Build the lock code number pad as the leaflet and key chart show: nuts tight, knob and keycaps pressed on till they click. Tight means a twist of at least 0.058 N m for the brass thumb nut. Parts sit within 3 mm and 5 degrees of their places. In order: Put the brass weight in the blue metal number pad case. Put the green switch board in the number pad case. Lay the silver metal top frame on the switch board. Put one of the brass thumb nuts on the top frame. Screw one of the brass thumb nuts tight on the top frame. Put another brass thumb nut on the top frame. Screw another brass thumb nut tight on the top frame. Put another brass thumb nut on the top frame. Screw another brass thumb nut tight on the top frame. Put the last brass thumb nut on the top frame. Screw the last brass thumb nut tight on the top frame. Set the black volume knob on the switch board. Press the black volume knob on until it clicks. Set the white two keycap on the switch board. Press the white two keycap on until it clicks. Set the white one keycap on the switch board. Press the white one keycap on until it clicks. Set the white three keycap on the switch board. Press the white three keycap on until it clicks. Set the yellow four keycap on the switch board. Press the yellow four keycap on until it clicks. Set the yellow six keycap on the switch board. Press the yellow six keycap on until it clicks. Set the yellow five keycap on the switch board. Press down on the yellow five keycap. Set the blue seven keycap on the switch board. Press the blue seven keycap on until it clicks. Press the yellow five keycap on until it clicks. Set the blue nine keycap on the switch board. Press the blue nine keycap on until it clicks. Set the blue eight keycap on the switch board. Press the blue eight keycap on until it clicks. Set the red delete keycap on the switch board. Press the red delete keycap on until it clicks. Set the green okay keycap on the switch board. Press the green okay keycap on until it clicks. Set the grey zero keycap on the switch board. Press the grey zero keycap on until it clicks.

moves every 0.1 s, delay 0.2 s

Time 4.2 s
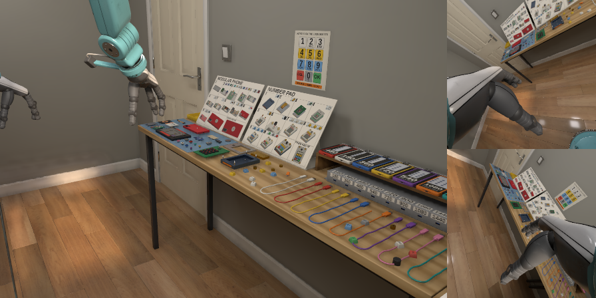C519 R451558486500600500537500593096t515488623i521606624m504606625e442456415 L349569517500600500463500407096t515512623i521394624m504394625e267525502

hold
R500501500 L500501500
R500504500e500504500 L500504500e500504500
R500507500e500507500 L500508500e500508500
R500511500e500511500 L500511500e500512500
R500515500e500514500 L500514500e500515500
R500519500e500518501 L500518500e500519500
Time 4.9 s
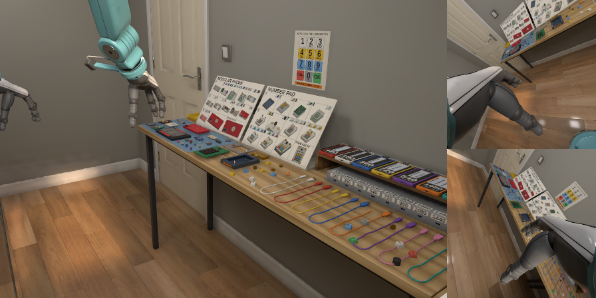C519 R451560486500600500537500593096t515488623i521606624m504606625e442459415 L349572517500600500463500407096t515512623i521394624m504394625e267528502

R500522500e500521501 L500521500e500521500
R500524500e500524500 L500524500e500522500
R500526500e500526500 L500526500e500522500
R500524501e500524500 L500525500e500522500
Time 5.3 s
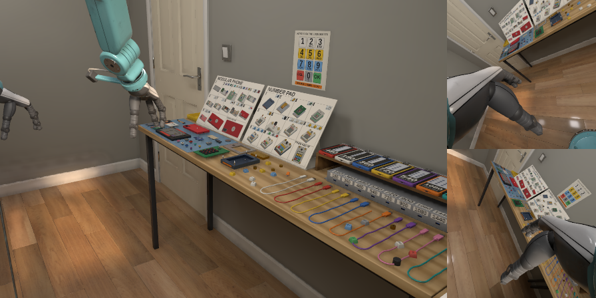C519 R451567486500600500537500593096t515488623i521606624m504606625e442465415 L349579517500600500463500407096t515512623i521394624m504394625e267534502

R500523500e500522501 L500523500e500522500
R500521501e500521501 L500522500e500522500
R500521500e501520501 L500521500e500522500
R500521500e501520501 L500521500e500522501
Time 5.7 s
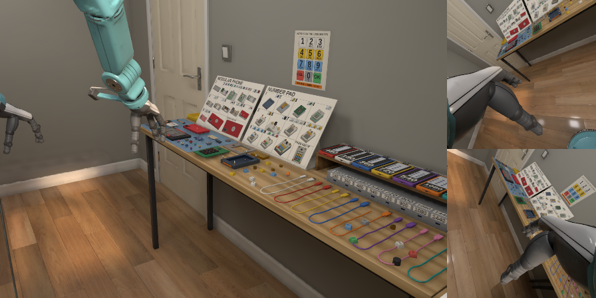C519 R451578486500600500537500593096t515488623i521606624m504606625e442476416 L349590517500600500463500407096t515512623i521394624m504394625e267544502

R500522499e501521501 L500522500e500522501
R500523500e501521502 L500522500e500522500
R500521500e501520502 L500521500e500522500
R500522499e501520502 L500522500e500522501
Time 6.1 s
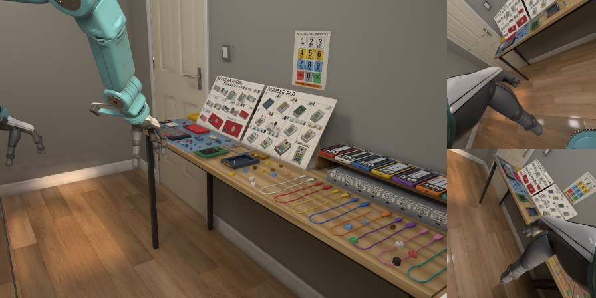C519 R450587486500600500537500593096t515488623i521606624m504606625e442485416 L349599516500600500463500407096t515512623i521394624m504394625e267553502

R501520501e501519502 L500521500e500522501
R500521500e501519502 L500520500e500522501
R500522500e501520502 L500521500e500522501
R500522500e501519503 L500522500e500522501
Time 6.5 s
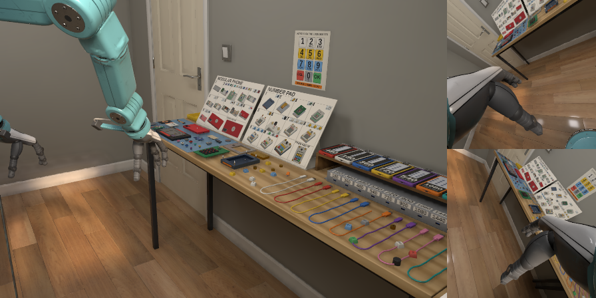C519 R451598486500600500537500593096t515488623i521606624m504606625e442495417 L349609516500600500463500407096t515512623i521394624m504394625e267565502

R500522500e501520503 L500523500e500522501
R500521500e501519503 L500521500e500522501
R500522500e501520503 L500522500e500522501
R500521500e501519503 L500521500e500522501
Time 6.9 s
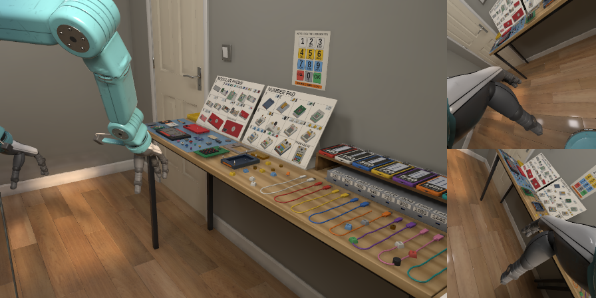C519 R451606486500600500537500593096t515488623i521606624m504606625e443502418 L349618516500600500463500407096t515512623i521394624m504394625e267572503

R500521500e501519503 L500522500e500522501
R500520500e501518503 L500521500499500500500e500522501
R500521500e502518503 L499522499e500522501
R500521500e502519504 L499523499499500501500e500522500
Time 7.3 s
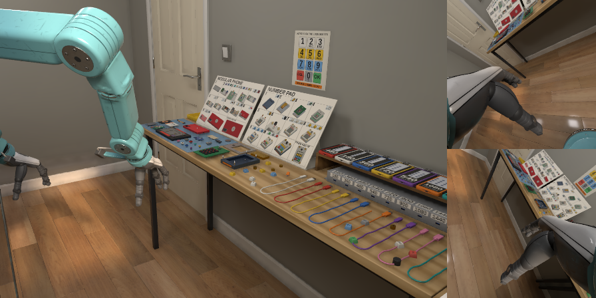C519 R451616486500600500537500593096t515488623i521606624m504606625e443512419 L349628516500600500463500407096t515512623i521394624m504394625e267584503

R499521500e502519504 L500524499499500501500e501522500
R500521500e502519504 L500525499498500501500e501522500
R500521500e502518504 L500524499e500522501
R500520500e502518504 L499523499499500500500e500522501
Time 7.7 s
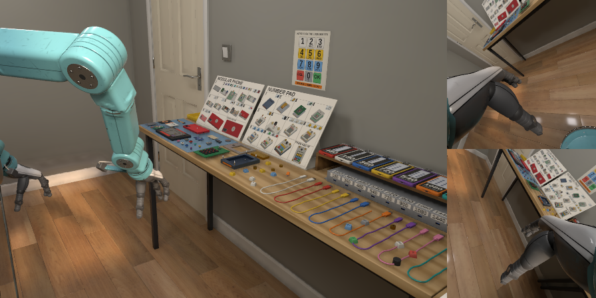C519 R451624486500600500537500593096t515488623i521606624m504606625e444518421 L349637516499600498463498407096t515512623i521394624m504394625e267591503

R500521500e502519504 L499524499499500500500e500522501
R500521500e502519504 L499525498498500501500e500522501
R500521500e502518504 L500525498498500501500e501522501
R500520500e502517504 L500523499498500501500e501522501
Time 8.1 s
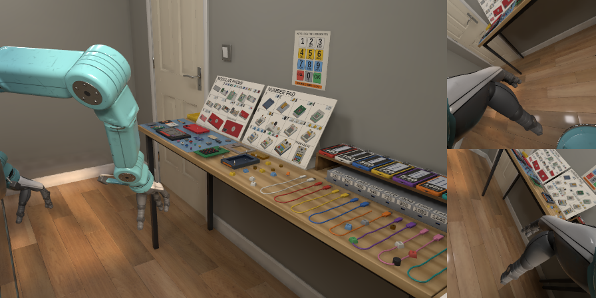C519 R451633486500600500537500593096t515488623i521606624m504606625e445526422 L349647516499600496463496407096t515512623i521394624m504394625e267601504

R500518500e502515504 L499521499e500522501
R500514500e501512504 L499517498499500500500e500522502
R500511500e501509502 L500513499499500500500e500516502
R500507500 L500509500e501509501
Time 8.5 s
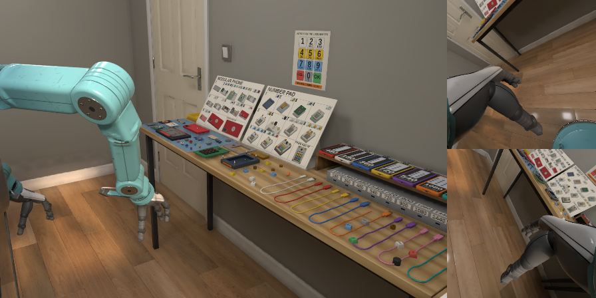C519 R451642486500600500537500593096t515488623i521606624m504606625e445534425 L348658515497600494463493407096t515512623i521394624m504394625e267612504

hold
hold
hold
hold
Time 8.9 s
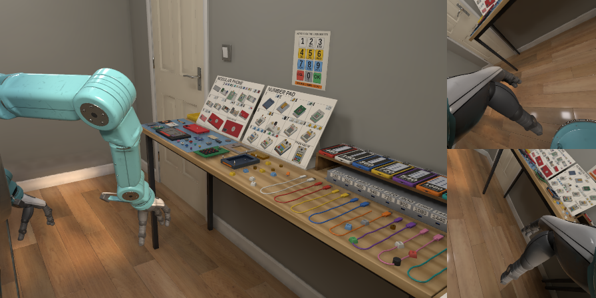C519 R451644486500600500537500593096t515488623i521606624m504606625e446535425 L349661514497600493463492407096t515512623i521394624m504394625e268615505

hold
L498503501499501501500
L493506505499502502500
L488509510499504503500
L483512515498506504500e485498517
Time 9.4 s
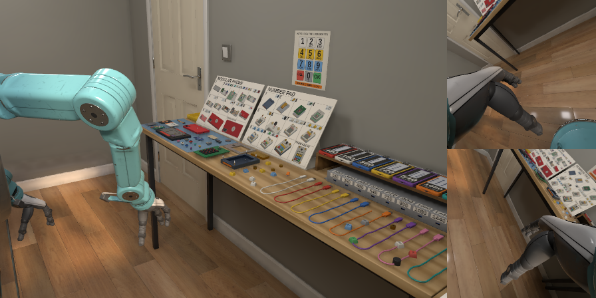C519 R451644486500600500537500593096t515488623i521606624m504606625e446536425 L348661515496600492462491408096t515512623i521394624m504394625e267615505

L478515520498507505500e481496523
L472516525497508506500e476493526
L466515530496509506500e472490528
L461513534496510507500e468487531
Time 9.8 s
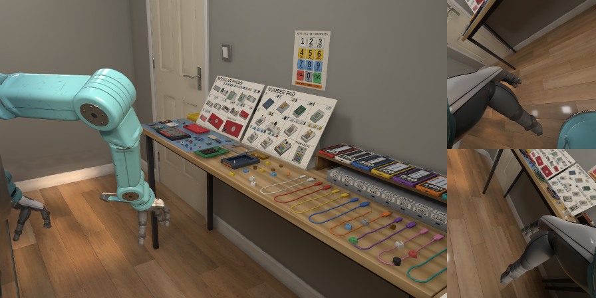C519 R451645486500600500537500593096t515488623i521606624m504606625e446536425 L339667522489599490455486412096t515512623i521394624m504394625e259613514

L457510539496510507500e465482533
L453505543495509506500e462477534
L450498546494508505500e460471533
L448491547494507504500e459466530
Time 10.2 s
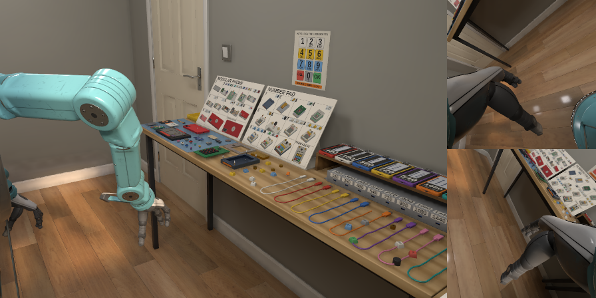C519 R451645486500600500537500593096t515488623i521606624m504606625e446536425 L324671534479597487445477419096t515512623i521394624m504394625e248608524

L447483548495506503500e458461527
L448475548496504501500e458456523
L450468547497503499500e459453517
L452461544498502497500e460450511
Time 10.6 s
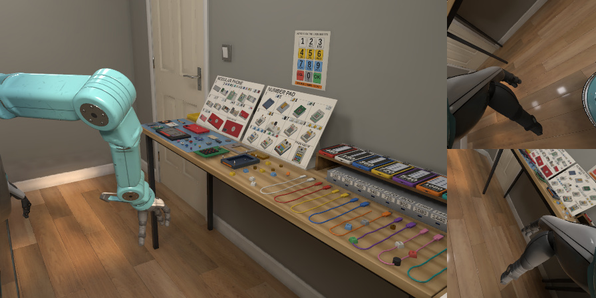C519 R451645486500600500537500593096t515488623i521606624m504606625e446536425 L301668554471594482439468428096t515512623i521394624m504394625e230594536

L455455540499501496500e462449505
L458451536500500495500e465449498
L462448533502499493500e469450492
L466447528504498492500e472453487
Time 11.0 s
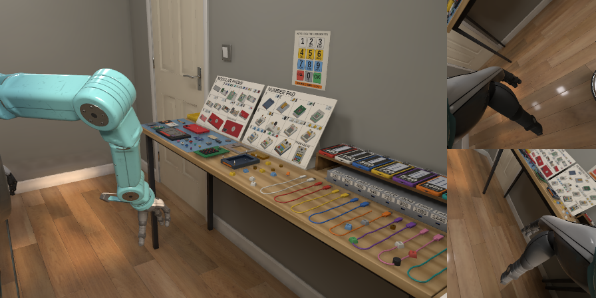C519 R451645486500600500537500593096t515488623i521606624m504606625e446536425 L278649574475595481435469431096t515512623i521394624m504394625e209567541

L470447524505497492500e476457484
L474449520505497493500
L477451516506497493500
L480456512506498493500
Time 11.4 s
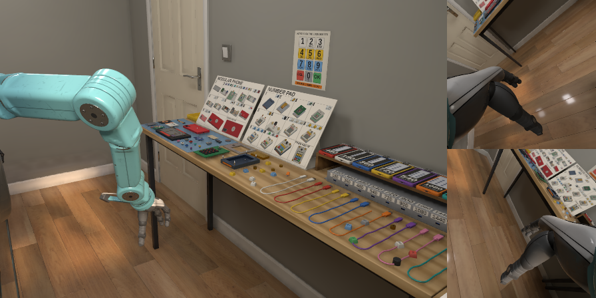C519 R451645486500600500537500593096t515488623i521606624m504606625e446536425 L265626586487598487434482427096t515512623i521394624m504394625e198549534

L483461510506498494500
L486467508505498495500
L490474505504498496500
L493482503503499497500
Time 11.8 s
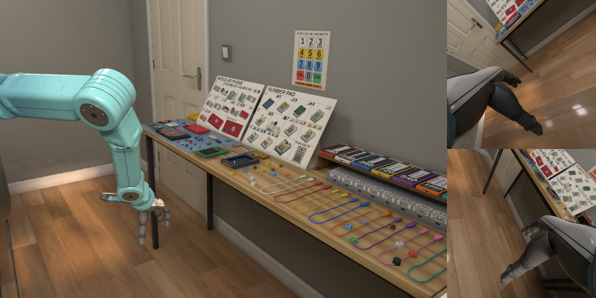C519 R451645486500600500537500593096t515488623i521606624m504606625e446536425 L257608591496600496435495424096t515512623i521394624m504394625e193537525

L496490502502499498500
L498496501
hold
hold
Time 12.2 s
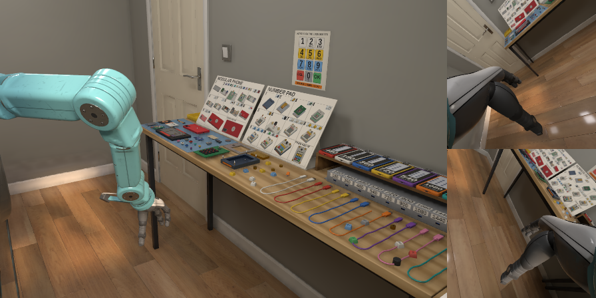C519 R451645486500600500537500593096t515488623i521606624m504606625e446536425 L254601592500600500436500423096t515512623i521394624m504394625e192534522

hold
R501499501
R503497503500500499500
R506495506500501498500
R509492510501501496500e499501498
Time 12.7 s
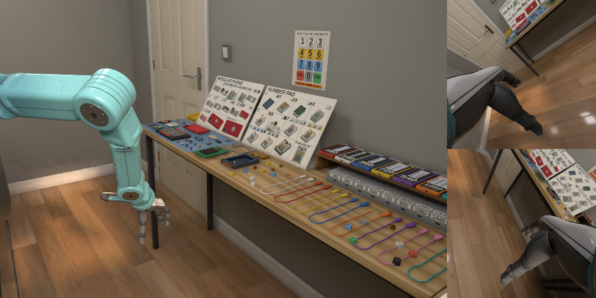C519 R451644487500600500537500593096t515488623i521606624m504606625e446535425 L254601592500600500437500423096t515512623i521394624m504394625e192534522

R512488513501501495500e499499497
R513485515501502495500e499498497
R514483516500502495500e499499498
R514480517499502495500e499498497
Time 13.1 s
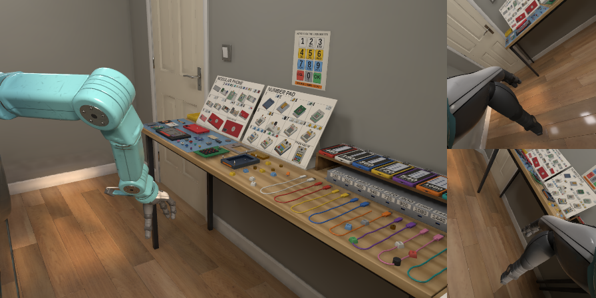C519 R456639492507600501539496592096t515488623i521606624m504606625e445535424 L254601592500600500437500423096t515512623i521394624m504394625e192534522

R512478517498501496500e499498497
R509477517498500497500e499498497
R506476516498499498500e499497498
R503475515498498500500e499496498
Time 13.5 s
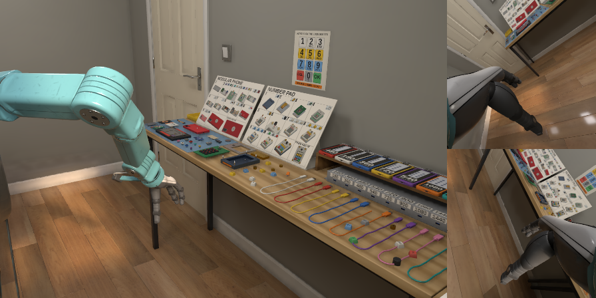C519 R461630499512599499541496591096t515488623i521606624m504606625e445535423 L254601592500600500437500423096t515512623i521394624m504394625e192534522

R499474514497496502500e498499495
R494474513497494503500e498500495
R490475513498492504500e499498498
R488475513499491504500e499498497
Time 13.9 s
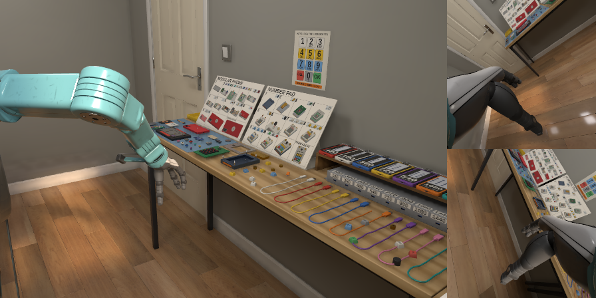C519 R461619505511599496536500593096t515488623i521606624m504606625e444534422 L254601592500600500437500423096t515512623i521394624m504394625e192534522

R485476512500490505500e499500498
R484476511501489505500e498500496
R485477510502490504500e498500496
R486481508502491504500
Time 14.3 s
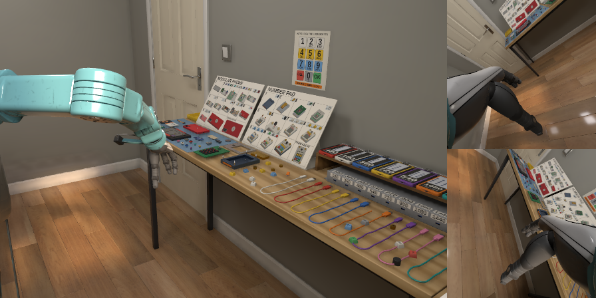C519 R455609510505600497522502598096t515488623i521606624m504606625e444533421 L254601593500600500437500423096t515512623i521394624m504394625e192534522

R489484506502492504500
R492489504502494503500
R495493503501497501500
hold
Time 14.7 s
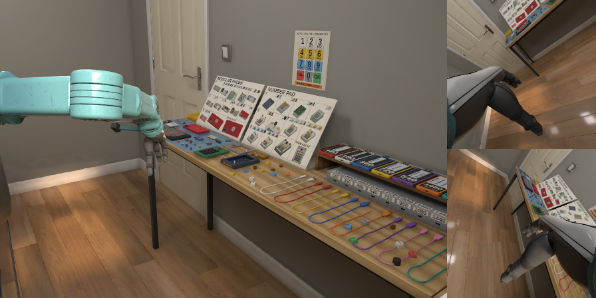C519 R449602513500600500510500600096t515488623i521606624m504606625e443533420 L254601592500600500437500423096t515512623i521394624m504394625e192534522

hold
hold
B501500499
B505501497
B512502494
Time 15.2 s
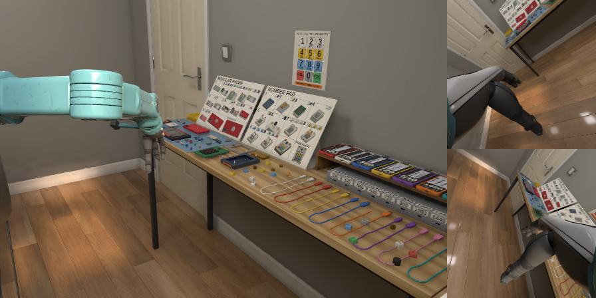C519 R449601513500600500509500600096t515488623i521606624m504606625e443533420 L254601593500600500437500423096t515512623i521394624m504394625e192534522

B520502490
B527503485
B533503482
B539504479
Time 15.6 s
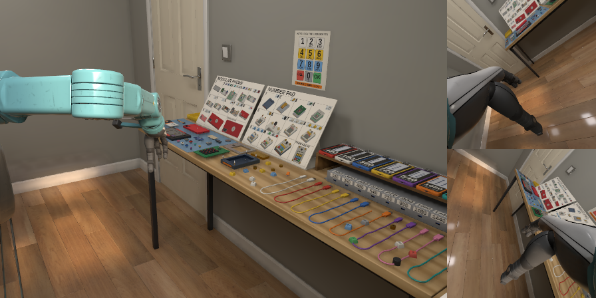C519 R452601516500600500512500599096t515488623i521606624m504606625e444533424 L259601600500600500435500424096t515512623i521394624m504394625e197534534

B545505476
B550505473
B555505470
B559505468
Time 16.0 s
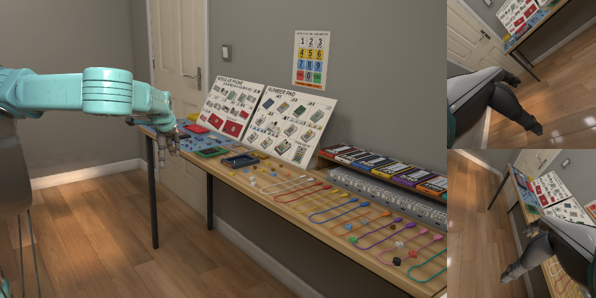C519 R461601524500600500519500598096t515488623i521606624m504606625e447533433 L275601621500600500430500429096t515512623i521394624m504394625e209534561

B562506466
B565506464
B567506463
B568506463
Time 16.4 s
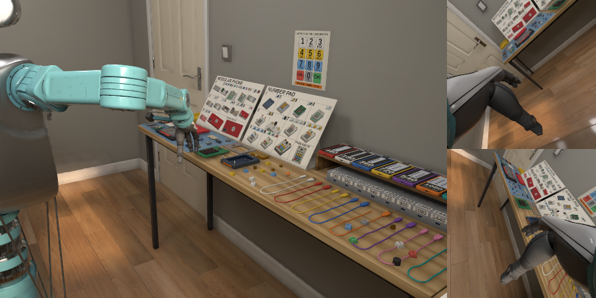C519 R475601534500600500529500596096t515488623i521606624m504606625e453533446 L300601650500600500423500437096t515512623i521394624m504394625e229534599

B569506463
B569506462
B568506463
B566506464
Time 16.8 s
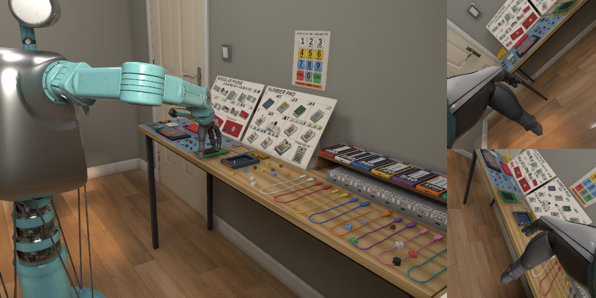C519 R493601544500600500540500592096t515488623i521606624m504606625e460533459 L333601680500600500416500446096t515512623i521394624m504394625e256534637

B564506465
B561506466
B558505468
B553505471
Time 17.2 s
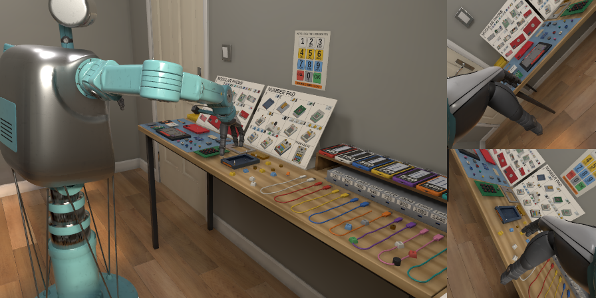C519 R511601551500600500550500587096t515488623i521606624m504606625e468533470 L367601704500600500410500456096t515512623i521394624m504394625e285534670

B548505474
B543504477
B537504480
B531503483
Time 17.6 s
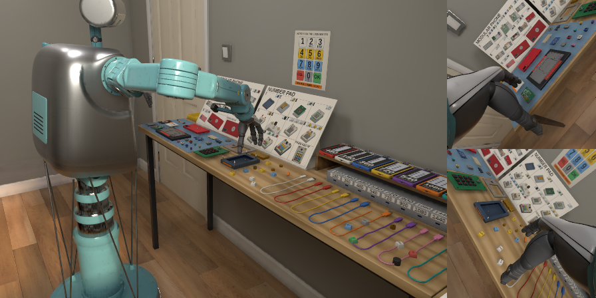C519 R526601556500600500557500582096t515488623i521606624m504606625e476533478 L396601721500600500407500464096t515512623i521394624m504394625e310534692

B524503486
B517502490
B510501495
hold
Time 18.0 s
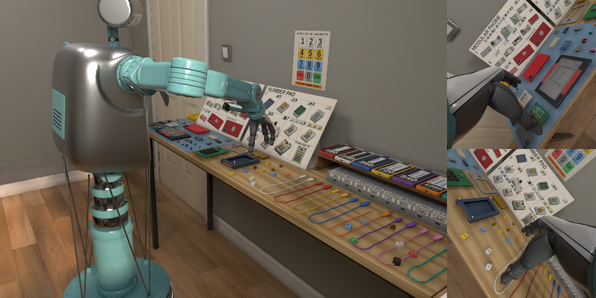C519 R534601557500600500561500579096t515488623i521606624m504606625e480533482 L413601729500600500405500469096t515512623i521394624m504394625e324534703

hold
hold
hold
hold
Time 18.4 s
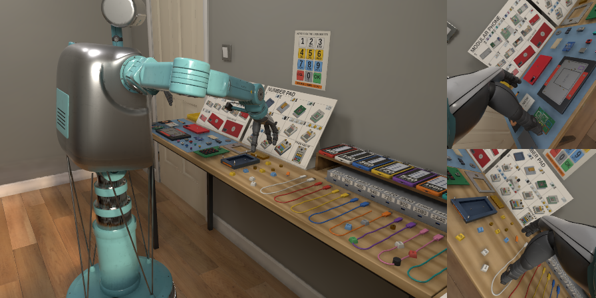C519 R535601557500600500562500579096t515488623i521606624m504606625e480533482 L415601729500600500405500469096t515512623i521394624m504394625e324534704

hold
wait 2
Rt500496499i500505498m500502499
Rt498488494i500513493m500509495
Rt501481489i500518489m500513492
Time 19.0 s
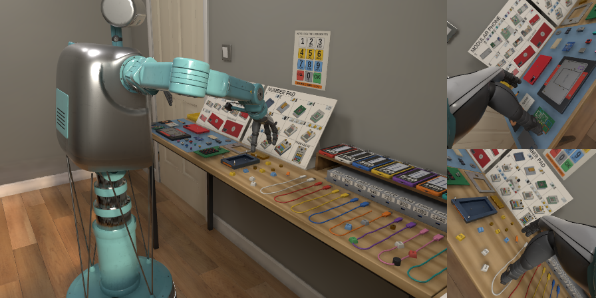C519 R535601558500600500562500579096t515488623i521606624m504606625e480533482 L415601729500600500405500469096t515512623i521394624m504394625e324534704

Rt502481486i500518487m500520485
Rt500487489i500515487
Rt500493493i500504494m500511491
Rt497497497i500504495
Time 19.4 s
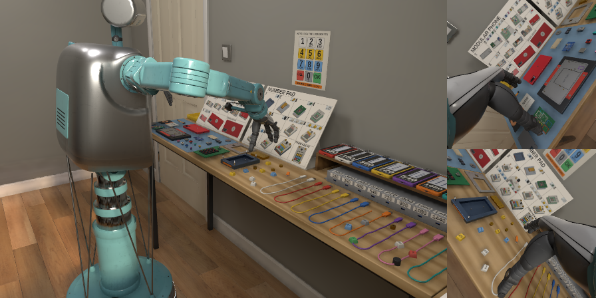C519 R535601558500600500562500579096t516468611i521624614m504623614e480533482 L415601730500600500405500469096t515512623i521394624m504394625e324534704

Rt499499499
R500500502t500503502i500496503m500497503
R501501509500501500500t501509507i500489509m500491508
R502503519500502500500t501512509i500488510m500488510
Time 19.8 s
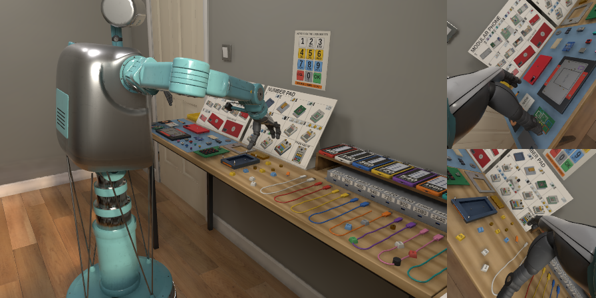C519 R535601558500600500562500579096t514464607i521629608m504630608e480533482 L415601730500600500405500469096t515512623i521394624m504394625e324534704

R503504532500503500500t501510508i500488509m500488509
R504506542500504500500t500507505i500486508m500487508
R505508548500505500500t500505503i500485507m500487507
R505509550500505500500t500504502i500486505m500488505
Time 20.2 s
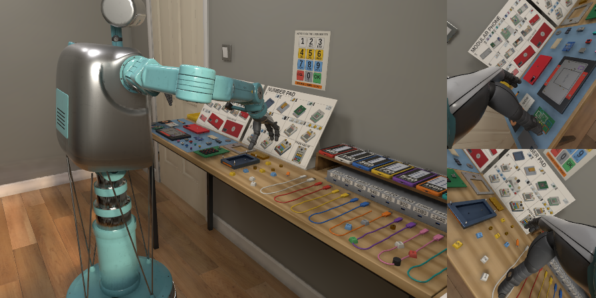C519 R536602568500600500564500577096t515475616i521615619m504617619e488543488 L415601729500600500405500469096t515512623i521394624m504394625e324534704

R505510551500505499500t500504502i500490502m500489502
R505512551500505499500t500507504i500491501m500490501
R505514551500505499500t500508504i500489500m500488500
R504515550500505500500t500510504i500488500m500487500
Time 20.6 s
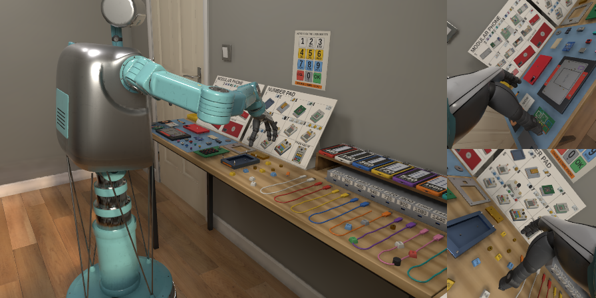C519 R538606589500600500570501571096t515482620i521598625m504602625e500559505 L415601729500600500405500469096t515512623i521394624m504394625e325534704

R504516549501505500500t500512503i500489500m500488500e514522547
R504517548501505499500t500510501i500489500m500488500e510518547
R504517546500504499500t500510500i500495500m500489500
R504516540500504499500t500511500i500495500m500495500
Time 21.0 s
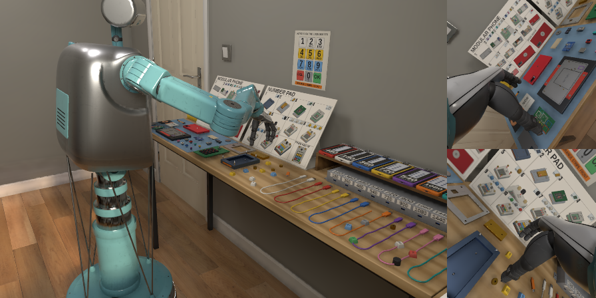C519 R540613610499600500575501566077t515494624i521584626m504587625e506569525 L415601729500600500405500469096t515512623i521394624m504394625e324534704

R503513530t500512500m500496500
R502508519501502500500t500513500
R501503508t500501500m500499500
R500501502t500507500i500494499m500497500
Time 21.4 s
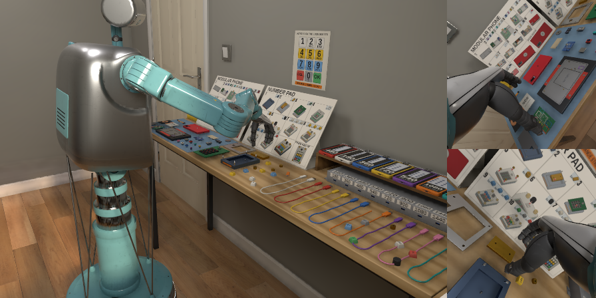C519 R541619626500600500578500562056t515507624i521578626m504579625e506574540 L415601730500600500405500469096t515512623i521394624m504394625e325534704

R500500500500500499500t500502500i501500500m500500501
Rt500505500i500501500
Rt500506500i500499500m500499500
Rt500502500i500501500m500500499
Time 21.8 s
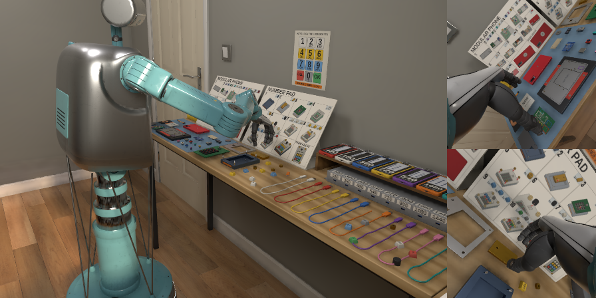C519 R541620627500600500579500561048t515513625i521575625m504577625e506574540 L415601729500600500405500469096t515512623i521394624m504394625e325534704

Ri500501500
Rm500501500
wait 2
R498509501
R497518502
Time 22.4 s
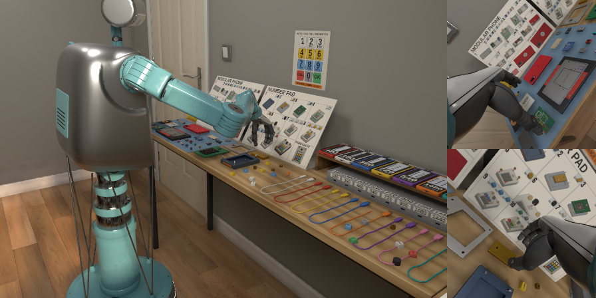C519 R541620627500600500579500561047t515516624i521577625m504578625e506574540 L415601730500600500405500469096t515512623i521394624m504394625e324534704

R497525503500499500500
R498526502
R498522501
R499517500
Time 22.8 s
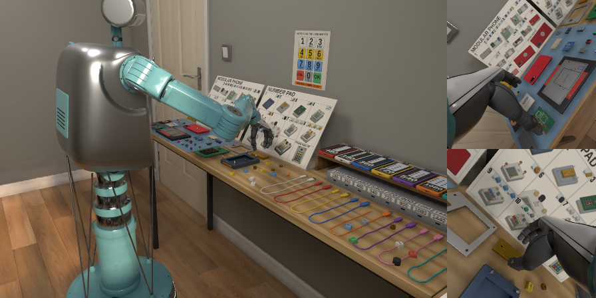C519 R540627628500600500578500562047t515516624i521577625m504578625e504578541 L415601730500600500405500469096t515512623i521394624m504394625e324534704

R500509500
hold
hold
Rt500503500i500497500m500497500
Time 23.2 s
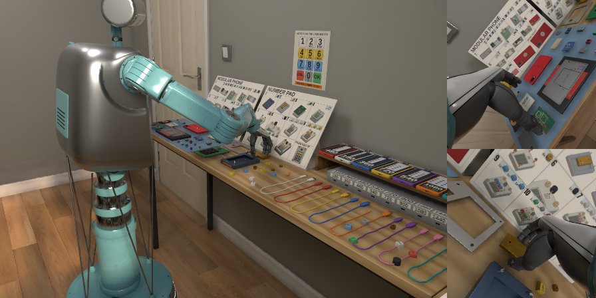C519 R540633628500600500578500562047t515516624i521577625m504578625e503580542 L415601730500600500405500469096t515512623i521394624m504394625e324534704

Rt500506500i500495500m500495500
Ri500495500m500495500
Rt500505500i500495500m500495500
R500501500t500504500i500495500m500495500
Rt500504500i500495500m500495500
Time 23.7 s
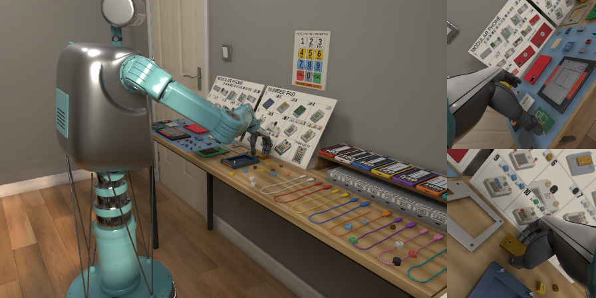C519 R540633628500600500578500562036t515521625i521572625m504572625e503580541 L415601730500600500405500469096t515512623i521394624m504394625e324534704

Rt500505500i500501500m500501500
Rt500505499i500498499m500499499
Rt501512497i500493498m500496498
Rt501519495i499487497m500492498
Rt502519495i499487497
Rt502519495i499487497
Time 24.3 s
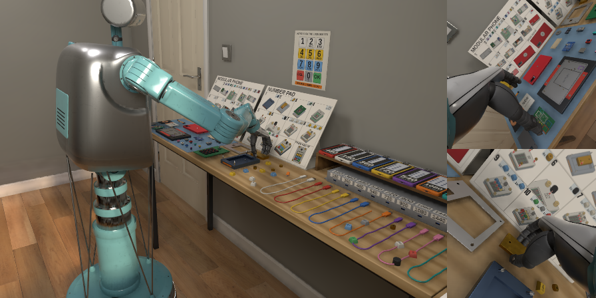C519 R540633628500600500578500562031t515523624i521569625m504569625e503580542 L415601729500600500405500469096t515512623i521394624m504394625e325534704

Rm500493498
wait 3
R500491500
R500480499500499500500
R499469498500496500500e508485493
R495467497500491500500e509482489
R493477495500486500500
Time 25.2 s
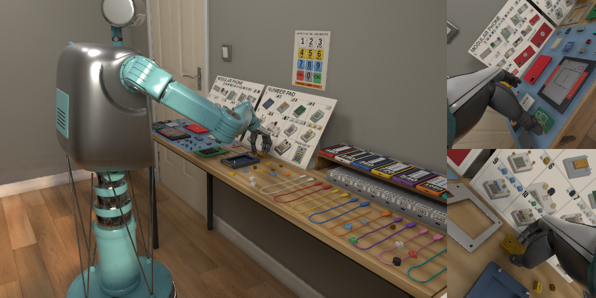C519 R539628628500600500578500563031t516523624i521569625m504569625e505577540 L415601730500600500405500469096t515512623i521394624m504394625e325534704

R491491493500483501500
R491498491500481501500
R491500491500481500500t500519495
R490500492500481500500
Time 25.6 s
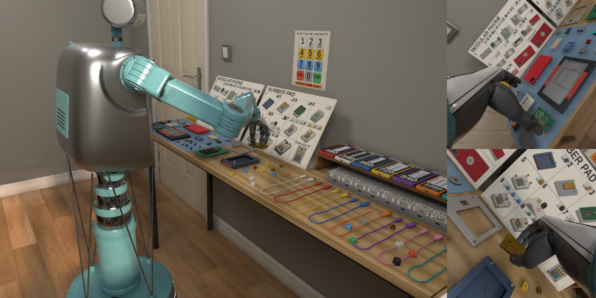C519 R536621625500600500563500578031t516523624i521569625m504569625e506572534 L415601730500600500405500469096t515512623i521394624m504394625e324534704

R490500492500481500500
R490499491500481500500
R491499491500481501500
R491499492500481501500
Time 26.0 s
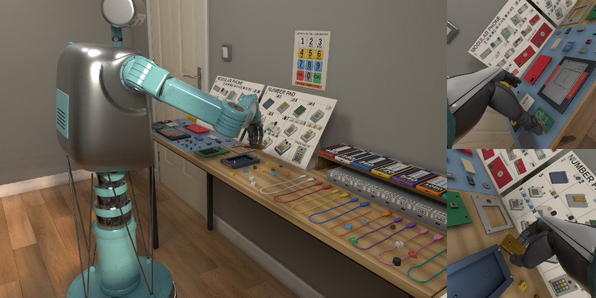C519 R532621621500600500538500593031t515523624i521569625m504569625e506570528 L415601730500600500405500469096t515512623i521394624m504394625e324534704

R491500492500481500500
R490500492500481500500
R490500491500481500500
R490499491500481500500
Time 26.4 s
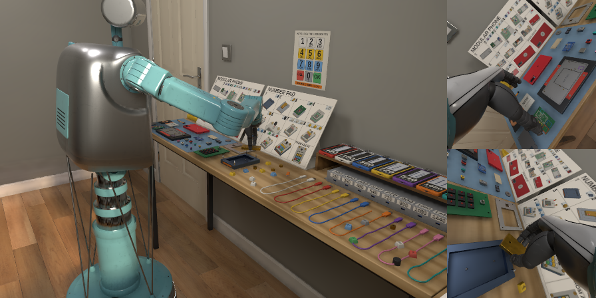C519 R529621618500600500514500599031t515523624i521569625m504569625e506569526 L415601730500600500405500469096t515512623i521394624m504394625e324534704

R490500491500481500500
R491500492500481501500
R491500492500481501500
R490500492500481500500
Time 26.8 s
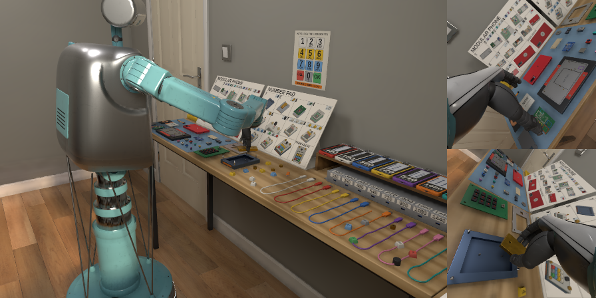C519 R524621614500600500482500598031t515523624i521569625m504569625e506568524 L415601730500600500405500469096t515512623i521394624m504394625e324534704

R490500491500481500500
R490499492500482500500
R491499493500484500500
R494499494499487500500
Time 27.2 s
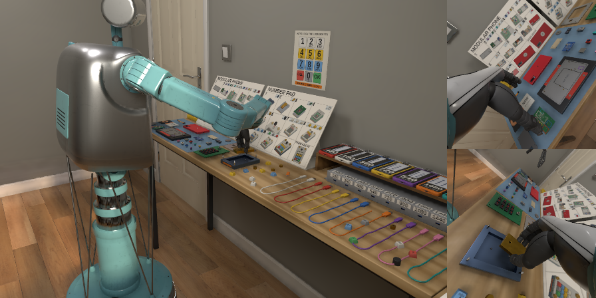C519 R520621610500600501456499590031t515523624i521569625m504569625e506569525 L415601729500600500405500469096t515512623i521394624m504394625e324534704

R496500496499491500500e502497503
R498500498e502497501
Re501498500
hold
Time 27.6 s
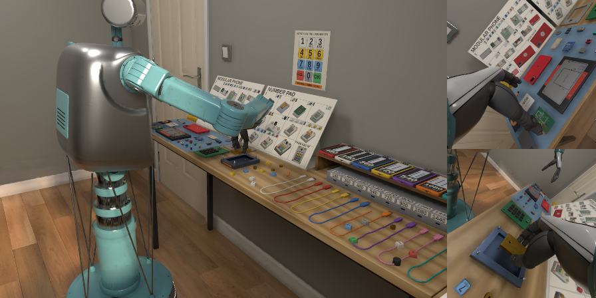C519 R517622608500600500441500581031t515523624i521569625m504569625e506568526 L415601730500600500405500469096t515512623i521394624m504394625e324534704

hold
hold
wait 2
R499505499500500499500
R499511498499500498500
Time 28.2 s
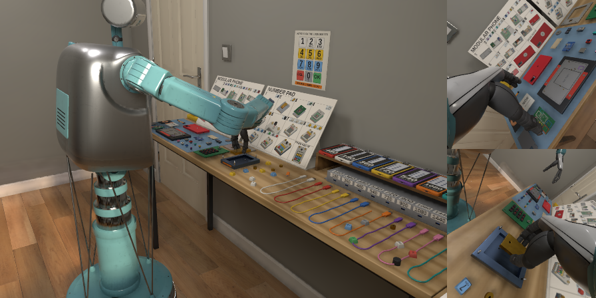C519 R518621608500600500441500581031t515523624i521569625m504569625e507568526 L415601730500600500405500469096t515512623i521394624m504394625e324534704

R499515497
R499515498
R499513499500501499500
R500509499
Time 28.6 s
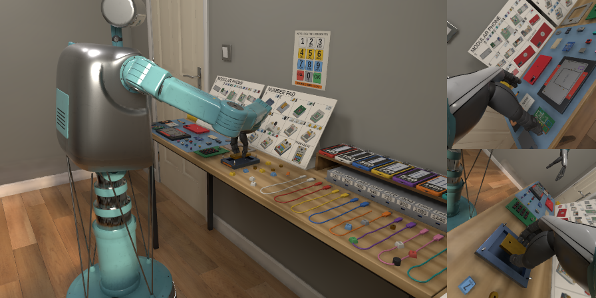C519 R517627607502600499441502581031t515523624i521569625m504569625e506570526 L415601730500600500405500469096t515512623i521394624m504394625e324534704

R500505499
R500502500t501515497i500490498m501495498
Rt500505499i500497499m500498499
Rt500499500i500501500m500501500
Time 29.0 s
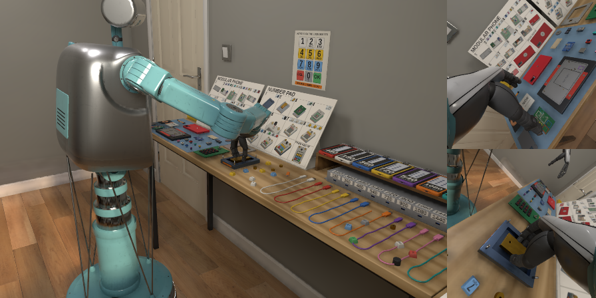C519 R517630607502600499442502582031t515523624i521569625m504569625e505571525 L415601729500600500405500469096t515512623i521394624m504394625e324534704

Rt500499500i500502500
Rt500499500i500502500m500502500
hold
hold
hold
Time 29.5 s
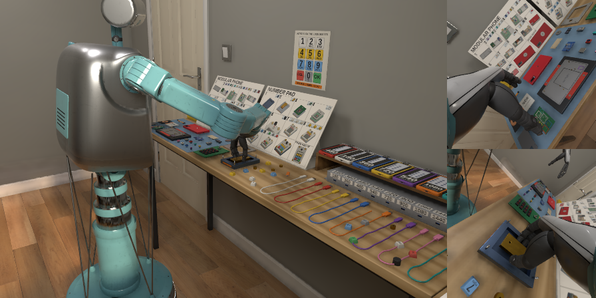C519 R517630607502600499442502582035t515521624i521571625m504571625e505571525 L415601730500600500405500469096t515512623i521394624m504394625e324534704

Rt500499500
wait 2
R500492500
R499483501
R493475507500499500500m500501500
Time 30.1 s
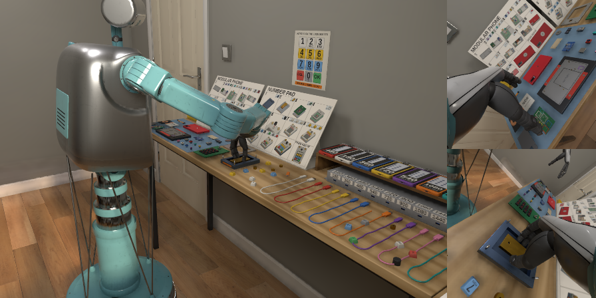C519 R517630607502600499442502581035t515521624i521572625m504572625e505571525 L415601730500600500405500469096t515512623i521394624m504394625e324534704

R485472514t500501500
R474481525500499501500i500501500
R466493532
R462499536501499501500e503506525
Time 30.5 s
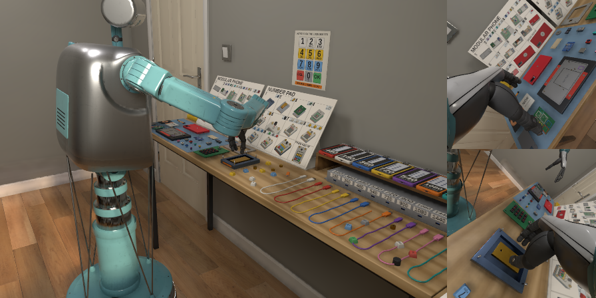C519 R513620611503600499441502581036t515521624i521572625m504573625e507569528 L415601729500600500405500469096t515512623i521394624m504394625e324534704

R462500536501498501500e502506528
R464500534e501507529
R467500531501499501500e499507528
R475500524
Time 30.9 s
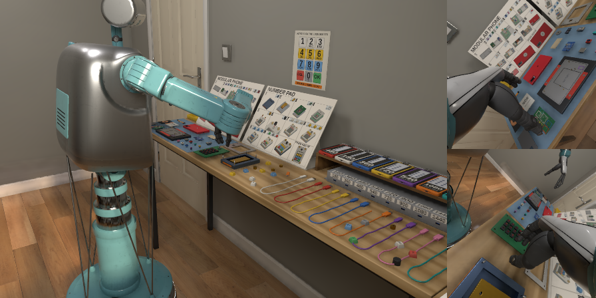C519 R497619626501600499440501580036t515522624i521572625m504573625e508571540 L415601730500600500405500469096t515512623i521394624m504394625e325534704

R484500515
R492500507
hold
hold
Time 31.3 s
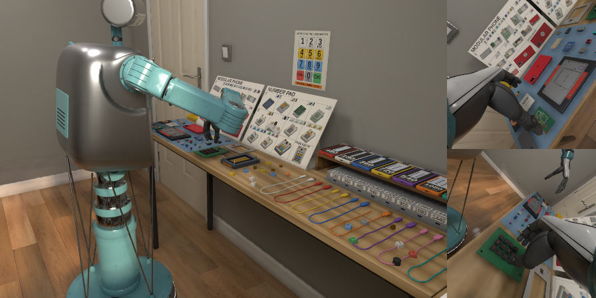C519 R487619635500600500439500579036t515522624i521572625m504573625e507573546 L415601730500600500405500469096t515512623i521394624m504394625e325534704

hold
R500500500
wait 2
Rt500499500i500502500m500499500
Rt500492501i499510502m500491496
Rt500480502i497521502m501478479
Rt500472500i495528499m502473460
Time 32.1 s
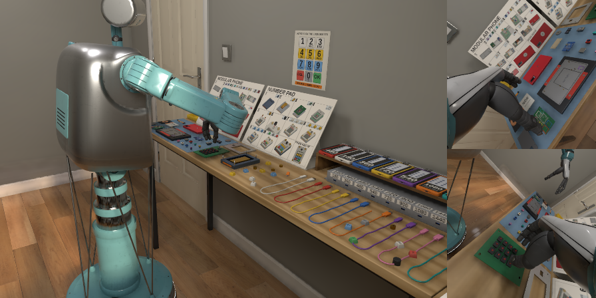C519 R487619635500600500439500579038t515520625i521576626m504570624e507573546 L415601730500600500405500469096t515512623i521394624m504394625e324534704

Rt501476498m502482456
Rt500485497i497512497m501493472
Rm500498491
Rt500497499m500500497
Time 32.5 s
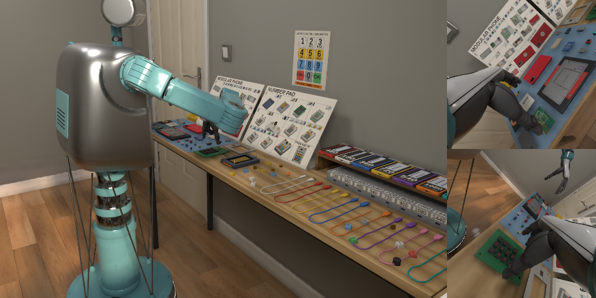C519 R487619635500600500439500579067t515491624i516603625m506544578e507573546 L415601730500600500405500469096t515512623i521394624m504394625e324534704

hold
R500503500t500506501i500494501
R499507500500499500500t500512501i500489501
R498511500t500514500i500488500
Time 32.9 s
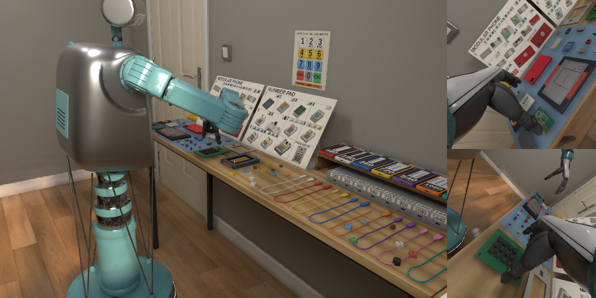C519 R487619635500600500439500579068t515490623i515602625m506544575e507573546 L415601730500600500405500469096t515512623i521394624m504394625e324534704

R499512500t500512496
R499513500500500501500t500511489i500492490
R499513500t500505493i500495492
R499514500t500502495i500496492
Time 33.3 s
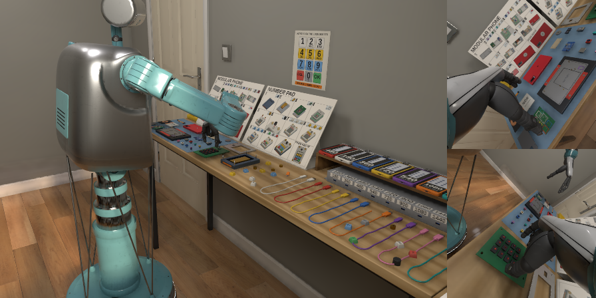C519 R486624635500600500439500579043t515507620i515587624m506544575e506576547 L415601730500600500405500469096t515512623i521394624m504394625e324534704

R499514500t500502498i500500499
R499514500t500506497i500497500m500500498
R500514500t500501499i500499500m500500499
R500512500t500503500i500496499m500500499
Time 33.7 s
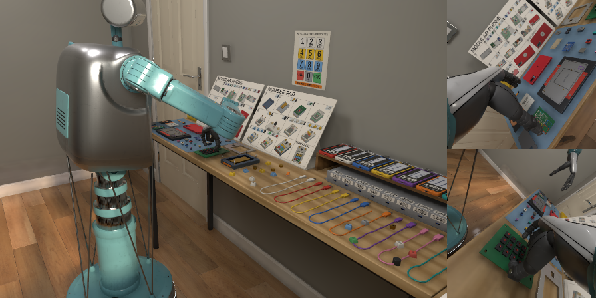C519 R486630635499600500439500579037t515512615i515583617m506544574e504578547 L415601730500600500405500469096t515512623i521394624m504394625e324534704

Rt500505500i500494499m500500497
R500504499t500503493i500498493m500500501
R500505499i500500496
Rt500497501i500502501m500500502
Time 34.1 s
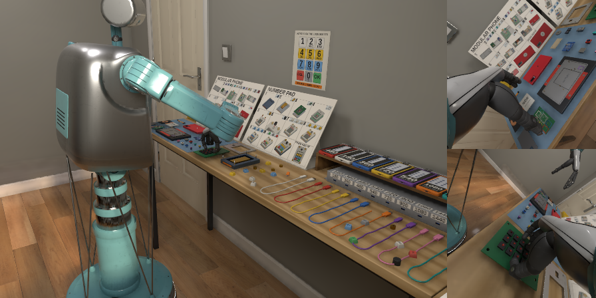C519 R486633635499600501439499579031t515515613i515579615m506544572e503580547 L415601730500600500405500469096t515512623i521394624m504394625e324534704

R500501500t500499505i500499504m500500498
Rm500500497
Rt500503498i500498498m500500497
R501504499m501500497
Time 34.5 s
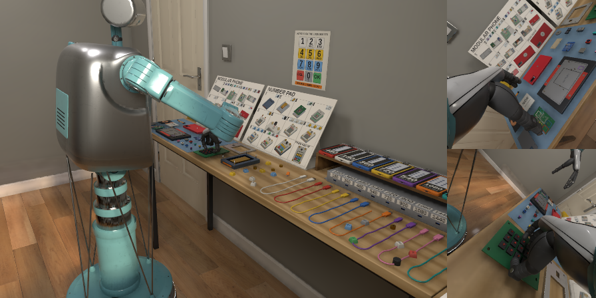C519 R486633635499600501439499579032t515514613i515578615m506544572e503580547 L415601729500600500405500469096t515512623i521394624m504394625e324534704

Rm501500497
hold
Rm500500498
hold
R500497499
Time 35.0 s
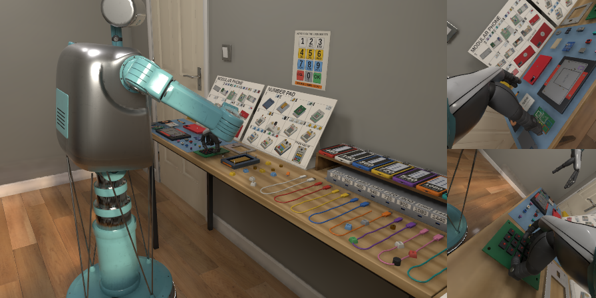C519 R486634635499600500439499579031t515515610i515578612m507544568e503580547 L415601729500600500405500469096t515512623i521394624m504394625e325534704

R500488499
R505479496
R512473490t500502499i500499499
R521477480t500502499i500498499m500500499
R531489471500501500500t501501496i501500496m500500507
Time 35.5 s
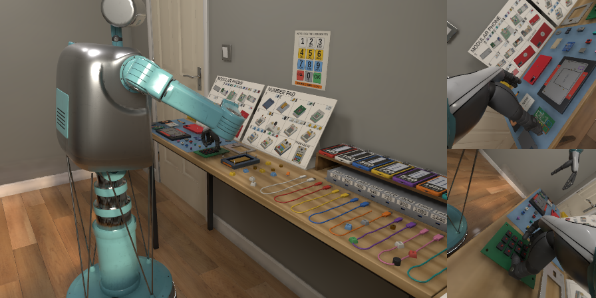C519 R486629634500600500439500579029t515516610i516577612m507544568e504578546 L415601730500600500405500469096t515512623i521394624m504394625e324534704

R537498465i501500497
R538501463t501501498i501500498e501489471
R537501465499501500500t500504499i500496499e500489474
R535501467i500495500e499491479
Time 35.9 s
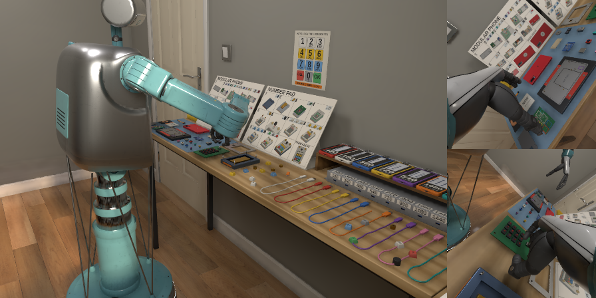C519 R499623623500600500439499580026t516518607i516576608m507543573e506573535 L415601729500600500405500469096t515512623i521394624m504394625e324534704

R529501473500501500500t500504500i500495500e498493484
R520501480500501500500t501502500i501495500
R511501489i501495500
R505501496t501501500i501495500
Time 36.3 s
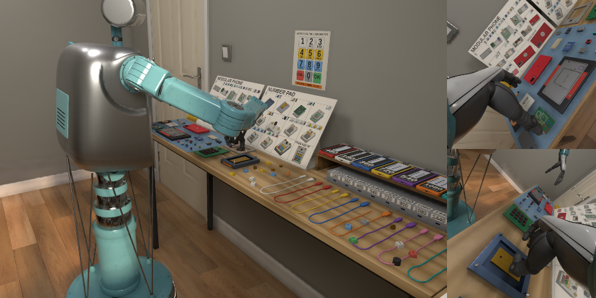C519 R514624608499600501441499580020t516522606i517571608m507544575e506569525 L415601729500600500405500469096t515512623i521394624m504394625e324534704

Rt499496500i500495500
Rt499496500i500495500
Ri500495500
Ri501495500
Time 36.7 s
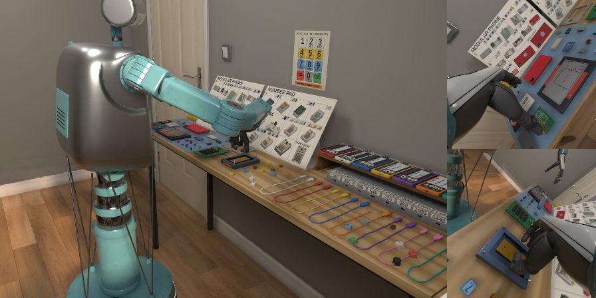C519 R516624607500600500441500581018t517521606i518565608m507544575e506569524 L415601730500600500405500469096t515512623i521394624m504394625e325534704

R500500500i501495500
Ri501495500
Ri500495500
Ri500495500
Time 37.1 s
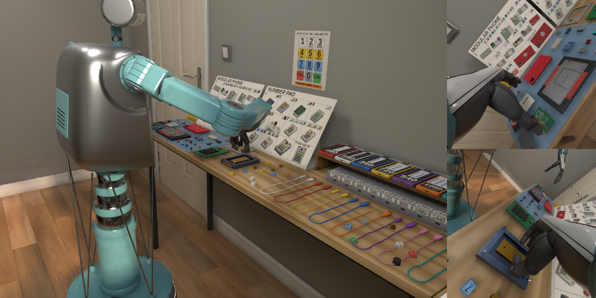C519 R516624607500600500441500581017t516519606i519559608m507544575e506569524 L415601730500600500405500469096t515512623i521394624m504394625e325534704

Ri500495499
Rt500502500i500498499m500500499
Rt501506499i501497497m500500497
Rt501503500i500498500m499500500
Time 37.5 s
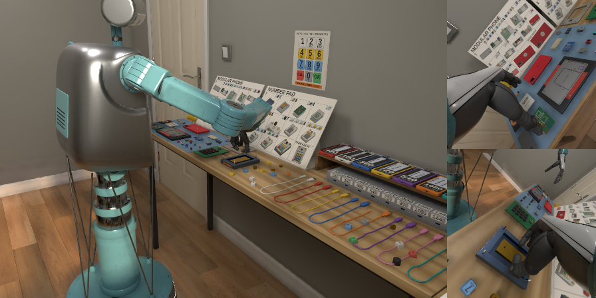C519 R516624607500600500441500581014t516519606i519553608m507544574e506569524 L415601730500600500405500469096t515512623i521394624m504394625e325534704

Rt501504500
Rt501504500m500500502
Rt500505500
Rt500505500
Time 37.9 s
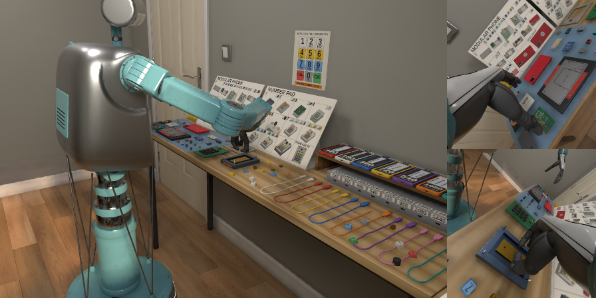C519 R516624607500600500441500581008t517525606i519551608m506543574e506569524 L415601730500600500405500469096t515512623i521394624m504394625e325534704

Rt500505500
Rt500505500
Rt500505500
R500495500t500505500
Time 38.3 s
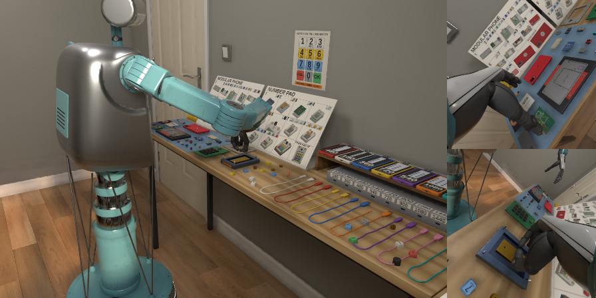C519 R516624607500600500441500581001t517531606i519551608m507544574e506569524 L415601730500600500405500469096t515512623i521394624m504394625e325534704

R499487500i499504500
R491486508t500497500i498511500
R480491519t500490501i498516500
R471496528500499500500t499485501i498515500
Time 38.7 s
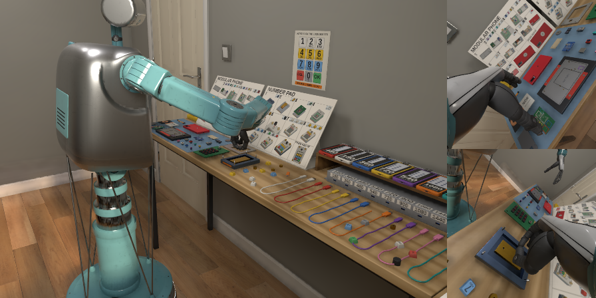C519 R516620607500600500441500581000t517536606i519553608m507544575e506567524 L415601729500600500405500469096t515512623i521394624m504394625e325534704

R467499532t498484501i498517501
R465500534500499500500t497486504i498516505
R464500534500498500500t497490505e503506528
R466500532t498494503
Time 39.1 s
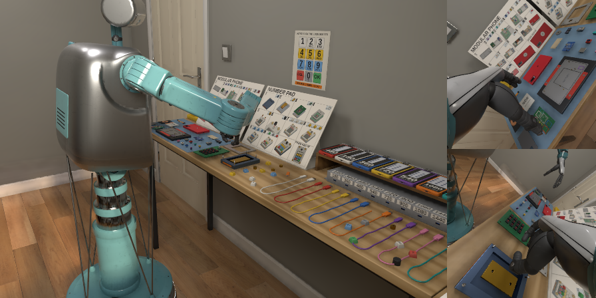C519 R503619619500600500440500580024t516520608i516573609m506544575e507571533 L415601730500600500405500469096t515512623i521394624m504394625e325534704

R469500529t499497502
R476500523
R484499516t501500500
R491500508500499500500
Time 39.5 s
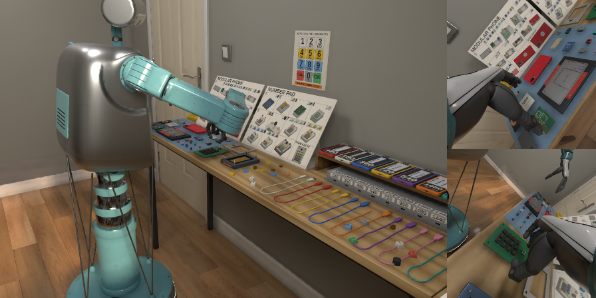C519 R491619630500600499439500579036t514512612i515582613m506544575e507572542 L415601730500600500405500469096t515512623i521394624m504394625e324534704

R496500503t501500500
hold
hold
hold
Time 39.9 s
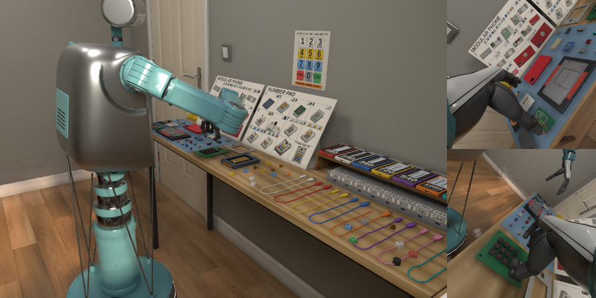C519 R486619635500600499438501579036t515512612i515582613m506544575e507573547 L415601730500600500405500469096t515512623i521394624m504394625e324534704

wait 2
R501510499
R501520499501500500500
R500526500
R499526500
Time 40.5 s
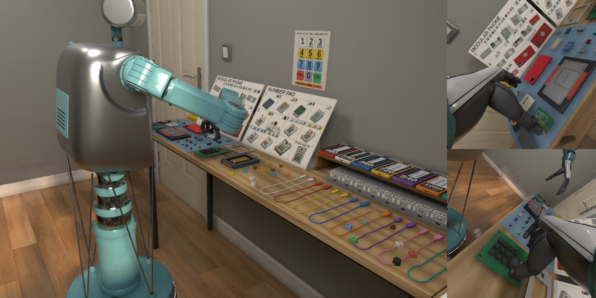C519 R486620635500600499438500579036t515512612i515582613m506544575e506574547 L415601730500600500405500469096t515512623i521394624m504394625e324534704

R500523500
R500517500
R500510500
Rt500503496i500497496
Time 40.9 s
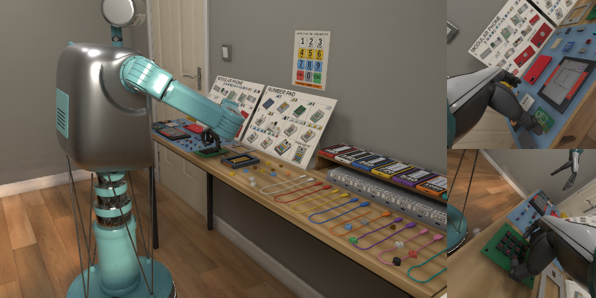C519 R486632635500600500438500579036t515512612i515582613m506544575e504579546 L415601730500600500405500469096t515512623i521394624m504394625e324534704

R500502500t501505495i501495495
R500503500t501505495
Rt501503497i501496498
Rt500501500i500501500
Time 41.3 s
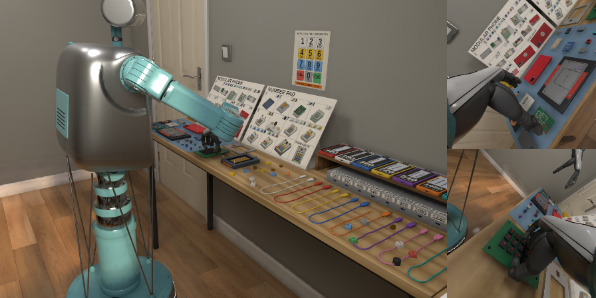C519 R486634635500600500438500579032t515514609i516579609m506544575e503580546 L415601730500600500405500469096t515512623i521394624m504394625e324534704

Rt500502500i500498499m500500499
Ri500497499m500500497
Rt500504499i500495499
Rm500500497
Rt500505499i501494499m500500497
Rt500506499m500500497
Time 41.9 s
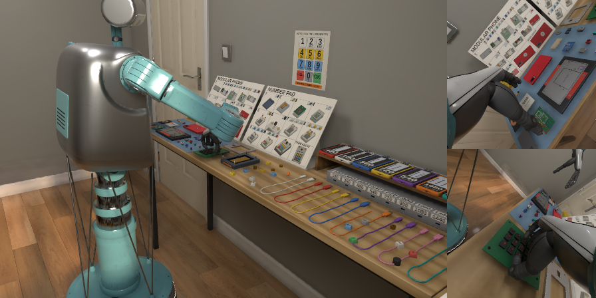C519 R486634635500600500438500579029t516517607i516578608m507544572e503580547 L415601730500600500405500469096t515512623i521394624m504394625e324534704

R500499500i501493498m500500497
R500492500t500507498i501492498m500500497
R501483499
R508475493t500508498m500500497
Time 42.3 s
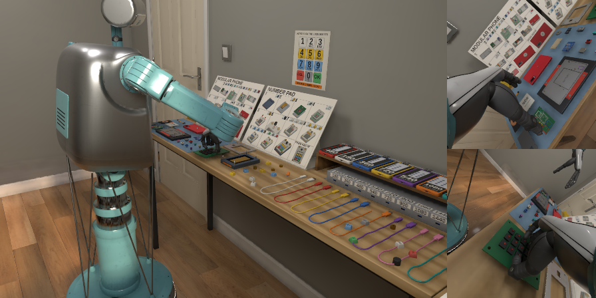C519 R486633634500600500438500579029t516517607i516578608m507544568e504579546 L415601730500600500405500469096t515512623i521394624m504394625e324534704

R516473485500501500500
R526483475t500507498m500500497e507484476
R534494468500501501500
R538500464500502501500
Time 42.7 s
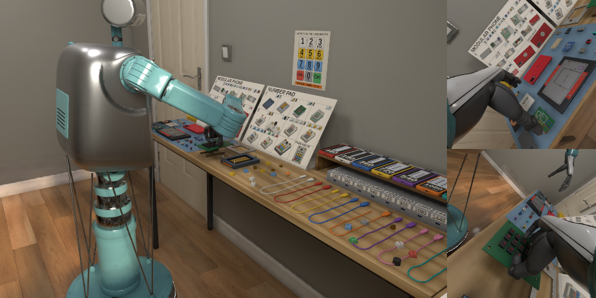C519 R491624630500600500439500579029t516517607i516578608m507544565e506576543 L415601730500600500405500469096t515512623i521394624m504394625e324534704

R538501464m500501499
R536501466500501500500
R532501469
R524501476499501500500
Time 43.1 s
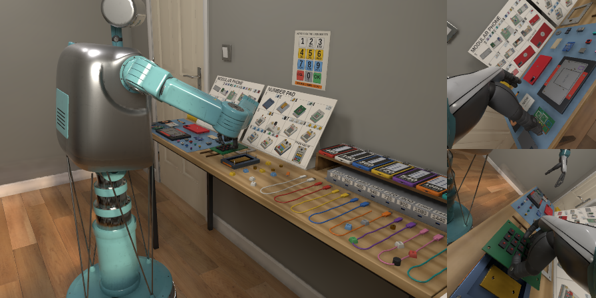C519 R509624614499600501440499580029t516517607i516578608m507545563e506571528 L415601729500600500405500469096t515512623i521394624m504394625e324534704

R516501484
R508500493
R503500498
R500500500500500499500
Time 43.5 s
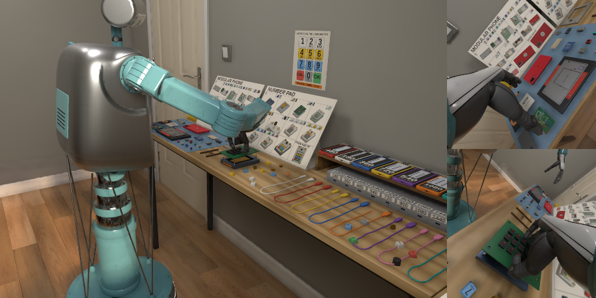C519 R516624606499600500441499581029t516517607i516578608m507545563e505569524 L415601730500600500405500469096t515512623i521394624m504394625e324534704

hold
hold
hold
hold
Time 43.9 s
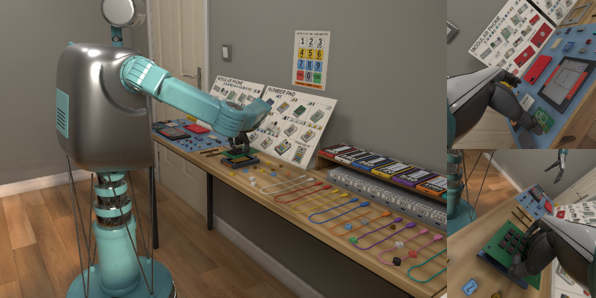C519 R516624606500600500441500581029t516517607i516578608m507545563e505569524 L415601730500600500405500469096t515512623i521394624m504394625e324534704

R501502501499500502500
R501506501499499504500
R500510500499499503500
R500513500
R500513500
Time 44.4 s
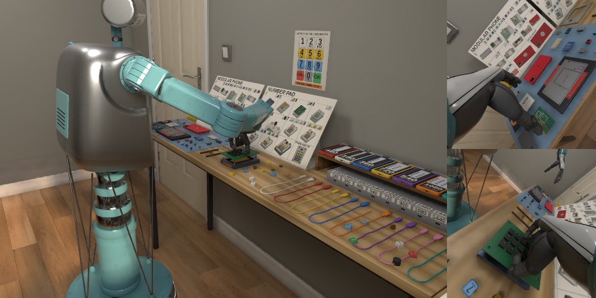C519 R516626606496600499441499580029t516517607i516578608m507545563e505570526 L415601730500600500405500469096t515512623i521394624m504394625e324534704

R500512500
R500507500
Rt499505499i501493498
R500503500t499502500i500498500
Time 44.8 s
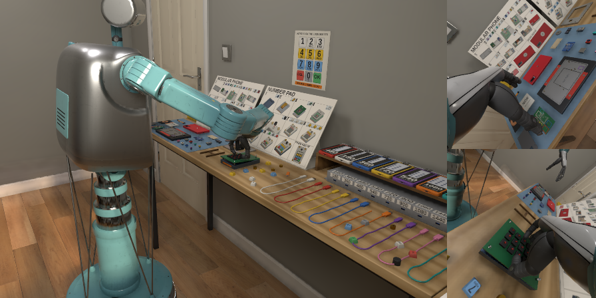C519 R517630606497600499441499580029t516517607i516578608m507545563e505572527 L415601729500600500405500469096t515512623i521394624m504394625e325534704

R500502500t500499500i500500501
Rt500499501i500501503
Rt499498501i499503504
R500501499t499497503i499503505
Ri499503504
Rt500498502i500503504
Ri500504503
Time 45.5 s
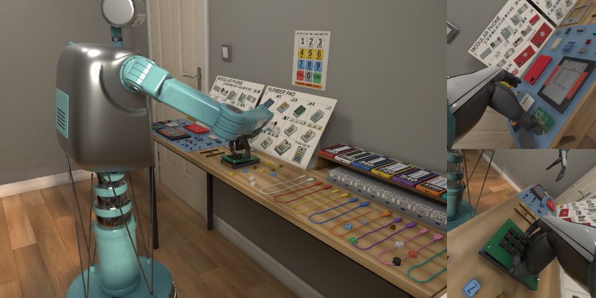C519 R517630606496600499441498580033t516514609i515579612m507545563e505572527 L415601729500600500405500469096t515512623i521394624m504394625e324534704

Ri500504503
Ri499505503
hold
Ri499506502
R499503499
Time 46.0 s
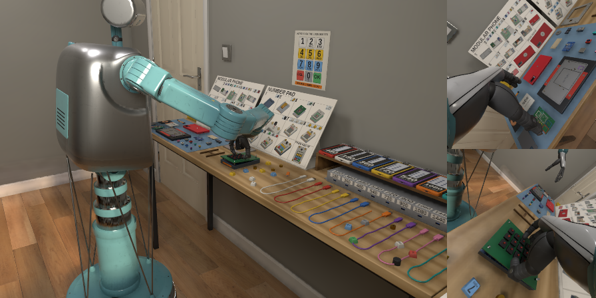C519 R517629606496600500441498580034t516513610i516580614m507545563e505572527 L415601729500600500405500469096t515512623i521394624m504394625e324534704

R499497499e502494499
R499488500499500499500i500506501
R499475500500500498500t499499501i500502500m500500501
R499467499501501497500i500497497m500499505
R500471499i500495497m500500506
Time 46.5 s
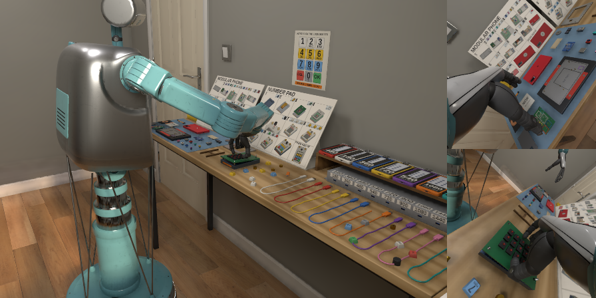C519 R516626606497600499441499580037t516513610i515586616m507545563e506569525 L415601730500600500405500469096t515512623i521394624m504394625e324534704

R500480500i500497497m500500506
R500490500500500500500m500500506
R501496500m500499505
hold
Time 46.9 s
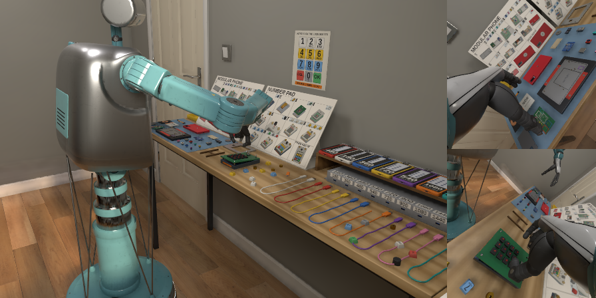C519 R516616606499600500441500581036t515512611i515581612m507544569e507566523 L415601729500600500405500469096t515512623i521394624m504394625e324534704

Rm500500502
hold
hold
hold
Rt500499501i500502501m500500501
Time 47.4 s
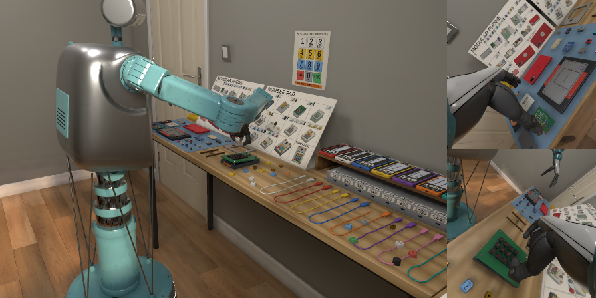C519 R517615606499600500441500581036t515512611i515582612m507544574e507565523 L415601729500600500405500469096t515512623i521394624m504394625e325534704

Rt501490506i500514503m499504513
Rt502474508i502527502m498524533
Rt501461500i504537496m497564537
Rt499462489i506532493m499578520
Rt497476487m500558502
Rt499490491i503510496m501527494
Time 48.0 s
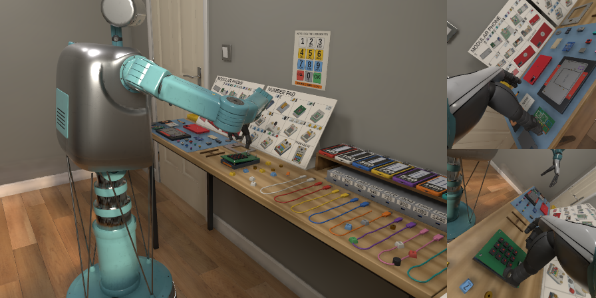C519 R517615606499600500441500581096t516480618i517615613m504583615e507565523 L415601730500600500405500469096t515512623i521394624m504394625e324534704

Rm500511495
hold
R499500500t500505504i500495504m500498503
R499500500500500499500m500497504
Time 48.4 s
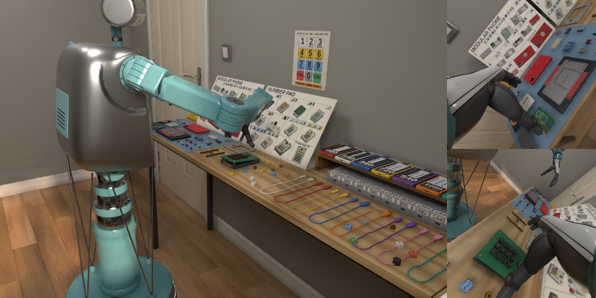C519 R516615606499600500441499581096t515464607i521629607m504626610e507565523 L415601730500600500405500469096t515512623i521394624m504394625e324534704

R496503501t500504504i500495504m500496504
R490506504t500503503i500496504m500495504
R482511508t500503502i500496503m500495504
R474516511t500503502i500495504m500495504
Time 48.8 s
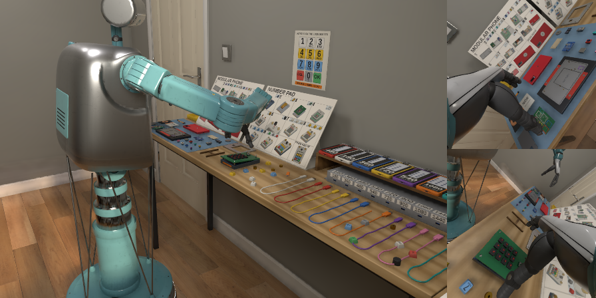C519 R515615606500600500441500581096t515468611i521624612m504625613e506566523 L415601729500600500405500469096t515512623i521394624m504394625e325534704

R476519509t500503502i500495504m500495504
R487520505i500496504m500495504
R495517502t500502502i500495504m500495504
R499513501t500503502i500493504m500494503
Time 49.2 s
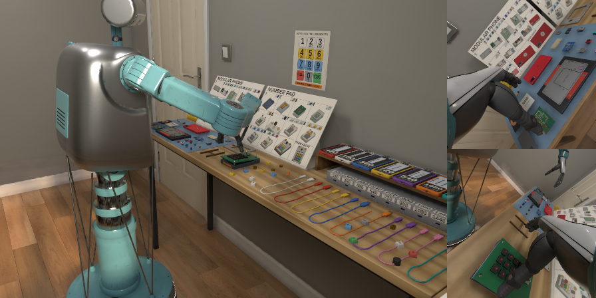C519 R506622610500600500441500581096t515472614i521619616m504619618e505570524 L415601730500600500405500469096t515512623i521394624m504394625e325534704

R500509500t500504502i500491504m500494503
R500508500t500505502i500492504m500494503
R500503500t500504503m500495503
R500494500t500502501i500497502m500495502
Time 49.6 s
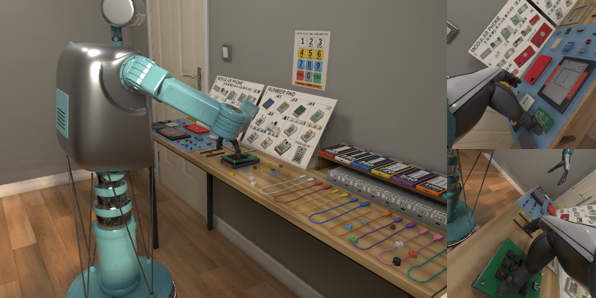C519 R505627611500600500441500581096t515476616i521612621m504613622e505571525 L415601730500600500405500469096t515512623i521394624m504394625e325534704

R502484499t500502501i500500499m500500499
R507478497t500506502i500497501m500499500e505487497
R514477494t500508503i500497501m500499500
R521480491t500501501i500503499m500502500
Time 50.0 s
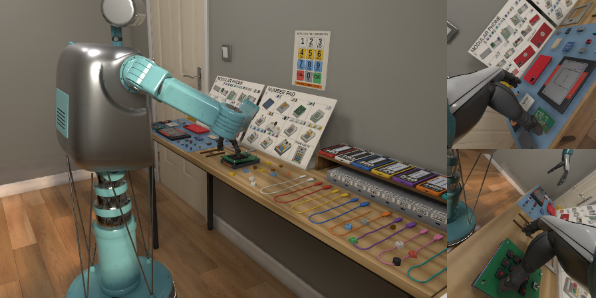C519 R506624610500600500441500581096t515479618i521606623m504608624e505569524 L415601730500600500405500469096t515512623i521394624m504394625e325534704

R523484491t500501502i500503499m500502500
R517489493t500501501i500500499m500501500
R510494496t501502501i500501500m500501500
hold
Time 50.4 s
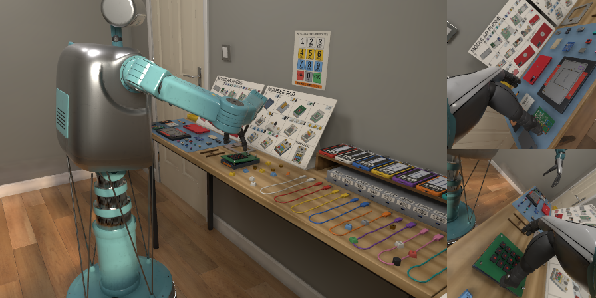C519 R513616607500600500441500581096t515482620i521608623m504609624e506566523 L415601729500600500405500469096t515512623i521394624m504394625e324534704

R501499499i500502499
hold
R500500500
hold
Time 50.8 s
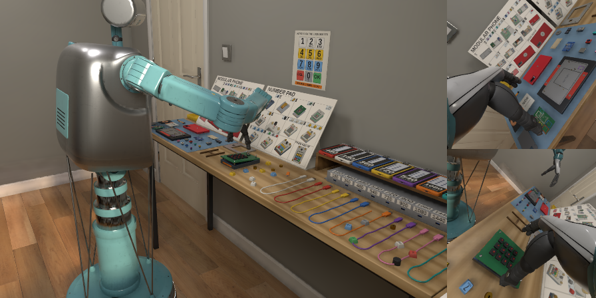C519 R516615606500600500441500581096t516485621i521608623m504609624e507565523 L415601730500600500405500469096t515512623i521394624m504394625e324534704

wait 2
Rt499504502i500497502m500494501
hold
Rt500504502i500496502
Rt500504502i500496502m500496501
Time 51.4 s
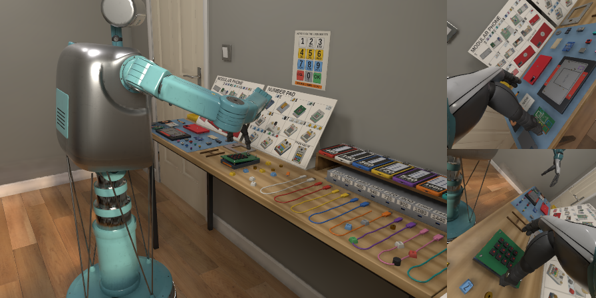C519 R516615606500600500441500581096t515486622i521608623m504607625e507565523 L415601730500600500405500469096t515512623i521394624m504394625e324534704

Ri500496501m500494500
Rt500503501
Rt500506501i500497500m500495500
Rt500507500i500500499m500494500
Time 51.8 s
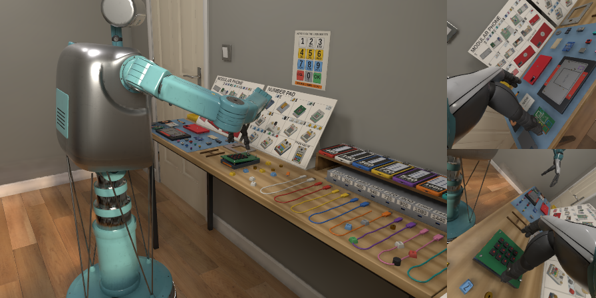C519 R516615606500600500441500581094t515491624i521601626m504600625e507565523 L415601730500600500405500469096t515512623i521394624m504394625e324534704

Rt500505500
Rt500504499m500495500
Rt500505500m500495500
Rt500506500m500495500
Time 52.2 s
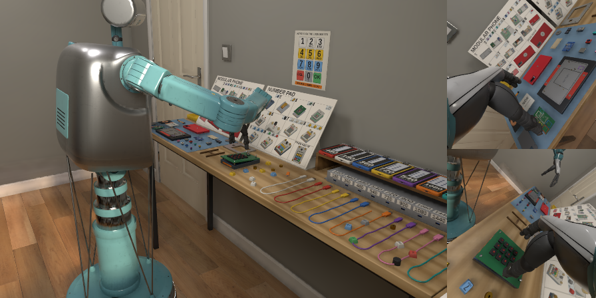C519 R516615606500600500441500581082t515497624i521595627m504594625e507565523 L415601730500600500405500469096t515512623i521394624m504394625e324534704

Rt500506500i501509497m500495500
Rt500506500m500495500
Rt500506500m500495500
Rt500505500m500495500
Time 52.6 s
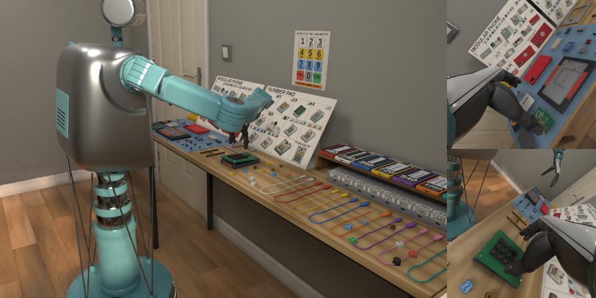C519 R516615606500600500441500581074t516503624i521596627m504588625e507565523 L415601730500600500405500469096t515512623i521394624m504394625e324534704

Rt500505500m500495500
Rt500505500i500504499m500495500
Rt500505500m500495500
Rm500495500
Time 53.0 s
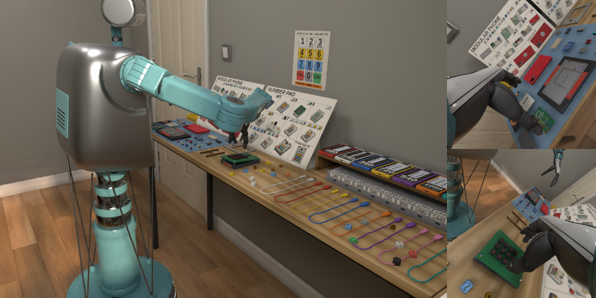C519 R516615606500600500441500581066t516510624i521600626m504582625e507565523 L415601730500600500405500469096t515512623i521394624m504394625e324534704

Rt500503500m500495500
Rt499503500m500495500
Rm500495500
Rt500503500m500495500
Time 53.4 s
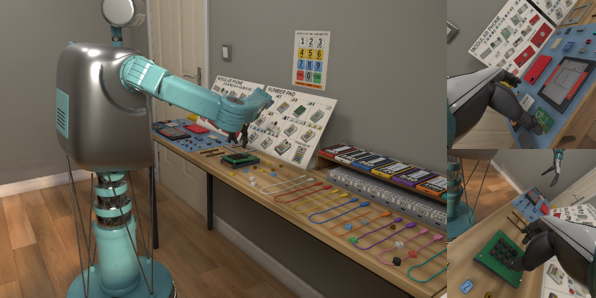C519 R516615606500600500441500581060t516515624i521603625m505575625e507565523 L415601730500600500405500469096t515512623i521394624m504394625e324534704

Rm500495500
Rt500502500m500495500
Rt500502500m500495500
Rt500502500m499495500
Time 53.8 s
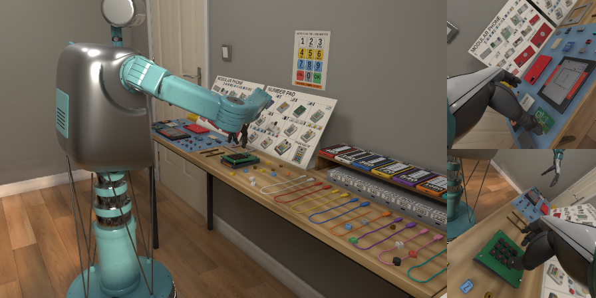C519 R516615606500600500441500581054t515518624i521603625m505569625e507565523 L415601730500600500405500469096t515512623i521394624m504394625e324534704

Rt500502500m499495500
Rt500502500m500495500
Rt500502500m500495500
Rt500502500m500495500
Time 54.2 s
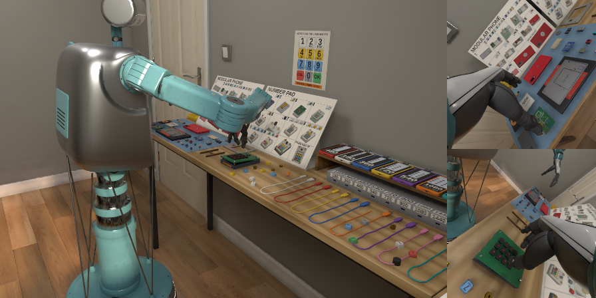C519 R516615606500600500441500581049t515520624i521603625m504563625e507565523 L415601730500600500405500469096t515512623i521394624m504394625e324534704

Rt500503500m500495500
Rm500495500
Rt500503500m500495500
Rt500503500m500495500
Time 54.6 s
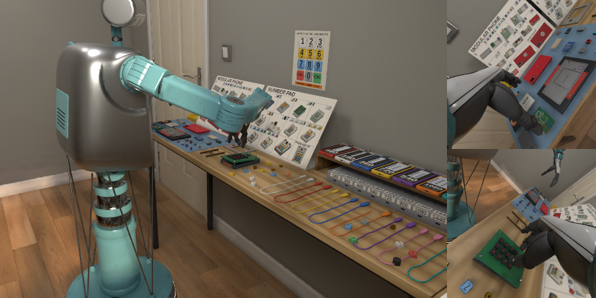C519 R516615606500600500441500581043t515522624i521603625m504557625e507565523 L415601730500600500405500469096t515512623i521394624m504394625e324534704

Rm500496500
Rt500503500
Rt500503500
Rt500503500
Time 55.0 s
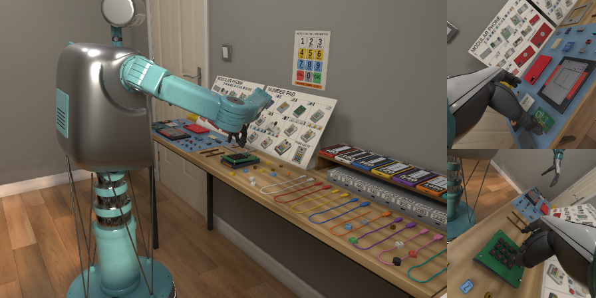C519 R516615606500600500441500581037t515525624i521603625m504551625e507565523 L415601730500600500405500469096t515512623i521394624m504394625e324534704

Rt500503500
Rt500503500
Rt500503500
Rt500503500
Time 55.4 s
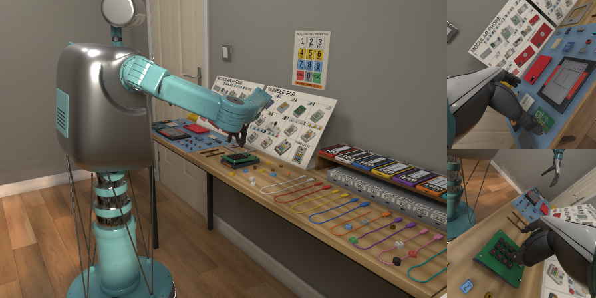C519 R516615606500600500441500581033t516529624i521603625m504551625e507565523 L415601730500600500405500469096t515512623i521394624m504394625e324534704

hold
Rt499503500
hold
Rt500503500
Rt500503500
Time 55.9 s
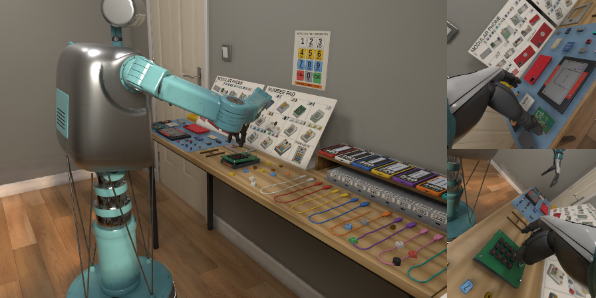C519 R516615606500600500441500581029t515533624i521603625m504551625e507565523 L415601730500600500405500469096t515512623i521394624m504394625e324534704

Rt500503500
R500502496t500503500
R501506490t500503500
R501511481t500503500
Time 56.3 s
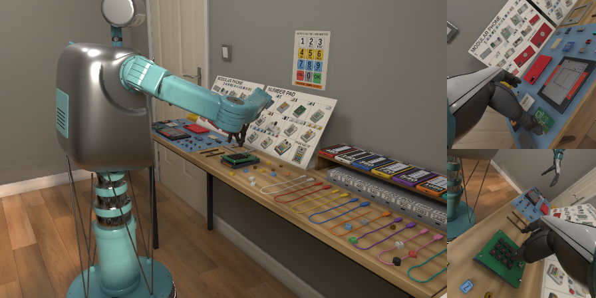C519 R516615606500600500441500581026t515536624i521603625m504551625e507565522 L415601730500600500405500469096t515512623i521394624m504394625e324534704

R501516473t500503500
R501519475t500503500
R501519485t500503500
R500517495t500503500
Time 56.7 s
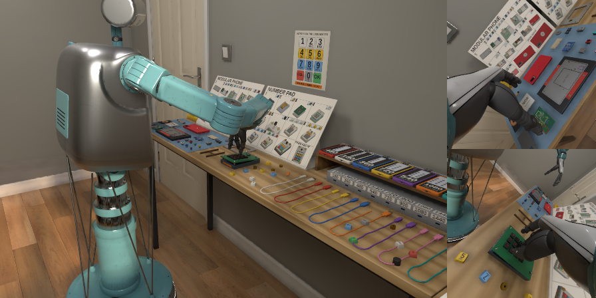C519 R517621596500600500441500581022t515540624i521603625m504551625e504565515 L415601729500600500405500469096t515512623i521394624m504394625e324534704

R500513499t500502499i500497501m500499499
R500511499t500505498i500494502m500497499
R500509500t501509496i500491502m500496498
R499504500t501509496
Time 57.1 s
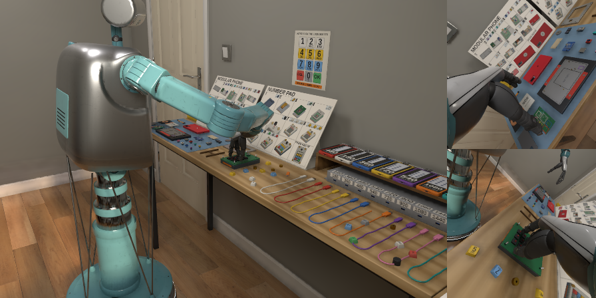C519 R517627595500600501442500581019t516542624i521603625m504550625e503567514 L415601730500600500405500469096t515512623i521394624m504394625e324534704

R499496499t500507497
R500488501t499498501i501496501m500504501
R500479507t498472506i501504499m499525505
R499476515t497447504i501511497m497546504
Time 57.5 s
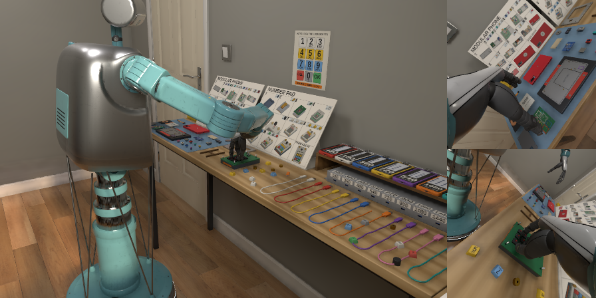C519 R517625595500600501442499581007t517550621i520595627m504548624e503567515 L415601729500600500405500469096t515512623i521394624m504394625e325534704

R499479523t499443499i501512496m501550499
R499484524t500459495
R499489519m502517496
R499494511m501509497e505497509
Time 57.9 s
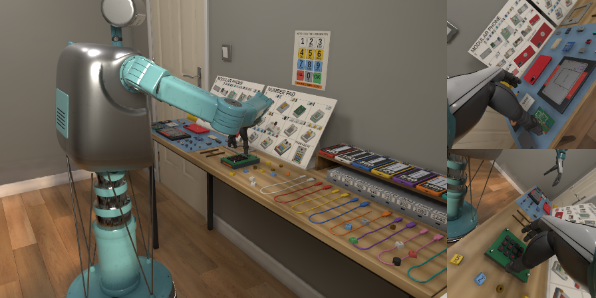C519 R516616603500600500441500581096t515493624i521607623m503600626e506566520 L415601730500600500405500469096t515512623i521394624m504394625e324534704

hold
hold
Rm500501500
hold
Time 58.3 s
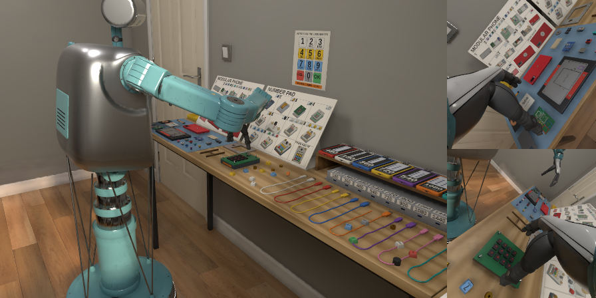C519 R516615606500600500441500581096t515485622i521608623m504609624e507565523 L415601729500600500405500469096t515512623i521394624m504394625e324534704

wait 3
R499500508
R499500517
R497501529
R496502537
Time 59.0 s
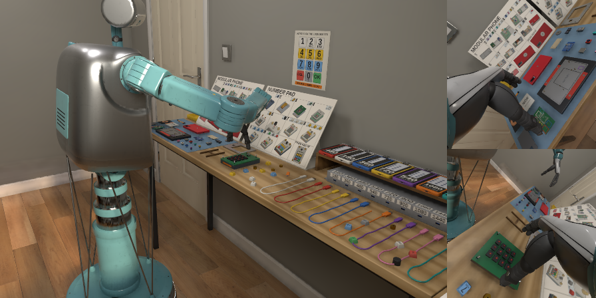C519 R516615608500600500441500581096t515485622i521608623m504609624e507565524 L415601729500600500405500469096t515512623i521394624m504394625e324534704

R495502544500501500500
R495504548
R495506549
R495507548500501499500
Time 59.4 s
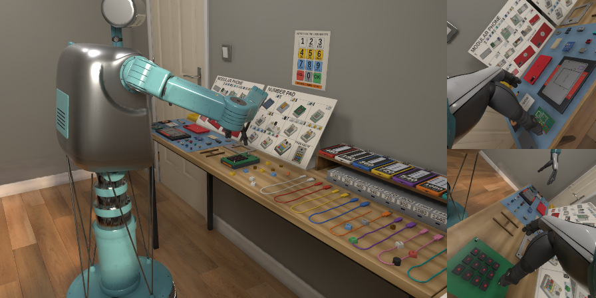C519 R514616627500600500442500582096t515485622i521608623m504609624e509569542 L415601729500600500405500469096t515512623i521394624m504394625e324534704

R495508548e495500546
R495510548e491499547
R496511544e488499545
R496511539501501500500
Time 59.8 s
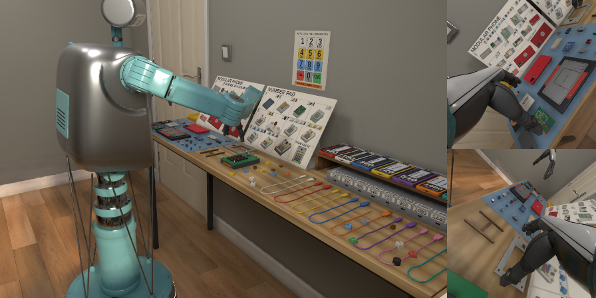C519 R511620648500600499443501582096t515485622i521608623m504609624e506569563 L415601729500600500405500469096t515512623i521394624m504394625e324534704

R497509529
R498506519
R499502509
R500500503
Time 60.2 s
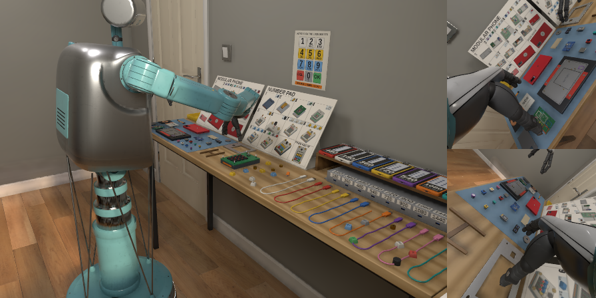C519 R510623660500600500443500582096t515485622i521608623m504609624e502569575 L415601730500600500405500469096t515512623i521394624m504394625e325534704

hold
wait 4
Ri499500500m500499500
Rt500501500i498500500m500485500
Rt500502501i496498501m500452487
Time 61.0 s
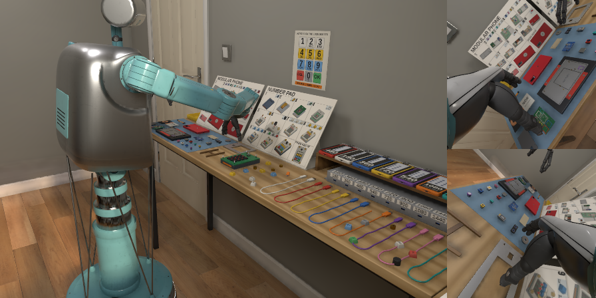C519 R510624662500600500443500582096t515485622i521608623m504609624e501569578 L415601730500600500405500469096t515512623i521394624m504394625e324534704

Rt500502501i495497501m501440464
Rt500502501m502456456
Rm502481469
hold
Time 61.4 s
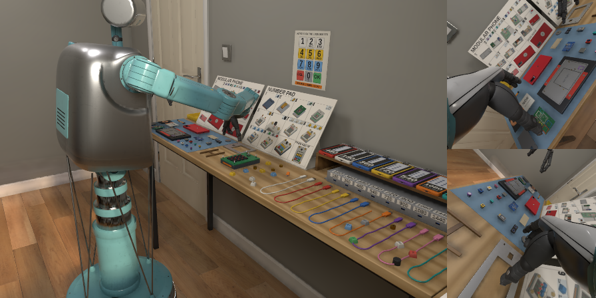C519 R510624662500600500443500582075t515487622i516606624m505548592e501569578 L415601730500600500405500469096t515512623i521394624m504394625e324534704

Rm500498493
Rm500499494
hold
hold
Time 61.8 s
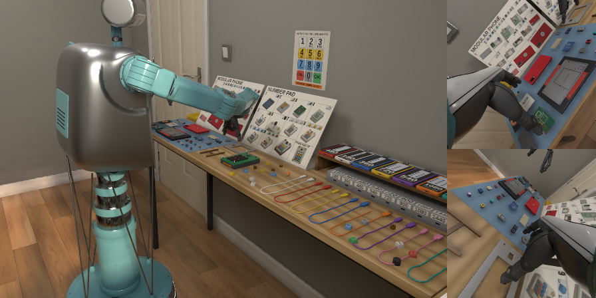C519 R510624661500600500443500582072t515488623i516605624m506544576e501569578 L415601730500600500405500469096t515512623i521394624m504394625e324534704

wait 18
R500504500t500508502i500491502
R500508500t500514502i500486502
R500510500t500515500i499484497
R500510499t500512495i500488492
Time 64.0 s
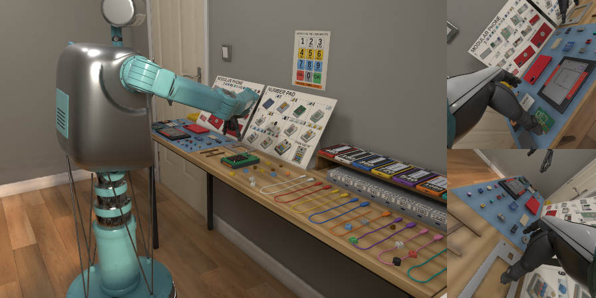C519 R510625661500600500443500582065t515491624i516600625m506543574e500570578 L415601730500600500405500469096t515512623i521394624m504394625e324534704

R500510499t500510490i500489485
R501510500t500511484i500494489
R500510500t500506489i500496492
R500511500t500505492i500498496
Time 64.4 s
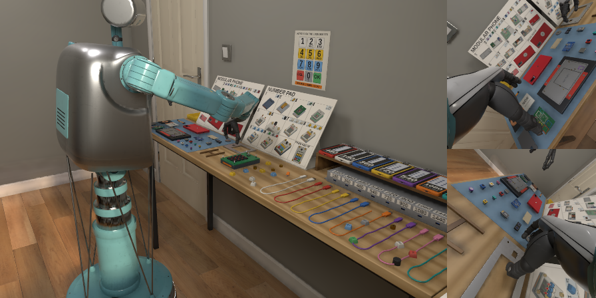C519 R510628661500600500443500582041t515507620i515583617m506543574e499571578 L415601729500600500405500469096t515512623i521394624m504394625e324534704

R500512500t500503500i501496498m500500499
R500513500t500501498i500499498m500501500
R500514500
R500513500m500500501
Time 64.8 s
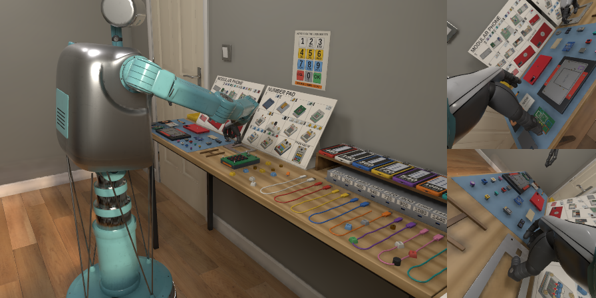C519 R510633661500600500443500582030t516515608i516578608m506543574e498573580 L415601729500600500405500469096t515512623i521394624m504394625e324534704

R500508500
hold
hold
R500501500499500500500t500503499i500497500
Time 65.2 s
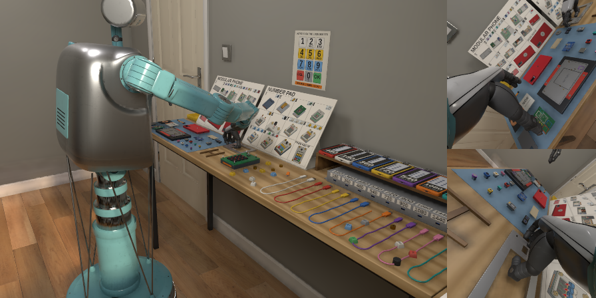C519 R510638661500600500443500582030t516515607i516578607m506544575e496574581 L415601729500600500405500469096t515512623i521394624m504394625e324534704

Rt501505499i501495500
R500501500
Rt501504500i501495500
Rt501503500i500500501
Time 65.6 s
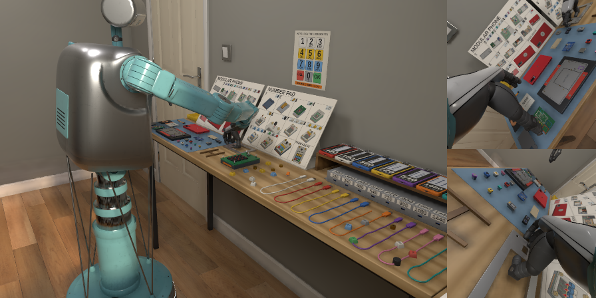C519 R510638661500600499443501582025t516519606i516575607m506544575e496574582 L415601730500600500405500469096t515512623i521394624m504394625e324534704

Rt499500500i500498500m500500499
Rt500505499i501493498m500500497
Rt501511497i502488496
Rt501513496i502487495m500500497
Rt501513496i502486495m500500497
Rt501515496m500500497
Rm500500497
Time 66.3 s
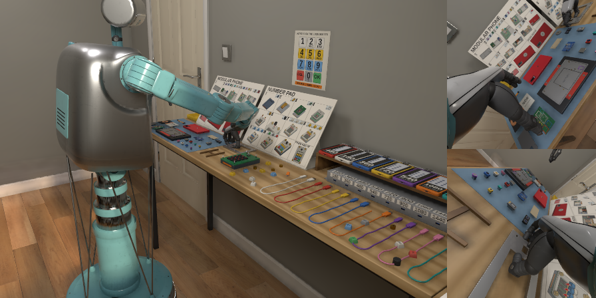C519 R510638661500600499444501583022t516521606i517572607m506544572e496574582 L415601730500600500405500469096t515512623i521394624m504394625e324534704

Rm500500497
hold
Ri502485495m500500497
hold
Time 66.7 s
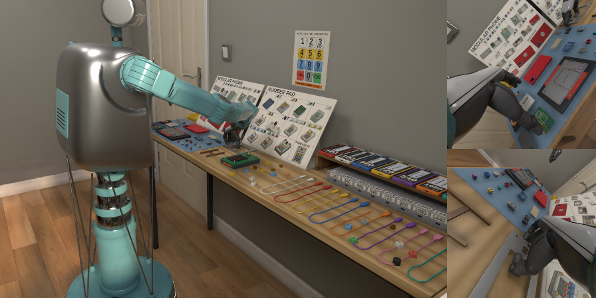C519 R510638661500600499443501582022t516521606i517572607m506544567e496574582 L415601729500600500405500469096t515512623i521394624m504394625e324534704

Rm500500497
R501499500
R501492500
R500482500m500501499
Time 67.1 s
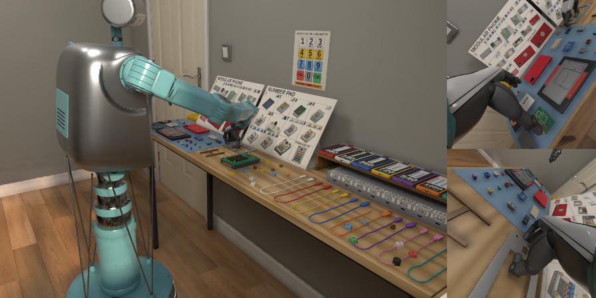C519 R510638661500600499443501582022t516521607i517572608m506544564e496574582 L415601730500600500405500469096t515512623i521394624m504394625e324534704

R500469499500501500500
R501464497500503500500e515486484
R503474492500509500500
R505489485500514500500
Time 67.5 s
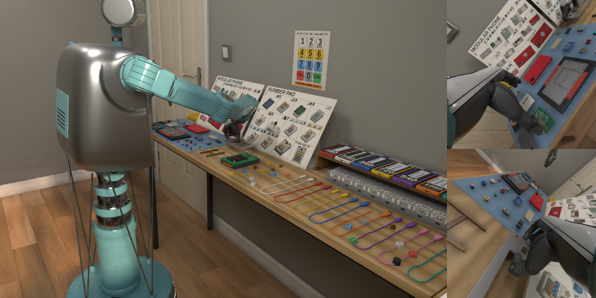C519 R510629661500600499444501583022t516521607i517572608m506545563e498572579 L415601730500600500405500469096t515512623i521394624m504394625e324534704

R506498482500517500500
R506500481500518500500
R506500481499518500500
R506500481499518500500
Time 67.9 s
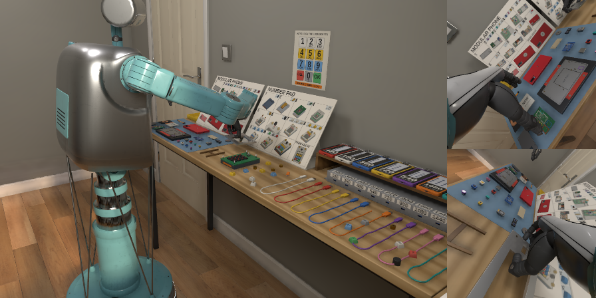C519 R513624654501600499466501594022t516521607i517572608m506545563e505571564 L415601729500600500405500469096t515512623i521394624m504394625e324534704

R506500482500518500500
R506500482500518500500
R506499482500519500500
R506500482500519500500e502498478
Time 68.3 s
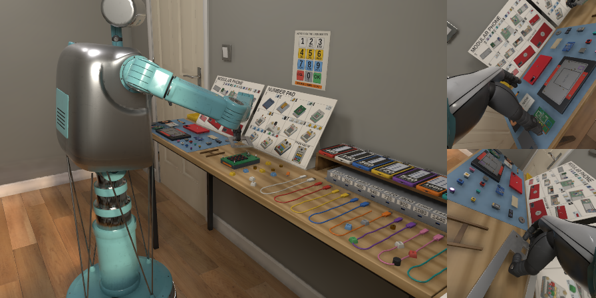C519 R515624646501600499492501600022t517521607i517572608m506545563e507571552 L415601729500600500405500469096t515512623i521394624m504394625e324534704

R506500481499518500500
R507500481499518500500
R507500482499518501500
R506500482500518501500
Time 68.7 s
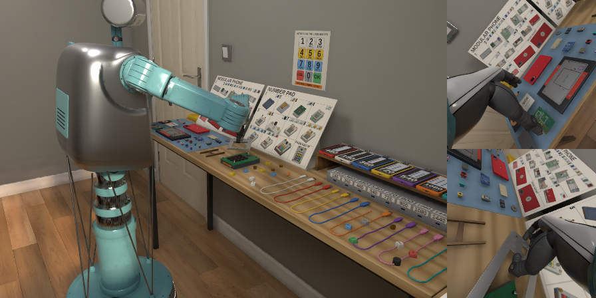C519 R518624638500600498520502598022t517521607i517572608m506545563e508571543 L415601730500600500405500469096t515512623i521394624m504394625e324534704

R506500481500518500500
R507500481499519500500
R506500482499519500500
R506500482499518500500
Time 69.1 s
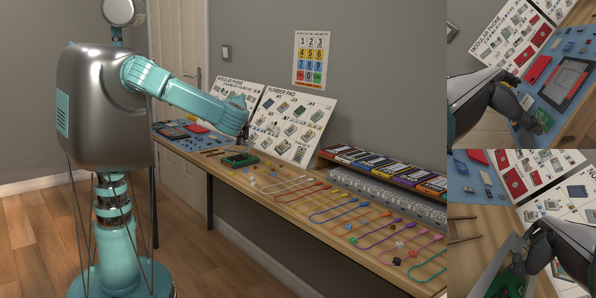C519 R521624630499600498546502589022t517521607i517572608m506545563e507572536 L415601729500600500405500469096t515512623i521394624m504394625e324534704

R506500481499518500500
R506500481499518500500
R506500483500517500500
R506500484500516500500
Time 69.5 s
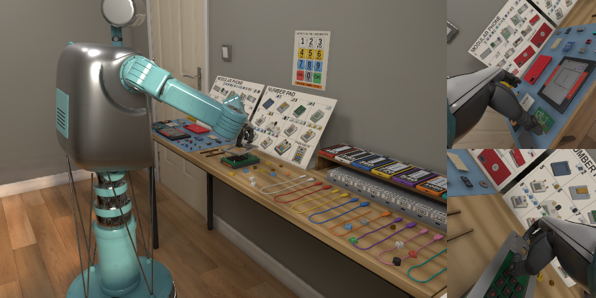C519 R524624622499600498568503573022t517521607i517572608m506545563e505574531 L415601729500600500405500469096t515512623i521394624m504394625e324534704

R504500488499512500500e500498495
R502500492499508500500
R501500496
hold
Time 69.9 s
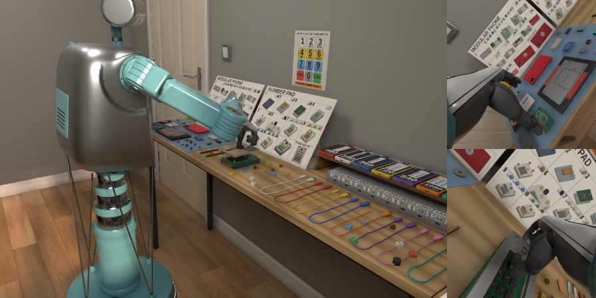C519 R526624617498600498580503559022t517521607i517572608m506545563e505574529 L415601730500600500405500469096t515512623i521394624m504394625e324534704

hold
hold
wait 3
R500504500500500502500
R500510500
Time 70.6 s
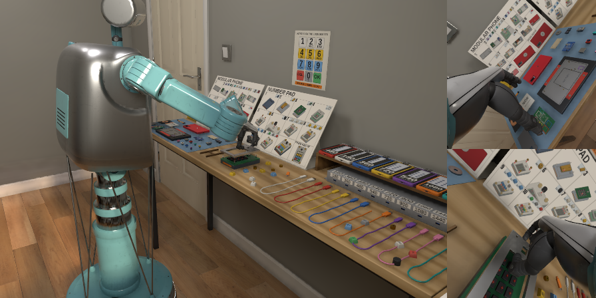C519 R526625616498600498581503559022t517521607i517572608m506545563e505574529 L415601730500600500405500469096t515512623i521394624m504394625e324534704

R500512501
R500511500
R500510500
R499508500
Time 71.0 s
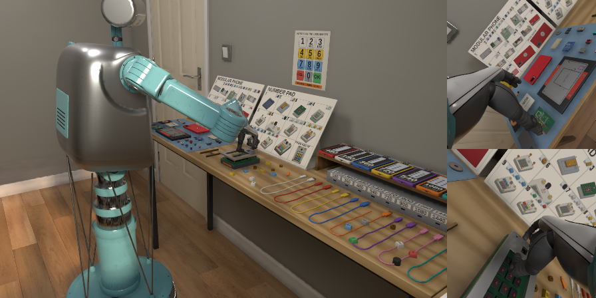C519 R526629616497600498581504559022t517521607i517572608m506545563e504575529 L415601730500600500405500469096t515512623i521394624m504394625e324534704

R500505500
R500502500t501512496i502490496
Rt500504499i500496499
Rt500499500i500501500
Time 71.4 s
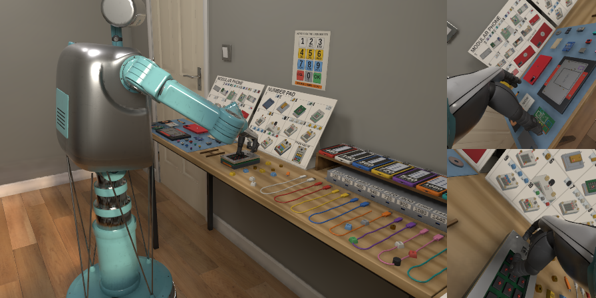C519 R526631616497600498581504559022t516521607i517572608m506545563e503576529 L415601729500600500405500469096t515512623i521394624m504394625e324534704

Rt500498500
Rt500497500i500502500
Rt498497501i500503500
Rt498495501i499505500m500500502
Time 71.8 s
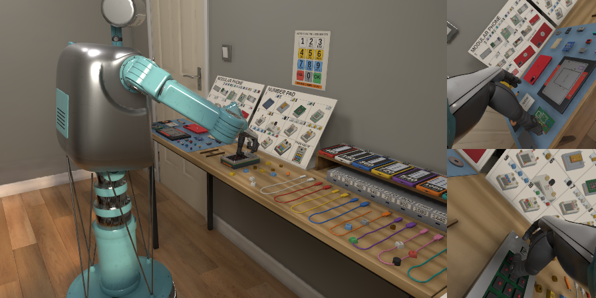C519 R526631616496600498581504559024t516520607i517573608m506545563e503576529 L415601730500600500405500469096t515512623i521394624m504394625e324534704

Rt499495501m500499506
Rt500496500m500500506
Rt500497500m500500506
Rm500500505
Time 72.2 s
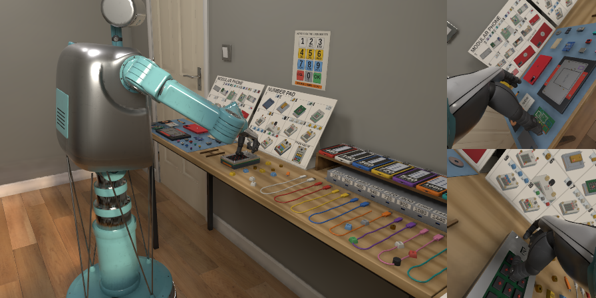C519 R526631616496600498581504559030t515515608i516578608m506544568e503576530 L415601730500600500405500469096t515512623i521394624m504394625e324534704

Rm500499505
hold
hold
Rt501499499
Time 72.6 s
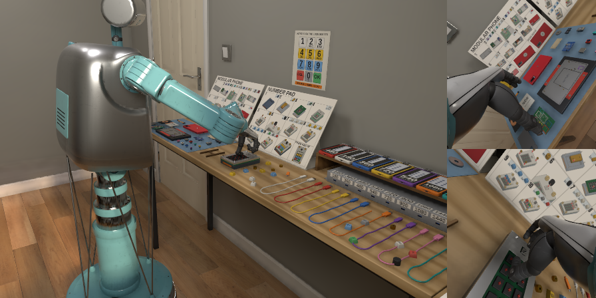C519 R526631616496600498581504559031t515515607i516578608m506544573e503576529 L415601730500600500405500469096t515512623i521394624m504394625e325534704

Rt501500499
hold
hold
R500501500500500500500
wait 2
R500491500
R501481500500499500500
R501472498500492500500t501500500
R501470495500483500500t500501500
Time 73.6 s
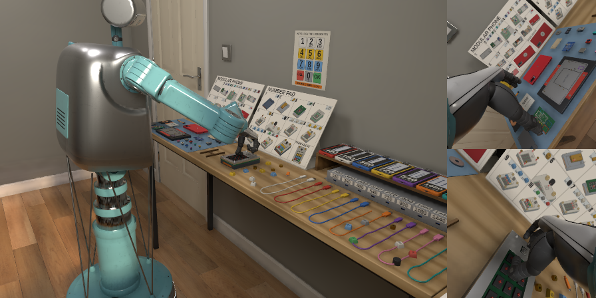C519 R526629616496600497581505559030t516515607i516578608m506543574e504575529 L415601730500600500405500469096t515512623i521394624m504394625e324534704

R502480492501473500500
R503493489501465500500
R504499488501462500500
R504500488501462500500
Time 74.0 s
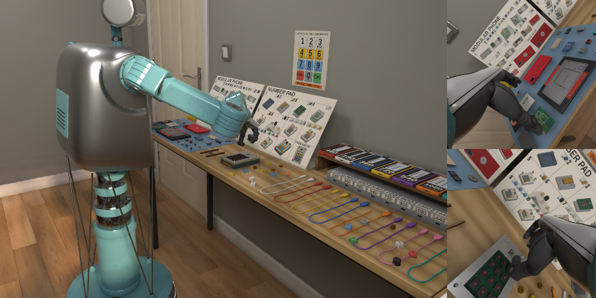C519 R526619614497600497559504580029t516516607i516578608m506543574e505567521 L415601730500600500405500469096t515512623i521394624m504394625e324534704

R503501489501462500500
R503501488501462500500
R503501488501462500500
R503501489501461500500
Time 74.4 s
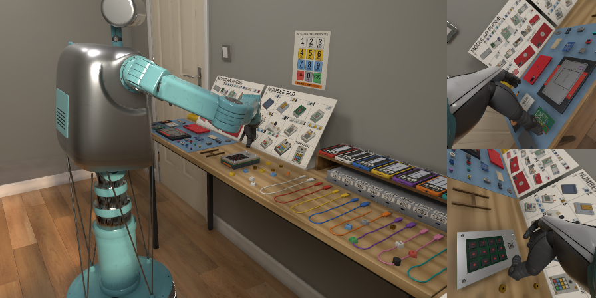C519 R528620609499600497507503600029t516516607i516578608m506543574e506564519 L415601730500600500405500469096t515512623i521394624m504394625e324534704

R502501489501461500500
R502501489501461500500
R503501488500461500500e508499526
R503501488500461500500e508497529
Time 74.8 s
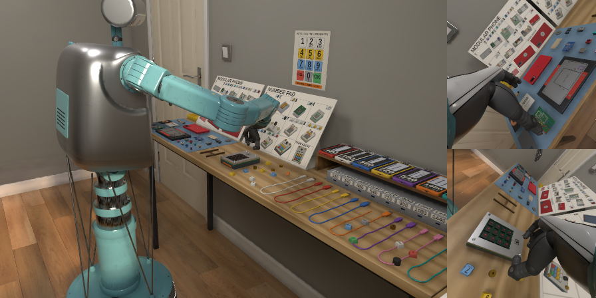C519 R529620604501600499453501588029t516516607i516578608m506543574e507565525 L415601730500600500405500469096t515512623i521394624m504394625e324534704

R503501488500462500500e507497530
R503502488500462500500e506498531
R503502488499462500500e505497531
R503502489499462500500e504496530
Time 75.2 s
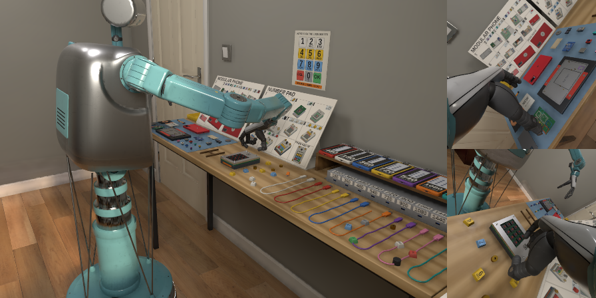C519 R530620599500600501413500549029t516516607i516578608m506543574e510564537 L415601730500600500405500469096t515512623i521394624m504394625e325534704

R503502489499463500500e502495526
R503501489499466500500
R502501492499474499500
R501501495499483499500
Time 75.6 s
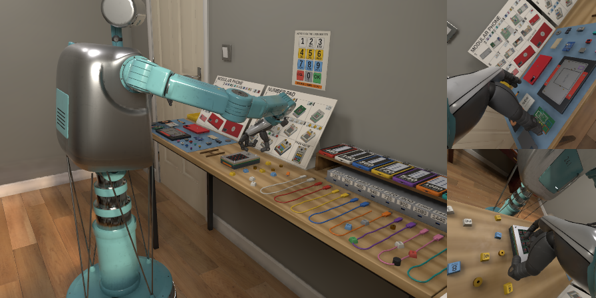C519 R532621594499600501400499497029t516516607i516578608m506543574e511562548 L415601730500600500405500469096t515512623i521394624m504394625e324534704

R501501497499491500500e501495505
hold
hold
hold
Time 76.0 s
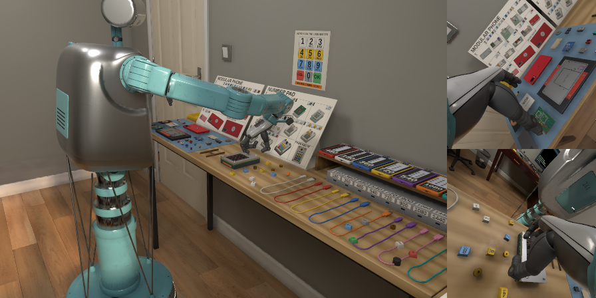C519 R532621592499600500403499475029t516516607i516578608m506543574e511561550 L415601730500600500405500469096t515512623i521394624m504394625e324534704

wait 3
Rt501499501i500501502
Rt502495508i499507510
Rt502486515i499517516
Rt498478515i500521513
Rt497479508i501516506
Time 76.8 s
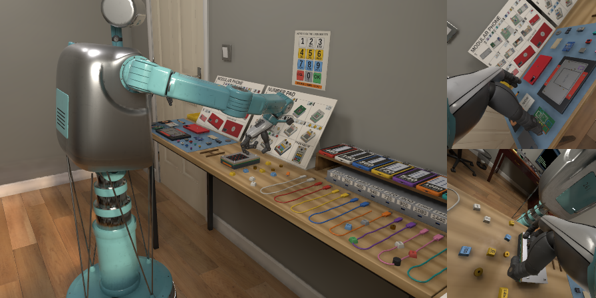C519 R532621592499600500403499475039t518511615i515587619m506543574e511561550 L415601730500600500405500469096t515512623i521394624m504394625e324534704

Rt499486501
Rt500495499i500504499
Rt500497499
hold
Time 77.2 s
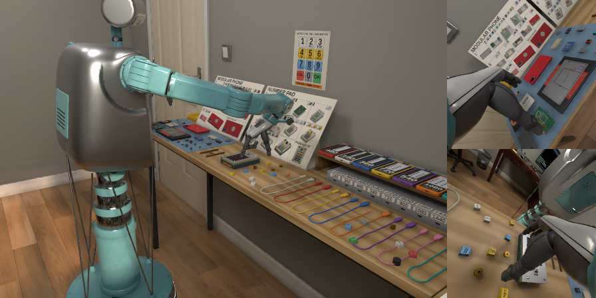C519 R532621592499600500403499475068t516490623i515603624m506543574e511561550 L415601730500600500405500469096t515512623i521394624m504394625e324534704

hold
Rt500499500i500501500
hold
hold
hold
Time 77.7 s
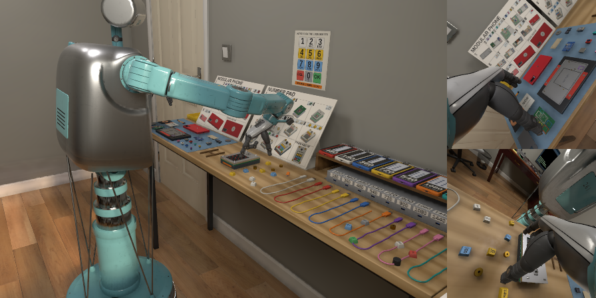C519 R532621592499600500403499475072t515488623i515606623m506543574e511561550 L415601730500600500405500469096t515512623i521394624m504394625e324534704

R500502500t500510502i500495502
R500505500500500499500t500516502i500490502
R500506501t500515501i500489501
R500506500t500511500i500488500
R499506500t500509500i500489500
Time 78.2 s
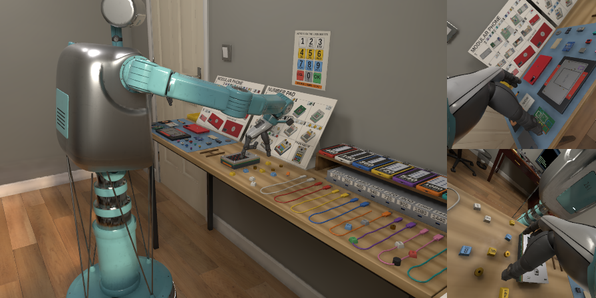C519 R532623592500600500403500475056t515499625i515598626m506543574e511562550 L415601730500600500405500469096t515512623i521394624m504394625e324534704

R499506500t500512500i500488500
R500507501t500512500i500488500
R500509501t500510500i500488500
R500511500500500499500t500509500i500488500
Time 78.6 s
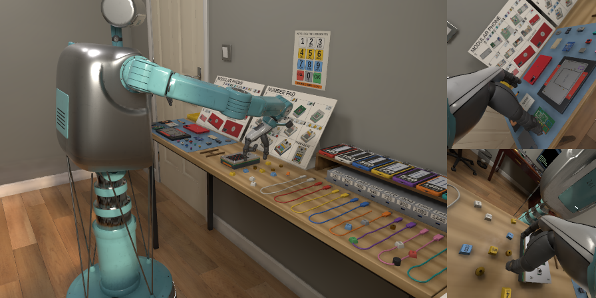C519 R532625592500600500403500475036t515512625i515584625m506543574e511563551 L415601729500600500405500469096t515512623i521394624m504394625e324534704

R500512500t500509500i500488500
R500514500t500508500i500495500
R500514500t500504500i500495500
R500509500t500501499
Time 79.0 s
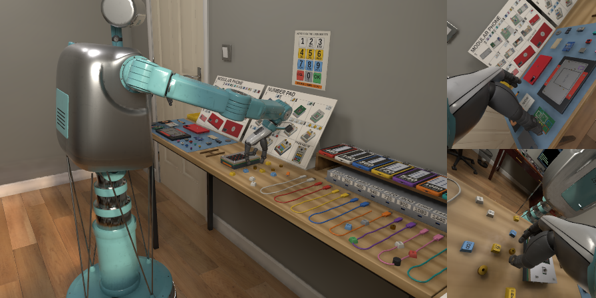C519 R532630592501600500403501475017t515524625i515569626m506543574e510565553 L415601729500600500405500469096t515512623i521394624m504394625e324534704

Rt500504499i500493499m500500498
Rt500501500i500499500m500501500
Rt500502500i500498500m500500501
Rt499504500i500496500m500500501
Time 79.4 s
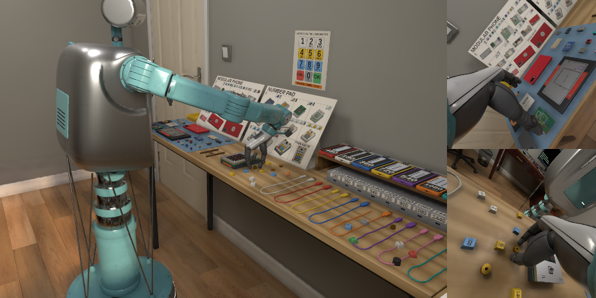C519 R532633592501600500403501475011t515528624i515564625m506543573e509566553 L415601729500600500405500469096t515512623i521394624m504394625e324534704

Ri500495500
Rt500504500i501495500
Rt500504500i500495500
Rt500504500i500495500
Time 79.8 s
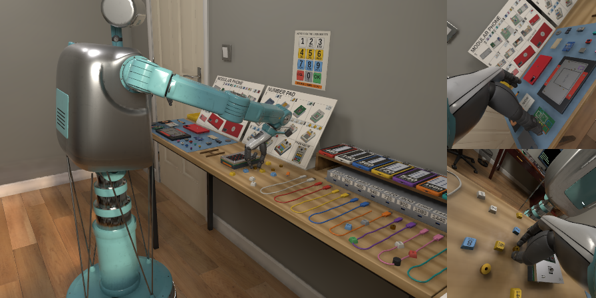C519 R532633592501600500403501475005t515532624i516560625m506543574e509566553 L415601730500600500405500469096t515512623i521394624m504394625e324534704

Rt501500500i500499500
Rt501504499i501495498m500500499
Rt501505498m500500497
Rt500507498i501494498
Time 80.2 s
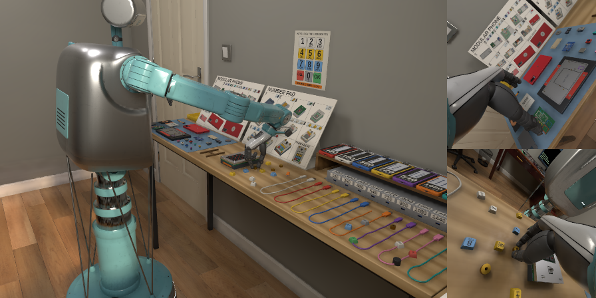C519 R532633592501600500403501475003t515533625i516558626m506543574e509566553 L415601730500600500405500469096t515512623i521394624m504394625e324534704

Rm500500497
Rm500500497
Rm500500497
hold
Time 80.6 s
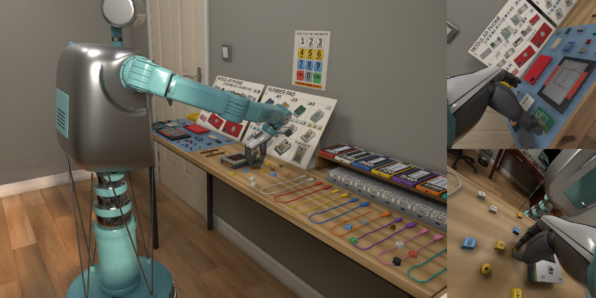C519 R532633592501600500403501475002t515533624i516558625m506544571e509566553 L415601730500600500405500469096t515512623i521394624m504394625e324534704

Rm500500497
R500499500
R500491500t500504499i500496499m500500499
R499481501500499500500
R492471504500492500500t500503499m500500501e505485492
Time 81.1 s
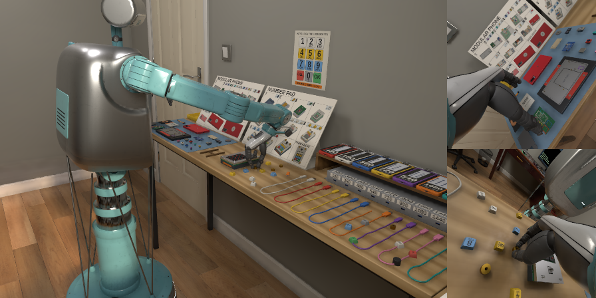C519 R532632592501600500403501475002t515533624i516558625m507544567e510566553 L415601730500600500405500469096t515512623i521394624m504394625e324534704

R484468507500484500500i501497499m500500502e507479494
R473478513500474500500m500500502e506477503
R465491516499466501500m500500502e503481512
R460499518499462501500t500503500e501484520
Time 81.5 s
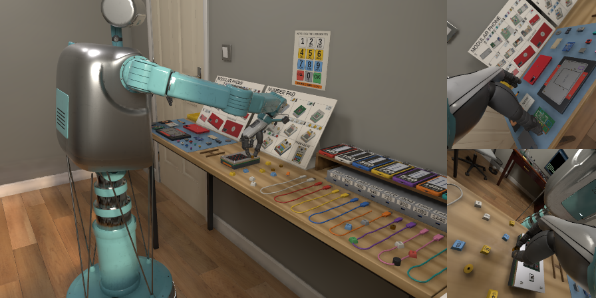C519 R525620595501600501411501454003t515533624i516558625m507544569e512558551 L415601729500600500405500469096t515512623i521394624m504394625e324534704

R460501519500462501500m500500501e499487523
R462501518500463500500m500500501e498486526
R465501516500466500500e497489526
R473500512499474501500e496490522
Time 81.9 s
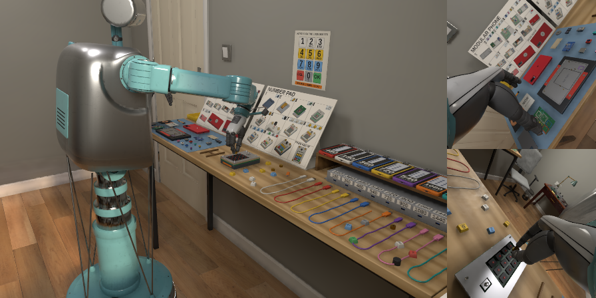C519 R508620603501600500450501414003t515533625i516558625m507544570e512551560 L415601730500600500405500469096t515512623i521394624m504394625e325534704

R482500508500483501500i500498500e497490517
R491500504500491500500e498493509
Rm500500501e499497504
Ri500497499
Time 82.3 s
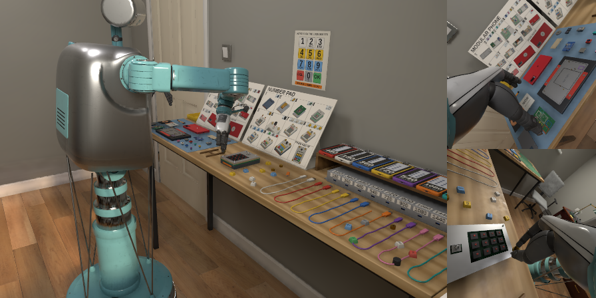C519 R500620606501600500476500403003t515533625i516558626m507544570e510548567 L415601730500600500405500469096t515512623i521394624m504394625e325534704

hold
hold
hold
hold
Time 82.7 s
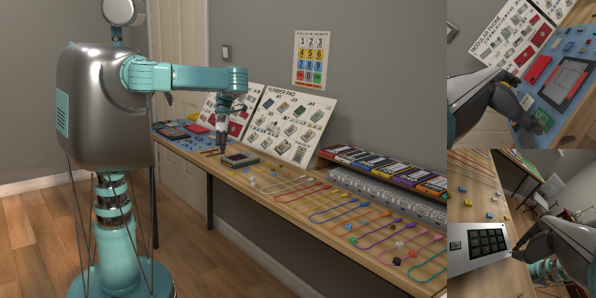C519 R500620606501600500476500403003t515533625i516558626m507544571e510547568 L415601730500600500405500469096t515512623i521394624m504394625e325534704

R500506500500501501500
R500511500t500504499m500500499
R500512500
R500509500
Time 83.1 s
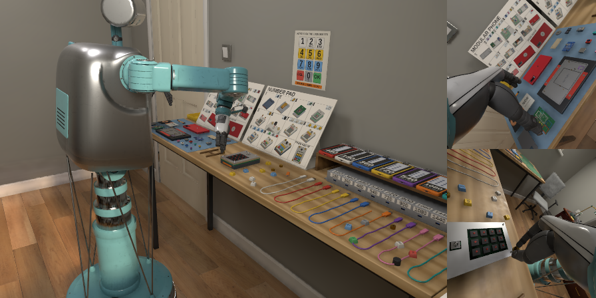C519 R500623606500600500475500403003t515533625i516558626m507544571e510549568 L415601729500600500405500469096t515512623i521394624m504394625e325534704

R500505500
hold
hold
hold
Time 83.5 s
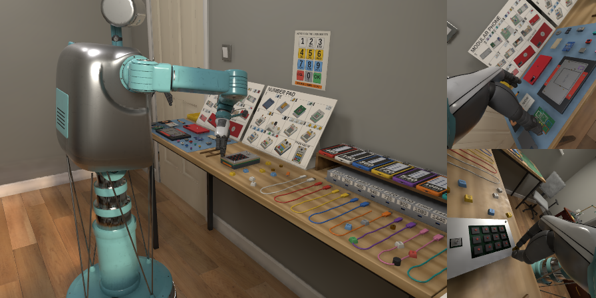C519 R500625606500600500476500403003t515533625i516558626m507544570e510550568 L415601730500600500405500469096t515512623i521394624m504394625e325534704

hold
R500501500500522500500t501505498i501494498m500500499
R499501501500545500500t501506498m500500498e504507484
R500501501500554501500m500500497
R500501501501554500500e506505470
R500501501500555500500m500500498
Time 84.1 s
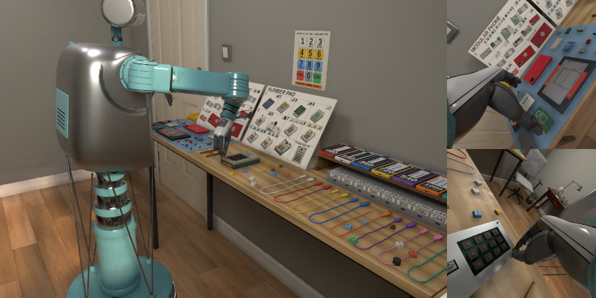C519 R500625607500600500431500428002t515534624i516558626m507544569e511553563 L415601729500600500405500469096t515512623i521394624m504394625e324534704

R500501500500555501500
R500501500500554501500e502501455
R500501500500554500500
R500501500500555500500e496496452
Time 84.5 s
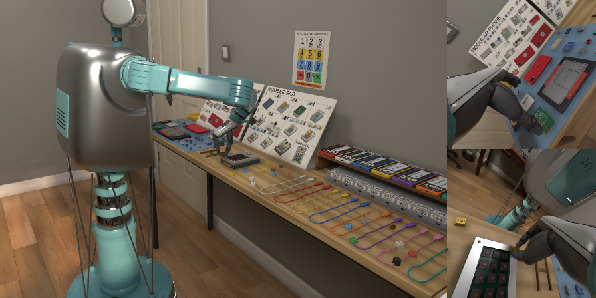C519 R500625607500600500400500491002t515533624i516557625m507544567e513554550 L415601730500600500405500469096t515512623i521394624m504394625e324534704

R500501500501554500500
R500501500501551500500
R501502500500549500500e493489467
R501501500500544500500
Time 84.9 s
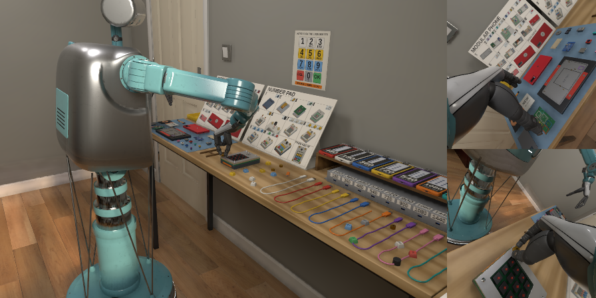C519 R500625607500600500430500572002t515533624i516557625m507544567e511552527 L415601729500600500405500469096t515512623i521394624m504394625e325534704

R500501499501537500500
R499501499501533500500e494503485
R499501500500533501500e492515484
R499501500500535501500
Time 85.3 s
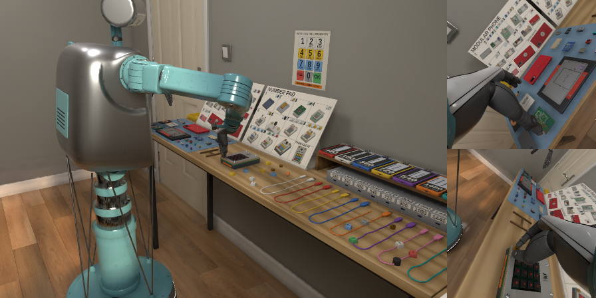C519 R500625607500600500481500598002t515533624i516557625m507544567e509549518 L415601730500600500405500469096t515512623i521394624m504394625e324534704

R500501500500536500500
R500501500499538499500
R500501500499546499500
R500501500500553499500e503526524
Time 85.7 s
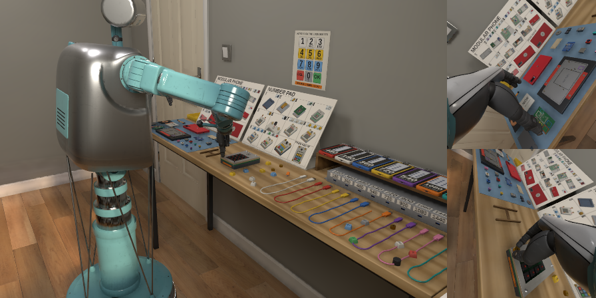C519 R500625607499600500533501595002t514534624i516558625m507544567e506557515 L415601729500600500405500469096t515512623i521394624m504394625e324534704

R500501500501555499500
R500501500500555500500
R500501500499556500500e499531551
R500501500498554500500
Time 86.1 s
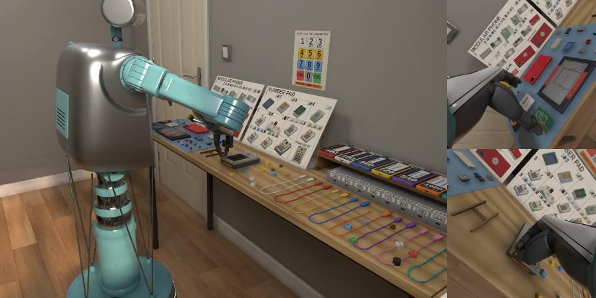C519 R501625607499600501590501544002t514534624i516558625m507544567e507568528 L415601729500600500405500469096t515512623i521394624m504394625e325534704

R498501500498549500500e501509551
R498501500498545500500t502505499i500496499e512478552
R500500500498530499500t501501500i500497500e512472538
R500500500498513499500t500499500i500499499
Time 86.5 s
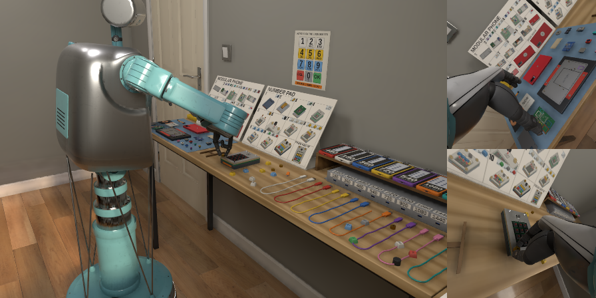C519 R500626607499600502596502473002t514534624i516559626m507544567e508571548 L415601729500600500405500469096t515512623i521394624m504394625e325534704

Rt500498500i500500499
Rt500497500i500501499
Rt500497500i500502500
Rt500496500i500504500
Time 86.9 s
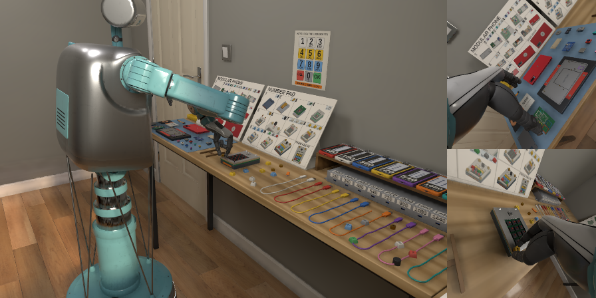C519 R500626607500600501592500462004t514532624i516559625m507544567e509567552 L415601729500600500405500469096t515512623i521394624m504394625e324534704

Rt500499500
Ri500503500m500500501
Rt501500500m500499503
Ri499501500m500500505
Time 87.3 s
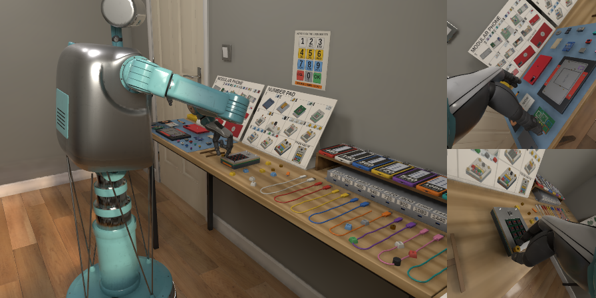C519 R500626607500600500593500462009t513529624i516563625m507544567e509568553 L415601730500600500405500469096t515512623i521394624m504394625e324534704

R500497500t501500500m500500505e501496501
R500493499t501500500m499500504e503491501
R500490500e504489502
R499490501m500500502e503489503
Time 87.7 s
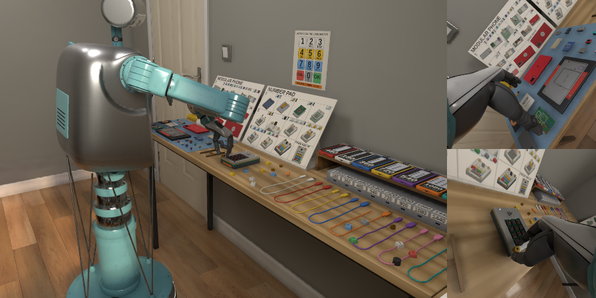C519 R500624607500600500593500462009t514529624i515564625m507543572e510566553 L415601730500600500405500469096t515512623i521394624m504394625e324534704

R499493501e502492503
hold
hold
hold
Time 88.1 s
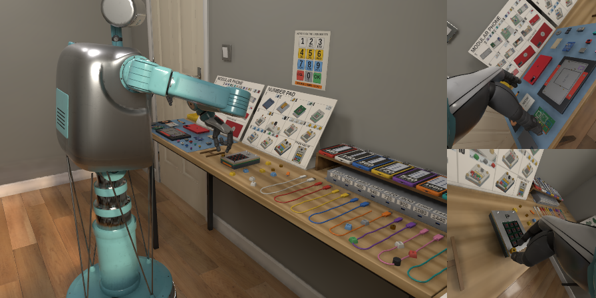C519 R500621607500600500593500462009t515529624i515564625m507543574e510563554 L415601730500600500405500469096t515512623i521394624m504394625e324534704

Rt500499500i500501500
Rt500492502i500510502m499500508
Rt500479503i502523503m498507527
Rt500467500i505531500m498536546
Rt501467497i505527498m499560541
Ri506520496m500554522
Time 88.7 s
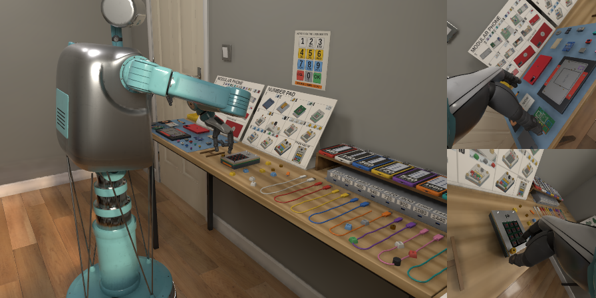C519 R500621607500600500593500462032t515516627i516581628m506545593e510563554 L415601730500600500405500469096t515512623i521394624m504394625e324534704

Ri505511497m503528503
Rt500496499m502511499
hold
hold
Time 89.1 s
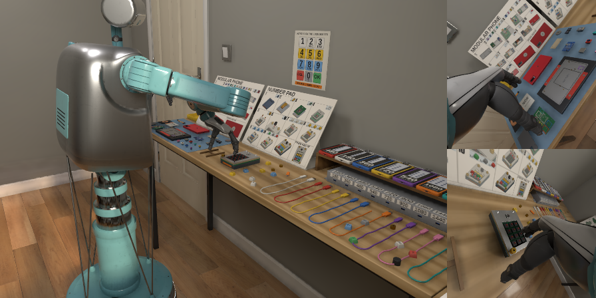C519 R500621607500600500593500462096t516489623i523602625m506603625e510563554 L415601730500600500405500469096t515512623i521394624m504394625e324534704

hold
R500500501500492500500t500503501i500498500m500495500e504488498
R501500501500481500500t500509501i500493500m500490500e506480493
R501499500500465500500t500511501i500492499m500488500
R500500499500452500500t500512500m500488500e506478463
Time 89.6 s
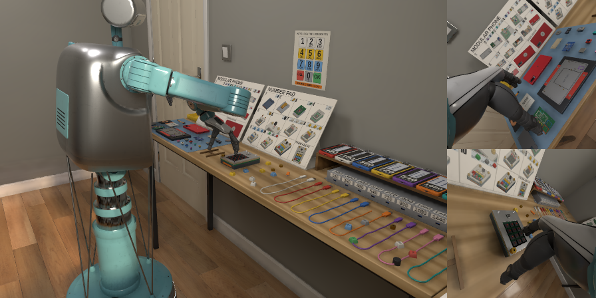C519 R500621607500600500595500470096t515489624i523599626m506603625e512558553 L415601730500600500405500469096t515512623i521394624m504394625e324534704

R500500499501446500500t499511500i500493499m500488500
R500500500501444500500t500512500i500489500m500488500
R500499500500443500500t500513500i500487500m500488500
R500499499500444500500t500512500i500488500m500488500
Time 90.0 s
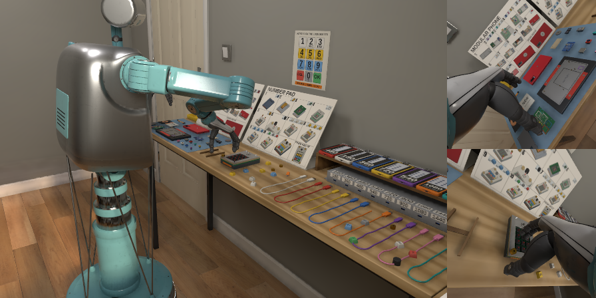C519 R500622607500600500592500538069t515504624i523590625m506588625e513550535 L415601729500600500405500469096t515512623i521394624m504394625e324534704

R500500499500446501500t500511500i500488500m500488500e492476466
R500500500501448501500t500509500i500488500m500488500
R501499501502460500500t500509500i500489500m500490500
R502498501502475500500t500510500i500495500m500495500
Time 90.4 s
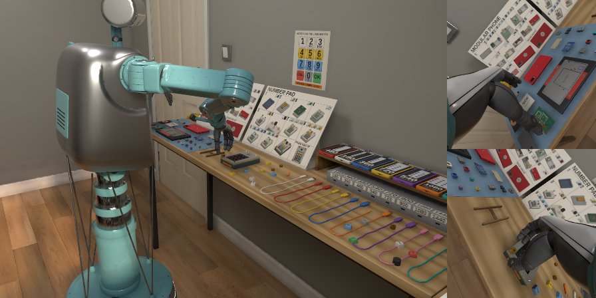C519 R500622607500600498536501593040t515518624i523574625m506573625e510540521 L415601729500600500405500469096t515512623i521394624m504394625e324534704

R501499500500484501500t500503500i500496500m500497500
R500500500500486501500t500504500
R500500500500486500500t500502499m500498499
R501500500499485500500t500501500m500499500e502479519
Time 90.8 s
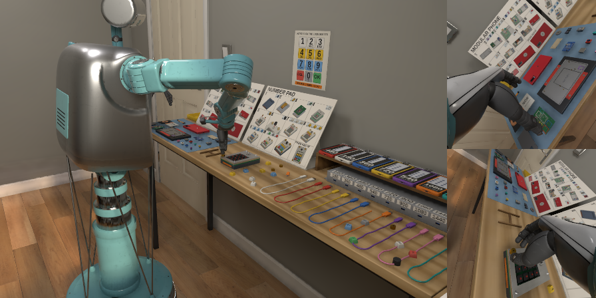C519 R500621607500600500499500600023t515527625i523565625m506565625e511532524 L415601729500600500405500469096t515512623i521394624m504394625e324534704

R501500500499485500500t500502500i500499500m500499500e502488513
R501501501500484500500t500506498i500497499m500497499
R500501501500479500500t500501500i501500500m500501500
R499499500500473500500i500501500m500501500e500538485
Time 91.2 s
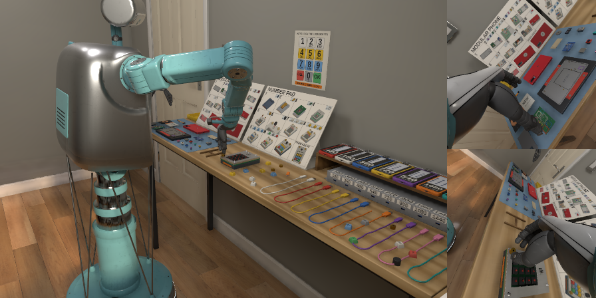C519 R500622607500600500478500597020t515529624i523564625m506564625e512528529 L415601729500600500405500469096t515512623i521394624m504394625e324535704

R499499499500471500500m500502501
R500500499500467500500e502527507
R500501500500456500500
R500501500500448500500
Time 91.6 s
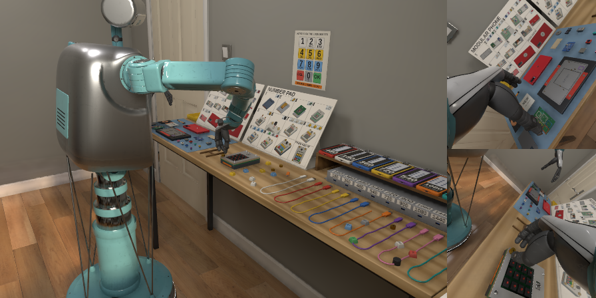C519 R500621607500600500442500582019t515530624i524564625m506564625e512542527 L415601729500600500405500469096t515512623i521394624m504394625e324534704

R500500501500444500500e506507547
R500500501500443500500
R500500500500443499500e501500552
R500500500500444499500
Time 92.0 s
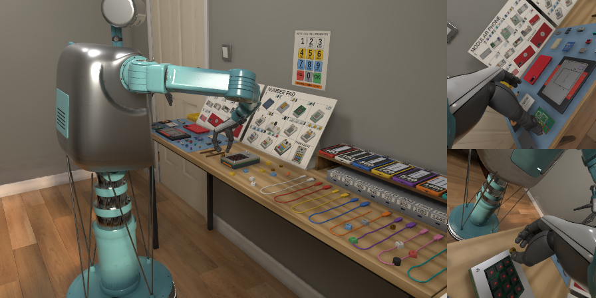C519 R500621607500600501402500519020t515530624i523564625m506565625e514547544 L415601729500600500405500469096t515512623i521394624m504394625e324534704

R501499500499444498500e495496544
R501500500499443498500
R501500500499443498500e492492535
R501504500499449499500
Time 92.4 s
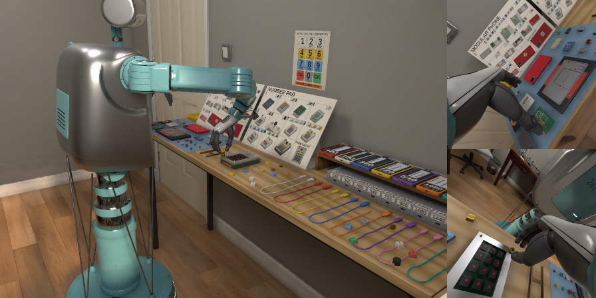C519 R500621607499600501419500441020t515530624i523564625m506565625e512546562 L415601730500600500405500469096t515512623i521394624m504394625e324534704

R502511500500463499500
R501514500500477499500
R501509500
R500503500500497499500
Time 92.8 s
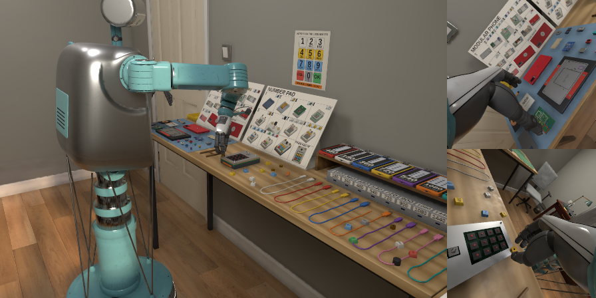C519 R500624607499600500471500404020t515530624i523564625m506565625e510546570 L415601730500600500405500469096t515512623i521394624m504394625e325534704

hold
hold
Rt500502500i500499500m500498500
Rt500505500i500496500m500495500
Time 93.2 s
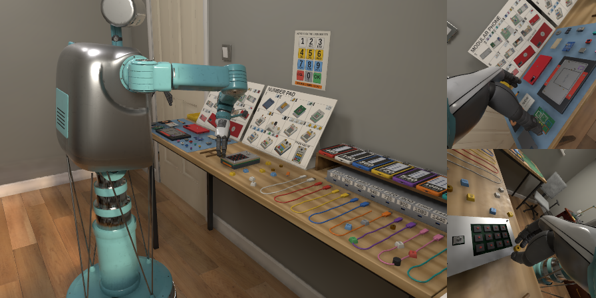C519 R500626607500600500477500403020t515530624i523564625m506565625e509546571 L415601729500600500405500469096t515512623i521394624m504394625e325534704

Rm500495500
Rt500505500i500496500m500495500
Rt500504500i500495500m500495500
Rt500504500m500495500
R500500500500502500500t500499500i500495500m500499500
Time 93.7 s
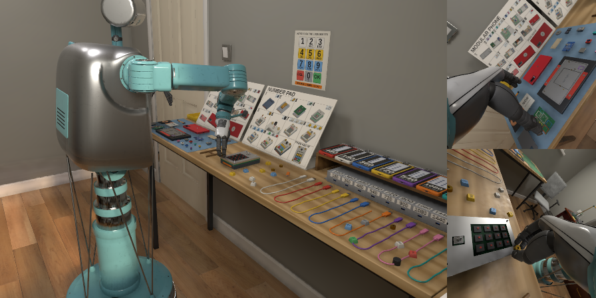C519 R500626607500600500477500403009t515535624i524560625m506559626e509546571 L415601730500600500405500469096t515512623i521394624m504394625e325534704

R500500500500519500500t500504498i500499499m500498498e502501495
R500500500500540500500t501509497i499497498m500496497
R500500500500551500500t501511497m500495498e506506477
R500500500500554500500i499496499
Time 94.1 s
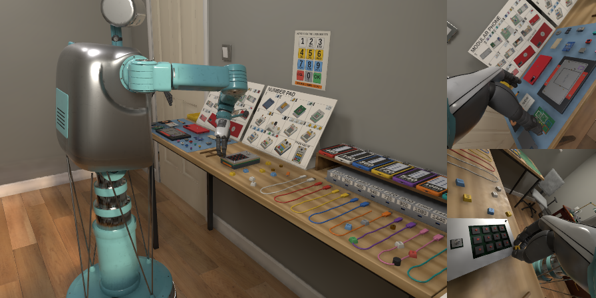C519 R500626607500600500458500409007t515535624i524557625m506557625e510547568 L415601730500600500405500469096t515512623i521394624m504394625e324534704

R500500500501555500500t501511496i499495498m500495498e507503465
R500500499501555501500t501511496
R500499500501554501500t501512496e504500455
R499500500500554501500
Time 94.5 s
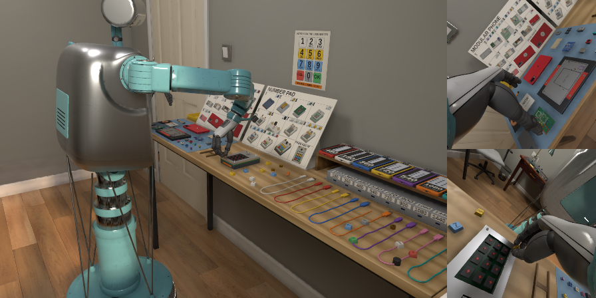C519 R500626607501600500410501457005t516537624i524558625m507556625e513549558 L415601730500600500405500469096t515512623i521394624m504394625e324534704

R499500500500554500500m499495498e498495452
R499499500500554500500
R500499500501552500500e494490460
R500500500501548500500
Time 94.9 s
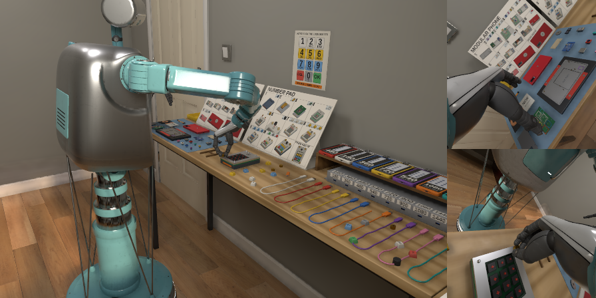C519 R501626607501600500407501536005t516536624i524557625m507556625e514548539 L415601729500600500405500469096t515512623i521394624m504394625e324534704

R500500501501542500500
R500499501501535501500
R500499501501529501500
R499500501500526501500e497501491
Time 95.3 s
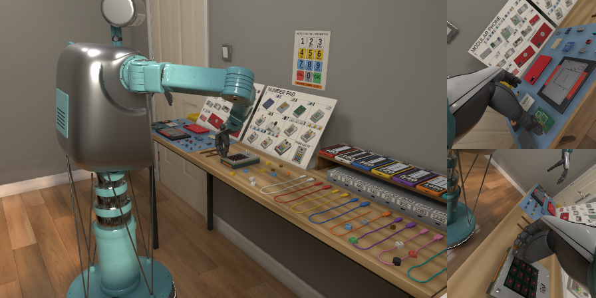C519 R501626607501600500458501591005t516537624i524557625m506555625e511542523 L415601729500600500405500469096t515512623i521394624m504394625e324534704

R498500501500527501500e494518484
R499500501500532500500e490534480
R500500500500536500500
R500500500500541500500
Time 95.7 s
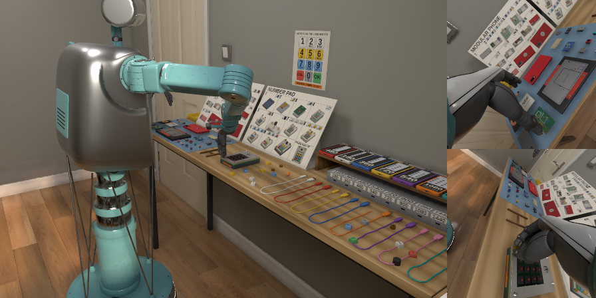C519 R500626607500600500497500600005t515536624i524557624m506556625e509548517 L415601729500600500405500469096t515512623i521394624m504394625e324534704

R501500501500548500500
R501500501500554500500
R501500501500556499500e506528536
R502500501500556499500
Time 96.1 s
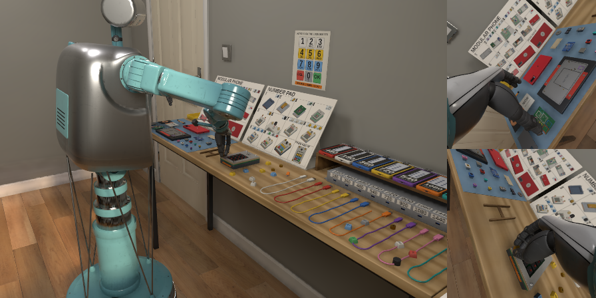C519 R500626607499600500557501582005t515537624i524557625m506556625e508559520 L415601729500600500405500469096t515512623i521394624m504394625e324534704

R502500500499556499500
R502500500499556500500e496528551
R501501500499555500500e499511552
R501501499498547500500e506486549
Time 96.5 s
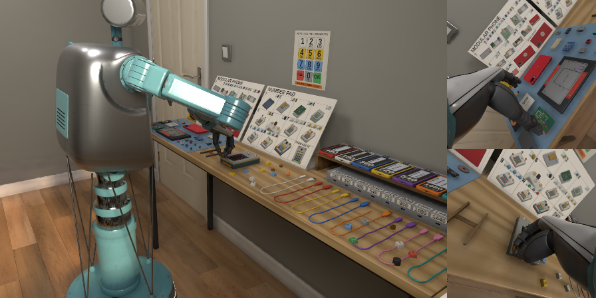C519 R500626607499600501597500526005t515536624i524557624m506555625e508569535 L415601729500600500405500469096t515512623i521394624m504394625e324534704

R502500499498527499500e506482531
R502500499498510499500
hold
hold
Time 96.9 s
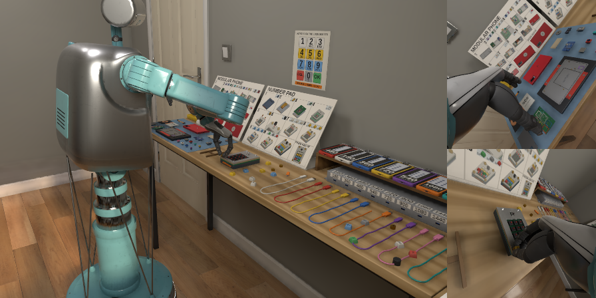C519 R500626607500600502593500463005t515536624i524557624m506555625e509567553 L415601730500600500405500469096t515512623i521394624m504394625e324534704

Rt501509498i499498500m500498499
Rt500502500i500499500m500499500
Rt500499500i500501500m500501500
Ri500502500m500502500
Rt500499499i500503500m500503500
Rt500499499i500503500m500503500
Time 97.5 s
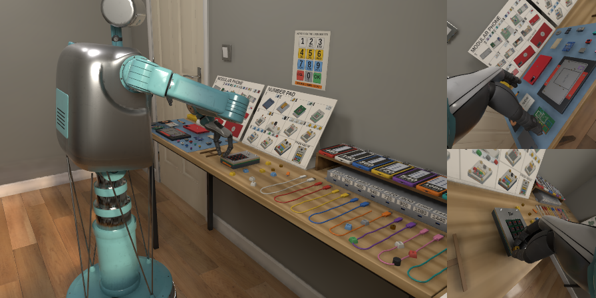C519 R500625607501600501593500463008t514533625i523558625m506556625e509567553 L415601729500600500405500469096t515512623i521394624m504394625e325534704

Rt501496499i500505500m500507500
R500500499
Rt501497500
hold
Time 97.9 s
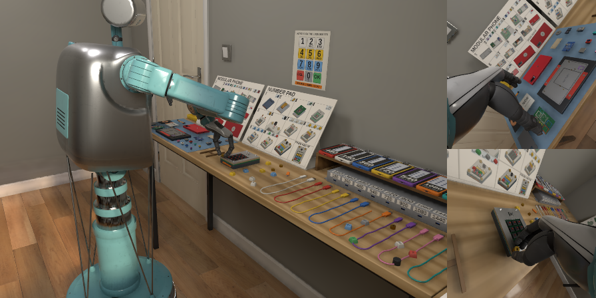C519 R500626607500600500593500462017t515530624i523562625m506563625e509567553 L415601730500600500405500469096t515512623i521394624m504394625e325534704

R499499500500498500500t500500501e502495500
R499496501500490500500e506484499
R500494501500479500500i500501501e508478491
R500496500500463500500e508476476
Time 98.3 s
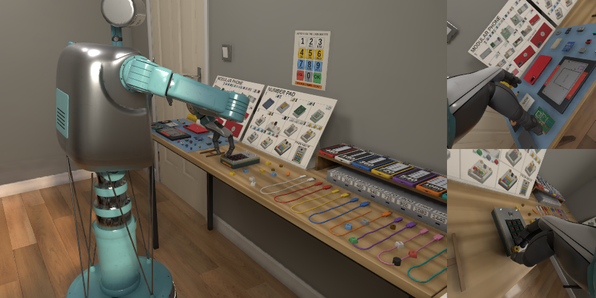C519 R500625607501600500595500468020t515529625i523563625m506564625e510564553 L415601730500600500405500469096t515512623i521394624m504394625e324534704

R500499499500450501500
R500500499500444501500
R500499500500444500500
R500499500500444500500
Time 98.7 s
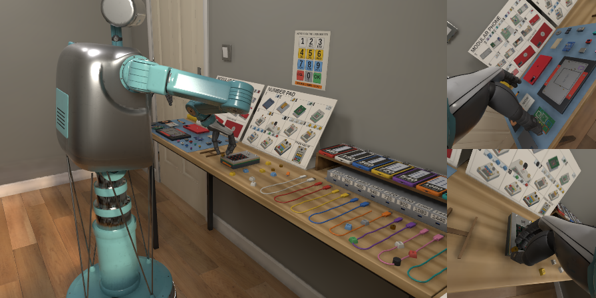C519 R500624607500600500594501533020t515529625i523565626m506564625e513555538 L415601729500600500405500469096t515512623i521394624m504394625e325534704

R500500500501444500500e492477456
R500500499501444500500
R500499500501449501500
R501498501501464501500
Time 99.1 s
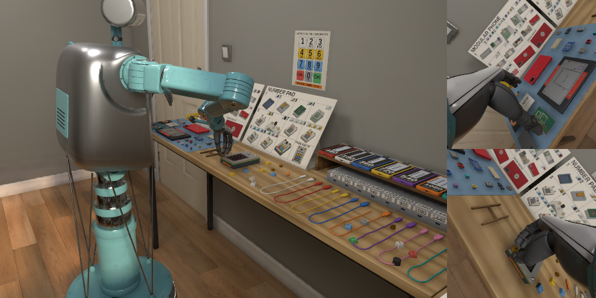C519 R500624607500600499540501592020t515529625i523564626m506564625e510545521 L415601729500600500405500469096t515512623i521394624m504394625e324534704

R502499501501479500500e503478509
R501500501500485500500
R500500501500486500500
R500500500500486501500
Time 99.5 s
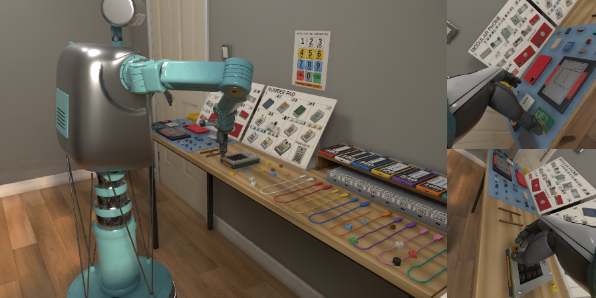C519 R500624607500600500501500600020t515529625i523564626m506564625e511536524 L415601729500600500405500469096t515512623i521394624m504394625e325534704

R500500499500487501500e502478519
R502500500500487500500e501491511
R501501500499486499500e501504502
R500500501500481499500
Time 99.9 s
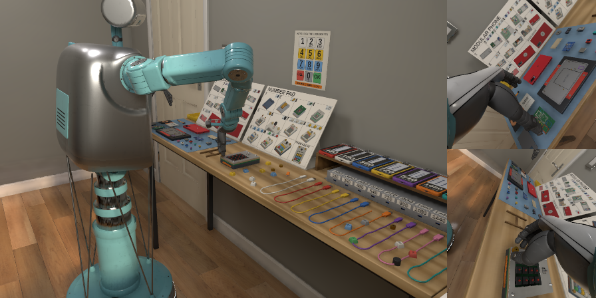C519 R500624607500600500481500598020t515529625i523564626m506564625e512528531 L415601730500600500405500469096t515512623i521394624m504394625e324534704

R499500500500475500500e500537484
R499499499500472501500e499537489
R500499499500471500500
R500500500500462500500
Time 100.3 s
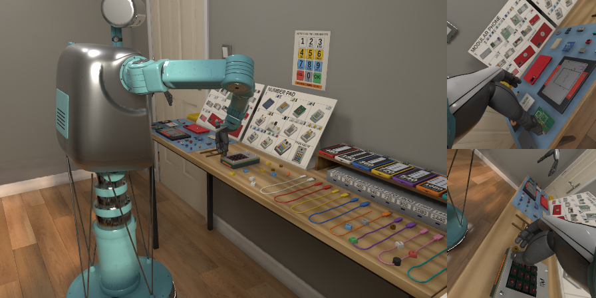C519 R500624607500600500450500586020t515529625i523564626m506564625e512540526 L415601729500600500405500469096t515512623i521394624m504394625e324534704

R500501501500451500500
R500501501500445500500
R500500500500444500500
R500500500500443500500e501503550
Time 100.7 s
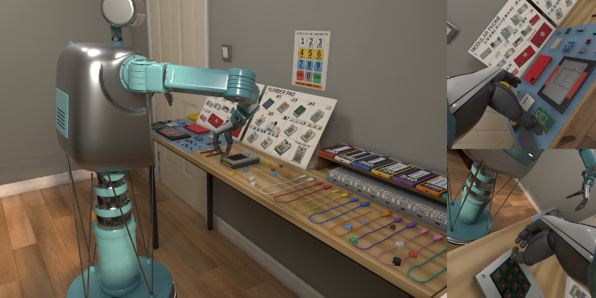C519 R500624607500600500407500537020t515529625i523564626m506564625e514547538 L415601730500600500405500469096t515512623i521394624m504394625e325534704

R500500501500443499500
R500500501499444498500e496496547
R501500500499444498500
R501500499499443498500e493493536
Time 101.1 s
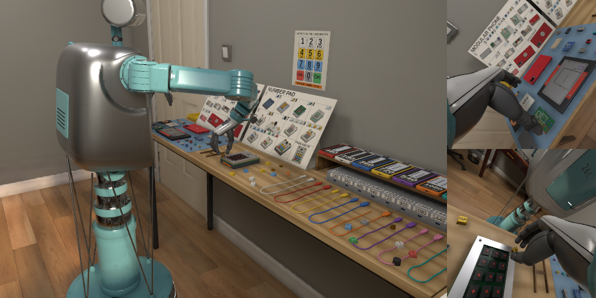C519 R500624607499600501410500457020t515529625i523564626m506564625e513548558 L415601730500600500405500469096t515512623i521394624m504394625e325534704

R501501500500445498500
R502503500500457499500
R501506500500471499500
R501506500500485499500
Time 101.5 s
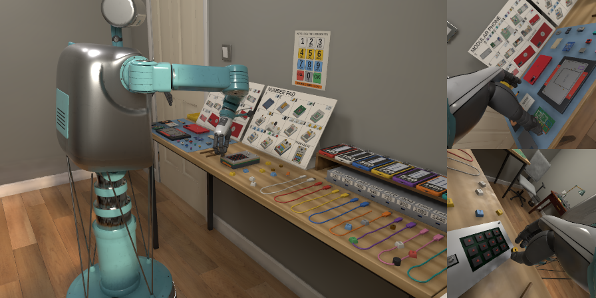C519 R500624607499600501464500407020t515529625i523564626m506564625e510546569 L415601730500600500405500469096t515512623i521394624m504394625e324534704

hold
hold
Rt500504500i500497500m500498500
Rt500506499i500494499m500495500
Rt500506499
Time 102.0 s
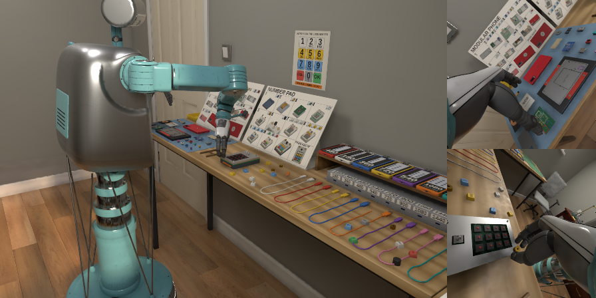C519 R500626607500600501476501403019t515530625i523564626m506564625e510547570 L415601729500600500405500469096t515512623i521394624m504394625e324534704

Rt500505500i500494500m500495500
Rt500499500m500495500
Rt500499500i500496500m500495500
Ri500494500m500495500
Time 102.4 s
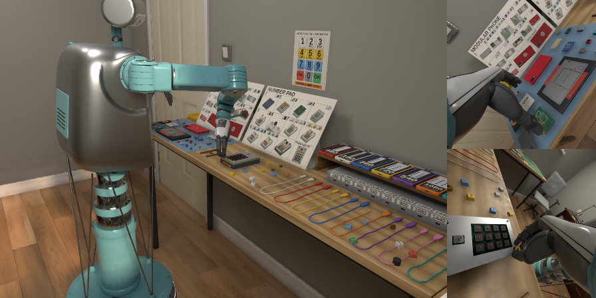C519 R500626607500600501476501403009t515534625i524557626m506558625e510547570 L415601730500600500405500469096t515512623i521394624m504394625e324534704

Rm501500500
R500500500t500506499i500499499m500499499
Rt501511497i499498498m500497498
R500500500500502500500t501511497i499498498m500495498e499497503
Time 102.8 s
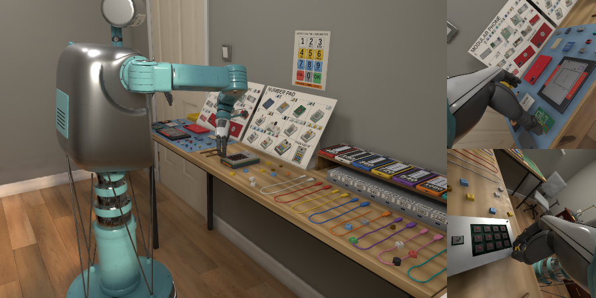C519 R500626607500600501476501403007t515532625i524554626m506556626e510547570 L415601729500600500405500469096t515512623i521394624m504394625e324534704

R500500500500520500500i499496498e501500496
R500500500500541500500i499495498
R500500499500552500500
R500500499500555500500t501511497m499494497e507505470
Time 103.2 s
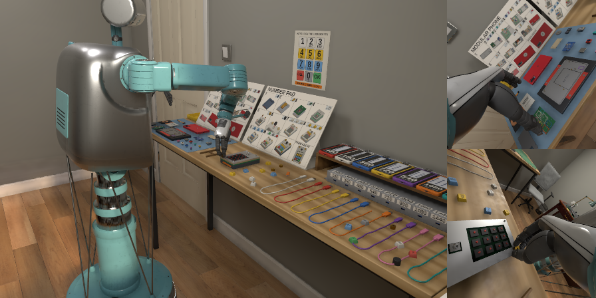C519 R500626607500600501449501414005t516535624i524555625m507555625e510548568 L415601730500600500405500469096t515512623i521394624m504394625e325534704

R500500499500555501500t501512496i498495498
R501500500500555501500t502514496i498494498m499493497e506501459
R501500499500555500500
R500500499500555500500t502513496e501497451
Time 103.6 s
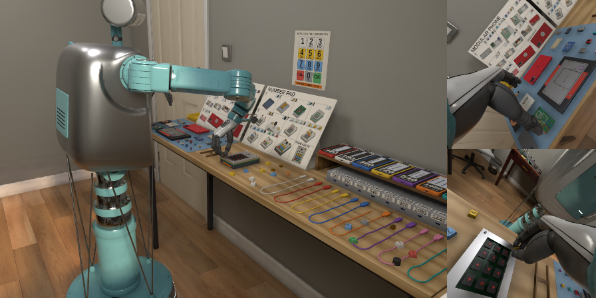C519 R500626607500600500402500478005t515535624i524554625m506555625e513549553 L415601730500600500405500469096t515512623i521394624m504394625e324534704

R500500499501555500500
R500500499501554500500e495493452
R500500499500551500500
R501500499500548500500e494486468
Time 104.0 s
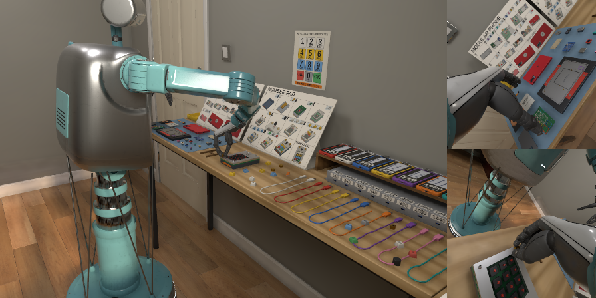C519 R500626607500600500417500555004t515536624i524555625m506556626e513548533 L415601729500600500405500469096t515512623i521394624m504394625e324534704

R501500499501542500500
R500500499501533500500
R500500499501527500500e498489493
R499500499500525500500e496503488
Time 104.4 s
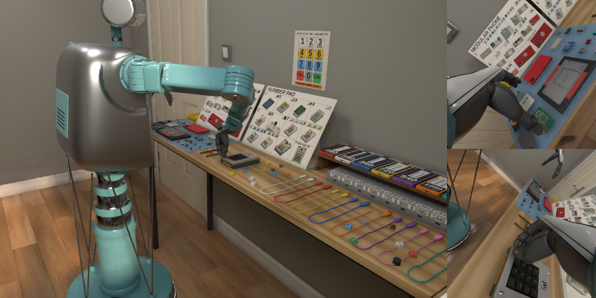C519 R500626607500600500464500593004t516536624i524556626m506556626e511542524 L415601729500600500405500469096t515512623i521394624m504394625e324534704

R498500499500527500500e493520482
R499501499500532500500
R499501499500536500500
R500501499500541499500
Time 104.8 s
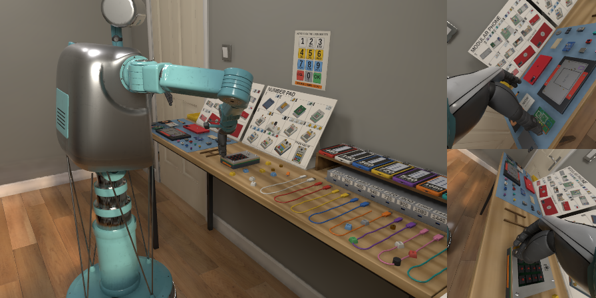C519 R500626607499600500505500600004t516536624i524555626m506556626e509547518 L415601729500600500405500469096t515512623i521394624m504394625e325534704

R500500500500548499500
R500500500500553499500
R500500500500555499500t501511497i498491497m500492496e505527538
R500500500500555499500
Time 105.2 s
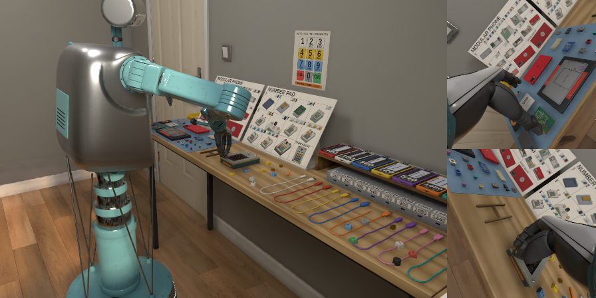C519 R500626607499600500559501581004t516536624i524556626m506555626e508556519 L415601729500600500405500469096t515512623i521394624m504394625e324534704

R500500500500555499500e500527550
R500500500500554500500
R499501500500552500500e497514548
R499501500500544500500e504490545
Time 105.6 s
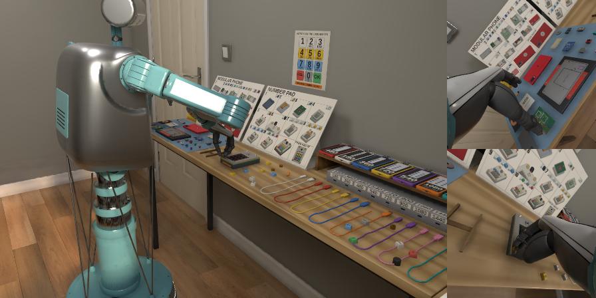C519 R500626607500600500599500513004t516535625i524555626m507554625e509567536 L415601730500600500405500469096t515512623i521394624m504394625e325534704

R500500500499525499500
Re502492510
R500500500500501500500i499494497m499495497
Rt500509497i499496498m499496498
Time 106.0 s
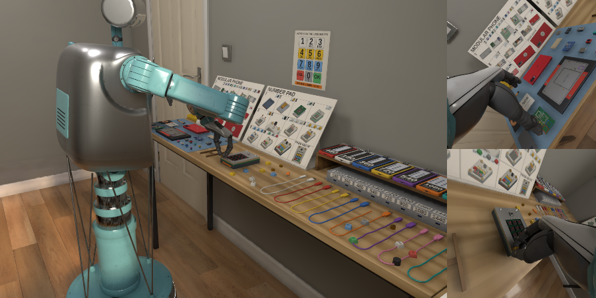C519 R500626607500600500593500462004t516535625i524554626m507554625e509567553 L415601730500600500405500469096t515512623i521394624m504394625e324534704

hold
Rt500506498i499497499m500498499
Rt500501500i500499500m500499500
Rt500499500i500501500m500501500
Rt500499500i500501500m500501500
Rt500498500i500502500m500502500
Rt500498500i500502500m500503500
Rt500494500i500508500m500509500
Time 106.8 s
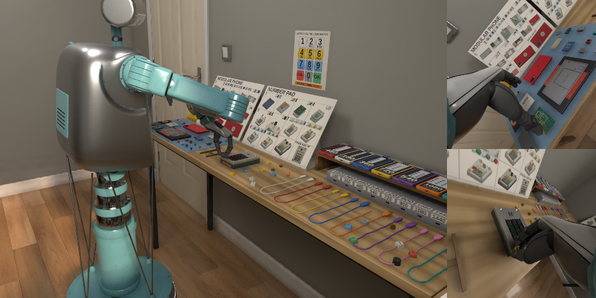C519 R500626607500600500593500462008t516533625i524556625m506555625e509567553 L415601730500600500405500469096t515512623i521394624m504394625e325534704

Rt500496500
Rt500498500
Ri499502500
R500499500500497500500t500501500
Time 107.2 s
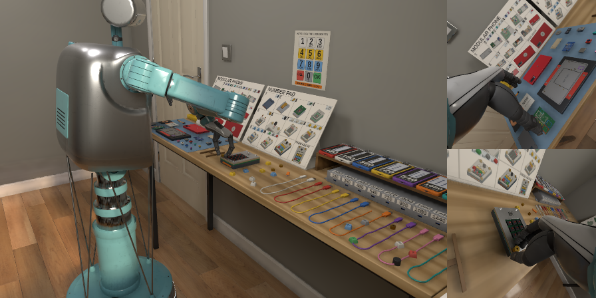C519 R500626607500600500593500462021t515528625i524564625m506564625e509567553 L415601730500600500405500469096t515512623i521394624m504394625e325534704

R500496500500490500500e506485498
R500494500500479500500e509477491
R500495500500463500500e509475475
R500498500500450500500e506477461
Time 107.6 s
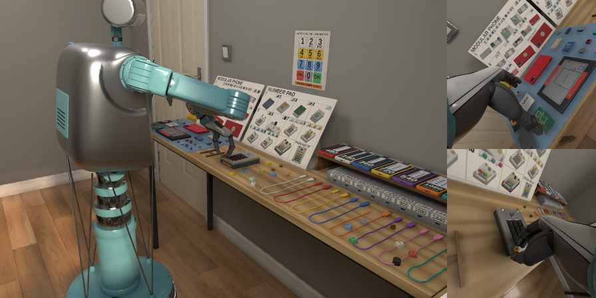C519 R500624607500600500597500478020t515529625i523564625m506565625e511562552 L415601730500600500405500469096t515512623i521394624m504394625e324534704

R500500499500445500500
R500500500500444500500
R500499500500443500500
R500499500500443501500
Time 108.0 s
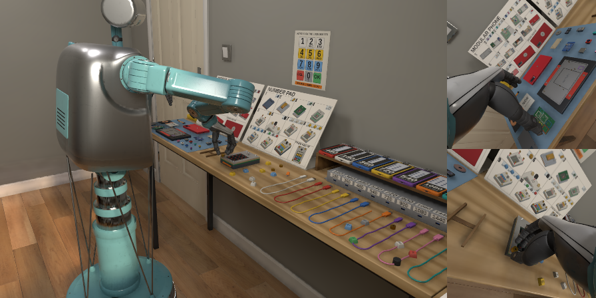C519 R500624607500600500586500551020t515529625i523564625m506565625e512553533 L415601729500600500405500469096t515512623i521394624m504394625e324534704

R500500499500445501500e494472471
R500500500501450501500
R501499501502464500500
R502499501502478500500
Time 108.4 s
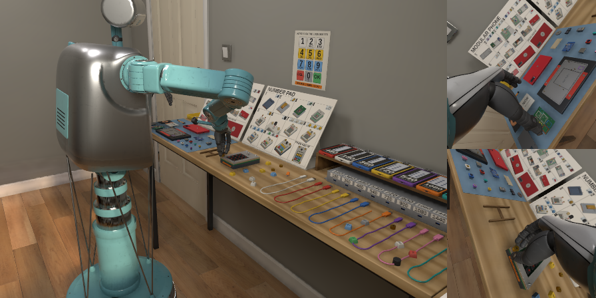C519 R500624607500600499523501597020t515529625i523564625m506565625e510542521 L415601729500600500405500469096t515512623i521394624m504394625e324534704

R501500500500485501500
R500500501500487501500
R500500501500487500500
R501500499499486500500e502477520
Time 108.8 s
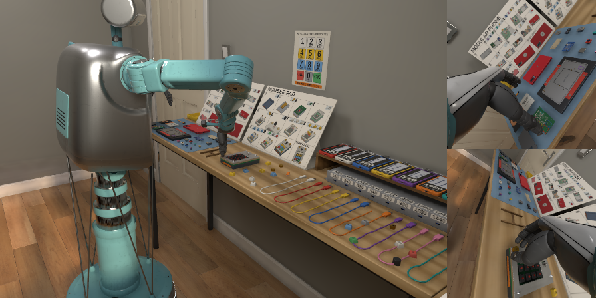C519 R500624607500600501496499600020t515529625i523564625m506565625e511534525 L415601730500600500405500469096t515512623i521394624m504394625e324534704

R501500499499486500500e502485515
R501500501500486499500
R500501501500481500500
R500498501500475500500e499539480
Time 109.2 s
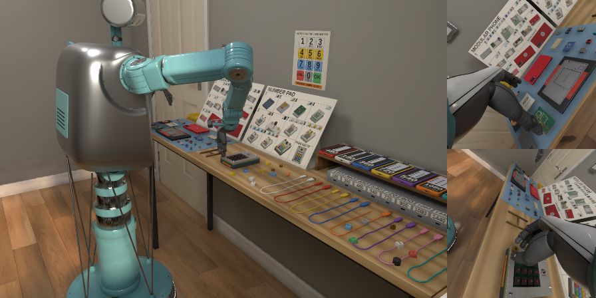C519 R500625607500600500475500597020t515529625i523564625m506565625e512528531 L415601729500600500405500469096t515512623i521394624m504394625e324535704

R499500498500473501500
R500500499500471500500e500528501
R500501501500462500500
R500501500500451500500
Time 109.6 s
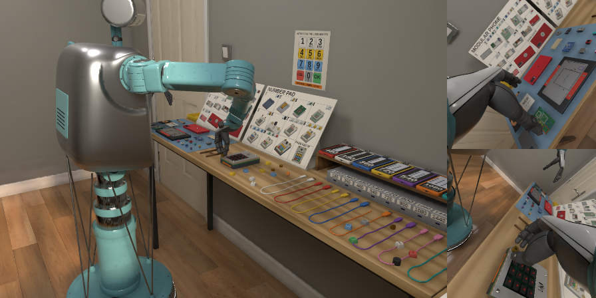C519 R500624607500600500441500581020t515529625i523564625m506565625e512542527 L415601729500600500405500469096t515512623i521394624m504394625e324534704

R500500500500445500500e506509544
R500500500500443500500
R500500501500443499500e501502551
R500500500500444499500
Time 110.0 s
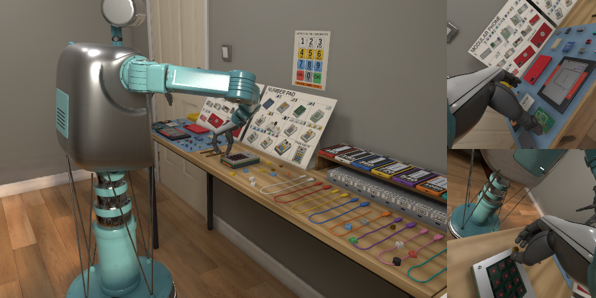C519 R500624607500600501401499517020t515529625i523564625m506565625e514548543 L415601730500600500405500469096t515512623i521394624m504394625e325534704

R501500500499444499500e496497546
R501500500499443498500
R501500500499443498500e493493536
R501500500500445498500
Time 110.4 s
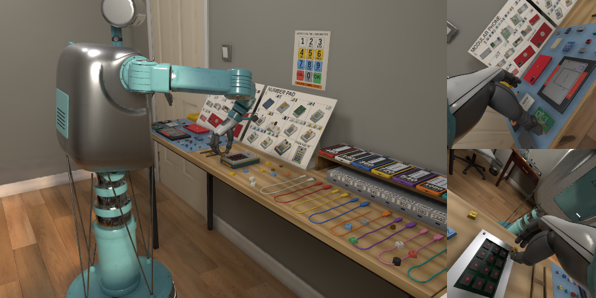C519 R500624607499600501421500439020t515529625i523564625m506565625e512548562 L415601730500600500405500469096t515512623i521394624m504394625e324534704

R501503500500457499500
R501507500500472499500e496497513
R501506500499486499500
R500502500500495499500
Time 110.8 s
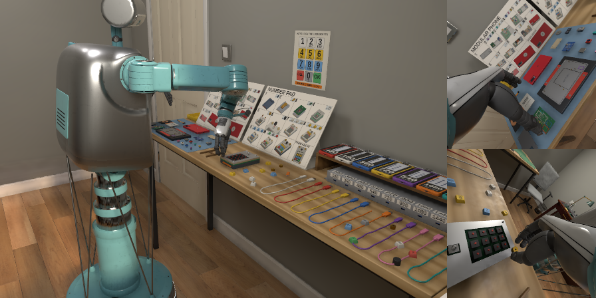C519 R500625607499600501472500404020t515529625i523564625m506565625e510546570 L415601730500600500405500469096t515512623i521394624m504394625e324534704

hold
Rt500504500i500498500m500498500
R501500500t500507500i500495500m500495500
hold
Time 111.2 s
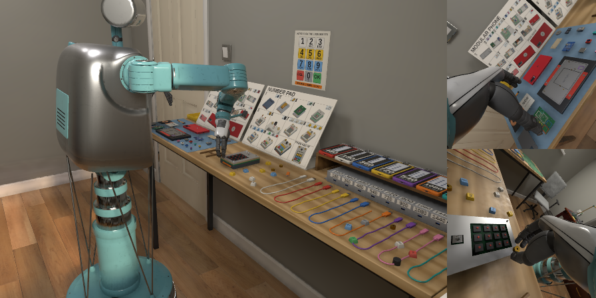C519 R500626607500600500476500403019t515530625i523564625m506564625e510546571 L415601729500600500405500469096t515512623i521394624m504394625e324534704

Rt500506500i500495500m500495500
Rt500501499i500495500m500495500
Rt500500499i500495500m500495500
Ri500494500m500495500
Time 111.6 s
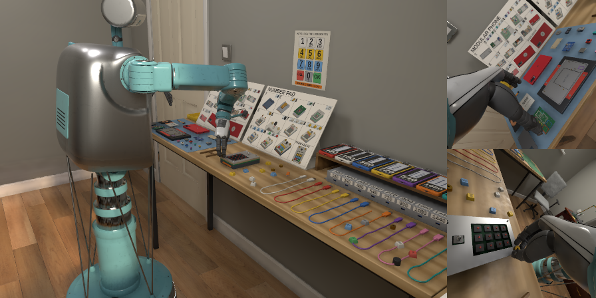C519 R500626607500600501476501403010t515534625i524559626m506559625e510546571 L415601730500600500405500469096t515512623i521394624m504394625e324534704

Ri500494500m500500499
Rt500508499i500498499m500498499
Rt501513497i499497498m500497498
R500500500500502500500t501514496i498497497m500495498
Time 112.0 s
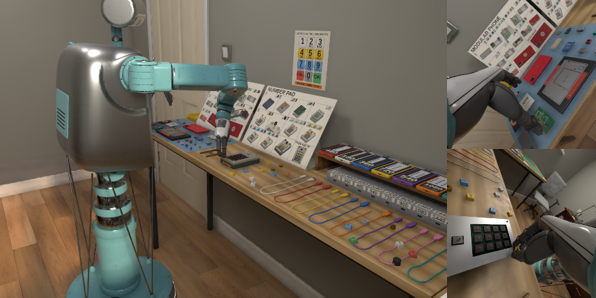C519 R500626607500600500476500403007t515533625i524554627m506556625e510546571 L415601729500600500405500469096t515512623i521394624m504394625e324534704

R500500500500520500500t501511497m500496498
R500500499500541500500t501510497
R500500499500552500500i499495498e506506476
R500499499500555501500t501512496i499494498m499495498
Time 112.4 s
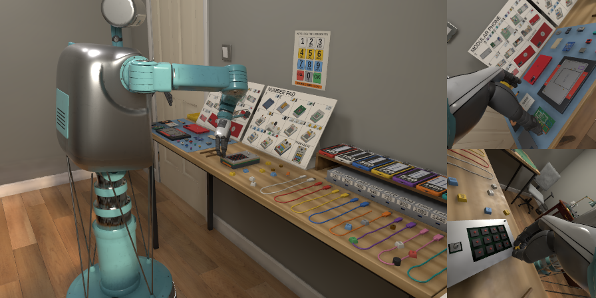C519 R500626607500600501457501410005t515535625i523555625m507556625e510547570 L415601730500600500405500469096t515512623i521394624m504394625e324534704

R500499500500555501500t502513495m499494497e506503463
R500500500500555500500
R499500500500555500500e504499454
R499499499501555500500t502512496
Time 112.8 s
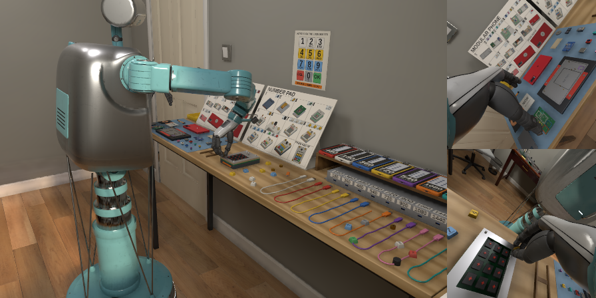C519 R500626607500600500405500468005t515536624i524555625m506556625e513549558 L415601730500600500405500469096t515512623i521394624m504394625e324534704

R500499499501555500500e498495449
R500499500501555501500
R500499500501552501500e494489460
R501500500500548500500
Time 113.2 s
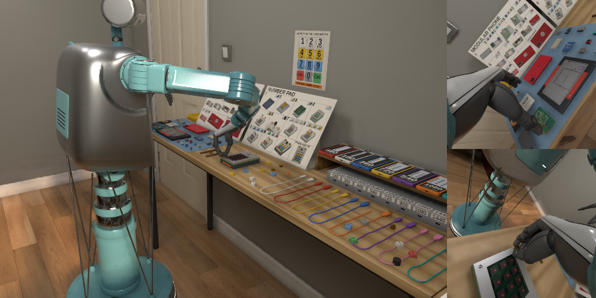C519 R500626607501600500416501555004t515536624i524555625m506556625e513548533 L415601730500600500405500469096t515512623i521394624m504394625e324534704

R501500500500542500500
R500499499501534500500
R500499499501528500500i498492497e497491489
R499500500501526500500e496503488
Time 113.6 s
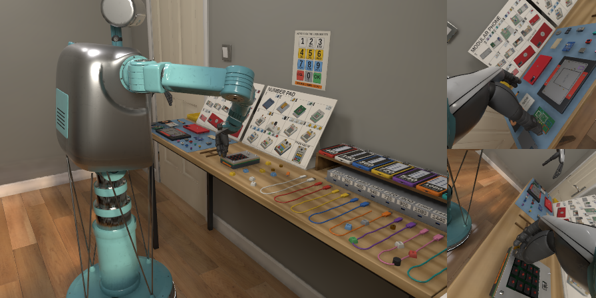C519 R500626607500600499464501593004t515537624i524556626m506556625e511542524 L415601730500600500405500469096t515512623i521394624m504394625e324534704

R499500500501527500500e493519483
R499500500500532500500
R500500500500536500500
R500500500500541500500
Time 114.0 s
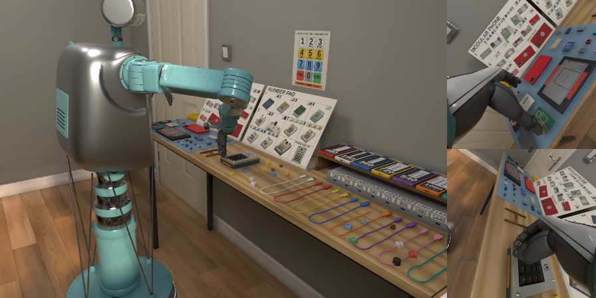C519 R500626607500600500505500600004t515537624i524555625m506556625e509548518 L415601729500600500405500469096t515512623i521394624m504394625e324534704

R500500500500548500500
R501500500501554500500e503527525
R501499500501555499500
R501500500500555499500
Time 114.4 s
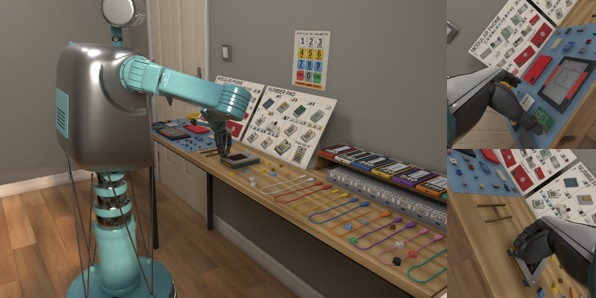C519 R500626607499600500567501574004t515536624i524555625m506556625e508559522 L415601730500600500405500469096t515512623i521394624m504394625e324534704

R501500500500555500500e500527551
R501500500499554500500
R500500500499552500500e497513549
R500500499499545500500e503490545
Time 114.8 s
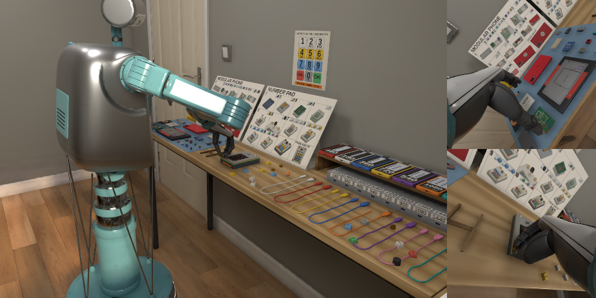C519 R500626607500600501600500504004t515536624i524555625m506555625e508570541 L415601730500600500405500469096t515512623i521394624m504394625e324534704

R500500499499526500500e505484528
hold
hold
Rt502511497m500496499
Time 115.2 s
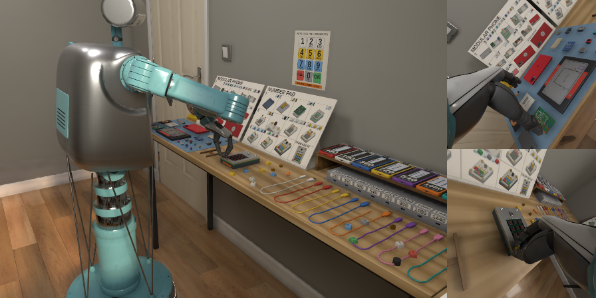C519 R500626607500600501593500463004t515536624i524555625m506555625e509567553 L415601730500600500405500469096t515512623i521394624m504394625e325534704

Rt501505499i499497499m500498500
Rt500499500i500501500m500501500
R500500499500500500500
Rt500499500i500502500m500502500
R500500500t500498500i500502500m500503500
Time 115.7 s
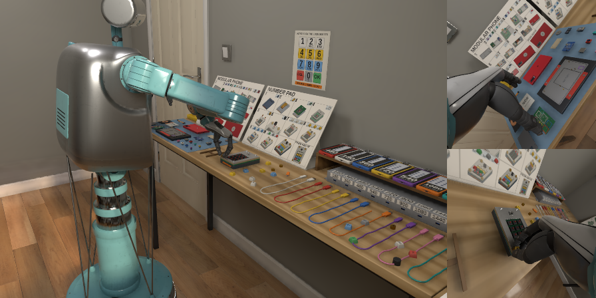C519 R500626607500600500593500463006t515534624i524556626m506555625e509567553 L415601730500600500405500469096t515512623i521394624m504394625e324534704

Rt500497500i500504500m500504500
Rt500494500i500507500m500507500
Rt500496500
Rt500499500
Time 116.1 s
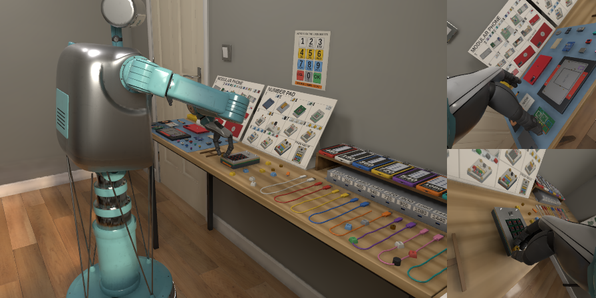C519 R500626607500600500593500463015t515530624i524561625m506560625e509567553 L415601729500600500405500469096t515512623i521394624m504394625e324534704

Ri500501500m501502500
R500497500500494500500e503490500
R500494500500485500500e507480496
R500494500500471500500e508476484
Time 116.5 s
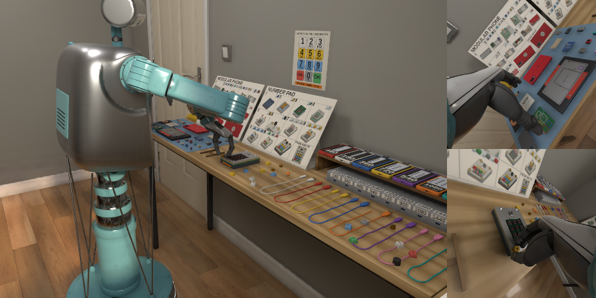C519 R500625607500600500594500466020t515529624i524564626m506564625e510566553 L415601730500600500405500469096t515512623i521394624m504394625e324534704

R500498500500456500500e507476469
R500500500500447500500
R500500499500444500500
R500499499500443500500
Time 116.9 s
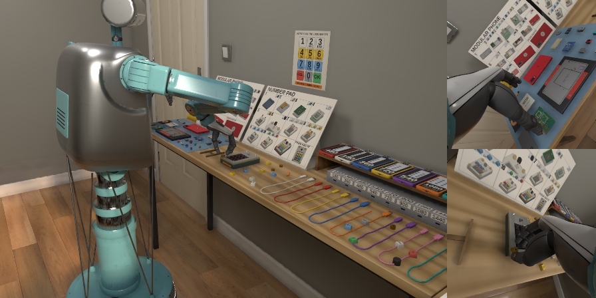C519 R500624607500600500597500523020t515529624i524564626m507564625e513556542 L415601730500600500405500469096t515512623i521394624m504394625e325534704

R500499500501443500500
R500500500501444501500e492477463
R500500500500445501500
R501499500501456500500
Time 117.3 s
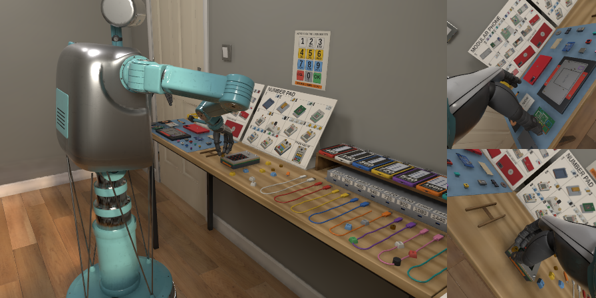C519 R500624607500600499549501587020t515529624i524564626m507564625e510547522 L415601729500600500405500469096t515512623i521394624m504394625e324534704

R502498501502473500500e502476505
R501499501501483501500
R501500501500486501500
R500500500500487500500
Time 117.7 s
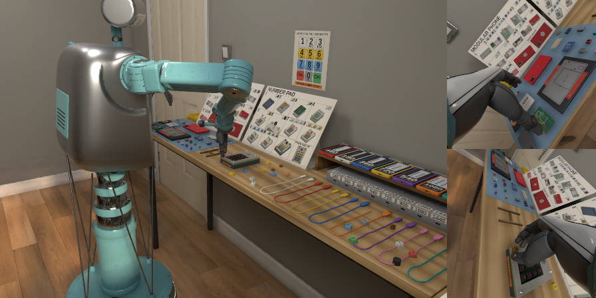C519 R500624607500600501503499600020t515529624i524564626m507564625e511537523 L415601729500600500405500469096t515512623i521394624m504394625e324534704

R500500499499487500500e502478520
R501500499499487500500e502482518
R501500500500487500500
R501501501500483500500
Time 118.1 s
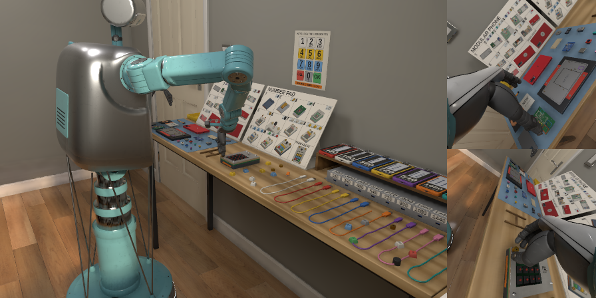C519 R500624607500600500485500599020t515529624i524564626m507564625e512530528 L415601730500600500405500469096t515512623i521394624m504394625e325534704

R500499502500477500500
R498500499500473500500e499538486
R500500499500472500500e499533495
R501500499500466500500
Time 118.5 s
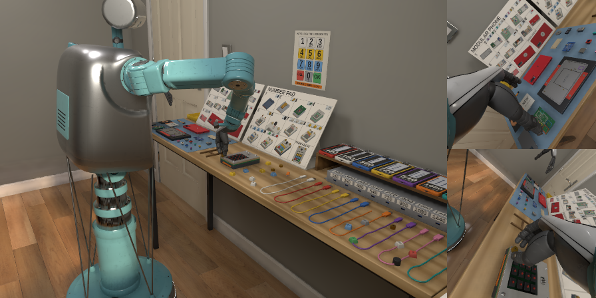C519 R500624607500600500454500589020t515529624i524564626m507564625e512538527 L415601729500600500405500469096t515512623i521394624m504394625e324534704

R500501500500454500500
R500500501500446500500
R499500501500444500500e505507548
R499500500500444499500
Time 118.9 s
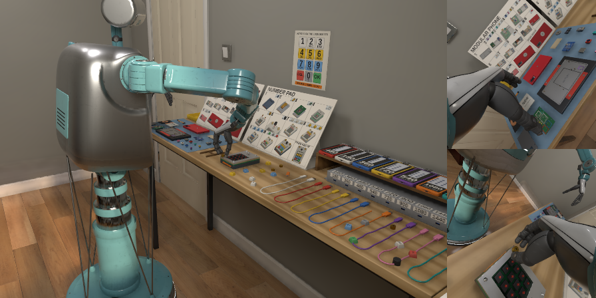C519 R500624607500600500410500544020t515529624i524564626m507564625e513547536 L415601729500600500405500469096t515512623i521394624m504394625e325534704

R500500500500443499500e499500550
R501501500499443499500
R501500501499444498500e494496544
R501500500499444498500
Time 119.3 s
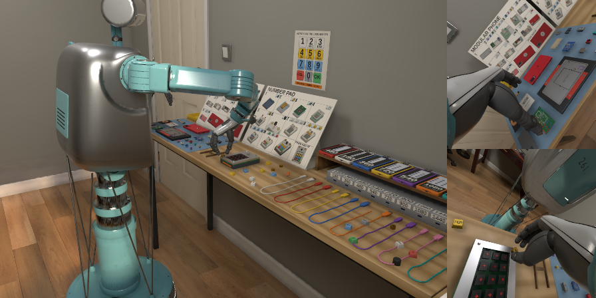C519 R500624607499600501403500474020t515529624i524564626m507564625e514548551 L415601730500600500405500469096t515512623i521394624m504394625e325534704

R502500500499443498500e493492532
R501502500500451499500
R501505500500465499500
R501506499499480499500
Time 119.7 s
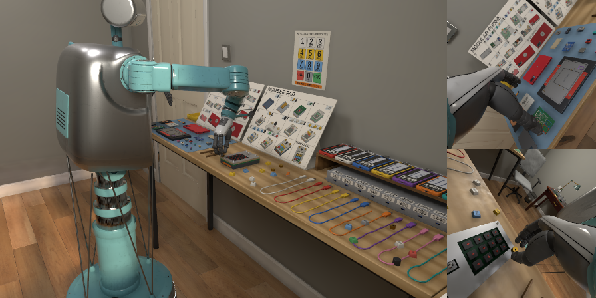C519 R500624607499600501460500408020t515529624i524564626m507564625e510546569 L415601730500600500405500469096t515512623i521394624m504394625e325534704

hold
R500501500
hold
Rt500505500i500494500m500496500
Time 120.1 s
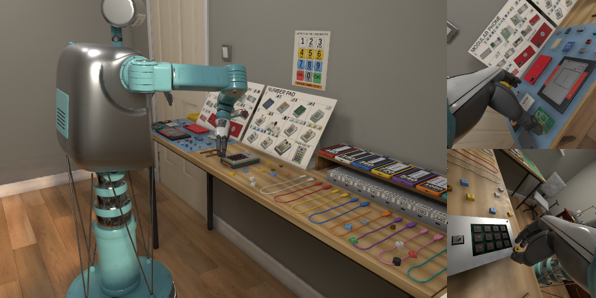C519 R500626607500600500476500403020t515529624i524564626m507564625e509547571 L415601730500600500405500469096t515512623i521394624m504394625e324534704

hold
Rt500505500i500494500m500496500
Rt500501500i500494500m500495501
Rt500499500i500494500
Ri500494500m500495500
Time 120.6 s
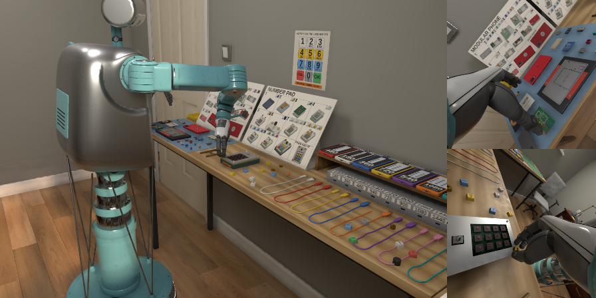C519 R500626607500600500476500403011t515533625i524558626m507560625e509547571 L415601730500600500405500469096t515512623i521394624m504394625e324534704

Ri500498499m500494499
Rm500493499
R500501501501512500500t500507498i499496498m499498498e501499497
R501501501501533500500t501512496i498493498m499497497
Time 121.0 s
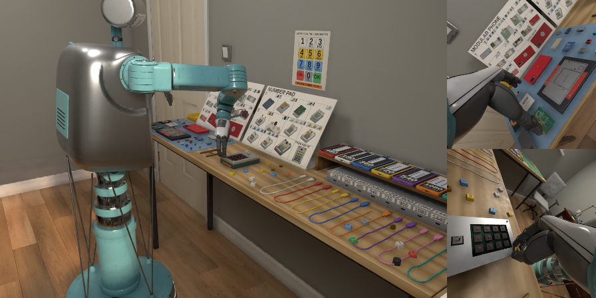C519 R500626607500600500476500403008t515531625i524554626m507555626e510547571 L415601729500600500405500469096t515512623i521394624m504394625e325534704

R501500500500549500500t501515495i498491497m499496496
R500500500500554500500t502513496m500494497e507506473
R500500500500555500500
R500500500500555500500e506502461
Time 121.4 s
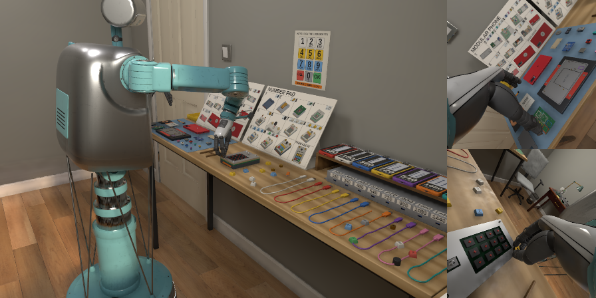C519 R500626607500600500431500427004t514535624i524553626m506555625e512549563 L415601730500600500405500469096t515512623i521394624m504394625e324534704

R500500500501555501500
R501500499501554501500e502498453
R501500499500554500500
R501500499500555500500
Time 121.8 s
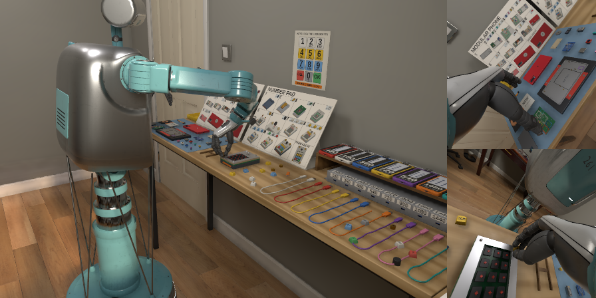C519 R500626607500600500400500500004t514535624i525552625m507555625e514549546 L415601730500600500405500469096t515512623i521394624m504394625e324534704

R500500499501553500500e495490457
R501500499501549500500t504511497m499493497
R501500499500545500500
R500500499500537500500
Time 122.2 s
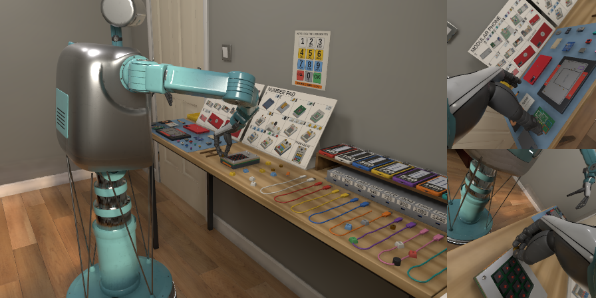C519 R500626607500600500429501571004t514536624i525553625m507556625e512545528 L415601729500600500405500469096t515512623i521394624m504394625e324534704

R500500499501530500500
R499501499501526500500i497491497e497498490
R499501499500525500500e494515483
R499501499500529500500
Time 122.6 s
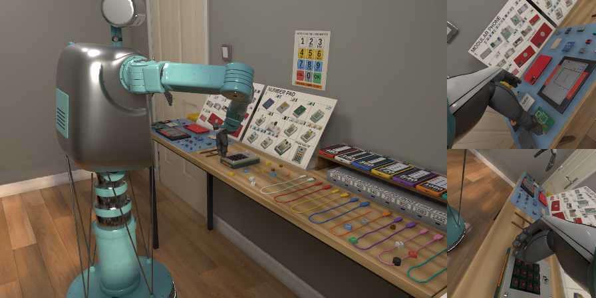C519 R500626607500600500474500597003t515536624i525554626m506555625e511541523 L415601730500600500405500469096t515512623i521394624m504394625e324534704

R499501499500535500500
R499501499500539499500
R500501499500545499500
R500501499500551500500
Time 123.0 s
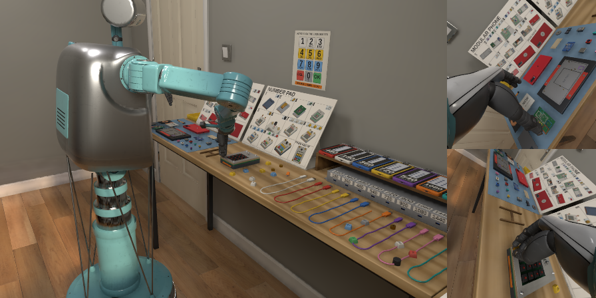C519 R500626607499600500520501598003t515536624i525553626m506555625e508551517 L415601730500600500405500469096t515512623i521394624m504394625e325534704

R500501500500555500500
R500501500500555499500e505528544
R500501500500555499500
R500501500499555499500
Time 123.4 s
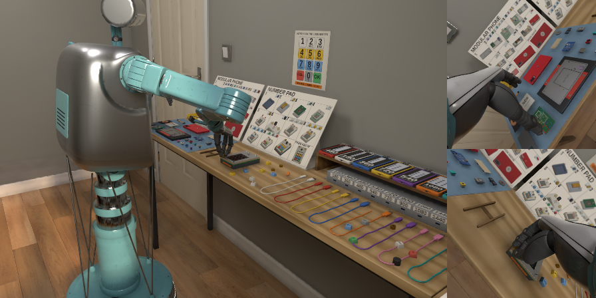C519 R500626607499600500582501558003t515536624i525553626m506555625e509563529 L415601729500600500405500469096t515512623i521394624m504394625e325534704

R499501499499553500500e495522549
R499502500499550500500e502497550
R499501500499533499500e505485537
R499501500499514499500
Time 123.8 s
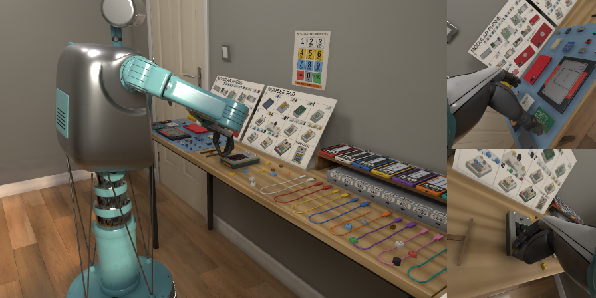C519 R500626607499600501598501483003t515535624i525553626m506554625e508570549 L415601730500600500405500469096t515512623i521394624m504394625e325534704

hold
hold
Rt503510497m500496498
Rt501504499i499497499m500498499
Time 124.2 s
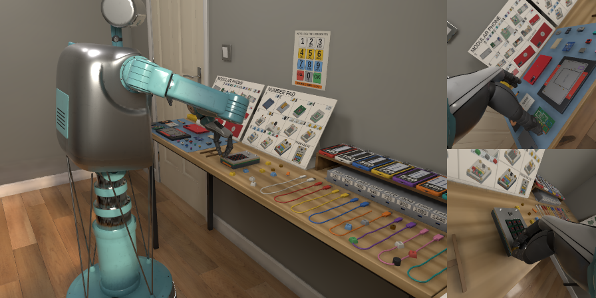C519 R500626607500600501592500462003t515535624i525552626m506554625e509568553 L415601730500600500405500469096t515512623i521394624m504394625e324534704

Rt500499500i500501500m500501500
Rt500499500i500501500
Rt500499500i500502500m500502500
Rt500498500i500502500m500503500
Rt500496500i500505500m500506500
R500500500t500493500i500512500m500509500
Rt500496500i500510499m500506500
Rt500499500i499506499
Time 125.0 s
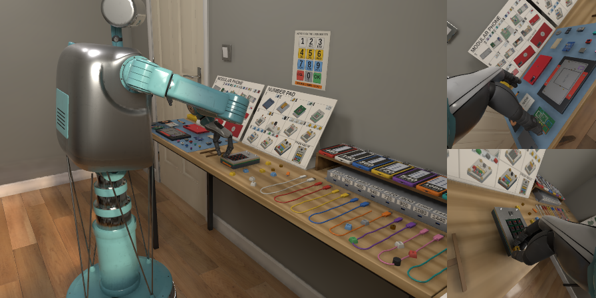C519 R500626607500600501593500462013t515531624i525557626m506560625e509568553 L415601730500600500405500469096t515512623i521394624m504394625e324534704

R500499500500499500500t501502500i499500499
R500497500500493500500i499499500e504487499
R500494500500484500500t500501500e507478496
R500495500500469500500e509475483
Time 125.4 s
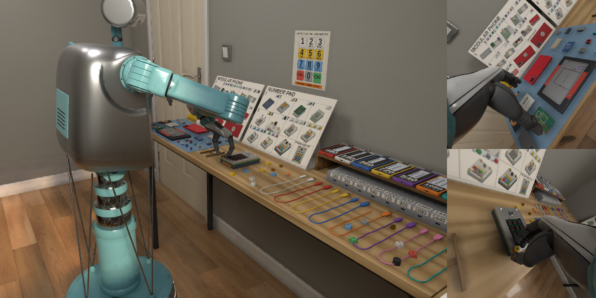C519 R500626607500600501593500464021t515529624i524565625m506564625e510566553 L415601730500600500405500469096t515512623i521394624m504394625e324534704

R500498500500455500500e508476467
R500499499500446500500
R500499499500444500500
R500500500500444500500
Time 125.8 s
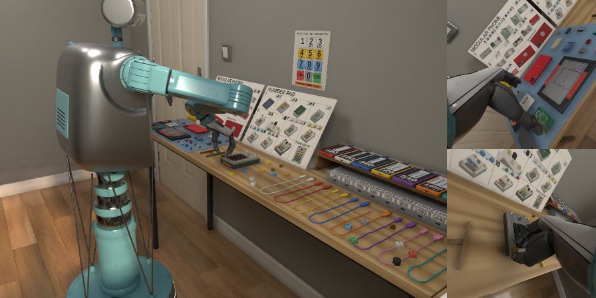C519 R500624607500600500599500515020t515529624i524564625m506564625e513556541 L415601730500600500405500469096t515512623i521394624m504394625e324534704

R500500500500444500500
R500500500500444501500e493475464
R500500499500445501500
R501499500501458501500
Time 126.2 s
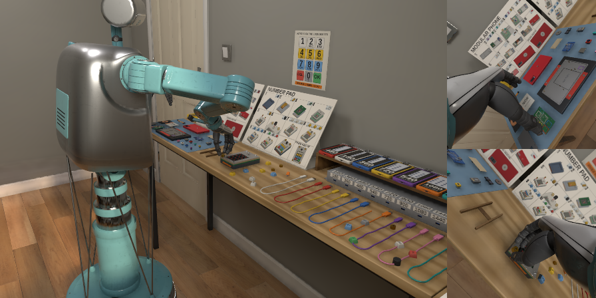C519 R500624607500600499556501583020t515529624i524564625m506564625e511547522 L415601729500600500405500469096t515512623i521394624m504394625e324534704

R502498501502474501500e502476507
R501499501501484500500
R501500501500486500500
R500501500500486501500
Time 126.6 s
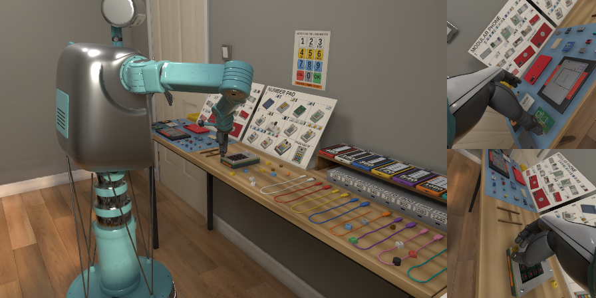C519 R500624607500600500505500600020t515529624i524564625m506564625e511537523 L415601730500600500405500469096t515512623i521394624m504394625e324534704

R500500500500487500500e502477520
R501500500500487500500e501487513
R501500500499487500500e501497507
R501501501500483499500
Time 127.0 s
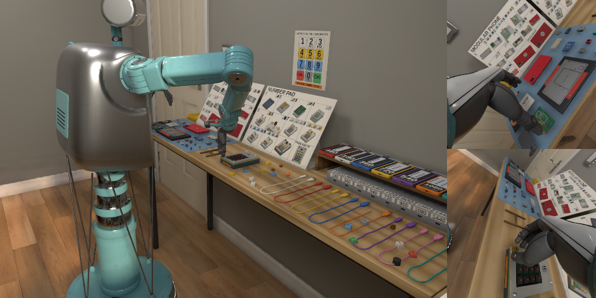C519 R500624607500600500485500599020t515529624i524564625m506564625e512528530 L415601730500600500405500469096t515512623i521394624m504394625e325533704

R500500501500477500500
R499499499500473501500e499539485
R499499499500471500500
R500500499500464500500e502526510
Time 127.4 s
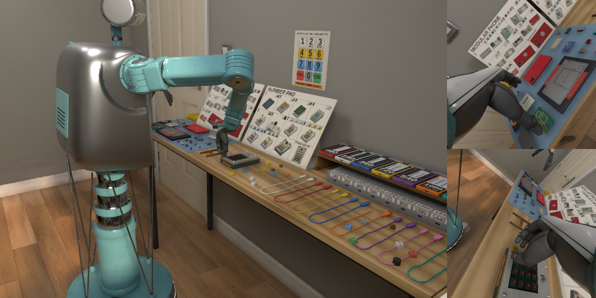C519 R500624607500600500458500591020t515529624i524564625m506564625e512539527 L415601730500600500405500469096t515512623i521394624m504394625e325534704

R500500501500453500500
R500501500500446500500e506512541
R500500501500444500500
R500500501500444499500e502503550
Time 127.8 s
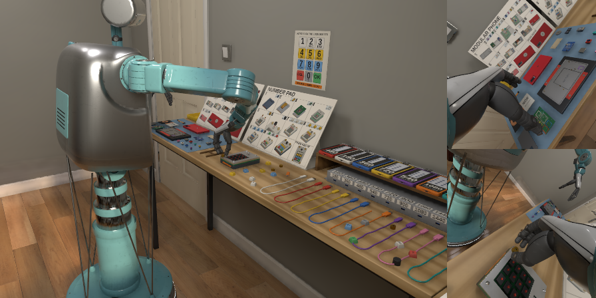C519 R500624607500600500420500560020t515529624i524564625m506564625e513546532 L415601729500600500405500469096t515512623i521394624m504394625e324534704

R500501500500443499500
R501500499499443499500e496498548
R501500500499444499500
R501500500499444498500e493493538
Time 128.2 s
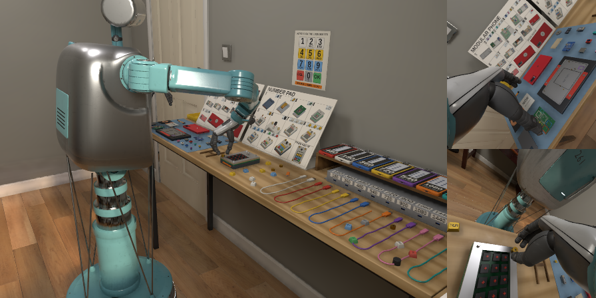C519 R500624607499600501402500482020t515529624i524564625m506564625e513549551 L415601730500600500405500469096t515512623i521394624m504394625e325534704

R501501499500443498500
R501502500500452498500
R501505500499467499500e496496515
R501506500499482499500
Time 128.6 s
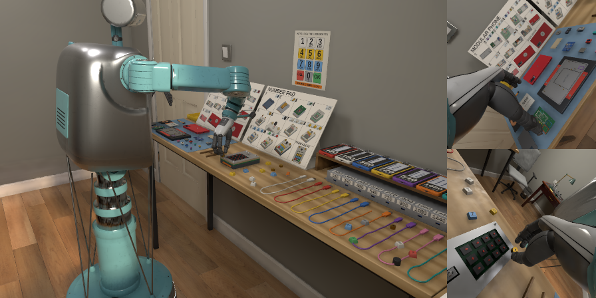C519 R500624607499600501455500411020t515529624i524564625m506564625e510547569 L415601730500600500405500469096t515512623i521394624m504394625e325534704

R500503500500493499500
hold
hold
Rt500505500i500496500m500496500
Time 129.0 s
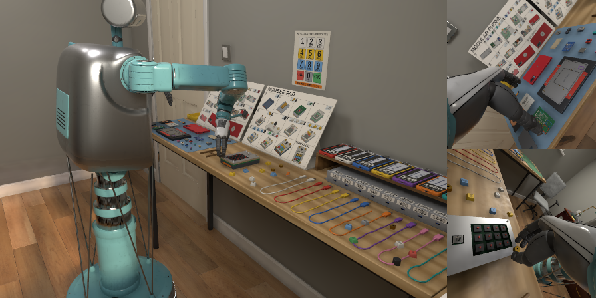C519 R500626607500600500477500403020t515529624i524564625m506564625e510546571 L415601730500600500405500469096t515512623i521394624m504394625e324534704

hold
Ri500496500m500496500
Rt500504500i500495500m500496500
Rt500499500m500496500
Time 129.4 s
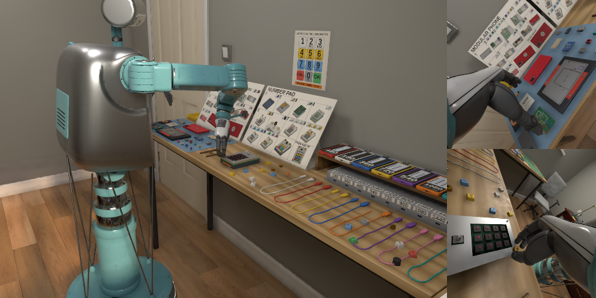C519 R500626607500600500477500403014t515532624i524562625m506561625e510546571 L415601730500600500405500469096t515512623i521394624m504394625e324534704

Ri500495500m500496500
Ri500495500m500495500
Ri500495500m500495500
R500501500500514500500t500501500m500499500
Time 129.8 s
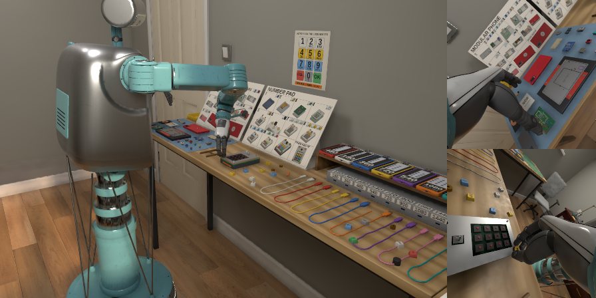C519 R500626607500600500477500403009t515532625i524556625m506556625e510546571 L415601730500600500405500469096t515512623i521394624m504394625e324534704

R501501501500536500500t501506499i499498499m500499499
R501501501500550500500t501511497i498497498m500497498e505506479
R500500500500554500500t502514495i498495497m499494496
R500500500501555500500t501512496e507503466
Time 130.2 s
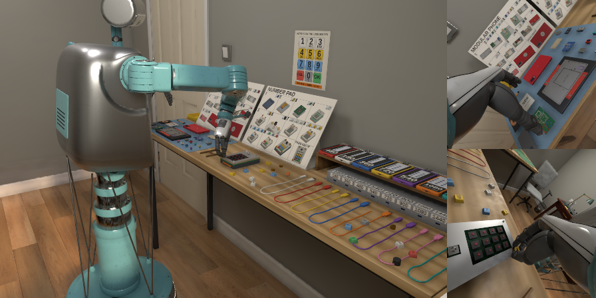C519 R500626607500600500445500416006t515533624i524554626m507556626e511548566 L415601729500600500405500469096t515512623i521394624m504394625e324534704

R500500500501555501500m499493497
R500500500501555501500t501510497m500494497e505501456
R500500500500555501500i498494498
R500500500500555500500e499496451
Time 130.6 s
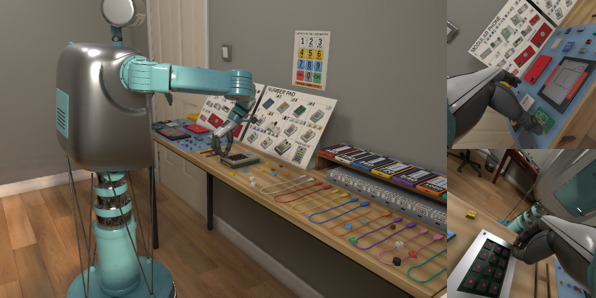C519 R500626607500600500402500482004t515535624i524554625m506555625e514549550 L415601729500600500405500469096t515512623i521394624m504394625e325534704

R500500499501554500500
R501500499501552500500e494490457
R501500499500549500500
R501501499500544500500
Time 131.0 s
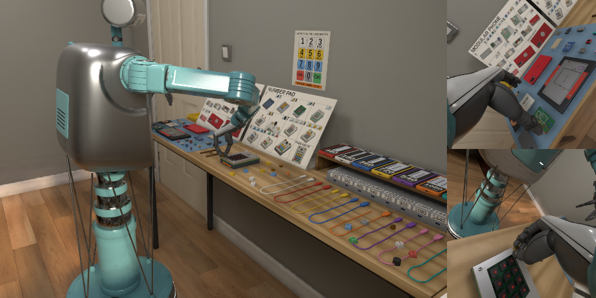C519 R500626607501600500419500558005t515535624i523555625m506555625e513547531 L415601729500600500405500469096t515512623i521394624m504394625e324534704

R501501499501536500500
R500500499501529500500
R500500499500526500500e497498490
R499501499500526500500e494515484
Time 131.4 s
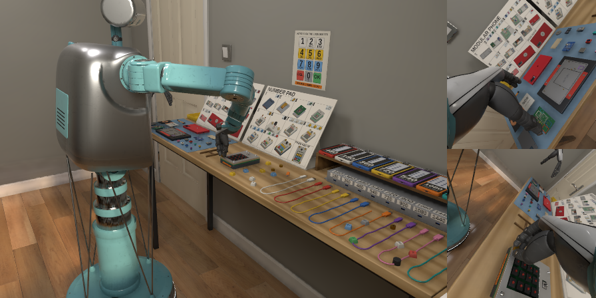C519 R500626607500600500466500594004t515536624i523555626m506556625e511541524 L415601730500600500405500469096t515512623i521394624m504394625e324534704

R499501499500530500500
R500501499500535500500
R500501499500539500500
R500501499500546499500
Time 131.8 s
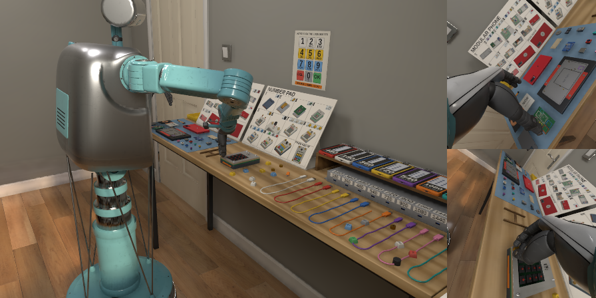C519 R500626607500600500501500600004t514536623i523555625m506556625e509546519 L415601730500600500405500469096t515512623i521394624m504394625e324534704

R500501499500552499500
R501501499500555499500
R501502499500556500500t502507498i499494498m499493497e504528544
R500502499500556500500t502503499i500498499m499496498
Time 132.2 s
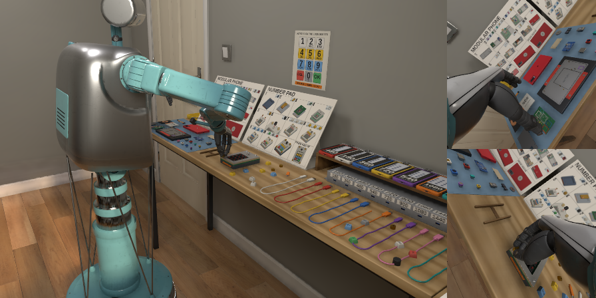C519 R500625607499600500569500572004t513536623i523554625m507556625e509561524 L415601730500600500405500469096t515512623i521394624m504394625e325534704

R499503499499555499500t503503499m500497499
R498504499498552500500t502502500i501500500e495522550
R498504500498548500500t503503500i500499500m500498500e503496550
R498503500499531500500e505485535
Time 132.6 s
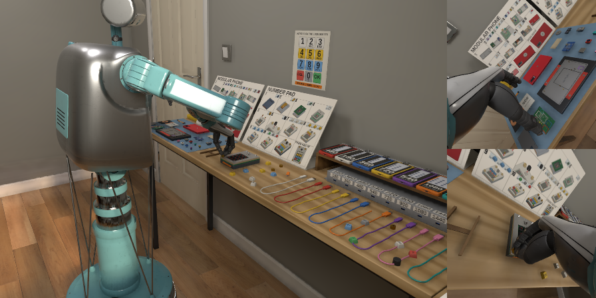C519 R501625607500600502600500499000t513540622i523550624m506553624e508571544 L415601729500600500405500469096t515512623i521394624m504394625e325534704

R499503500499512500500t504504499m500496498
hold
R499504499499500500500t504505498i499499499m500495497
hold
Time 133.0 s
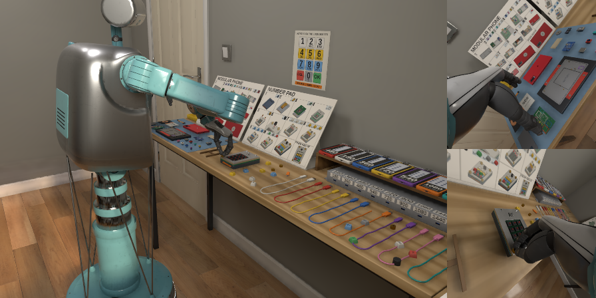C519 R500625607500600501593501463000t512541622i523550624m506554625e509567553 L415601730500600500405500469096t515512623i521394624m504394625e325534704

R499503500
Rt504502500i500502501m500498499
Rt503495502i501508502m500504500
Rt503489503i501512502m500509501
Rt503487503i501513502m500510501
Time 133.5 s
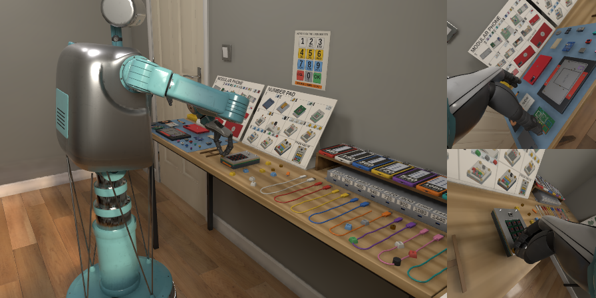C519 R500625607500600501593500462000t512541622i523551623m507555625e509567553 L415601729500600500405500469096t515512623i521394624m504394625e325534704

Rt503486503i500509501
Rt503485503i500504500
Rt504484503
R498504501499498500500t504484503
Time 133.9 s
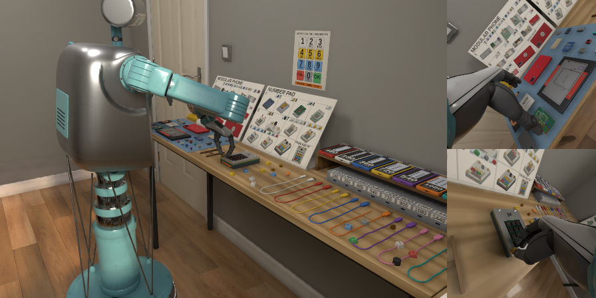C519 R501625607501600501593500462012t514537623i524564626m507565626e509567553 L415601729500600500405500469096t515512623i521394624m504394625e325534704

R499498500499492500500t500497500e505487500
R499493500500483500500t499504499e508478495
R500494500500468500500t498506499e509476481
R501498500500454500500e507476466
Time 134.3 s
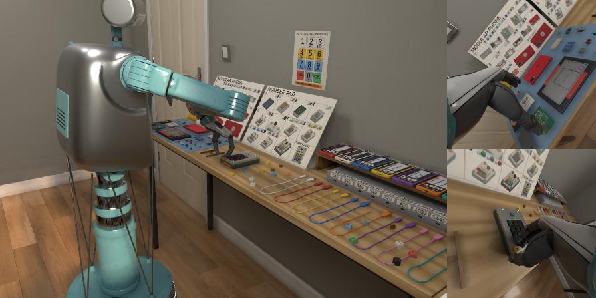C519 R500625607500600500595500470026t517524625i524564625m507565626e510566553 L415601730500600500405500469096t515512623i521394624m504394625e324534704

R500500499500447500500
R499500499500446500500
R500500500500446500500t500501500
R500499500500445500500
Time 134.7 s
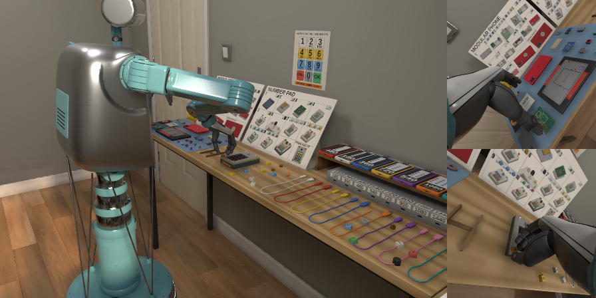C519 R500624607500600500590500544021t515529624i524564625m507565626e513554535 L415601729500600500405500469096t515512623i521394624m504394625e324534704

R500500500500445501500
R500500499500447501500e496472480
R501502500501458501500e499479493
R502505501502473500500
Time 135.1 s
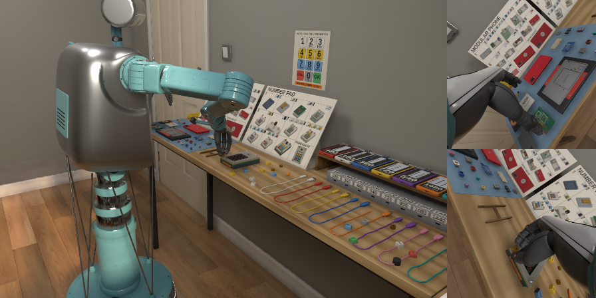C519 R500625607500600499531501595020t515529624i524564625m507565626e510544521 L415601729500600500405500469096t515512623i521394624m504394625e324534704

R501505501501486500500e501497502
Re500501500
hold
Rt500502500i500498500m500497499
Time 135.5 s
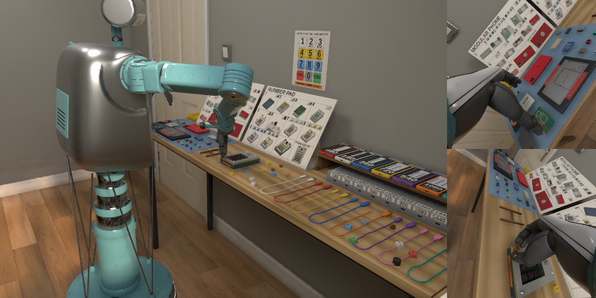C519 R500626607501600500505500600020t515529624i524564625m507565626e510542521 L415601730500600500405500469096t515512623i521394624m504394625e324534704

Rt500505500i500496500m500494499
Ri500496500
Rt500504500i500495500m500495500
Rt500504500i500495500m500496500
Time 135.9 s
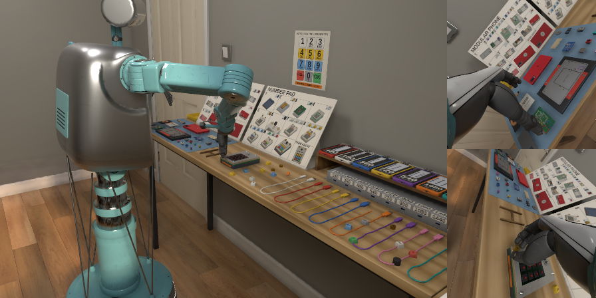C519 R500626607500600500505500600014t515532624i524562625m507561625e510542521 L415601730500600500405500469096t515512623i521394624m504394625e325534704

Rt500504500i500495500m500496500
R500500500500502500500t500499500i500495500m500501500
R499501499500517501500t500506498i499498499m500498499
R500501499499535501500t501512496i499496498m499495498
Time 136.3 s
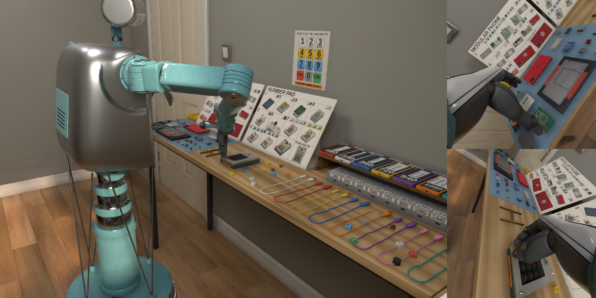C519 R500626607500600500506500600008t515534625i524557626m507558626e510542521 L415601730500600500405500469096t515512623i521394624m504394625e325534704

R501500500500546500500t502517494i498494497m499491496e499527506
R501500500501551499500i498493497m499490496
R501500501501552499500i498492497e506524533
R502500501500552499500i498493497
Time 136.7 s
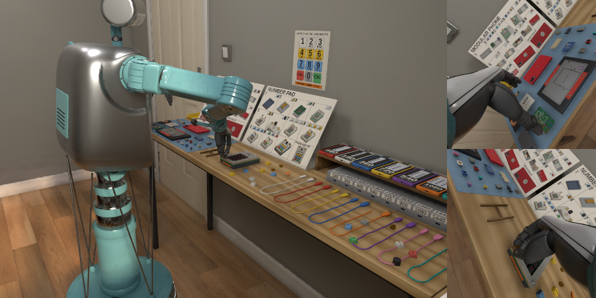C519 R500626607499600500554501584004t514538623i524556625m506557625e509550520 L415601729500600500405500469096t515512623i521394624m504394625e325534704

R502500500500552499500
R501501499499552500500t507514496i499496499e498525547
R500503499499552501500t503509497m500496498e496521547
R499504500499551500500t504510496i499497499e497508546
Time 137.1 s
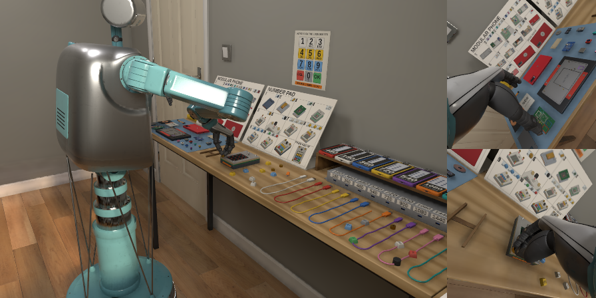C519 R500625607500600501599500514000t512542622i523552623m506554624e511563541 L415601729500600500405500469096t515512623i521394624m504394625e324534704

R499503500499536500500e499499534
R500503500499516500500
hold
hold
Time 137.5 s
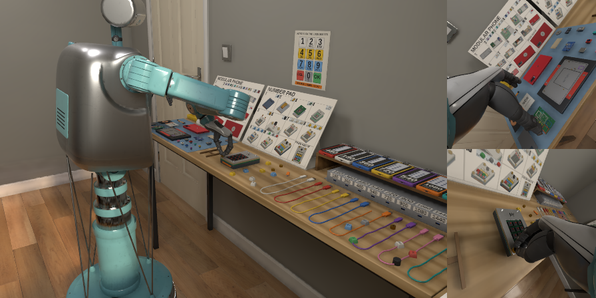C519 R500625607501600501593500463000t510543622i523551623m506554624e510565554 L415601730500600500405500469096t515512623i521394624m504394625e325534704

hold
Rt506506498i499500500m500497498
Rt505497501i500506501m500503500
Rt505489502i501511502m501509501
Rt504486503i501512502m501510501
Rt504485503i501510502
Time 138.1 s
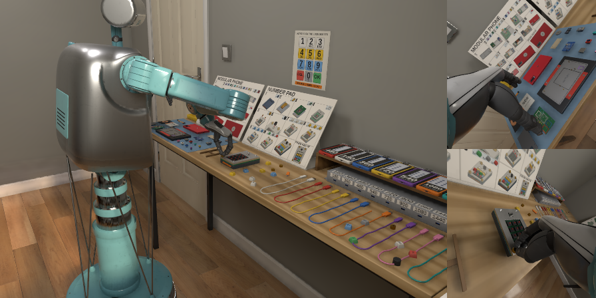C519 R500625607501600501593499463000t511542622i522553623m506555624e510565554 L415601729500600500405500469096t515512623i521394624m504394625e324534704

Rt504484503i500504500
Rt503489502i500501500
Rt500499500
Rt499503499
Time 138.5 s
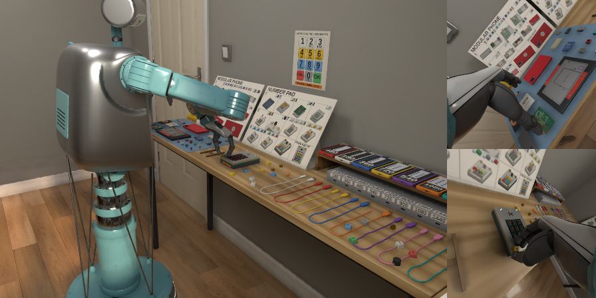C519 R500626607500600500593500463023t516527625i524565625m507564625e510565554 L415601730500600500405500469096t515512623i521394624m504394625e324534704

Rt499505499
Rt499503500
hold
hold
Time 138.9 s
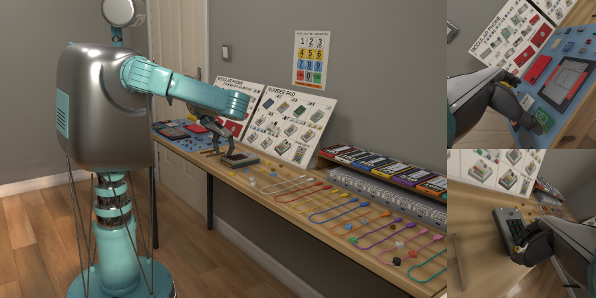C519 R500626607500600500593500463021t515529624i524564625m507565625e510565554 L415601730500600500405500469096t515512623i521394624m504394625e324534704

Lm500503500
Li498500500m500520498
Li496500500m500547483
Li495500500m502556459
Lm502539454
Li498500500m502516467
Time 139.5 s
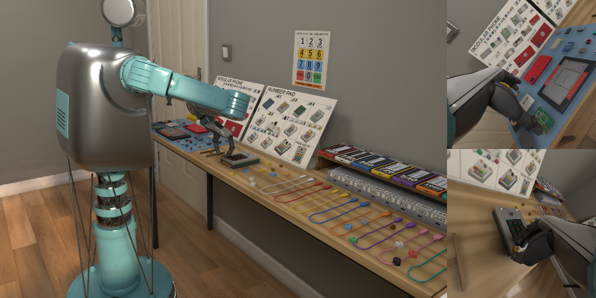C519 R500626607500600500593500463020t515529625i524564625m507565625e510565554 L415601730500600500405500469091t515512623i519394624m504417622e324534704

hold
hold
R500492500e502491502 L505503495500495500500t500499500i499501500
R501483498e504485500 L512507489500489500500t500494501i499507501m500500499
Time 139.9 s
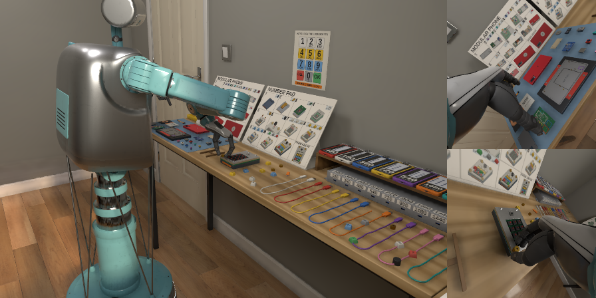C519 R500626607500600500593500463020t515529625i524564625m507565625e510565554 L415601730500600500405500469071t515512623i516395624m506457575e324534704

R505475493500495500500e507480489 L521511482500481501500t500488501i500511501
R511472485500488500500 L528514477500475501500t500485501i500514501
R520477473500480500500 L534515473500470500500t500487500i500513500
R526485463500473500500 L536516471501467499500t500488500i500513500
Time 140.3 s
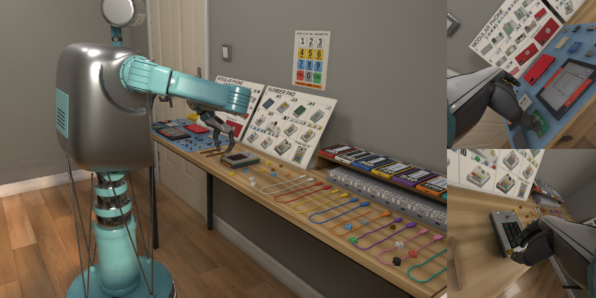C519 R502618605500600501595500468020t515529625i524564625m507565625e512557549 L421605724499600499413499451058t515503624i515404625m506457574e331542709

R528489459499469501500 L537516470501465499500t500487500i500512500
R528489459499468500500 L537516470501465500500t500486500i500513500
R528488459500468500500 L536517470500466501500t500489500i500512500
R528488458500469500500 L535518470500467501500t500491500i500512500e578543483
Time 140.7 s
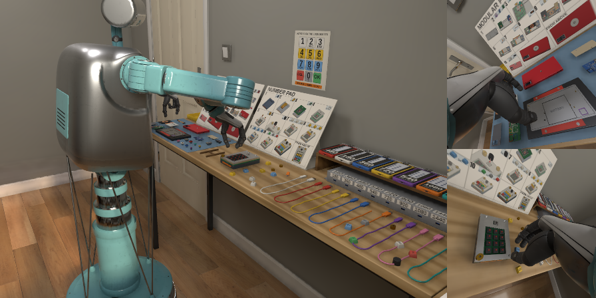C519 R511612592500600500600500502020t515529625i524564625m507565625e511549524 L434611714500600499440500420037t515490624i515419625m506457574e348559714

R528488459500469500500 L533517471501469501500t500492500i500505500e571528480
R527488460500470500500 L530515474500473501500t500493500i500505500e565500487
R526488463501471500500 L523511481500479501500t501495499i501507499e551482495
R525488466501474500500 L515507489501485500500t499500500i500502500e535481498
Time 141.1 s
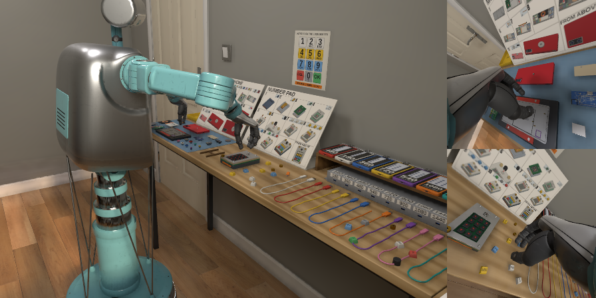C519 R524606573499600499586501551020t515529625i524564625m507565625e488542488 L451619700500600499490499401017t515476624i515432625m506457574e387576708

R520490474501480499500 L507504494t500497499i500503499e518490498
R513494482500486499500 L502501498500498500500t500488497i501510497m500500498e506496499
R506497491500492500500 Lt500499500i499500500m500499500
R502499497 Lt500496499i500504499m500500499
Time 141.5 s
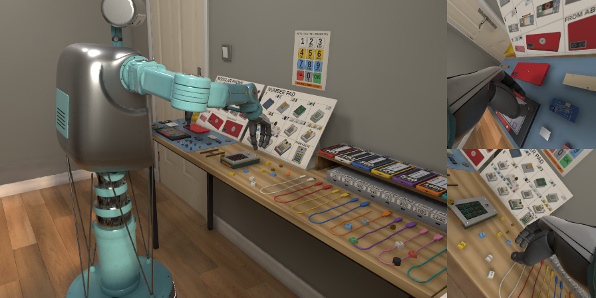C519 R534602560500600501564500577020t515529625i524564625m507565625e480542481 L457621696500600501508501400010t515472624i516436625m506457574e396571707

L500501500t500506502i499493502m500500501
Lm500500501
hold
B500497500
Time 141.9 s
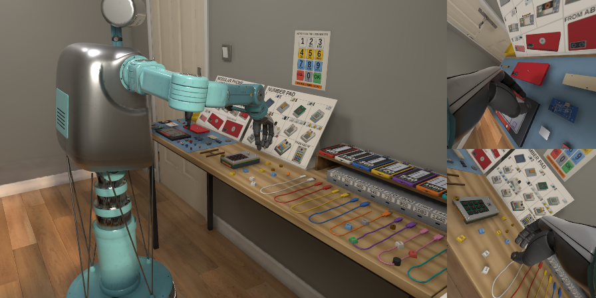C519 R535601559500600501561500580020t515529625i524564625m507565625e479542481 L457621696500600500508500400005t515468623i516440624m506457573e396571707

B501490500
B502482500
B502474500
B503467500
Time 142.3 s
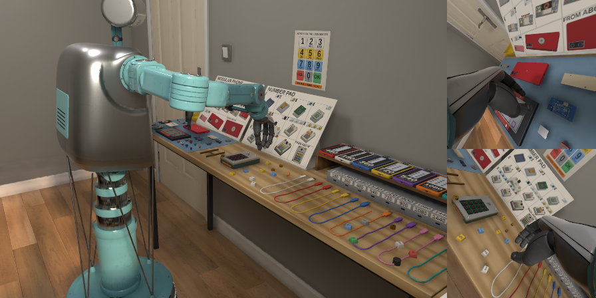C519 R537601557500600500561500579020t515529625i524564625m507565625e482542478 L458621694500600500508500400012t515472625i515435625m506456574e399571704

B504461499
B505456499
B505450499
B506445500
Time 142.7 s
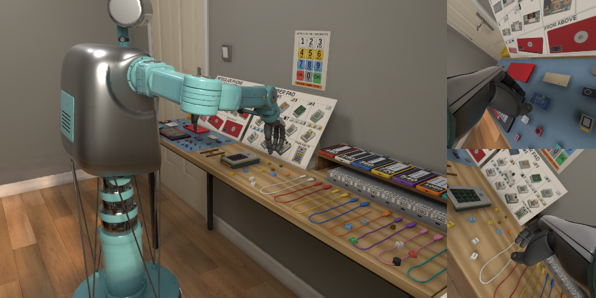C519 R547601545500600500561500579020t515529625i524564625m507565625e493542465 L469621681500600500508500400012t515472625i515435625m506456574e410571691

B506440500
B506437499
B507435499
B507433499
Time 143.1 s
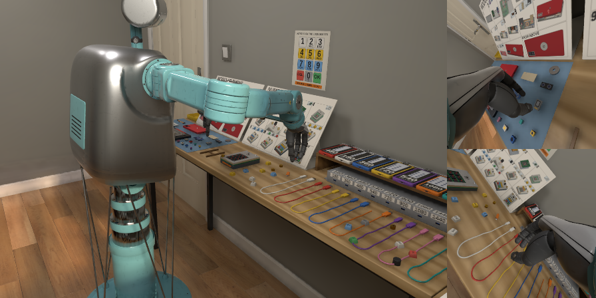C519 R564601525500600500561500579020t515529625i524564625m507565625e511542445 L486621662500600500508500400012t515472625i515435625m506456574e428571671

B507432499
B507432499
B507432500
B507433500
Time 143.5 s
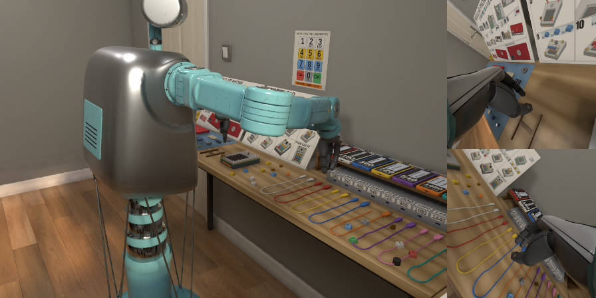C519 R584601501500600500561500579020t515529625i524564625m507565625e530542421 L507621639500600500507500400012t515472625i515435625m506456574e449571647

B506436499
B506440499
B506444499
B505448500
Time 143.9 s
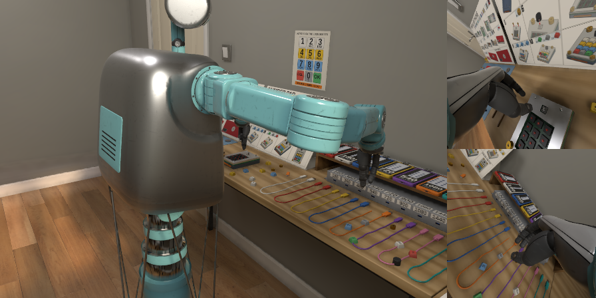C519 R603601478500600501561500579020t515529625i524564625m507565625e549542399 L526621616500600500507500400012t515472625i515435625m506456574e468571625

B505453500
B504459499
B503465499
B503472500
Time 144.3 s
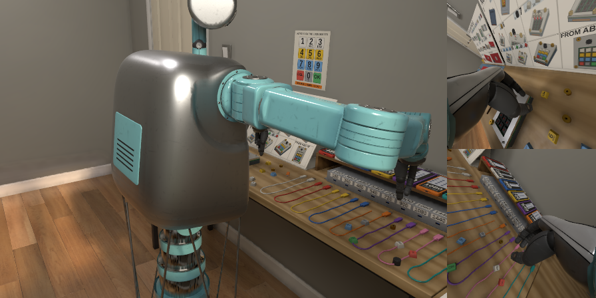C519 R618601461500600501561500579020t515529625i524564625m507565625e563542382 L541621598500600500507500400012t515472625i515435625m506456574e482571609

B502479500
B501487500
B501494500
hold
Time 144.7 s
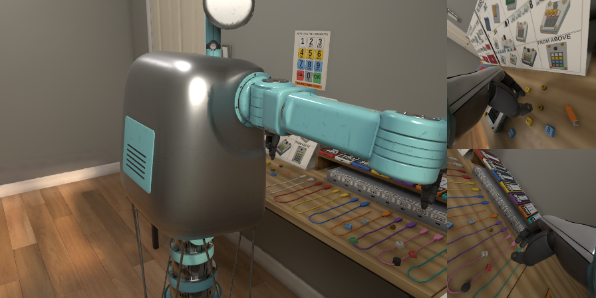C519 R626601452500600501562500579020t515529625i524564625m507565625e570542375 L549621589500600500507500400012t515472625i515435625m506456574e489571601

hold
hold
hold
hold
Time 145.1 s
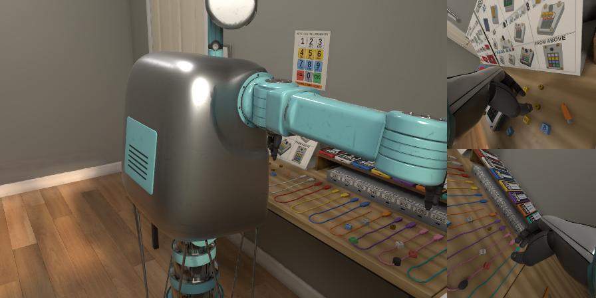C519 R626601452500600500562500579020t515529625i524564625m507565625e570542375 L549621589500600500507500400012t515472625i515435625m506456574e489571601

hold
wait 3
L500508499e502499500
L500516497500499500500e504498499
L500521497e503502497
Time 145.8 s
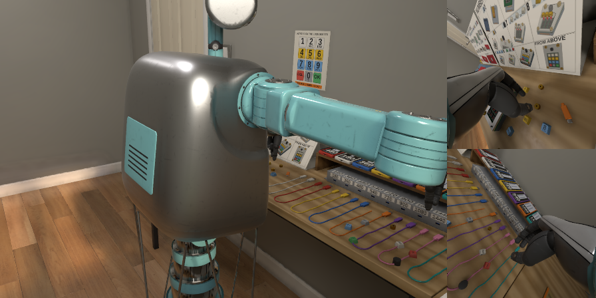C519 R626601451500600500562500579020t515529625i524564625m507565625e570542374 L549622589500600500507500400012t515472625i515435625m506456574e489571601

L501522498
L500520499
L500514499
L500508499
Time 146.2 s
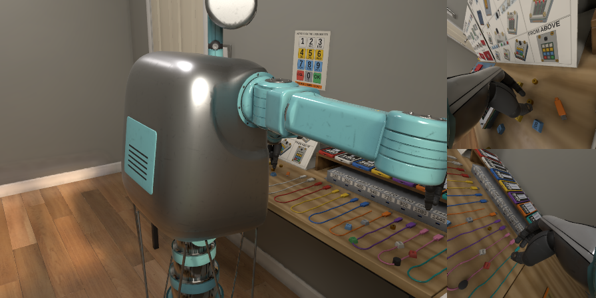C519 R626601451500600500562500579020t515529625i524564625m507565625e570541374 L550631588500600500508500400012t515472625i515435625m506456574e490573599

hold
hold
Lt500496500i500503500
Lt500494500i500505500
hold
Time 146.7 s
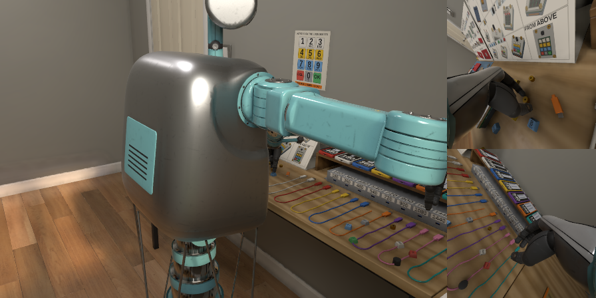C519 R626601451500600500562500579020t515529625i524564625m507565625e570541374 L550633588500600500508500400011t515472625i515435626m506456574e490574599

Lt500495500i501506500
Lt500495500i501506500
Lt500495500i501506500
Lt500497499i500504499
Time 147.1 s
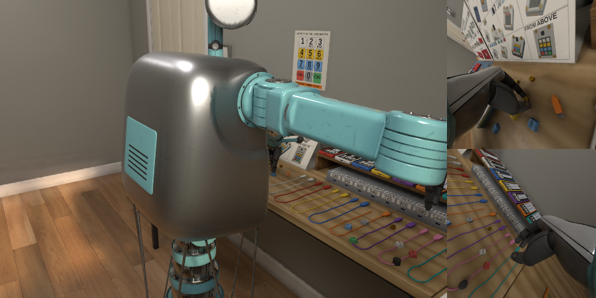C519 R626601451500600500562500579020t515529625i524564625m507565625e570541374 L550633588500600500508500400003t515466625i516440626m506456574e490574599

L500501500t500495497i501506497m500500497
hold
Lt500491498i501508498m500500497
Lm500500497
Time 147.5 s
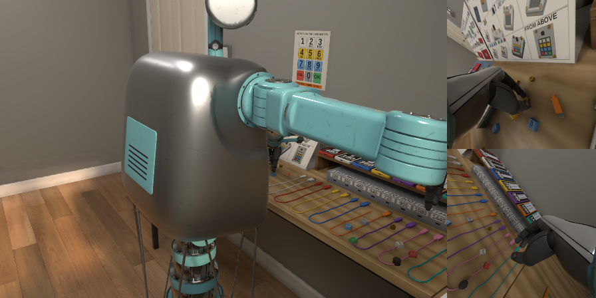C519 R626601451500600500562500579020t515529625i524564625m507565625e570541374 L550633588500600500508500400002t515466624i516441625m506456572e490574599

L500499500
L500492500t501493499i501506499m500500497
L499483502500499500500
L496473506500494500500t501495498m500500499e502481509
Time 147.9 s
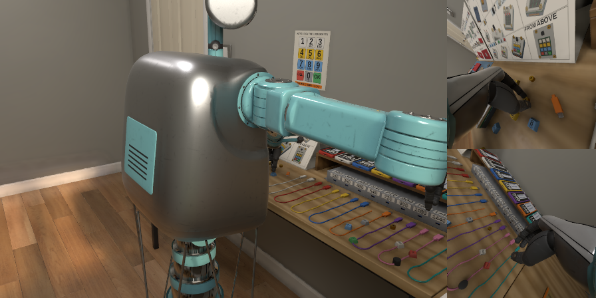C519 R626601451500600500562500579020t515529625i524564625m507565625e570541374 L549632588500600500508500400001t515465625i516441626m506456569e490573599

L491469513500488500500t501495498i501506498m500500501e502471513
L484477525500479500500e496470514
L477489535499470501500m500500502e492473512
L474497538499467501500i500505499e490476511
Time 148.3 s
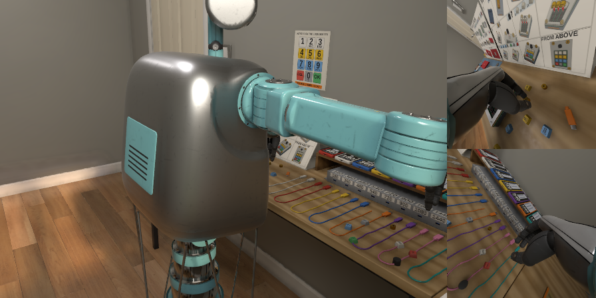C519 R626601451500600501562500579020t515529625i524564625m507565625e570542374 L546621593501600500525500403002t515466625i516442626m506456569e489564604

L476499535500469500500t500495499e491478509
L482500527501476500500e494483506
L488500518500484500500i501505498e497492503
L494501509500492501500e497497502
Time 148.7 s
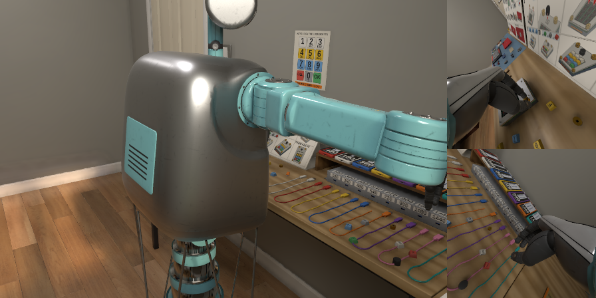C519 R626601451500600500562500579020t515529625i524564625m507565625e570541374 L536620608501600500564500423002t515466625i516441627m506456570e485554608

L498500503m500500501
Lt501495499
hold
hold
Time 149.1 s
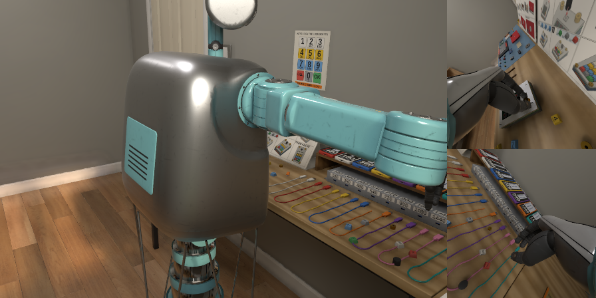C519 R626601451500600500562500579020t515529625i524564625m507565625e570542374 L534620610500600500569500428002t515466625i516442626m506456571e485554608

hold
hold
L501506500t500494499
L501511499
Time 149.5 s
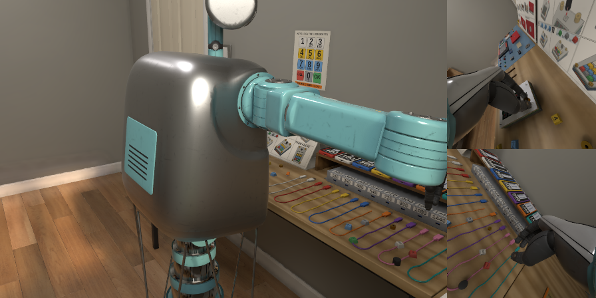C519 R626601451500600500562500579020t515529625i524564625m507565625e570542374 L534620610500600500569500428002t516466625i516442626m506456571e485554608

L500512500m500500499
L500509500
L500506500
hold
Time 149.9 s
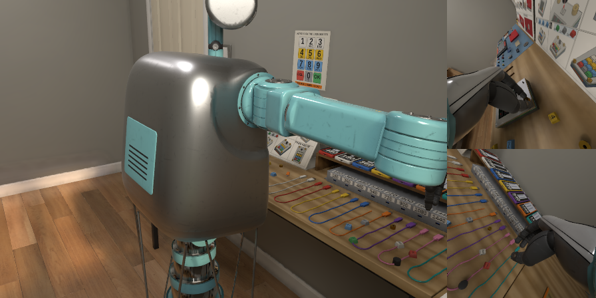C519 R626601451500600500562500579020t515529625i524564625m507565625e570542374 L534625610500600500569500428002t516466625i516442626m506456570e486556607

hold
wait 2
L500501500500522499500t501492497i501507498m500500499
L500501501500544499500i501508498m500500498
L500501500500554500500m500500497e466486512
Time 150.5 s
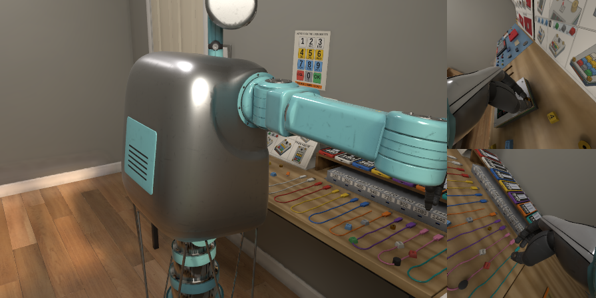C519 R626601451500600500562500579020t515529625i524564625m507565625e570542374 L534625610500600500560500420002t515465625i516441626m506456570e484556608

L500501500500555500500t501492498
L501501500500555500500m500500498
L500501500500555500500e454487506
L500501500499555500500
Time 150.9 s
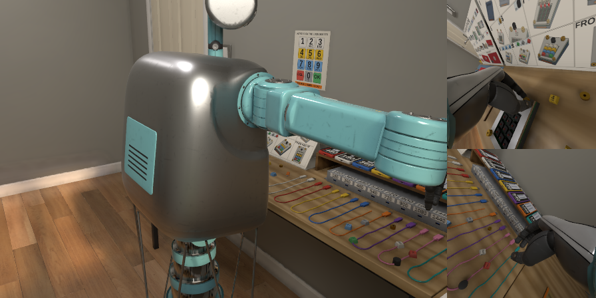C519 R626601451500600501562500579020t515529625i524564625m507565625e570542374 L534625610500600500484500401002t516466625i516442626m507456567e468551612

L501501500499555500500
L500501499499554499500e463488498
L500502499499552499500
L500501500500540499500e491487499
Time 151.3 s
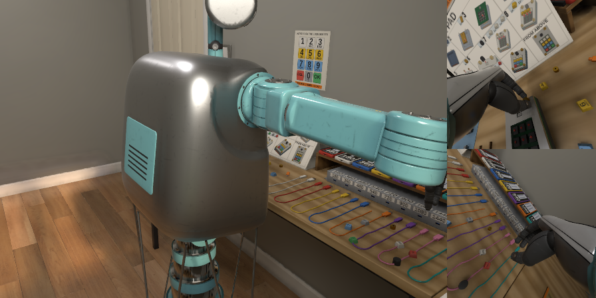C519 R626601451500600501562500579020t515529625i524564625m507565625e570542374 L534626610499600500424499435002t516465625i516442626m507456567e454547613

L500501500500528499500
L500501500499522500500
L501501500499520500500
L501501500500519500500
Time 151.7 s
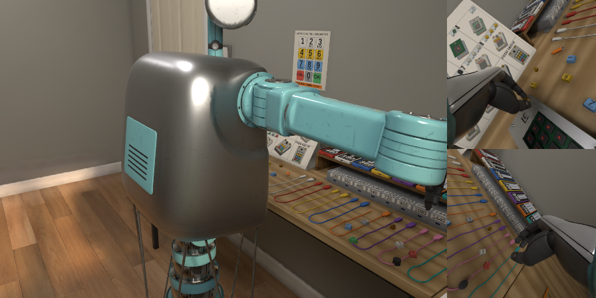C519 R626601451500600501562500579020t515529625i524564625m507565625e570541374 L534626609500600500401500488001t515465625i516441626m507456567e449540612

L501501500500520501500e508496501
L501501501500521501500
L500501500500522500500e499516500
L500501499500522500500
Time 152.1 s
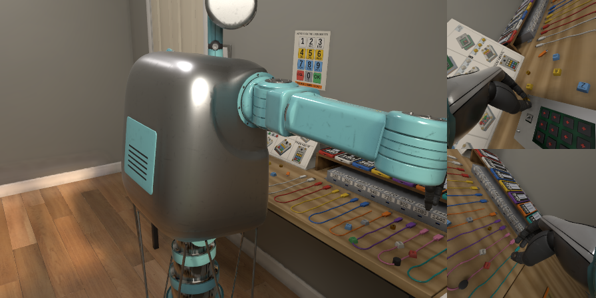C519 R626601451500600500562500579020t515529625i524564625m507565625e570542374 L535626610500600500402500518002t516466625i516442626m507456567e451539613

L500501499499522500500e503518500
L500501500499529501500
L500501500500541501500
L500501499500550500500
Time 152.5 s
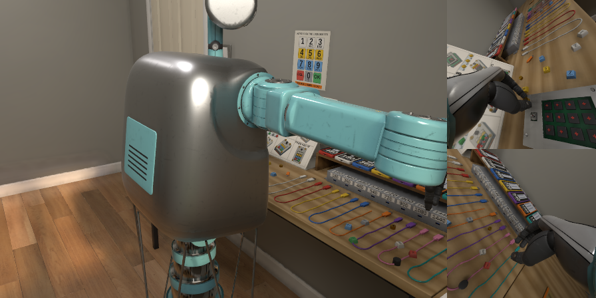C519 R626601451500600500562500579020t515529625i524564625m507565625e570542374 L534626610500600500414500551002t517465625i516442626m507456567e453546613

L500501499499554500500
L500501499500556501500e553508494
L500501499500556501500
L500501499500555501500
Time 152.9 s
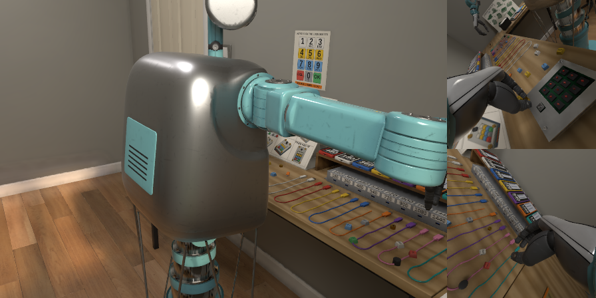C519 R626601451500600500562500579020t515529625i524564625m507565625e570542374 L534626610501600500473500596002t517465625i516442626m507456567e470550612

L500501499500555501500t498492498e546502485
L500500499501556501500
L499500499501556501500e535494487
L500500499501545501500t500495499i501504499
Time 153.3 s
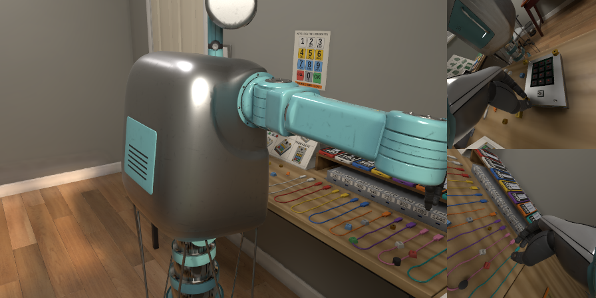C519 R626601451500600500562500579020t515529625i524564625m507565625e570542375 L534626610502600500551500586002t516466625i516442626m507456567e489552607

L500500500501524502500t501499500i500501500
Lt501501500i500499500
L500501500500501501500t500502500i500499500
Lt500502500i500498500
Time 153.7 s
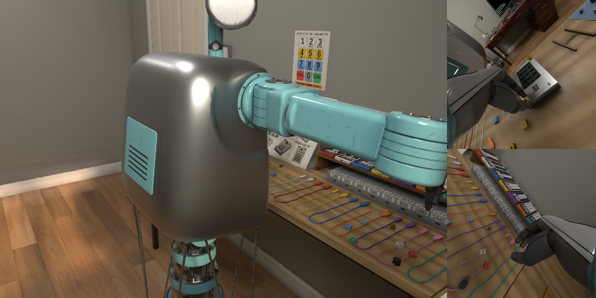C519 R626601451500600500562500579020t515529625i524564625m507565625e570542374 L534625610500600500581500558003t517467626i516441627m507456567e495550604

Lt500503500i500497500
Lt499505499i499493499m500500502
Lt499503499i499494499m500499503
Li499497499m500499504
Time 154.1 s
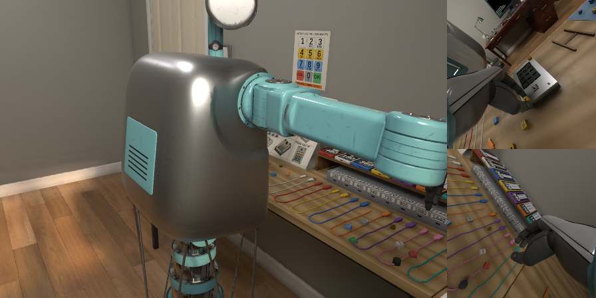C519 R626601451500600500562500579020t515529625i524564625m507565625e570542374 L534626609500600499581500558008t517470625i516438626m507456567e496550604

Lt499500500m500500502
L500498500i500501500m500500502
L500494500t499499500m500500502
L500491500i500501500
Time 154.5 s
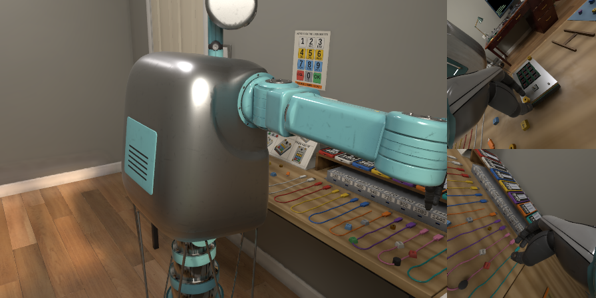C519 R626601451500600500562500579020t515529625i524564625m507565625e570542374 L534626609500600500581500558012t516472625i515435625m507455571e496550604

L500490500m499500502
L500492500
L500495501m500501501
Lm500501501
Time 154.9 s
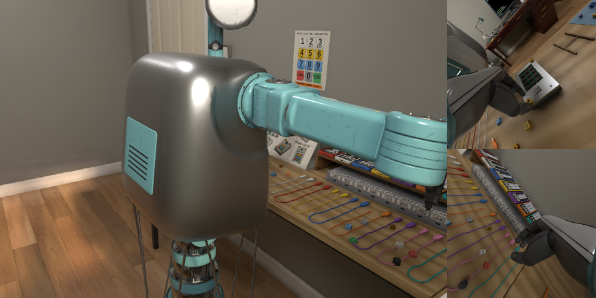C519 R626601451500600500562500579020t515529625i524564625m507565625e570542374 L534622609500600500581500558011t515471625i515435625m506455573e495548605

L500500500
Lm500500501
Lt500501500i500499500m500500501
Lt500508501i500489502m500500508
Lt500523502i502476502m498490531
Lt500534500i505469500m497462547
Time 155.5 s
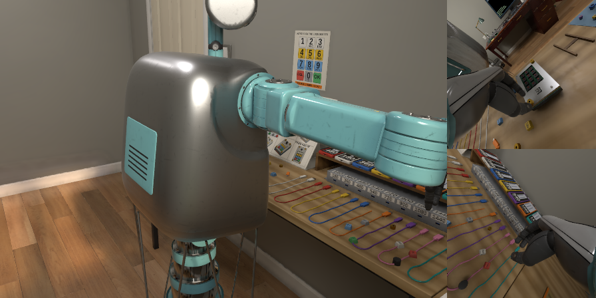C519 R626601451500600500562500579020t515529625i524564625m507565625e570542374 L534621610500600500581500558013t515472625i515432626m506457576e494548605

Lt501530498i505472497m499443540
Lt500521496i506481496m501455520
Li505491498m503473503
Lm502487499
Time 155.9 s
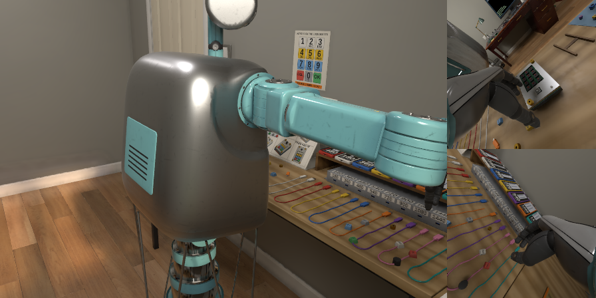C519 R626601451500600500562500579020t515529625i524564625m507565625e570542374 L534621610500600500581500558090t515507624i520398625m504407626e494548605

hold
Lm500496500
hold
hold
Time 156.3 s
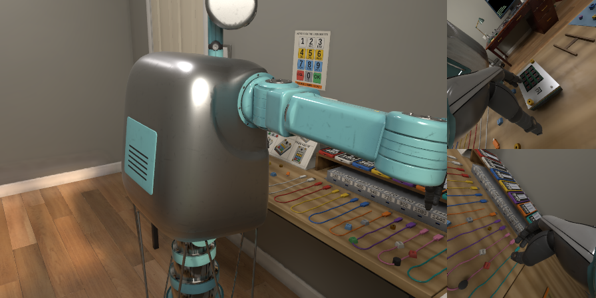C519 R626601451500600500562500579020t515529625i524564625m507565625e570542374 L534621610500600500581500558096t515512623i524394624m506394625e494548605

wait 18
L500500502501492500500t500490501i500507501m500505500
L499500503501481500500t500484501i500513501m500511500e494499503
L499500502500465500500t500484501i500514500m500512500
L500500501500452499500t500487500i500511500m500512500
L500501501500446499500t500486500i500512500m500512500e463501514
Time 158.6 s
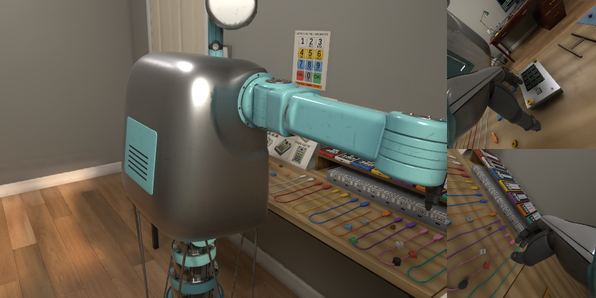C519 R626601451500600501562500579020t515529625i524564625m507565625e570542374 L534621610500600501568500573082t515500624i524405626m506402625e491548606

L500500501500444499500t500486500i500513500m500512500
L500499500499444500500t500487500i500512500m500512500e450495512
L499499500499444499500t500490500i500512500m500512500
L499500500500444499500t500491500i500512500m500512500
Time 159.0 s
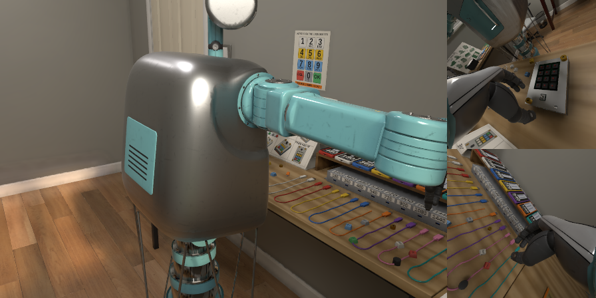C519 R626601451500600501562500579020t515529625i524564625m507565625e570542374 L534622611500600501496499600051t515484624i524420625m506416625e474548612

L500499500500445499500t500492500i500511500m500512500e451490502
L500499499500451499500t500498500i500506500m500507500
L500500499500457499500t500497500i500503500m500505500e471487498
L500500500500462499500t501500500m500501500
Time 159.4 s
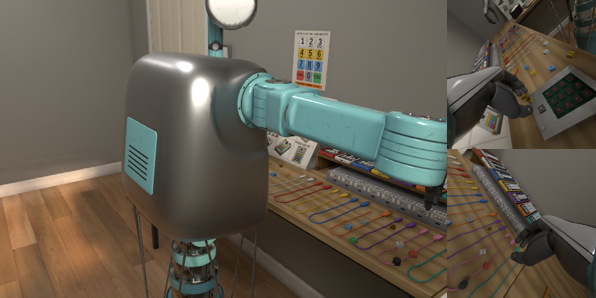C519 R626601451500600501562500579020t515529625i524564625m507565625e570542374 L534622611499600501425498566026t515473624i524434626m506431625e454544613

L500499499500467499500t501495499i499503499m500502499
L500500498499471499500t500499500i500501500m500501500
L500499499499473499500t500495499i500502499m500503499
L500500499500473500500t500500501i500499500m500501500
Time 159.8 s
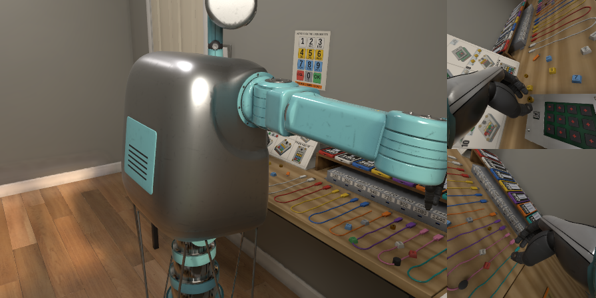C519 R626601451500600501562500579020t515529625i524564625m507565625e570541374 L534622611499600501403499524022t515472624i524436625m506434625e448540612

L500500500500471500500t500497500i500501500m500501500
L500500501500468499500t500501501i500498501
L501500501500467499500t500501500
L501500501500461499500
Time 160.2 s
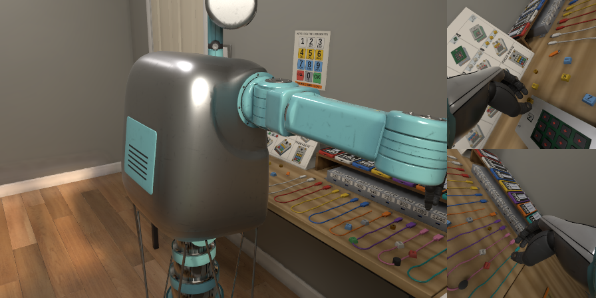C519 R626601451500600500562500579020t515529625i524564625m507565625e570542374 L534622610499600500403499478018t515469624i524437625m506436625e446542612

L501499500500452500500
L501499500500446500500e538507504
L501500500501444500500
L501500501501444500500
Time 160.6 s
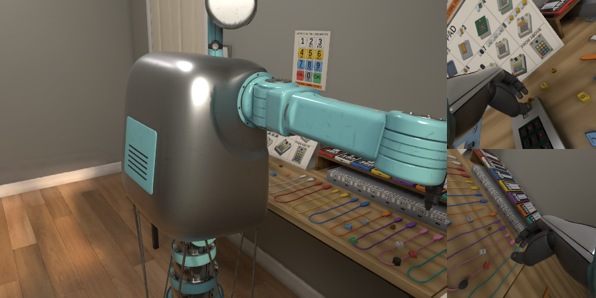C519 R626601451500600500562500579020t515529625i524564625m507565625e570542374 L534622610500600499427500432019t515470624i524436626m506436625e450545612

L500500500500444500500e552510494
L499501499500443501500
L500500499500443501500
L500505499500452501500e533513489
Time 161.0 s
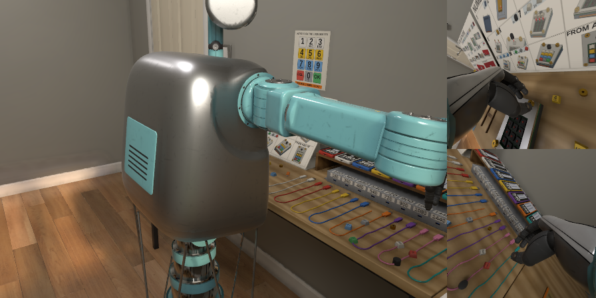C519 R626601451500600500562500579020t515529625i524564625m507565625e570542374 L534621611502600500510500401020t515471624i524436626m506436625e475550611

L500513499499466501500e523511491
L500514500500480501500
L500508500
L500501500500498500500
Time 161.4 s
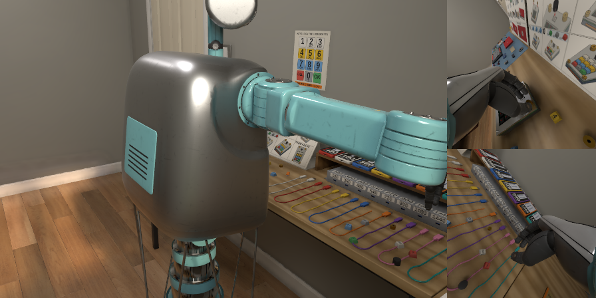C519 R626601451500600500562500579020t515529625i524564625m507565625e570542374 L534625610500600500566500425020t515471624i524436626m506436625e485555608

hold
Lt500495500i500506500m500504501
hold
Lt500498500i500506500m500505500
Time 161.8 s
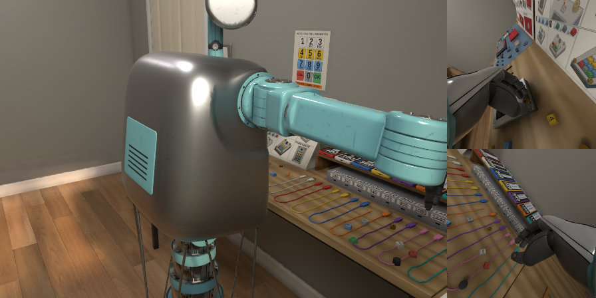C519 R626601451500600500562500579020t515529625i524564625m507565625e570542374 L534626611500600501569500428019t515470624i524436626m506436625e486555608

Lt500501500i500507500m500506500
Li500506500m500506500
Li500507500m500505500
Lm500506499
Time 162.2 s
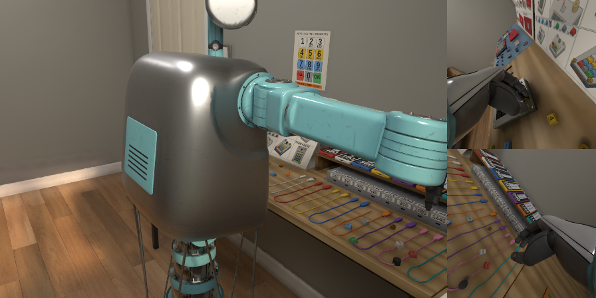C519 R626601451500600500562500579020t515529625i524564625m507565625e570542374 L534626610500600501569500428011t515469625i524444626m506443626e486555608

Lt500494499i499503499m500502499
Lt501489497i499503498m500502498
Lt501488497i499503498m500502498
L500500500500512500500t501488497i499505498m500505498
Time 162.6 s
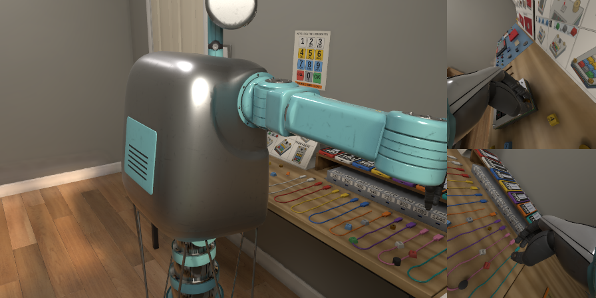C519 R626601451500600500562500579020t515529625i524564625m507565625e570542374 L534626611500600501569500428007t515469625i524449626m506446626e486555608

L500500500500534500500
L500500501500549500500e472487511
L500500501500554500500t501488497i498506498m499506497
L499500500500555500500t500486496
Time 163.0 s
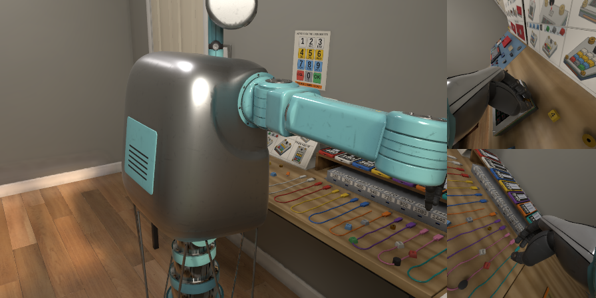C519 R626601451500600501562500579020t515529625i524564625m507565625e570542374 L534626610500600500543500410005t516468624i524449625m506446625e479553610

L499500500500555500500t500485495i498506497e454487507
L498500500500555500500i498507497
L498500501500555500500
L498500501500555500500t499487496i498509497e458490498
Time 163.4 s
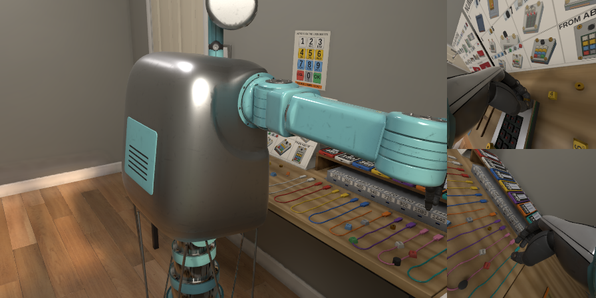C519 R626601451500600501562500579020t515529625i524564625m507565625e570541374 L535626610500600500465500406004t516467624i524448626m506447625e461547613

L498501501500554500500
L498501501500547500500e484484499
L498500502500534500500
L499500502500524500500
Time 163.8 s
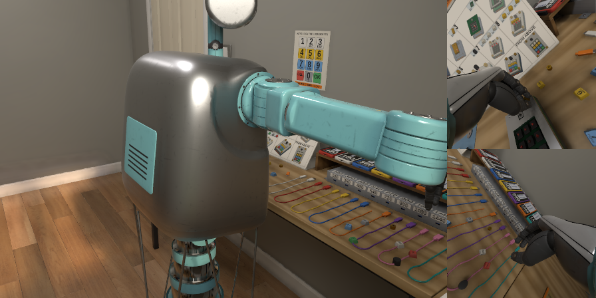C519 R626601451500600501562500579020t515529625i524564625m507565625e570541374 L534626610500600500413500451004t516466624i525447626m506447625e449544612

L499500502499520500500
L498501502499519500500
L499501502500519500500e507492500
Re500499500 L499501502501519501500
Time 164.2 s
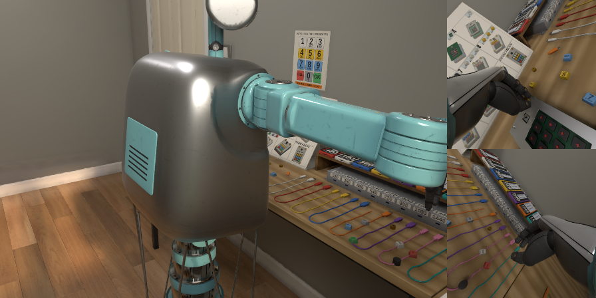C519 R626601451500600500562500579020t515529625i524564625m507565625e570542374 L534626610500600500400500495003t515465624i525447626m506446625e451537612

L499501502501520500500
L500501501500522500500e496519500
L500500502500522500500
L499500502500522500500e504517500
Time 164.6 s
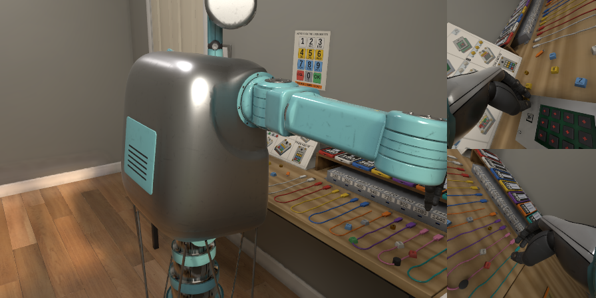C519 R626601451500600500562500579020t515529625i524564625m507565625e570542374 L534626610500600501402500520003t515465624i525447626m506446625e451539613

L500500502500531501500
L500501501500544501500
L500501501499553500500
L500500501499555500500
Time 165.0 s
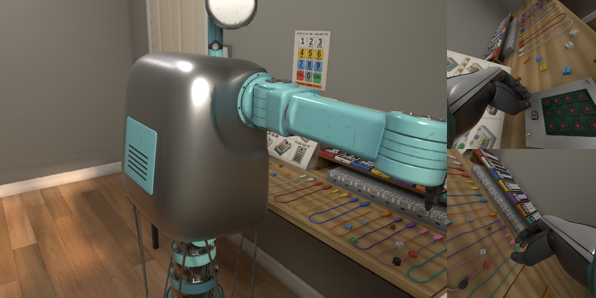C519 R626601451500600500562500579020t515529625i524564625m507565625e570542374 L534626610500600501421499561003t515465624i525448626m505446625e457547613

L501500501500555500500
L501501500500555500500t500490497i497510496m500507497e554505490
L501500500500555501500
L501500500501555501500
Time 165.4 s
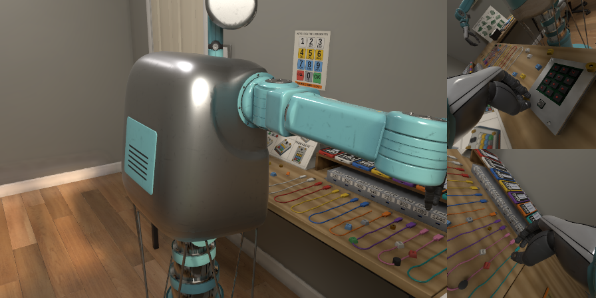C519 R626601451500600500562500579020t515529625i524564625m507565625e570542374 L534626610501600500489500599003t515465624i525448626m505446625e477552611

L501500500501555500500e540496486
L501500500501555500500
L501500500500540501500
L501500500500518501500
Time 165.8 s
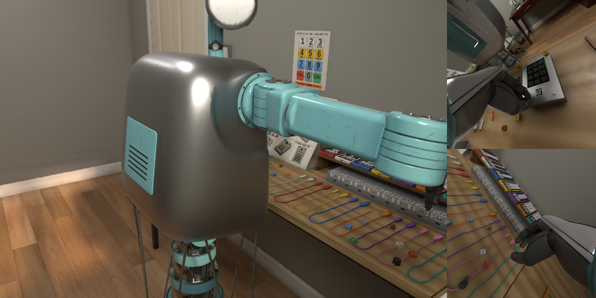C519 R626601451500600500562500579020t515529625i524564625m507565625e570542374 L534626611501600500564499577003t515466624i525449626m506446626e493550605

hold
hold
Lt500493498i497506497m500504497
Lt500497499i499503499m500502499
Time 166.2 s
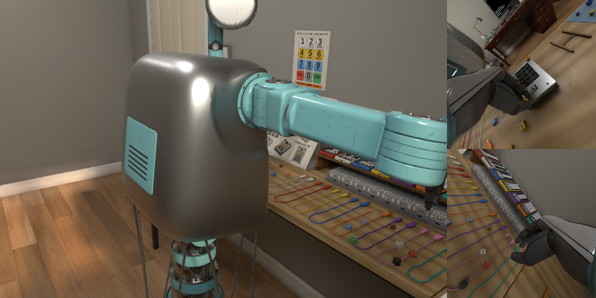C519 R626601451500600500562500579020t515529625i524564625m507565625e570542374 L534626611500600500582500558003t515466624i525449626m506446626e495550604

Lt500501500i501500500m500500501
Li500499500m500499500
L501500500t500502500m500498500
Lt500502500i500498500
Lt500504500i500496500m500496500
Lt500506500i499491499m500490500
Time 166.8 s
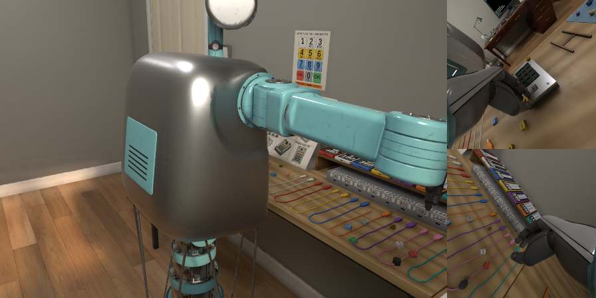C519 R626601451500600500562500579020t515529625i524564625m507565625e570542374 L534626611500600500582500558008t515468624i525446626m506444626e495550604

Lt500503500i500487499m500491499
Lt501500500i499492499m501495499
Lt500498500i499497500
L500498500500494500500i499501500m501501500
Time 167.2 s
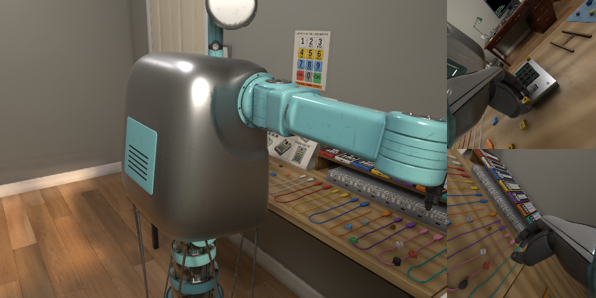C519 R626601451500600500562500579020t515529625i524564625m507565625e570542374 L534626611500600500582500558020t515472624i525438625m506436625e495550604

L500494500500485500500
L499494500500471500500e488497506
L499498500500456500500e478499510
L500500500500446500500
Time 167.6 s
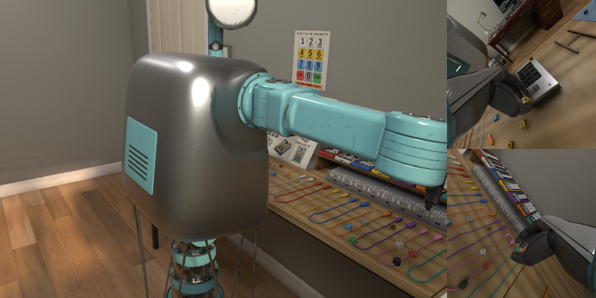C519 R626601451500600501562500579020t515529625i524564625m507565625e570542374 L534625610500600500575500566020t515471624i524435625m507435625e494550605

L500501500500444500500
L500499501500444499500e451495514
L499499500499444499500
L500500500499443499500
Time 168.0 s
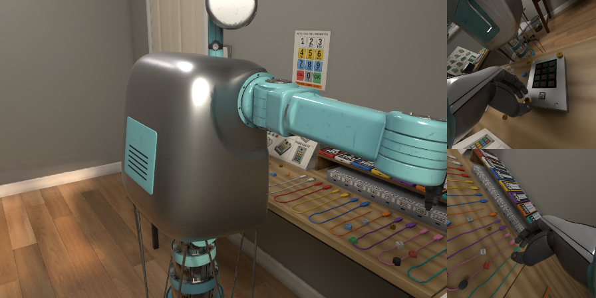C519 R626601451500600501562500579020t515529625i524564625m507565625e570542374 L534624611499600501503499600020t515471624i524435625m507436625e476550611

L500500500500444499500e447490503
L499500500500449499500
L500499499500456499500e468487499
L500500500500460499500
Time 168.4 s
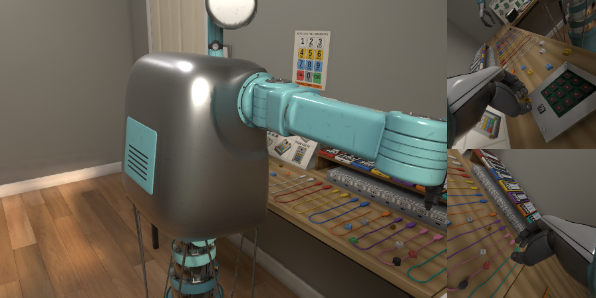C519 R626601451500600501562500579020t515529625i524564625m507565625e570541374 L534624611499600501429499570020t515470624i524435625m507436625e456546613

L500499500500466499500e486485499
L500499499500471499500
L500500498500474499500e493495499
L500500498499475499500
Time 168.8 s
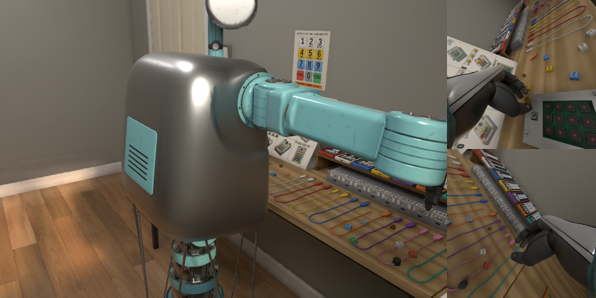C519 R626601451500600500562500579020t515529625i524564625m507565625e570542374 L534624611499600501403499522020t515470624i524435625m507436625e449540612

L500500500499474500500
L501500501500471500500
L500500501500468500500
L500499501500465499500
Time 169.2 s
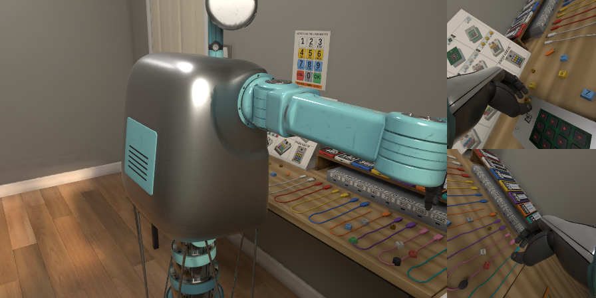C519 R626601451500600500562500579020t515529625i524564625m507565625e570542374 L534624610499600500401499485020t515470624i524435625m507436625e446542612

L501500501501458499500
L501500500501449500500
L501500500500444500500e544509502
L501500500500444500500
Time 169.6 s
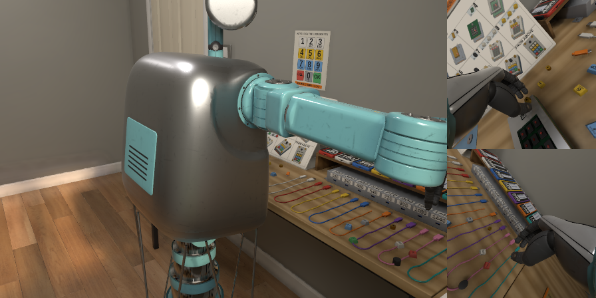C519 R626601451500600500562500579020t515529625i524564625m507565625e570542374 L534624611500600500425500434020t515470624i524435625m507436625e452547613

L501500500500444500500
L500501500500443501500e549512493
L500501499500443501500
L500500499500445501500
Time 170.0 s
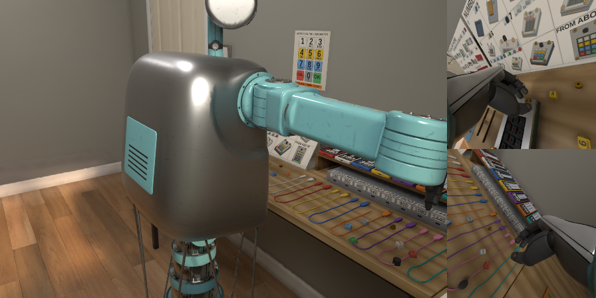C519 R626601451500600500562500579020t515529625i524564625m507565625e570541374 L534624611501600500498500400020t515470624i524435625m507436625e472552612

L499504499500457501500e528511490
L500507499500472501500
L501505499500486500500
hold
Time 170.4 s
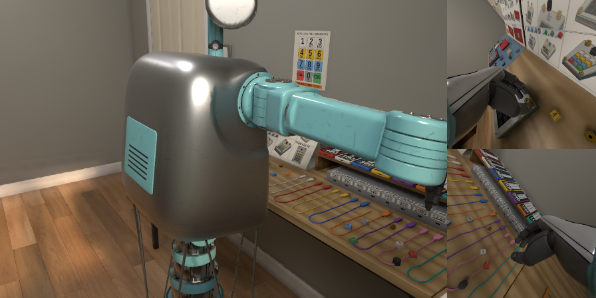C519 R626601451500600500562500579020t515529625i524564625m507565625e570541374 L534625611501600500563500423020t515470624i524435625m507436625e484556608

hold
Lt500498500i500501500m500502500
Lt500495500i500504500m500504500
Lm500504500
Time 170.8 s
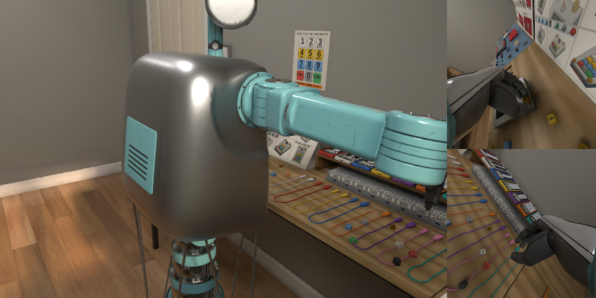C519 R626601451500600500562500579020t515529625i524564625m507565625e570541374 L534626610501600500569500428019t515470624i524435625m507436625e485557607

Lt500496500i500504500m500505500
Lt500496500i500504500m500505500
Lt500496500i500504500m500505500
Lt500501500i500505500m499500500
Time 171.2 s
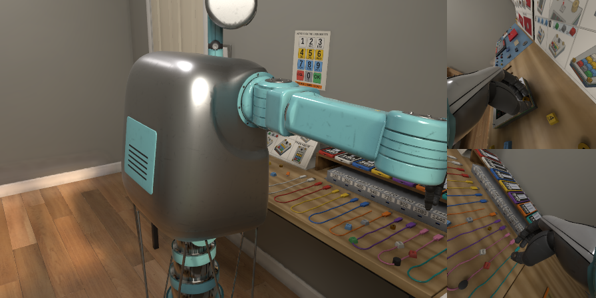C519 R626601451500600500562500579020t515529625i524564625m507565625e570541374 L534626610501600500569500428010t515466625i524440625m507442625e485557607

Li500505500
L500500500500502500500i499505500
L500500500500520500500t500494498i499501499m500503499
L500500500500541500500t501490497i499502498m500505498
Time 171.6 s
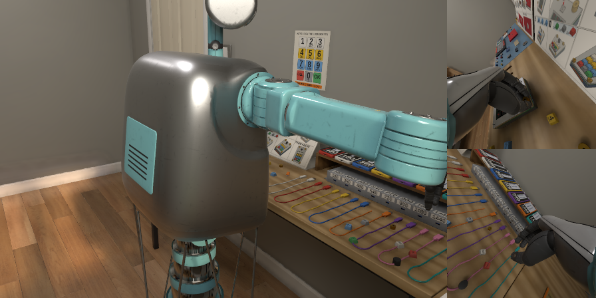C519 R626601451500600500562500579020t515529625i524564625m507565625e570541374 L534626611501600500568500427008t515467625i525445626m506442625e485557607

L499500500500552500500t501491498m500504499e469486511
L499500500500555500500t501491498i499503499
L500500500500555500500t500490498i499504499m500503499
L500500501500555500500t500489497i499505498m500504498e454487506
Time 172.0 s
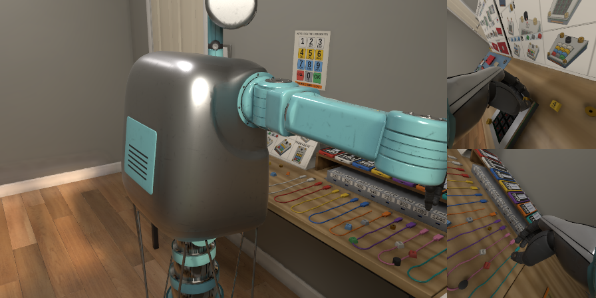C519 R626601451500600501562500579020t515529625i524564625m507565625e570541374 L534626610500600500516500401006t516464624i524444625m506444625e477554610

L500500501500555500500t500489496i499506498m500505498
L500500501500555500500t500487496m500506498
L500500501500554500500e463488498
L500500500499552499500m500506497
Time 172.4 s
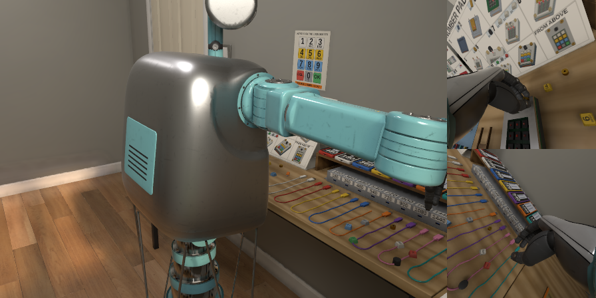C519 R626601451500600501562500579020t515529625i524564625m507565625e570542374 L534626610499600500440500420005t516464624i524444625m506444625e458548613

L500500500499542499500e489485499
L501500501500529499500
L501500500500523500500
L501500500500521500500
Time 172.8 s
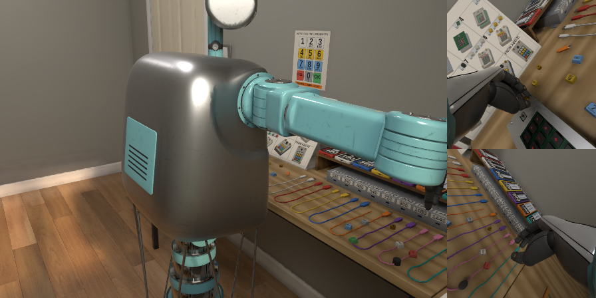C519 R626601452500600501562500579020t515529625i524564625m507565625e570542374 L534626610500600500402500480004t515463624i524445625m507443625e448542612

L501500501500520500500
L501500501500521500500e507497501
L501500501501522500500
L501500501500523500500e499516500
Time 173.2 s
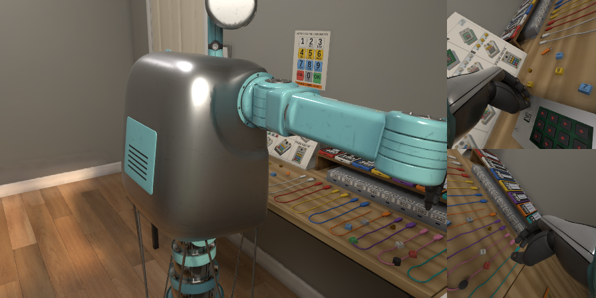C519 R626601451500600500562500579020t515529625i524564625m507565625e570542374 L534626610500600500401500510004t515464625i524445625m507444625e451538612

L501500500500523500500
L500500500500523500500e505518500
L500500500500533500500
L500500500500545500500
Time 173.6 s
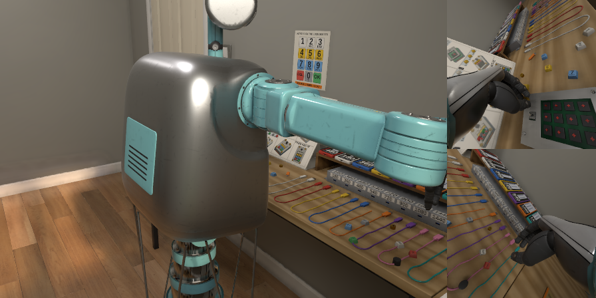C519 R626601451500600500562500579020t515529625i524564625m507565625e570542374 L534626611500600501408500538005t515464625i524445625m507444625e451543613

L501500500500553500500
L501500500500556501500
L501500499500556501500e554507493
L500500499500555501500
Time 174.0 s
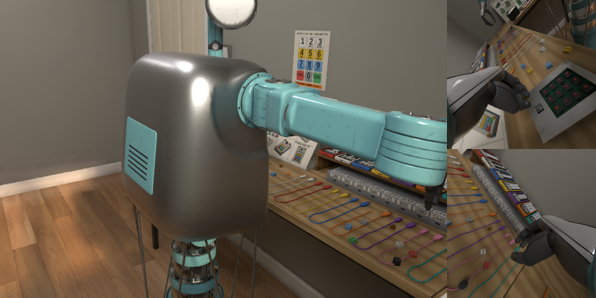C519 R626601451500600500562500579020t515529625i524564625m507565625e570542374 L534626611501600501451500587004t515464625i524444625m507444625e461549613

L500500499500555501500
L500500499500556501500e546501485
L500500499501556501500e541495486
L500500499501555502500
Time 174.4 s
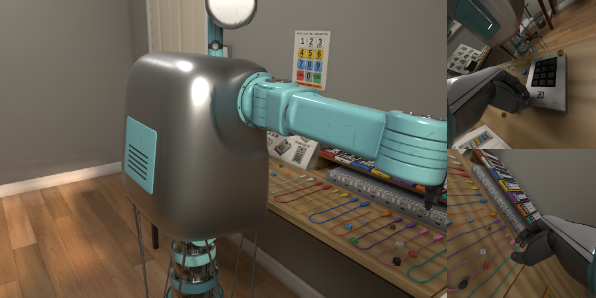C519 R626601451500600500562500579020t515529625i524564625m507565625e570542375 L534626611502600500538500592004t515464625i524444625m507444625e487552608

L499500499501539502500
L499500500501518501500
hold
Lt500490496i499503499m499504498
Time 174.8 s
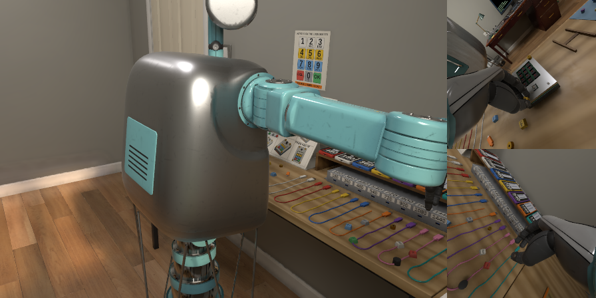C519 R626601451500600500562500579020t515529625i524564625m507565625e570542374 L534626611501600500581499558004t515464625i524444625m507444625e495550605

Lt500491497
hold
Lt500494498i499502499m500502499
Lt500498500i500501500m500501500
Lt500501500i500499500m500499500
Lt500501500i500498500m500498500
L500500500t500501500i500497500m500497500
Lt500502500i500497500m500497500
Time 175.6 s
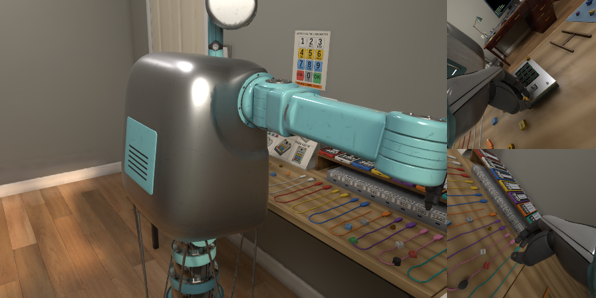C519 R626601451500600500562500579020t515529625i524564625m507565625e570542374 L534626611500600500582499558007t515466625i524444625m506443625e495550604

Lt500505499i500494500m500494500
hold
Li500496500
Lt500501500
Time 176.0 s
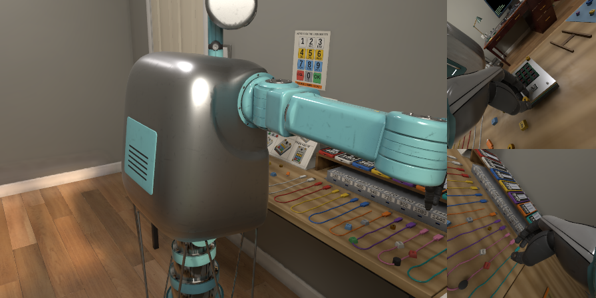C519 R626601451500600500562500579020t515529625i524564625m507565625e570542374 L534626611500600501582499558015t515469624i524439625m506438625e495551604

L500499500500498500500
L500496500500490500500e498497502
L500494500500478500500e493496504
L500495500500463500500e483499508
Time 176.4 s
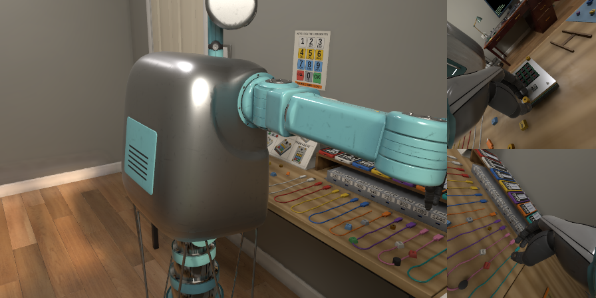C519 R626601451500600500562500579020t515529625i524564625m507565625e570542374 L534626610500600500580499560020t515471624i524436625m506436625e495550605

L500499500499450500500e471502511
L499501500499445500500
L499500500500444499500
L500499500500444499500e448494513
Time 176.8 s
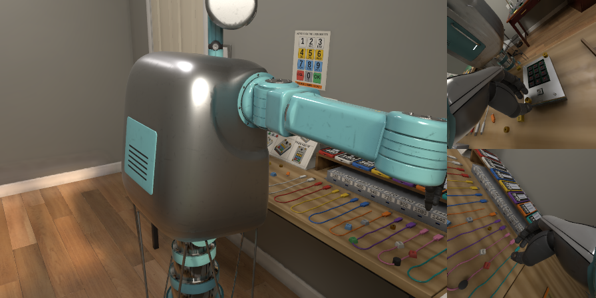C519 R626601451500600501562500579020t515529625i524564625m507565625e570541374 L534624611500600501533500595020t515471624i524436625m506436625e484550609

L500499500499444499500
L500500500499444499500
L500500500500445499500e452490502
L499500500500452499500
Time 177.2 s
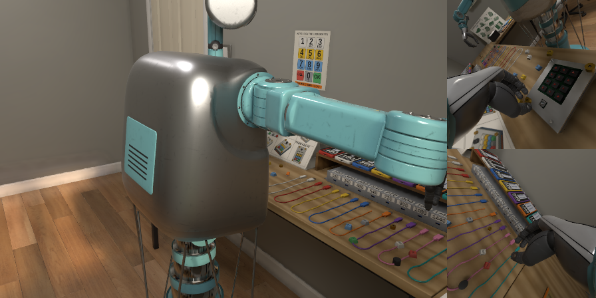C519 R626601451500600501562500579020t515529625i524564625m507565625e570542374 L534624611499600501453499588020t515471624i524436625m506436625e462548613

L500499499500458499500e474486499
L500500499500463499500
L500499499500469499500
L500500499499473499500
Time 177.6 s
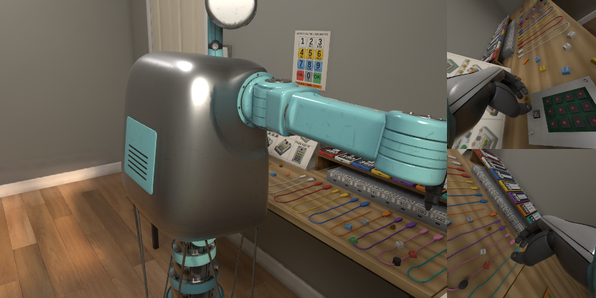C519 R626601451500600501562500579020t515529625i524564625m507565625e570542374 L534624611499600501408499538020t515471624i524436625m506436625e450542612

L500500499499475499500
L500500499500475500500
L500500500500472500500
L500500501500469500500
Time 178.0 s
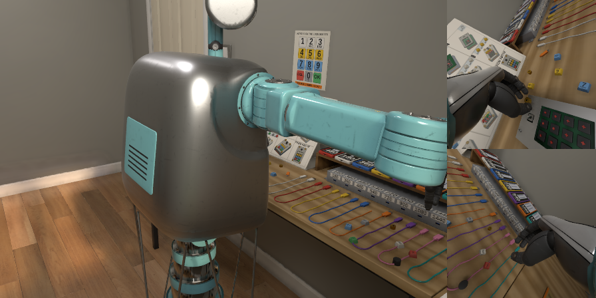C519 R626601451500600501562500579020t515529625i524564625m507565625e570542374 L534624610500600500400500500020t515471624i524436625m506436625e447540612

L501499501500467500500
L501499501500462499500
L501500500500453499500
L501500500501447500500e537510503
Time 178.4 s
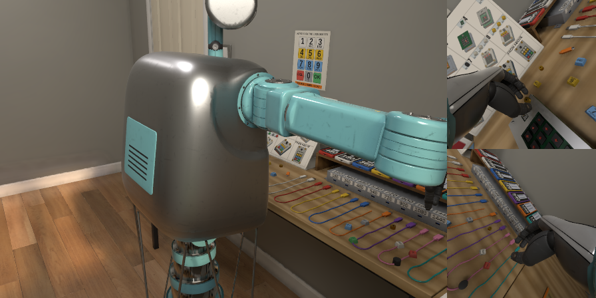C519 R626601451500600500562500579020t515529625i524564625m507565625e570542374 L534624610499600500408499461020t515471624i524436625m506436625e447544612

L501500500501444500500
L501500500500443500500e551510498
L500500500500443500500
L500500500500444501500
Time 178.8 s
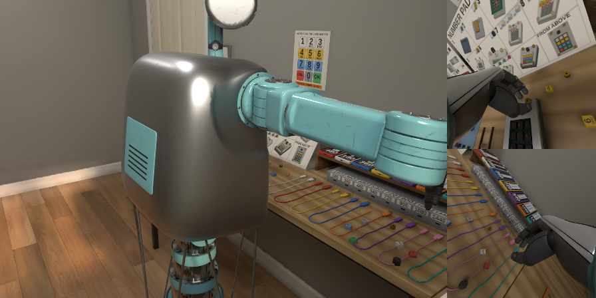C519 R626601451500600500562500579020t515529625i524564625m507565625e570542374 L534624611501600500468500405020t515471624i524436625m506436625e465549613

L500501499500444501500e542513489
L500502499500450501500
L500505499500464501500
L500507499499479501500
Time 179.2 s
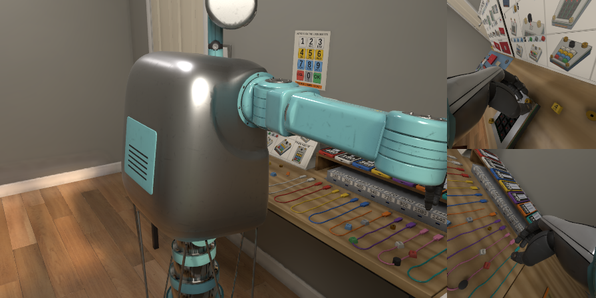C519 R626601451500600500562500579020t515529625i524564625m507565625e570541374 L534624611501600501547500412020t515471624i524436625m506436625e482555609

L500504499500491500500
L500501499500498500500
hold
Lt500495500i500504500m501504500
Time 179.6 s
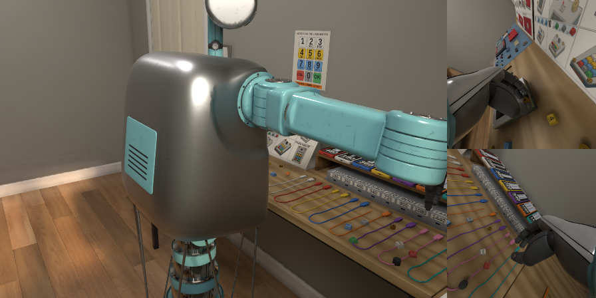C519 R626601451500600500562500579020t515529625i524564625m507565625e570541374 L534626610500600501569500428020t515471624i524436625m506436625e485557607

hold
Li500505500m500504500
Lt500496500i500505500m500504500
Lt500496500i500505500m500504500
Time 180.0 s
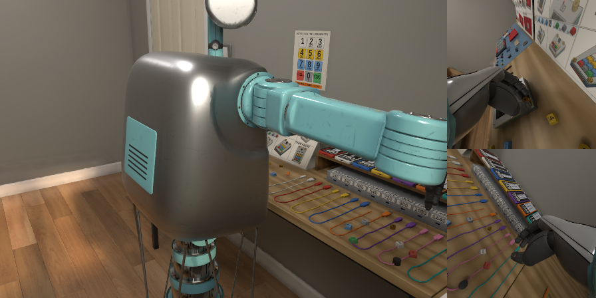C519 R626601451500600500562500579020t515529625i524564625m507565625e570541374 L534626610500600500569500428012t515467624i524440625m507440625e485557607

Lt500501500i499505500m500504500
Li499505500m500504500
Lt501496499i499501499m500501500
Lt501490498i499502499m500501499
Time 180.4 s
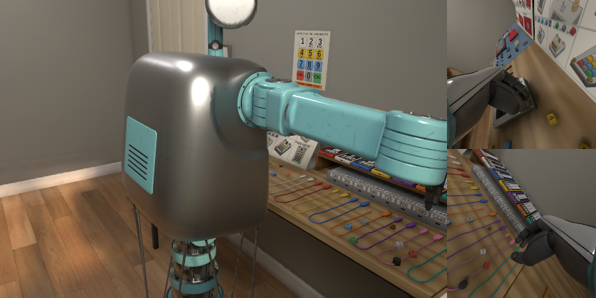C519 R626601451500600500562500579020t515529625i524564625m507565625e570541374 L534626610500600500569500428008t515467624i524444626m507443625e485557607

Lt501488497i499503498m500502498
L500500500500510500500m499503498
L500500501500531500500i499505498m499504498e484489508
L500500501500548500500
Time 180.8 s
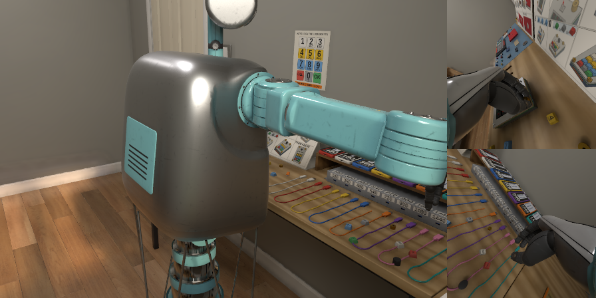C519 R626601451500600500562500579020t515529625i524564625m507565625e570541374 L534626610500600500565500424006t515464624i524444625m506443625e484557608

L499500501500554500500t501489496i499505498m500505498
L499500501500555500500t501487496i499506498e459486510
L499500501500555500500
L500500501500555500500
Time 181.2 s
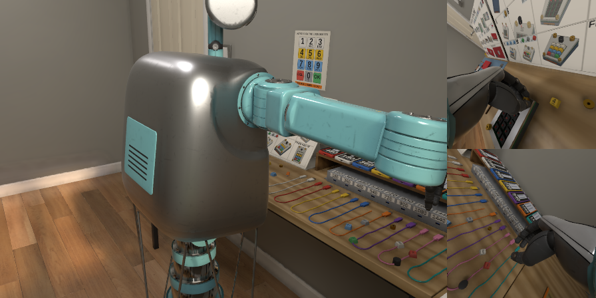C519 R626601451500600501562500579020t515529625i524564625m507565625e570542374 L534626610500600500496500400005t515464624i524445625m506444624e471551612

L500500501500555500500e453488501
L500500501500555499500
L500500500500554500500
L500500500500548500500e483484499
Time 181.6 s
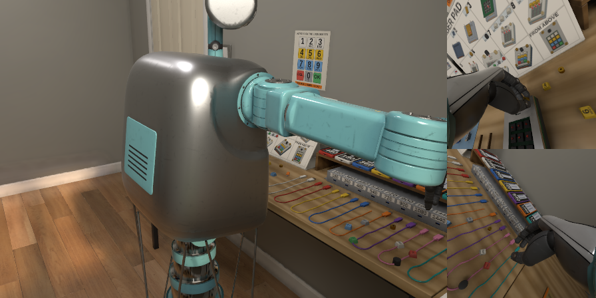C519 R626601451500600501562500579020t515529625i524564625m507565625e570542374 L534626610499600500432499426004t515464624i524445625m506444625e456548613

L500500501499536499500
L500500501499525499500
L500500500500521499500
L501500500500521500500
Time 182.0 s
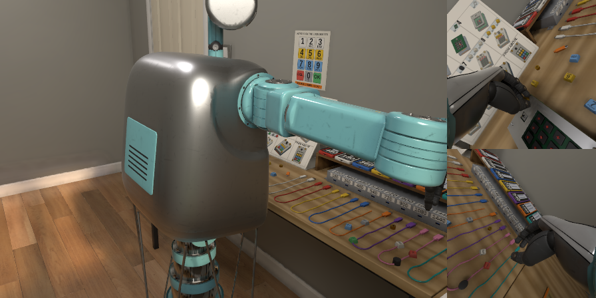C519 R626601451500600500562500579020t515529625i524564625m507565625e570542374 L534626610500600500401500483004t515463624i524445625m506444625e448541612

L501500501500521500500
L501500501501521500500e506502501
L501500500501522500500
L501500500500522500500e500518500
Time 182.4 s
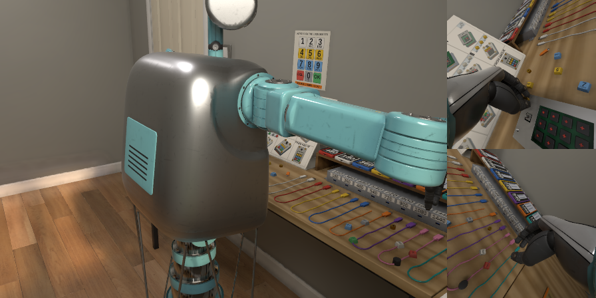C519 R626601451500600500562500579020t515529625i524564625m507565625e570542374 L534626611500600500401500514004t515464624i524445625m506444625e451538613

L501500500500523500500
L500500500500526500500e508517500
L500501500500537501500
L501501500500549501500
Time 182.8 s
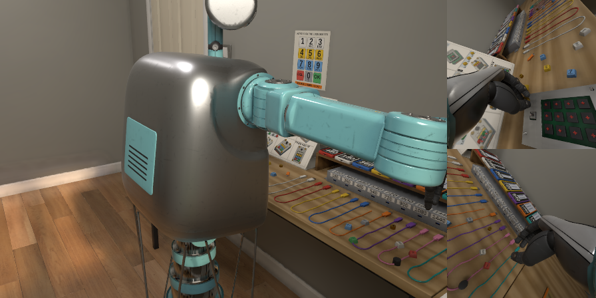C519 R626601451500600501562500579020t515529625i524564625m507565625e570542374 L534626611500600501412500547004t515464624i524445625m506444624e452545613

L501500500500555500500
L501500499499555500500e552509496
L500500499500555501500t499488496
L500500499501556501500
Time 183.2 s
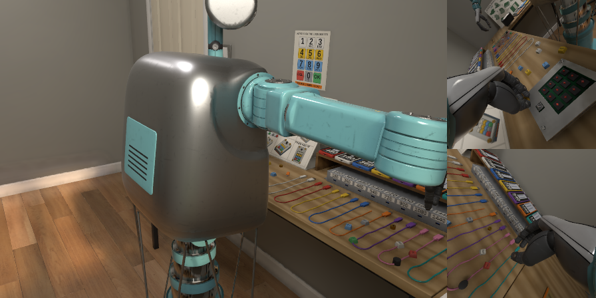C519 R626601451500600500562500579020t515529625i524564625m507565625e570542374 L534626611501600501458500591004t515464624i524444625m506444624e463550613

L500500499500556501500
L500500499500556502500e545500484
L500501499501555502500e538493485
L500500499501550501500
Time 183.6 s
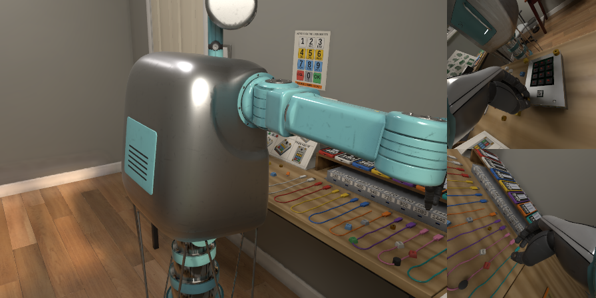C519 R626601451500600500562500579020t515529625i524564625m507565625e570542374 L534626611501600500546500589004t514464624i524444625m506444625e489552607

L499500499501531501500
hold
L499500500500502501500
hold
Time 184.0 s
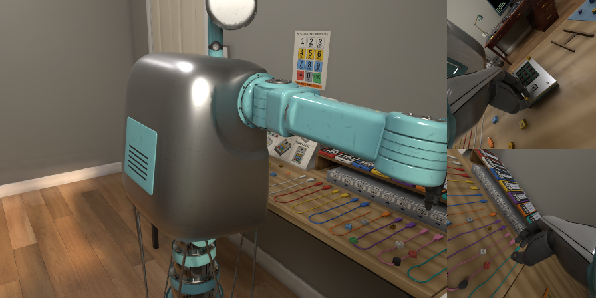C519 R626601451500600500562500579020t515529625i524564625m507565625e570542374 L534626611501600500581499558004t514463624i524444625m506444625e495550605

hold
hold
hold
Lt500494498i499503499m500502499
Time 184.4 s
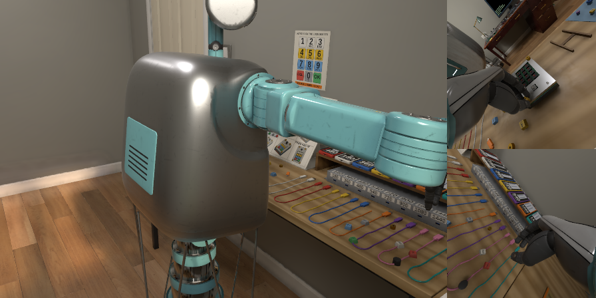C519 R626601451500600500562500579020t515529625i524564625m507565625e570542374 L534626611501600500581499558004t514463624i524444625m506444625e495550604

Lt500501500i500499500m500499500
hold
Lt500501500i500498500m500498500
Lt500501500i500497500m500498500
Lt500503500i500496500m500496500
Lt501506500i500494500m500494500
Li500495500
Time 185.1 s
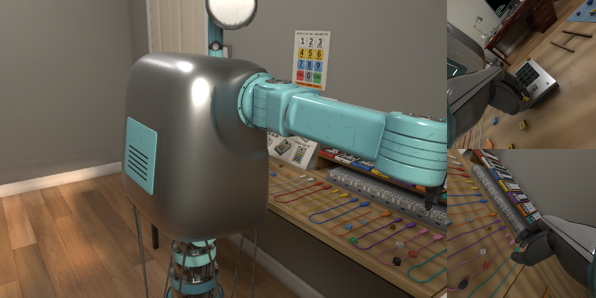C519 R626601451500600500562500579020t515529625i524564625m507565625e570542374 L534626611500600500581500558009t514466624i524442625m506442625e495550604

Lt501502500
hold
L500498500500495500500
L500495500500487500500
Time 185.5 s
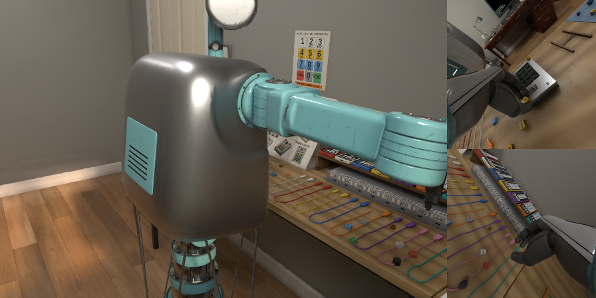C519 R626601451500600500562500579020t515529625i524564625m507565625e570542374 L534626611500600500581500558020t515471624i524436625m506436625e495550604

L500495500500472500500
L500497500500457500500e479499509
L500500500500447500500
L500500500500444499500
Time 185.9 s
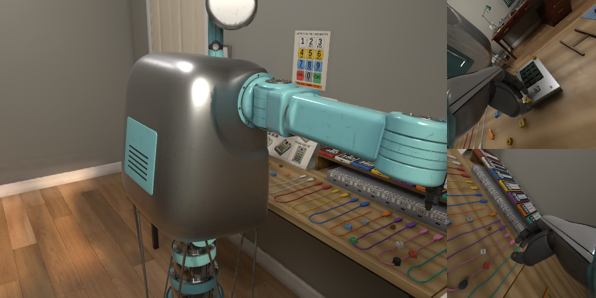C519 R626601451500600501562500579020t515529625i524564625m507565625e570542374 L534624610500600501561500579020t515471624i524436625m506436625e490550607

L500500500500444499500e451496514
L500499500499444499500
L500499500499444499500
L500500500500443499500e448490504
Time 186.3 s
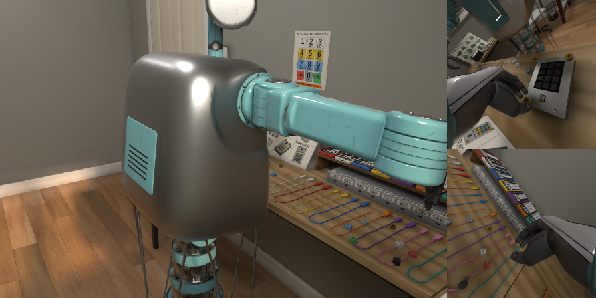C519 R626601451500600501562500579020t515529625i524564625m507565625e570542374 L534624611500600501484499599020t515471624i524436625m506436625e471549612

L500500500500448499500
L500499499500455499500e466487499
L500500499500460499500
L500499499500465499500e486485499
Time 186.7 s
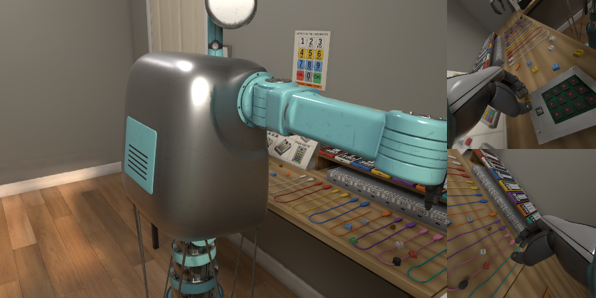C519 R626601451500600501562500579020t515529625i524564625m507565625e570541374 L534624611499600501419498558020t515471624i524436625m506436625e453545613

L500499499499471499500
L500499499499474499500e493494499
L500500499499475499500
L500500500500474500500
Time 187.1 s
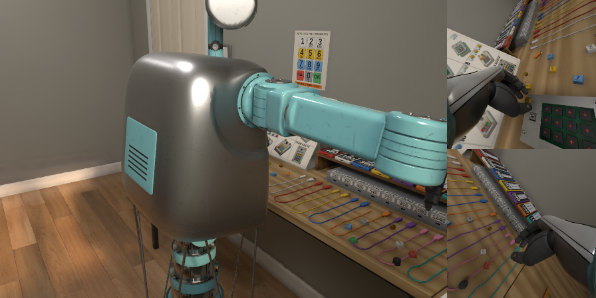C519 R626601451500600500562500579020t515529625i524564625m507565625e570542374 L534624611499600501401499514020t515471624i524436625m506436625e448540612

L500500500500471500500
L501500500500468500500
L501499501501466499500
L501500501501459499500
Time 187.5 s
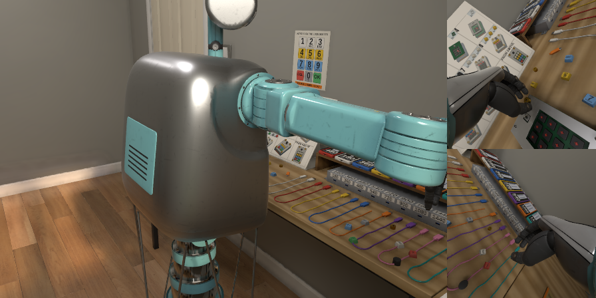C519 R626601451500600500562500579020t515529625i524564625m507565625e570542374 L534624610499600500403499474020t515471624i524436625m506436625e446543612

L501500501500450499500e529508503
L501500500500445500500
L501500500500443500500
L500500500500443500500e549511497
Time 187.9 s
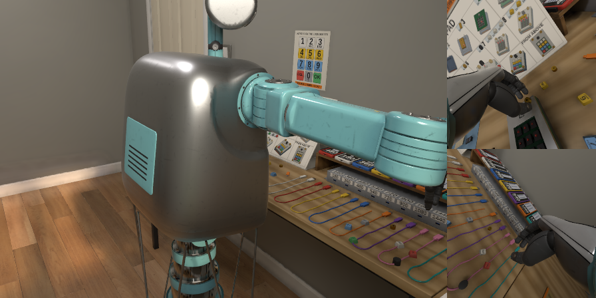C519 R626601451500600500562500579020t515529625i524564625m507565625e570542374 L534624611500600500439500421020t515471624i524436625m506436625e457547613

L500500500500444501500
L500500500500444501500
L500501499500444501500e540513489
L500504499500455501500
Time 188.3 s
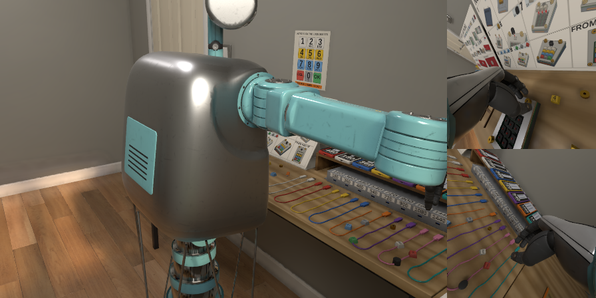C519 R626601451500600500562500579020t515529625i524564625m507565625e570542374 L534624611501600500517500401020t515471624i524436625m506436625e476553611

L500506499500470501500
L499506499500485501500
hold
L500501500499499500500
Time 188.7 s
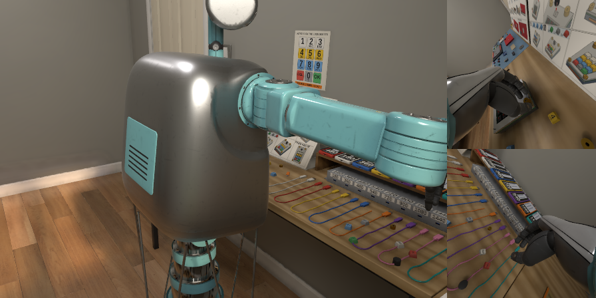C519 R626601451500600500562500579020t515529625i524564625m507565625e570542374 L534626611500600501568500426020t515471624i524436625m506436625e485557608

L500500500t500497500i499502500
L500500500500500500500t500494500i500505500m500504501
Li500505500
Lt500495500i500505500m500504500
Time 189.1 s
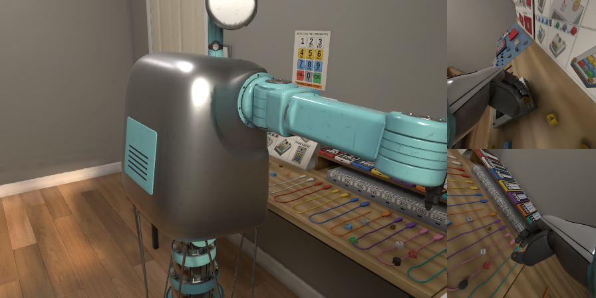C519 R626601451500600500562500579020t515529625i524564625m507565625e570542374 L534626610500600500569500428018t515469625i524437625m506436625e485557608

Lt500500499i500505500m500506500
Lt500501500i500505500
L500500500500502500500m500505500
L500500500500518500500i499500500m500506500
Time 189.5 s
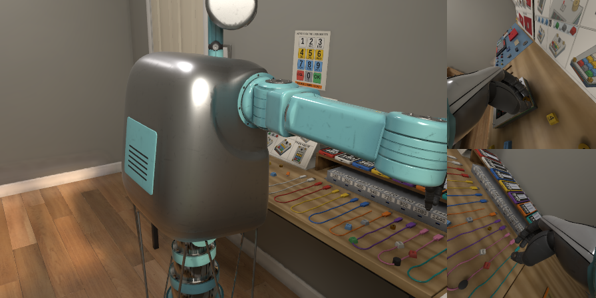C519 R626601451500600500562500579020t515529625i524564625m507565625e570542374 L534626610500600500569500428009t515466625i524443626m506442626e485557607

L501500500500539500500t500497499i499502499m500502499e480489508
L501500500500552500500t501492498i499504499m500503498
L501500500500555500500t501487496i499507498m500504497
L500500500500554500500t501486496i499507498m500506497e459486509
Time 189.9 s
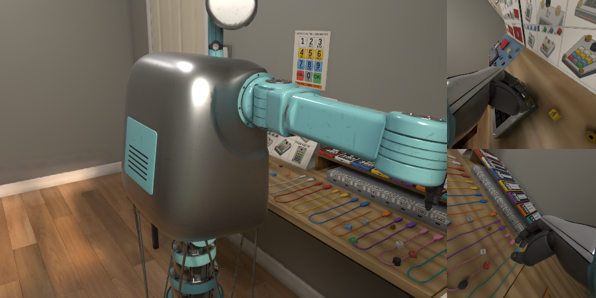C519 R626601451500600501562500579020t515529625i524564625m507565625e570541374 L534626611500600500538500407007t515467625i524444626m506446626e477554610

L500500500500554500500i498507497
L500500500499555500500
L500500500499555500500
L500500499500554500500e463488498
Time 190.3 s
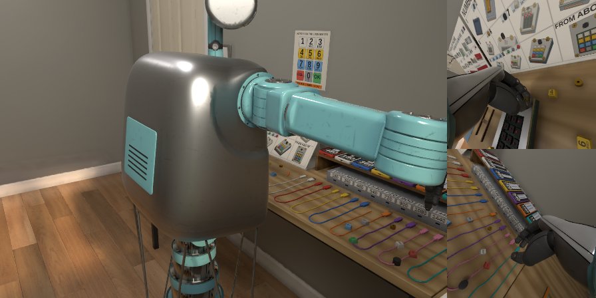C519 R626601451500600501562500579020t515529625i524564625m507565625e570542374 L534626611500600501459500409004t515465624i524446625m506446625e458548613

L499501499500552500500
L499500499499543500500e489485499
L500500500499530500500
L500500500499522500500
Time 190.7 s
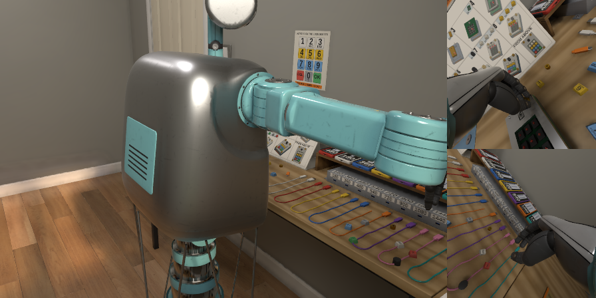C519 R626601451500600501562500579020t515529625i524564625m507565625e570542374 L534626610500600501407500464005t515465624i524445625m507445625e447543612

L500500500500520500500
L500500500500520500500
L500500501500520500500
L500500501501521500500
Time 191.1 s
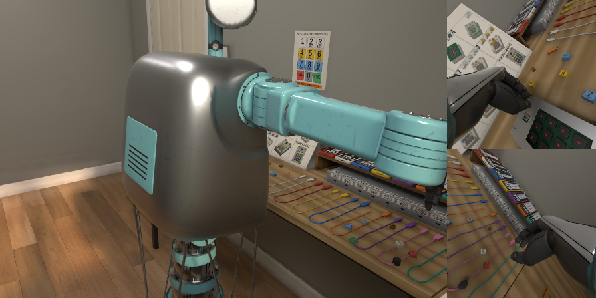C519 R626601451500600500562500579020t515529625i524564625m507565625e570541374 L534626610500600500400500494005t515465624i524445625m507445625e449540612

L500500501501521500500e499515500
L500500501500522500500
L500500501500522500500e502518500
L500500501500527501500
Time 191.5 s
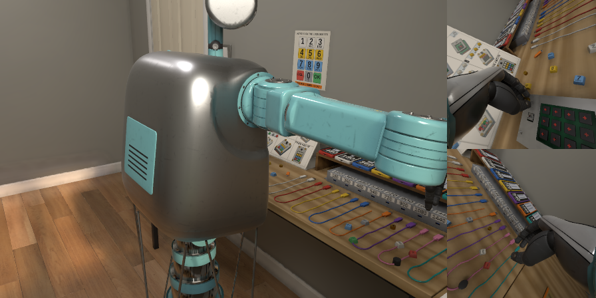C519 R626601451500600501562500579020t515529625i524564625m507565625e570541374 L534626610500600501404500527005t516465624i524445626m507446625e451542612

L499500501500538501500
L500500501500549500500
L500501500500554500500
L500501500500555500500e550508495
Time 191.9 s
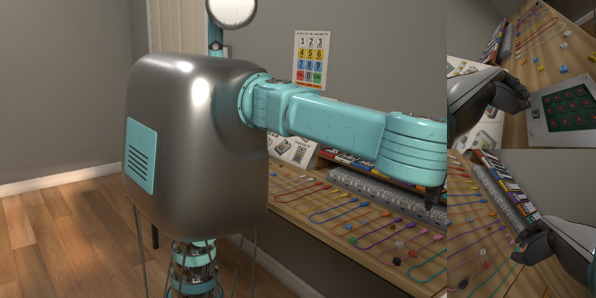C519 R626601451500600500562500579020t515529625i524564625m507565625e570542374 L534626610500600500427500569004t516464624i524444626m507445625e459548613

L500500501501555501500
L500500501501555501500
L499500501501555501500e549502486
L499501501501556501500
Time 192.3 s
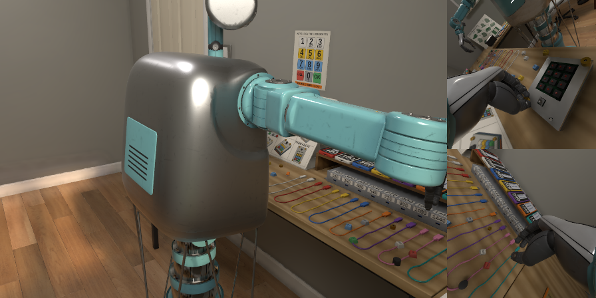C519 R626601451500600500562500579020t515529625i524564625m507565625e570542374 L534626610501600500499500600004t516464624i524444626m507445625e480552610

L500500501501556501500t499489497e536494485
L500500501501548501500
L500500501501528501500t500489496i499509497
Lm499507496
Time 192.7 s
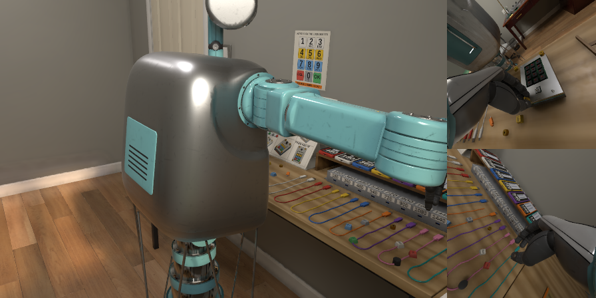C519 R626601451500600500562500579020t515529625i524564625m507565625e570542374 L534626610501600500571500570005t515464624i524444626m507445625e495550605

hold
Li498507497
Lt501492498i498504499m500505498
Lt500498500i500501500m500501500
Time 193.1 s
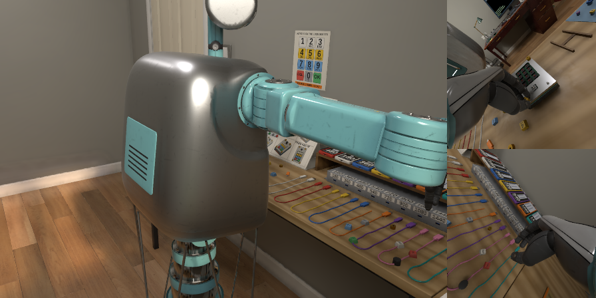C519 R626601451500600501562500579020t515529625i524564625m507565625e570542374 L534626610500600500582500558006t514465624i525445626m506444626e496550604

Lt500501500i500499500m500499500
Lt500501500i500499500m500498500
Lt500502500i500498500m500498500
Lt500503500i500498500m500498500
Lt501506500i501489500m500492500
Lt501504500i499492499m500491499
Lt501502500i499495499m500494499
Lm500499500
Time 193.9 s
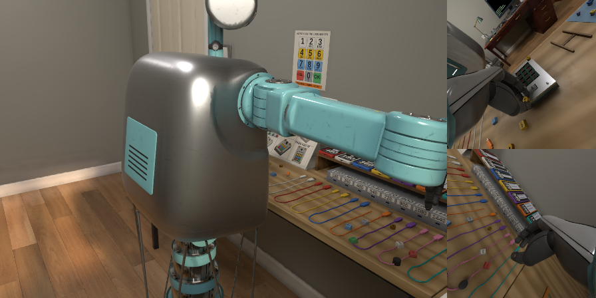C519 R626601451500600500562500579020t515529625i524564625m507565625e570542374 L534626611500600500581500558017t515470624i525438626m506438626e496550604

L500499500500498500500
L500496500500490500500
L500494500500479499500
L499496500500463499500e481499509
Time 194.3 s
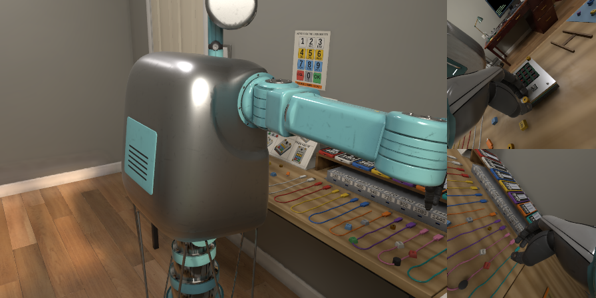C519 R626601451500600500562500579020t515529625i524564625m507565625e570542374 L534626611500600500580500561020t515471624i524436625m506435625e495550605

L499499500500450500500e472499512
L500500500500445500500
L500500500499444499500
L500499500499443499500e449495513
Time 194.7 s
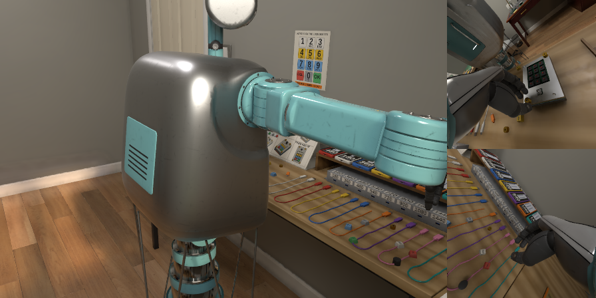C519 R626601451500600501562500579020t515529625i524564625m507565625e570542374 L534624611500600501533499594020t515471624i524436625m506436625e484550609

L500500500499443499500
L500500500500444499500
L500499500500446499500e452490502
L500499500500453499500
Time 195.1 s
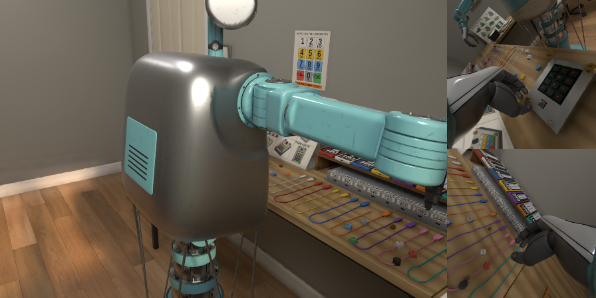C519 R626601451500600501562500579020t515529625i524564625m507565625e570542374 L534624611499600501452499588020t515471624i524436625m506436625e462548613

L500500500500459499500e475485499
L500500500500463499500
L500499500500469499500
L499499499499474499500
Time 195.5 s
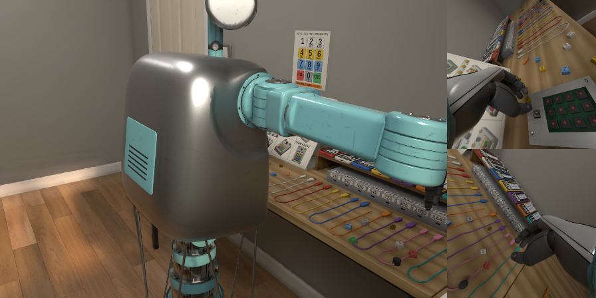C519 R626601451500600501562500579020t515529625i524564625m507565625e570542374 L534624611499600501408499539020t515471624i524436625m506436625e451542612

L500500498499476499500e494497499
L500500499500476500500
L500500500500473500500
L501500501500469500500
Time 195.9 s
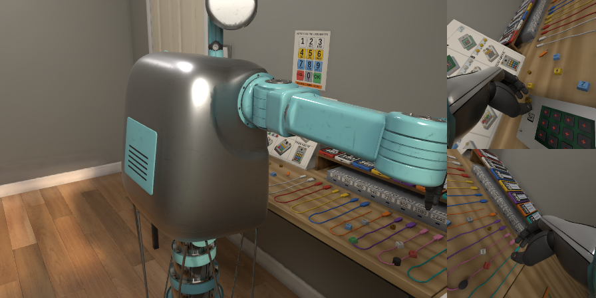C519 R626601451500600501562500579020t515529625i524564625m507565625e570542374 L534624610500600500400500501020t515471624i524436625m506436625e448540612

L501500501500467500500
L501499501500464499500
L501499500500455499500
L501500500500447499500e534509503
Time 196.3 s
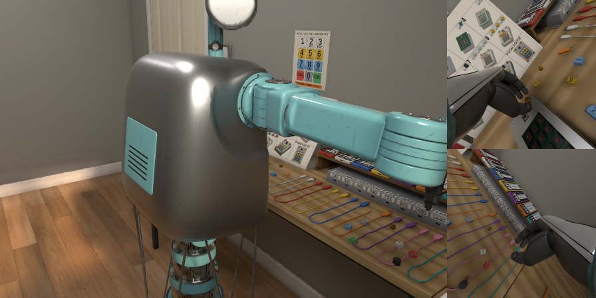C519 R626601451500600500562500579020t515529625i524564625m507565625e570542374 L534624610499600500410499457020t515471624i524436625m506436625e448545612

L501500500501444500500
L500500500501444500500
L500501500500444500500e550511495
L500501500500443501500
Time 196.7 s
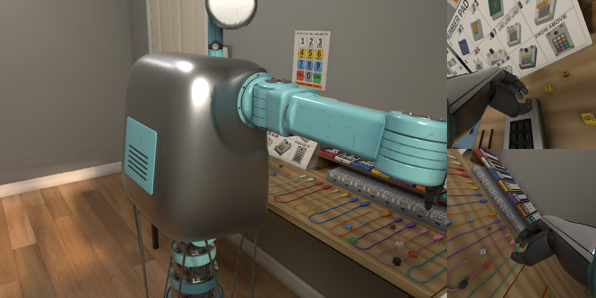C519 R626601451500600500562500579020t515529625i524564625m507565625e570542374 L534624611501600500464500407020t515471624i524436625m506436625e464549613

L500500500500443501500
L500502499499448501500e535512489
L500505499499462501500
L500506499500476501500
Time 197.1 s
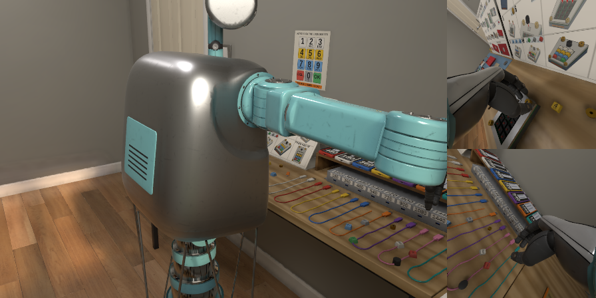C519 R626601451500600500562500579020t515529625i524564625m507565625e570542374 L534624611501600501544500410020t515471624i524436625m506436625e481554609

L499505499500489501500
L500501499500497500500
L500500500
Lt500496500i499502500m501504500
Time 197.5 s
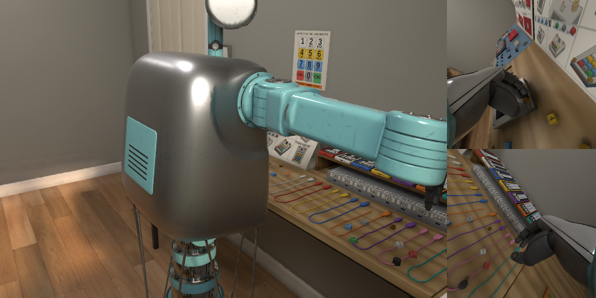C519 R626601451500600500562500579020t515529625i524564625m507565625e570542374 L534626610500600500569500428020t515471624i524436625m506436625e485557607

Lt500495500i499503500m500505500
Lt500495500i500503501m500505500
Lt500495500i500503501m500505500
Lt500501500i500504500m500505500
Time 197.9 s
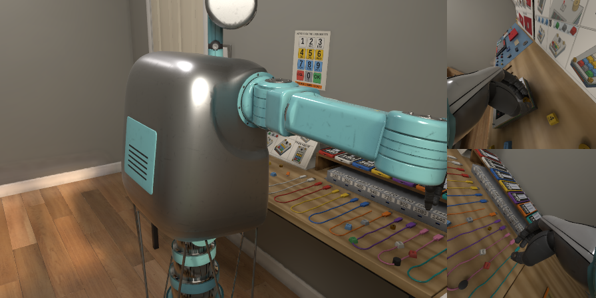C519 R626601451500600500562500579020t515529625i524564625m507565625e570542374 L534626610500600500569500428014t515468624i524438625m506439625e485557607

Li500506500m500505500
Li500506500
Li500506500m500500499
L501500500500507500500t500498499m500502499
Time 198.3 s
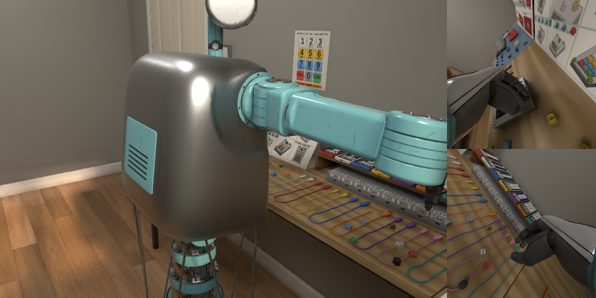C519 R626601451500600500562500579020t515529625i524564625m507565625e570542374 L534626611500600500569500428010t515468625i524443626m506444626e485557607

L501500500500527500500t500493498i499503498m500504498
L500500500500545500500t501489497i499504498m500506498e476488510
L500500500500553500500i499504498
L500500500500554500500t501488497m499506498
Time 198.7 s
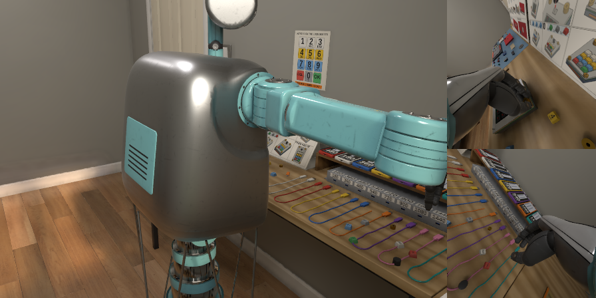C519 R626601451500600501562500579020t515529625i524564625m507565625e570542374 L534626611500600500548500412006t515467624i524446625m506445625e480554610

L500500500500555500500t500487496i499505498m499506497e456486508
L500500500500555500500
L499500500500554500500
L499500500499554500500i498505498
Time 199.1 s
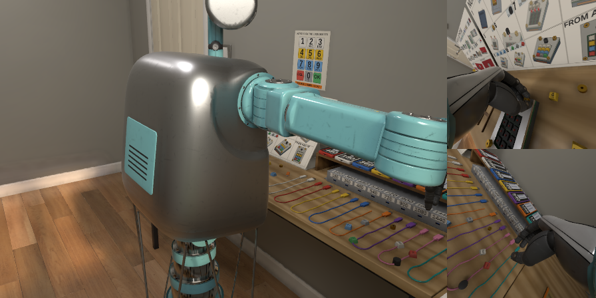C519 R626601451500600501562500579020t515529625i524564625m507565625e570542374 L534626610500600501470501405004t516466624i524447625m506446625e462549613

L499500500499554500500m500506497e465486498
L499501500499550500500
L500500501500537500500e493487499
L500500501500525499500
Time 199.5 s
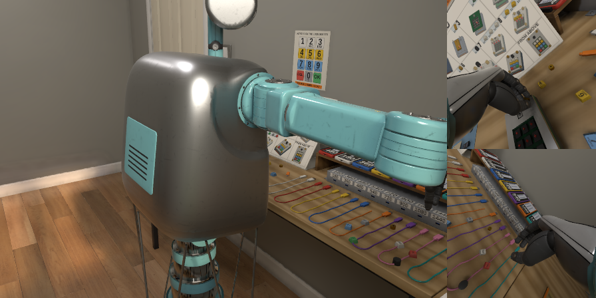C519 R626601451500600500562500579020t515529625i524564625m507565625e570542374 L534626610499600500411500455004t516465624i524445626m506445625e448544612

L500501500500520500500t499490497i499507497
L499501500499519500500e511484502
L499500501500519500500e510485501
L499500502501519501500e507497501
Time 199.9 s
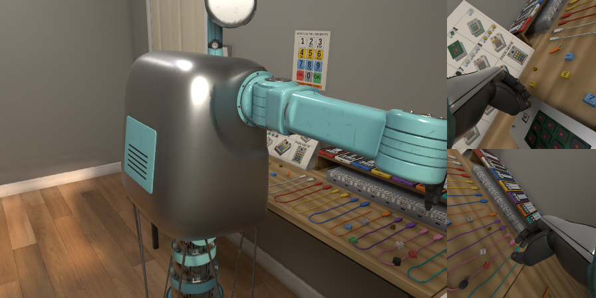C519 R626601451500600500562500579020t515529625i524564625m507565625e570542374 L534626610500600500400500492004t516465624i524446625m506445625e450538612

L500500501501520501500
L500501501500522500500e498518500
L500500501500522500500
L499500501500522500500e503518500
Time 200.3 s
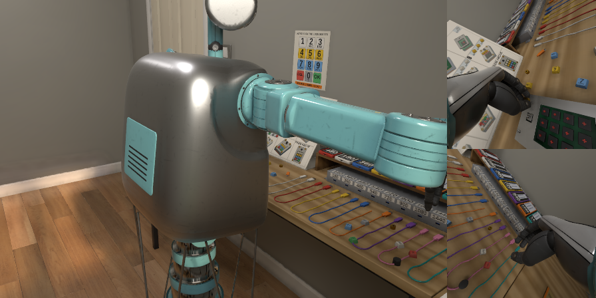C519 R626601451500600500562500579020t515529625i524564625m507565625e570542374 L534626610500600501402499521004t516465624i524446625m506446625e451540613

L500501501500528501500
L500501501500539500500
L500501500500549500500
L500501500500554500500
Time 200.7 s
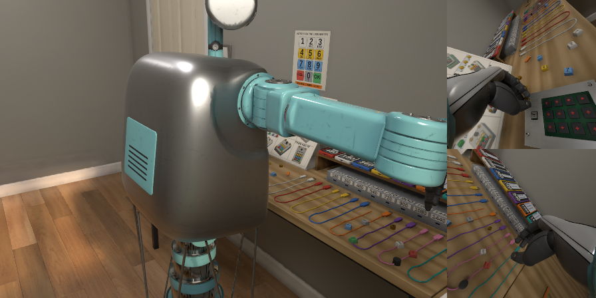C519 R626601451500600500562500579020t515529625i524564625m507565625e570542374 L534626610500600501417499556004t516465624i525445625m506446625e456547613

L500501500500555500500e552508495
L500500501500555501500
L500500501501556501500t496489496
L500501500501556501500e547502485
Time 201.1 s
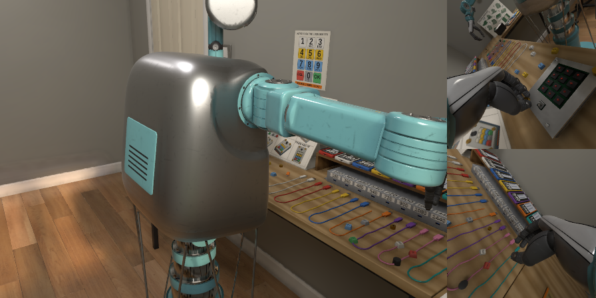C519 R626601451500600500562500579020t515529625i524564625m507565625e570542374 L534626610501600500480500598004t518465624i525445625m506447625e476551611

L499501500501555501500t499489496
L499501501501555501500
L499501501501547501500t501489497i497509497m500500501e523495489
L499501501502527501500
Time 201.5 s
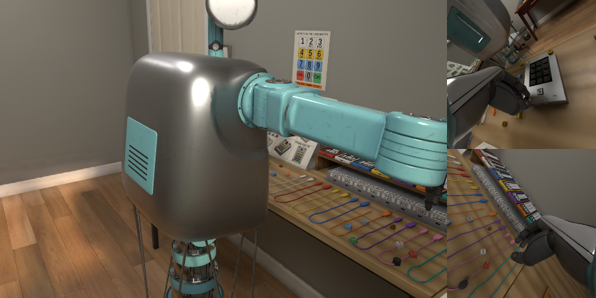C519 R626601451500600500562500579020t515529625i524564625m507565625e570542374 L534626610501600499557500582001t517464623i525444626m506451622e493552606

Lt498489497i497511496m500497502
hold
hold
L498502501500500501500t498494498i498507498m500498501
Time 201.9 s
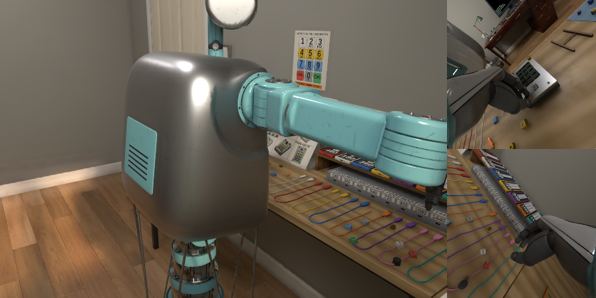C519 R626601451500600500562500579020t515529625i524564625m507565625e570542374 L534626610501600500581499558000t519462624i524443626m505453623e495550604

Lt500499500i500501500m500499500
Lt500501500i500499500
Lt500501500i500498500m500498501
Lt499502500i499498500m500497501
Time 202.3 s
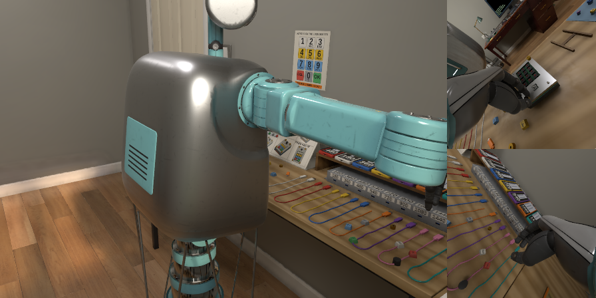C519 R626601451500600500562500579020t515529625i524564625m507565625e570542374 L534626610501600500581500558002t520464624i525442626m505453622e496550604

Lt499502500i500497500m500495501
L499501501t498507500i500493500m500487502
Lt497509500i500495499m501484503
Lt497506500m502480504
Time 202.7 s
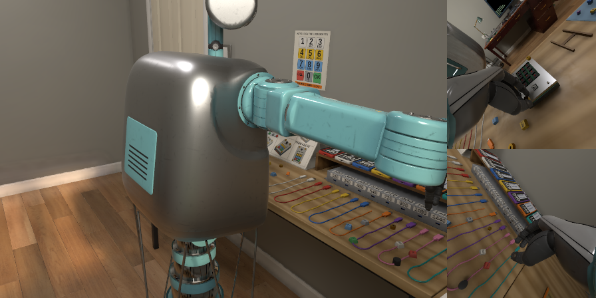C519 R626601451500600500562500579020t515529625i524564625m507565625e570542374 L534626610500600500581500558008t519467624i525438626m505450621e496550604

Lt498501500i499500499
L500499500501497500500t498498500m500497501
L500495500500489500500m500503500
L500494500500478500500
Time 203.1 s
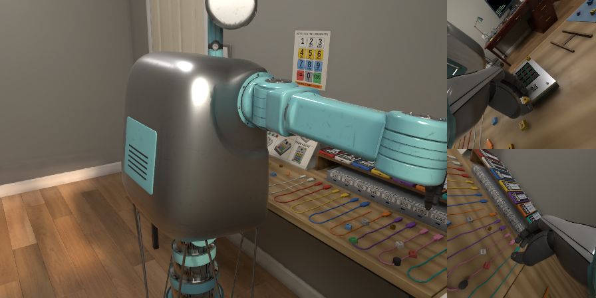C519 R626601451500600500562500579020t515529625i524564625m507565625e570542374 L534626610500600500580500560024t516472624i524435625m507431625e495550604

L500496500500462500500
L500499500500451499500e472501513
L499500501500446499500
L499500500500446500500
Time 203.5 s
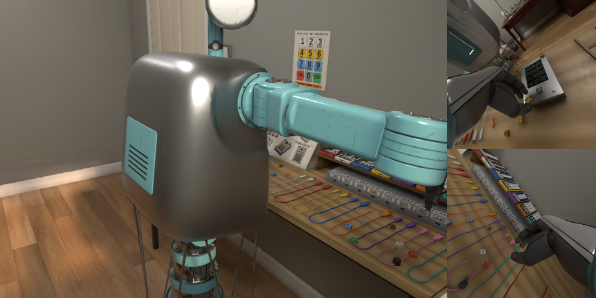C519 R626601451500600501562500579020t515529625i524564625m507565625e570542374 L534624610500600501542499591021t515471624i524436625m507435625e488551608

L500500500499446500500e451495511
L500499500499445499500
L500499500500445499500
L500501500500451499500e455492502
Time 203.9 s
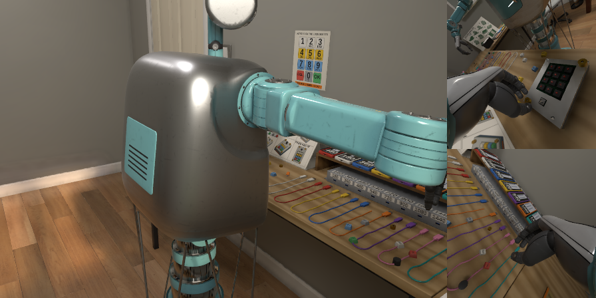C519 R626601451500600501562500579020t515529625i524564625m507565625e570542374 L534624611499600501464499593021t515471624i524436625m507435625e468549612

L500504499499464498500
L500506499499478498500
L500504500500490499500
hold
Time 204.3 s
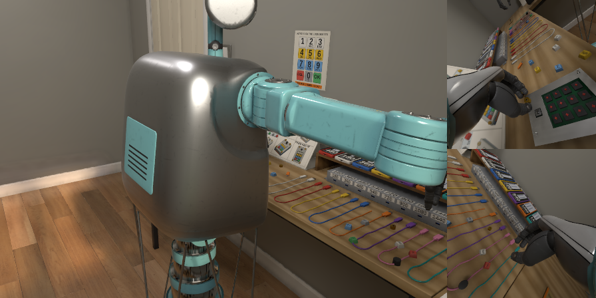C519 R626601451500600501562500579020t515529625i524564625m507565625e570542374 L534626610500600500420500560021t515471624i524436625m507435625e454547613

L500500500500500500500
Lt500497500i500504500m500504500
Lt500496500m500505500
Li500504500m500505500
Lt500496500i500504500m500505500
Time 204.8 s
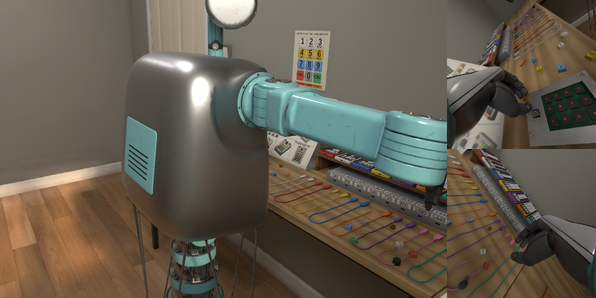C519 R626601451500600500562500579020t515529625i524564625m507565625e570542374 L534626611500600500419500558017t515470624i524437625m507437625e454547613

Lt500496500i500504500m500505500
Li500505500m500505500
Lt500501500i500505500m499500500
Lt500497499i500501499m499502499
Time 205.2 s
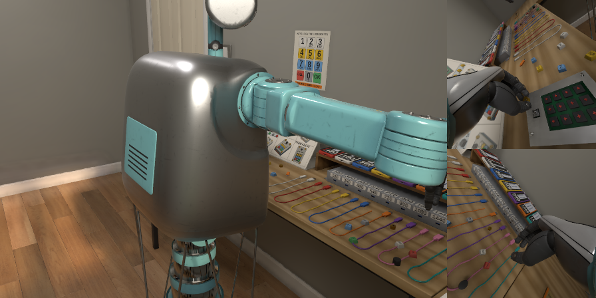C519 R626601451500600500562500579020t515529625i524564625m507565625e570542374 L534626611500600500419500558009t515466624i524442625m507443626e454547613

Lt501490497i499503498m499504497
Lt501486496i499504498m500506497
L500500500500508500500t501490497i499504499m500504499
L500500500500527500500t501489497i499505499m500504499
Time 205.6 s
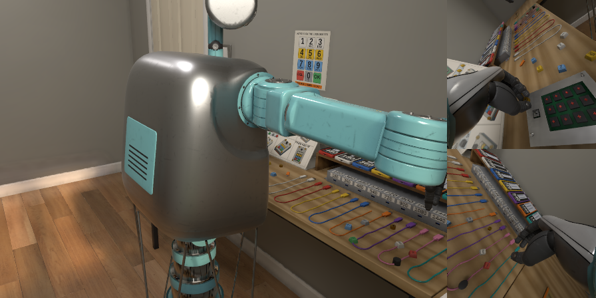C519 R626601451500600500562500579020t515529625i524564625m507565625e570542374 L534626610500600500419500558007t515466624i524443625m506444625e454547613

L501501500500544500500t501489496i499506497m500505498e537507499
L501501499500550501500t500489496i498507497
L500500499501551501500t499488496i498508497
L499500499500552501500t499486495i498509497e548504490
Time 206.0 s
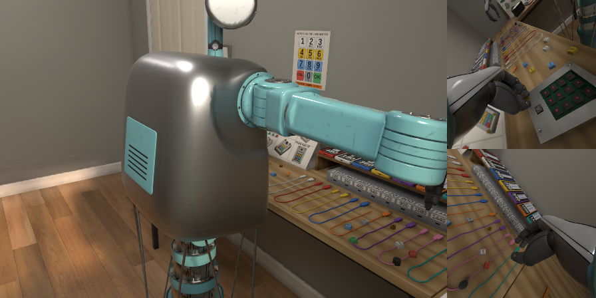C519 R626601451500600500562500579020t515529625i524564625m507565625e570541374 L534626611501600500452500588004t517464624i524442625m506446624e467550612

L499501499500552501500t498486495
L499501499501552501500t496486495i498511496
L499501500501552500500t495487495e536499486
L498501500501552501500
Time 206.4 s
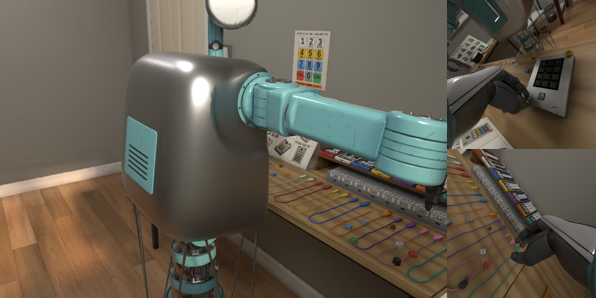C519 R626601451500600500562500579020t515529625i524564625m507565625e570542374 L534626610501600500525500597002t520462623i524441626m506449623e486552608

L499501501501544501500t494487495m500499501
L498502501501525501500t500491497i499508498m500501500
Lt500495499i499506498m500500501
L499503502
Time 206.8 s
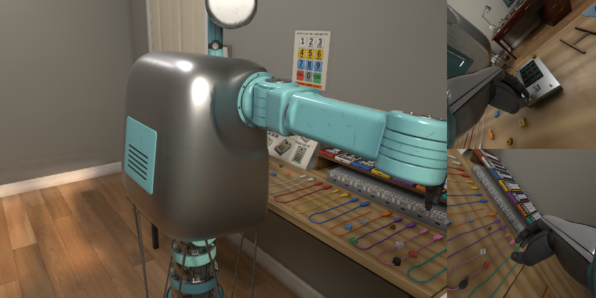C519 R626601451500600501562500579020t515529625i524564625m507565625e570541374 L534625610500600500580500560000t516457622i524443625m506451622e495551604

Lt500493498i498507498m500501500
hold
Lt500495498i499505498
Lt500499500i500501500m500500499
Lt500501500i500499500m500499500
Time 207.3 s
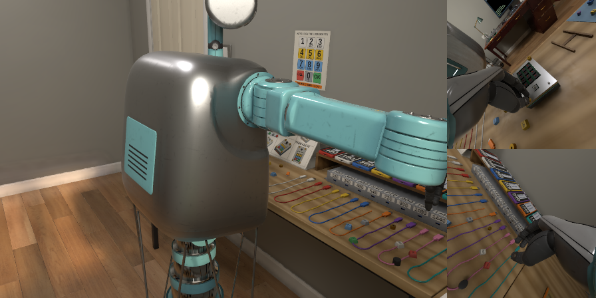C519 R626601451500600501562500579020t515529625i524564625m507565625e570541374 L534625610500600500581500558000t517457622i524442626m506451623e495551604

Lt500502500i500499500m500498500
Lt500503500i500498499m500497500
Lt500504500i500498499m500496500
Lt500511502i500493500m500488502
Lt499515503m501485503
Lt499518503i500497500m501485503
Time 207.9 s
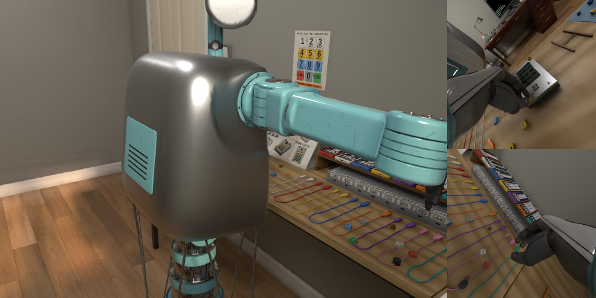C519 R626601451500600501562500579020t515529625i524564625m507565625e570541374 L534625610500600500582500558000t516458621i524440625m505449622e495551604

Lt499519503m501495501
Lt499508501
Lt500498500m500502500
Lt500494500
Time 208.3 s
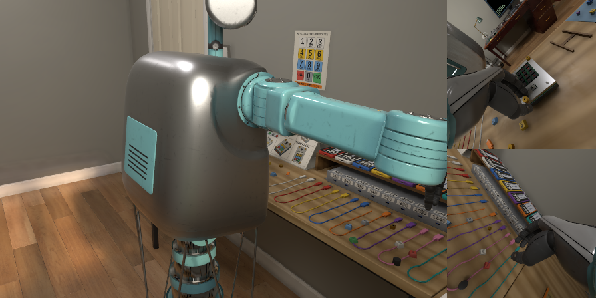C519 R626601452500600500562500579020t515529625i524564625m507565625e570541374 L534626611500600500581500558026t515476624i524436625m507434625e495551604

hold
hold
L500491500
L501483499500498500500
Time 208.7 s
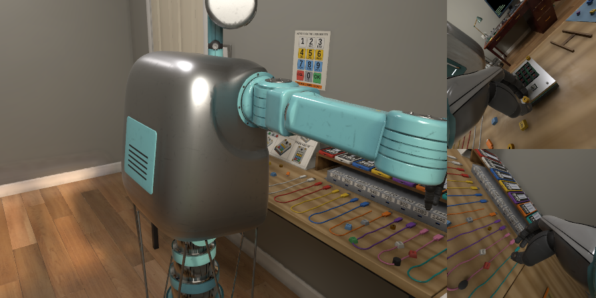C519 R626601451500600500562500579020t515529625i524564625m507565625e570541374 L534626611500600500581500558020t515471624i524436625m506435625e495551604

L507483497500487500500e500492502
L514489494500476500500e504496499
L520495493500468500500e505501497
L522498492500464500500e502504498
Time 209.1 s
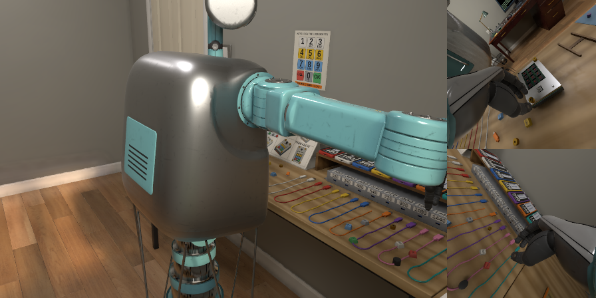C519 R626601451500600500562500579020t515529625i524564625m507565625e570542374 L537620609500600501570499572020t515471624i524436625m506435625e495548605

L522501491499463500500e497505500
L522501491499463499500
L522501492500463499500
L522500492500463499500
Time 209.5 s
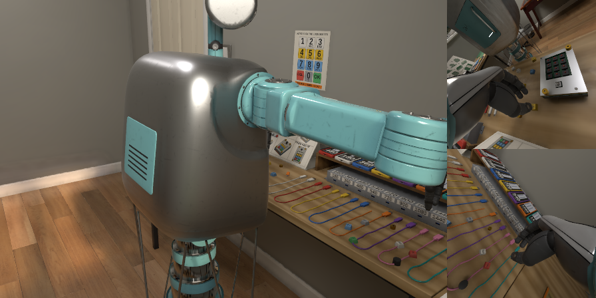C519 R626601451500600500562500579020t515529625i524564625m507565625e570542374 L547620606500600500523500597020t515471624i524436625m506435625e495550605

L522501491500462499500e484498508
L522501491500462500500e483495508
L522501491500463499500e483495508
L522501491500463499500e484495507
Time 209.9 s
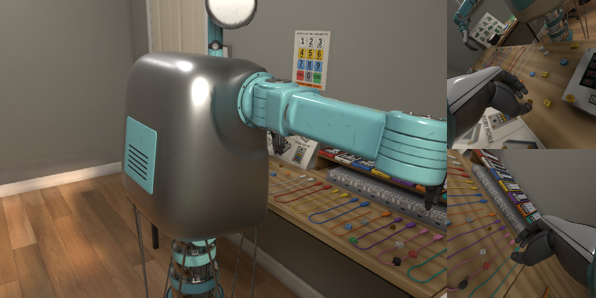C519 R626601451500600501562500579020t515529625i524564625m507565625e570542374 L556620602499600501468499595020t515471624i524436625m506435625e489549607

L522501491500463499500e487492505
L522501491500463499500e493487503
L522501491500463499500e499482501
L521501491500464499500e510473497
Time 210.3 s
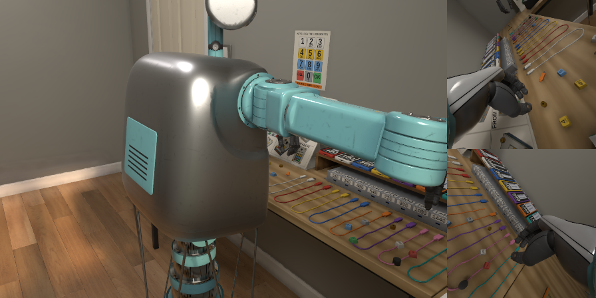C519 R626601451500600501562500579020t515529625i524564625m507565625e570542374 L566620599499600500423499564020t515471624i524436625m506435625e484546609

L517501492500471499500e515471494
L512500494501479499500
L510501495500483499500
L510500496500484499500e528467481
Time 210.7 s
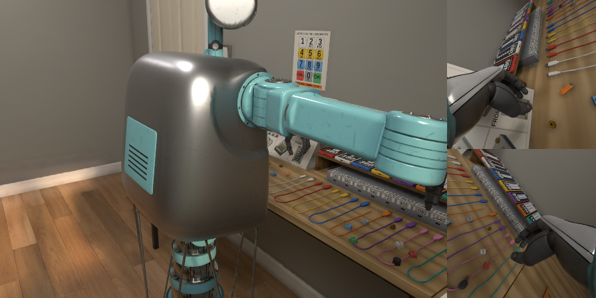C519 R626601451500600500562500579020t515529625i524564625m507565625e570542374 L573621596500600500403500525020t515471624i524436625m506435625e490535607

L508500497500485500500e526473481
L507500497500486501500e516488488
L507501496499487500500
L508501497500487500500
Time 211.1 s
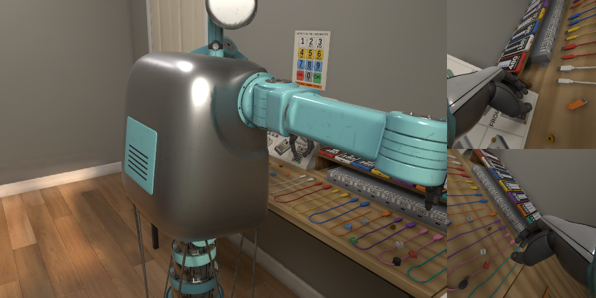C519 R626601451500600501562500579020t515529625i524564625m507565625e570541374 L577621594500600500400500504019t515471624i524436625m506436625e500525601

L508500499500487500500e496517506
L508500498500488500500m500499501e497518505
L508500498500488499500e498519504
L508500498500488499500e499515502
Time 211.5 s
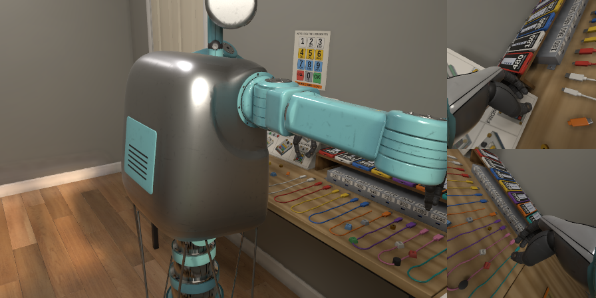C519 R626601451500600500562500579020t515529625i524564625m507565625e570542374 L580621593500600500401500486019t515471624i524436625m506437625e498531603

L505500499m500496501e500510501
L503500500500497500500m500494502
Lm500493502
Li500499501m500492502
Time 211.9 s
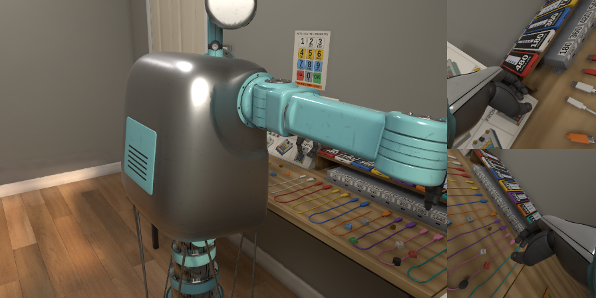C519 R626601451500600501562500579020t515529625i524564625m507565625e570542374 L582621592501600500403501474017t515471624i524437625m506440624e498536604

Lm500491502 B499502500
Lm500490502 B493509499
Lm500490502 B483519499
Lm500491502 B474529498
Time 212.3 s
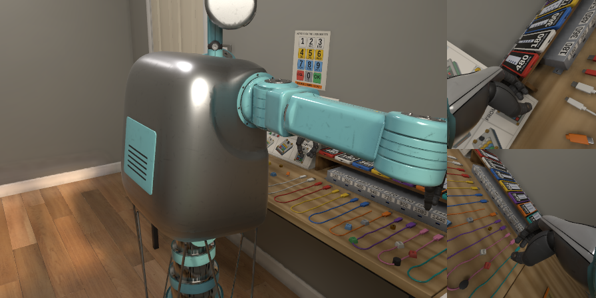C519 R625602452499600501562500579020t515529625i524564625m507565625e568542375 L581621592501600500403501474019t515470624i524435626m506437625e496536604

L497500501500501500500m500499500 B470534498
Lm500504499 B472533498
Lm500506499 B479525498
B490512499
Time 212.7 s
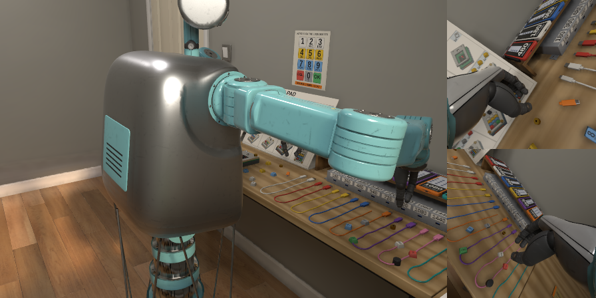C519 R608601455500600501562500578020t515529625i524564625m507565625e554542378 L565621596501600500403501475023t515470624i524436626m506430626e484536607

hold
hold
hold
hold
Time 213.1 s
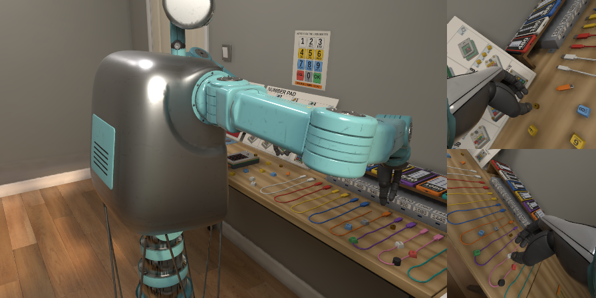C519 R603602456500600501562500578020t515529625i524564625m507565625e545542380 L560621597500600500403500476020t515471624i524436626m506435625e476536609

hold
hold
hold
hold
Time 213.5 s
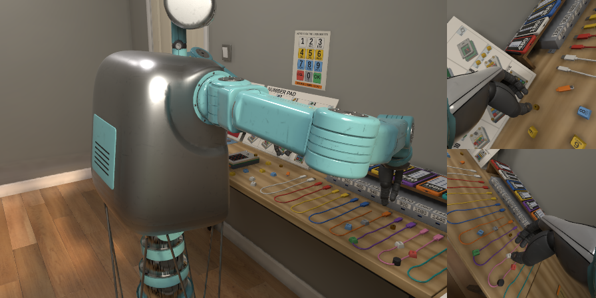C519 R603601456500600500562500578020t515529625i524564625m507565625e546542380 L560621598500600500403501476020t515471624i524436626m506435625e476536609

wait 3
Lt500504501i500494501m500504497
Lt499517502i498481502m499515485
Lt500529502i496470501m499521468
Lt500533499i493470498m499514460
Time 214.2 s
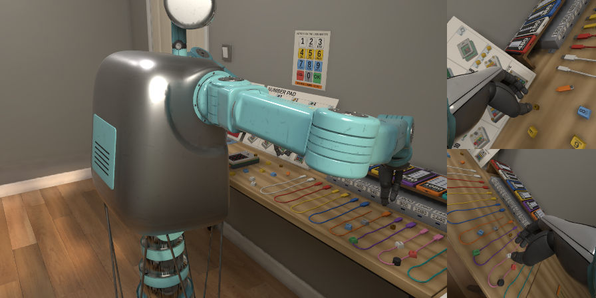C519 R602601456500600500562500578020t515529625i524564625m507565625e546542380 L560621598500600500403501476026t515476625i523428627m506442621e476536609

Lt501526496i495477495m501506466
Li495488496m501500482
Lt500507498m501500492
hold
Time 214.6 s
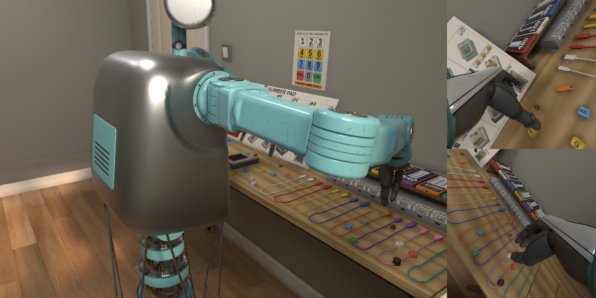C519 R602601456500600500562500578020t515529625i524564625m507565625e546542380 L560621598500600500403501476068t515509624i517396624m506456577e476536609

hold
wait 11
L500502500t500499501i500506502
L499504500t500493501i500513502e497507502
L499505500t500488501i500517501e495509503
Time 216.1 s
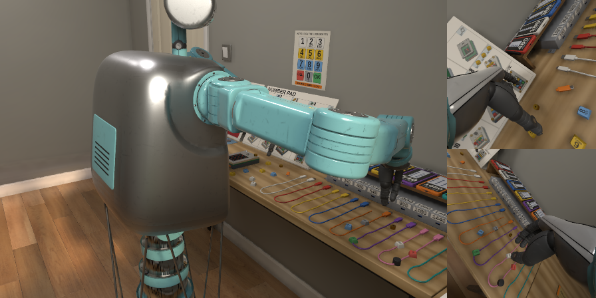C519 R602601456500600500562500578020t515529625i524564625m507565625e545542380 L560621598500600500403501476072t515512623i515395624m506456574e476536609

L498506501t500486501i500513500e497510502
L499505501i500510500
L499505501i500512500
L499505501t500497498i500512500
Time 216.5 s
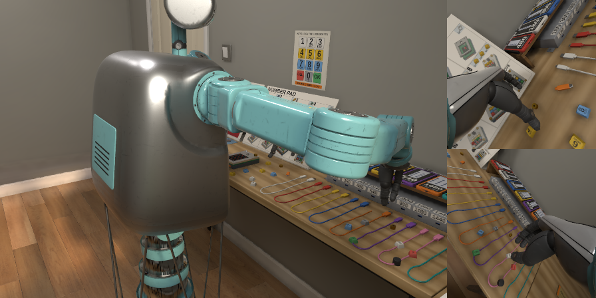C519 R602601456500600501562500578020t515529625i524564625m507565625e546541380 L559623598500600500403500476049t515499626i515413625m506456574e475540610

L499506501500499500500t500492500i500512500
L499507501t500488500i500512500
L499509500t500489500i500505500
L499511500t500490500i500506500
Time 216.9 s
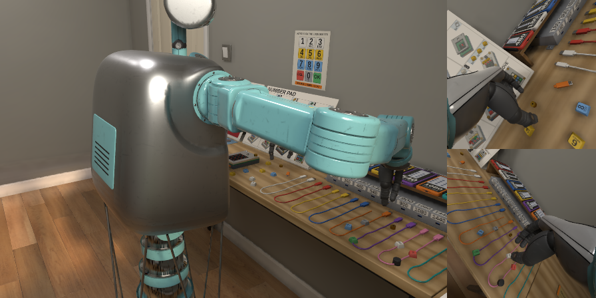C519 R602601456500600500562500578020t515529625i524564625m507565625e546541380 L559626598500600500403500475035t515492625i515427625m506456574e475542610

L499512500t500490500i500503500
L499513500t500489500
L500513500t500498499i500504499
L500508500t501497499i501506499m500500497
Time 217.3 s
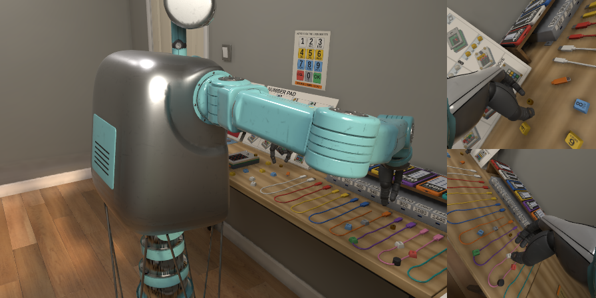C519 R602601456500600500562500578020t515529625i524564625m507565625e546541380 L559630598500600500403500475021t515481625i515433626m506456574e475544610

Lt500497500i500499500m499500500
L500500500t500496500i500502500m499500500
Lt500500501i499500500m500500502
Lt500496500i500504500
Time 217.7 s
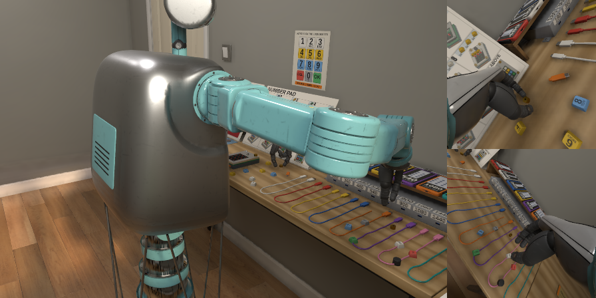C519 R602601456500600500562500578020t515529625i524564625m507565625e546541380 L559633598500600500403501475013t515474624i516436625m506457573e475547610

Lt500495500i500504500
Lt500494500
Lt500495500i501504500
Lt500496500i501504500
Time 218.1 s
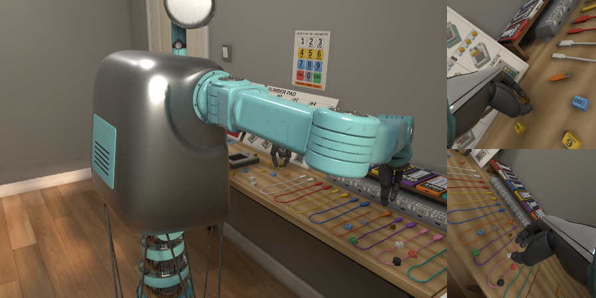C519 R602601456500600500562500578020t515529625i524564625m507565625e546541380 L559633598500600500403500475007t515470624i516440625m506457574e475547610

Lt500495500i501504500
Lt500497499i500502499m500500499
Lt500495498i500504498m500500497
hold
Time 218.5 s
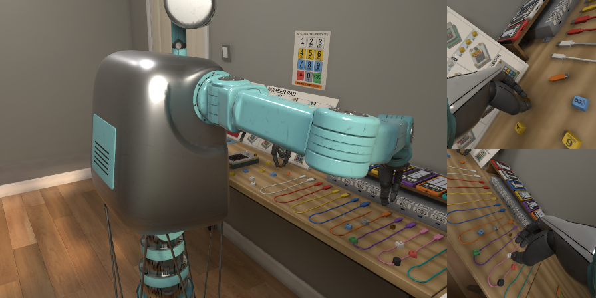C519 R602601456500600500562500578020t515529625i524564625m507565625e546541380 L559633598500600500403501475003t515467625i516442626m506456574e475547610

Lt501493498i501506498m500500497
Li501506499m500500497
Lt500493499m500500497
hold
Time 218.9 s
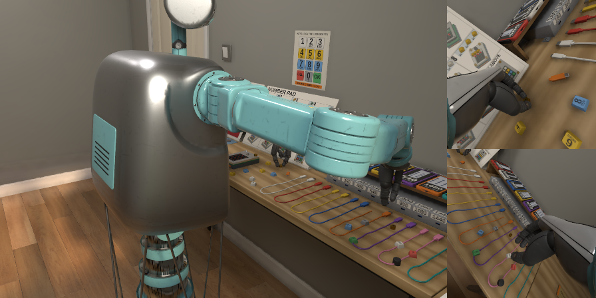C519 R602601456500600500562500578020t515529625i524564625m507565625e546541380 L559633598500600500403500475002t515466624i516442625m506456571e475547610

Lm500500497
hold
hold
L500492500t501495498i501505498
L499483500499499501500t501495499
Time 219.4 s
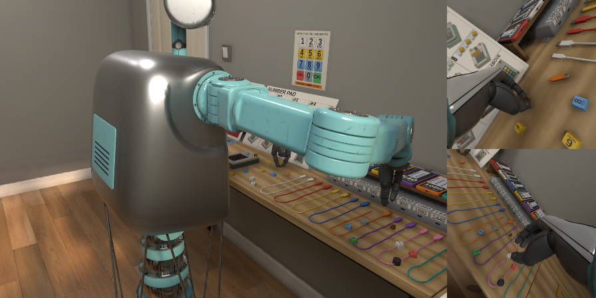C519 R602601456500600500562500578020t515529625i524564625m507565625e546541380 L559633598500600500403501475002t515466625i516442626m506456567e475547610

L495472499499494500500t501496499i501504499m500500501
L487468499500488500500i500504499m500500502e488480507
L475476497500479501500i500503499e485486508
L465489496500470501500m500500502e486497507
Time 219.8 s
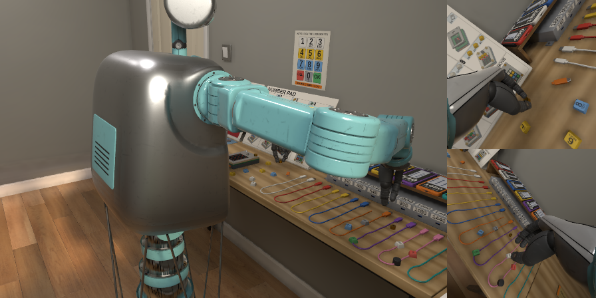C519 R603601456500600501562500578020t515529625i524564625m507565625e546542380 L557625598500600500405500469003t515467625i516442626m506456567e472540612

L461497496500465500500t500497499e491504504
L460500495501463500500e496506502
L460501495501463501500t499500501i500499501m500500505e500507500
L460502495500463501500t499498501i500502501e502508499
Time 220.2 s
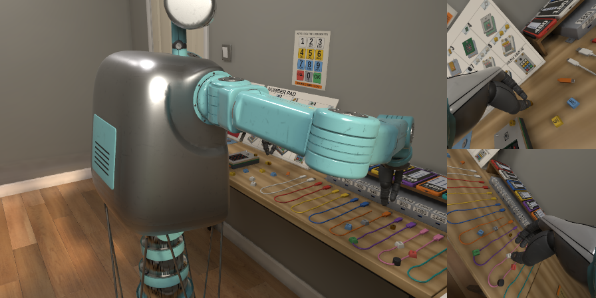C519 R602601456500600501562500578020t515529625i524564625m507565625e545542380 L542620596501600500427500431000t516463624i516445625m506456569e467541614

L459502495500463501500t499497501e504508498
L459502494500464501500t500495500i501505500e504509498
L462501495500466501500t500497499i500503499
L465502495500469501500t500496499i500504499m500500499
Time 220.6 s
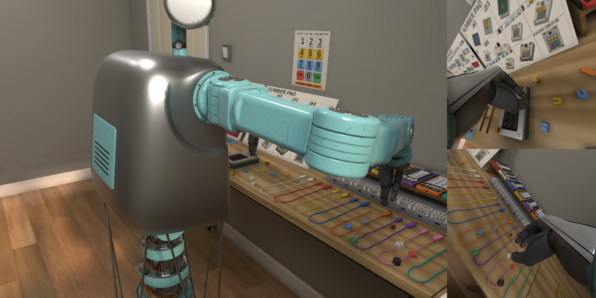C519 R602601456500600500562500578020t515529625i524564625m507565625e546542380 L525620594501600500473500404000t515461625i516446626m506456574e467544614

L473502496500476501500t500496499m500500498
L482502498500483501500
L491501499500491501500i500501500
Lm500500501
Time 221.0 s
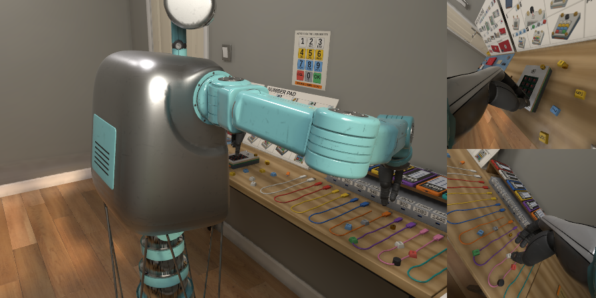C519 R602601456500600500562500578020t515529625i524564625m507565625e546542380 L512620592501600500512500401000t515461625i517449625m506456573e466548614

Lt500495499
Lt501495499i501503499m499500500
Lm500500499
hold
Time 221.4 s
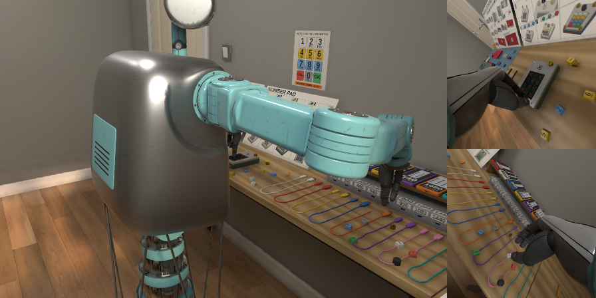C519 R602601456500600500562500578020t515529625i524564625m507565625e545542380 L511620592500600500517500402000t515459625i517447626m506456572e467548614

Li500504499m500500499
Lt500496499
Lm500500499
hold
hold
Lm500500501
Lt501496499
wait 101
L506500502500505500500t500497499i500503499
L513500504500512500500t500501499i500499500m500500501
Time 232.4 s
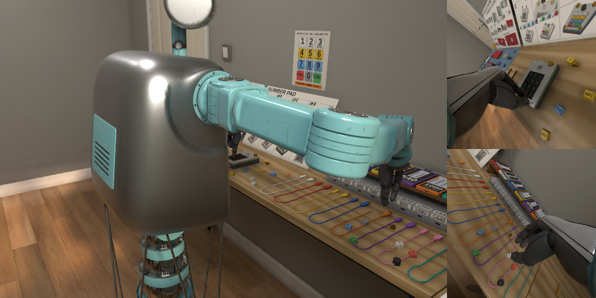C519 R602601456500600500562500578020t515529625i524564625m507565625e546542380 L511620592500600500517500402000t515459625i516448626m506456572e467548614

L522500507500520500500t500509500i499491501e500490501
L529500510500527500500t501513500i499487501m500500502e498488502
L534499511500532500500t500512500i498485500e495489503
L536499512500534500500i499489499e494490503
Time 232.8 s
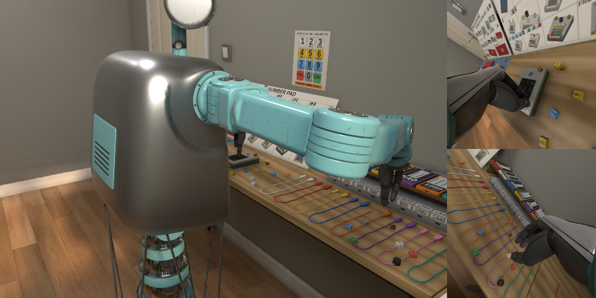C519 R602601456500600500562500578020t515529625i524564625m507565625e546542380 L520620595500600500490500401001t515466625i516443627m506456573e467545614

L537499512500535499500t500503499i500494498e493490503
L537499512499535499500i500498499
L535500511499533500500
L531499511500529499500
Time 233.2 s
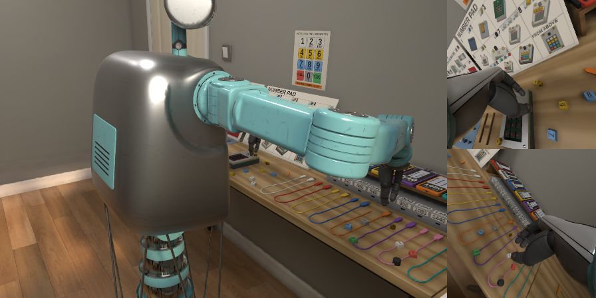C519 R602601456500600501562500578020t515529625i524564625m507565625e546542380 L533620599499600500448500414013t515473625i515433625m506456574e465542615

L524499508500522499500
L516499505500515499500
L508500502500508499500e500497500
Le500497500
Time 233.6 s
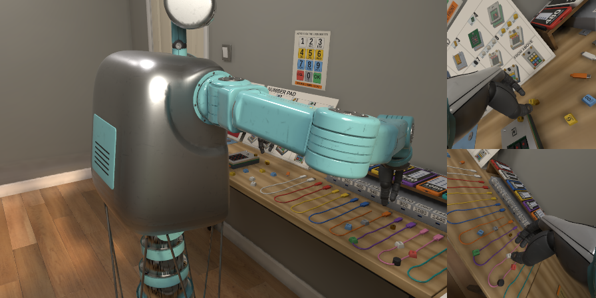C519 R602601456500600500562500578020t515529625i524564625m507565625e546542380 L545620604499600500419500441013t515473624i515433625m506456574e464540615

hold
hold
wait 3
L500502499502500502500t500499500
L501503498504500503500t500496500i500502500m500500498
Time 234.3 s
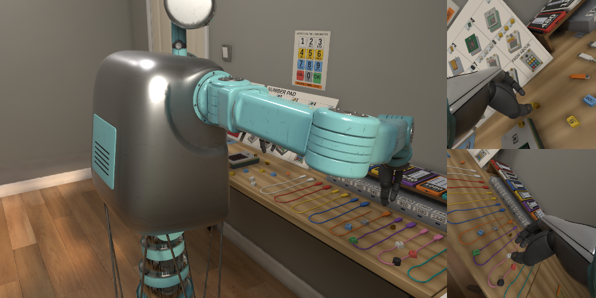C519 R602601456500600500562500578020t515529625i524564625m507565625e546542380 L546620604500600500418500443013t515473624i515433625m506456574e464540615

L502504498505500504500t500499500i500501500m500501500
L502505498506500504500t500498500i500501500
L502506497507500504500t500497500i500502500m500500498
L501506497507500505500t500499500i499500500m500499500
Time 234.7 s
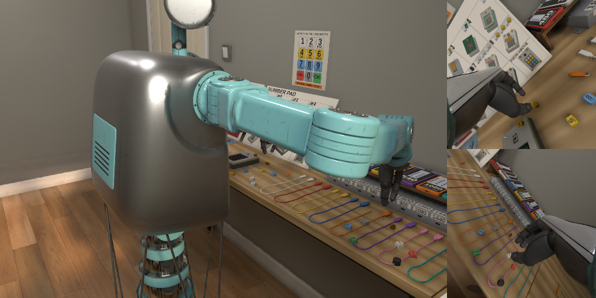C519 R602601456500600500562500578020t515529625i524564625m507565625e546542380 L546621603495600506418500443011t515471624i515434625m506457574e469540613

L501505497507500505500t500497499i500503499m500500498
L502505497507500505500t500502500i500499500m500500502
L502505498507500504500m500500501
L501506498506500504500
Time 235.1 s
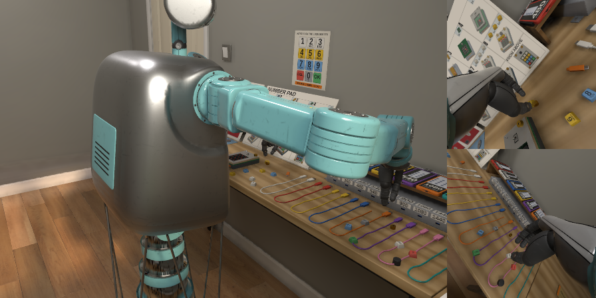C519 R602601456500600500562500578020t515529625i524564625m507565625e546542380 L547624603488598516418500443007t515469624i515436625m506456573e475541610

L501505497506500504500
L502505497507500505500
L501507498507500504500e514501490
L500509499505500504500
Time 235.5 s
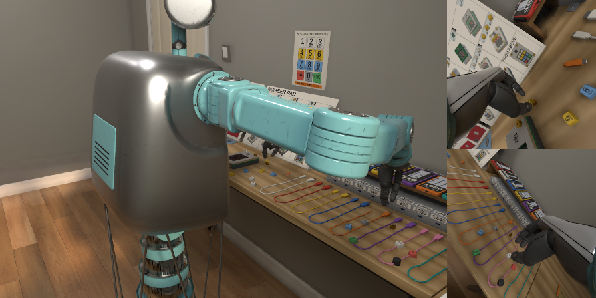C519 R602601456500600500562500578020t515529625i524564625m507565625e546542380 L547626602482595525418500443010t515471624i516435625m506456574e481542606

L500511501503500502500
L499513502
L497512503
L498510503500500500500
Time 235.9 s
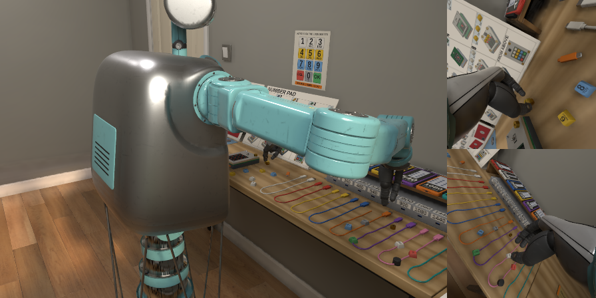C519 R602601456500600500562500578020t515529625i524564625m507565625e546542380 L547630602478592531418500443010t515471624i516435625m506456574e484544604

L499507502
hold
hold
Lt500497500i500502500m500500498
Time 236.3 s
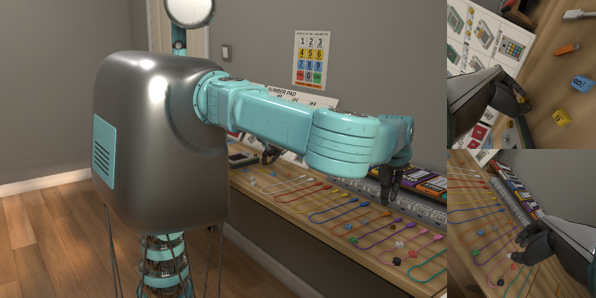C519 R602601456500600501562500578020t515529625i524564625m507565625e545542380 L546633603478592532418500443010t515471624i515435625m506456574e484546604

Lm500500497
Lm500500497
Lt500497499i500503499m500500497
Lm500500497
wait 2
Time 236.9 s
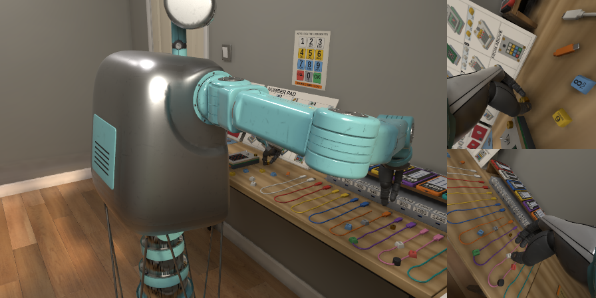C519 R602601456500600500562500578020t515529625i524564625m507565625e546542380 L546633603478592532418500443006t515468624i515437625m507456570e484546604

hold
L501492499
L502483497i500501500
L502475494e500482501
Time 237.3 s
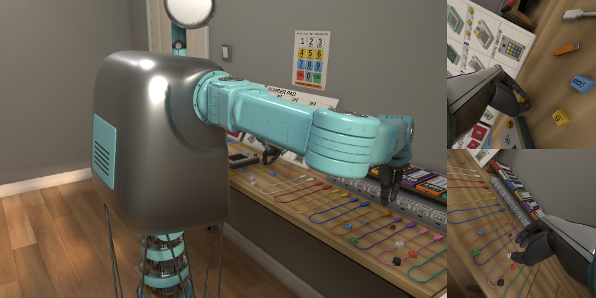C519 R602601456500600500562500578020t515529625i524564625m507565625e546542380 L546632603478592531418500443004t515467623i515438624m507456569e484546604

L499473490
L491480477t500499501i500501501m500500506
L480490464
L475497457t500498501i500502501e507498494
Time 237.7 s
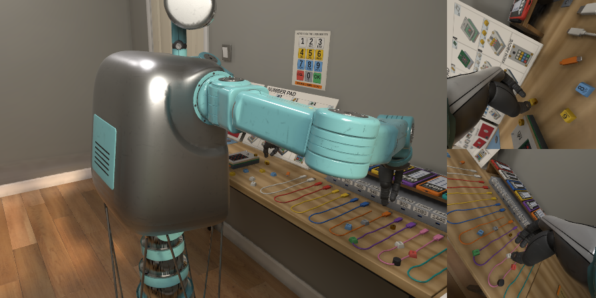C519 R602601456500600500562500578020t515529625i524564625m507565625e545542380 L545623597478592531418500443004t515467623i515438625m507457570e484539604

L474501457t500497500i500504500e511501491
L478508464t500496500i500505500e512507490
L483515474t500496500i501505500
L491518486t500497500i501505500
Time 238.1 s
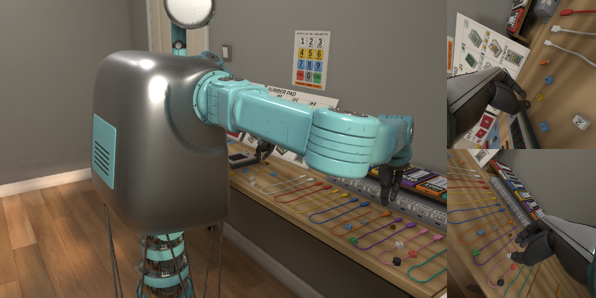C519 R602601456500600500562500578020t515529625i524564625m507565625e546542380 L535623580478592532418500443000t515464624i516442625m507456574e488540601

L497519495t500496500i501505500
L500519499t500496500i500505500
L500516500t500496500
L499509500t500497499i500505498m500500499
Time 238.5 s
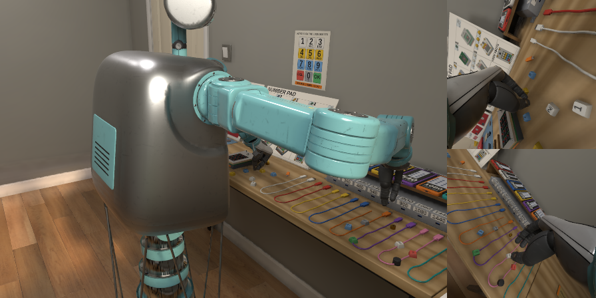C519 R602601456500600500562500578020t515529625i524564625m507565625e545542380 L533631576478592531418500443000t515460624i517447626m507456574e490546599

L500503500t500496498i501506498m500500498
Lt500499499i500500499
Lt501505499i499490501m499500500
Lt500510500i498485501m500500501
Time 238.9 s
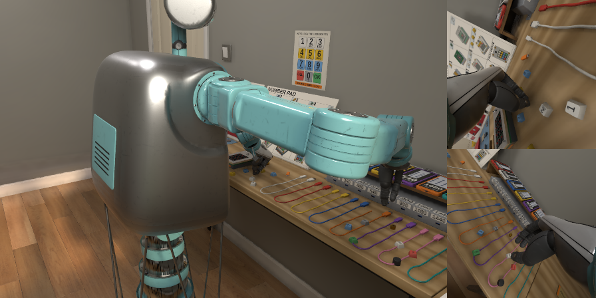C519 R602601456500600500562500578020t515529625i524564625m507565625e545542380 L533633576478592531418500443000t515462625i517451625m507456573e490548599

Li498485500
Li499486500m500500501
Li499493499
Li500498500
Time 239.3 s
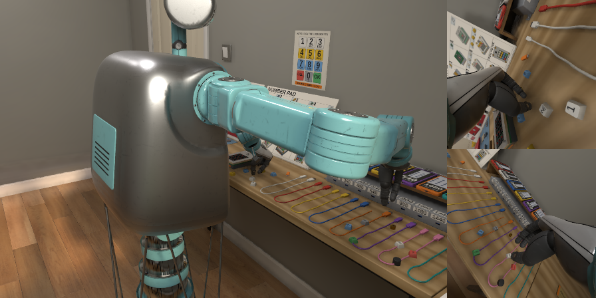C519 R602601456500600500562500578020t515529625i524564625m507565625e545542380 L533633576478592531418500443010t515471625i515436626m507456574e490548599

hold
Li500501500
L500499500
L500495501497500498500
L499489501493500495500e488490512
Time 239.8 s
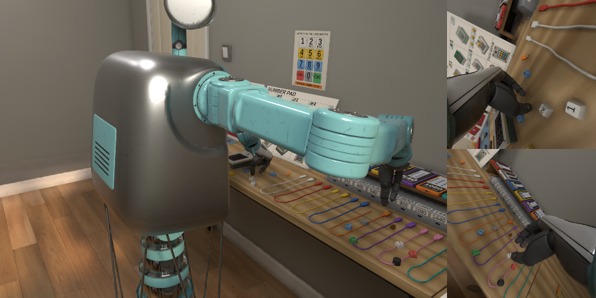C519 R602601456500600500562500578020t515529625i524564625m507565625e545542380 L533633576478592531418500443011t515472625i515434626m506456574e490548599

L498485502489500493500e479487519
L498482503487500491500e472487523
L499480503486500490500
L499480502486500491500
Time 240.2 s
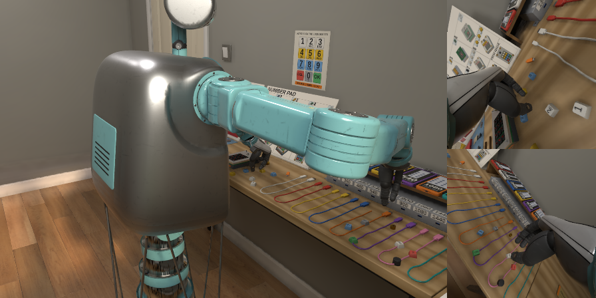C519 R602601456500600501562500578020t515529625i524564625m507565625e545542380 L533627576487598518418500443011t515472625i515435625m506456574e482543606

L499484502488500493500
L499488501491500494500
L499494500495500497500
L500498500
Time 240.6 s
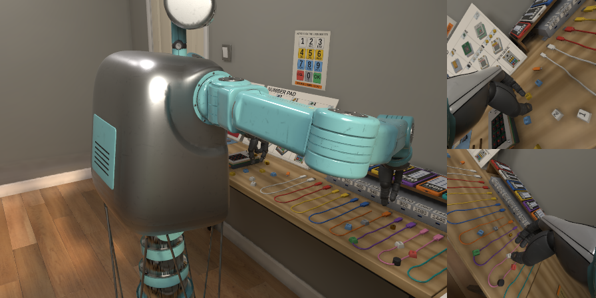C519 R602601456500600501562500578020t515529625i524564625m507565625e545542380 L533620576499600501418500443011t515472625i515435625m506456574e470541613

hold
hold
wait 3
L504502507501501501500
L509503515502501501500
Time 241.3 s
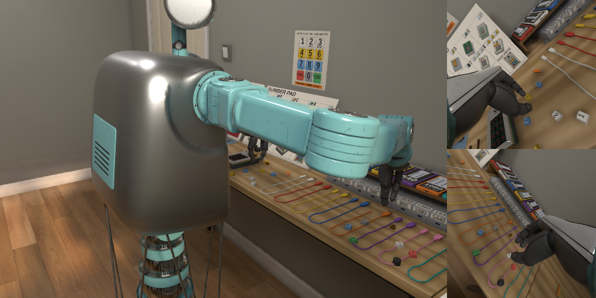C519 R602601456500600500562500578020t515529625i524564625m507565625e545542380 L533620576500600500418500443011t515472625i515435625m506456574e469541613

L513504523503502502500e500495500
L516505528504503503500e502494499
L518506529504504503500e504496498
L518506529504504502500e504498498
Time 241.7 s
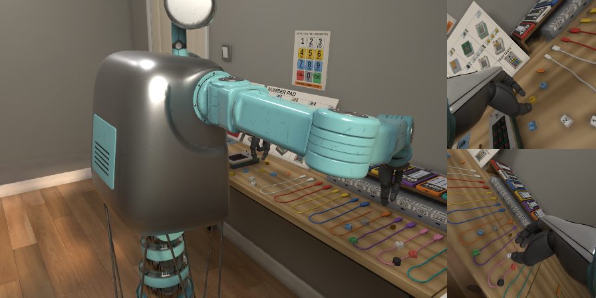C519 R602601456500600500562500578020t515529625i524564625m507565625e545542380 L537621584497600503416499445011t515472625i515435625m506456574e469539613

L517506529504503502500
L515506528504503502500
L511511522504502502500
L507515515503502501500
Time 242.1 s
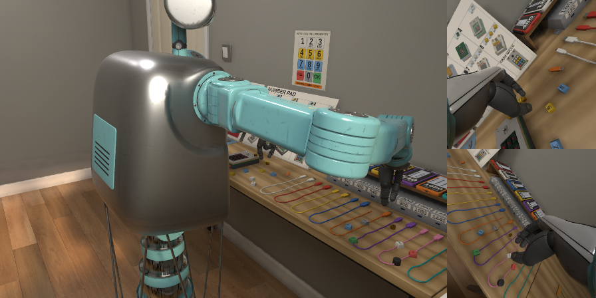C519 R602601456500600500562500578020t515529625i524564625m507565625e545542380 L543623595494599508414499449011t515472625i515435625m506456574e470539612

L504515508
L500514505
L499513502
L499511502
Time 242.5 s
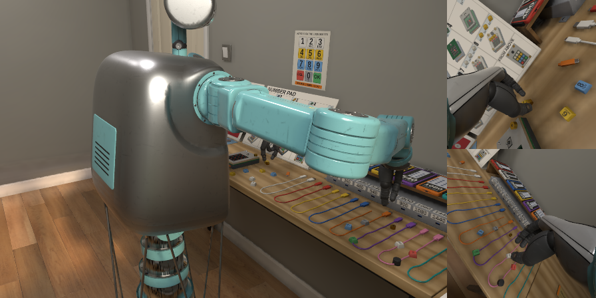C519 R602601456500600500562500578020t515529625i524564625m507565625e546542380 L547630602492599512412499452011t515472625i515435625m506456574e472543611

L499507500
L500502500
hold
Lt500496500i500503500
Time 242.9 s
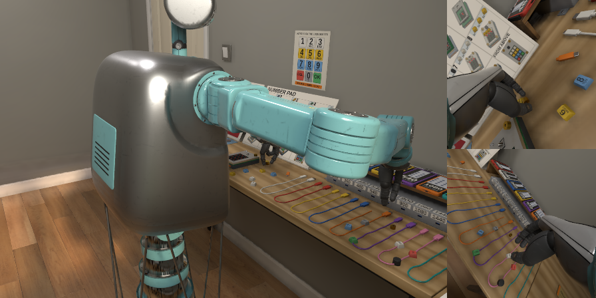C519 R602601456500600500562500578020t515529625i524564625m507565625e546542380 L546633603492599512413499452011t515472625i515435625m506456574e473545611

Lt500494500i500505500
hold
Lt500494500i501506500
L499502500500500501500t500495500i501506500
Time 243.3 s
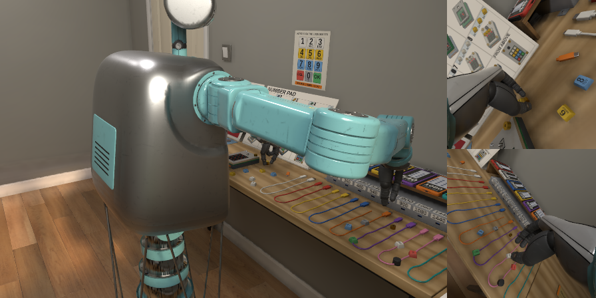C519 R602601456500600500562500578020t515529625i524564625m507565625e546542380 L546633603492599512413499452006t515468625i515437626m506456574e473545611

Lt500495500i501506500
Lt500495500i501507500
Lt500498499i500505499
Lt501495498i501508497m500500499
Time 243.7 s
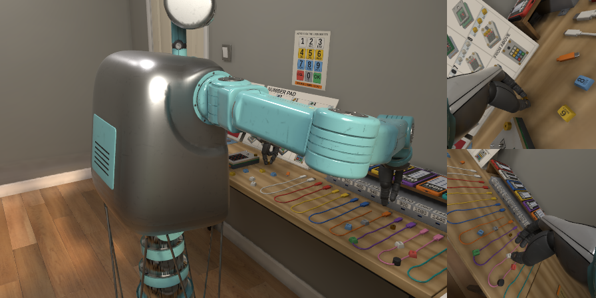C519 R602601456500600501562500578020t515529625i524564625m507565625e546542380 L547633603492599513413499452000t515463625i516441627m506456574e473545611

L499501499t501493497i502509496m500500497
L499494498i501508497e501493500
L500486496t501492498m500500497e501488500
L496482486m500500497e499487501
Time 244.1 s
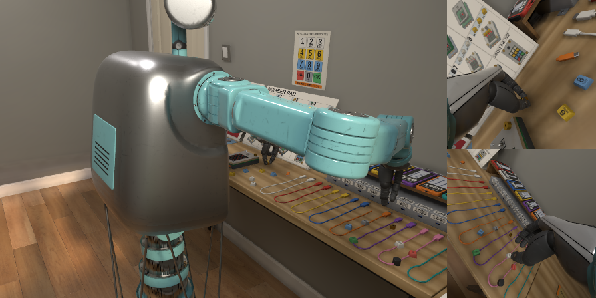C519 R602601456500600500562500578020t515529625i524564625m507565625e546542380 L546632603492599512413499452000t515463625i516443626m506456572e473544611

L489484475m500500497e498490501
L482490465i501507498m500500497e500495500
L478496460e502500499
L476500458m500500497e507504496
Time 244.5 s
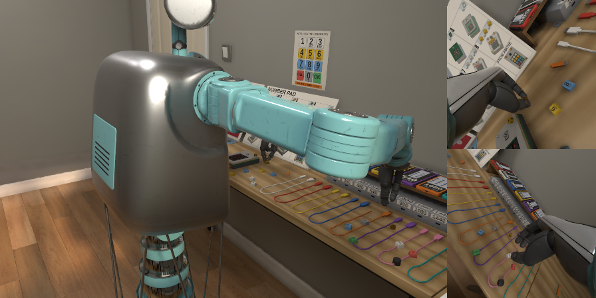C519 R602601456500600501562500578020t515529625i524564625m507565625e545542380 L543626595492599512413499452000t515462625i516443626m506456569e472540611

L478502461e509507495
L485510473e510510494
L492517486t501494498i501506498
L497517495m500500501
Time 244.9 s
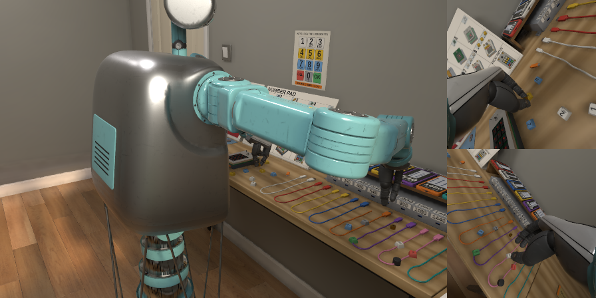C519 R602601456500600500562500578020t515529625i524564625m507565625e546542380 L534627578492599513413499451000t515462625i516443626m506456566e476543610

L499513499m500500502
Li501505499
hold
hold
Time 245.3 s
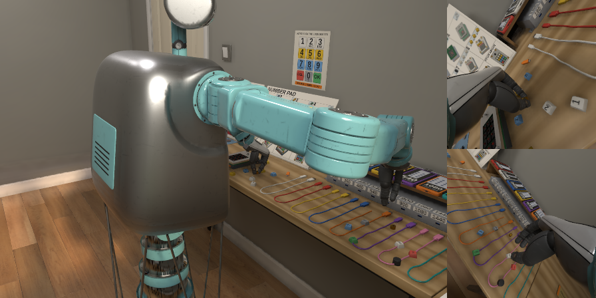C519 R602601456500600500562500578020t515529625i524564625m507565625e546542380 L533633576492599512413499451000t515462625i516443626m506456567e477547609

L500500500
Lt500496499i500505499
Lt500499500i500502500
Lt500501500i500499500
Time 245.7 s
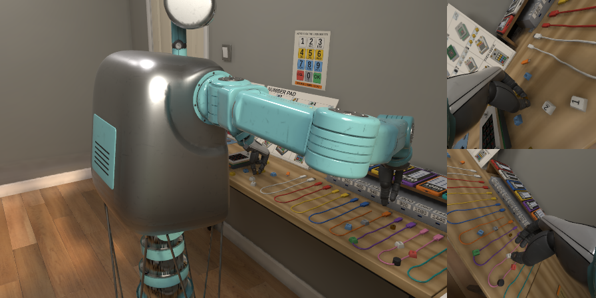C519 R602601456500600500562500578020t515529625i524564625m507565625e546542380 L533633576492599512413499452000t515462624i516442626m506456568e477547609

Lt500501500
Lt500502500i500498500
Lt500502500i500497500
Lt500505499i499494499m500500501
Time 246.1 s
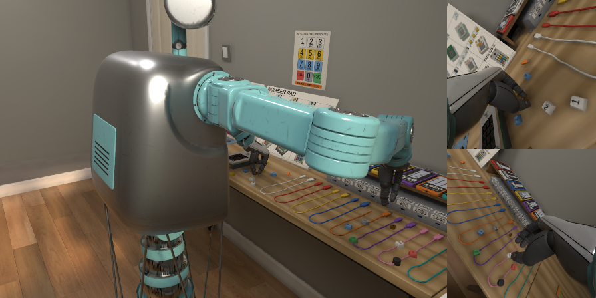C519 R602601456500600500562500578020t515529625i524564625m507565625e546542380 L533633576492599512413499452001t515464625i516441627m506456568e477547609

Lt500508500i499492499m500500502
Li499494499m500500502
Li500497500m500500502
Lm500500502
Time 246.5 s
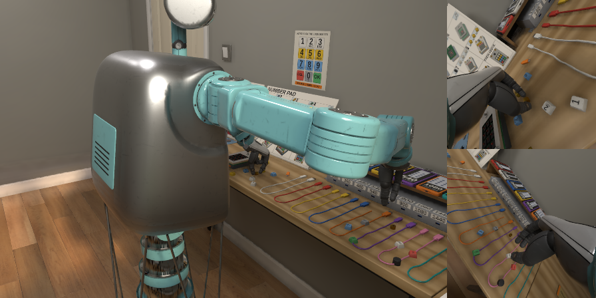C519 R602601456500600500562500578020t515529625i524564625m507565625e546542380 L533633576492599512413499452011t515471625i515434626m506456569e477547609

Lm500500502
Lt501502500i500499500m500500502
L500496500t501503500i500498500m500500502
L500490500t500502500m500500502
L500485500
L500484500500501500500
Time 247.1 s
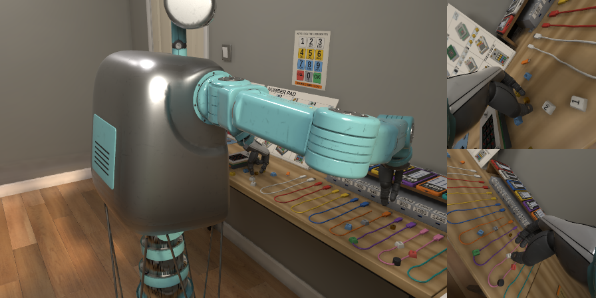C519 R602601456500600500562500578020t515529625i524564625m507565625e546542380 L533632576492599512412499452016t515475625i515432626m506456573e477546609

L500489500499505500500e495488504
L500494501499512499500
L499496500498521499500
L499496500497528499500e471497514
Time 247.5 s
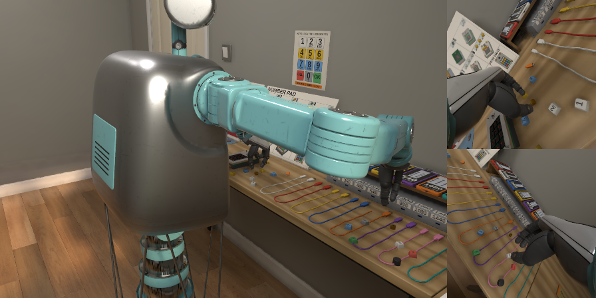C519 R602601456500600500562500578020t515529625i524564625m507565625e545542380 L533626576493599512410499456016t515475625i515431626m506456574e474541611

L499495501497533499500e467497514
L499495501496536500500e470496511
L499495501496537501500e476493508
L499496501496534500500e486489504
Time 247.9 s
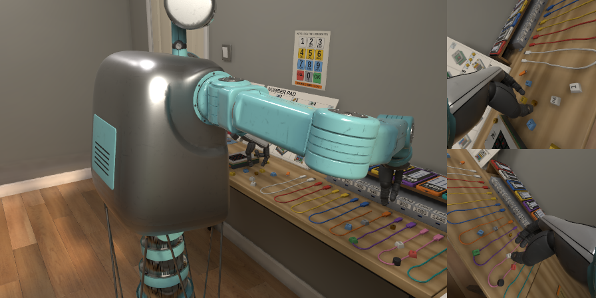C519 R602601456500600501562500578020t515529625i524564625m507565625e545542380 L533625576498599511400499491016t515475625i515431626m506456574e465540615

L501496501497524499500e498484500
L501497500498514500500e506484497
L500499499499510501500
L500499500499509501500
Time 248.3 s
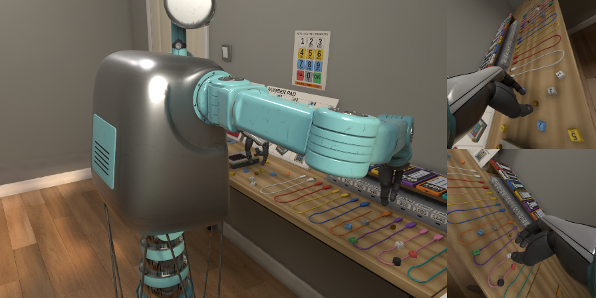C519 R602601456500600500562500578020t515529625i524564625m507565625e546542380 L533623576502600506408500539016t515475625i515431626m506456574e459534616

L499499500499509501500
L500499500499508501500e517476489
L501499502500507500500e512485492
L501499503500507500500e503496498
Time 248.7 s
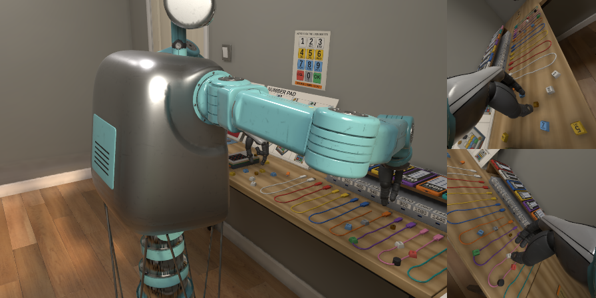C519 R602601456500600500562500578020t515529625i524564625m507565625e546542380 L532622576502600504414500551016t515475625i515431626m506456574e466525613

L501498501499512501500e491515507
L500497498498520502500
L499496499497524501500
L499497501498521501500
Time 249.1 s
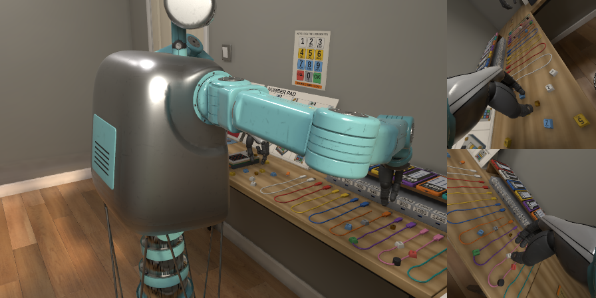C519 R602601456500600501562500578020t515529625i524564625m507565625e546542380 L533621577501600503423499564016t515475625i515431626m506456574e463531615

L500498500499515501500
hold
L500500500500502500500
hold
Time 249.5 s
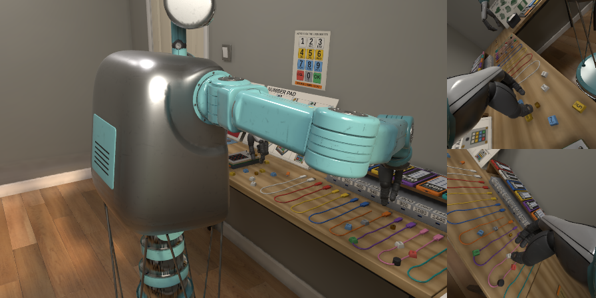C519 R602601456500600500562500578020t515529625i524564625m507565625e545542380 L533620576500600500442500581016t515475625i515431626m506456574e461539616

hold
hold
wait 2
L500501500502500497500
L499503499504500494500
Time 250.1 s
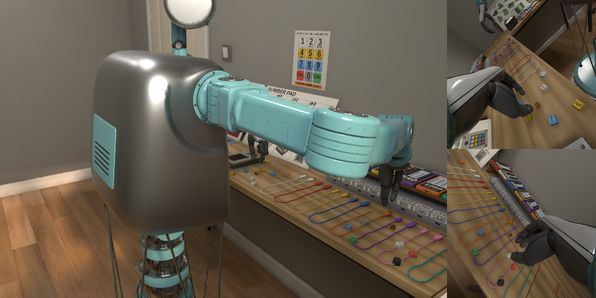C519 R602601456500600500562500578020t515529625i524564625m507565625e546542380 L533620576500600500443500582016t515475625i515431626m506456574e461539616

L498504499505501492500
L498505499505501491500
L498505499506501491500
L498505499506501491500e496498501
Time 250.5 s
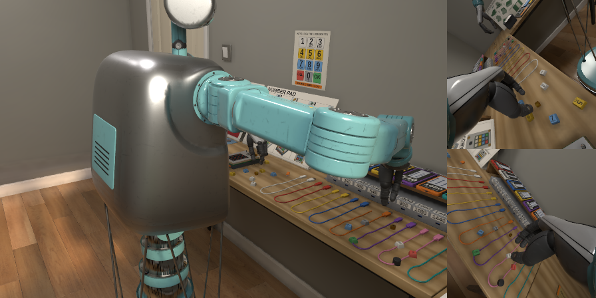C519 R602601456500600501562500578020t515529625i524564625m507565625e546542380 L533621576509599506444500583016t515475625i515431626m506456574e459538617

L498505499506501491500e493502502
L497505499506501491500e490506503
L497505498506501491500e489510503
L498505498505501491500e484518504
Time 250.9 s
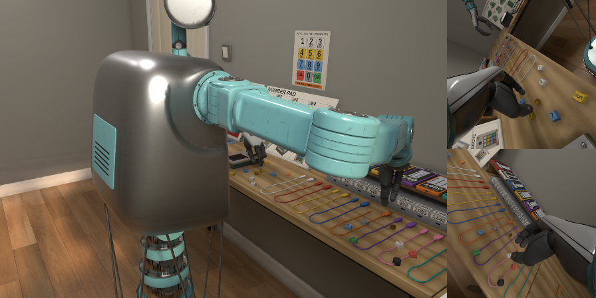C519 R602601456500600501562500578020t515529625i524564625m507565625e546542380 L532624576522596515445500583016t515475625i515431626m506456574e456538617

L499505499506501490500e483522503
L498506500506501490500e482524502
L499506500506501491500
L499507500505501491500
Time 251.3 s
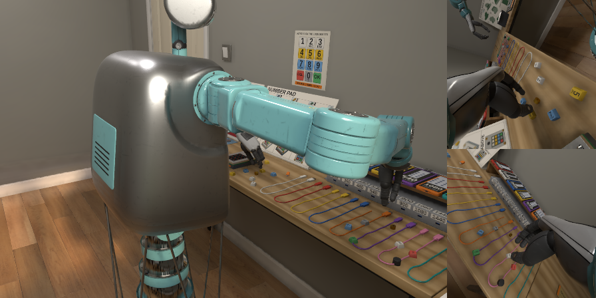C519 R602601456500600500562500578020t515529625i524564625m507565625e546542380 L532626576535591522446500584016t515475625i515431626m506456574e449547618

L499510500504501494500
L499514500502500497500
L500514500501500498500
L500512500
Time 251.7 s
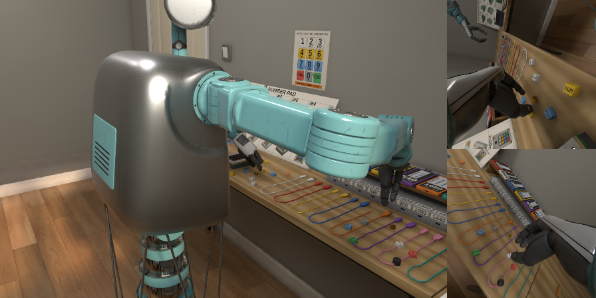C519 R602601456500600501562500578020t515529625i524564625m507565625e545542380 L532628576544586527447500585016t515475625i515431626m506456574e445554618

L500507500
hold
hold
Lt500495500i500504500
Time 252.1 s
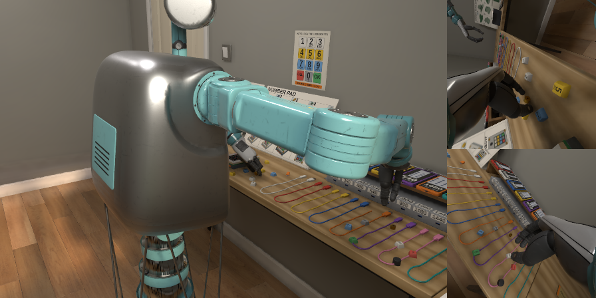C519 R602601456500600500562500578020t515529625i524564625m507565625e545542380 L532633576545585528447500585016t515475625i515431626m506456574e445558617

Lt500493500i500506500
Li500506500
Lt500494500i500507500
Lt500494500i500507500
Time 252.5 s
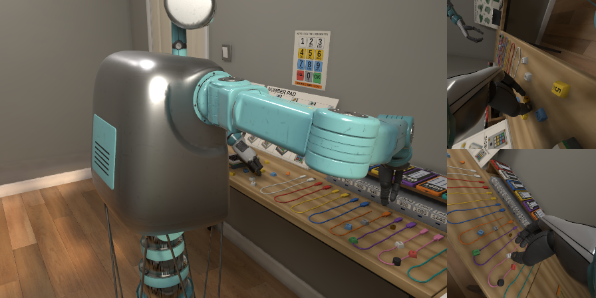C519 R602601456500600500562500578020t515529625i524564625m507565625e545542380 L532633576545585528447500585010t515470625i516435626m507456574e445558617

Lt500494500i500507500
Lt500498499i501506499
Lt501495498i501506498
Lt501493497i501507497m500500497
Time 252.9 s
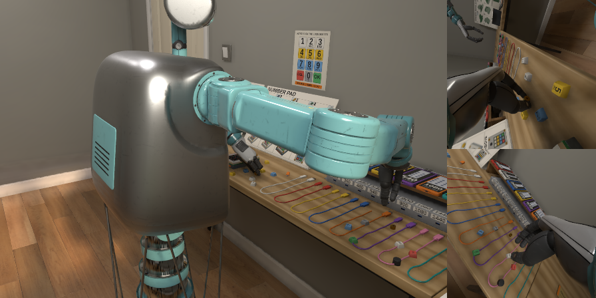C519 R602601456500600500562500578020t515529625i524564625m507565625e545542380 L532633576545585528447500585002t515466625i515441627m506456574e445558617

Li501505498
Lm500500497
Li501506498m500500497
hold
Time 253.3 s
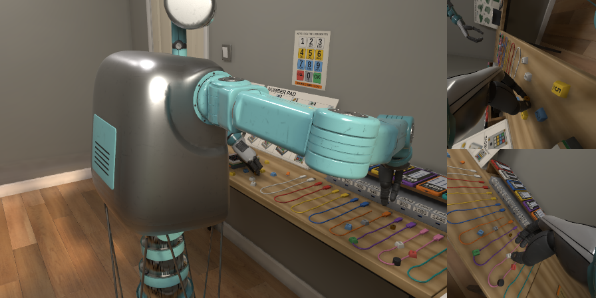C519 R602601456500600500562500578020t515529625i524564625m507565625e545542380 L532633576545585528447500585002t515465624i516441626m507456571e445558617

L500500500500500501500m500500497
L501498500498500504500
L501496500496500507500
L502496500494500510500
L502497500492500512500e532462498
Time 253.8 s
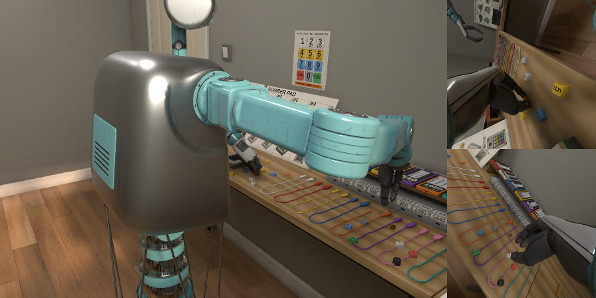C519 R602601456500600500562500578020t515529625i524564625m507565625e545542380 L532633576543586527447500585002t515465624i516441626m507456568e446556618

L502497501492500512500e533461495
L502498505494499511500
L502499504495499511500e516489495
L503499501494500510500e503507499
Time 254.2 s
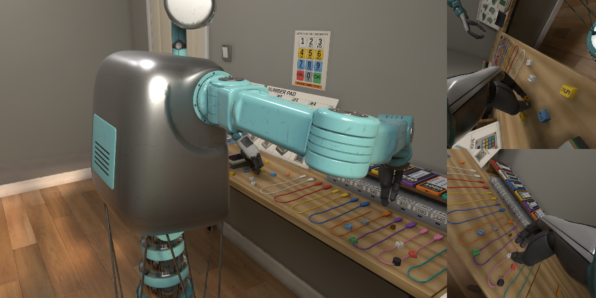C519 R603601456500600500562500578020t515529625i524564625m507565625e546542380 L532632576528595517447501585002t515465624i516441626m507456567e460540616

L502500500492500512500
L503500502489500518500
L504500502487500522500
L504500502485500523500
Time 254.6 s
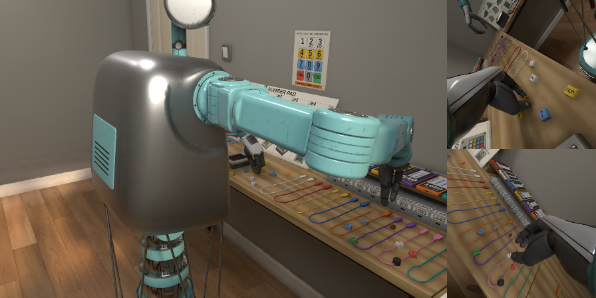C519 R602601456500600500562500578020t515529625i524564625m507565625e545542380 L532632577511599507447500585002t515465624i516441626m507456567e462545616

L504500502486500523500
L504500502487500522500
L504501501488500520500
L503503501491500515500
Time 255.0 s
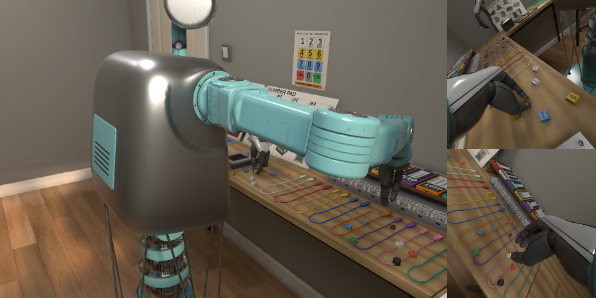C519 R602601456500600500562500578020t515529625i524564625m507565625e546542380 L533632577478596486447500585002t515465624i516441626m507456567e473554610

L502504501494500511500e516520483
L501505502496500508500e512518485
L500505501497500506500e510513488
hold
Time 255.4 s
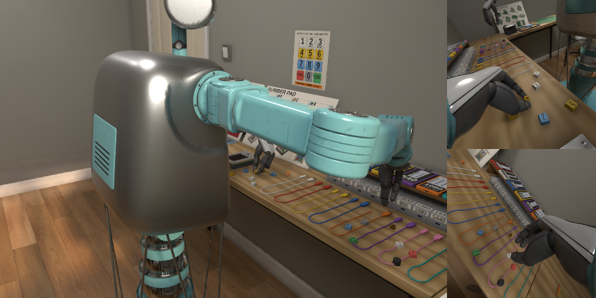C519 R602601456500600500562500578020t515529625i524564625m507565625e546541380 L533632577459587473447501585002t515465624i516441626m507456567e481562602

L500501500500500501500t500497499i500504499
Lt500499500i500501500
Lt500501500i500499500
Lt500501500i500499500
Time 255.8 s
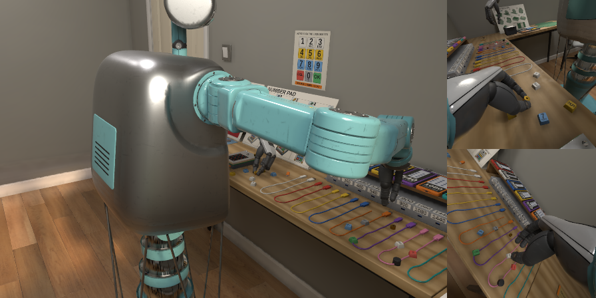C519 R602601456500600500562500578020t515529625i524564625m507565625e546542380 L533633577455585472447500585002t515466624i516441626m507456567e483563601

Lt500502500i500498500
Lt500503500i500497500
Lt500508500i500492500m500500502
Lt500511500
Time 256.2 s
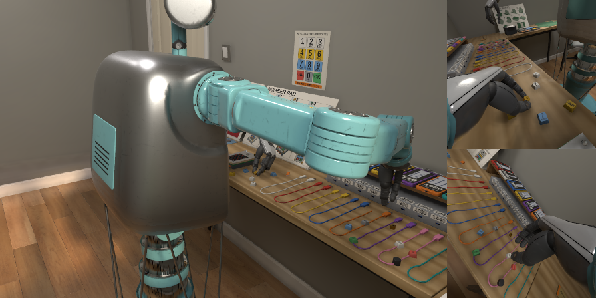C519 R602601456500600500562500578020t515529625i524564625m507565625e546542380 L533633577455585472447500585005t515467624i516439626m507456567e483563601

Lt500511500m500500502
Lm500500502
Lt500502500m500500502
Lt500498500m500500502
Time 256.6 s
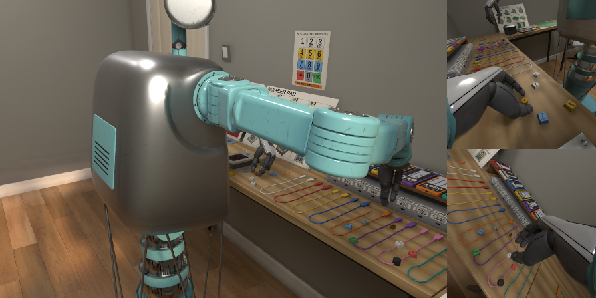C519 R602601456500600500562500578020t515529625i524564625m507565625e546542380 L533633577455585472447500585019t515478624i516432626m507456569e483563601

L500497500t500497500m500500502
L500491500t500497500m499500502
L500485500501500498500t500497500
L499482500503500494500t500498500m500500502
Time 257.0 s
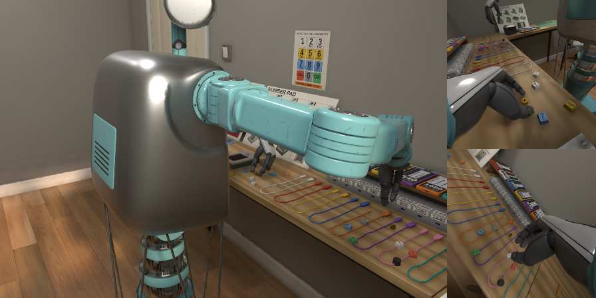C519 R602601456500600500562500578020t515529625i524564625m507565625e546542380 L533633577455585472447500585019t515478624i516431626m507456571e482563601

L498483499506500490500
L497486499508500486500
L497489498510500484500
L497490498510500483500e473480517
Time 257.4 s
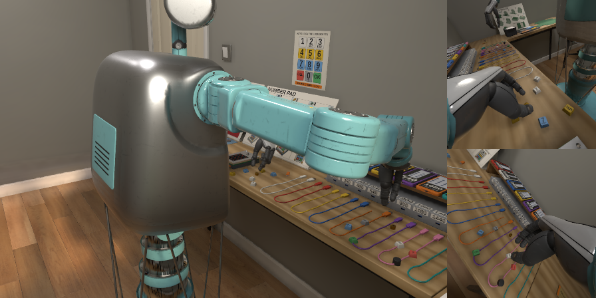C519 R602601456500600501562500578020t515529625i524564625m507565625e546542380 L533626577464591478447500585016t516475624i516431626m506456574e473555609

L497490498510500483500
L497491498509500485500
L497493498507500487500
L498495499505500491500
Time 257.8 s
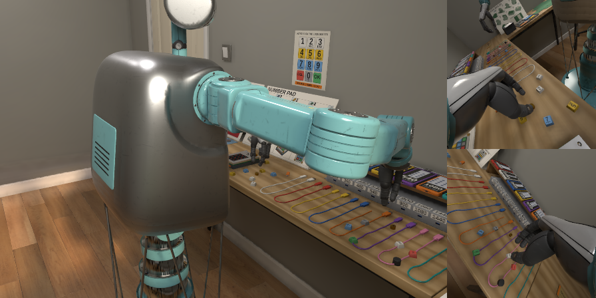C519 R602601456500600501562500578020t515529625i524564625m507565625e545542380 L533622577488599493447500585016t516475624i516431626m507456574e463548615

L499497499503500494500
hold
hold
hold
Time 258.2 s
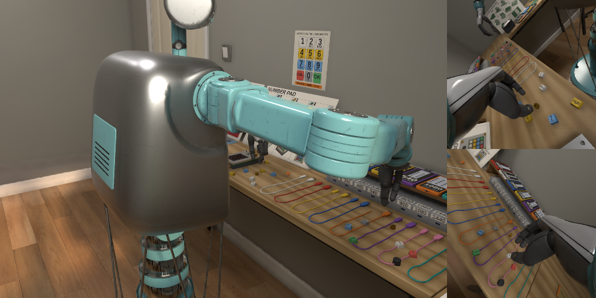C519 R602601456500600501562500578020t515529625i524564625m507565625e545542380 L532620577500600500447500585016t516475624i516431626m507456574e459546617

hold
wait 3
L500503500500494500500i500502499
L500506500500488500500t500496499i500506498m500500499
L500508501500482500500t499498500i499502500m500501500e495492502
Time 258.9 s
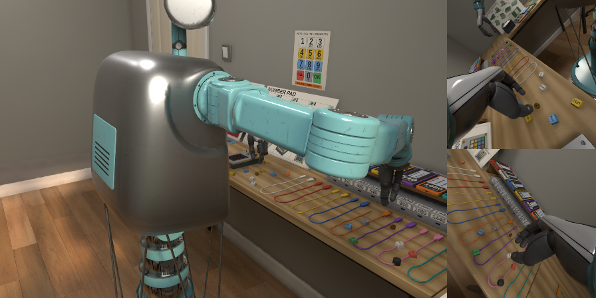C519 R602601456500600500562500578020t515529625i524564625m507565625e545542380 L533620576500600500444500583016t516475624i516432626m507456574e458546617

L500510501500478500500t500498500i500501500
L500511501500476500500t500497499i500503499m500500498
L500512501500477500500t500499500i499500500m500500501e499496500
L500514500500480500500i500499500e499506500
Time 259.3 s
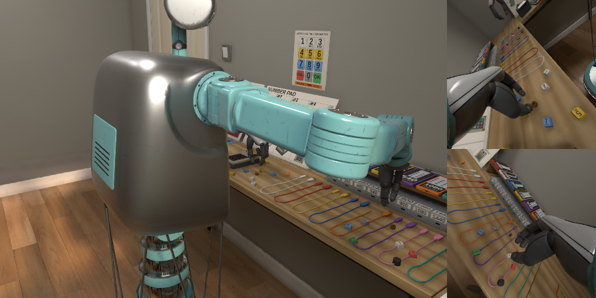C519 R602601456500600500562500578020t515529625i524564625m507565625e545542380 L533625577500600500422500563011t515472624i516435625m507457573e457542617

L500517500500484500500i500498501e498513500
L500517500500491500500e501513499
L500514500
L500508500500499500500
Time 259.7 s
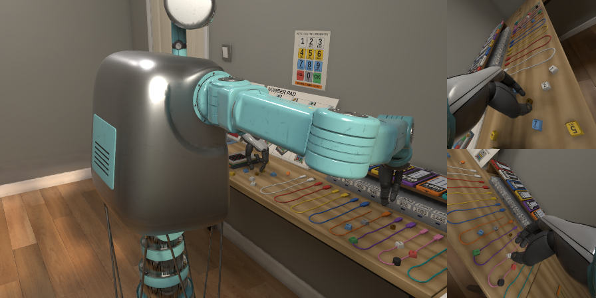C519 R602601456500600500562500578020t515529625i524564625m507565625e546542380 L533631577500600500410500544011t515472624i515434625m507457575e457546617

Lt500498500i500503500
Lt500496500i500505500
Lt500496500i500505500
Lt500496500i501506500
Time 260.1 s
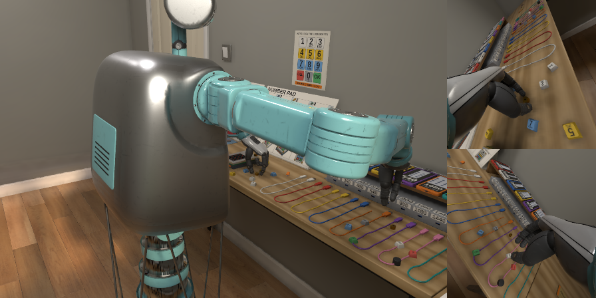C519 R602601456500600500562500578020t515529625i524564625m507565625e546542380 L533633577500600500410500543009t515470624i515436626m507457575e457547617

Lt500497500i501506500
Lt500497500i501506500
Lt500499500i500503499
Lt500495499i500506498m500500498
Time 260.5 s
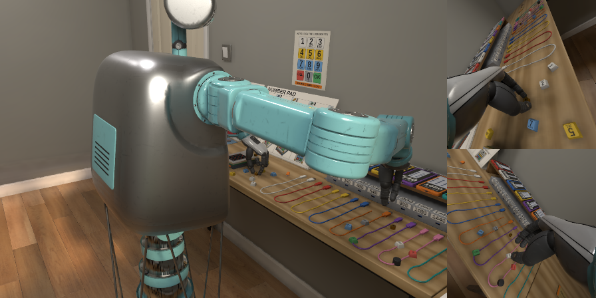C519 R602601456500600500562500578020t515529625i524564625m507565625e545542380 L533633577500600500410500543003t515467624i516441626m507457575e457547617

Lm500500497
Lt500493498i501506498m500500497
Lm500500497
Lm500500497
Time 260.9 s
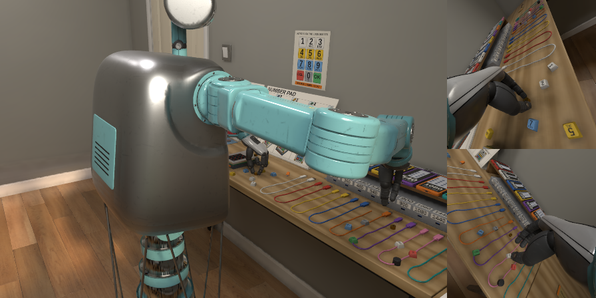C519 R602601456500600500562500578020t515529625i524564625m507565625e546542380 L533633577500600500410500543002t515467624i516443626m507457572e457547617

Lt501495499m500500497
hold
Lm500500497
hold
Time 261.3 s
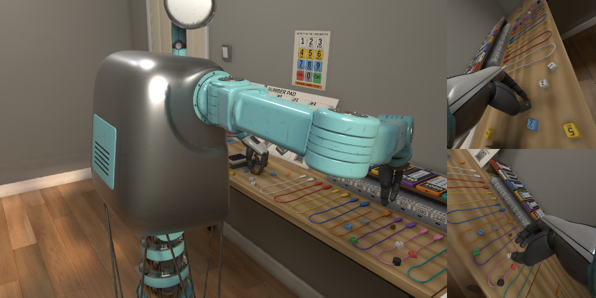C519 R602601456500600500562500578020t515529625i524564625m507565625e546542380 L533633577500600500410500543002t515467624i516443626m507456569e457547617

hold
L500491500i501504499
L500481500500499500500t501496499
L498471501500493500500i500503499m500500501
L494467504500484500500m500500502
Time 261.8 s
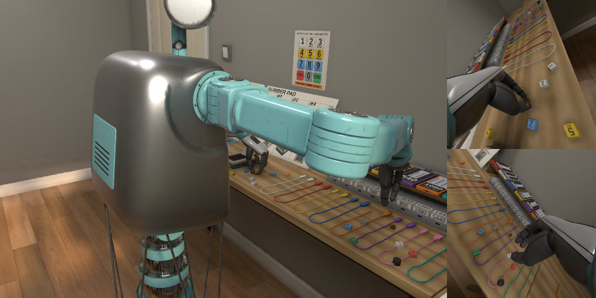C519 R602601456500600500562500578020t515529625i524564625m507565625e546542380 L533631577500600500410500543002t515467625i516443626m507456567e456545617

L490477506500474500500t500497499
L488491508500466500500m500500502
L488499509500462500500
L488500510500462500500m500500502e496513499
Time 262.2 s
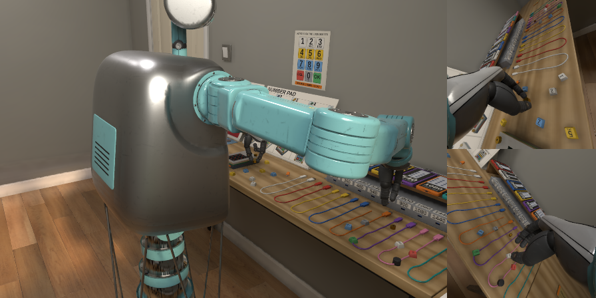C519 R602601456500600501562500578020t515529625i524564625m507565625e545542380 L530620578500600500402500522003t515467624i516442626m507456568e449545619

L488500509500462500500i500502499e503509499
L488500508500461500500i500502500
L487501508500461500500
L487501509500462500500
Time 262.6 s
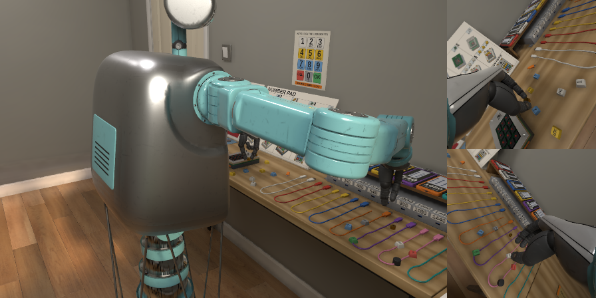C519 R602601456500600501562500578020t515529625i524564625m507565625e545542380 L525620582500600500406500467003t515467624i516442625m507457570e446551618

L487501509500462501500e519511494
L487502508500462501500e522510493
L487502508501461501500e521511493
L486502509501462501500e518513492
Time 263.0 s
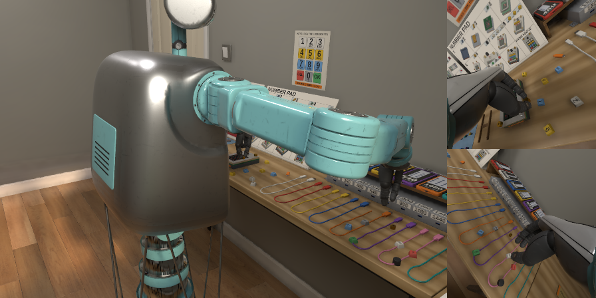C519 R602601456500600500562500578020t515529625i524564625m507565625e546542380 L519620587501600499444500417003t515467624i516442626m507456570e454557616

L487502508500464501500e516507493
L489501507499467501500e517496495
L492500505500474501500e515490498
L494501503500483501500e511491499
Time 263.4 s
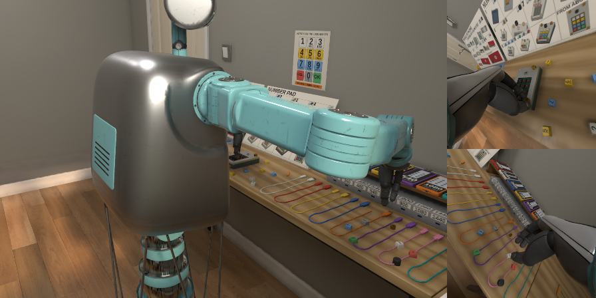C519 R602601456500600500562500578020t515529625i524564625m507565625e545542380 L513620590501600500495500400003t515467624i516442626m507456570e460559614

L497501502500491501500e506494499
L499500501
hold
hold
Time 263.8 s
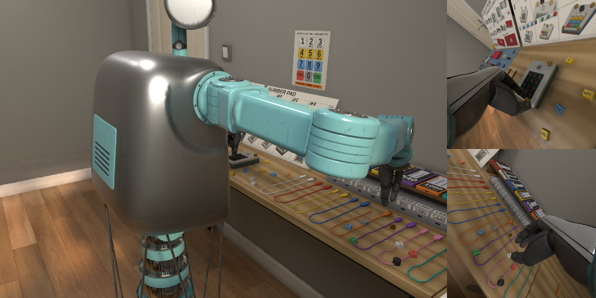C519 R602601456500600500562500578020t515529625i524564625m507565625e546541380 L511620592500600500518500402003t515467624i516442626m507456570e463557613

hold
hold
hold
L500506500i501504499
L500511501
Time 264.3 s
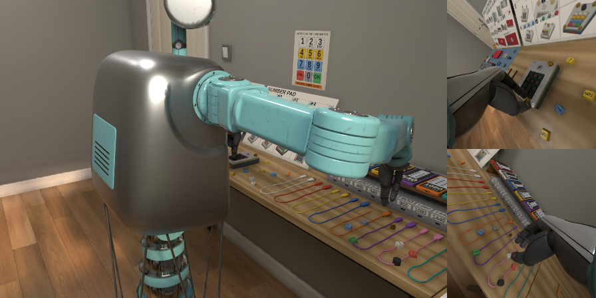C519 R602601456500600500562500578020t515529625i524564625m507565625e546542380 L511620592500600500518500402003t515467624i516442626m507456570e463557613

L500512501
L499509500t501497500
L500505500
L500502500
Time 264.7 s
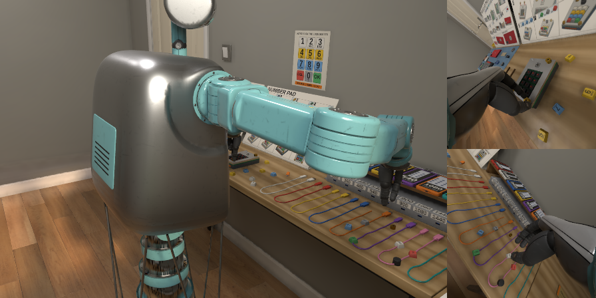C519 R602601456500600500562500578020t515529625i524564625m507565625e546542380 L511625592500600500518500402003t515467624i516442626m507456570e463559613

hold
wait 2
L501501500500523500500t501494498i500505498m500500499
L501501500500545500500t501493498m500500498e473483513
L500501500500554499500i501506498m500500497
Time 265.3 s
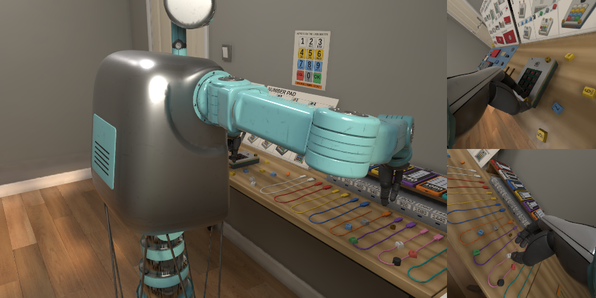C519 R602601456500600500562500578020t515529625i524564625m507565625e546542380 L511625592500600500514500401003t515467625i516442626m507456570e461558614

L501501500500554499500t501494498
L501501500500555500500m500500498e451480510
L500501499500555500500
L500501499499555500500
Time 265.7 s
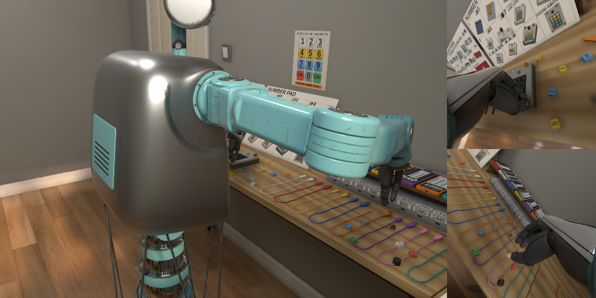C519 R602601456500600501562500578020t515529625i524564625m507565625e545542380 L511625592500600500440500420002t516467624i516443626m507456568e443550619

L500501499499554500500e469481500
L500501499499549500500
L500501498499544500500
L499501499499538499500
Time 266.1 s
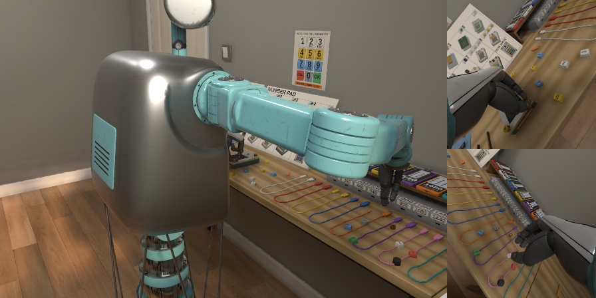C519 R602601456500600501562500578020t515529625i524564625m507565625e545542380 L511626592499600501401499487002t515466624i516442626m507456567e430542619

L500500500499528499500e522473499
L500500501500520500500
L501500501501517500500e506498500
L501500500500517500500
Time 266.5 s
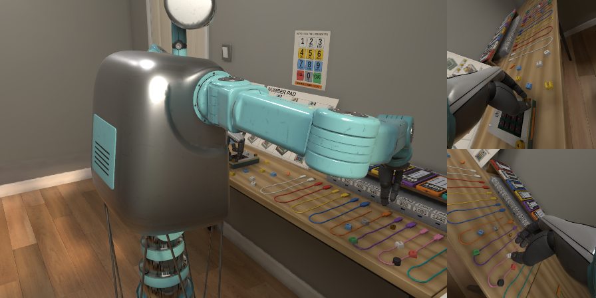C519 R602601456500600500562500578020t515529625i524564625m507565625e545542380 L511626591500600500405500533002t515466624i516442626m507456567e436533619

L500500499500517500500
L500500499500518500500e494521501
L500501500500527501500e499525501
L500501500500539500500
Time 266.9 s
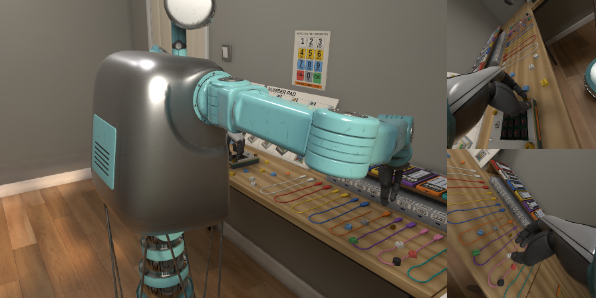C519 R602601456500600500562500578020t515529625i524564625m507565625e545542380 L511625591500600500418500558002t516467624i516442626m507456567e435538620

L499501499500548500500
L499500499500553500500
L500500500500555500500e545506494
L500501500500555500500
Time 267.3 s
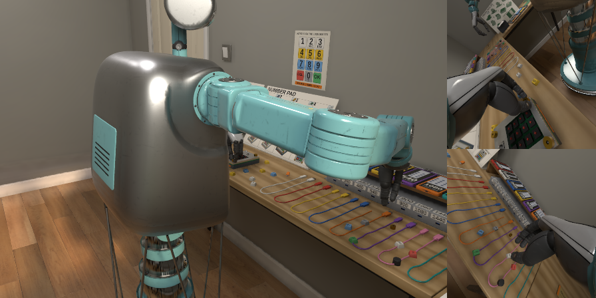C519 R602601456500600500562500578020t515529625i524564625m507565625e545542380 L511626591500600500464500593002t516467624i516442626m507456567e445546619

L500500500501543500500t500497499i500503499e538500491
L500500500501522500500t499500500i500499500
Lt500501500
Li500498500
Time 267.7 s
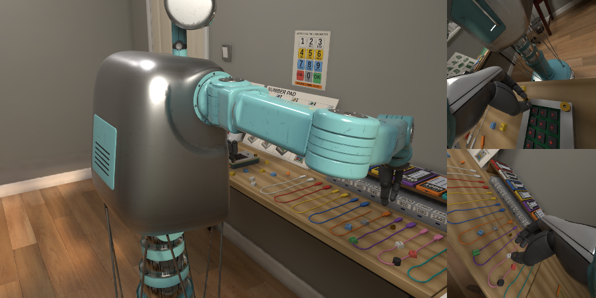C519 R603601456500600500562500578020t515529625i524564625m507565625e545542380 L511625591501600499530501595003t517468624i516443626m507456567e459547616

Lt500502500i500497500
Lt500502500i500497500
Lt499504500i499496500
Lt499502500i499496500m500500502
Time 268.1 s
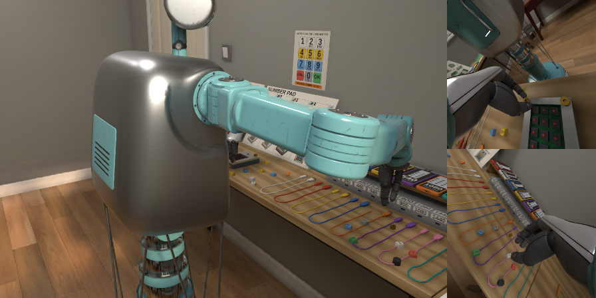C519 R602601456500600500562500578020t515529625i524564625m507565625e545542380 L511625591501600500532500595006t517470624i516440626m507456567e459547616

Lt499500500m500501503
Lm500502504
L500498500m499501503
L500495500
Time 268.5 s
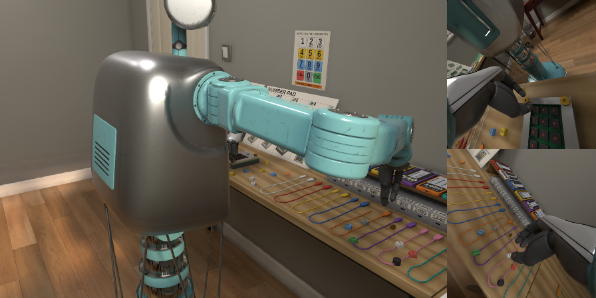C519 R602601456500600500562500578020t515529625i524564625m507565625e545542380 L511626591501600500532500595010t516472624i515436626m507457569e459546616

L500491500m500500502
L500490501m500499502
L500492501
Lm500499501
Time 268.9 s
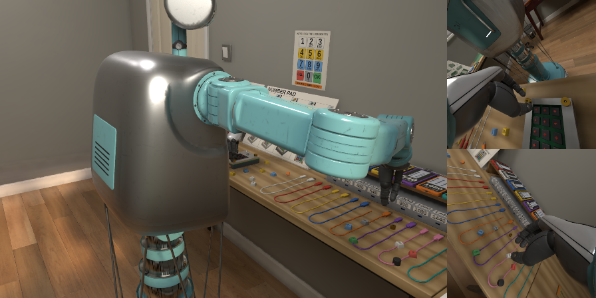C519 R602601456500600500562500578020t515529625i524564625m507565625e545542380 L511623591501600500532500595009t516471624i515435626m506458572e459545617

Lm500499501
hold
hold
Lt500501500i500498500m500500501
Lt499509502i500488502m499499512
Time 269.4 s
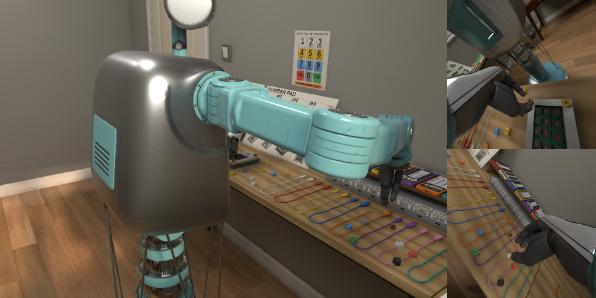C519 R602601456500600500562500578020t515529625i524564625m507565625e545542380 L511621591501600500532500595010t516471624i515435626m506456574e458545617

Lt499524502i503474502m498490532
Lt500533500i507468500m498462547
Lt501530497i505475497m498441537
Lt501520496i506484496m502448518
Lm502474502
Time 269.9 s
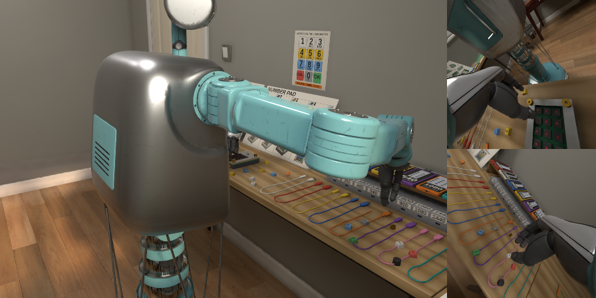C519 R602601456500600500562500578020t515529625i524564625m507565625e545542380 L511621591501600500532500595062t515498626i520406627m504436617e458545617

Lt500505499m502490500
Lm501496500
hold
L500500500500499500500t500497501i500499500m500503500
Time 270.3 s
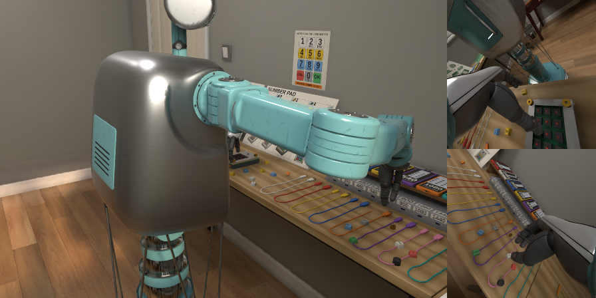C519 R602601456500600500562500578020t515529625i524564625m507565625e545542380 L511621591501600500532500595096t515512623i523399626m506395625e458545617

L500500501500492501500t500492502i500505500m500509500
L499500502500482501500t500487502i500509500m500512500
L499500501500468500500t500486501i500509499m500511500e473496506
L499500500500456500500t499490500i501508499m500512500
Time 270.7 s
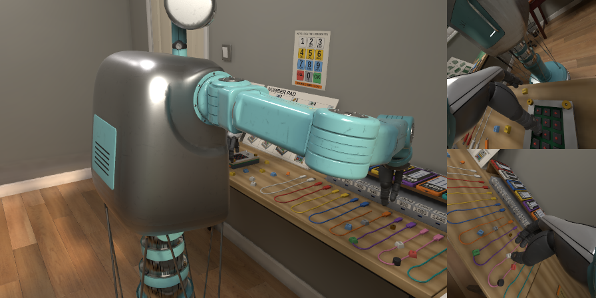C519 R603601456500600501562500578020t515529625i524564625m507565625e545542380 L511621592500600500520500598086t516505625i523405626m506402625e456545617

L499499500500451500500t499492499i500509499m500512500
L499500500500450500500t500491499i500512500m500512500e457494504
L500500500500453499500t500491500i500512500m500512500
L500500500500456499500t500489500i500512500m500512500
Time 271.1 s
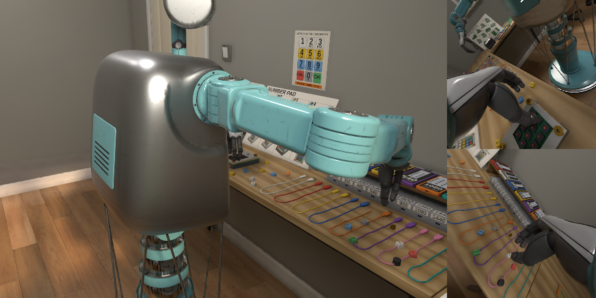C519 R602601456500600501562500578020t515529625i524564625m507565625e545542380 L510622592499600501454499589060t515492624i524417625m506417626e439543620

L500499500500461500500t500490500i500512500m500512500e479488499
L500499499499467500500t500490500i500511500m500511500e487494498
L500500499499470500500t500490500i500505500m500506500e485504498
L499501499500471500500t500497500i500501500m500501500e484512498
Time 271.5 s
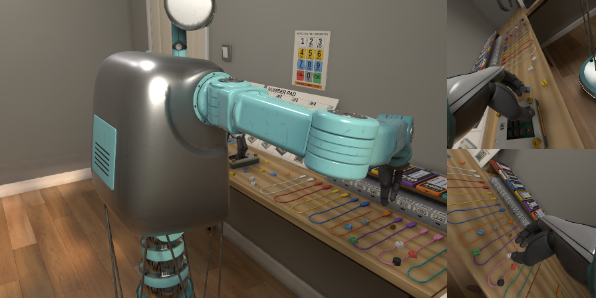C519 R602601456500600501562500578020t515529625i524564625m507565625e545542380 L510621592499600501416499554036t515481625i524430625m506430626e431540619

L500501500500470500500t500497499i500503500m500504499
L501500501500468499500t500498500i500502500m500502500
L501499501501466499500t500498500i500501500
L500499501501459500500i500501500
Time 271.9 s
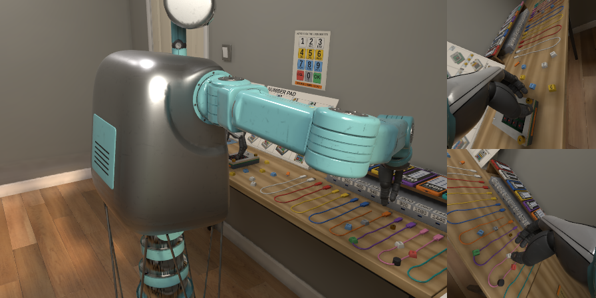C519 R602601456500600500562500578020t515529625i524564625m507565625e546541380 L510622592499600500400499507024t515475624i524435625m506436625e425544618

L501500501500453500500t500498500m500501500
L502500500500450499500t501493498i500504499m500503498e534515502
L501500500501449499500t500498500i500501500m500500499
L500500500501449500500t500499500i500499500m500499500
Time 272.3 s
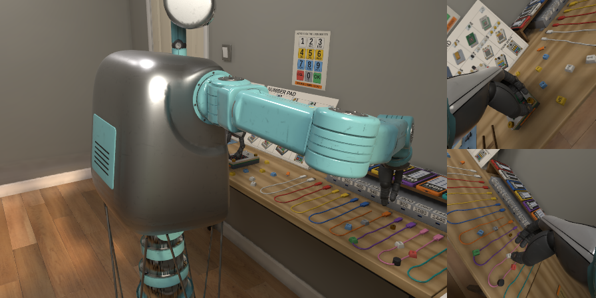C519 R602601456500600500562500578020t515529625i524564625m507565625e546542380 L510622592499600499417499445020t515472624i524437625m506437625e432551619

L500500500501449501500e551518493
L500500500501450501500
L500502499500452501500e544512487
L500509499500462501500e535507489
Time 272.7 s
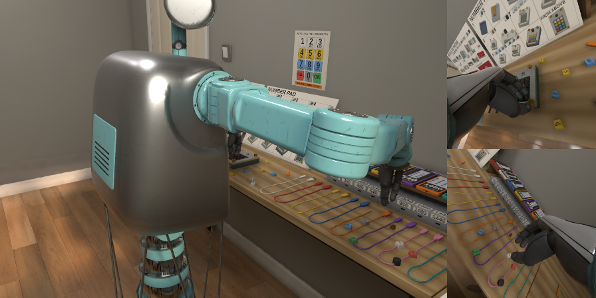C519 R602601456500600500562500578020t515529625i524564625m507565625e545542380 L511621592501600500476500403020t515471624i524436625m506436625e452558616

L500514500501474501500e523507491
L500511500500487501500
L500504500500496501500
hold
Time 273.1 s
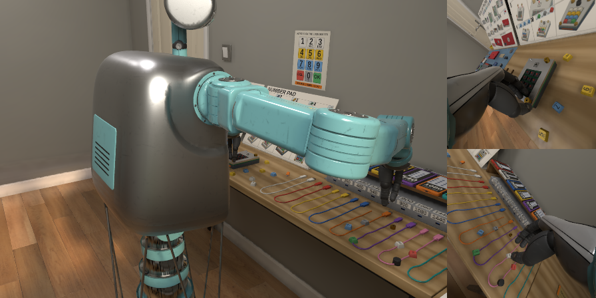C519 R603601456500600500562500578020t515529625i524564625m507565625e545542380 L511625592500600500517500401020t515471624i524436625m506436625e462562613

hold
Lt500498500i500502500m500502500
Lt500496500i500505500m500505500
hold
Lt500496500i500505500m500505500
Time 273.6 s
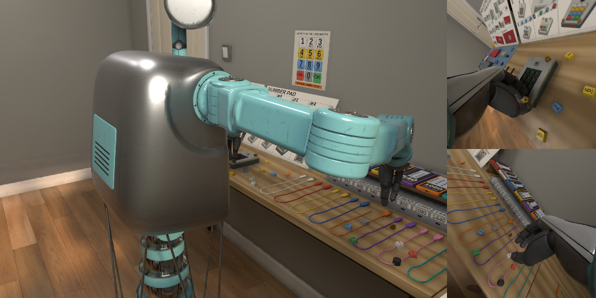C519 R602601456500600500562500578020t515529625i524564625m507565625e545542380 L511625592500600500517500402016t516469624i524438625m506438625e462562613

Lt500501500i500505500m500505500
Li500505500m500505500
Li500505500m500505500
Li500500499m500505500
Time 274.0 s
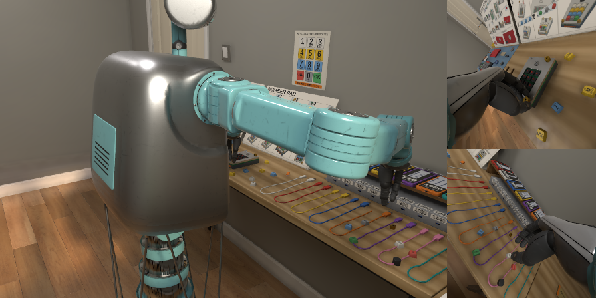C519 R602601456500600500562500578020t515529625i524564625m507565625e546542380 L511625592500600500517500401010t515469624i524443626m506444625e462562613

Lt500496499i499502499m500501499
Lt500491498i499504498m500502498
Lt501488497i499506498m499504497
Lt501492498m499504498
L500500500500503500500
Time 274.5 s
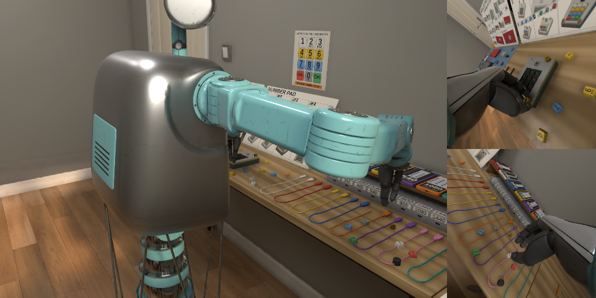C519 R602601456500600500562500578020t515529625i524564625m507565625e545542380 L511625592500600500517500401007t515467624i524444625m507446625e462562613

L500500500500522500500t501493498
L500500500500543500500
L499500500500553500500t501492498e461479515
L499500500499555500500t500491497i498506498m500504498
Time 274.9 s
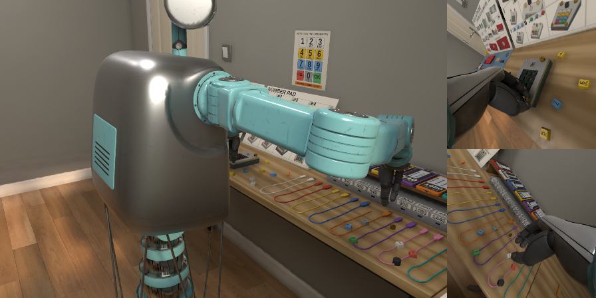C519 R603601456500600501562500578020t515529625i524564625m507565625e545542380 L511626592500600500495500400005t516466624i524445625m506447625e460561614

L499500500499555500500t500490497i498507498
L499500500499555500500t500489497e449480505
L499500500500555500500t499490497i498509497
L499501500499554500500
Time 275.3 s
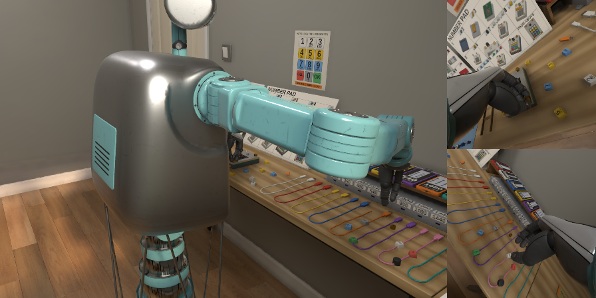C519 R602601456500600501562500578020t515529625i524564625m507565625e545542380 L511626592499600500419499442004t516465623i524444626m506447624e436550619

L499501500499547500500t499491497e483481500
L498500499499539499500
L498501499499534500500
L499501499499528500500e522472501
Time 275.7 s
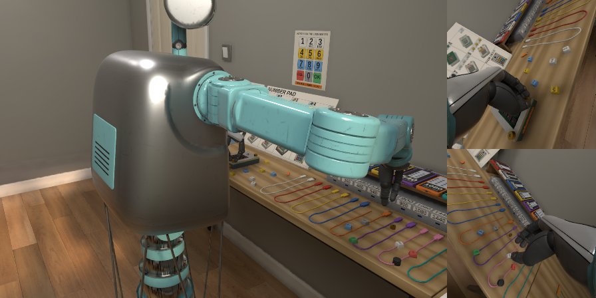C519 R603601456500600500562500578020t515529625i524564625m507565625e546542380 L511626592499600501400499508004t516464623i524444626m506447625e428542619

L499500500499522500500e523473500
L499500501500518501500e517486499
L500501501500518501500
L500501501500518500500
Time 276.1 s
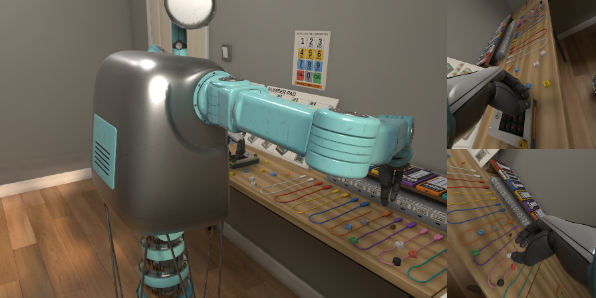C519 R603601456500600500562500578020t515529625i524564625m507565625e546541380 L511625592500600500409500542004t515464623i524445626m505447625e436533619

L499501501500519500500e495522501
L499501501501529500500i498510496e498526501
L499501501500541500500
L499500501499549500500
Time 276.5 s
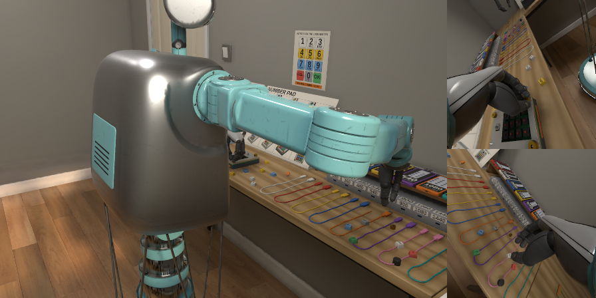C519 R602601456500600500562500578020t515529625i524564625m507565625e546542380 L511626592500600501428499569004t515464623i524445626m506447625e435541620

L500500501500554500500
L500501500500555500500
L500501500500555500500e548504491
L500500501500541500500
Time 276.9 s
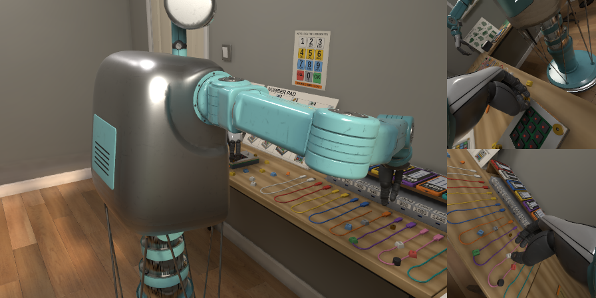C519 R602601456500600500562500578020t515529625i524564625m507565625e545542380 L510625592500600500496500600003t515464623i525445625m506447624e450547618

L500500501501519501500
hold
hold
Li497510496m500504499
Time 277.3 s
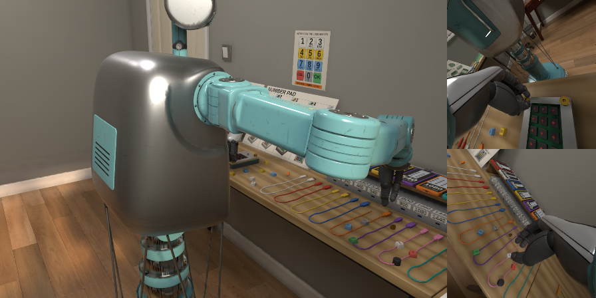C519 R602601456500600500562500578020t515529625i524564625m507565625e545542380 L510625592500600500532500595003t514464623i525446625m506447624e459547616

Lt501496499i498505499m500502500
Lt500501500i500499500m500499500
hold
Lt500502500i500499499m500498499
Lt500502500i500498500
Lt500503500i500497500m500497500
Lt500505500i500492499m500491500
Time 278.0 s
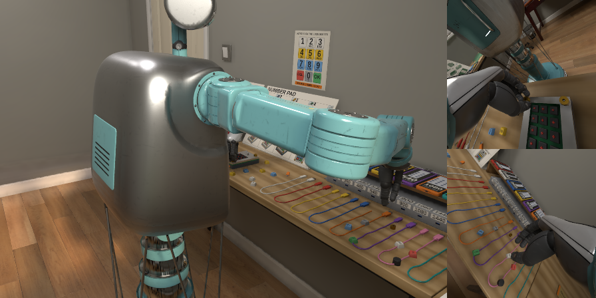C519 R602601456500600500562500578020t515529625i524564625m507565625e545542380 L511625592499600500532500595008t514467623i525443625m505444624e459547616

Lt501503501i500492500m501490501
Li499495500
Lm501498501
L500498500500495500500i499501500
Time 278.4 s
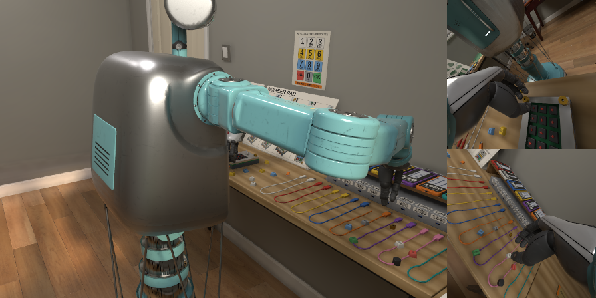C519 R602601456500600500562500578020t515529625i524564625m507565625e545542380 L510626592499600500532500595021t515471624i525435625m506435625e459547616

L500494500500487500500m500501500
L500494500500474499500
L500497500500460499500e465495507
L500500500500452500500
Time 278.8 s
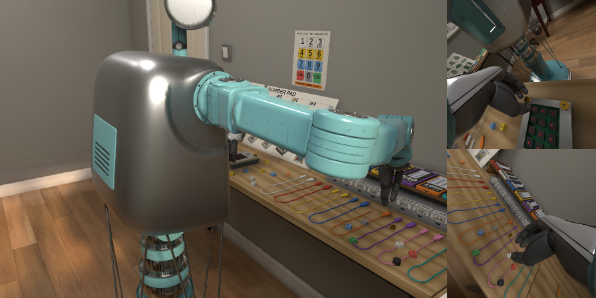C519 R603601456500600501562500578020t515529625i524564625m507565625e545542380 L510624592500600500512500599020t515470624i524436625m506435626e454547618

L500500500500450500500
L500500500500453500500e461491503
L500500500500456499500
L500500500500460499500
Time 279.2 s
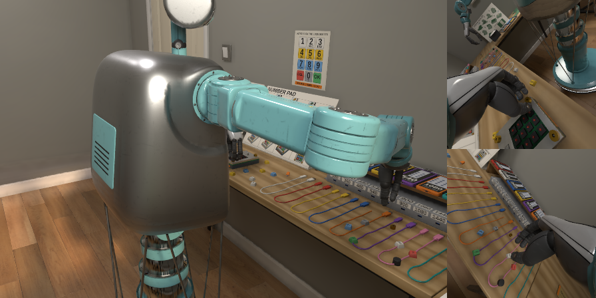C519 R602601456500600501562500578020t515529625i524564625m507565625e546542380 L510624592499600501445499583020t515470624i524436625m506435625e437544620

L500499500500465499500
L500499499499470500500
L500500498499472500500e487507498
L500501499500471500500
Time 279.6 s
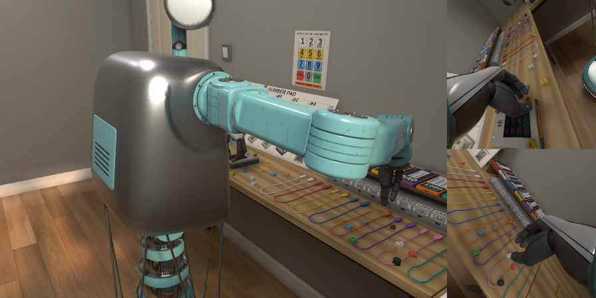C519 R602601456500600501562500578020t515529625i524564625m507565625e545542380 L510624592499600500410499544020t515470624i524436625m506435625e430540619

L499501501500467500500
L500500501500465500500
L501499501501461500500
L501499501501455499500
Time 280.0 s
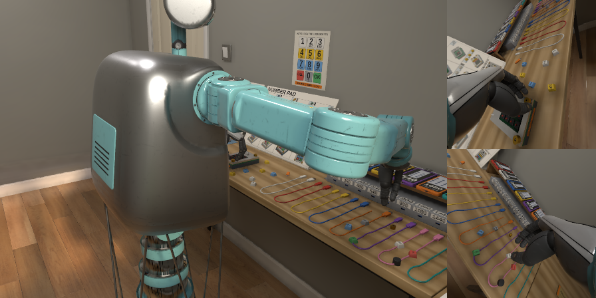C519 R602601456500600501562500578020t515529625i524564625m507565625e546542380 L510624592499600500400499506020t515470624i524436625m506435625e426545618

L501499501501450499500
L501500500500449499500
L501500500501449500500
L501501500501450501500e551520493
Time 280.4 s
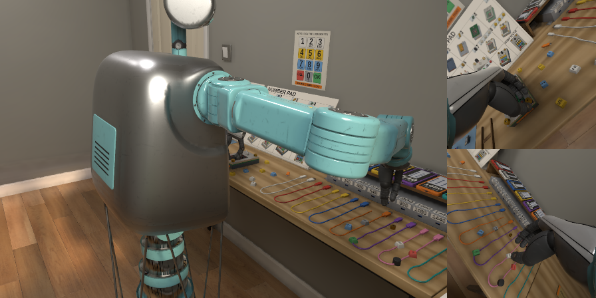C519 R602601456500600500562500578020t515529625i524564625m507565625e546542380 L510624592499600500418499443020t515470624i524436625m506435625e430552618

L500501500501450501500
L500500500501449501500e545518487
L499503499500457501500e538509488
L500506499500470501500e528503491
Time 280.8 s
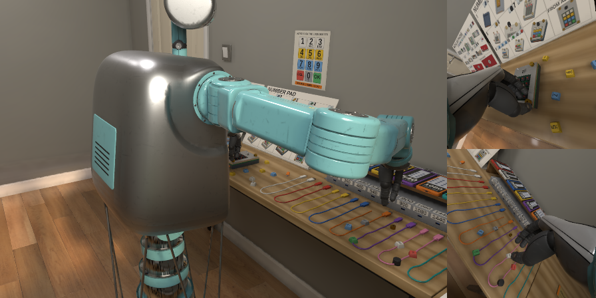C519 R602601456500600500562500578020t515529625i524564625m507565625e546542380 L511624592501600500487500401020t515470624i524436625m506435625e454563615

L500506500500482501500e517500495
L500503500
hold
Lm500501500
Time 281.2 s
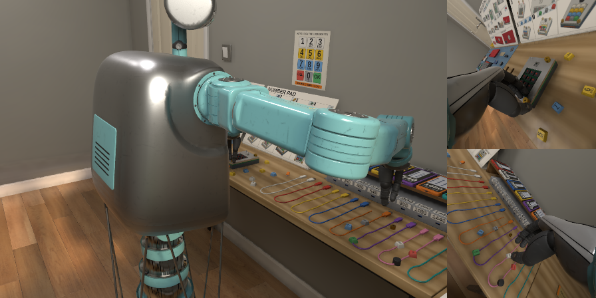C519 R602601456500600500562500578020t515529625i524564625m507565625e545542380 L511626592500600500518500402020t515470624i524436625m506435625e461563613

Lt500495500i500505500m500505500
Lm500505500
Lt500495500i500505500m500506500
Li500505500m500506500
Lt500501500i500505500m500506500
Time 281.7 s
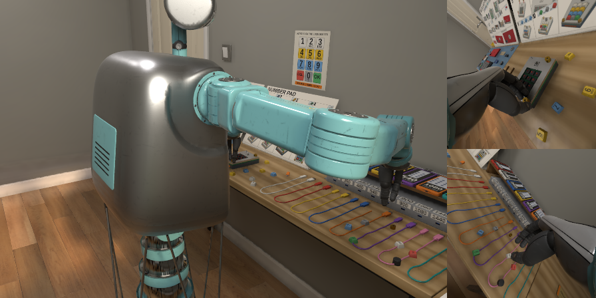C519 R602601456500600500562500578020t515529625i524564625m507565625e545542380 L510626592500600500517500402012t515467625i524440625m506440626e461563612

Li500505500m500501500
L500500500500514500500i500506500m500500499
L500500500500536500500t500495499i499501500m500503499
L500500500500550500500t500491498i499502499m500506498e466480514
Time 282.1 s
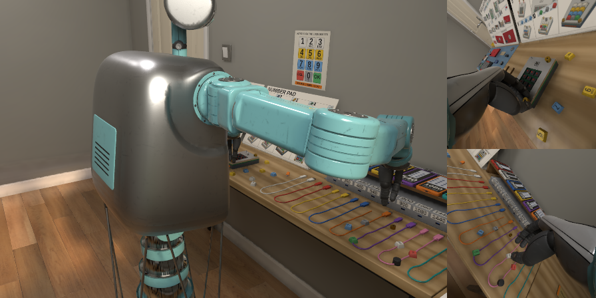C519 R602601456500600500562500578020t515529625i524564625m507565625e545542380 L511626592500600500515500401009t515468625i524445626m506443626e460562613

L500500500500554500500t501486496i498504497m499508497
L499500500500555500500t500485495i499506497e451478511
L499500500500555500500i499505498
L499500501499555500500
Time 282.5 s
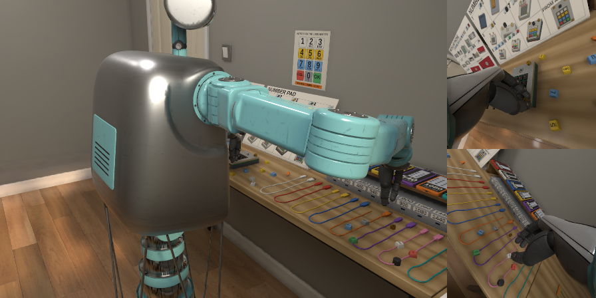C519 R602601456500600501562500578020t515529625i524564625m507565625e545542380 L511626592499600500455500410006t516466625i523447625m507445626e449556617

L499500501499555500500t498488496m500507497e461480500
L499500502499550499500i499504498
L500500502499541499500
L500500502499535499500e504480501
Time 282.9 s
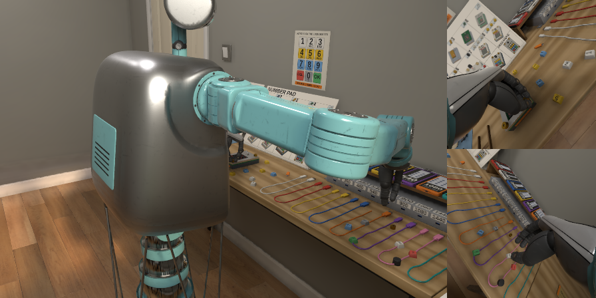C519 R602601456500600501562500578020t515529625i524564625m507565625e545542380 L510626591498600501402499480004t517465624i524447625m506444626e428546619

L500500501499531500500
L500500502499527500500t496488496i499503499m500508496e519478501
L501500503500523500500e513487501
L501500503500521500500e505501501
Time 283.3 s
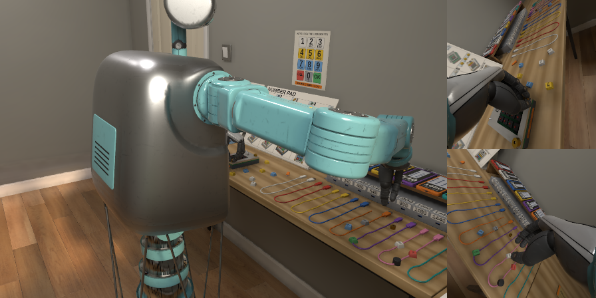C519 R602601456500600500562500578020t515529625i524564625m507565625e546542380 L510626591499600500403499525004t517465624i524447624m506444626e430539619

L501500502500521500500
L501500502500526500500e502520500
L501500502500537500500e510525500
L501500502499546500500
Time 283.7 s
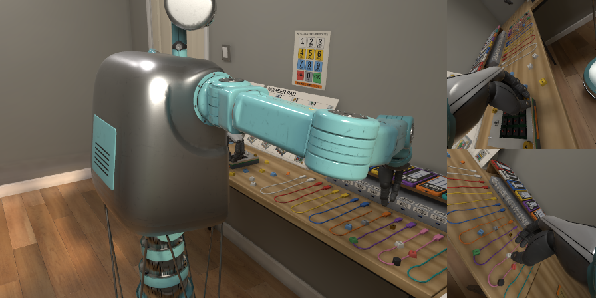C519 R602601456500600500562500578020t515529625i524564625m507565625e545542380 L510626592500600500420499559005t517465624i524446625m507444626e433541619

L502500501499552500500
L502500501500554500500
L501500500500555500500e549505492
L501499500500550501500
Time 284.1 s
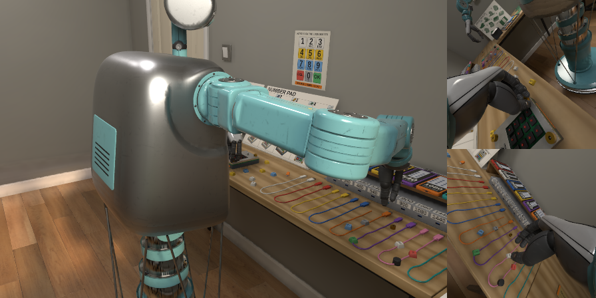C519 R602601456500600500562500578020t515529625i524564625m507565625e545542380 L510626592500600500475500597004t515464624i524445625m507444626e446548619

L501499500500530501500
L501499500500511501500
L501499500500502500500
Lt499494498i499504498m499507496
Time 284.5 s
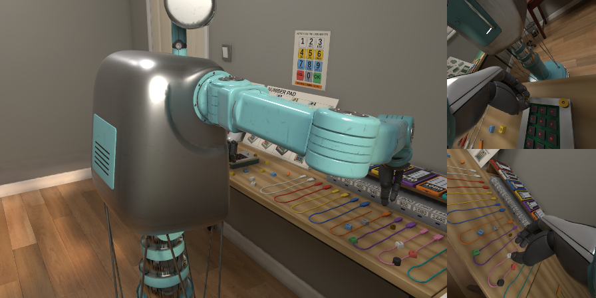C519 R603601456500600500562500578020t515529625i524564625m507565625e546542380 L510626592500600500531500595004t514464624i524445625m507444626e458549616

Lt499496499i499503499m499505498
Lt500499500i500501500m500501500
Lt500500499i500499500m500499500
Lt500501500i500499500m501498500
Lt500502500i500498500m500498500
Lt500502500i500498500m500498500
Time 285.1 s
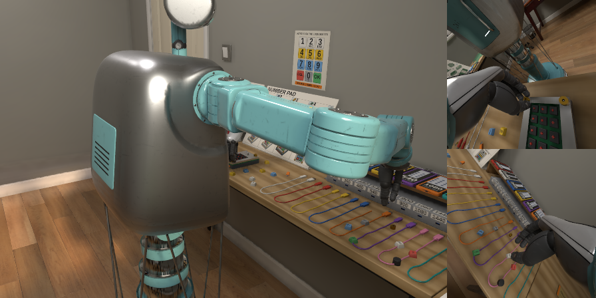C519 R602601456500600500562500578020t515529625i524564625m507565625e546542380 L510626592500600500532500595008t514466624i525443626m507442626e458549616

Lt500506500i500493499m500492499
Lt501504500i500492499m500494499
Li499494500
Li499498500
L500500500500498500500
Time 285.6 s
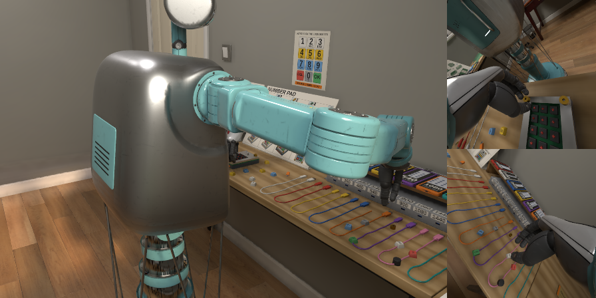C519 R602601456500600500562500578020t515529625i524564625m507565625e546542380 L511625592500600500532500595020t515470624i525436625m507436625e459549616

L500497500500491500500i500501500
L500494500500481500500
L499495501500467500500e471494507
L499498500500456500500e461494507
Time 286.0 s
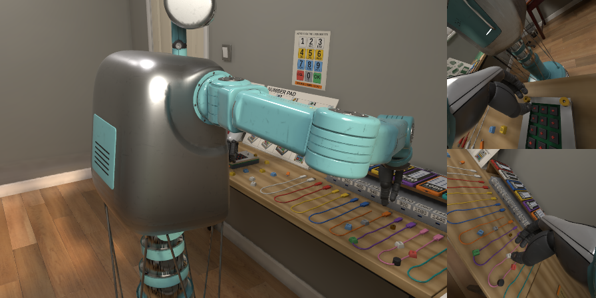C519 R603601456500600500562500578020t515529625i524564625m507565625e546542380 L511625592500600500523500597020t515471624i524435625m507435625e455548617

L499500500500450500500
L500500500500450500500
L500500500500453500500e466492501
L500500501500456499500
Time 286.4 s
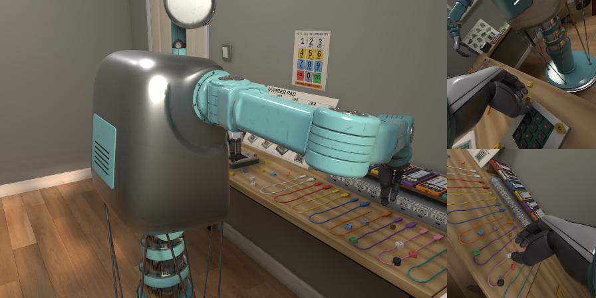C519 R602601456500600501562500578020t515529625i524564625m507565625e546541380 L510624592499600501460499592020t515471624i524436625m507435625e438546619

L499500500500461499500
L499499499499467499500
L500499499499470500500e485502499
L500500499500470500500
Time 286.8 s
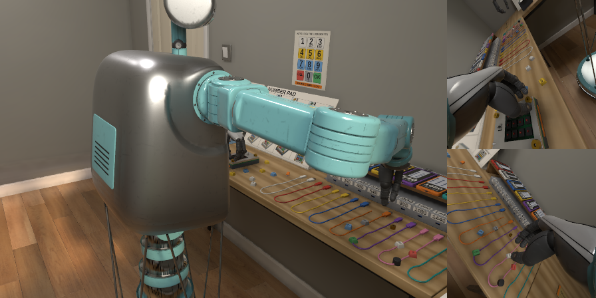C519 R602601456500600501562500578020t515529625i524564625m507565625e546541380 L510624592499600501415499552020t515471624i524436625m507435625e428543619

L500500500500469500500
L501499501500468500500
L501500501501465500500
L501500500501458500500
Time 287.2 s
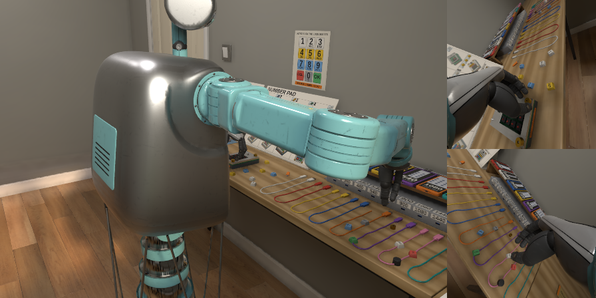C519 R602601456500600500562500578020t515529625i524564625m507565625e545542380 L510624592499600500401499510020t515471624i524436625m507435625e424547618

L501500500500452499500
L501500501500449499500
L501500501501449500500e544518498
L501500500501449500500
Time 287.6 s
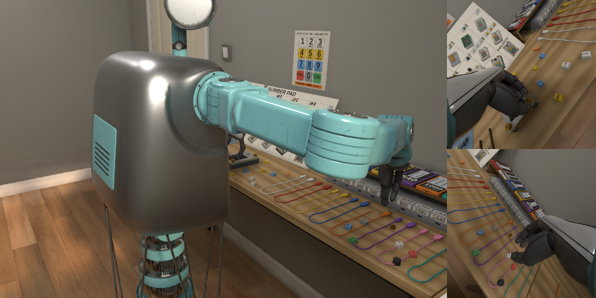C519 R602601456500600500562500578020t515529625i524564625m507565625e545542380 L510624592499600499414499449020t515471624i524436625m507435625e432554618

L500501500501449501500
L499501500501450501500e546521488
L500502499500454501500e542512488
L500505499500464501500e532505490
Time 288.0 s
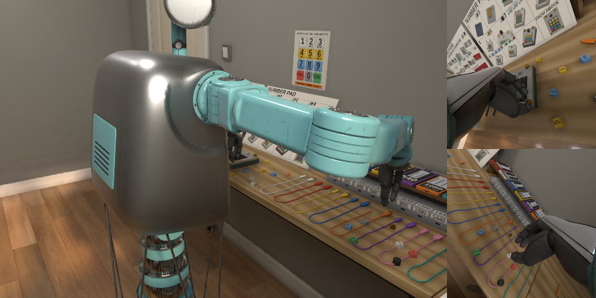C519 R602601456500600500562500578020t515529625i524564625m507565625e546542380 L511624592501600499471500404020t515471624i524436625m507435625e451563615

L500506500501477502500e522501493
L500504500501489501500e511500496
Le504499499
hold
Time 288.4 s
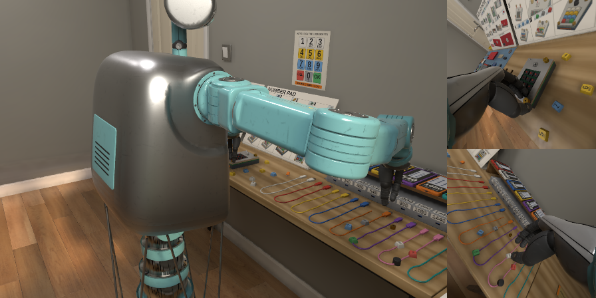C519 R602601456500600500562500578020t515529625i524564625m507565625e545542380 L511626592500600500517500401020t515471624i524436625m507435625e461564612

Lt500497500i500503500m500504500
L500500500t500496500i500504500m500505500
Li500504500m500505500
Lt500497500i500504500m500505500
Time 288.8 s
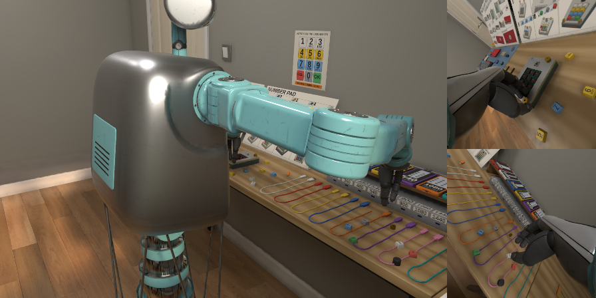C519 R602601456500600500562500578020t515529625i524564625m507565625e546542380 L511626592500600500518500402019t515470624i524436625m507436625e461564612

Lt500497500i500504500m500505500
Lt500499500i500504500m500505500
L500500500500506500500t500502500i500505500m500500499
L500500500499527500500i500505500
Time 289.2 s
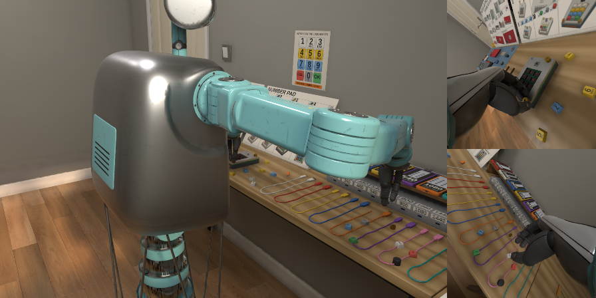C519 R602601456500600500562500578020t515529625i524564625m507565625e545542380 L511626592500600500518500402010t515467624i524442625m507442626e461564612

L500500500499546500500i500505500
L499500500500553500500t500498500i499500500m499502500e460478515
L499500500500555500500t500492498i499501499m499504499
L500500500500555500500t501487497i498504498m499506498
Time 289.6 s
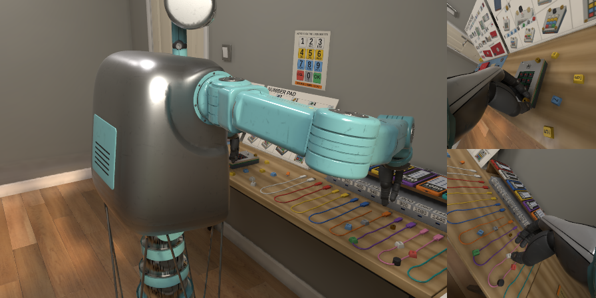C519 R602601456500600501562500578020t515529625i524564625m507565625e545542380 L511626592500600500472500404009t515469624i524447626m507442625e450558617

L500500500499555500500t501487496i499506497m500506497e450478505
L499500500499555500500i499507497m500505498
L499500501499553499500m500505498
L500500501499544499500t500489497
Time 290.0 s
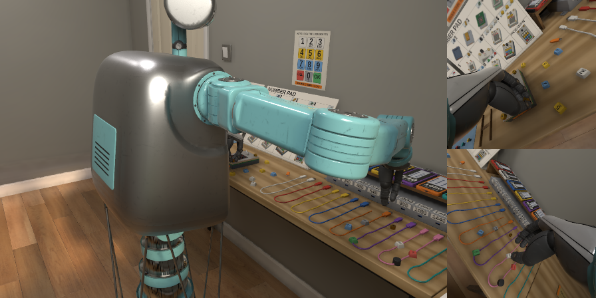C519 R602601456500600501562500578020t515529625i524564625m507565625e545542380 L510626592498600500411499454005t516466624i524446625m506445624e431549619

L500499501499536499500e499481501
L500500500499533500500
L500500501500529500500
L500500502500524500500e514485501
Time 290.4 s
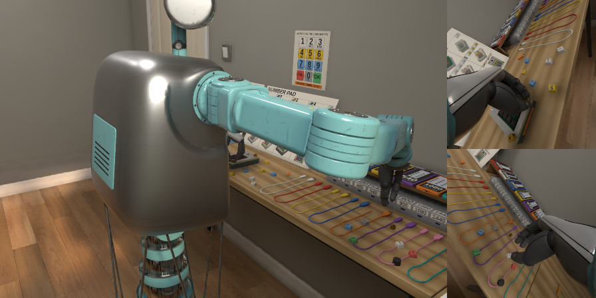C519 R602601456500600500562500578020t515529625i524564625m507565625e545542380 L510626592499600500401499515005t516465624i524446625m506444625e429541619

L501500502500523500500e507498501
L501500501500523500500
L501500501500525500500e502517500
L501500501500533500500e506523500
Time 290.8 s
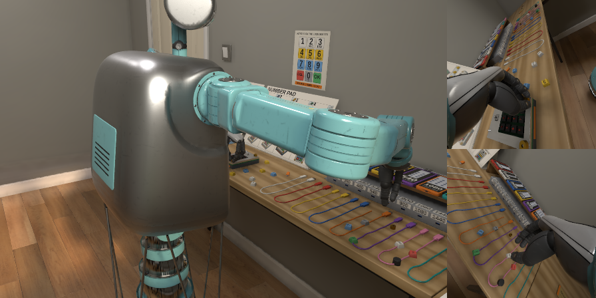C519 R602601456500600500562500578020t515529625i524564625m507565625e545542380 L510626592499600500413499549004t516465624i525446625m506445625e433539619

L500500501500542500500
L501500501500549500500
L501500501500554500500
L501500501500555500500
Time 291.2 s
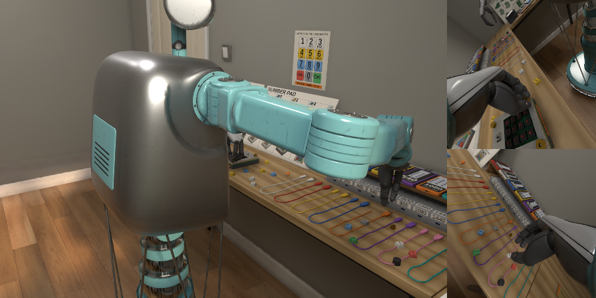C519 R602601456500600500562500578020t515529625i524564625m507565625e545542380 L510626592499600500442499581004t516465624i525446625m506445625e436546619

L501500501500555500500e548504490
L501500501500539500500
L501499501500518501500
L500500501
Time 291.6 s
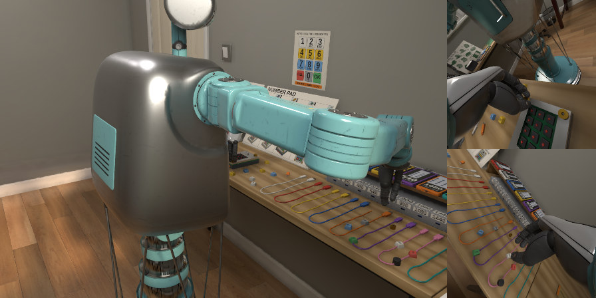C519 R602601456500600500562500578020t515529625i524564625m507565625e546541380 L510626592500600500524500597004t516465624i525446625m506445625e457549617

hold
Lt500491497
Lt500496499i499503499m500502499
Lt500501500i500499500m500499500
Li500499500
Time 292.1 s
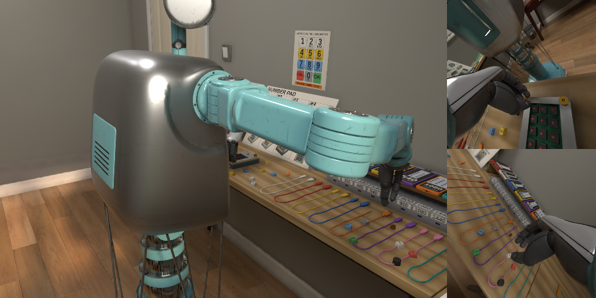C519 R602601456500600500562500578020t515529625i524564625m507565625e546541380 L511626592500600500532501595006t516465624i525445625m506444625e458549616

Lt500502500i500499500m500499500
Lt500502500i500498500m500498500
Lt500504500i500496500m500496500
Lt500504500i500491500m500493500
Li499493500m500493500
Li499496500m500497500
hold
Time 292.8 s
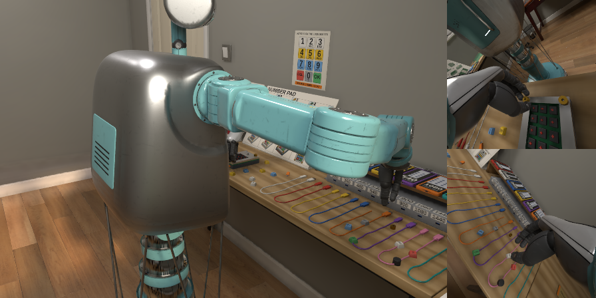C519 R602601456500600500562500578020t515529625i524564625m507565625e546541380 L511626592499600500532500595017t515470624i525437626m506437625e458549616

L500497500500494500500
L500494500500486500500
L500494500500472500500
L500498500500459500500e463495508
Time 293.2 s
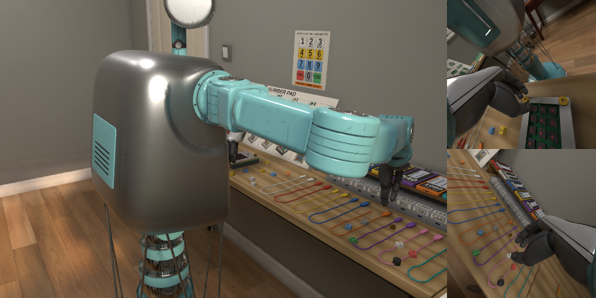C519 R603601456500600500562500578020t515529625i524564625m507565625e546541380 L511625592499600500526500597020t515470624i524435626m506436625e456549617

L499500500500452500500
L500500500500450499500
L500499500500452499500e461490502
L499500500500455500500
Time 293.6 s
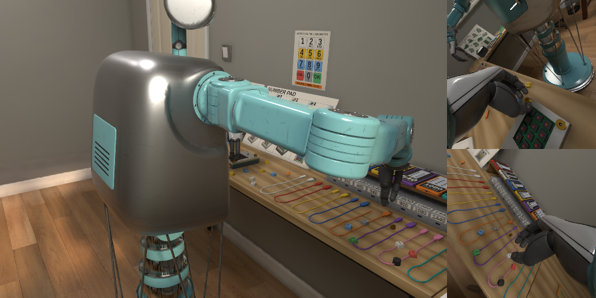C519 R602601456500600500562500578020t515529625i524564625m507565625e545542380 L510624592499600500467499594020t515470624i524435626m506436625e439547619

L500500500500459500500
L500500500500464499500
L500499499500468499500e483501498
L500499499499469500500
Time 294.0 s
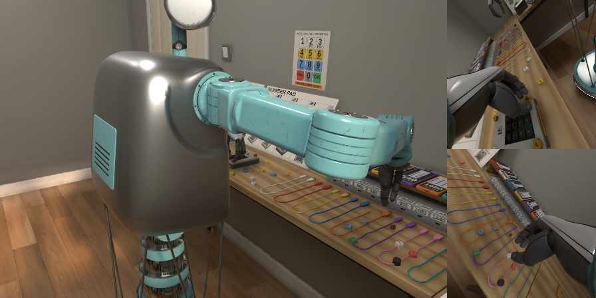C519 R602601456500600501562500578020t515529625i524564625m507565625e545542380 L510624592499600501417499556020t515470624i524435626m506436625e429543619

L500500500500468500500
L500501500500468500500
L501500500500467500500
L501500501500460500500
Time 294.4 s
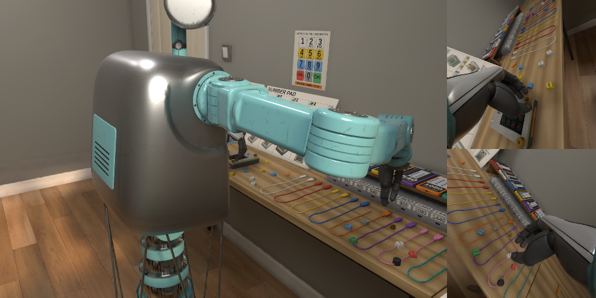C519 R602601456500600501562500578020t515529625i524564625m507565625e545542380 L510624592499600500402499519020t515470624i524435626m506436625e425545618

L501499501501453499500
L501499501501450499500
L501500500501449500500
L501500500501449500500e548520496
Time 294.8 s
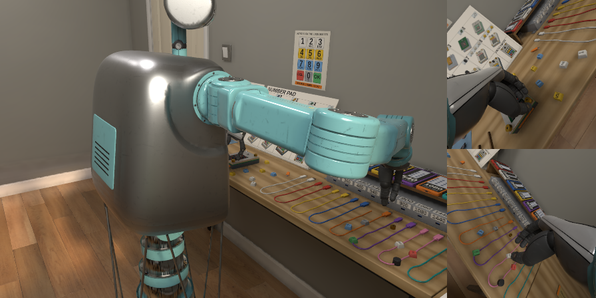C519 R602601456500600500562500578020t515529625i524564625m507565625e546542380 L510624592499600500407499462020t515470624i524435626m506436625e428552618

L500500500501450500500
L500500500501450501500
L499502499500451501500e544517486
L500504499500460501500e536504490
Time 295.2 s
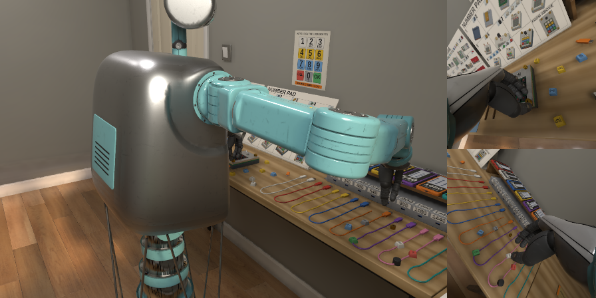C519 R602601456500600500562500578020t515529625i524564625m507565625e546542380 L511624592501600500466500406020t515470624i524435626m506436625e450563615

L500506500500473501500e527496493
L500505500500486501500e515496497
L500502500500495501500
hold
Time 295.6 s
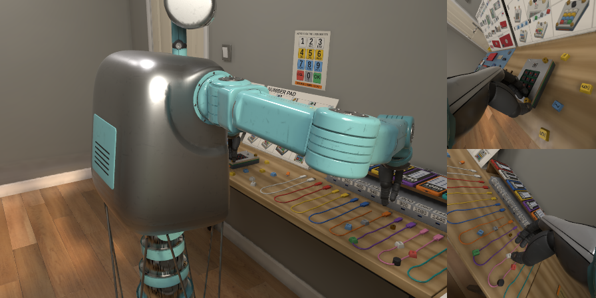C519 R602601456500600500562500578020t515529625i524564625m507565625e546542380 L511625592501600500516500401020t515470624i524435626m506436625e461564612

Lt500499500i500503500m500502500
Lt500496500i500506500m500505500
hold
Lt500496500i500506500m500505500
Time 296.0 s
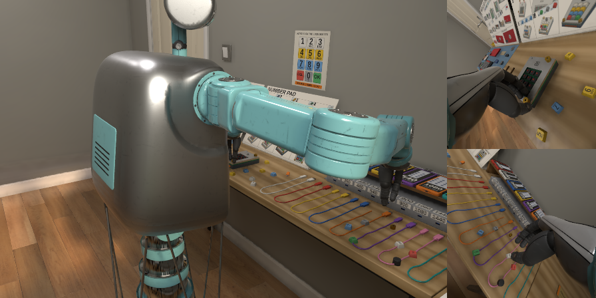C519 R602601456500600500562500578020t515529625i524564625m507565625e545542380 L511626592500600500518500402018t515470624i524437626m506437625e461564612

Lt500496500i500506500m500505500
Lt500502500i500506500m500505500
Li499506500m500503500
Lt500495499i499502499m500502499
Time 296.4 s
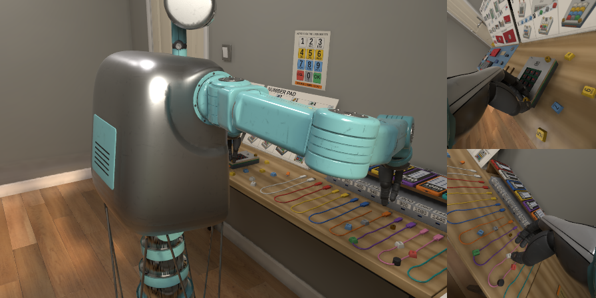C519 R602601456500600501562500578020t515529625i524564625m507565625e545542380 L511626592500600500518500402008t516467624i524444626m506443626e461564612

Lt500489497i498504497m500503497
Lt501485496i498505497m499505497
L499501500500502500500t500491498i499504498m500504498
L499500500500520500500t500493498
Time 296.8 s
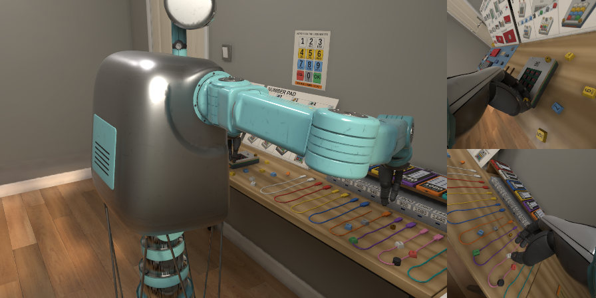C519 R602601456500600500562500578020t515529625i524564625m507565625e545542380 L511626592500600500518500402006t516466624i524446625m507444625e461564612

L499500501500541500500t500492498i499505498m500504498
L499500501500553500500t500490497m499505498e462478515
L499500500500555500500t500489496i499505498
L499500500500555500500t500488496
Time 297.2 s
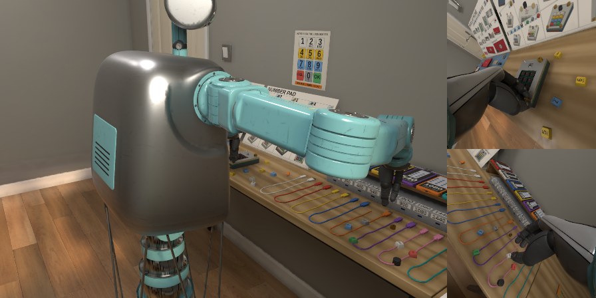C519 R602601456500600501562500578020t515529625i524564625m507565625e545542380 L511626592500600500479500402006t516466624i524446625m507444625e452558616

L499500501500556500500i499505498m500505498e449477506
L499500501500556500500
L499501501499555500500t499489496
L499501501499548499500
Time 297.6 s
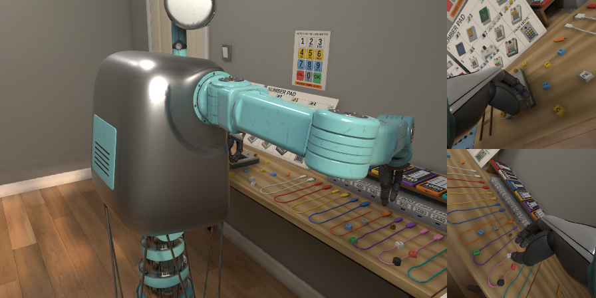C519 R602601456500600501562500578020t515529625i524564625m507565625e545542380 L511626591499600500415499448005t517465624i524446625m506444625e432549619

L499500501499539499500e495483500
L499500501499534499500
L500500501499531500500t498491497
L500500502500526500500
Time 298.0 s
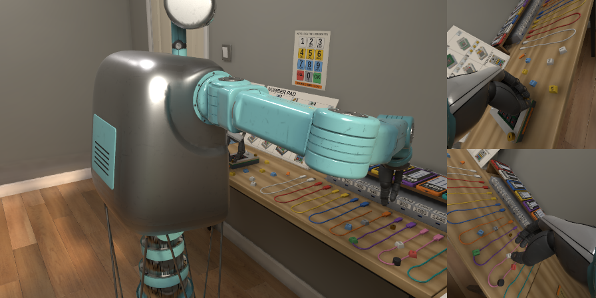C519 R602601456500600501562500578020t515529625i524564625m507565625e545542380 L510626591499600500401499511004t517464623i524446625m506443625e428542619

L501500502501523500500e511491501
L501501502500522499500
L501501502500523499500e501517500
L501501502500530500500e503524500
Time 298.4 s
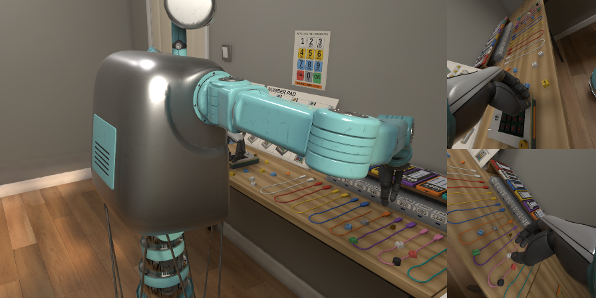C519 R602601456500600500562500578020t515529625i524564625m507565625e546542380 L510626592499600500410499544004t516464623i524446625m506443625e433537619

L501501502500540500500
L501500501499547500500
L501500501499552500500t497491497m500507496
L501501501500554500500
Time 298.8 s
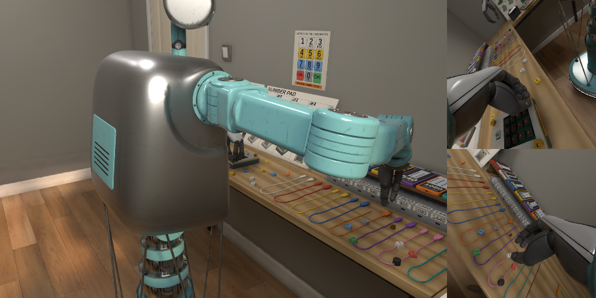C519 R602601456500600500562500578020t515529625i524564625m507565625e546542380 L510626592499600500438499578004t516464623i524446625m506443625e436545619

L501501501500555500500e548505492
L501501500500545500500
L501500500500524500500
hold
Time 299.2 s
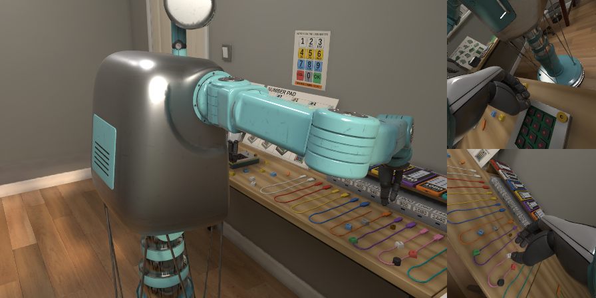C519 R602601456500600500562500578020t515529625i524564625m507565625e545542380 L510626592500600499519501598004t516464623i524446625m507443625e457549617

hold
L501501500501500501500t498496499i499501500m499504499
hold
hold
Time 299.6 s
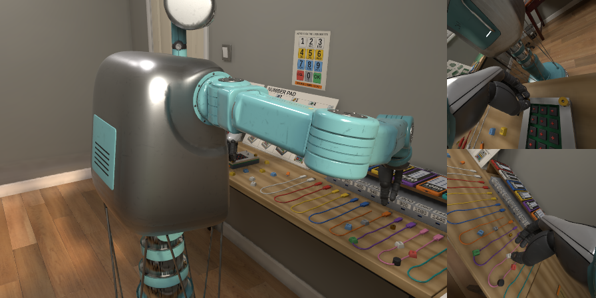C519 R602601456500600500562500578020t515529625i524564625m507565625e545542380 L510625592500600499531501595004t515464623i524447625m507443625e458549617

Lt499498499i500501499m500502499
Lt500499500i500501500m501500500
Lt500501500i500499500m501499500
Lt500501500i500499500m500499500
Lt500502500i500498500m500498500
Lt500503500i500497500m500497500
Lt500505500i500491500m500494499
Li500491499
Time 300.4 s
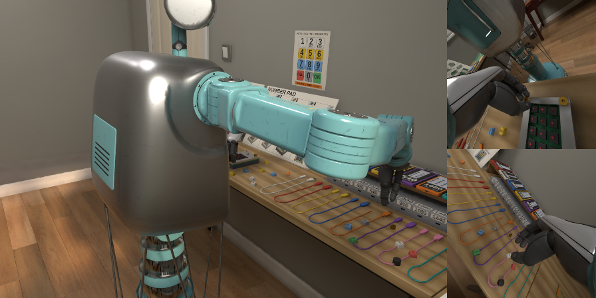C519 R602601456500600500562500578020t515529625i524564625m507565625e545542380 L510625592499600500531500595010t515467624i524443625m506441625e458549616

Lt500502501m500497500
Li500498500
L500499500500497500500i500501501
L500496500500489500500
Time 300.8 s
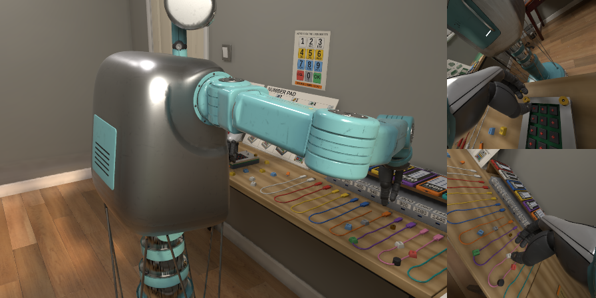C519 R602601456500600500562500578020t515529625i524564625m507565625e545542380 L511626592499600500531500595021t515471624i524434625m506436625e459549616

L500494501500477500500
L499496501500463500500e466494507
L499499500500453500500e459493507
L500500500500450500500
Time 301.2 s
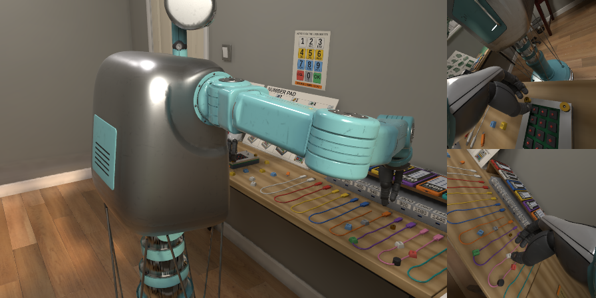C519 R603601456500600501562500578020t515529625i524564625m507565625e545542380 L511624592499600500508500600020t515471625i524436626m506436625e450548618

L500500500500451500500
L500500500500454499500
L499500500501457499500e474488499
L499500500500463500500
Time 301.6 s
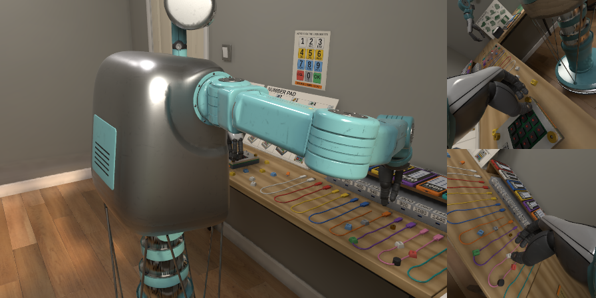C519 R602601456500600501562500578020t515529625i524564625m507565625e545542380 L510624592499600500440499580020t515471625i524436626m507436625e434545619

L500499499499468499500e485498498
L500500498499470500500
L500500499500470500500
L500500500500469500500
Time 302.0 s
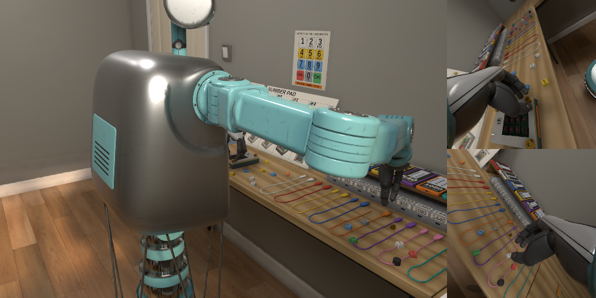C519 R603601456500600501562500578020t515529625i524564625m507565625e546541380 L510624592499600500408499539020t515471625i524436626m507436625e427543619

L500500501500467500500
L501500501501463500500
L501499501501456499500
L502499500501451499500
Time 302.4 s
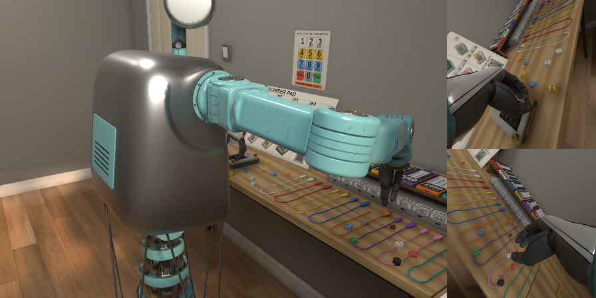C519 R602601456500600500562500578020t515529625i524564625m507565625e546541380 L510624592498600500400498493020t515471625i524436626m507436625e425548618

L501500500500449499500
L501500500500449500500e546520497
L500500500501449501500
L500500500501450501500
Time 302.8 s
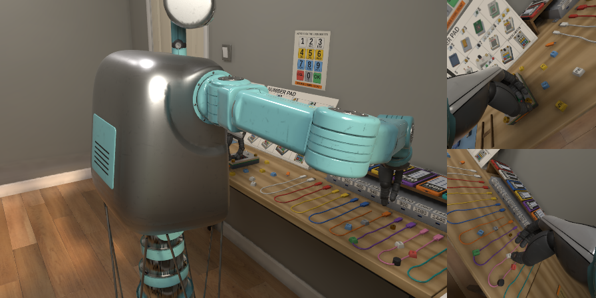C519 R602601456500600500562500578020t515529625i524564625m507565625e546541380 L511624592500600499422499437020t515471625i524436626m507436625e434555618

L500501500501450501500e545520487
L499503500501456501500e540509488
L500506499501468502500e530501491
L500506500500481501500e518500494
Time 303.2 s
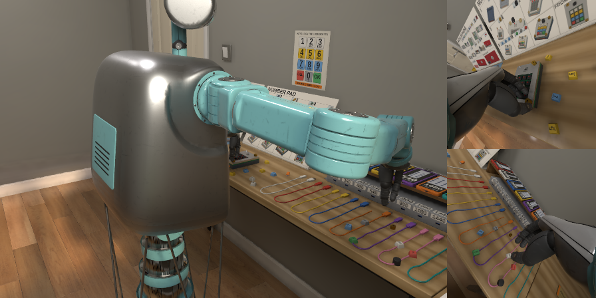C519 R602601456500600500562500578020t515529625i524564625m507565625e546542380 L511624592501600499485500401020t515471625i524436626m507436625e453564615

L500503500500492501500
hold
L500500500500500500500
Lt500494500i499506500m500505500
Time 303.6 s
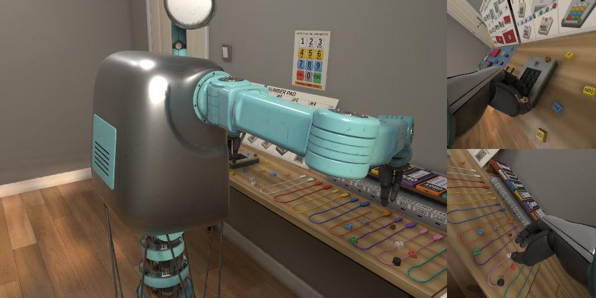C519 R602601456500600500562500578020t515529625i524564625m507565625e545542380 L511626592500600500518500402020t515471625i524436626m507436625e461564612

hold
Lt500494500i500506500m500505500
Lt500499499i500506499m500505500
Li500506500m500505500
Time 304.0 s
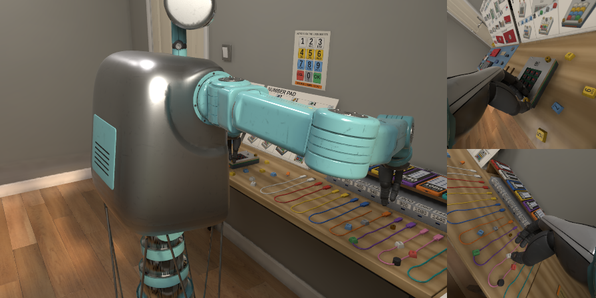C519 R602601456500600500562500578020t515529625i524564625m507565625e545542380 L511626592500600500518500402012t515467625i524441626m507440625e461564612

Li500506500m500505500
Lt500499500i500501500m500501500
Lt500493499i499501499m500501499
Lt501487497i499503498m499503498
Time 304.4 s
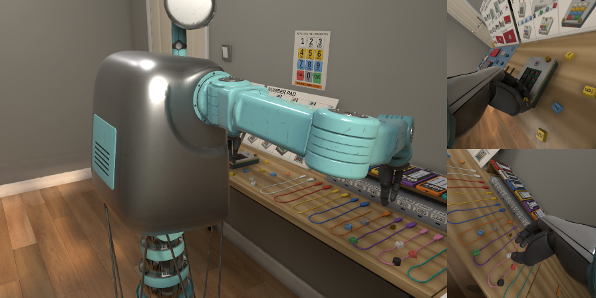C519 R602601456500600500562500578020t515529625i524564625m507565625e545542380 L510626592500600500518500402008t515468624i524446626m507444626e461564612

Lt501485495i498505497m499505497
L500500500500512500500i499506497
L500500501500533500500t501486496i499507498m500507498
L500499501500549500500t501487496m500506498e466479515
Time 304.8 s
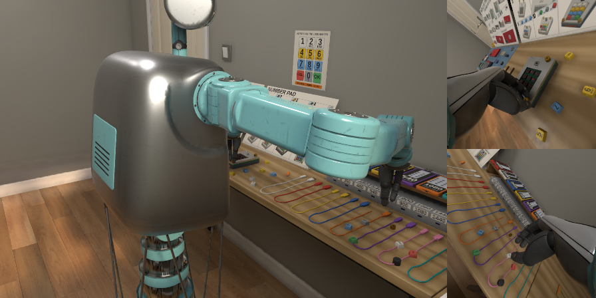C519 R603601456500600500562500578020t515529625i524564625m507565625e545542380 L511626592500600500516500401005t515465624i524446625m506444625e460564613

L500499501500554500500
L500500501500555500500
L500500501499556500500e448478508
L499500501499556500500
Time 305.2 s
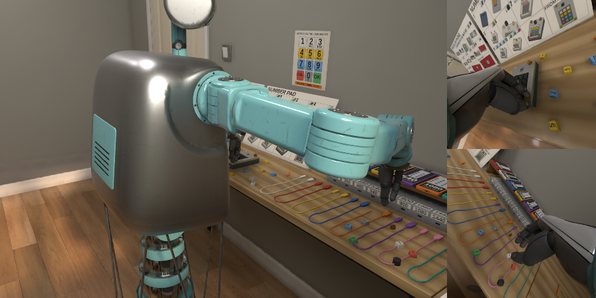C519 R602601456500600501562500578020t515529625i524564625m507565625e545542380 L511626592499600500449500414004t516465624i524447625m506446625e443556618

L499500500499556500500
L499500500499552499500e475480499
L499500501499544499500
L499500500499539499500
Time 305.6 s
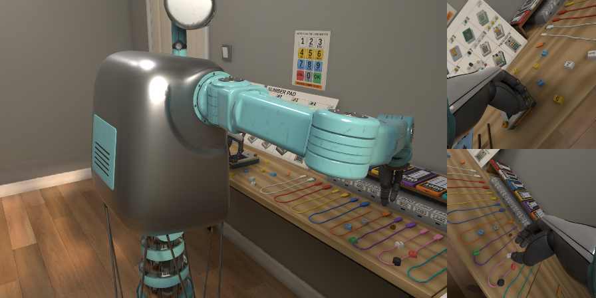C519 R602601456500600501562500578020t515529625i524564625m507565625e545542380 L510626592498600500403498478004t516465624i525446626m506445625e428547619

L500501500499534499500i497508497e517474502
L500500501500527499500e519474502
L500500502501523500500e513487501
L501500502501522500500e506506500
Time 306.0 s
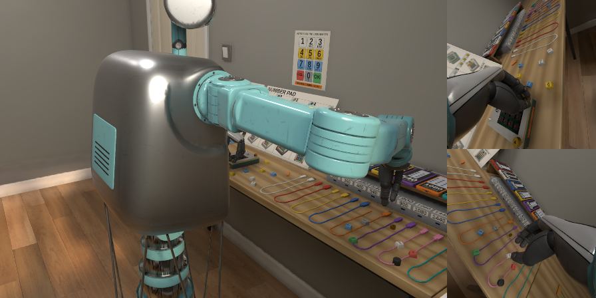C519 R602601456500600500562500578020t515529625i524564625m507565625e546542380 L510626592500600499405500531004t515464624i524446626m506445625e432537619

L501500501500522500500
L500501501500527500500e503522500
L500501501500538501500
L500500501499546500500
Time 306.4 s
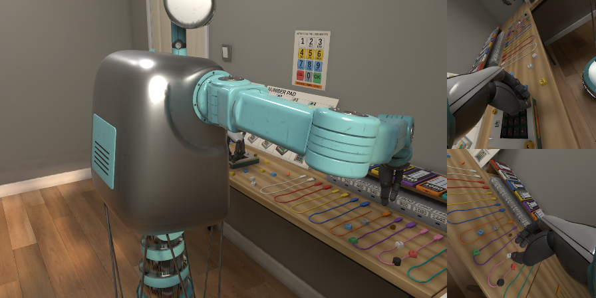C519 R602601456500600501562500578020t515529625i524564625m507565625e546541380 L510626592500600501420499561004t516464624i524445626m506445625e434541619

L501500501499551500500
L501501501500554500500
L501501501500555500500e549505492
L501500501500549500500
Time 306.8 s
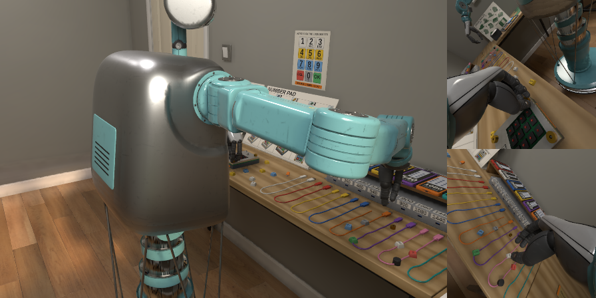C519 R602601456500600500562500578020t515529625i524564625m507565625e545542380 L510626592500600500477500597004t516464624i524445626m506445625e447548619

L500500500500529501500
Lt500489496i498509496
hold
hold
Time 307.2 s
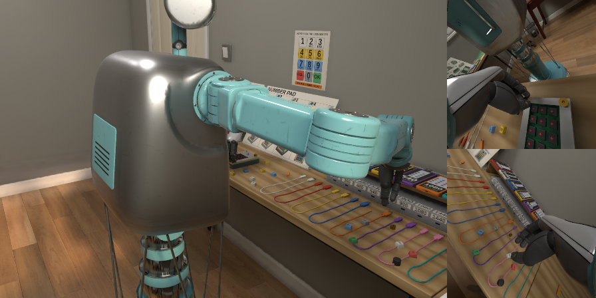C519 R603601456500600500562500578020t515529625i524564625m507565625e546542380 L510626592500600499531501595004t516464624i524445626m506445625e459548616

Lt500492498i498505498m500504498
Lt500498500i499501500m500501500
Lt500501500i500499500m500499500
Lt500501500i500499500m500498500
Lt500502500i500498500m500498500
Lt500502500i500498500m500497500
Lt500506500i501489500m500492500
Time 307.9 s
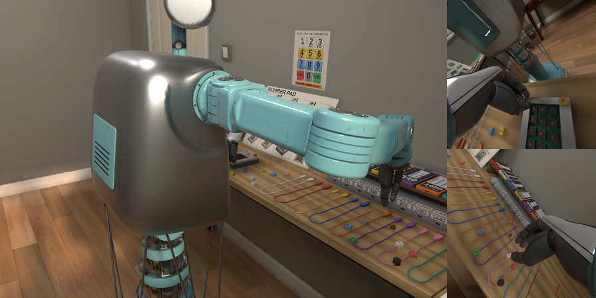C519 R602601456500600500562500578020t515529625i524564625m507565625e546542380 L510626592499600500531500595009t515467624i524443626m506442626e459548616

Lt500505500i500491500
Lt500502500i499494500m500495500
Li499500500m500499500
L500499500500498500500
L500496500500490500500
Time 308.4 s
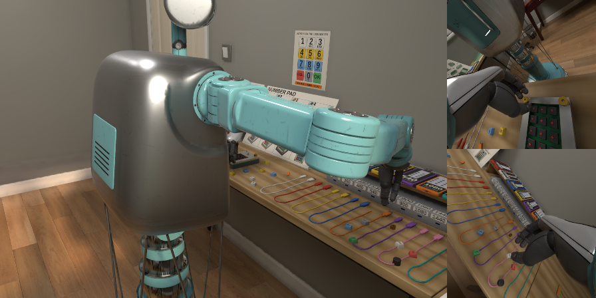C519 R602601456500600500562500578020t515529625i524564625m507565625e546542380 L510626592499600500531500595021t515471624i524435626m506435626e459548616

L500494500500479499500
L500496501500466500500e470494507
L500498501500455500500e462493507
L500500500500450500500
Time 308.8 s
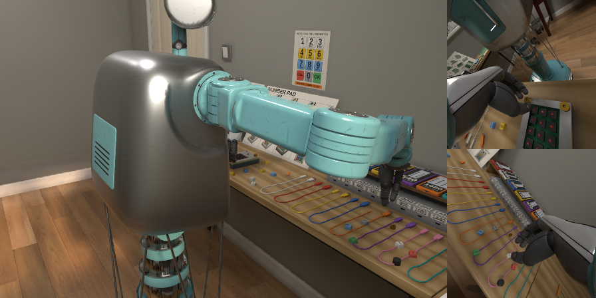C519 R602601456500600501562500578020t515529625i524564625m507565625e545542380 L510624592500600500510500599020t515470624i524436626m506435626e451547618

L499500500500451500500
L500500500500455499500e466491501
L500500500500458499500
L500500500500463500500
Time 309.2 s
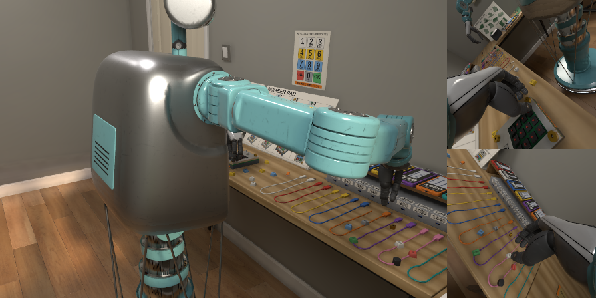C519 R602601456500600501562500578020t515529625i524564625m507565625e546542380 L510624592499600500443499582020t515470624i524436626m506435626e435544619

L500499499500468500500
L500499499499470500500e487504498
L500500499499471500500
L499501500500469500500
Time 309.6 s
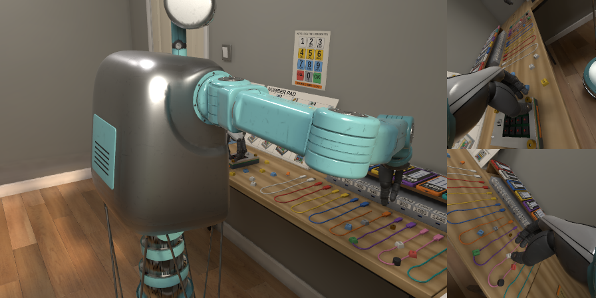C519 R602601456500600501562500578020t515529625i524564625m507565625e545542380 L511624592499600500410499543020t515470624i524436626m506435626e428542619

L500500501501468500500
L501500501501465500500
L501500501501459499500
L501499501501453499500
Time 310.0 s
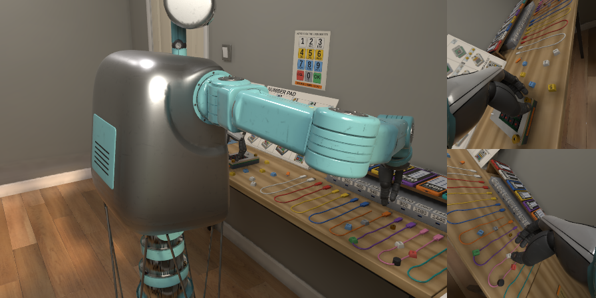C519 R602601456500600500562500578020t515529625i524564625m507565625e546541380 L510624592498600500400498499020t515470624i524436626m506435626e425547618

L501499500500450499500e533516501
L501500500500449499500
L501500500501449500500
L500500500501449501500e550520491
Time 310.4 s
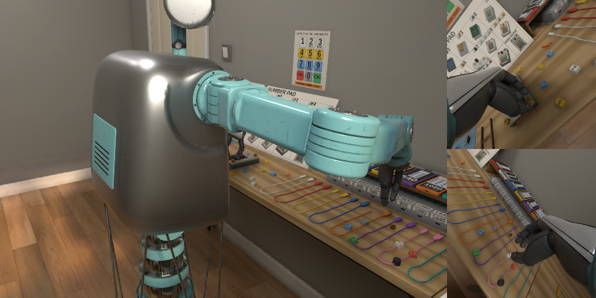C519 R602601456500600500562500578020t515529625i524564625m507565625e546542380 L510624592500600499424499436020t515470624i524436626m506435626e437555618

L500501500501449501500
L500502500500452502500e542514487
L499505499500463502500e532507490
L500506499501476501500e521505492
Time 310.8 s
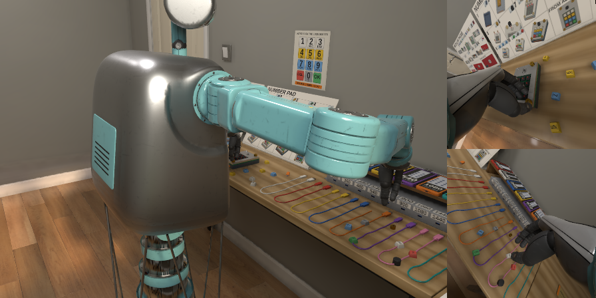C519 R602601456500600500562500578020t515529625i524564625m507565625e546542380 L511624592501600500488500401020t515470624i524436626m506435626e456563614

L500504500501488501500
L500502500
hold
Lt500496500i500505500m500504500
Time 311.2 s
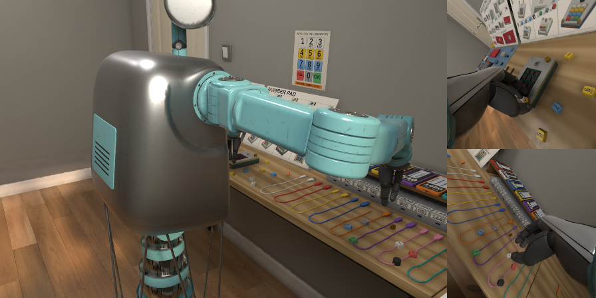C519 R602601456500600500562500578020t515529625i524564625m507565625e546542380 L511626592500600500518500402020t515470624i524436626m506435626e461564612

L500500500t500495500i500507500m500506500
Lt500495500i500507500
Lt500500499i500507500m500506500
Lt500501500i500507500m500506500
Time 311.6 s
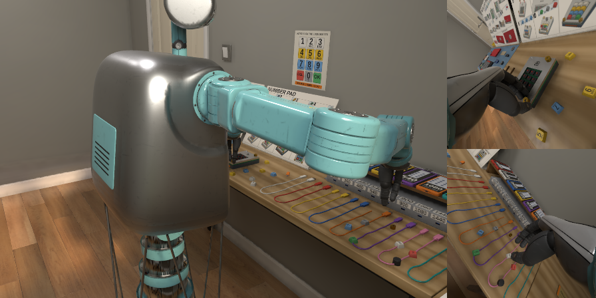C519 R602601456500600500562500578020t515529625i524564625m507565625e546542380 L510626592500600500518500402012t515468625i524441626m506440626e461564612

Li500506499m500506500
L500500500500505500500t500499500i499504499m500501499
L500500500499525500500t501492498i499504498m500502498
L500500499499544500500t501487496i498506497m500504497
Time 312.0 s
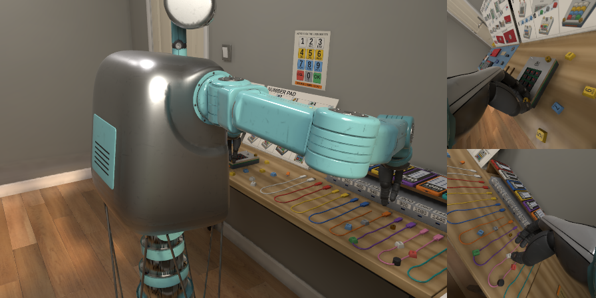C519 R602601456500600500562500578020t515529625i524564625m507565625e546542380 L510626592500600500517501402008t515469625i524447626m506445626e461564612

L500500499500553500500t501486495i498507497m500505497e461478516
L499500500500555500500t501487496
L499499500499555500500m500505497
L499499500499555500500e449477506
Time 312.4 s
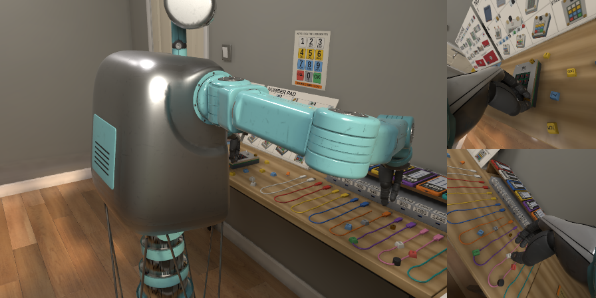C519 R602601456500600501562500578020t515529625i524564625m507565625e545542380 L511626592499600500456500410005t515466624i524447626m506445625e446556618

L499500501499556499500
L499500501499554499500
L499500501500545499500e484481500
L499500501500537499500
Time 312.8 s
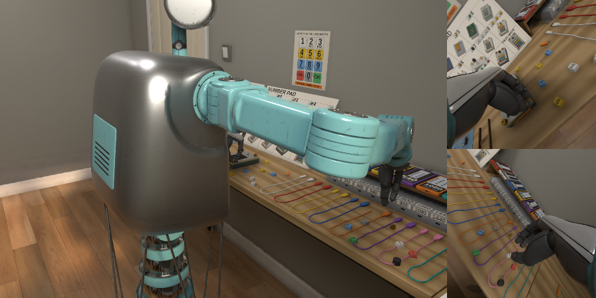C519 R602601456500600501562500578020t515529625i524564625m507565625e545542380 L510626592499600500404499470005t516465624i524446626m507444625e428548619

L499500501499534500500
L500500501499530500500
L500500502500525500500e515485501
L500500502501523500500e509499500
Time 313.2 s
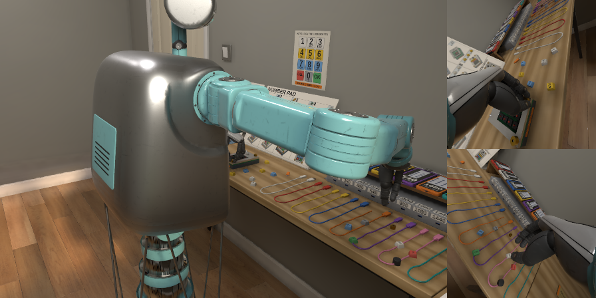C519 R603601456500600500562500578020t515529625i524564625m507565625e545542380 L510626591499600500403500526005t515465624i524446626m507443625e430539619

L501500502501523500500e504511500
L501500502500526500500e502519500
L500500502500534500500e508524500
L500500502500543500500
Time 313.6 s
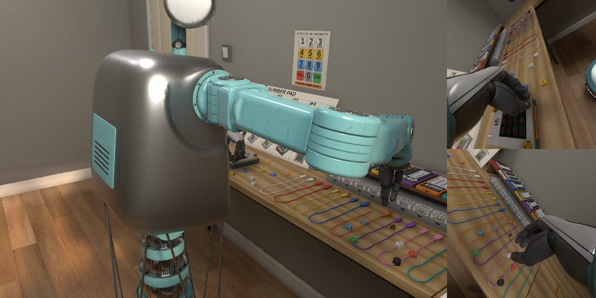C519 R602601456500600501562500578020t515529625i524564625m507565625e546541380 L510626592499600500415499553005t515465624i524446626m507444625e433540619

L500500502500550500500
L501500501500554500500
L501500501500555500500e548505494
L501500501500553500500
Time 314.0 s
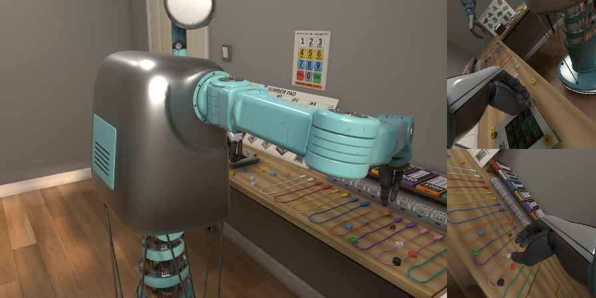C519 R602601456500600500562500578020t515529625i524564625m507565625e545542380 L510626592500600500469500595005t515464624i524446626m507443625e445549619

L501500501500537501500
L501500501500516501500
hold
hold
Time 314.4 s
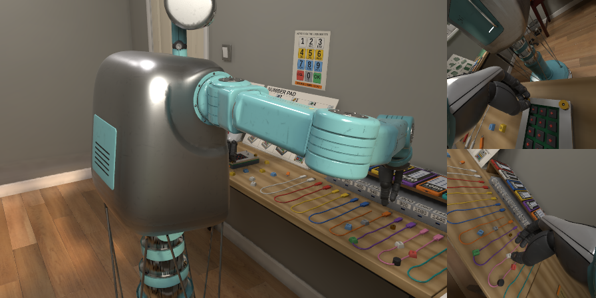C519 R602601456500600500562500578020t515529625i524564625m507565625e545542380 L510626592500600499530501595004t515464624i524446626m507444625e458550616

L501500501501500500500t501492498m499506498
Lt500497499i499503499m500503499
Lt500501500i500499500m500499500
Lt500501500i500499500
Lt500502500i500499500m500498500
Lt500502500i499498500m500498500
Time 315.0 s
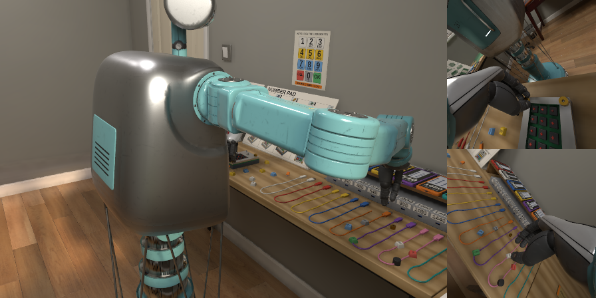C519 R602601456500600501562500578020t515529625i524564625m507565625e545542380 L510626592500600500531500595007t515465624i525444626m507443625e458550616

Lt500505500i500496499m500495499
Li499489499m500494499
Li500489499m500495500
Li499495500m500498501
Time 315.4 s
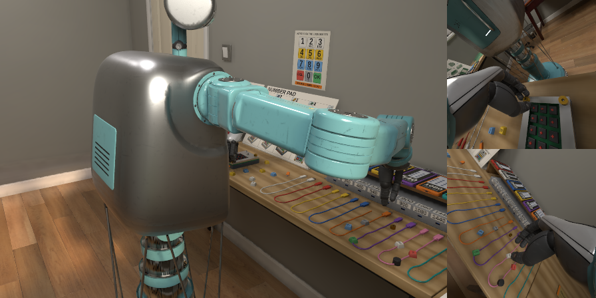C519 R602601456500600500562500578020t515529625i524564625m507565625e545542380 L511626592500600500531500595016t515470624i524439626m507438625e458550616

Li500501500
L499498500500493500500t500500501i500503500
L500494500500484500500
L500494500500471500500i500501500e475494506
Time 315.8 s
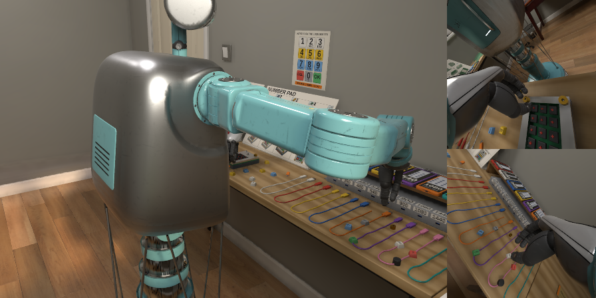C519 R603601456500600500562500578020t515529625i524564625m507565625e545542380 L511625592500600500528500596021t515471624i524434626m507435626e457550617

L500497500500459500500e464494507
L499500500500452500500
L499501500500450500500
L500500500500452500500e462492501
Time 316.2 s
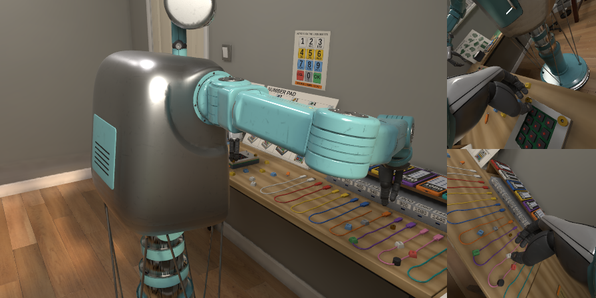C519 R602601456500600500562500578020t515529625i524564625m507565625e545542380 L510624592499600500474499597020t515471625i524435626m507436626e443548619

L500500500500455499500
L500500500500459499500
L499500500500465499500
L500499499500469500500e485500499
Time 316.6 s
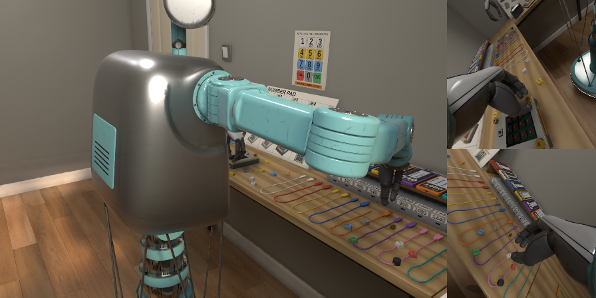C519 R602601456500600501562500578020t515529625i524564625m507565625e546541380 L510624592499600501420499560020t515471625i524435626m507436626e430544619

L500500499499469500500
L500500499500468500500
L500499500500467500500
L501500501500464500500
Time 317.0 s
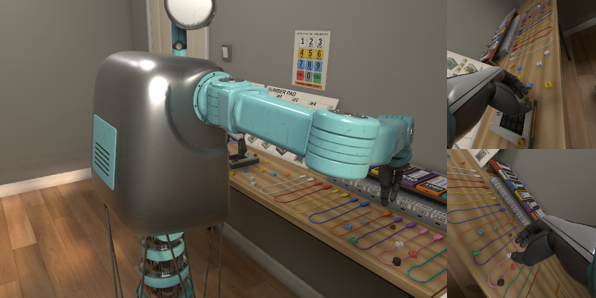C519 R602601456500600500562500578020t515529625i524564625m507565625e545542380 L510624592499600500402499518020t515471625i524435626m507436626e425546618

L501500501501458499500
L501500501501452499500
L501499500500450499500
L501500500500449500500e543519498
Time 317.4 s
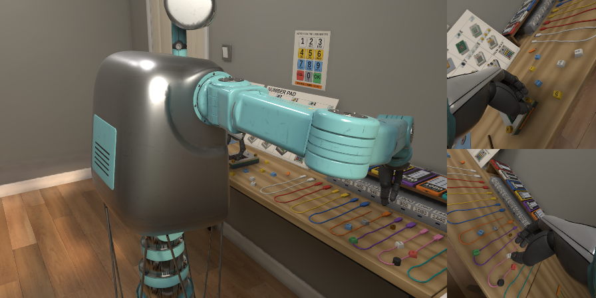C519 R602601456500600500562500578020t515529625i524564625m507565625e545542380 L510624592499600500409499459020t515471625i524435626m507436626e428553618

L501500500501449501500
L500500500501449501500
L500501500501450501500e546522487
L500502500501452501500e542514487
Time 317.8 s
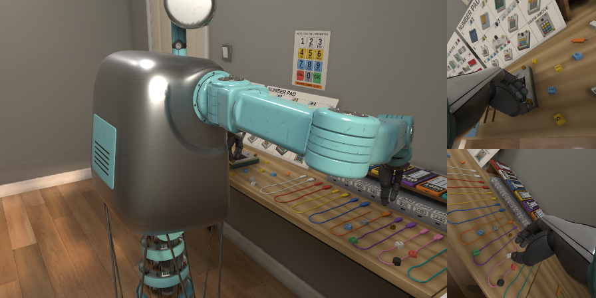C519 R602601456500600500562500578020t515529625i524564625m507565625e546542380 L511624592501600499461500408020t515471625i524435626m507436626e446561616

L500505499501463501500e534504490
L500506499500476501500e524497494
L499505500500488501500e513496498
Le505498499
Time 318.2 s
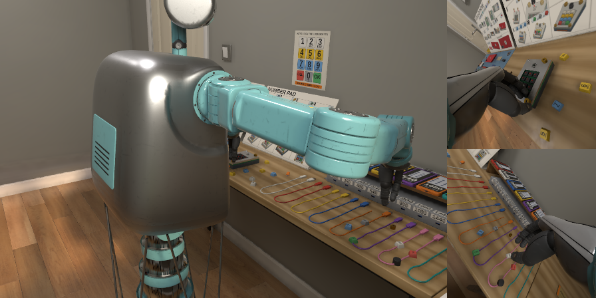C519 R602601456500600500562500578020t515529625i524564625m507565625e546542380 L511625592501600500515500401020t515471625i524435626m507436626e460564612

L500500500
Lt500496500i500504500m500504500
Lt500494500i500506500m500506500
Li500506500
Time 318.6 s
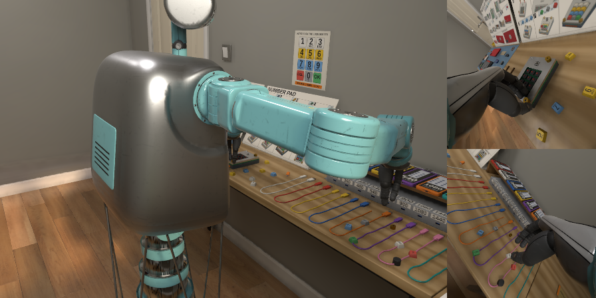C519 R602601456500600500562500578020t515529625i524564625m507565625e545542380 L510626592500600500518500402019t515470625i524436626m507436626e461564612

Lt500499500i500506500m500506500
Li500506500m500506500
Li500506499m500506499
L500500500500505500500t500496499i500503499m499502499
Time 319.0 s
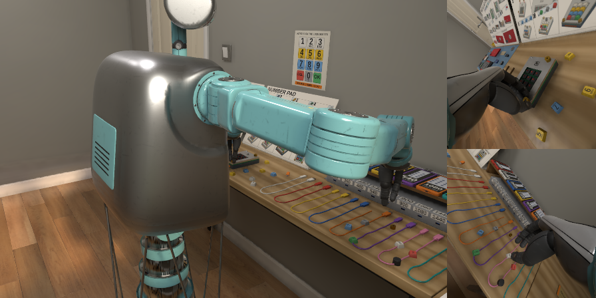C519 R602601456500600500562500578020t515529625i524564625m507565625e545542380 L511626592500600500518500402009t515467625i524444626m507443626e461564612

L500501500500524500500t500490498i499502499m499503498
L500500500500544500500t501485495i499503498m499505497
L499500500500553500500t501484495i498504498m500506497e460478515
L500500501500555500500i499505498
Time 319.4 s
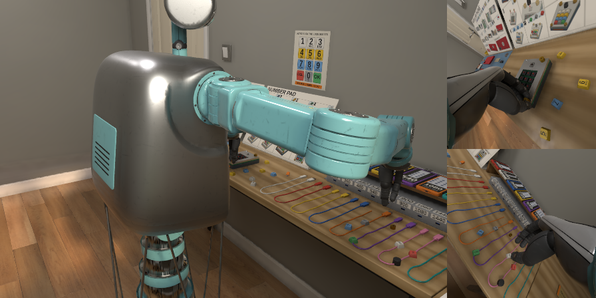C519 R603601456500600501562500578020t515529625i524564625m507565625e545542380 L511626592500600500485500401005t516466625i524446625m506445625e455561615

L500500501499555500500i498506498m500506497
L500500501499555500500t499486495i499506498e449478506
L500500501500556500500
L499500501500554500500
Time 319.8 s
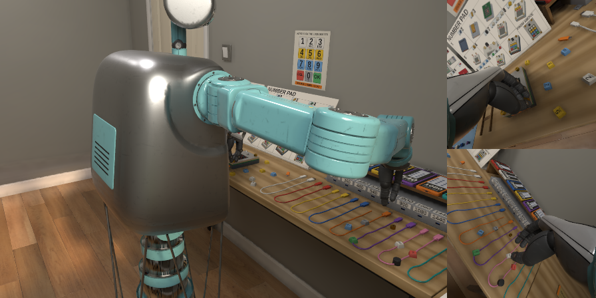C519 R602601456500600501562500578020t515529625i524564625m507565625e546542380 L511626592499600500418499443005t517465624i524446625m507445625e435551619

L499500501499545499500e483481500
L500500501499537499500
L500500500499534500500
L500500500499530500500
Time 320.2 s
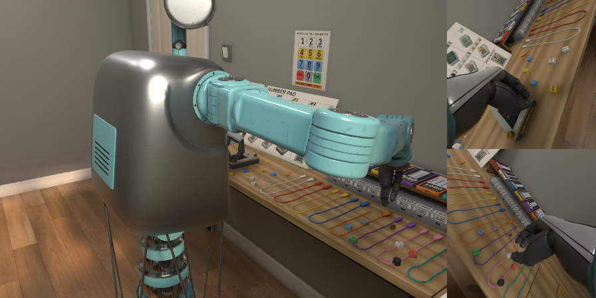C519 R602601456500600500562500578020t515529625i524564625m507565625e546542380 L510626592499600500400499507004t516464624i524445625m507444625e427543619

L500500501500525500500e515484501
L501500502501522500500e508496501
L501500501500522500500
L501501501500524500500e501518500
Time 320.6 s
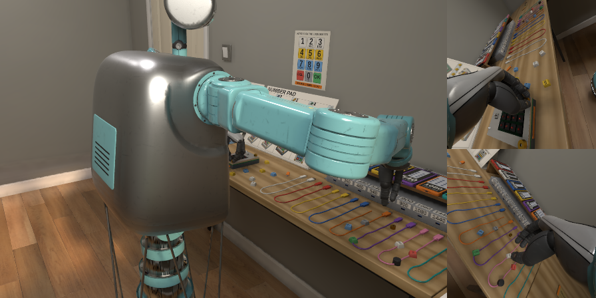C519 R602601456500600500562500578020t515529625i524564625m507565625e545542380 L510626592499600500409499541004t516464624i524445625m507444625e432537619

L501501501500532500500m499508497e503524500
L500500501500541500500
L500501501499549500500t499488497m499507497
L501501501499553500500
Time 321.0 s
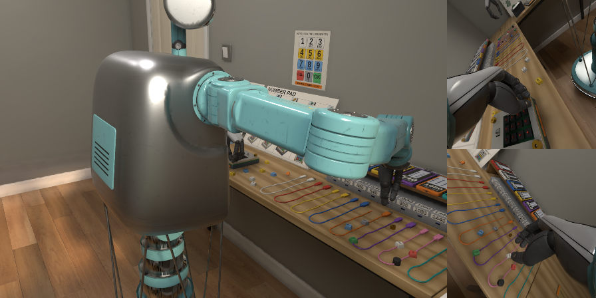C519 R602601456500600500562500578020t515529625i524564625m507565625e545542380 L510626592499600501440499580004t516463624i524445625m506444626e436545619

L500501501500555500500
L500501500500555500500e548504491
L501501500500541500500
L500501500500520500500
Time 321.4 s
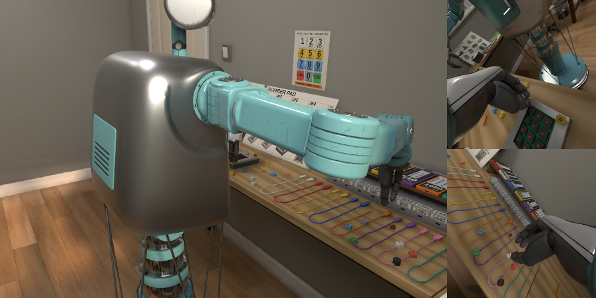C519 R602601456500600500562500578020t515529625i524564625m507565625e545542380 L510626592500600500514500599003t516463624i524445625m506445625e454549618

hold
L500502500501501501500t497490497m500504498
hold
Lt497491496
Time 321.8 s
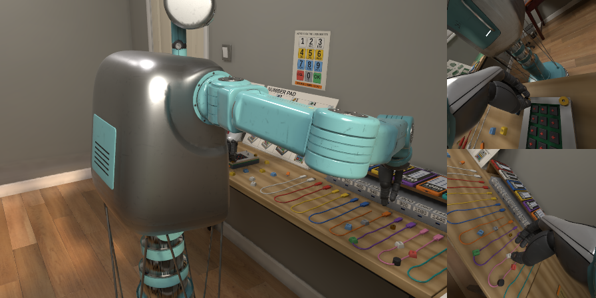C519 R602601456500600500562500578020t515529625i524564625m507565625e545542380 L511625592500600499531501595003t517463625i524445625m506446625e458549616

Lt498495498i499503499m500502499
Lt501500500i500499500m500499500
Lt500501500
Lt500501500i500499500m500498500
Lt499502500i500498500m500498500
Lt499503500i500497500m500496500
Lt499507500i500492500m500490501
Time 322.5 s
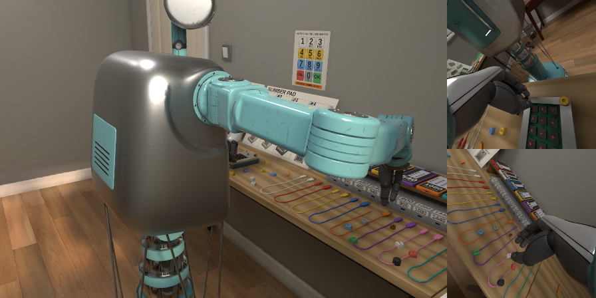C519 R602601456500600500562500578020t515529625i524564625m507565625e545542380 L511626592500600500531500595007t517466625i525443626m506444625e458549616

Lt499505500i499494500m500491500
Lt499503500m501495500
Lt499500500
L500497501500495500500
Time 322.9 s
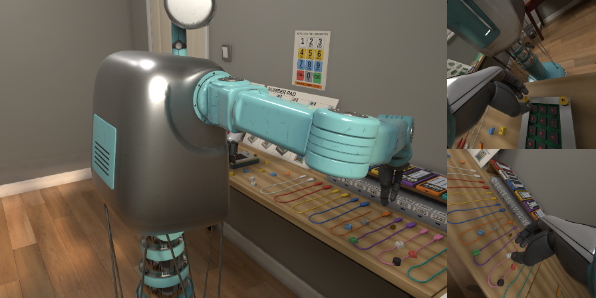C519 R602601456500600500562500578020t515529625i524564625m507565625e545542380 L511626592500600500531500595021t516471625i524436626m506435625e458549616

L500494501500487500500
L500494500500473500500
L499498500500458500500e463495508
L499500500500448500500
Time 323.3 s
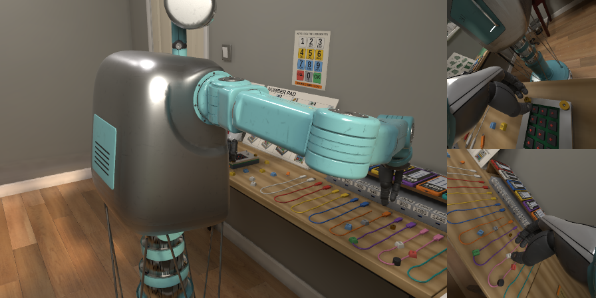C519 R603601456500600501562500578020t515529625i524564625m507565625e545542380 L511624592500600500511500599020t515471625i524436626m507435625e453548618

L500500500500446500500
L500499500500450499500e461491501
L500499500500458499500
L500500500500463500500
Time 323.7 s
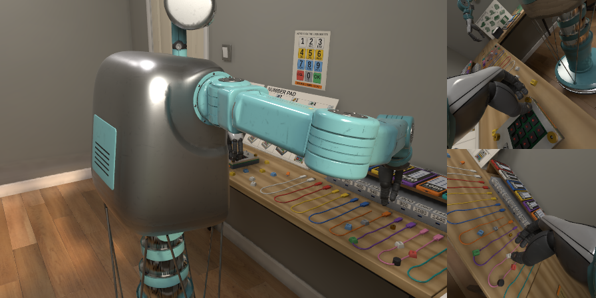C519 R602601456500600501562500578020t515529625i524564625m507565625e545542380 L510624592499600500447499585020t515471625i524436626m507435625e439547619

L499501500500466500500
L499500499500468499500e483502498
L500499499499470499500e483512497
L500500500500470500500
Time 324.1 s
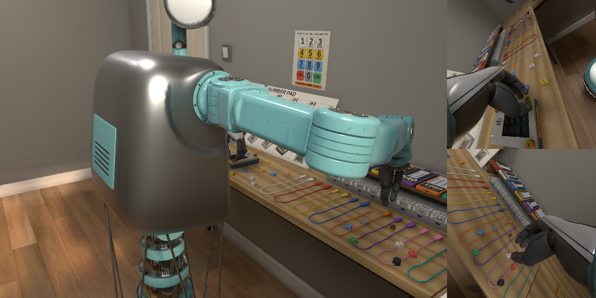C519 R602601456500600500562500578020t515529625i524564625m507565625e546542380 L510624592499600500409499541020t515471625i524436626m507435625e427543619

L500503501500473500500e492515497
L501506501500478499500
L501505501500486499500
hold
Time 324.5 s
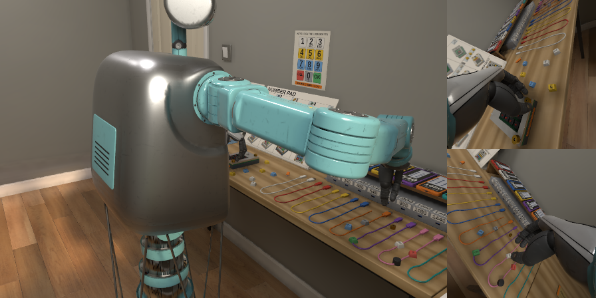C519 R602601456500600501562500578020t515529625i524564625m507565625e545542380 L510625592499600500400499504020t515471625i524436626m507435625e424550618

hold
Lt500497500i500503500m500502500
Lt500494500i500506500m500505500
Li500506500
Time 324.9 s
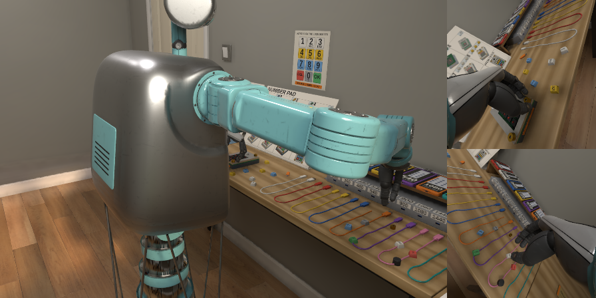C519 R602601456500600500562500578020t515529625i524564625m507565625e546542380 L511626592500600500400500499019t515470625i524436626m507436625e424550617

Lt500495500i500506500m500505500
Lt500500499i500506499m500505500
Li500507499m500505500
L500500500500502500500i500501499m500505500
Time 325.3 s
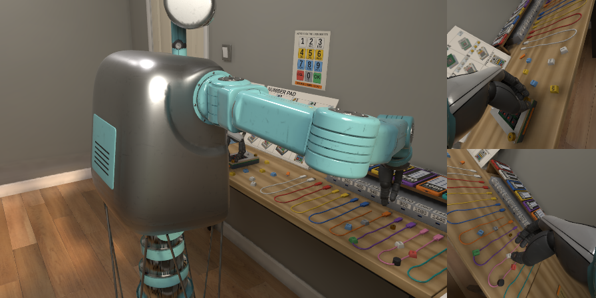C519 R602601456500600500562500578020t515529625i524564625m507565625e546542380 L511626592500600500400500499009t515467625i524443626m507442625e424550618

L499501500500511501500m500505500
L499501500500523501500i499502500m500501500e506490502
L499501500500529500500t500494499i499506499m499503498
L499500500500530500500t501488496i498509497m499506496
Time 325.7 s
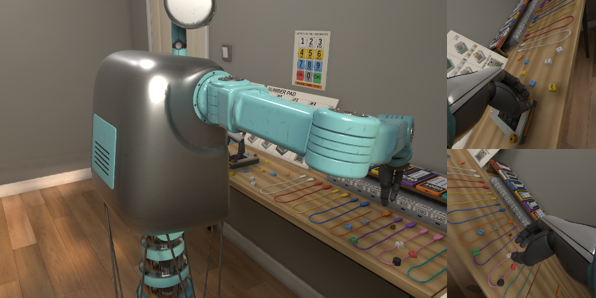C519 R602601456500600500562500578020t515529625i524564625m507565625e546542380 L511626592499600500401499510008t515467624i524443625m507445626e424550618

L499500501500530500500t501484495i498510496m499507496
L500500501500530500500i497510496
L500501500500532500500i497512496e513512500
L500501500500540500500
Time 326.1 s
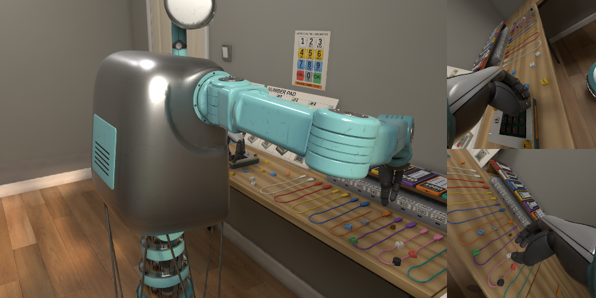C519 R602601456500600501562500578020t515529625i524564625m507565625e545542380 L510626592500600500417499556003t517464623i525444626m506447624e429546619

L499501500500548500500i497514495m500503499
L499503500500552500500t501493498i498511496m500503499
L499503500500553501500t500492497e546507496
L499503500500552501500
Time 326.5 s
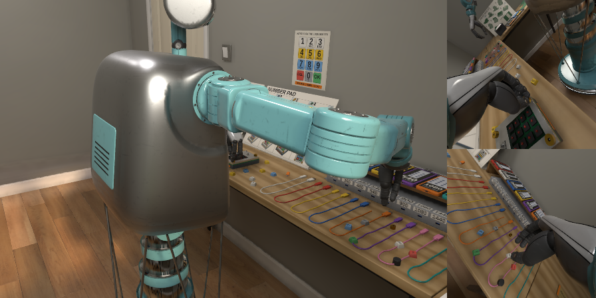C519 R602601456500600500562500578020t515529625i524564625m507565625e546542380 L511625592500600500468500595000t517458622i524446626m506451623e441551619

L499503501500547501500
L499503501500529500500
L500503500501511500500t499491497i497509497m500502500
hold
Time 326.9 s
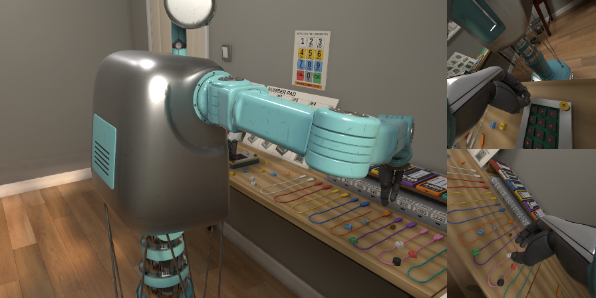C519 R602601456500600500562500578020t515529625i524564625m507565625e546542380 L511625592500600499529501596000t517458622i524449625m506453622e456553616

L500503500
Li498507497m500501499
Lt499497499i499501499m500496501
Lt498507501i500492500m501488502
Lt498513502i500488500
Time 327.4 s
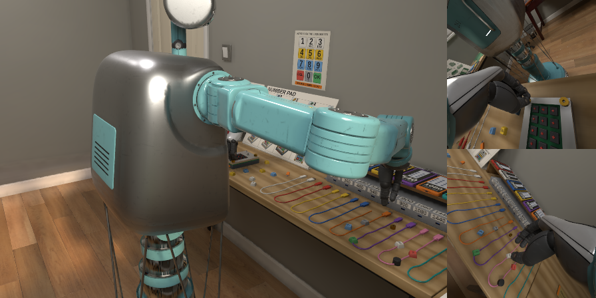C519 R602601456500600501562500578020t515529625i524564625m507565625e546542380 L510625592500600500531500595000t517458622i524450625m506453622e456553616

Lt498514502i500488500m501486503
Lt498514503i500489501m500484504
Lt499505501i500496500m500483504
Lt500501500m500483505
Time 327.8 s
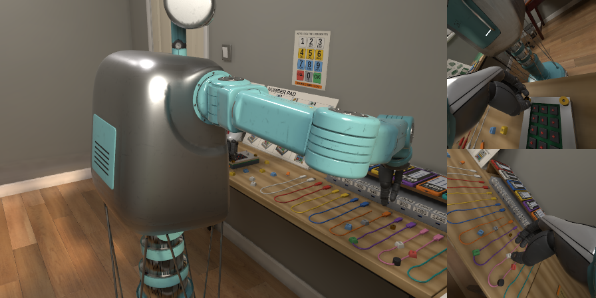C519 R602601456500600500562500578020t515529625i524564625m507565625e546542380 L511625592500600500531500595009t515467623i524439625m506446622e457553616

Lt500498500i500501500m500498501
Li500501500m500504500
Lt500499500m500506499
hold
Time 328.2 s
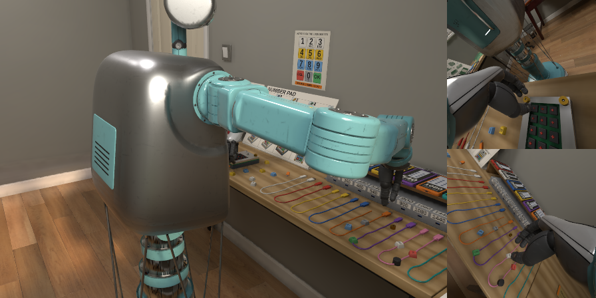C519 R602601456500600500562500578020t515529625i524564625m507565625e546542380 L511626592500600500531500595024t515472624i524435625m506429626e457553616

hold
hold
Rt500495501i500507502m499495497
Rt500482502i498521503m498484484
Rt500468500i495532500m499480468
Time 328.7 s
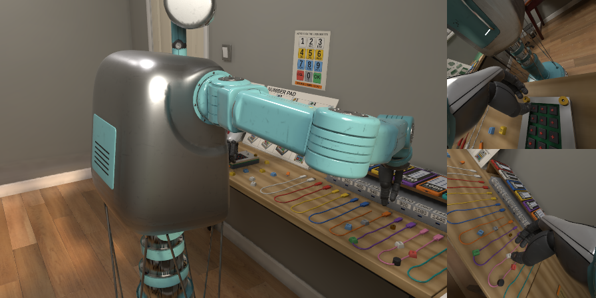C519 R602601456500600500562500578020t515529625i524565625m507564625e546542380 L511626592500600500531500595020t515471624i524436625m506435625e457553616

Rt500465497i495530497m500486461
Rt500475497i494521496m501497469
Ri496511497m501500483
Rm501499492
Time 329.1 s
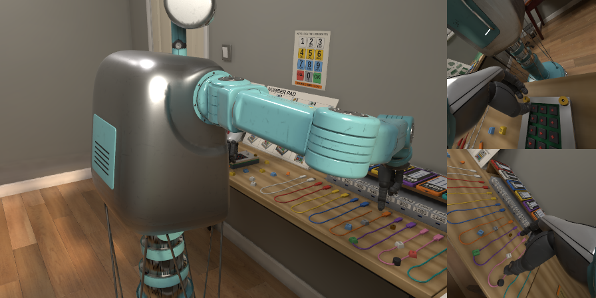C519 R602601456500600500562500578060t515496625i519599626m505544587e546542380 L511626592500600500531500595020t515471624i524436625m506435625e457553616

Rm500499496
hold
R502502502500497500500t500509501i499495501m500500499 L500495500e501495501
R505505506500492500500t500515501i499489502 L500487500e499491502
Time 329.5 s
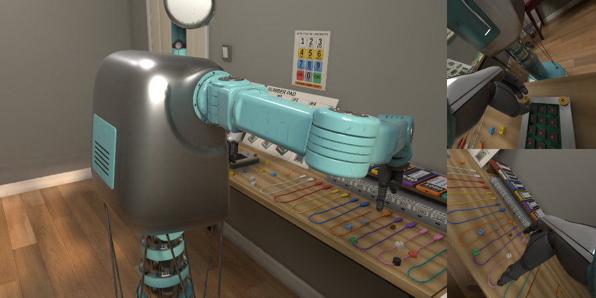C519 R602601456500600500562500578072t515488623i516606624m506544574e546542380 L511626592500600500531500595020t515471624i524436625m506435625e457553616

R509510511500485500500t500515501i500488501 L498478503500495500500e491488504
R514514517500478500500t500512500i500487500 L495472508499486500500e479486506
R517518521500472500500t500512500i500488500 L491474515500477500500
R519521524500468500500t500514500i500487500 L488483520500469500500
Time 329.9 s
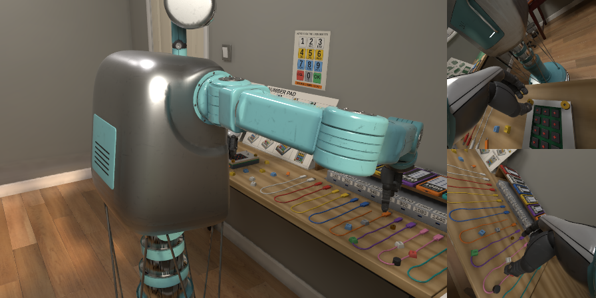C519 R606605461499600500545500590048t515504624i515592625m506544574e553542385 L510617593500600500522500598020t515471624i524436625m506435625e452548618

R520521525500466499500t500513500i500487500 L486490522500464500500
R521521526500466499500t500510500i500488500 L485492523499462500500
R520520525500467499500t500509500i500488500 L485491523499462500500
R518519523500470499500t500508500i500490500 L485491523500463500500
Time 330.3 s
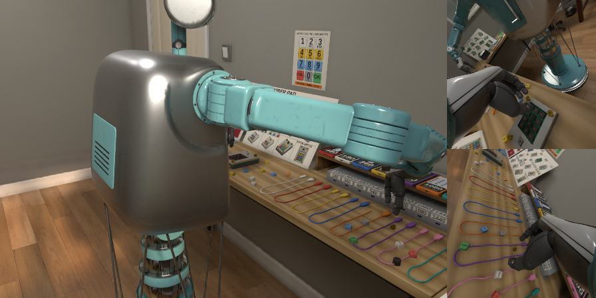C519 R614614471499600500498500600025t515519624i515576625m506544574e568545402 L504611602500600500472500596020t515471624i524436625m506435625e433545619

R515516518500475499500t500502499i500496499 L485491523500463500500
R510511513500482499500t500499500i500498500 L485491522500462500500
R506506507500490499500t500499500 L485492522500462500500
Rt501507499i501493499m500500499 L486492523500463500500
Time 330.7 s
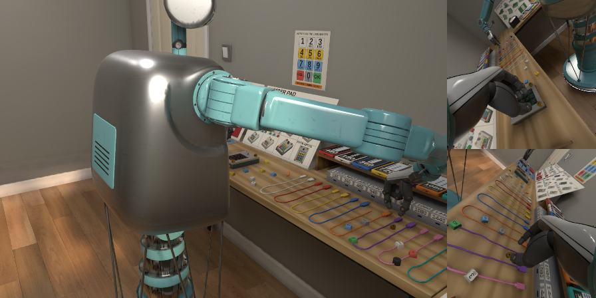C519 R620620479499600500464499593015t515525624i515567625m506544574e576550418 L498608611500600500430500571020t515471624i524436625m506435625e419544617

R501501500t500502500i500498500m500500501 L486492523500463500500
R501500500t500502500i500498500m500500501 L486491522500462500500
Rt500507498i500493498m500500498 L486491521500463500500
Rt500501500i500499500m499500500 L486492521500465500500e480500487
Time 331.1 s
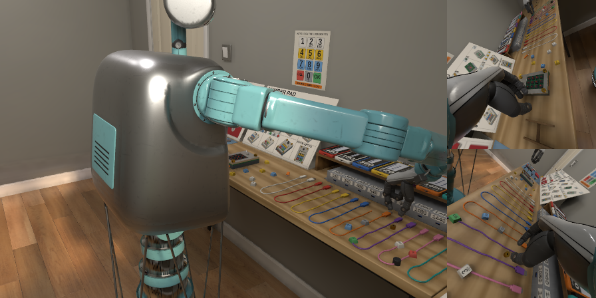C519 R621621480500600500459500591012t515527624i516565625m506543574e578552424 L491604622499600500401499517020t515471624i524436625m506435625e401541610

Ri500503501 L489494518500471500500e485502490
Rm500500501e501497501 L493495513500479500500e491503494
Rt500498501 L496497507500488500500
L498498503
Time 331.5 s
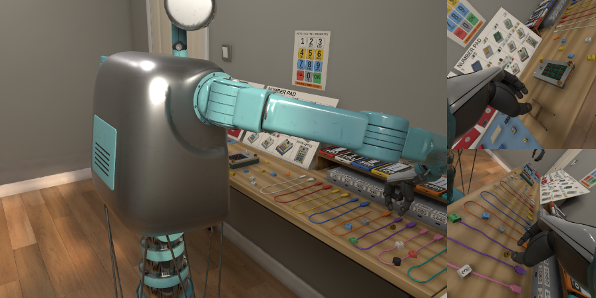C519 R621621480500600500459500591010t515529624i516565626m506543574e578552424 L486601629499600500403499474020t515471624i524436625m506435625e394542605

L499501500500499500500
hold
hold
hold
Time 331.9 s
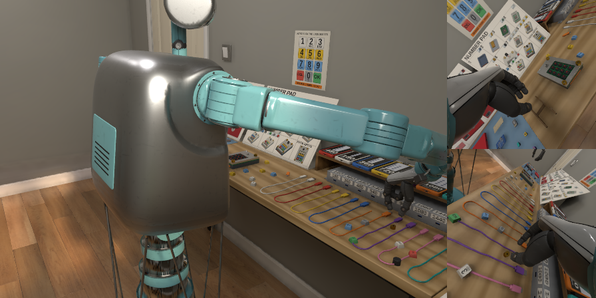C519 R621621480500600500459500591012t515528625i516566626m506544574e578552424 L486601630500600500405500470020t515471624i524436625m506435625e394542605

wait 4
R501500499
hold
hold
hold
R500508501
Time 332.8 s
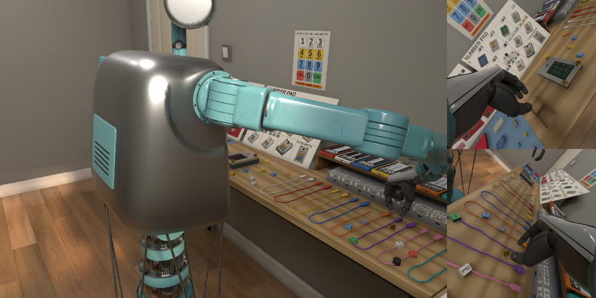C519 R621621480500600500459500591012t515528625i516566626m506544574e578552424 L486601630500600500404500470020t515471624i524436625m506435625e394542605

R500517501
R500522500500499500500
R500522500
R500519500
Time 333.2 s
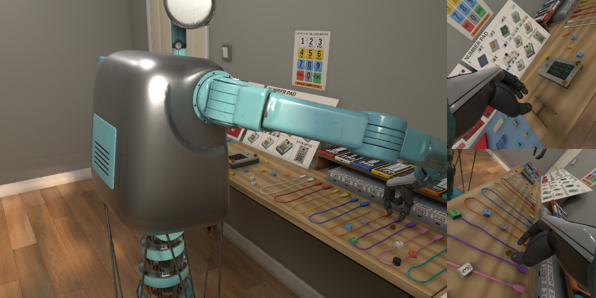C519 R621627480500600500458500591012t515528625i516566626m506544574e578555427 L486601630500600500404500470020t515471624i524436625m506435625e394542605

R500515500
R500508500
R500503500
hold
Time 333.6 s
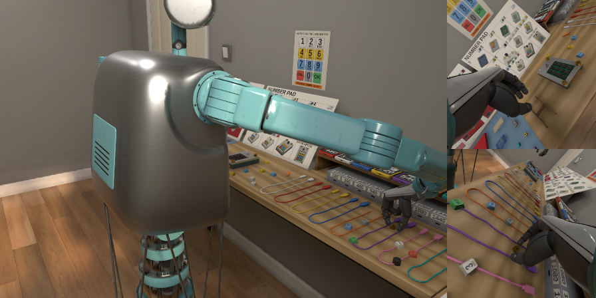C519 R621633480500600500458500591012t515528625i516565626m506544574e578558429 L486601630500600500404500470020t515471624i524436625m506435625e394542605

Rt500506500i500495500
hold
Rt500506500i500494500
R500501499499500500500t500505500i500493500
Rt500505500i501493500
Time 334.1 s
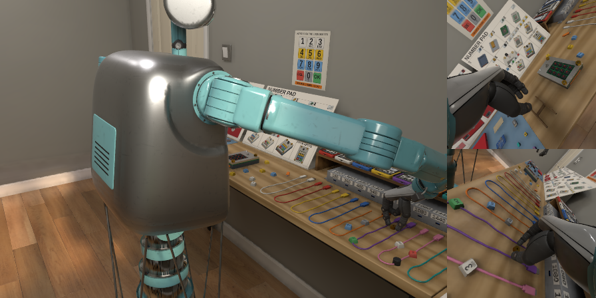C519 R621633481500600501458499591005t515532625i516563626m506543574e578558429 L486601630500600500404500470020t515471624i524436625m506435625e394542605

Rt500502499i500496499
Rt500505498i501493497m500500499
Rt500506498i501493497m500500497
Rt501508498i501492498
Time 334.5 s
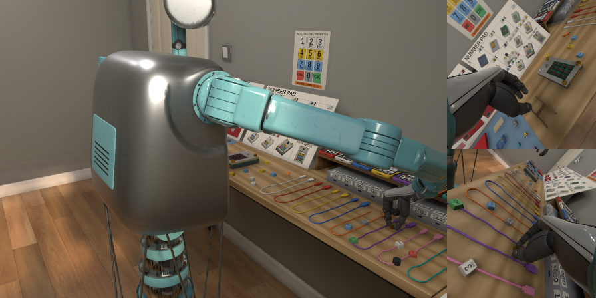C519 R621633481500600500458500591003t515534625i515560627m506544574e578558429 L486601630500600500404500470020t515471624i524436625m506435625e394542605

Rm500500497
Ri501493498m500500497
R500497500t501506498i501494498m500500497
R501488500t501505499i501495499m500500497
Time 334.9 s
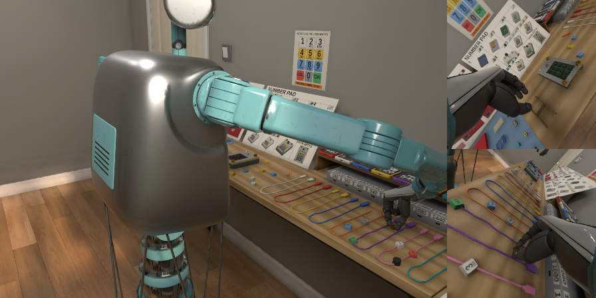C519 R621633480500600500458500591002t515534625i516559626m506544571e578558429 L486601630500600500404500470020t515471624i524436625m506435625e394542605

R498477502500497500500m500500499
R494467506500491500500i500496499
R488471511500482500500m500500501e505484506
R481483517500472500500t502504499m500500502e507491520
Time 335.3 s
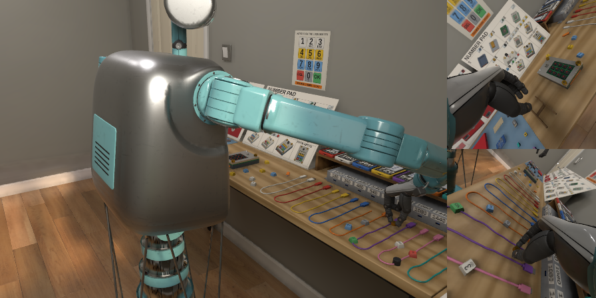C519 R621627481500600500455500589002t514534625i516559626m506544568e578554427 L486601630500600500404500470020t515471624i524436625m506435625e394542605

R477494521500465501500e506498531
R476499523500463501500
R475500523500463500500t501504499m500500501
R475500522500463500500
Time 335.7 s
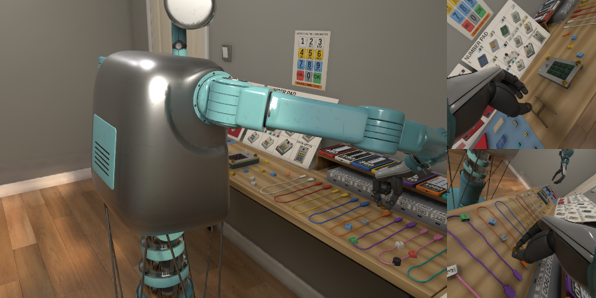C519 R614620487500600500426500568002t515534625i516559626m506544570e580552434 L486601630500600500404500470020t515471624i524436625m506435625e394542605

R475500522500463500500
R475501522499464501500e498498536
R475501522499464501500
R476500522500463500500t500504499
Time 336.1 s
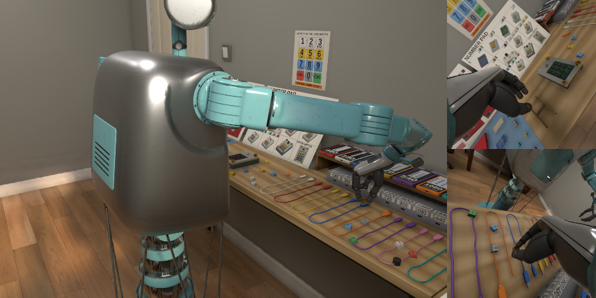C519 R602620497500600500401500512002t515534625i516559626m506544570e580552452 L486601630500600500404500470020t515471624i524436625m506435625e394542605

R475501522500463500500
R475501522500463500500
R476501521500465500500e493495530
R477500520500467500500
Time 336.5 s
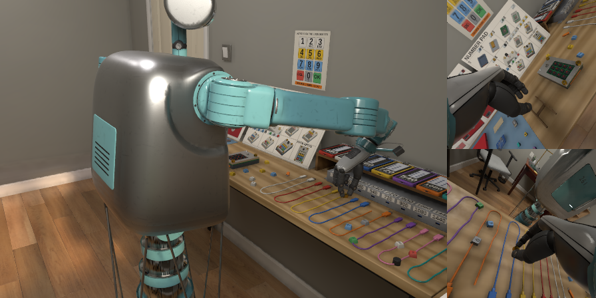C519 R591621507500600500409500459002t515534625i516559626m506544571e578552465 L486601630500600500404500470020t515471624i524436625m506435625e394542605

R481500517500472500500
R487500512500480500500
R493500507500489500500
R497500503
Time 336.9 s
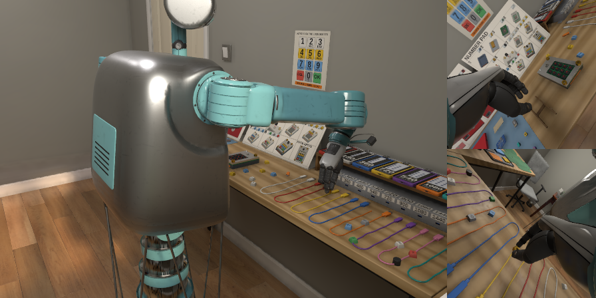C519 R583621514500600500434500425002t515534625i516559626m506544571e575551473 L486601630500600500404500470020t515471624i524436625m506435625e394542605

R499500500500499500500
hold
R500500500
B501502500
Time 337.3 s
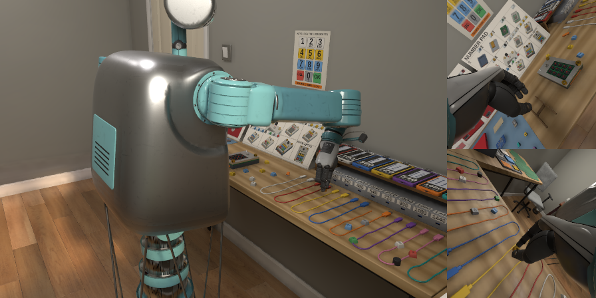C519 R581621515500600500442500418002t515534625i516559626m506544571e574550475 L486601630500600500404500470020t515471624i524436625m506435625e394542605

B501507500
B502516500
B503525500
B504533500
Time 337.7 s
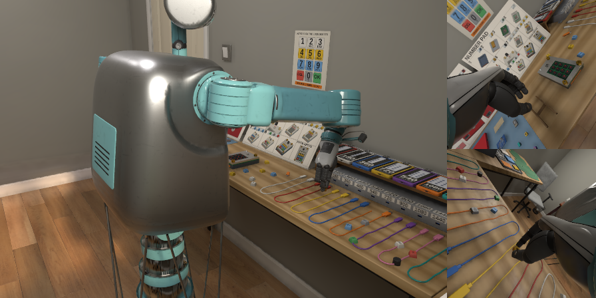C519 R580621517500600500442500419002t515534625i516559626m506544571e574550476 L485601631500600500404500470020t515471624i524436625m506435625e393542606

B504540501
B505547501
B506553500
B507557500
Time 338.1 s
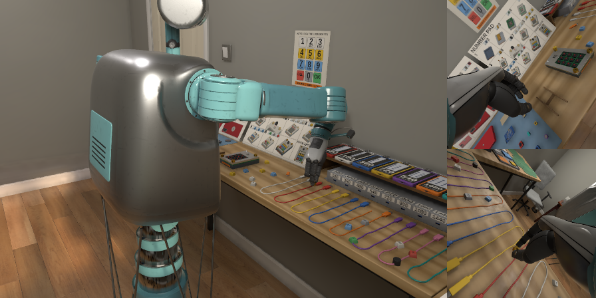C519 R572621532500600500442500419002t515534625i516559626m506544571e565550494 L477601646500600500405500470020t515471624i524436625m506435625e384542624

B507561501
B507564501
B507566500
B508567500
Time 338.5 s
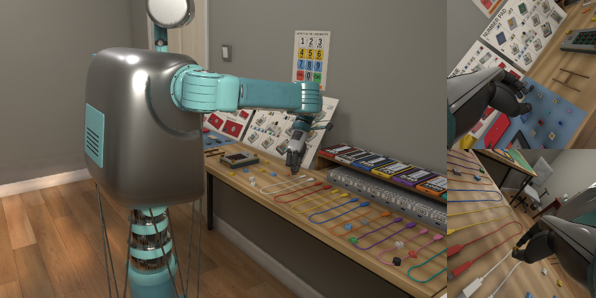C519 R560621556500600500442500418002t515534625i516559626m506544571e552550518 L465601670500600500405500470020t515471624i524436625m506435625e371542648

B508567501
B508566501
B507564500
B507560500
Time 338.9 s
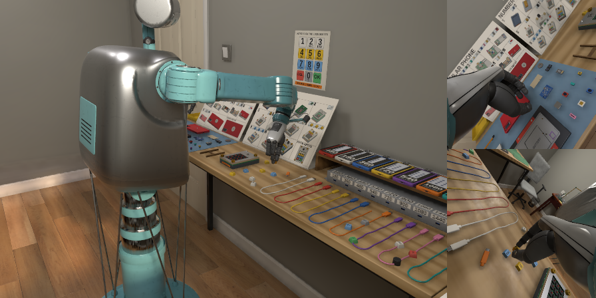C519 R546621583500600500442500418002t515534625i516559626m506544571e538550546 L450601697500600500405500470020t515471624i524436625m506435625e356542675

B506556501
B506550501
B505544500
B504538500
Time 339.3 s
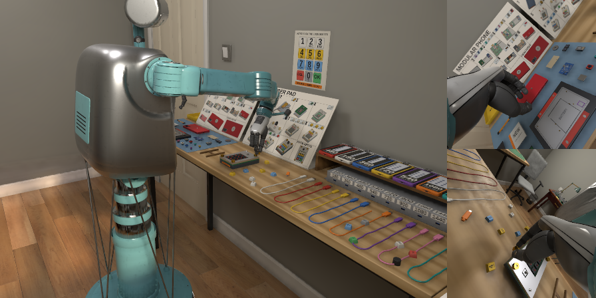C519 R533621607500600500442500418002t515534625i516559626m506544571e526550569 L437601721500600500405500470020t515471624i524436625m506435625e344542697

B503530500
B503522500
B502514500
hold
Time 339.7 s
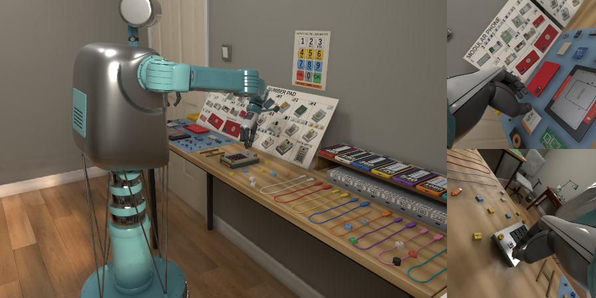C519 R525620621500600500442500418002t515534625i516559626m506544571e519550581 L429601735500600500405500470020t515471624i524436625m506435625e337542710

hold
hold
hold
hold
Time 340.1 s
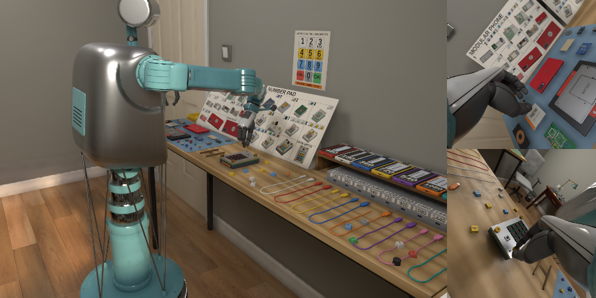C519 R524621623500600500442500418002t515534625i516559626m506544571e518550582 L429601736500600500405500470020t515471624i524436625m506435625e337542711

hold
hold
hold
hold
hold
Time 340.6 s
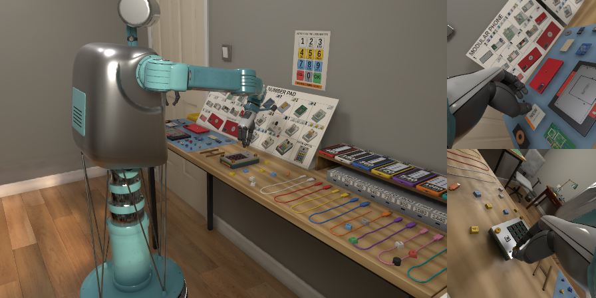C519 R524621623500600500442500418002t515534625i516559626m506544571e518550582 L429601736500600500405500470020t515471624i524436625m506435625e337542711

hold
R501505499t501505499
R501510499500501500500
R501511500
R500509500
R500506500
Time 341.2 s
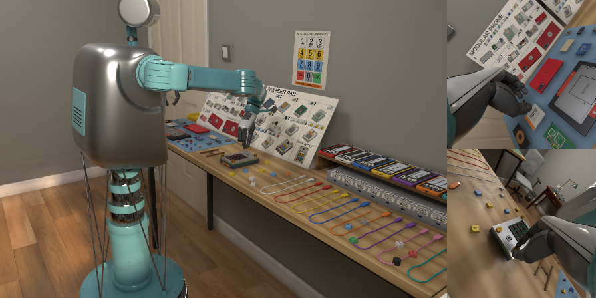C519 R525623622500600500442500419002t515534625i516559626m506544571e518552583 L429601736500600500405500470020t515471624i524436625m506435625e337542711

R500502500
hold
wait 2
R500500500500522500500t502508498i501494498m500500499
R500501500500545500500m500500498
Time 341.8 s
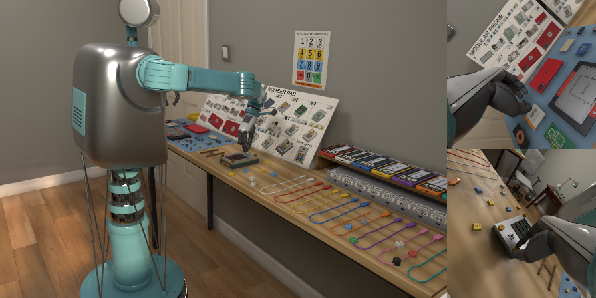C519 R525625622500600500442500419002t515534625i516559626m506544571e518553583 L429601736500600500405500470020t515471624i524436625m506435625e337542711

R501501499500554500500m500500497e510504470
R500501499500555500500m500500497
R500501499500555500500
R500501499501555500500e509500448
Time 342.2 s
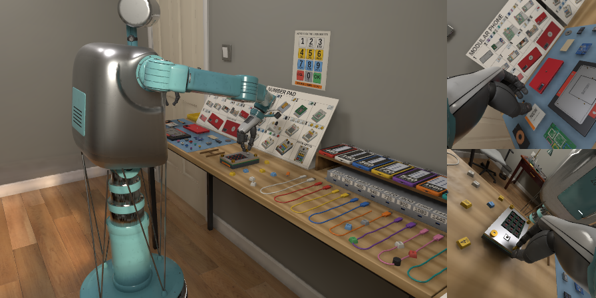C519 R525625623500600500409500458002t515534625i516558626m507544569e520555576 L429601736500600500405500470020t515471624i524436625m506435625e337542711

R500501499501555500500
R500501499501555500500e503494446
R500501499501555501500
R500501498501553501500e498487456
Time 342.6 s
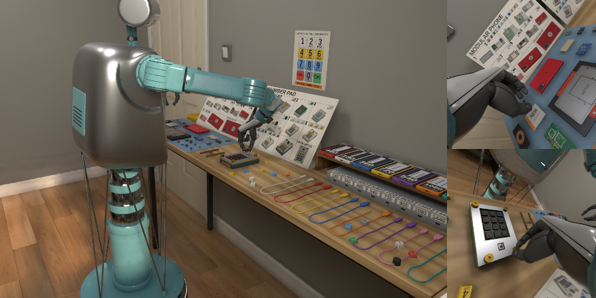C519 R525625623501600499411501546002t515534625i516558626m507544567e524554550 L429601736500600500405500470020t515471624i524436625m506435625e337542711

R500501498501544500500
R499501499501534500500e499482482
R499501499501529500500
R499501499500528500500
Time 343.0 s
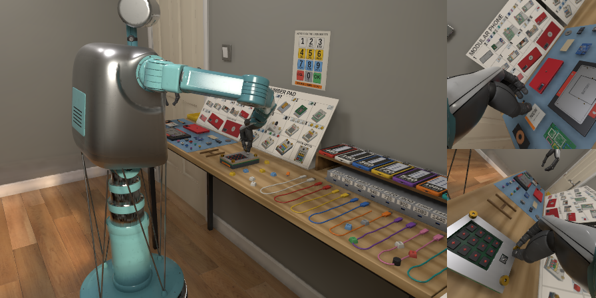C519 R525625622500600499463501593001t515536625i516559626m507544567e524548537 L429601736500600500405500470020t515471624i524436625m506435625e337542711

R499501499500526500500e500485498
R498501499500525500500
R498501499500525500500
R499501499500525500500
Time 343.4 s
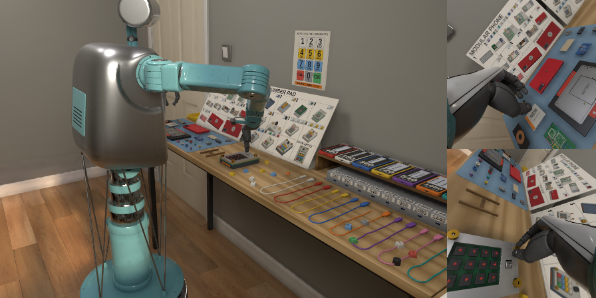C519 R525625622500600500501500600001t515536625i516559626m507544567e524543535 L429601736500600500405500470020t515471624i524436625m506435625e337542711

R499502499500532500500e498518497
R499502500500542500500
R500501500500550500500
R500501500500554500500
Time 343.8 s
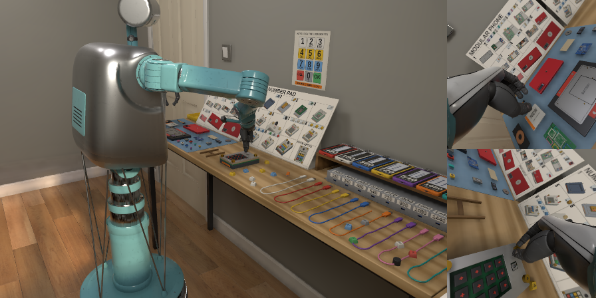C519 R525626622500600500536500593001t515536624i515560626m507544567e523548533 L429601736500600500405500470020t515471624i524436625m506435625e337542711

R499501500500555499500e502521540
R499501500499555499500
R500501500499555500500
R499501500499556500500e493519548
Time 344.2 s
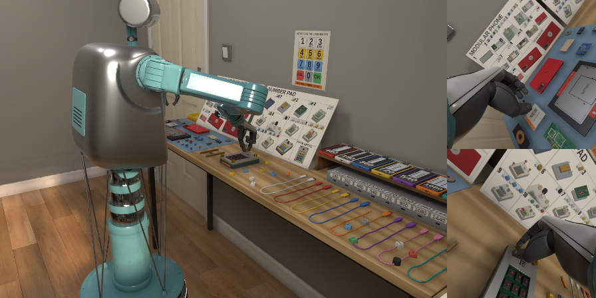C519 R525625622500600501594500533001t516536625i516560626m507544567e523560548 L429601736500600500405500470020t515471624i524436625m506435625e337542711

R499501500498556500500e494505549
R499501500498555500500e495490548
R499500500498543500500t500503499i500496499e496487536
R499500500499522500500t499500500i500500501
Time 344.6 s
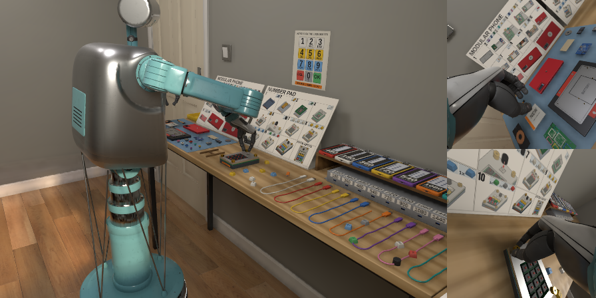C519 R525626622500600501593501463001t516535625i516559626m507544567e521564563 L429601736500600500405500470020t515471624i524436625m506435625e337542711

Rt500499500i500501500
Rt500498500i500502500
Rt501498500i500502499
Rt500497500i499503500
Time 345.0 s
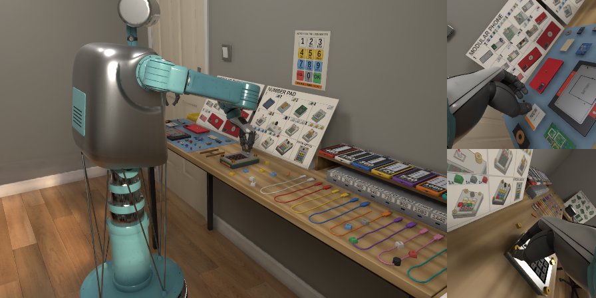C519 R525626622500600500572500430003t515534625i516561627m507544567e520561572 L429601736500600500405500470020t515471624i524436625m506435625e337542711

Rt500495500i500504500m500500502
Rt500497500i500503500m500501503
Ri500501499m500501504
hold
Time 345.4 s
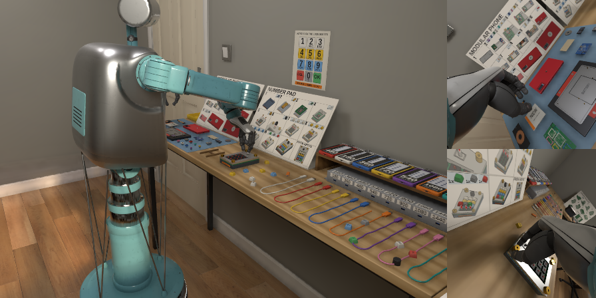C519 R525626622500600500572500430009t516530625i515564626m507544568e520561572 L429601736500600500405500470020t515471624i524436625m506435625e337542711

Rm500500502
Rm500500502
R500498500
R500494500t500500499e502491502
R500491500m500499501e503487502
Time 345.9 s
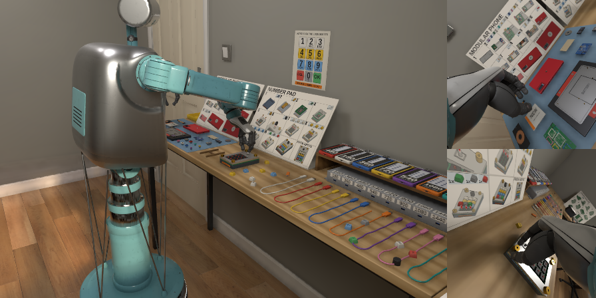C519 R525626622500600500572500430010t516529625i515564625m507545572e520561572 L429601736500600500405500470020t515471624i524436625m506435625e337542711

R501490500e503487502
R501492500m500499501e502491501
Rm499500501
R500499500
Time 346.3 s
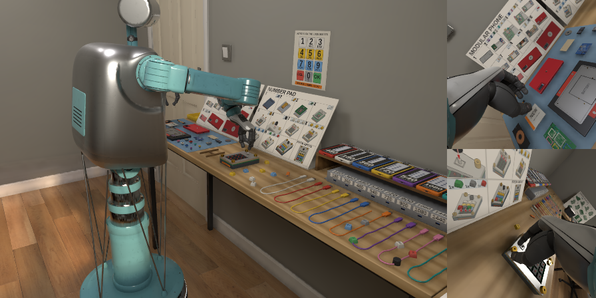C519 R525622622500600500572500430009t516530624i515564625m507544573e521556572 L429601736500600500405500470020t515471624i524436625m506435625e337542711

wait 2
Rt499499501i500502501m500500501
Rt499490502i500512502m500500511
Rt499476502i502525502m499514535
Rt500467500i505529500m498537547
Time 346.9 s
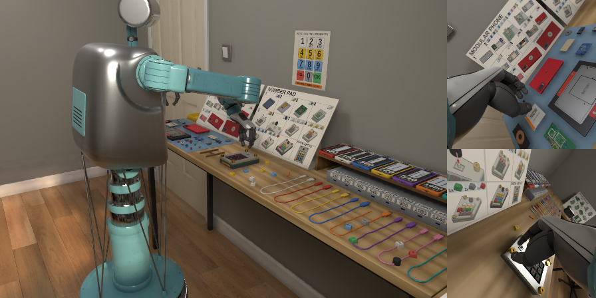C519 R525621622500600500572500430010t516529624i515565626m506544574e521555572 L429601736500600500405500470020t515471624i524436625m506435625e337542711

Rt501472498i507528497m499558537
Rt501480497i506518497m502543517
Rm502526502
Ri502503499m502512499
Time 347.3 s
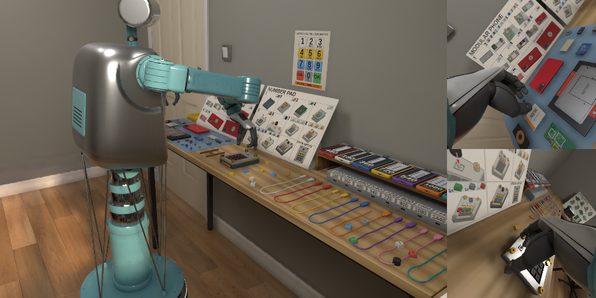C519 R525621622500600500572500430083t515496625i521600626m504587625e521556572 L429601736500600500405500470020t515471624i524436625m506435625e337542711

Rt500498499
R500500500500495500500t500505501i501495500m500492500e501494500
R500500500500488500500t500511501i500489500m500487500e503485498
R501500500500474500500t500516501i500489500m500487500
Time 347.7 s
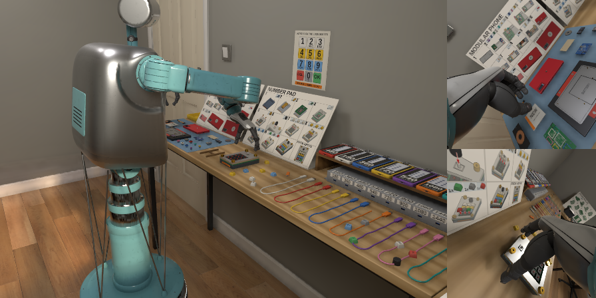C519 R525621622500600500572500431096t516489623i524604625m507605625e521555572 L429601736500600500405500470020t515471624i524436625m506435625e337542711

R501500500500458500500t499513500m500489500
R500500499500448500500t499512500i500493499m500488500
R500500499500445500500t500512500i500489500m500488500
R500499500500444500500t500513500i500488500m500488500e505483454
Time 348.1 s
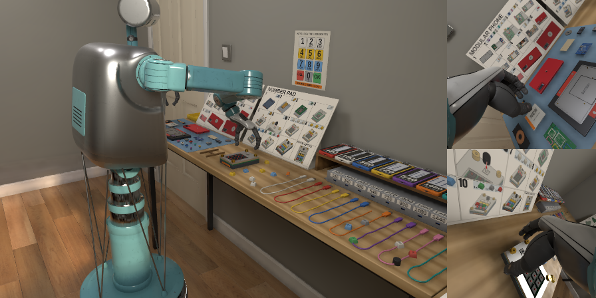C519 R525621623500600500596500471070t515505624i524591625m506588625e524548563 L429601736500600500405500470020t515471624i524436625m506435625e337542711

R500500500500444500500t500511500i500488500m500488500
R500500500500444500500t500510500i500488500m500488500e498486456
R500500500500444501500t500509500i500488500m500490500
R500500500500447501500t500509500i500489500m500495500e496480474
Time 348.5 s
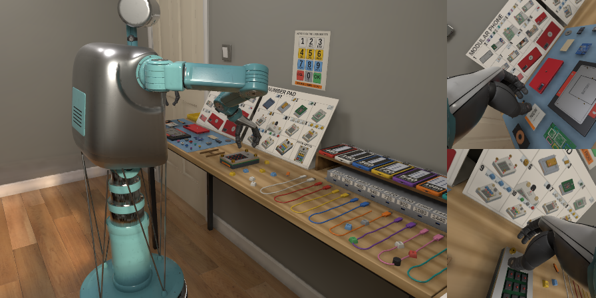C519 R525622622500600499586500551041t515519624i524577625m506573625e525542545 L429601736500600500405500470020t515471624i524436625m506435625e337542711

R500500500501452501500t500503500i500495500m500497500
R500500500501457502500t500504500i500497500e498459515
R501499500501469501500t500503499i500498499m500497499e498461525 Le500501500
R504497501501482500500t500501500i500499500m500499500e498474521
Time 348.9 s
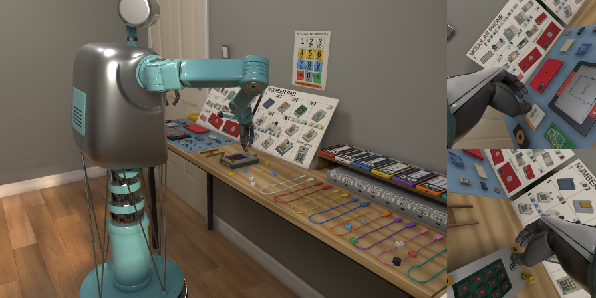C519 R524622622500600499527501596023t515527625i524566625m506565625e524531541 L429601736500600500405500470020t515471624i524436625m506435625e337541711

R503500500500488500500t500502500i500498500m500499500e500491511
R503498501500490499500t501506498i500497499m500498499
R501501500499489500500t500501500i501500500m500501500e502512494
R500499501500488500500t500499500i500501500
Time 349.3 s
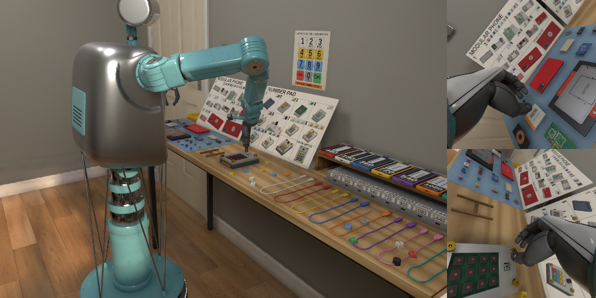C519 R525622622500600500499500600019t515529624i524564625m506564625e524524546 L429601736500600500405500470020t515471624i524436625m506435625e337542711

R499501500500488501500
R500500499500489500500
R500500500500489500500
R500500500500487500500
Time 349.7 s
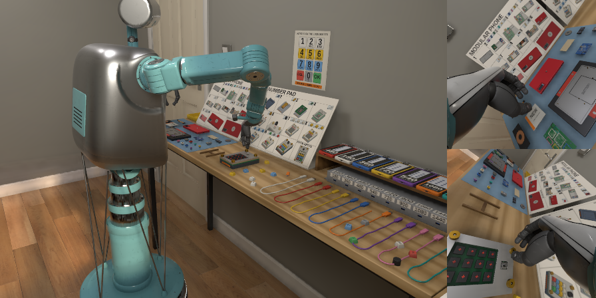C519 R525621622500600500483500599019t515530624i524564625m506565625e525534540 L429601736500600500405500470020t515471624i524436625m506435625e337543711

R500501500500476500500
R500500499500462500500e502523514
R500500500500453500500
R500500501500447500500
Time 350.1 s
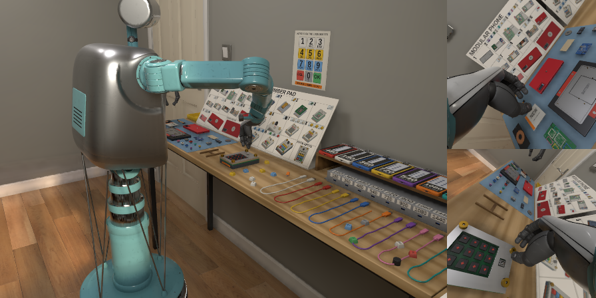C519 R525622622500600499455501589019t515530624i524564625m506565625e525542541 L429601736500600500405500470020t515471624i524436625m506435625e337543711

R499501500500444500500e500513549
R500500501500444500500
R500500501499444499500e493504555
R500501500499443499500
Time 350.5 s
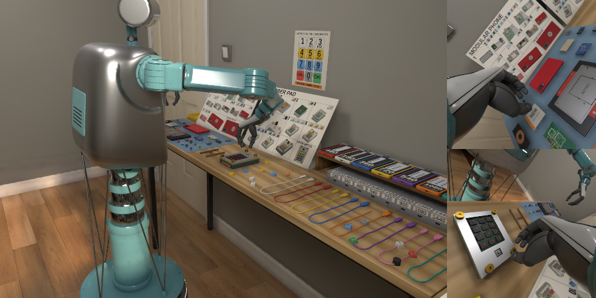C519 R525621622500600500409500542019t515530624i524564625m506565625e525547554 L429601736500600500405500470020t515471624i524436625m506435625e337542711

R501500500499443499500e488499547
R501500500499444499500
R501504500499451498500
R501512500499465498500e491501520
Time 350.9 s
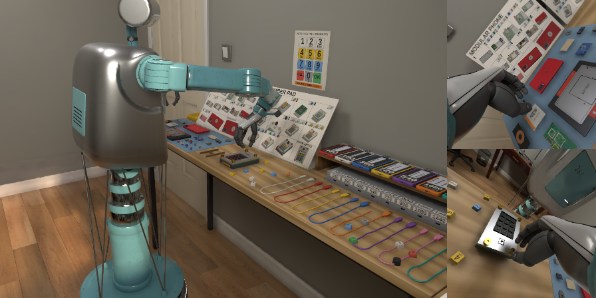C519 R525621623499600501412499452019t515530624i524564625m506565625e520549579 L429601736500600500405500470020t515471624i524436625m506435625e337543711

R501514499499480499500e494502513
R502508500499492499500
R501502500500498499500
hold
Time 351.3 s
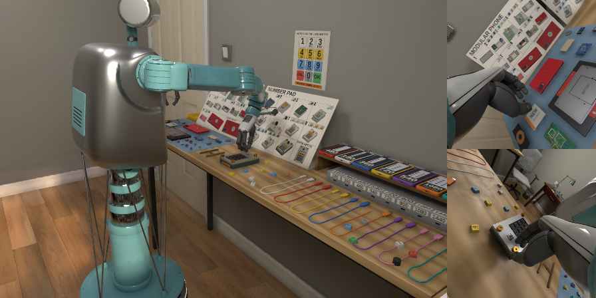C519 R525626622499600500441499419019t515530624i524564625m506565625e517550585 L429601736500600500405500470020t515471624i524436625m506435625e337543711

hold
hold
Rt500504500i500496500m500496500
hold
Ri500496500m500495500
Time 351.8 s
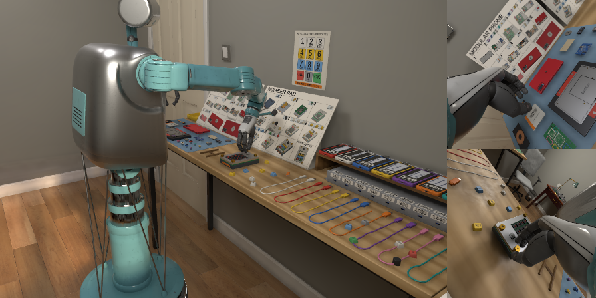C519 R525626622500600500442500419019t515530624i524564625m506565625e517550585 L429601736500600500405500470020t515471624i524436625m506435625e337543711

Rt500503500i500496500m500495500
Rt500503500i500496500m500495500
Rt500499500i500496500m500495500
Ri500495500m500498500
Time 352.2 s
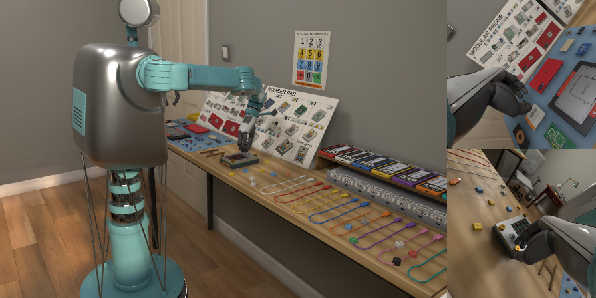C519 R525626622500600500442500419010t515533624i524559625m506558625e517550585 L429601736500600500405500470020t515471624i524436625m506435625e337543711

Ri500495500m500501500
R500500500500512500500t500505499i499499499m500498499
R500500500500534500500t501510498i499498498m500495498
R500501500500549500500t501508498m500496498e509505476
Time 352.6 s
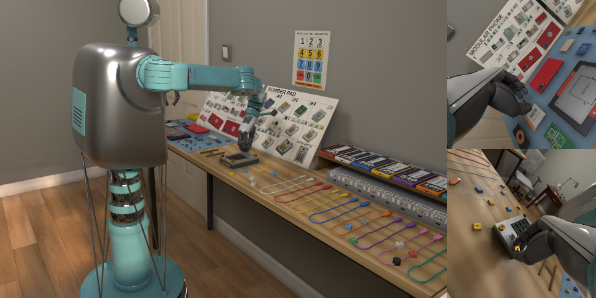C519 R525626622500600500440500420009t515532624i524555626m507557626e518550584 L429601736500600500405500470020t515471624i524436625m506435625e337542711

R500500500500554500500
R500500500500555500500t501507498i499497499
R500500499501555500500t501508498i499496499m499496499e512497452
R500500499501555500500t501509497m499496498
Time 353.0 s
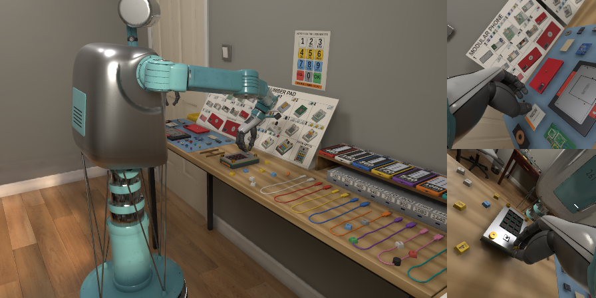C519 R525626623501600499403501478006t515535624i524556625m507556625e522552571 L429601736500600500405500470020t515471624i524436625m506435625e337543711

R500500499501555500500t501510497i499495498m499495498e506492447
R500500500501555500500t501511497i499494498
R500500500501555500500m500495498e500485456
R500500500501548500500
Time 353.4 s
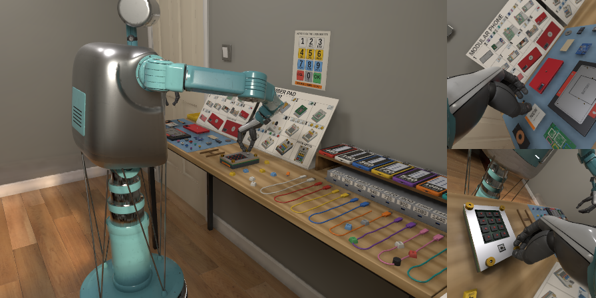C519 R525626622501600499412501547005t515535624i524555625m506555625e525550554 L429601736500600500405500470020t515471624i524436625m506435625e337542711

R500500500501537500500
R500500500501529500500
R500500500501526500500e500469507
R500500500500524500500e500461521
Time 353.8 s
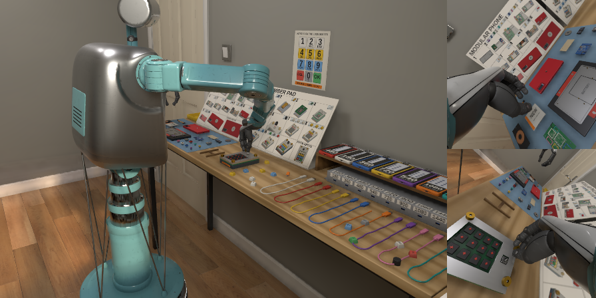C519 R525626622501600499467501594004t515536624i524555625m506555625e525540540 L429601736500600500405500470020t515471624i524436625m506435625e337542711

R500500500500519500500e499465522
R499500499500513501500e499484511
R498500500500511501500t501509497i498495498e500502496 Le500499500
R499501501500512501500t501507498i499497499m500496498
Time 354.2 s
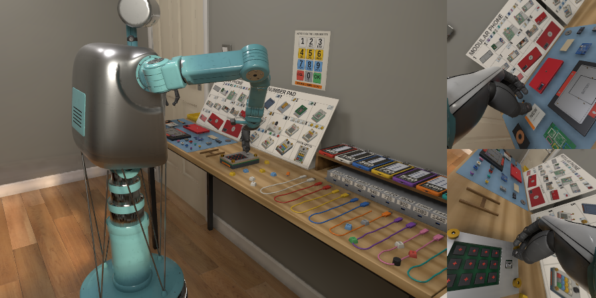C519 R525626622501600500497500600005t515536624i524555625m506555625e525528547 L429601737500600500405500470020t515471624i524436625m506435625e337543711

R499500500500513500500t501508497i499496498
R500500500500513500500t502510497m500495498
R500500500500512500500t502511496i499495498m500494497
R500500500500512500500
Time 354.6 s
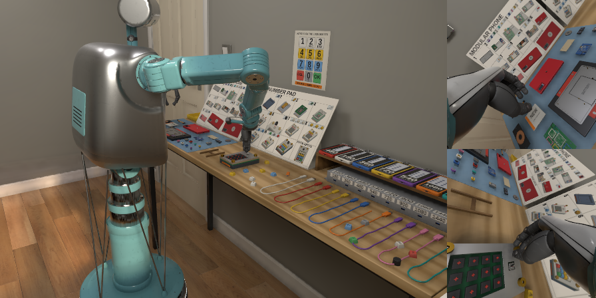C519 R525626622500600500514500599005t514536624i524555625m506556625e525536540 L429601736500600500405500470020t515471624i524436625m506435625e337542711

R500500500500515500500
R499501500500529500500
R500500500500545500500e500527506
R500500500500554500500
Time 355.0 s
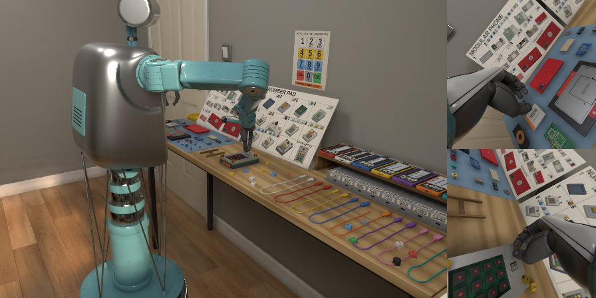C519 R525626622500600500531500595005t515536624i524555625m507556625e524541537 L429601736500600500405500470020t515471624i524436625m506435625e337542711

R500500500500556499500e503519535
R500500500500556499500
R500500500500555500500e498517546
R500500500500555500500e496514547
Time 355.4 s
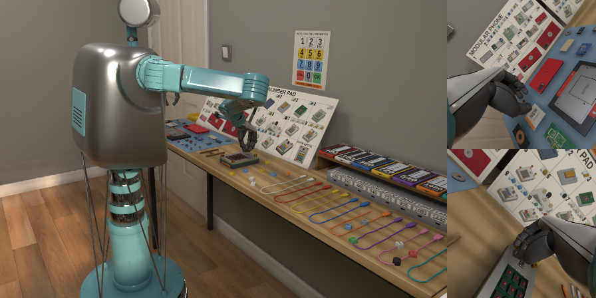C519 R525626622500600500591500542005t515536624i524555625m507556625e525553549 L429601736500600500405500470020t515471624i524436625m506435625e337542711

R500500500499555500500
R500500500499555500500e490515541
R500500500499552500500e491503537
R500500500499533500500
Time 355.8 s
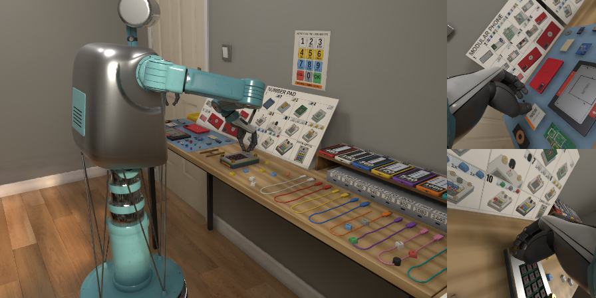C519 R525626622500600501593500464005t515536624i524555625m507556625e522559566 L429601736500600500405500470020t515471624i524436625m506435625e337542711

R500500500499513500500e498497510
hold
Rt502507498i499498499m499496498
Rt502506499m499497499
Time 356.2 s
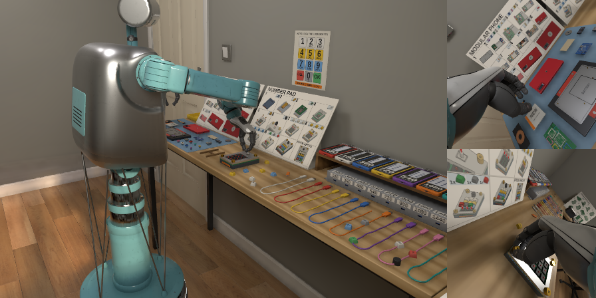C519 R525626623500600500572500430005t515536624i524555625m507556625e520558573 L429601736500600500405500470020t515471624i524436625m506435625e337542711

Rt500502500i500499500m500499500
Rt499500500i500499500m501501500
Rt500499500i500501500m501502500
Rt500498500i500502500m500502500
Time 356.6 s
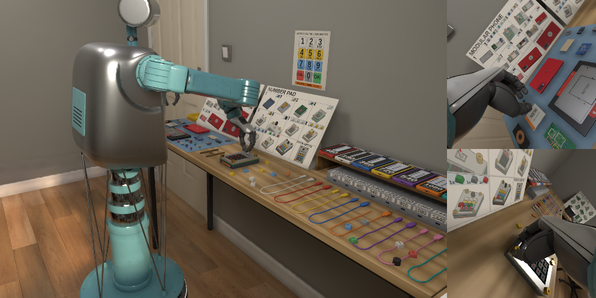C519 R525626622500600500572500430006t515534624i524556625m506556625e520558573 L429601736500600500405500470020t515471624i524436625m506435625e337542711

Rt500498500i500503500m500503500
Rt500495500i500506500m500507500
Ri500506500
Rt500498500
hold
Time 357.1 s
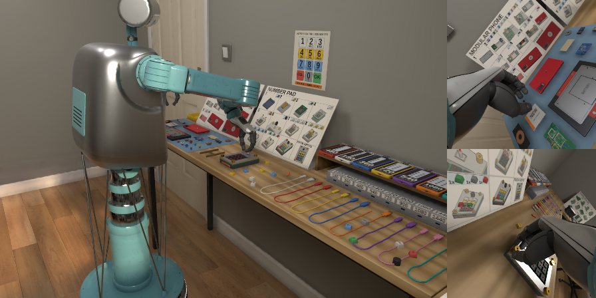C519 R525626622500600500572500430015t515531624i524561625m507562625e520558573 L429601736500600500405500470020t515471624i524436625m506435625e337542711

R500500500500498500500
R500497500500492500500
R500494500500482500500
R500495500500466500500
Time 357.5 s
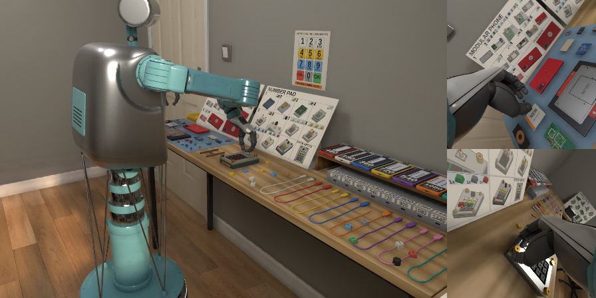C519 R525626622500600500574500432019t515529624i524564625m507564625e521558572 L429601736500600500405500470020t515471624i524436625m506435625e337542711

R500498500500452500500e510481471
R500499499500445500500
R500499500500444501500e507480457
R500500500500444501500
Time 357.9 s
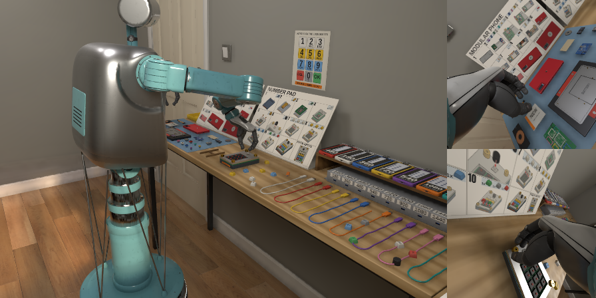C519 R525624622500600500598499481019t515530624i524564625m507564625e524551561 L429601736500600500405500470020t515471624i524436625m506435625e337542711

R500500500500444500500e500484455
R500500499501444500500
R500500500501445501500e497478468
R500500500500449501500
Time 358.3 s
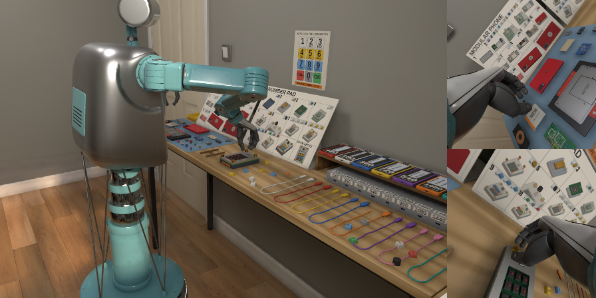C519 R525624622501600499580500560019t515530624i524564625m507564625e525544542 L429601736500600500405500470020t515471624i524436625m506435625e337542711

R500500500500453501500
R501499501501462501500
R503498501501477501500
R503499500500487500500e498479519
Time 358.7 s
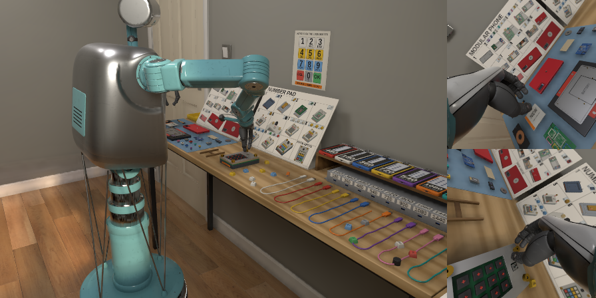C519 R524624622501600499519501598019t515530624i524564625m507564625e525531542 L429601736500600500405500470020t515471624i524436625m506435625e337542711

R502500500500490500500e499494508 Le500499500
R502500500500491500500
R501501501499490500500e502510495
R499499502500489500500e501514490 Le500500501
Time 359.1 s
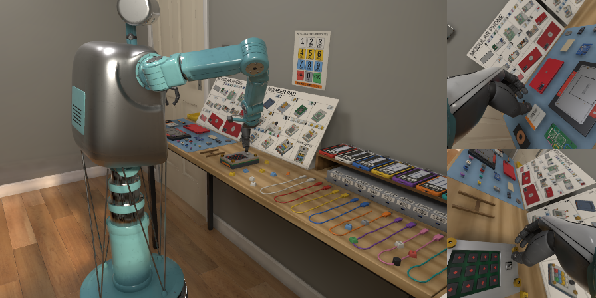C519 R525624622500600500498500600019t515530624i524564625m507564625e524527546 L428601736500600500405500470020t515471624i524436625m506435625e337542711

R498500500500489500500
R500499499500490500500
R500501499500490500500
R501500500500489500500
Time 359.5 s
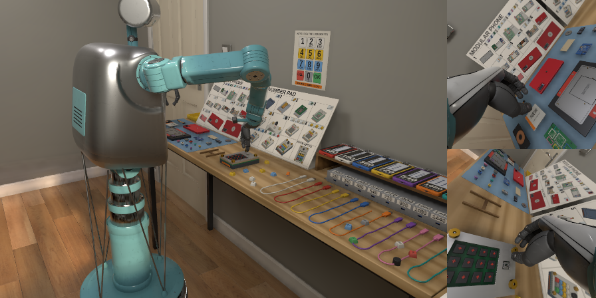C519 R525624622501600500483501599019t515530624i524564625m507564625e525534542 L429601736500600500405500470020t515471624i524436625m506435625e337542711

R501500500500479500500
R500500500500464500500e501526508
R500501500500454501500
R500500501500448501500e502517538
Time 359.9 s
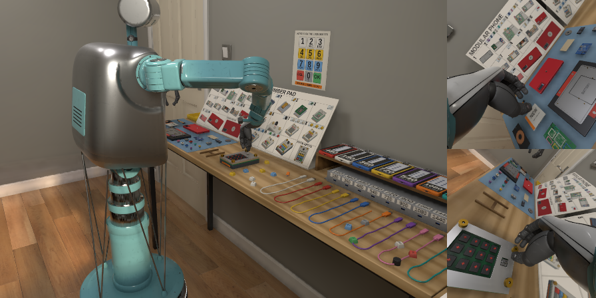C519 R525624622501600499458501591019t515530624i524564625m507564625e525543542 L429601736500600500405500470020t515471624i524436625m506435625e337542711

R499500500500445500500
R500500501500444499500
R500501500499443499500e493505556
R500500500499443499500
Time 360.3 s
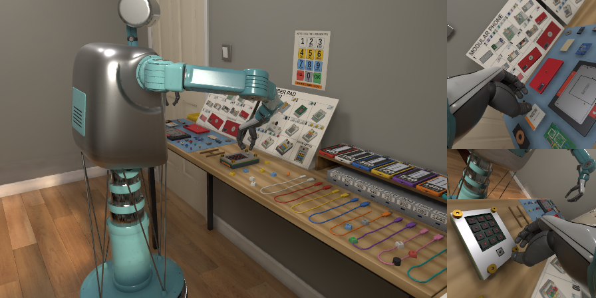C519 R525624622500600501407500536019t515530624i524564625m507564625e525550559 L429601736500600500405500470020t515471624i524436625m506435625e337542711

R500500500499444499500
R500500500499444499500e487497543
R501501500499449499500
R502504500499462498500
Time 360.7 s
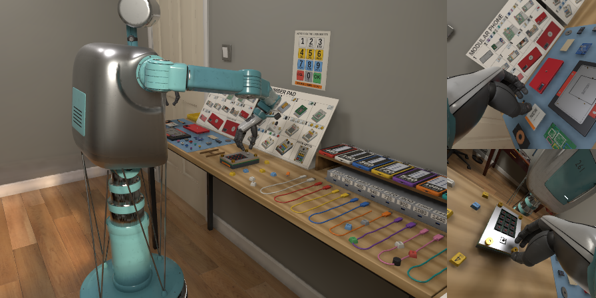C519 R525624622499600501406500465019t515530624i524564625m507564625e521551575 L429601737500600500405500470020t515471624i524436625m506435625e337542711

R501506500499477498500
R501504500499489499500
hold
R501500500500500499500
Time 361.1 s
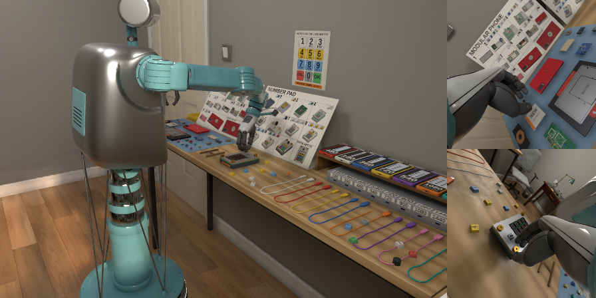C519 R525626622500600500441500419019t515530624i524564625m507564625e517550585 L429601736500600500405500470020t515471624i524436625m506435625e337542711

Rt501504500i500496500m500496500
Rt501505500m500495500
Ri500495500
Rt500504500i500495500m500495500
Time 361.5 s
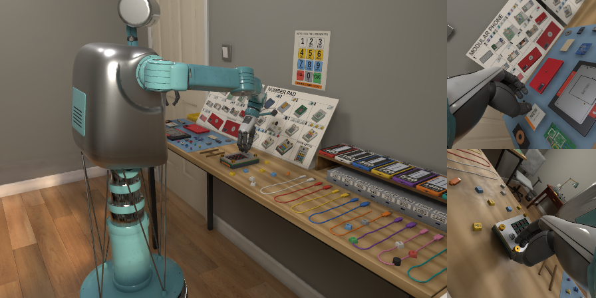C519 R525626622500600500442500419016t515531624i524562625m507563625e517550585 L429601736500600500405500470020t515471624i524436625m506435625e337542711

Rt500499500i500495500m500495500
Ri499495500m500495500
Ri499495500m499500500
Rt500503499i499499499m499499499
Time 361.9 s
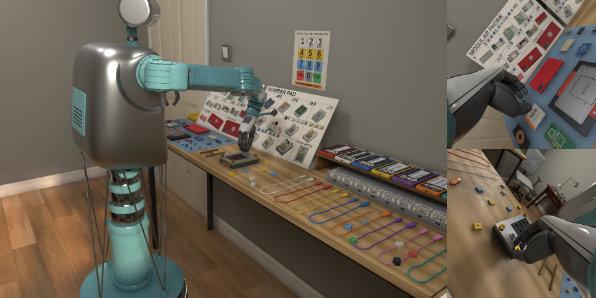C519 R525626622500600500442500419009t515533625i524556625m507557626e517550585 L429601736500600500405500470020t515471624i524436625m506435625e337542711

Rt501508498i499497498m499497498
Rt501509498m500496498
R500500500500508500500t500506499
R499500500500529500500t500507499i499496499m500496499e504502490
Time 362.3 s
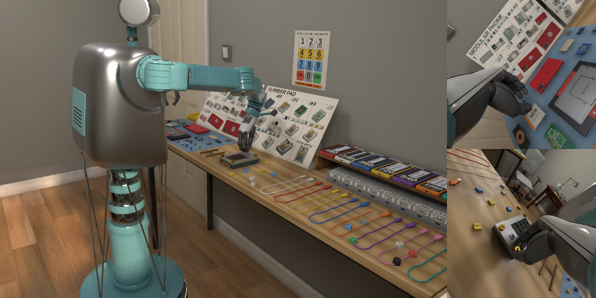C519 R525626622500600500442500419007t515534624i524555625m506557625e517550584 L429601736500600500405500470020t515471624i524436625m506435625e337542711

R500501500500547500500t500508498i499495499
R500501500501554500500t501509497
R500500499501555500500t501510497i499494498m500495498e514500458
R500500500500554500500t502511496m500495497
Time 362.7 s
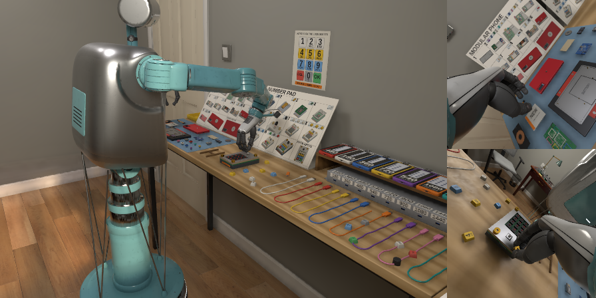C519 R525626622501600500411500455005t515535624i524555625m506556625e521552576 L429601736500600500405500470020t515471624i524436625m506435625e337542711

R500500500500554500500t502512496m500494497e510495451
R500501500501555500500
R500500499501555500500e503490448
R500500499501555500500
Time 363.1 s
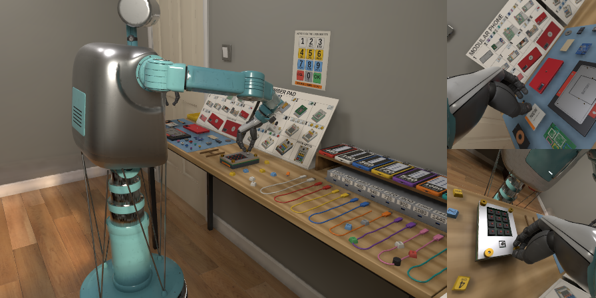C519 R525626623501600499403501523005t515535624i524554625m507556625e524550561 L429601736500600500405500470020t515471624i524436625m506435625e337542711

R500500499501550500500e499481466
R500501499501540500500
R500501500501531500500
R500501500500528500500
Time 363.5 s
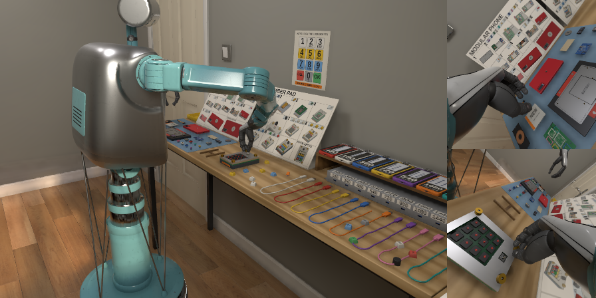C519 R525626622501600499455501589005t515536624i524555625m507556625e525542541 L429601736500600500405500470020t515471624i524436625m506435625e337542711

R501501500500525500500
R500500500500519500500e499466523
R499500499500513501500e499484511
R498501500500511501500e500502496 Le500498500
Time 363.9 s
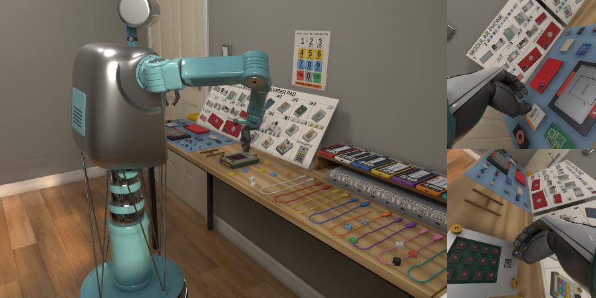C519 R525626622501600500492500600005t515536624i524555625m507556625e525529546 L429601736500600500405500470020t515471624i524436625m506435625e337543711

R498501500500512501500t502510497m499495498
R499500500500513500500t502511496i498494497m499494497
R500501500500512500500
R500501500500512500500
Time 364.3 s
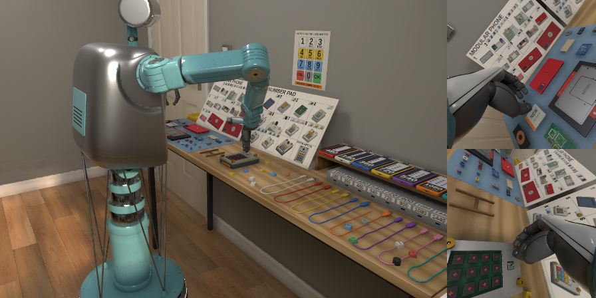C519 R525626622500600500509500600004t515536624i524554625m506556625e525534541 L429601736500600500405500470020t515471624i524436625m506435625e337542711

R500500500500512500500t503510497i499495498m500495498
R500500500500514500500t503511497
R499501499499527500500t502509497
R500501500500544500500t502511497e500526505
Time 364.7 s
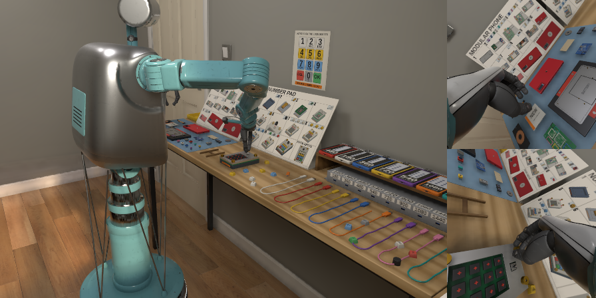C519 R525626622500600500527500596005t515536624i524555625m506556625e524541537 L429601736500600500405500470020t515471624i524436625m506435625e337542711

R500500500501553500500i498494498m499494497
R500500500501555499500e502521533
R500500500500556499500
R500501500499556500500e499517547
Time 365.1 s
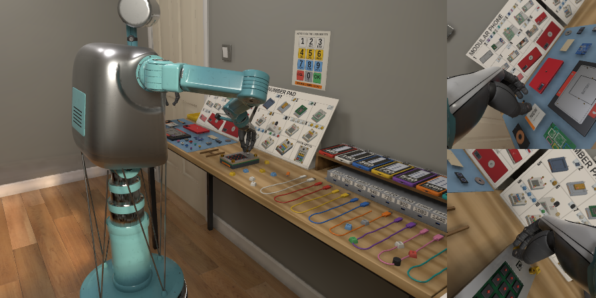C519 R525626622500600500572500569004t515536624i524555625m506555625e524549540 L429601736500600500405500470020t515471624i524436625m506435625e337542711

R500501500499555500500e496514550
R500500500499555499500
R500500500499555500500e490516540
R500501499499553500500e491504538
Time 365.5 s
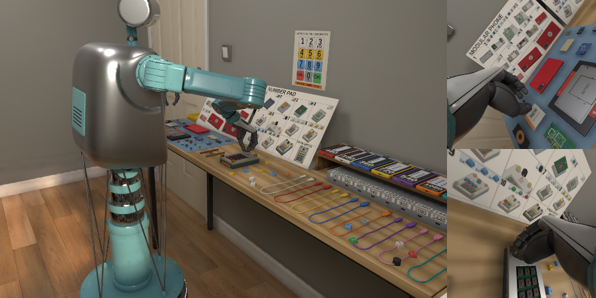C519 R525626623500600500599500485004t515536624i524555625m506555624e523558562 L429601736500600500405500470020t515471624i524436625m506435625e337542711

R500501499499535500500e495495526
R500500500499514500500t502512496m500497499
Rt501510497i499495498
Rt501508498m501498500
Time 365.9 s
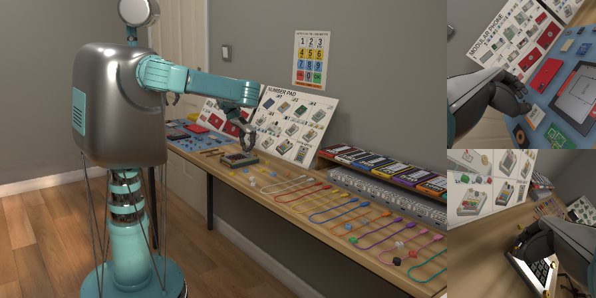C519 R525626623500600500572500431004t516535624i524555625m506554624e520558573 L429601737500600500405500470020t515471624i524436625m506435625e337542711

Rt501506498i499496499
R500501499t500502499i499499499m500499499
Rt500500499i499500500m499500499
Rt500499500i500501500m499501500
Rt500499500i500502500m500502500
Rt500498500i500502500m500503500
Rt500495500i500506500m500507500
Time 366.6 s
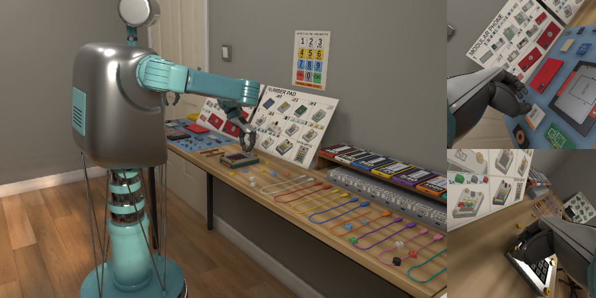C519 R525626622500600499572500431008t515533624i524557625m505556625e520558573 L429601736500600500405500470020t515471624i524436625m506435625e337542711

Rt500495500i500508500m500507500
Rt500497500i500506500
Rt500500501i500502500
R500499500500499500500t500501500
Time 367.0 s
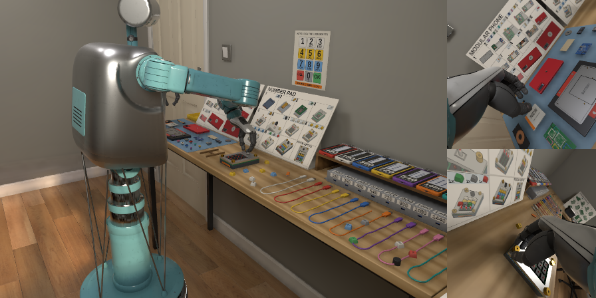C519 R525626622500600499572500431019t515529624i524563625m506562625e520558573 L429601736500600500405500470020t515471624i524436625m506435625e337542711

R500497500500492500500m501501501
R500494500500483500500
R500495500501468500500
R500498501501453500500e510481471
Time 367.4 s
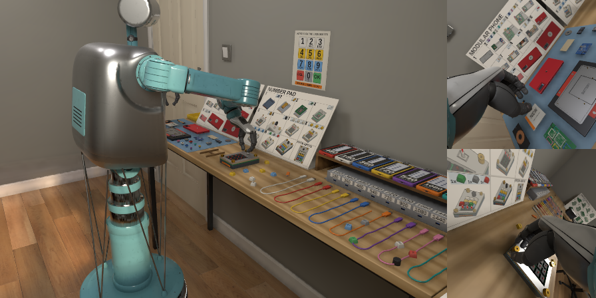C519 R525625622500600499577500437019t515530624i524564625m506564625e521557571 L429601736500600500405500470020t515471624i524436625m506435625e337542711

R500500500500446500500
R500499500500444500500
R500499500500444500500e504482455
R500500500500444501500
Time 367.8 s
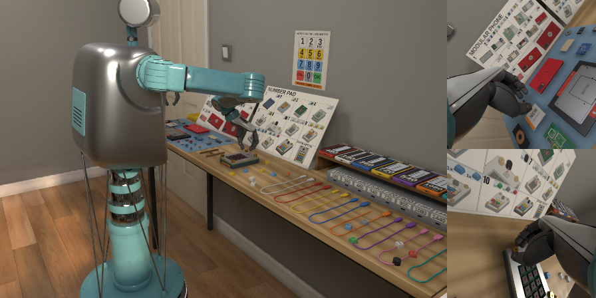C519 R525624622500600500600500500020t515530624i524564625m507565626e525550556 L429601736500600500405500470020t515471624i524436625m506435625e337542711

R500500500500444501500e498482458
R500500499500445501500
R500500499500448501500e497476482
R500500500501452501500e499465504
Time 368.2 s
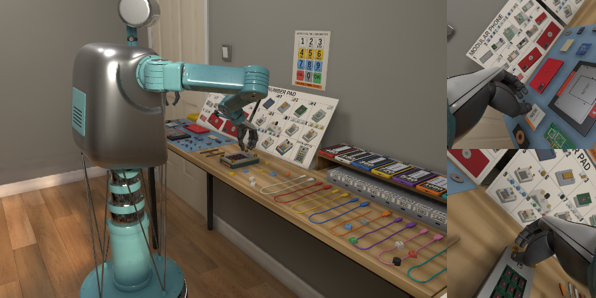C519 R525624622500600499567501574020t515530624i524564625m507565626e525542540 L429601736500600500405500470020t515471624i524436625m506435625e337542711

R501499501501461501500
R503498501501476501500e499468525
R504498501500487500500e499483516
R502500500500490500500e499494509 Le500498500
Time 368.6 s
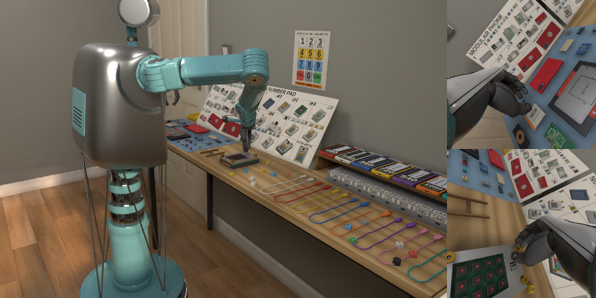C519 R524624622500600499510501600020t515530624i524564625m507565626e524527545 L429601736500600500405500470020t515471624i524436625m506435625e337543711

R502500500500490500500
R501499501500490500500e501507498
R499502500500490500500
R500500502500489500500
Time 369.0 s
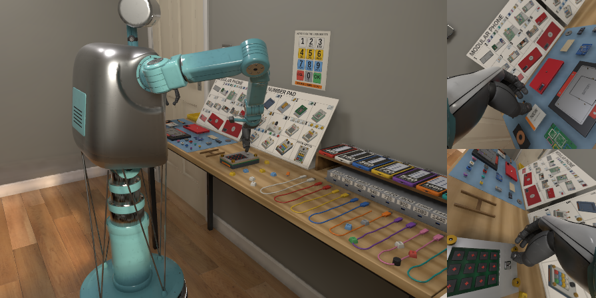C519 R525624622500600499495501600020t515530624i524564625m507565626e524528546 L429601736500600500405500470020t515471624i524436625m506435625e337542711

R500500500500489500500
R500500499500490500500
R500500499500490500500
R500500500500482500500e500517499
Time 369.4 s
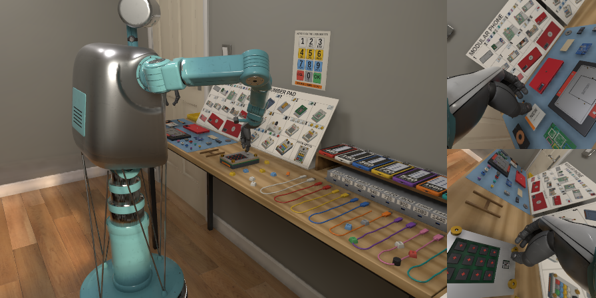C519 R525624622500600500479501598020t515530624i524564625m507565626e525536541 L429601736500600500405500470020t515471624i524436625m506435625e337542711

R500500500500468500500
R500500500500456500500
R500501500500449500500e502519534
R500500501500445500500
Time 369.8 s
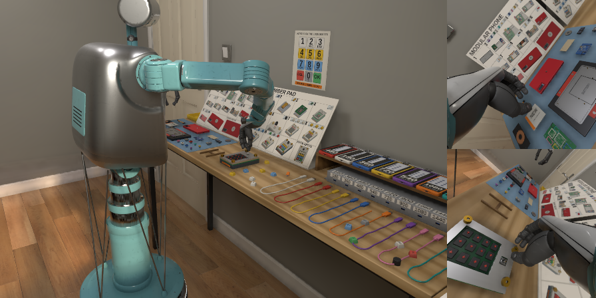C519 R525624622500600499446501584020t515530624i524564625m507565626e525545544 L429601736500600500405500470020t515471624i524436625m506435625e337542711

R500500501500444500500e498508553
R499500500499444500500
R500500500499443499500
R500500500499443499500e487500550
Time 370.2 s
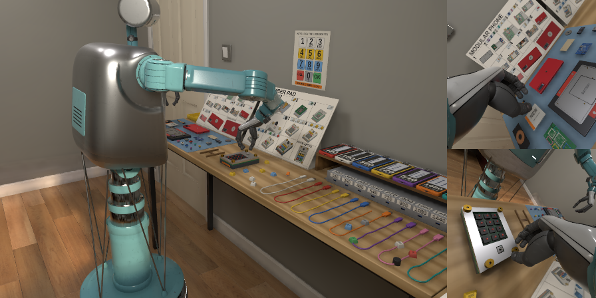C519 R525624622500600501402500521020t515530624i524564625m507565626e524550564 L429601736500600500405500470020t515471624i524436625m506435625e337542711

R501500500499443499500
R502500500499447498500
R501504500499460498500e492497522
R501506500499474499500e494497514
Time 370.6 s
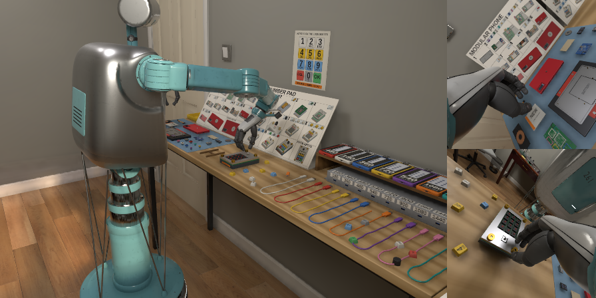C519 R525624622499600501419499442020t515530624i524564625m507565626e519550581 L429601736500600500405500470020t515471624i524436625m506435625e337542711

R501504500499487499500
hold
hold
Rt500502500i500497500m500496500
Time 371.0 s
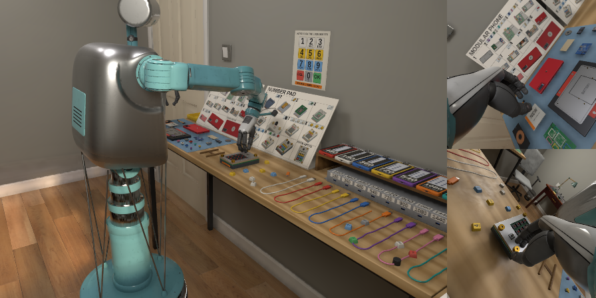C519 R525626622500600500442500419020t515530624i524564625m507565626e517550585 L429601736500600500405500470020t515471624i524436625m506435625e337542711

Rt500504500i500496500m500494500
Ri500496500
Rt500504500i500495500m500494499
Rt500504500i500495500m500494499
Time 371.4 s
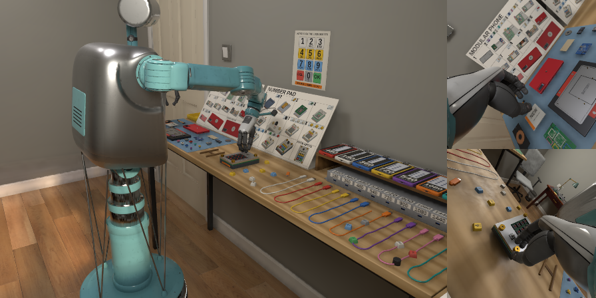C519 R525626622500600500442500419015t515531624i524562625m507561626e517549585 L429601736500600500405500470020t515471624i524436625m506435625e337542711

Rt500499500i500495500m500495500
R500501500500505500500i500495500m500501500
R500501500500525500500t500502500i500499500m500499500
R501501500501544500500t500508498i499498499m499497498
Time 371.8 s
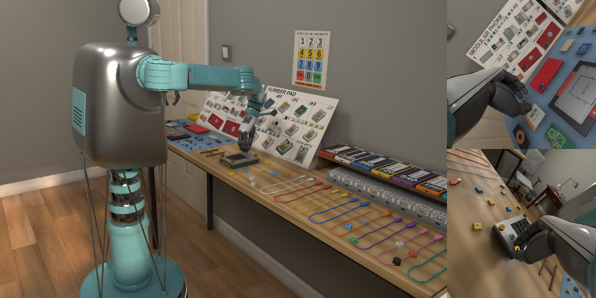C519 R525626622500600499441500419008t515533624i524556626m507556626e517550585 L429601736500600500405500470020t515471624i524436625m506435625e337542711

R501500500501553500500t501511497i499497498m499495498e512502469
R500500500500555500500t501511497i499495498m499494497
R500500500500555500500t501511497
R500500499501555500500t501512496i498494497m500494497e511495449
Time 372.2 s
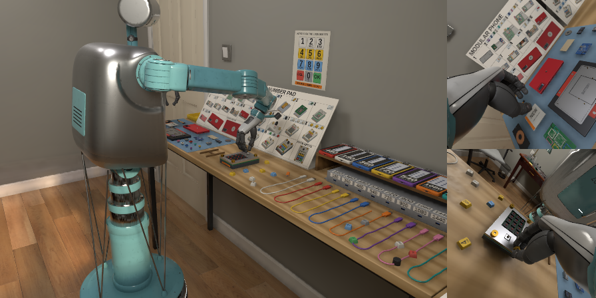C519 R525626622501600500405501470005t515535624i524555625m506556625e522551573 L429601736500600500405500470020t515471624i524436625m506435625e337542711

R500500499501555500500
R500500500501555500500m500493497e504490448
R500500500501555500500
R500500499501552500500e499482462
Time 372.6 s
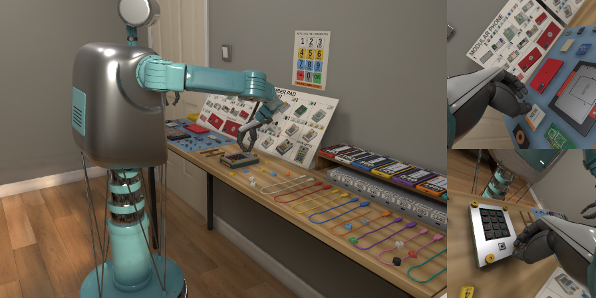C519 R525626622501600499412501548005t515536624i523555625m506555625e525549551 L429601736500600500405500470020t515471624i524436625m506435625e337542711

R500500499501542500500
R500500500501532500500
R500500500500528500500
R500500500500526500500
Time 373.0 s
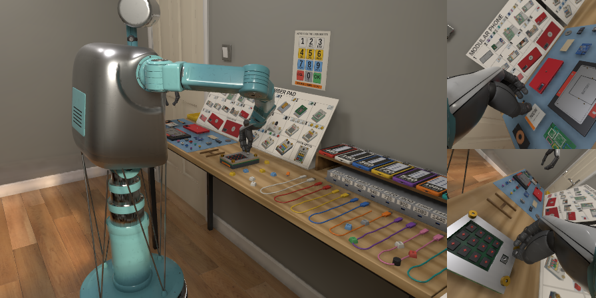C519 R525626622501600499463501593005t515536624i523555625m506555625e525541541 L429601736500600500405500470020t515471624i524436625m506435625e337542711

R501500500500520500500e499464524
R499499499500514501500
R499500499500512501500e499496499
R498500500500512501500t500510497i499494498m500494497
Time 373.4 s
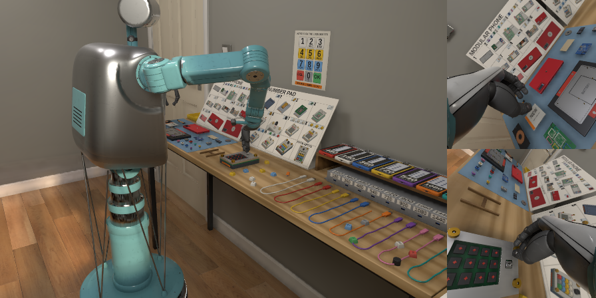C519 R525626622501600500495500600005t515535624i523556625m506555625e525528547 L428601736500600500405500470020t515471624i524436625m506435625e337543711

R499500500500512500500t500511497
R500500500500512500500m499493497
R500500500500512500500t501512496
R500500499500512500500
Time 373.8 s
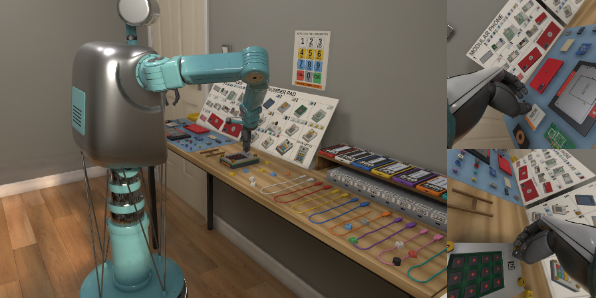C519 R525626622500600500512500599005t515536624i524555625m507556625e525535540 L429601736500600500405500470020t515471624i524436625m506435625e337541711

R500500499500511500500t501508498i499496499m500495498
R500501500500520500500
R500501500500538500500
R500500499500551500500t501509497e501527514
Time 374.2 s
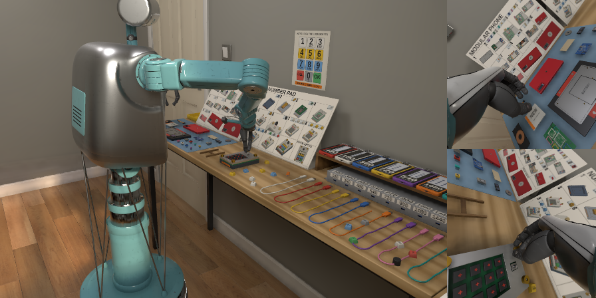C519 R525626622500600499530500595005t515536624i524556625m506555626e524542536 L429601736500600500405500470020t515471624i524436625m506435625e337541711

R501500500500555500500t501510497i499494498m500494497
R501500500500555499500t501511496m500493496e503519539
R500500500500555499500t501512496
R500501500500555499500e497514549
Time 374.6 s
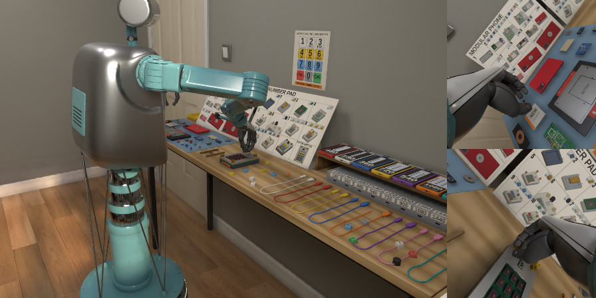C519 R525626622499600500586501551004t515535624i524555625m506555625e525552546 L429601736500600500405500470020t515471624i524436625m506435625e337542711

R500501500500555500500
R500500500499555500500e491515543
R500501500499555500500e491508541
R500501500499543500500e493498532
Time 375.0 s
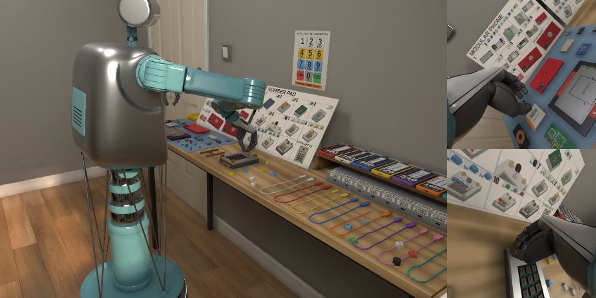C519 R525626622500600501596500473004t515535624i524555625m506554625e522559564 L429601736500600500405500470020t515471624i524436625m506435625e337542711

R500500500499522500500
hold
Rt501511497i499496499m499495498
Rt501509498i499497499m500496499
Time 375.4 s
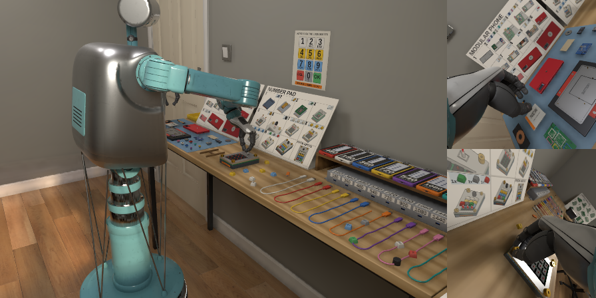C519 R525626622500600500572499431004t515535624i524555625m506554625e520559573 L429601736500600500405500470020t515471624i524436625m506435625e337542711

Rt500505499i499498499m500498499
Rt500500499i500500499m501500500
Rt500499500i500501500m500501500
Rt500499500i500502500m500502500
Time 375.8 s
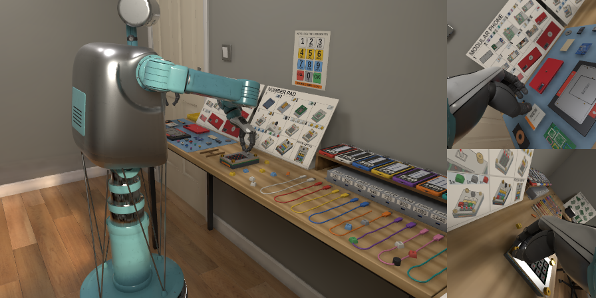C519 R525626622500600499572499431006t515534625i524555625m507555625e520559573 L429601736500600500405500470020t515471624i524436625m506435625e337542711

Rt500498500i500502500m500503499
Rt500498500i500503500
Rt500494500i500507500m500507500
Rt500496500
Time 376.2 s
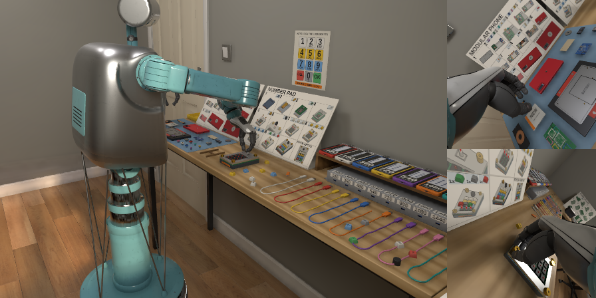C519 R525626622500600499572499431011t515532624i524558625m507557624e520559573 L429601736500600500405500470020t515471624i524436625m506435625e337542711

Rt501499500m500505501
hold
R500498500500496500500
R500495500500488500500
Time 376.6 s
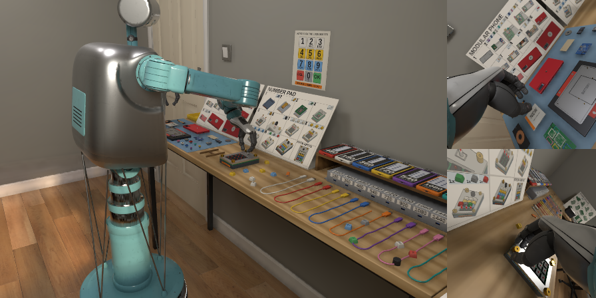C519 R525626622500600499572499431020t515529624i524564625m507564625e520559573 L429601736500600500405500470020t515471624i524436625m506435625e337542711

R500494500501474500500
R500497500501458500500e509482476
R500499500500448500500
R500500500500444500500
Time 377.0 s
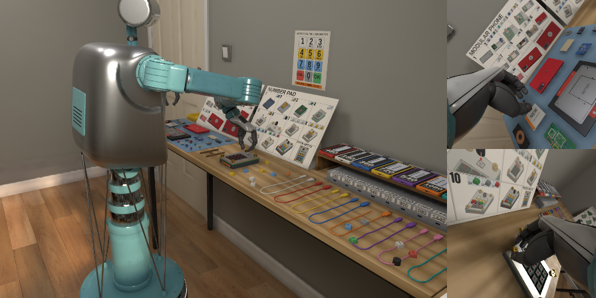C519 R525624622500600500592500462020t515529624i524564625m507564625e523554566 L429601736500600500405500470020t515471624i524436625m506435625e337542711

R500500500500444500500e506481456
R500500499500444500500
R500499500500444501500
R500499500500444501500e497480461
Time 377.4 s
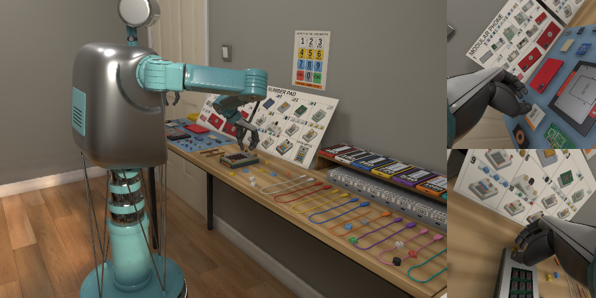C519 R525624622501600499591500542020t515529624i524564625m507564625e525546549 L429601736500600500405500470020t515471624i524436625m506435625e337542711

R500500500500447501500
R500501500500451501500e499469495
R500500501501456501500
R502498501501470501500
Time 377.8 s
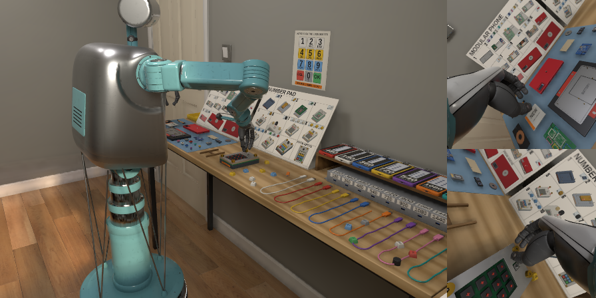C519 R524625622500600498534501594020t515529624i524564625m507564625e525537539 L429601736500600500405500470020t515471624i524436625m506435625e337543711

R504497501501483500500e498474521
R503499500500489500500e499490511
R502500500500491500500
R502501500500490500500e501506500
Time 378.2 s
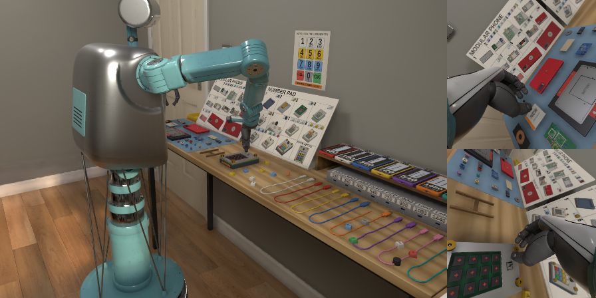C519 R525624622501600500503500600020t515529624i524564625m507564625e524527546 L429601737500600500405500470020t515471624i524436625m506435625e337543711

R500500502500489500500e502514492
R498500500500489501500 Le500498500
R499500499500490500500
R500500499500490500500
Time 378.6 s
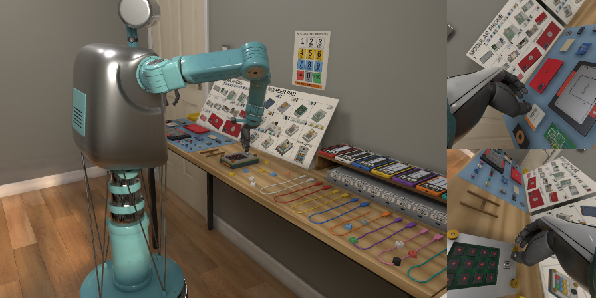C519 R525624623500600500488500599020t515529624i524564625m507564625e525528546 L429601736500600500405500470020t515471624i524436625m506435625e337543711

R500501500500490500500
R501500500500486500500
R501500500500473500500
R500500500500460500500e501525513
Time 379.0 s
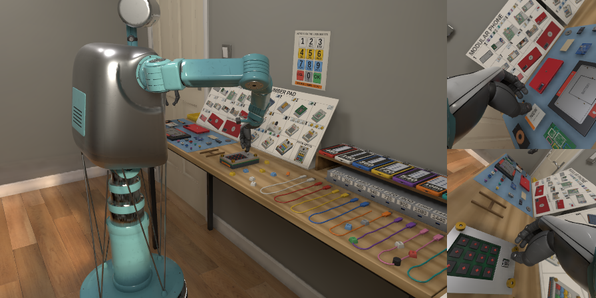C519 R525624622500600500470500595020t515529624i524564625m507564625e525538540 L429601736500600500405500470020t515471624i524436625m506435625e337542711

R500500500500452500500
R500500501500447500500e502514544
R499501500499444500500
R499500501499443500500
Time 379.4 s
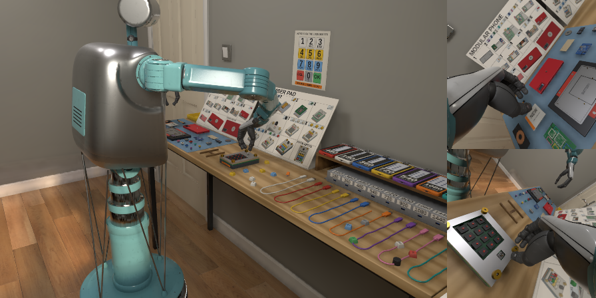C519 R525624622500600500417500556020t515529624i524564625m507564625e525548551 L429601736500600500405500470020t515471624i524436625m506435625e337542711

R500500500499443500500e491504555
R500500500499444499500
R501500500499444499500
R501500500499444499500e486495538
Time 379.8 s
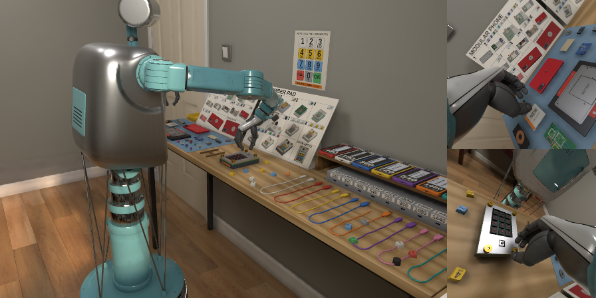C519 R525624622499600501403500477020t515529624i524564625m507564625e522550572 L429601736500600500405500470020t515471624i524436625m506435625e337542711

R501503500499454499500
R501506500499468498500
R501506499500482499500
R501502500500493499500
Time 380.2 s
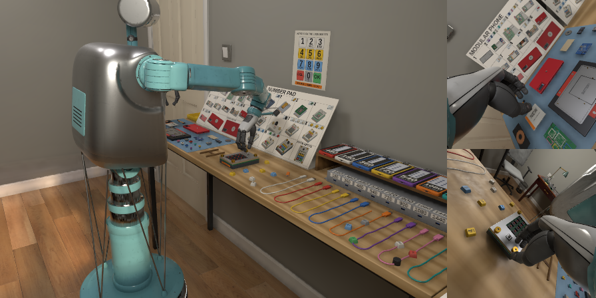C519 R525625622499600500437499422020t515529624i524564625m507564625e517550584 L429601736500600500405500470020t515471624i524436625m506435625e337542711

R501500500
Rt500502500m500499500
Rt500506500i500496500m500495500
hold
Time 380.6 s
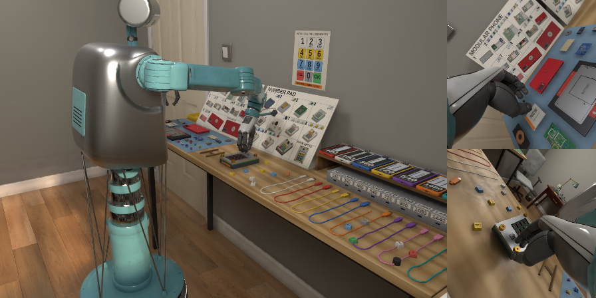C519 R525626622500600500442500418019t515529624i524564625m507564625e517550585 L429601736500600500405500470020t515471624i524436625m506435625e337542711

Rt500505500i500496500m500495500
Rt499500500i500496500m500495500
Ri500496501m500495500
R500500500500501500500i500496500m500499499
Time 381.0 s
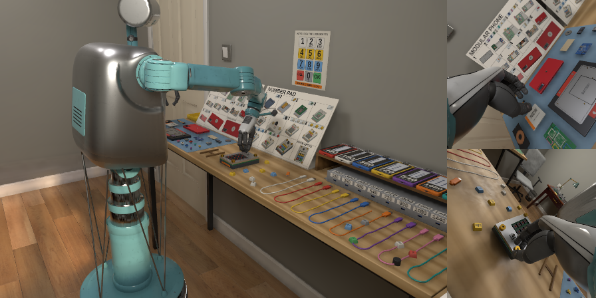C519 R525626622500600500442500419010t515534625i524559625m507558626e517550585 L429601736500600500405500470020t515471624i524436625m506435625e337542711

R500500500500516500500i500494500
R500501500500538500500i500494499
R501501500500551500500t501506498i499498499m499496499e509503473
R500500500500554500500t501510497i498497498m499494498
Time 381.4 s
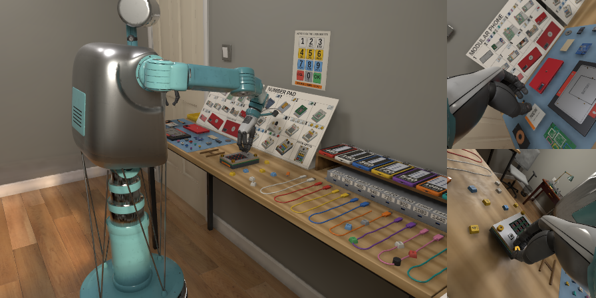C519 R525626622500600500423500436008t514533625i525554626m507557625e518551582 L429601737500600500405500470020t515471624i524436625m506435625e337542711

R500500500501555500500t502515496i498496498m499492498e514498457
R500500500501555500500m500492497
R500499500501555500500i499494498e509494448
R500500500501555500500t501512496
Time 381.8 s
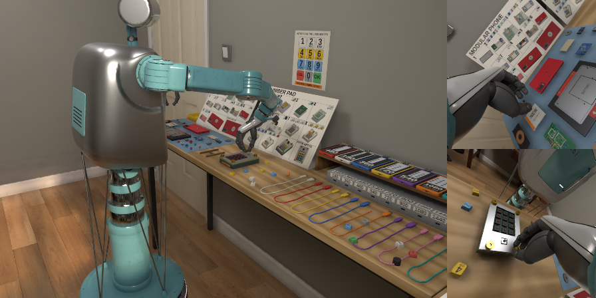C519 R525626622501600499401501512005t515536624i524555625m506556625e524551565 L429601736500600500405500470020t515471624i524436625m506435625e337542711

R500500499501555500500e502489450
R501500499501554500500t500512496
R501500499501547500500e499480472
R500500500501536500500
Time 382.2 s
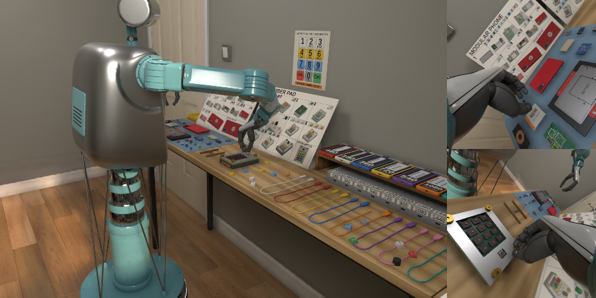C519 R525626622501600499440501580005t515536624i524555625m507556626e525546544 L429601736500600500405500470020t515471624i524436625m506435625e337542711

R500500500500529500500
R500500500500527500500
R501500500500523499500e499462521
R500500499500516500500e499473519
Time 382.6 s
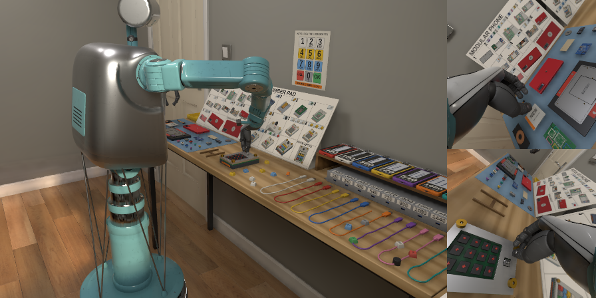C519 R525626622501600499484501599005t515536624i524555625m507556626e525535543 L429601736500600500405500470020t515471624i524436625m506435625e337542711

R500500499500512501500e499490506
R499501500500511501500t499509497i498495498m499494497e500506492
R499500500500511500500t499507497i499496498
R500500500500511500500t499509497
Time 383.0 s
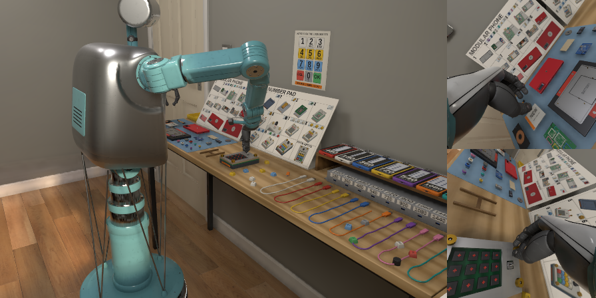C519 R525626622500600500504500600005t515535624i524555625m507556626e525529546 L429601737500600500405500470020t515471624i524436625m506435625e337542711

R501500499500511500500t500510496i499495498m499493496
R500500499500512500500t501512496m499492496
R500500500500512500500t500510497m500493497
R500500500500513500500t500508498i499496499m500494497
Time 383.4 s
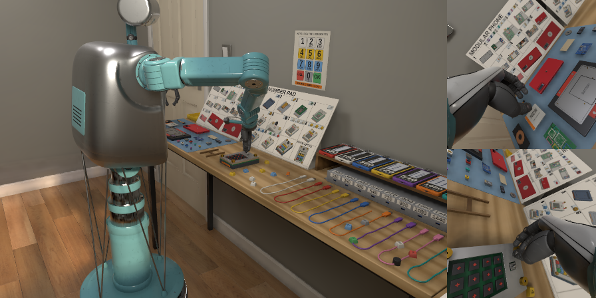C519 R525626622500600499521500598004t514536624i524555625m506555625e524537539 L429601737500600500405500470020t515471624i524436625m506435625e337541711

R500500500500527500500t500507498
R500500499500544500500t500508498
R500500499500553500500t500510497m500493497e502526519
R501500500500555499500t500511497i498494498
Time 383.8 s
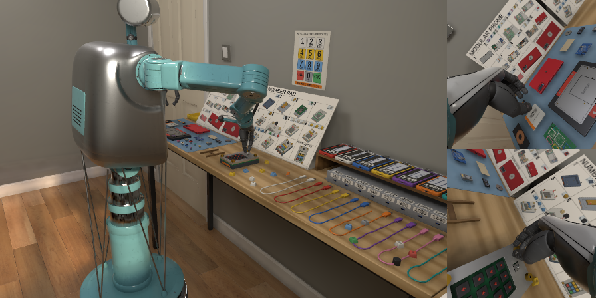C519 R525626622500600499549501587005t514535624i524555625m506555625e524543537 L429601736500600500405500470020t515471624i524436625m506435625e337541711

R500500500500555499500m499492496e502518542
R500500500500555499500e499515546
R500501500500555499500e496513548
R500500499500555500500t501512496m500494497
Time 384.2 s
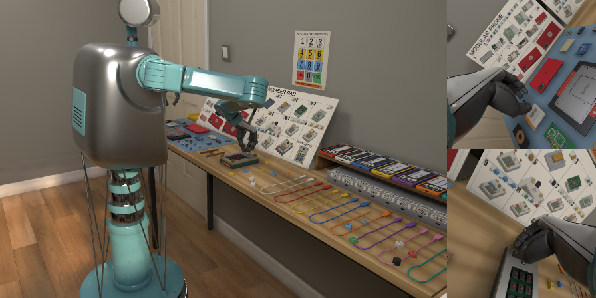C519 R525626623500600500597500525004t514535624i524554625m506555625e525553548 L429601736500600500405500470020t515471624i524436625m506435625e337542711

R500500499499555500500e491516539
R500501499499552500500e492504538
R500500500499534499500
R500500500500513499500e498496510
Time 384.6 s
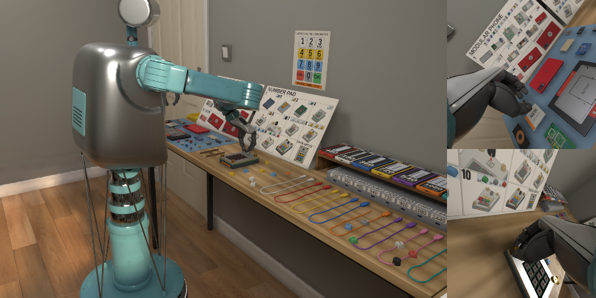C519 R525626622499600500580500440004t514535624i524554625m506554625e521559570 L429601736500600500405500470020t515471624i524436625m506435625e337542711

Rt500510497i499496498
Rt500508498m500496498
Rt500506498i499497499
Rt500503499i500499500m500499499
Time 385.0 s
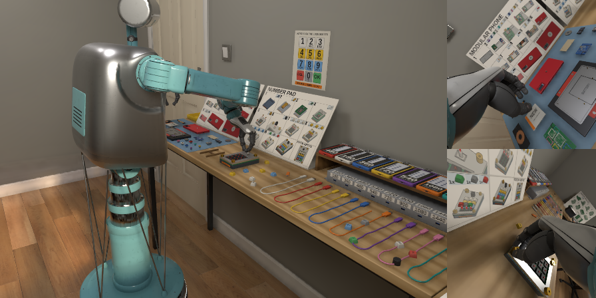C519 R525626622500600500572500431005t514535624i524555625m506555625e520558573 L429601736500600500405500470020t515471624i524436625m506435625e337542711

Rt500500499i500500501m500501500
Rt500499500i500501500m500501500
Rt500498500i500502500m500502500
Rt500498500i500503499m500502500
Rt500495500i500507500m500506500
Ri500508500m500507500
Rt501498500i500506500
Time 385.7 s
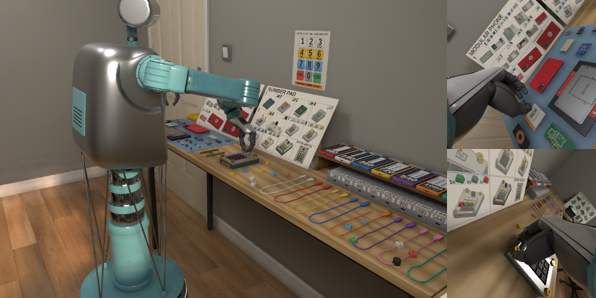C519 R525626622500600500572500431010t514532624i524557625m506557625e520558573 L429601736500600500405500470020t515471624i524436625m506435625e337542711

hold
R500499500500499500500
R500497500500493500500
R500494500500484500500
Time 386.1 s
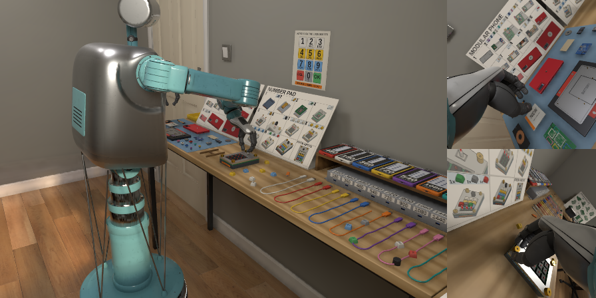C519 R525626622500600500572500431020t515529624i524564625m506564625e520558572 L429601736500600500405500470020t515471624i524436625m506435625e337542711

R500495500500468500500
R500498500500453500500e509482472
R500500499500445500500
R500499500500444501500e507480458
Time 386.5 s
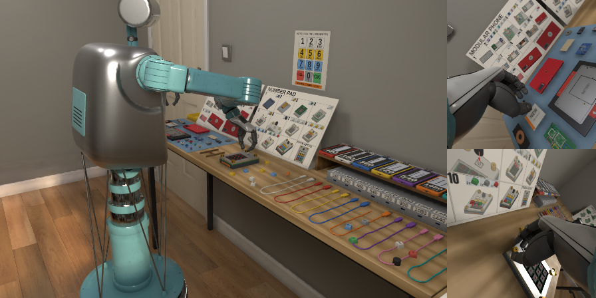C519 R525624623500600500592500460020t515529624i524565625m506564625e523553565 L429601737500600500405500470020t515471624i524436625m506435625e337542711

R500500500500444501500
R500500500500444500500e501482454
R500500500500444500500
R500500500500444501500e497480467
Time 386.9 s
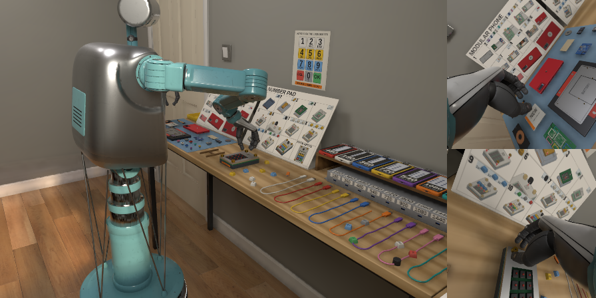C519 R525624622500600499592500540020t515529624i524565625m506564625e525546547 L429601736500600500405500470020t515471624i524436625m506435625e337542711

R500500499500448501500
R499500500501452502500e499465503
R500499501501461502500
R504497502501476500500
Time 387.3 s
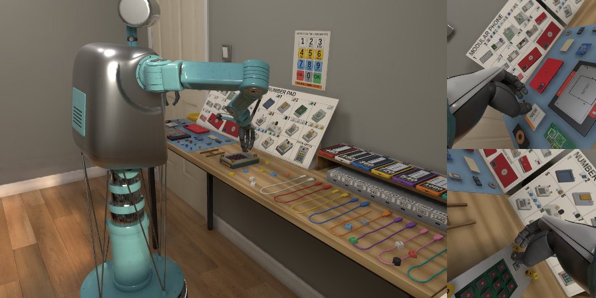C519 R524625622500600498535501594020t515529624i524565625m506564625e525535540 L429601736500600500405500470020t515471624i524436625m506435625e337542711

R504498501500487500500e499484516
R502500499500490500500e499496505
R502500499500490500500
R501499501500490499500e501507498
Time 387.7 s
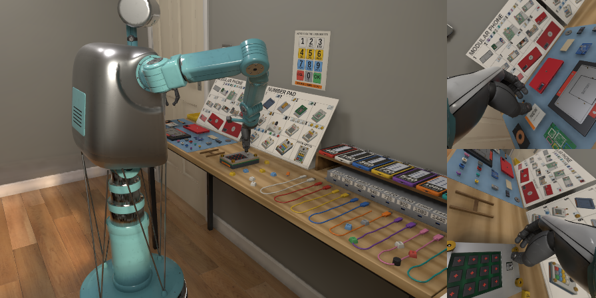C519 R525624622500600499504501600020t515529624i524565625m506564625e524526547 L429601737500600500405500470020t515471624i524436625m506435625e337542711

R499501501500490500500e501512492
R499500501500490500500
R499500499500490500500
R500501499500489500500
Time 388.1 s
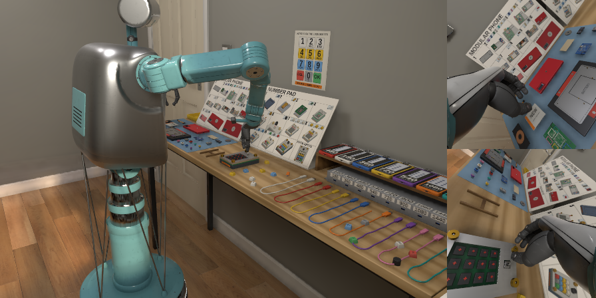C519 R525624623501600500487500599020t515529624i524565625m506564625e525531544 L429601737500600500405500470020t515471624i524436625m506435625e337541711

R501500500500489500500
R501500500500483500500
R500500500500469500500
R500501500500458501500e502524518
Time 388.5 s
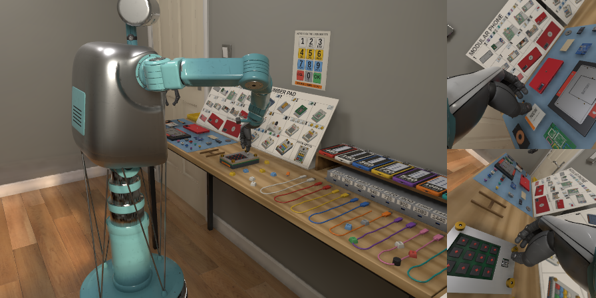C519 R525624622501600499471501596020t515529624i524565625m506564625e525539540 L429601736500600500405500470020t515471624i524436625m506435625e337541711

R500500500500450501500
R500500501500445500500e501513545
R499500501500444500500
R499500500499444499500e495506556
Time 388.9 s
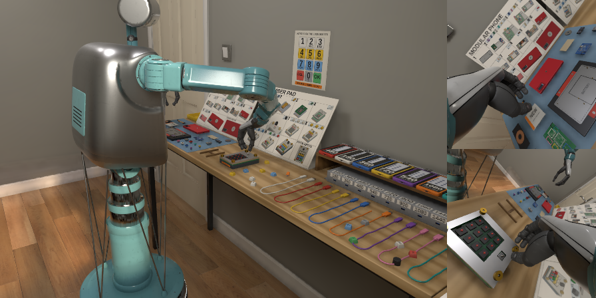C519 R525624622500600500420500559020t515529624i524565625m506564625e525548552 L429601736500600500405500470020t515471624i524436625m506435625e337542711

R500500500499443499500
R501500500499443499500e488500551
R501500500499443499500
R501500500499446498500
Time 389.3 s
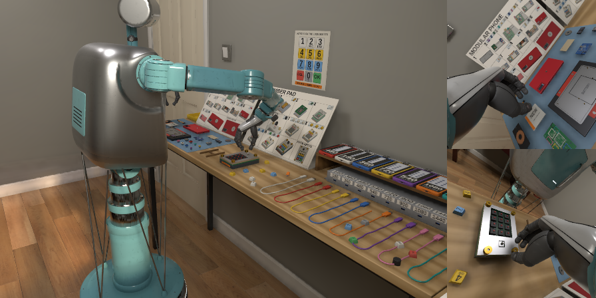C519 R525624622499600501402499481020t515529624i524565625m506564625e522550574 L429601736500600500405500470020t515471624i524436625m506435625e337542711

R501503500499458498500e491497523
R502506500499473499500
R501505500500487499500
R500503500500495499500
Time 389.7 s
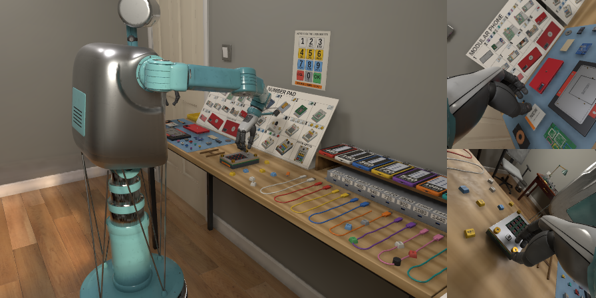C519 R525625622500600500436500423020t515529624i524565625m506564625e517550584 L429601736500600500405500470020t515471624i524436625m506435625e337542711

R501500500
Rt500503500i500497500m500498500
Rt500505500i500495500m500496500
hold
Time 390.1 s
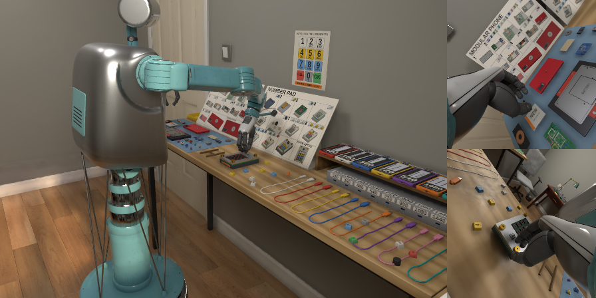C519 R525626622500600500442500418020t515529624i524565625m506564625e517550584 L429601736500600500405500470020t515471624i524436625m506435625e337542711

Rt500504500i500495500m500496500
Rt500504500i500495500m500496500
Rt500499500i500495500m500496500
Ri500494500m500496501
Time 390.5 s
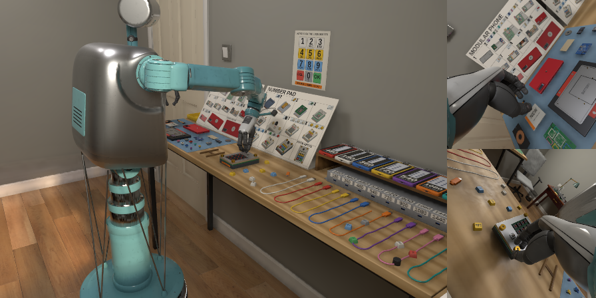C519 R525626622500600500442500418010t515534624i524559625m506559625e517550584 L429601736500600500405500470020t515471624i524436625m506435625e337542711

Ri500494500m500501500
Rt500504499i499498499m500500499
Rt501510498i498497498m500498498
R500500500500504500500t501513496i498496497m500495498
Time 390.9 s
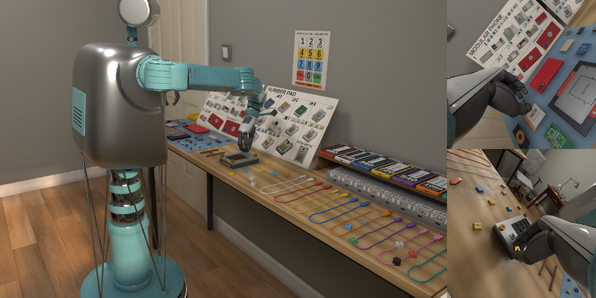C519 R525626622500600500442500418008t515532624i525554626m506557626e517550584 L429601736500600500405500470020t515471624i524436625m506435625e337542711

R500500500500523500500t501509498i499496498m500496499
R500500500500543500500i499495498e507504483
R500500500500553500500
R500500500500554500500t501509497m500496498e512500463
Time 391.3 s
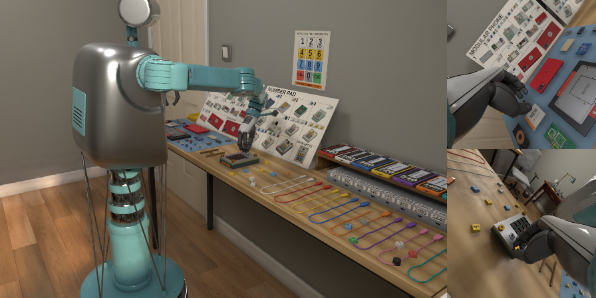C519 R525626622501600500425500433005t515535624i524554625m506557625e519551581 L429601737500600500405500470020t515471624i524436625m506435625e337542711

R500501500501554500500t501510497i498494498m500495498
R500500500501555500500t501512496m499494497e511496449
R500500500501555500500
R500500500501555500500e504491448
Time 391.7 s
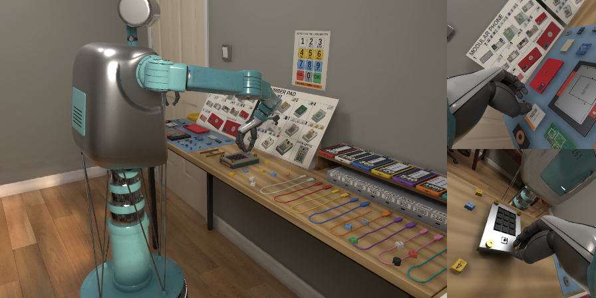C519 R525626622501600499400501497005t515536624i524555625m507557625e523551568 L429601736500600500405500470020t515471624i524436625m506435625e337542711

R500500500501555500500i498493497
R501500500501553500500e499483462
R501501500501544501500
R501500500501534500500
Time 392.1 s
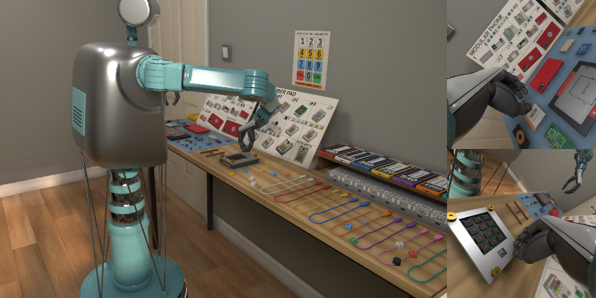C519 R525626622501600499429502571004t515536624i524555625m506556625e525547547 L429601736500600500405500470020t515471624i524436625m506435625e337542711

R501501501500529500500e500469503
R501501501500527500500
R502500500501520500500e499466523
R501500500500513500500e499482512
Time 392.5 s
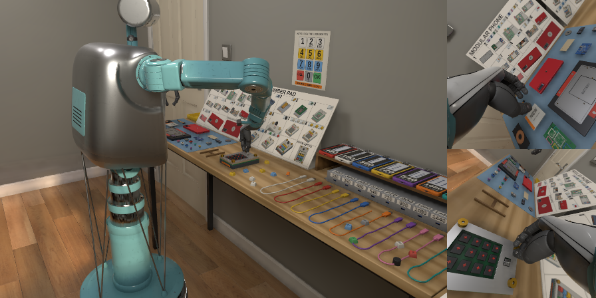C519 R525626622501600499477501597004t515536624i524555625m506556624e525537541 L429601736500600500405500470020t515471624i524436625m506435625e337542711

R500501500500511501500e500499500
R499501501500511501500e501513489
R500501500500512500500t501509497i499494498m500496498
R501500500500512500500t502510497m500495498
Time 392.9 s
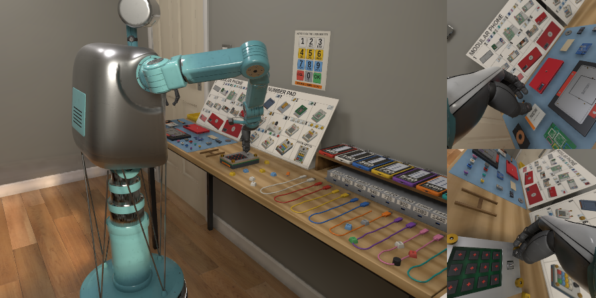C519 R525626622500600500501500600004t515536624i523555625m505556624e525528547 L429601736500600500405500470020t515471624i524436625m506435625e337542711

R501501500500511500500t502511497
R501501500500511500500
R501501500500511500500t501510497
R500501500500515500500t502511496
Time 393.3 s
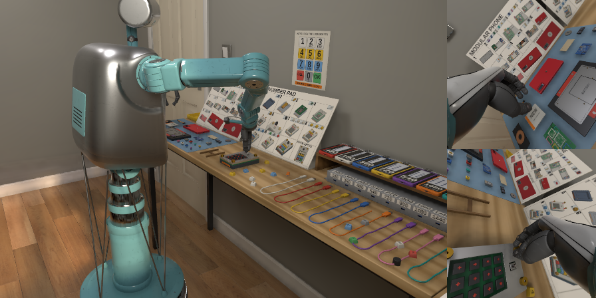C519 R525626622500600500517500598004t514536624i524554625m506556624e525537539 L429601736500600500405500470020t515471624i524436625m506435625e337542711

R500502500500530500500
R501501500500546499500e500526507
R501501500500554499500
R501501500500556499500e502521535
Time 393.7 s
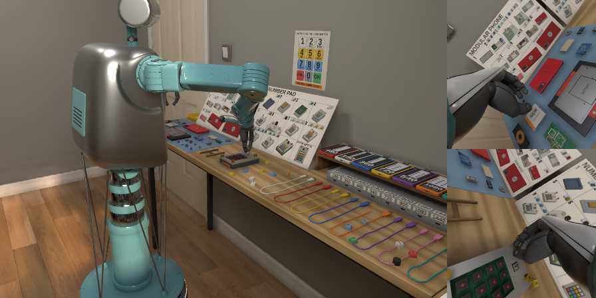C519 R525626622500600499552501586003t515537624i524555625m506556625e524547538 L429601736500600500405500470020t515471624i524436625m506435625e337542711

R501501500500556500500
R501502500500556500500e498517548
R501502499499555500500t502505499i499498500m500498499e496513548
R499503499499555500500
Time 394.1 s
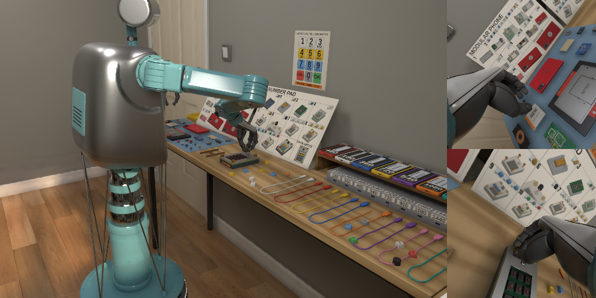C519 R525625623500600501598500521001t514538623i524552625m506555624e524555554 L429601736500600500405500470020t515471624i524436625m506435625e337542711

R499504499499555500500t502502500i500501500e490516541
R498504499499550500500t503503499i500500499e491503537
R499504500498531500500t503504499i500499499e495497524
Rt504505498m500498499
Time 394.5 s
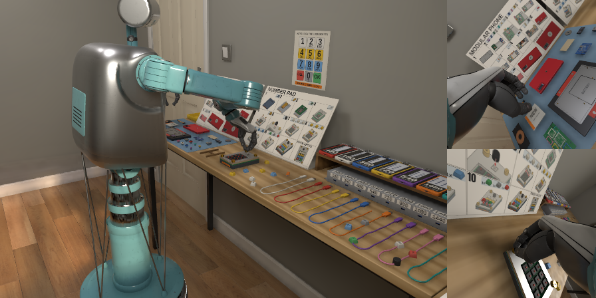C519 R525625622500600501583500445000t512541622i523551624m506554624e521559570 L429601736500600500405500470020t515471624i524436625m506435625e337542711

Rt504506499
Rt504506498i499498499
hold
Rt504501500i500502501m501501500
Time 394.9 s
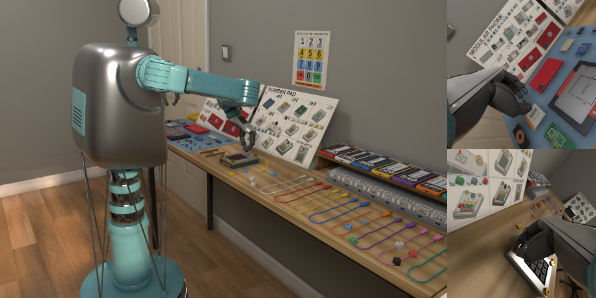C519 R525625623501600500572499431000t512542622i523551624m506554624e520558573 L429601736500600500405500470020t515471624i524436625m506435625e337542711

Rt503493502i501509502m501506501
Rt503488502i501510501m501510501
R500504500500500501500t503486502i501511501m500509501
R499504500t504485503i500509501
Rt504485503i500505500
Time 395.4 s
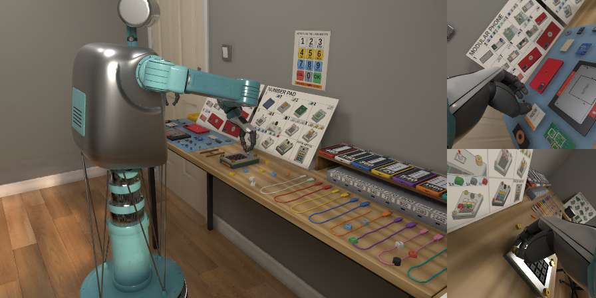C519 R525625622501600500572499431005t512539622i524559625m507561625e521558573 L429601736500600500405500470020t515471624i524436625m506435625e337542711

Rt504485503i500502500
R499501501499498500500t502493501
R499496500500491500500t499502500
R500494500500480500500t499505499
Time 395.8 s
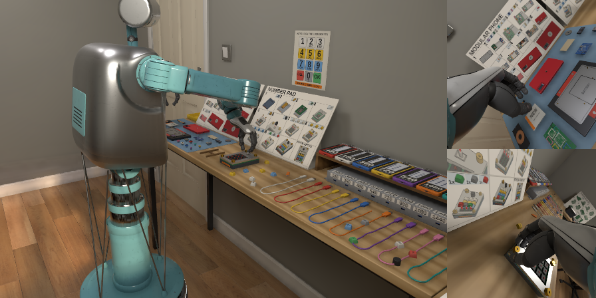C519 R525626622500600500572500431025t516524625i524565625m506565625e520559572 L429601737500600500405500470020t515471624i524436625m506435625e337542711

R501495500500465500500
R500498500500453501500t499503500e509481471
R499500499500447501500
R500500500500446500500e506482460
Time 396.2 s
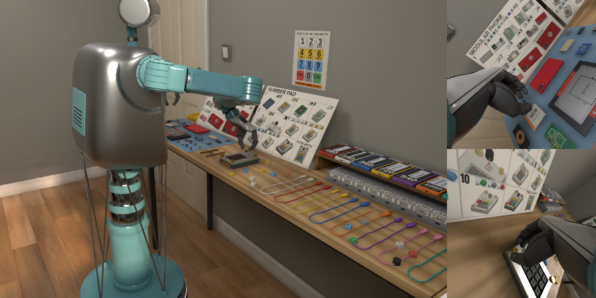C519 R525624623500600500596500472021t516528624i524564625m506565625e523553565 L429601736500600500405500470020t515471624i524436625m506435625e337542711

R500500500500446500500
R500500500500446501500e501482455
R500500499500446501500
R500501500500449500500e497482468
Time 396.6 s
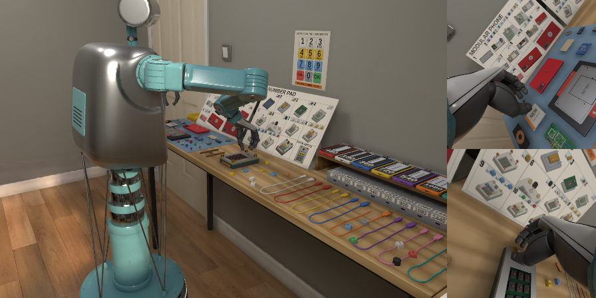C519 R525624622500600499587500550020t515529625i524564625m506565625e525546547 L429601736500600500405500470020t515471624i524436625m506435625e337542711

R501504500501461500500
R501505500501475501500
R501504500501488501500
Re500502498
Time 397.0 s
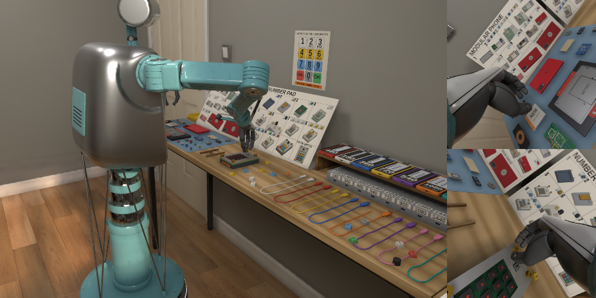C519 R525625622501600499548500588020t515529625i524564625m506565625e525541539 L429601736500600500405500470020t515471624i524436625m506435625e337542711

hold
Rt500504500i500498500m500497500
Rt500505500i500496500m500496500
Rt500505500i500496500m500496500
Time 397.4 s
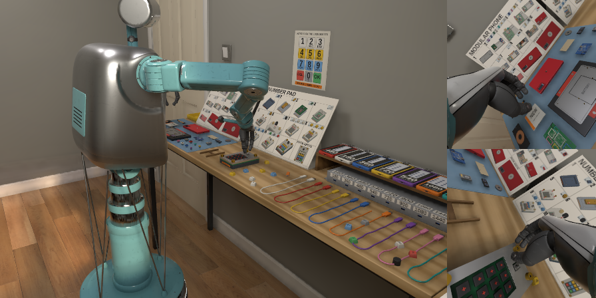C519 R525626622500600500542500591020t515529625i524564625m506565625e525541538 L429601736500600500405500470020t515471624i524436625m506435625e337542711

Rt500505500i500496500m500495500
Rt500505500i500496500m500496500
Rt500500499i500496500m500495500
Rt500499499i500495500m500495500
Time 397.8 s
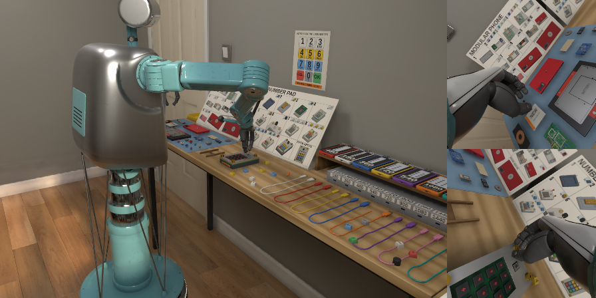C519 R525626622500600500542500591010t515534625i524560625m506559625e525541538 L429601736500600500405500470020t515471624i524436625m506435625e337542711

Rt500502499i499500500m501500500
Rt501510498i499498499m500499499
Rt502517495i499496498m500496497
R500501500499505500500t502519494i499492497m499493496
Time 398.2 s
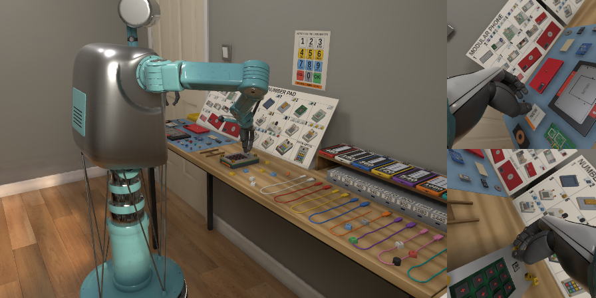C519 R525626622500600500542500591007t515535624i523558625m507557625e525541538 L429601736500600500405500470020t515471624i524436625m506435625e337542711

R500501500499523500500
R500501501500541500500
R501501501501550500500e502521527
R501502501500552499500t505512496i498494498m500495498
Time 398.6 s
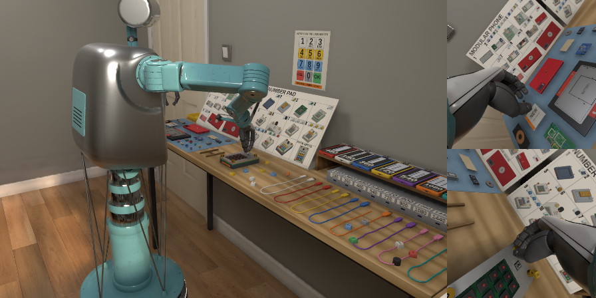C519 R525626622500600499568501573003t513538624i524556625m506556624e525546540 L429601736500600500405500470020t515471624i524436625m506435625e337542711

R500503501500552500500t503505498i499498499m500498499e500517542
R500503501500552500500
R500504500500553499500t504507498i500499500m500497499
R500504500499553499500t505508498m500497499e491520540
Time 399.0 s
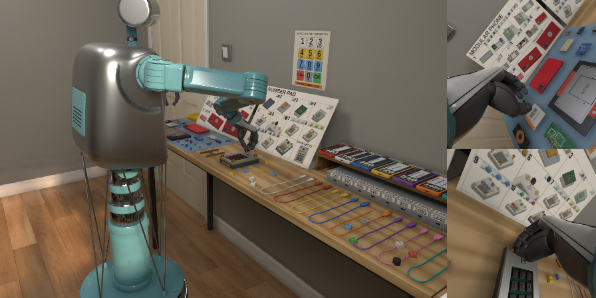C519 R525625622500600500600500507000t511543622i523552623m506554623e525552556 L429601736500600500405500470020t515471624i524436625m506435625e337542711

R500504500499552500500t505509497i499499500e490516537
R500504500500547500500t506510496i499499499m500496498e491508532
R500504500500529500500t507511496i499498499e495502520
R500503500500511500500
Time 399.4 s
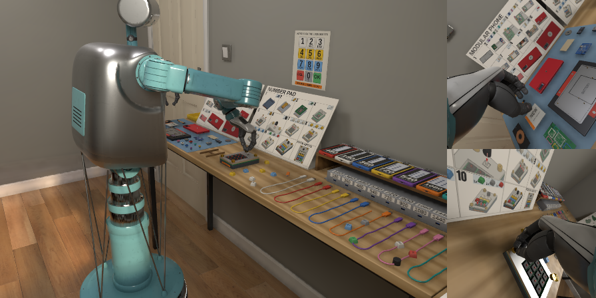C519 R525625622500600500583500444000t509544622i523551623m506554624e522558568 L428601736500600500405500470020t515471624i524436625m506435625e337542711

R500503500
hold
Rt508509497i499498499m499495498
Rt507503499i500502500m499499499
Rt506492502i501508502m500505501
Rt506486503i501511502m500509501
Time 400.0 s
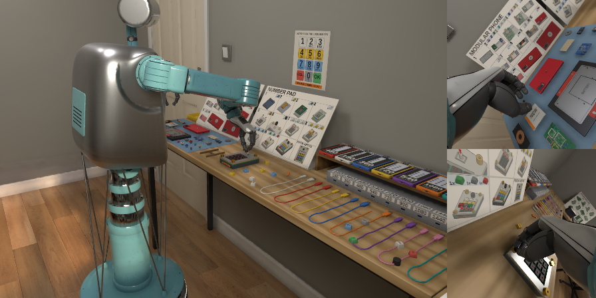C519 R525625622500600500572500431000t509544622i523552623m506555624e521558572 L429601736500600500405500470020t515471624i524436625m506435625e337542711

Rt506484503i501512502m501508501
Rt506483503i500507501
Rt505486502i500502500
Rt501496500
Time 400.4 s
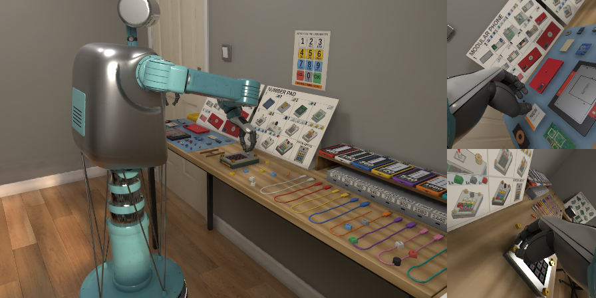C519 R525625622500600500572500431015t514533624i524564625m506563625e521558572 L429601736500600500405500470020t515471624i524436625m506435625e337542711

Rt499502500
Rt498504500
hold
hold
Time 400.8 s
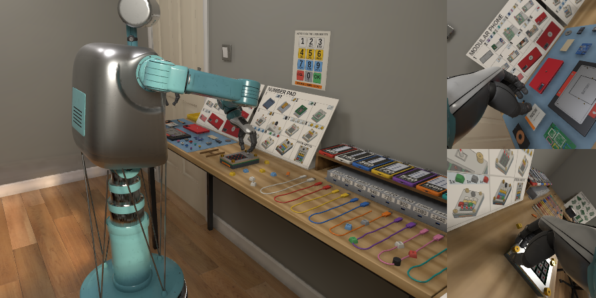C519 R525626622500600500572500431022t516527624i524564625m507564625e520558572 L429601736500600500405500470020t515471624i524436625m506435625e337542711

R500499500
R500491500e502490501
R501483497500498500500e505480498
R504481484500487500500e509476479
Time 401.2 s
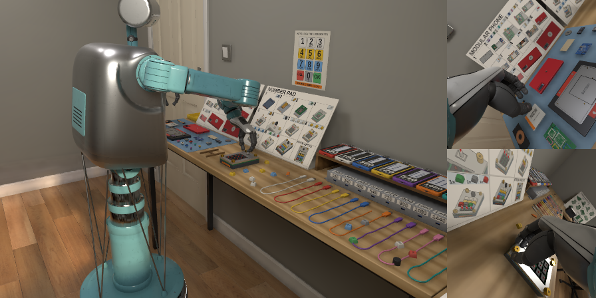C519 R525624622500600500572500431020t515529625i524564625m507564625e521557573 L429601736500600500405500470020t515471624i524436625m506435625e337542711

R507485469500475500500e512478457
R510489459500467500500e510480440
R510493455499463500500e504482429
R510496454500462500500e494488419
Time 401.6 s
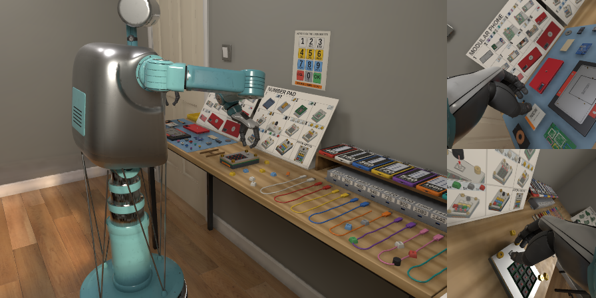C519 R528618611500600500590500457020t515529625i524564625m507564625e525547556 L429601736500600500405500470020t515471624i524436625m506435625e337542711

R509498453500462501500
R510499453500462501500
R510501453500462500500
R510503454500463500500
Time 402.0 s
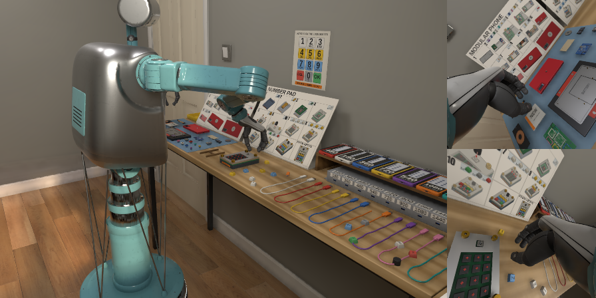C519 R532617592500600500599500512020t515529625i524564625m507564625e519543520 L429601736500600500405500470020t515471624i524436625m506435625e337542711

R509505455499464500500
R509506459500467500500
R508505464500470500500
R508504470500475500500
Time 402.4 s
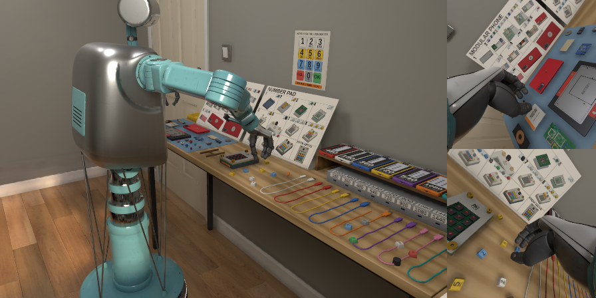C519 R536619573500600499579501561020t515529625i524564625m507564625e498544493 L429601736500600500405500470020t515471624i524436625m506435625e337542711

R507503477500481500500
R505502485500487500500
R502500493
R500500498500498500500
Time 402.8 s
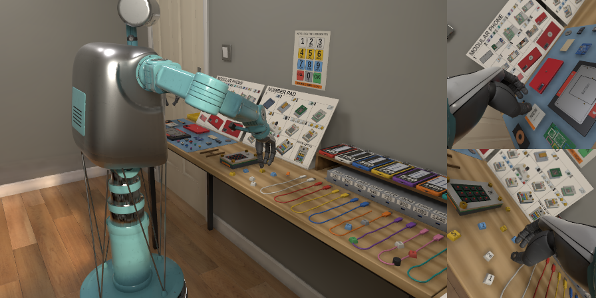C519 R539620563500600500559500581020t515529625i524564625m507564625e490544487 L429601736500600500405500470020t515471624i524436625m506435625e337542711

hold
hold
hold
B500498500
B499493500
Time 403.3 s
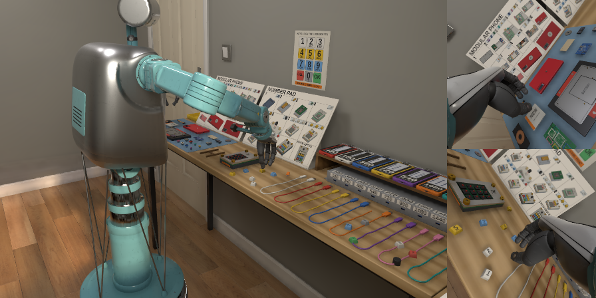C519 R539620562500600500557500582020t515529625i524564625m507564625e490544487 L429601736500600500405500470020t515471624i524436625m506435625e337542711

B499486500
B498479500
R501501499 B497471501
B496464501
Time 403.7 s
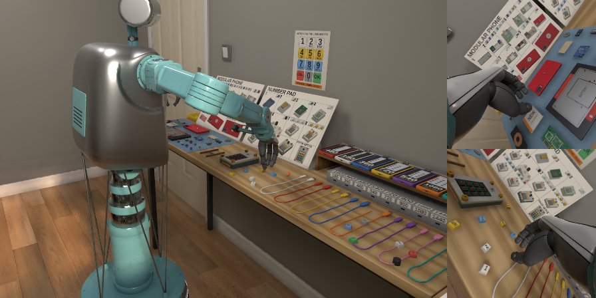C519 R542620557500600500557500582020t515529625i524564625m507564625e492544482 L431601732500600500405500470020t515471624i524436625m506435625e340542706

B496458501
B495452501
B495447501
B494443501
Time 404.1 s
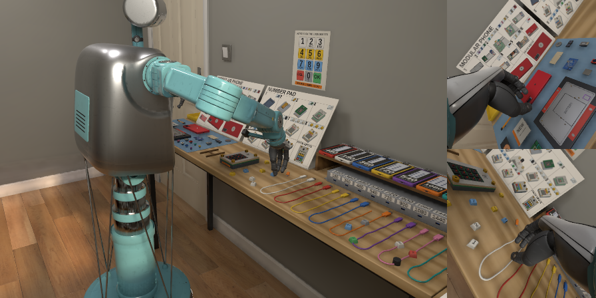C519 R551620542500600500557500582020t515529625i524564625m507564625e502544466 L440601715500600500405500469020t515471624i524436625m506435625e348542689

B494439501
B493436501
B493433501
B493432501
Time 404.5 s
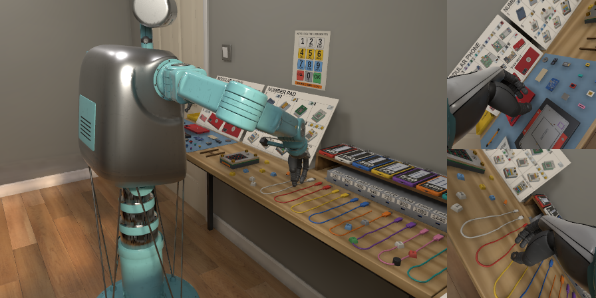C519 R564620518500600500557500582020t515529625i524564625m507564625e515544442 L453601691500600500405500469020t515471624i524436625m506435625e361542665

B493432501
B494432501
B494433501
B493435501
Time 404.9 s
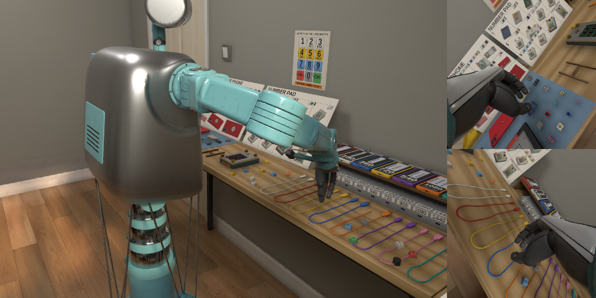C519 R580620491500600500557500583020t515529625i524564625m507564625e531544415 L467601664500600500405500469020t515471624i524436625m506435625e376542638

B493438501
B494441501
B495446501
B495451501
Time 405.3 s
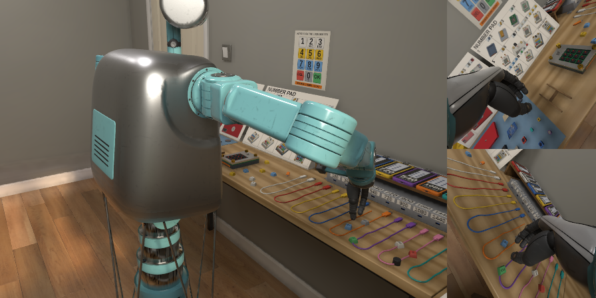C519 R592620469500600500556500583020t515529625i524564625m507564625e542544396 L479601642500600500405500469020t515471624i524436625m506435625e386542619

B496456501
B496462501
B497470501
B498477500
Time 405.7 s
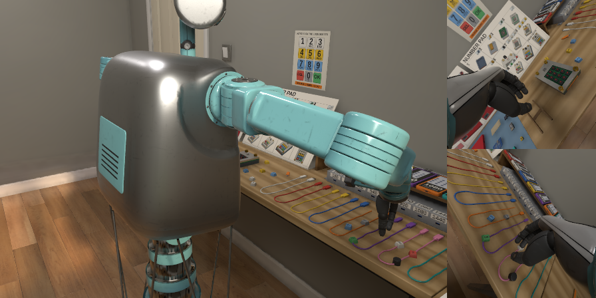C519 R604620449500600500556500583020t515529625i524564625m507564625e556544373 L491601622500600500405500468020t515471624i524436625m506435625e399542595

B499484500
B499491500
hold
hold
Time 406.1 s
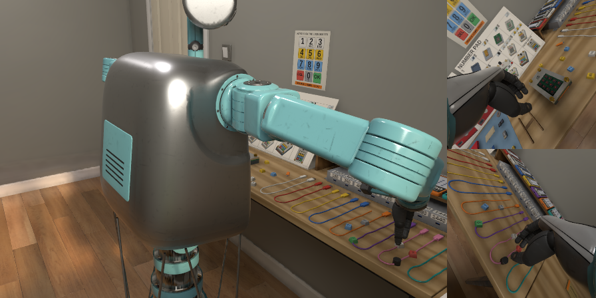C519 R608620443500600500556500583020t515529625i524564625m507564625e560544367 L495601615500600500405500468020t515471624i524436625m506435625e403542588

hold
hold
hold
hold
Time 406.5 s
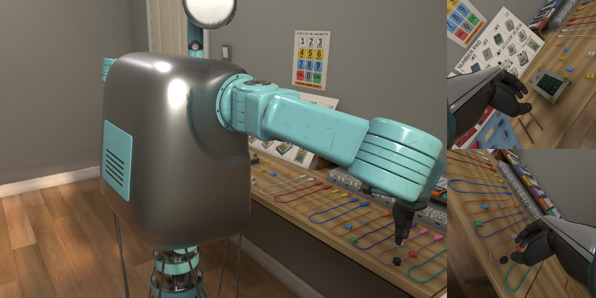C519 R608620443500600500556500583020t515529625i524564625m507564625e559544367 L494601615500600500405500468020t515471624i524436625m506435625e403542588

hold
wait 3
R499500501
hold
hold
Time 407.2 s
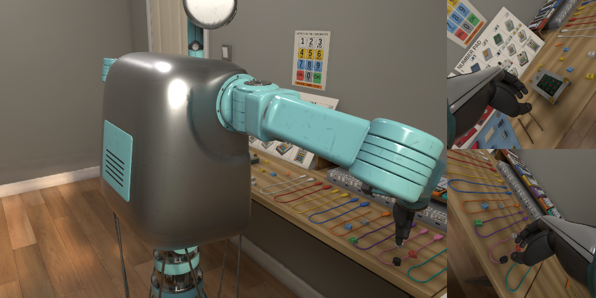C519 R608620443500600500556500583020t515529625i524564625m507564625e559544367 L494601615500600500405500468020t515471624i524436625m506435625e403542588

hold
Rt500499500i500502501
Rt500491502i499512503m499494496
Rt500476502i498524503m498482477
Rt500465499i495532499m499480461
Rt500470497i492529496m500488458
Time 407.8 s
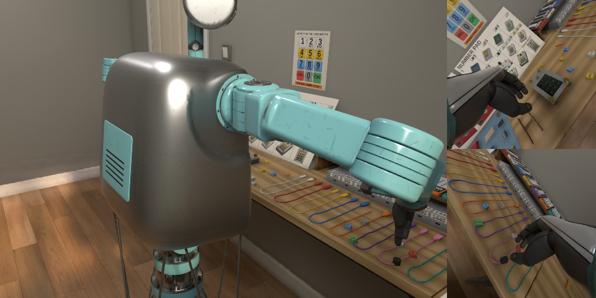C519 R607620443500600500556500583031t515520626i523577628m506555618e560544367 L494601615500600500405500468020t515471624i524436625m506435625e403542588

Rt500480496i494518495m501499475
Rm501500488
hold
Ri499501500
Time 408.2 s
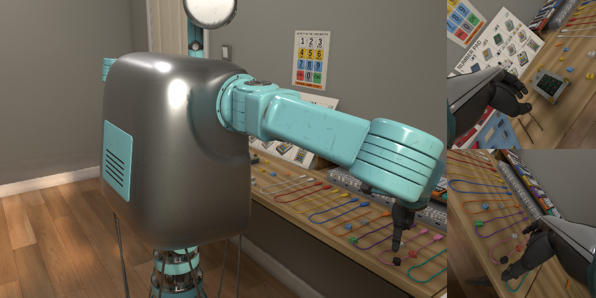C519 R607620443500600500556500583070t515489623i516605624m506544577e560544367 L494601615500600500405500468020t515471624i524436625m506435625e403542588

Rm500500499
hold
Rt500502501i500499501
R500501499t500512502i500494502
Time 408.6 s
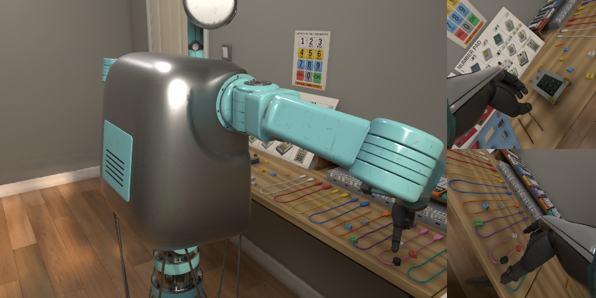C519 R607620443500600500556500583072t515488623i515606623m506543575e560544367 L494601615500600500405500468020t515471624i524436625m506435625e403542588

R499504498t500517502i500489502
R499506497500501500500i500485501
R499506497t500509499i500488500
R499505497t500508499i500490499
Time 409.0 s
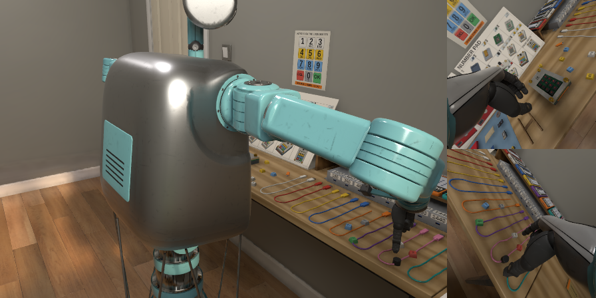C519 R607621443500600500556500583051t515503625i515594626m506543574e559544367 L494601615500600500405500468020t515471624i524436625m506435625e403542588

R498506497t500511500i500489500
R498506497500501500500t500513500i500488500
R499506497t500511500i500488500
R499507497t500509500i500489500
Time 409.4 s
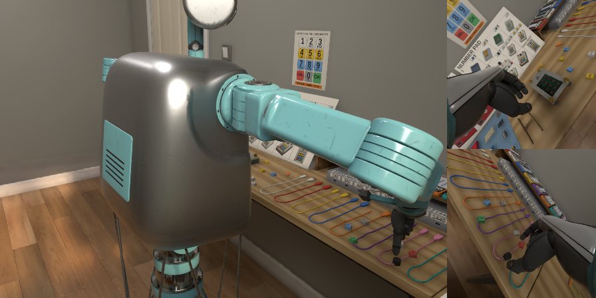C519 R607624441500600500557500582032t515515625i515580625m506543574e559544366 L494601615500600500405500468020t515471624i524436625m506435625e403542588

R499508497t500499500i500497500
R499509497t501504499i501494499m500500498
R499511497500501500500t500502500i499498500m500501500
R499513499t500502500i500498500m500501500
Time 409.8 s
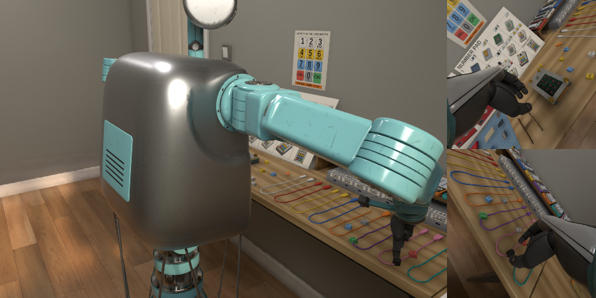C519 R606627440500600500557500582022t515520624i516571625m506543574e559544367 L494601615500600500405500468020t515471624i524436625m506435625e403542588

R500513500t500505499i500495499m500500499
R501510500t500501500i500499500m500500501
Rt500504499i500496499m500499500
Rt500498501i500503501m500500501
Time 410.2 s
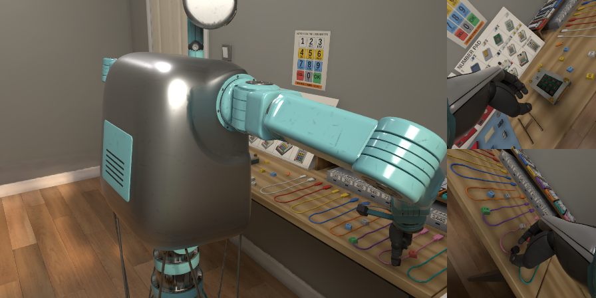C519 R606632440500600500558500581016t515525624i516567625m506544573e561544368 L494601615500600500405500468020t515471624i524436625m506435625e403542588

Ri500502501
Rt500503501i500498501
Rt500505500i500495500
Rt500506500i500494500
Rt500506500i500494500
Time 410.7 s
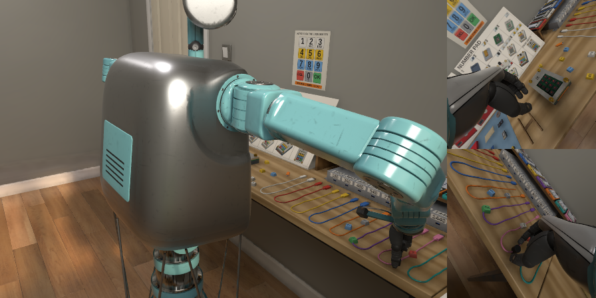C519 R606632440500600500558500581015t515526625i516568626m506544574e562544368 L494601615500600500405500468020t515471624i524436625m506435625e403542588

Ri500494500
Rt500505500i500494500
Rt500502499i500497499
Rt500506498i501494498m500500499
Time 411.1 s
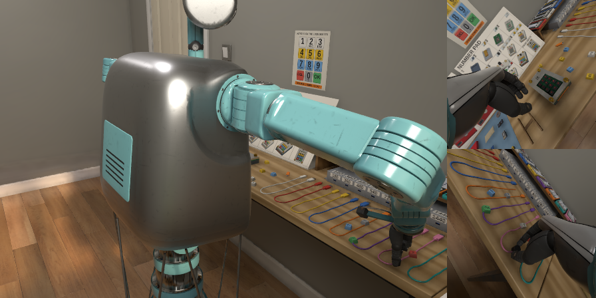C519 R606632440500600500558500581006t515531625i516561626m506544574e562544368 L494601615500600500405500468020t515471624i524436625m506435625e403542588

Rt501510496i502490496m500500497
Rt501512496i502489496
Rm500500497
Rm500500497
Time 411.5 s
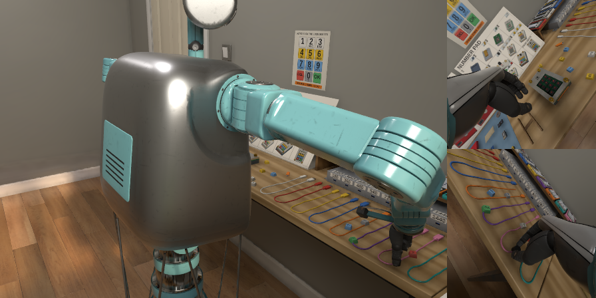C519 R606632440500600500558500581004t515532624i516559625m506544572e562544368 L494601615500600500405500468020t515471624i524436625m506435625e403542588

Rm500500497
Rm500500497
hold
Rm500500497
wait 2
R500492500m500500497
R500482501500499500500
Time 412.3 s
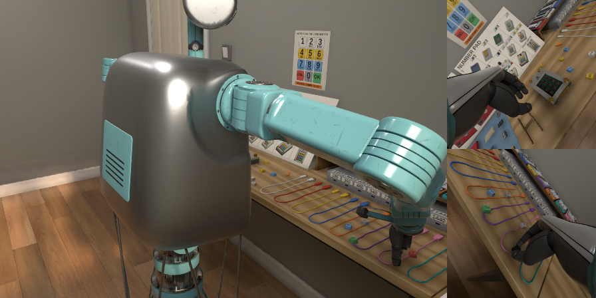C519 R606632440500600500558500581004t515532624i516560625m506544566e562544368 L494601615500600500405500468020t515471624i524436625m506435625e403542588

R499471505500495500500
R497466511500490500500
R495472523500480500500
R493482533500470501500
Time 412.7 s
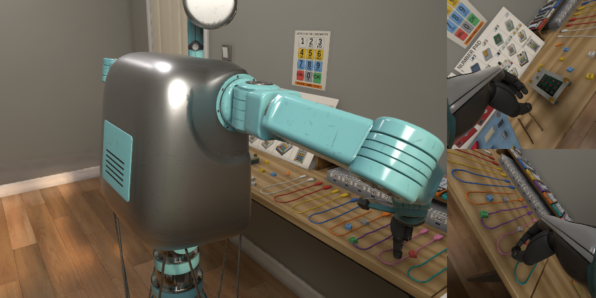C519 R606623441500600500554500584004t515533624i516560625m506544563e559543366 L494601615500600500405500468020t515471624i524436625m506435625e403542588

R492490539500465501500
R492494541501463500500
R491496540501463500500
R491497540500463500500e536497538
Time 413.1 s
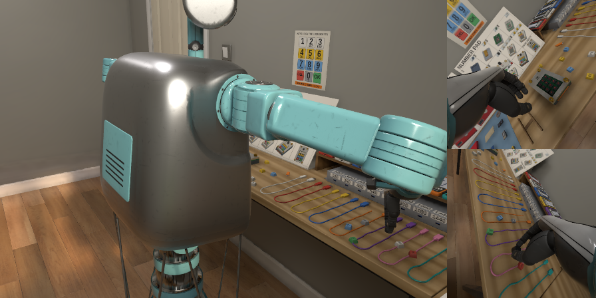C519 R603616455500600500513500599004t515533624i516560625m506544563e570543375 L494601615500600500405500468020t515471624i524436625m506435625e403542588

R491497540500463500500e536497545
R492498540500464500500
R491501540500464500500
R491502540500464500500
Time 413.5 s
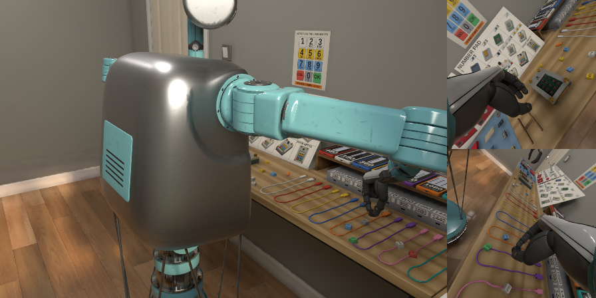C519 R599615470500600500466500594004t515533624i516560625m506544563e582542388 L494601615500600500405500468020t515471624i524436625m506435625e403542588

R491503540500464500500
R491504540501464500500e515505564
R491505540501463500500
R491505539500464499500
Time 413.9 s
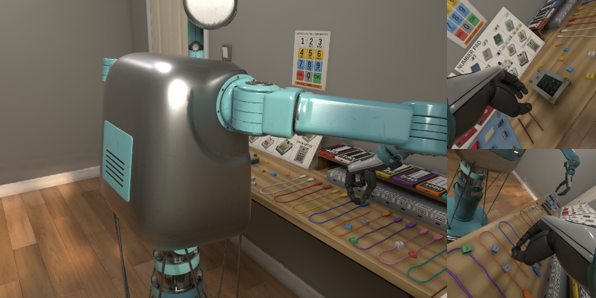C519 R594616489499600500418499558004t515533624i516560625m506544563e593546419 L494601615500600500405500468020t515471624i524436625m506435625e403542588

R491505537500466499500
R493504534500469499500
R494504526500477499500
R496503517500485499500
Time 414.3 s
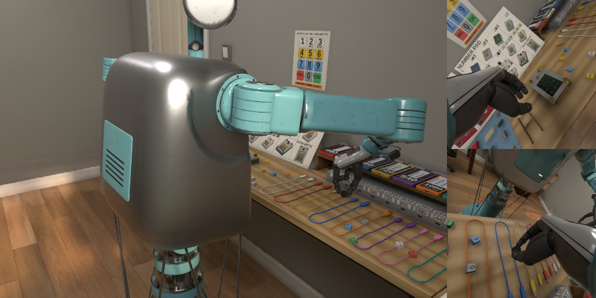C519 R591617504499600500401499515004t515533624i516560625m506544563e593549441 L494601615500600500405500468020t515471624i524436625m506435625e403542588

R499501508500492499500
R500500503
hold
hold
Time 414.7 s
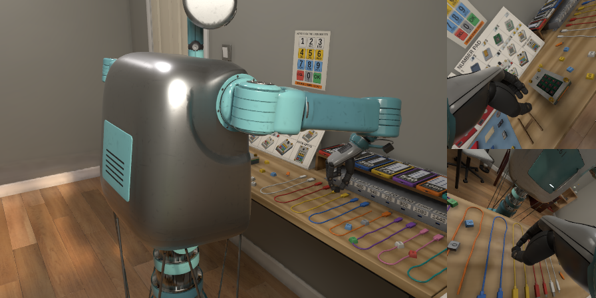C519 R589619512500600500401500489004t515533624i516560625m506544563e589551456 L494601615500600500405500468020t515471624i524436625m506435625e403542588

B500502500
B501508500
B501517500
B501526499
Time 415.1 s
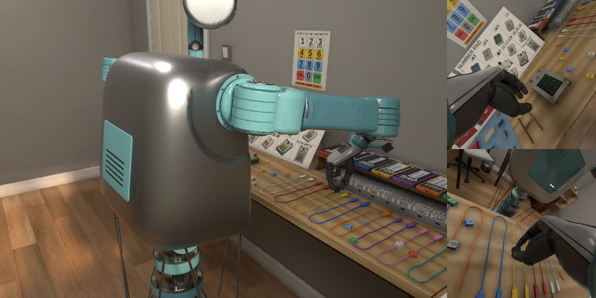C519 R589619513500600500401500490004t515533624i516560625m506544563e588551457 L494601616500600500405500468020t515471624i524436625m506435625e402542590

B502533499
B503540499
B503547499
B503553499
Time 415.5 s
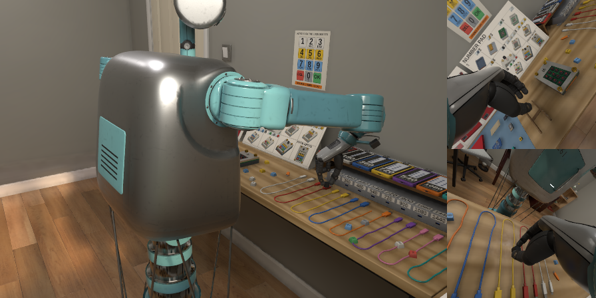C519 R581619525500600500401500490004t515533624i516560625m506544563e581551469 L487601628500600500405500468020t515471624i524436625m506435625e395542602

B503558499
B504562499
B504564498
B504566498
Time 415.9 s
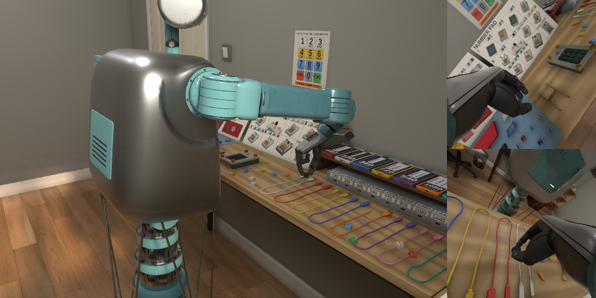C519 R567619546500600500400500490004t515533624i516560625m506544563e567551490 L473601650500600500405500469020t515471624i524436625m506435625e382542624

B504567498
B504567499
B504566499
B504564499
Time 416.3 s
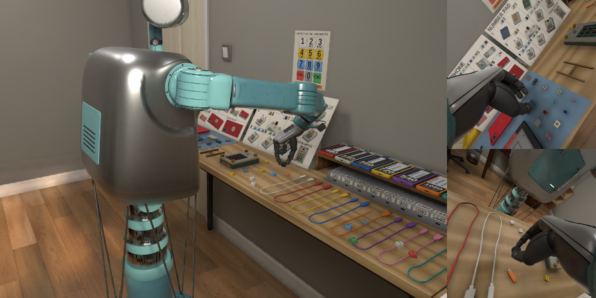C519 R552619571500600500400500491004t515533624i516560625m506544563e551551515 L458601676500600500405500469020t515471624i524436625m506435625e366542650

B504560498
B504555498
B503550499
B502544499
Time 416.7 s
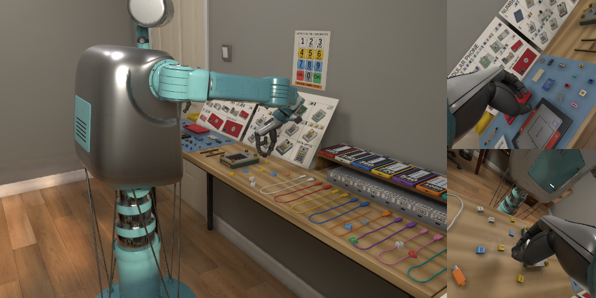C519 R539619592500600500400500491004t515533624i516560625m506544563e540551533 L446601697500600500405500470020t515471624i524436625m506435625e356542669

B502537499
Rt502510498m500501499 B502530499
B502522500
B501513500
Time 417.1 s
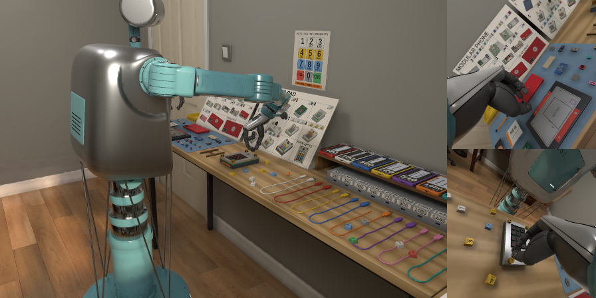C519 R529618609500600500400500492004t516532624i516559625m506544563e528551553 L436601714500600500405500470020t515471624i524436625m506435625e344542689

hold
hold
hold
hold
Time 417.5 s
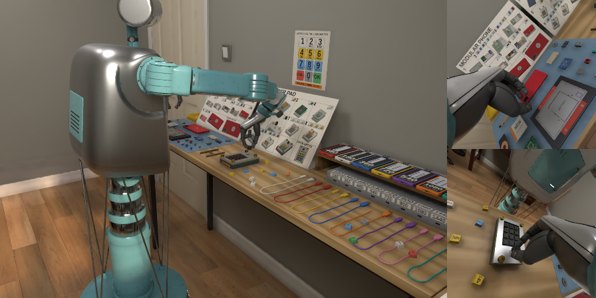C519 R527619611500600500400500492005t516532625i516559625m507545562e526551556 L435601717500600500405500470020t515471624i524436625m506435625e343542692

hold
hold
hold
hold
hold
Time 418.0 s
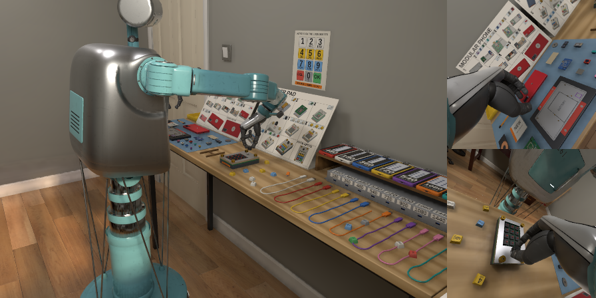C519 R527619612500600500400500492005t516532625i516559625m507545562e526551555 L435601717500600500405500470020t515471624i524436625m506435625e343542692

hold
R498504504500499500500
R496507507500498500500
R496509507
R497510504500499500500
R499510501t500511497i501490497
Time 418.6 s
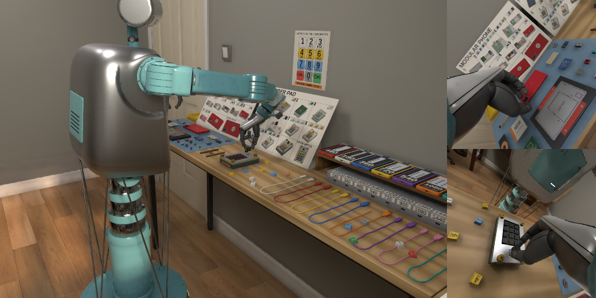C519 R526621614500600500401500490005t516532625i516559625m507545562e525552558 L435601717500600500405500470020t515471624i524436625m506435625e343542692

R500508501
hold
R500502500t500508498i501492498
Rt500503499i500497499
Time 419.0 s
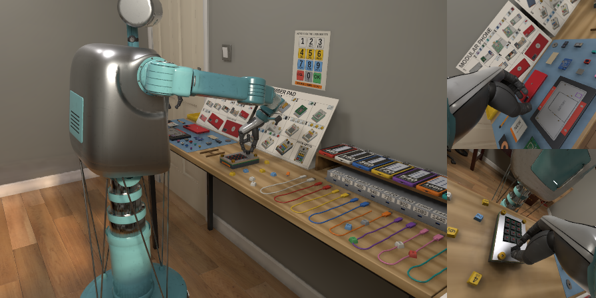C519 R526624614500600500401500489005t516533625i516560625m507545562e524555560 L435601717500600500405500470020t515471624i524436625m506435625e343542692

R500500500t500499500i500501500
Rt500498500
Rt500498500i500502500
Rt500498500i500502500
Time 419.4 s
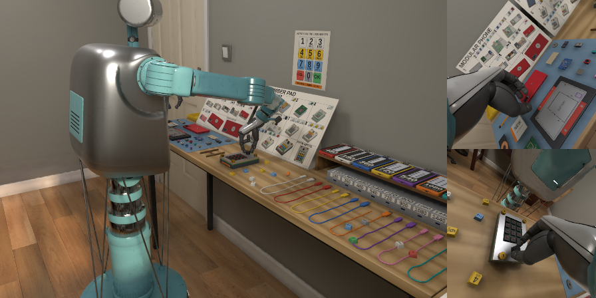C519 R526624614500600500401500489007t516531625i515561626m507545562e524555560 L435601717500600500405500470020t515471624i524436625m506435625e343542692

Rt500497500i500504500
Rm500500502
Rm500499505
Rm500497506
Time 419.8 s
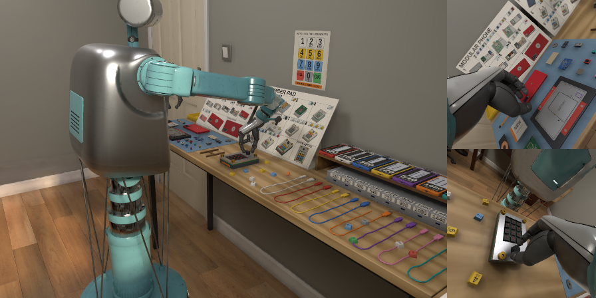C519 R526624614500600500401500489012t516528625i516565626m507545563e524555560 L435601717500600500405500470020t515471624i524436625m506435625e343542692

Rt499500500m500500505
Rm500500503
Rm500500502
Rm500500502
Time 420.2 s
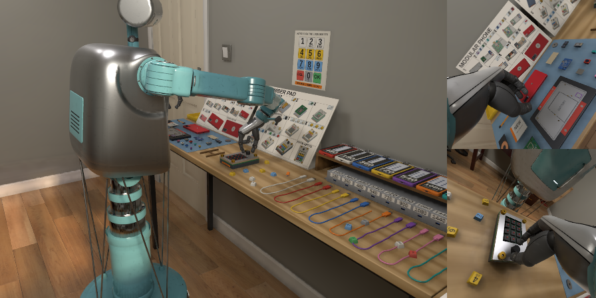C519 R526624614500600500401500489012t515527625i516566626m507543569e524555560 L435601717500600500405500470020t515471624i524436625m506435625e343542692

Rm500500502
R500499500m500500502
R500493500m500500502
R501488500500500499500m500500502
R502490500500500496500m500500502
R503494501501500493500
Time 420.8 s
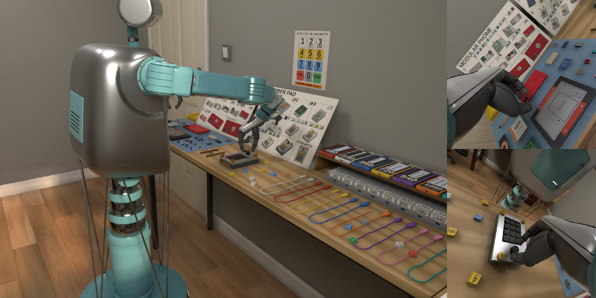C519 R526622614501600500401501489012t515527625i516566626m507543572e525553559 L435601717500600500405500470020t515471624i524436625m506435625e343542692

R504497501501500492500
R504499501501500492500
R504500501501500492500
R504500500501500493500e502491497
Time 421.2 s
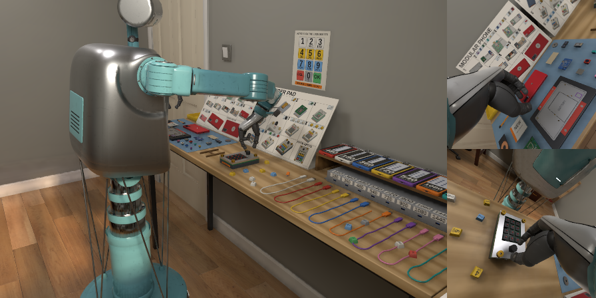C519 R528620615512599501401512489012t515527625i516566626m507543574e526550556 L435601717500600500405500470020t515471624i524436625m506435625e343542692

R503503500500500495500
R502507500500500497500
R501510500
R501509500
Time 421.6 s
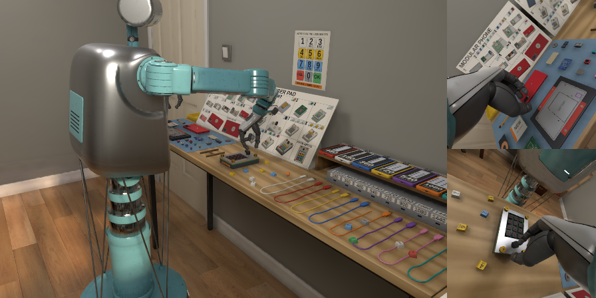C519 R529621615519598502402519489012t515527625i516565626m507543574e526548556 L435601717500600500405500470020t515471624i524436625m506435625e343542692

Ri499501500
Ri499503501
hold
Ri499504501
R503506500t500498500i499507501
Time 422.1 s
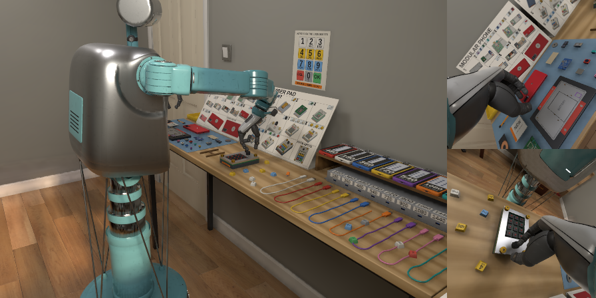C519 R529622615519598502402519489011t515527625i516563625m507543574e526549556 L434601717500600500405500470020t515471624i524436625m506435625e343542692

R503499499i498508501
R502492494500498499500
R499492476500490502500i499506501
R498496458499483505500i501500500
R498501448498479506500i501497500e508496466
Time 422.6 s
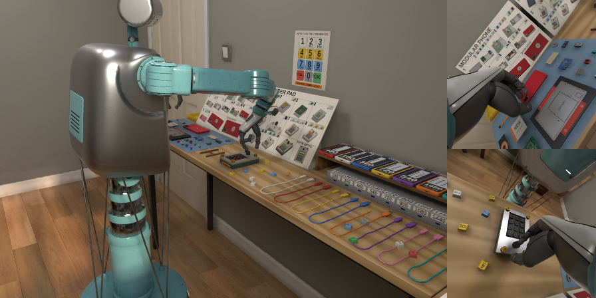C519 R530620613519598503403519486016t515526625i514570626m507543574e528547552 L435601717500600500405500470020t515471624i524436625m506435625e343542692

R498502445498478506500e506495464
R498502444497478506500e504496464
R498502444497477506500e502497467
R498502447496478506500e500498470
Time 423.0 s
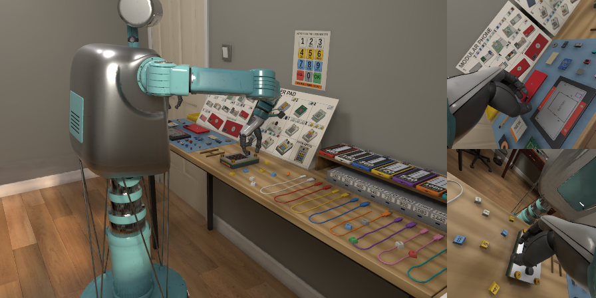C519 R529620594511599505409512461015t515525625i515569626m507543574e530546540 L435601717500600500405500470020t515471624i524436625m506435625e343542692

R498502452496480505500e499498473
R498502463496485504500e499498481
R499502475497490502500
R500500488498495501500
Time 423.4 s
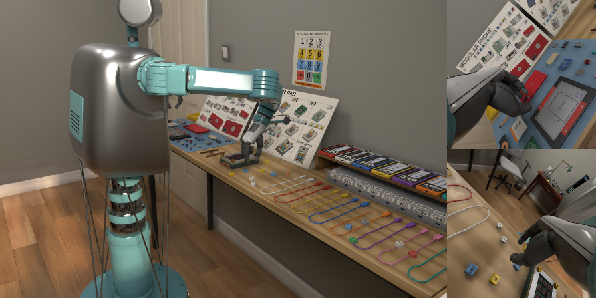C519 R528621569501600502427502432015t515525625i515568626m507543574e531545525 L435601717500600500405500470020t515471624i524436625m506435625e343542692

hold
R500500500
R500500500500500500500
hold
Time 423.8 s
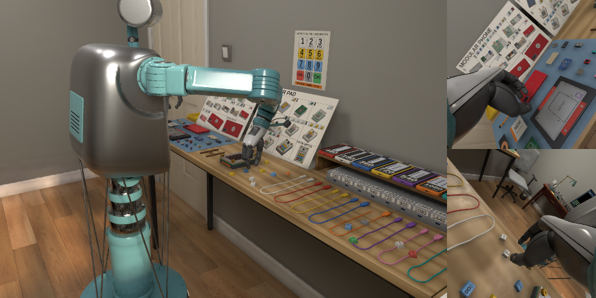C519 R527621564500600500431500427015t515525625i515568626m507543574e531544523 L435601717500600500405500470020t515471624i524436625m506435625e343542692

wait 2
R500508500500501500500
R500516499500502500500
R500521499
R500522499500501500500
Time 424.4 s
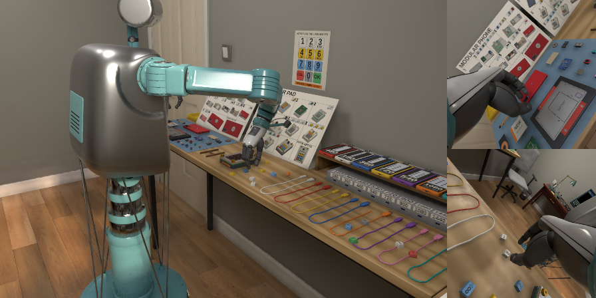C519 R527623564500600500431500428015t515525625i515568626m507543574e530546523 L435601717500600500405500470020t515471624i524436625m506435625e343542692

R500519499
R500515500
R500508500
hold
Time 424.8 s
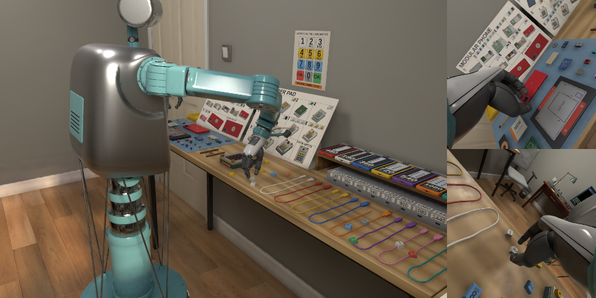C519 R528632564500600500430500429015t515525625i515568626m507543574e530551525 L435601717500600500405500470020t515471624i524436625m506435625e343542692

R500500500
Rt500504500i500496500
Rt500506500i500493500
Rt500506500
Rt500505500i500493500
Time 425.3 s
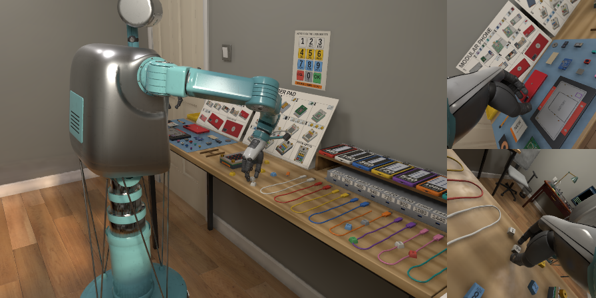C519 R528633564500600500430500429014t515526625i515567626m507543574e530551525 L435601717500600500405500470020t515471624i524436625m506435625e343542692

Rt500505500i501493500
Rt500505500i501493500
Rt500503499i501495498
Rt500507498i501492497m500500499
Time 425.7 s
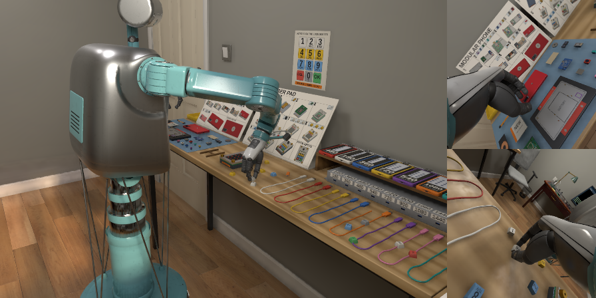C519 R527633564500600500430500429004t515532625i515560627m507543574e530551525 L435601717500600500405500470020t515471624i524436625m506435625e343542692

Rt501509496i502491496m500500497
Ri501492497
Rt501510497i501491497m500500497
Rm500500497
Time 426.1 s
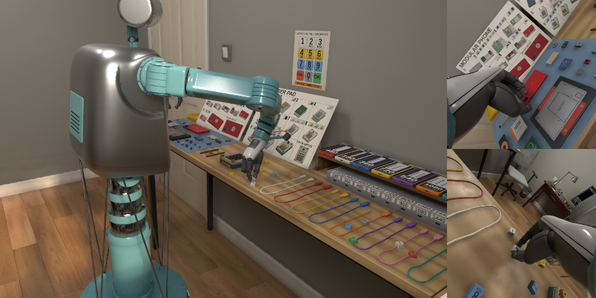C519 R528633564500600500430500429003t515533624i516558626m507543572e530551525 L435601717500600500405500470020t515471624i524436625m506435625e343542692

hold
Rm500500497
hold
Rm500500497
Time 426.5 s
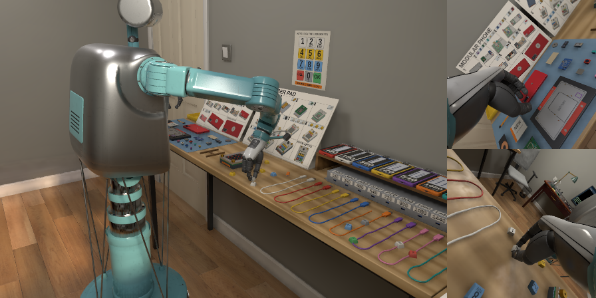C519 R528633564500600500430500429003t515533624i516558626m507543568e530551525 L435601717500600500405500470020t515471624i524436625m506435625e343542692

hold
R500499500t501508498m500500497
R500492500t501507498i501492498m500501498
R500483501500502500500i501493498
R499473505500506500500t501506499m500501501e501485496
R498469511500512500500i501494498m500500502
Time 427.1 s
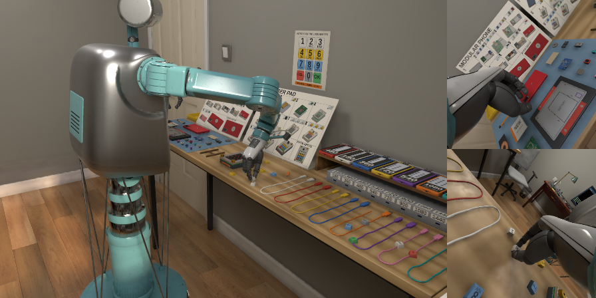C519 R528631564500600500429500429003t515533624i516558626m507544564e530549524 L435601717500600500405500470020t515471624i524436625m506435625e343542692

R497477521500522500500m500500503
R496490528500531500500t501506499i501495499
R495498532500535500500
R495500533500536500500m499499501e501503507
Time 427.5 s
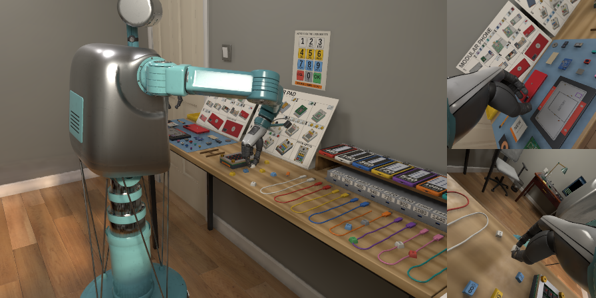C519 R526620570501600500414501449004t515533625i516558626m507544566e531546525 L434601717500600500405500470020t515471624i524436625m506435625e343542692

R495501533500536500500e500501503
R495501533501536500500m500500501e500502500
R495501533501536500500m500500501e499503497
R495501533501536500500e499502495
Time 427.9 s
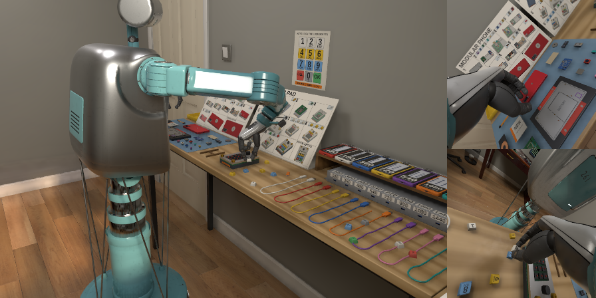C519 R524620584501600499400501499003t515533625i516559626m506544568e531547526 L435601717500600500405500470020t515471624i524436625m506435625e343542692

R495501533501536500500e500500496
R495501532501536500500e500498497
R495500531501534500500e500496499
R496500528501530500500e500494500
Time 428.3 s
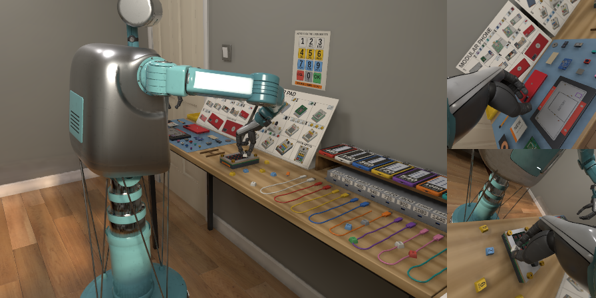C519 R522621597500600499410501544003t515533625i516559626m506544569e531547526 L435601717500600500405500470020t515471624i524436625m506435625e343542692

R496501521501523500500
R497500514501515499500
R498500507501508499500
R500500502
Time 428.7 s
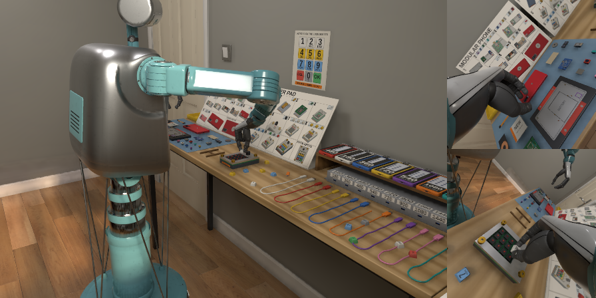C519 R520621609500600499440500580003t515533625i516559626m506544569e531545527 L435601717500600500405500470020t515471624i524436625m506435625e343542692

hold
hold
hold
hold
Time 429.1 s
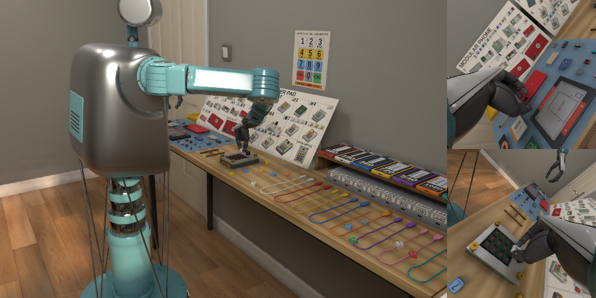C519 R520621610500600500443500582003t515533625i516559626m506544569e531545527 L435601717500600500405500470020t515471624i524436625m506435625e343542692

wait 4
R500500499
hold
hold
hold
R501502500500501500500
R501505500500503500500
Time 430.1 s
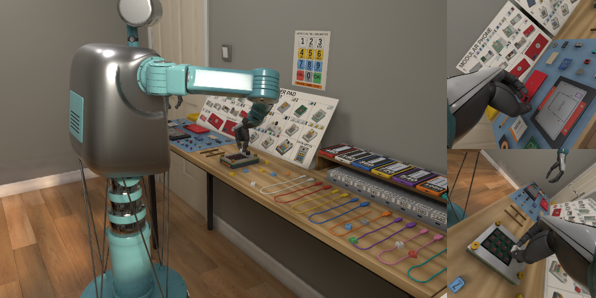C519 R520621610500600500443500582003t515533625i516559626m506544569e531545527 L435601717500600500405500470020t515471624i524436625m506435625e343542692

R500507500500503501500
R499508500500502501500
R500508500500502500500
R500508500
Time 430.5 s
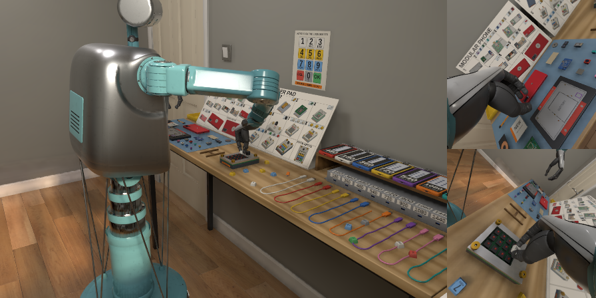C519 R520623610499600500446500584003t515533625i516559626m506544569e531545526 L435601717500600500405500470020t515471624i524436625m506435625e343542692

R500505500
Rt501504499i500496499
Rt500501500i500499500
Rt500499500i500501500
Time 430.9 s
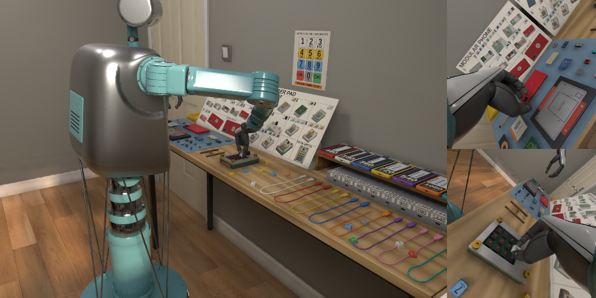C519 R520626610500600500447500585003t515533625i516559626m506544569e531547527 L435601717500600500405500470020t515471624i524436625m506435625e343542692

Rt500498500i500501500
Rt500498500i500502500
Rt500497500i500502500
Rt500495500i500506500m500500501
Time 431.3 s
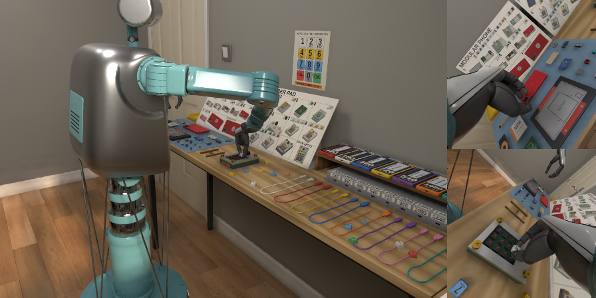C519 R520625610500600500447500585006t515531625i516561627m506544569e531547527 L435601717500600500405500470020t515471624i524436625m506435625e343542692

Ri499504499m500500502
Rt500496499m500499503
Rt500501499m500499503
Rt500503500i500501500m500500502
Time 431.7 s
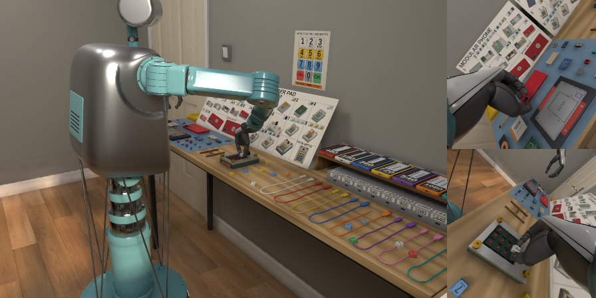C519 R520625610500600500447500585012t515527625i515564626m506544571e531547527 L435601717500600500405500470020t515471624i524436625m506435625e343542692

Rt500503500i500499500m500500502
hold
hold
R500494500499500500500
R501488499498500499500m500501501
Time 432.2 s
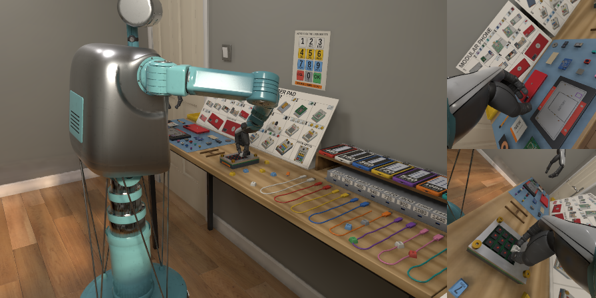C519 R520625610500600500447500585009t515529624i515564626m506543573e531547527 L435601717500600500405500470020t515471624i524436625m506435625e343542692

R501490498497500498500
R502496497495500497500e501487507
R502498497494500496500
R502499497493500496500
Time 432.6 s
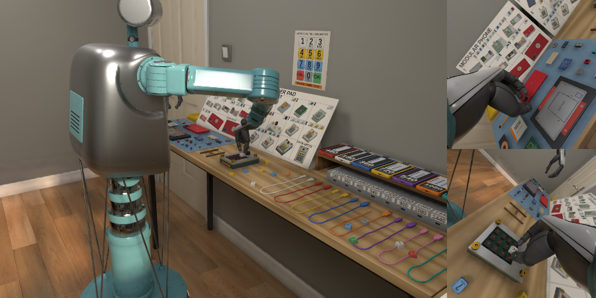C519 R520622609502600497447504585009t515530624i515564626m506544574e531543528 L435601717500600500405500470020t515471624i524436625m506435625e343542692

R502500497493499496500
R503500497494500496500
R502502498495500497500
R501506498497500498500
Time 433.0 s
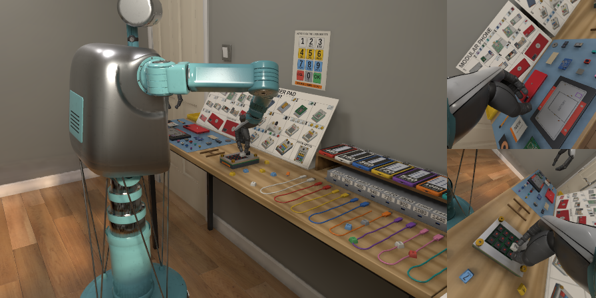C519 R522622607508599487447515584009t515530624i515564626m506544574e531539532 L435601717500600500405500470020t515471624i524436625m506435625e343542692

R501508499
R500508499i500501500
R500508499499500500500
hold
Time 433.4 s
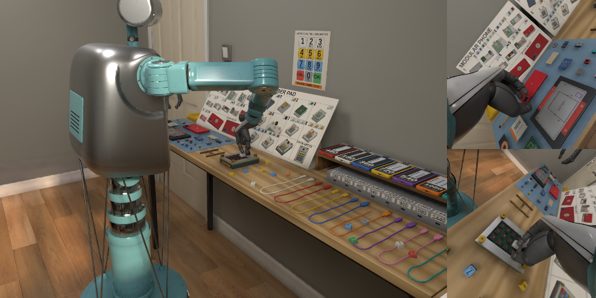C519 R522623607510598484448519583008t515530624i516562625m506544574e531538533 L434601717500600500405500470020t515471624i524436625m506435625e343542692

Ri499504501
R501506497i499505501
R501505497i499506502
R501498497i499507502
R502491495499501500500t500496500i499510502
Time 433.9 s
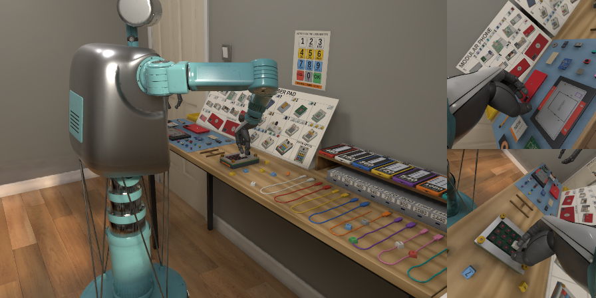C519 R522623607510598484448519583007t515530624i516561624m506544574e531539533 L434601717500600500405500470020t515471624i524436625m506435625e343542692

R503490482501509501500i499510501
R504492467503518501500i500503500
R505496455505525501500i500498499e491497441
R505500451505528502500e484509432
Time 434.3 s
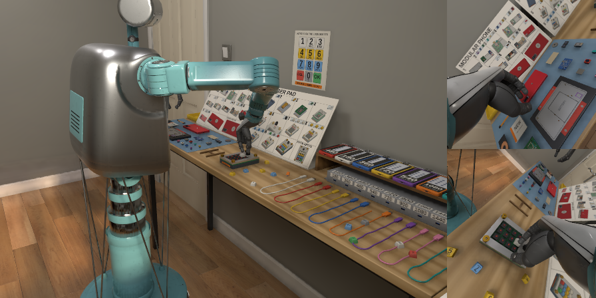C519 R523620600507598484459518590016t515526624i515571626m506544575e530536523 L435601717500600500405500470020t515471624i524436625m506435625e343542692

R505502449505529502500e476514430
R505501449505529501500i500499500e469510433
R504501449505528500500
R504502450505528499500
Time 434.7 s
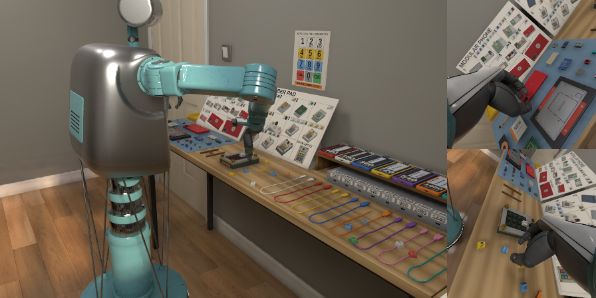C519 R525620578500600491500509600015t515526624i515568625m506544575e521540494 L435601717500600500405500470020t515471624i524436625m506435625e343542692

R505503452504527499500
R505502456504524499500
R504502467503518499500
R502501479501512499500
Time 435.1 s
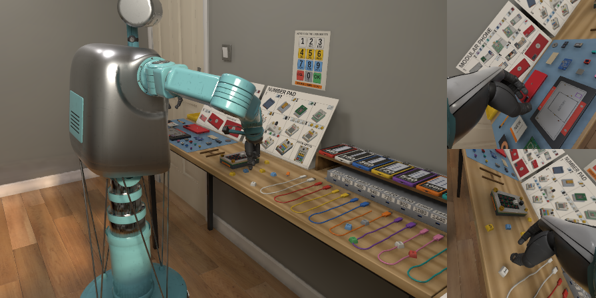C519 R527621561499600497534503594015t515526624i515568626m506544574e507543477 L435601717500600500405500470020t515471624i524436625m506435625e343542692

R501501490500506499500
hold
hold
R500500500
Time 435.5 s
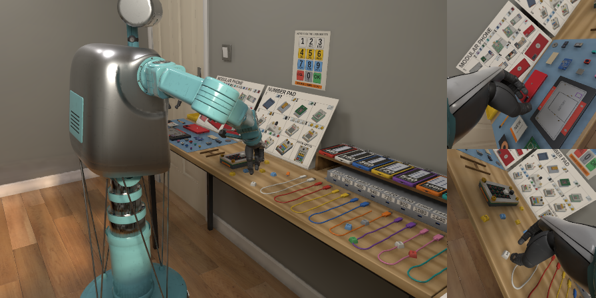C519 R528621553500600500548500588015t515526624i515568626m506544574e497544468 L435601717500600500405500470020t515471624i524436625m506435625e343542692

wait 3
R500508500
R499516499500499500500
R499521499500498501500
R499521500
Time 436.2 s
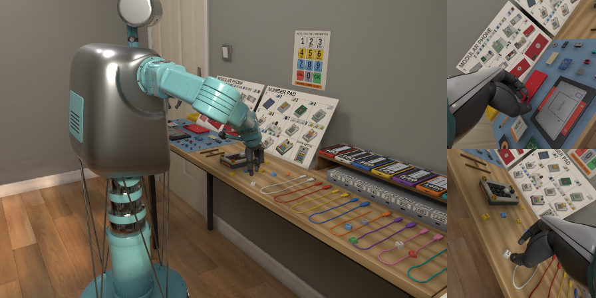C519 R528625553500600500547500588015t515526624i515568626m506544574e498544469 L435601717500600500405500470020t515471624i524436625m506435625e343542692

R500519500
R500514500
R500508500
R500502500
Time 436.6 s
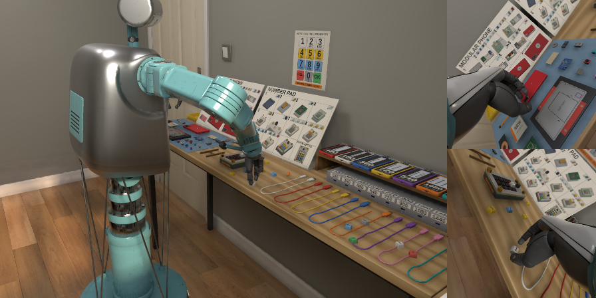C519 R528632553499600500546501589015t515526624i515568626m506544574e502545472 L435601717500600500405500470020t515471624i524436625m506435625e343542692

hold
Rt500502500i500496500
Rt500505500i500494500
Ri500494500
Rt500504500i501494500
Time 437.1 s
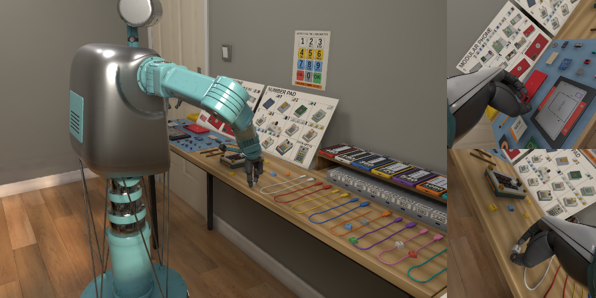C519 R528633553499600500546501589013t515527624i515566626m506544574e503545472 L435601717500600500405500470020t515471624i524436625m506435625e343542692

Rt500504500i501494500
Rt500504500i501494500
Rt500499500i500497500
Rt500503499i500495498m500500499
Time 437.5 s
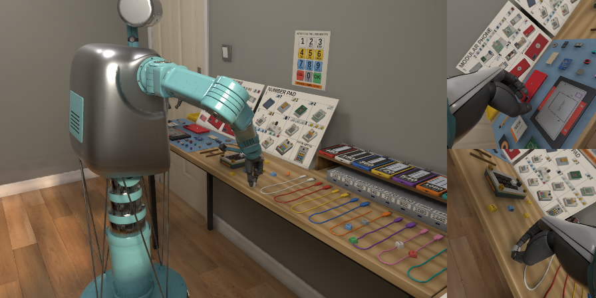C519 R528633553499600500546501589005t515532624i516559626m506544574e503545472 L435601717500600500405500470020t515471624i524436625m506435625e343542692

Rt500508498i501492497m500500497
hold
Rt501510498i501493498m500500497
Rm500500497
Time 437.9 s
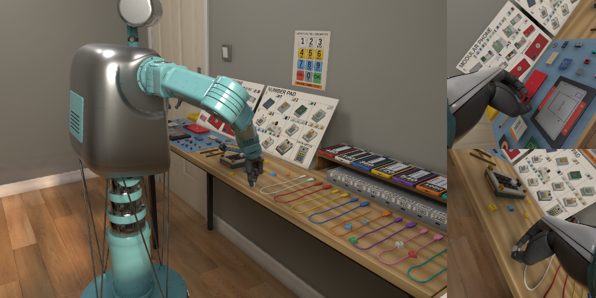C519 R528633553499600500546501589004t515532624i516557625m506544573e503545472 L435601717500600500405500470020t515471624i524436625m506435625e343542692

Rm500500497
Rt501508497i501492497m500500497
hold
Rm500500497
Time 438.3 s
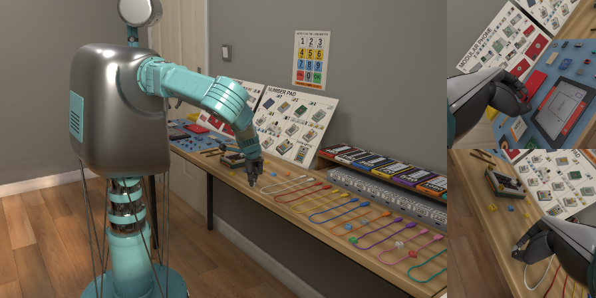C519 R528633553499600500546501589003t515533625i516558626m507544569e502545472 L435601717500600500405500470020t515471624i524436625m506435625e343542692

hold
hold
R500492500t501506498i501494498m500500497
R500482501t501505499
R499472507501501500500i501495499m500500499
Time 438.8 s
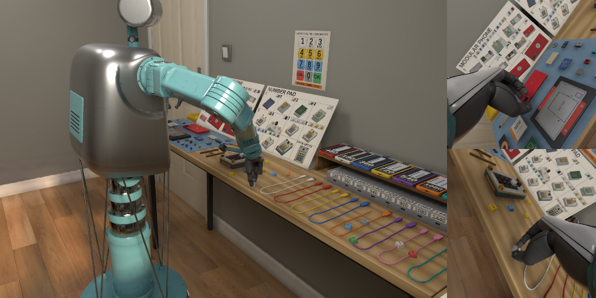C519 R528633552499600499546501589003t515533624i516558625m507544566e502545472 L435601717500600500405500470020t515471624i524436625m506435625e343542692

R497468516501504500500t501504499i501496499m500500501
R495474530500507500500m500500502
R494483543499510500500m500500503
R493491550500512500500i500496499e544503542
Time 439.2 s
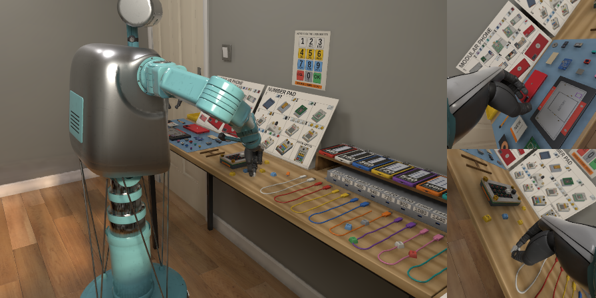C519 R527621557499600500550500587004t515532624i516558626m507544565e502544472 L435601717500600500405500470020t515471624i524436625m506435625e343542692

R492494553500512499500e545507552
R491498553500512500500m500500501e542508560
R492500553501512500500e536508565
R492503553501513500500t500503500m500499501
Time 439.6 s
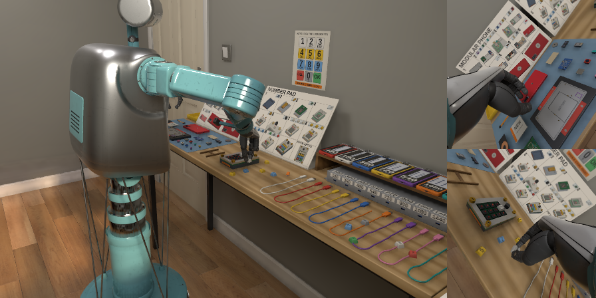C519 R523617578500600500564500577004t516532624i516558626m507544567e521546494 L435601717500600500405500470020t515471624i524436625m506435625e343542692

R492504552500512500500
R492505549500511500500
R493505544500510499500t500504499i500497499
R494505534500508499500e501508544
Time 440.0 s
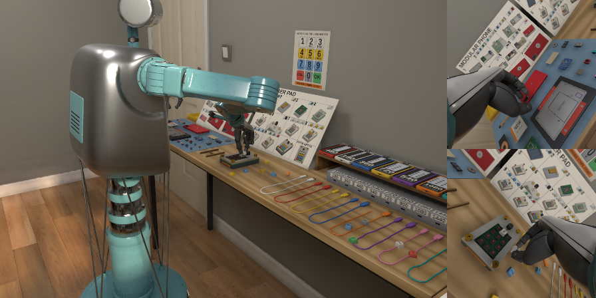C519 R520619601499600500576501565004t515532625i516558626m507543568e530551523 L435601717500600500405500470020t515471624i524436625m506435625e343542692

R496503523501505500500e499503529
R498502511501503500500
hold
hold
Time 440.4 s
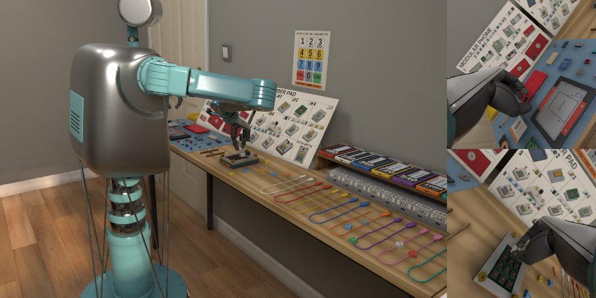C519 R518620613499600500583500556004t515532624i516558626m507543568e530553535 L435601717500600500405500470020t515471624i524436625m506435625e343542692

hold
hold
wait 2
R500505500500499500500
R500510501499498500500
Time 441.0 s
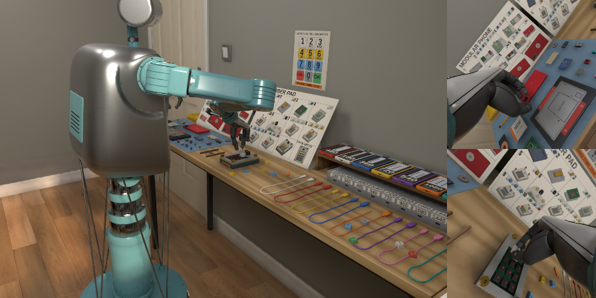C519 R517621614500600500583500556004t515532624i516558626m507543568e530553536 L435601717500600500405500470020t515471624i524436625m506435625e343542692

R501512501
R500510501
R500506500
Rt500503499i500497499
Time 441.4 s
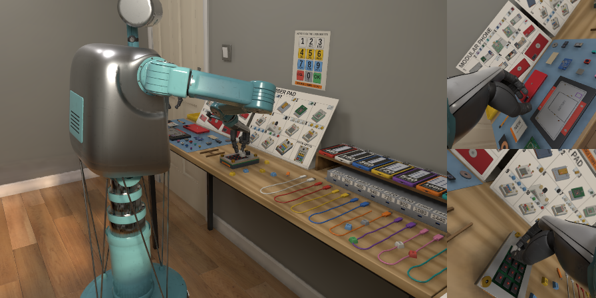C519 R518625614500600499582501557004t515532624i516558626m507543568e529556537 L435601717500600500405500470020t515471624i524436625m506435625e343542692

Rt500501500i500499500
Rt500499500i500501500
Rt500499500i500501500
Rt500498500i500502500
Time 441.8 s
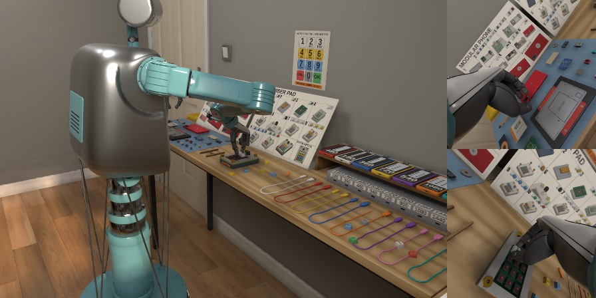C519 R518625614500600500582501557004t515532624i516559626m507543568e529556537 L435601717500600500405500470020t515471624i524436625m506435625e343542692

Rt500497500i499503500
Rt500497500i499503500
Rt500499500i499504500m500500502
Rt500501500
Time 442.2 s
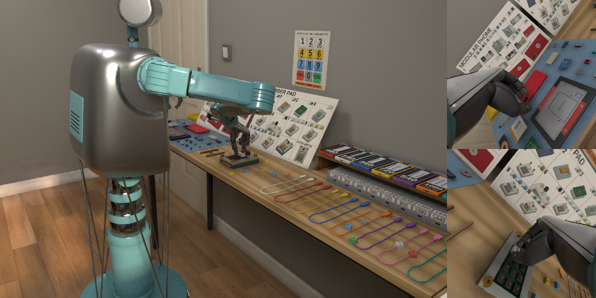C519 R518625614500600500582501557008t515529625i515561626m507543568e529556537 L435601717500600500405500470020t515471624i524436625m506435625e343542692

Rm499501503
Rm500500502
Rm500500502
Rm500500502
Rm500500502
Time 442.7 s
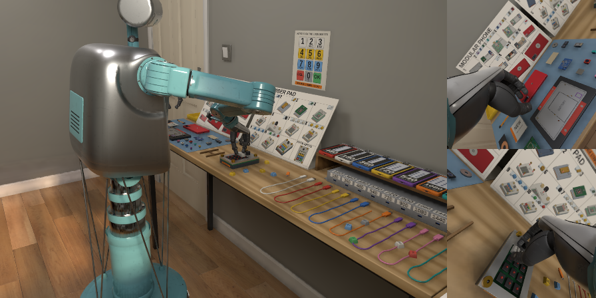C519 R518625614500600500582501557009t515529625i515564626m507544573e529556537 L435601717500600500405500470020t515471624i524436625m506435625e343542692

hold
R500499500m500500501
R499494500
R499489499499500501500
R499491498498500503500
R498495498497501505500
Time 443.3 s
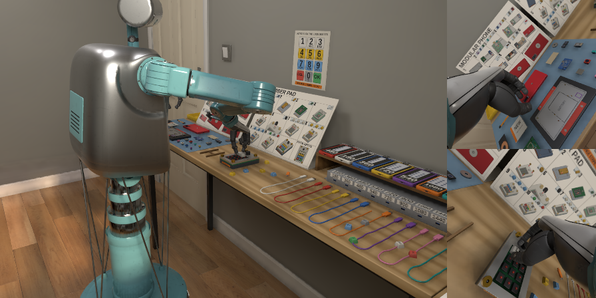C519 R517623614499600499582501557009t515529625i515564626m507544574e529555537 L435601717500600500405500470020t515471624i524436625m506435625e343542692

R497498498496501506500
R497499498495500507500
R497499498496500507500
R497500498496500506500
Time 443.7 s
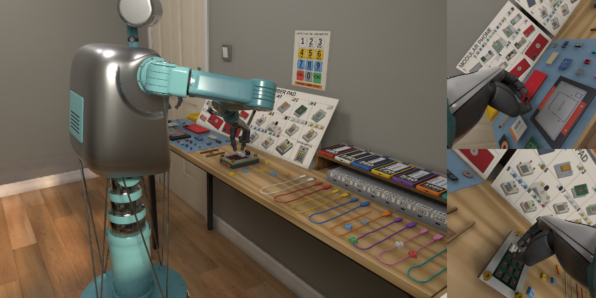C519 R516622613491599493582511556009t515529625i515564626m507544574e530553537 L435601717500600500405500470020t515471624i524436625m506435625e343542692

R498503498497500504500
R499506499498500503500
R499508499e500500502
R500508500
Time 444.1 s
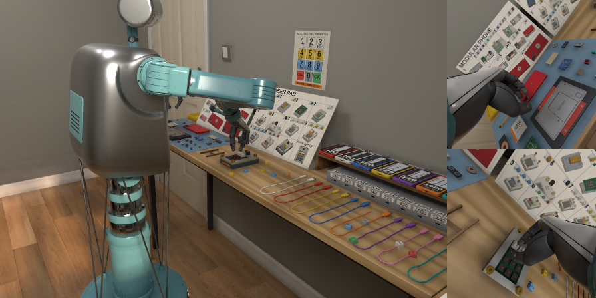C519 R515623612484598489581519555009t515529625i515564626m507544574e530553537 L435601717500600500405500470020t515471624i524436625m506435625e343542692

R499508499
Ri500501500
hold
Ri500502500
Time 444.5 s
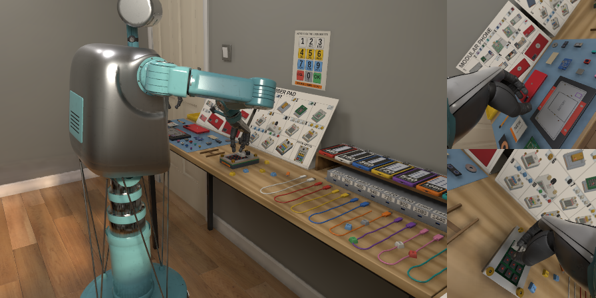C519 R515623612485598490581519555008t515529625i515562625m507544574e530553537 L435601717500600500405500470020t515471624i524436625m506435625e343542692

R498504498i500503500
R498497498
R500489496499502501500t500497500i500506501
R510485486500513499500t500496500i500505501
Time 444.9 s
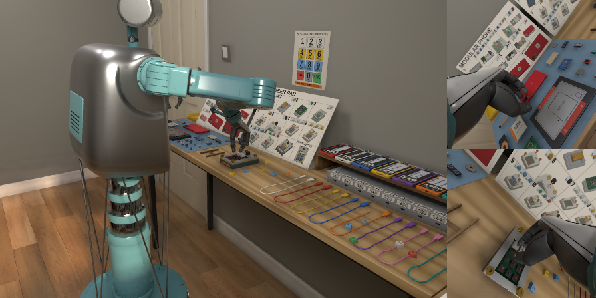C519 R515623612484598489581519555009t515529625i515564625m507544574e530552537 L435601717500600500405500470020t515471624i524436625m506435625e343542692

R520488473501525498500i500503500
R527492464501533497500e500497476
R529494461501536496500e499497477
R529495461500537496500e499498479
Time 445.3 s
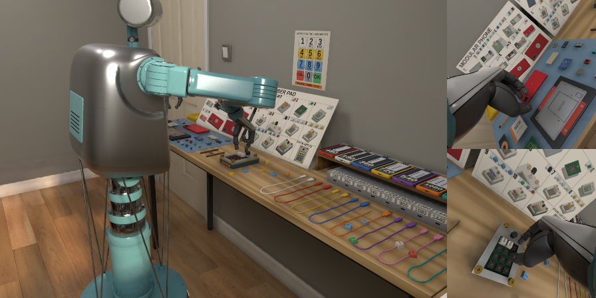C519 R522618602484599495595517527015t515526625i516568625m507544574e530551530 L435601717500600500405500470020t515471624i524436625m506435625e343542692

R529497461499538496500e498501483
R530498461499538496500e498500484
R529500461498537496500
R529502461497537496500
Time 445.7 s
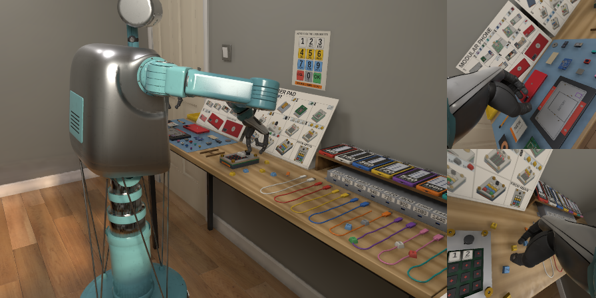C519 R535616586489599503596511473015t515526625i516568625m507544574e530550521 L435601717500600500405500470020t515471624i524436625m506435625e343542692

R529504462497537497500
R529506462497537497500
R529507462497537497500e498503494
R528508464496535498500e499502497
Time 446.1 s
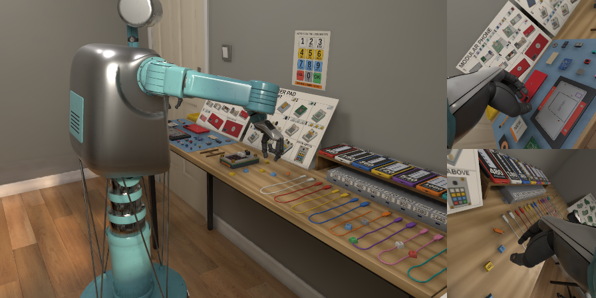C519 R548618570496600504568506426015t515526625i516568625m507544574e529552516 L435601717500600500405500470020t515471624i524436625m506435625e343542692

R526507467496532498500e499503499
R519506476497524498500e500503502
R512504484498516499500
R506502492
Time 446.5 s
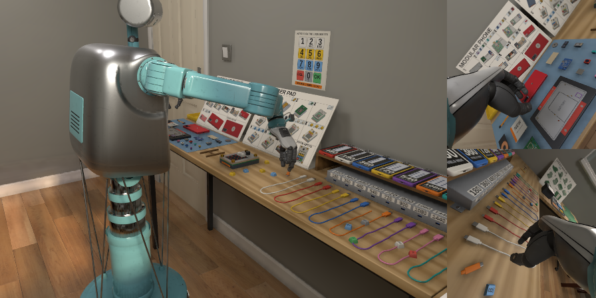C519 R559621556500600500528501404015t515526625i516568625m507544574e528553515 L435601717500600500405500470020t515471624i524436625m506435625e343542692

R502500497500502500500
hold
hold
R500500501 B500499500
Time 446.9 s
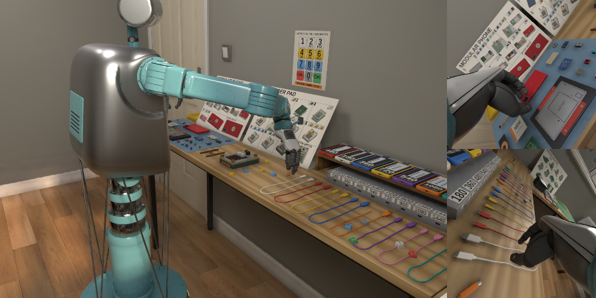C519 R561621554500600500521500402015t515526625i516568625m507544574e528553515 L435601717500600500405500470020t515471624i524436625m506435625e343542692

B500495500
B499487500
B498478500
B498469501
B497461501
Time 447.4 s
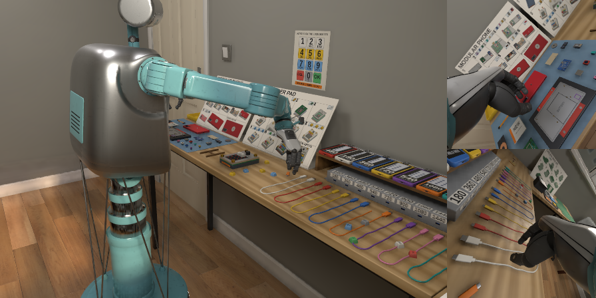C519 R562621551500600500521500402015t515526625i516568625m507544574e531553511 L436601714500600500405500470020t515471624i524436625m506435625e345542687

B497454500
B496448500
B496443501
B495439501
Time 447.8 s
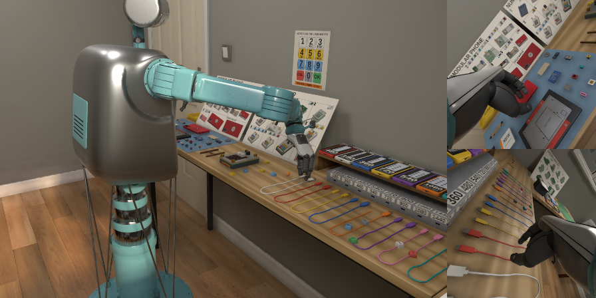C519 R572621535500600500521500402015t515526625i516568625m507544574e541553494 L446601698500600500405500470020t515471624i524436625m506435625e355542670

B495436501
B495434501
B496433501
B496434501
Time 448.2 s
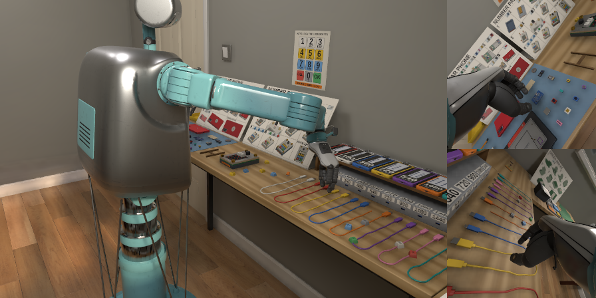C519 R586621511500600500522500402015t515526625i516568625m507544574e556553469 L459601673500600500405500470020t515471624i524436625m506435625e369542644

B495436501
B495440500
B496444500
B497449501
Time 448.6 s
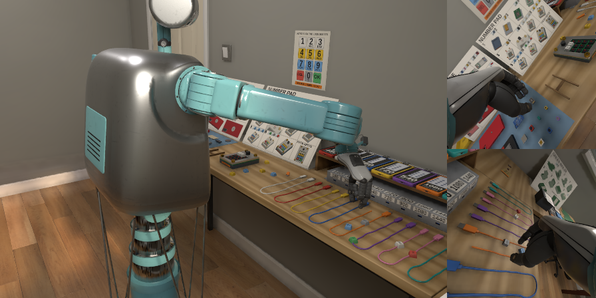C519 R600621489500600500522500402015t515526625i516568625m507544574e567553450 L473601651500600500405500469020t515471624i524436625m506435625e381542625

B497456501
B497464500
B498471500
B498480500
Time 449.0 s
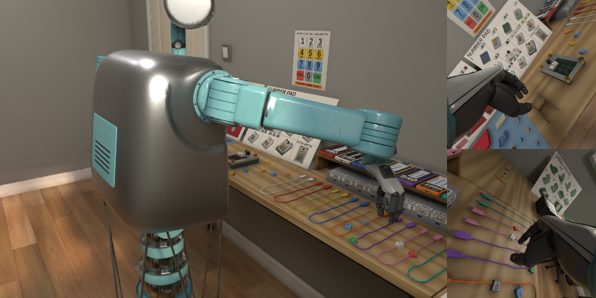C519 R612621469500600500522500402015t515526625i516568625m507544574e580553430 L484601631500600500405500469020t515471624i524436625m506435625e392542605

B499489500
hold
hold
hold
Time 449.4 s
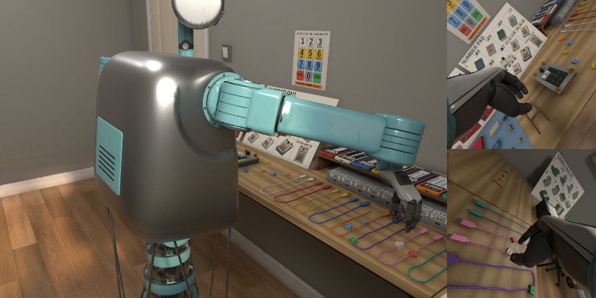C519 R617621460500600500522500402015t515526625i516568625m507544574e584553422 L489601622500600500405500469020t515471624i524436625m506435625e397542597

hold
hold
hold
hold
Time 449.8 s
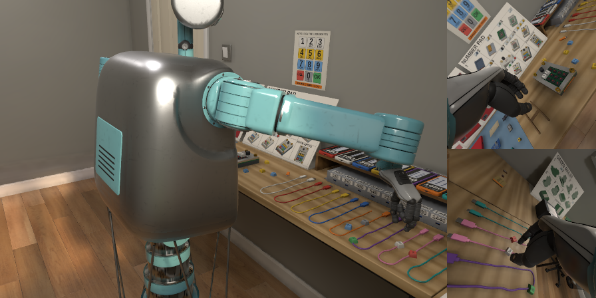C519 R616621461500600500522500402015t515526625i516568625m507544574e584553422 L489601623500600500405500469020t515471624i524436625m506435625e397542597

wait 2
R500507497500503500500
R499515494500505500500
R499521493500505500500
R499523494500504500500
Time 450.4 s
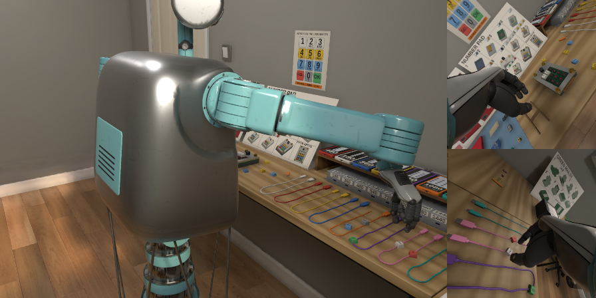C519 R616623460500600500519500402015t515526625i516568625m507544574e584555422 L489601623500600500405500469020t515471624i524436625m506435625e397542597

R500520497500503500500
R500515499
R500508501
hold
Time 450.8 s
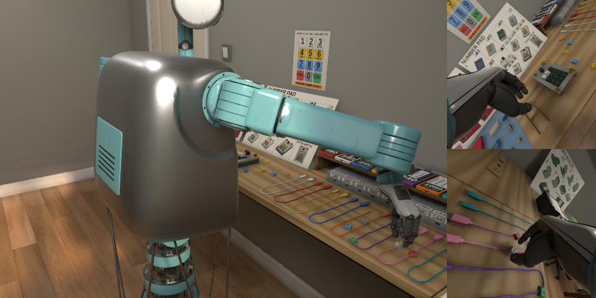C519 R616631458499600500514500401015t515526625i516568625m507544574e584558423 L489601623500600500405500469020t515471624i524436625m506435625e397542597

hold
Rt500504500i499499500
Rt500507500i499496500
Ri500496500
Rt500505500i500496500
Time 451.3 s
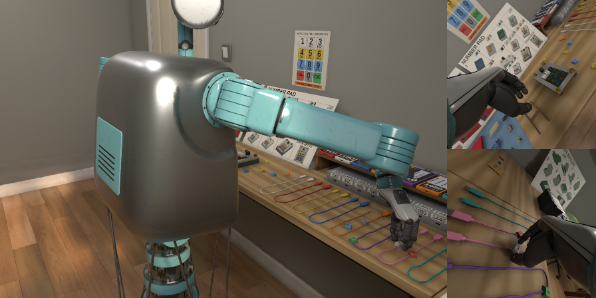C519 R616633458500600500514500401013t515527625i515568625m507544574e583559424 L489601623500600500405500469020t515471624i524436625m506435625e397542597

Rt500505500i500496500
Rt500505500i500496500
Rt500505500i501495500
Rt500502499i500499499
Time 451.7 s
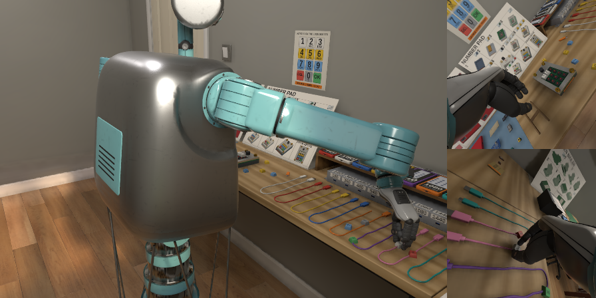C519 R616633458500600500514500401004t515534625i515563625m507544574e583559424 L489601623500600500405500469020t515471624i524436625m506435625e397542597

Rt501505498i501495498m500500499
Rt501508497i501493498m500500497
hold
Ri501493498m500500497
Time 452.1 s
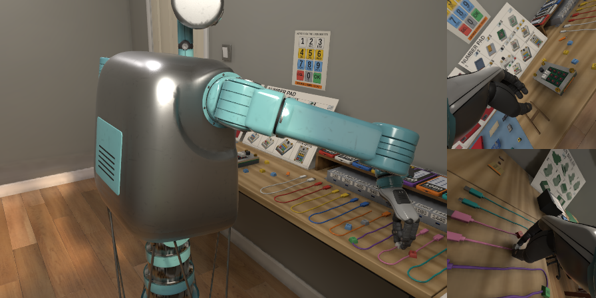C519 R616633458500600500514500401002t515536624i516562625m507544574e583559424 L489601623500600500405500469020t515471624i524436625m506435625e397542597

Rm500500497
Rm500500497
Rm500500497
hold
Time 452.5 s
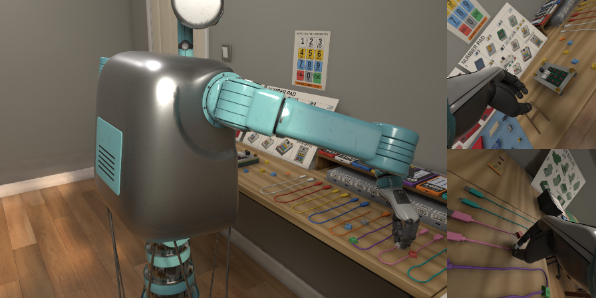C519 R616633458500600500514500401001t515536624i516561625m507544570e583559424 L489601623500600500405500469020t515471624i524436625m506435625e397542597

Rm500500497
hold
Rm500500497
hold
Rm500501498
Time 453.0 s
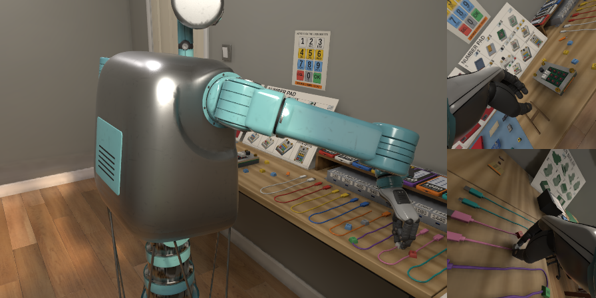C519 R616633458500600500514500401002t515536624i516561625m507544565e583559424 L489601623500600500405500469020t515471624i524436625m506435625e397542597

hold
hold
R500500501
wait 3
R500491500t501506498i501494498
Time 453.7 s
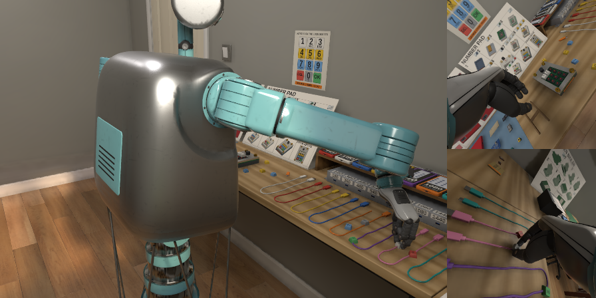C519 R616633458500600500514500401002t515536624i516561625m507545563e583559424 L489601623500600500405500469020t515471624i524436625m506435625e397542597

R499481501500499500500t500505499i500495499m500500501
R496472506500495499500t500504499i500496499
R490468513500489500500m500499502
R483474526500479500500t500503499i500496499m500499503e503486503
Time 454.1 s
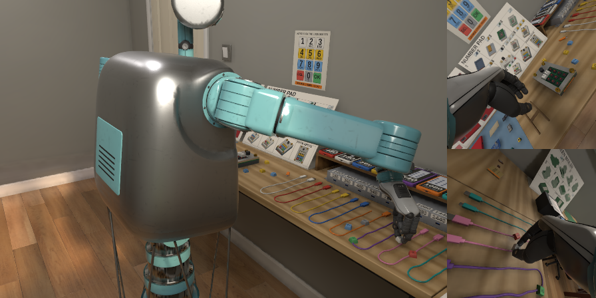C519 R615626459500600500517500401002t515536624i515562625m507545564e584556422 L489601623500600500405500469020t515471624i524436625m506435625e397542597

R476483537500470500500
R472490543500466500500i500497499
R471494544500464501500m499500502
R470496544500464501500e504497521
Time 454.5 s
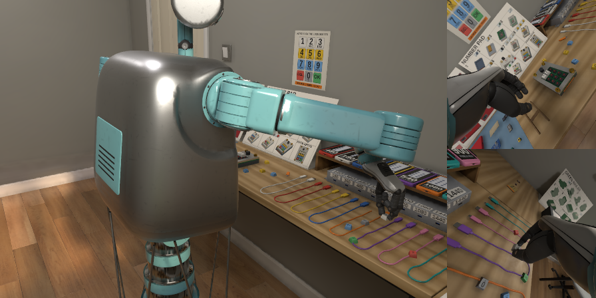C519 R606617473501600500554500416002t515535624i515562625m507544567e585552425 L489601623500600500405500469020t515471624i524436625m506435625e397542597

R470497544500464500500e504495522
R470498545500464500500t500503499m500500501
R470500545500464501500
R470502544500464501500
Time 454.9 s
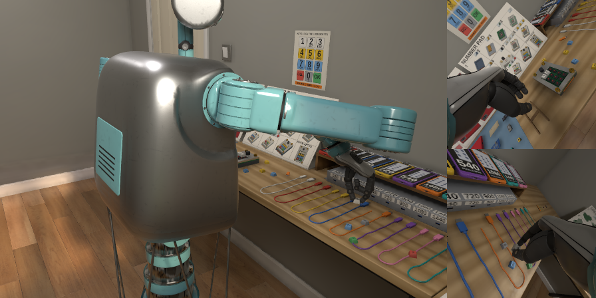C519 R593616492501600500589499455002t515536624i515562625m506544568e586551435 L489601623500600500405500469020t515471624i524436625m506435625e397542597

R471504544500464500500e499499525
R471506545501464500500e499497524
R471507544501464501500e498498522
R472507541501466501500e497500520
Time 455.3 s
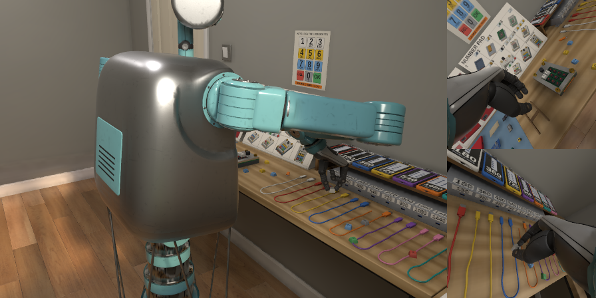C519 R582617509500600499600500501002t515536624i515562625m506544568e586551443 L489601623500600500405500469020t515471624i524436625m506435625e397542597

R475506537501469500500e497500518
R481505529501476500500e497500514
R488503520501485500500
R495501509500493501500
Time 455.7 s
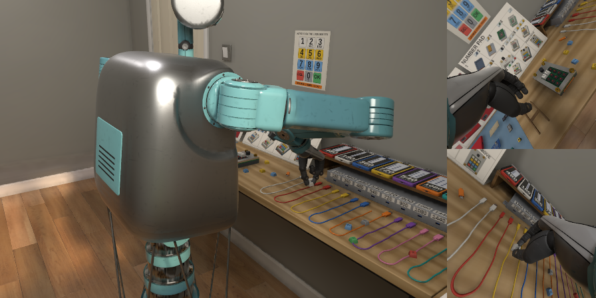C519 R570620526501600500588500547002t515536624i515562625m506544568e585551453 L489601623500600500405500469020t515471624i524436625m506435625e397542597

R499501502
R501500500501500500500
R500500500501500500500
hold
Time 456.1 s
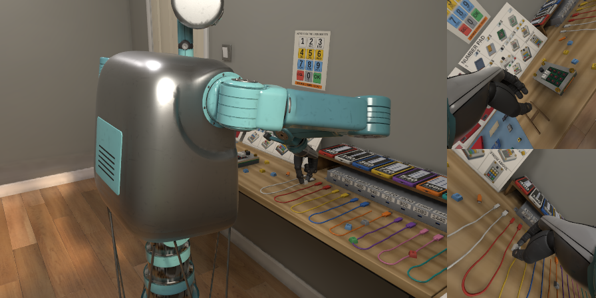C519 R568621529500600500583500556002t515536624i515562625m506544568e584551455 L489601623500600500405500469020t515471624i524436625m506435625e397542597

B500501500
B500506500
B501515500
B502526500
B503536500
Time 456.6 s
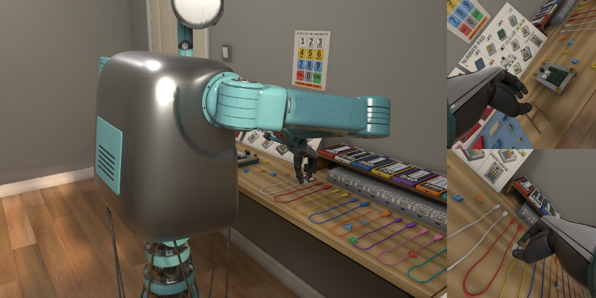C519 R567621530500600500583500556002t515536624i515562625m506544568e582551458 L488601624500600500405500469020t515471624i524436625m506435625e396542599

B504544500
B504551500
B505557500
B505561500
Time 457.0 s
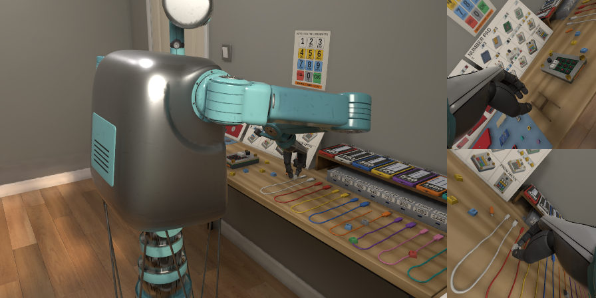C519 R558621545500600500583500556002t515536624i515562625m506544568e573551474 L479601639500600500405500469020t515471624i524436625m506435625e386542616

B505564500
B505564500
B505563500
B505560500
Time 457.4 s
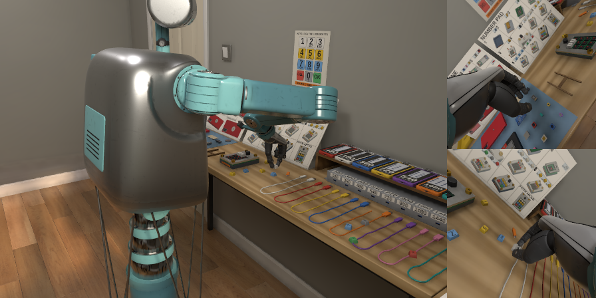C519 R544621570500600500583500556002t515536624i515562625m506544568e559551499 L465601663500600500405500469020t515471624i524436625m506435625e372542641

B505556500
B504550500
B503543500
B503534500
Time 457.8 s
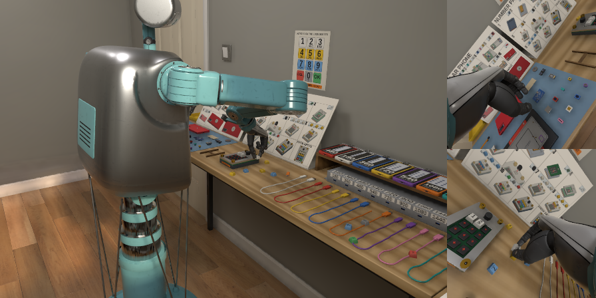C519 R532620591500600500583500556002t515536624i515562625m506544568e548551516 L453601684500600500405500469020t515471624i524436625m506435625e362542658

R501500499 B502524500
B501514500
hold
hold
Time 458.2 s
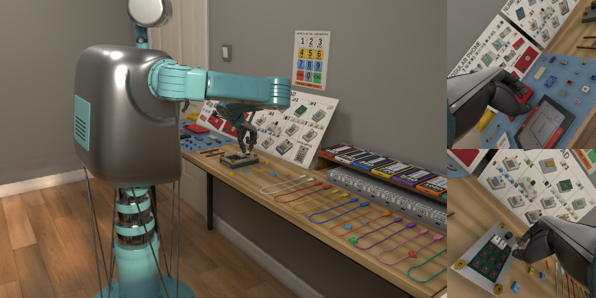C519 R523621605500600500583500556002t515536624i515562625m506544568e540551531 L445601699500600500405500469020t515471624i524436625m506435625e353542673

hold
hold
hold
hold
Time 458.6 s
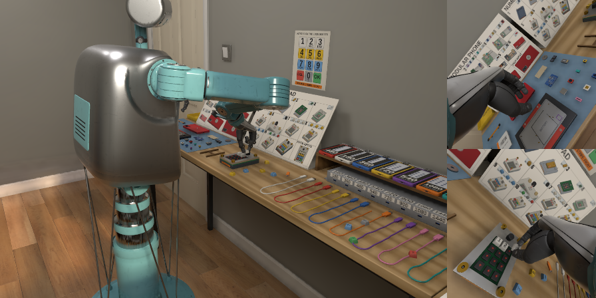C519 R523621605500600500583500556002t515536624i515562625m506544568e540551531 L445601698500600500405500469020t515471624i524436625m506435625e353542673

hold
hold
R498505501
R496510501
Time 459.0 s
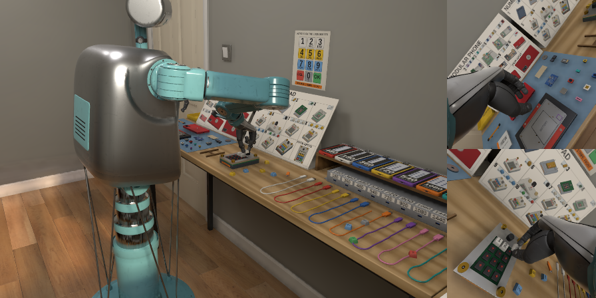C519 R523621605500600500583500556002t515536624i515562625m506544568e540551531 L445601699500600500405500469020t515471624i524436625m506435625e353542673

R496512501499501500500
R498511500
R500506500500500500500
Rt500502500i500498500
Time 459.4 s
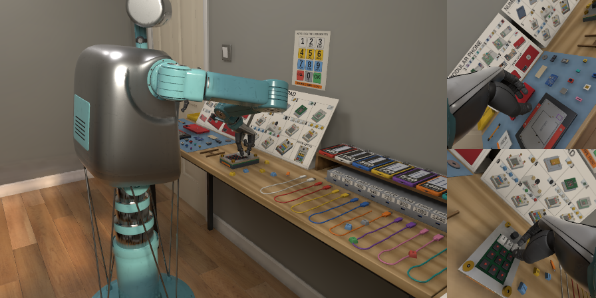C519 R522625605500600499584500555002t515536624i515562625m506544568e539554533 L444601699500600500405500469020t515471624i524436625m506435625e353542673

Rt501500500i500499500
Rt500499500i500501500
Rt500498500
Rt500498500i500502500
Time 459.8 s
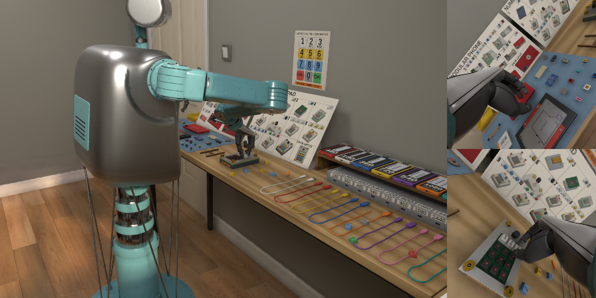C519 R522625605500600500583500555003t515535624i515563625m506544568e539554532 L444601699500600500405500469020t515471624i524436625m506435625e353542673

Rt500498500
hold
Rt500497500i500499500m500500502
Rt500497500
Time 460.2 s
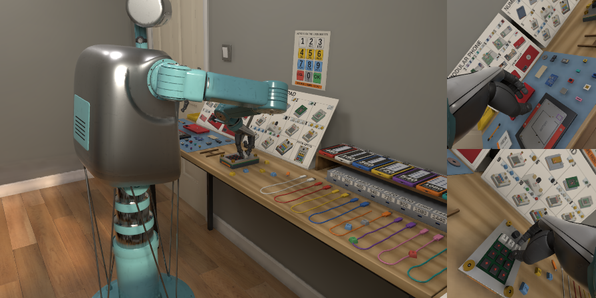C519 R522625605500600500583500555006t515533624i515565625m506544569e539554532 L445601699500600500405500469020t515471624i524436625m506435625e353542673

Rm500500502
Rm500500502
Rt500499500m500500502
Rm500500502
Rm500500502
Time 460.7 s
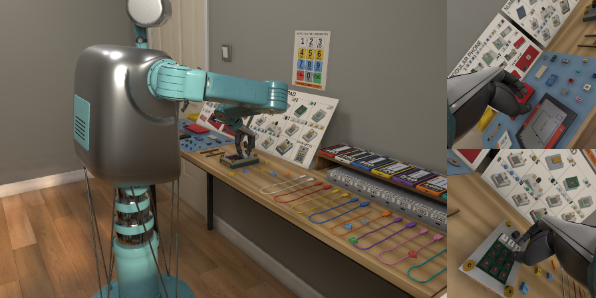C519 R522625605500600500583500555008t515530624i515564625m506544571e539554532 L445601699500600500405500469020t515471624i524436625m506435625e353542673

Rm500500502
hold
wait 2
R500494499
R500488499499500501500
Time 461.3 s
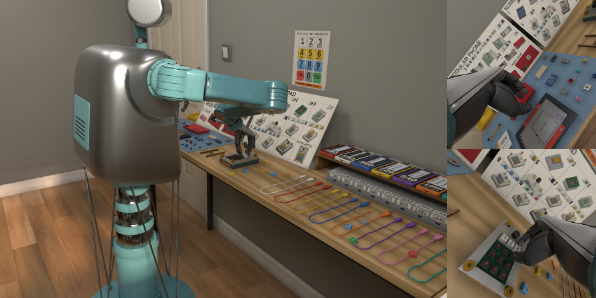C519 R522625605500600500583500555009t515530624i515564625m506543574e539554532 L445601699500600500405500469020t515471624i524436625m506435625e353542673

R499490499498500503500
R498496499497500506500
R498499499496500507500
R498499498496500506500
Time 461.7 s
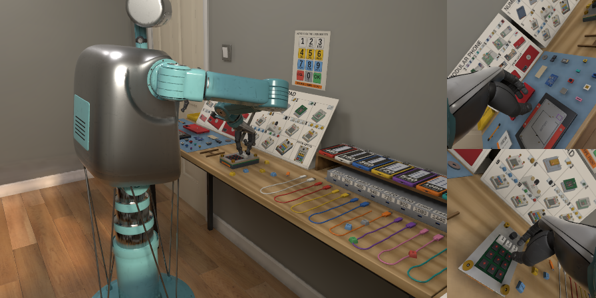C519 R522622605497600498583504555009t515530624i515564625m506543574e539552532 L444601699500600500405500469020t515471624i524436625m506435625e353542673

R498499498496500506500e501494501
R498500499496500506500
R499503499497500505500
R499505499498500503500
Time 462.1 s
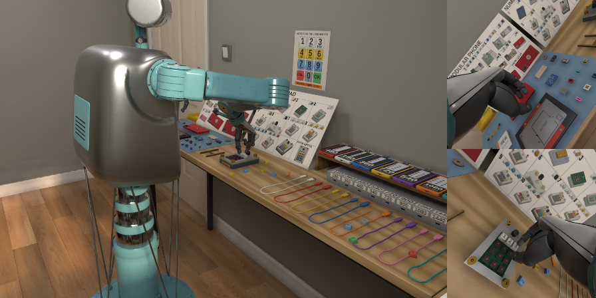C519 R520622604488599492582515555009t515530624i515564625m506543574e540550532 L444601699500600500405500469020t515471624i524436625m506435625e353542673

R500507499
R500508500
Ri499501500
R498506499499500501500i499503501
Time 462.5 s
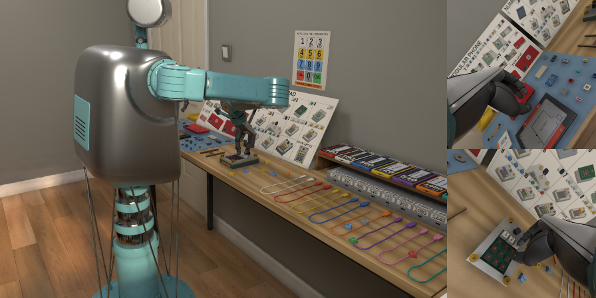C519 R520623604484598490582519554008t515530624i516562625m506543574e540551532 L444601699500600500405500469020t515471624i524436625m506435625e353542673

Ri499504501
Ri499505501
R498505498
R498498498i499505501
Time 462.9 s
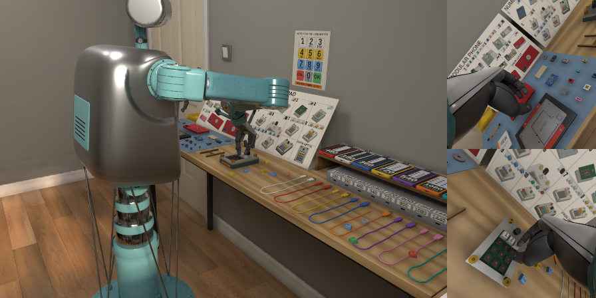C519 R520623604484598490582519554008t515530624i515561625m506543574e540551532 L444601699500600500405500469020t515471624i524436625m506435625e353542673

R500492499499498500500t500497500i499509501
R507489501501489499500t500496500i499508501
R515491503502479498500i500503500
R520497503503472497500i500499500e504490481
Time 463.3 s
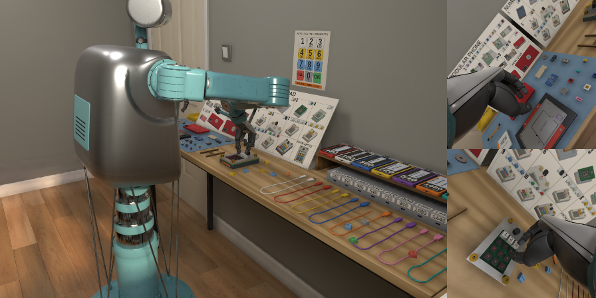C519 R521621604485598489578519559014t515528624i515569626m506544574e540550530 L444601699500600500405500469020t515471624i524436625m506435625e353542673

R523500503504468497500e504490479
R524501504505466497500i500498500e503492479
R524502503505466498500
R523502503505467499500
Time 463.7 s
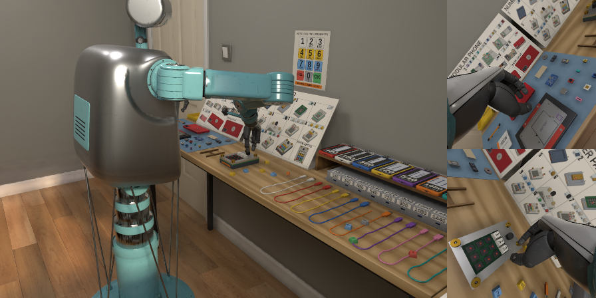C519 R531620606495599489545512589015t515526624i515569626m506543574e542546522 L444601699500600500405500469020t515471624i524436625m506435625e353542673

R523502503505468499500e501492495
R522502503505470499500e500495499
R521501503505473499500e500510500
R516501502505478500500
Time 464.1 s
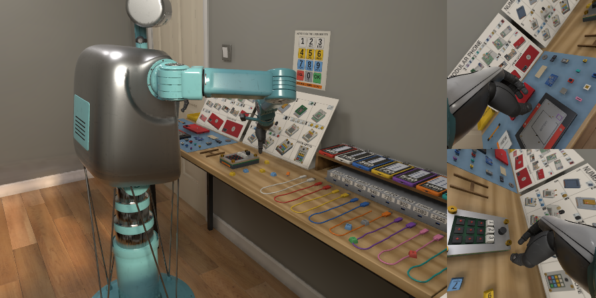C519 R541621607500600495500505600015t515526624i515568626m506543574e542543519 L445601699500600500405500469020t515471624i524436625m506435625e353542673

R510501501503484501500
R505500501502491500500
hold
R500501500500499500500
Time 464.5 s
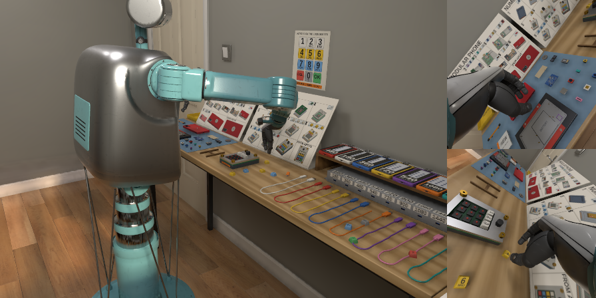C519 R546621608500600500476500597015t515526624i515568626m506543574e542550519 L445601699500600500405500469020t515471624i524436625m506435625e353542673

hold
R500500500
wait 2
R500508500500501500500
R500516499
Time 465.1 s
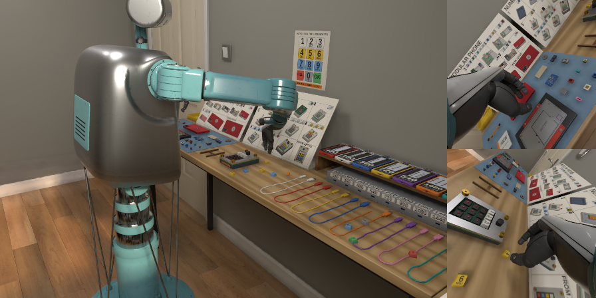C519 R546621608500600500475500597015t515526624i515568626m506543574e542550519 L444601699500600500405500469020t515471624i524436625m506435625e353542673

R499521499500501500500
R499522499500501499500
R500519500
R500514500
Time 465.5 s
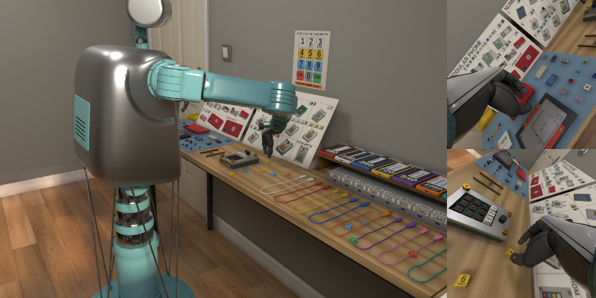C519 R546628608500600500477500597015t515526624i515568626m506543574e541554520 L445601699500600500405500469020t515471624i524436625m506435625e353542673

R500508500
hold
hold
Rt500502500i500496500
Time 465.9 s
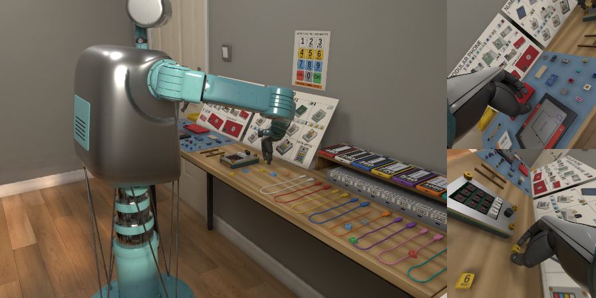C519 R546633608500600500477500597015t515526624i515568626m506543574e541557521 L445601699500600500405500469020t515471624i524436625m506435625e353542673

Rt500505500i500494500
Ri500493500
Rt500504500i501493500
Rt500504500i501493500
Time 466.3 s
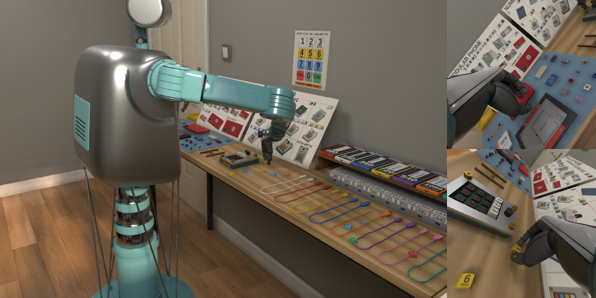C519 R546633608501600500477500597010t515529624i515564626m506543574e541557521 L445601699500600500405500469020t515471624i524436625m506435625e353542673

Rt500504500i501493500
Rt500501500i500497499
Rt501504498i501494497m500500499
Rt501508497i502491496m500500497
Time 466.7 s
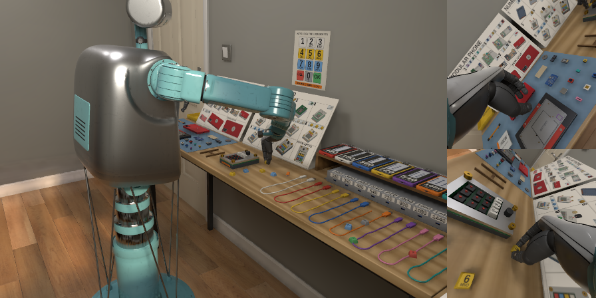C519 R546633608501600500477500597004t515531625i516558627m506543574e541557521 L444601699500600500405500469020t515471624i524436625m506435625e353542673

Ri501492497
Rt501509498i501493498m500500497
Rm500500497
Rm500500497
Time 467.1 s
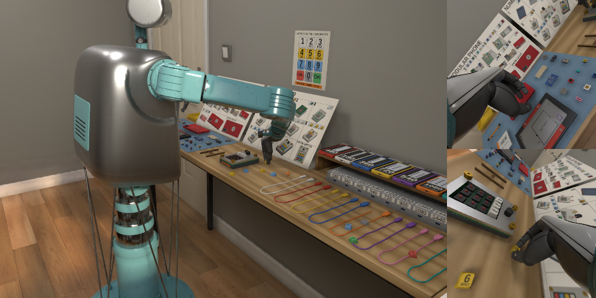C519 R546633608501600500477500597004t515532624i516557625m506544571e541557521 L445601699500600500405500469020t515471624i524436625m506435625e353542673

Rm500500497
hold
R500499500t500506499m500500497
R500491500t500505499i501494498m500500497
R498481500e503486499
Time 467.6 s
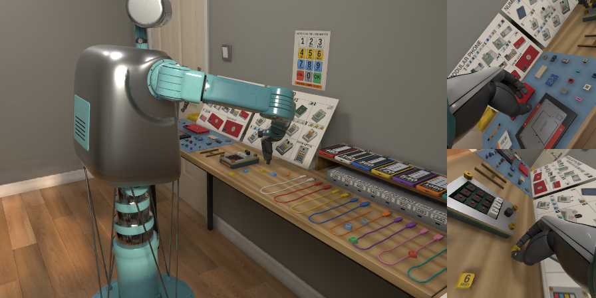C519 R546633608501600500477500597003t515532624i516557626m507544567e541557521 L445601699500600500405500469020t515471624i524436625m506435625e353542673

R490472501500497500500t501505499i501496499e503480497
R479469503500493500500t501504499m500500501
R464479505500488501500m500500502
R452492506499484501500i500496499
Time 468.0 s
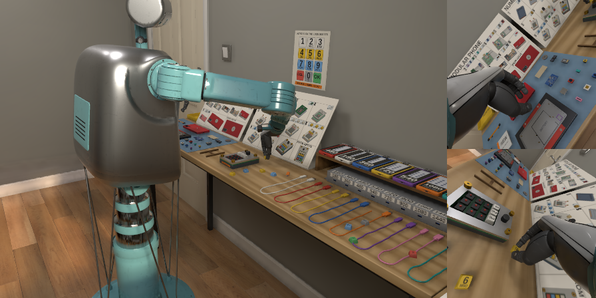C519 R543624608501600500474500597004t515531624i516557626m507544565e542550519 L445601699500600500405500469020t515471624i524436625m506435625e353542673

R447499506499483500500m500500502
R451500506500484500500e499499515
R462501505500487501500t500503499e499498513
R475501503500491501500m500500501e499499509
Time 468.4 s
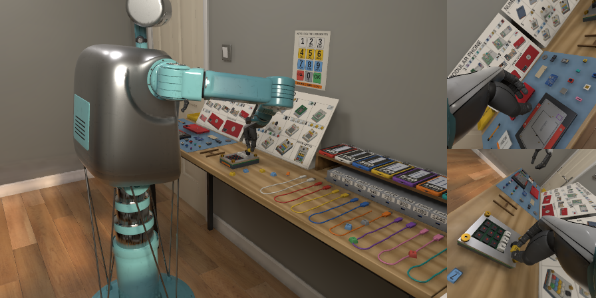C519 R523620610501600500453501588004t515532624i516558626m507544567e541549524 L445601699500600500405500469020t515471624i524436625m506435625e353542673

R488500501e499501504
R496500501
Ri500497499
hold
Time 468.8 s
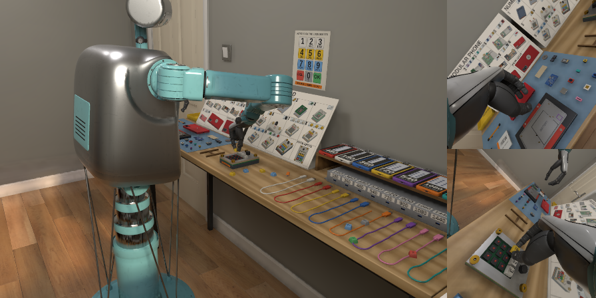C519 R514621611500600500444500583004t515531624i516557626m507544568e541549527 L445601699500600500405500469020t515471624i524436625m506435625e353542673

hold
hold
hold
R499505500500501500500
R498510500500502500500
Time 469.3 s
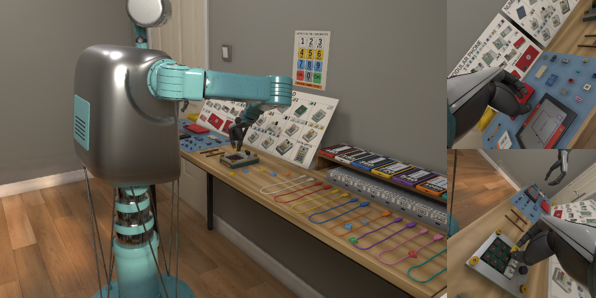C519 R514621611500600500444500583004t515531624i516558626m507544568e541549527 L444601699500600500405500469020t515471624i524436625m506435625e353542673

R498512500500502500500
R500510501
R500505501
R500502500i500498499
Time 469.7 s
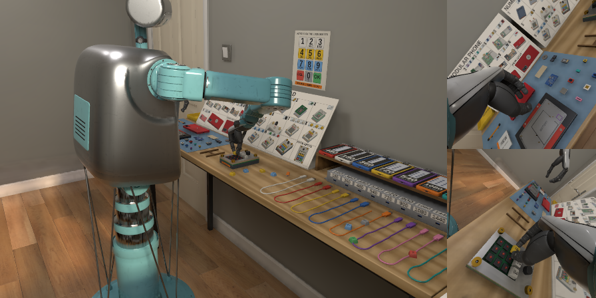C519 R513625611500600500446500584004t515531624i516558626m507544568e541551527 L445601699500600500405500469020t515471624i524436625m506435625e353542673

Rt500501500i500499500
Rt500499500i500501500
Rt500498500i500501500
Rt500498500i500502500
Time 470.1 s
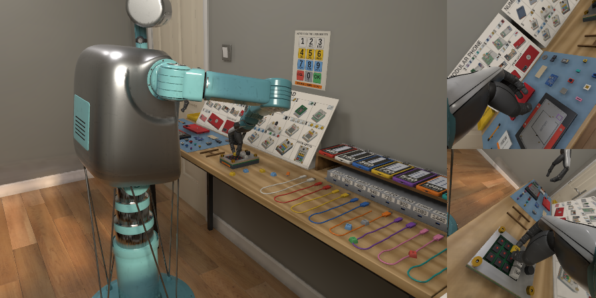C519 R513625612500600500446500584005t515531624i516558626m507544568e540552527 L445601699500600500405500469020t515471624i524436625m506435625e353542673

Rt500497500i499503500
Ri499504500
Rt501500500i499504500m500500502
Rt500502500m500499503
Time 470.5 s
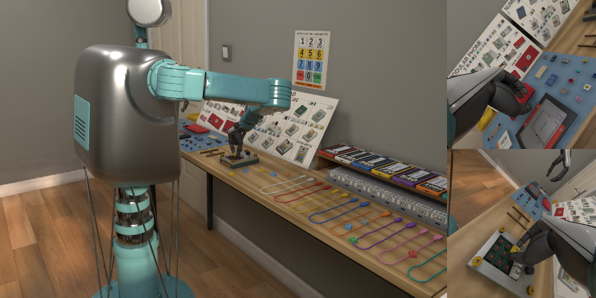C519 R513626612500600500446500584010t515528624i515561626m507544568e540552527 L445601699500600500405500469020t515471624i524436625m506435625e353542673

Rm500499504
hold
Rm499500502
Rm499501502
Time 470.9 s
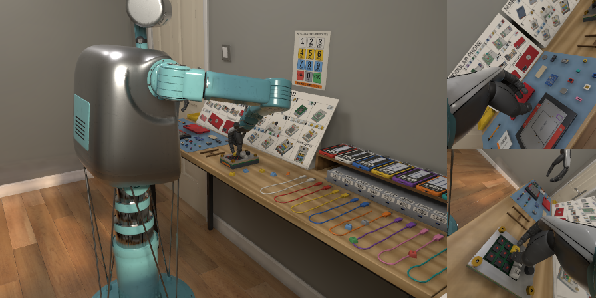C519 R513625612500600500446500584009t515529624i515564626m507543572e540552527 L445601699500600500405500469020t515471624i524436625m506435625e353542673

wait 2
R500493500
R501488499499500499500
R501490498497500498500
R502495497495500497500
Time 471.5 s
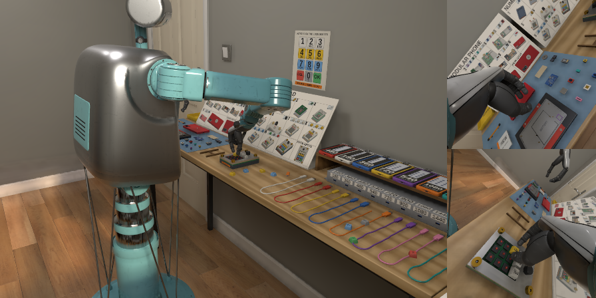C519 R513623611501600499446501584009t515529624i515564626m506544574e541550527 L445601699500600500405500469020t515471624i524436625m506435625e353542673

R502499497493500496500
R502499497493500496500
R502500497494500496500
R503500497494500496500
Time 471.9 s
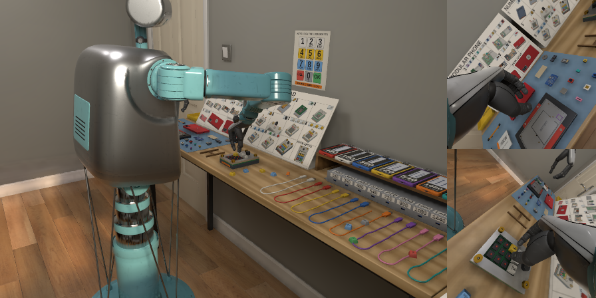C519 R514622610506599491446511584009t515530624i515564626m506544574e541546530 L444601699500600500405500469020t515471624i524436625m506435625e353542673

R502503497495500497500
R501506498497500498500e499496506
R500507499
R500508499
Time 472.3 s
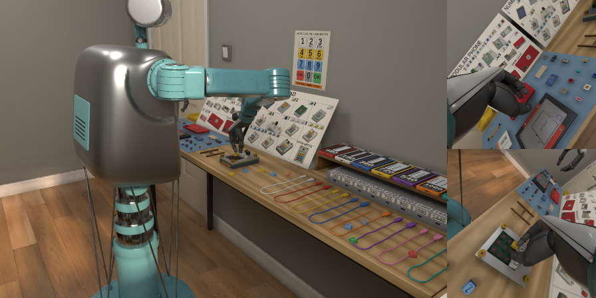C519 R515623608510598484447519583009t515530624i515564626m506544574e540544533 L444601699500600500405500469020t515471624i524436625m506435625e353542673

R501508498499500500500i500501500
R501507498i500502500
hold
Ri500503500
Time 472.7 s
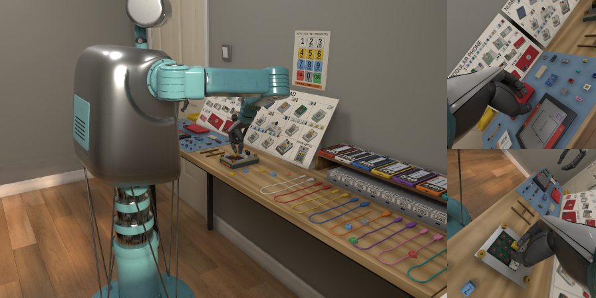C519 R515623609510598485447519583008t515529624i515562625m506544574e540544533 L444601699500600500405500469020t515471624i524436625m506435625e353542673

R501505497i499504501
R501498497
R501491496499498500500t500497500i499508501
R506489492501488501500t500496500i500507501
R511492486502476501500i500503500
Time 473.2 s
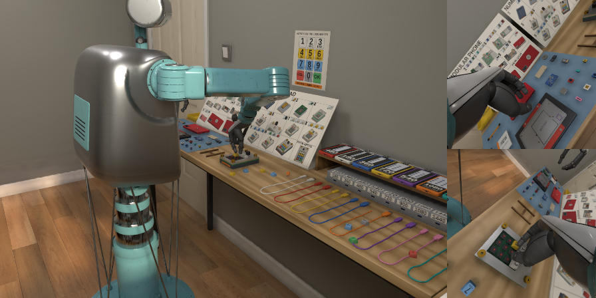C519 R515622608511598484447519583010t515529624i515564625m506544575e540543533 L445601699500600500405500469020t515471624i524436625m506435625e353542673

R516498482502469503500
R518500481502466504500
R518501481502464504500i500499500e499511497
R518501480502464504500e498507503
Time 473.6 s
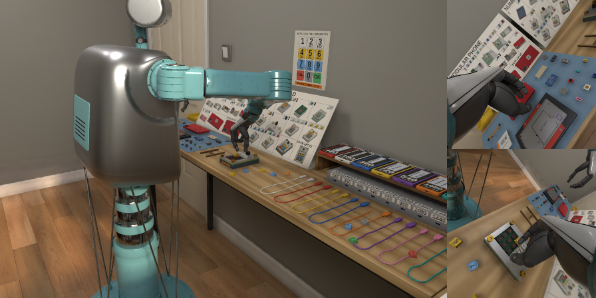C519 R521620602512599490421515559015t515526624i515569626m506544575e541548527 L445601699500600500405500469020t515471624i524436625m506435625e353542673

R518502481502464504500e498506508
R519502481501464504500e497505512
R519502481500464504500e496504515
R518502481499464503500e496502519
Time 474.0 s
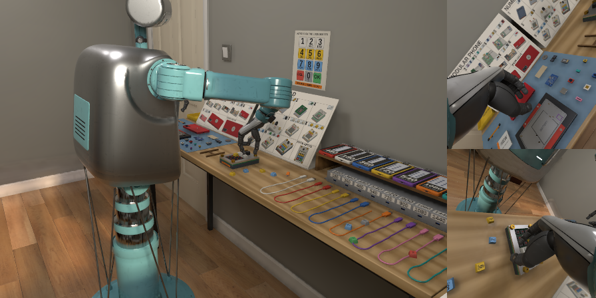C519 R528620594508600500401508511015t515526624i515568626m506544574e540551530 L444601699500600500405500469020t515471624i524436625m506435625e353542673

R517503483498466503500e495501518
R517502485498469503500e495500517
R513501488498476502500
R508501492499484500500
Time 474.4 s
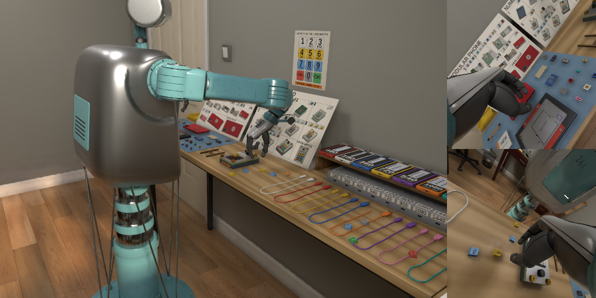C519 R536621587501600501408502462015t515526624i515568626m506544574e538552536 L444601699500600500405500469020t515471624i524436625m506435625e353542673

R504501496
R502501499499498499500
R500500500
R500500500500500500500
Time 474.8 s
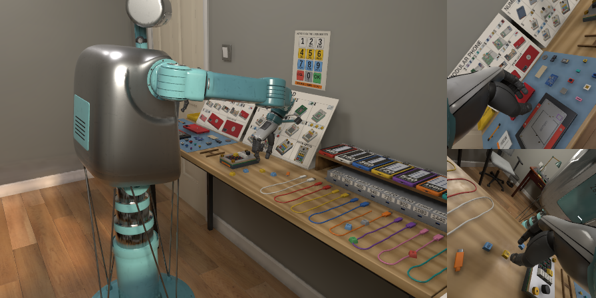C519 R539621584500600501417500444015t515526624i515568626m506544574e538552538 L444601699500600500405500469020t515471624i524436625m506435625e353542673

R500500500
hold
hold
R500508501
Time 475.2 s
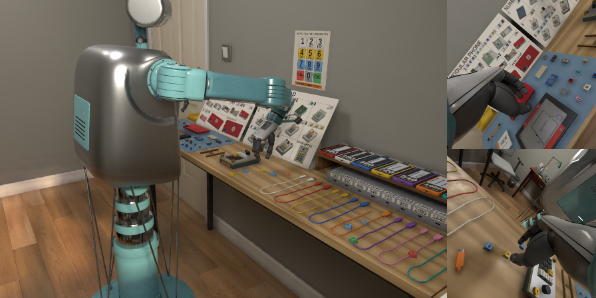C519 R539621584500600500417500444015t515526624i515568626m506544574e538552538 L445601699500600500405500469020t515471624i524436625m506435625e353542673

R500516501500499500500
R500521501
R500521501
R500518500
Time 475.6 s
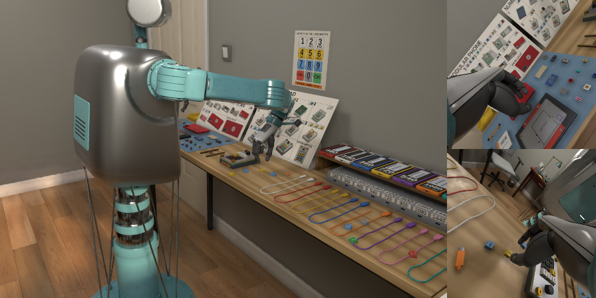C519 R539626584500600500417500444015t515526624i515568626m506544574e536555540 L445601699500600500405500469020t515471624i524436625m506435625e353542673

R500514499
R500508500
hold
hold
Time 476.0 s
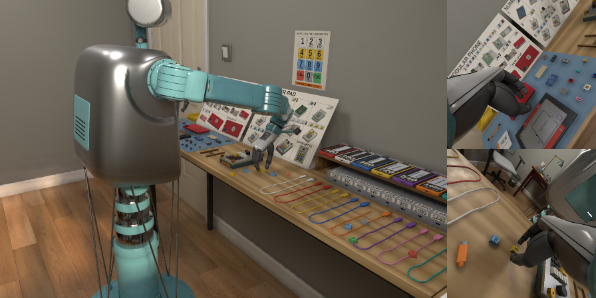C519 R539633584500600500417500444015t515526624i515568626m506544574e535559541 L445601699500600500405500469020t515471624i524436625m506435625e353542673

Rt500503500i500496500
Rt500505500i500494500
Rt500505500i500494500
Rt500505500i500494500
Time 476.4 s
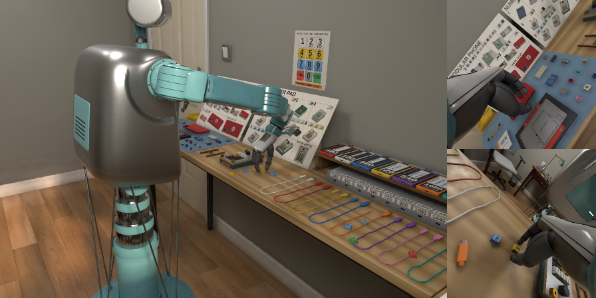C519 R539633584500600500417500444012t515528624i515565626m506544574e535559541 L445601699500600500405500469020t515471624i524436625m506435625e353542673

Rt500504500i500494500
Rt500504500i501494500
Rt500501499i500497499
Rt501505498i501494497m500500499
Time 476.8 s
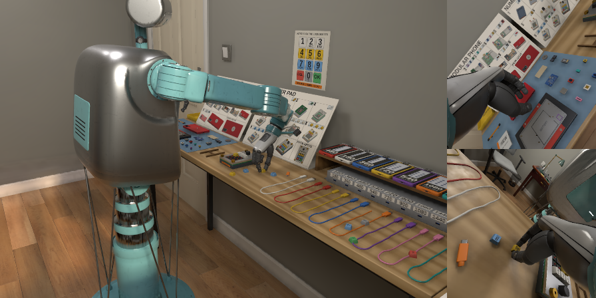C519 R539633584500600500417500444005t515532625i516559626m506544574e535559541 L444601699500600500405500469020t515471624i524436625m506435625e353542673

Rt501509497i501492496m500500497
Ri501493498
Rm500500497
Rm500500497
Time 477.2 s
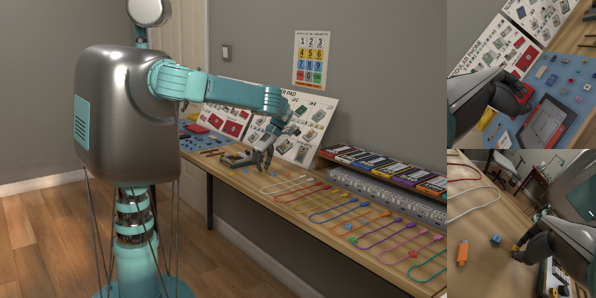C519 R539633584500600500417500444004t515532624i516558625m506544572e535559541 L445601699500600500405500469020t515471624i524436625m506435625e353542673

Rm500500497
hold
Rm500500497
R500499500t500506499
R500492500i501494498m500500497
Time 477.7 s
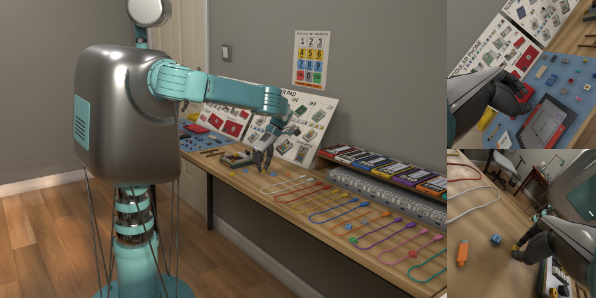C519 R539633584500600500417500444003t515533624i516558626m506544568e535559541 L445601699500600500405500469020t515471624i524436625m506435625e353542673

R499482500500501500500t501505499i501495498m500500497
R497472503500507500500t501504499i501496499m500500498e507483493
R494468506499515500500m501500500e507481490
R489477511499525500500i500497499m500499502e506489487
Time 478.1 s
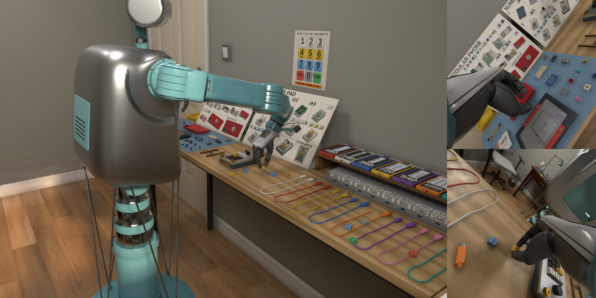C519 R538626585500600500415500447004t515532624i516558625m506545565e537555539 L445601699500600500405500469020t515471624i524436625m506435625e353542673

R486491514500533500500e505499483
R484498516501536501500t500503499m500500502e505502480
R484500516501537501500e505502478
R484501516500538500500m500500501e504502475
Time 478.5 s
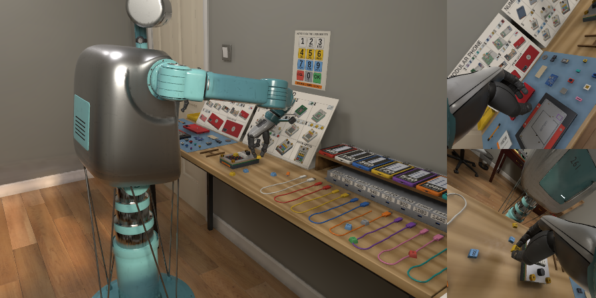C519 R532620590501600500401501488004t515532624i516559626m506544567e539552532 L445601699500600500405500469020t515471624i524436625m506435625e353542673

R484501516500538500500m500500501e504500476
R483501516501538501500e504498477
R483501515501537501500e503496479
R485501515501535500500e502493484
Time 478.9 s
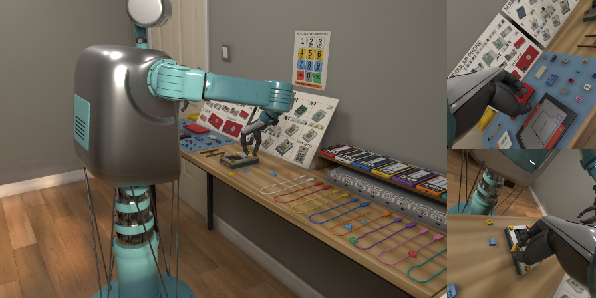C519 R525620597500600499409501542004t515532624i516558625m507544568e541552523 L444601699500600500405500469020t515471624i524436625m506435625e353542673

R486501514501532500500e502490490
R489501511501525500500
R493500507501517500500
R496500503501508500500
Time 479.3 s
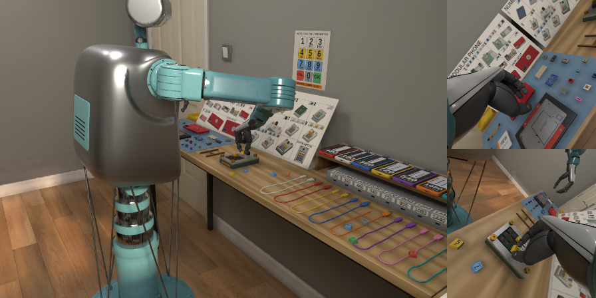C519 R519621603500600499438500578004t515532624i516558625m507544568e542548519 L444601699500600500405500469020t515471624i524436625m506435625e353542673

hold
hold
R500500500500500500500
R500500500
hold
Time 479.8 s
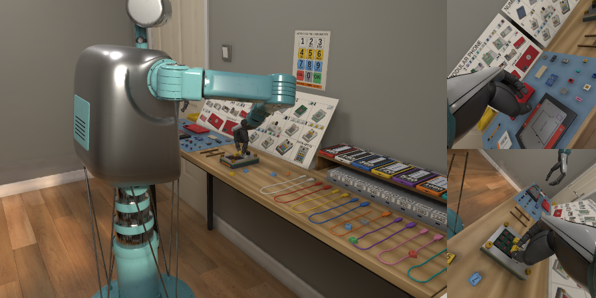C519 R518621603500600500444500583004t515532624i516558625m507544568e542547519 L444601699500600500405500469020t515471624i524436625m506435625e353542673

hold
R501503500500501500500
R501506500500503500500
R500508500
R500509501500501500500
R500509501
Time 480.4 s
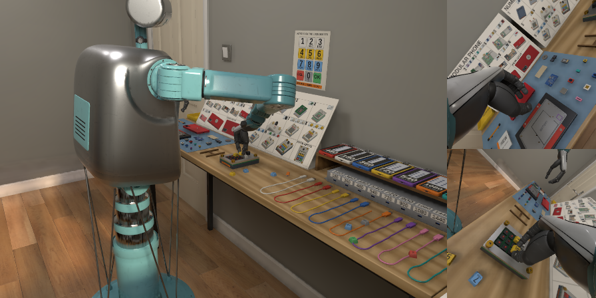C519 R519623603500600500446500584004t515532624i516558625m507544568e542548519 L445601699500600500405500469020t515471624i524436625m506435625e353542673

R500507500
R500504499
Ri500498499
Rt500501500i500499500
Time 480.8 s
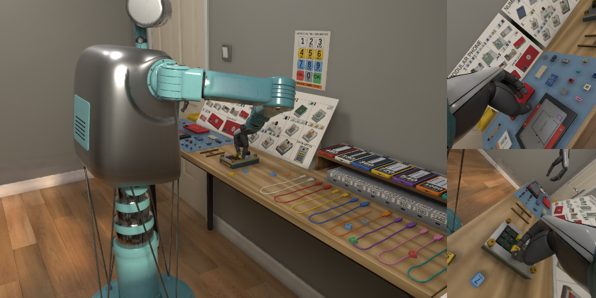C519 R519626604500600500446500584004t515532624i516558625m507544568e542550519 L445601699500600500405500469020t515471624i524436625m506435625e353542673

Rt500499500i500501500
Rt500498500i500501500
Rt500498500i500502500
Rt500498500i499503500
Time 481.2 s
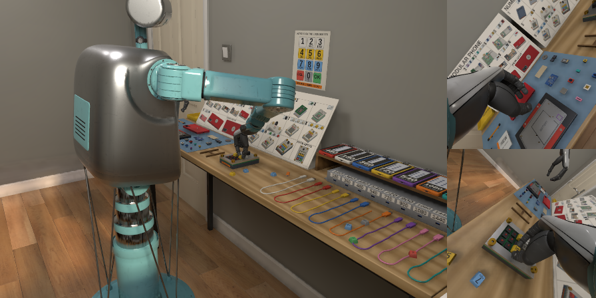C519 R519626603500600500446500584006t515531624i516559626m507544568e542550519 L445601699500600500405500469020t515471624i524436625m506435625e353542673

Ri499503500
Rt501500500i499503500m500500502
Rt500501500i500503500m500499503
Rm500500502
Ri500503500m500500502
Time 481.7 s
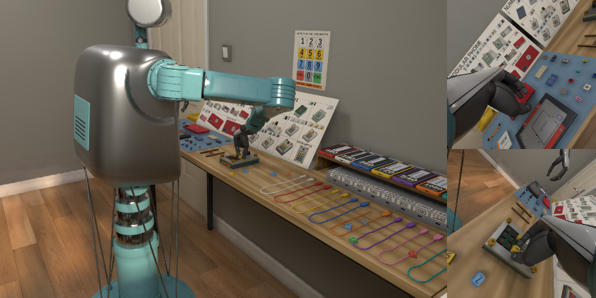C519 R519626603500600500446500584009t515529624i515562625m507544570e542550519 L445601699500600500405500469020t515471624i524436625m506435625e353542673

Rm500500501
Ri499503500
R500499500
R500494500499501500500
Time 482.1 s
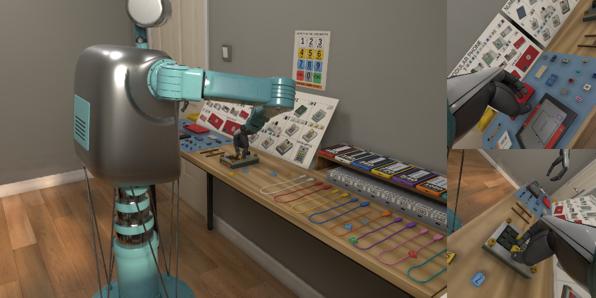C519 R519626603500600500446500584009t515530624i515564625m507544572e542550519 L444601699500600500405500469020t515471624i524436625m506435625e353542673

R501489500498501499500i500499500m500500501
R501491499496500498500
R502495498495500497500m500500502
R502498497494500496500e500487509
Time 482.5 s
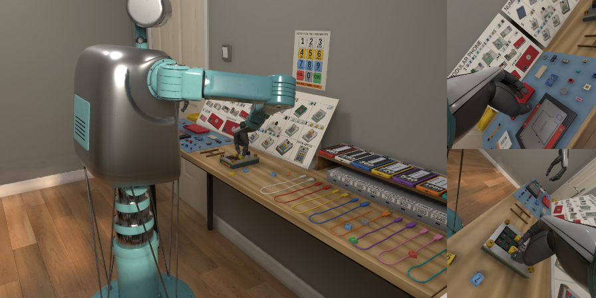C519 R519623603501600498447502584009t515530624i515565625m507544572e542548519 L445601699500600500405500469020t515471624i524436625m506435625e353542673

R502499496493500496500
R502499497493500496500
R502500497494500496500
R502503498495500497500
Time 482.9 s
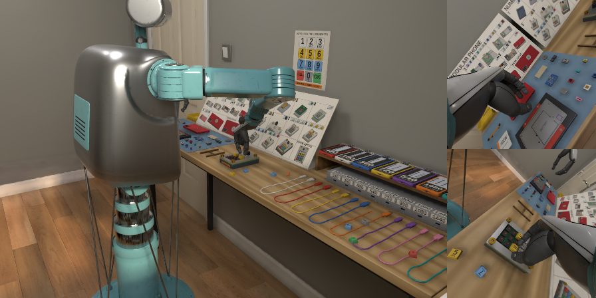C519 R520622601507599488447514584009t515530624i515564625m507544574e542542524 L444601699500600500405500469020t515471624i524436625m506435625e353542673

R501507498497500498500
R501508499
R500508499
R501508498
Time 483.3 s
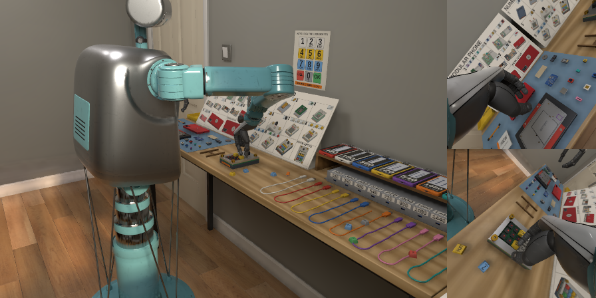C519 R521623601511598484448519583008t515530624i515563625m507544574e542542526 L444601699500600500405500469020t515471624i524436625m506435625e353542673

R501507498i500501501
Ri499502502
Ri499503502
R501506497
R501501496i499505501
R501495495499499500500t500498500i499507501
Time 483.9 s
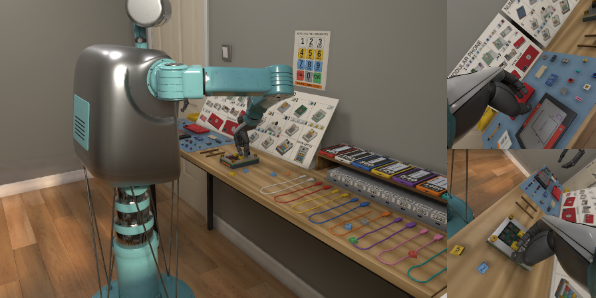C519 R520623601510598485448519583007t515530624i515561625m507544574e542542526 L444601699500600500405500469020t515471624i524436625m506435625e353542673

R496491487501496501500t500496500i499509501
R489491476504493503500i500505500e503495472
R484496465506490505500i500501499
R483500461507488506500
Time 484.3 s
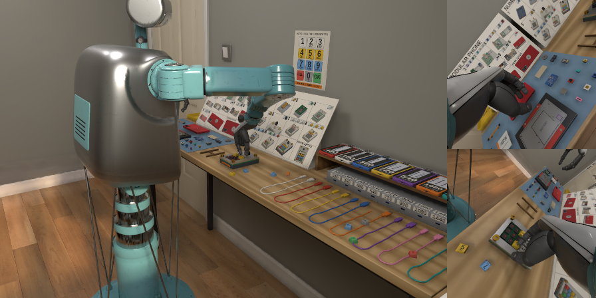C519 R519621597510598486444517581014t515528624i514569626m507544574e542541520 L445601699500600500405500469020t515471624i524436625m506435625e353542673

R484503462506488506500i500498499
R485503466505490505500i500499500
R489503475504492504500
R493502484502495503500
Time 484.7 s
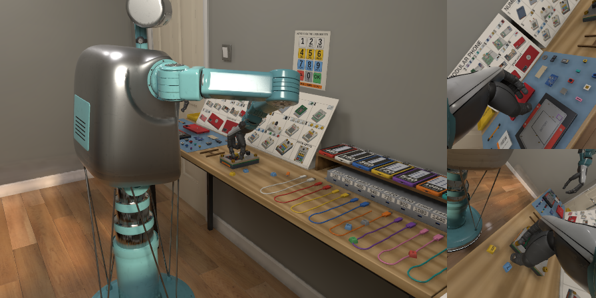C519 R512621582504600496431505572014t515526624i515568625m507544574e542545502 L445601699500600500405500469020t515471624i524436625m506435625e353542673

R496501492501498502500
hold
hold
hold
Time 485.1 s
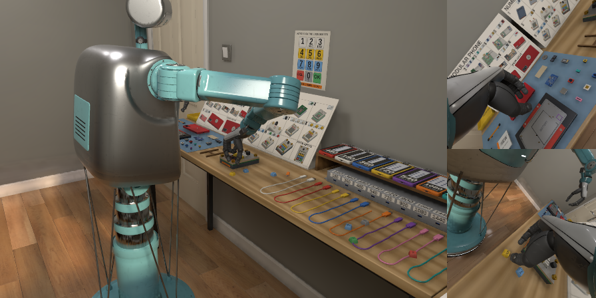C519 R510621576500600500426500568014t515526624i515568625m507544574e541546497 L444601699500600500405500469020t515471624i524436625m506435625e353542673

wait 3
R500507500500498500500
R500515500e501504507
R501521500500498500500
R501521500500498500500
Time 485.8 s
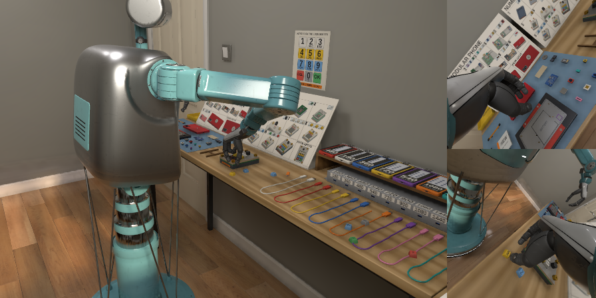C519 R510623576500600500425500566014t515526624i515568625m507544574e541547498 L444601699500600500405500469020t515471624i524436625m506435625e353542673

R500518500
R499514500
R500508500
hold
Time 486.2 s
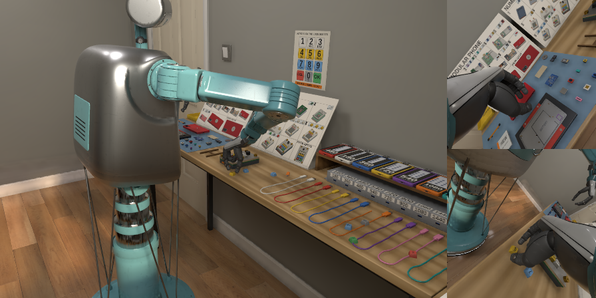C519 R510632576500600500424500565014t515526624i515568625m507544574e541551500 L445601699500600500405500469020t515471624i524436625m506435625e353542673

hold
Rt500503500i500497500
Rt500505500i500495500
Ri500495500
Rt500505500i500494500
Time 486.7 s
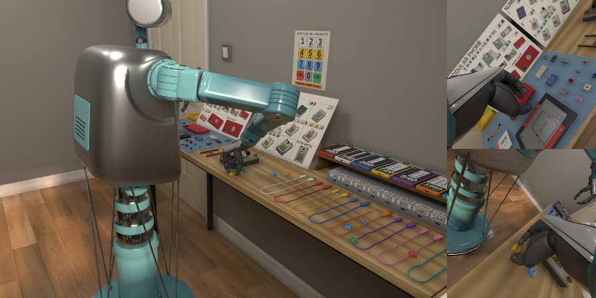C519 R510633576500600500424500565014t515527624i515567625m507544574e541552500 L445601699500600500405500469020t515471624i524436625m506435625e353542673

Rt500504500i501494500
Rt500504500i501494500
Rt500501500i500497500
Rt501504498i501496498m499500499
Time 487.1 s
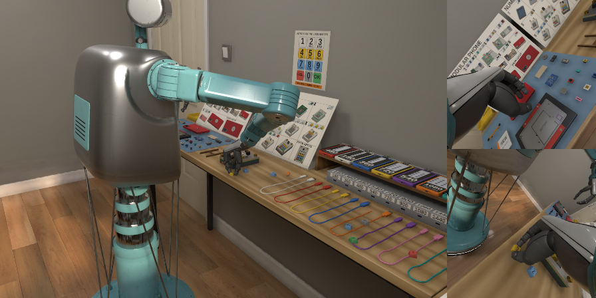C519 R510633576500600500424500565004t515533625i516560626m507544574e541552500 L445601699500600500405500469020t515471624i524436625m506435625e353542673

Rt501505498i501495498m500500497
Rt501507498i501494498
Rt500507499m500500497
Rm500500497
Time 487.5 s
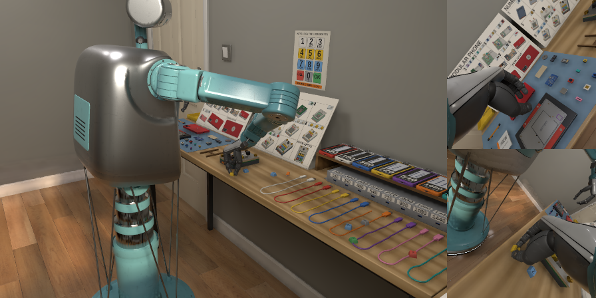C519 R510633576500600500424500565003t515533624i516559625m506544572e541552500 L445601699500600500405500469020t515471624i524436625m506435625e353542673

Rt500506499m500500497
hold
Rm500500497
hold
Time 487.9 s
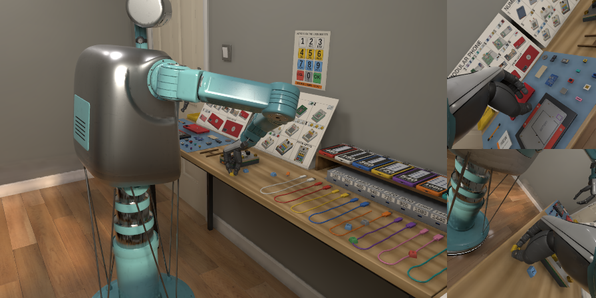C519 R510633576500600500424500565003t515533625i516559626m507544568e541552500 L444601699500600500405500469020t515471624i524436625m506435625e353542673

hold
R500492500
R500482501500501500500t501505499
R501472504500507500500i501495499m500500501
R502469508500515500500
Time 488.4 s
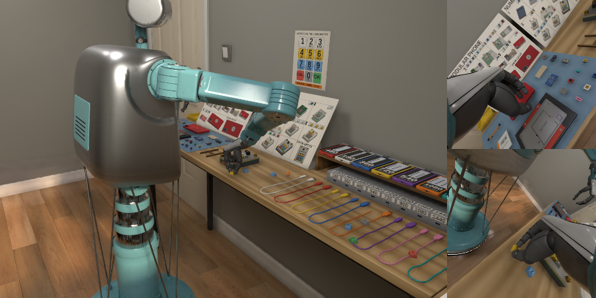C519 R510629576500600500424500566003t515533625i516559626m507544566e541550499 L445601699500600500405500469020t515471624i524436625m506435625e353542673

R503478514499524500500e501481499
R503491519499531500500t500504499m500500501e502489504
R503499521500534500500e500509502
R504501521501535500500m500500501e498525500
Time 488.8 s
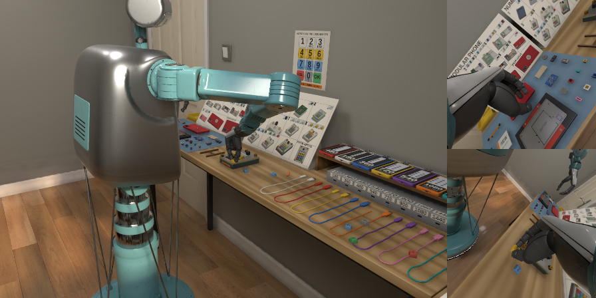C519 R511620580501600499444501583003t515534625i516559626m507544567e541544498 L444601699500600500405500469020t515471624i524436625m506435625e353542673

R505500521501536500500i500496499e497529506
R505500522500537500500t501504499
R505501523500538500500
R505501523501538499500
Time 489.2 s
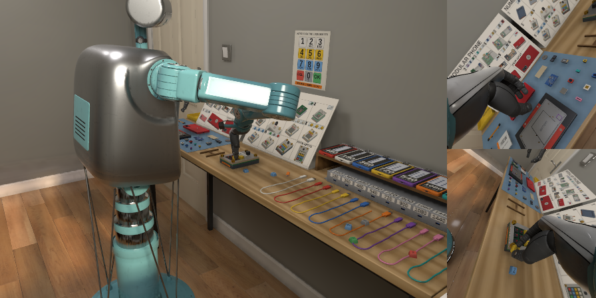C519 R513620590500600499499501600003t515533625i516559626m507544568e540554502 L445601699500600500405500469020t515471624i524436625m506435625e353542673

R505501522501538499500
R505501522500538499500e496520540
R505501521500536500500e493517543
R505501519500534499500e491515542
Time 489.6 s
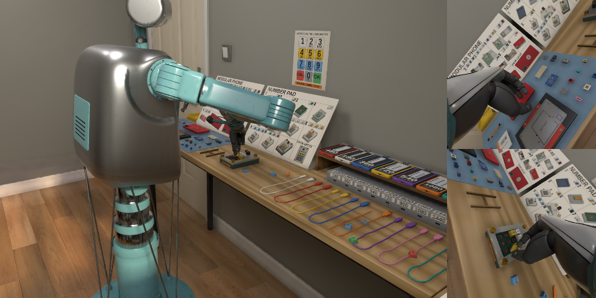C519 R515621600500600500551501586003t516533625i516559626m507544568e539564515 L445601699500600500405500469020t515471624i524436625m506435625e353542673

R503501514499527499500
R501501510499518500500
R501501505500510500500
hold
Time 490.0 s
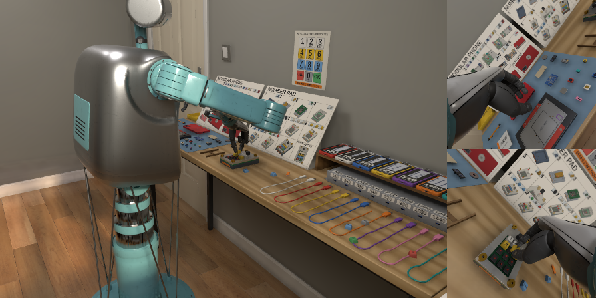C519 R516621607499600500580501559003t516533625i516559626m507544568e535569529 L444601699500600500405500469020t515471624i524436625m506435625e353542673

hold
hold
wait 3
R500504500
R500508500
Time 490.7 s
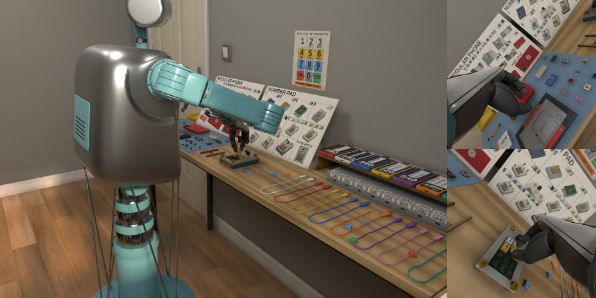C519 R516621607500600500582500557003t516533625i516559626m507544568e535569530 L445601699500600500405500469020t515471624i524436625m506435625e353542673

R499509500
R500507500
hold
R500503499499500500500t500503499
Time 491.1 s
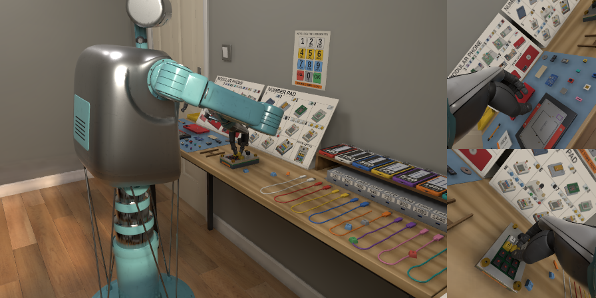C519 R516624607500600500582500557003t516533625i516558626m507544568e534571530 L444601699500600500405500469020t515471624i524436625m506435625e353542673

Rt500501500i500499500
Rt500499500i500501500
Ri500502500
Rt500499500i499503500
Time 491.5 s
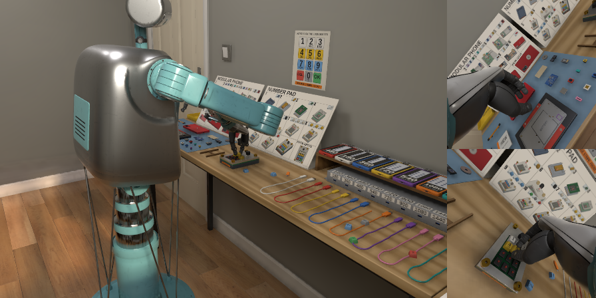C519 R516624607500600500582500557004t515532625i516558626m507544568e534571530 L444601699500600500405500469020t515471624i524436625m506435625e353542673

Rt500498500i499504500
Rt500496499i499506500
Ri499507500
Rt500499500i499508501
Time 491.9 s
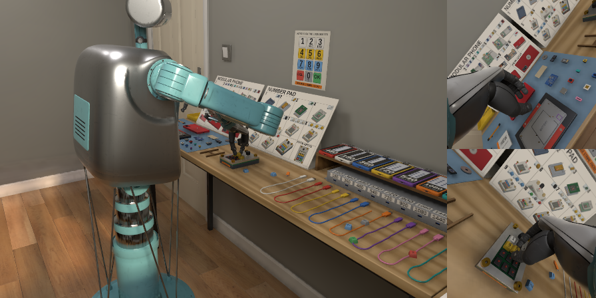C519 R516624607500600500582500557007t515530625i516560625m507544568e534571530 L444601699500600500405500469020t515471624i524436625m506435625e353542673

Ri499508501
Ri499508502
Ri499508502
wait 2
R501498499499501501500i499507501
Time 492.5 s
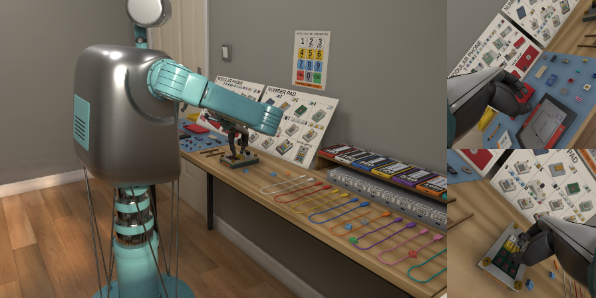C519 R516624607500600500582500557010t515528625i515564625m507544568e534571530 L444601699500600500405500469020t515471624i524436625m506435625e353542673

R500494499498500502500
R499494499497500504500i499502500
R498496499496500505500t500501500i500496500m500500502
R498499498496500506500i500494499
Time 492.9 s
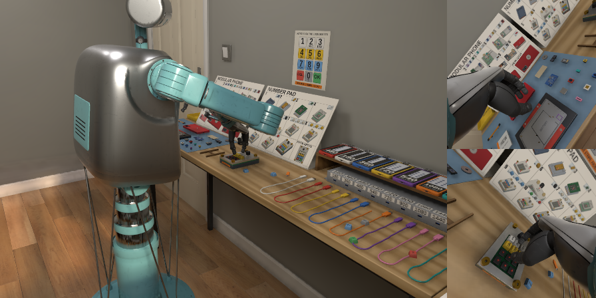C519 R516622607497600497582504557014t515528625i514570626m507544568e534570531 L445601699500600500405500469020t515471624i524436625m506435625e353542673

R497500498496500506500i501495499
R497500498496500506500m500500502
R497500498496500506500
R498502499497500505500m499500502
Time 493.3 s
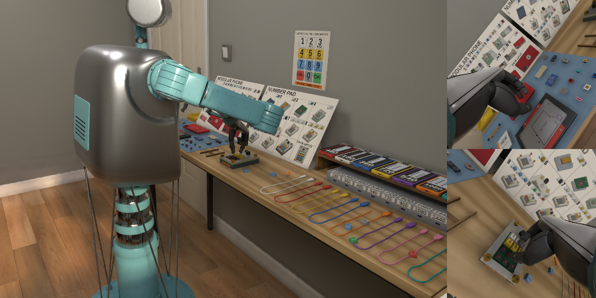C519 R514622606489599491582514556010t515529625i515565625m507544571e535570531 L445601699500600500405500469020t515471624i524436625m506435625e353542673

R499506499m499500502e500499500
R499508499499500501500
R500508499m500500502
R499508499
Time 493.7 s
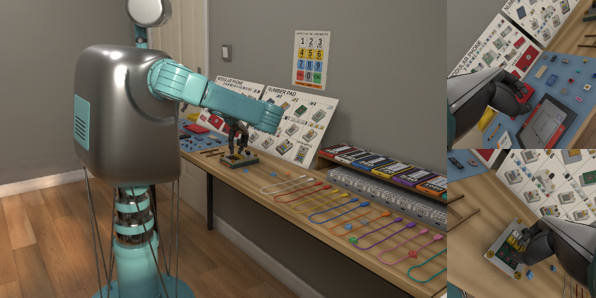C519 R513623605484598489581519556009t515529625i516563625m506544573e535569531 L444601699500600500405500469020t515471624i524436625m506435625e353542673

hold
Ri499503501
R498506498499500501500
R498505498i499504502
R498498498
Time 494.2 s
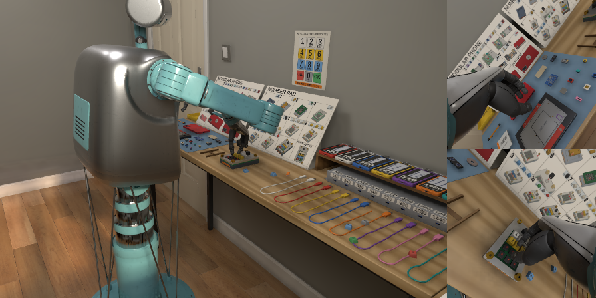C519 R514623606485598489581519556008t515529625i516562624m506544574e534569531 L444601699500600500405500469020t515471624i524436625m506435625e353542673

R500491495499501500500t500498500i499507502
R507491481502505497500t500496500i499508501
R513494466505508493500i500503499
R516500458505510490500e505499462
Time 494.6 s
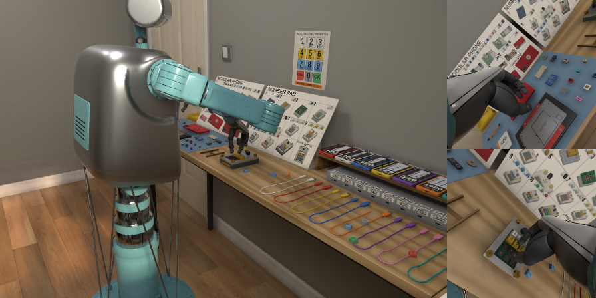C519 R515620602486598490583517553013t515528625i515568627m506544574e536569528 L444601699500600500405500469020t515471624i524436625m506435625e353542673

R516503460504510490500i500499499e503499464
R512503469503508493500e501501472
R508502479502505495500e500501481
R504502489501503497500
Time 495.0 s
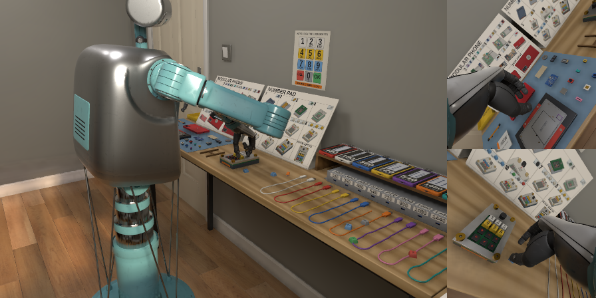C519 R521621587498600499591503542015t515526625i515568625m506544574e537569513 L444601699500600500405500469020t515471624i524436625m506435625e353542673

hold
hold
R500500501
hold
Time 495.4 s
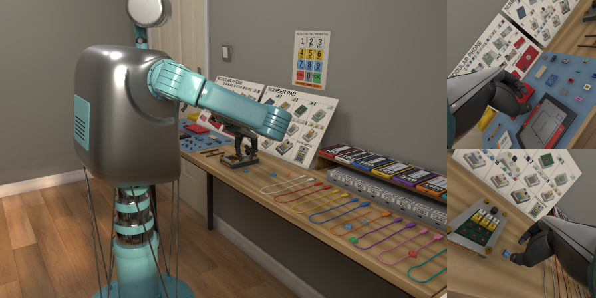C519 R523621584500600500592500540015t515526625i515568625m506544574e537569511 L444601699500600500405500469020t515471624i524436625m506435625e353542673

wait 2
R500508500
R500516500
R500521500
R500521500500501500500
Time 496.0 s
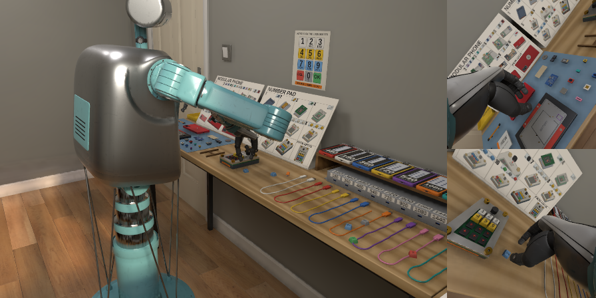C519 R523624584500600500592500540015t515526625i515568625m506544574e536570511 L444601699500600500405500469020t515471624i524436625m506435625e353542673

R500519500
R500515500
R500508500
hold
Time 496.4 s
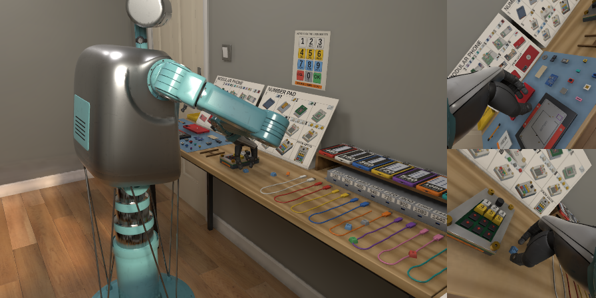C519 R523632584500600499592500539015t515526625i515568625m506544574e535574511 L445601699500600500405500469020t515471624i524436625m506435625e353542673

hold
Rt500504500i500497500
Rt500507500i500495500
Ri500495500
Rt500506500i501495500
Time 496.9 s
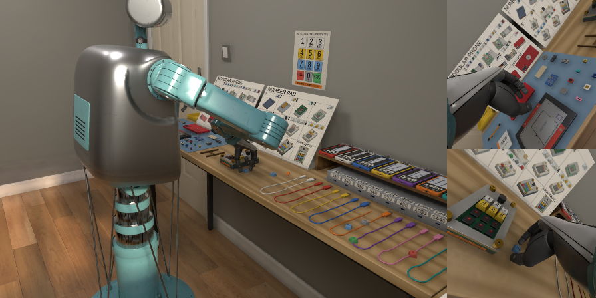C519 R523633584500600500592500539013t515527625i515567625m506544574e534575510 L445601699500600500405500469020t515471624i524436625m506435625e353542673

Rt500506500i501495500
Rt500506500i501495500
Rt500502499i500498499
Rt500506498i500495498m500500499
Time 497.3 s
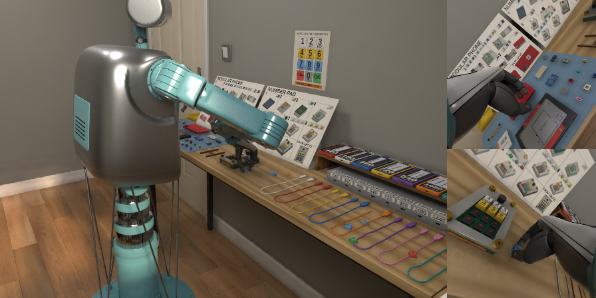C519 R523633584500600500592500539004t515534625i516562626m506544574e534574510 L444601699500600500405500469020t515471624i524436625m506435625e353542673

Rt501509497i501492497m500500497
hold
Ri501492498m500500497
Rm500500497
Rm500500497
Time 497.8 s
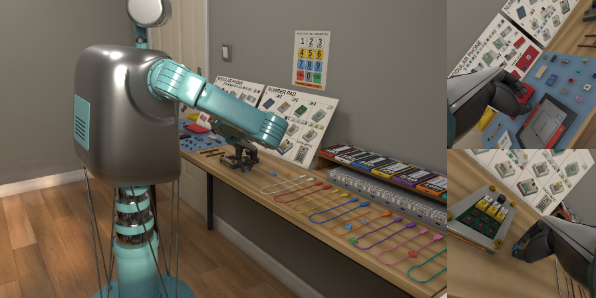C519 R523633584500600500592500539002t515535625i516561625m506544571e534575510 L444601699500600500405500469020t515471624i524436625m506435625e353542673

Rm500500497
hold
R500499500i501493498m500500497
R500492500t501507498i501494498m500500497
R500483501500499500500t501506498i501495498m500500497e505490500
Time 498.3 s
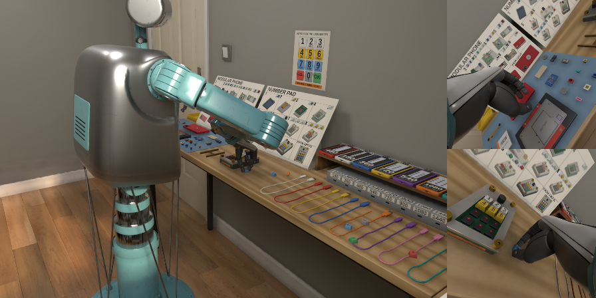C519 R523633584500600500592500539002t515535625i515560625m506544567e534574510 L445601699500600500405500469020t515471624i524436625m506435625e353542673

R498473503500494500500t501505499i501495499m500500499e508483499
R497468506500487500500t500505499i500496499m500500501e509480497
R494477511500477500500t500504499m500500502e508481493
R492490515500469501500
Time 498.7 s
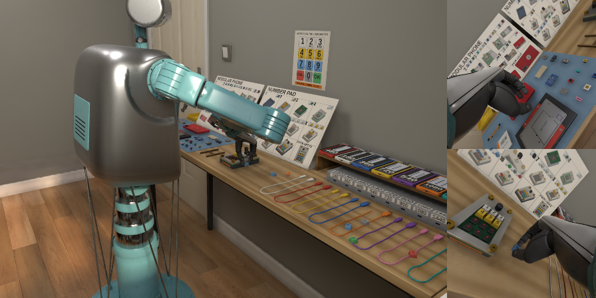C519 R522623585500600500588500548003t515535625i516561626m506544565e537568510 L444601699500600500405500469020t515471624i524436625m506435625e353542673

R491497517500465501500m500500502
R491500518500464500500
R491501518500463500500e504485497
R491501518501463501500m500500501e505483501
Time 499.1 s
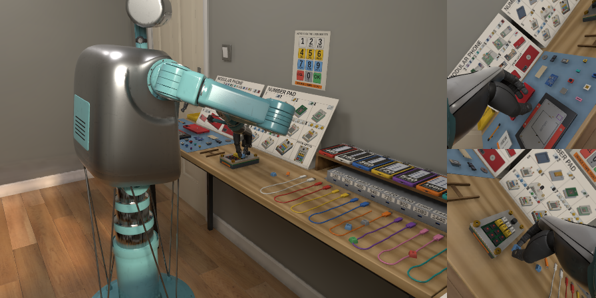C519 R518620592500600499555500583003t515535625i515561625m506544567e539563507 L445601699500600500405500469020t515471624i524436625m506435625e353542673

R491501517501464501500
R491501517500464501500i501496499
R490501518500463501500m500500501
R491501518500464500500
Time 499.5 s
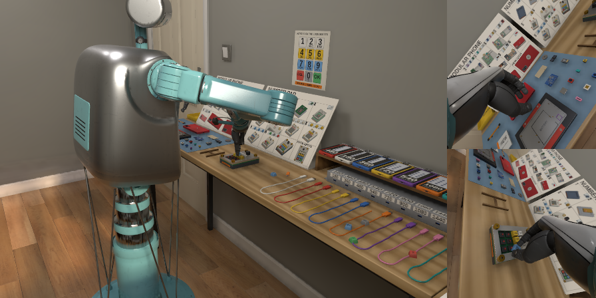C519 R514620599500600499505501600003t515535625i515561625m507544568e541556510 L445601699500600500405500469020t515471624i524436625m506435625e353542673

R492500517501466500500
R493500515501470500500
R495500511501477501500
R496500507500484501500
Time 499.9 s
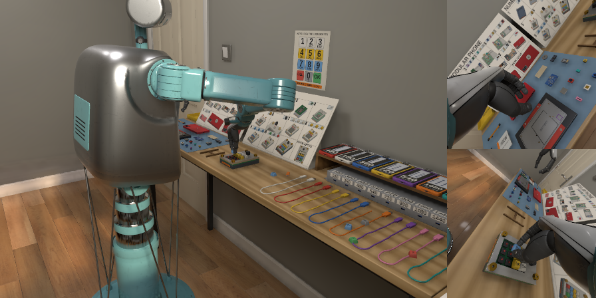C519 R511621607500600500457500590003t515535625i516561626m507544569e542550521 L445601699500600500405500469020t515471624i524436625m506435625e353542673

R497500503500492500500
R499500501500497500500
hold
R500500500
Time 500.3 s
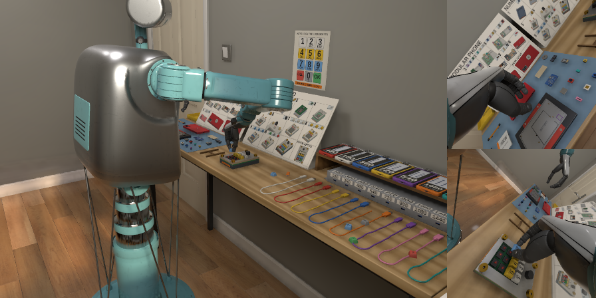C519 R509621609500600500444500583003t515535625i516561626m507544569e541551524 L445601699500600500405500469020t515471624i524436625m506435625e353542673

hold
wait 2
R500502499500502499500
R500505498500503499500
R501507498500503500500
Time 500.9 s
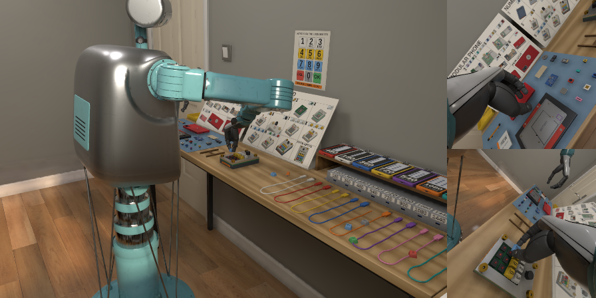C519 R509621609500600500444500583003t515535625i516561626m507544569e541551524 L445601699500600500405500469020t515471624i524436625m506435625e353542673

R501509499500502500500e500500501
R501509500e499501502
R500508500
hold
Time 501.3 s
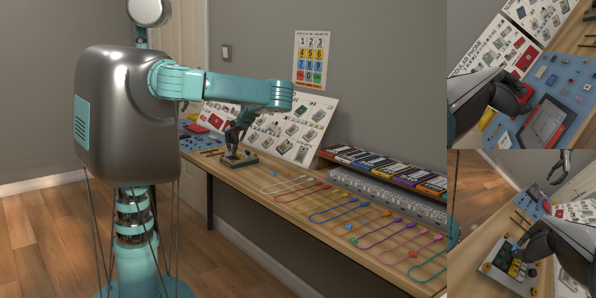C519 R510624608500600500447500585003t515535625i516561626m507544569e541551524 L445601699500600500405500469020t515471624i524436625m506435625e353542673

R500502500500501500500t500503499i500497499
Rt500501500i500499500
Rt500499500i500501500
Rt500499500i500501500
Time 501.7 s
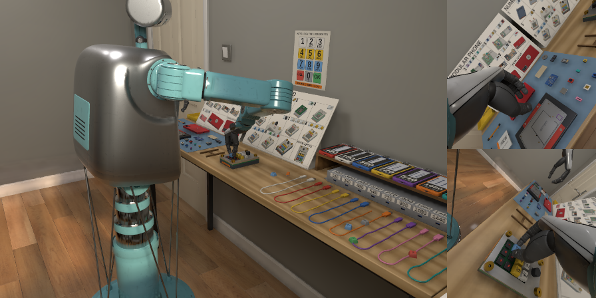C519 R510626608500600500448500585003t515535625i516561626m507544569e541552524 L445601699500600500405500469020t515471624i524436625m506435625e353542673

Rt500498500i500502500
Rt500497500i500503500
Rt500496500
Ri500501500
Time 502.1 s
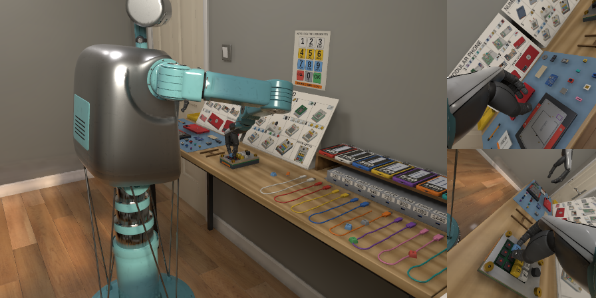C519 R510626608500600500448500585005t515533625i516563626m507544569e541552524 L445601699500600500405500469020t515471624i524436625m506435625e353542673

Rt501497500
Rt501497500i500499500
Rt500499500m500500502
hold
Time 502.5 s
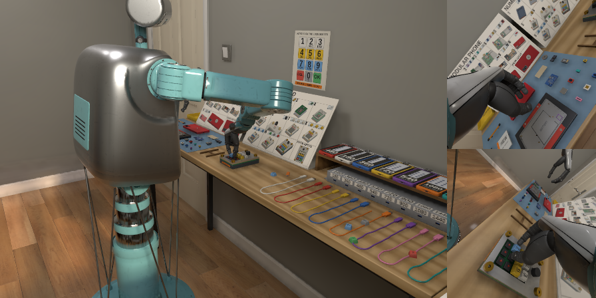C519 R510626608500600500448500585010t515530625i516565626m507544569e541552524 L445601699500600500405500469020t515471624i524436625m506435625e353542673

Ri499500500m500500502
Rt500501500m500500502
Rm500500502
R500499500m500500502
R500494500m500500502
R500489499499500499500
R501490498496500498500
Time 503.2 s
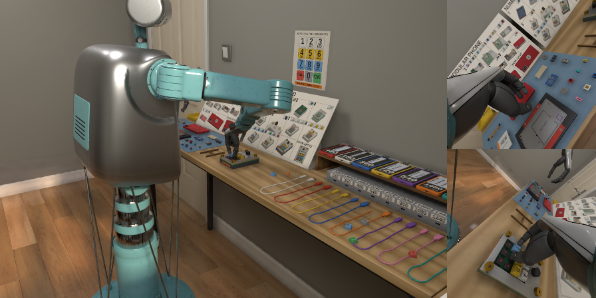C519 R510625608500600500448500585009t515529625i515564626m507544573e541552524 L445601699500600500405500469020t515471624i524436625m506435625e353542673

R501495498494500497500
R502499498493500496500
R502500498493500496500
R502499498494500496500
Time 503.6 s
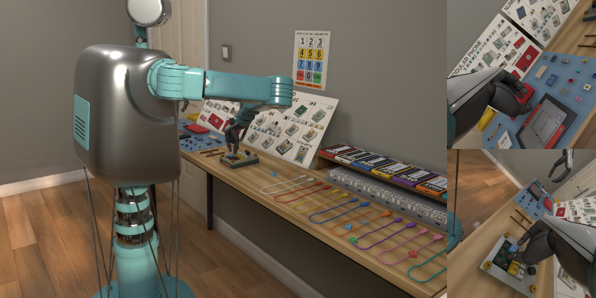C519 R510622607504600494448507585009t515530625i515564626m507544574e541548526 L444601699500600500405500469020t515471624i524436625m506435625e353542673

R502500497494500496500
R501503498495500497500
R501506499497500498500
R500507500
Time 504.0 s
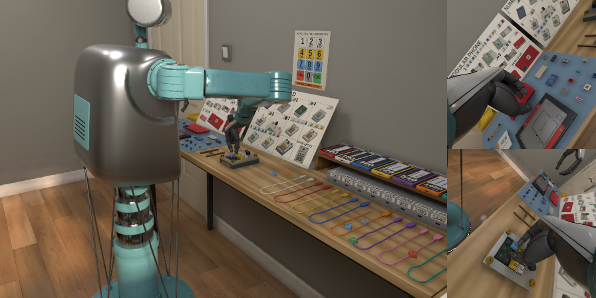C519 R511622606510598485449518584009t515530625i515564626m507544574e541546530 L445601699500600500405500469020t515471624i524436625m506435625e353542673

R500508499
R501508498i500501500
R501507498
Ri500503501
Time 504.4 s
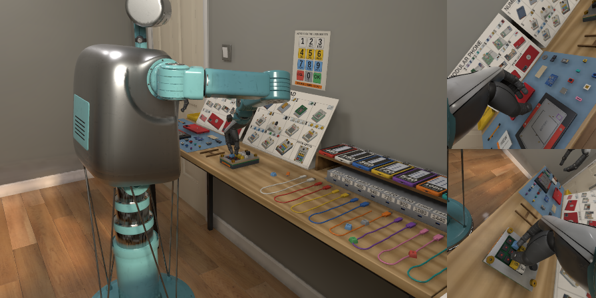C519 R511623606511598484449519584008t515530625i515562625m507544574e540546531 L444601699500600500405500469020t515471624i524436625m506435625e353542673

hold
R501505497i499504501
R502500497i499505501
R503494497
R511491497e502491496
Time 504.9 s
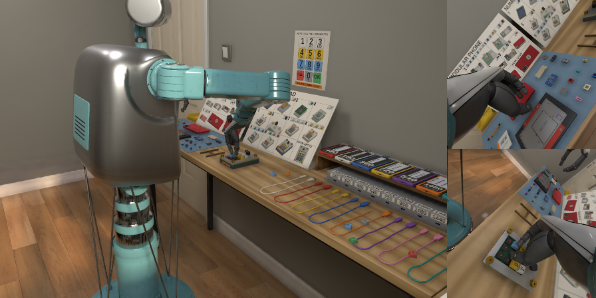C519 R511623606511598484449519584008t515529625i515562625m507544574e540546530 L444601699500600500405500469020t515471624i524436625m506435625e353542673

R518491497i500500501
R516498497i500499500
R509504498i500498500
R503508499i500498499
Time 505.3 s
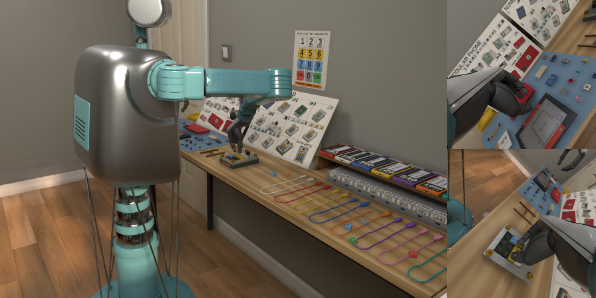C519 R517620605511598483449520584010t515530625i515566626m507544574e541544528 L444601699500600500405500469020t515471624i524436625m506435625e353542673

R501508500
R500508500
R500508500
R501508499i500502501
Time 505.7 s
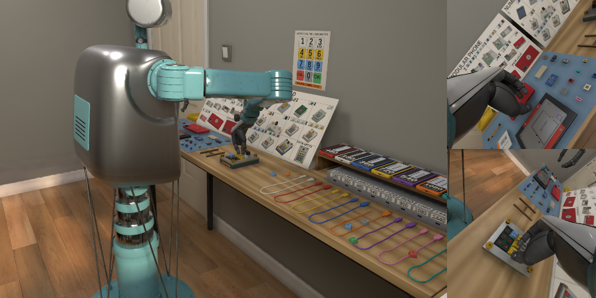C519 R518623604511598483449520584009t515529625i515563625m507544574e541546528 L444601699500600500405500469020t515471624i524436625m506435625e353542673

hold
hold
Ri499505502
R501505497i499506502
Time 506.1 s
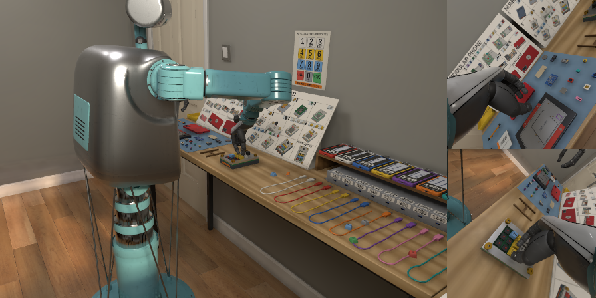C519 R518623605510598484449519584008t515529625i516561625m507544574e541547528 L444601699500600500405500469020t515471624i524436625m506435625e353542673

R501497497
R502489495499497500500t500499499i499508501
R506486484500485500500t500496499i499509500
R512489470501472501500t500496500i500503499
R516493463502465503500i500500499
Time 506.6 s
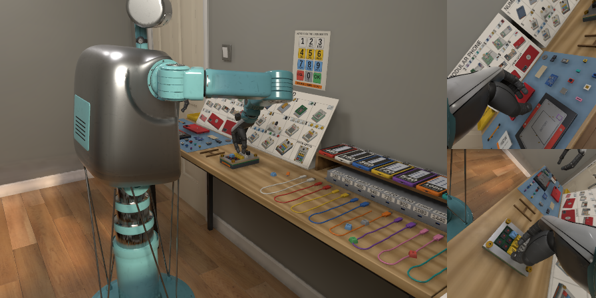C519 R519620602512598485441519579012t515529624i515568626m507544574e542545525 L445601699500600500405500469020t515471624i524436625m506435625e353542673

R517495461502462504500e501504477
R517496460501461503500i500499500e500501482
R517497460501460503500i500499500e500501487
R517499459500460504500
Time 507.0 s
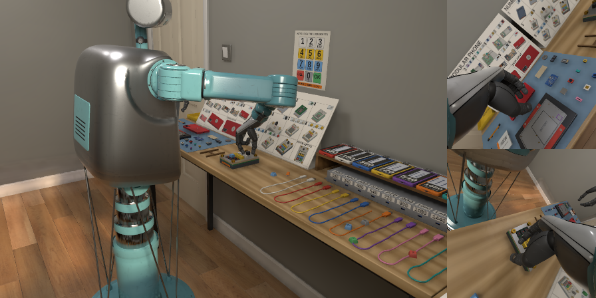C519 R526617586514599495409515538016t515525625i515569625m507544574e542547514 L445601699500600500405500469020t515471624i524436625m506435625e353542673

R518500460499461504500
R519502460498461504500
R518504460498461503500e500498497
R518506460498461503500e500497497
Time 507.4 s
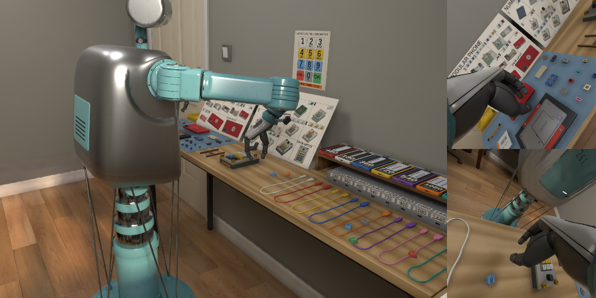C519 R534617569508600502402509481015t515525625i515568625m507544574e542548510 L445601699500600500405500469020t515471624i524436625m506435625e353542673

R518506461497461503500e500498497
R518507463496462503500e499499494
R516506466496466502500e499498492
R512505473497474501500e500498494
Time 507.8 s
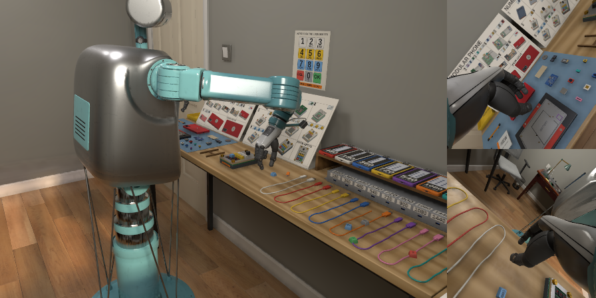C519 R540619555503600503423504436015t515525625i515568625m507544574e542547509 L444601699500600500405500469020t515471624i524436625m506435625e353542673

R508504482498482500500
R505502492499490500500
R502500497
hold
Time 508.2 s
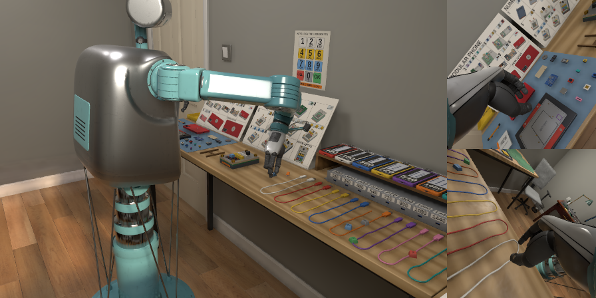C519 R545621545500600500449500414015t515525625i515568625m507544574e542547506 L445601699500600500405500469020t515471624i524436625m506435625e353542673

hold
B500499500
B500493500
B500484500
R501501499 B500472499
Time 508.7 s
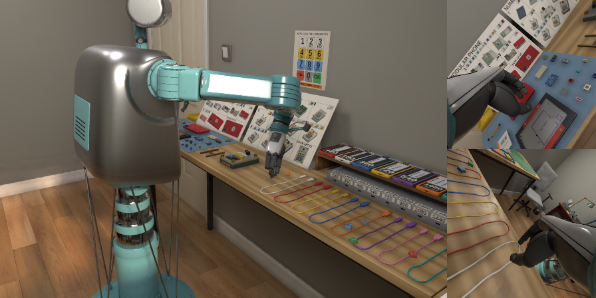C519 R545621544500600500450500413015t515525625i515568625m507544574e543546504 L445601698500600500405500469020t515471624i524436625m506435625e353542672

B500461499
B500453499
B500446499
B499441499
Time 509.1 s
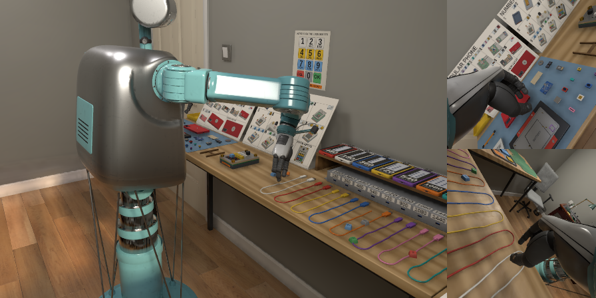C519 R553621533500600500450500413015t515525625i515568625m507544574e552546491 L453601687500600500405500469020t515471624i524436625m506435625e363542659

B499438499
B500437499
B500438499
B500441499
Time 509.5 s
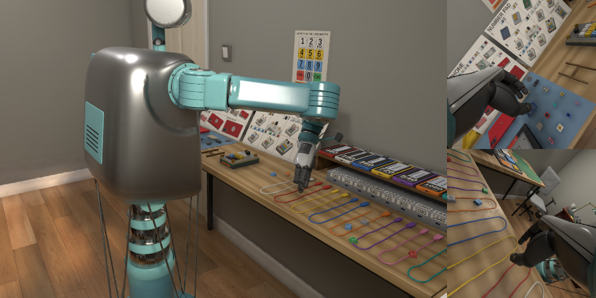C519 R568621510500600500450500414015t515525625i515568625m507544574e567546468 L469601664500600500405500470020t515471624i524436625m506435625e379542636

B500446499
B500454499
B500463499
B500472500
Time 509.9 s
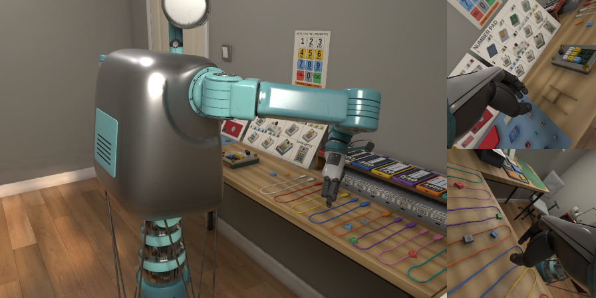C519 R583621488500600500449500414015t515525625i515568625m507544574e581546447 L484601643500600500405500470020t515471624i524436625m506435625e393542616

B500483500
hold
hold
hold
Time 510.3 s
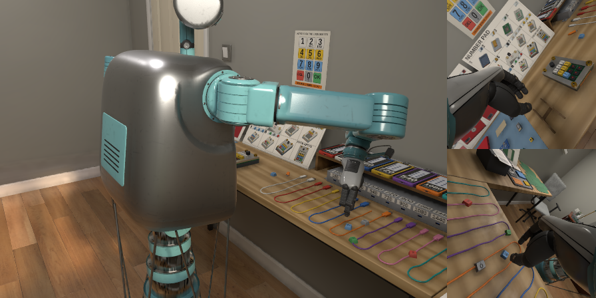C519 R589621479500600500449500414015t515525625i515568625m507544574e586546440 L490601634500600500405500470020t515471624i524436625m506435625e398542609

hold
hold
hold
hold
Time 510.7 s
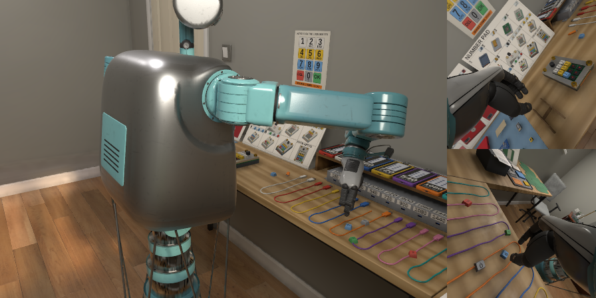C519 R589621480500600500449500414015t515525625i515568625m507544574e585546440 L490601635500600500405500470020t515471624i524436625m506435625e398542610

hold
hold
hold
hold
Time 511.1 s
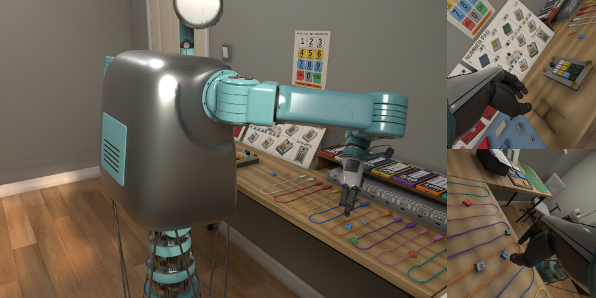C519 R589621480500600500449500414015t515525625i515568625m507544574e585546440 L490601635500600500405500470020t515471624i524436625m506435625e398542609

hold
hold
hold
R499500501
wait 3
R502508500500499500500
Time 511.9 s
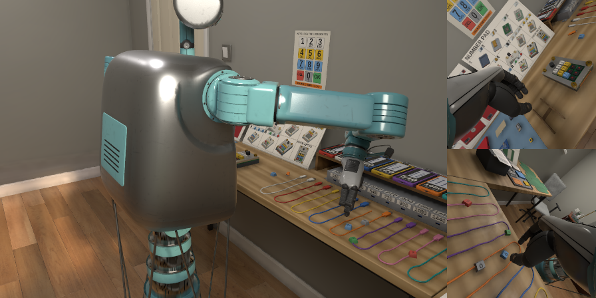C519 R589621480500600500449500414015t515525625i515568625m507544574e585547440 L490601635500600500405500470020t515471624i524436625m506435625e398542609

R503516501
R503521501500499500500
R502522502500499500500
R500519501
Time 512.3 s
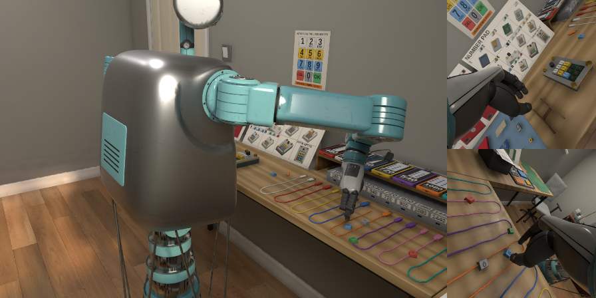C519 R590627480500600500450500413015t515525625i515568625m507544574e585549442 L490601635500600500405500470020t515471624i524436625m506435625e398542609

R500514500
R500508500
hold
hold
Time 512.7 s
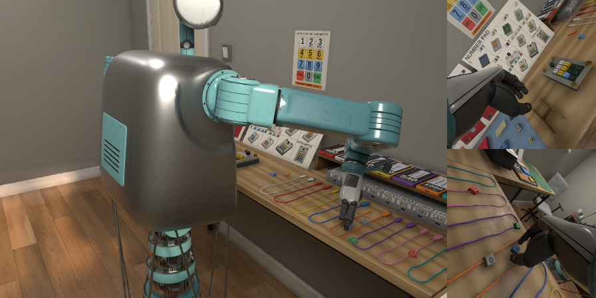C519 R590633480500600500451500413015t515525625i515568625m507544574e585553444 L490601634500600500405500470020t515471624i524436625m506435625e398542609

Rt500504500i500498500
Rt500506500i500495500
hold
Rt500505500i500495500
Rt500505500i501495500
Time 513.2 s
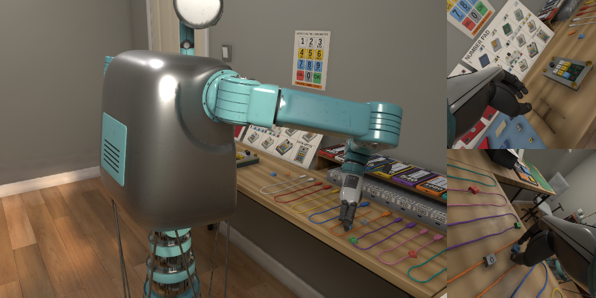C519 R590633480500600500451500413010t515529625i515565625m507544574e585553444 L490601635500600500405500470020t515471624i524436625m506435625e398542609

Rt500505500i501495500
Rt500505500i501495500
Rt500503499i500497499
Rt501507497i501493497m500500497
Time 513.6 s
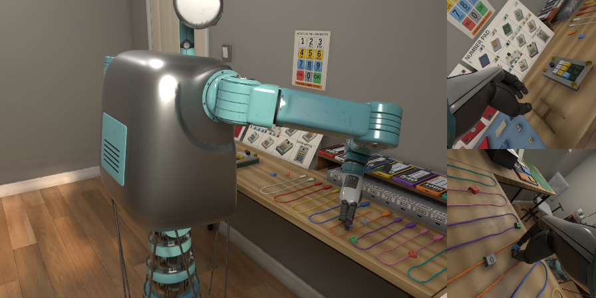C519 R590633480500600500451500413004t515534625i516561626m507544574e585553444 L490601635500600500405500470020t515471624i524436625m506435625e398542609

Rt501508497i501493497
Rt500509497i501491497m500500497
Ri501492498m500500497
Rm500500497
Rt501509498m500500497
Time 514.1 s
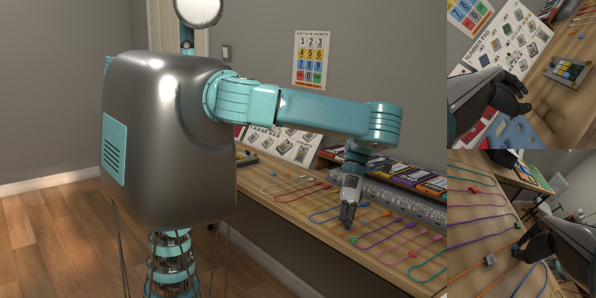C519 R590633480500600500451500413002t515535624i516560625m507544570e585553444 L490601635500600500405500470020t515471624i524436625m506435625e398542609

hold
Rm500500497
hold
hold
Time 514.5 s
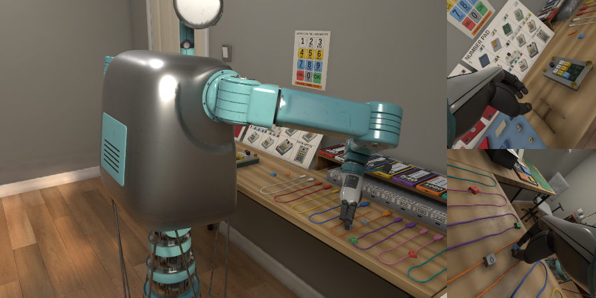C519 R590633480500600500451500413002t515535625i516560625m507544567e585553444 L490601635500600500405500470020t515471624i524436625m506435625e398542609

R500492500t501507498i501493498m500500497
R500482501t501506498i501494498m500500498
R497472506500505500500i501494499m499500500
R493468512500511500500t501505499i501495499e502485501
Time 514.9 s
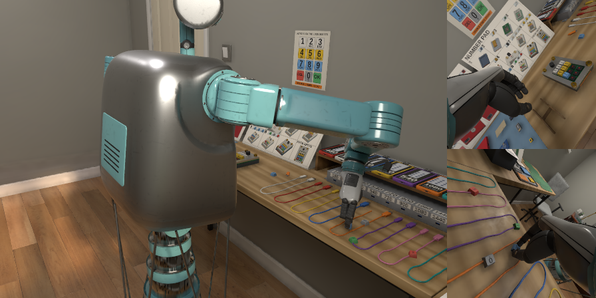C519 R590629480500600500451500413002t515535625i516560625m507544564e585551443 L490601635500600500405500470020t515471624i524436625m506435625e398542609

R487474523500522500500m500500502e502489508
R481484533500531501500t501504499m500500502
R478491539500535501500m500500503
R477495539500536500500i500495499
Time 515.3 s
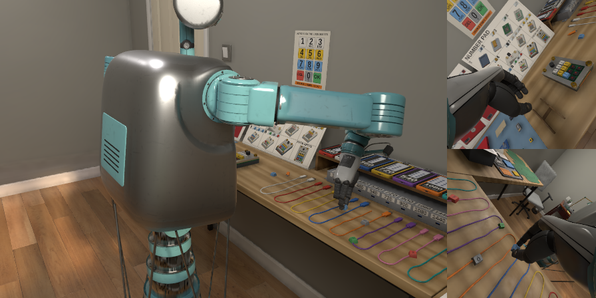C519 R584619490500600500427500431003t516535625i516560626m506544566e586547446 L490601635500600500405500470020t515471624i524436625m506435625e398542609

R477496540500537500500t500504499e500503509
R477498539501537501500e500502506
R477499540501537500500m500500501
R477501540501537500500
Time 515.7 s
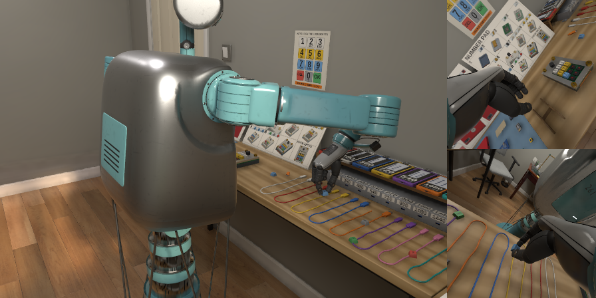C519 R574617506500600499402500478003t516534625i515560626m506544568e586549450 L490601635500600500405500470020t515471624i524436625m506435625e398542609

R477503539501537500500
R477504539501537500500e500502502
R477505540501537500500e500499505
R477506540501537500500e500498508
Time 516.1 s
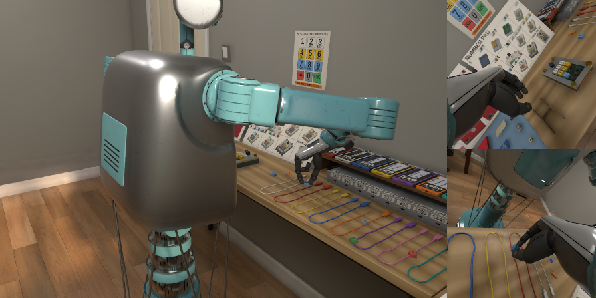C519 R564618523501600499405501532003t516534625i515560626m506544569e586550451 L490601634500600500405500470020t515471624i524436625m506435625e398542609

R478506537502535500500e500495512
R481506534502531500500e500491516
R485504526501524500500
R489502517501516500500
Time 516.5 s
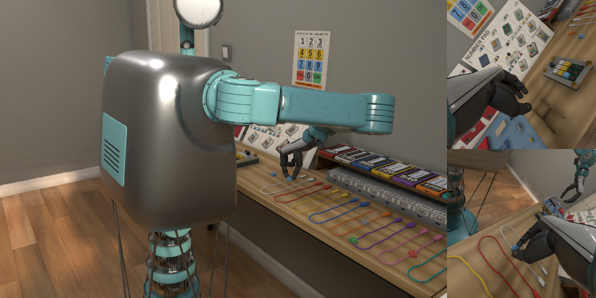C519 R555620538500600499433501574003t516534625i515560626m506544569e585548457 L490601634500600500405500470020t515471624i524436625m506435625e398542609

R494501508502508500500
hold
hold
hold
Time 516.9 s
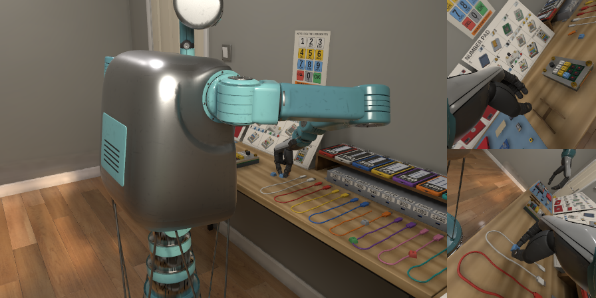C519 R552620543500600500445500583003t516534625i515560626m506544569e585546460 L490601634500600500405500470020t515471624i524436625m506435625e398542609

B500501500
B500507500
B500518500
R499500502 B501530500
B501541500
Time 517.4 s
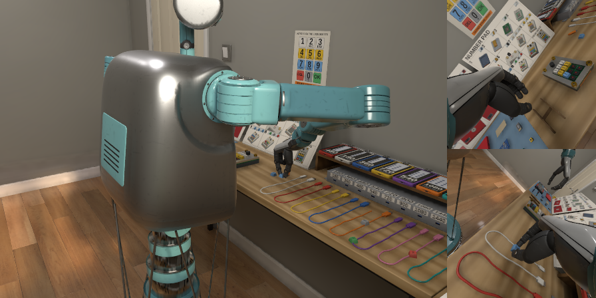C519 R551621544500600501444499583003t516534625i515560626m506544569e583546463 L489601636500600500405500470020t515471624i524436625m506435625e396542612

B501550500
B502556500
B502560500
B501562500
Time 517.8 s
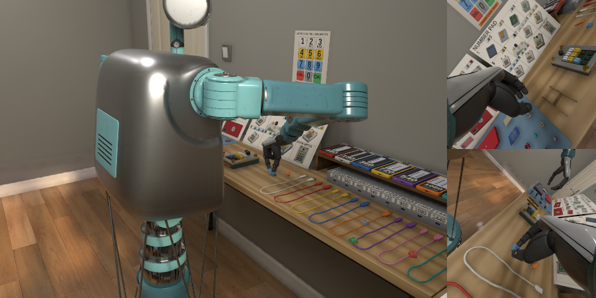C519 R542621558500600501444499583003t516534625i515560626m506544569e575546476 L480601650500600500405500470020t515471624i524436625m506435625e388542625

B501561500
B502557500
B502550500
B501542500
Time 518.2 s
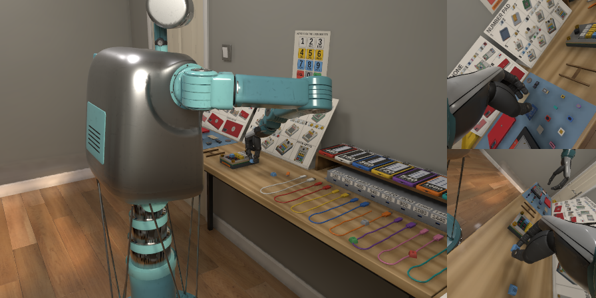C519 R525620585500600500444500583003t516534625i515560626m506544569e557546504 L463601676500600500405500470020t515471624i524436625m506435625e369542653

B500532500
B500520500
B500508500
hold
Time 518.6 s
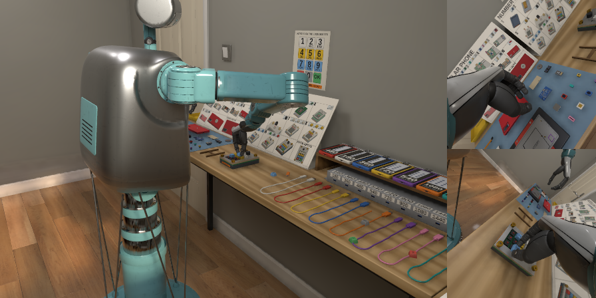C519 R516621598500600500444500583003t516534625i515560626m506544569e550546515 L454601690500600500405500470020t515471624i524436625m506435625e362542664

hold
hold
hold
hold
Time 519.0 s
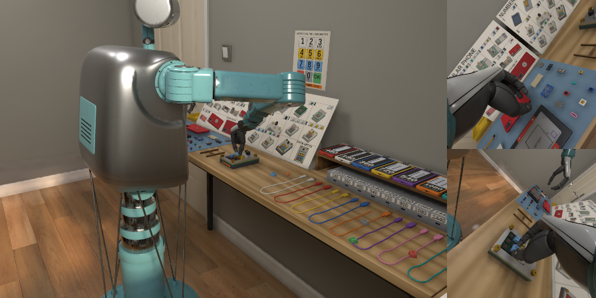C519 R515621600500600501444499583003t516534625i515560626m506544569e549546517 L453601691500600500405500470020t515471624i524436625m506435625e361542666

hold
hold
hold
hold
hold
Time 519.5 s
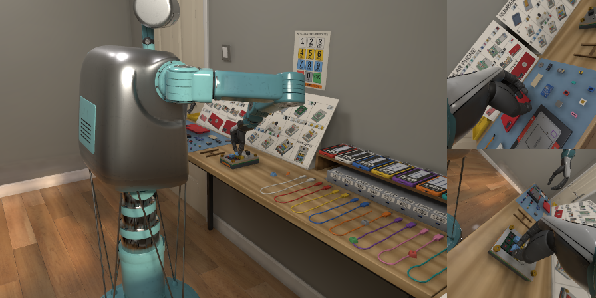C519 R515621600500600501444499583003t516534625i515560626m506544569e548546517 L453601691500600500405500470020t515471624i524436625m506435625e361542666

hold
R499505502500501500500
R499510503
R499512502499501500500
R500510501
R500506500
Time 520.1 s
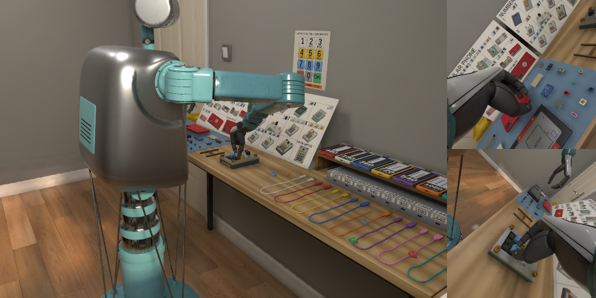C519 R515623600500600500445499584003t516534625i515560626m506544569e548547518 L453601691500600500405500470020t515471624i524436625m506435625e361542666

Rt500503499i501497499
Rt500501500i500499500
R500500500t500499500i500501500
Rt500499500i499502500
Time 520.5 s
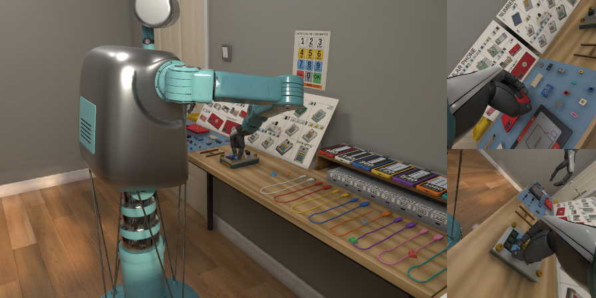C519 R515625601500600500446500584003t515534625i516560626m506544569e548548519 L453601691500600500405500470020t515471624i524436625m506435625e361542666

Rt500498500
Rt500498500i499503500
Rt500496500i499504500
Rt500498500i500503500m500500502
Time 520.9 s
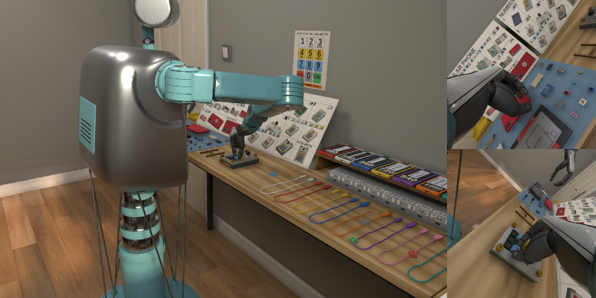C519 R515625601500600500446500584006t515532625i515562626m506544569e548548519 L453601691500600500405500470020t515471624i524436625m506435625e361542666

Ri500503500
Ri500503500
hold
hold
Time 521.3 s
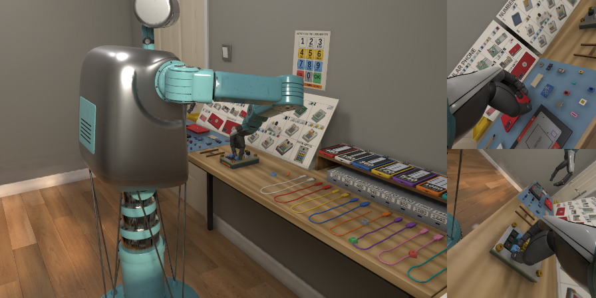C519 R515625601500600500446500584010t515529625i515564626m506544571e548548519 L453601691500600500405500470020t515471624i524436625m506435625e361542666

Ri500499500m500499501
Rm500500502
hold
Rm500500502
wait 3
Ri500499499
R501500499
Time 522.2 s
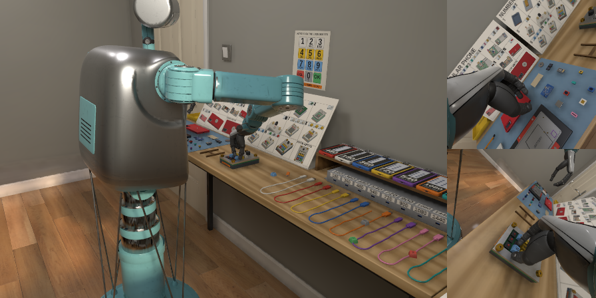C519 R515625601500600500446500584010t515529625i515564626m506544573e548548519 L453601691500600500405500470020t515471624i524436625m506435625e361542666

hold
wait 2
R500494500m500500501
R500488500499500499500
R501490499497500497500
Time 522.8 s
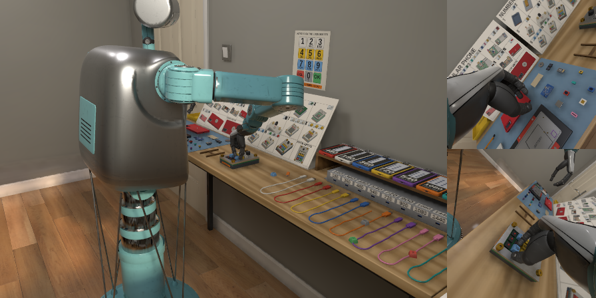C519 R515625600500600500446500584009t515529625i516564625m506544574e548548518 L453601691500600500405500470020t515471624i524436625m506435625e361542666

R502495498495500496500
R502499497493500496500t500500499
R502499498493500496500
R502499498494500496500
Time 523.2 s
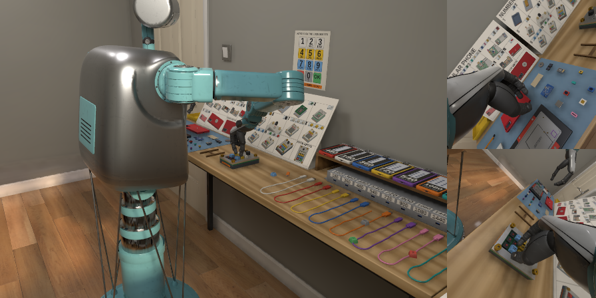C519 R516622599504600494446507584009t515529625i515564625m506544574e548544521 L453601691500600500405500470020t515471624i524436625m506435625e361542666

R502500497494500496500e498490510
R501503497495500497500
R501506499497500498500
R500508500
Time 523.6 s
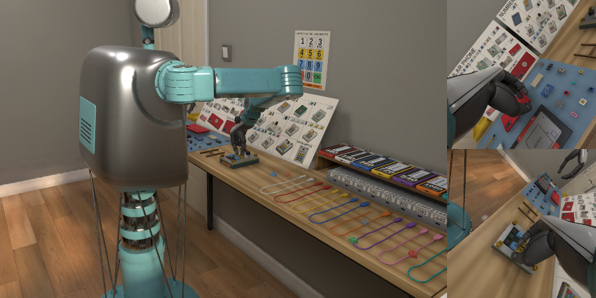C519 R517622598509599486446517583009t515529624i515564625m506544574e547541524 L453601691500600500405500470020t515471624i524436625m506435625e361542666

R500508499
R501507498499500500500i499501501
Ri499503502
hold
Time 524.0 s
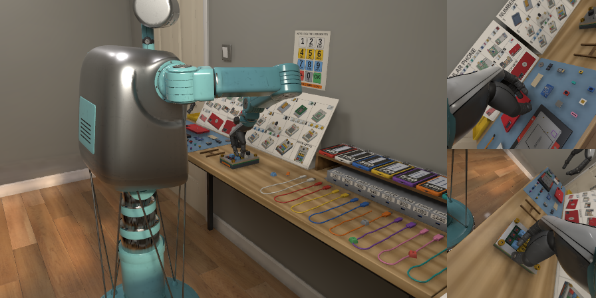C519 R517623598511598484447519582008t515529624i516561624m506544574e547541526 L453601691500600500405500470020t515471624i524436625m506435625e361542666

Ri499504502
R501505497i499505501
R502497497i499506501
R505489495500500500500t500498500i499509501
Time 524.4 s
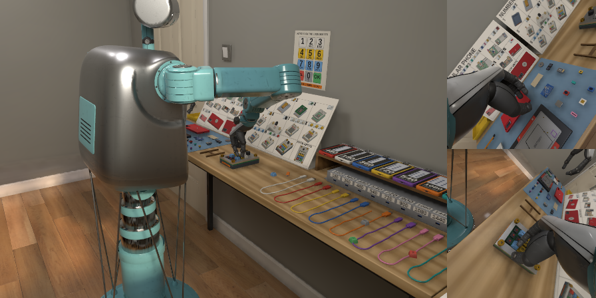C519 R517623598511598484447519582008t515529624i515561625m506544574e547541526 L453601691500600500405500470020t515471624i524436625m506435625e361542666

R518489486503498502500t500496500i500508500
R533494475505495503500i500503500
R543500468506494504500i500499499e505512452
R546502466506494505500i500498500e501514454
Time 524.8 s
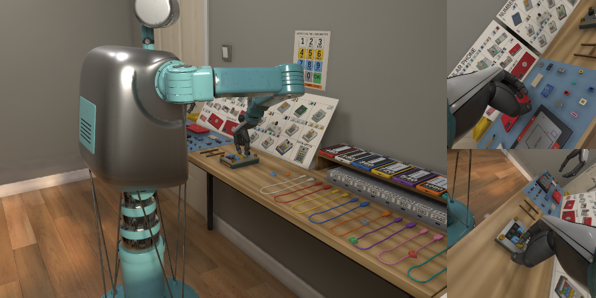C519 R522620594509599486444516582015t515527624i515570626m506544575e548541520 L453601691500600500405500470020t515471624i524436625m506435625e361542666

R544503467506494505500e498516460
R541503469506494505500e496514468
R532504476504495503500
R521502485503497502500
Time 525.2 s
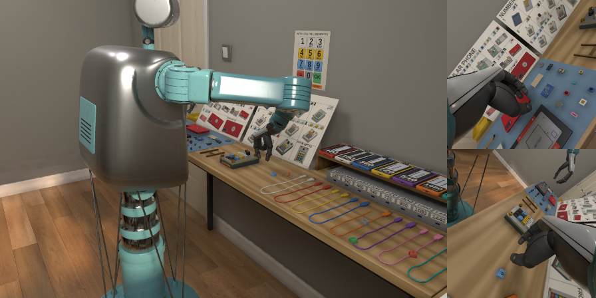C519 R543621579502600497436503577015t515526624i515568626m506544574e549548498 L453601691500600500405500470020t515471624i524436625m506435625e361542666

R510501493501498501500
hold
hold
hold
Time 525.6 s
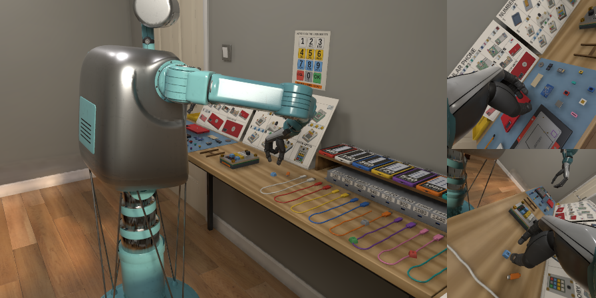C519 R548621575500600500433500575015t515526624i515568626m507544574e548550495 L453601691500600500405500470020t515471624i524436625m506435625e361542666

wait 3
R500508500
R500516501500501500500
R500521501
R500521501
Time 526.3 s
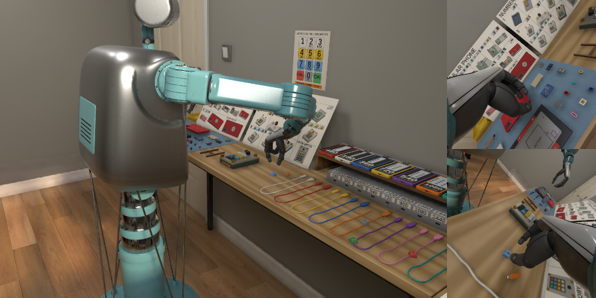C519 R549624575500600500434500575015t515526624i515568626m506544574e548552496 L453601691500600500405500470020t515471624i524436625m506435625e361542666

R500518501
R500514500
R500508500
hold
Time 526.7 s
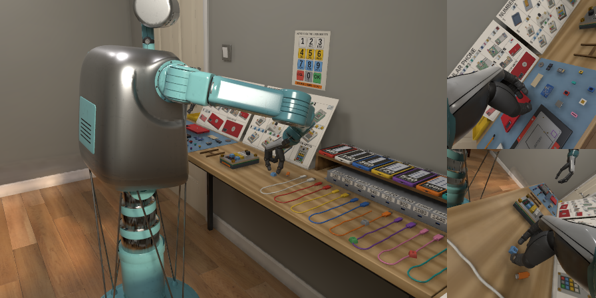C519 R549632576500600500434500575015t515526624i515568626m506544574e547556498 L453601691500600500405500470020t515471624i524436625m506435625e361542666

hold
Rt500501501i500496500
Rt500504501i500494500
Rt500504500i500493499
Rt500506500i501493500
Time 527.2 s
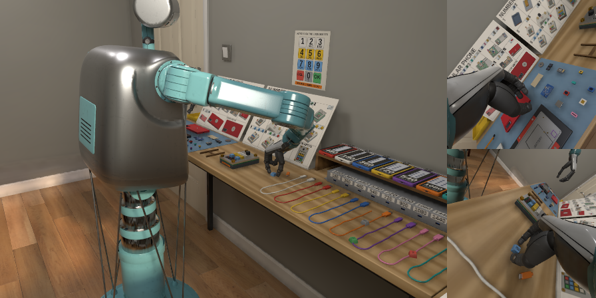C519 R548633576500600500434500575014t515526624i515567626m506544574e547557498 L453601691500600500405500470020t515471624i524436625m506435625e361542666

Rt500506500i501494500
Rt500505500i501495500
Rt500501499i500498499
Rt500505498i500494498m500500498
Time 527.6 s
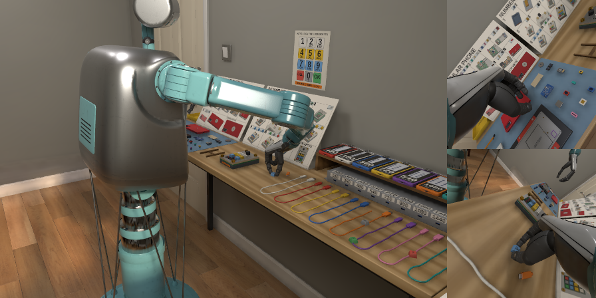C519 R549633576500600500434500575005t515532625i516559626m506544574e547556498 L453601691500600500405500470020t515471624i524436625m506435625e361542666

Ri501494498m500500497
Rt501506499m500500497
Rm500500497
Rm500500497
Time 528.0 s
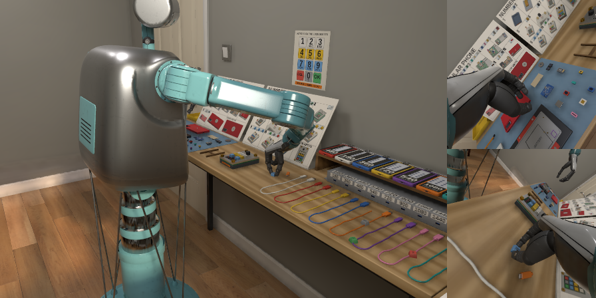C519 R549633576500600500434500575004t515532624i516558625m507544573e547556498 L453601691500600500405500470020t515471624i524436625m506435625e361542666

Rm500500497
hold
Rm500500497
hold
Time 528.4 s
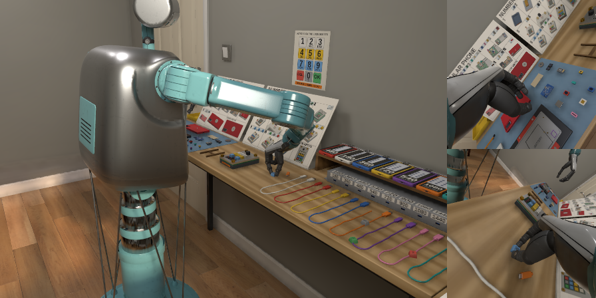C519 R549633576500600500434500575004t515532625i516558625m507544569e547556498 L453601691500600500405500470020t515471624i524436625m506435625e361542666

hold
R500493500t500505499i500496499
R499484501t500504499e502488497
R495474504m500500501e503482497
R489470508500501500500
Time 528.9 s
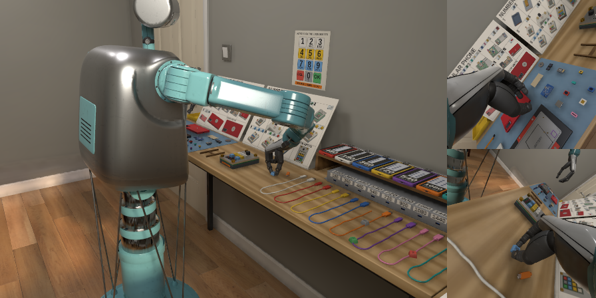C519 R548630576500600500434500575004t515532625i516558626m507544566e548554497 L453601691500600500405500470020t515471624i524436625m506435625e361542666

R479477517500503500500
R470488526500504500500i501496499m500500501
R463496530500503500500
R461500531500503500500e502494527
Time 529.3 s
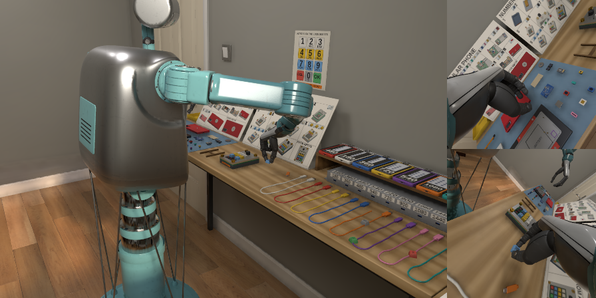C519 R540620582500600500437500578004t515532625i516558626m507544567e549549499 L453601691500600500405500470020t515471624i524436625m506435625e361542666

R461501531500504501500e501492531
R462501531501504501500t501503499m500500501e499493534
R465501529501504500500
R468500526500503500500
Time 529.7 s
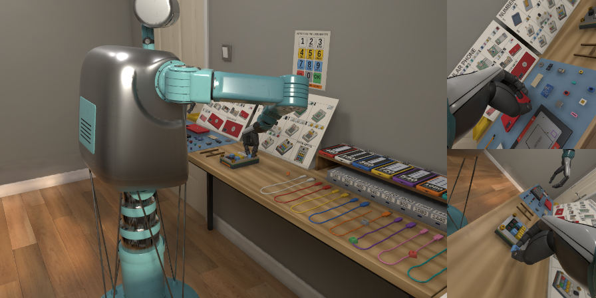C519 R523621596500600500441500581004t515532625i516558626m507544568e549546512 L453601691500600500405500470020t515471624i524436625m506435625e361542666

R476500520500502500500i500497499
R485500513
R493500506501501500500
hold
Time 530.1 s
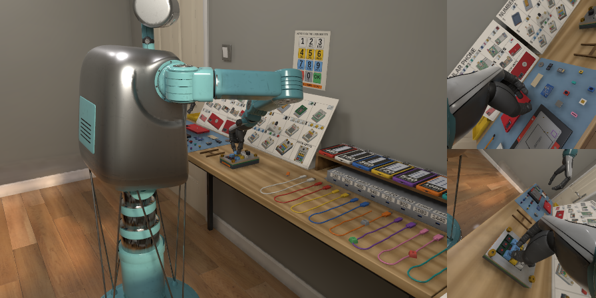C519 R513621604500600500444500583004t516532624i516558626m507544569e547544523 L453601691500600500405500470020t515471624i524436625m506435625e361542666

hold
hold
hold
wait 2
R499504500
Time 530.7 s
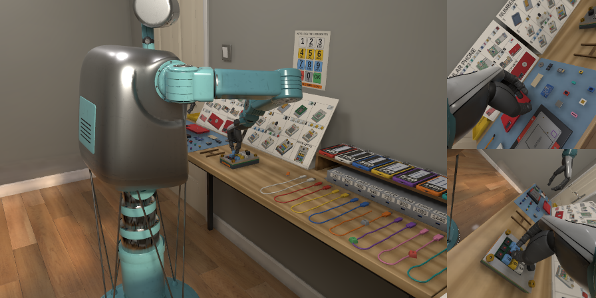C519 R512621605500600500444500583004t516532624i516558626m507544569e547544523 L453601691500600500405500470020t515471624i524436625m506435625e361542666

R499508500499499500500
R500509501
R501507501
R500504500
Rt500503499
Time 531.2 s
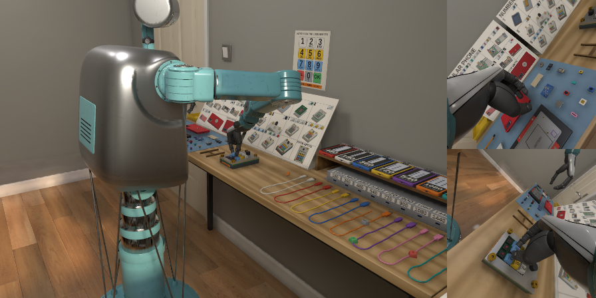C519 R512623605500600499443500582004t516532624i516558626m507544569e547546524 L453601691500600500405500470020t515471624i524436625m506435625e361542666

R500503499500500500500t500501500i500499500
Rt500499500i500501500
Rt500499500i500502500
Rt500498500i500503500
Rt500497500i499504500
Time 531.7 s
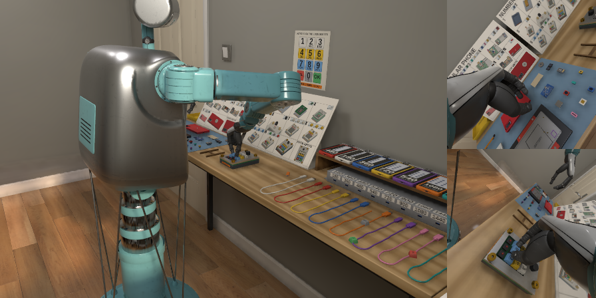C519 R512624605500600500443500582005t515531624i516558625m507544569e547546524 L453601691500600500405500470020t515471624i524436625m506435625e361542666

Rt500496500i499504500
Rt500495500i499505500
Ri499505501
Rt500495501
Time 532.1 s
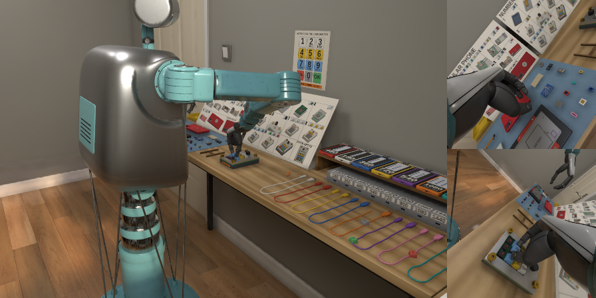C519 R512624605500600500443500582007t515530624i516560625m507544569e547546524 L453601691500600500405500470020t515471624i524436625m506435625e361542666

hold
Ri499505501
hold
R500502499
R500498499499500499500
R501494499498500499500e500489504
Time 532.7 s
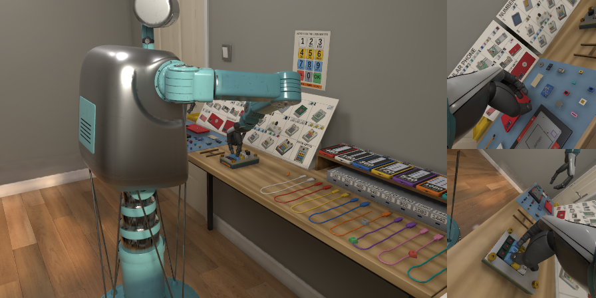C519 R512624605500600500443500582011t515527624i515562625m507544569e547546524 L453601691500600500405500470020t515471624i524436625m506435625e361542666

R501494498496500498500t500501500i500502501m500500501e499487507
R502497497494500496500t500504500i500499500m500500502e498489509
R502499497494500496500m500499503
R502499497494500496500i500498499m500499503
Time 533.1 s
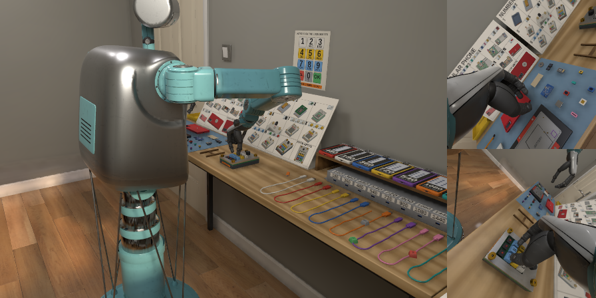C519 R513622604504600494444507582013t515527625i515566626m507544570e547542526 L453601691500600500405500470020t515471624i524436625m506435625e361542666

R502499497494500496500m499500502
R502500497494500496500m499500502
R501503498496500497500
R501506498497500498500
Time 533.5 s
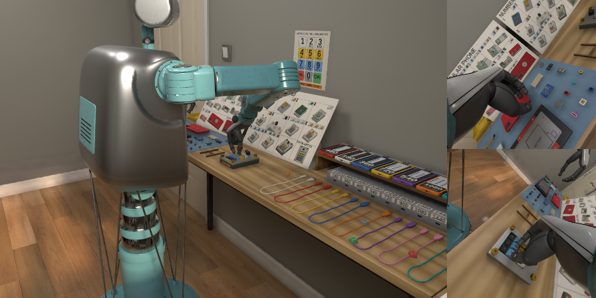C519 R514622602509599486444517581009t515529625i515564625m506543573e545539530 L453601691500600500405500470020t515471624i524436625m506435625e361542666

R501508499
R501508499m500501501
R501508499
Ri500501501
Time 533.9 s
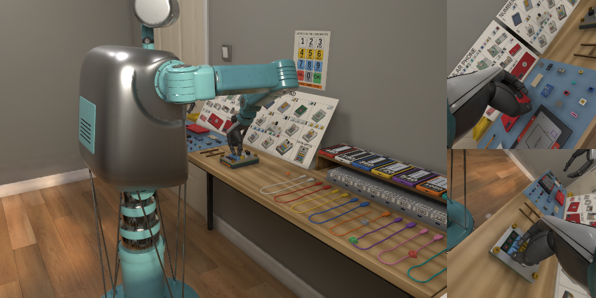C519 R514623602511598484445519581008t515529625i515563625m506543574e545539531 L453601691500600500405500470020t515471624i524436625m506435625e361542666

hold
Ri500503502
R502505497i499504502
R502498496i499505502
R502491495499498499500t500499500i499507501
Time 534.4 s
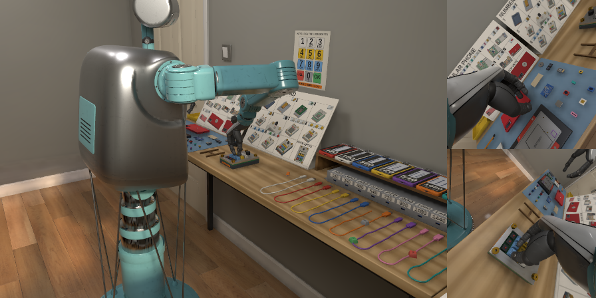C519 R514623602511598484445519581008t515529625i516561625m506544574e545539531 L453601691500600500405500470020t515471624i524436625m506435625e361542666

R507488487500487500500t499496500i499508500
R512488476502475501500t500496500i500503499
R516492468502468503500
R518495465502465503500e505510474
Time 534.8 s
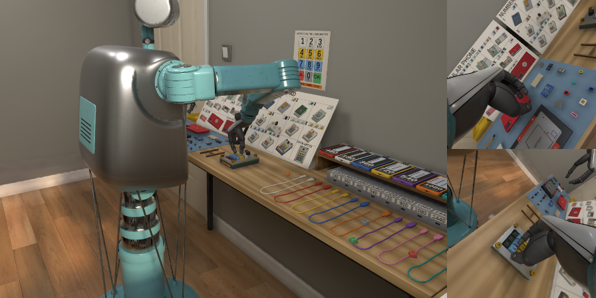C519 R517619597513598487431519570015t515527625i515569626m506544575e547540525 L453601691500600500405500470020t515471624i524436625m506435625e361542666

R518496464501463503500i500499500e503508480
R518496464500463503500e502507483
R519498465500463504500e501505488
R520500465500463504500
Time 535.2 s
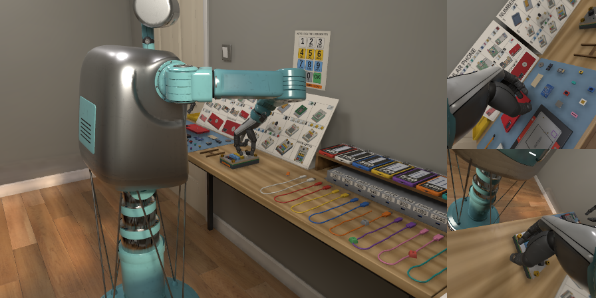C519 R524617584514599496406514532015t515526625i515568626m506544575e549543516 L453601691500600500405500470020t515471624i524436625m506435625e361542666

R519500465499463503500
R519501464498463503500
R520503465498463503500e501499497
R519505465498463503500e501497499
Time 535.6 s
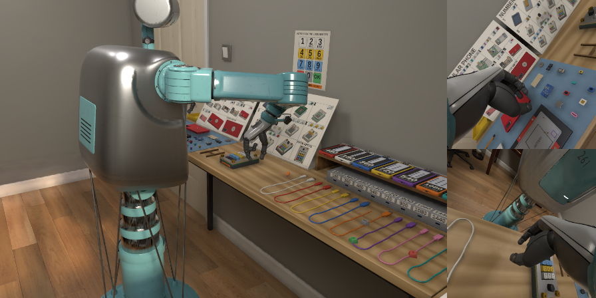C519 R532617569509600502403509478015t515525625i515568626m506544575e549545511 L453601691500600500405500470020t515471624i524436625m506435625e361542666

R520506465497463502500
R519507465497463502500
R518507467497465501500
R516506471497468501500e500496493
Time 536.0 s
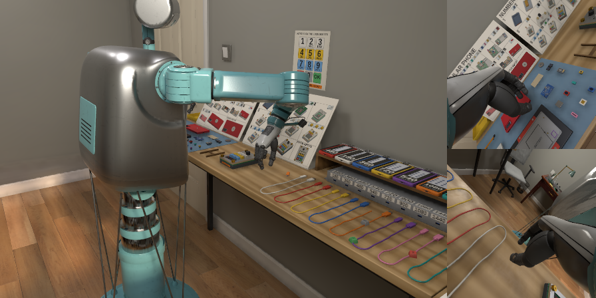C519 R541619553502600503433503426015t515525625i515568626m506544575e549544508 L453601691500600500405500470020t515471624i524436625m506435625e361542666

R513505478497476500500
R509503485498484500500
R504502493499492500500
R502500498
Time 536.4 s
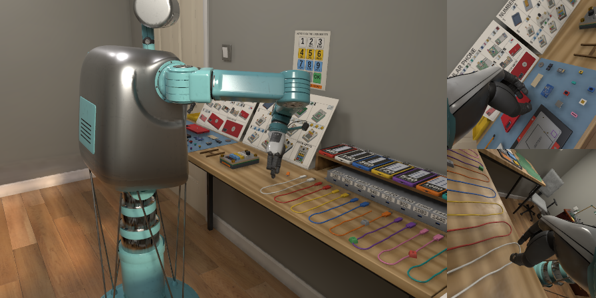C519 R546621543500600500464500407015t515525625i515568626m506544575e549543505 L453601691500600500405500470020t515471624i524436625m506435625e361542666

R500500500
R500500500
B500499500
B500495500
B501488500
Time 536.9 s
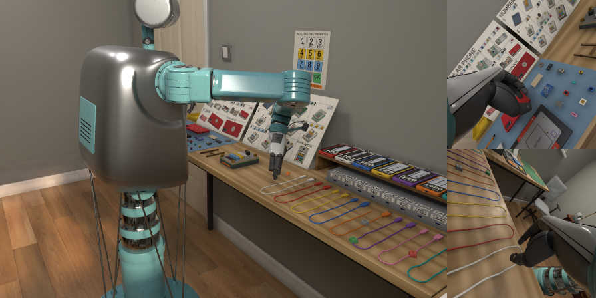C519 R547621542500600500466500406015t515525625i515568626m506544575e550543505 L453601691500600500405500470020t515471624i524436625m506435625e361542666

B501479500
B502471500
B502464501
B502457501
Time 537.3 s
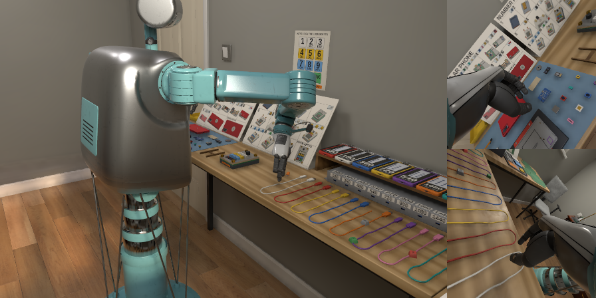C519 R552621535500600500465500406015t515525625i515568626m506544575e555543498 L458601684500600500405500470020t515471624i524436625m506435625e366542659

B503450501
B503445500
B503440500
B504437501
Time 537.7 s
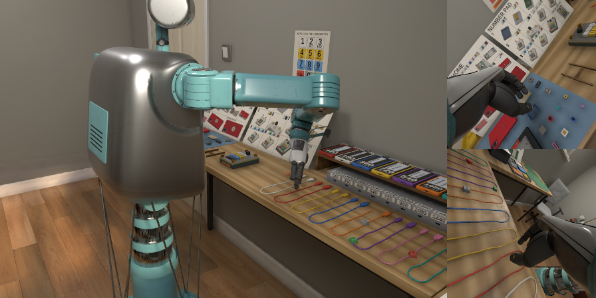C519 R565621518500600500466500406015t515525625i515568626m506544575e568543481 L471601667500600500405500470020t515471624i524436625m506435625e379542642

B504435501
B504433501
B504432501
B504433501
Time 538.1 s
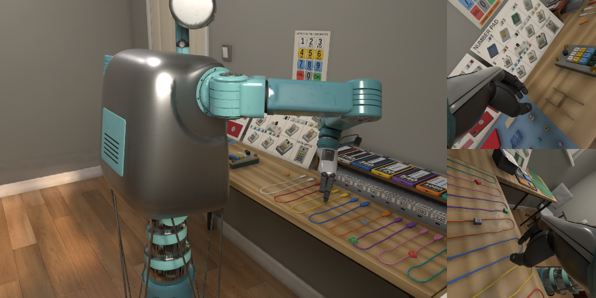C519 R583621495500600500466500406015t515525625i515568626m506544575e586543458 L489601644500600500405500470020t515471624i524436625m506435625e397542618

B504435500
B504438500
B503442501
B503446501
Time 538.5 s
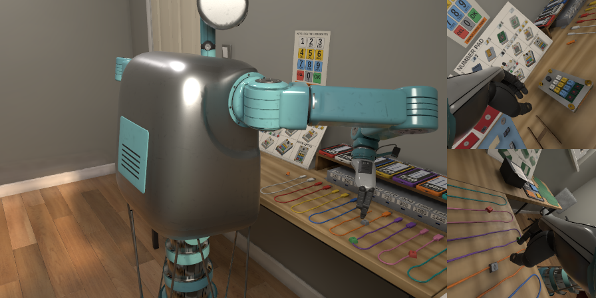C519 R600621475500600500466500406015t515525625i515568626m506544575e600543440 L505601623500600500405500470020t515471624i524436625m506435625e411542600

B503452500
B502458500
B502465501
B502473501
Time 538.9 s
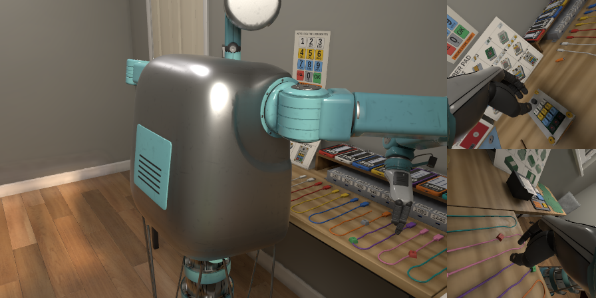C519 R616621455500600500466500406015t515525625i515568626m506544575e618543417 L521601603500600500405500469020t515471624i524436625m506435625e429542577

B501481500
B500490500
hold
hold
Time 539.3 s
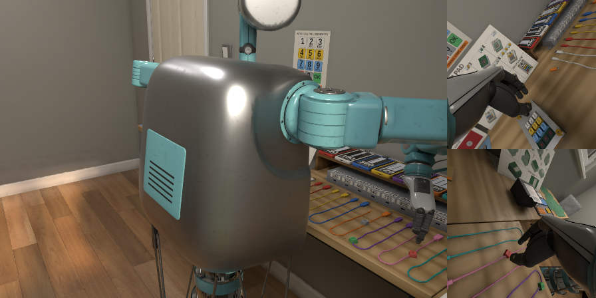C519 R621621448500600500466500406015t515525625i515568626m506544575e624543410 L526601596500600500405500469020t515471624i524436625m506435625e434542570

hold
hold
hold
hold
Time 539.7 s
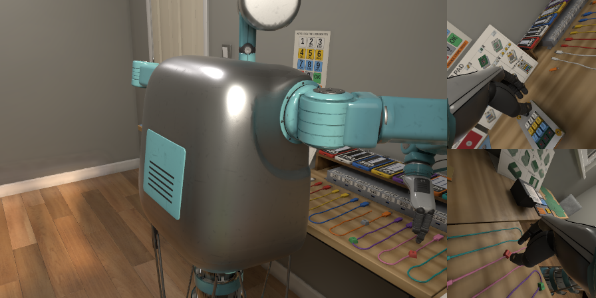C519 R621621448500600500466500406015t515525625i515568626m506544575e624543411 L526601596500600500405500469020t515471624i524436625m506435625e434542570

hold
hold
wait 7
R498508500500501500500
R497516500
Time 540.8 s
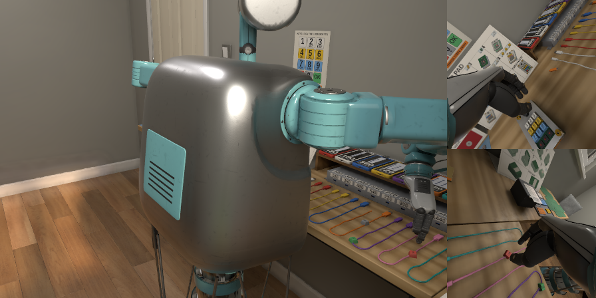C519 R621621448500600500466500406015t515525625i515568626m506544575e624543411 L526601596500600500405500469020t515471624i524436625m506435625e434542570

R497521500500501500500
R498521500500501500500
R499519500
R500514500
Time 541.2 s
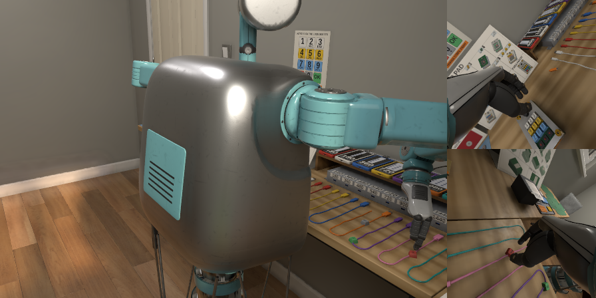C519 R620628448500600500465500406015t515525625i515568626m506544575e624548412 L526601596500600500405500469020t515471624i524436625m506435625e434542570

R500508500
R500503500
hold
Rt500504500i500496500
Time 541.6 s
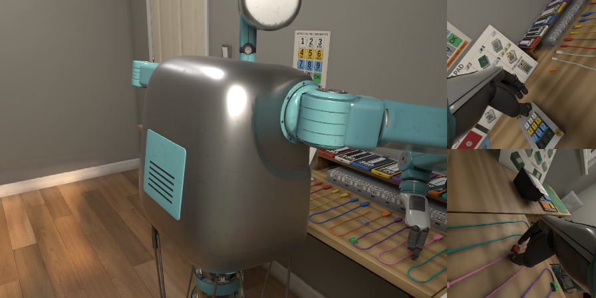C519 R620633448500600500465500406015t515525625i515568626m506544575e623550413 L526601596500600500405500469020t515471624i524436625m506435625e434542570

Rt500506500i500494500
Rt500506500i500494500
Rt500505500i501493500
Rt500505500i501493500
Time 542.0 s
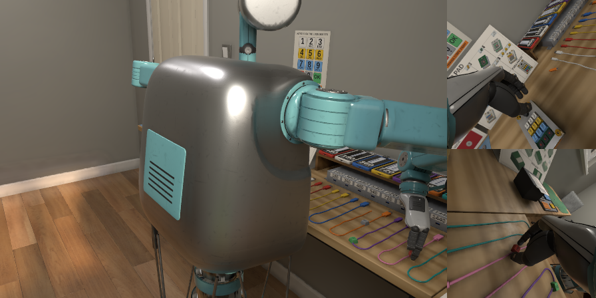C519 R620633448500600500465500406008t515530625i515563626m506544574e623550413 L526601596500600500405500469020t515471624i524436625m506435625e434542570

Rt500505500i501493500
Rt500503499i500496499
Rt500506498i501493497m500500498
Rt500509497i501491496m500500497
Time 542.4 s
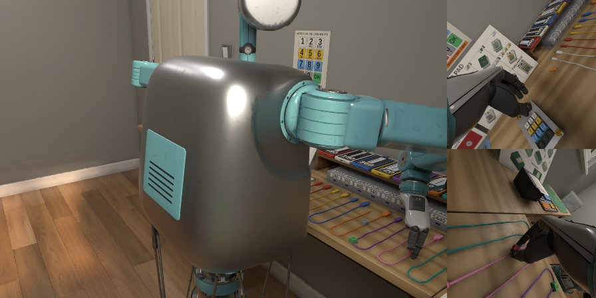C519 R620633448500600500465500406004t515533625i516559627m506544574e623550413 L526601596500600500405500469020t515471624i524436625m506435625e434542570

Rm500500497
Rt501510497i502491497m500500497
R500499500t501509498m500500497
R500491500t501507498i501492498m500500497
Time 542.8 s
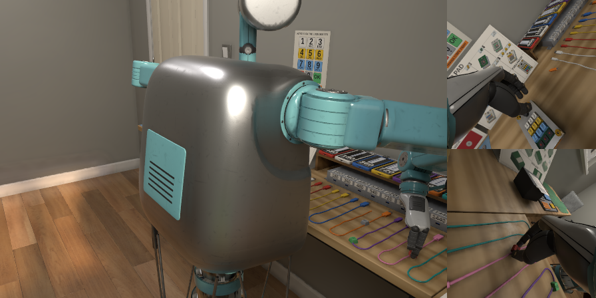C519 R620633448500600500465500406003t515533625i516559626m506544571e623550413 L526601596500600500405500469020t515471624i524436625m506435625e434542570

R500481501500501500500i500493498m500500497
R497471507500507500500t500506498i500494498m500500497e501484498
R493466515500515500500e501484503
R488474527500525500500i501495499e501491511
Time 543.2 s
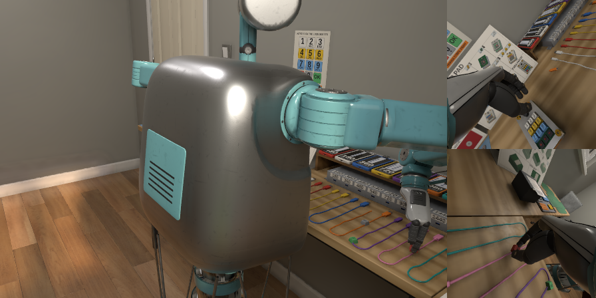C519 R619626449500600500461500408003t515533625i516559626m506544568e624546412 L526601596500600500405500469020t515471624i524436625m506435625e434542570

R483486536500533500500t501506499m500500501e500500517
R481493540500537500500e499505517
R481495541500538500500t501505499e498505514
R481497541500539501500e498505511
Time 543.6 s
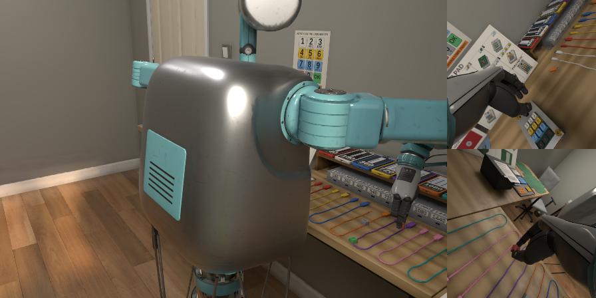C519 R613618463501600500425500434004t515533625i516559626m506544567e624545418 L526601596500600500405500469020t515471624i524436625m506435625e434542570

R481498541501539501500m500499501e499505508
R481499541501539500500e499505505
R481501541500538500500e499504504
R480502541501538500500e499503504
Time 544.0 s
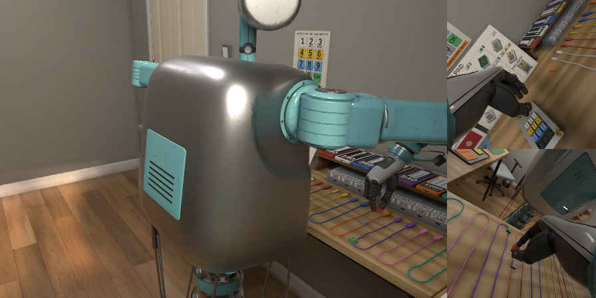C519 R605617478500600499402500478003t515533625i516559626m506544568e623546421 L526601596500600500405500469020t515471624i524436625m506435625e434542570

R480504541501539500500e500502503
R481505541501539500500e499499505
R481507540501538500500e499496509
R482506539501537500500e498490514
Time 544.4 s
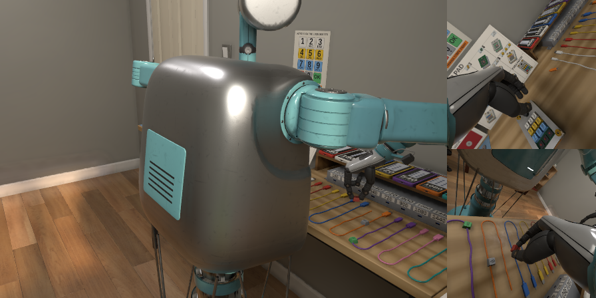C519 R596618498500600499409500541003t515533625i516559626m506543569e622547425 L526601596500600500405500469020t515471624i524436625m506435625e434542570

R483506536501534499500
R487504527502526499500
R491503518502517500500
R495502509501508500500
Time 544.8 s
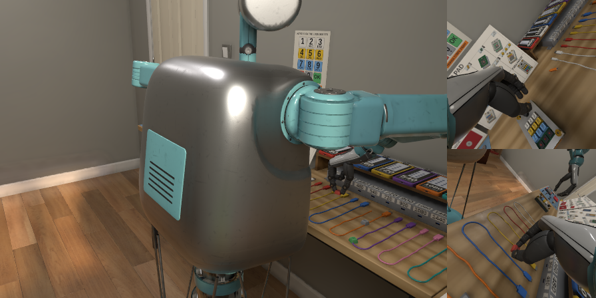C519 R589620512500600499438501578003t515533625i516559626m506543569e621541433 L526601596500600500405500469020t515471624i524436625m506435625e434542570

hold
R500500500501500500500
hold
B500501500
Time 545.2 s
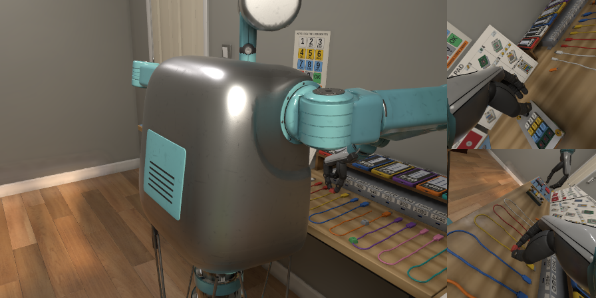C519 R587621515500600500444500583003t515533625i516559626m506543569e620540435 L526601596500600500405500469020t515471624i524436625m506435625e434542570

B499505500
B499512500
B498520500
B496528499
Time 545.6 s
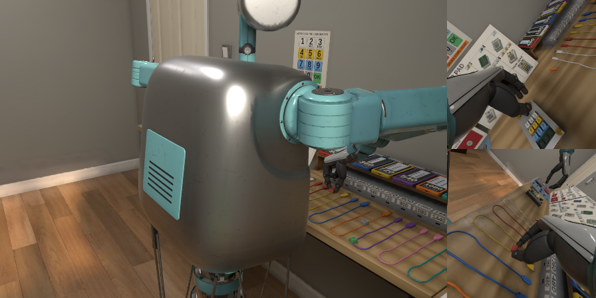C519 R586621516499600500444499583003t515533625i516559626m506543569e619540437 L524601598500600500405500469020t515471624i524436625m506435625e432542572

B495536499
B495543499
B494549499
B493554499
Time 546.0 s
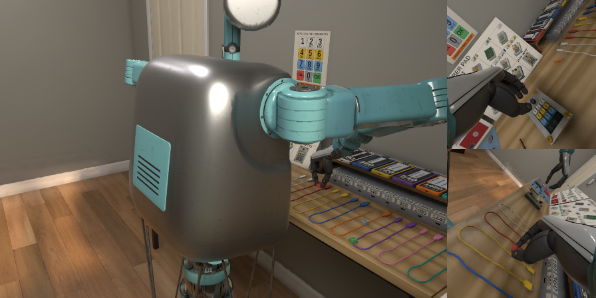C519 R575621528499600500444499583003t515533625i516559626m506543569e608540448 L514601609500600500405500469020t515471624i524436625m506435625e422542584

B493559499
B493563499
B492565499
B492566499
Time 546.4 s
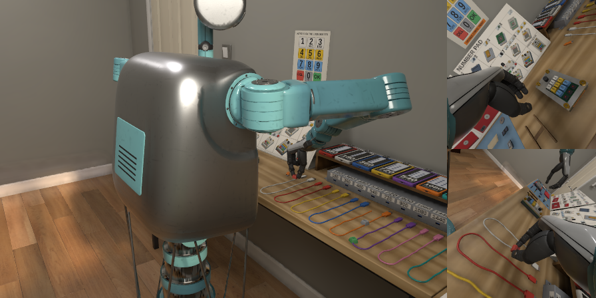C519 R558621547499600500444499583003t515533625i516559626m506543569e590540467 L497601629500600500405500470020t515471624i524436625m506435625e405542604

B492567499
B492567499
B492566498
B492563498
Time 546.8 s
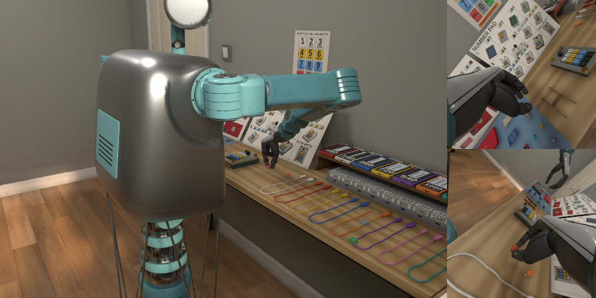C519 R541621567499600500444499583003t515533625i516559626m506543569e575540484 L480601649500600500405500470020t515471624i524436625m506435625e390542621

B493559499
B493555499
B494550499
B495543499
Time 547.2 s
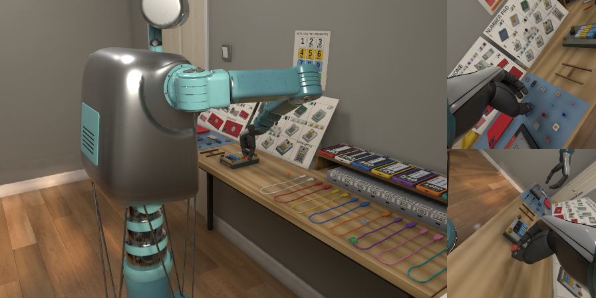C519 R520621590500600500445500583003t515533625i516559626m506543569e552540510 L460601672500600500404500470020t515471624i524436625m506435625e368542648

B496537500
B496530500
B497522500
B498513499
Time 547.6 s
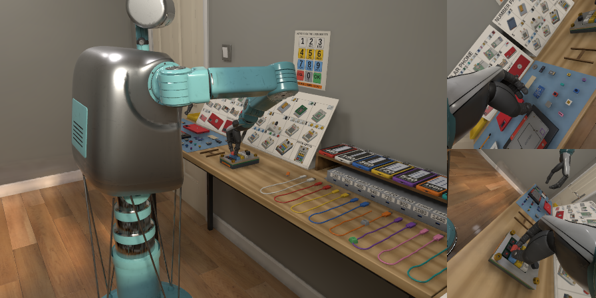C519 R509621603500600500445500583003t515533625i516559626m506543569e541540523 L449601686500600500404500471020t515471624i524436625m506435625e357542661

B499505499
hold
hold
hold
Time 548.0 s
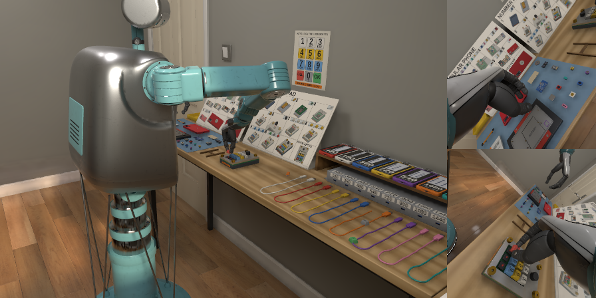C519 R507621605500600500445500584003t515533625i516559626m506543569e538540525 L447601688500600500404500471020t515471624i524436625m506435625e354542663

hold
hold
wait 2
R498502501500501500500
R497505502500502500500
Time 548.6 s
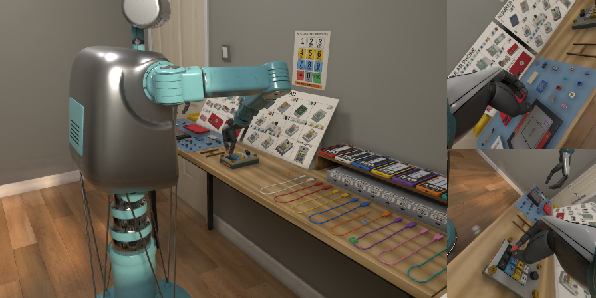C519 R507621605499600500445499584003t515533625i516559626m506543569e538540525 L447601688500600500404500471020t515471624i524436625m506435625e354542663

R497507502500503499500
R498509501
R499508500
R500507500
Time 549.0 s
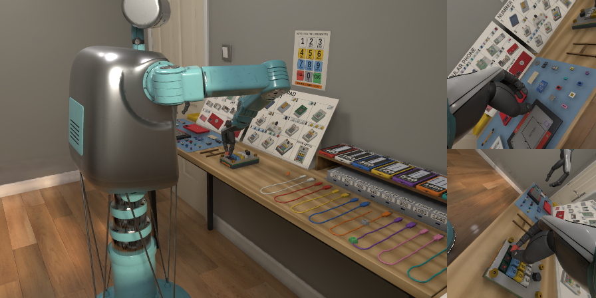C519 R506623606500600500448500585003t515533625i516559626m506543569e538539527 L447601688500600500404500471020t515471624i524436625m506435625e354542663

R500504500
Rt501503499i500496499
Rt500501500i500499500
Rt500499500i500501500
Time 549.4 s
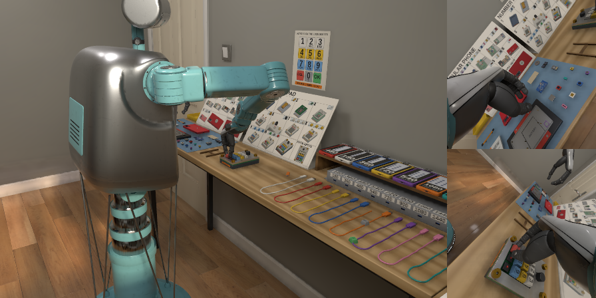C519 R506625606500600500448500585003t515533625i516559626m506543569e537541527 L447601688500600500404500471020t515471624i524436625m506435625e354542663

Rt500499500i500501500
Rt500498500i500502500
Rt500498500i500503500
Rt500496500i499505500m500500501
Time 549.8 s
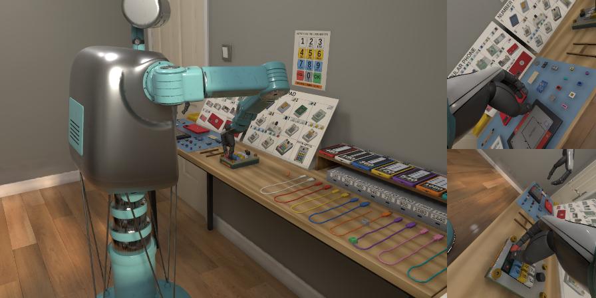C519 R506625606500600500448500585006t515531625i516561626m506543569e537541528 L447601688500600500404500471020t515471624i524436625m506435625e354542663

Rt500498499i499504499m500500502
Rt500500499i499502499m500500502
Rt500501500m500500502
Rm500500502
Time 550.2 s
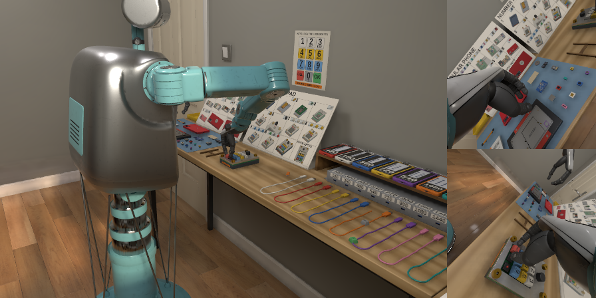C519 R506625606500600500448500585010t515529624i515564626m506543570e537541527 L447601688500600500404500471020t515471624i524436625m506435625e354542663

Ri500499500m500500502
Rm500500502
Rm500500502
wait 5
R501500500
hold
hold
hold
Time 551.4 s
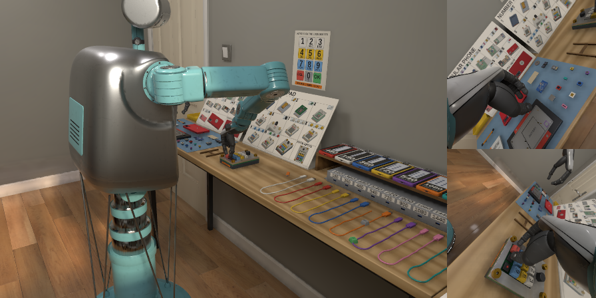C519 R506625606500600500448500585009t515529625i515564625m506543574e538541527 L447601688500600500404500471020t515471624i524436625m506435625e354542663

R500494500499500500500
R500489499498500499500
R500490498497500498500
R501495497495500497500
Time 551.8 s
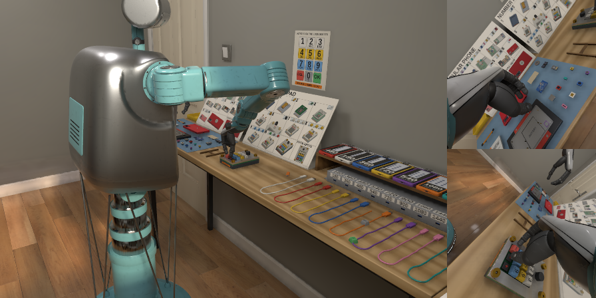C519 R506624606501600499448501585009t515529625i515564625m506543574e538540527 L447601688500600500404500471020t515471624i524436625m506435625e354542663

R502498497493500496500
R502499497493500496500
R502500497493500496500e495489510
R503500497494500496500
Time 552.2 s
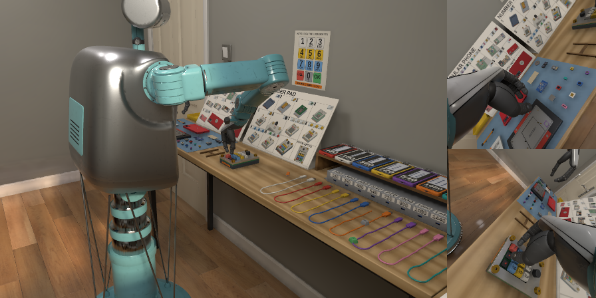C519 R506622604505600492448510585009t515529625i515564625m506543574e537536529 L447601688500600500404500471020t515471624i524436625m506435625e354542663

R501503498495500497500
R501506498497500498500
R500508499
R500508499
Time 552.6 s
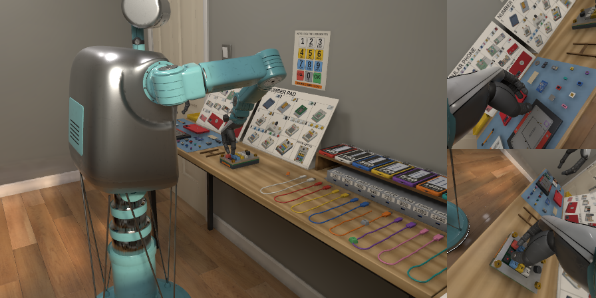C519 R507623603511598484449519584009t515529625i515563625m506543574e534532534 L447601688500600500404500471020t515471624i524436625m506435625e354542663

R501508499i500502501
R502506498499500500500
Ri499505501
R501506497
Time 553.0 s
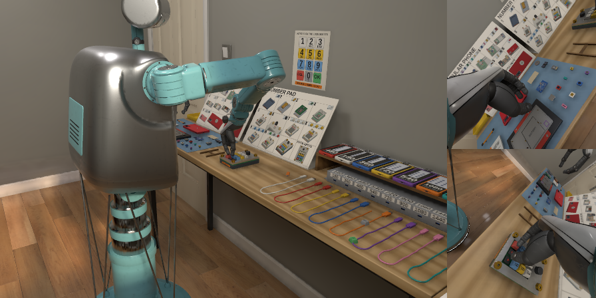C519 R507623604510598484449519584007t515529625i516560625m506543574e534533534 L446601688500600500404500471020t515471624i524436625m506435625e354542663

R501505497i499506501
R501497497
R502489494499498500500t500498500i499509502
R508486481501490501500t500496500i500507501e509497476
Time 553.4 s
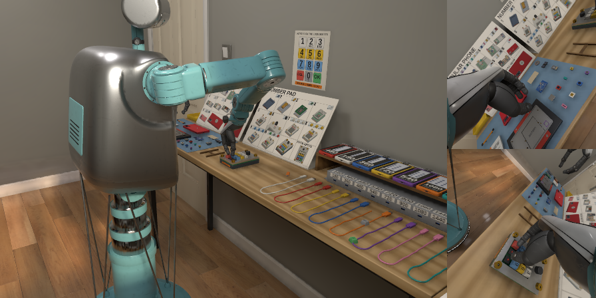C519 R507623603510598483449520584009t515529625i515564625m506543574e534533534 L447601688500600500404500471020t515471624i524436625m506435625e355542663

R515488465502481502500i500502500e514504460
R520491454503475503500i500499499
R521494450503473503500
R521496449502472503500
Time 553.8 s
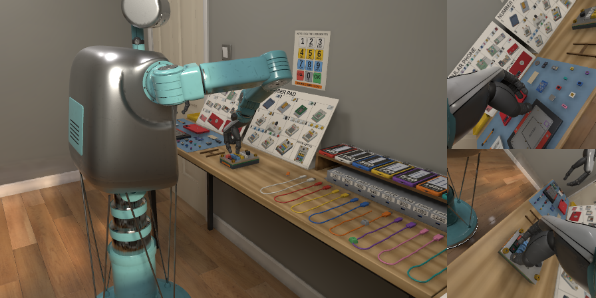C519 R513618590512599489430516570015t515526625i515569626m506543574e540534519 L447601688500600500404500471020t515471624i524436625m506435625e354542663

R522498449502471504500e503512458
R522500449501471505500e500509464
R523503449501472505500e499508471
R523505449500472504500e498507475
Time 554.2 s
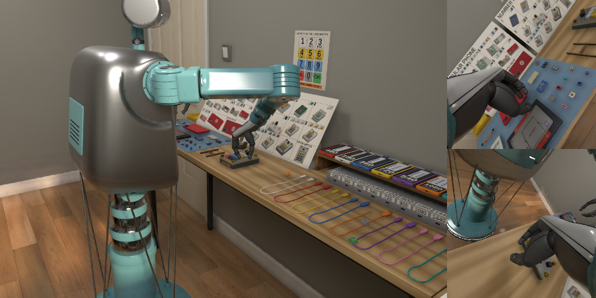C519 R523617569509600497407509536015t515526625i515568625m506543574e542540500 L447601688500600500404500471020t515471624i524436625m506435625e354542663

R522508449500472504500e497507479
R521508452499473504500e497505484
R520508457499475504500e498503490
R515507467499481503500
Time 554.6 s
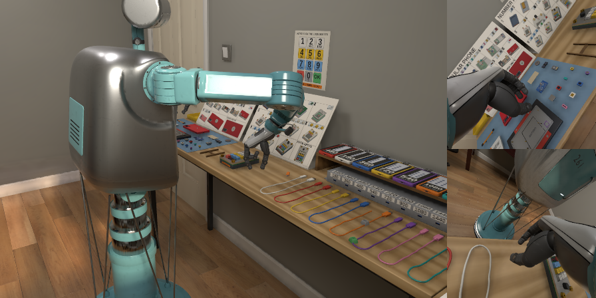C519 R531619551504600501400504501015t515526625i515568625m506543574e541542491 L447601688500600500404500471020t515471624i524436625m506435625e354542663

R510505478498488501500
R505503488498494500500
hold
R501500500500499500500
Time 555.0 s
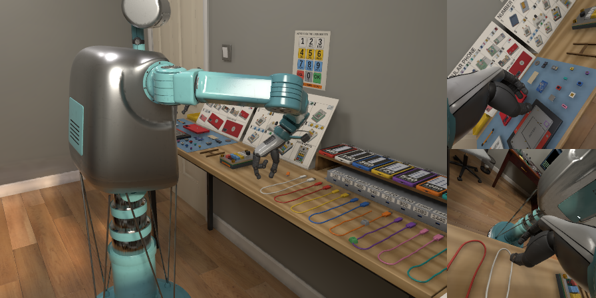C519 R536621538500600500403500477015t515526625i515568625m506543574e540544487 L447601688500600500404500471020t515471624i524436625m506435625e354542663

hold
hold
B500499500
B500494500
B500485500
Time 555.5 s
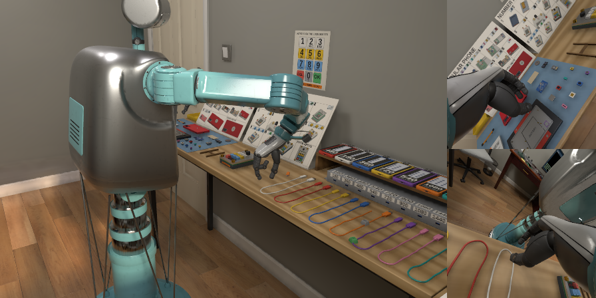C519 R537621538500600500403500476015t515526625i515568625m506543574e540544488 L447601688500600500404500471020t515471624i524436625m506435625e354542663

B500475500
B500465501
B500457501
B500449501
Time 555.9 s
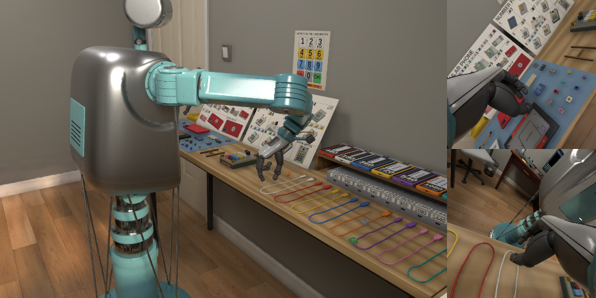C519 R541621531500600500403500476015t515526625i515568625m506543574e546544479 L451601681500600500404500471020t515471624i524436625m506435625e360542655

B500443501
B500439501
B500436501
B500435501
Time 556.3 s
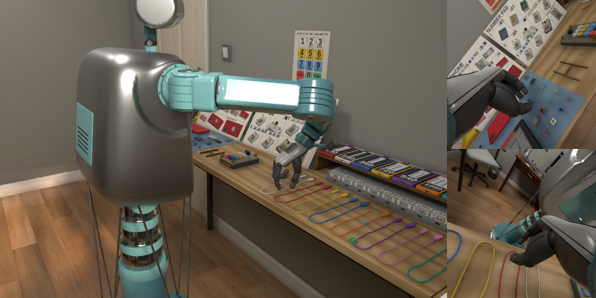C519 R553621515500600500403500475015t515526625i515568625m506543574e556544464 L462601664500600500404500470020t515471624i524436625m506435625e370542640

B500436501
B500438501
B500441501
B500447501
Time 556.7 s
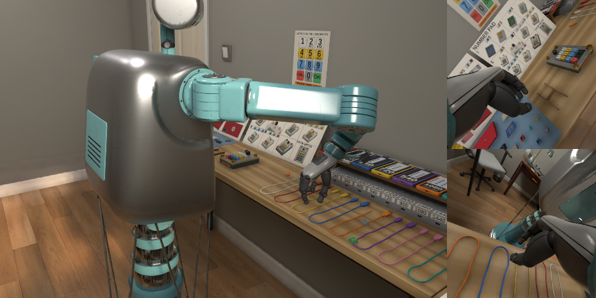C519 R571621488500600500403500475015t515526625i515568625m506543574e577544435 L480601637500600500405500470020t515471624i524436625m506435625e390542609

B500454500
B500461500
B501470501
B501480501
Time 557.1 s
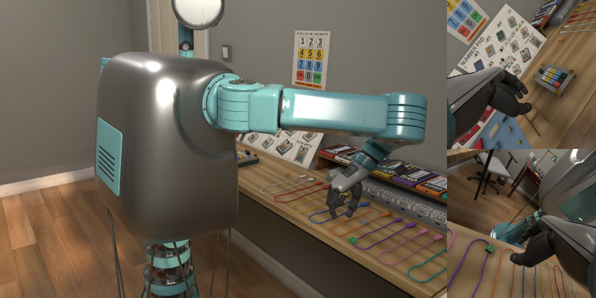C519 R583621471500600500403500475015t515526625i515568625m506543574e587544421 L492601620500600500405500470020t515471624i524436625m506435625e399542595

B500490500
hold
hold
hold
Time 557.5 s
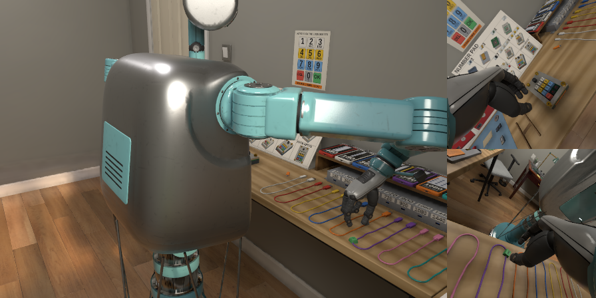C519 R589621463500600500403500475015t515526625i515568625m506543574e592544413 L497601612500600500405500470020t515471624i524436625m506435625e405542587

hold
hold
hold
hold
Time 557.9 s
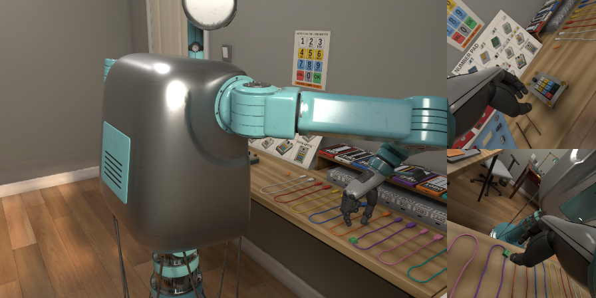C519 R588621463500600500403500475015t515526625i515568625m506543574e592544413 L497601612500600500405500470020t515471624i524436625m506435625e405542587

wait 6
R499500501
hold
hold
hold
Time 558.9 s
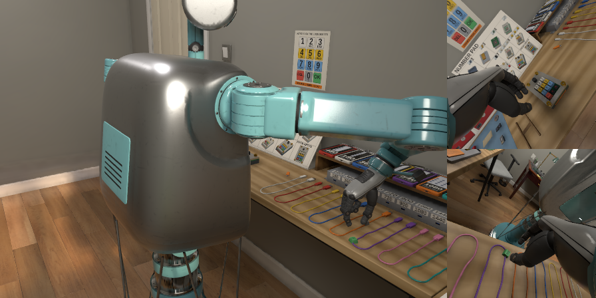C519 R588621464500600500403500475015t515526625i515568625m506543574e592544413 L497601612500600500405500470020t515471624i524436625m506435625e405542587

R500508500
R499516500
R498521499
R499521499
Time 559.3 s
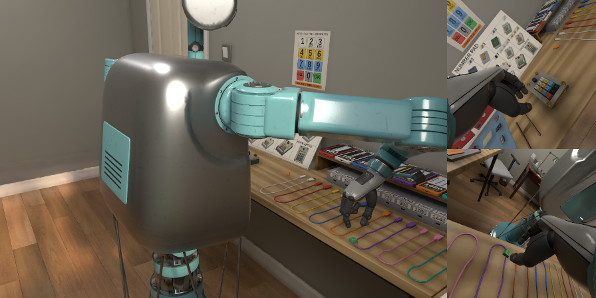C519 R588625464500600500403500475015t515526625i515568625m506543574e593545414 L497601612500600500405500470020t515471624i524436625m506435625e405542587

R499519500
R500515500
R500508500
R500502500500501500500
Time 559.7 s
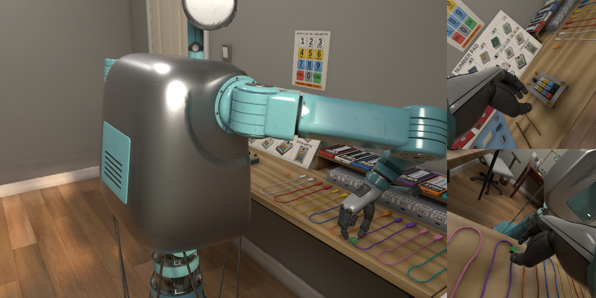C519 R588633463500600500403500475015t515526625i515568625m506543574e592550416 L497601612500600500405500470020t515471624i524436625m506435625e405542587

hold
Rt500506500i500495500
hold
Rt500506500i500495500
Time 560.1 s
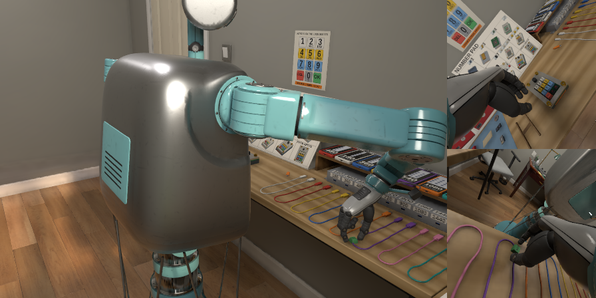C519 R588633463500600500403500476014t515527625i515567625m506543574e592550416 L497601612500600500405500470020t515471624i524436625m506435625e405542587

Rt500506500i501495500
Rt500505500i501495500
Rt500505500i501495500
Rt500503499i500497499
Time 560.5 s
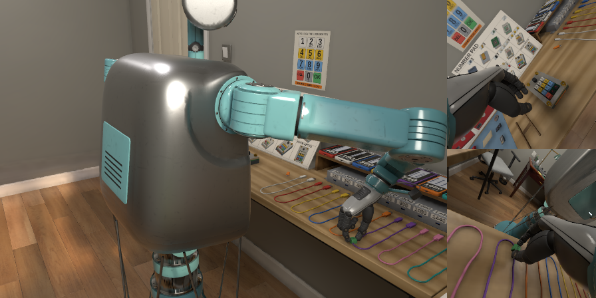C519 R588633463500600500403500476004t515533625i516562626m506543574e592550416 L497601612500600500405500470020t515471624i524436625m506435625e405542587

Rt500507498i500494498m500500498
R500501500t501509497i501492497m500500497
Rt501508497m500500497
Rt501509497i502491497m500500497
Ri501492498m500500497
Rm500500497
hold
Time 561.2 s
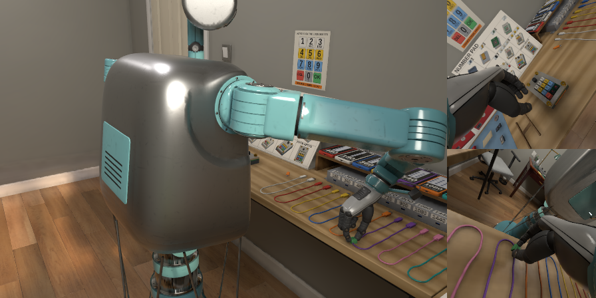C519 R588633463500600500403500476002t515535624i516560625m506544570e592550416 L497601612500600500405500470020t515471624i524436625m506435625e405542587

Rm500500497
hold
hold
R500491500t500508498i501493498m500500497
R499480501t501507498i501494498m500501498e501487497
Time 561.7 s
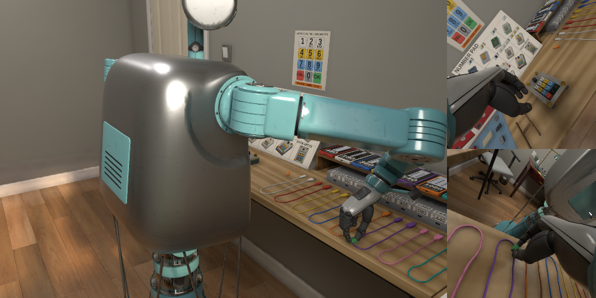C519 R588633463500600500403500476002t515535624i516560626m507544566e592550416 L497601612500600500405500470020t515471624i524436625m506435625e405542587

R495470508500503500500t501506498
R489466517500508500500t501506499i501495499m500500501
R479474529500514500500m500500502
R472485540500519500500t500505499m500499503e502495512
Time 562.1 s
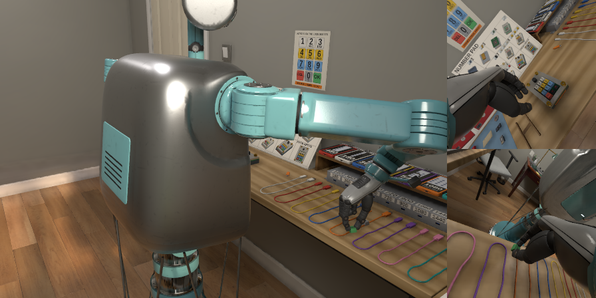C519 R585622467500600500402500481003t515534624i516560626m507545565e593544414 L497601612500600500405500470020t515471624i524436625m506435625e405542587

R469491546500521500500e503496519
R468493547500521501500e503497522
R467495547500521501500m500500501e502499522
R467496547501522500500i500495499e501499524
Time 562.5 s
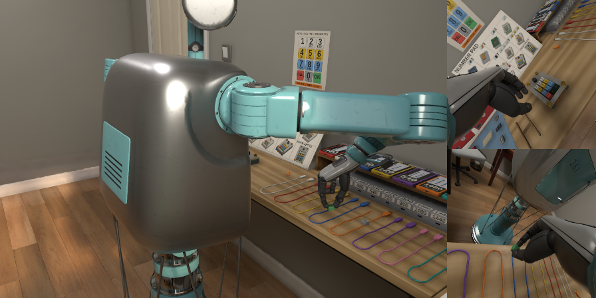C519 R572617485500600499400501510002t515535625i516561626m507544567e594542421 L497601612500600500405500470020t515471624i524436625m506435625e405542587

R467499547501522500500m500500501e500498526
R467501547501522500500t501504499e499497531
R468503547501522500500i501495498e497495535
R468504547501522500500e495491538
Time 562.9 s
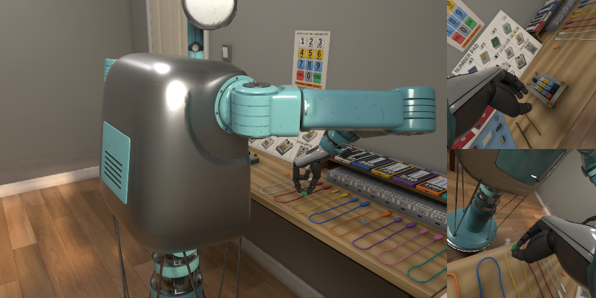C519 R558616504500600499409501540002t515535625i515561626m507544568e593541434 L497601612500600500405500470020t515471624i524436625m506435625e405542587

R467506547501522500500e490487546
R467508547501522500500e485480550
R470508545502521500500e479480553
R472507541502519500500e476484549
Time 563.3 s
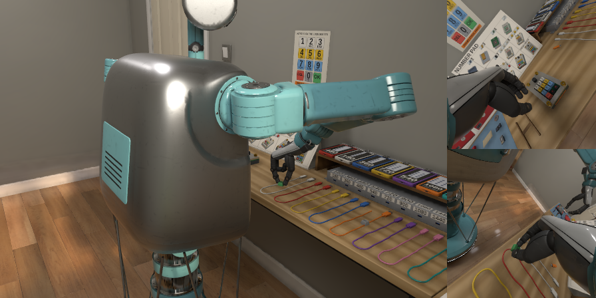C519 R544618524500600499426501567003t516534625i516560626m507544568e589536453 L497601612500600500405500470020t515471624i524436625m506435625e405542587

R478505532501515500500e480491536
R485503522501510500500e486498523
R493502512501505500500
hold
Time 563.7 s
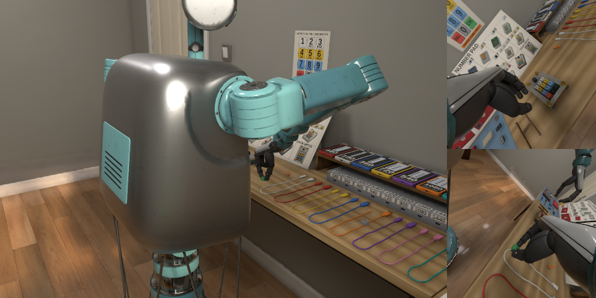C519 R534621537500600499443501582003t516534625i516560625m507544568e581532469 L497601612500600500405500470020t515471624i524436625m506435625e405542587

hold
hold
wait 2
B501503500
B503512500
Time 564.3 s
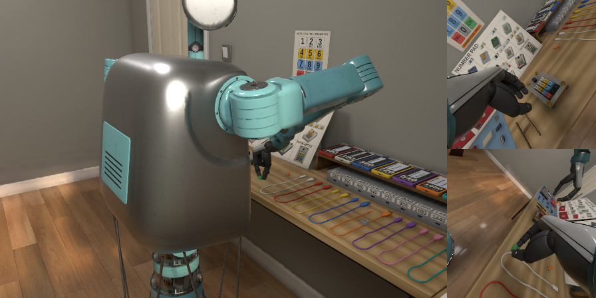C519 R534621539500600500444500583003t516534625i516560625m507544568e580532470 L497601612500600500405500470020t515471624i524436625m506435625e405542587

B505524500
B508536499
B511545499
B512552499
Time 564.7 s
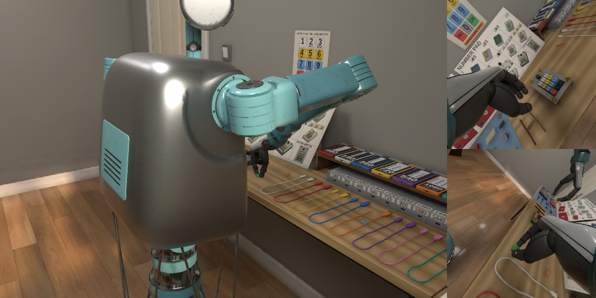C519 R531621545500600500444500583003t516534625i516560625m507544568e578532475 L494601619500600500405500470020t515471624i524436625m506435625e403542592

B513557499
B514560499
B514559500
B513555500
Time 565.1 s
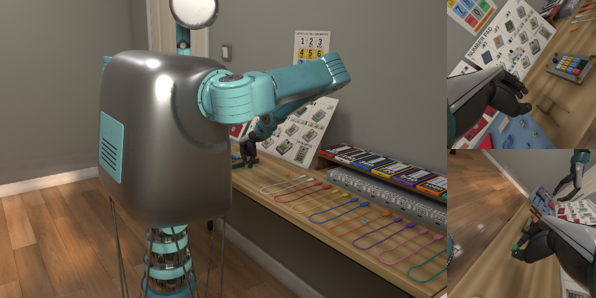C519 R521621572500600500444500583003t516534625i516560625m507544568e567532502 L484601646500600500405500470020t515471624i524436625m506435625e392542621

R500500499 B511549499
B509542499
B507532500
B505520500
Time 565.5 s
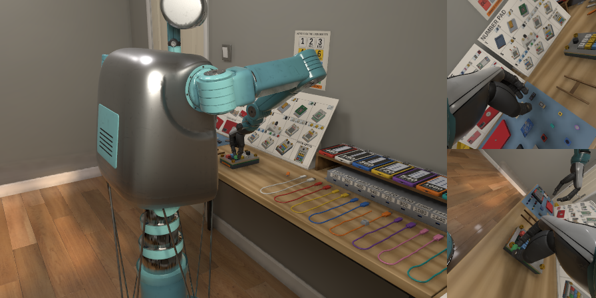C519 R513621592500600500444500583003t516534625i516560625m507544568e560532520 L477601665500600500404500470020t515471624i524436625m506435625e386542638

B502508500
hold
hold
hold
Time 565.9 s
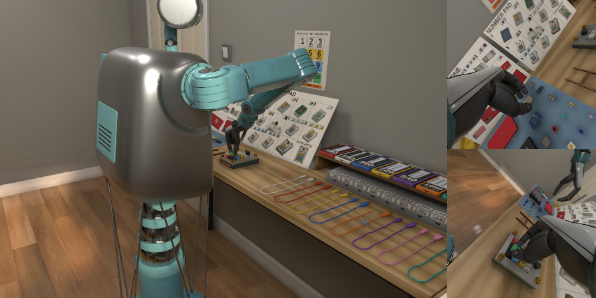C519 R510621598500600500444500583003t516534625i516560625m507544568e556532529 L474601672500600500404500470020t515471624i524436625m506435625e382542648

hold
hold
hold
hold
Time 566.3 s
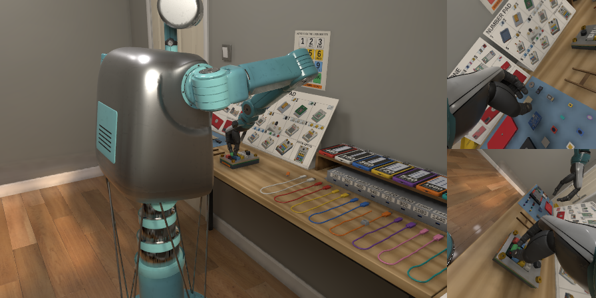C519 R510621598500600500444500583003t516534625i516560625m507544568e557532529 L474601672500600500404500470020t515471624i524436625m506435625e382542647

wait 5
R500500499
hold
hold
hold
R502505499
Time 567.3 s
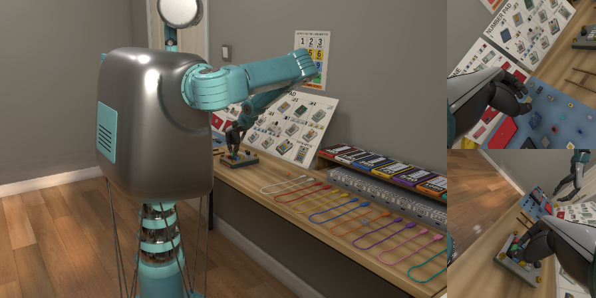C519 R510621598500600500444500583003t516534625i516560625m507544568e557532529 L474601672500600500404500470020t515471624i524436625m506435625e382542648

R503510498e504512496
R502512498e504516496
R501510499e503513497
R500505500e501507499
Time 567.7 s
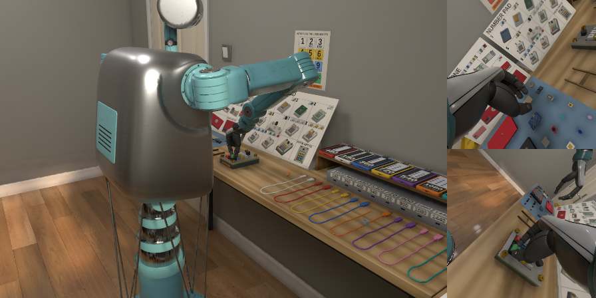C519 R511624598500600500444500583003t516534625i516560625m507544568e558536528 L474601672500600500404500470020t515471624i524436625m506435625e382542647

Rt499503499i500497499e501503499
Rt500501500i500499500
Rt500499500i500501500
R500500500i500501500
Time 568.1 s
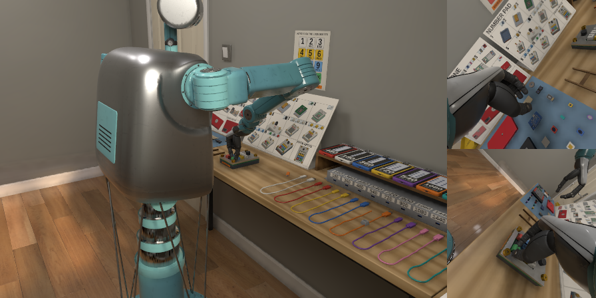C519 R511625598500600500444500583003t515534625i515560625m507544568e558538528 L474601672500600500404500470020t515471624i524436625m506435625e382542648

Rt500498500i500502500
Rt500497500i500502500
Rt501496500i500503500
Rt501497500i500501500m500500502
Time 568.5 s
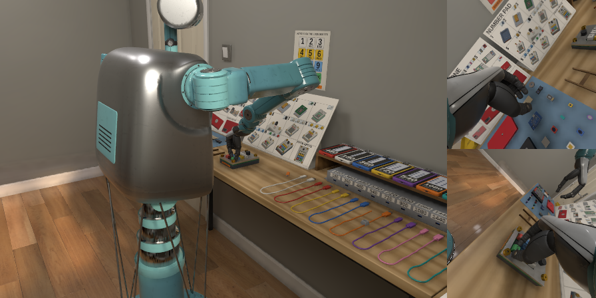C519 R511625598500600500444500583005t515532625i516562626m507544568e558538528 L474601672500600500404500470020t515471624i524436625m506435625e382542647

Rt500499500m500499503
Rm500499503
Rm500500502
Rm499500502
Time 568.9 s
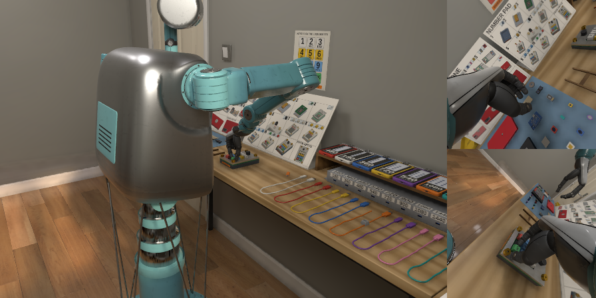C519 R511625597500600500444500583009t515529625i516564626m507543572e558538528 L474601672500600500404500470020t515471624i524436625m506435625e382542647

Rm499500502
Rm500500502
Rm500501502
R500499500m500501501
R500494500e502501497
R501489500499500499500e503502495
R501490498496500498500e501501498
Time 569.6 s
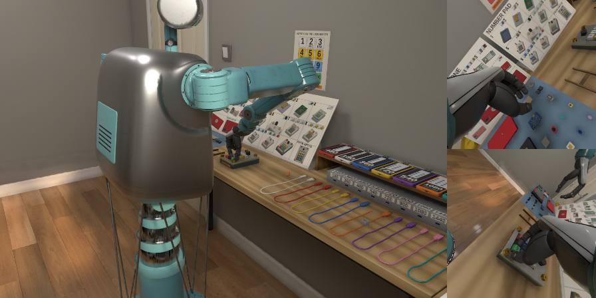C519 R511624598500600500444500583009t515529625i516564626m506543574e558538527 L474601672500600500404500470020t515471624i524436625m506435625e382542648

R501495497495500496500e499500501
R501499497494500496500e498501504
R501499498493500496500
R501499498493500496500
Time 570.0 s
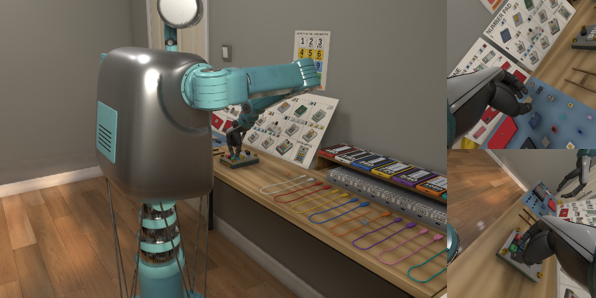C519 R512622596505600493445508583009t515530625i516564626m506544574e559538527 L474601672500600500405500470020t515471624i524436625m506435625e382542648

R501499498494500496500
R501503498496500497500e497504504
R501506499497500498500
R501508499e501512499
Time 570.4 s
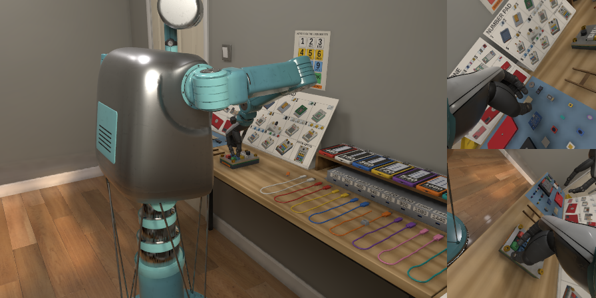C519 R513622595510598485445518582009t515530625i516564626m506544574e557536529 L474601672500600500404500470020t515471624i524436625m506435625e382543647

R500508499e502513498
R501508499t500500499i499501500e501509499
Ri499503500e500505500
hold
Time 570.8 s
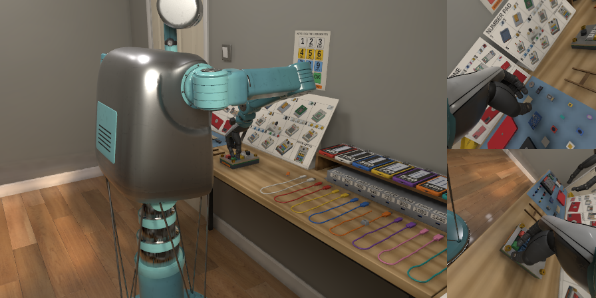C519 R512623595510598484445519582007t515530625i516561625m506544574e557541529 L474601672500600500404500470020t515471624i524436625m506435625e382542648

Ri499505501
R502504497
R502496497i499506502
R504488495t500496501i499510502
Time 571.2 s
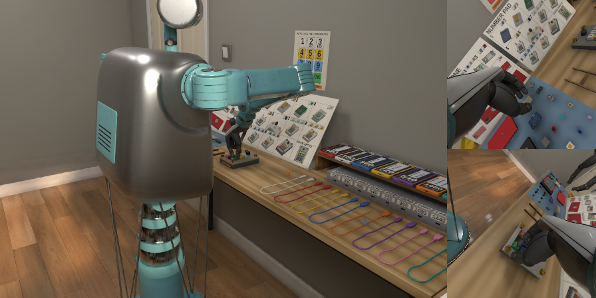C519 R512623595510598484445519582008t516530624i516562624m506544574e557541529 L474601672500600500404500470020t515471624i524436625m506435625e382542648

R513485484500501500500
R524488471501501500500t500497500i500502499
R532491462502501501500i500498499e521489454
R534492458502501502500e519491448
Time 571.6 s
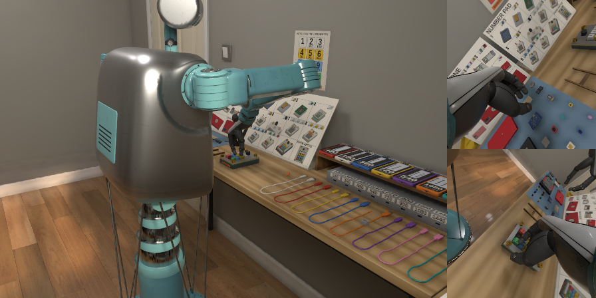C519 R518618589511598484446519582015t515526625i515570626m506544574e562538521 L474601672500600500404500470020t515471624i524436625m506435625e382542647

R534493457i500499500e516494444
R534494457501501501500e511497444
R535494458501501501500e507498443
R535494458502501501500e502500443
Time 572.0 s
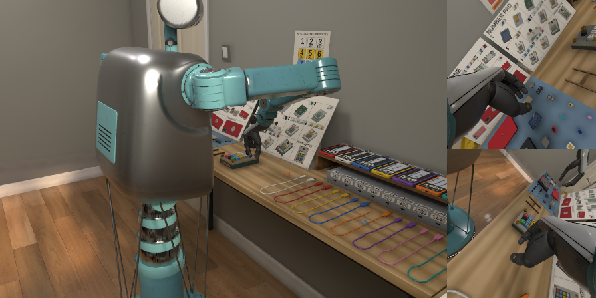C519 R533615571508599487447515583015t515526624i515568625m506544574e569535498 L474601672500600500404500470020t515471624i524436625m506435625e382542647

R535495458501501501500e498502442
R535496457501501501500e493504446
R535498457501501501500e489507448
R535499458501501501500e487506454
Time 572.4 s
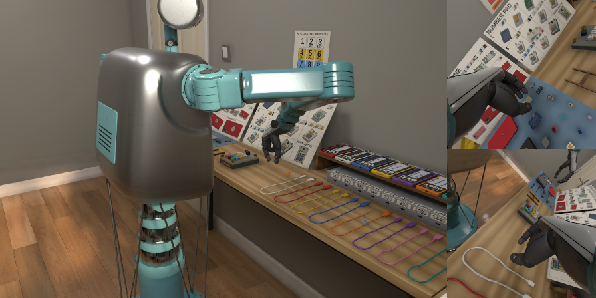C519 R548613553507599490448512585015t515526624i515568625m506544574e569536473 L474601672500600500404500470020t515471624i524436625m506435625e382542647

R535500458501501501500e485507458
R534502458501501501500e484507462
R535503457501501501500e484506468
R535504457502501501500e484506472
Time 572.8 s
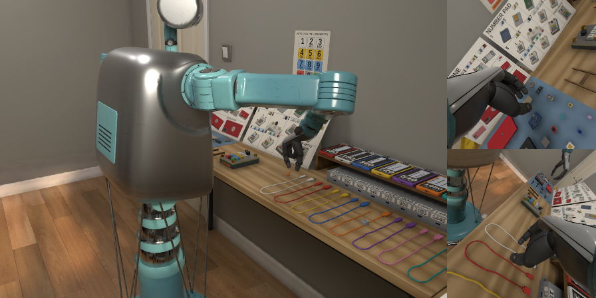C519 R563613535505600493450509586015t515526624i515568625m506544574e562539454 L474601672500600500404500470020t515471624i524436625m506435625e382542647

R535505458
R535507458501500501500
R535508458501501501500
R535508458502501501500
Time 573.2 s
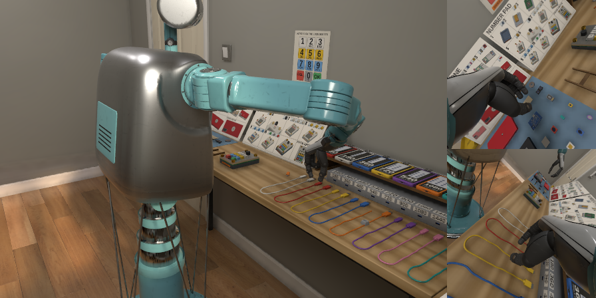C519 R578615517503600495450505587015t515526624i515568625m506544574e557541444 L474601672500600500404500470020t515471624i524436625m506435625e382542647

R534509458
R534509458501501501500
R533508460501501501500e504503506
R530508464501501500500e506502509
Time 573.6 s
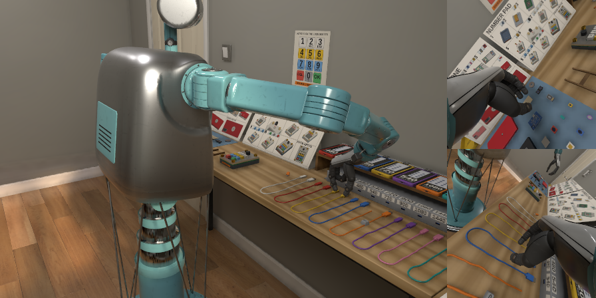C519 R593619499501600498452502587015t515526624i515568625m506544574e555544442 L474601672500600500404500470020t515471624i524436625m506435625e382542647

R523506473
R515504482500500500500
R508502491
hold
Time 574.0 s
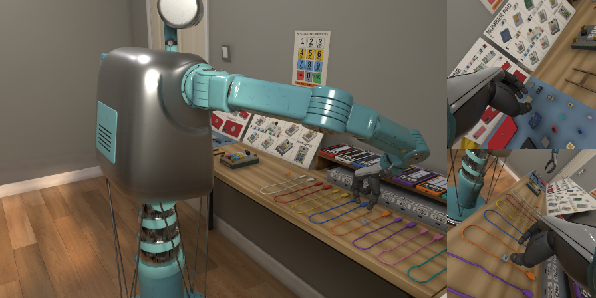C519 R603621487500600500452500588015t515526624i515568625m506544574e558545446 L474601672500600500404500470020t515471624i524436625m506435625e382542648

R500500500
hold
hold
hold
hold
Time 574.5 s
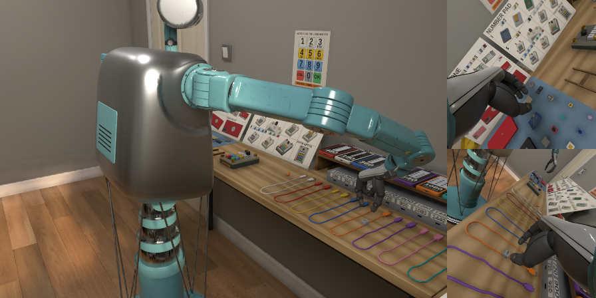C519 R604621486500600500452500588015t515526624i515568625m506544574e558546446 L474601672500600500404500470020t515471624i524436625m506435625e382542648

R500508500500501500500
R500516500
R499520500
R499521500500501500500
R500519500
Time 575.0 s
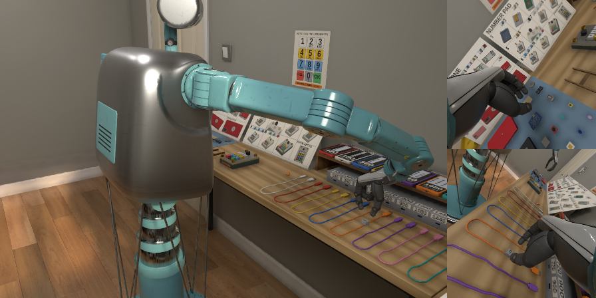C519 R604627486500600500453500588015t515526624i515568625m506544574e559548448 L474601672500600500404500470020t515471624i524436625m506435625e382542648

R500514500
R500508500
hold
hold
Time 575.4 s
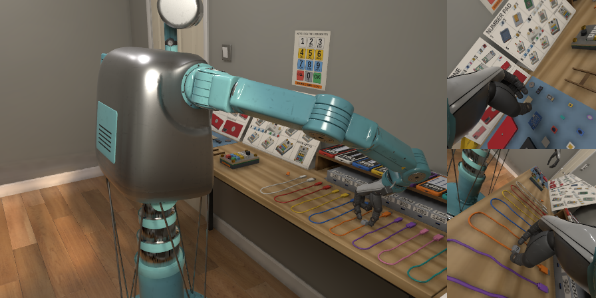C519 R604633486500600500454500589015t515526624i515568625m506544574e559551450 L474601672500600500404500470020t515471624i524436625m506435625e382542648

Rt500502500i500498500
Rt500504500i500495500
Rt500504500
Rt499504500i500495500
Rt499504500i500495500
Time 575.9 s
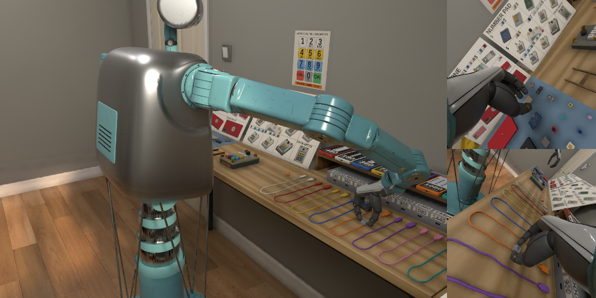C519 R604633486500600500454500589010t516529624i515564625m506544574e559551450 L474601672500600500404500470020t515471624i524436625m506435625e382542648

Ri501495500
Rt500504500i500495500
Rt501500500i500499500
Rt501504499i501496499m500500499
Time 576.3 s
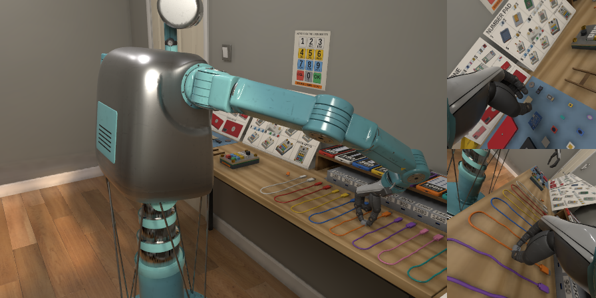C519 R604633486500600500454500589005t515532624i516560626m506544574e559551450 L474601672500600500404500470020t515471624i524436625m506435625e382542648

Rt501505498i501495498m500500497
Rt500506498i501494498
Rm500500497
Rm500500497
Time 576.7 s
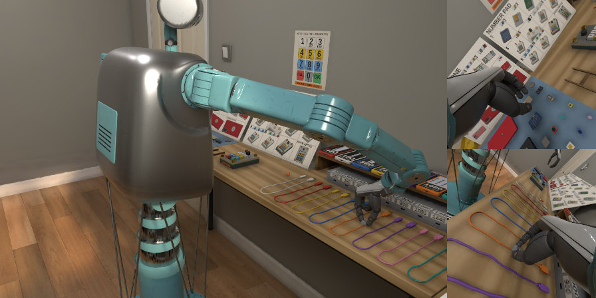C519 R604633486500600500454500589003t515533624i516559625m506544572e559551450 L474601672500600500404500470020t515471624i524436625m506435625e382542648

Rm500500497
Rm500500497
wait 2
R500491500t501505499m500500499
R499480501t501504499
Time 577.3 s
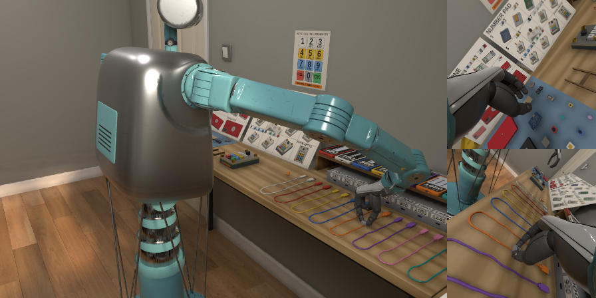C519 R604633486500600500454500589003t515533624i516559625m506544568e559551450 L474601672500600500404500470020t515471624i524436625m506435625e382542648

R495470507500502500500i501496499e493483486
R488467515500505500500i500496499
R479475527500510500500m500500501
R471485537500514501500i500496499
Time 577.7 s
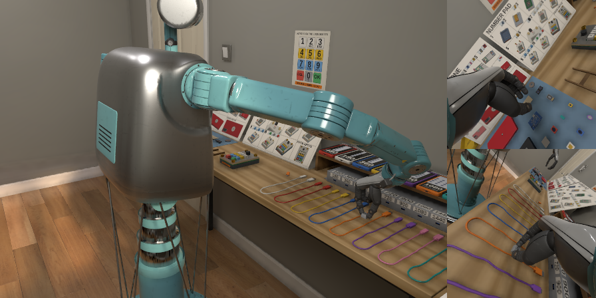C519 R602624489500600500456500590004t515533624i516559625m506544567e556545444 L474601672500600500404500470020t515471624i524436625m506435625e382542648

R466490542501515501500
R465492543501515500500
R465493543501516500500
R465493544500516500500t500503500m500500501
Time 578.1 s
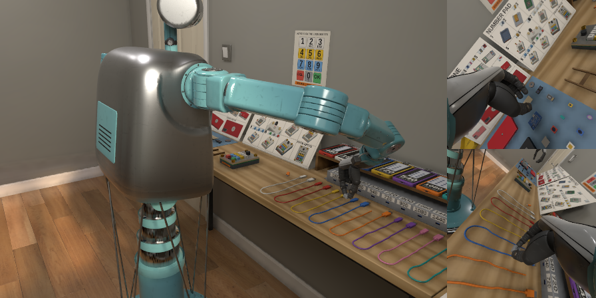C519 R589617504500600499474501597003t515533624i516559626m506544568e551543436 L474601672500600500404500470020t515471624i524436625m506435625e382542648

R465494544500516501500e504496503
R465495544501516501500e509495509
R465495543501516500500t500504499e513497515
R464496543501516500500e517501522
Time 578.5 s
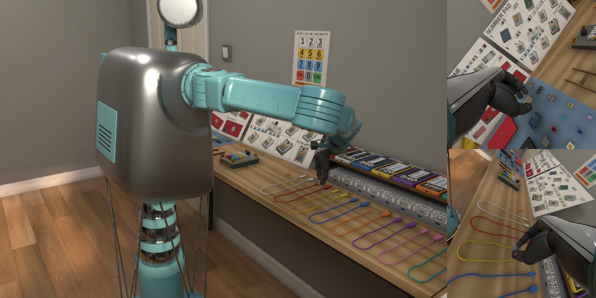C519 R574615522500600499497501600004t515532625i516559626m506544569e552542438 L474601672500600500404500470020t515471624i524436625m506435625e382542648

R465498544501516501500e522504531
R466499544500516501500e525508539
R466500544500517500500e525514548
R466500544501517500500e523516556
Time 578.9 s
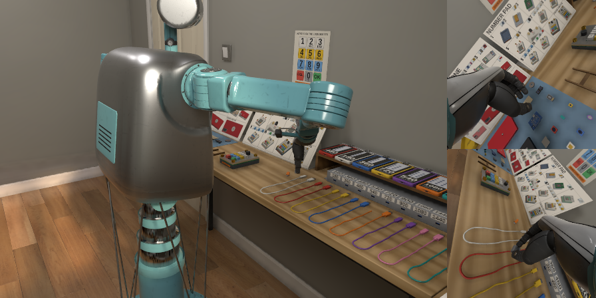C519 R559613541500600499519501598003t515533624i516559626m506544569e561543451 L474601672500600500405500470020t515471624i524436625m506435625e382542648

R466502544502517500500e519518565
R466503544501516500500e514519570
R465504544501516500500e506521575
R465505543500516500500e497522577
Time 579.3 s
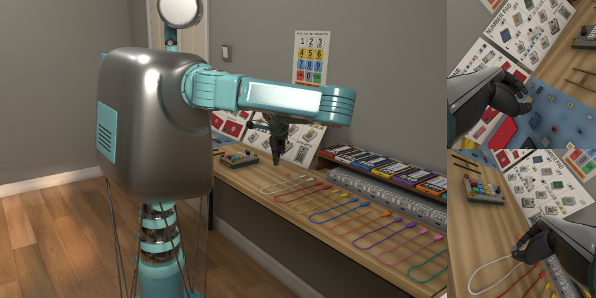C519 R544614559500600500542501591003t515533624i516559626m506544569e569551478 L474601672500600500405500470020t515471624i524436625m506435625e382542648

R465507543500516500500e488522576
R465507543500516499500e479521573
R465507543500516499500e471520569
R465507543500515500500e466518562
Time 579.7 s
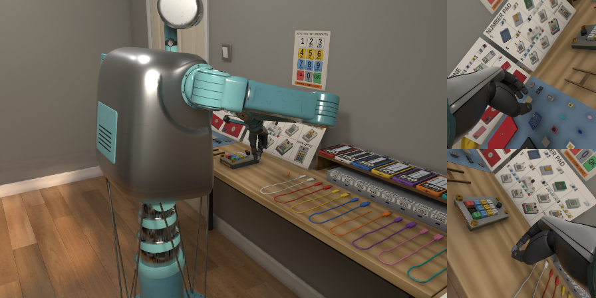C519 R529616578499600500562501578003t515533624i516559626m506544569e564560510 L474601672500600500405500470020t515471624i524436625m506435625e382542648

R467507541501514500500e463516554
R470506538501513499500e460518544
R477505529501510499500e465520529
R484503519500507500500e476514518
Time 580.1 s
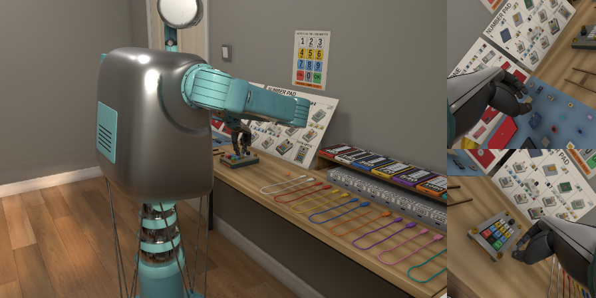C519 R514619595500600500578500562003t515533624i516559626m506544569e548567533 L474601672500600500405500470020t515471624i524436625m506435625e382542648

R493502509
R498500503
hold
R500500499501500500500
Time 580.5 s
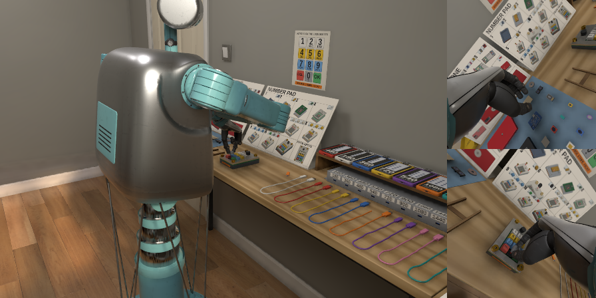C519 R509620602500600499584501555003t515533624i516559626m506544569e541571538 L474601672500600500404500470020t515471624i524436625m506435625e382542648

hold
hold
hold
R500504500500501500500
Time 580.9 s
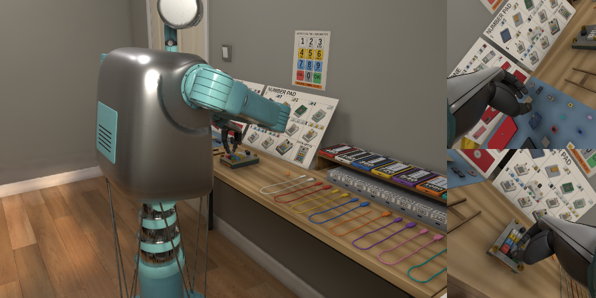C519 R509620602500600500584500555003t515533624i516559626m506544569e541571538 L474601672500600500404500470020t515471624i524436625m506435625e382542647

R500508500500502500500e495510498
R500509500e494513497
R500508499500501499500e495511497
R500505499e497507498
R500502500t500503499i500498499
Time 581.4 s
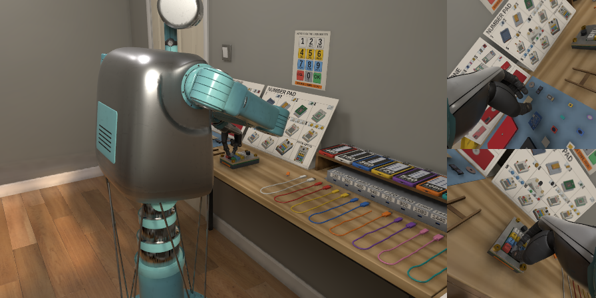C519 R509623602500600500585500553003t515533624i516559626m506544569e540575537 L474601672500600500404500470020t515471624i524436625m506435625e382542647

Rt500501500i500499500
Rt500499500i500501500
Rt500499500i500502500
Rt500498500i499503500
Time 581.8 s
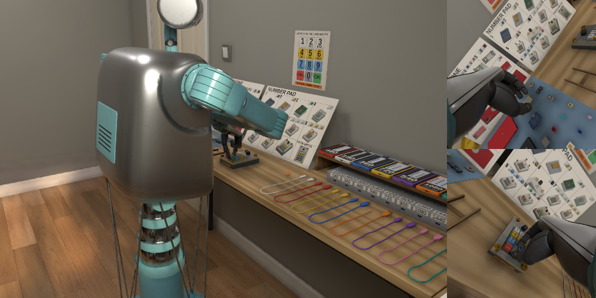C519 R509624602501600500585499553004t515532625i516558625m506544569e539576537 L474601672500600500404500470020t515471624i524436625m506435625e382542648

Rt500498500i499504501
Rt500498500i499505501
Ri499506501
Rt501500500i499506501
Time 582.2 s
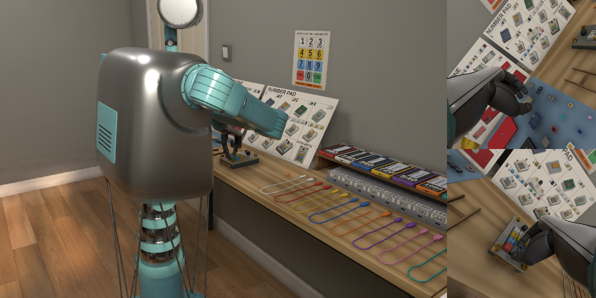C519 R509624602501600500585499553007t514529625i516559625m506544569e539576537 L474601672500600500404500470020t515471624i524436625m506435625e382542648

Ri499507501
Ri499507501
Ri499507501
hold
Ri499506501
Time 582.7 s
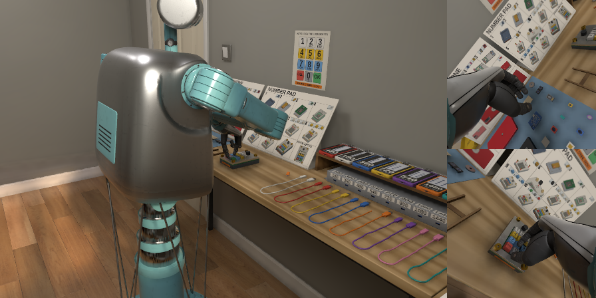C519 R509624602501600500585499553009t515529625i515563625m506544569e539576537 L474601672500600500404500470020t515471624i524436625m506435625e382542647

hold
R500501500499500501500
R500497500
R500494499498500502500
R498494499498500505500i500501500m500500501
R497497498497500506500i501497500m500500502
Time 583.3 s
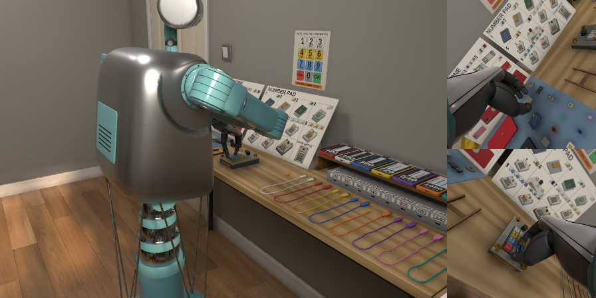C519 R508623602499600499585501553012t515529625i515567626m506544569e539576537 L474601672500600500404500470020t515471624i524436625m506435625e382542648

R497499497496500506500
R497499498496500506500m500500502
R497499498496500506500i500498499m500500502e502497499
R497501498496500506500m500500502e504494500
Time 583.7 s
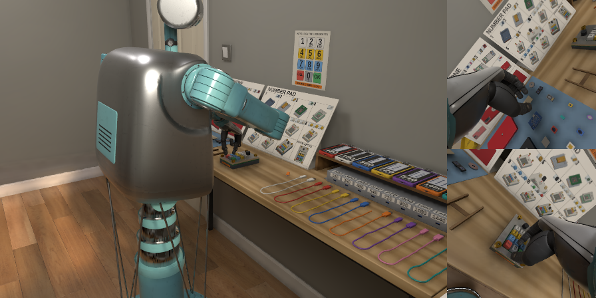C519 R507622601490599494584512553010t515529625i516565626m507544571e540576536 L474601672500600500404500470020t515471624i524436625m506435625e382542647

R498503498497500505500t500501500m500500502
R499506499e503497500
R500508500m500500501e502497500
R500508500
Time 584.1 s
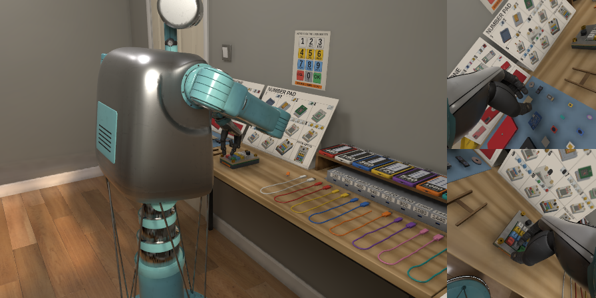C519 R506623600484598490583519552009t515530625i516563625m507544573e541574537 L474601672500600500404500470020t515471624i524436625m506435625e382542648

Ri499502501
R499506498499500501500
Ri499504502
Ri499505502
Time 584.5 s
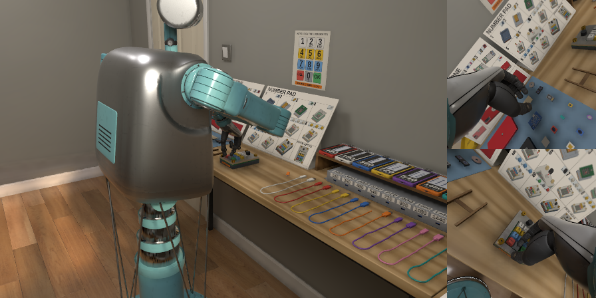C519 R506623600484598490583519552007t515530625i516561624m507544574e541574537 L474601672500600500404500470020t515471624i524436625m506435625e382542648

R499506498
R499502498i499506502
R499493498i499506501
R505485493500499499500t500496500i499510501
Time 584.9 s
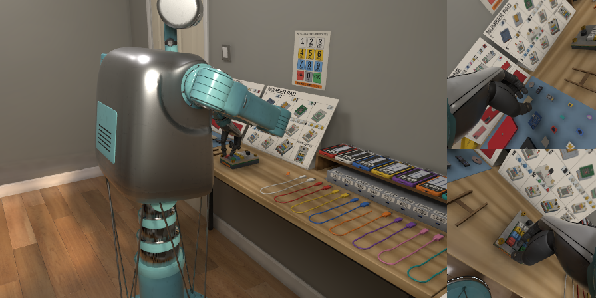C519 R506623600484598490583519552008t515530625i515562625m507544574e541573537 L474601672500600500404500470020t515471624i524436625m506435625e382542648

R514478485502496497500t500490499i500511499
R524481475503492495500t500485499i500513499
R532489467504490494500t500488500i501509499
R536495463505489493500i500504500e535489453
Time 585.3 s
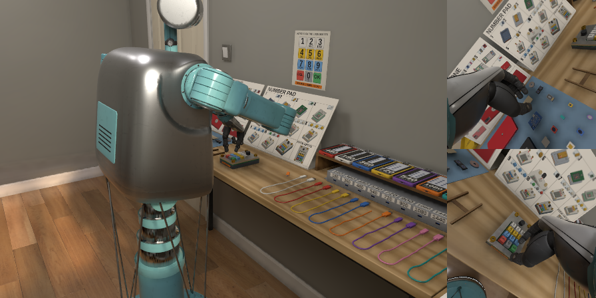C519 R512616594488599492580514558023t515522624i515575626m507544574e548570531 L474601672500600500404500470020t515471624i524436625m506435625e382542647

R534497464505489493500e532488450
R528498470504491495500e523490456
R520499479503494497500
R512499488502497498500
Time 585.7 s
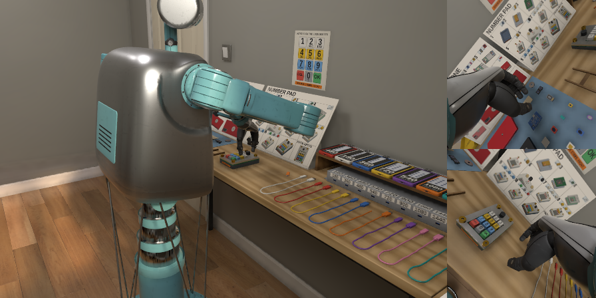C519 R526614580498600498571502570032t515514625i515579626m507544574e561566511 L474601672500600500404500470020t515471624i524436625m506435625e382542647

R505500495
hold
hold
hold
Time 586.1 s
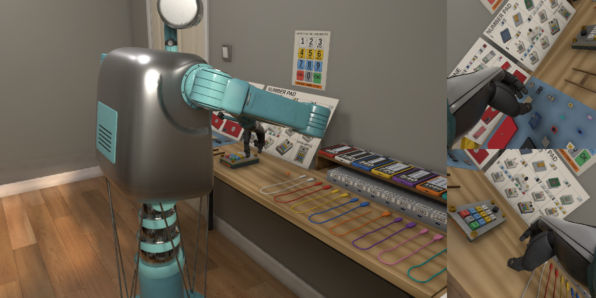C519 R529614577500600500570500572032t515514625i515579626m507544574e563566506 L474601672500600500404500470020t515471624i524436625m506435625e382542647

hold
hold
hold
hold
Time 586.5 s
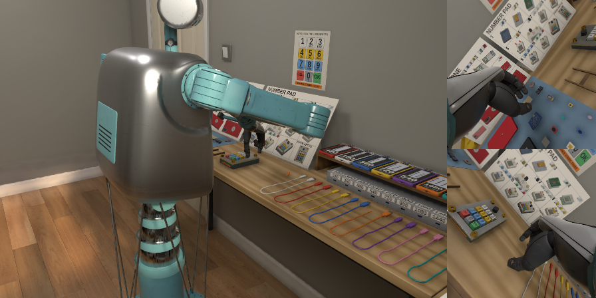C519 R529614577500600500570500572032t515514625i515579626m507544574e563566506 L474601672500600500404500470020t515471624i524436625m506435625e382542647

hold
hold
hold
hold
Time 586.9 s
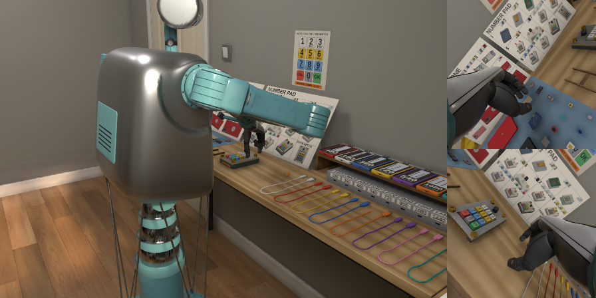C519 R529614577500600500570500572032t515514625i515579626m507544574e563566506 L474601672500600500404500470020t515471624i524436625m506435625e382542647

done
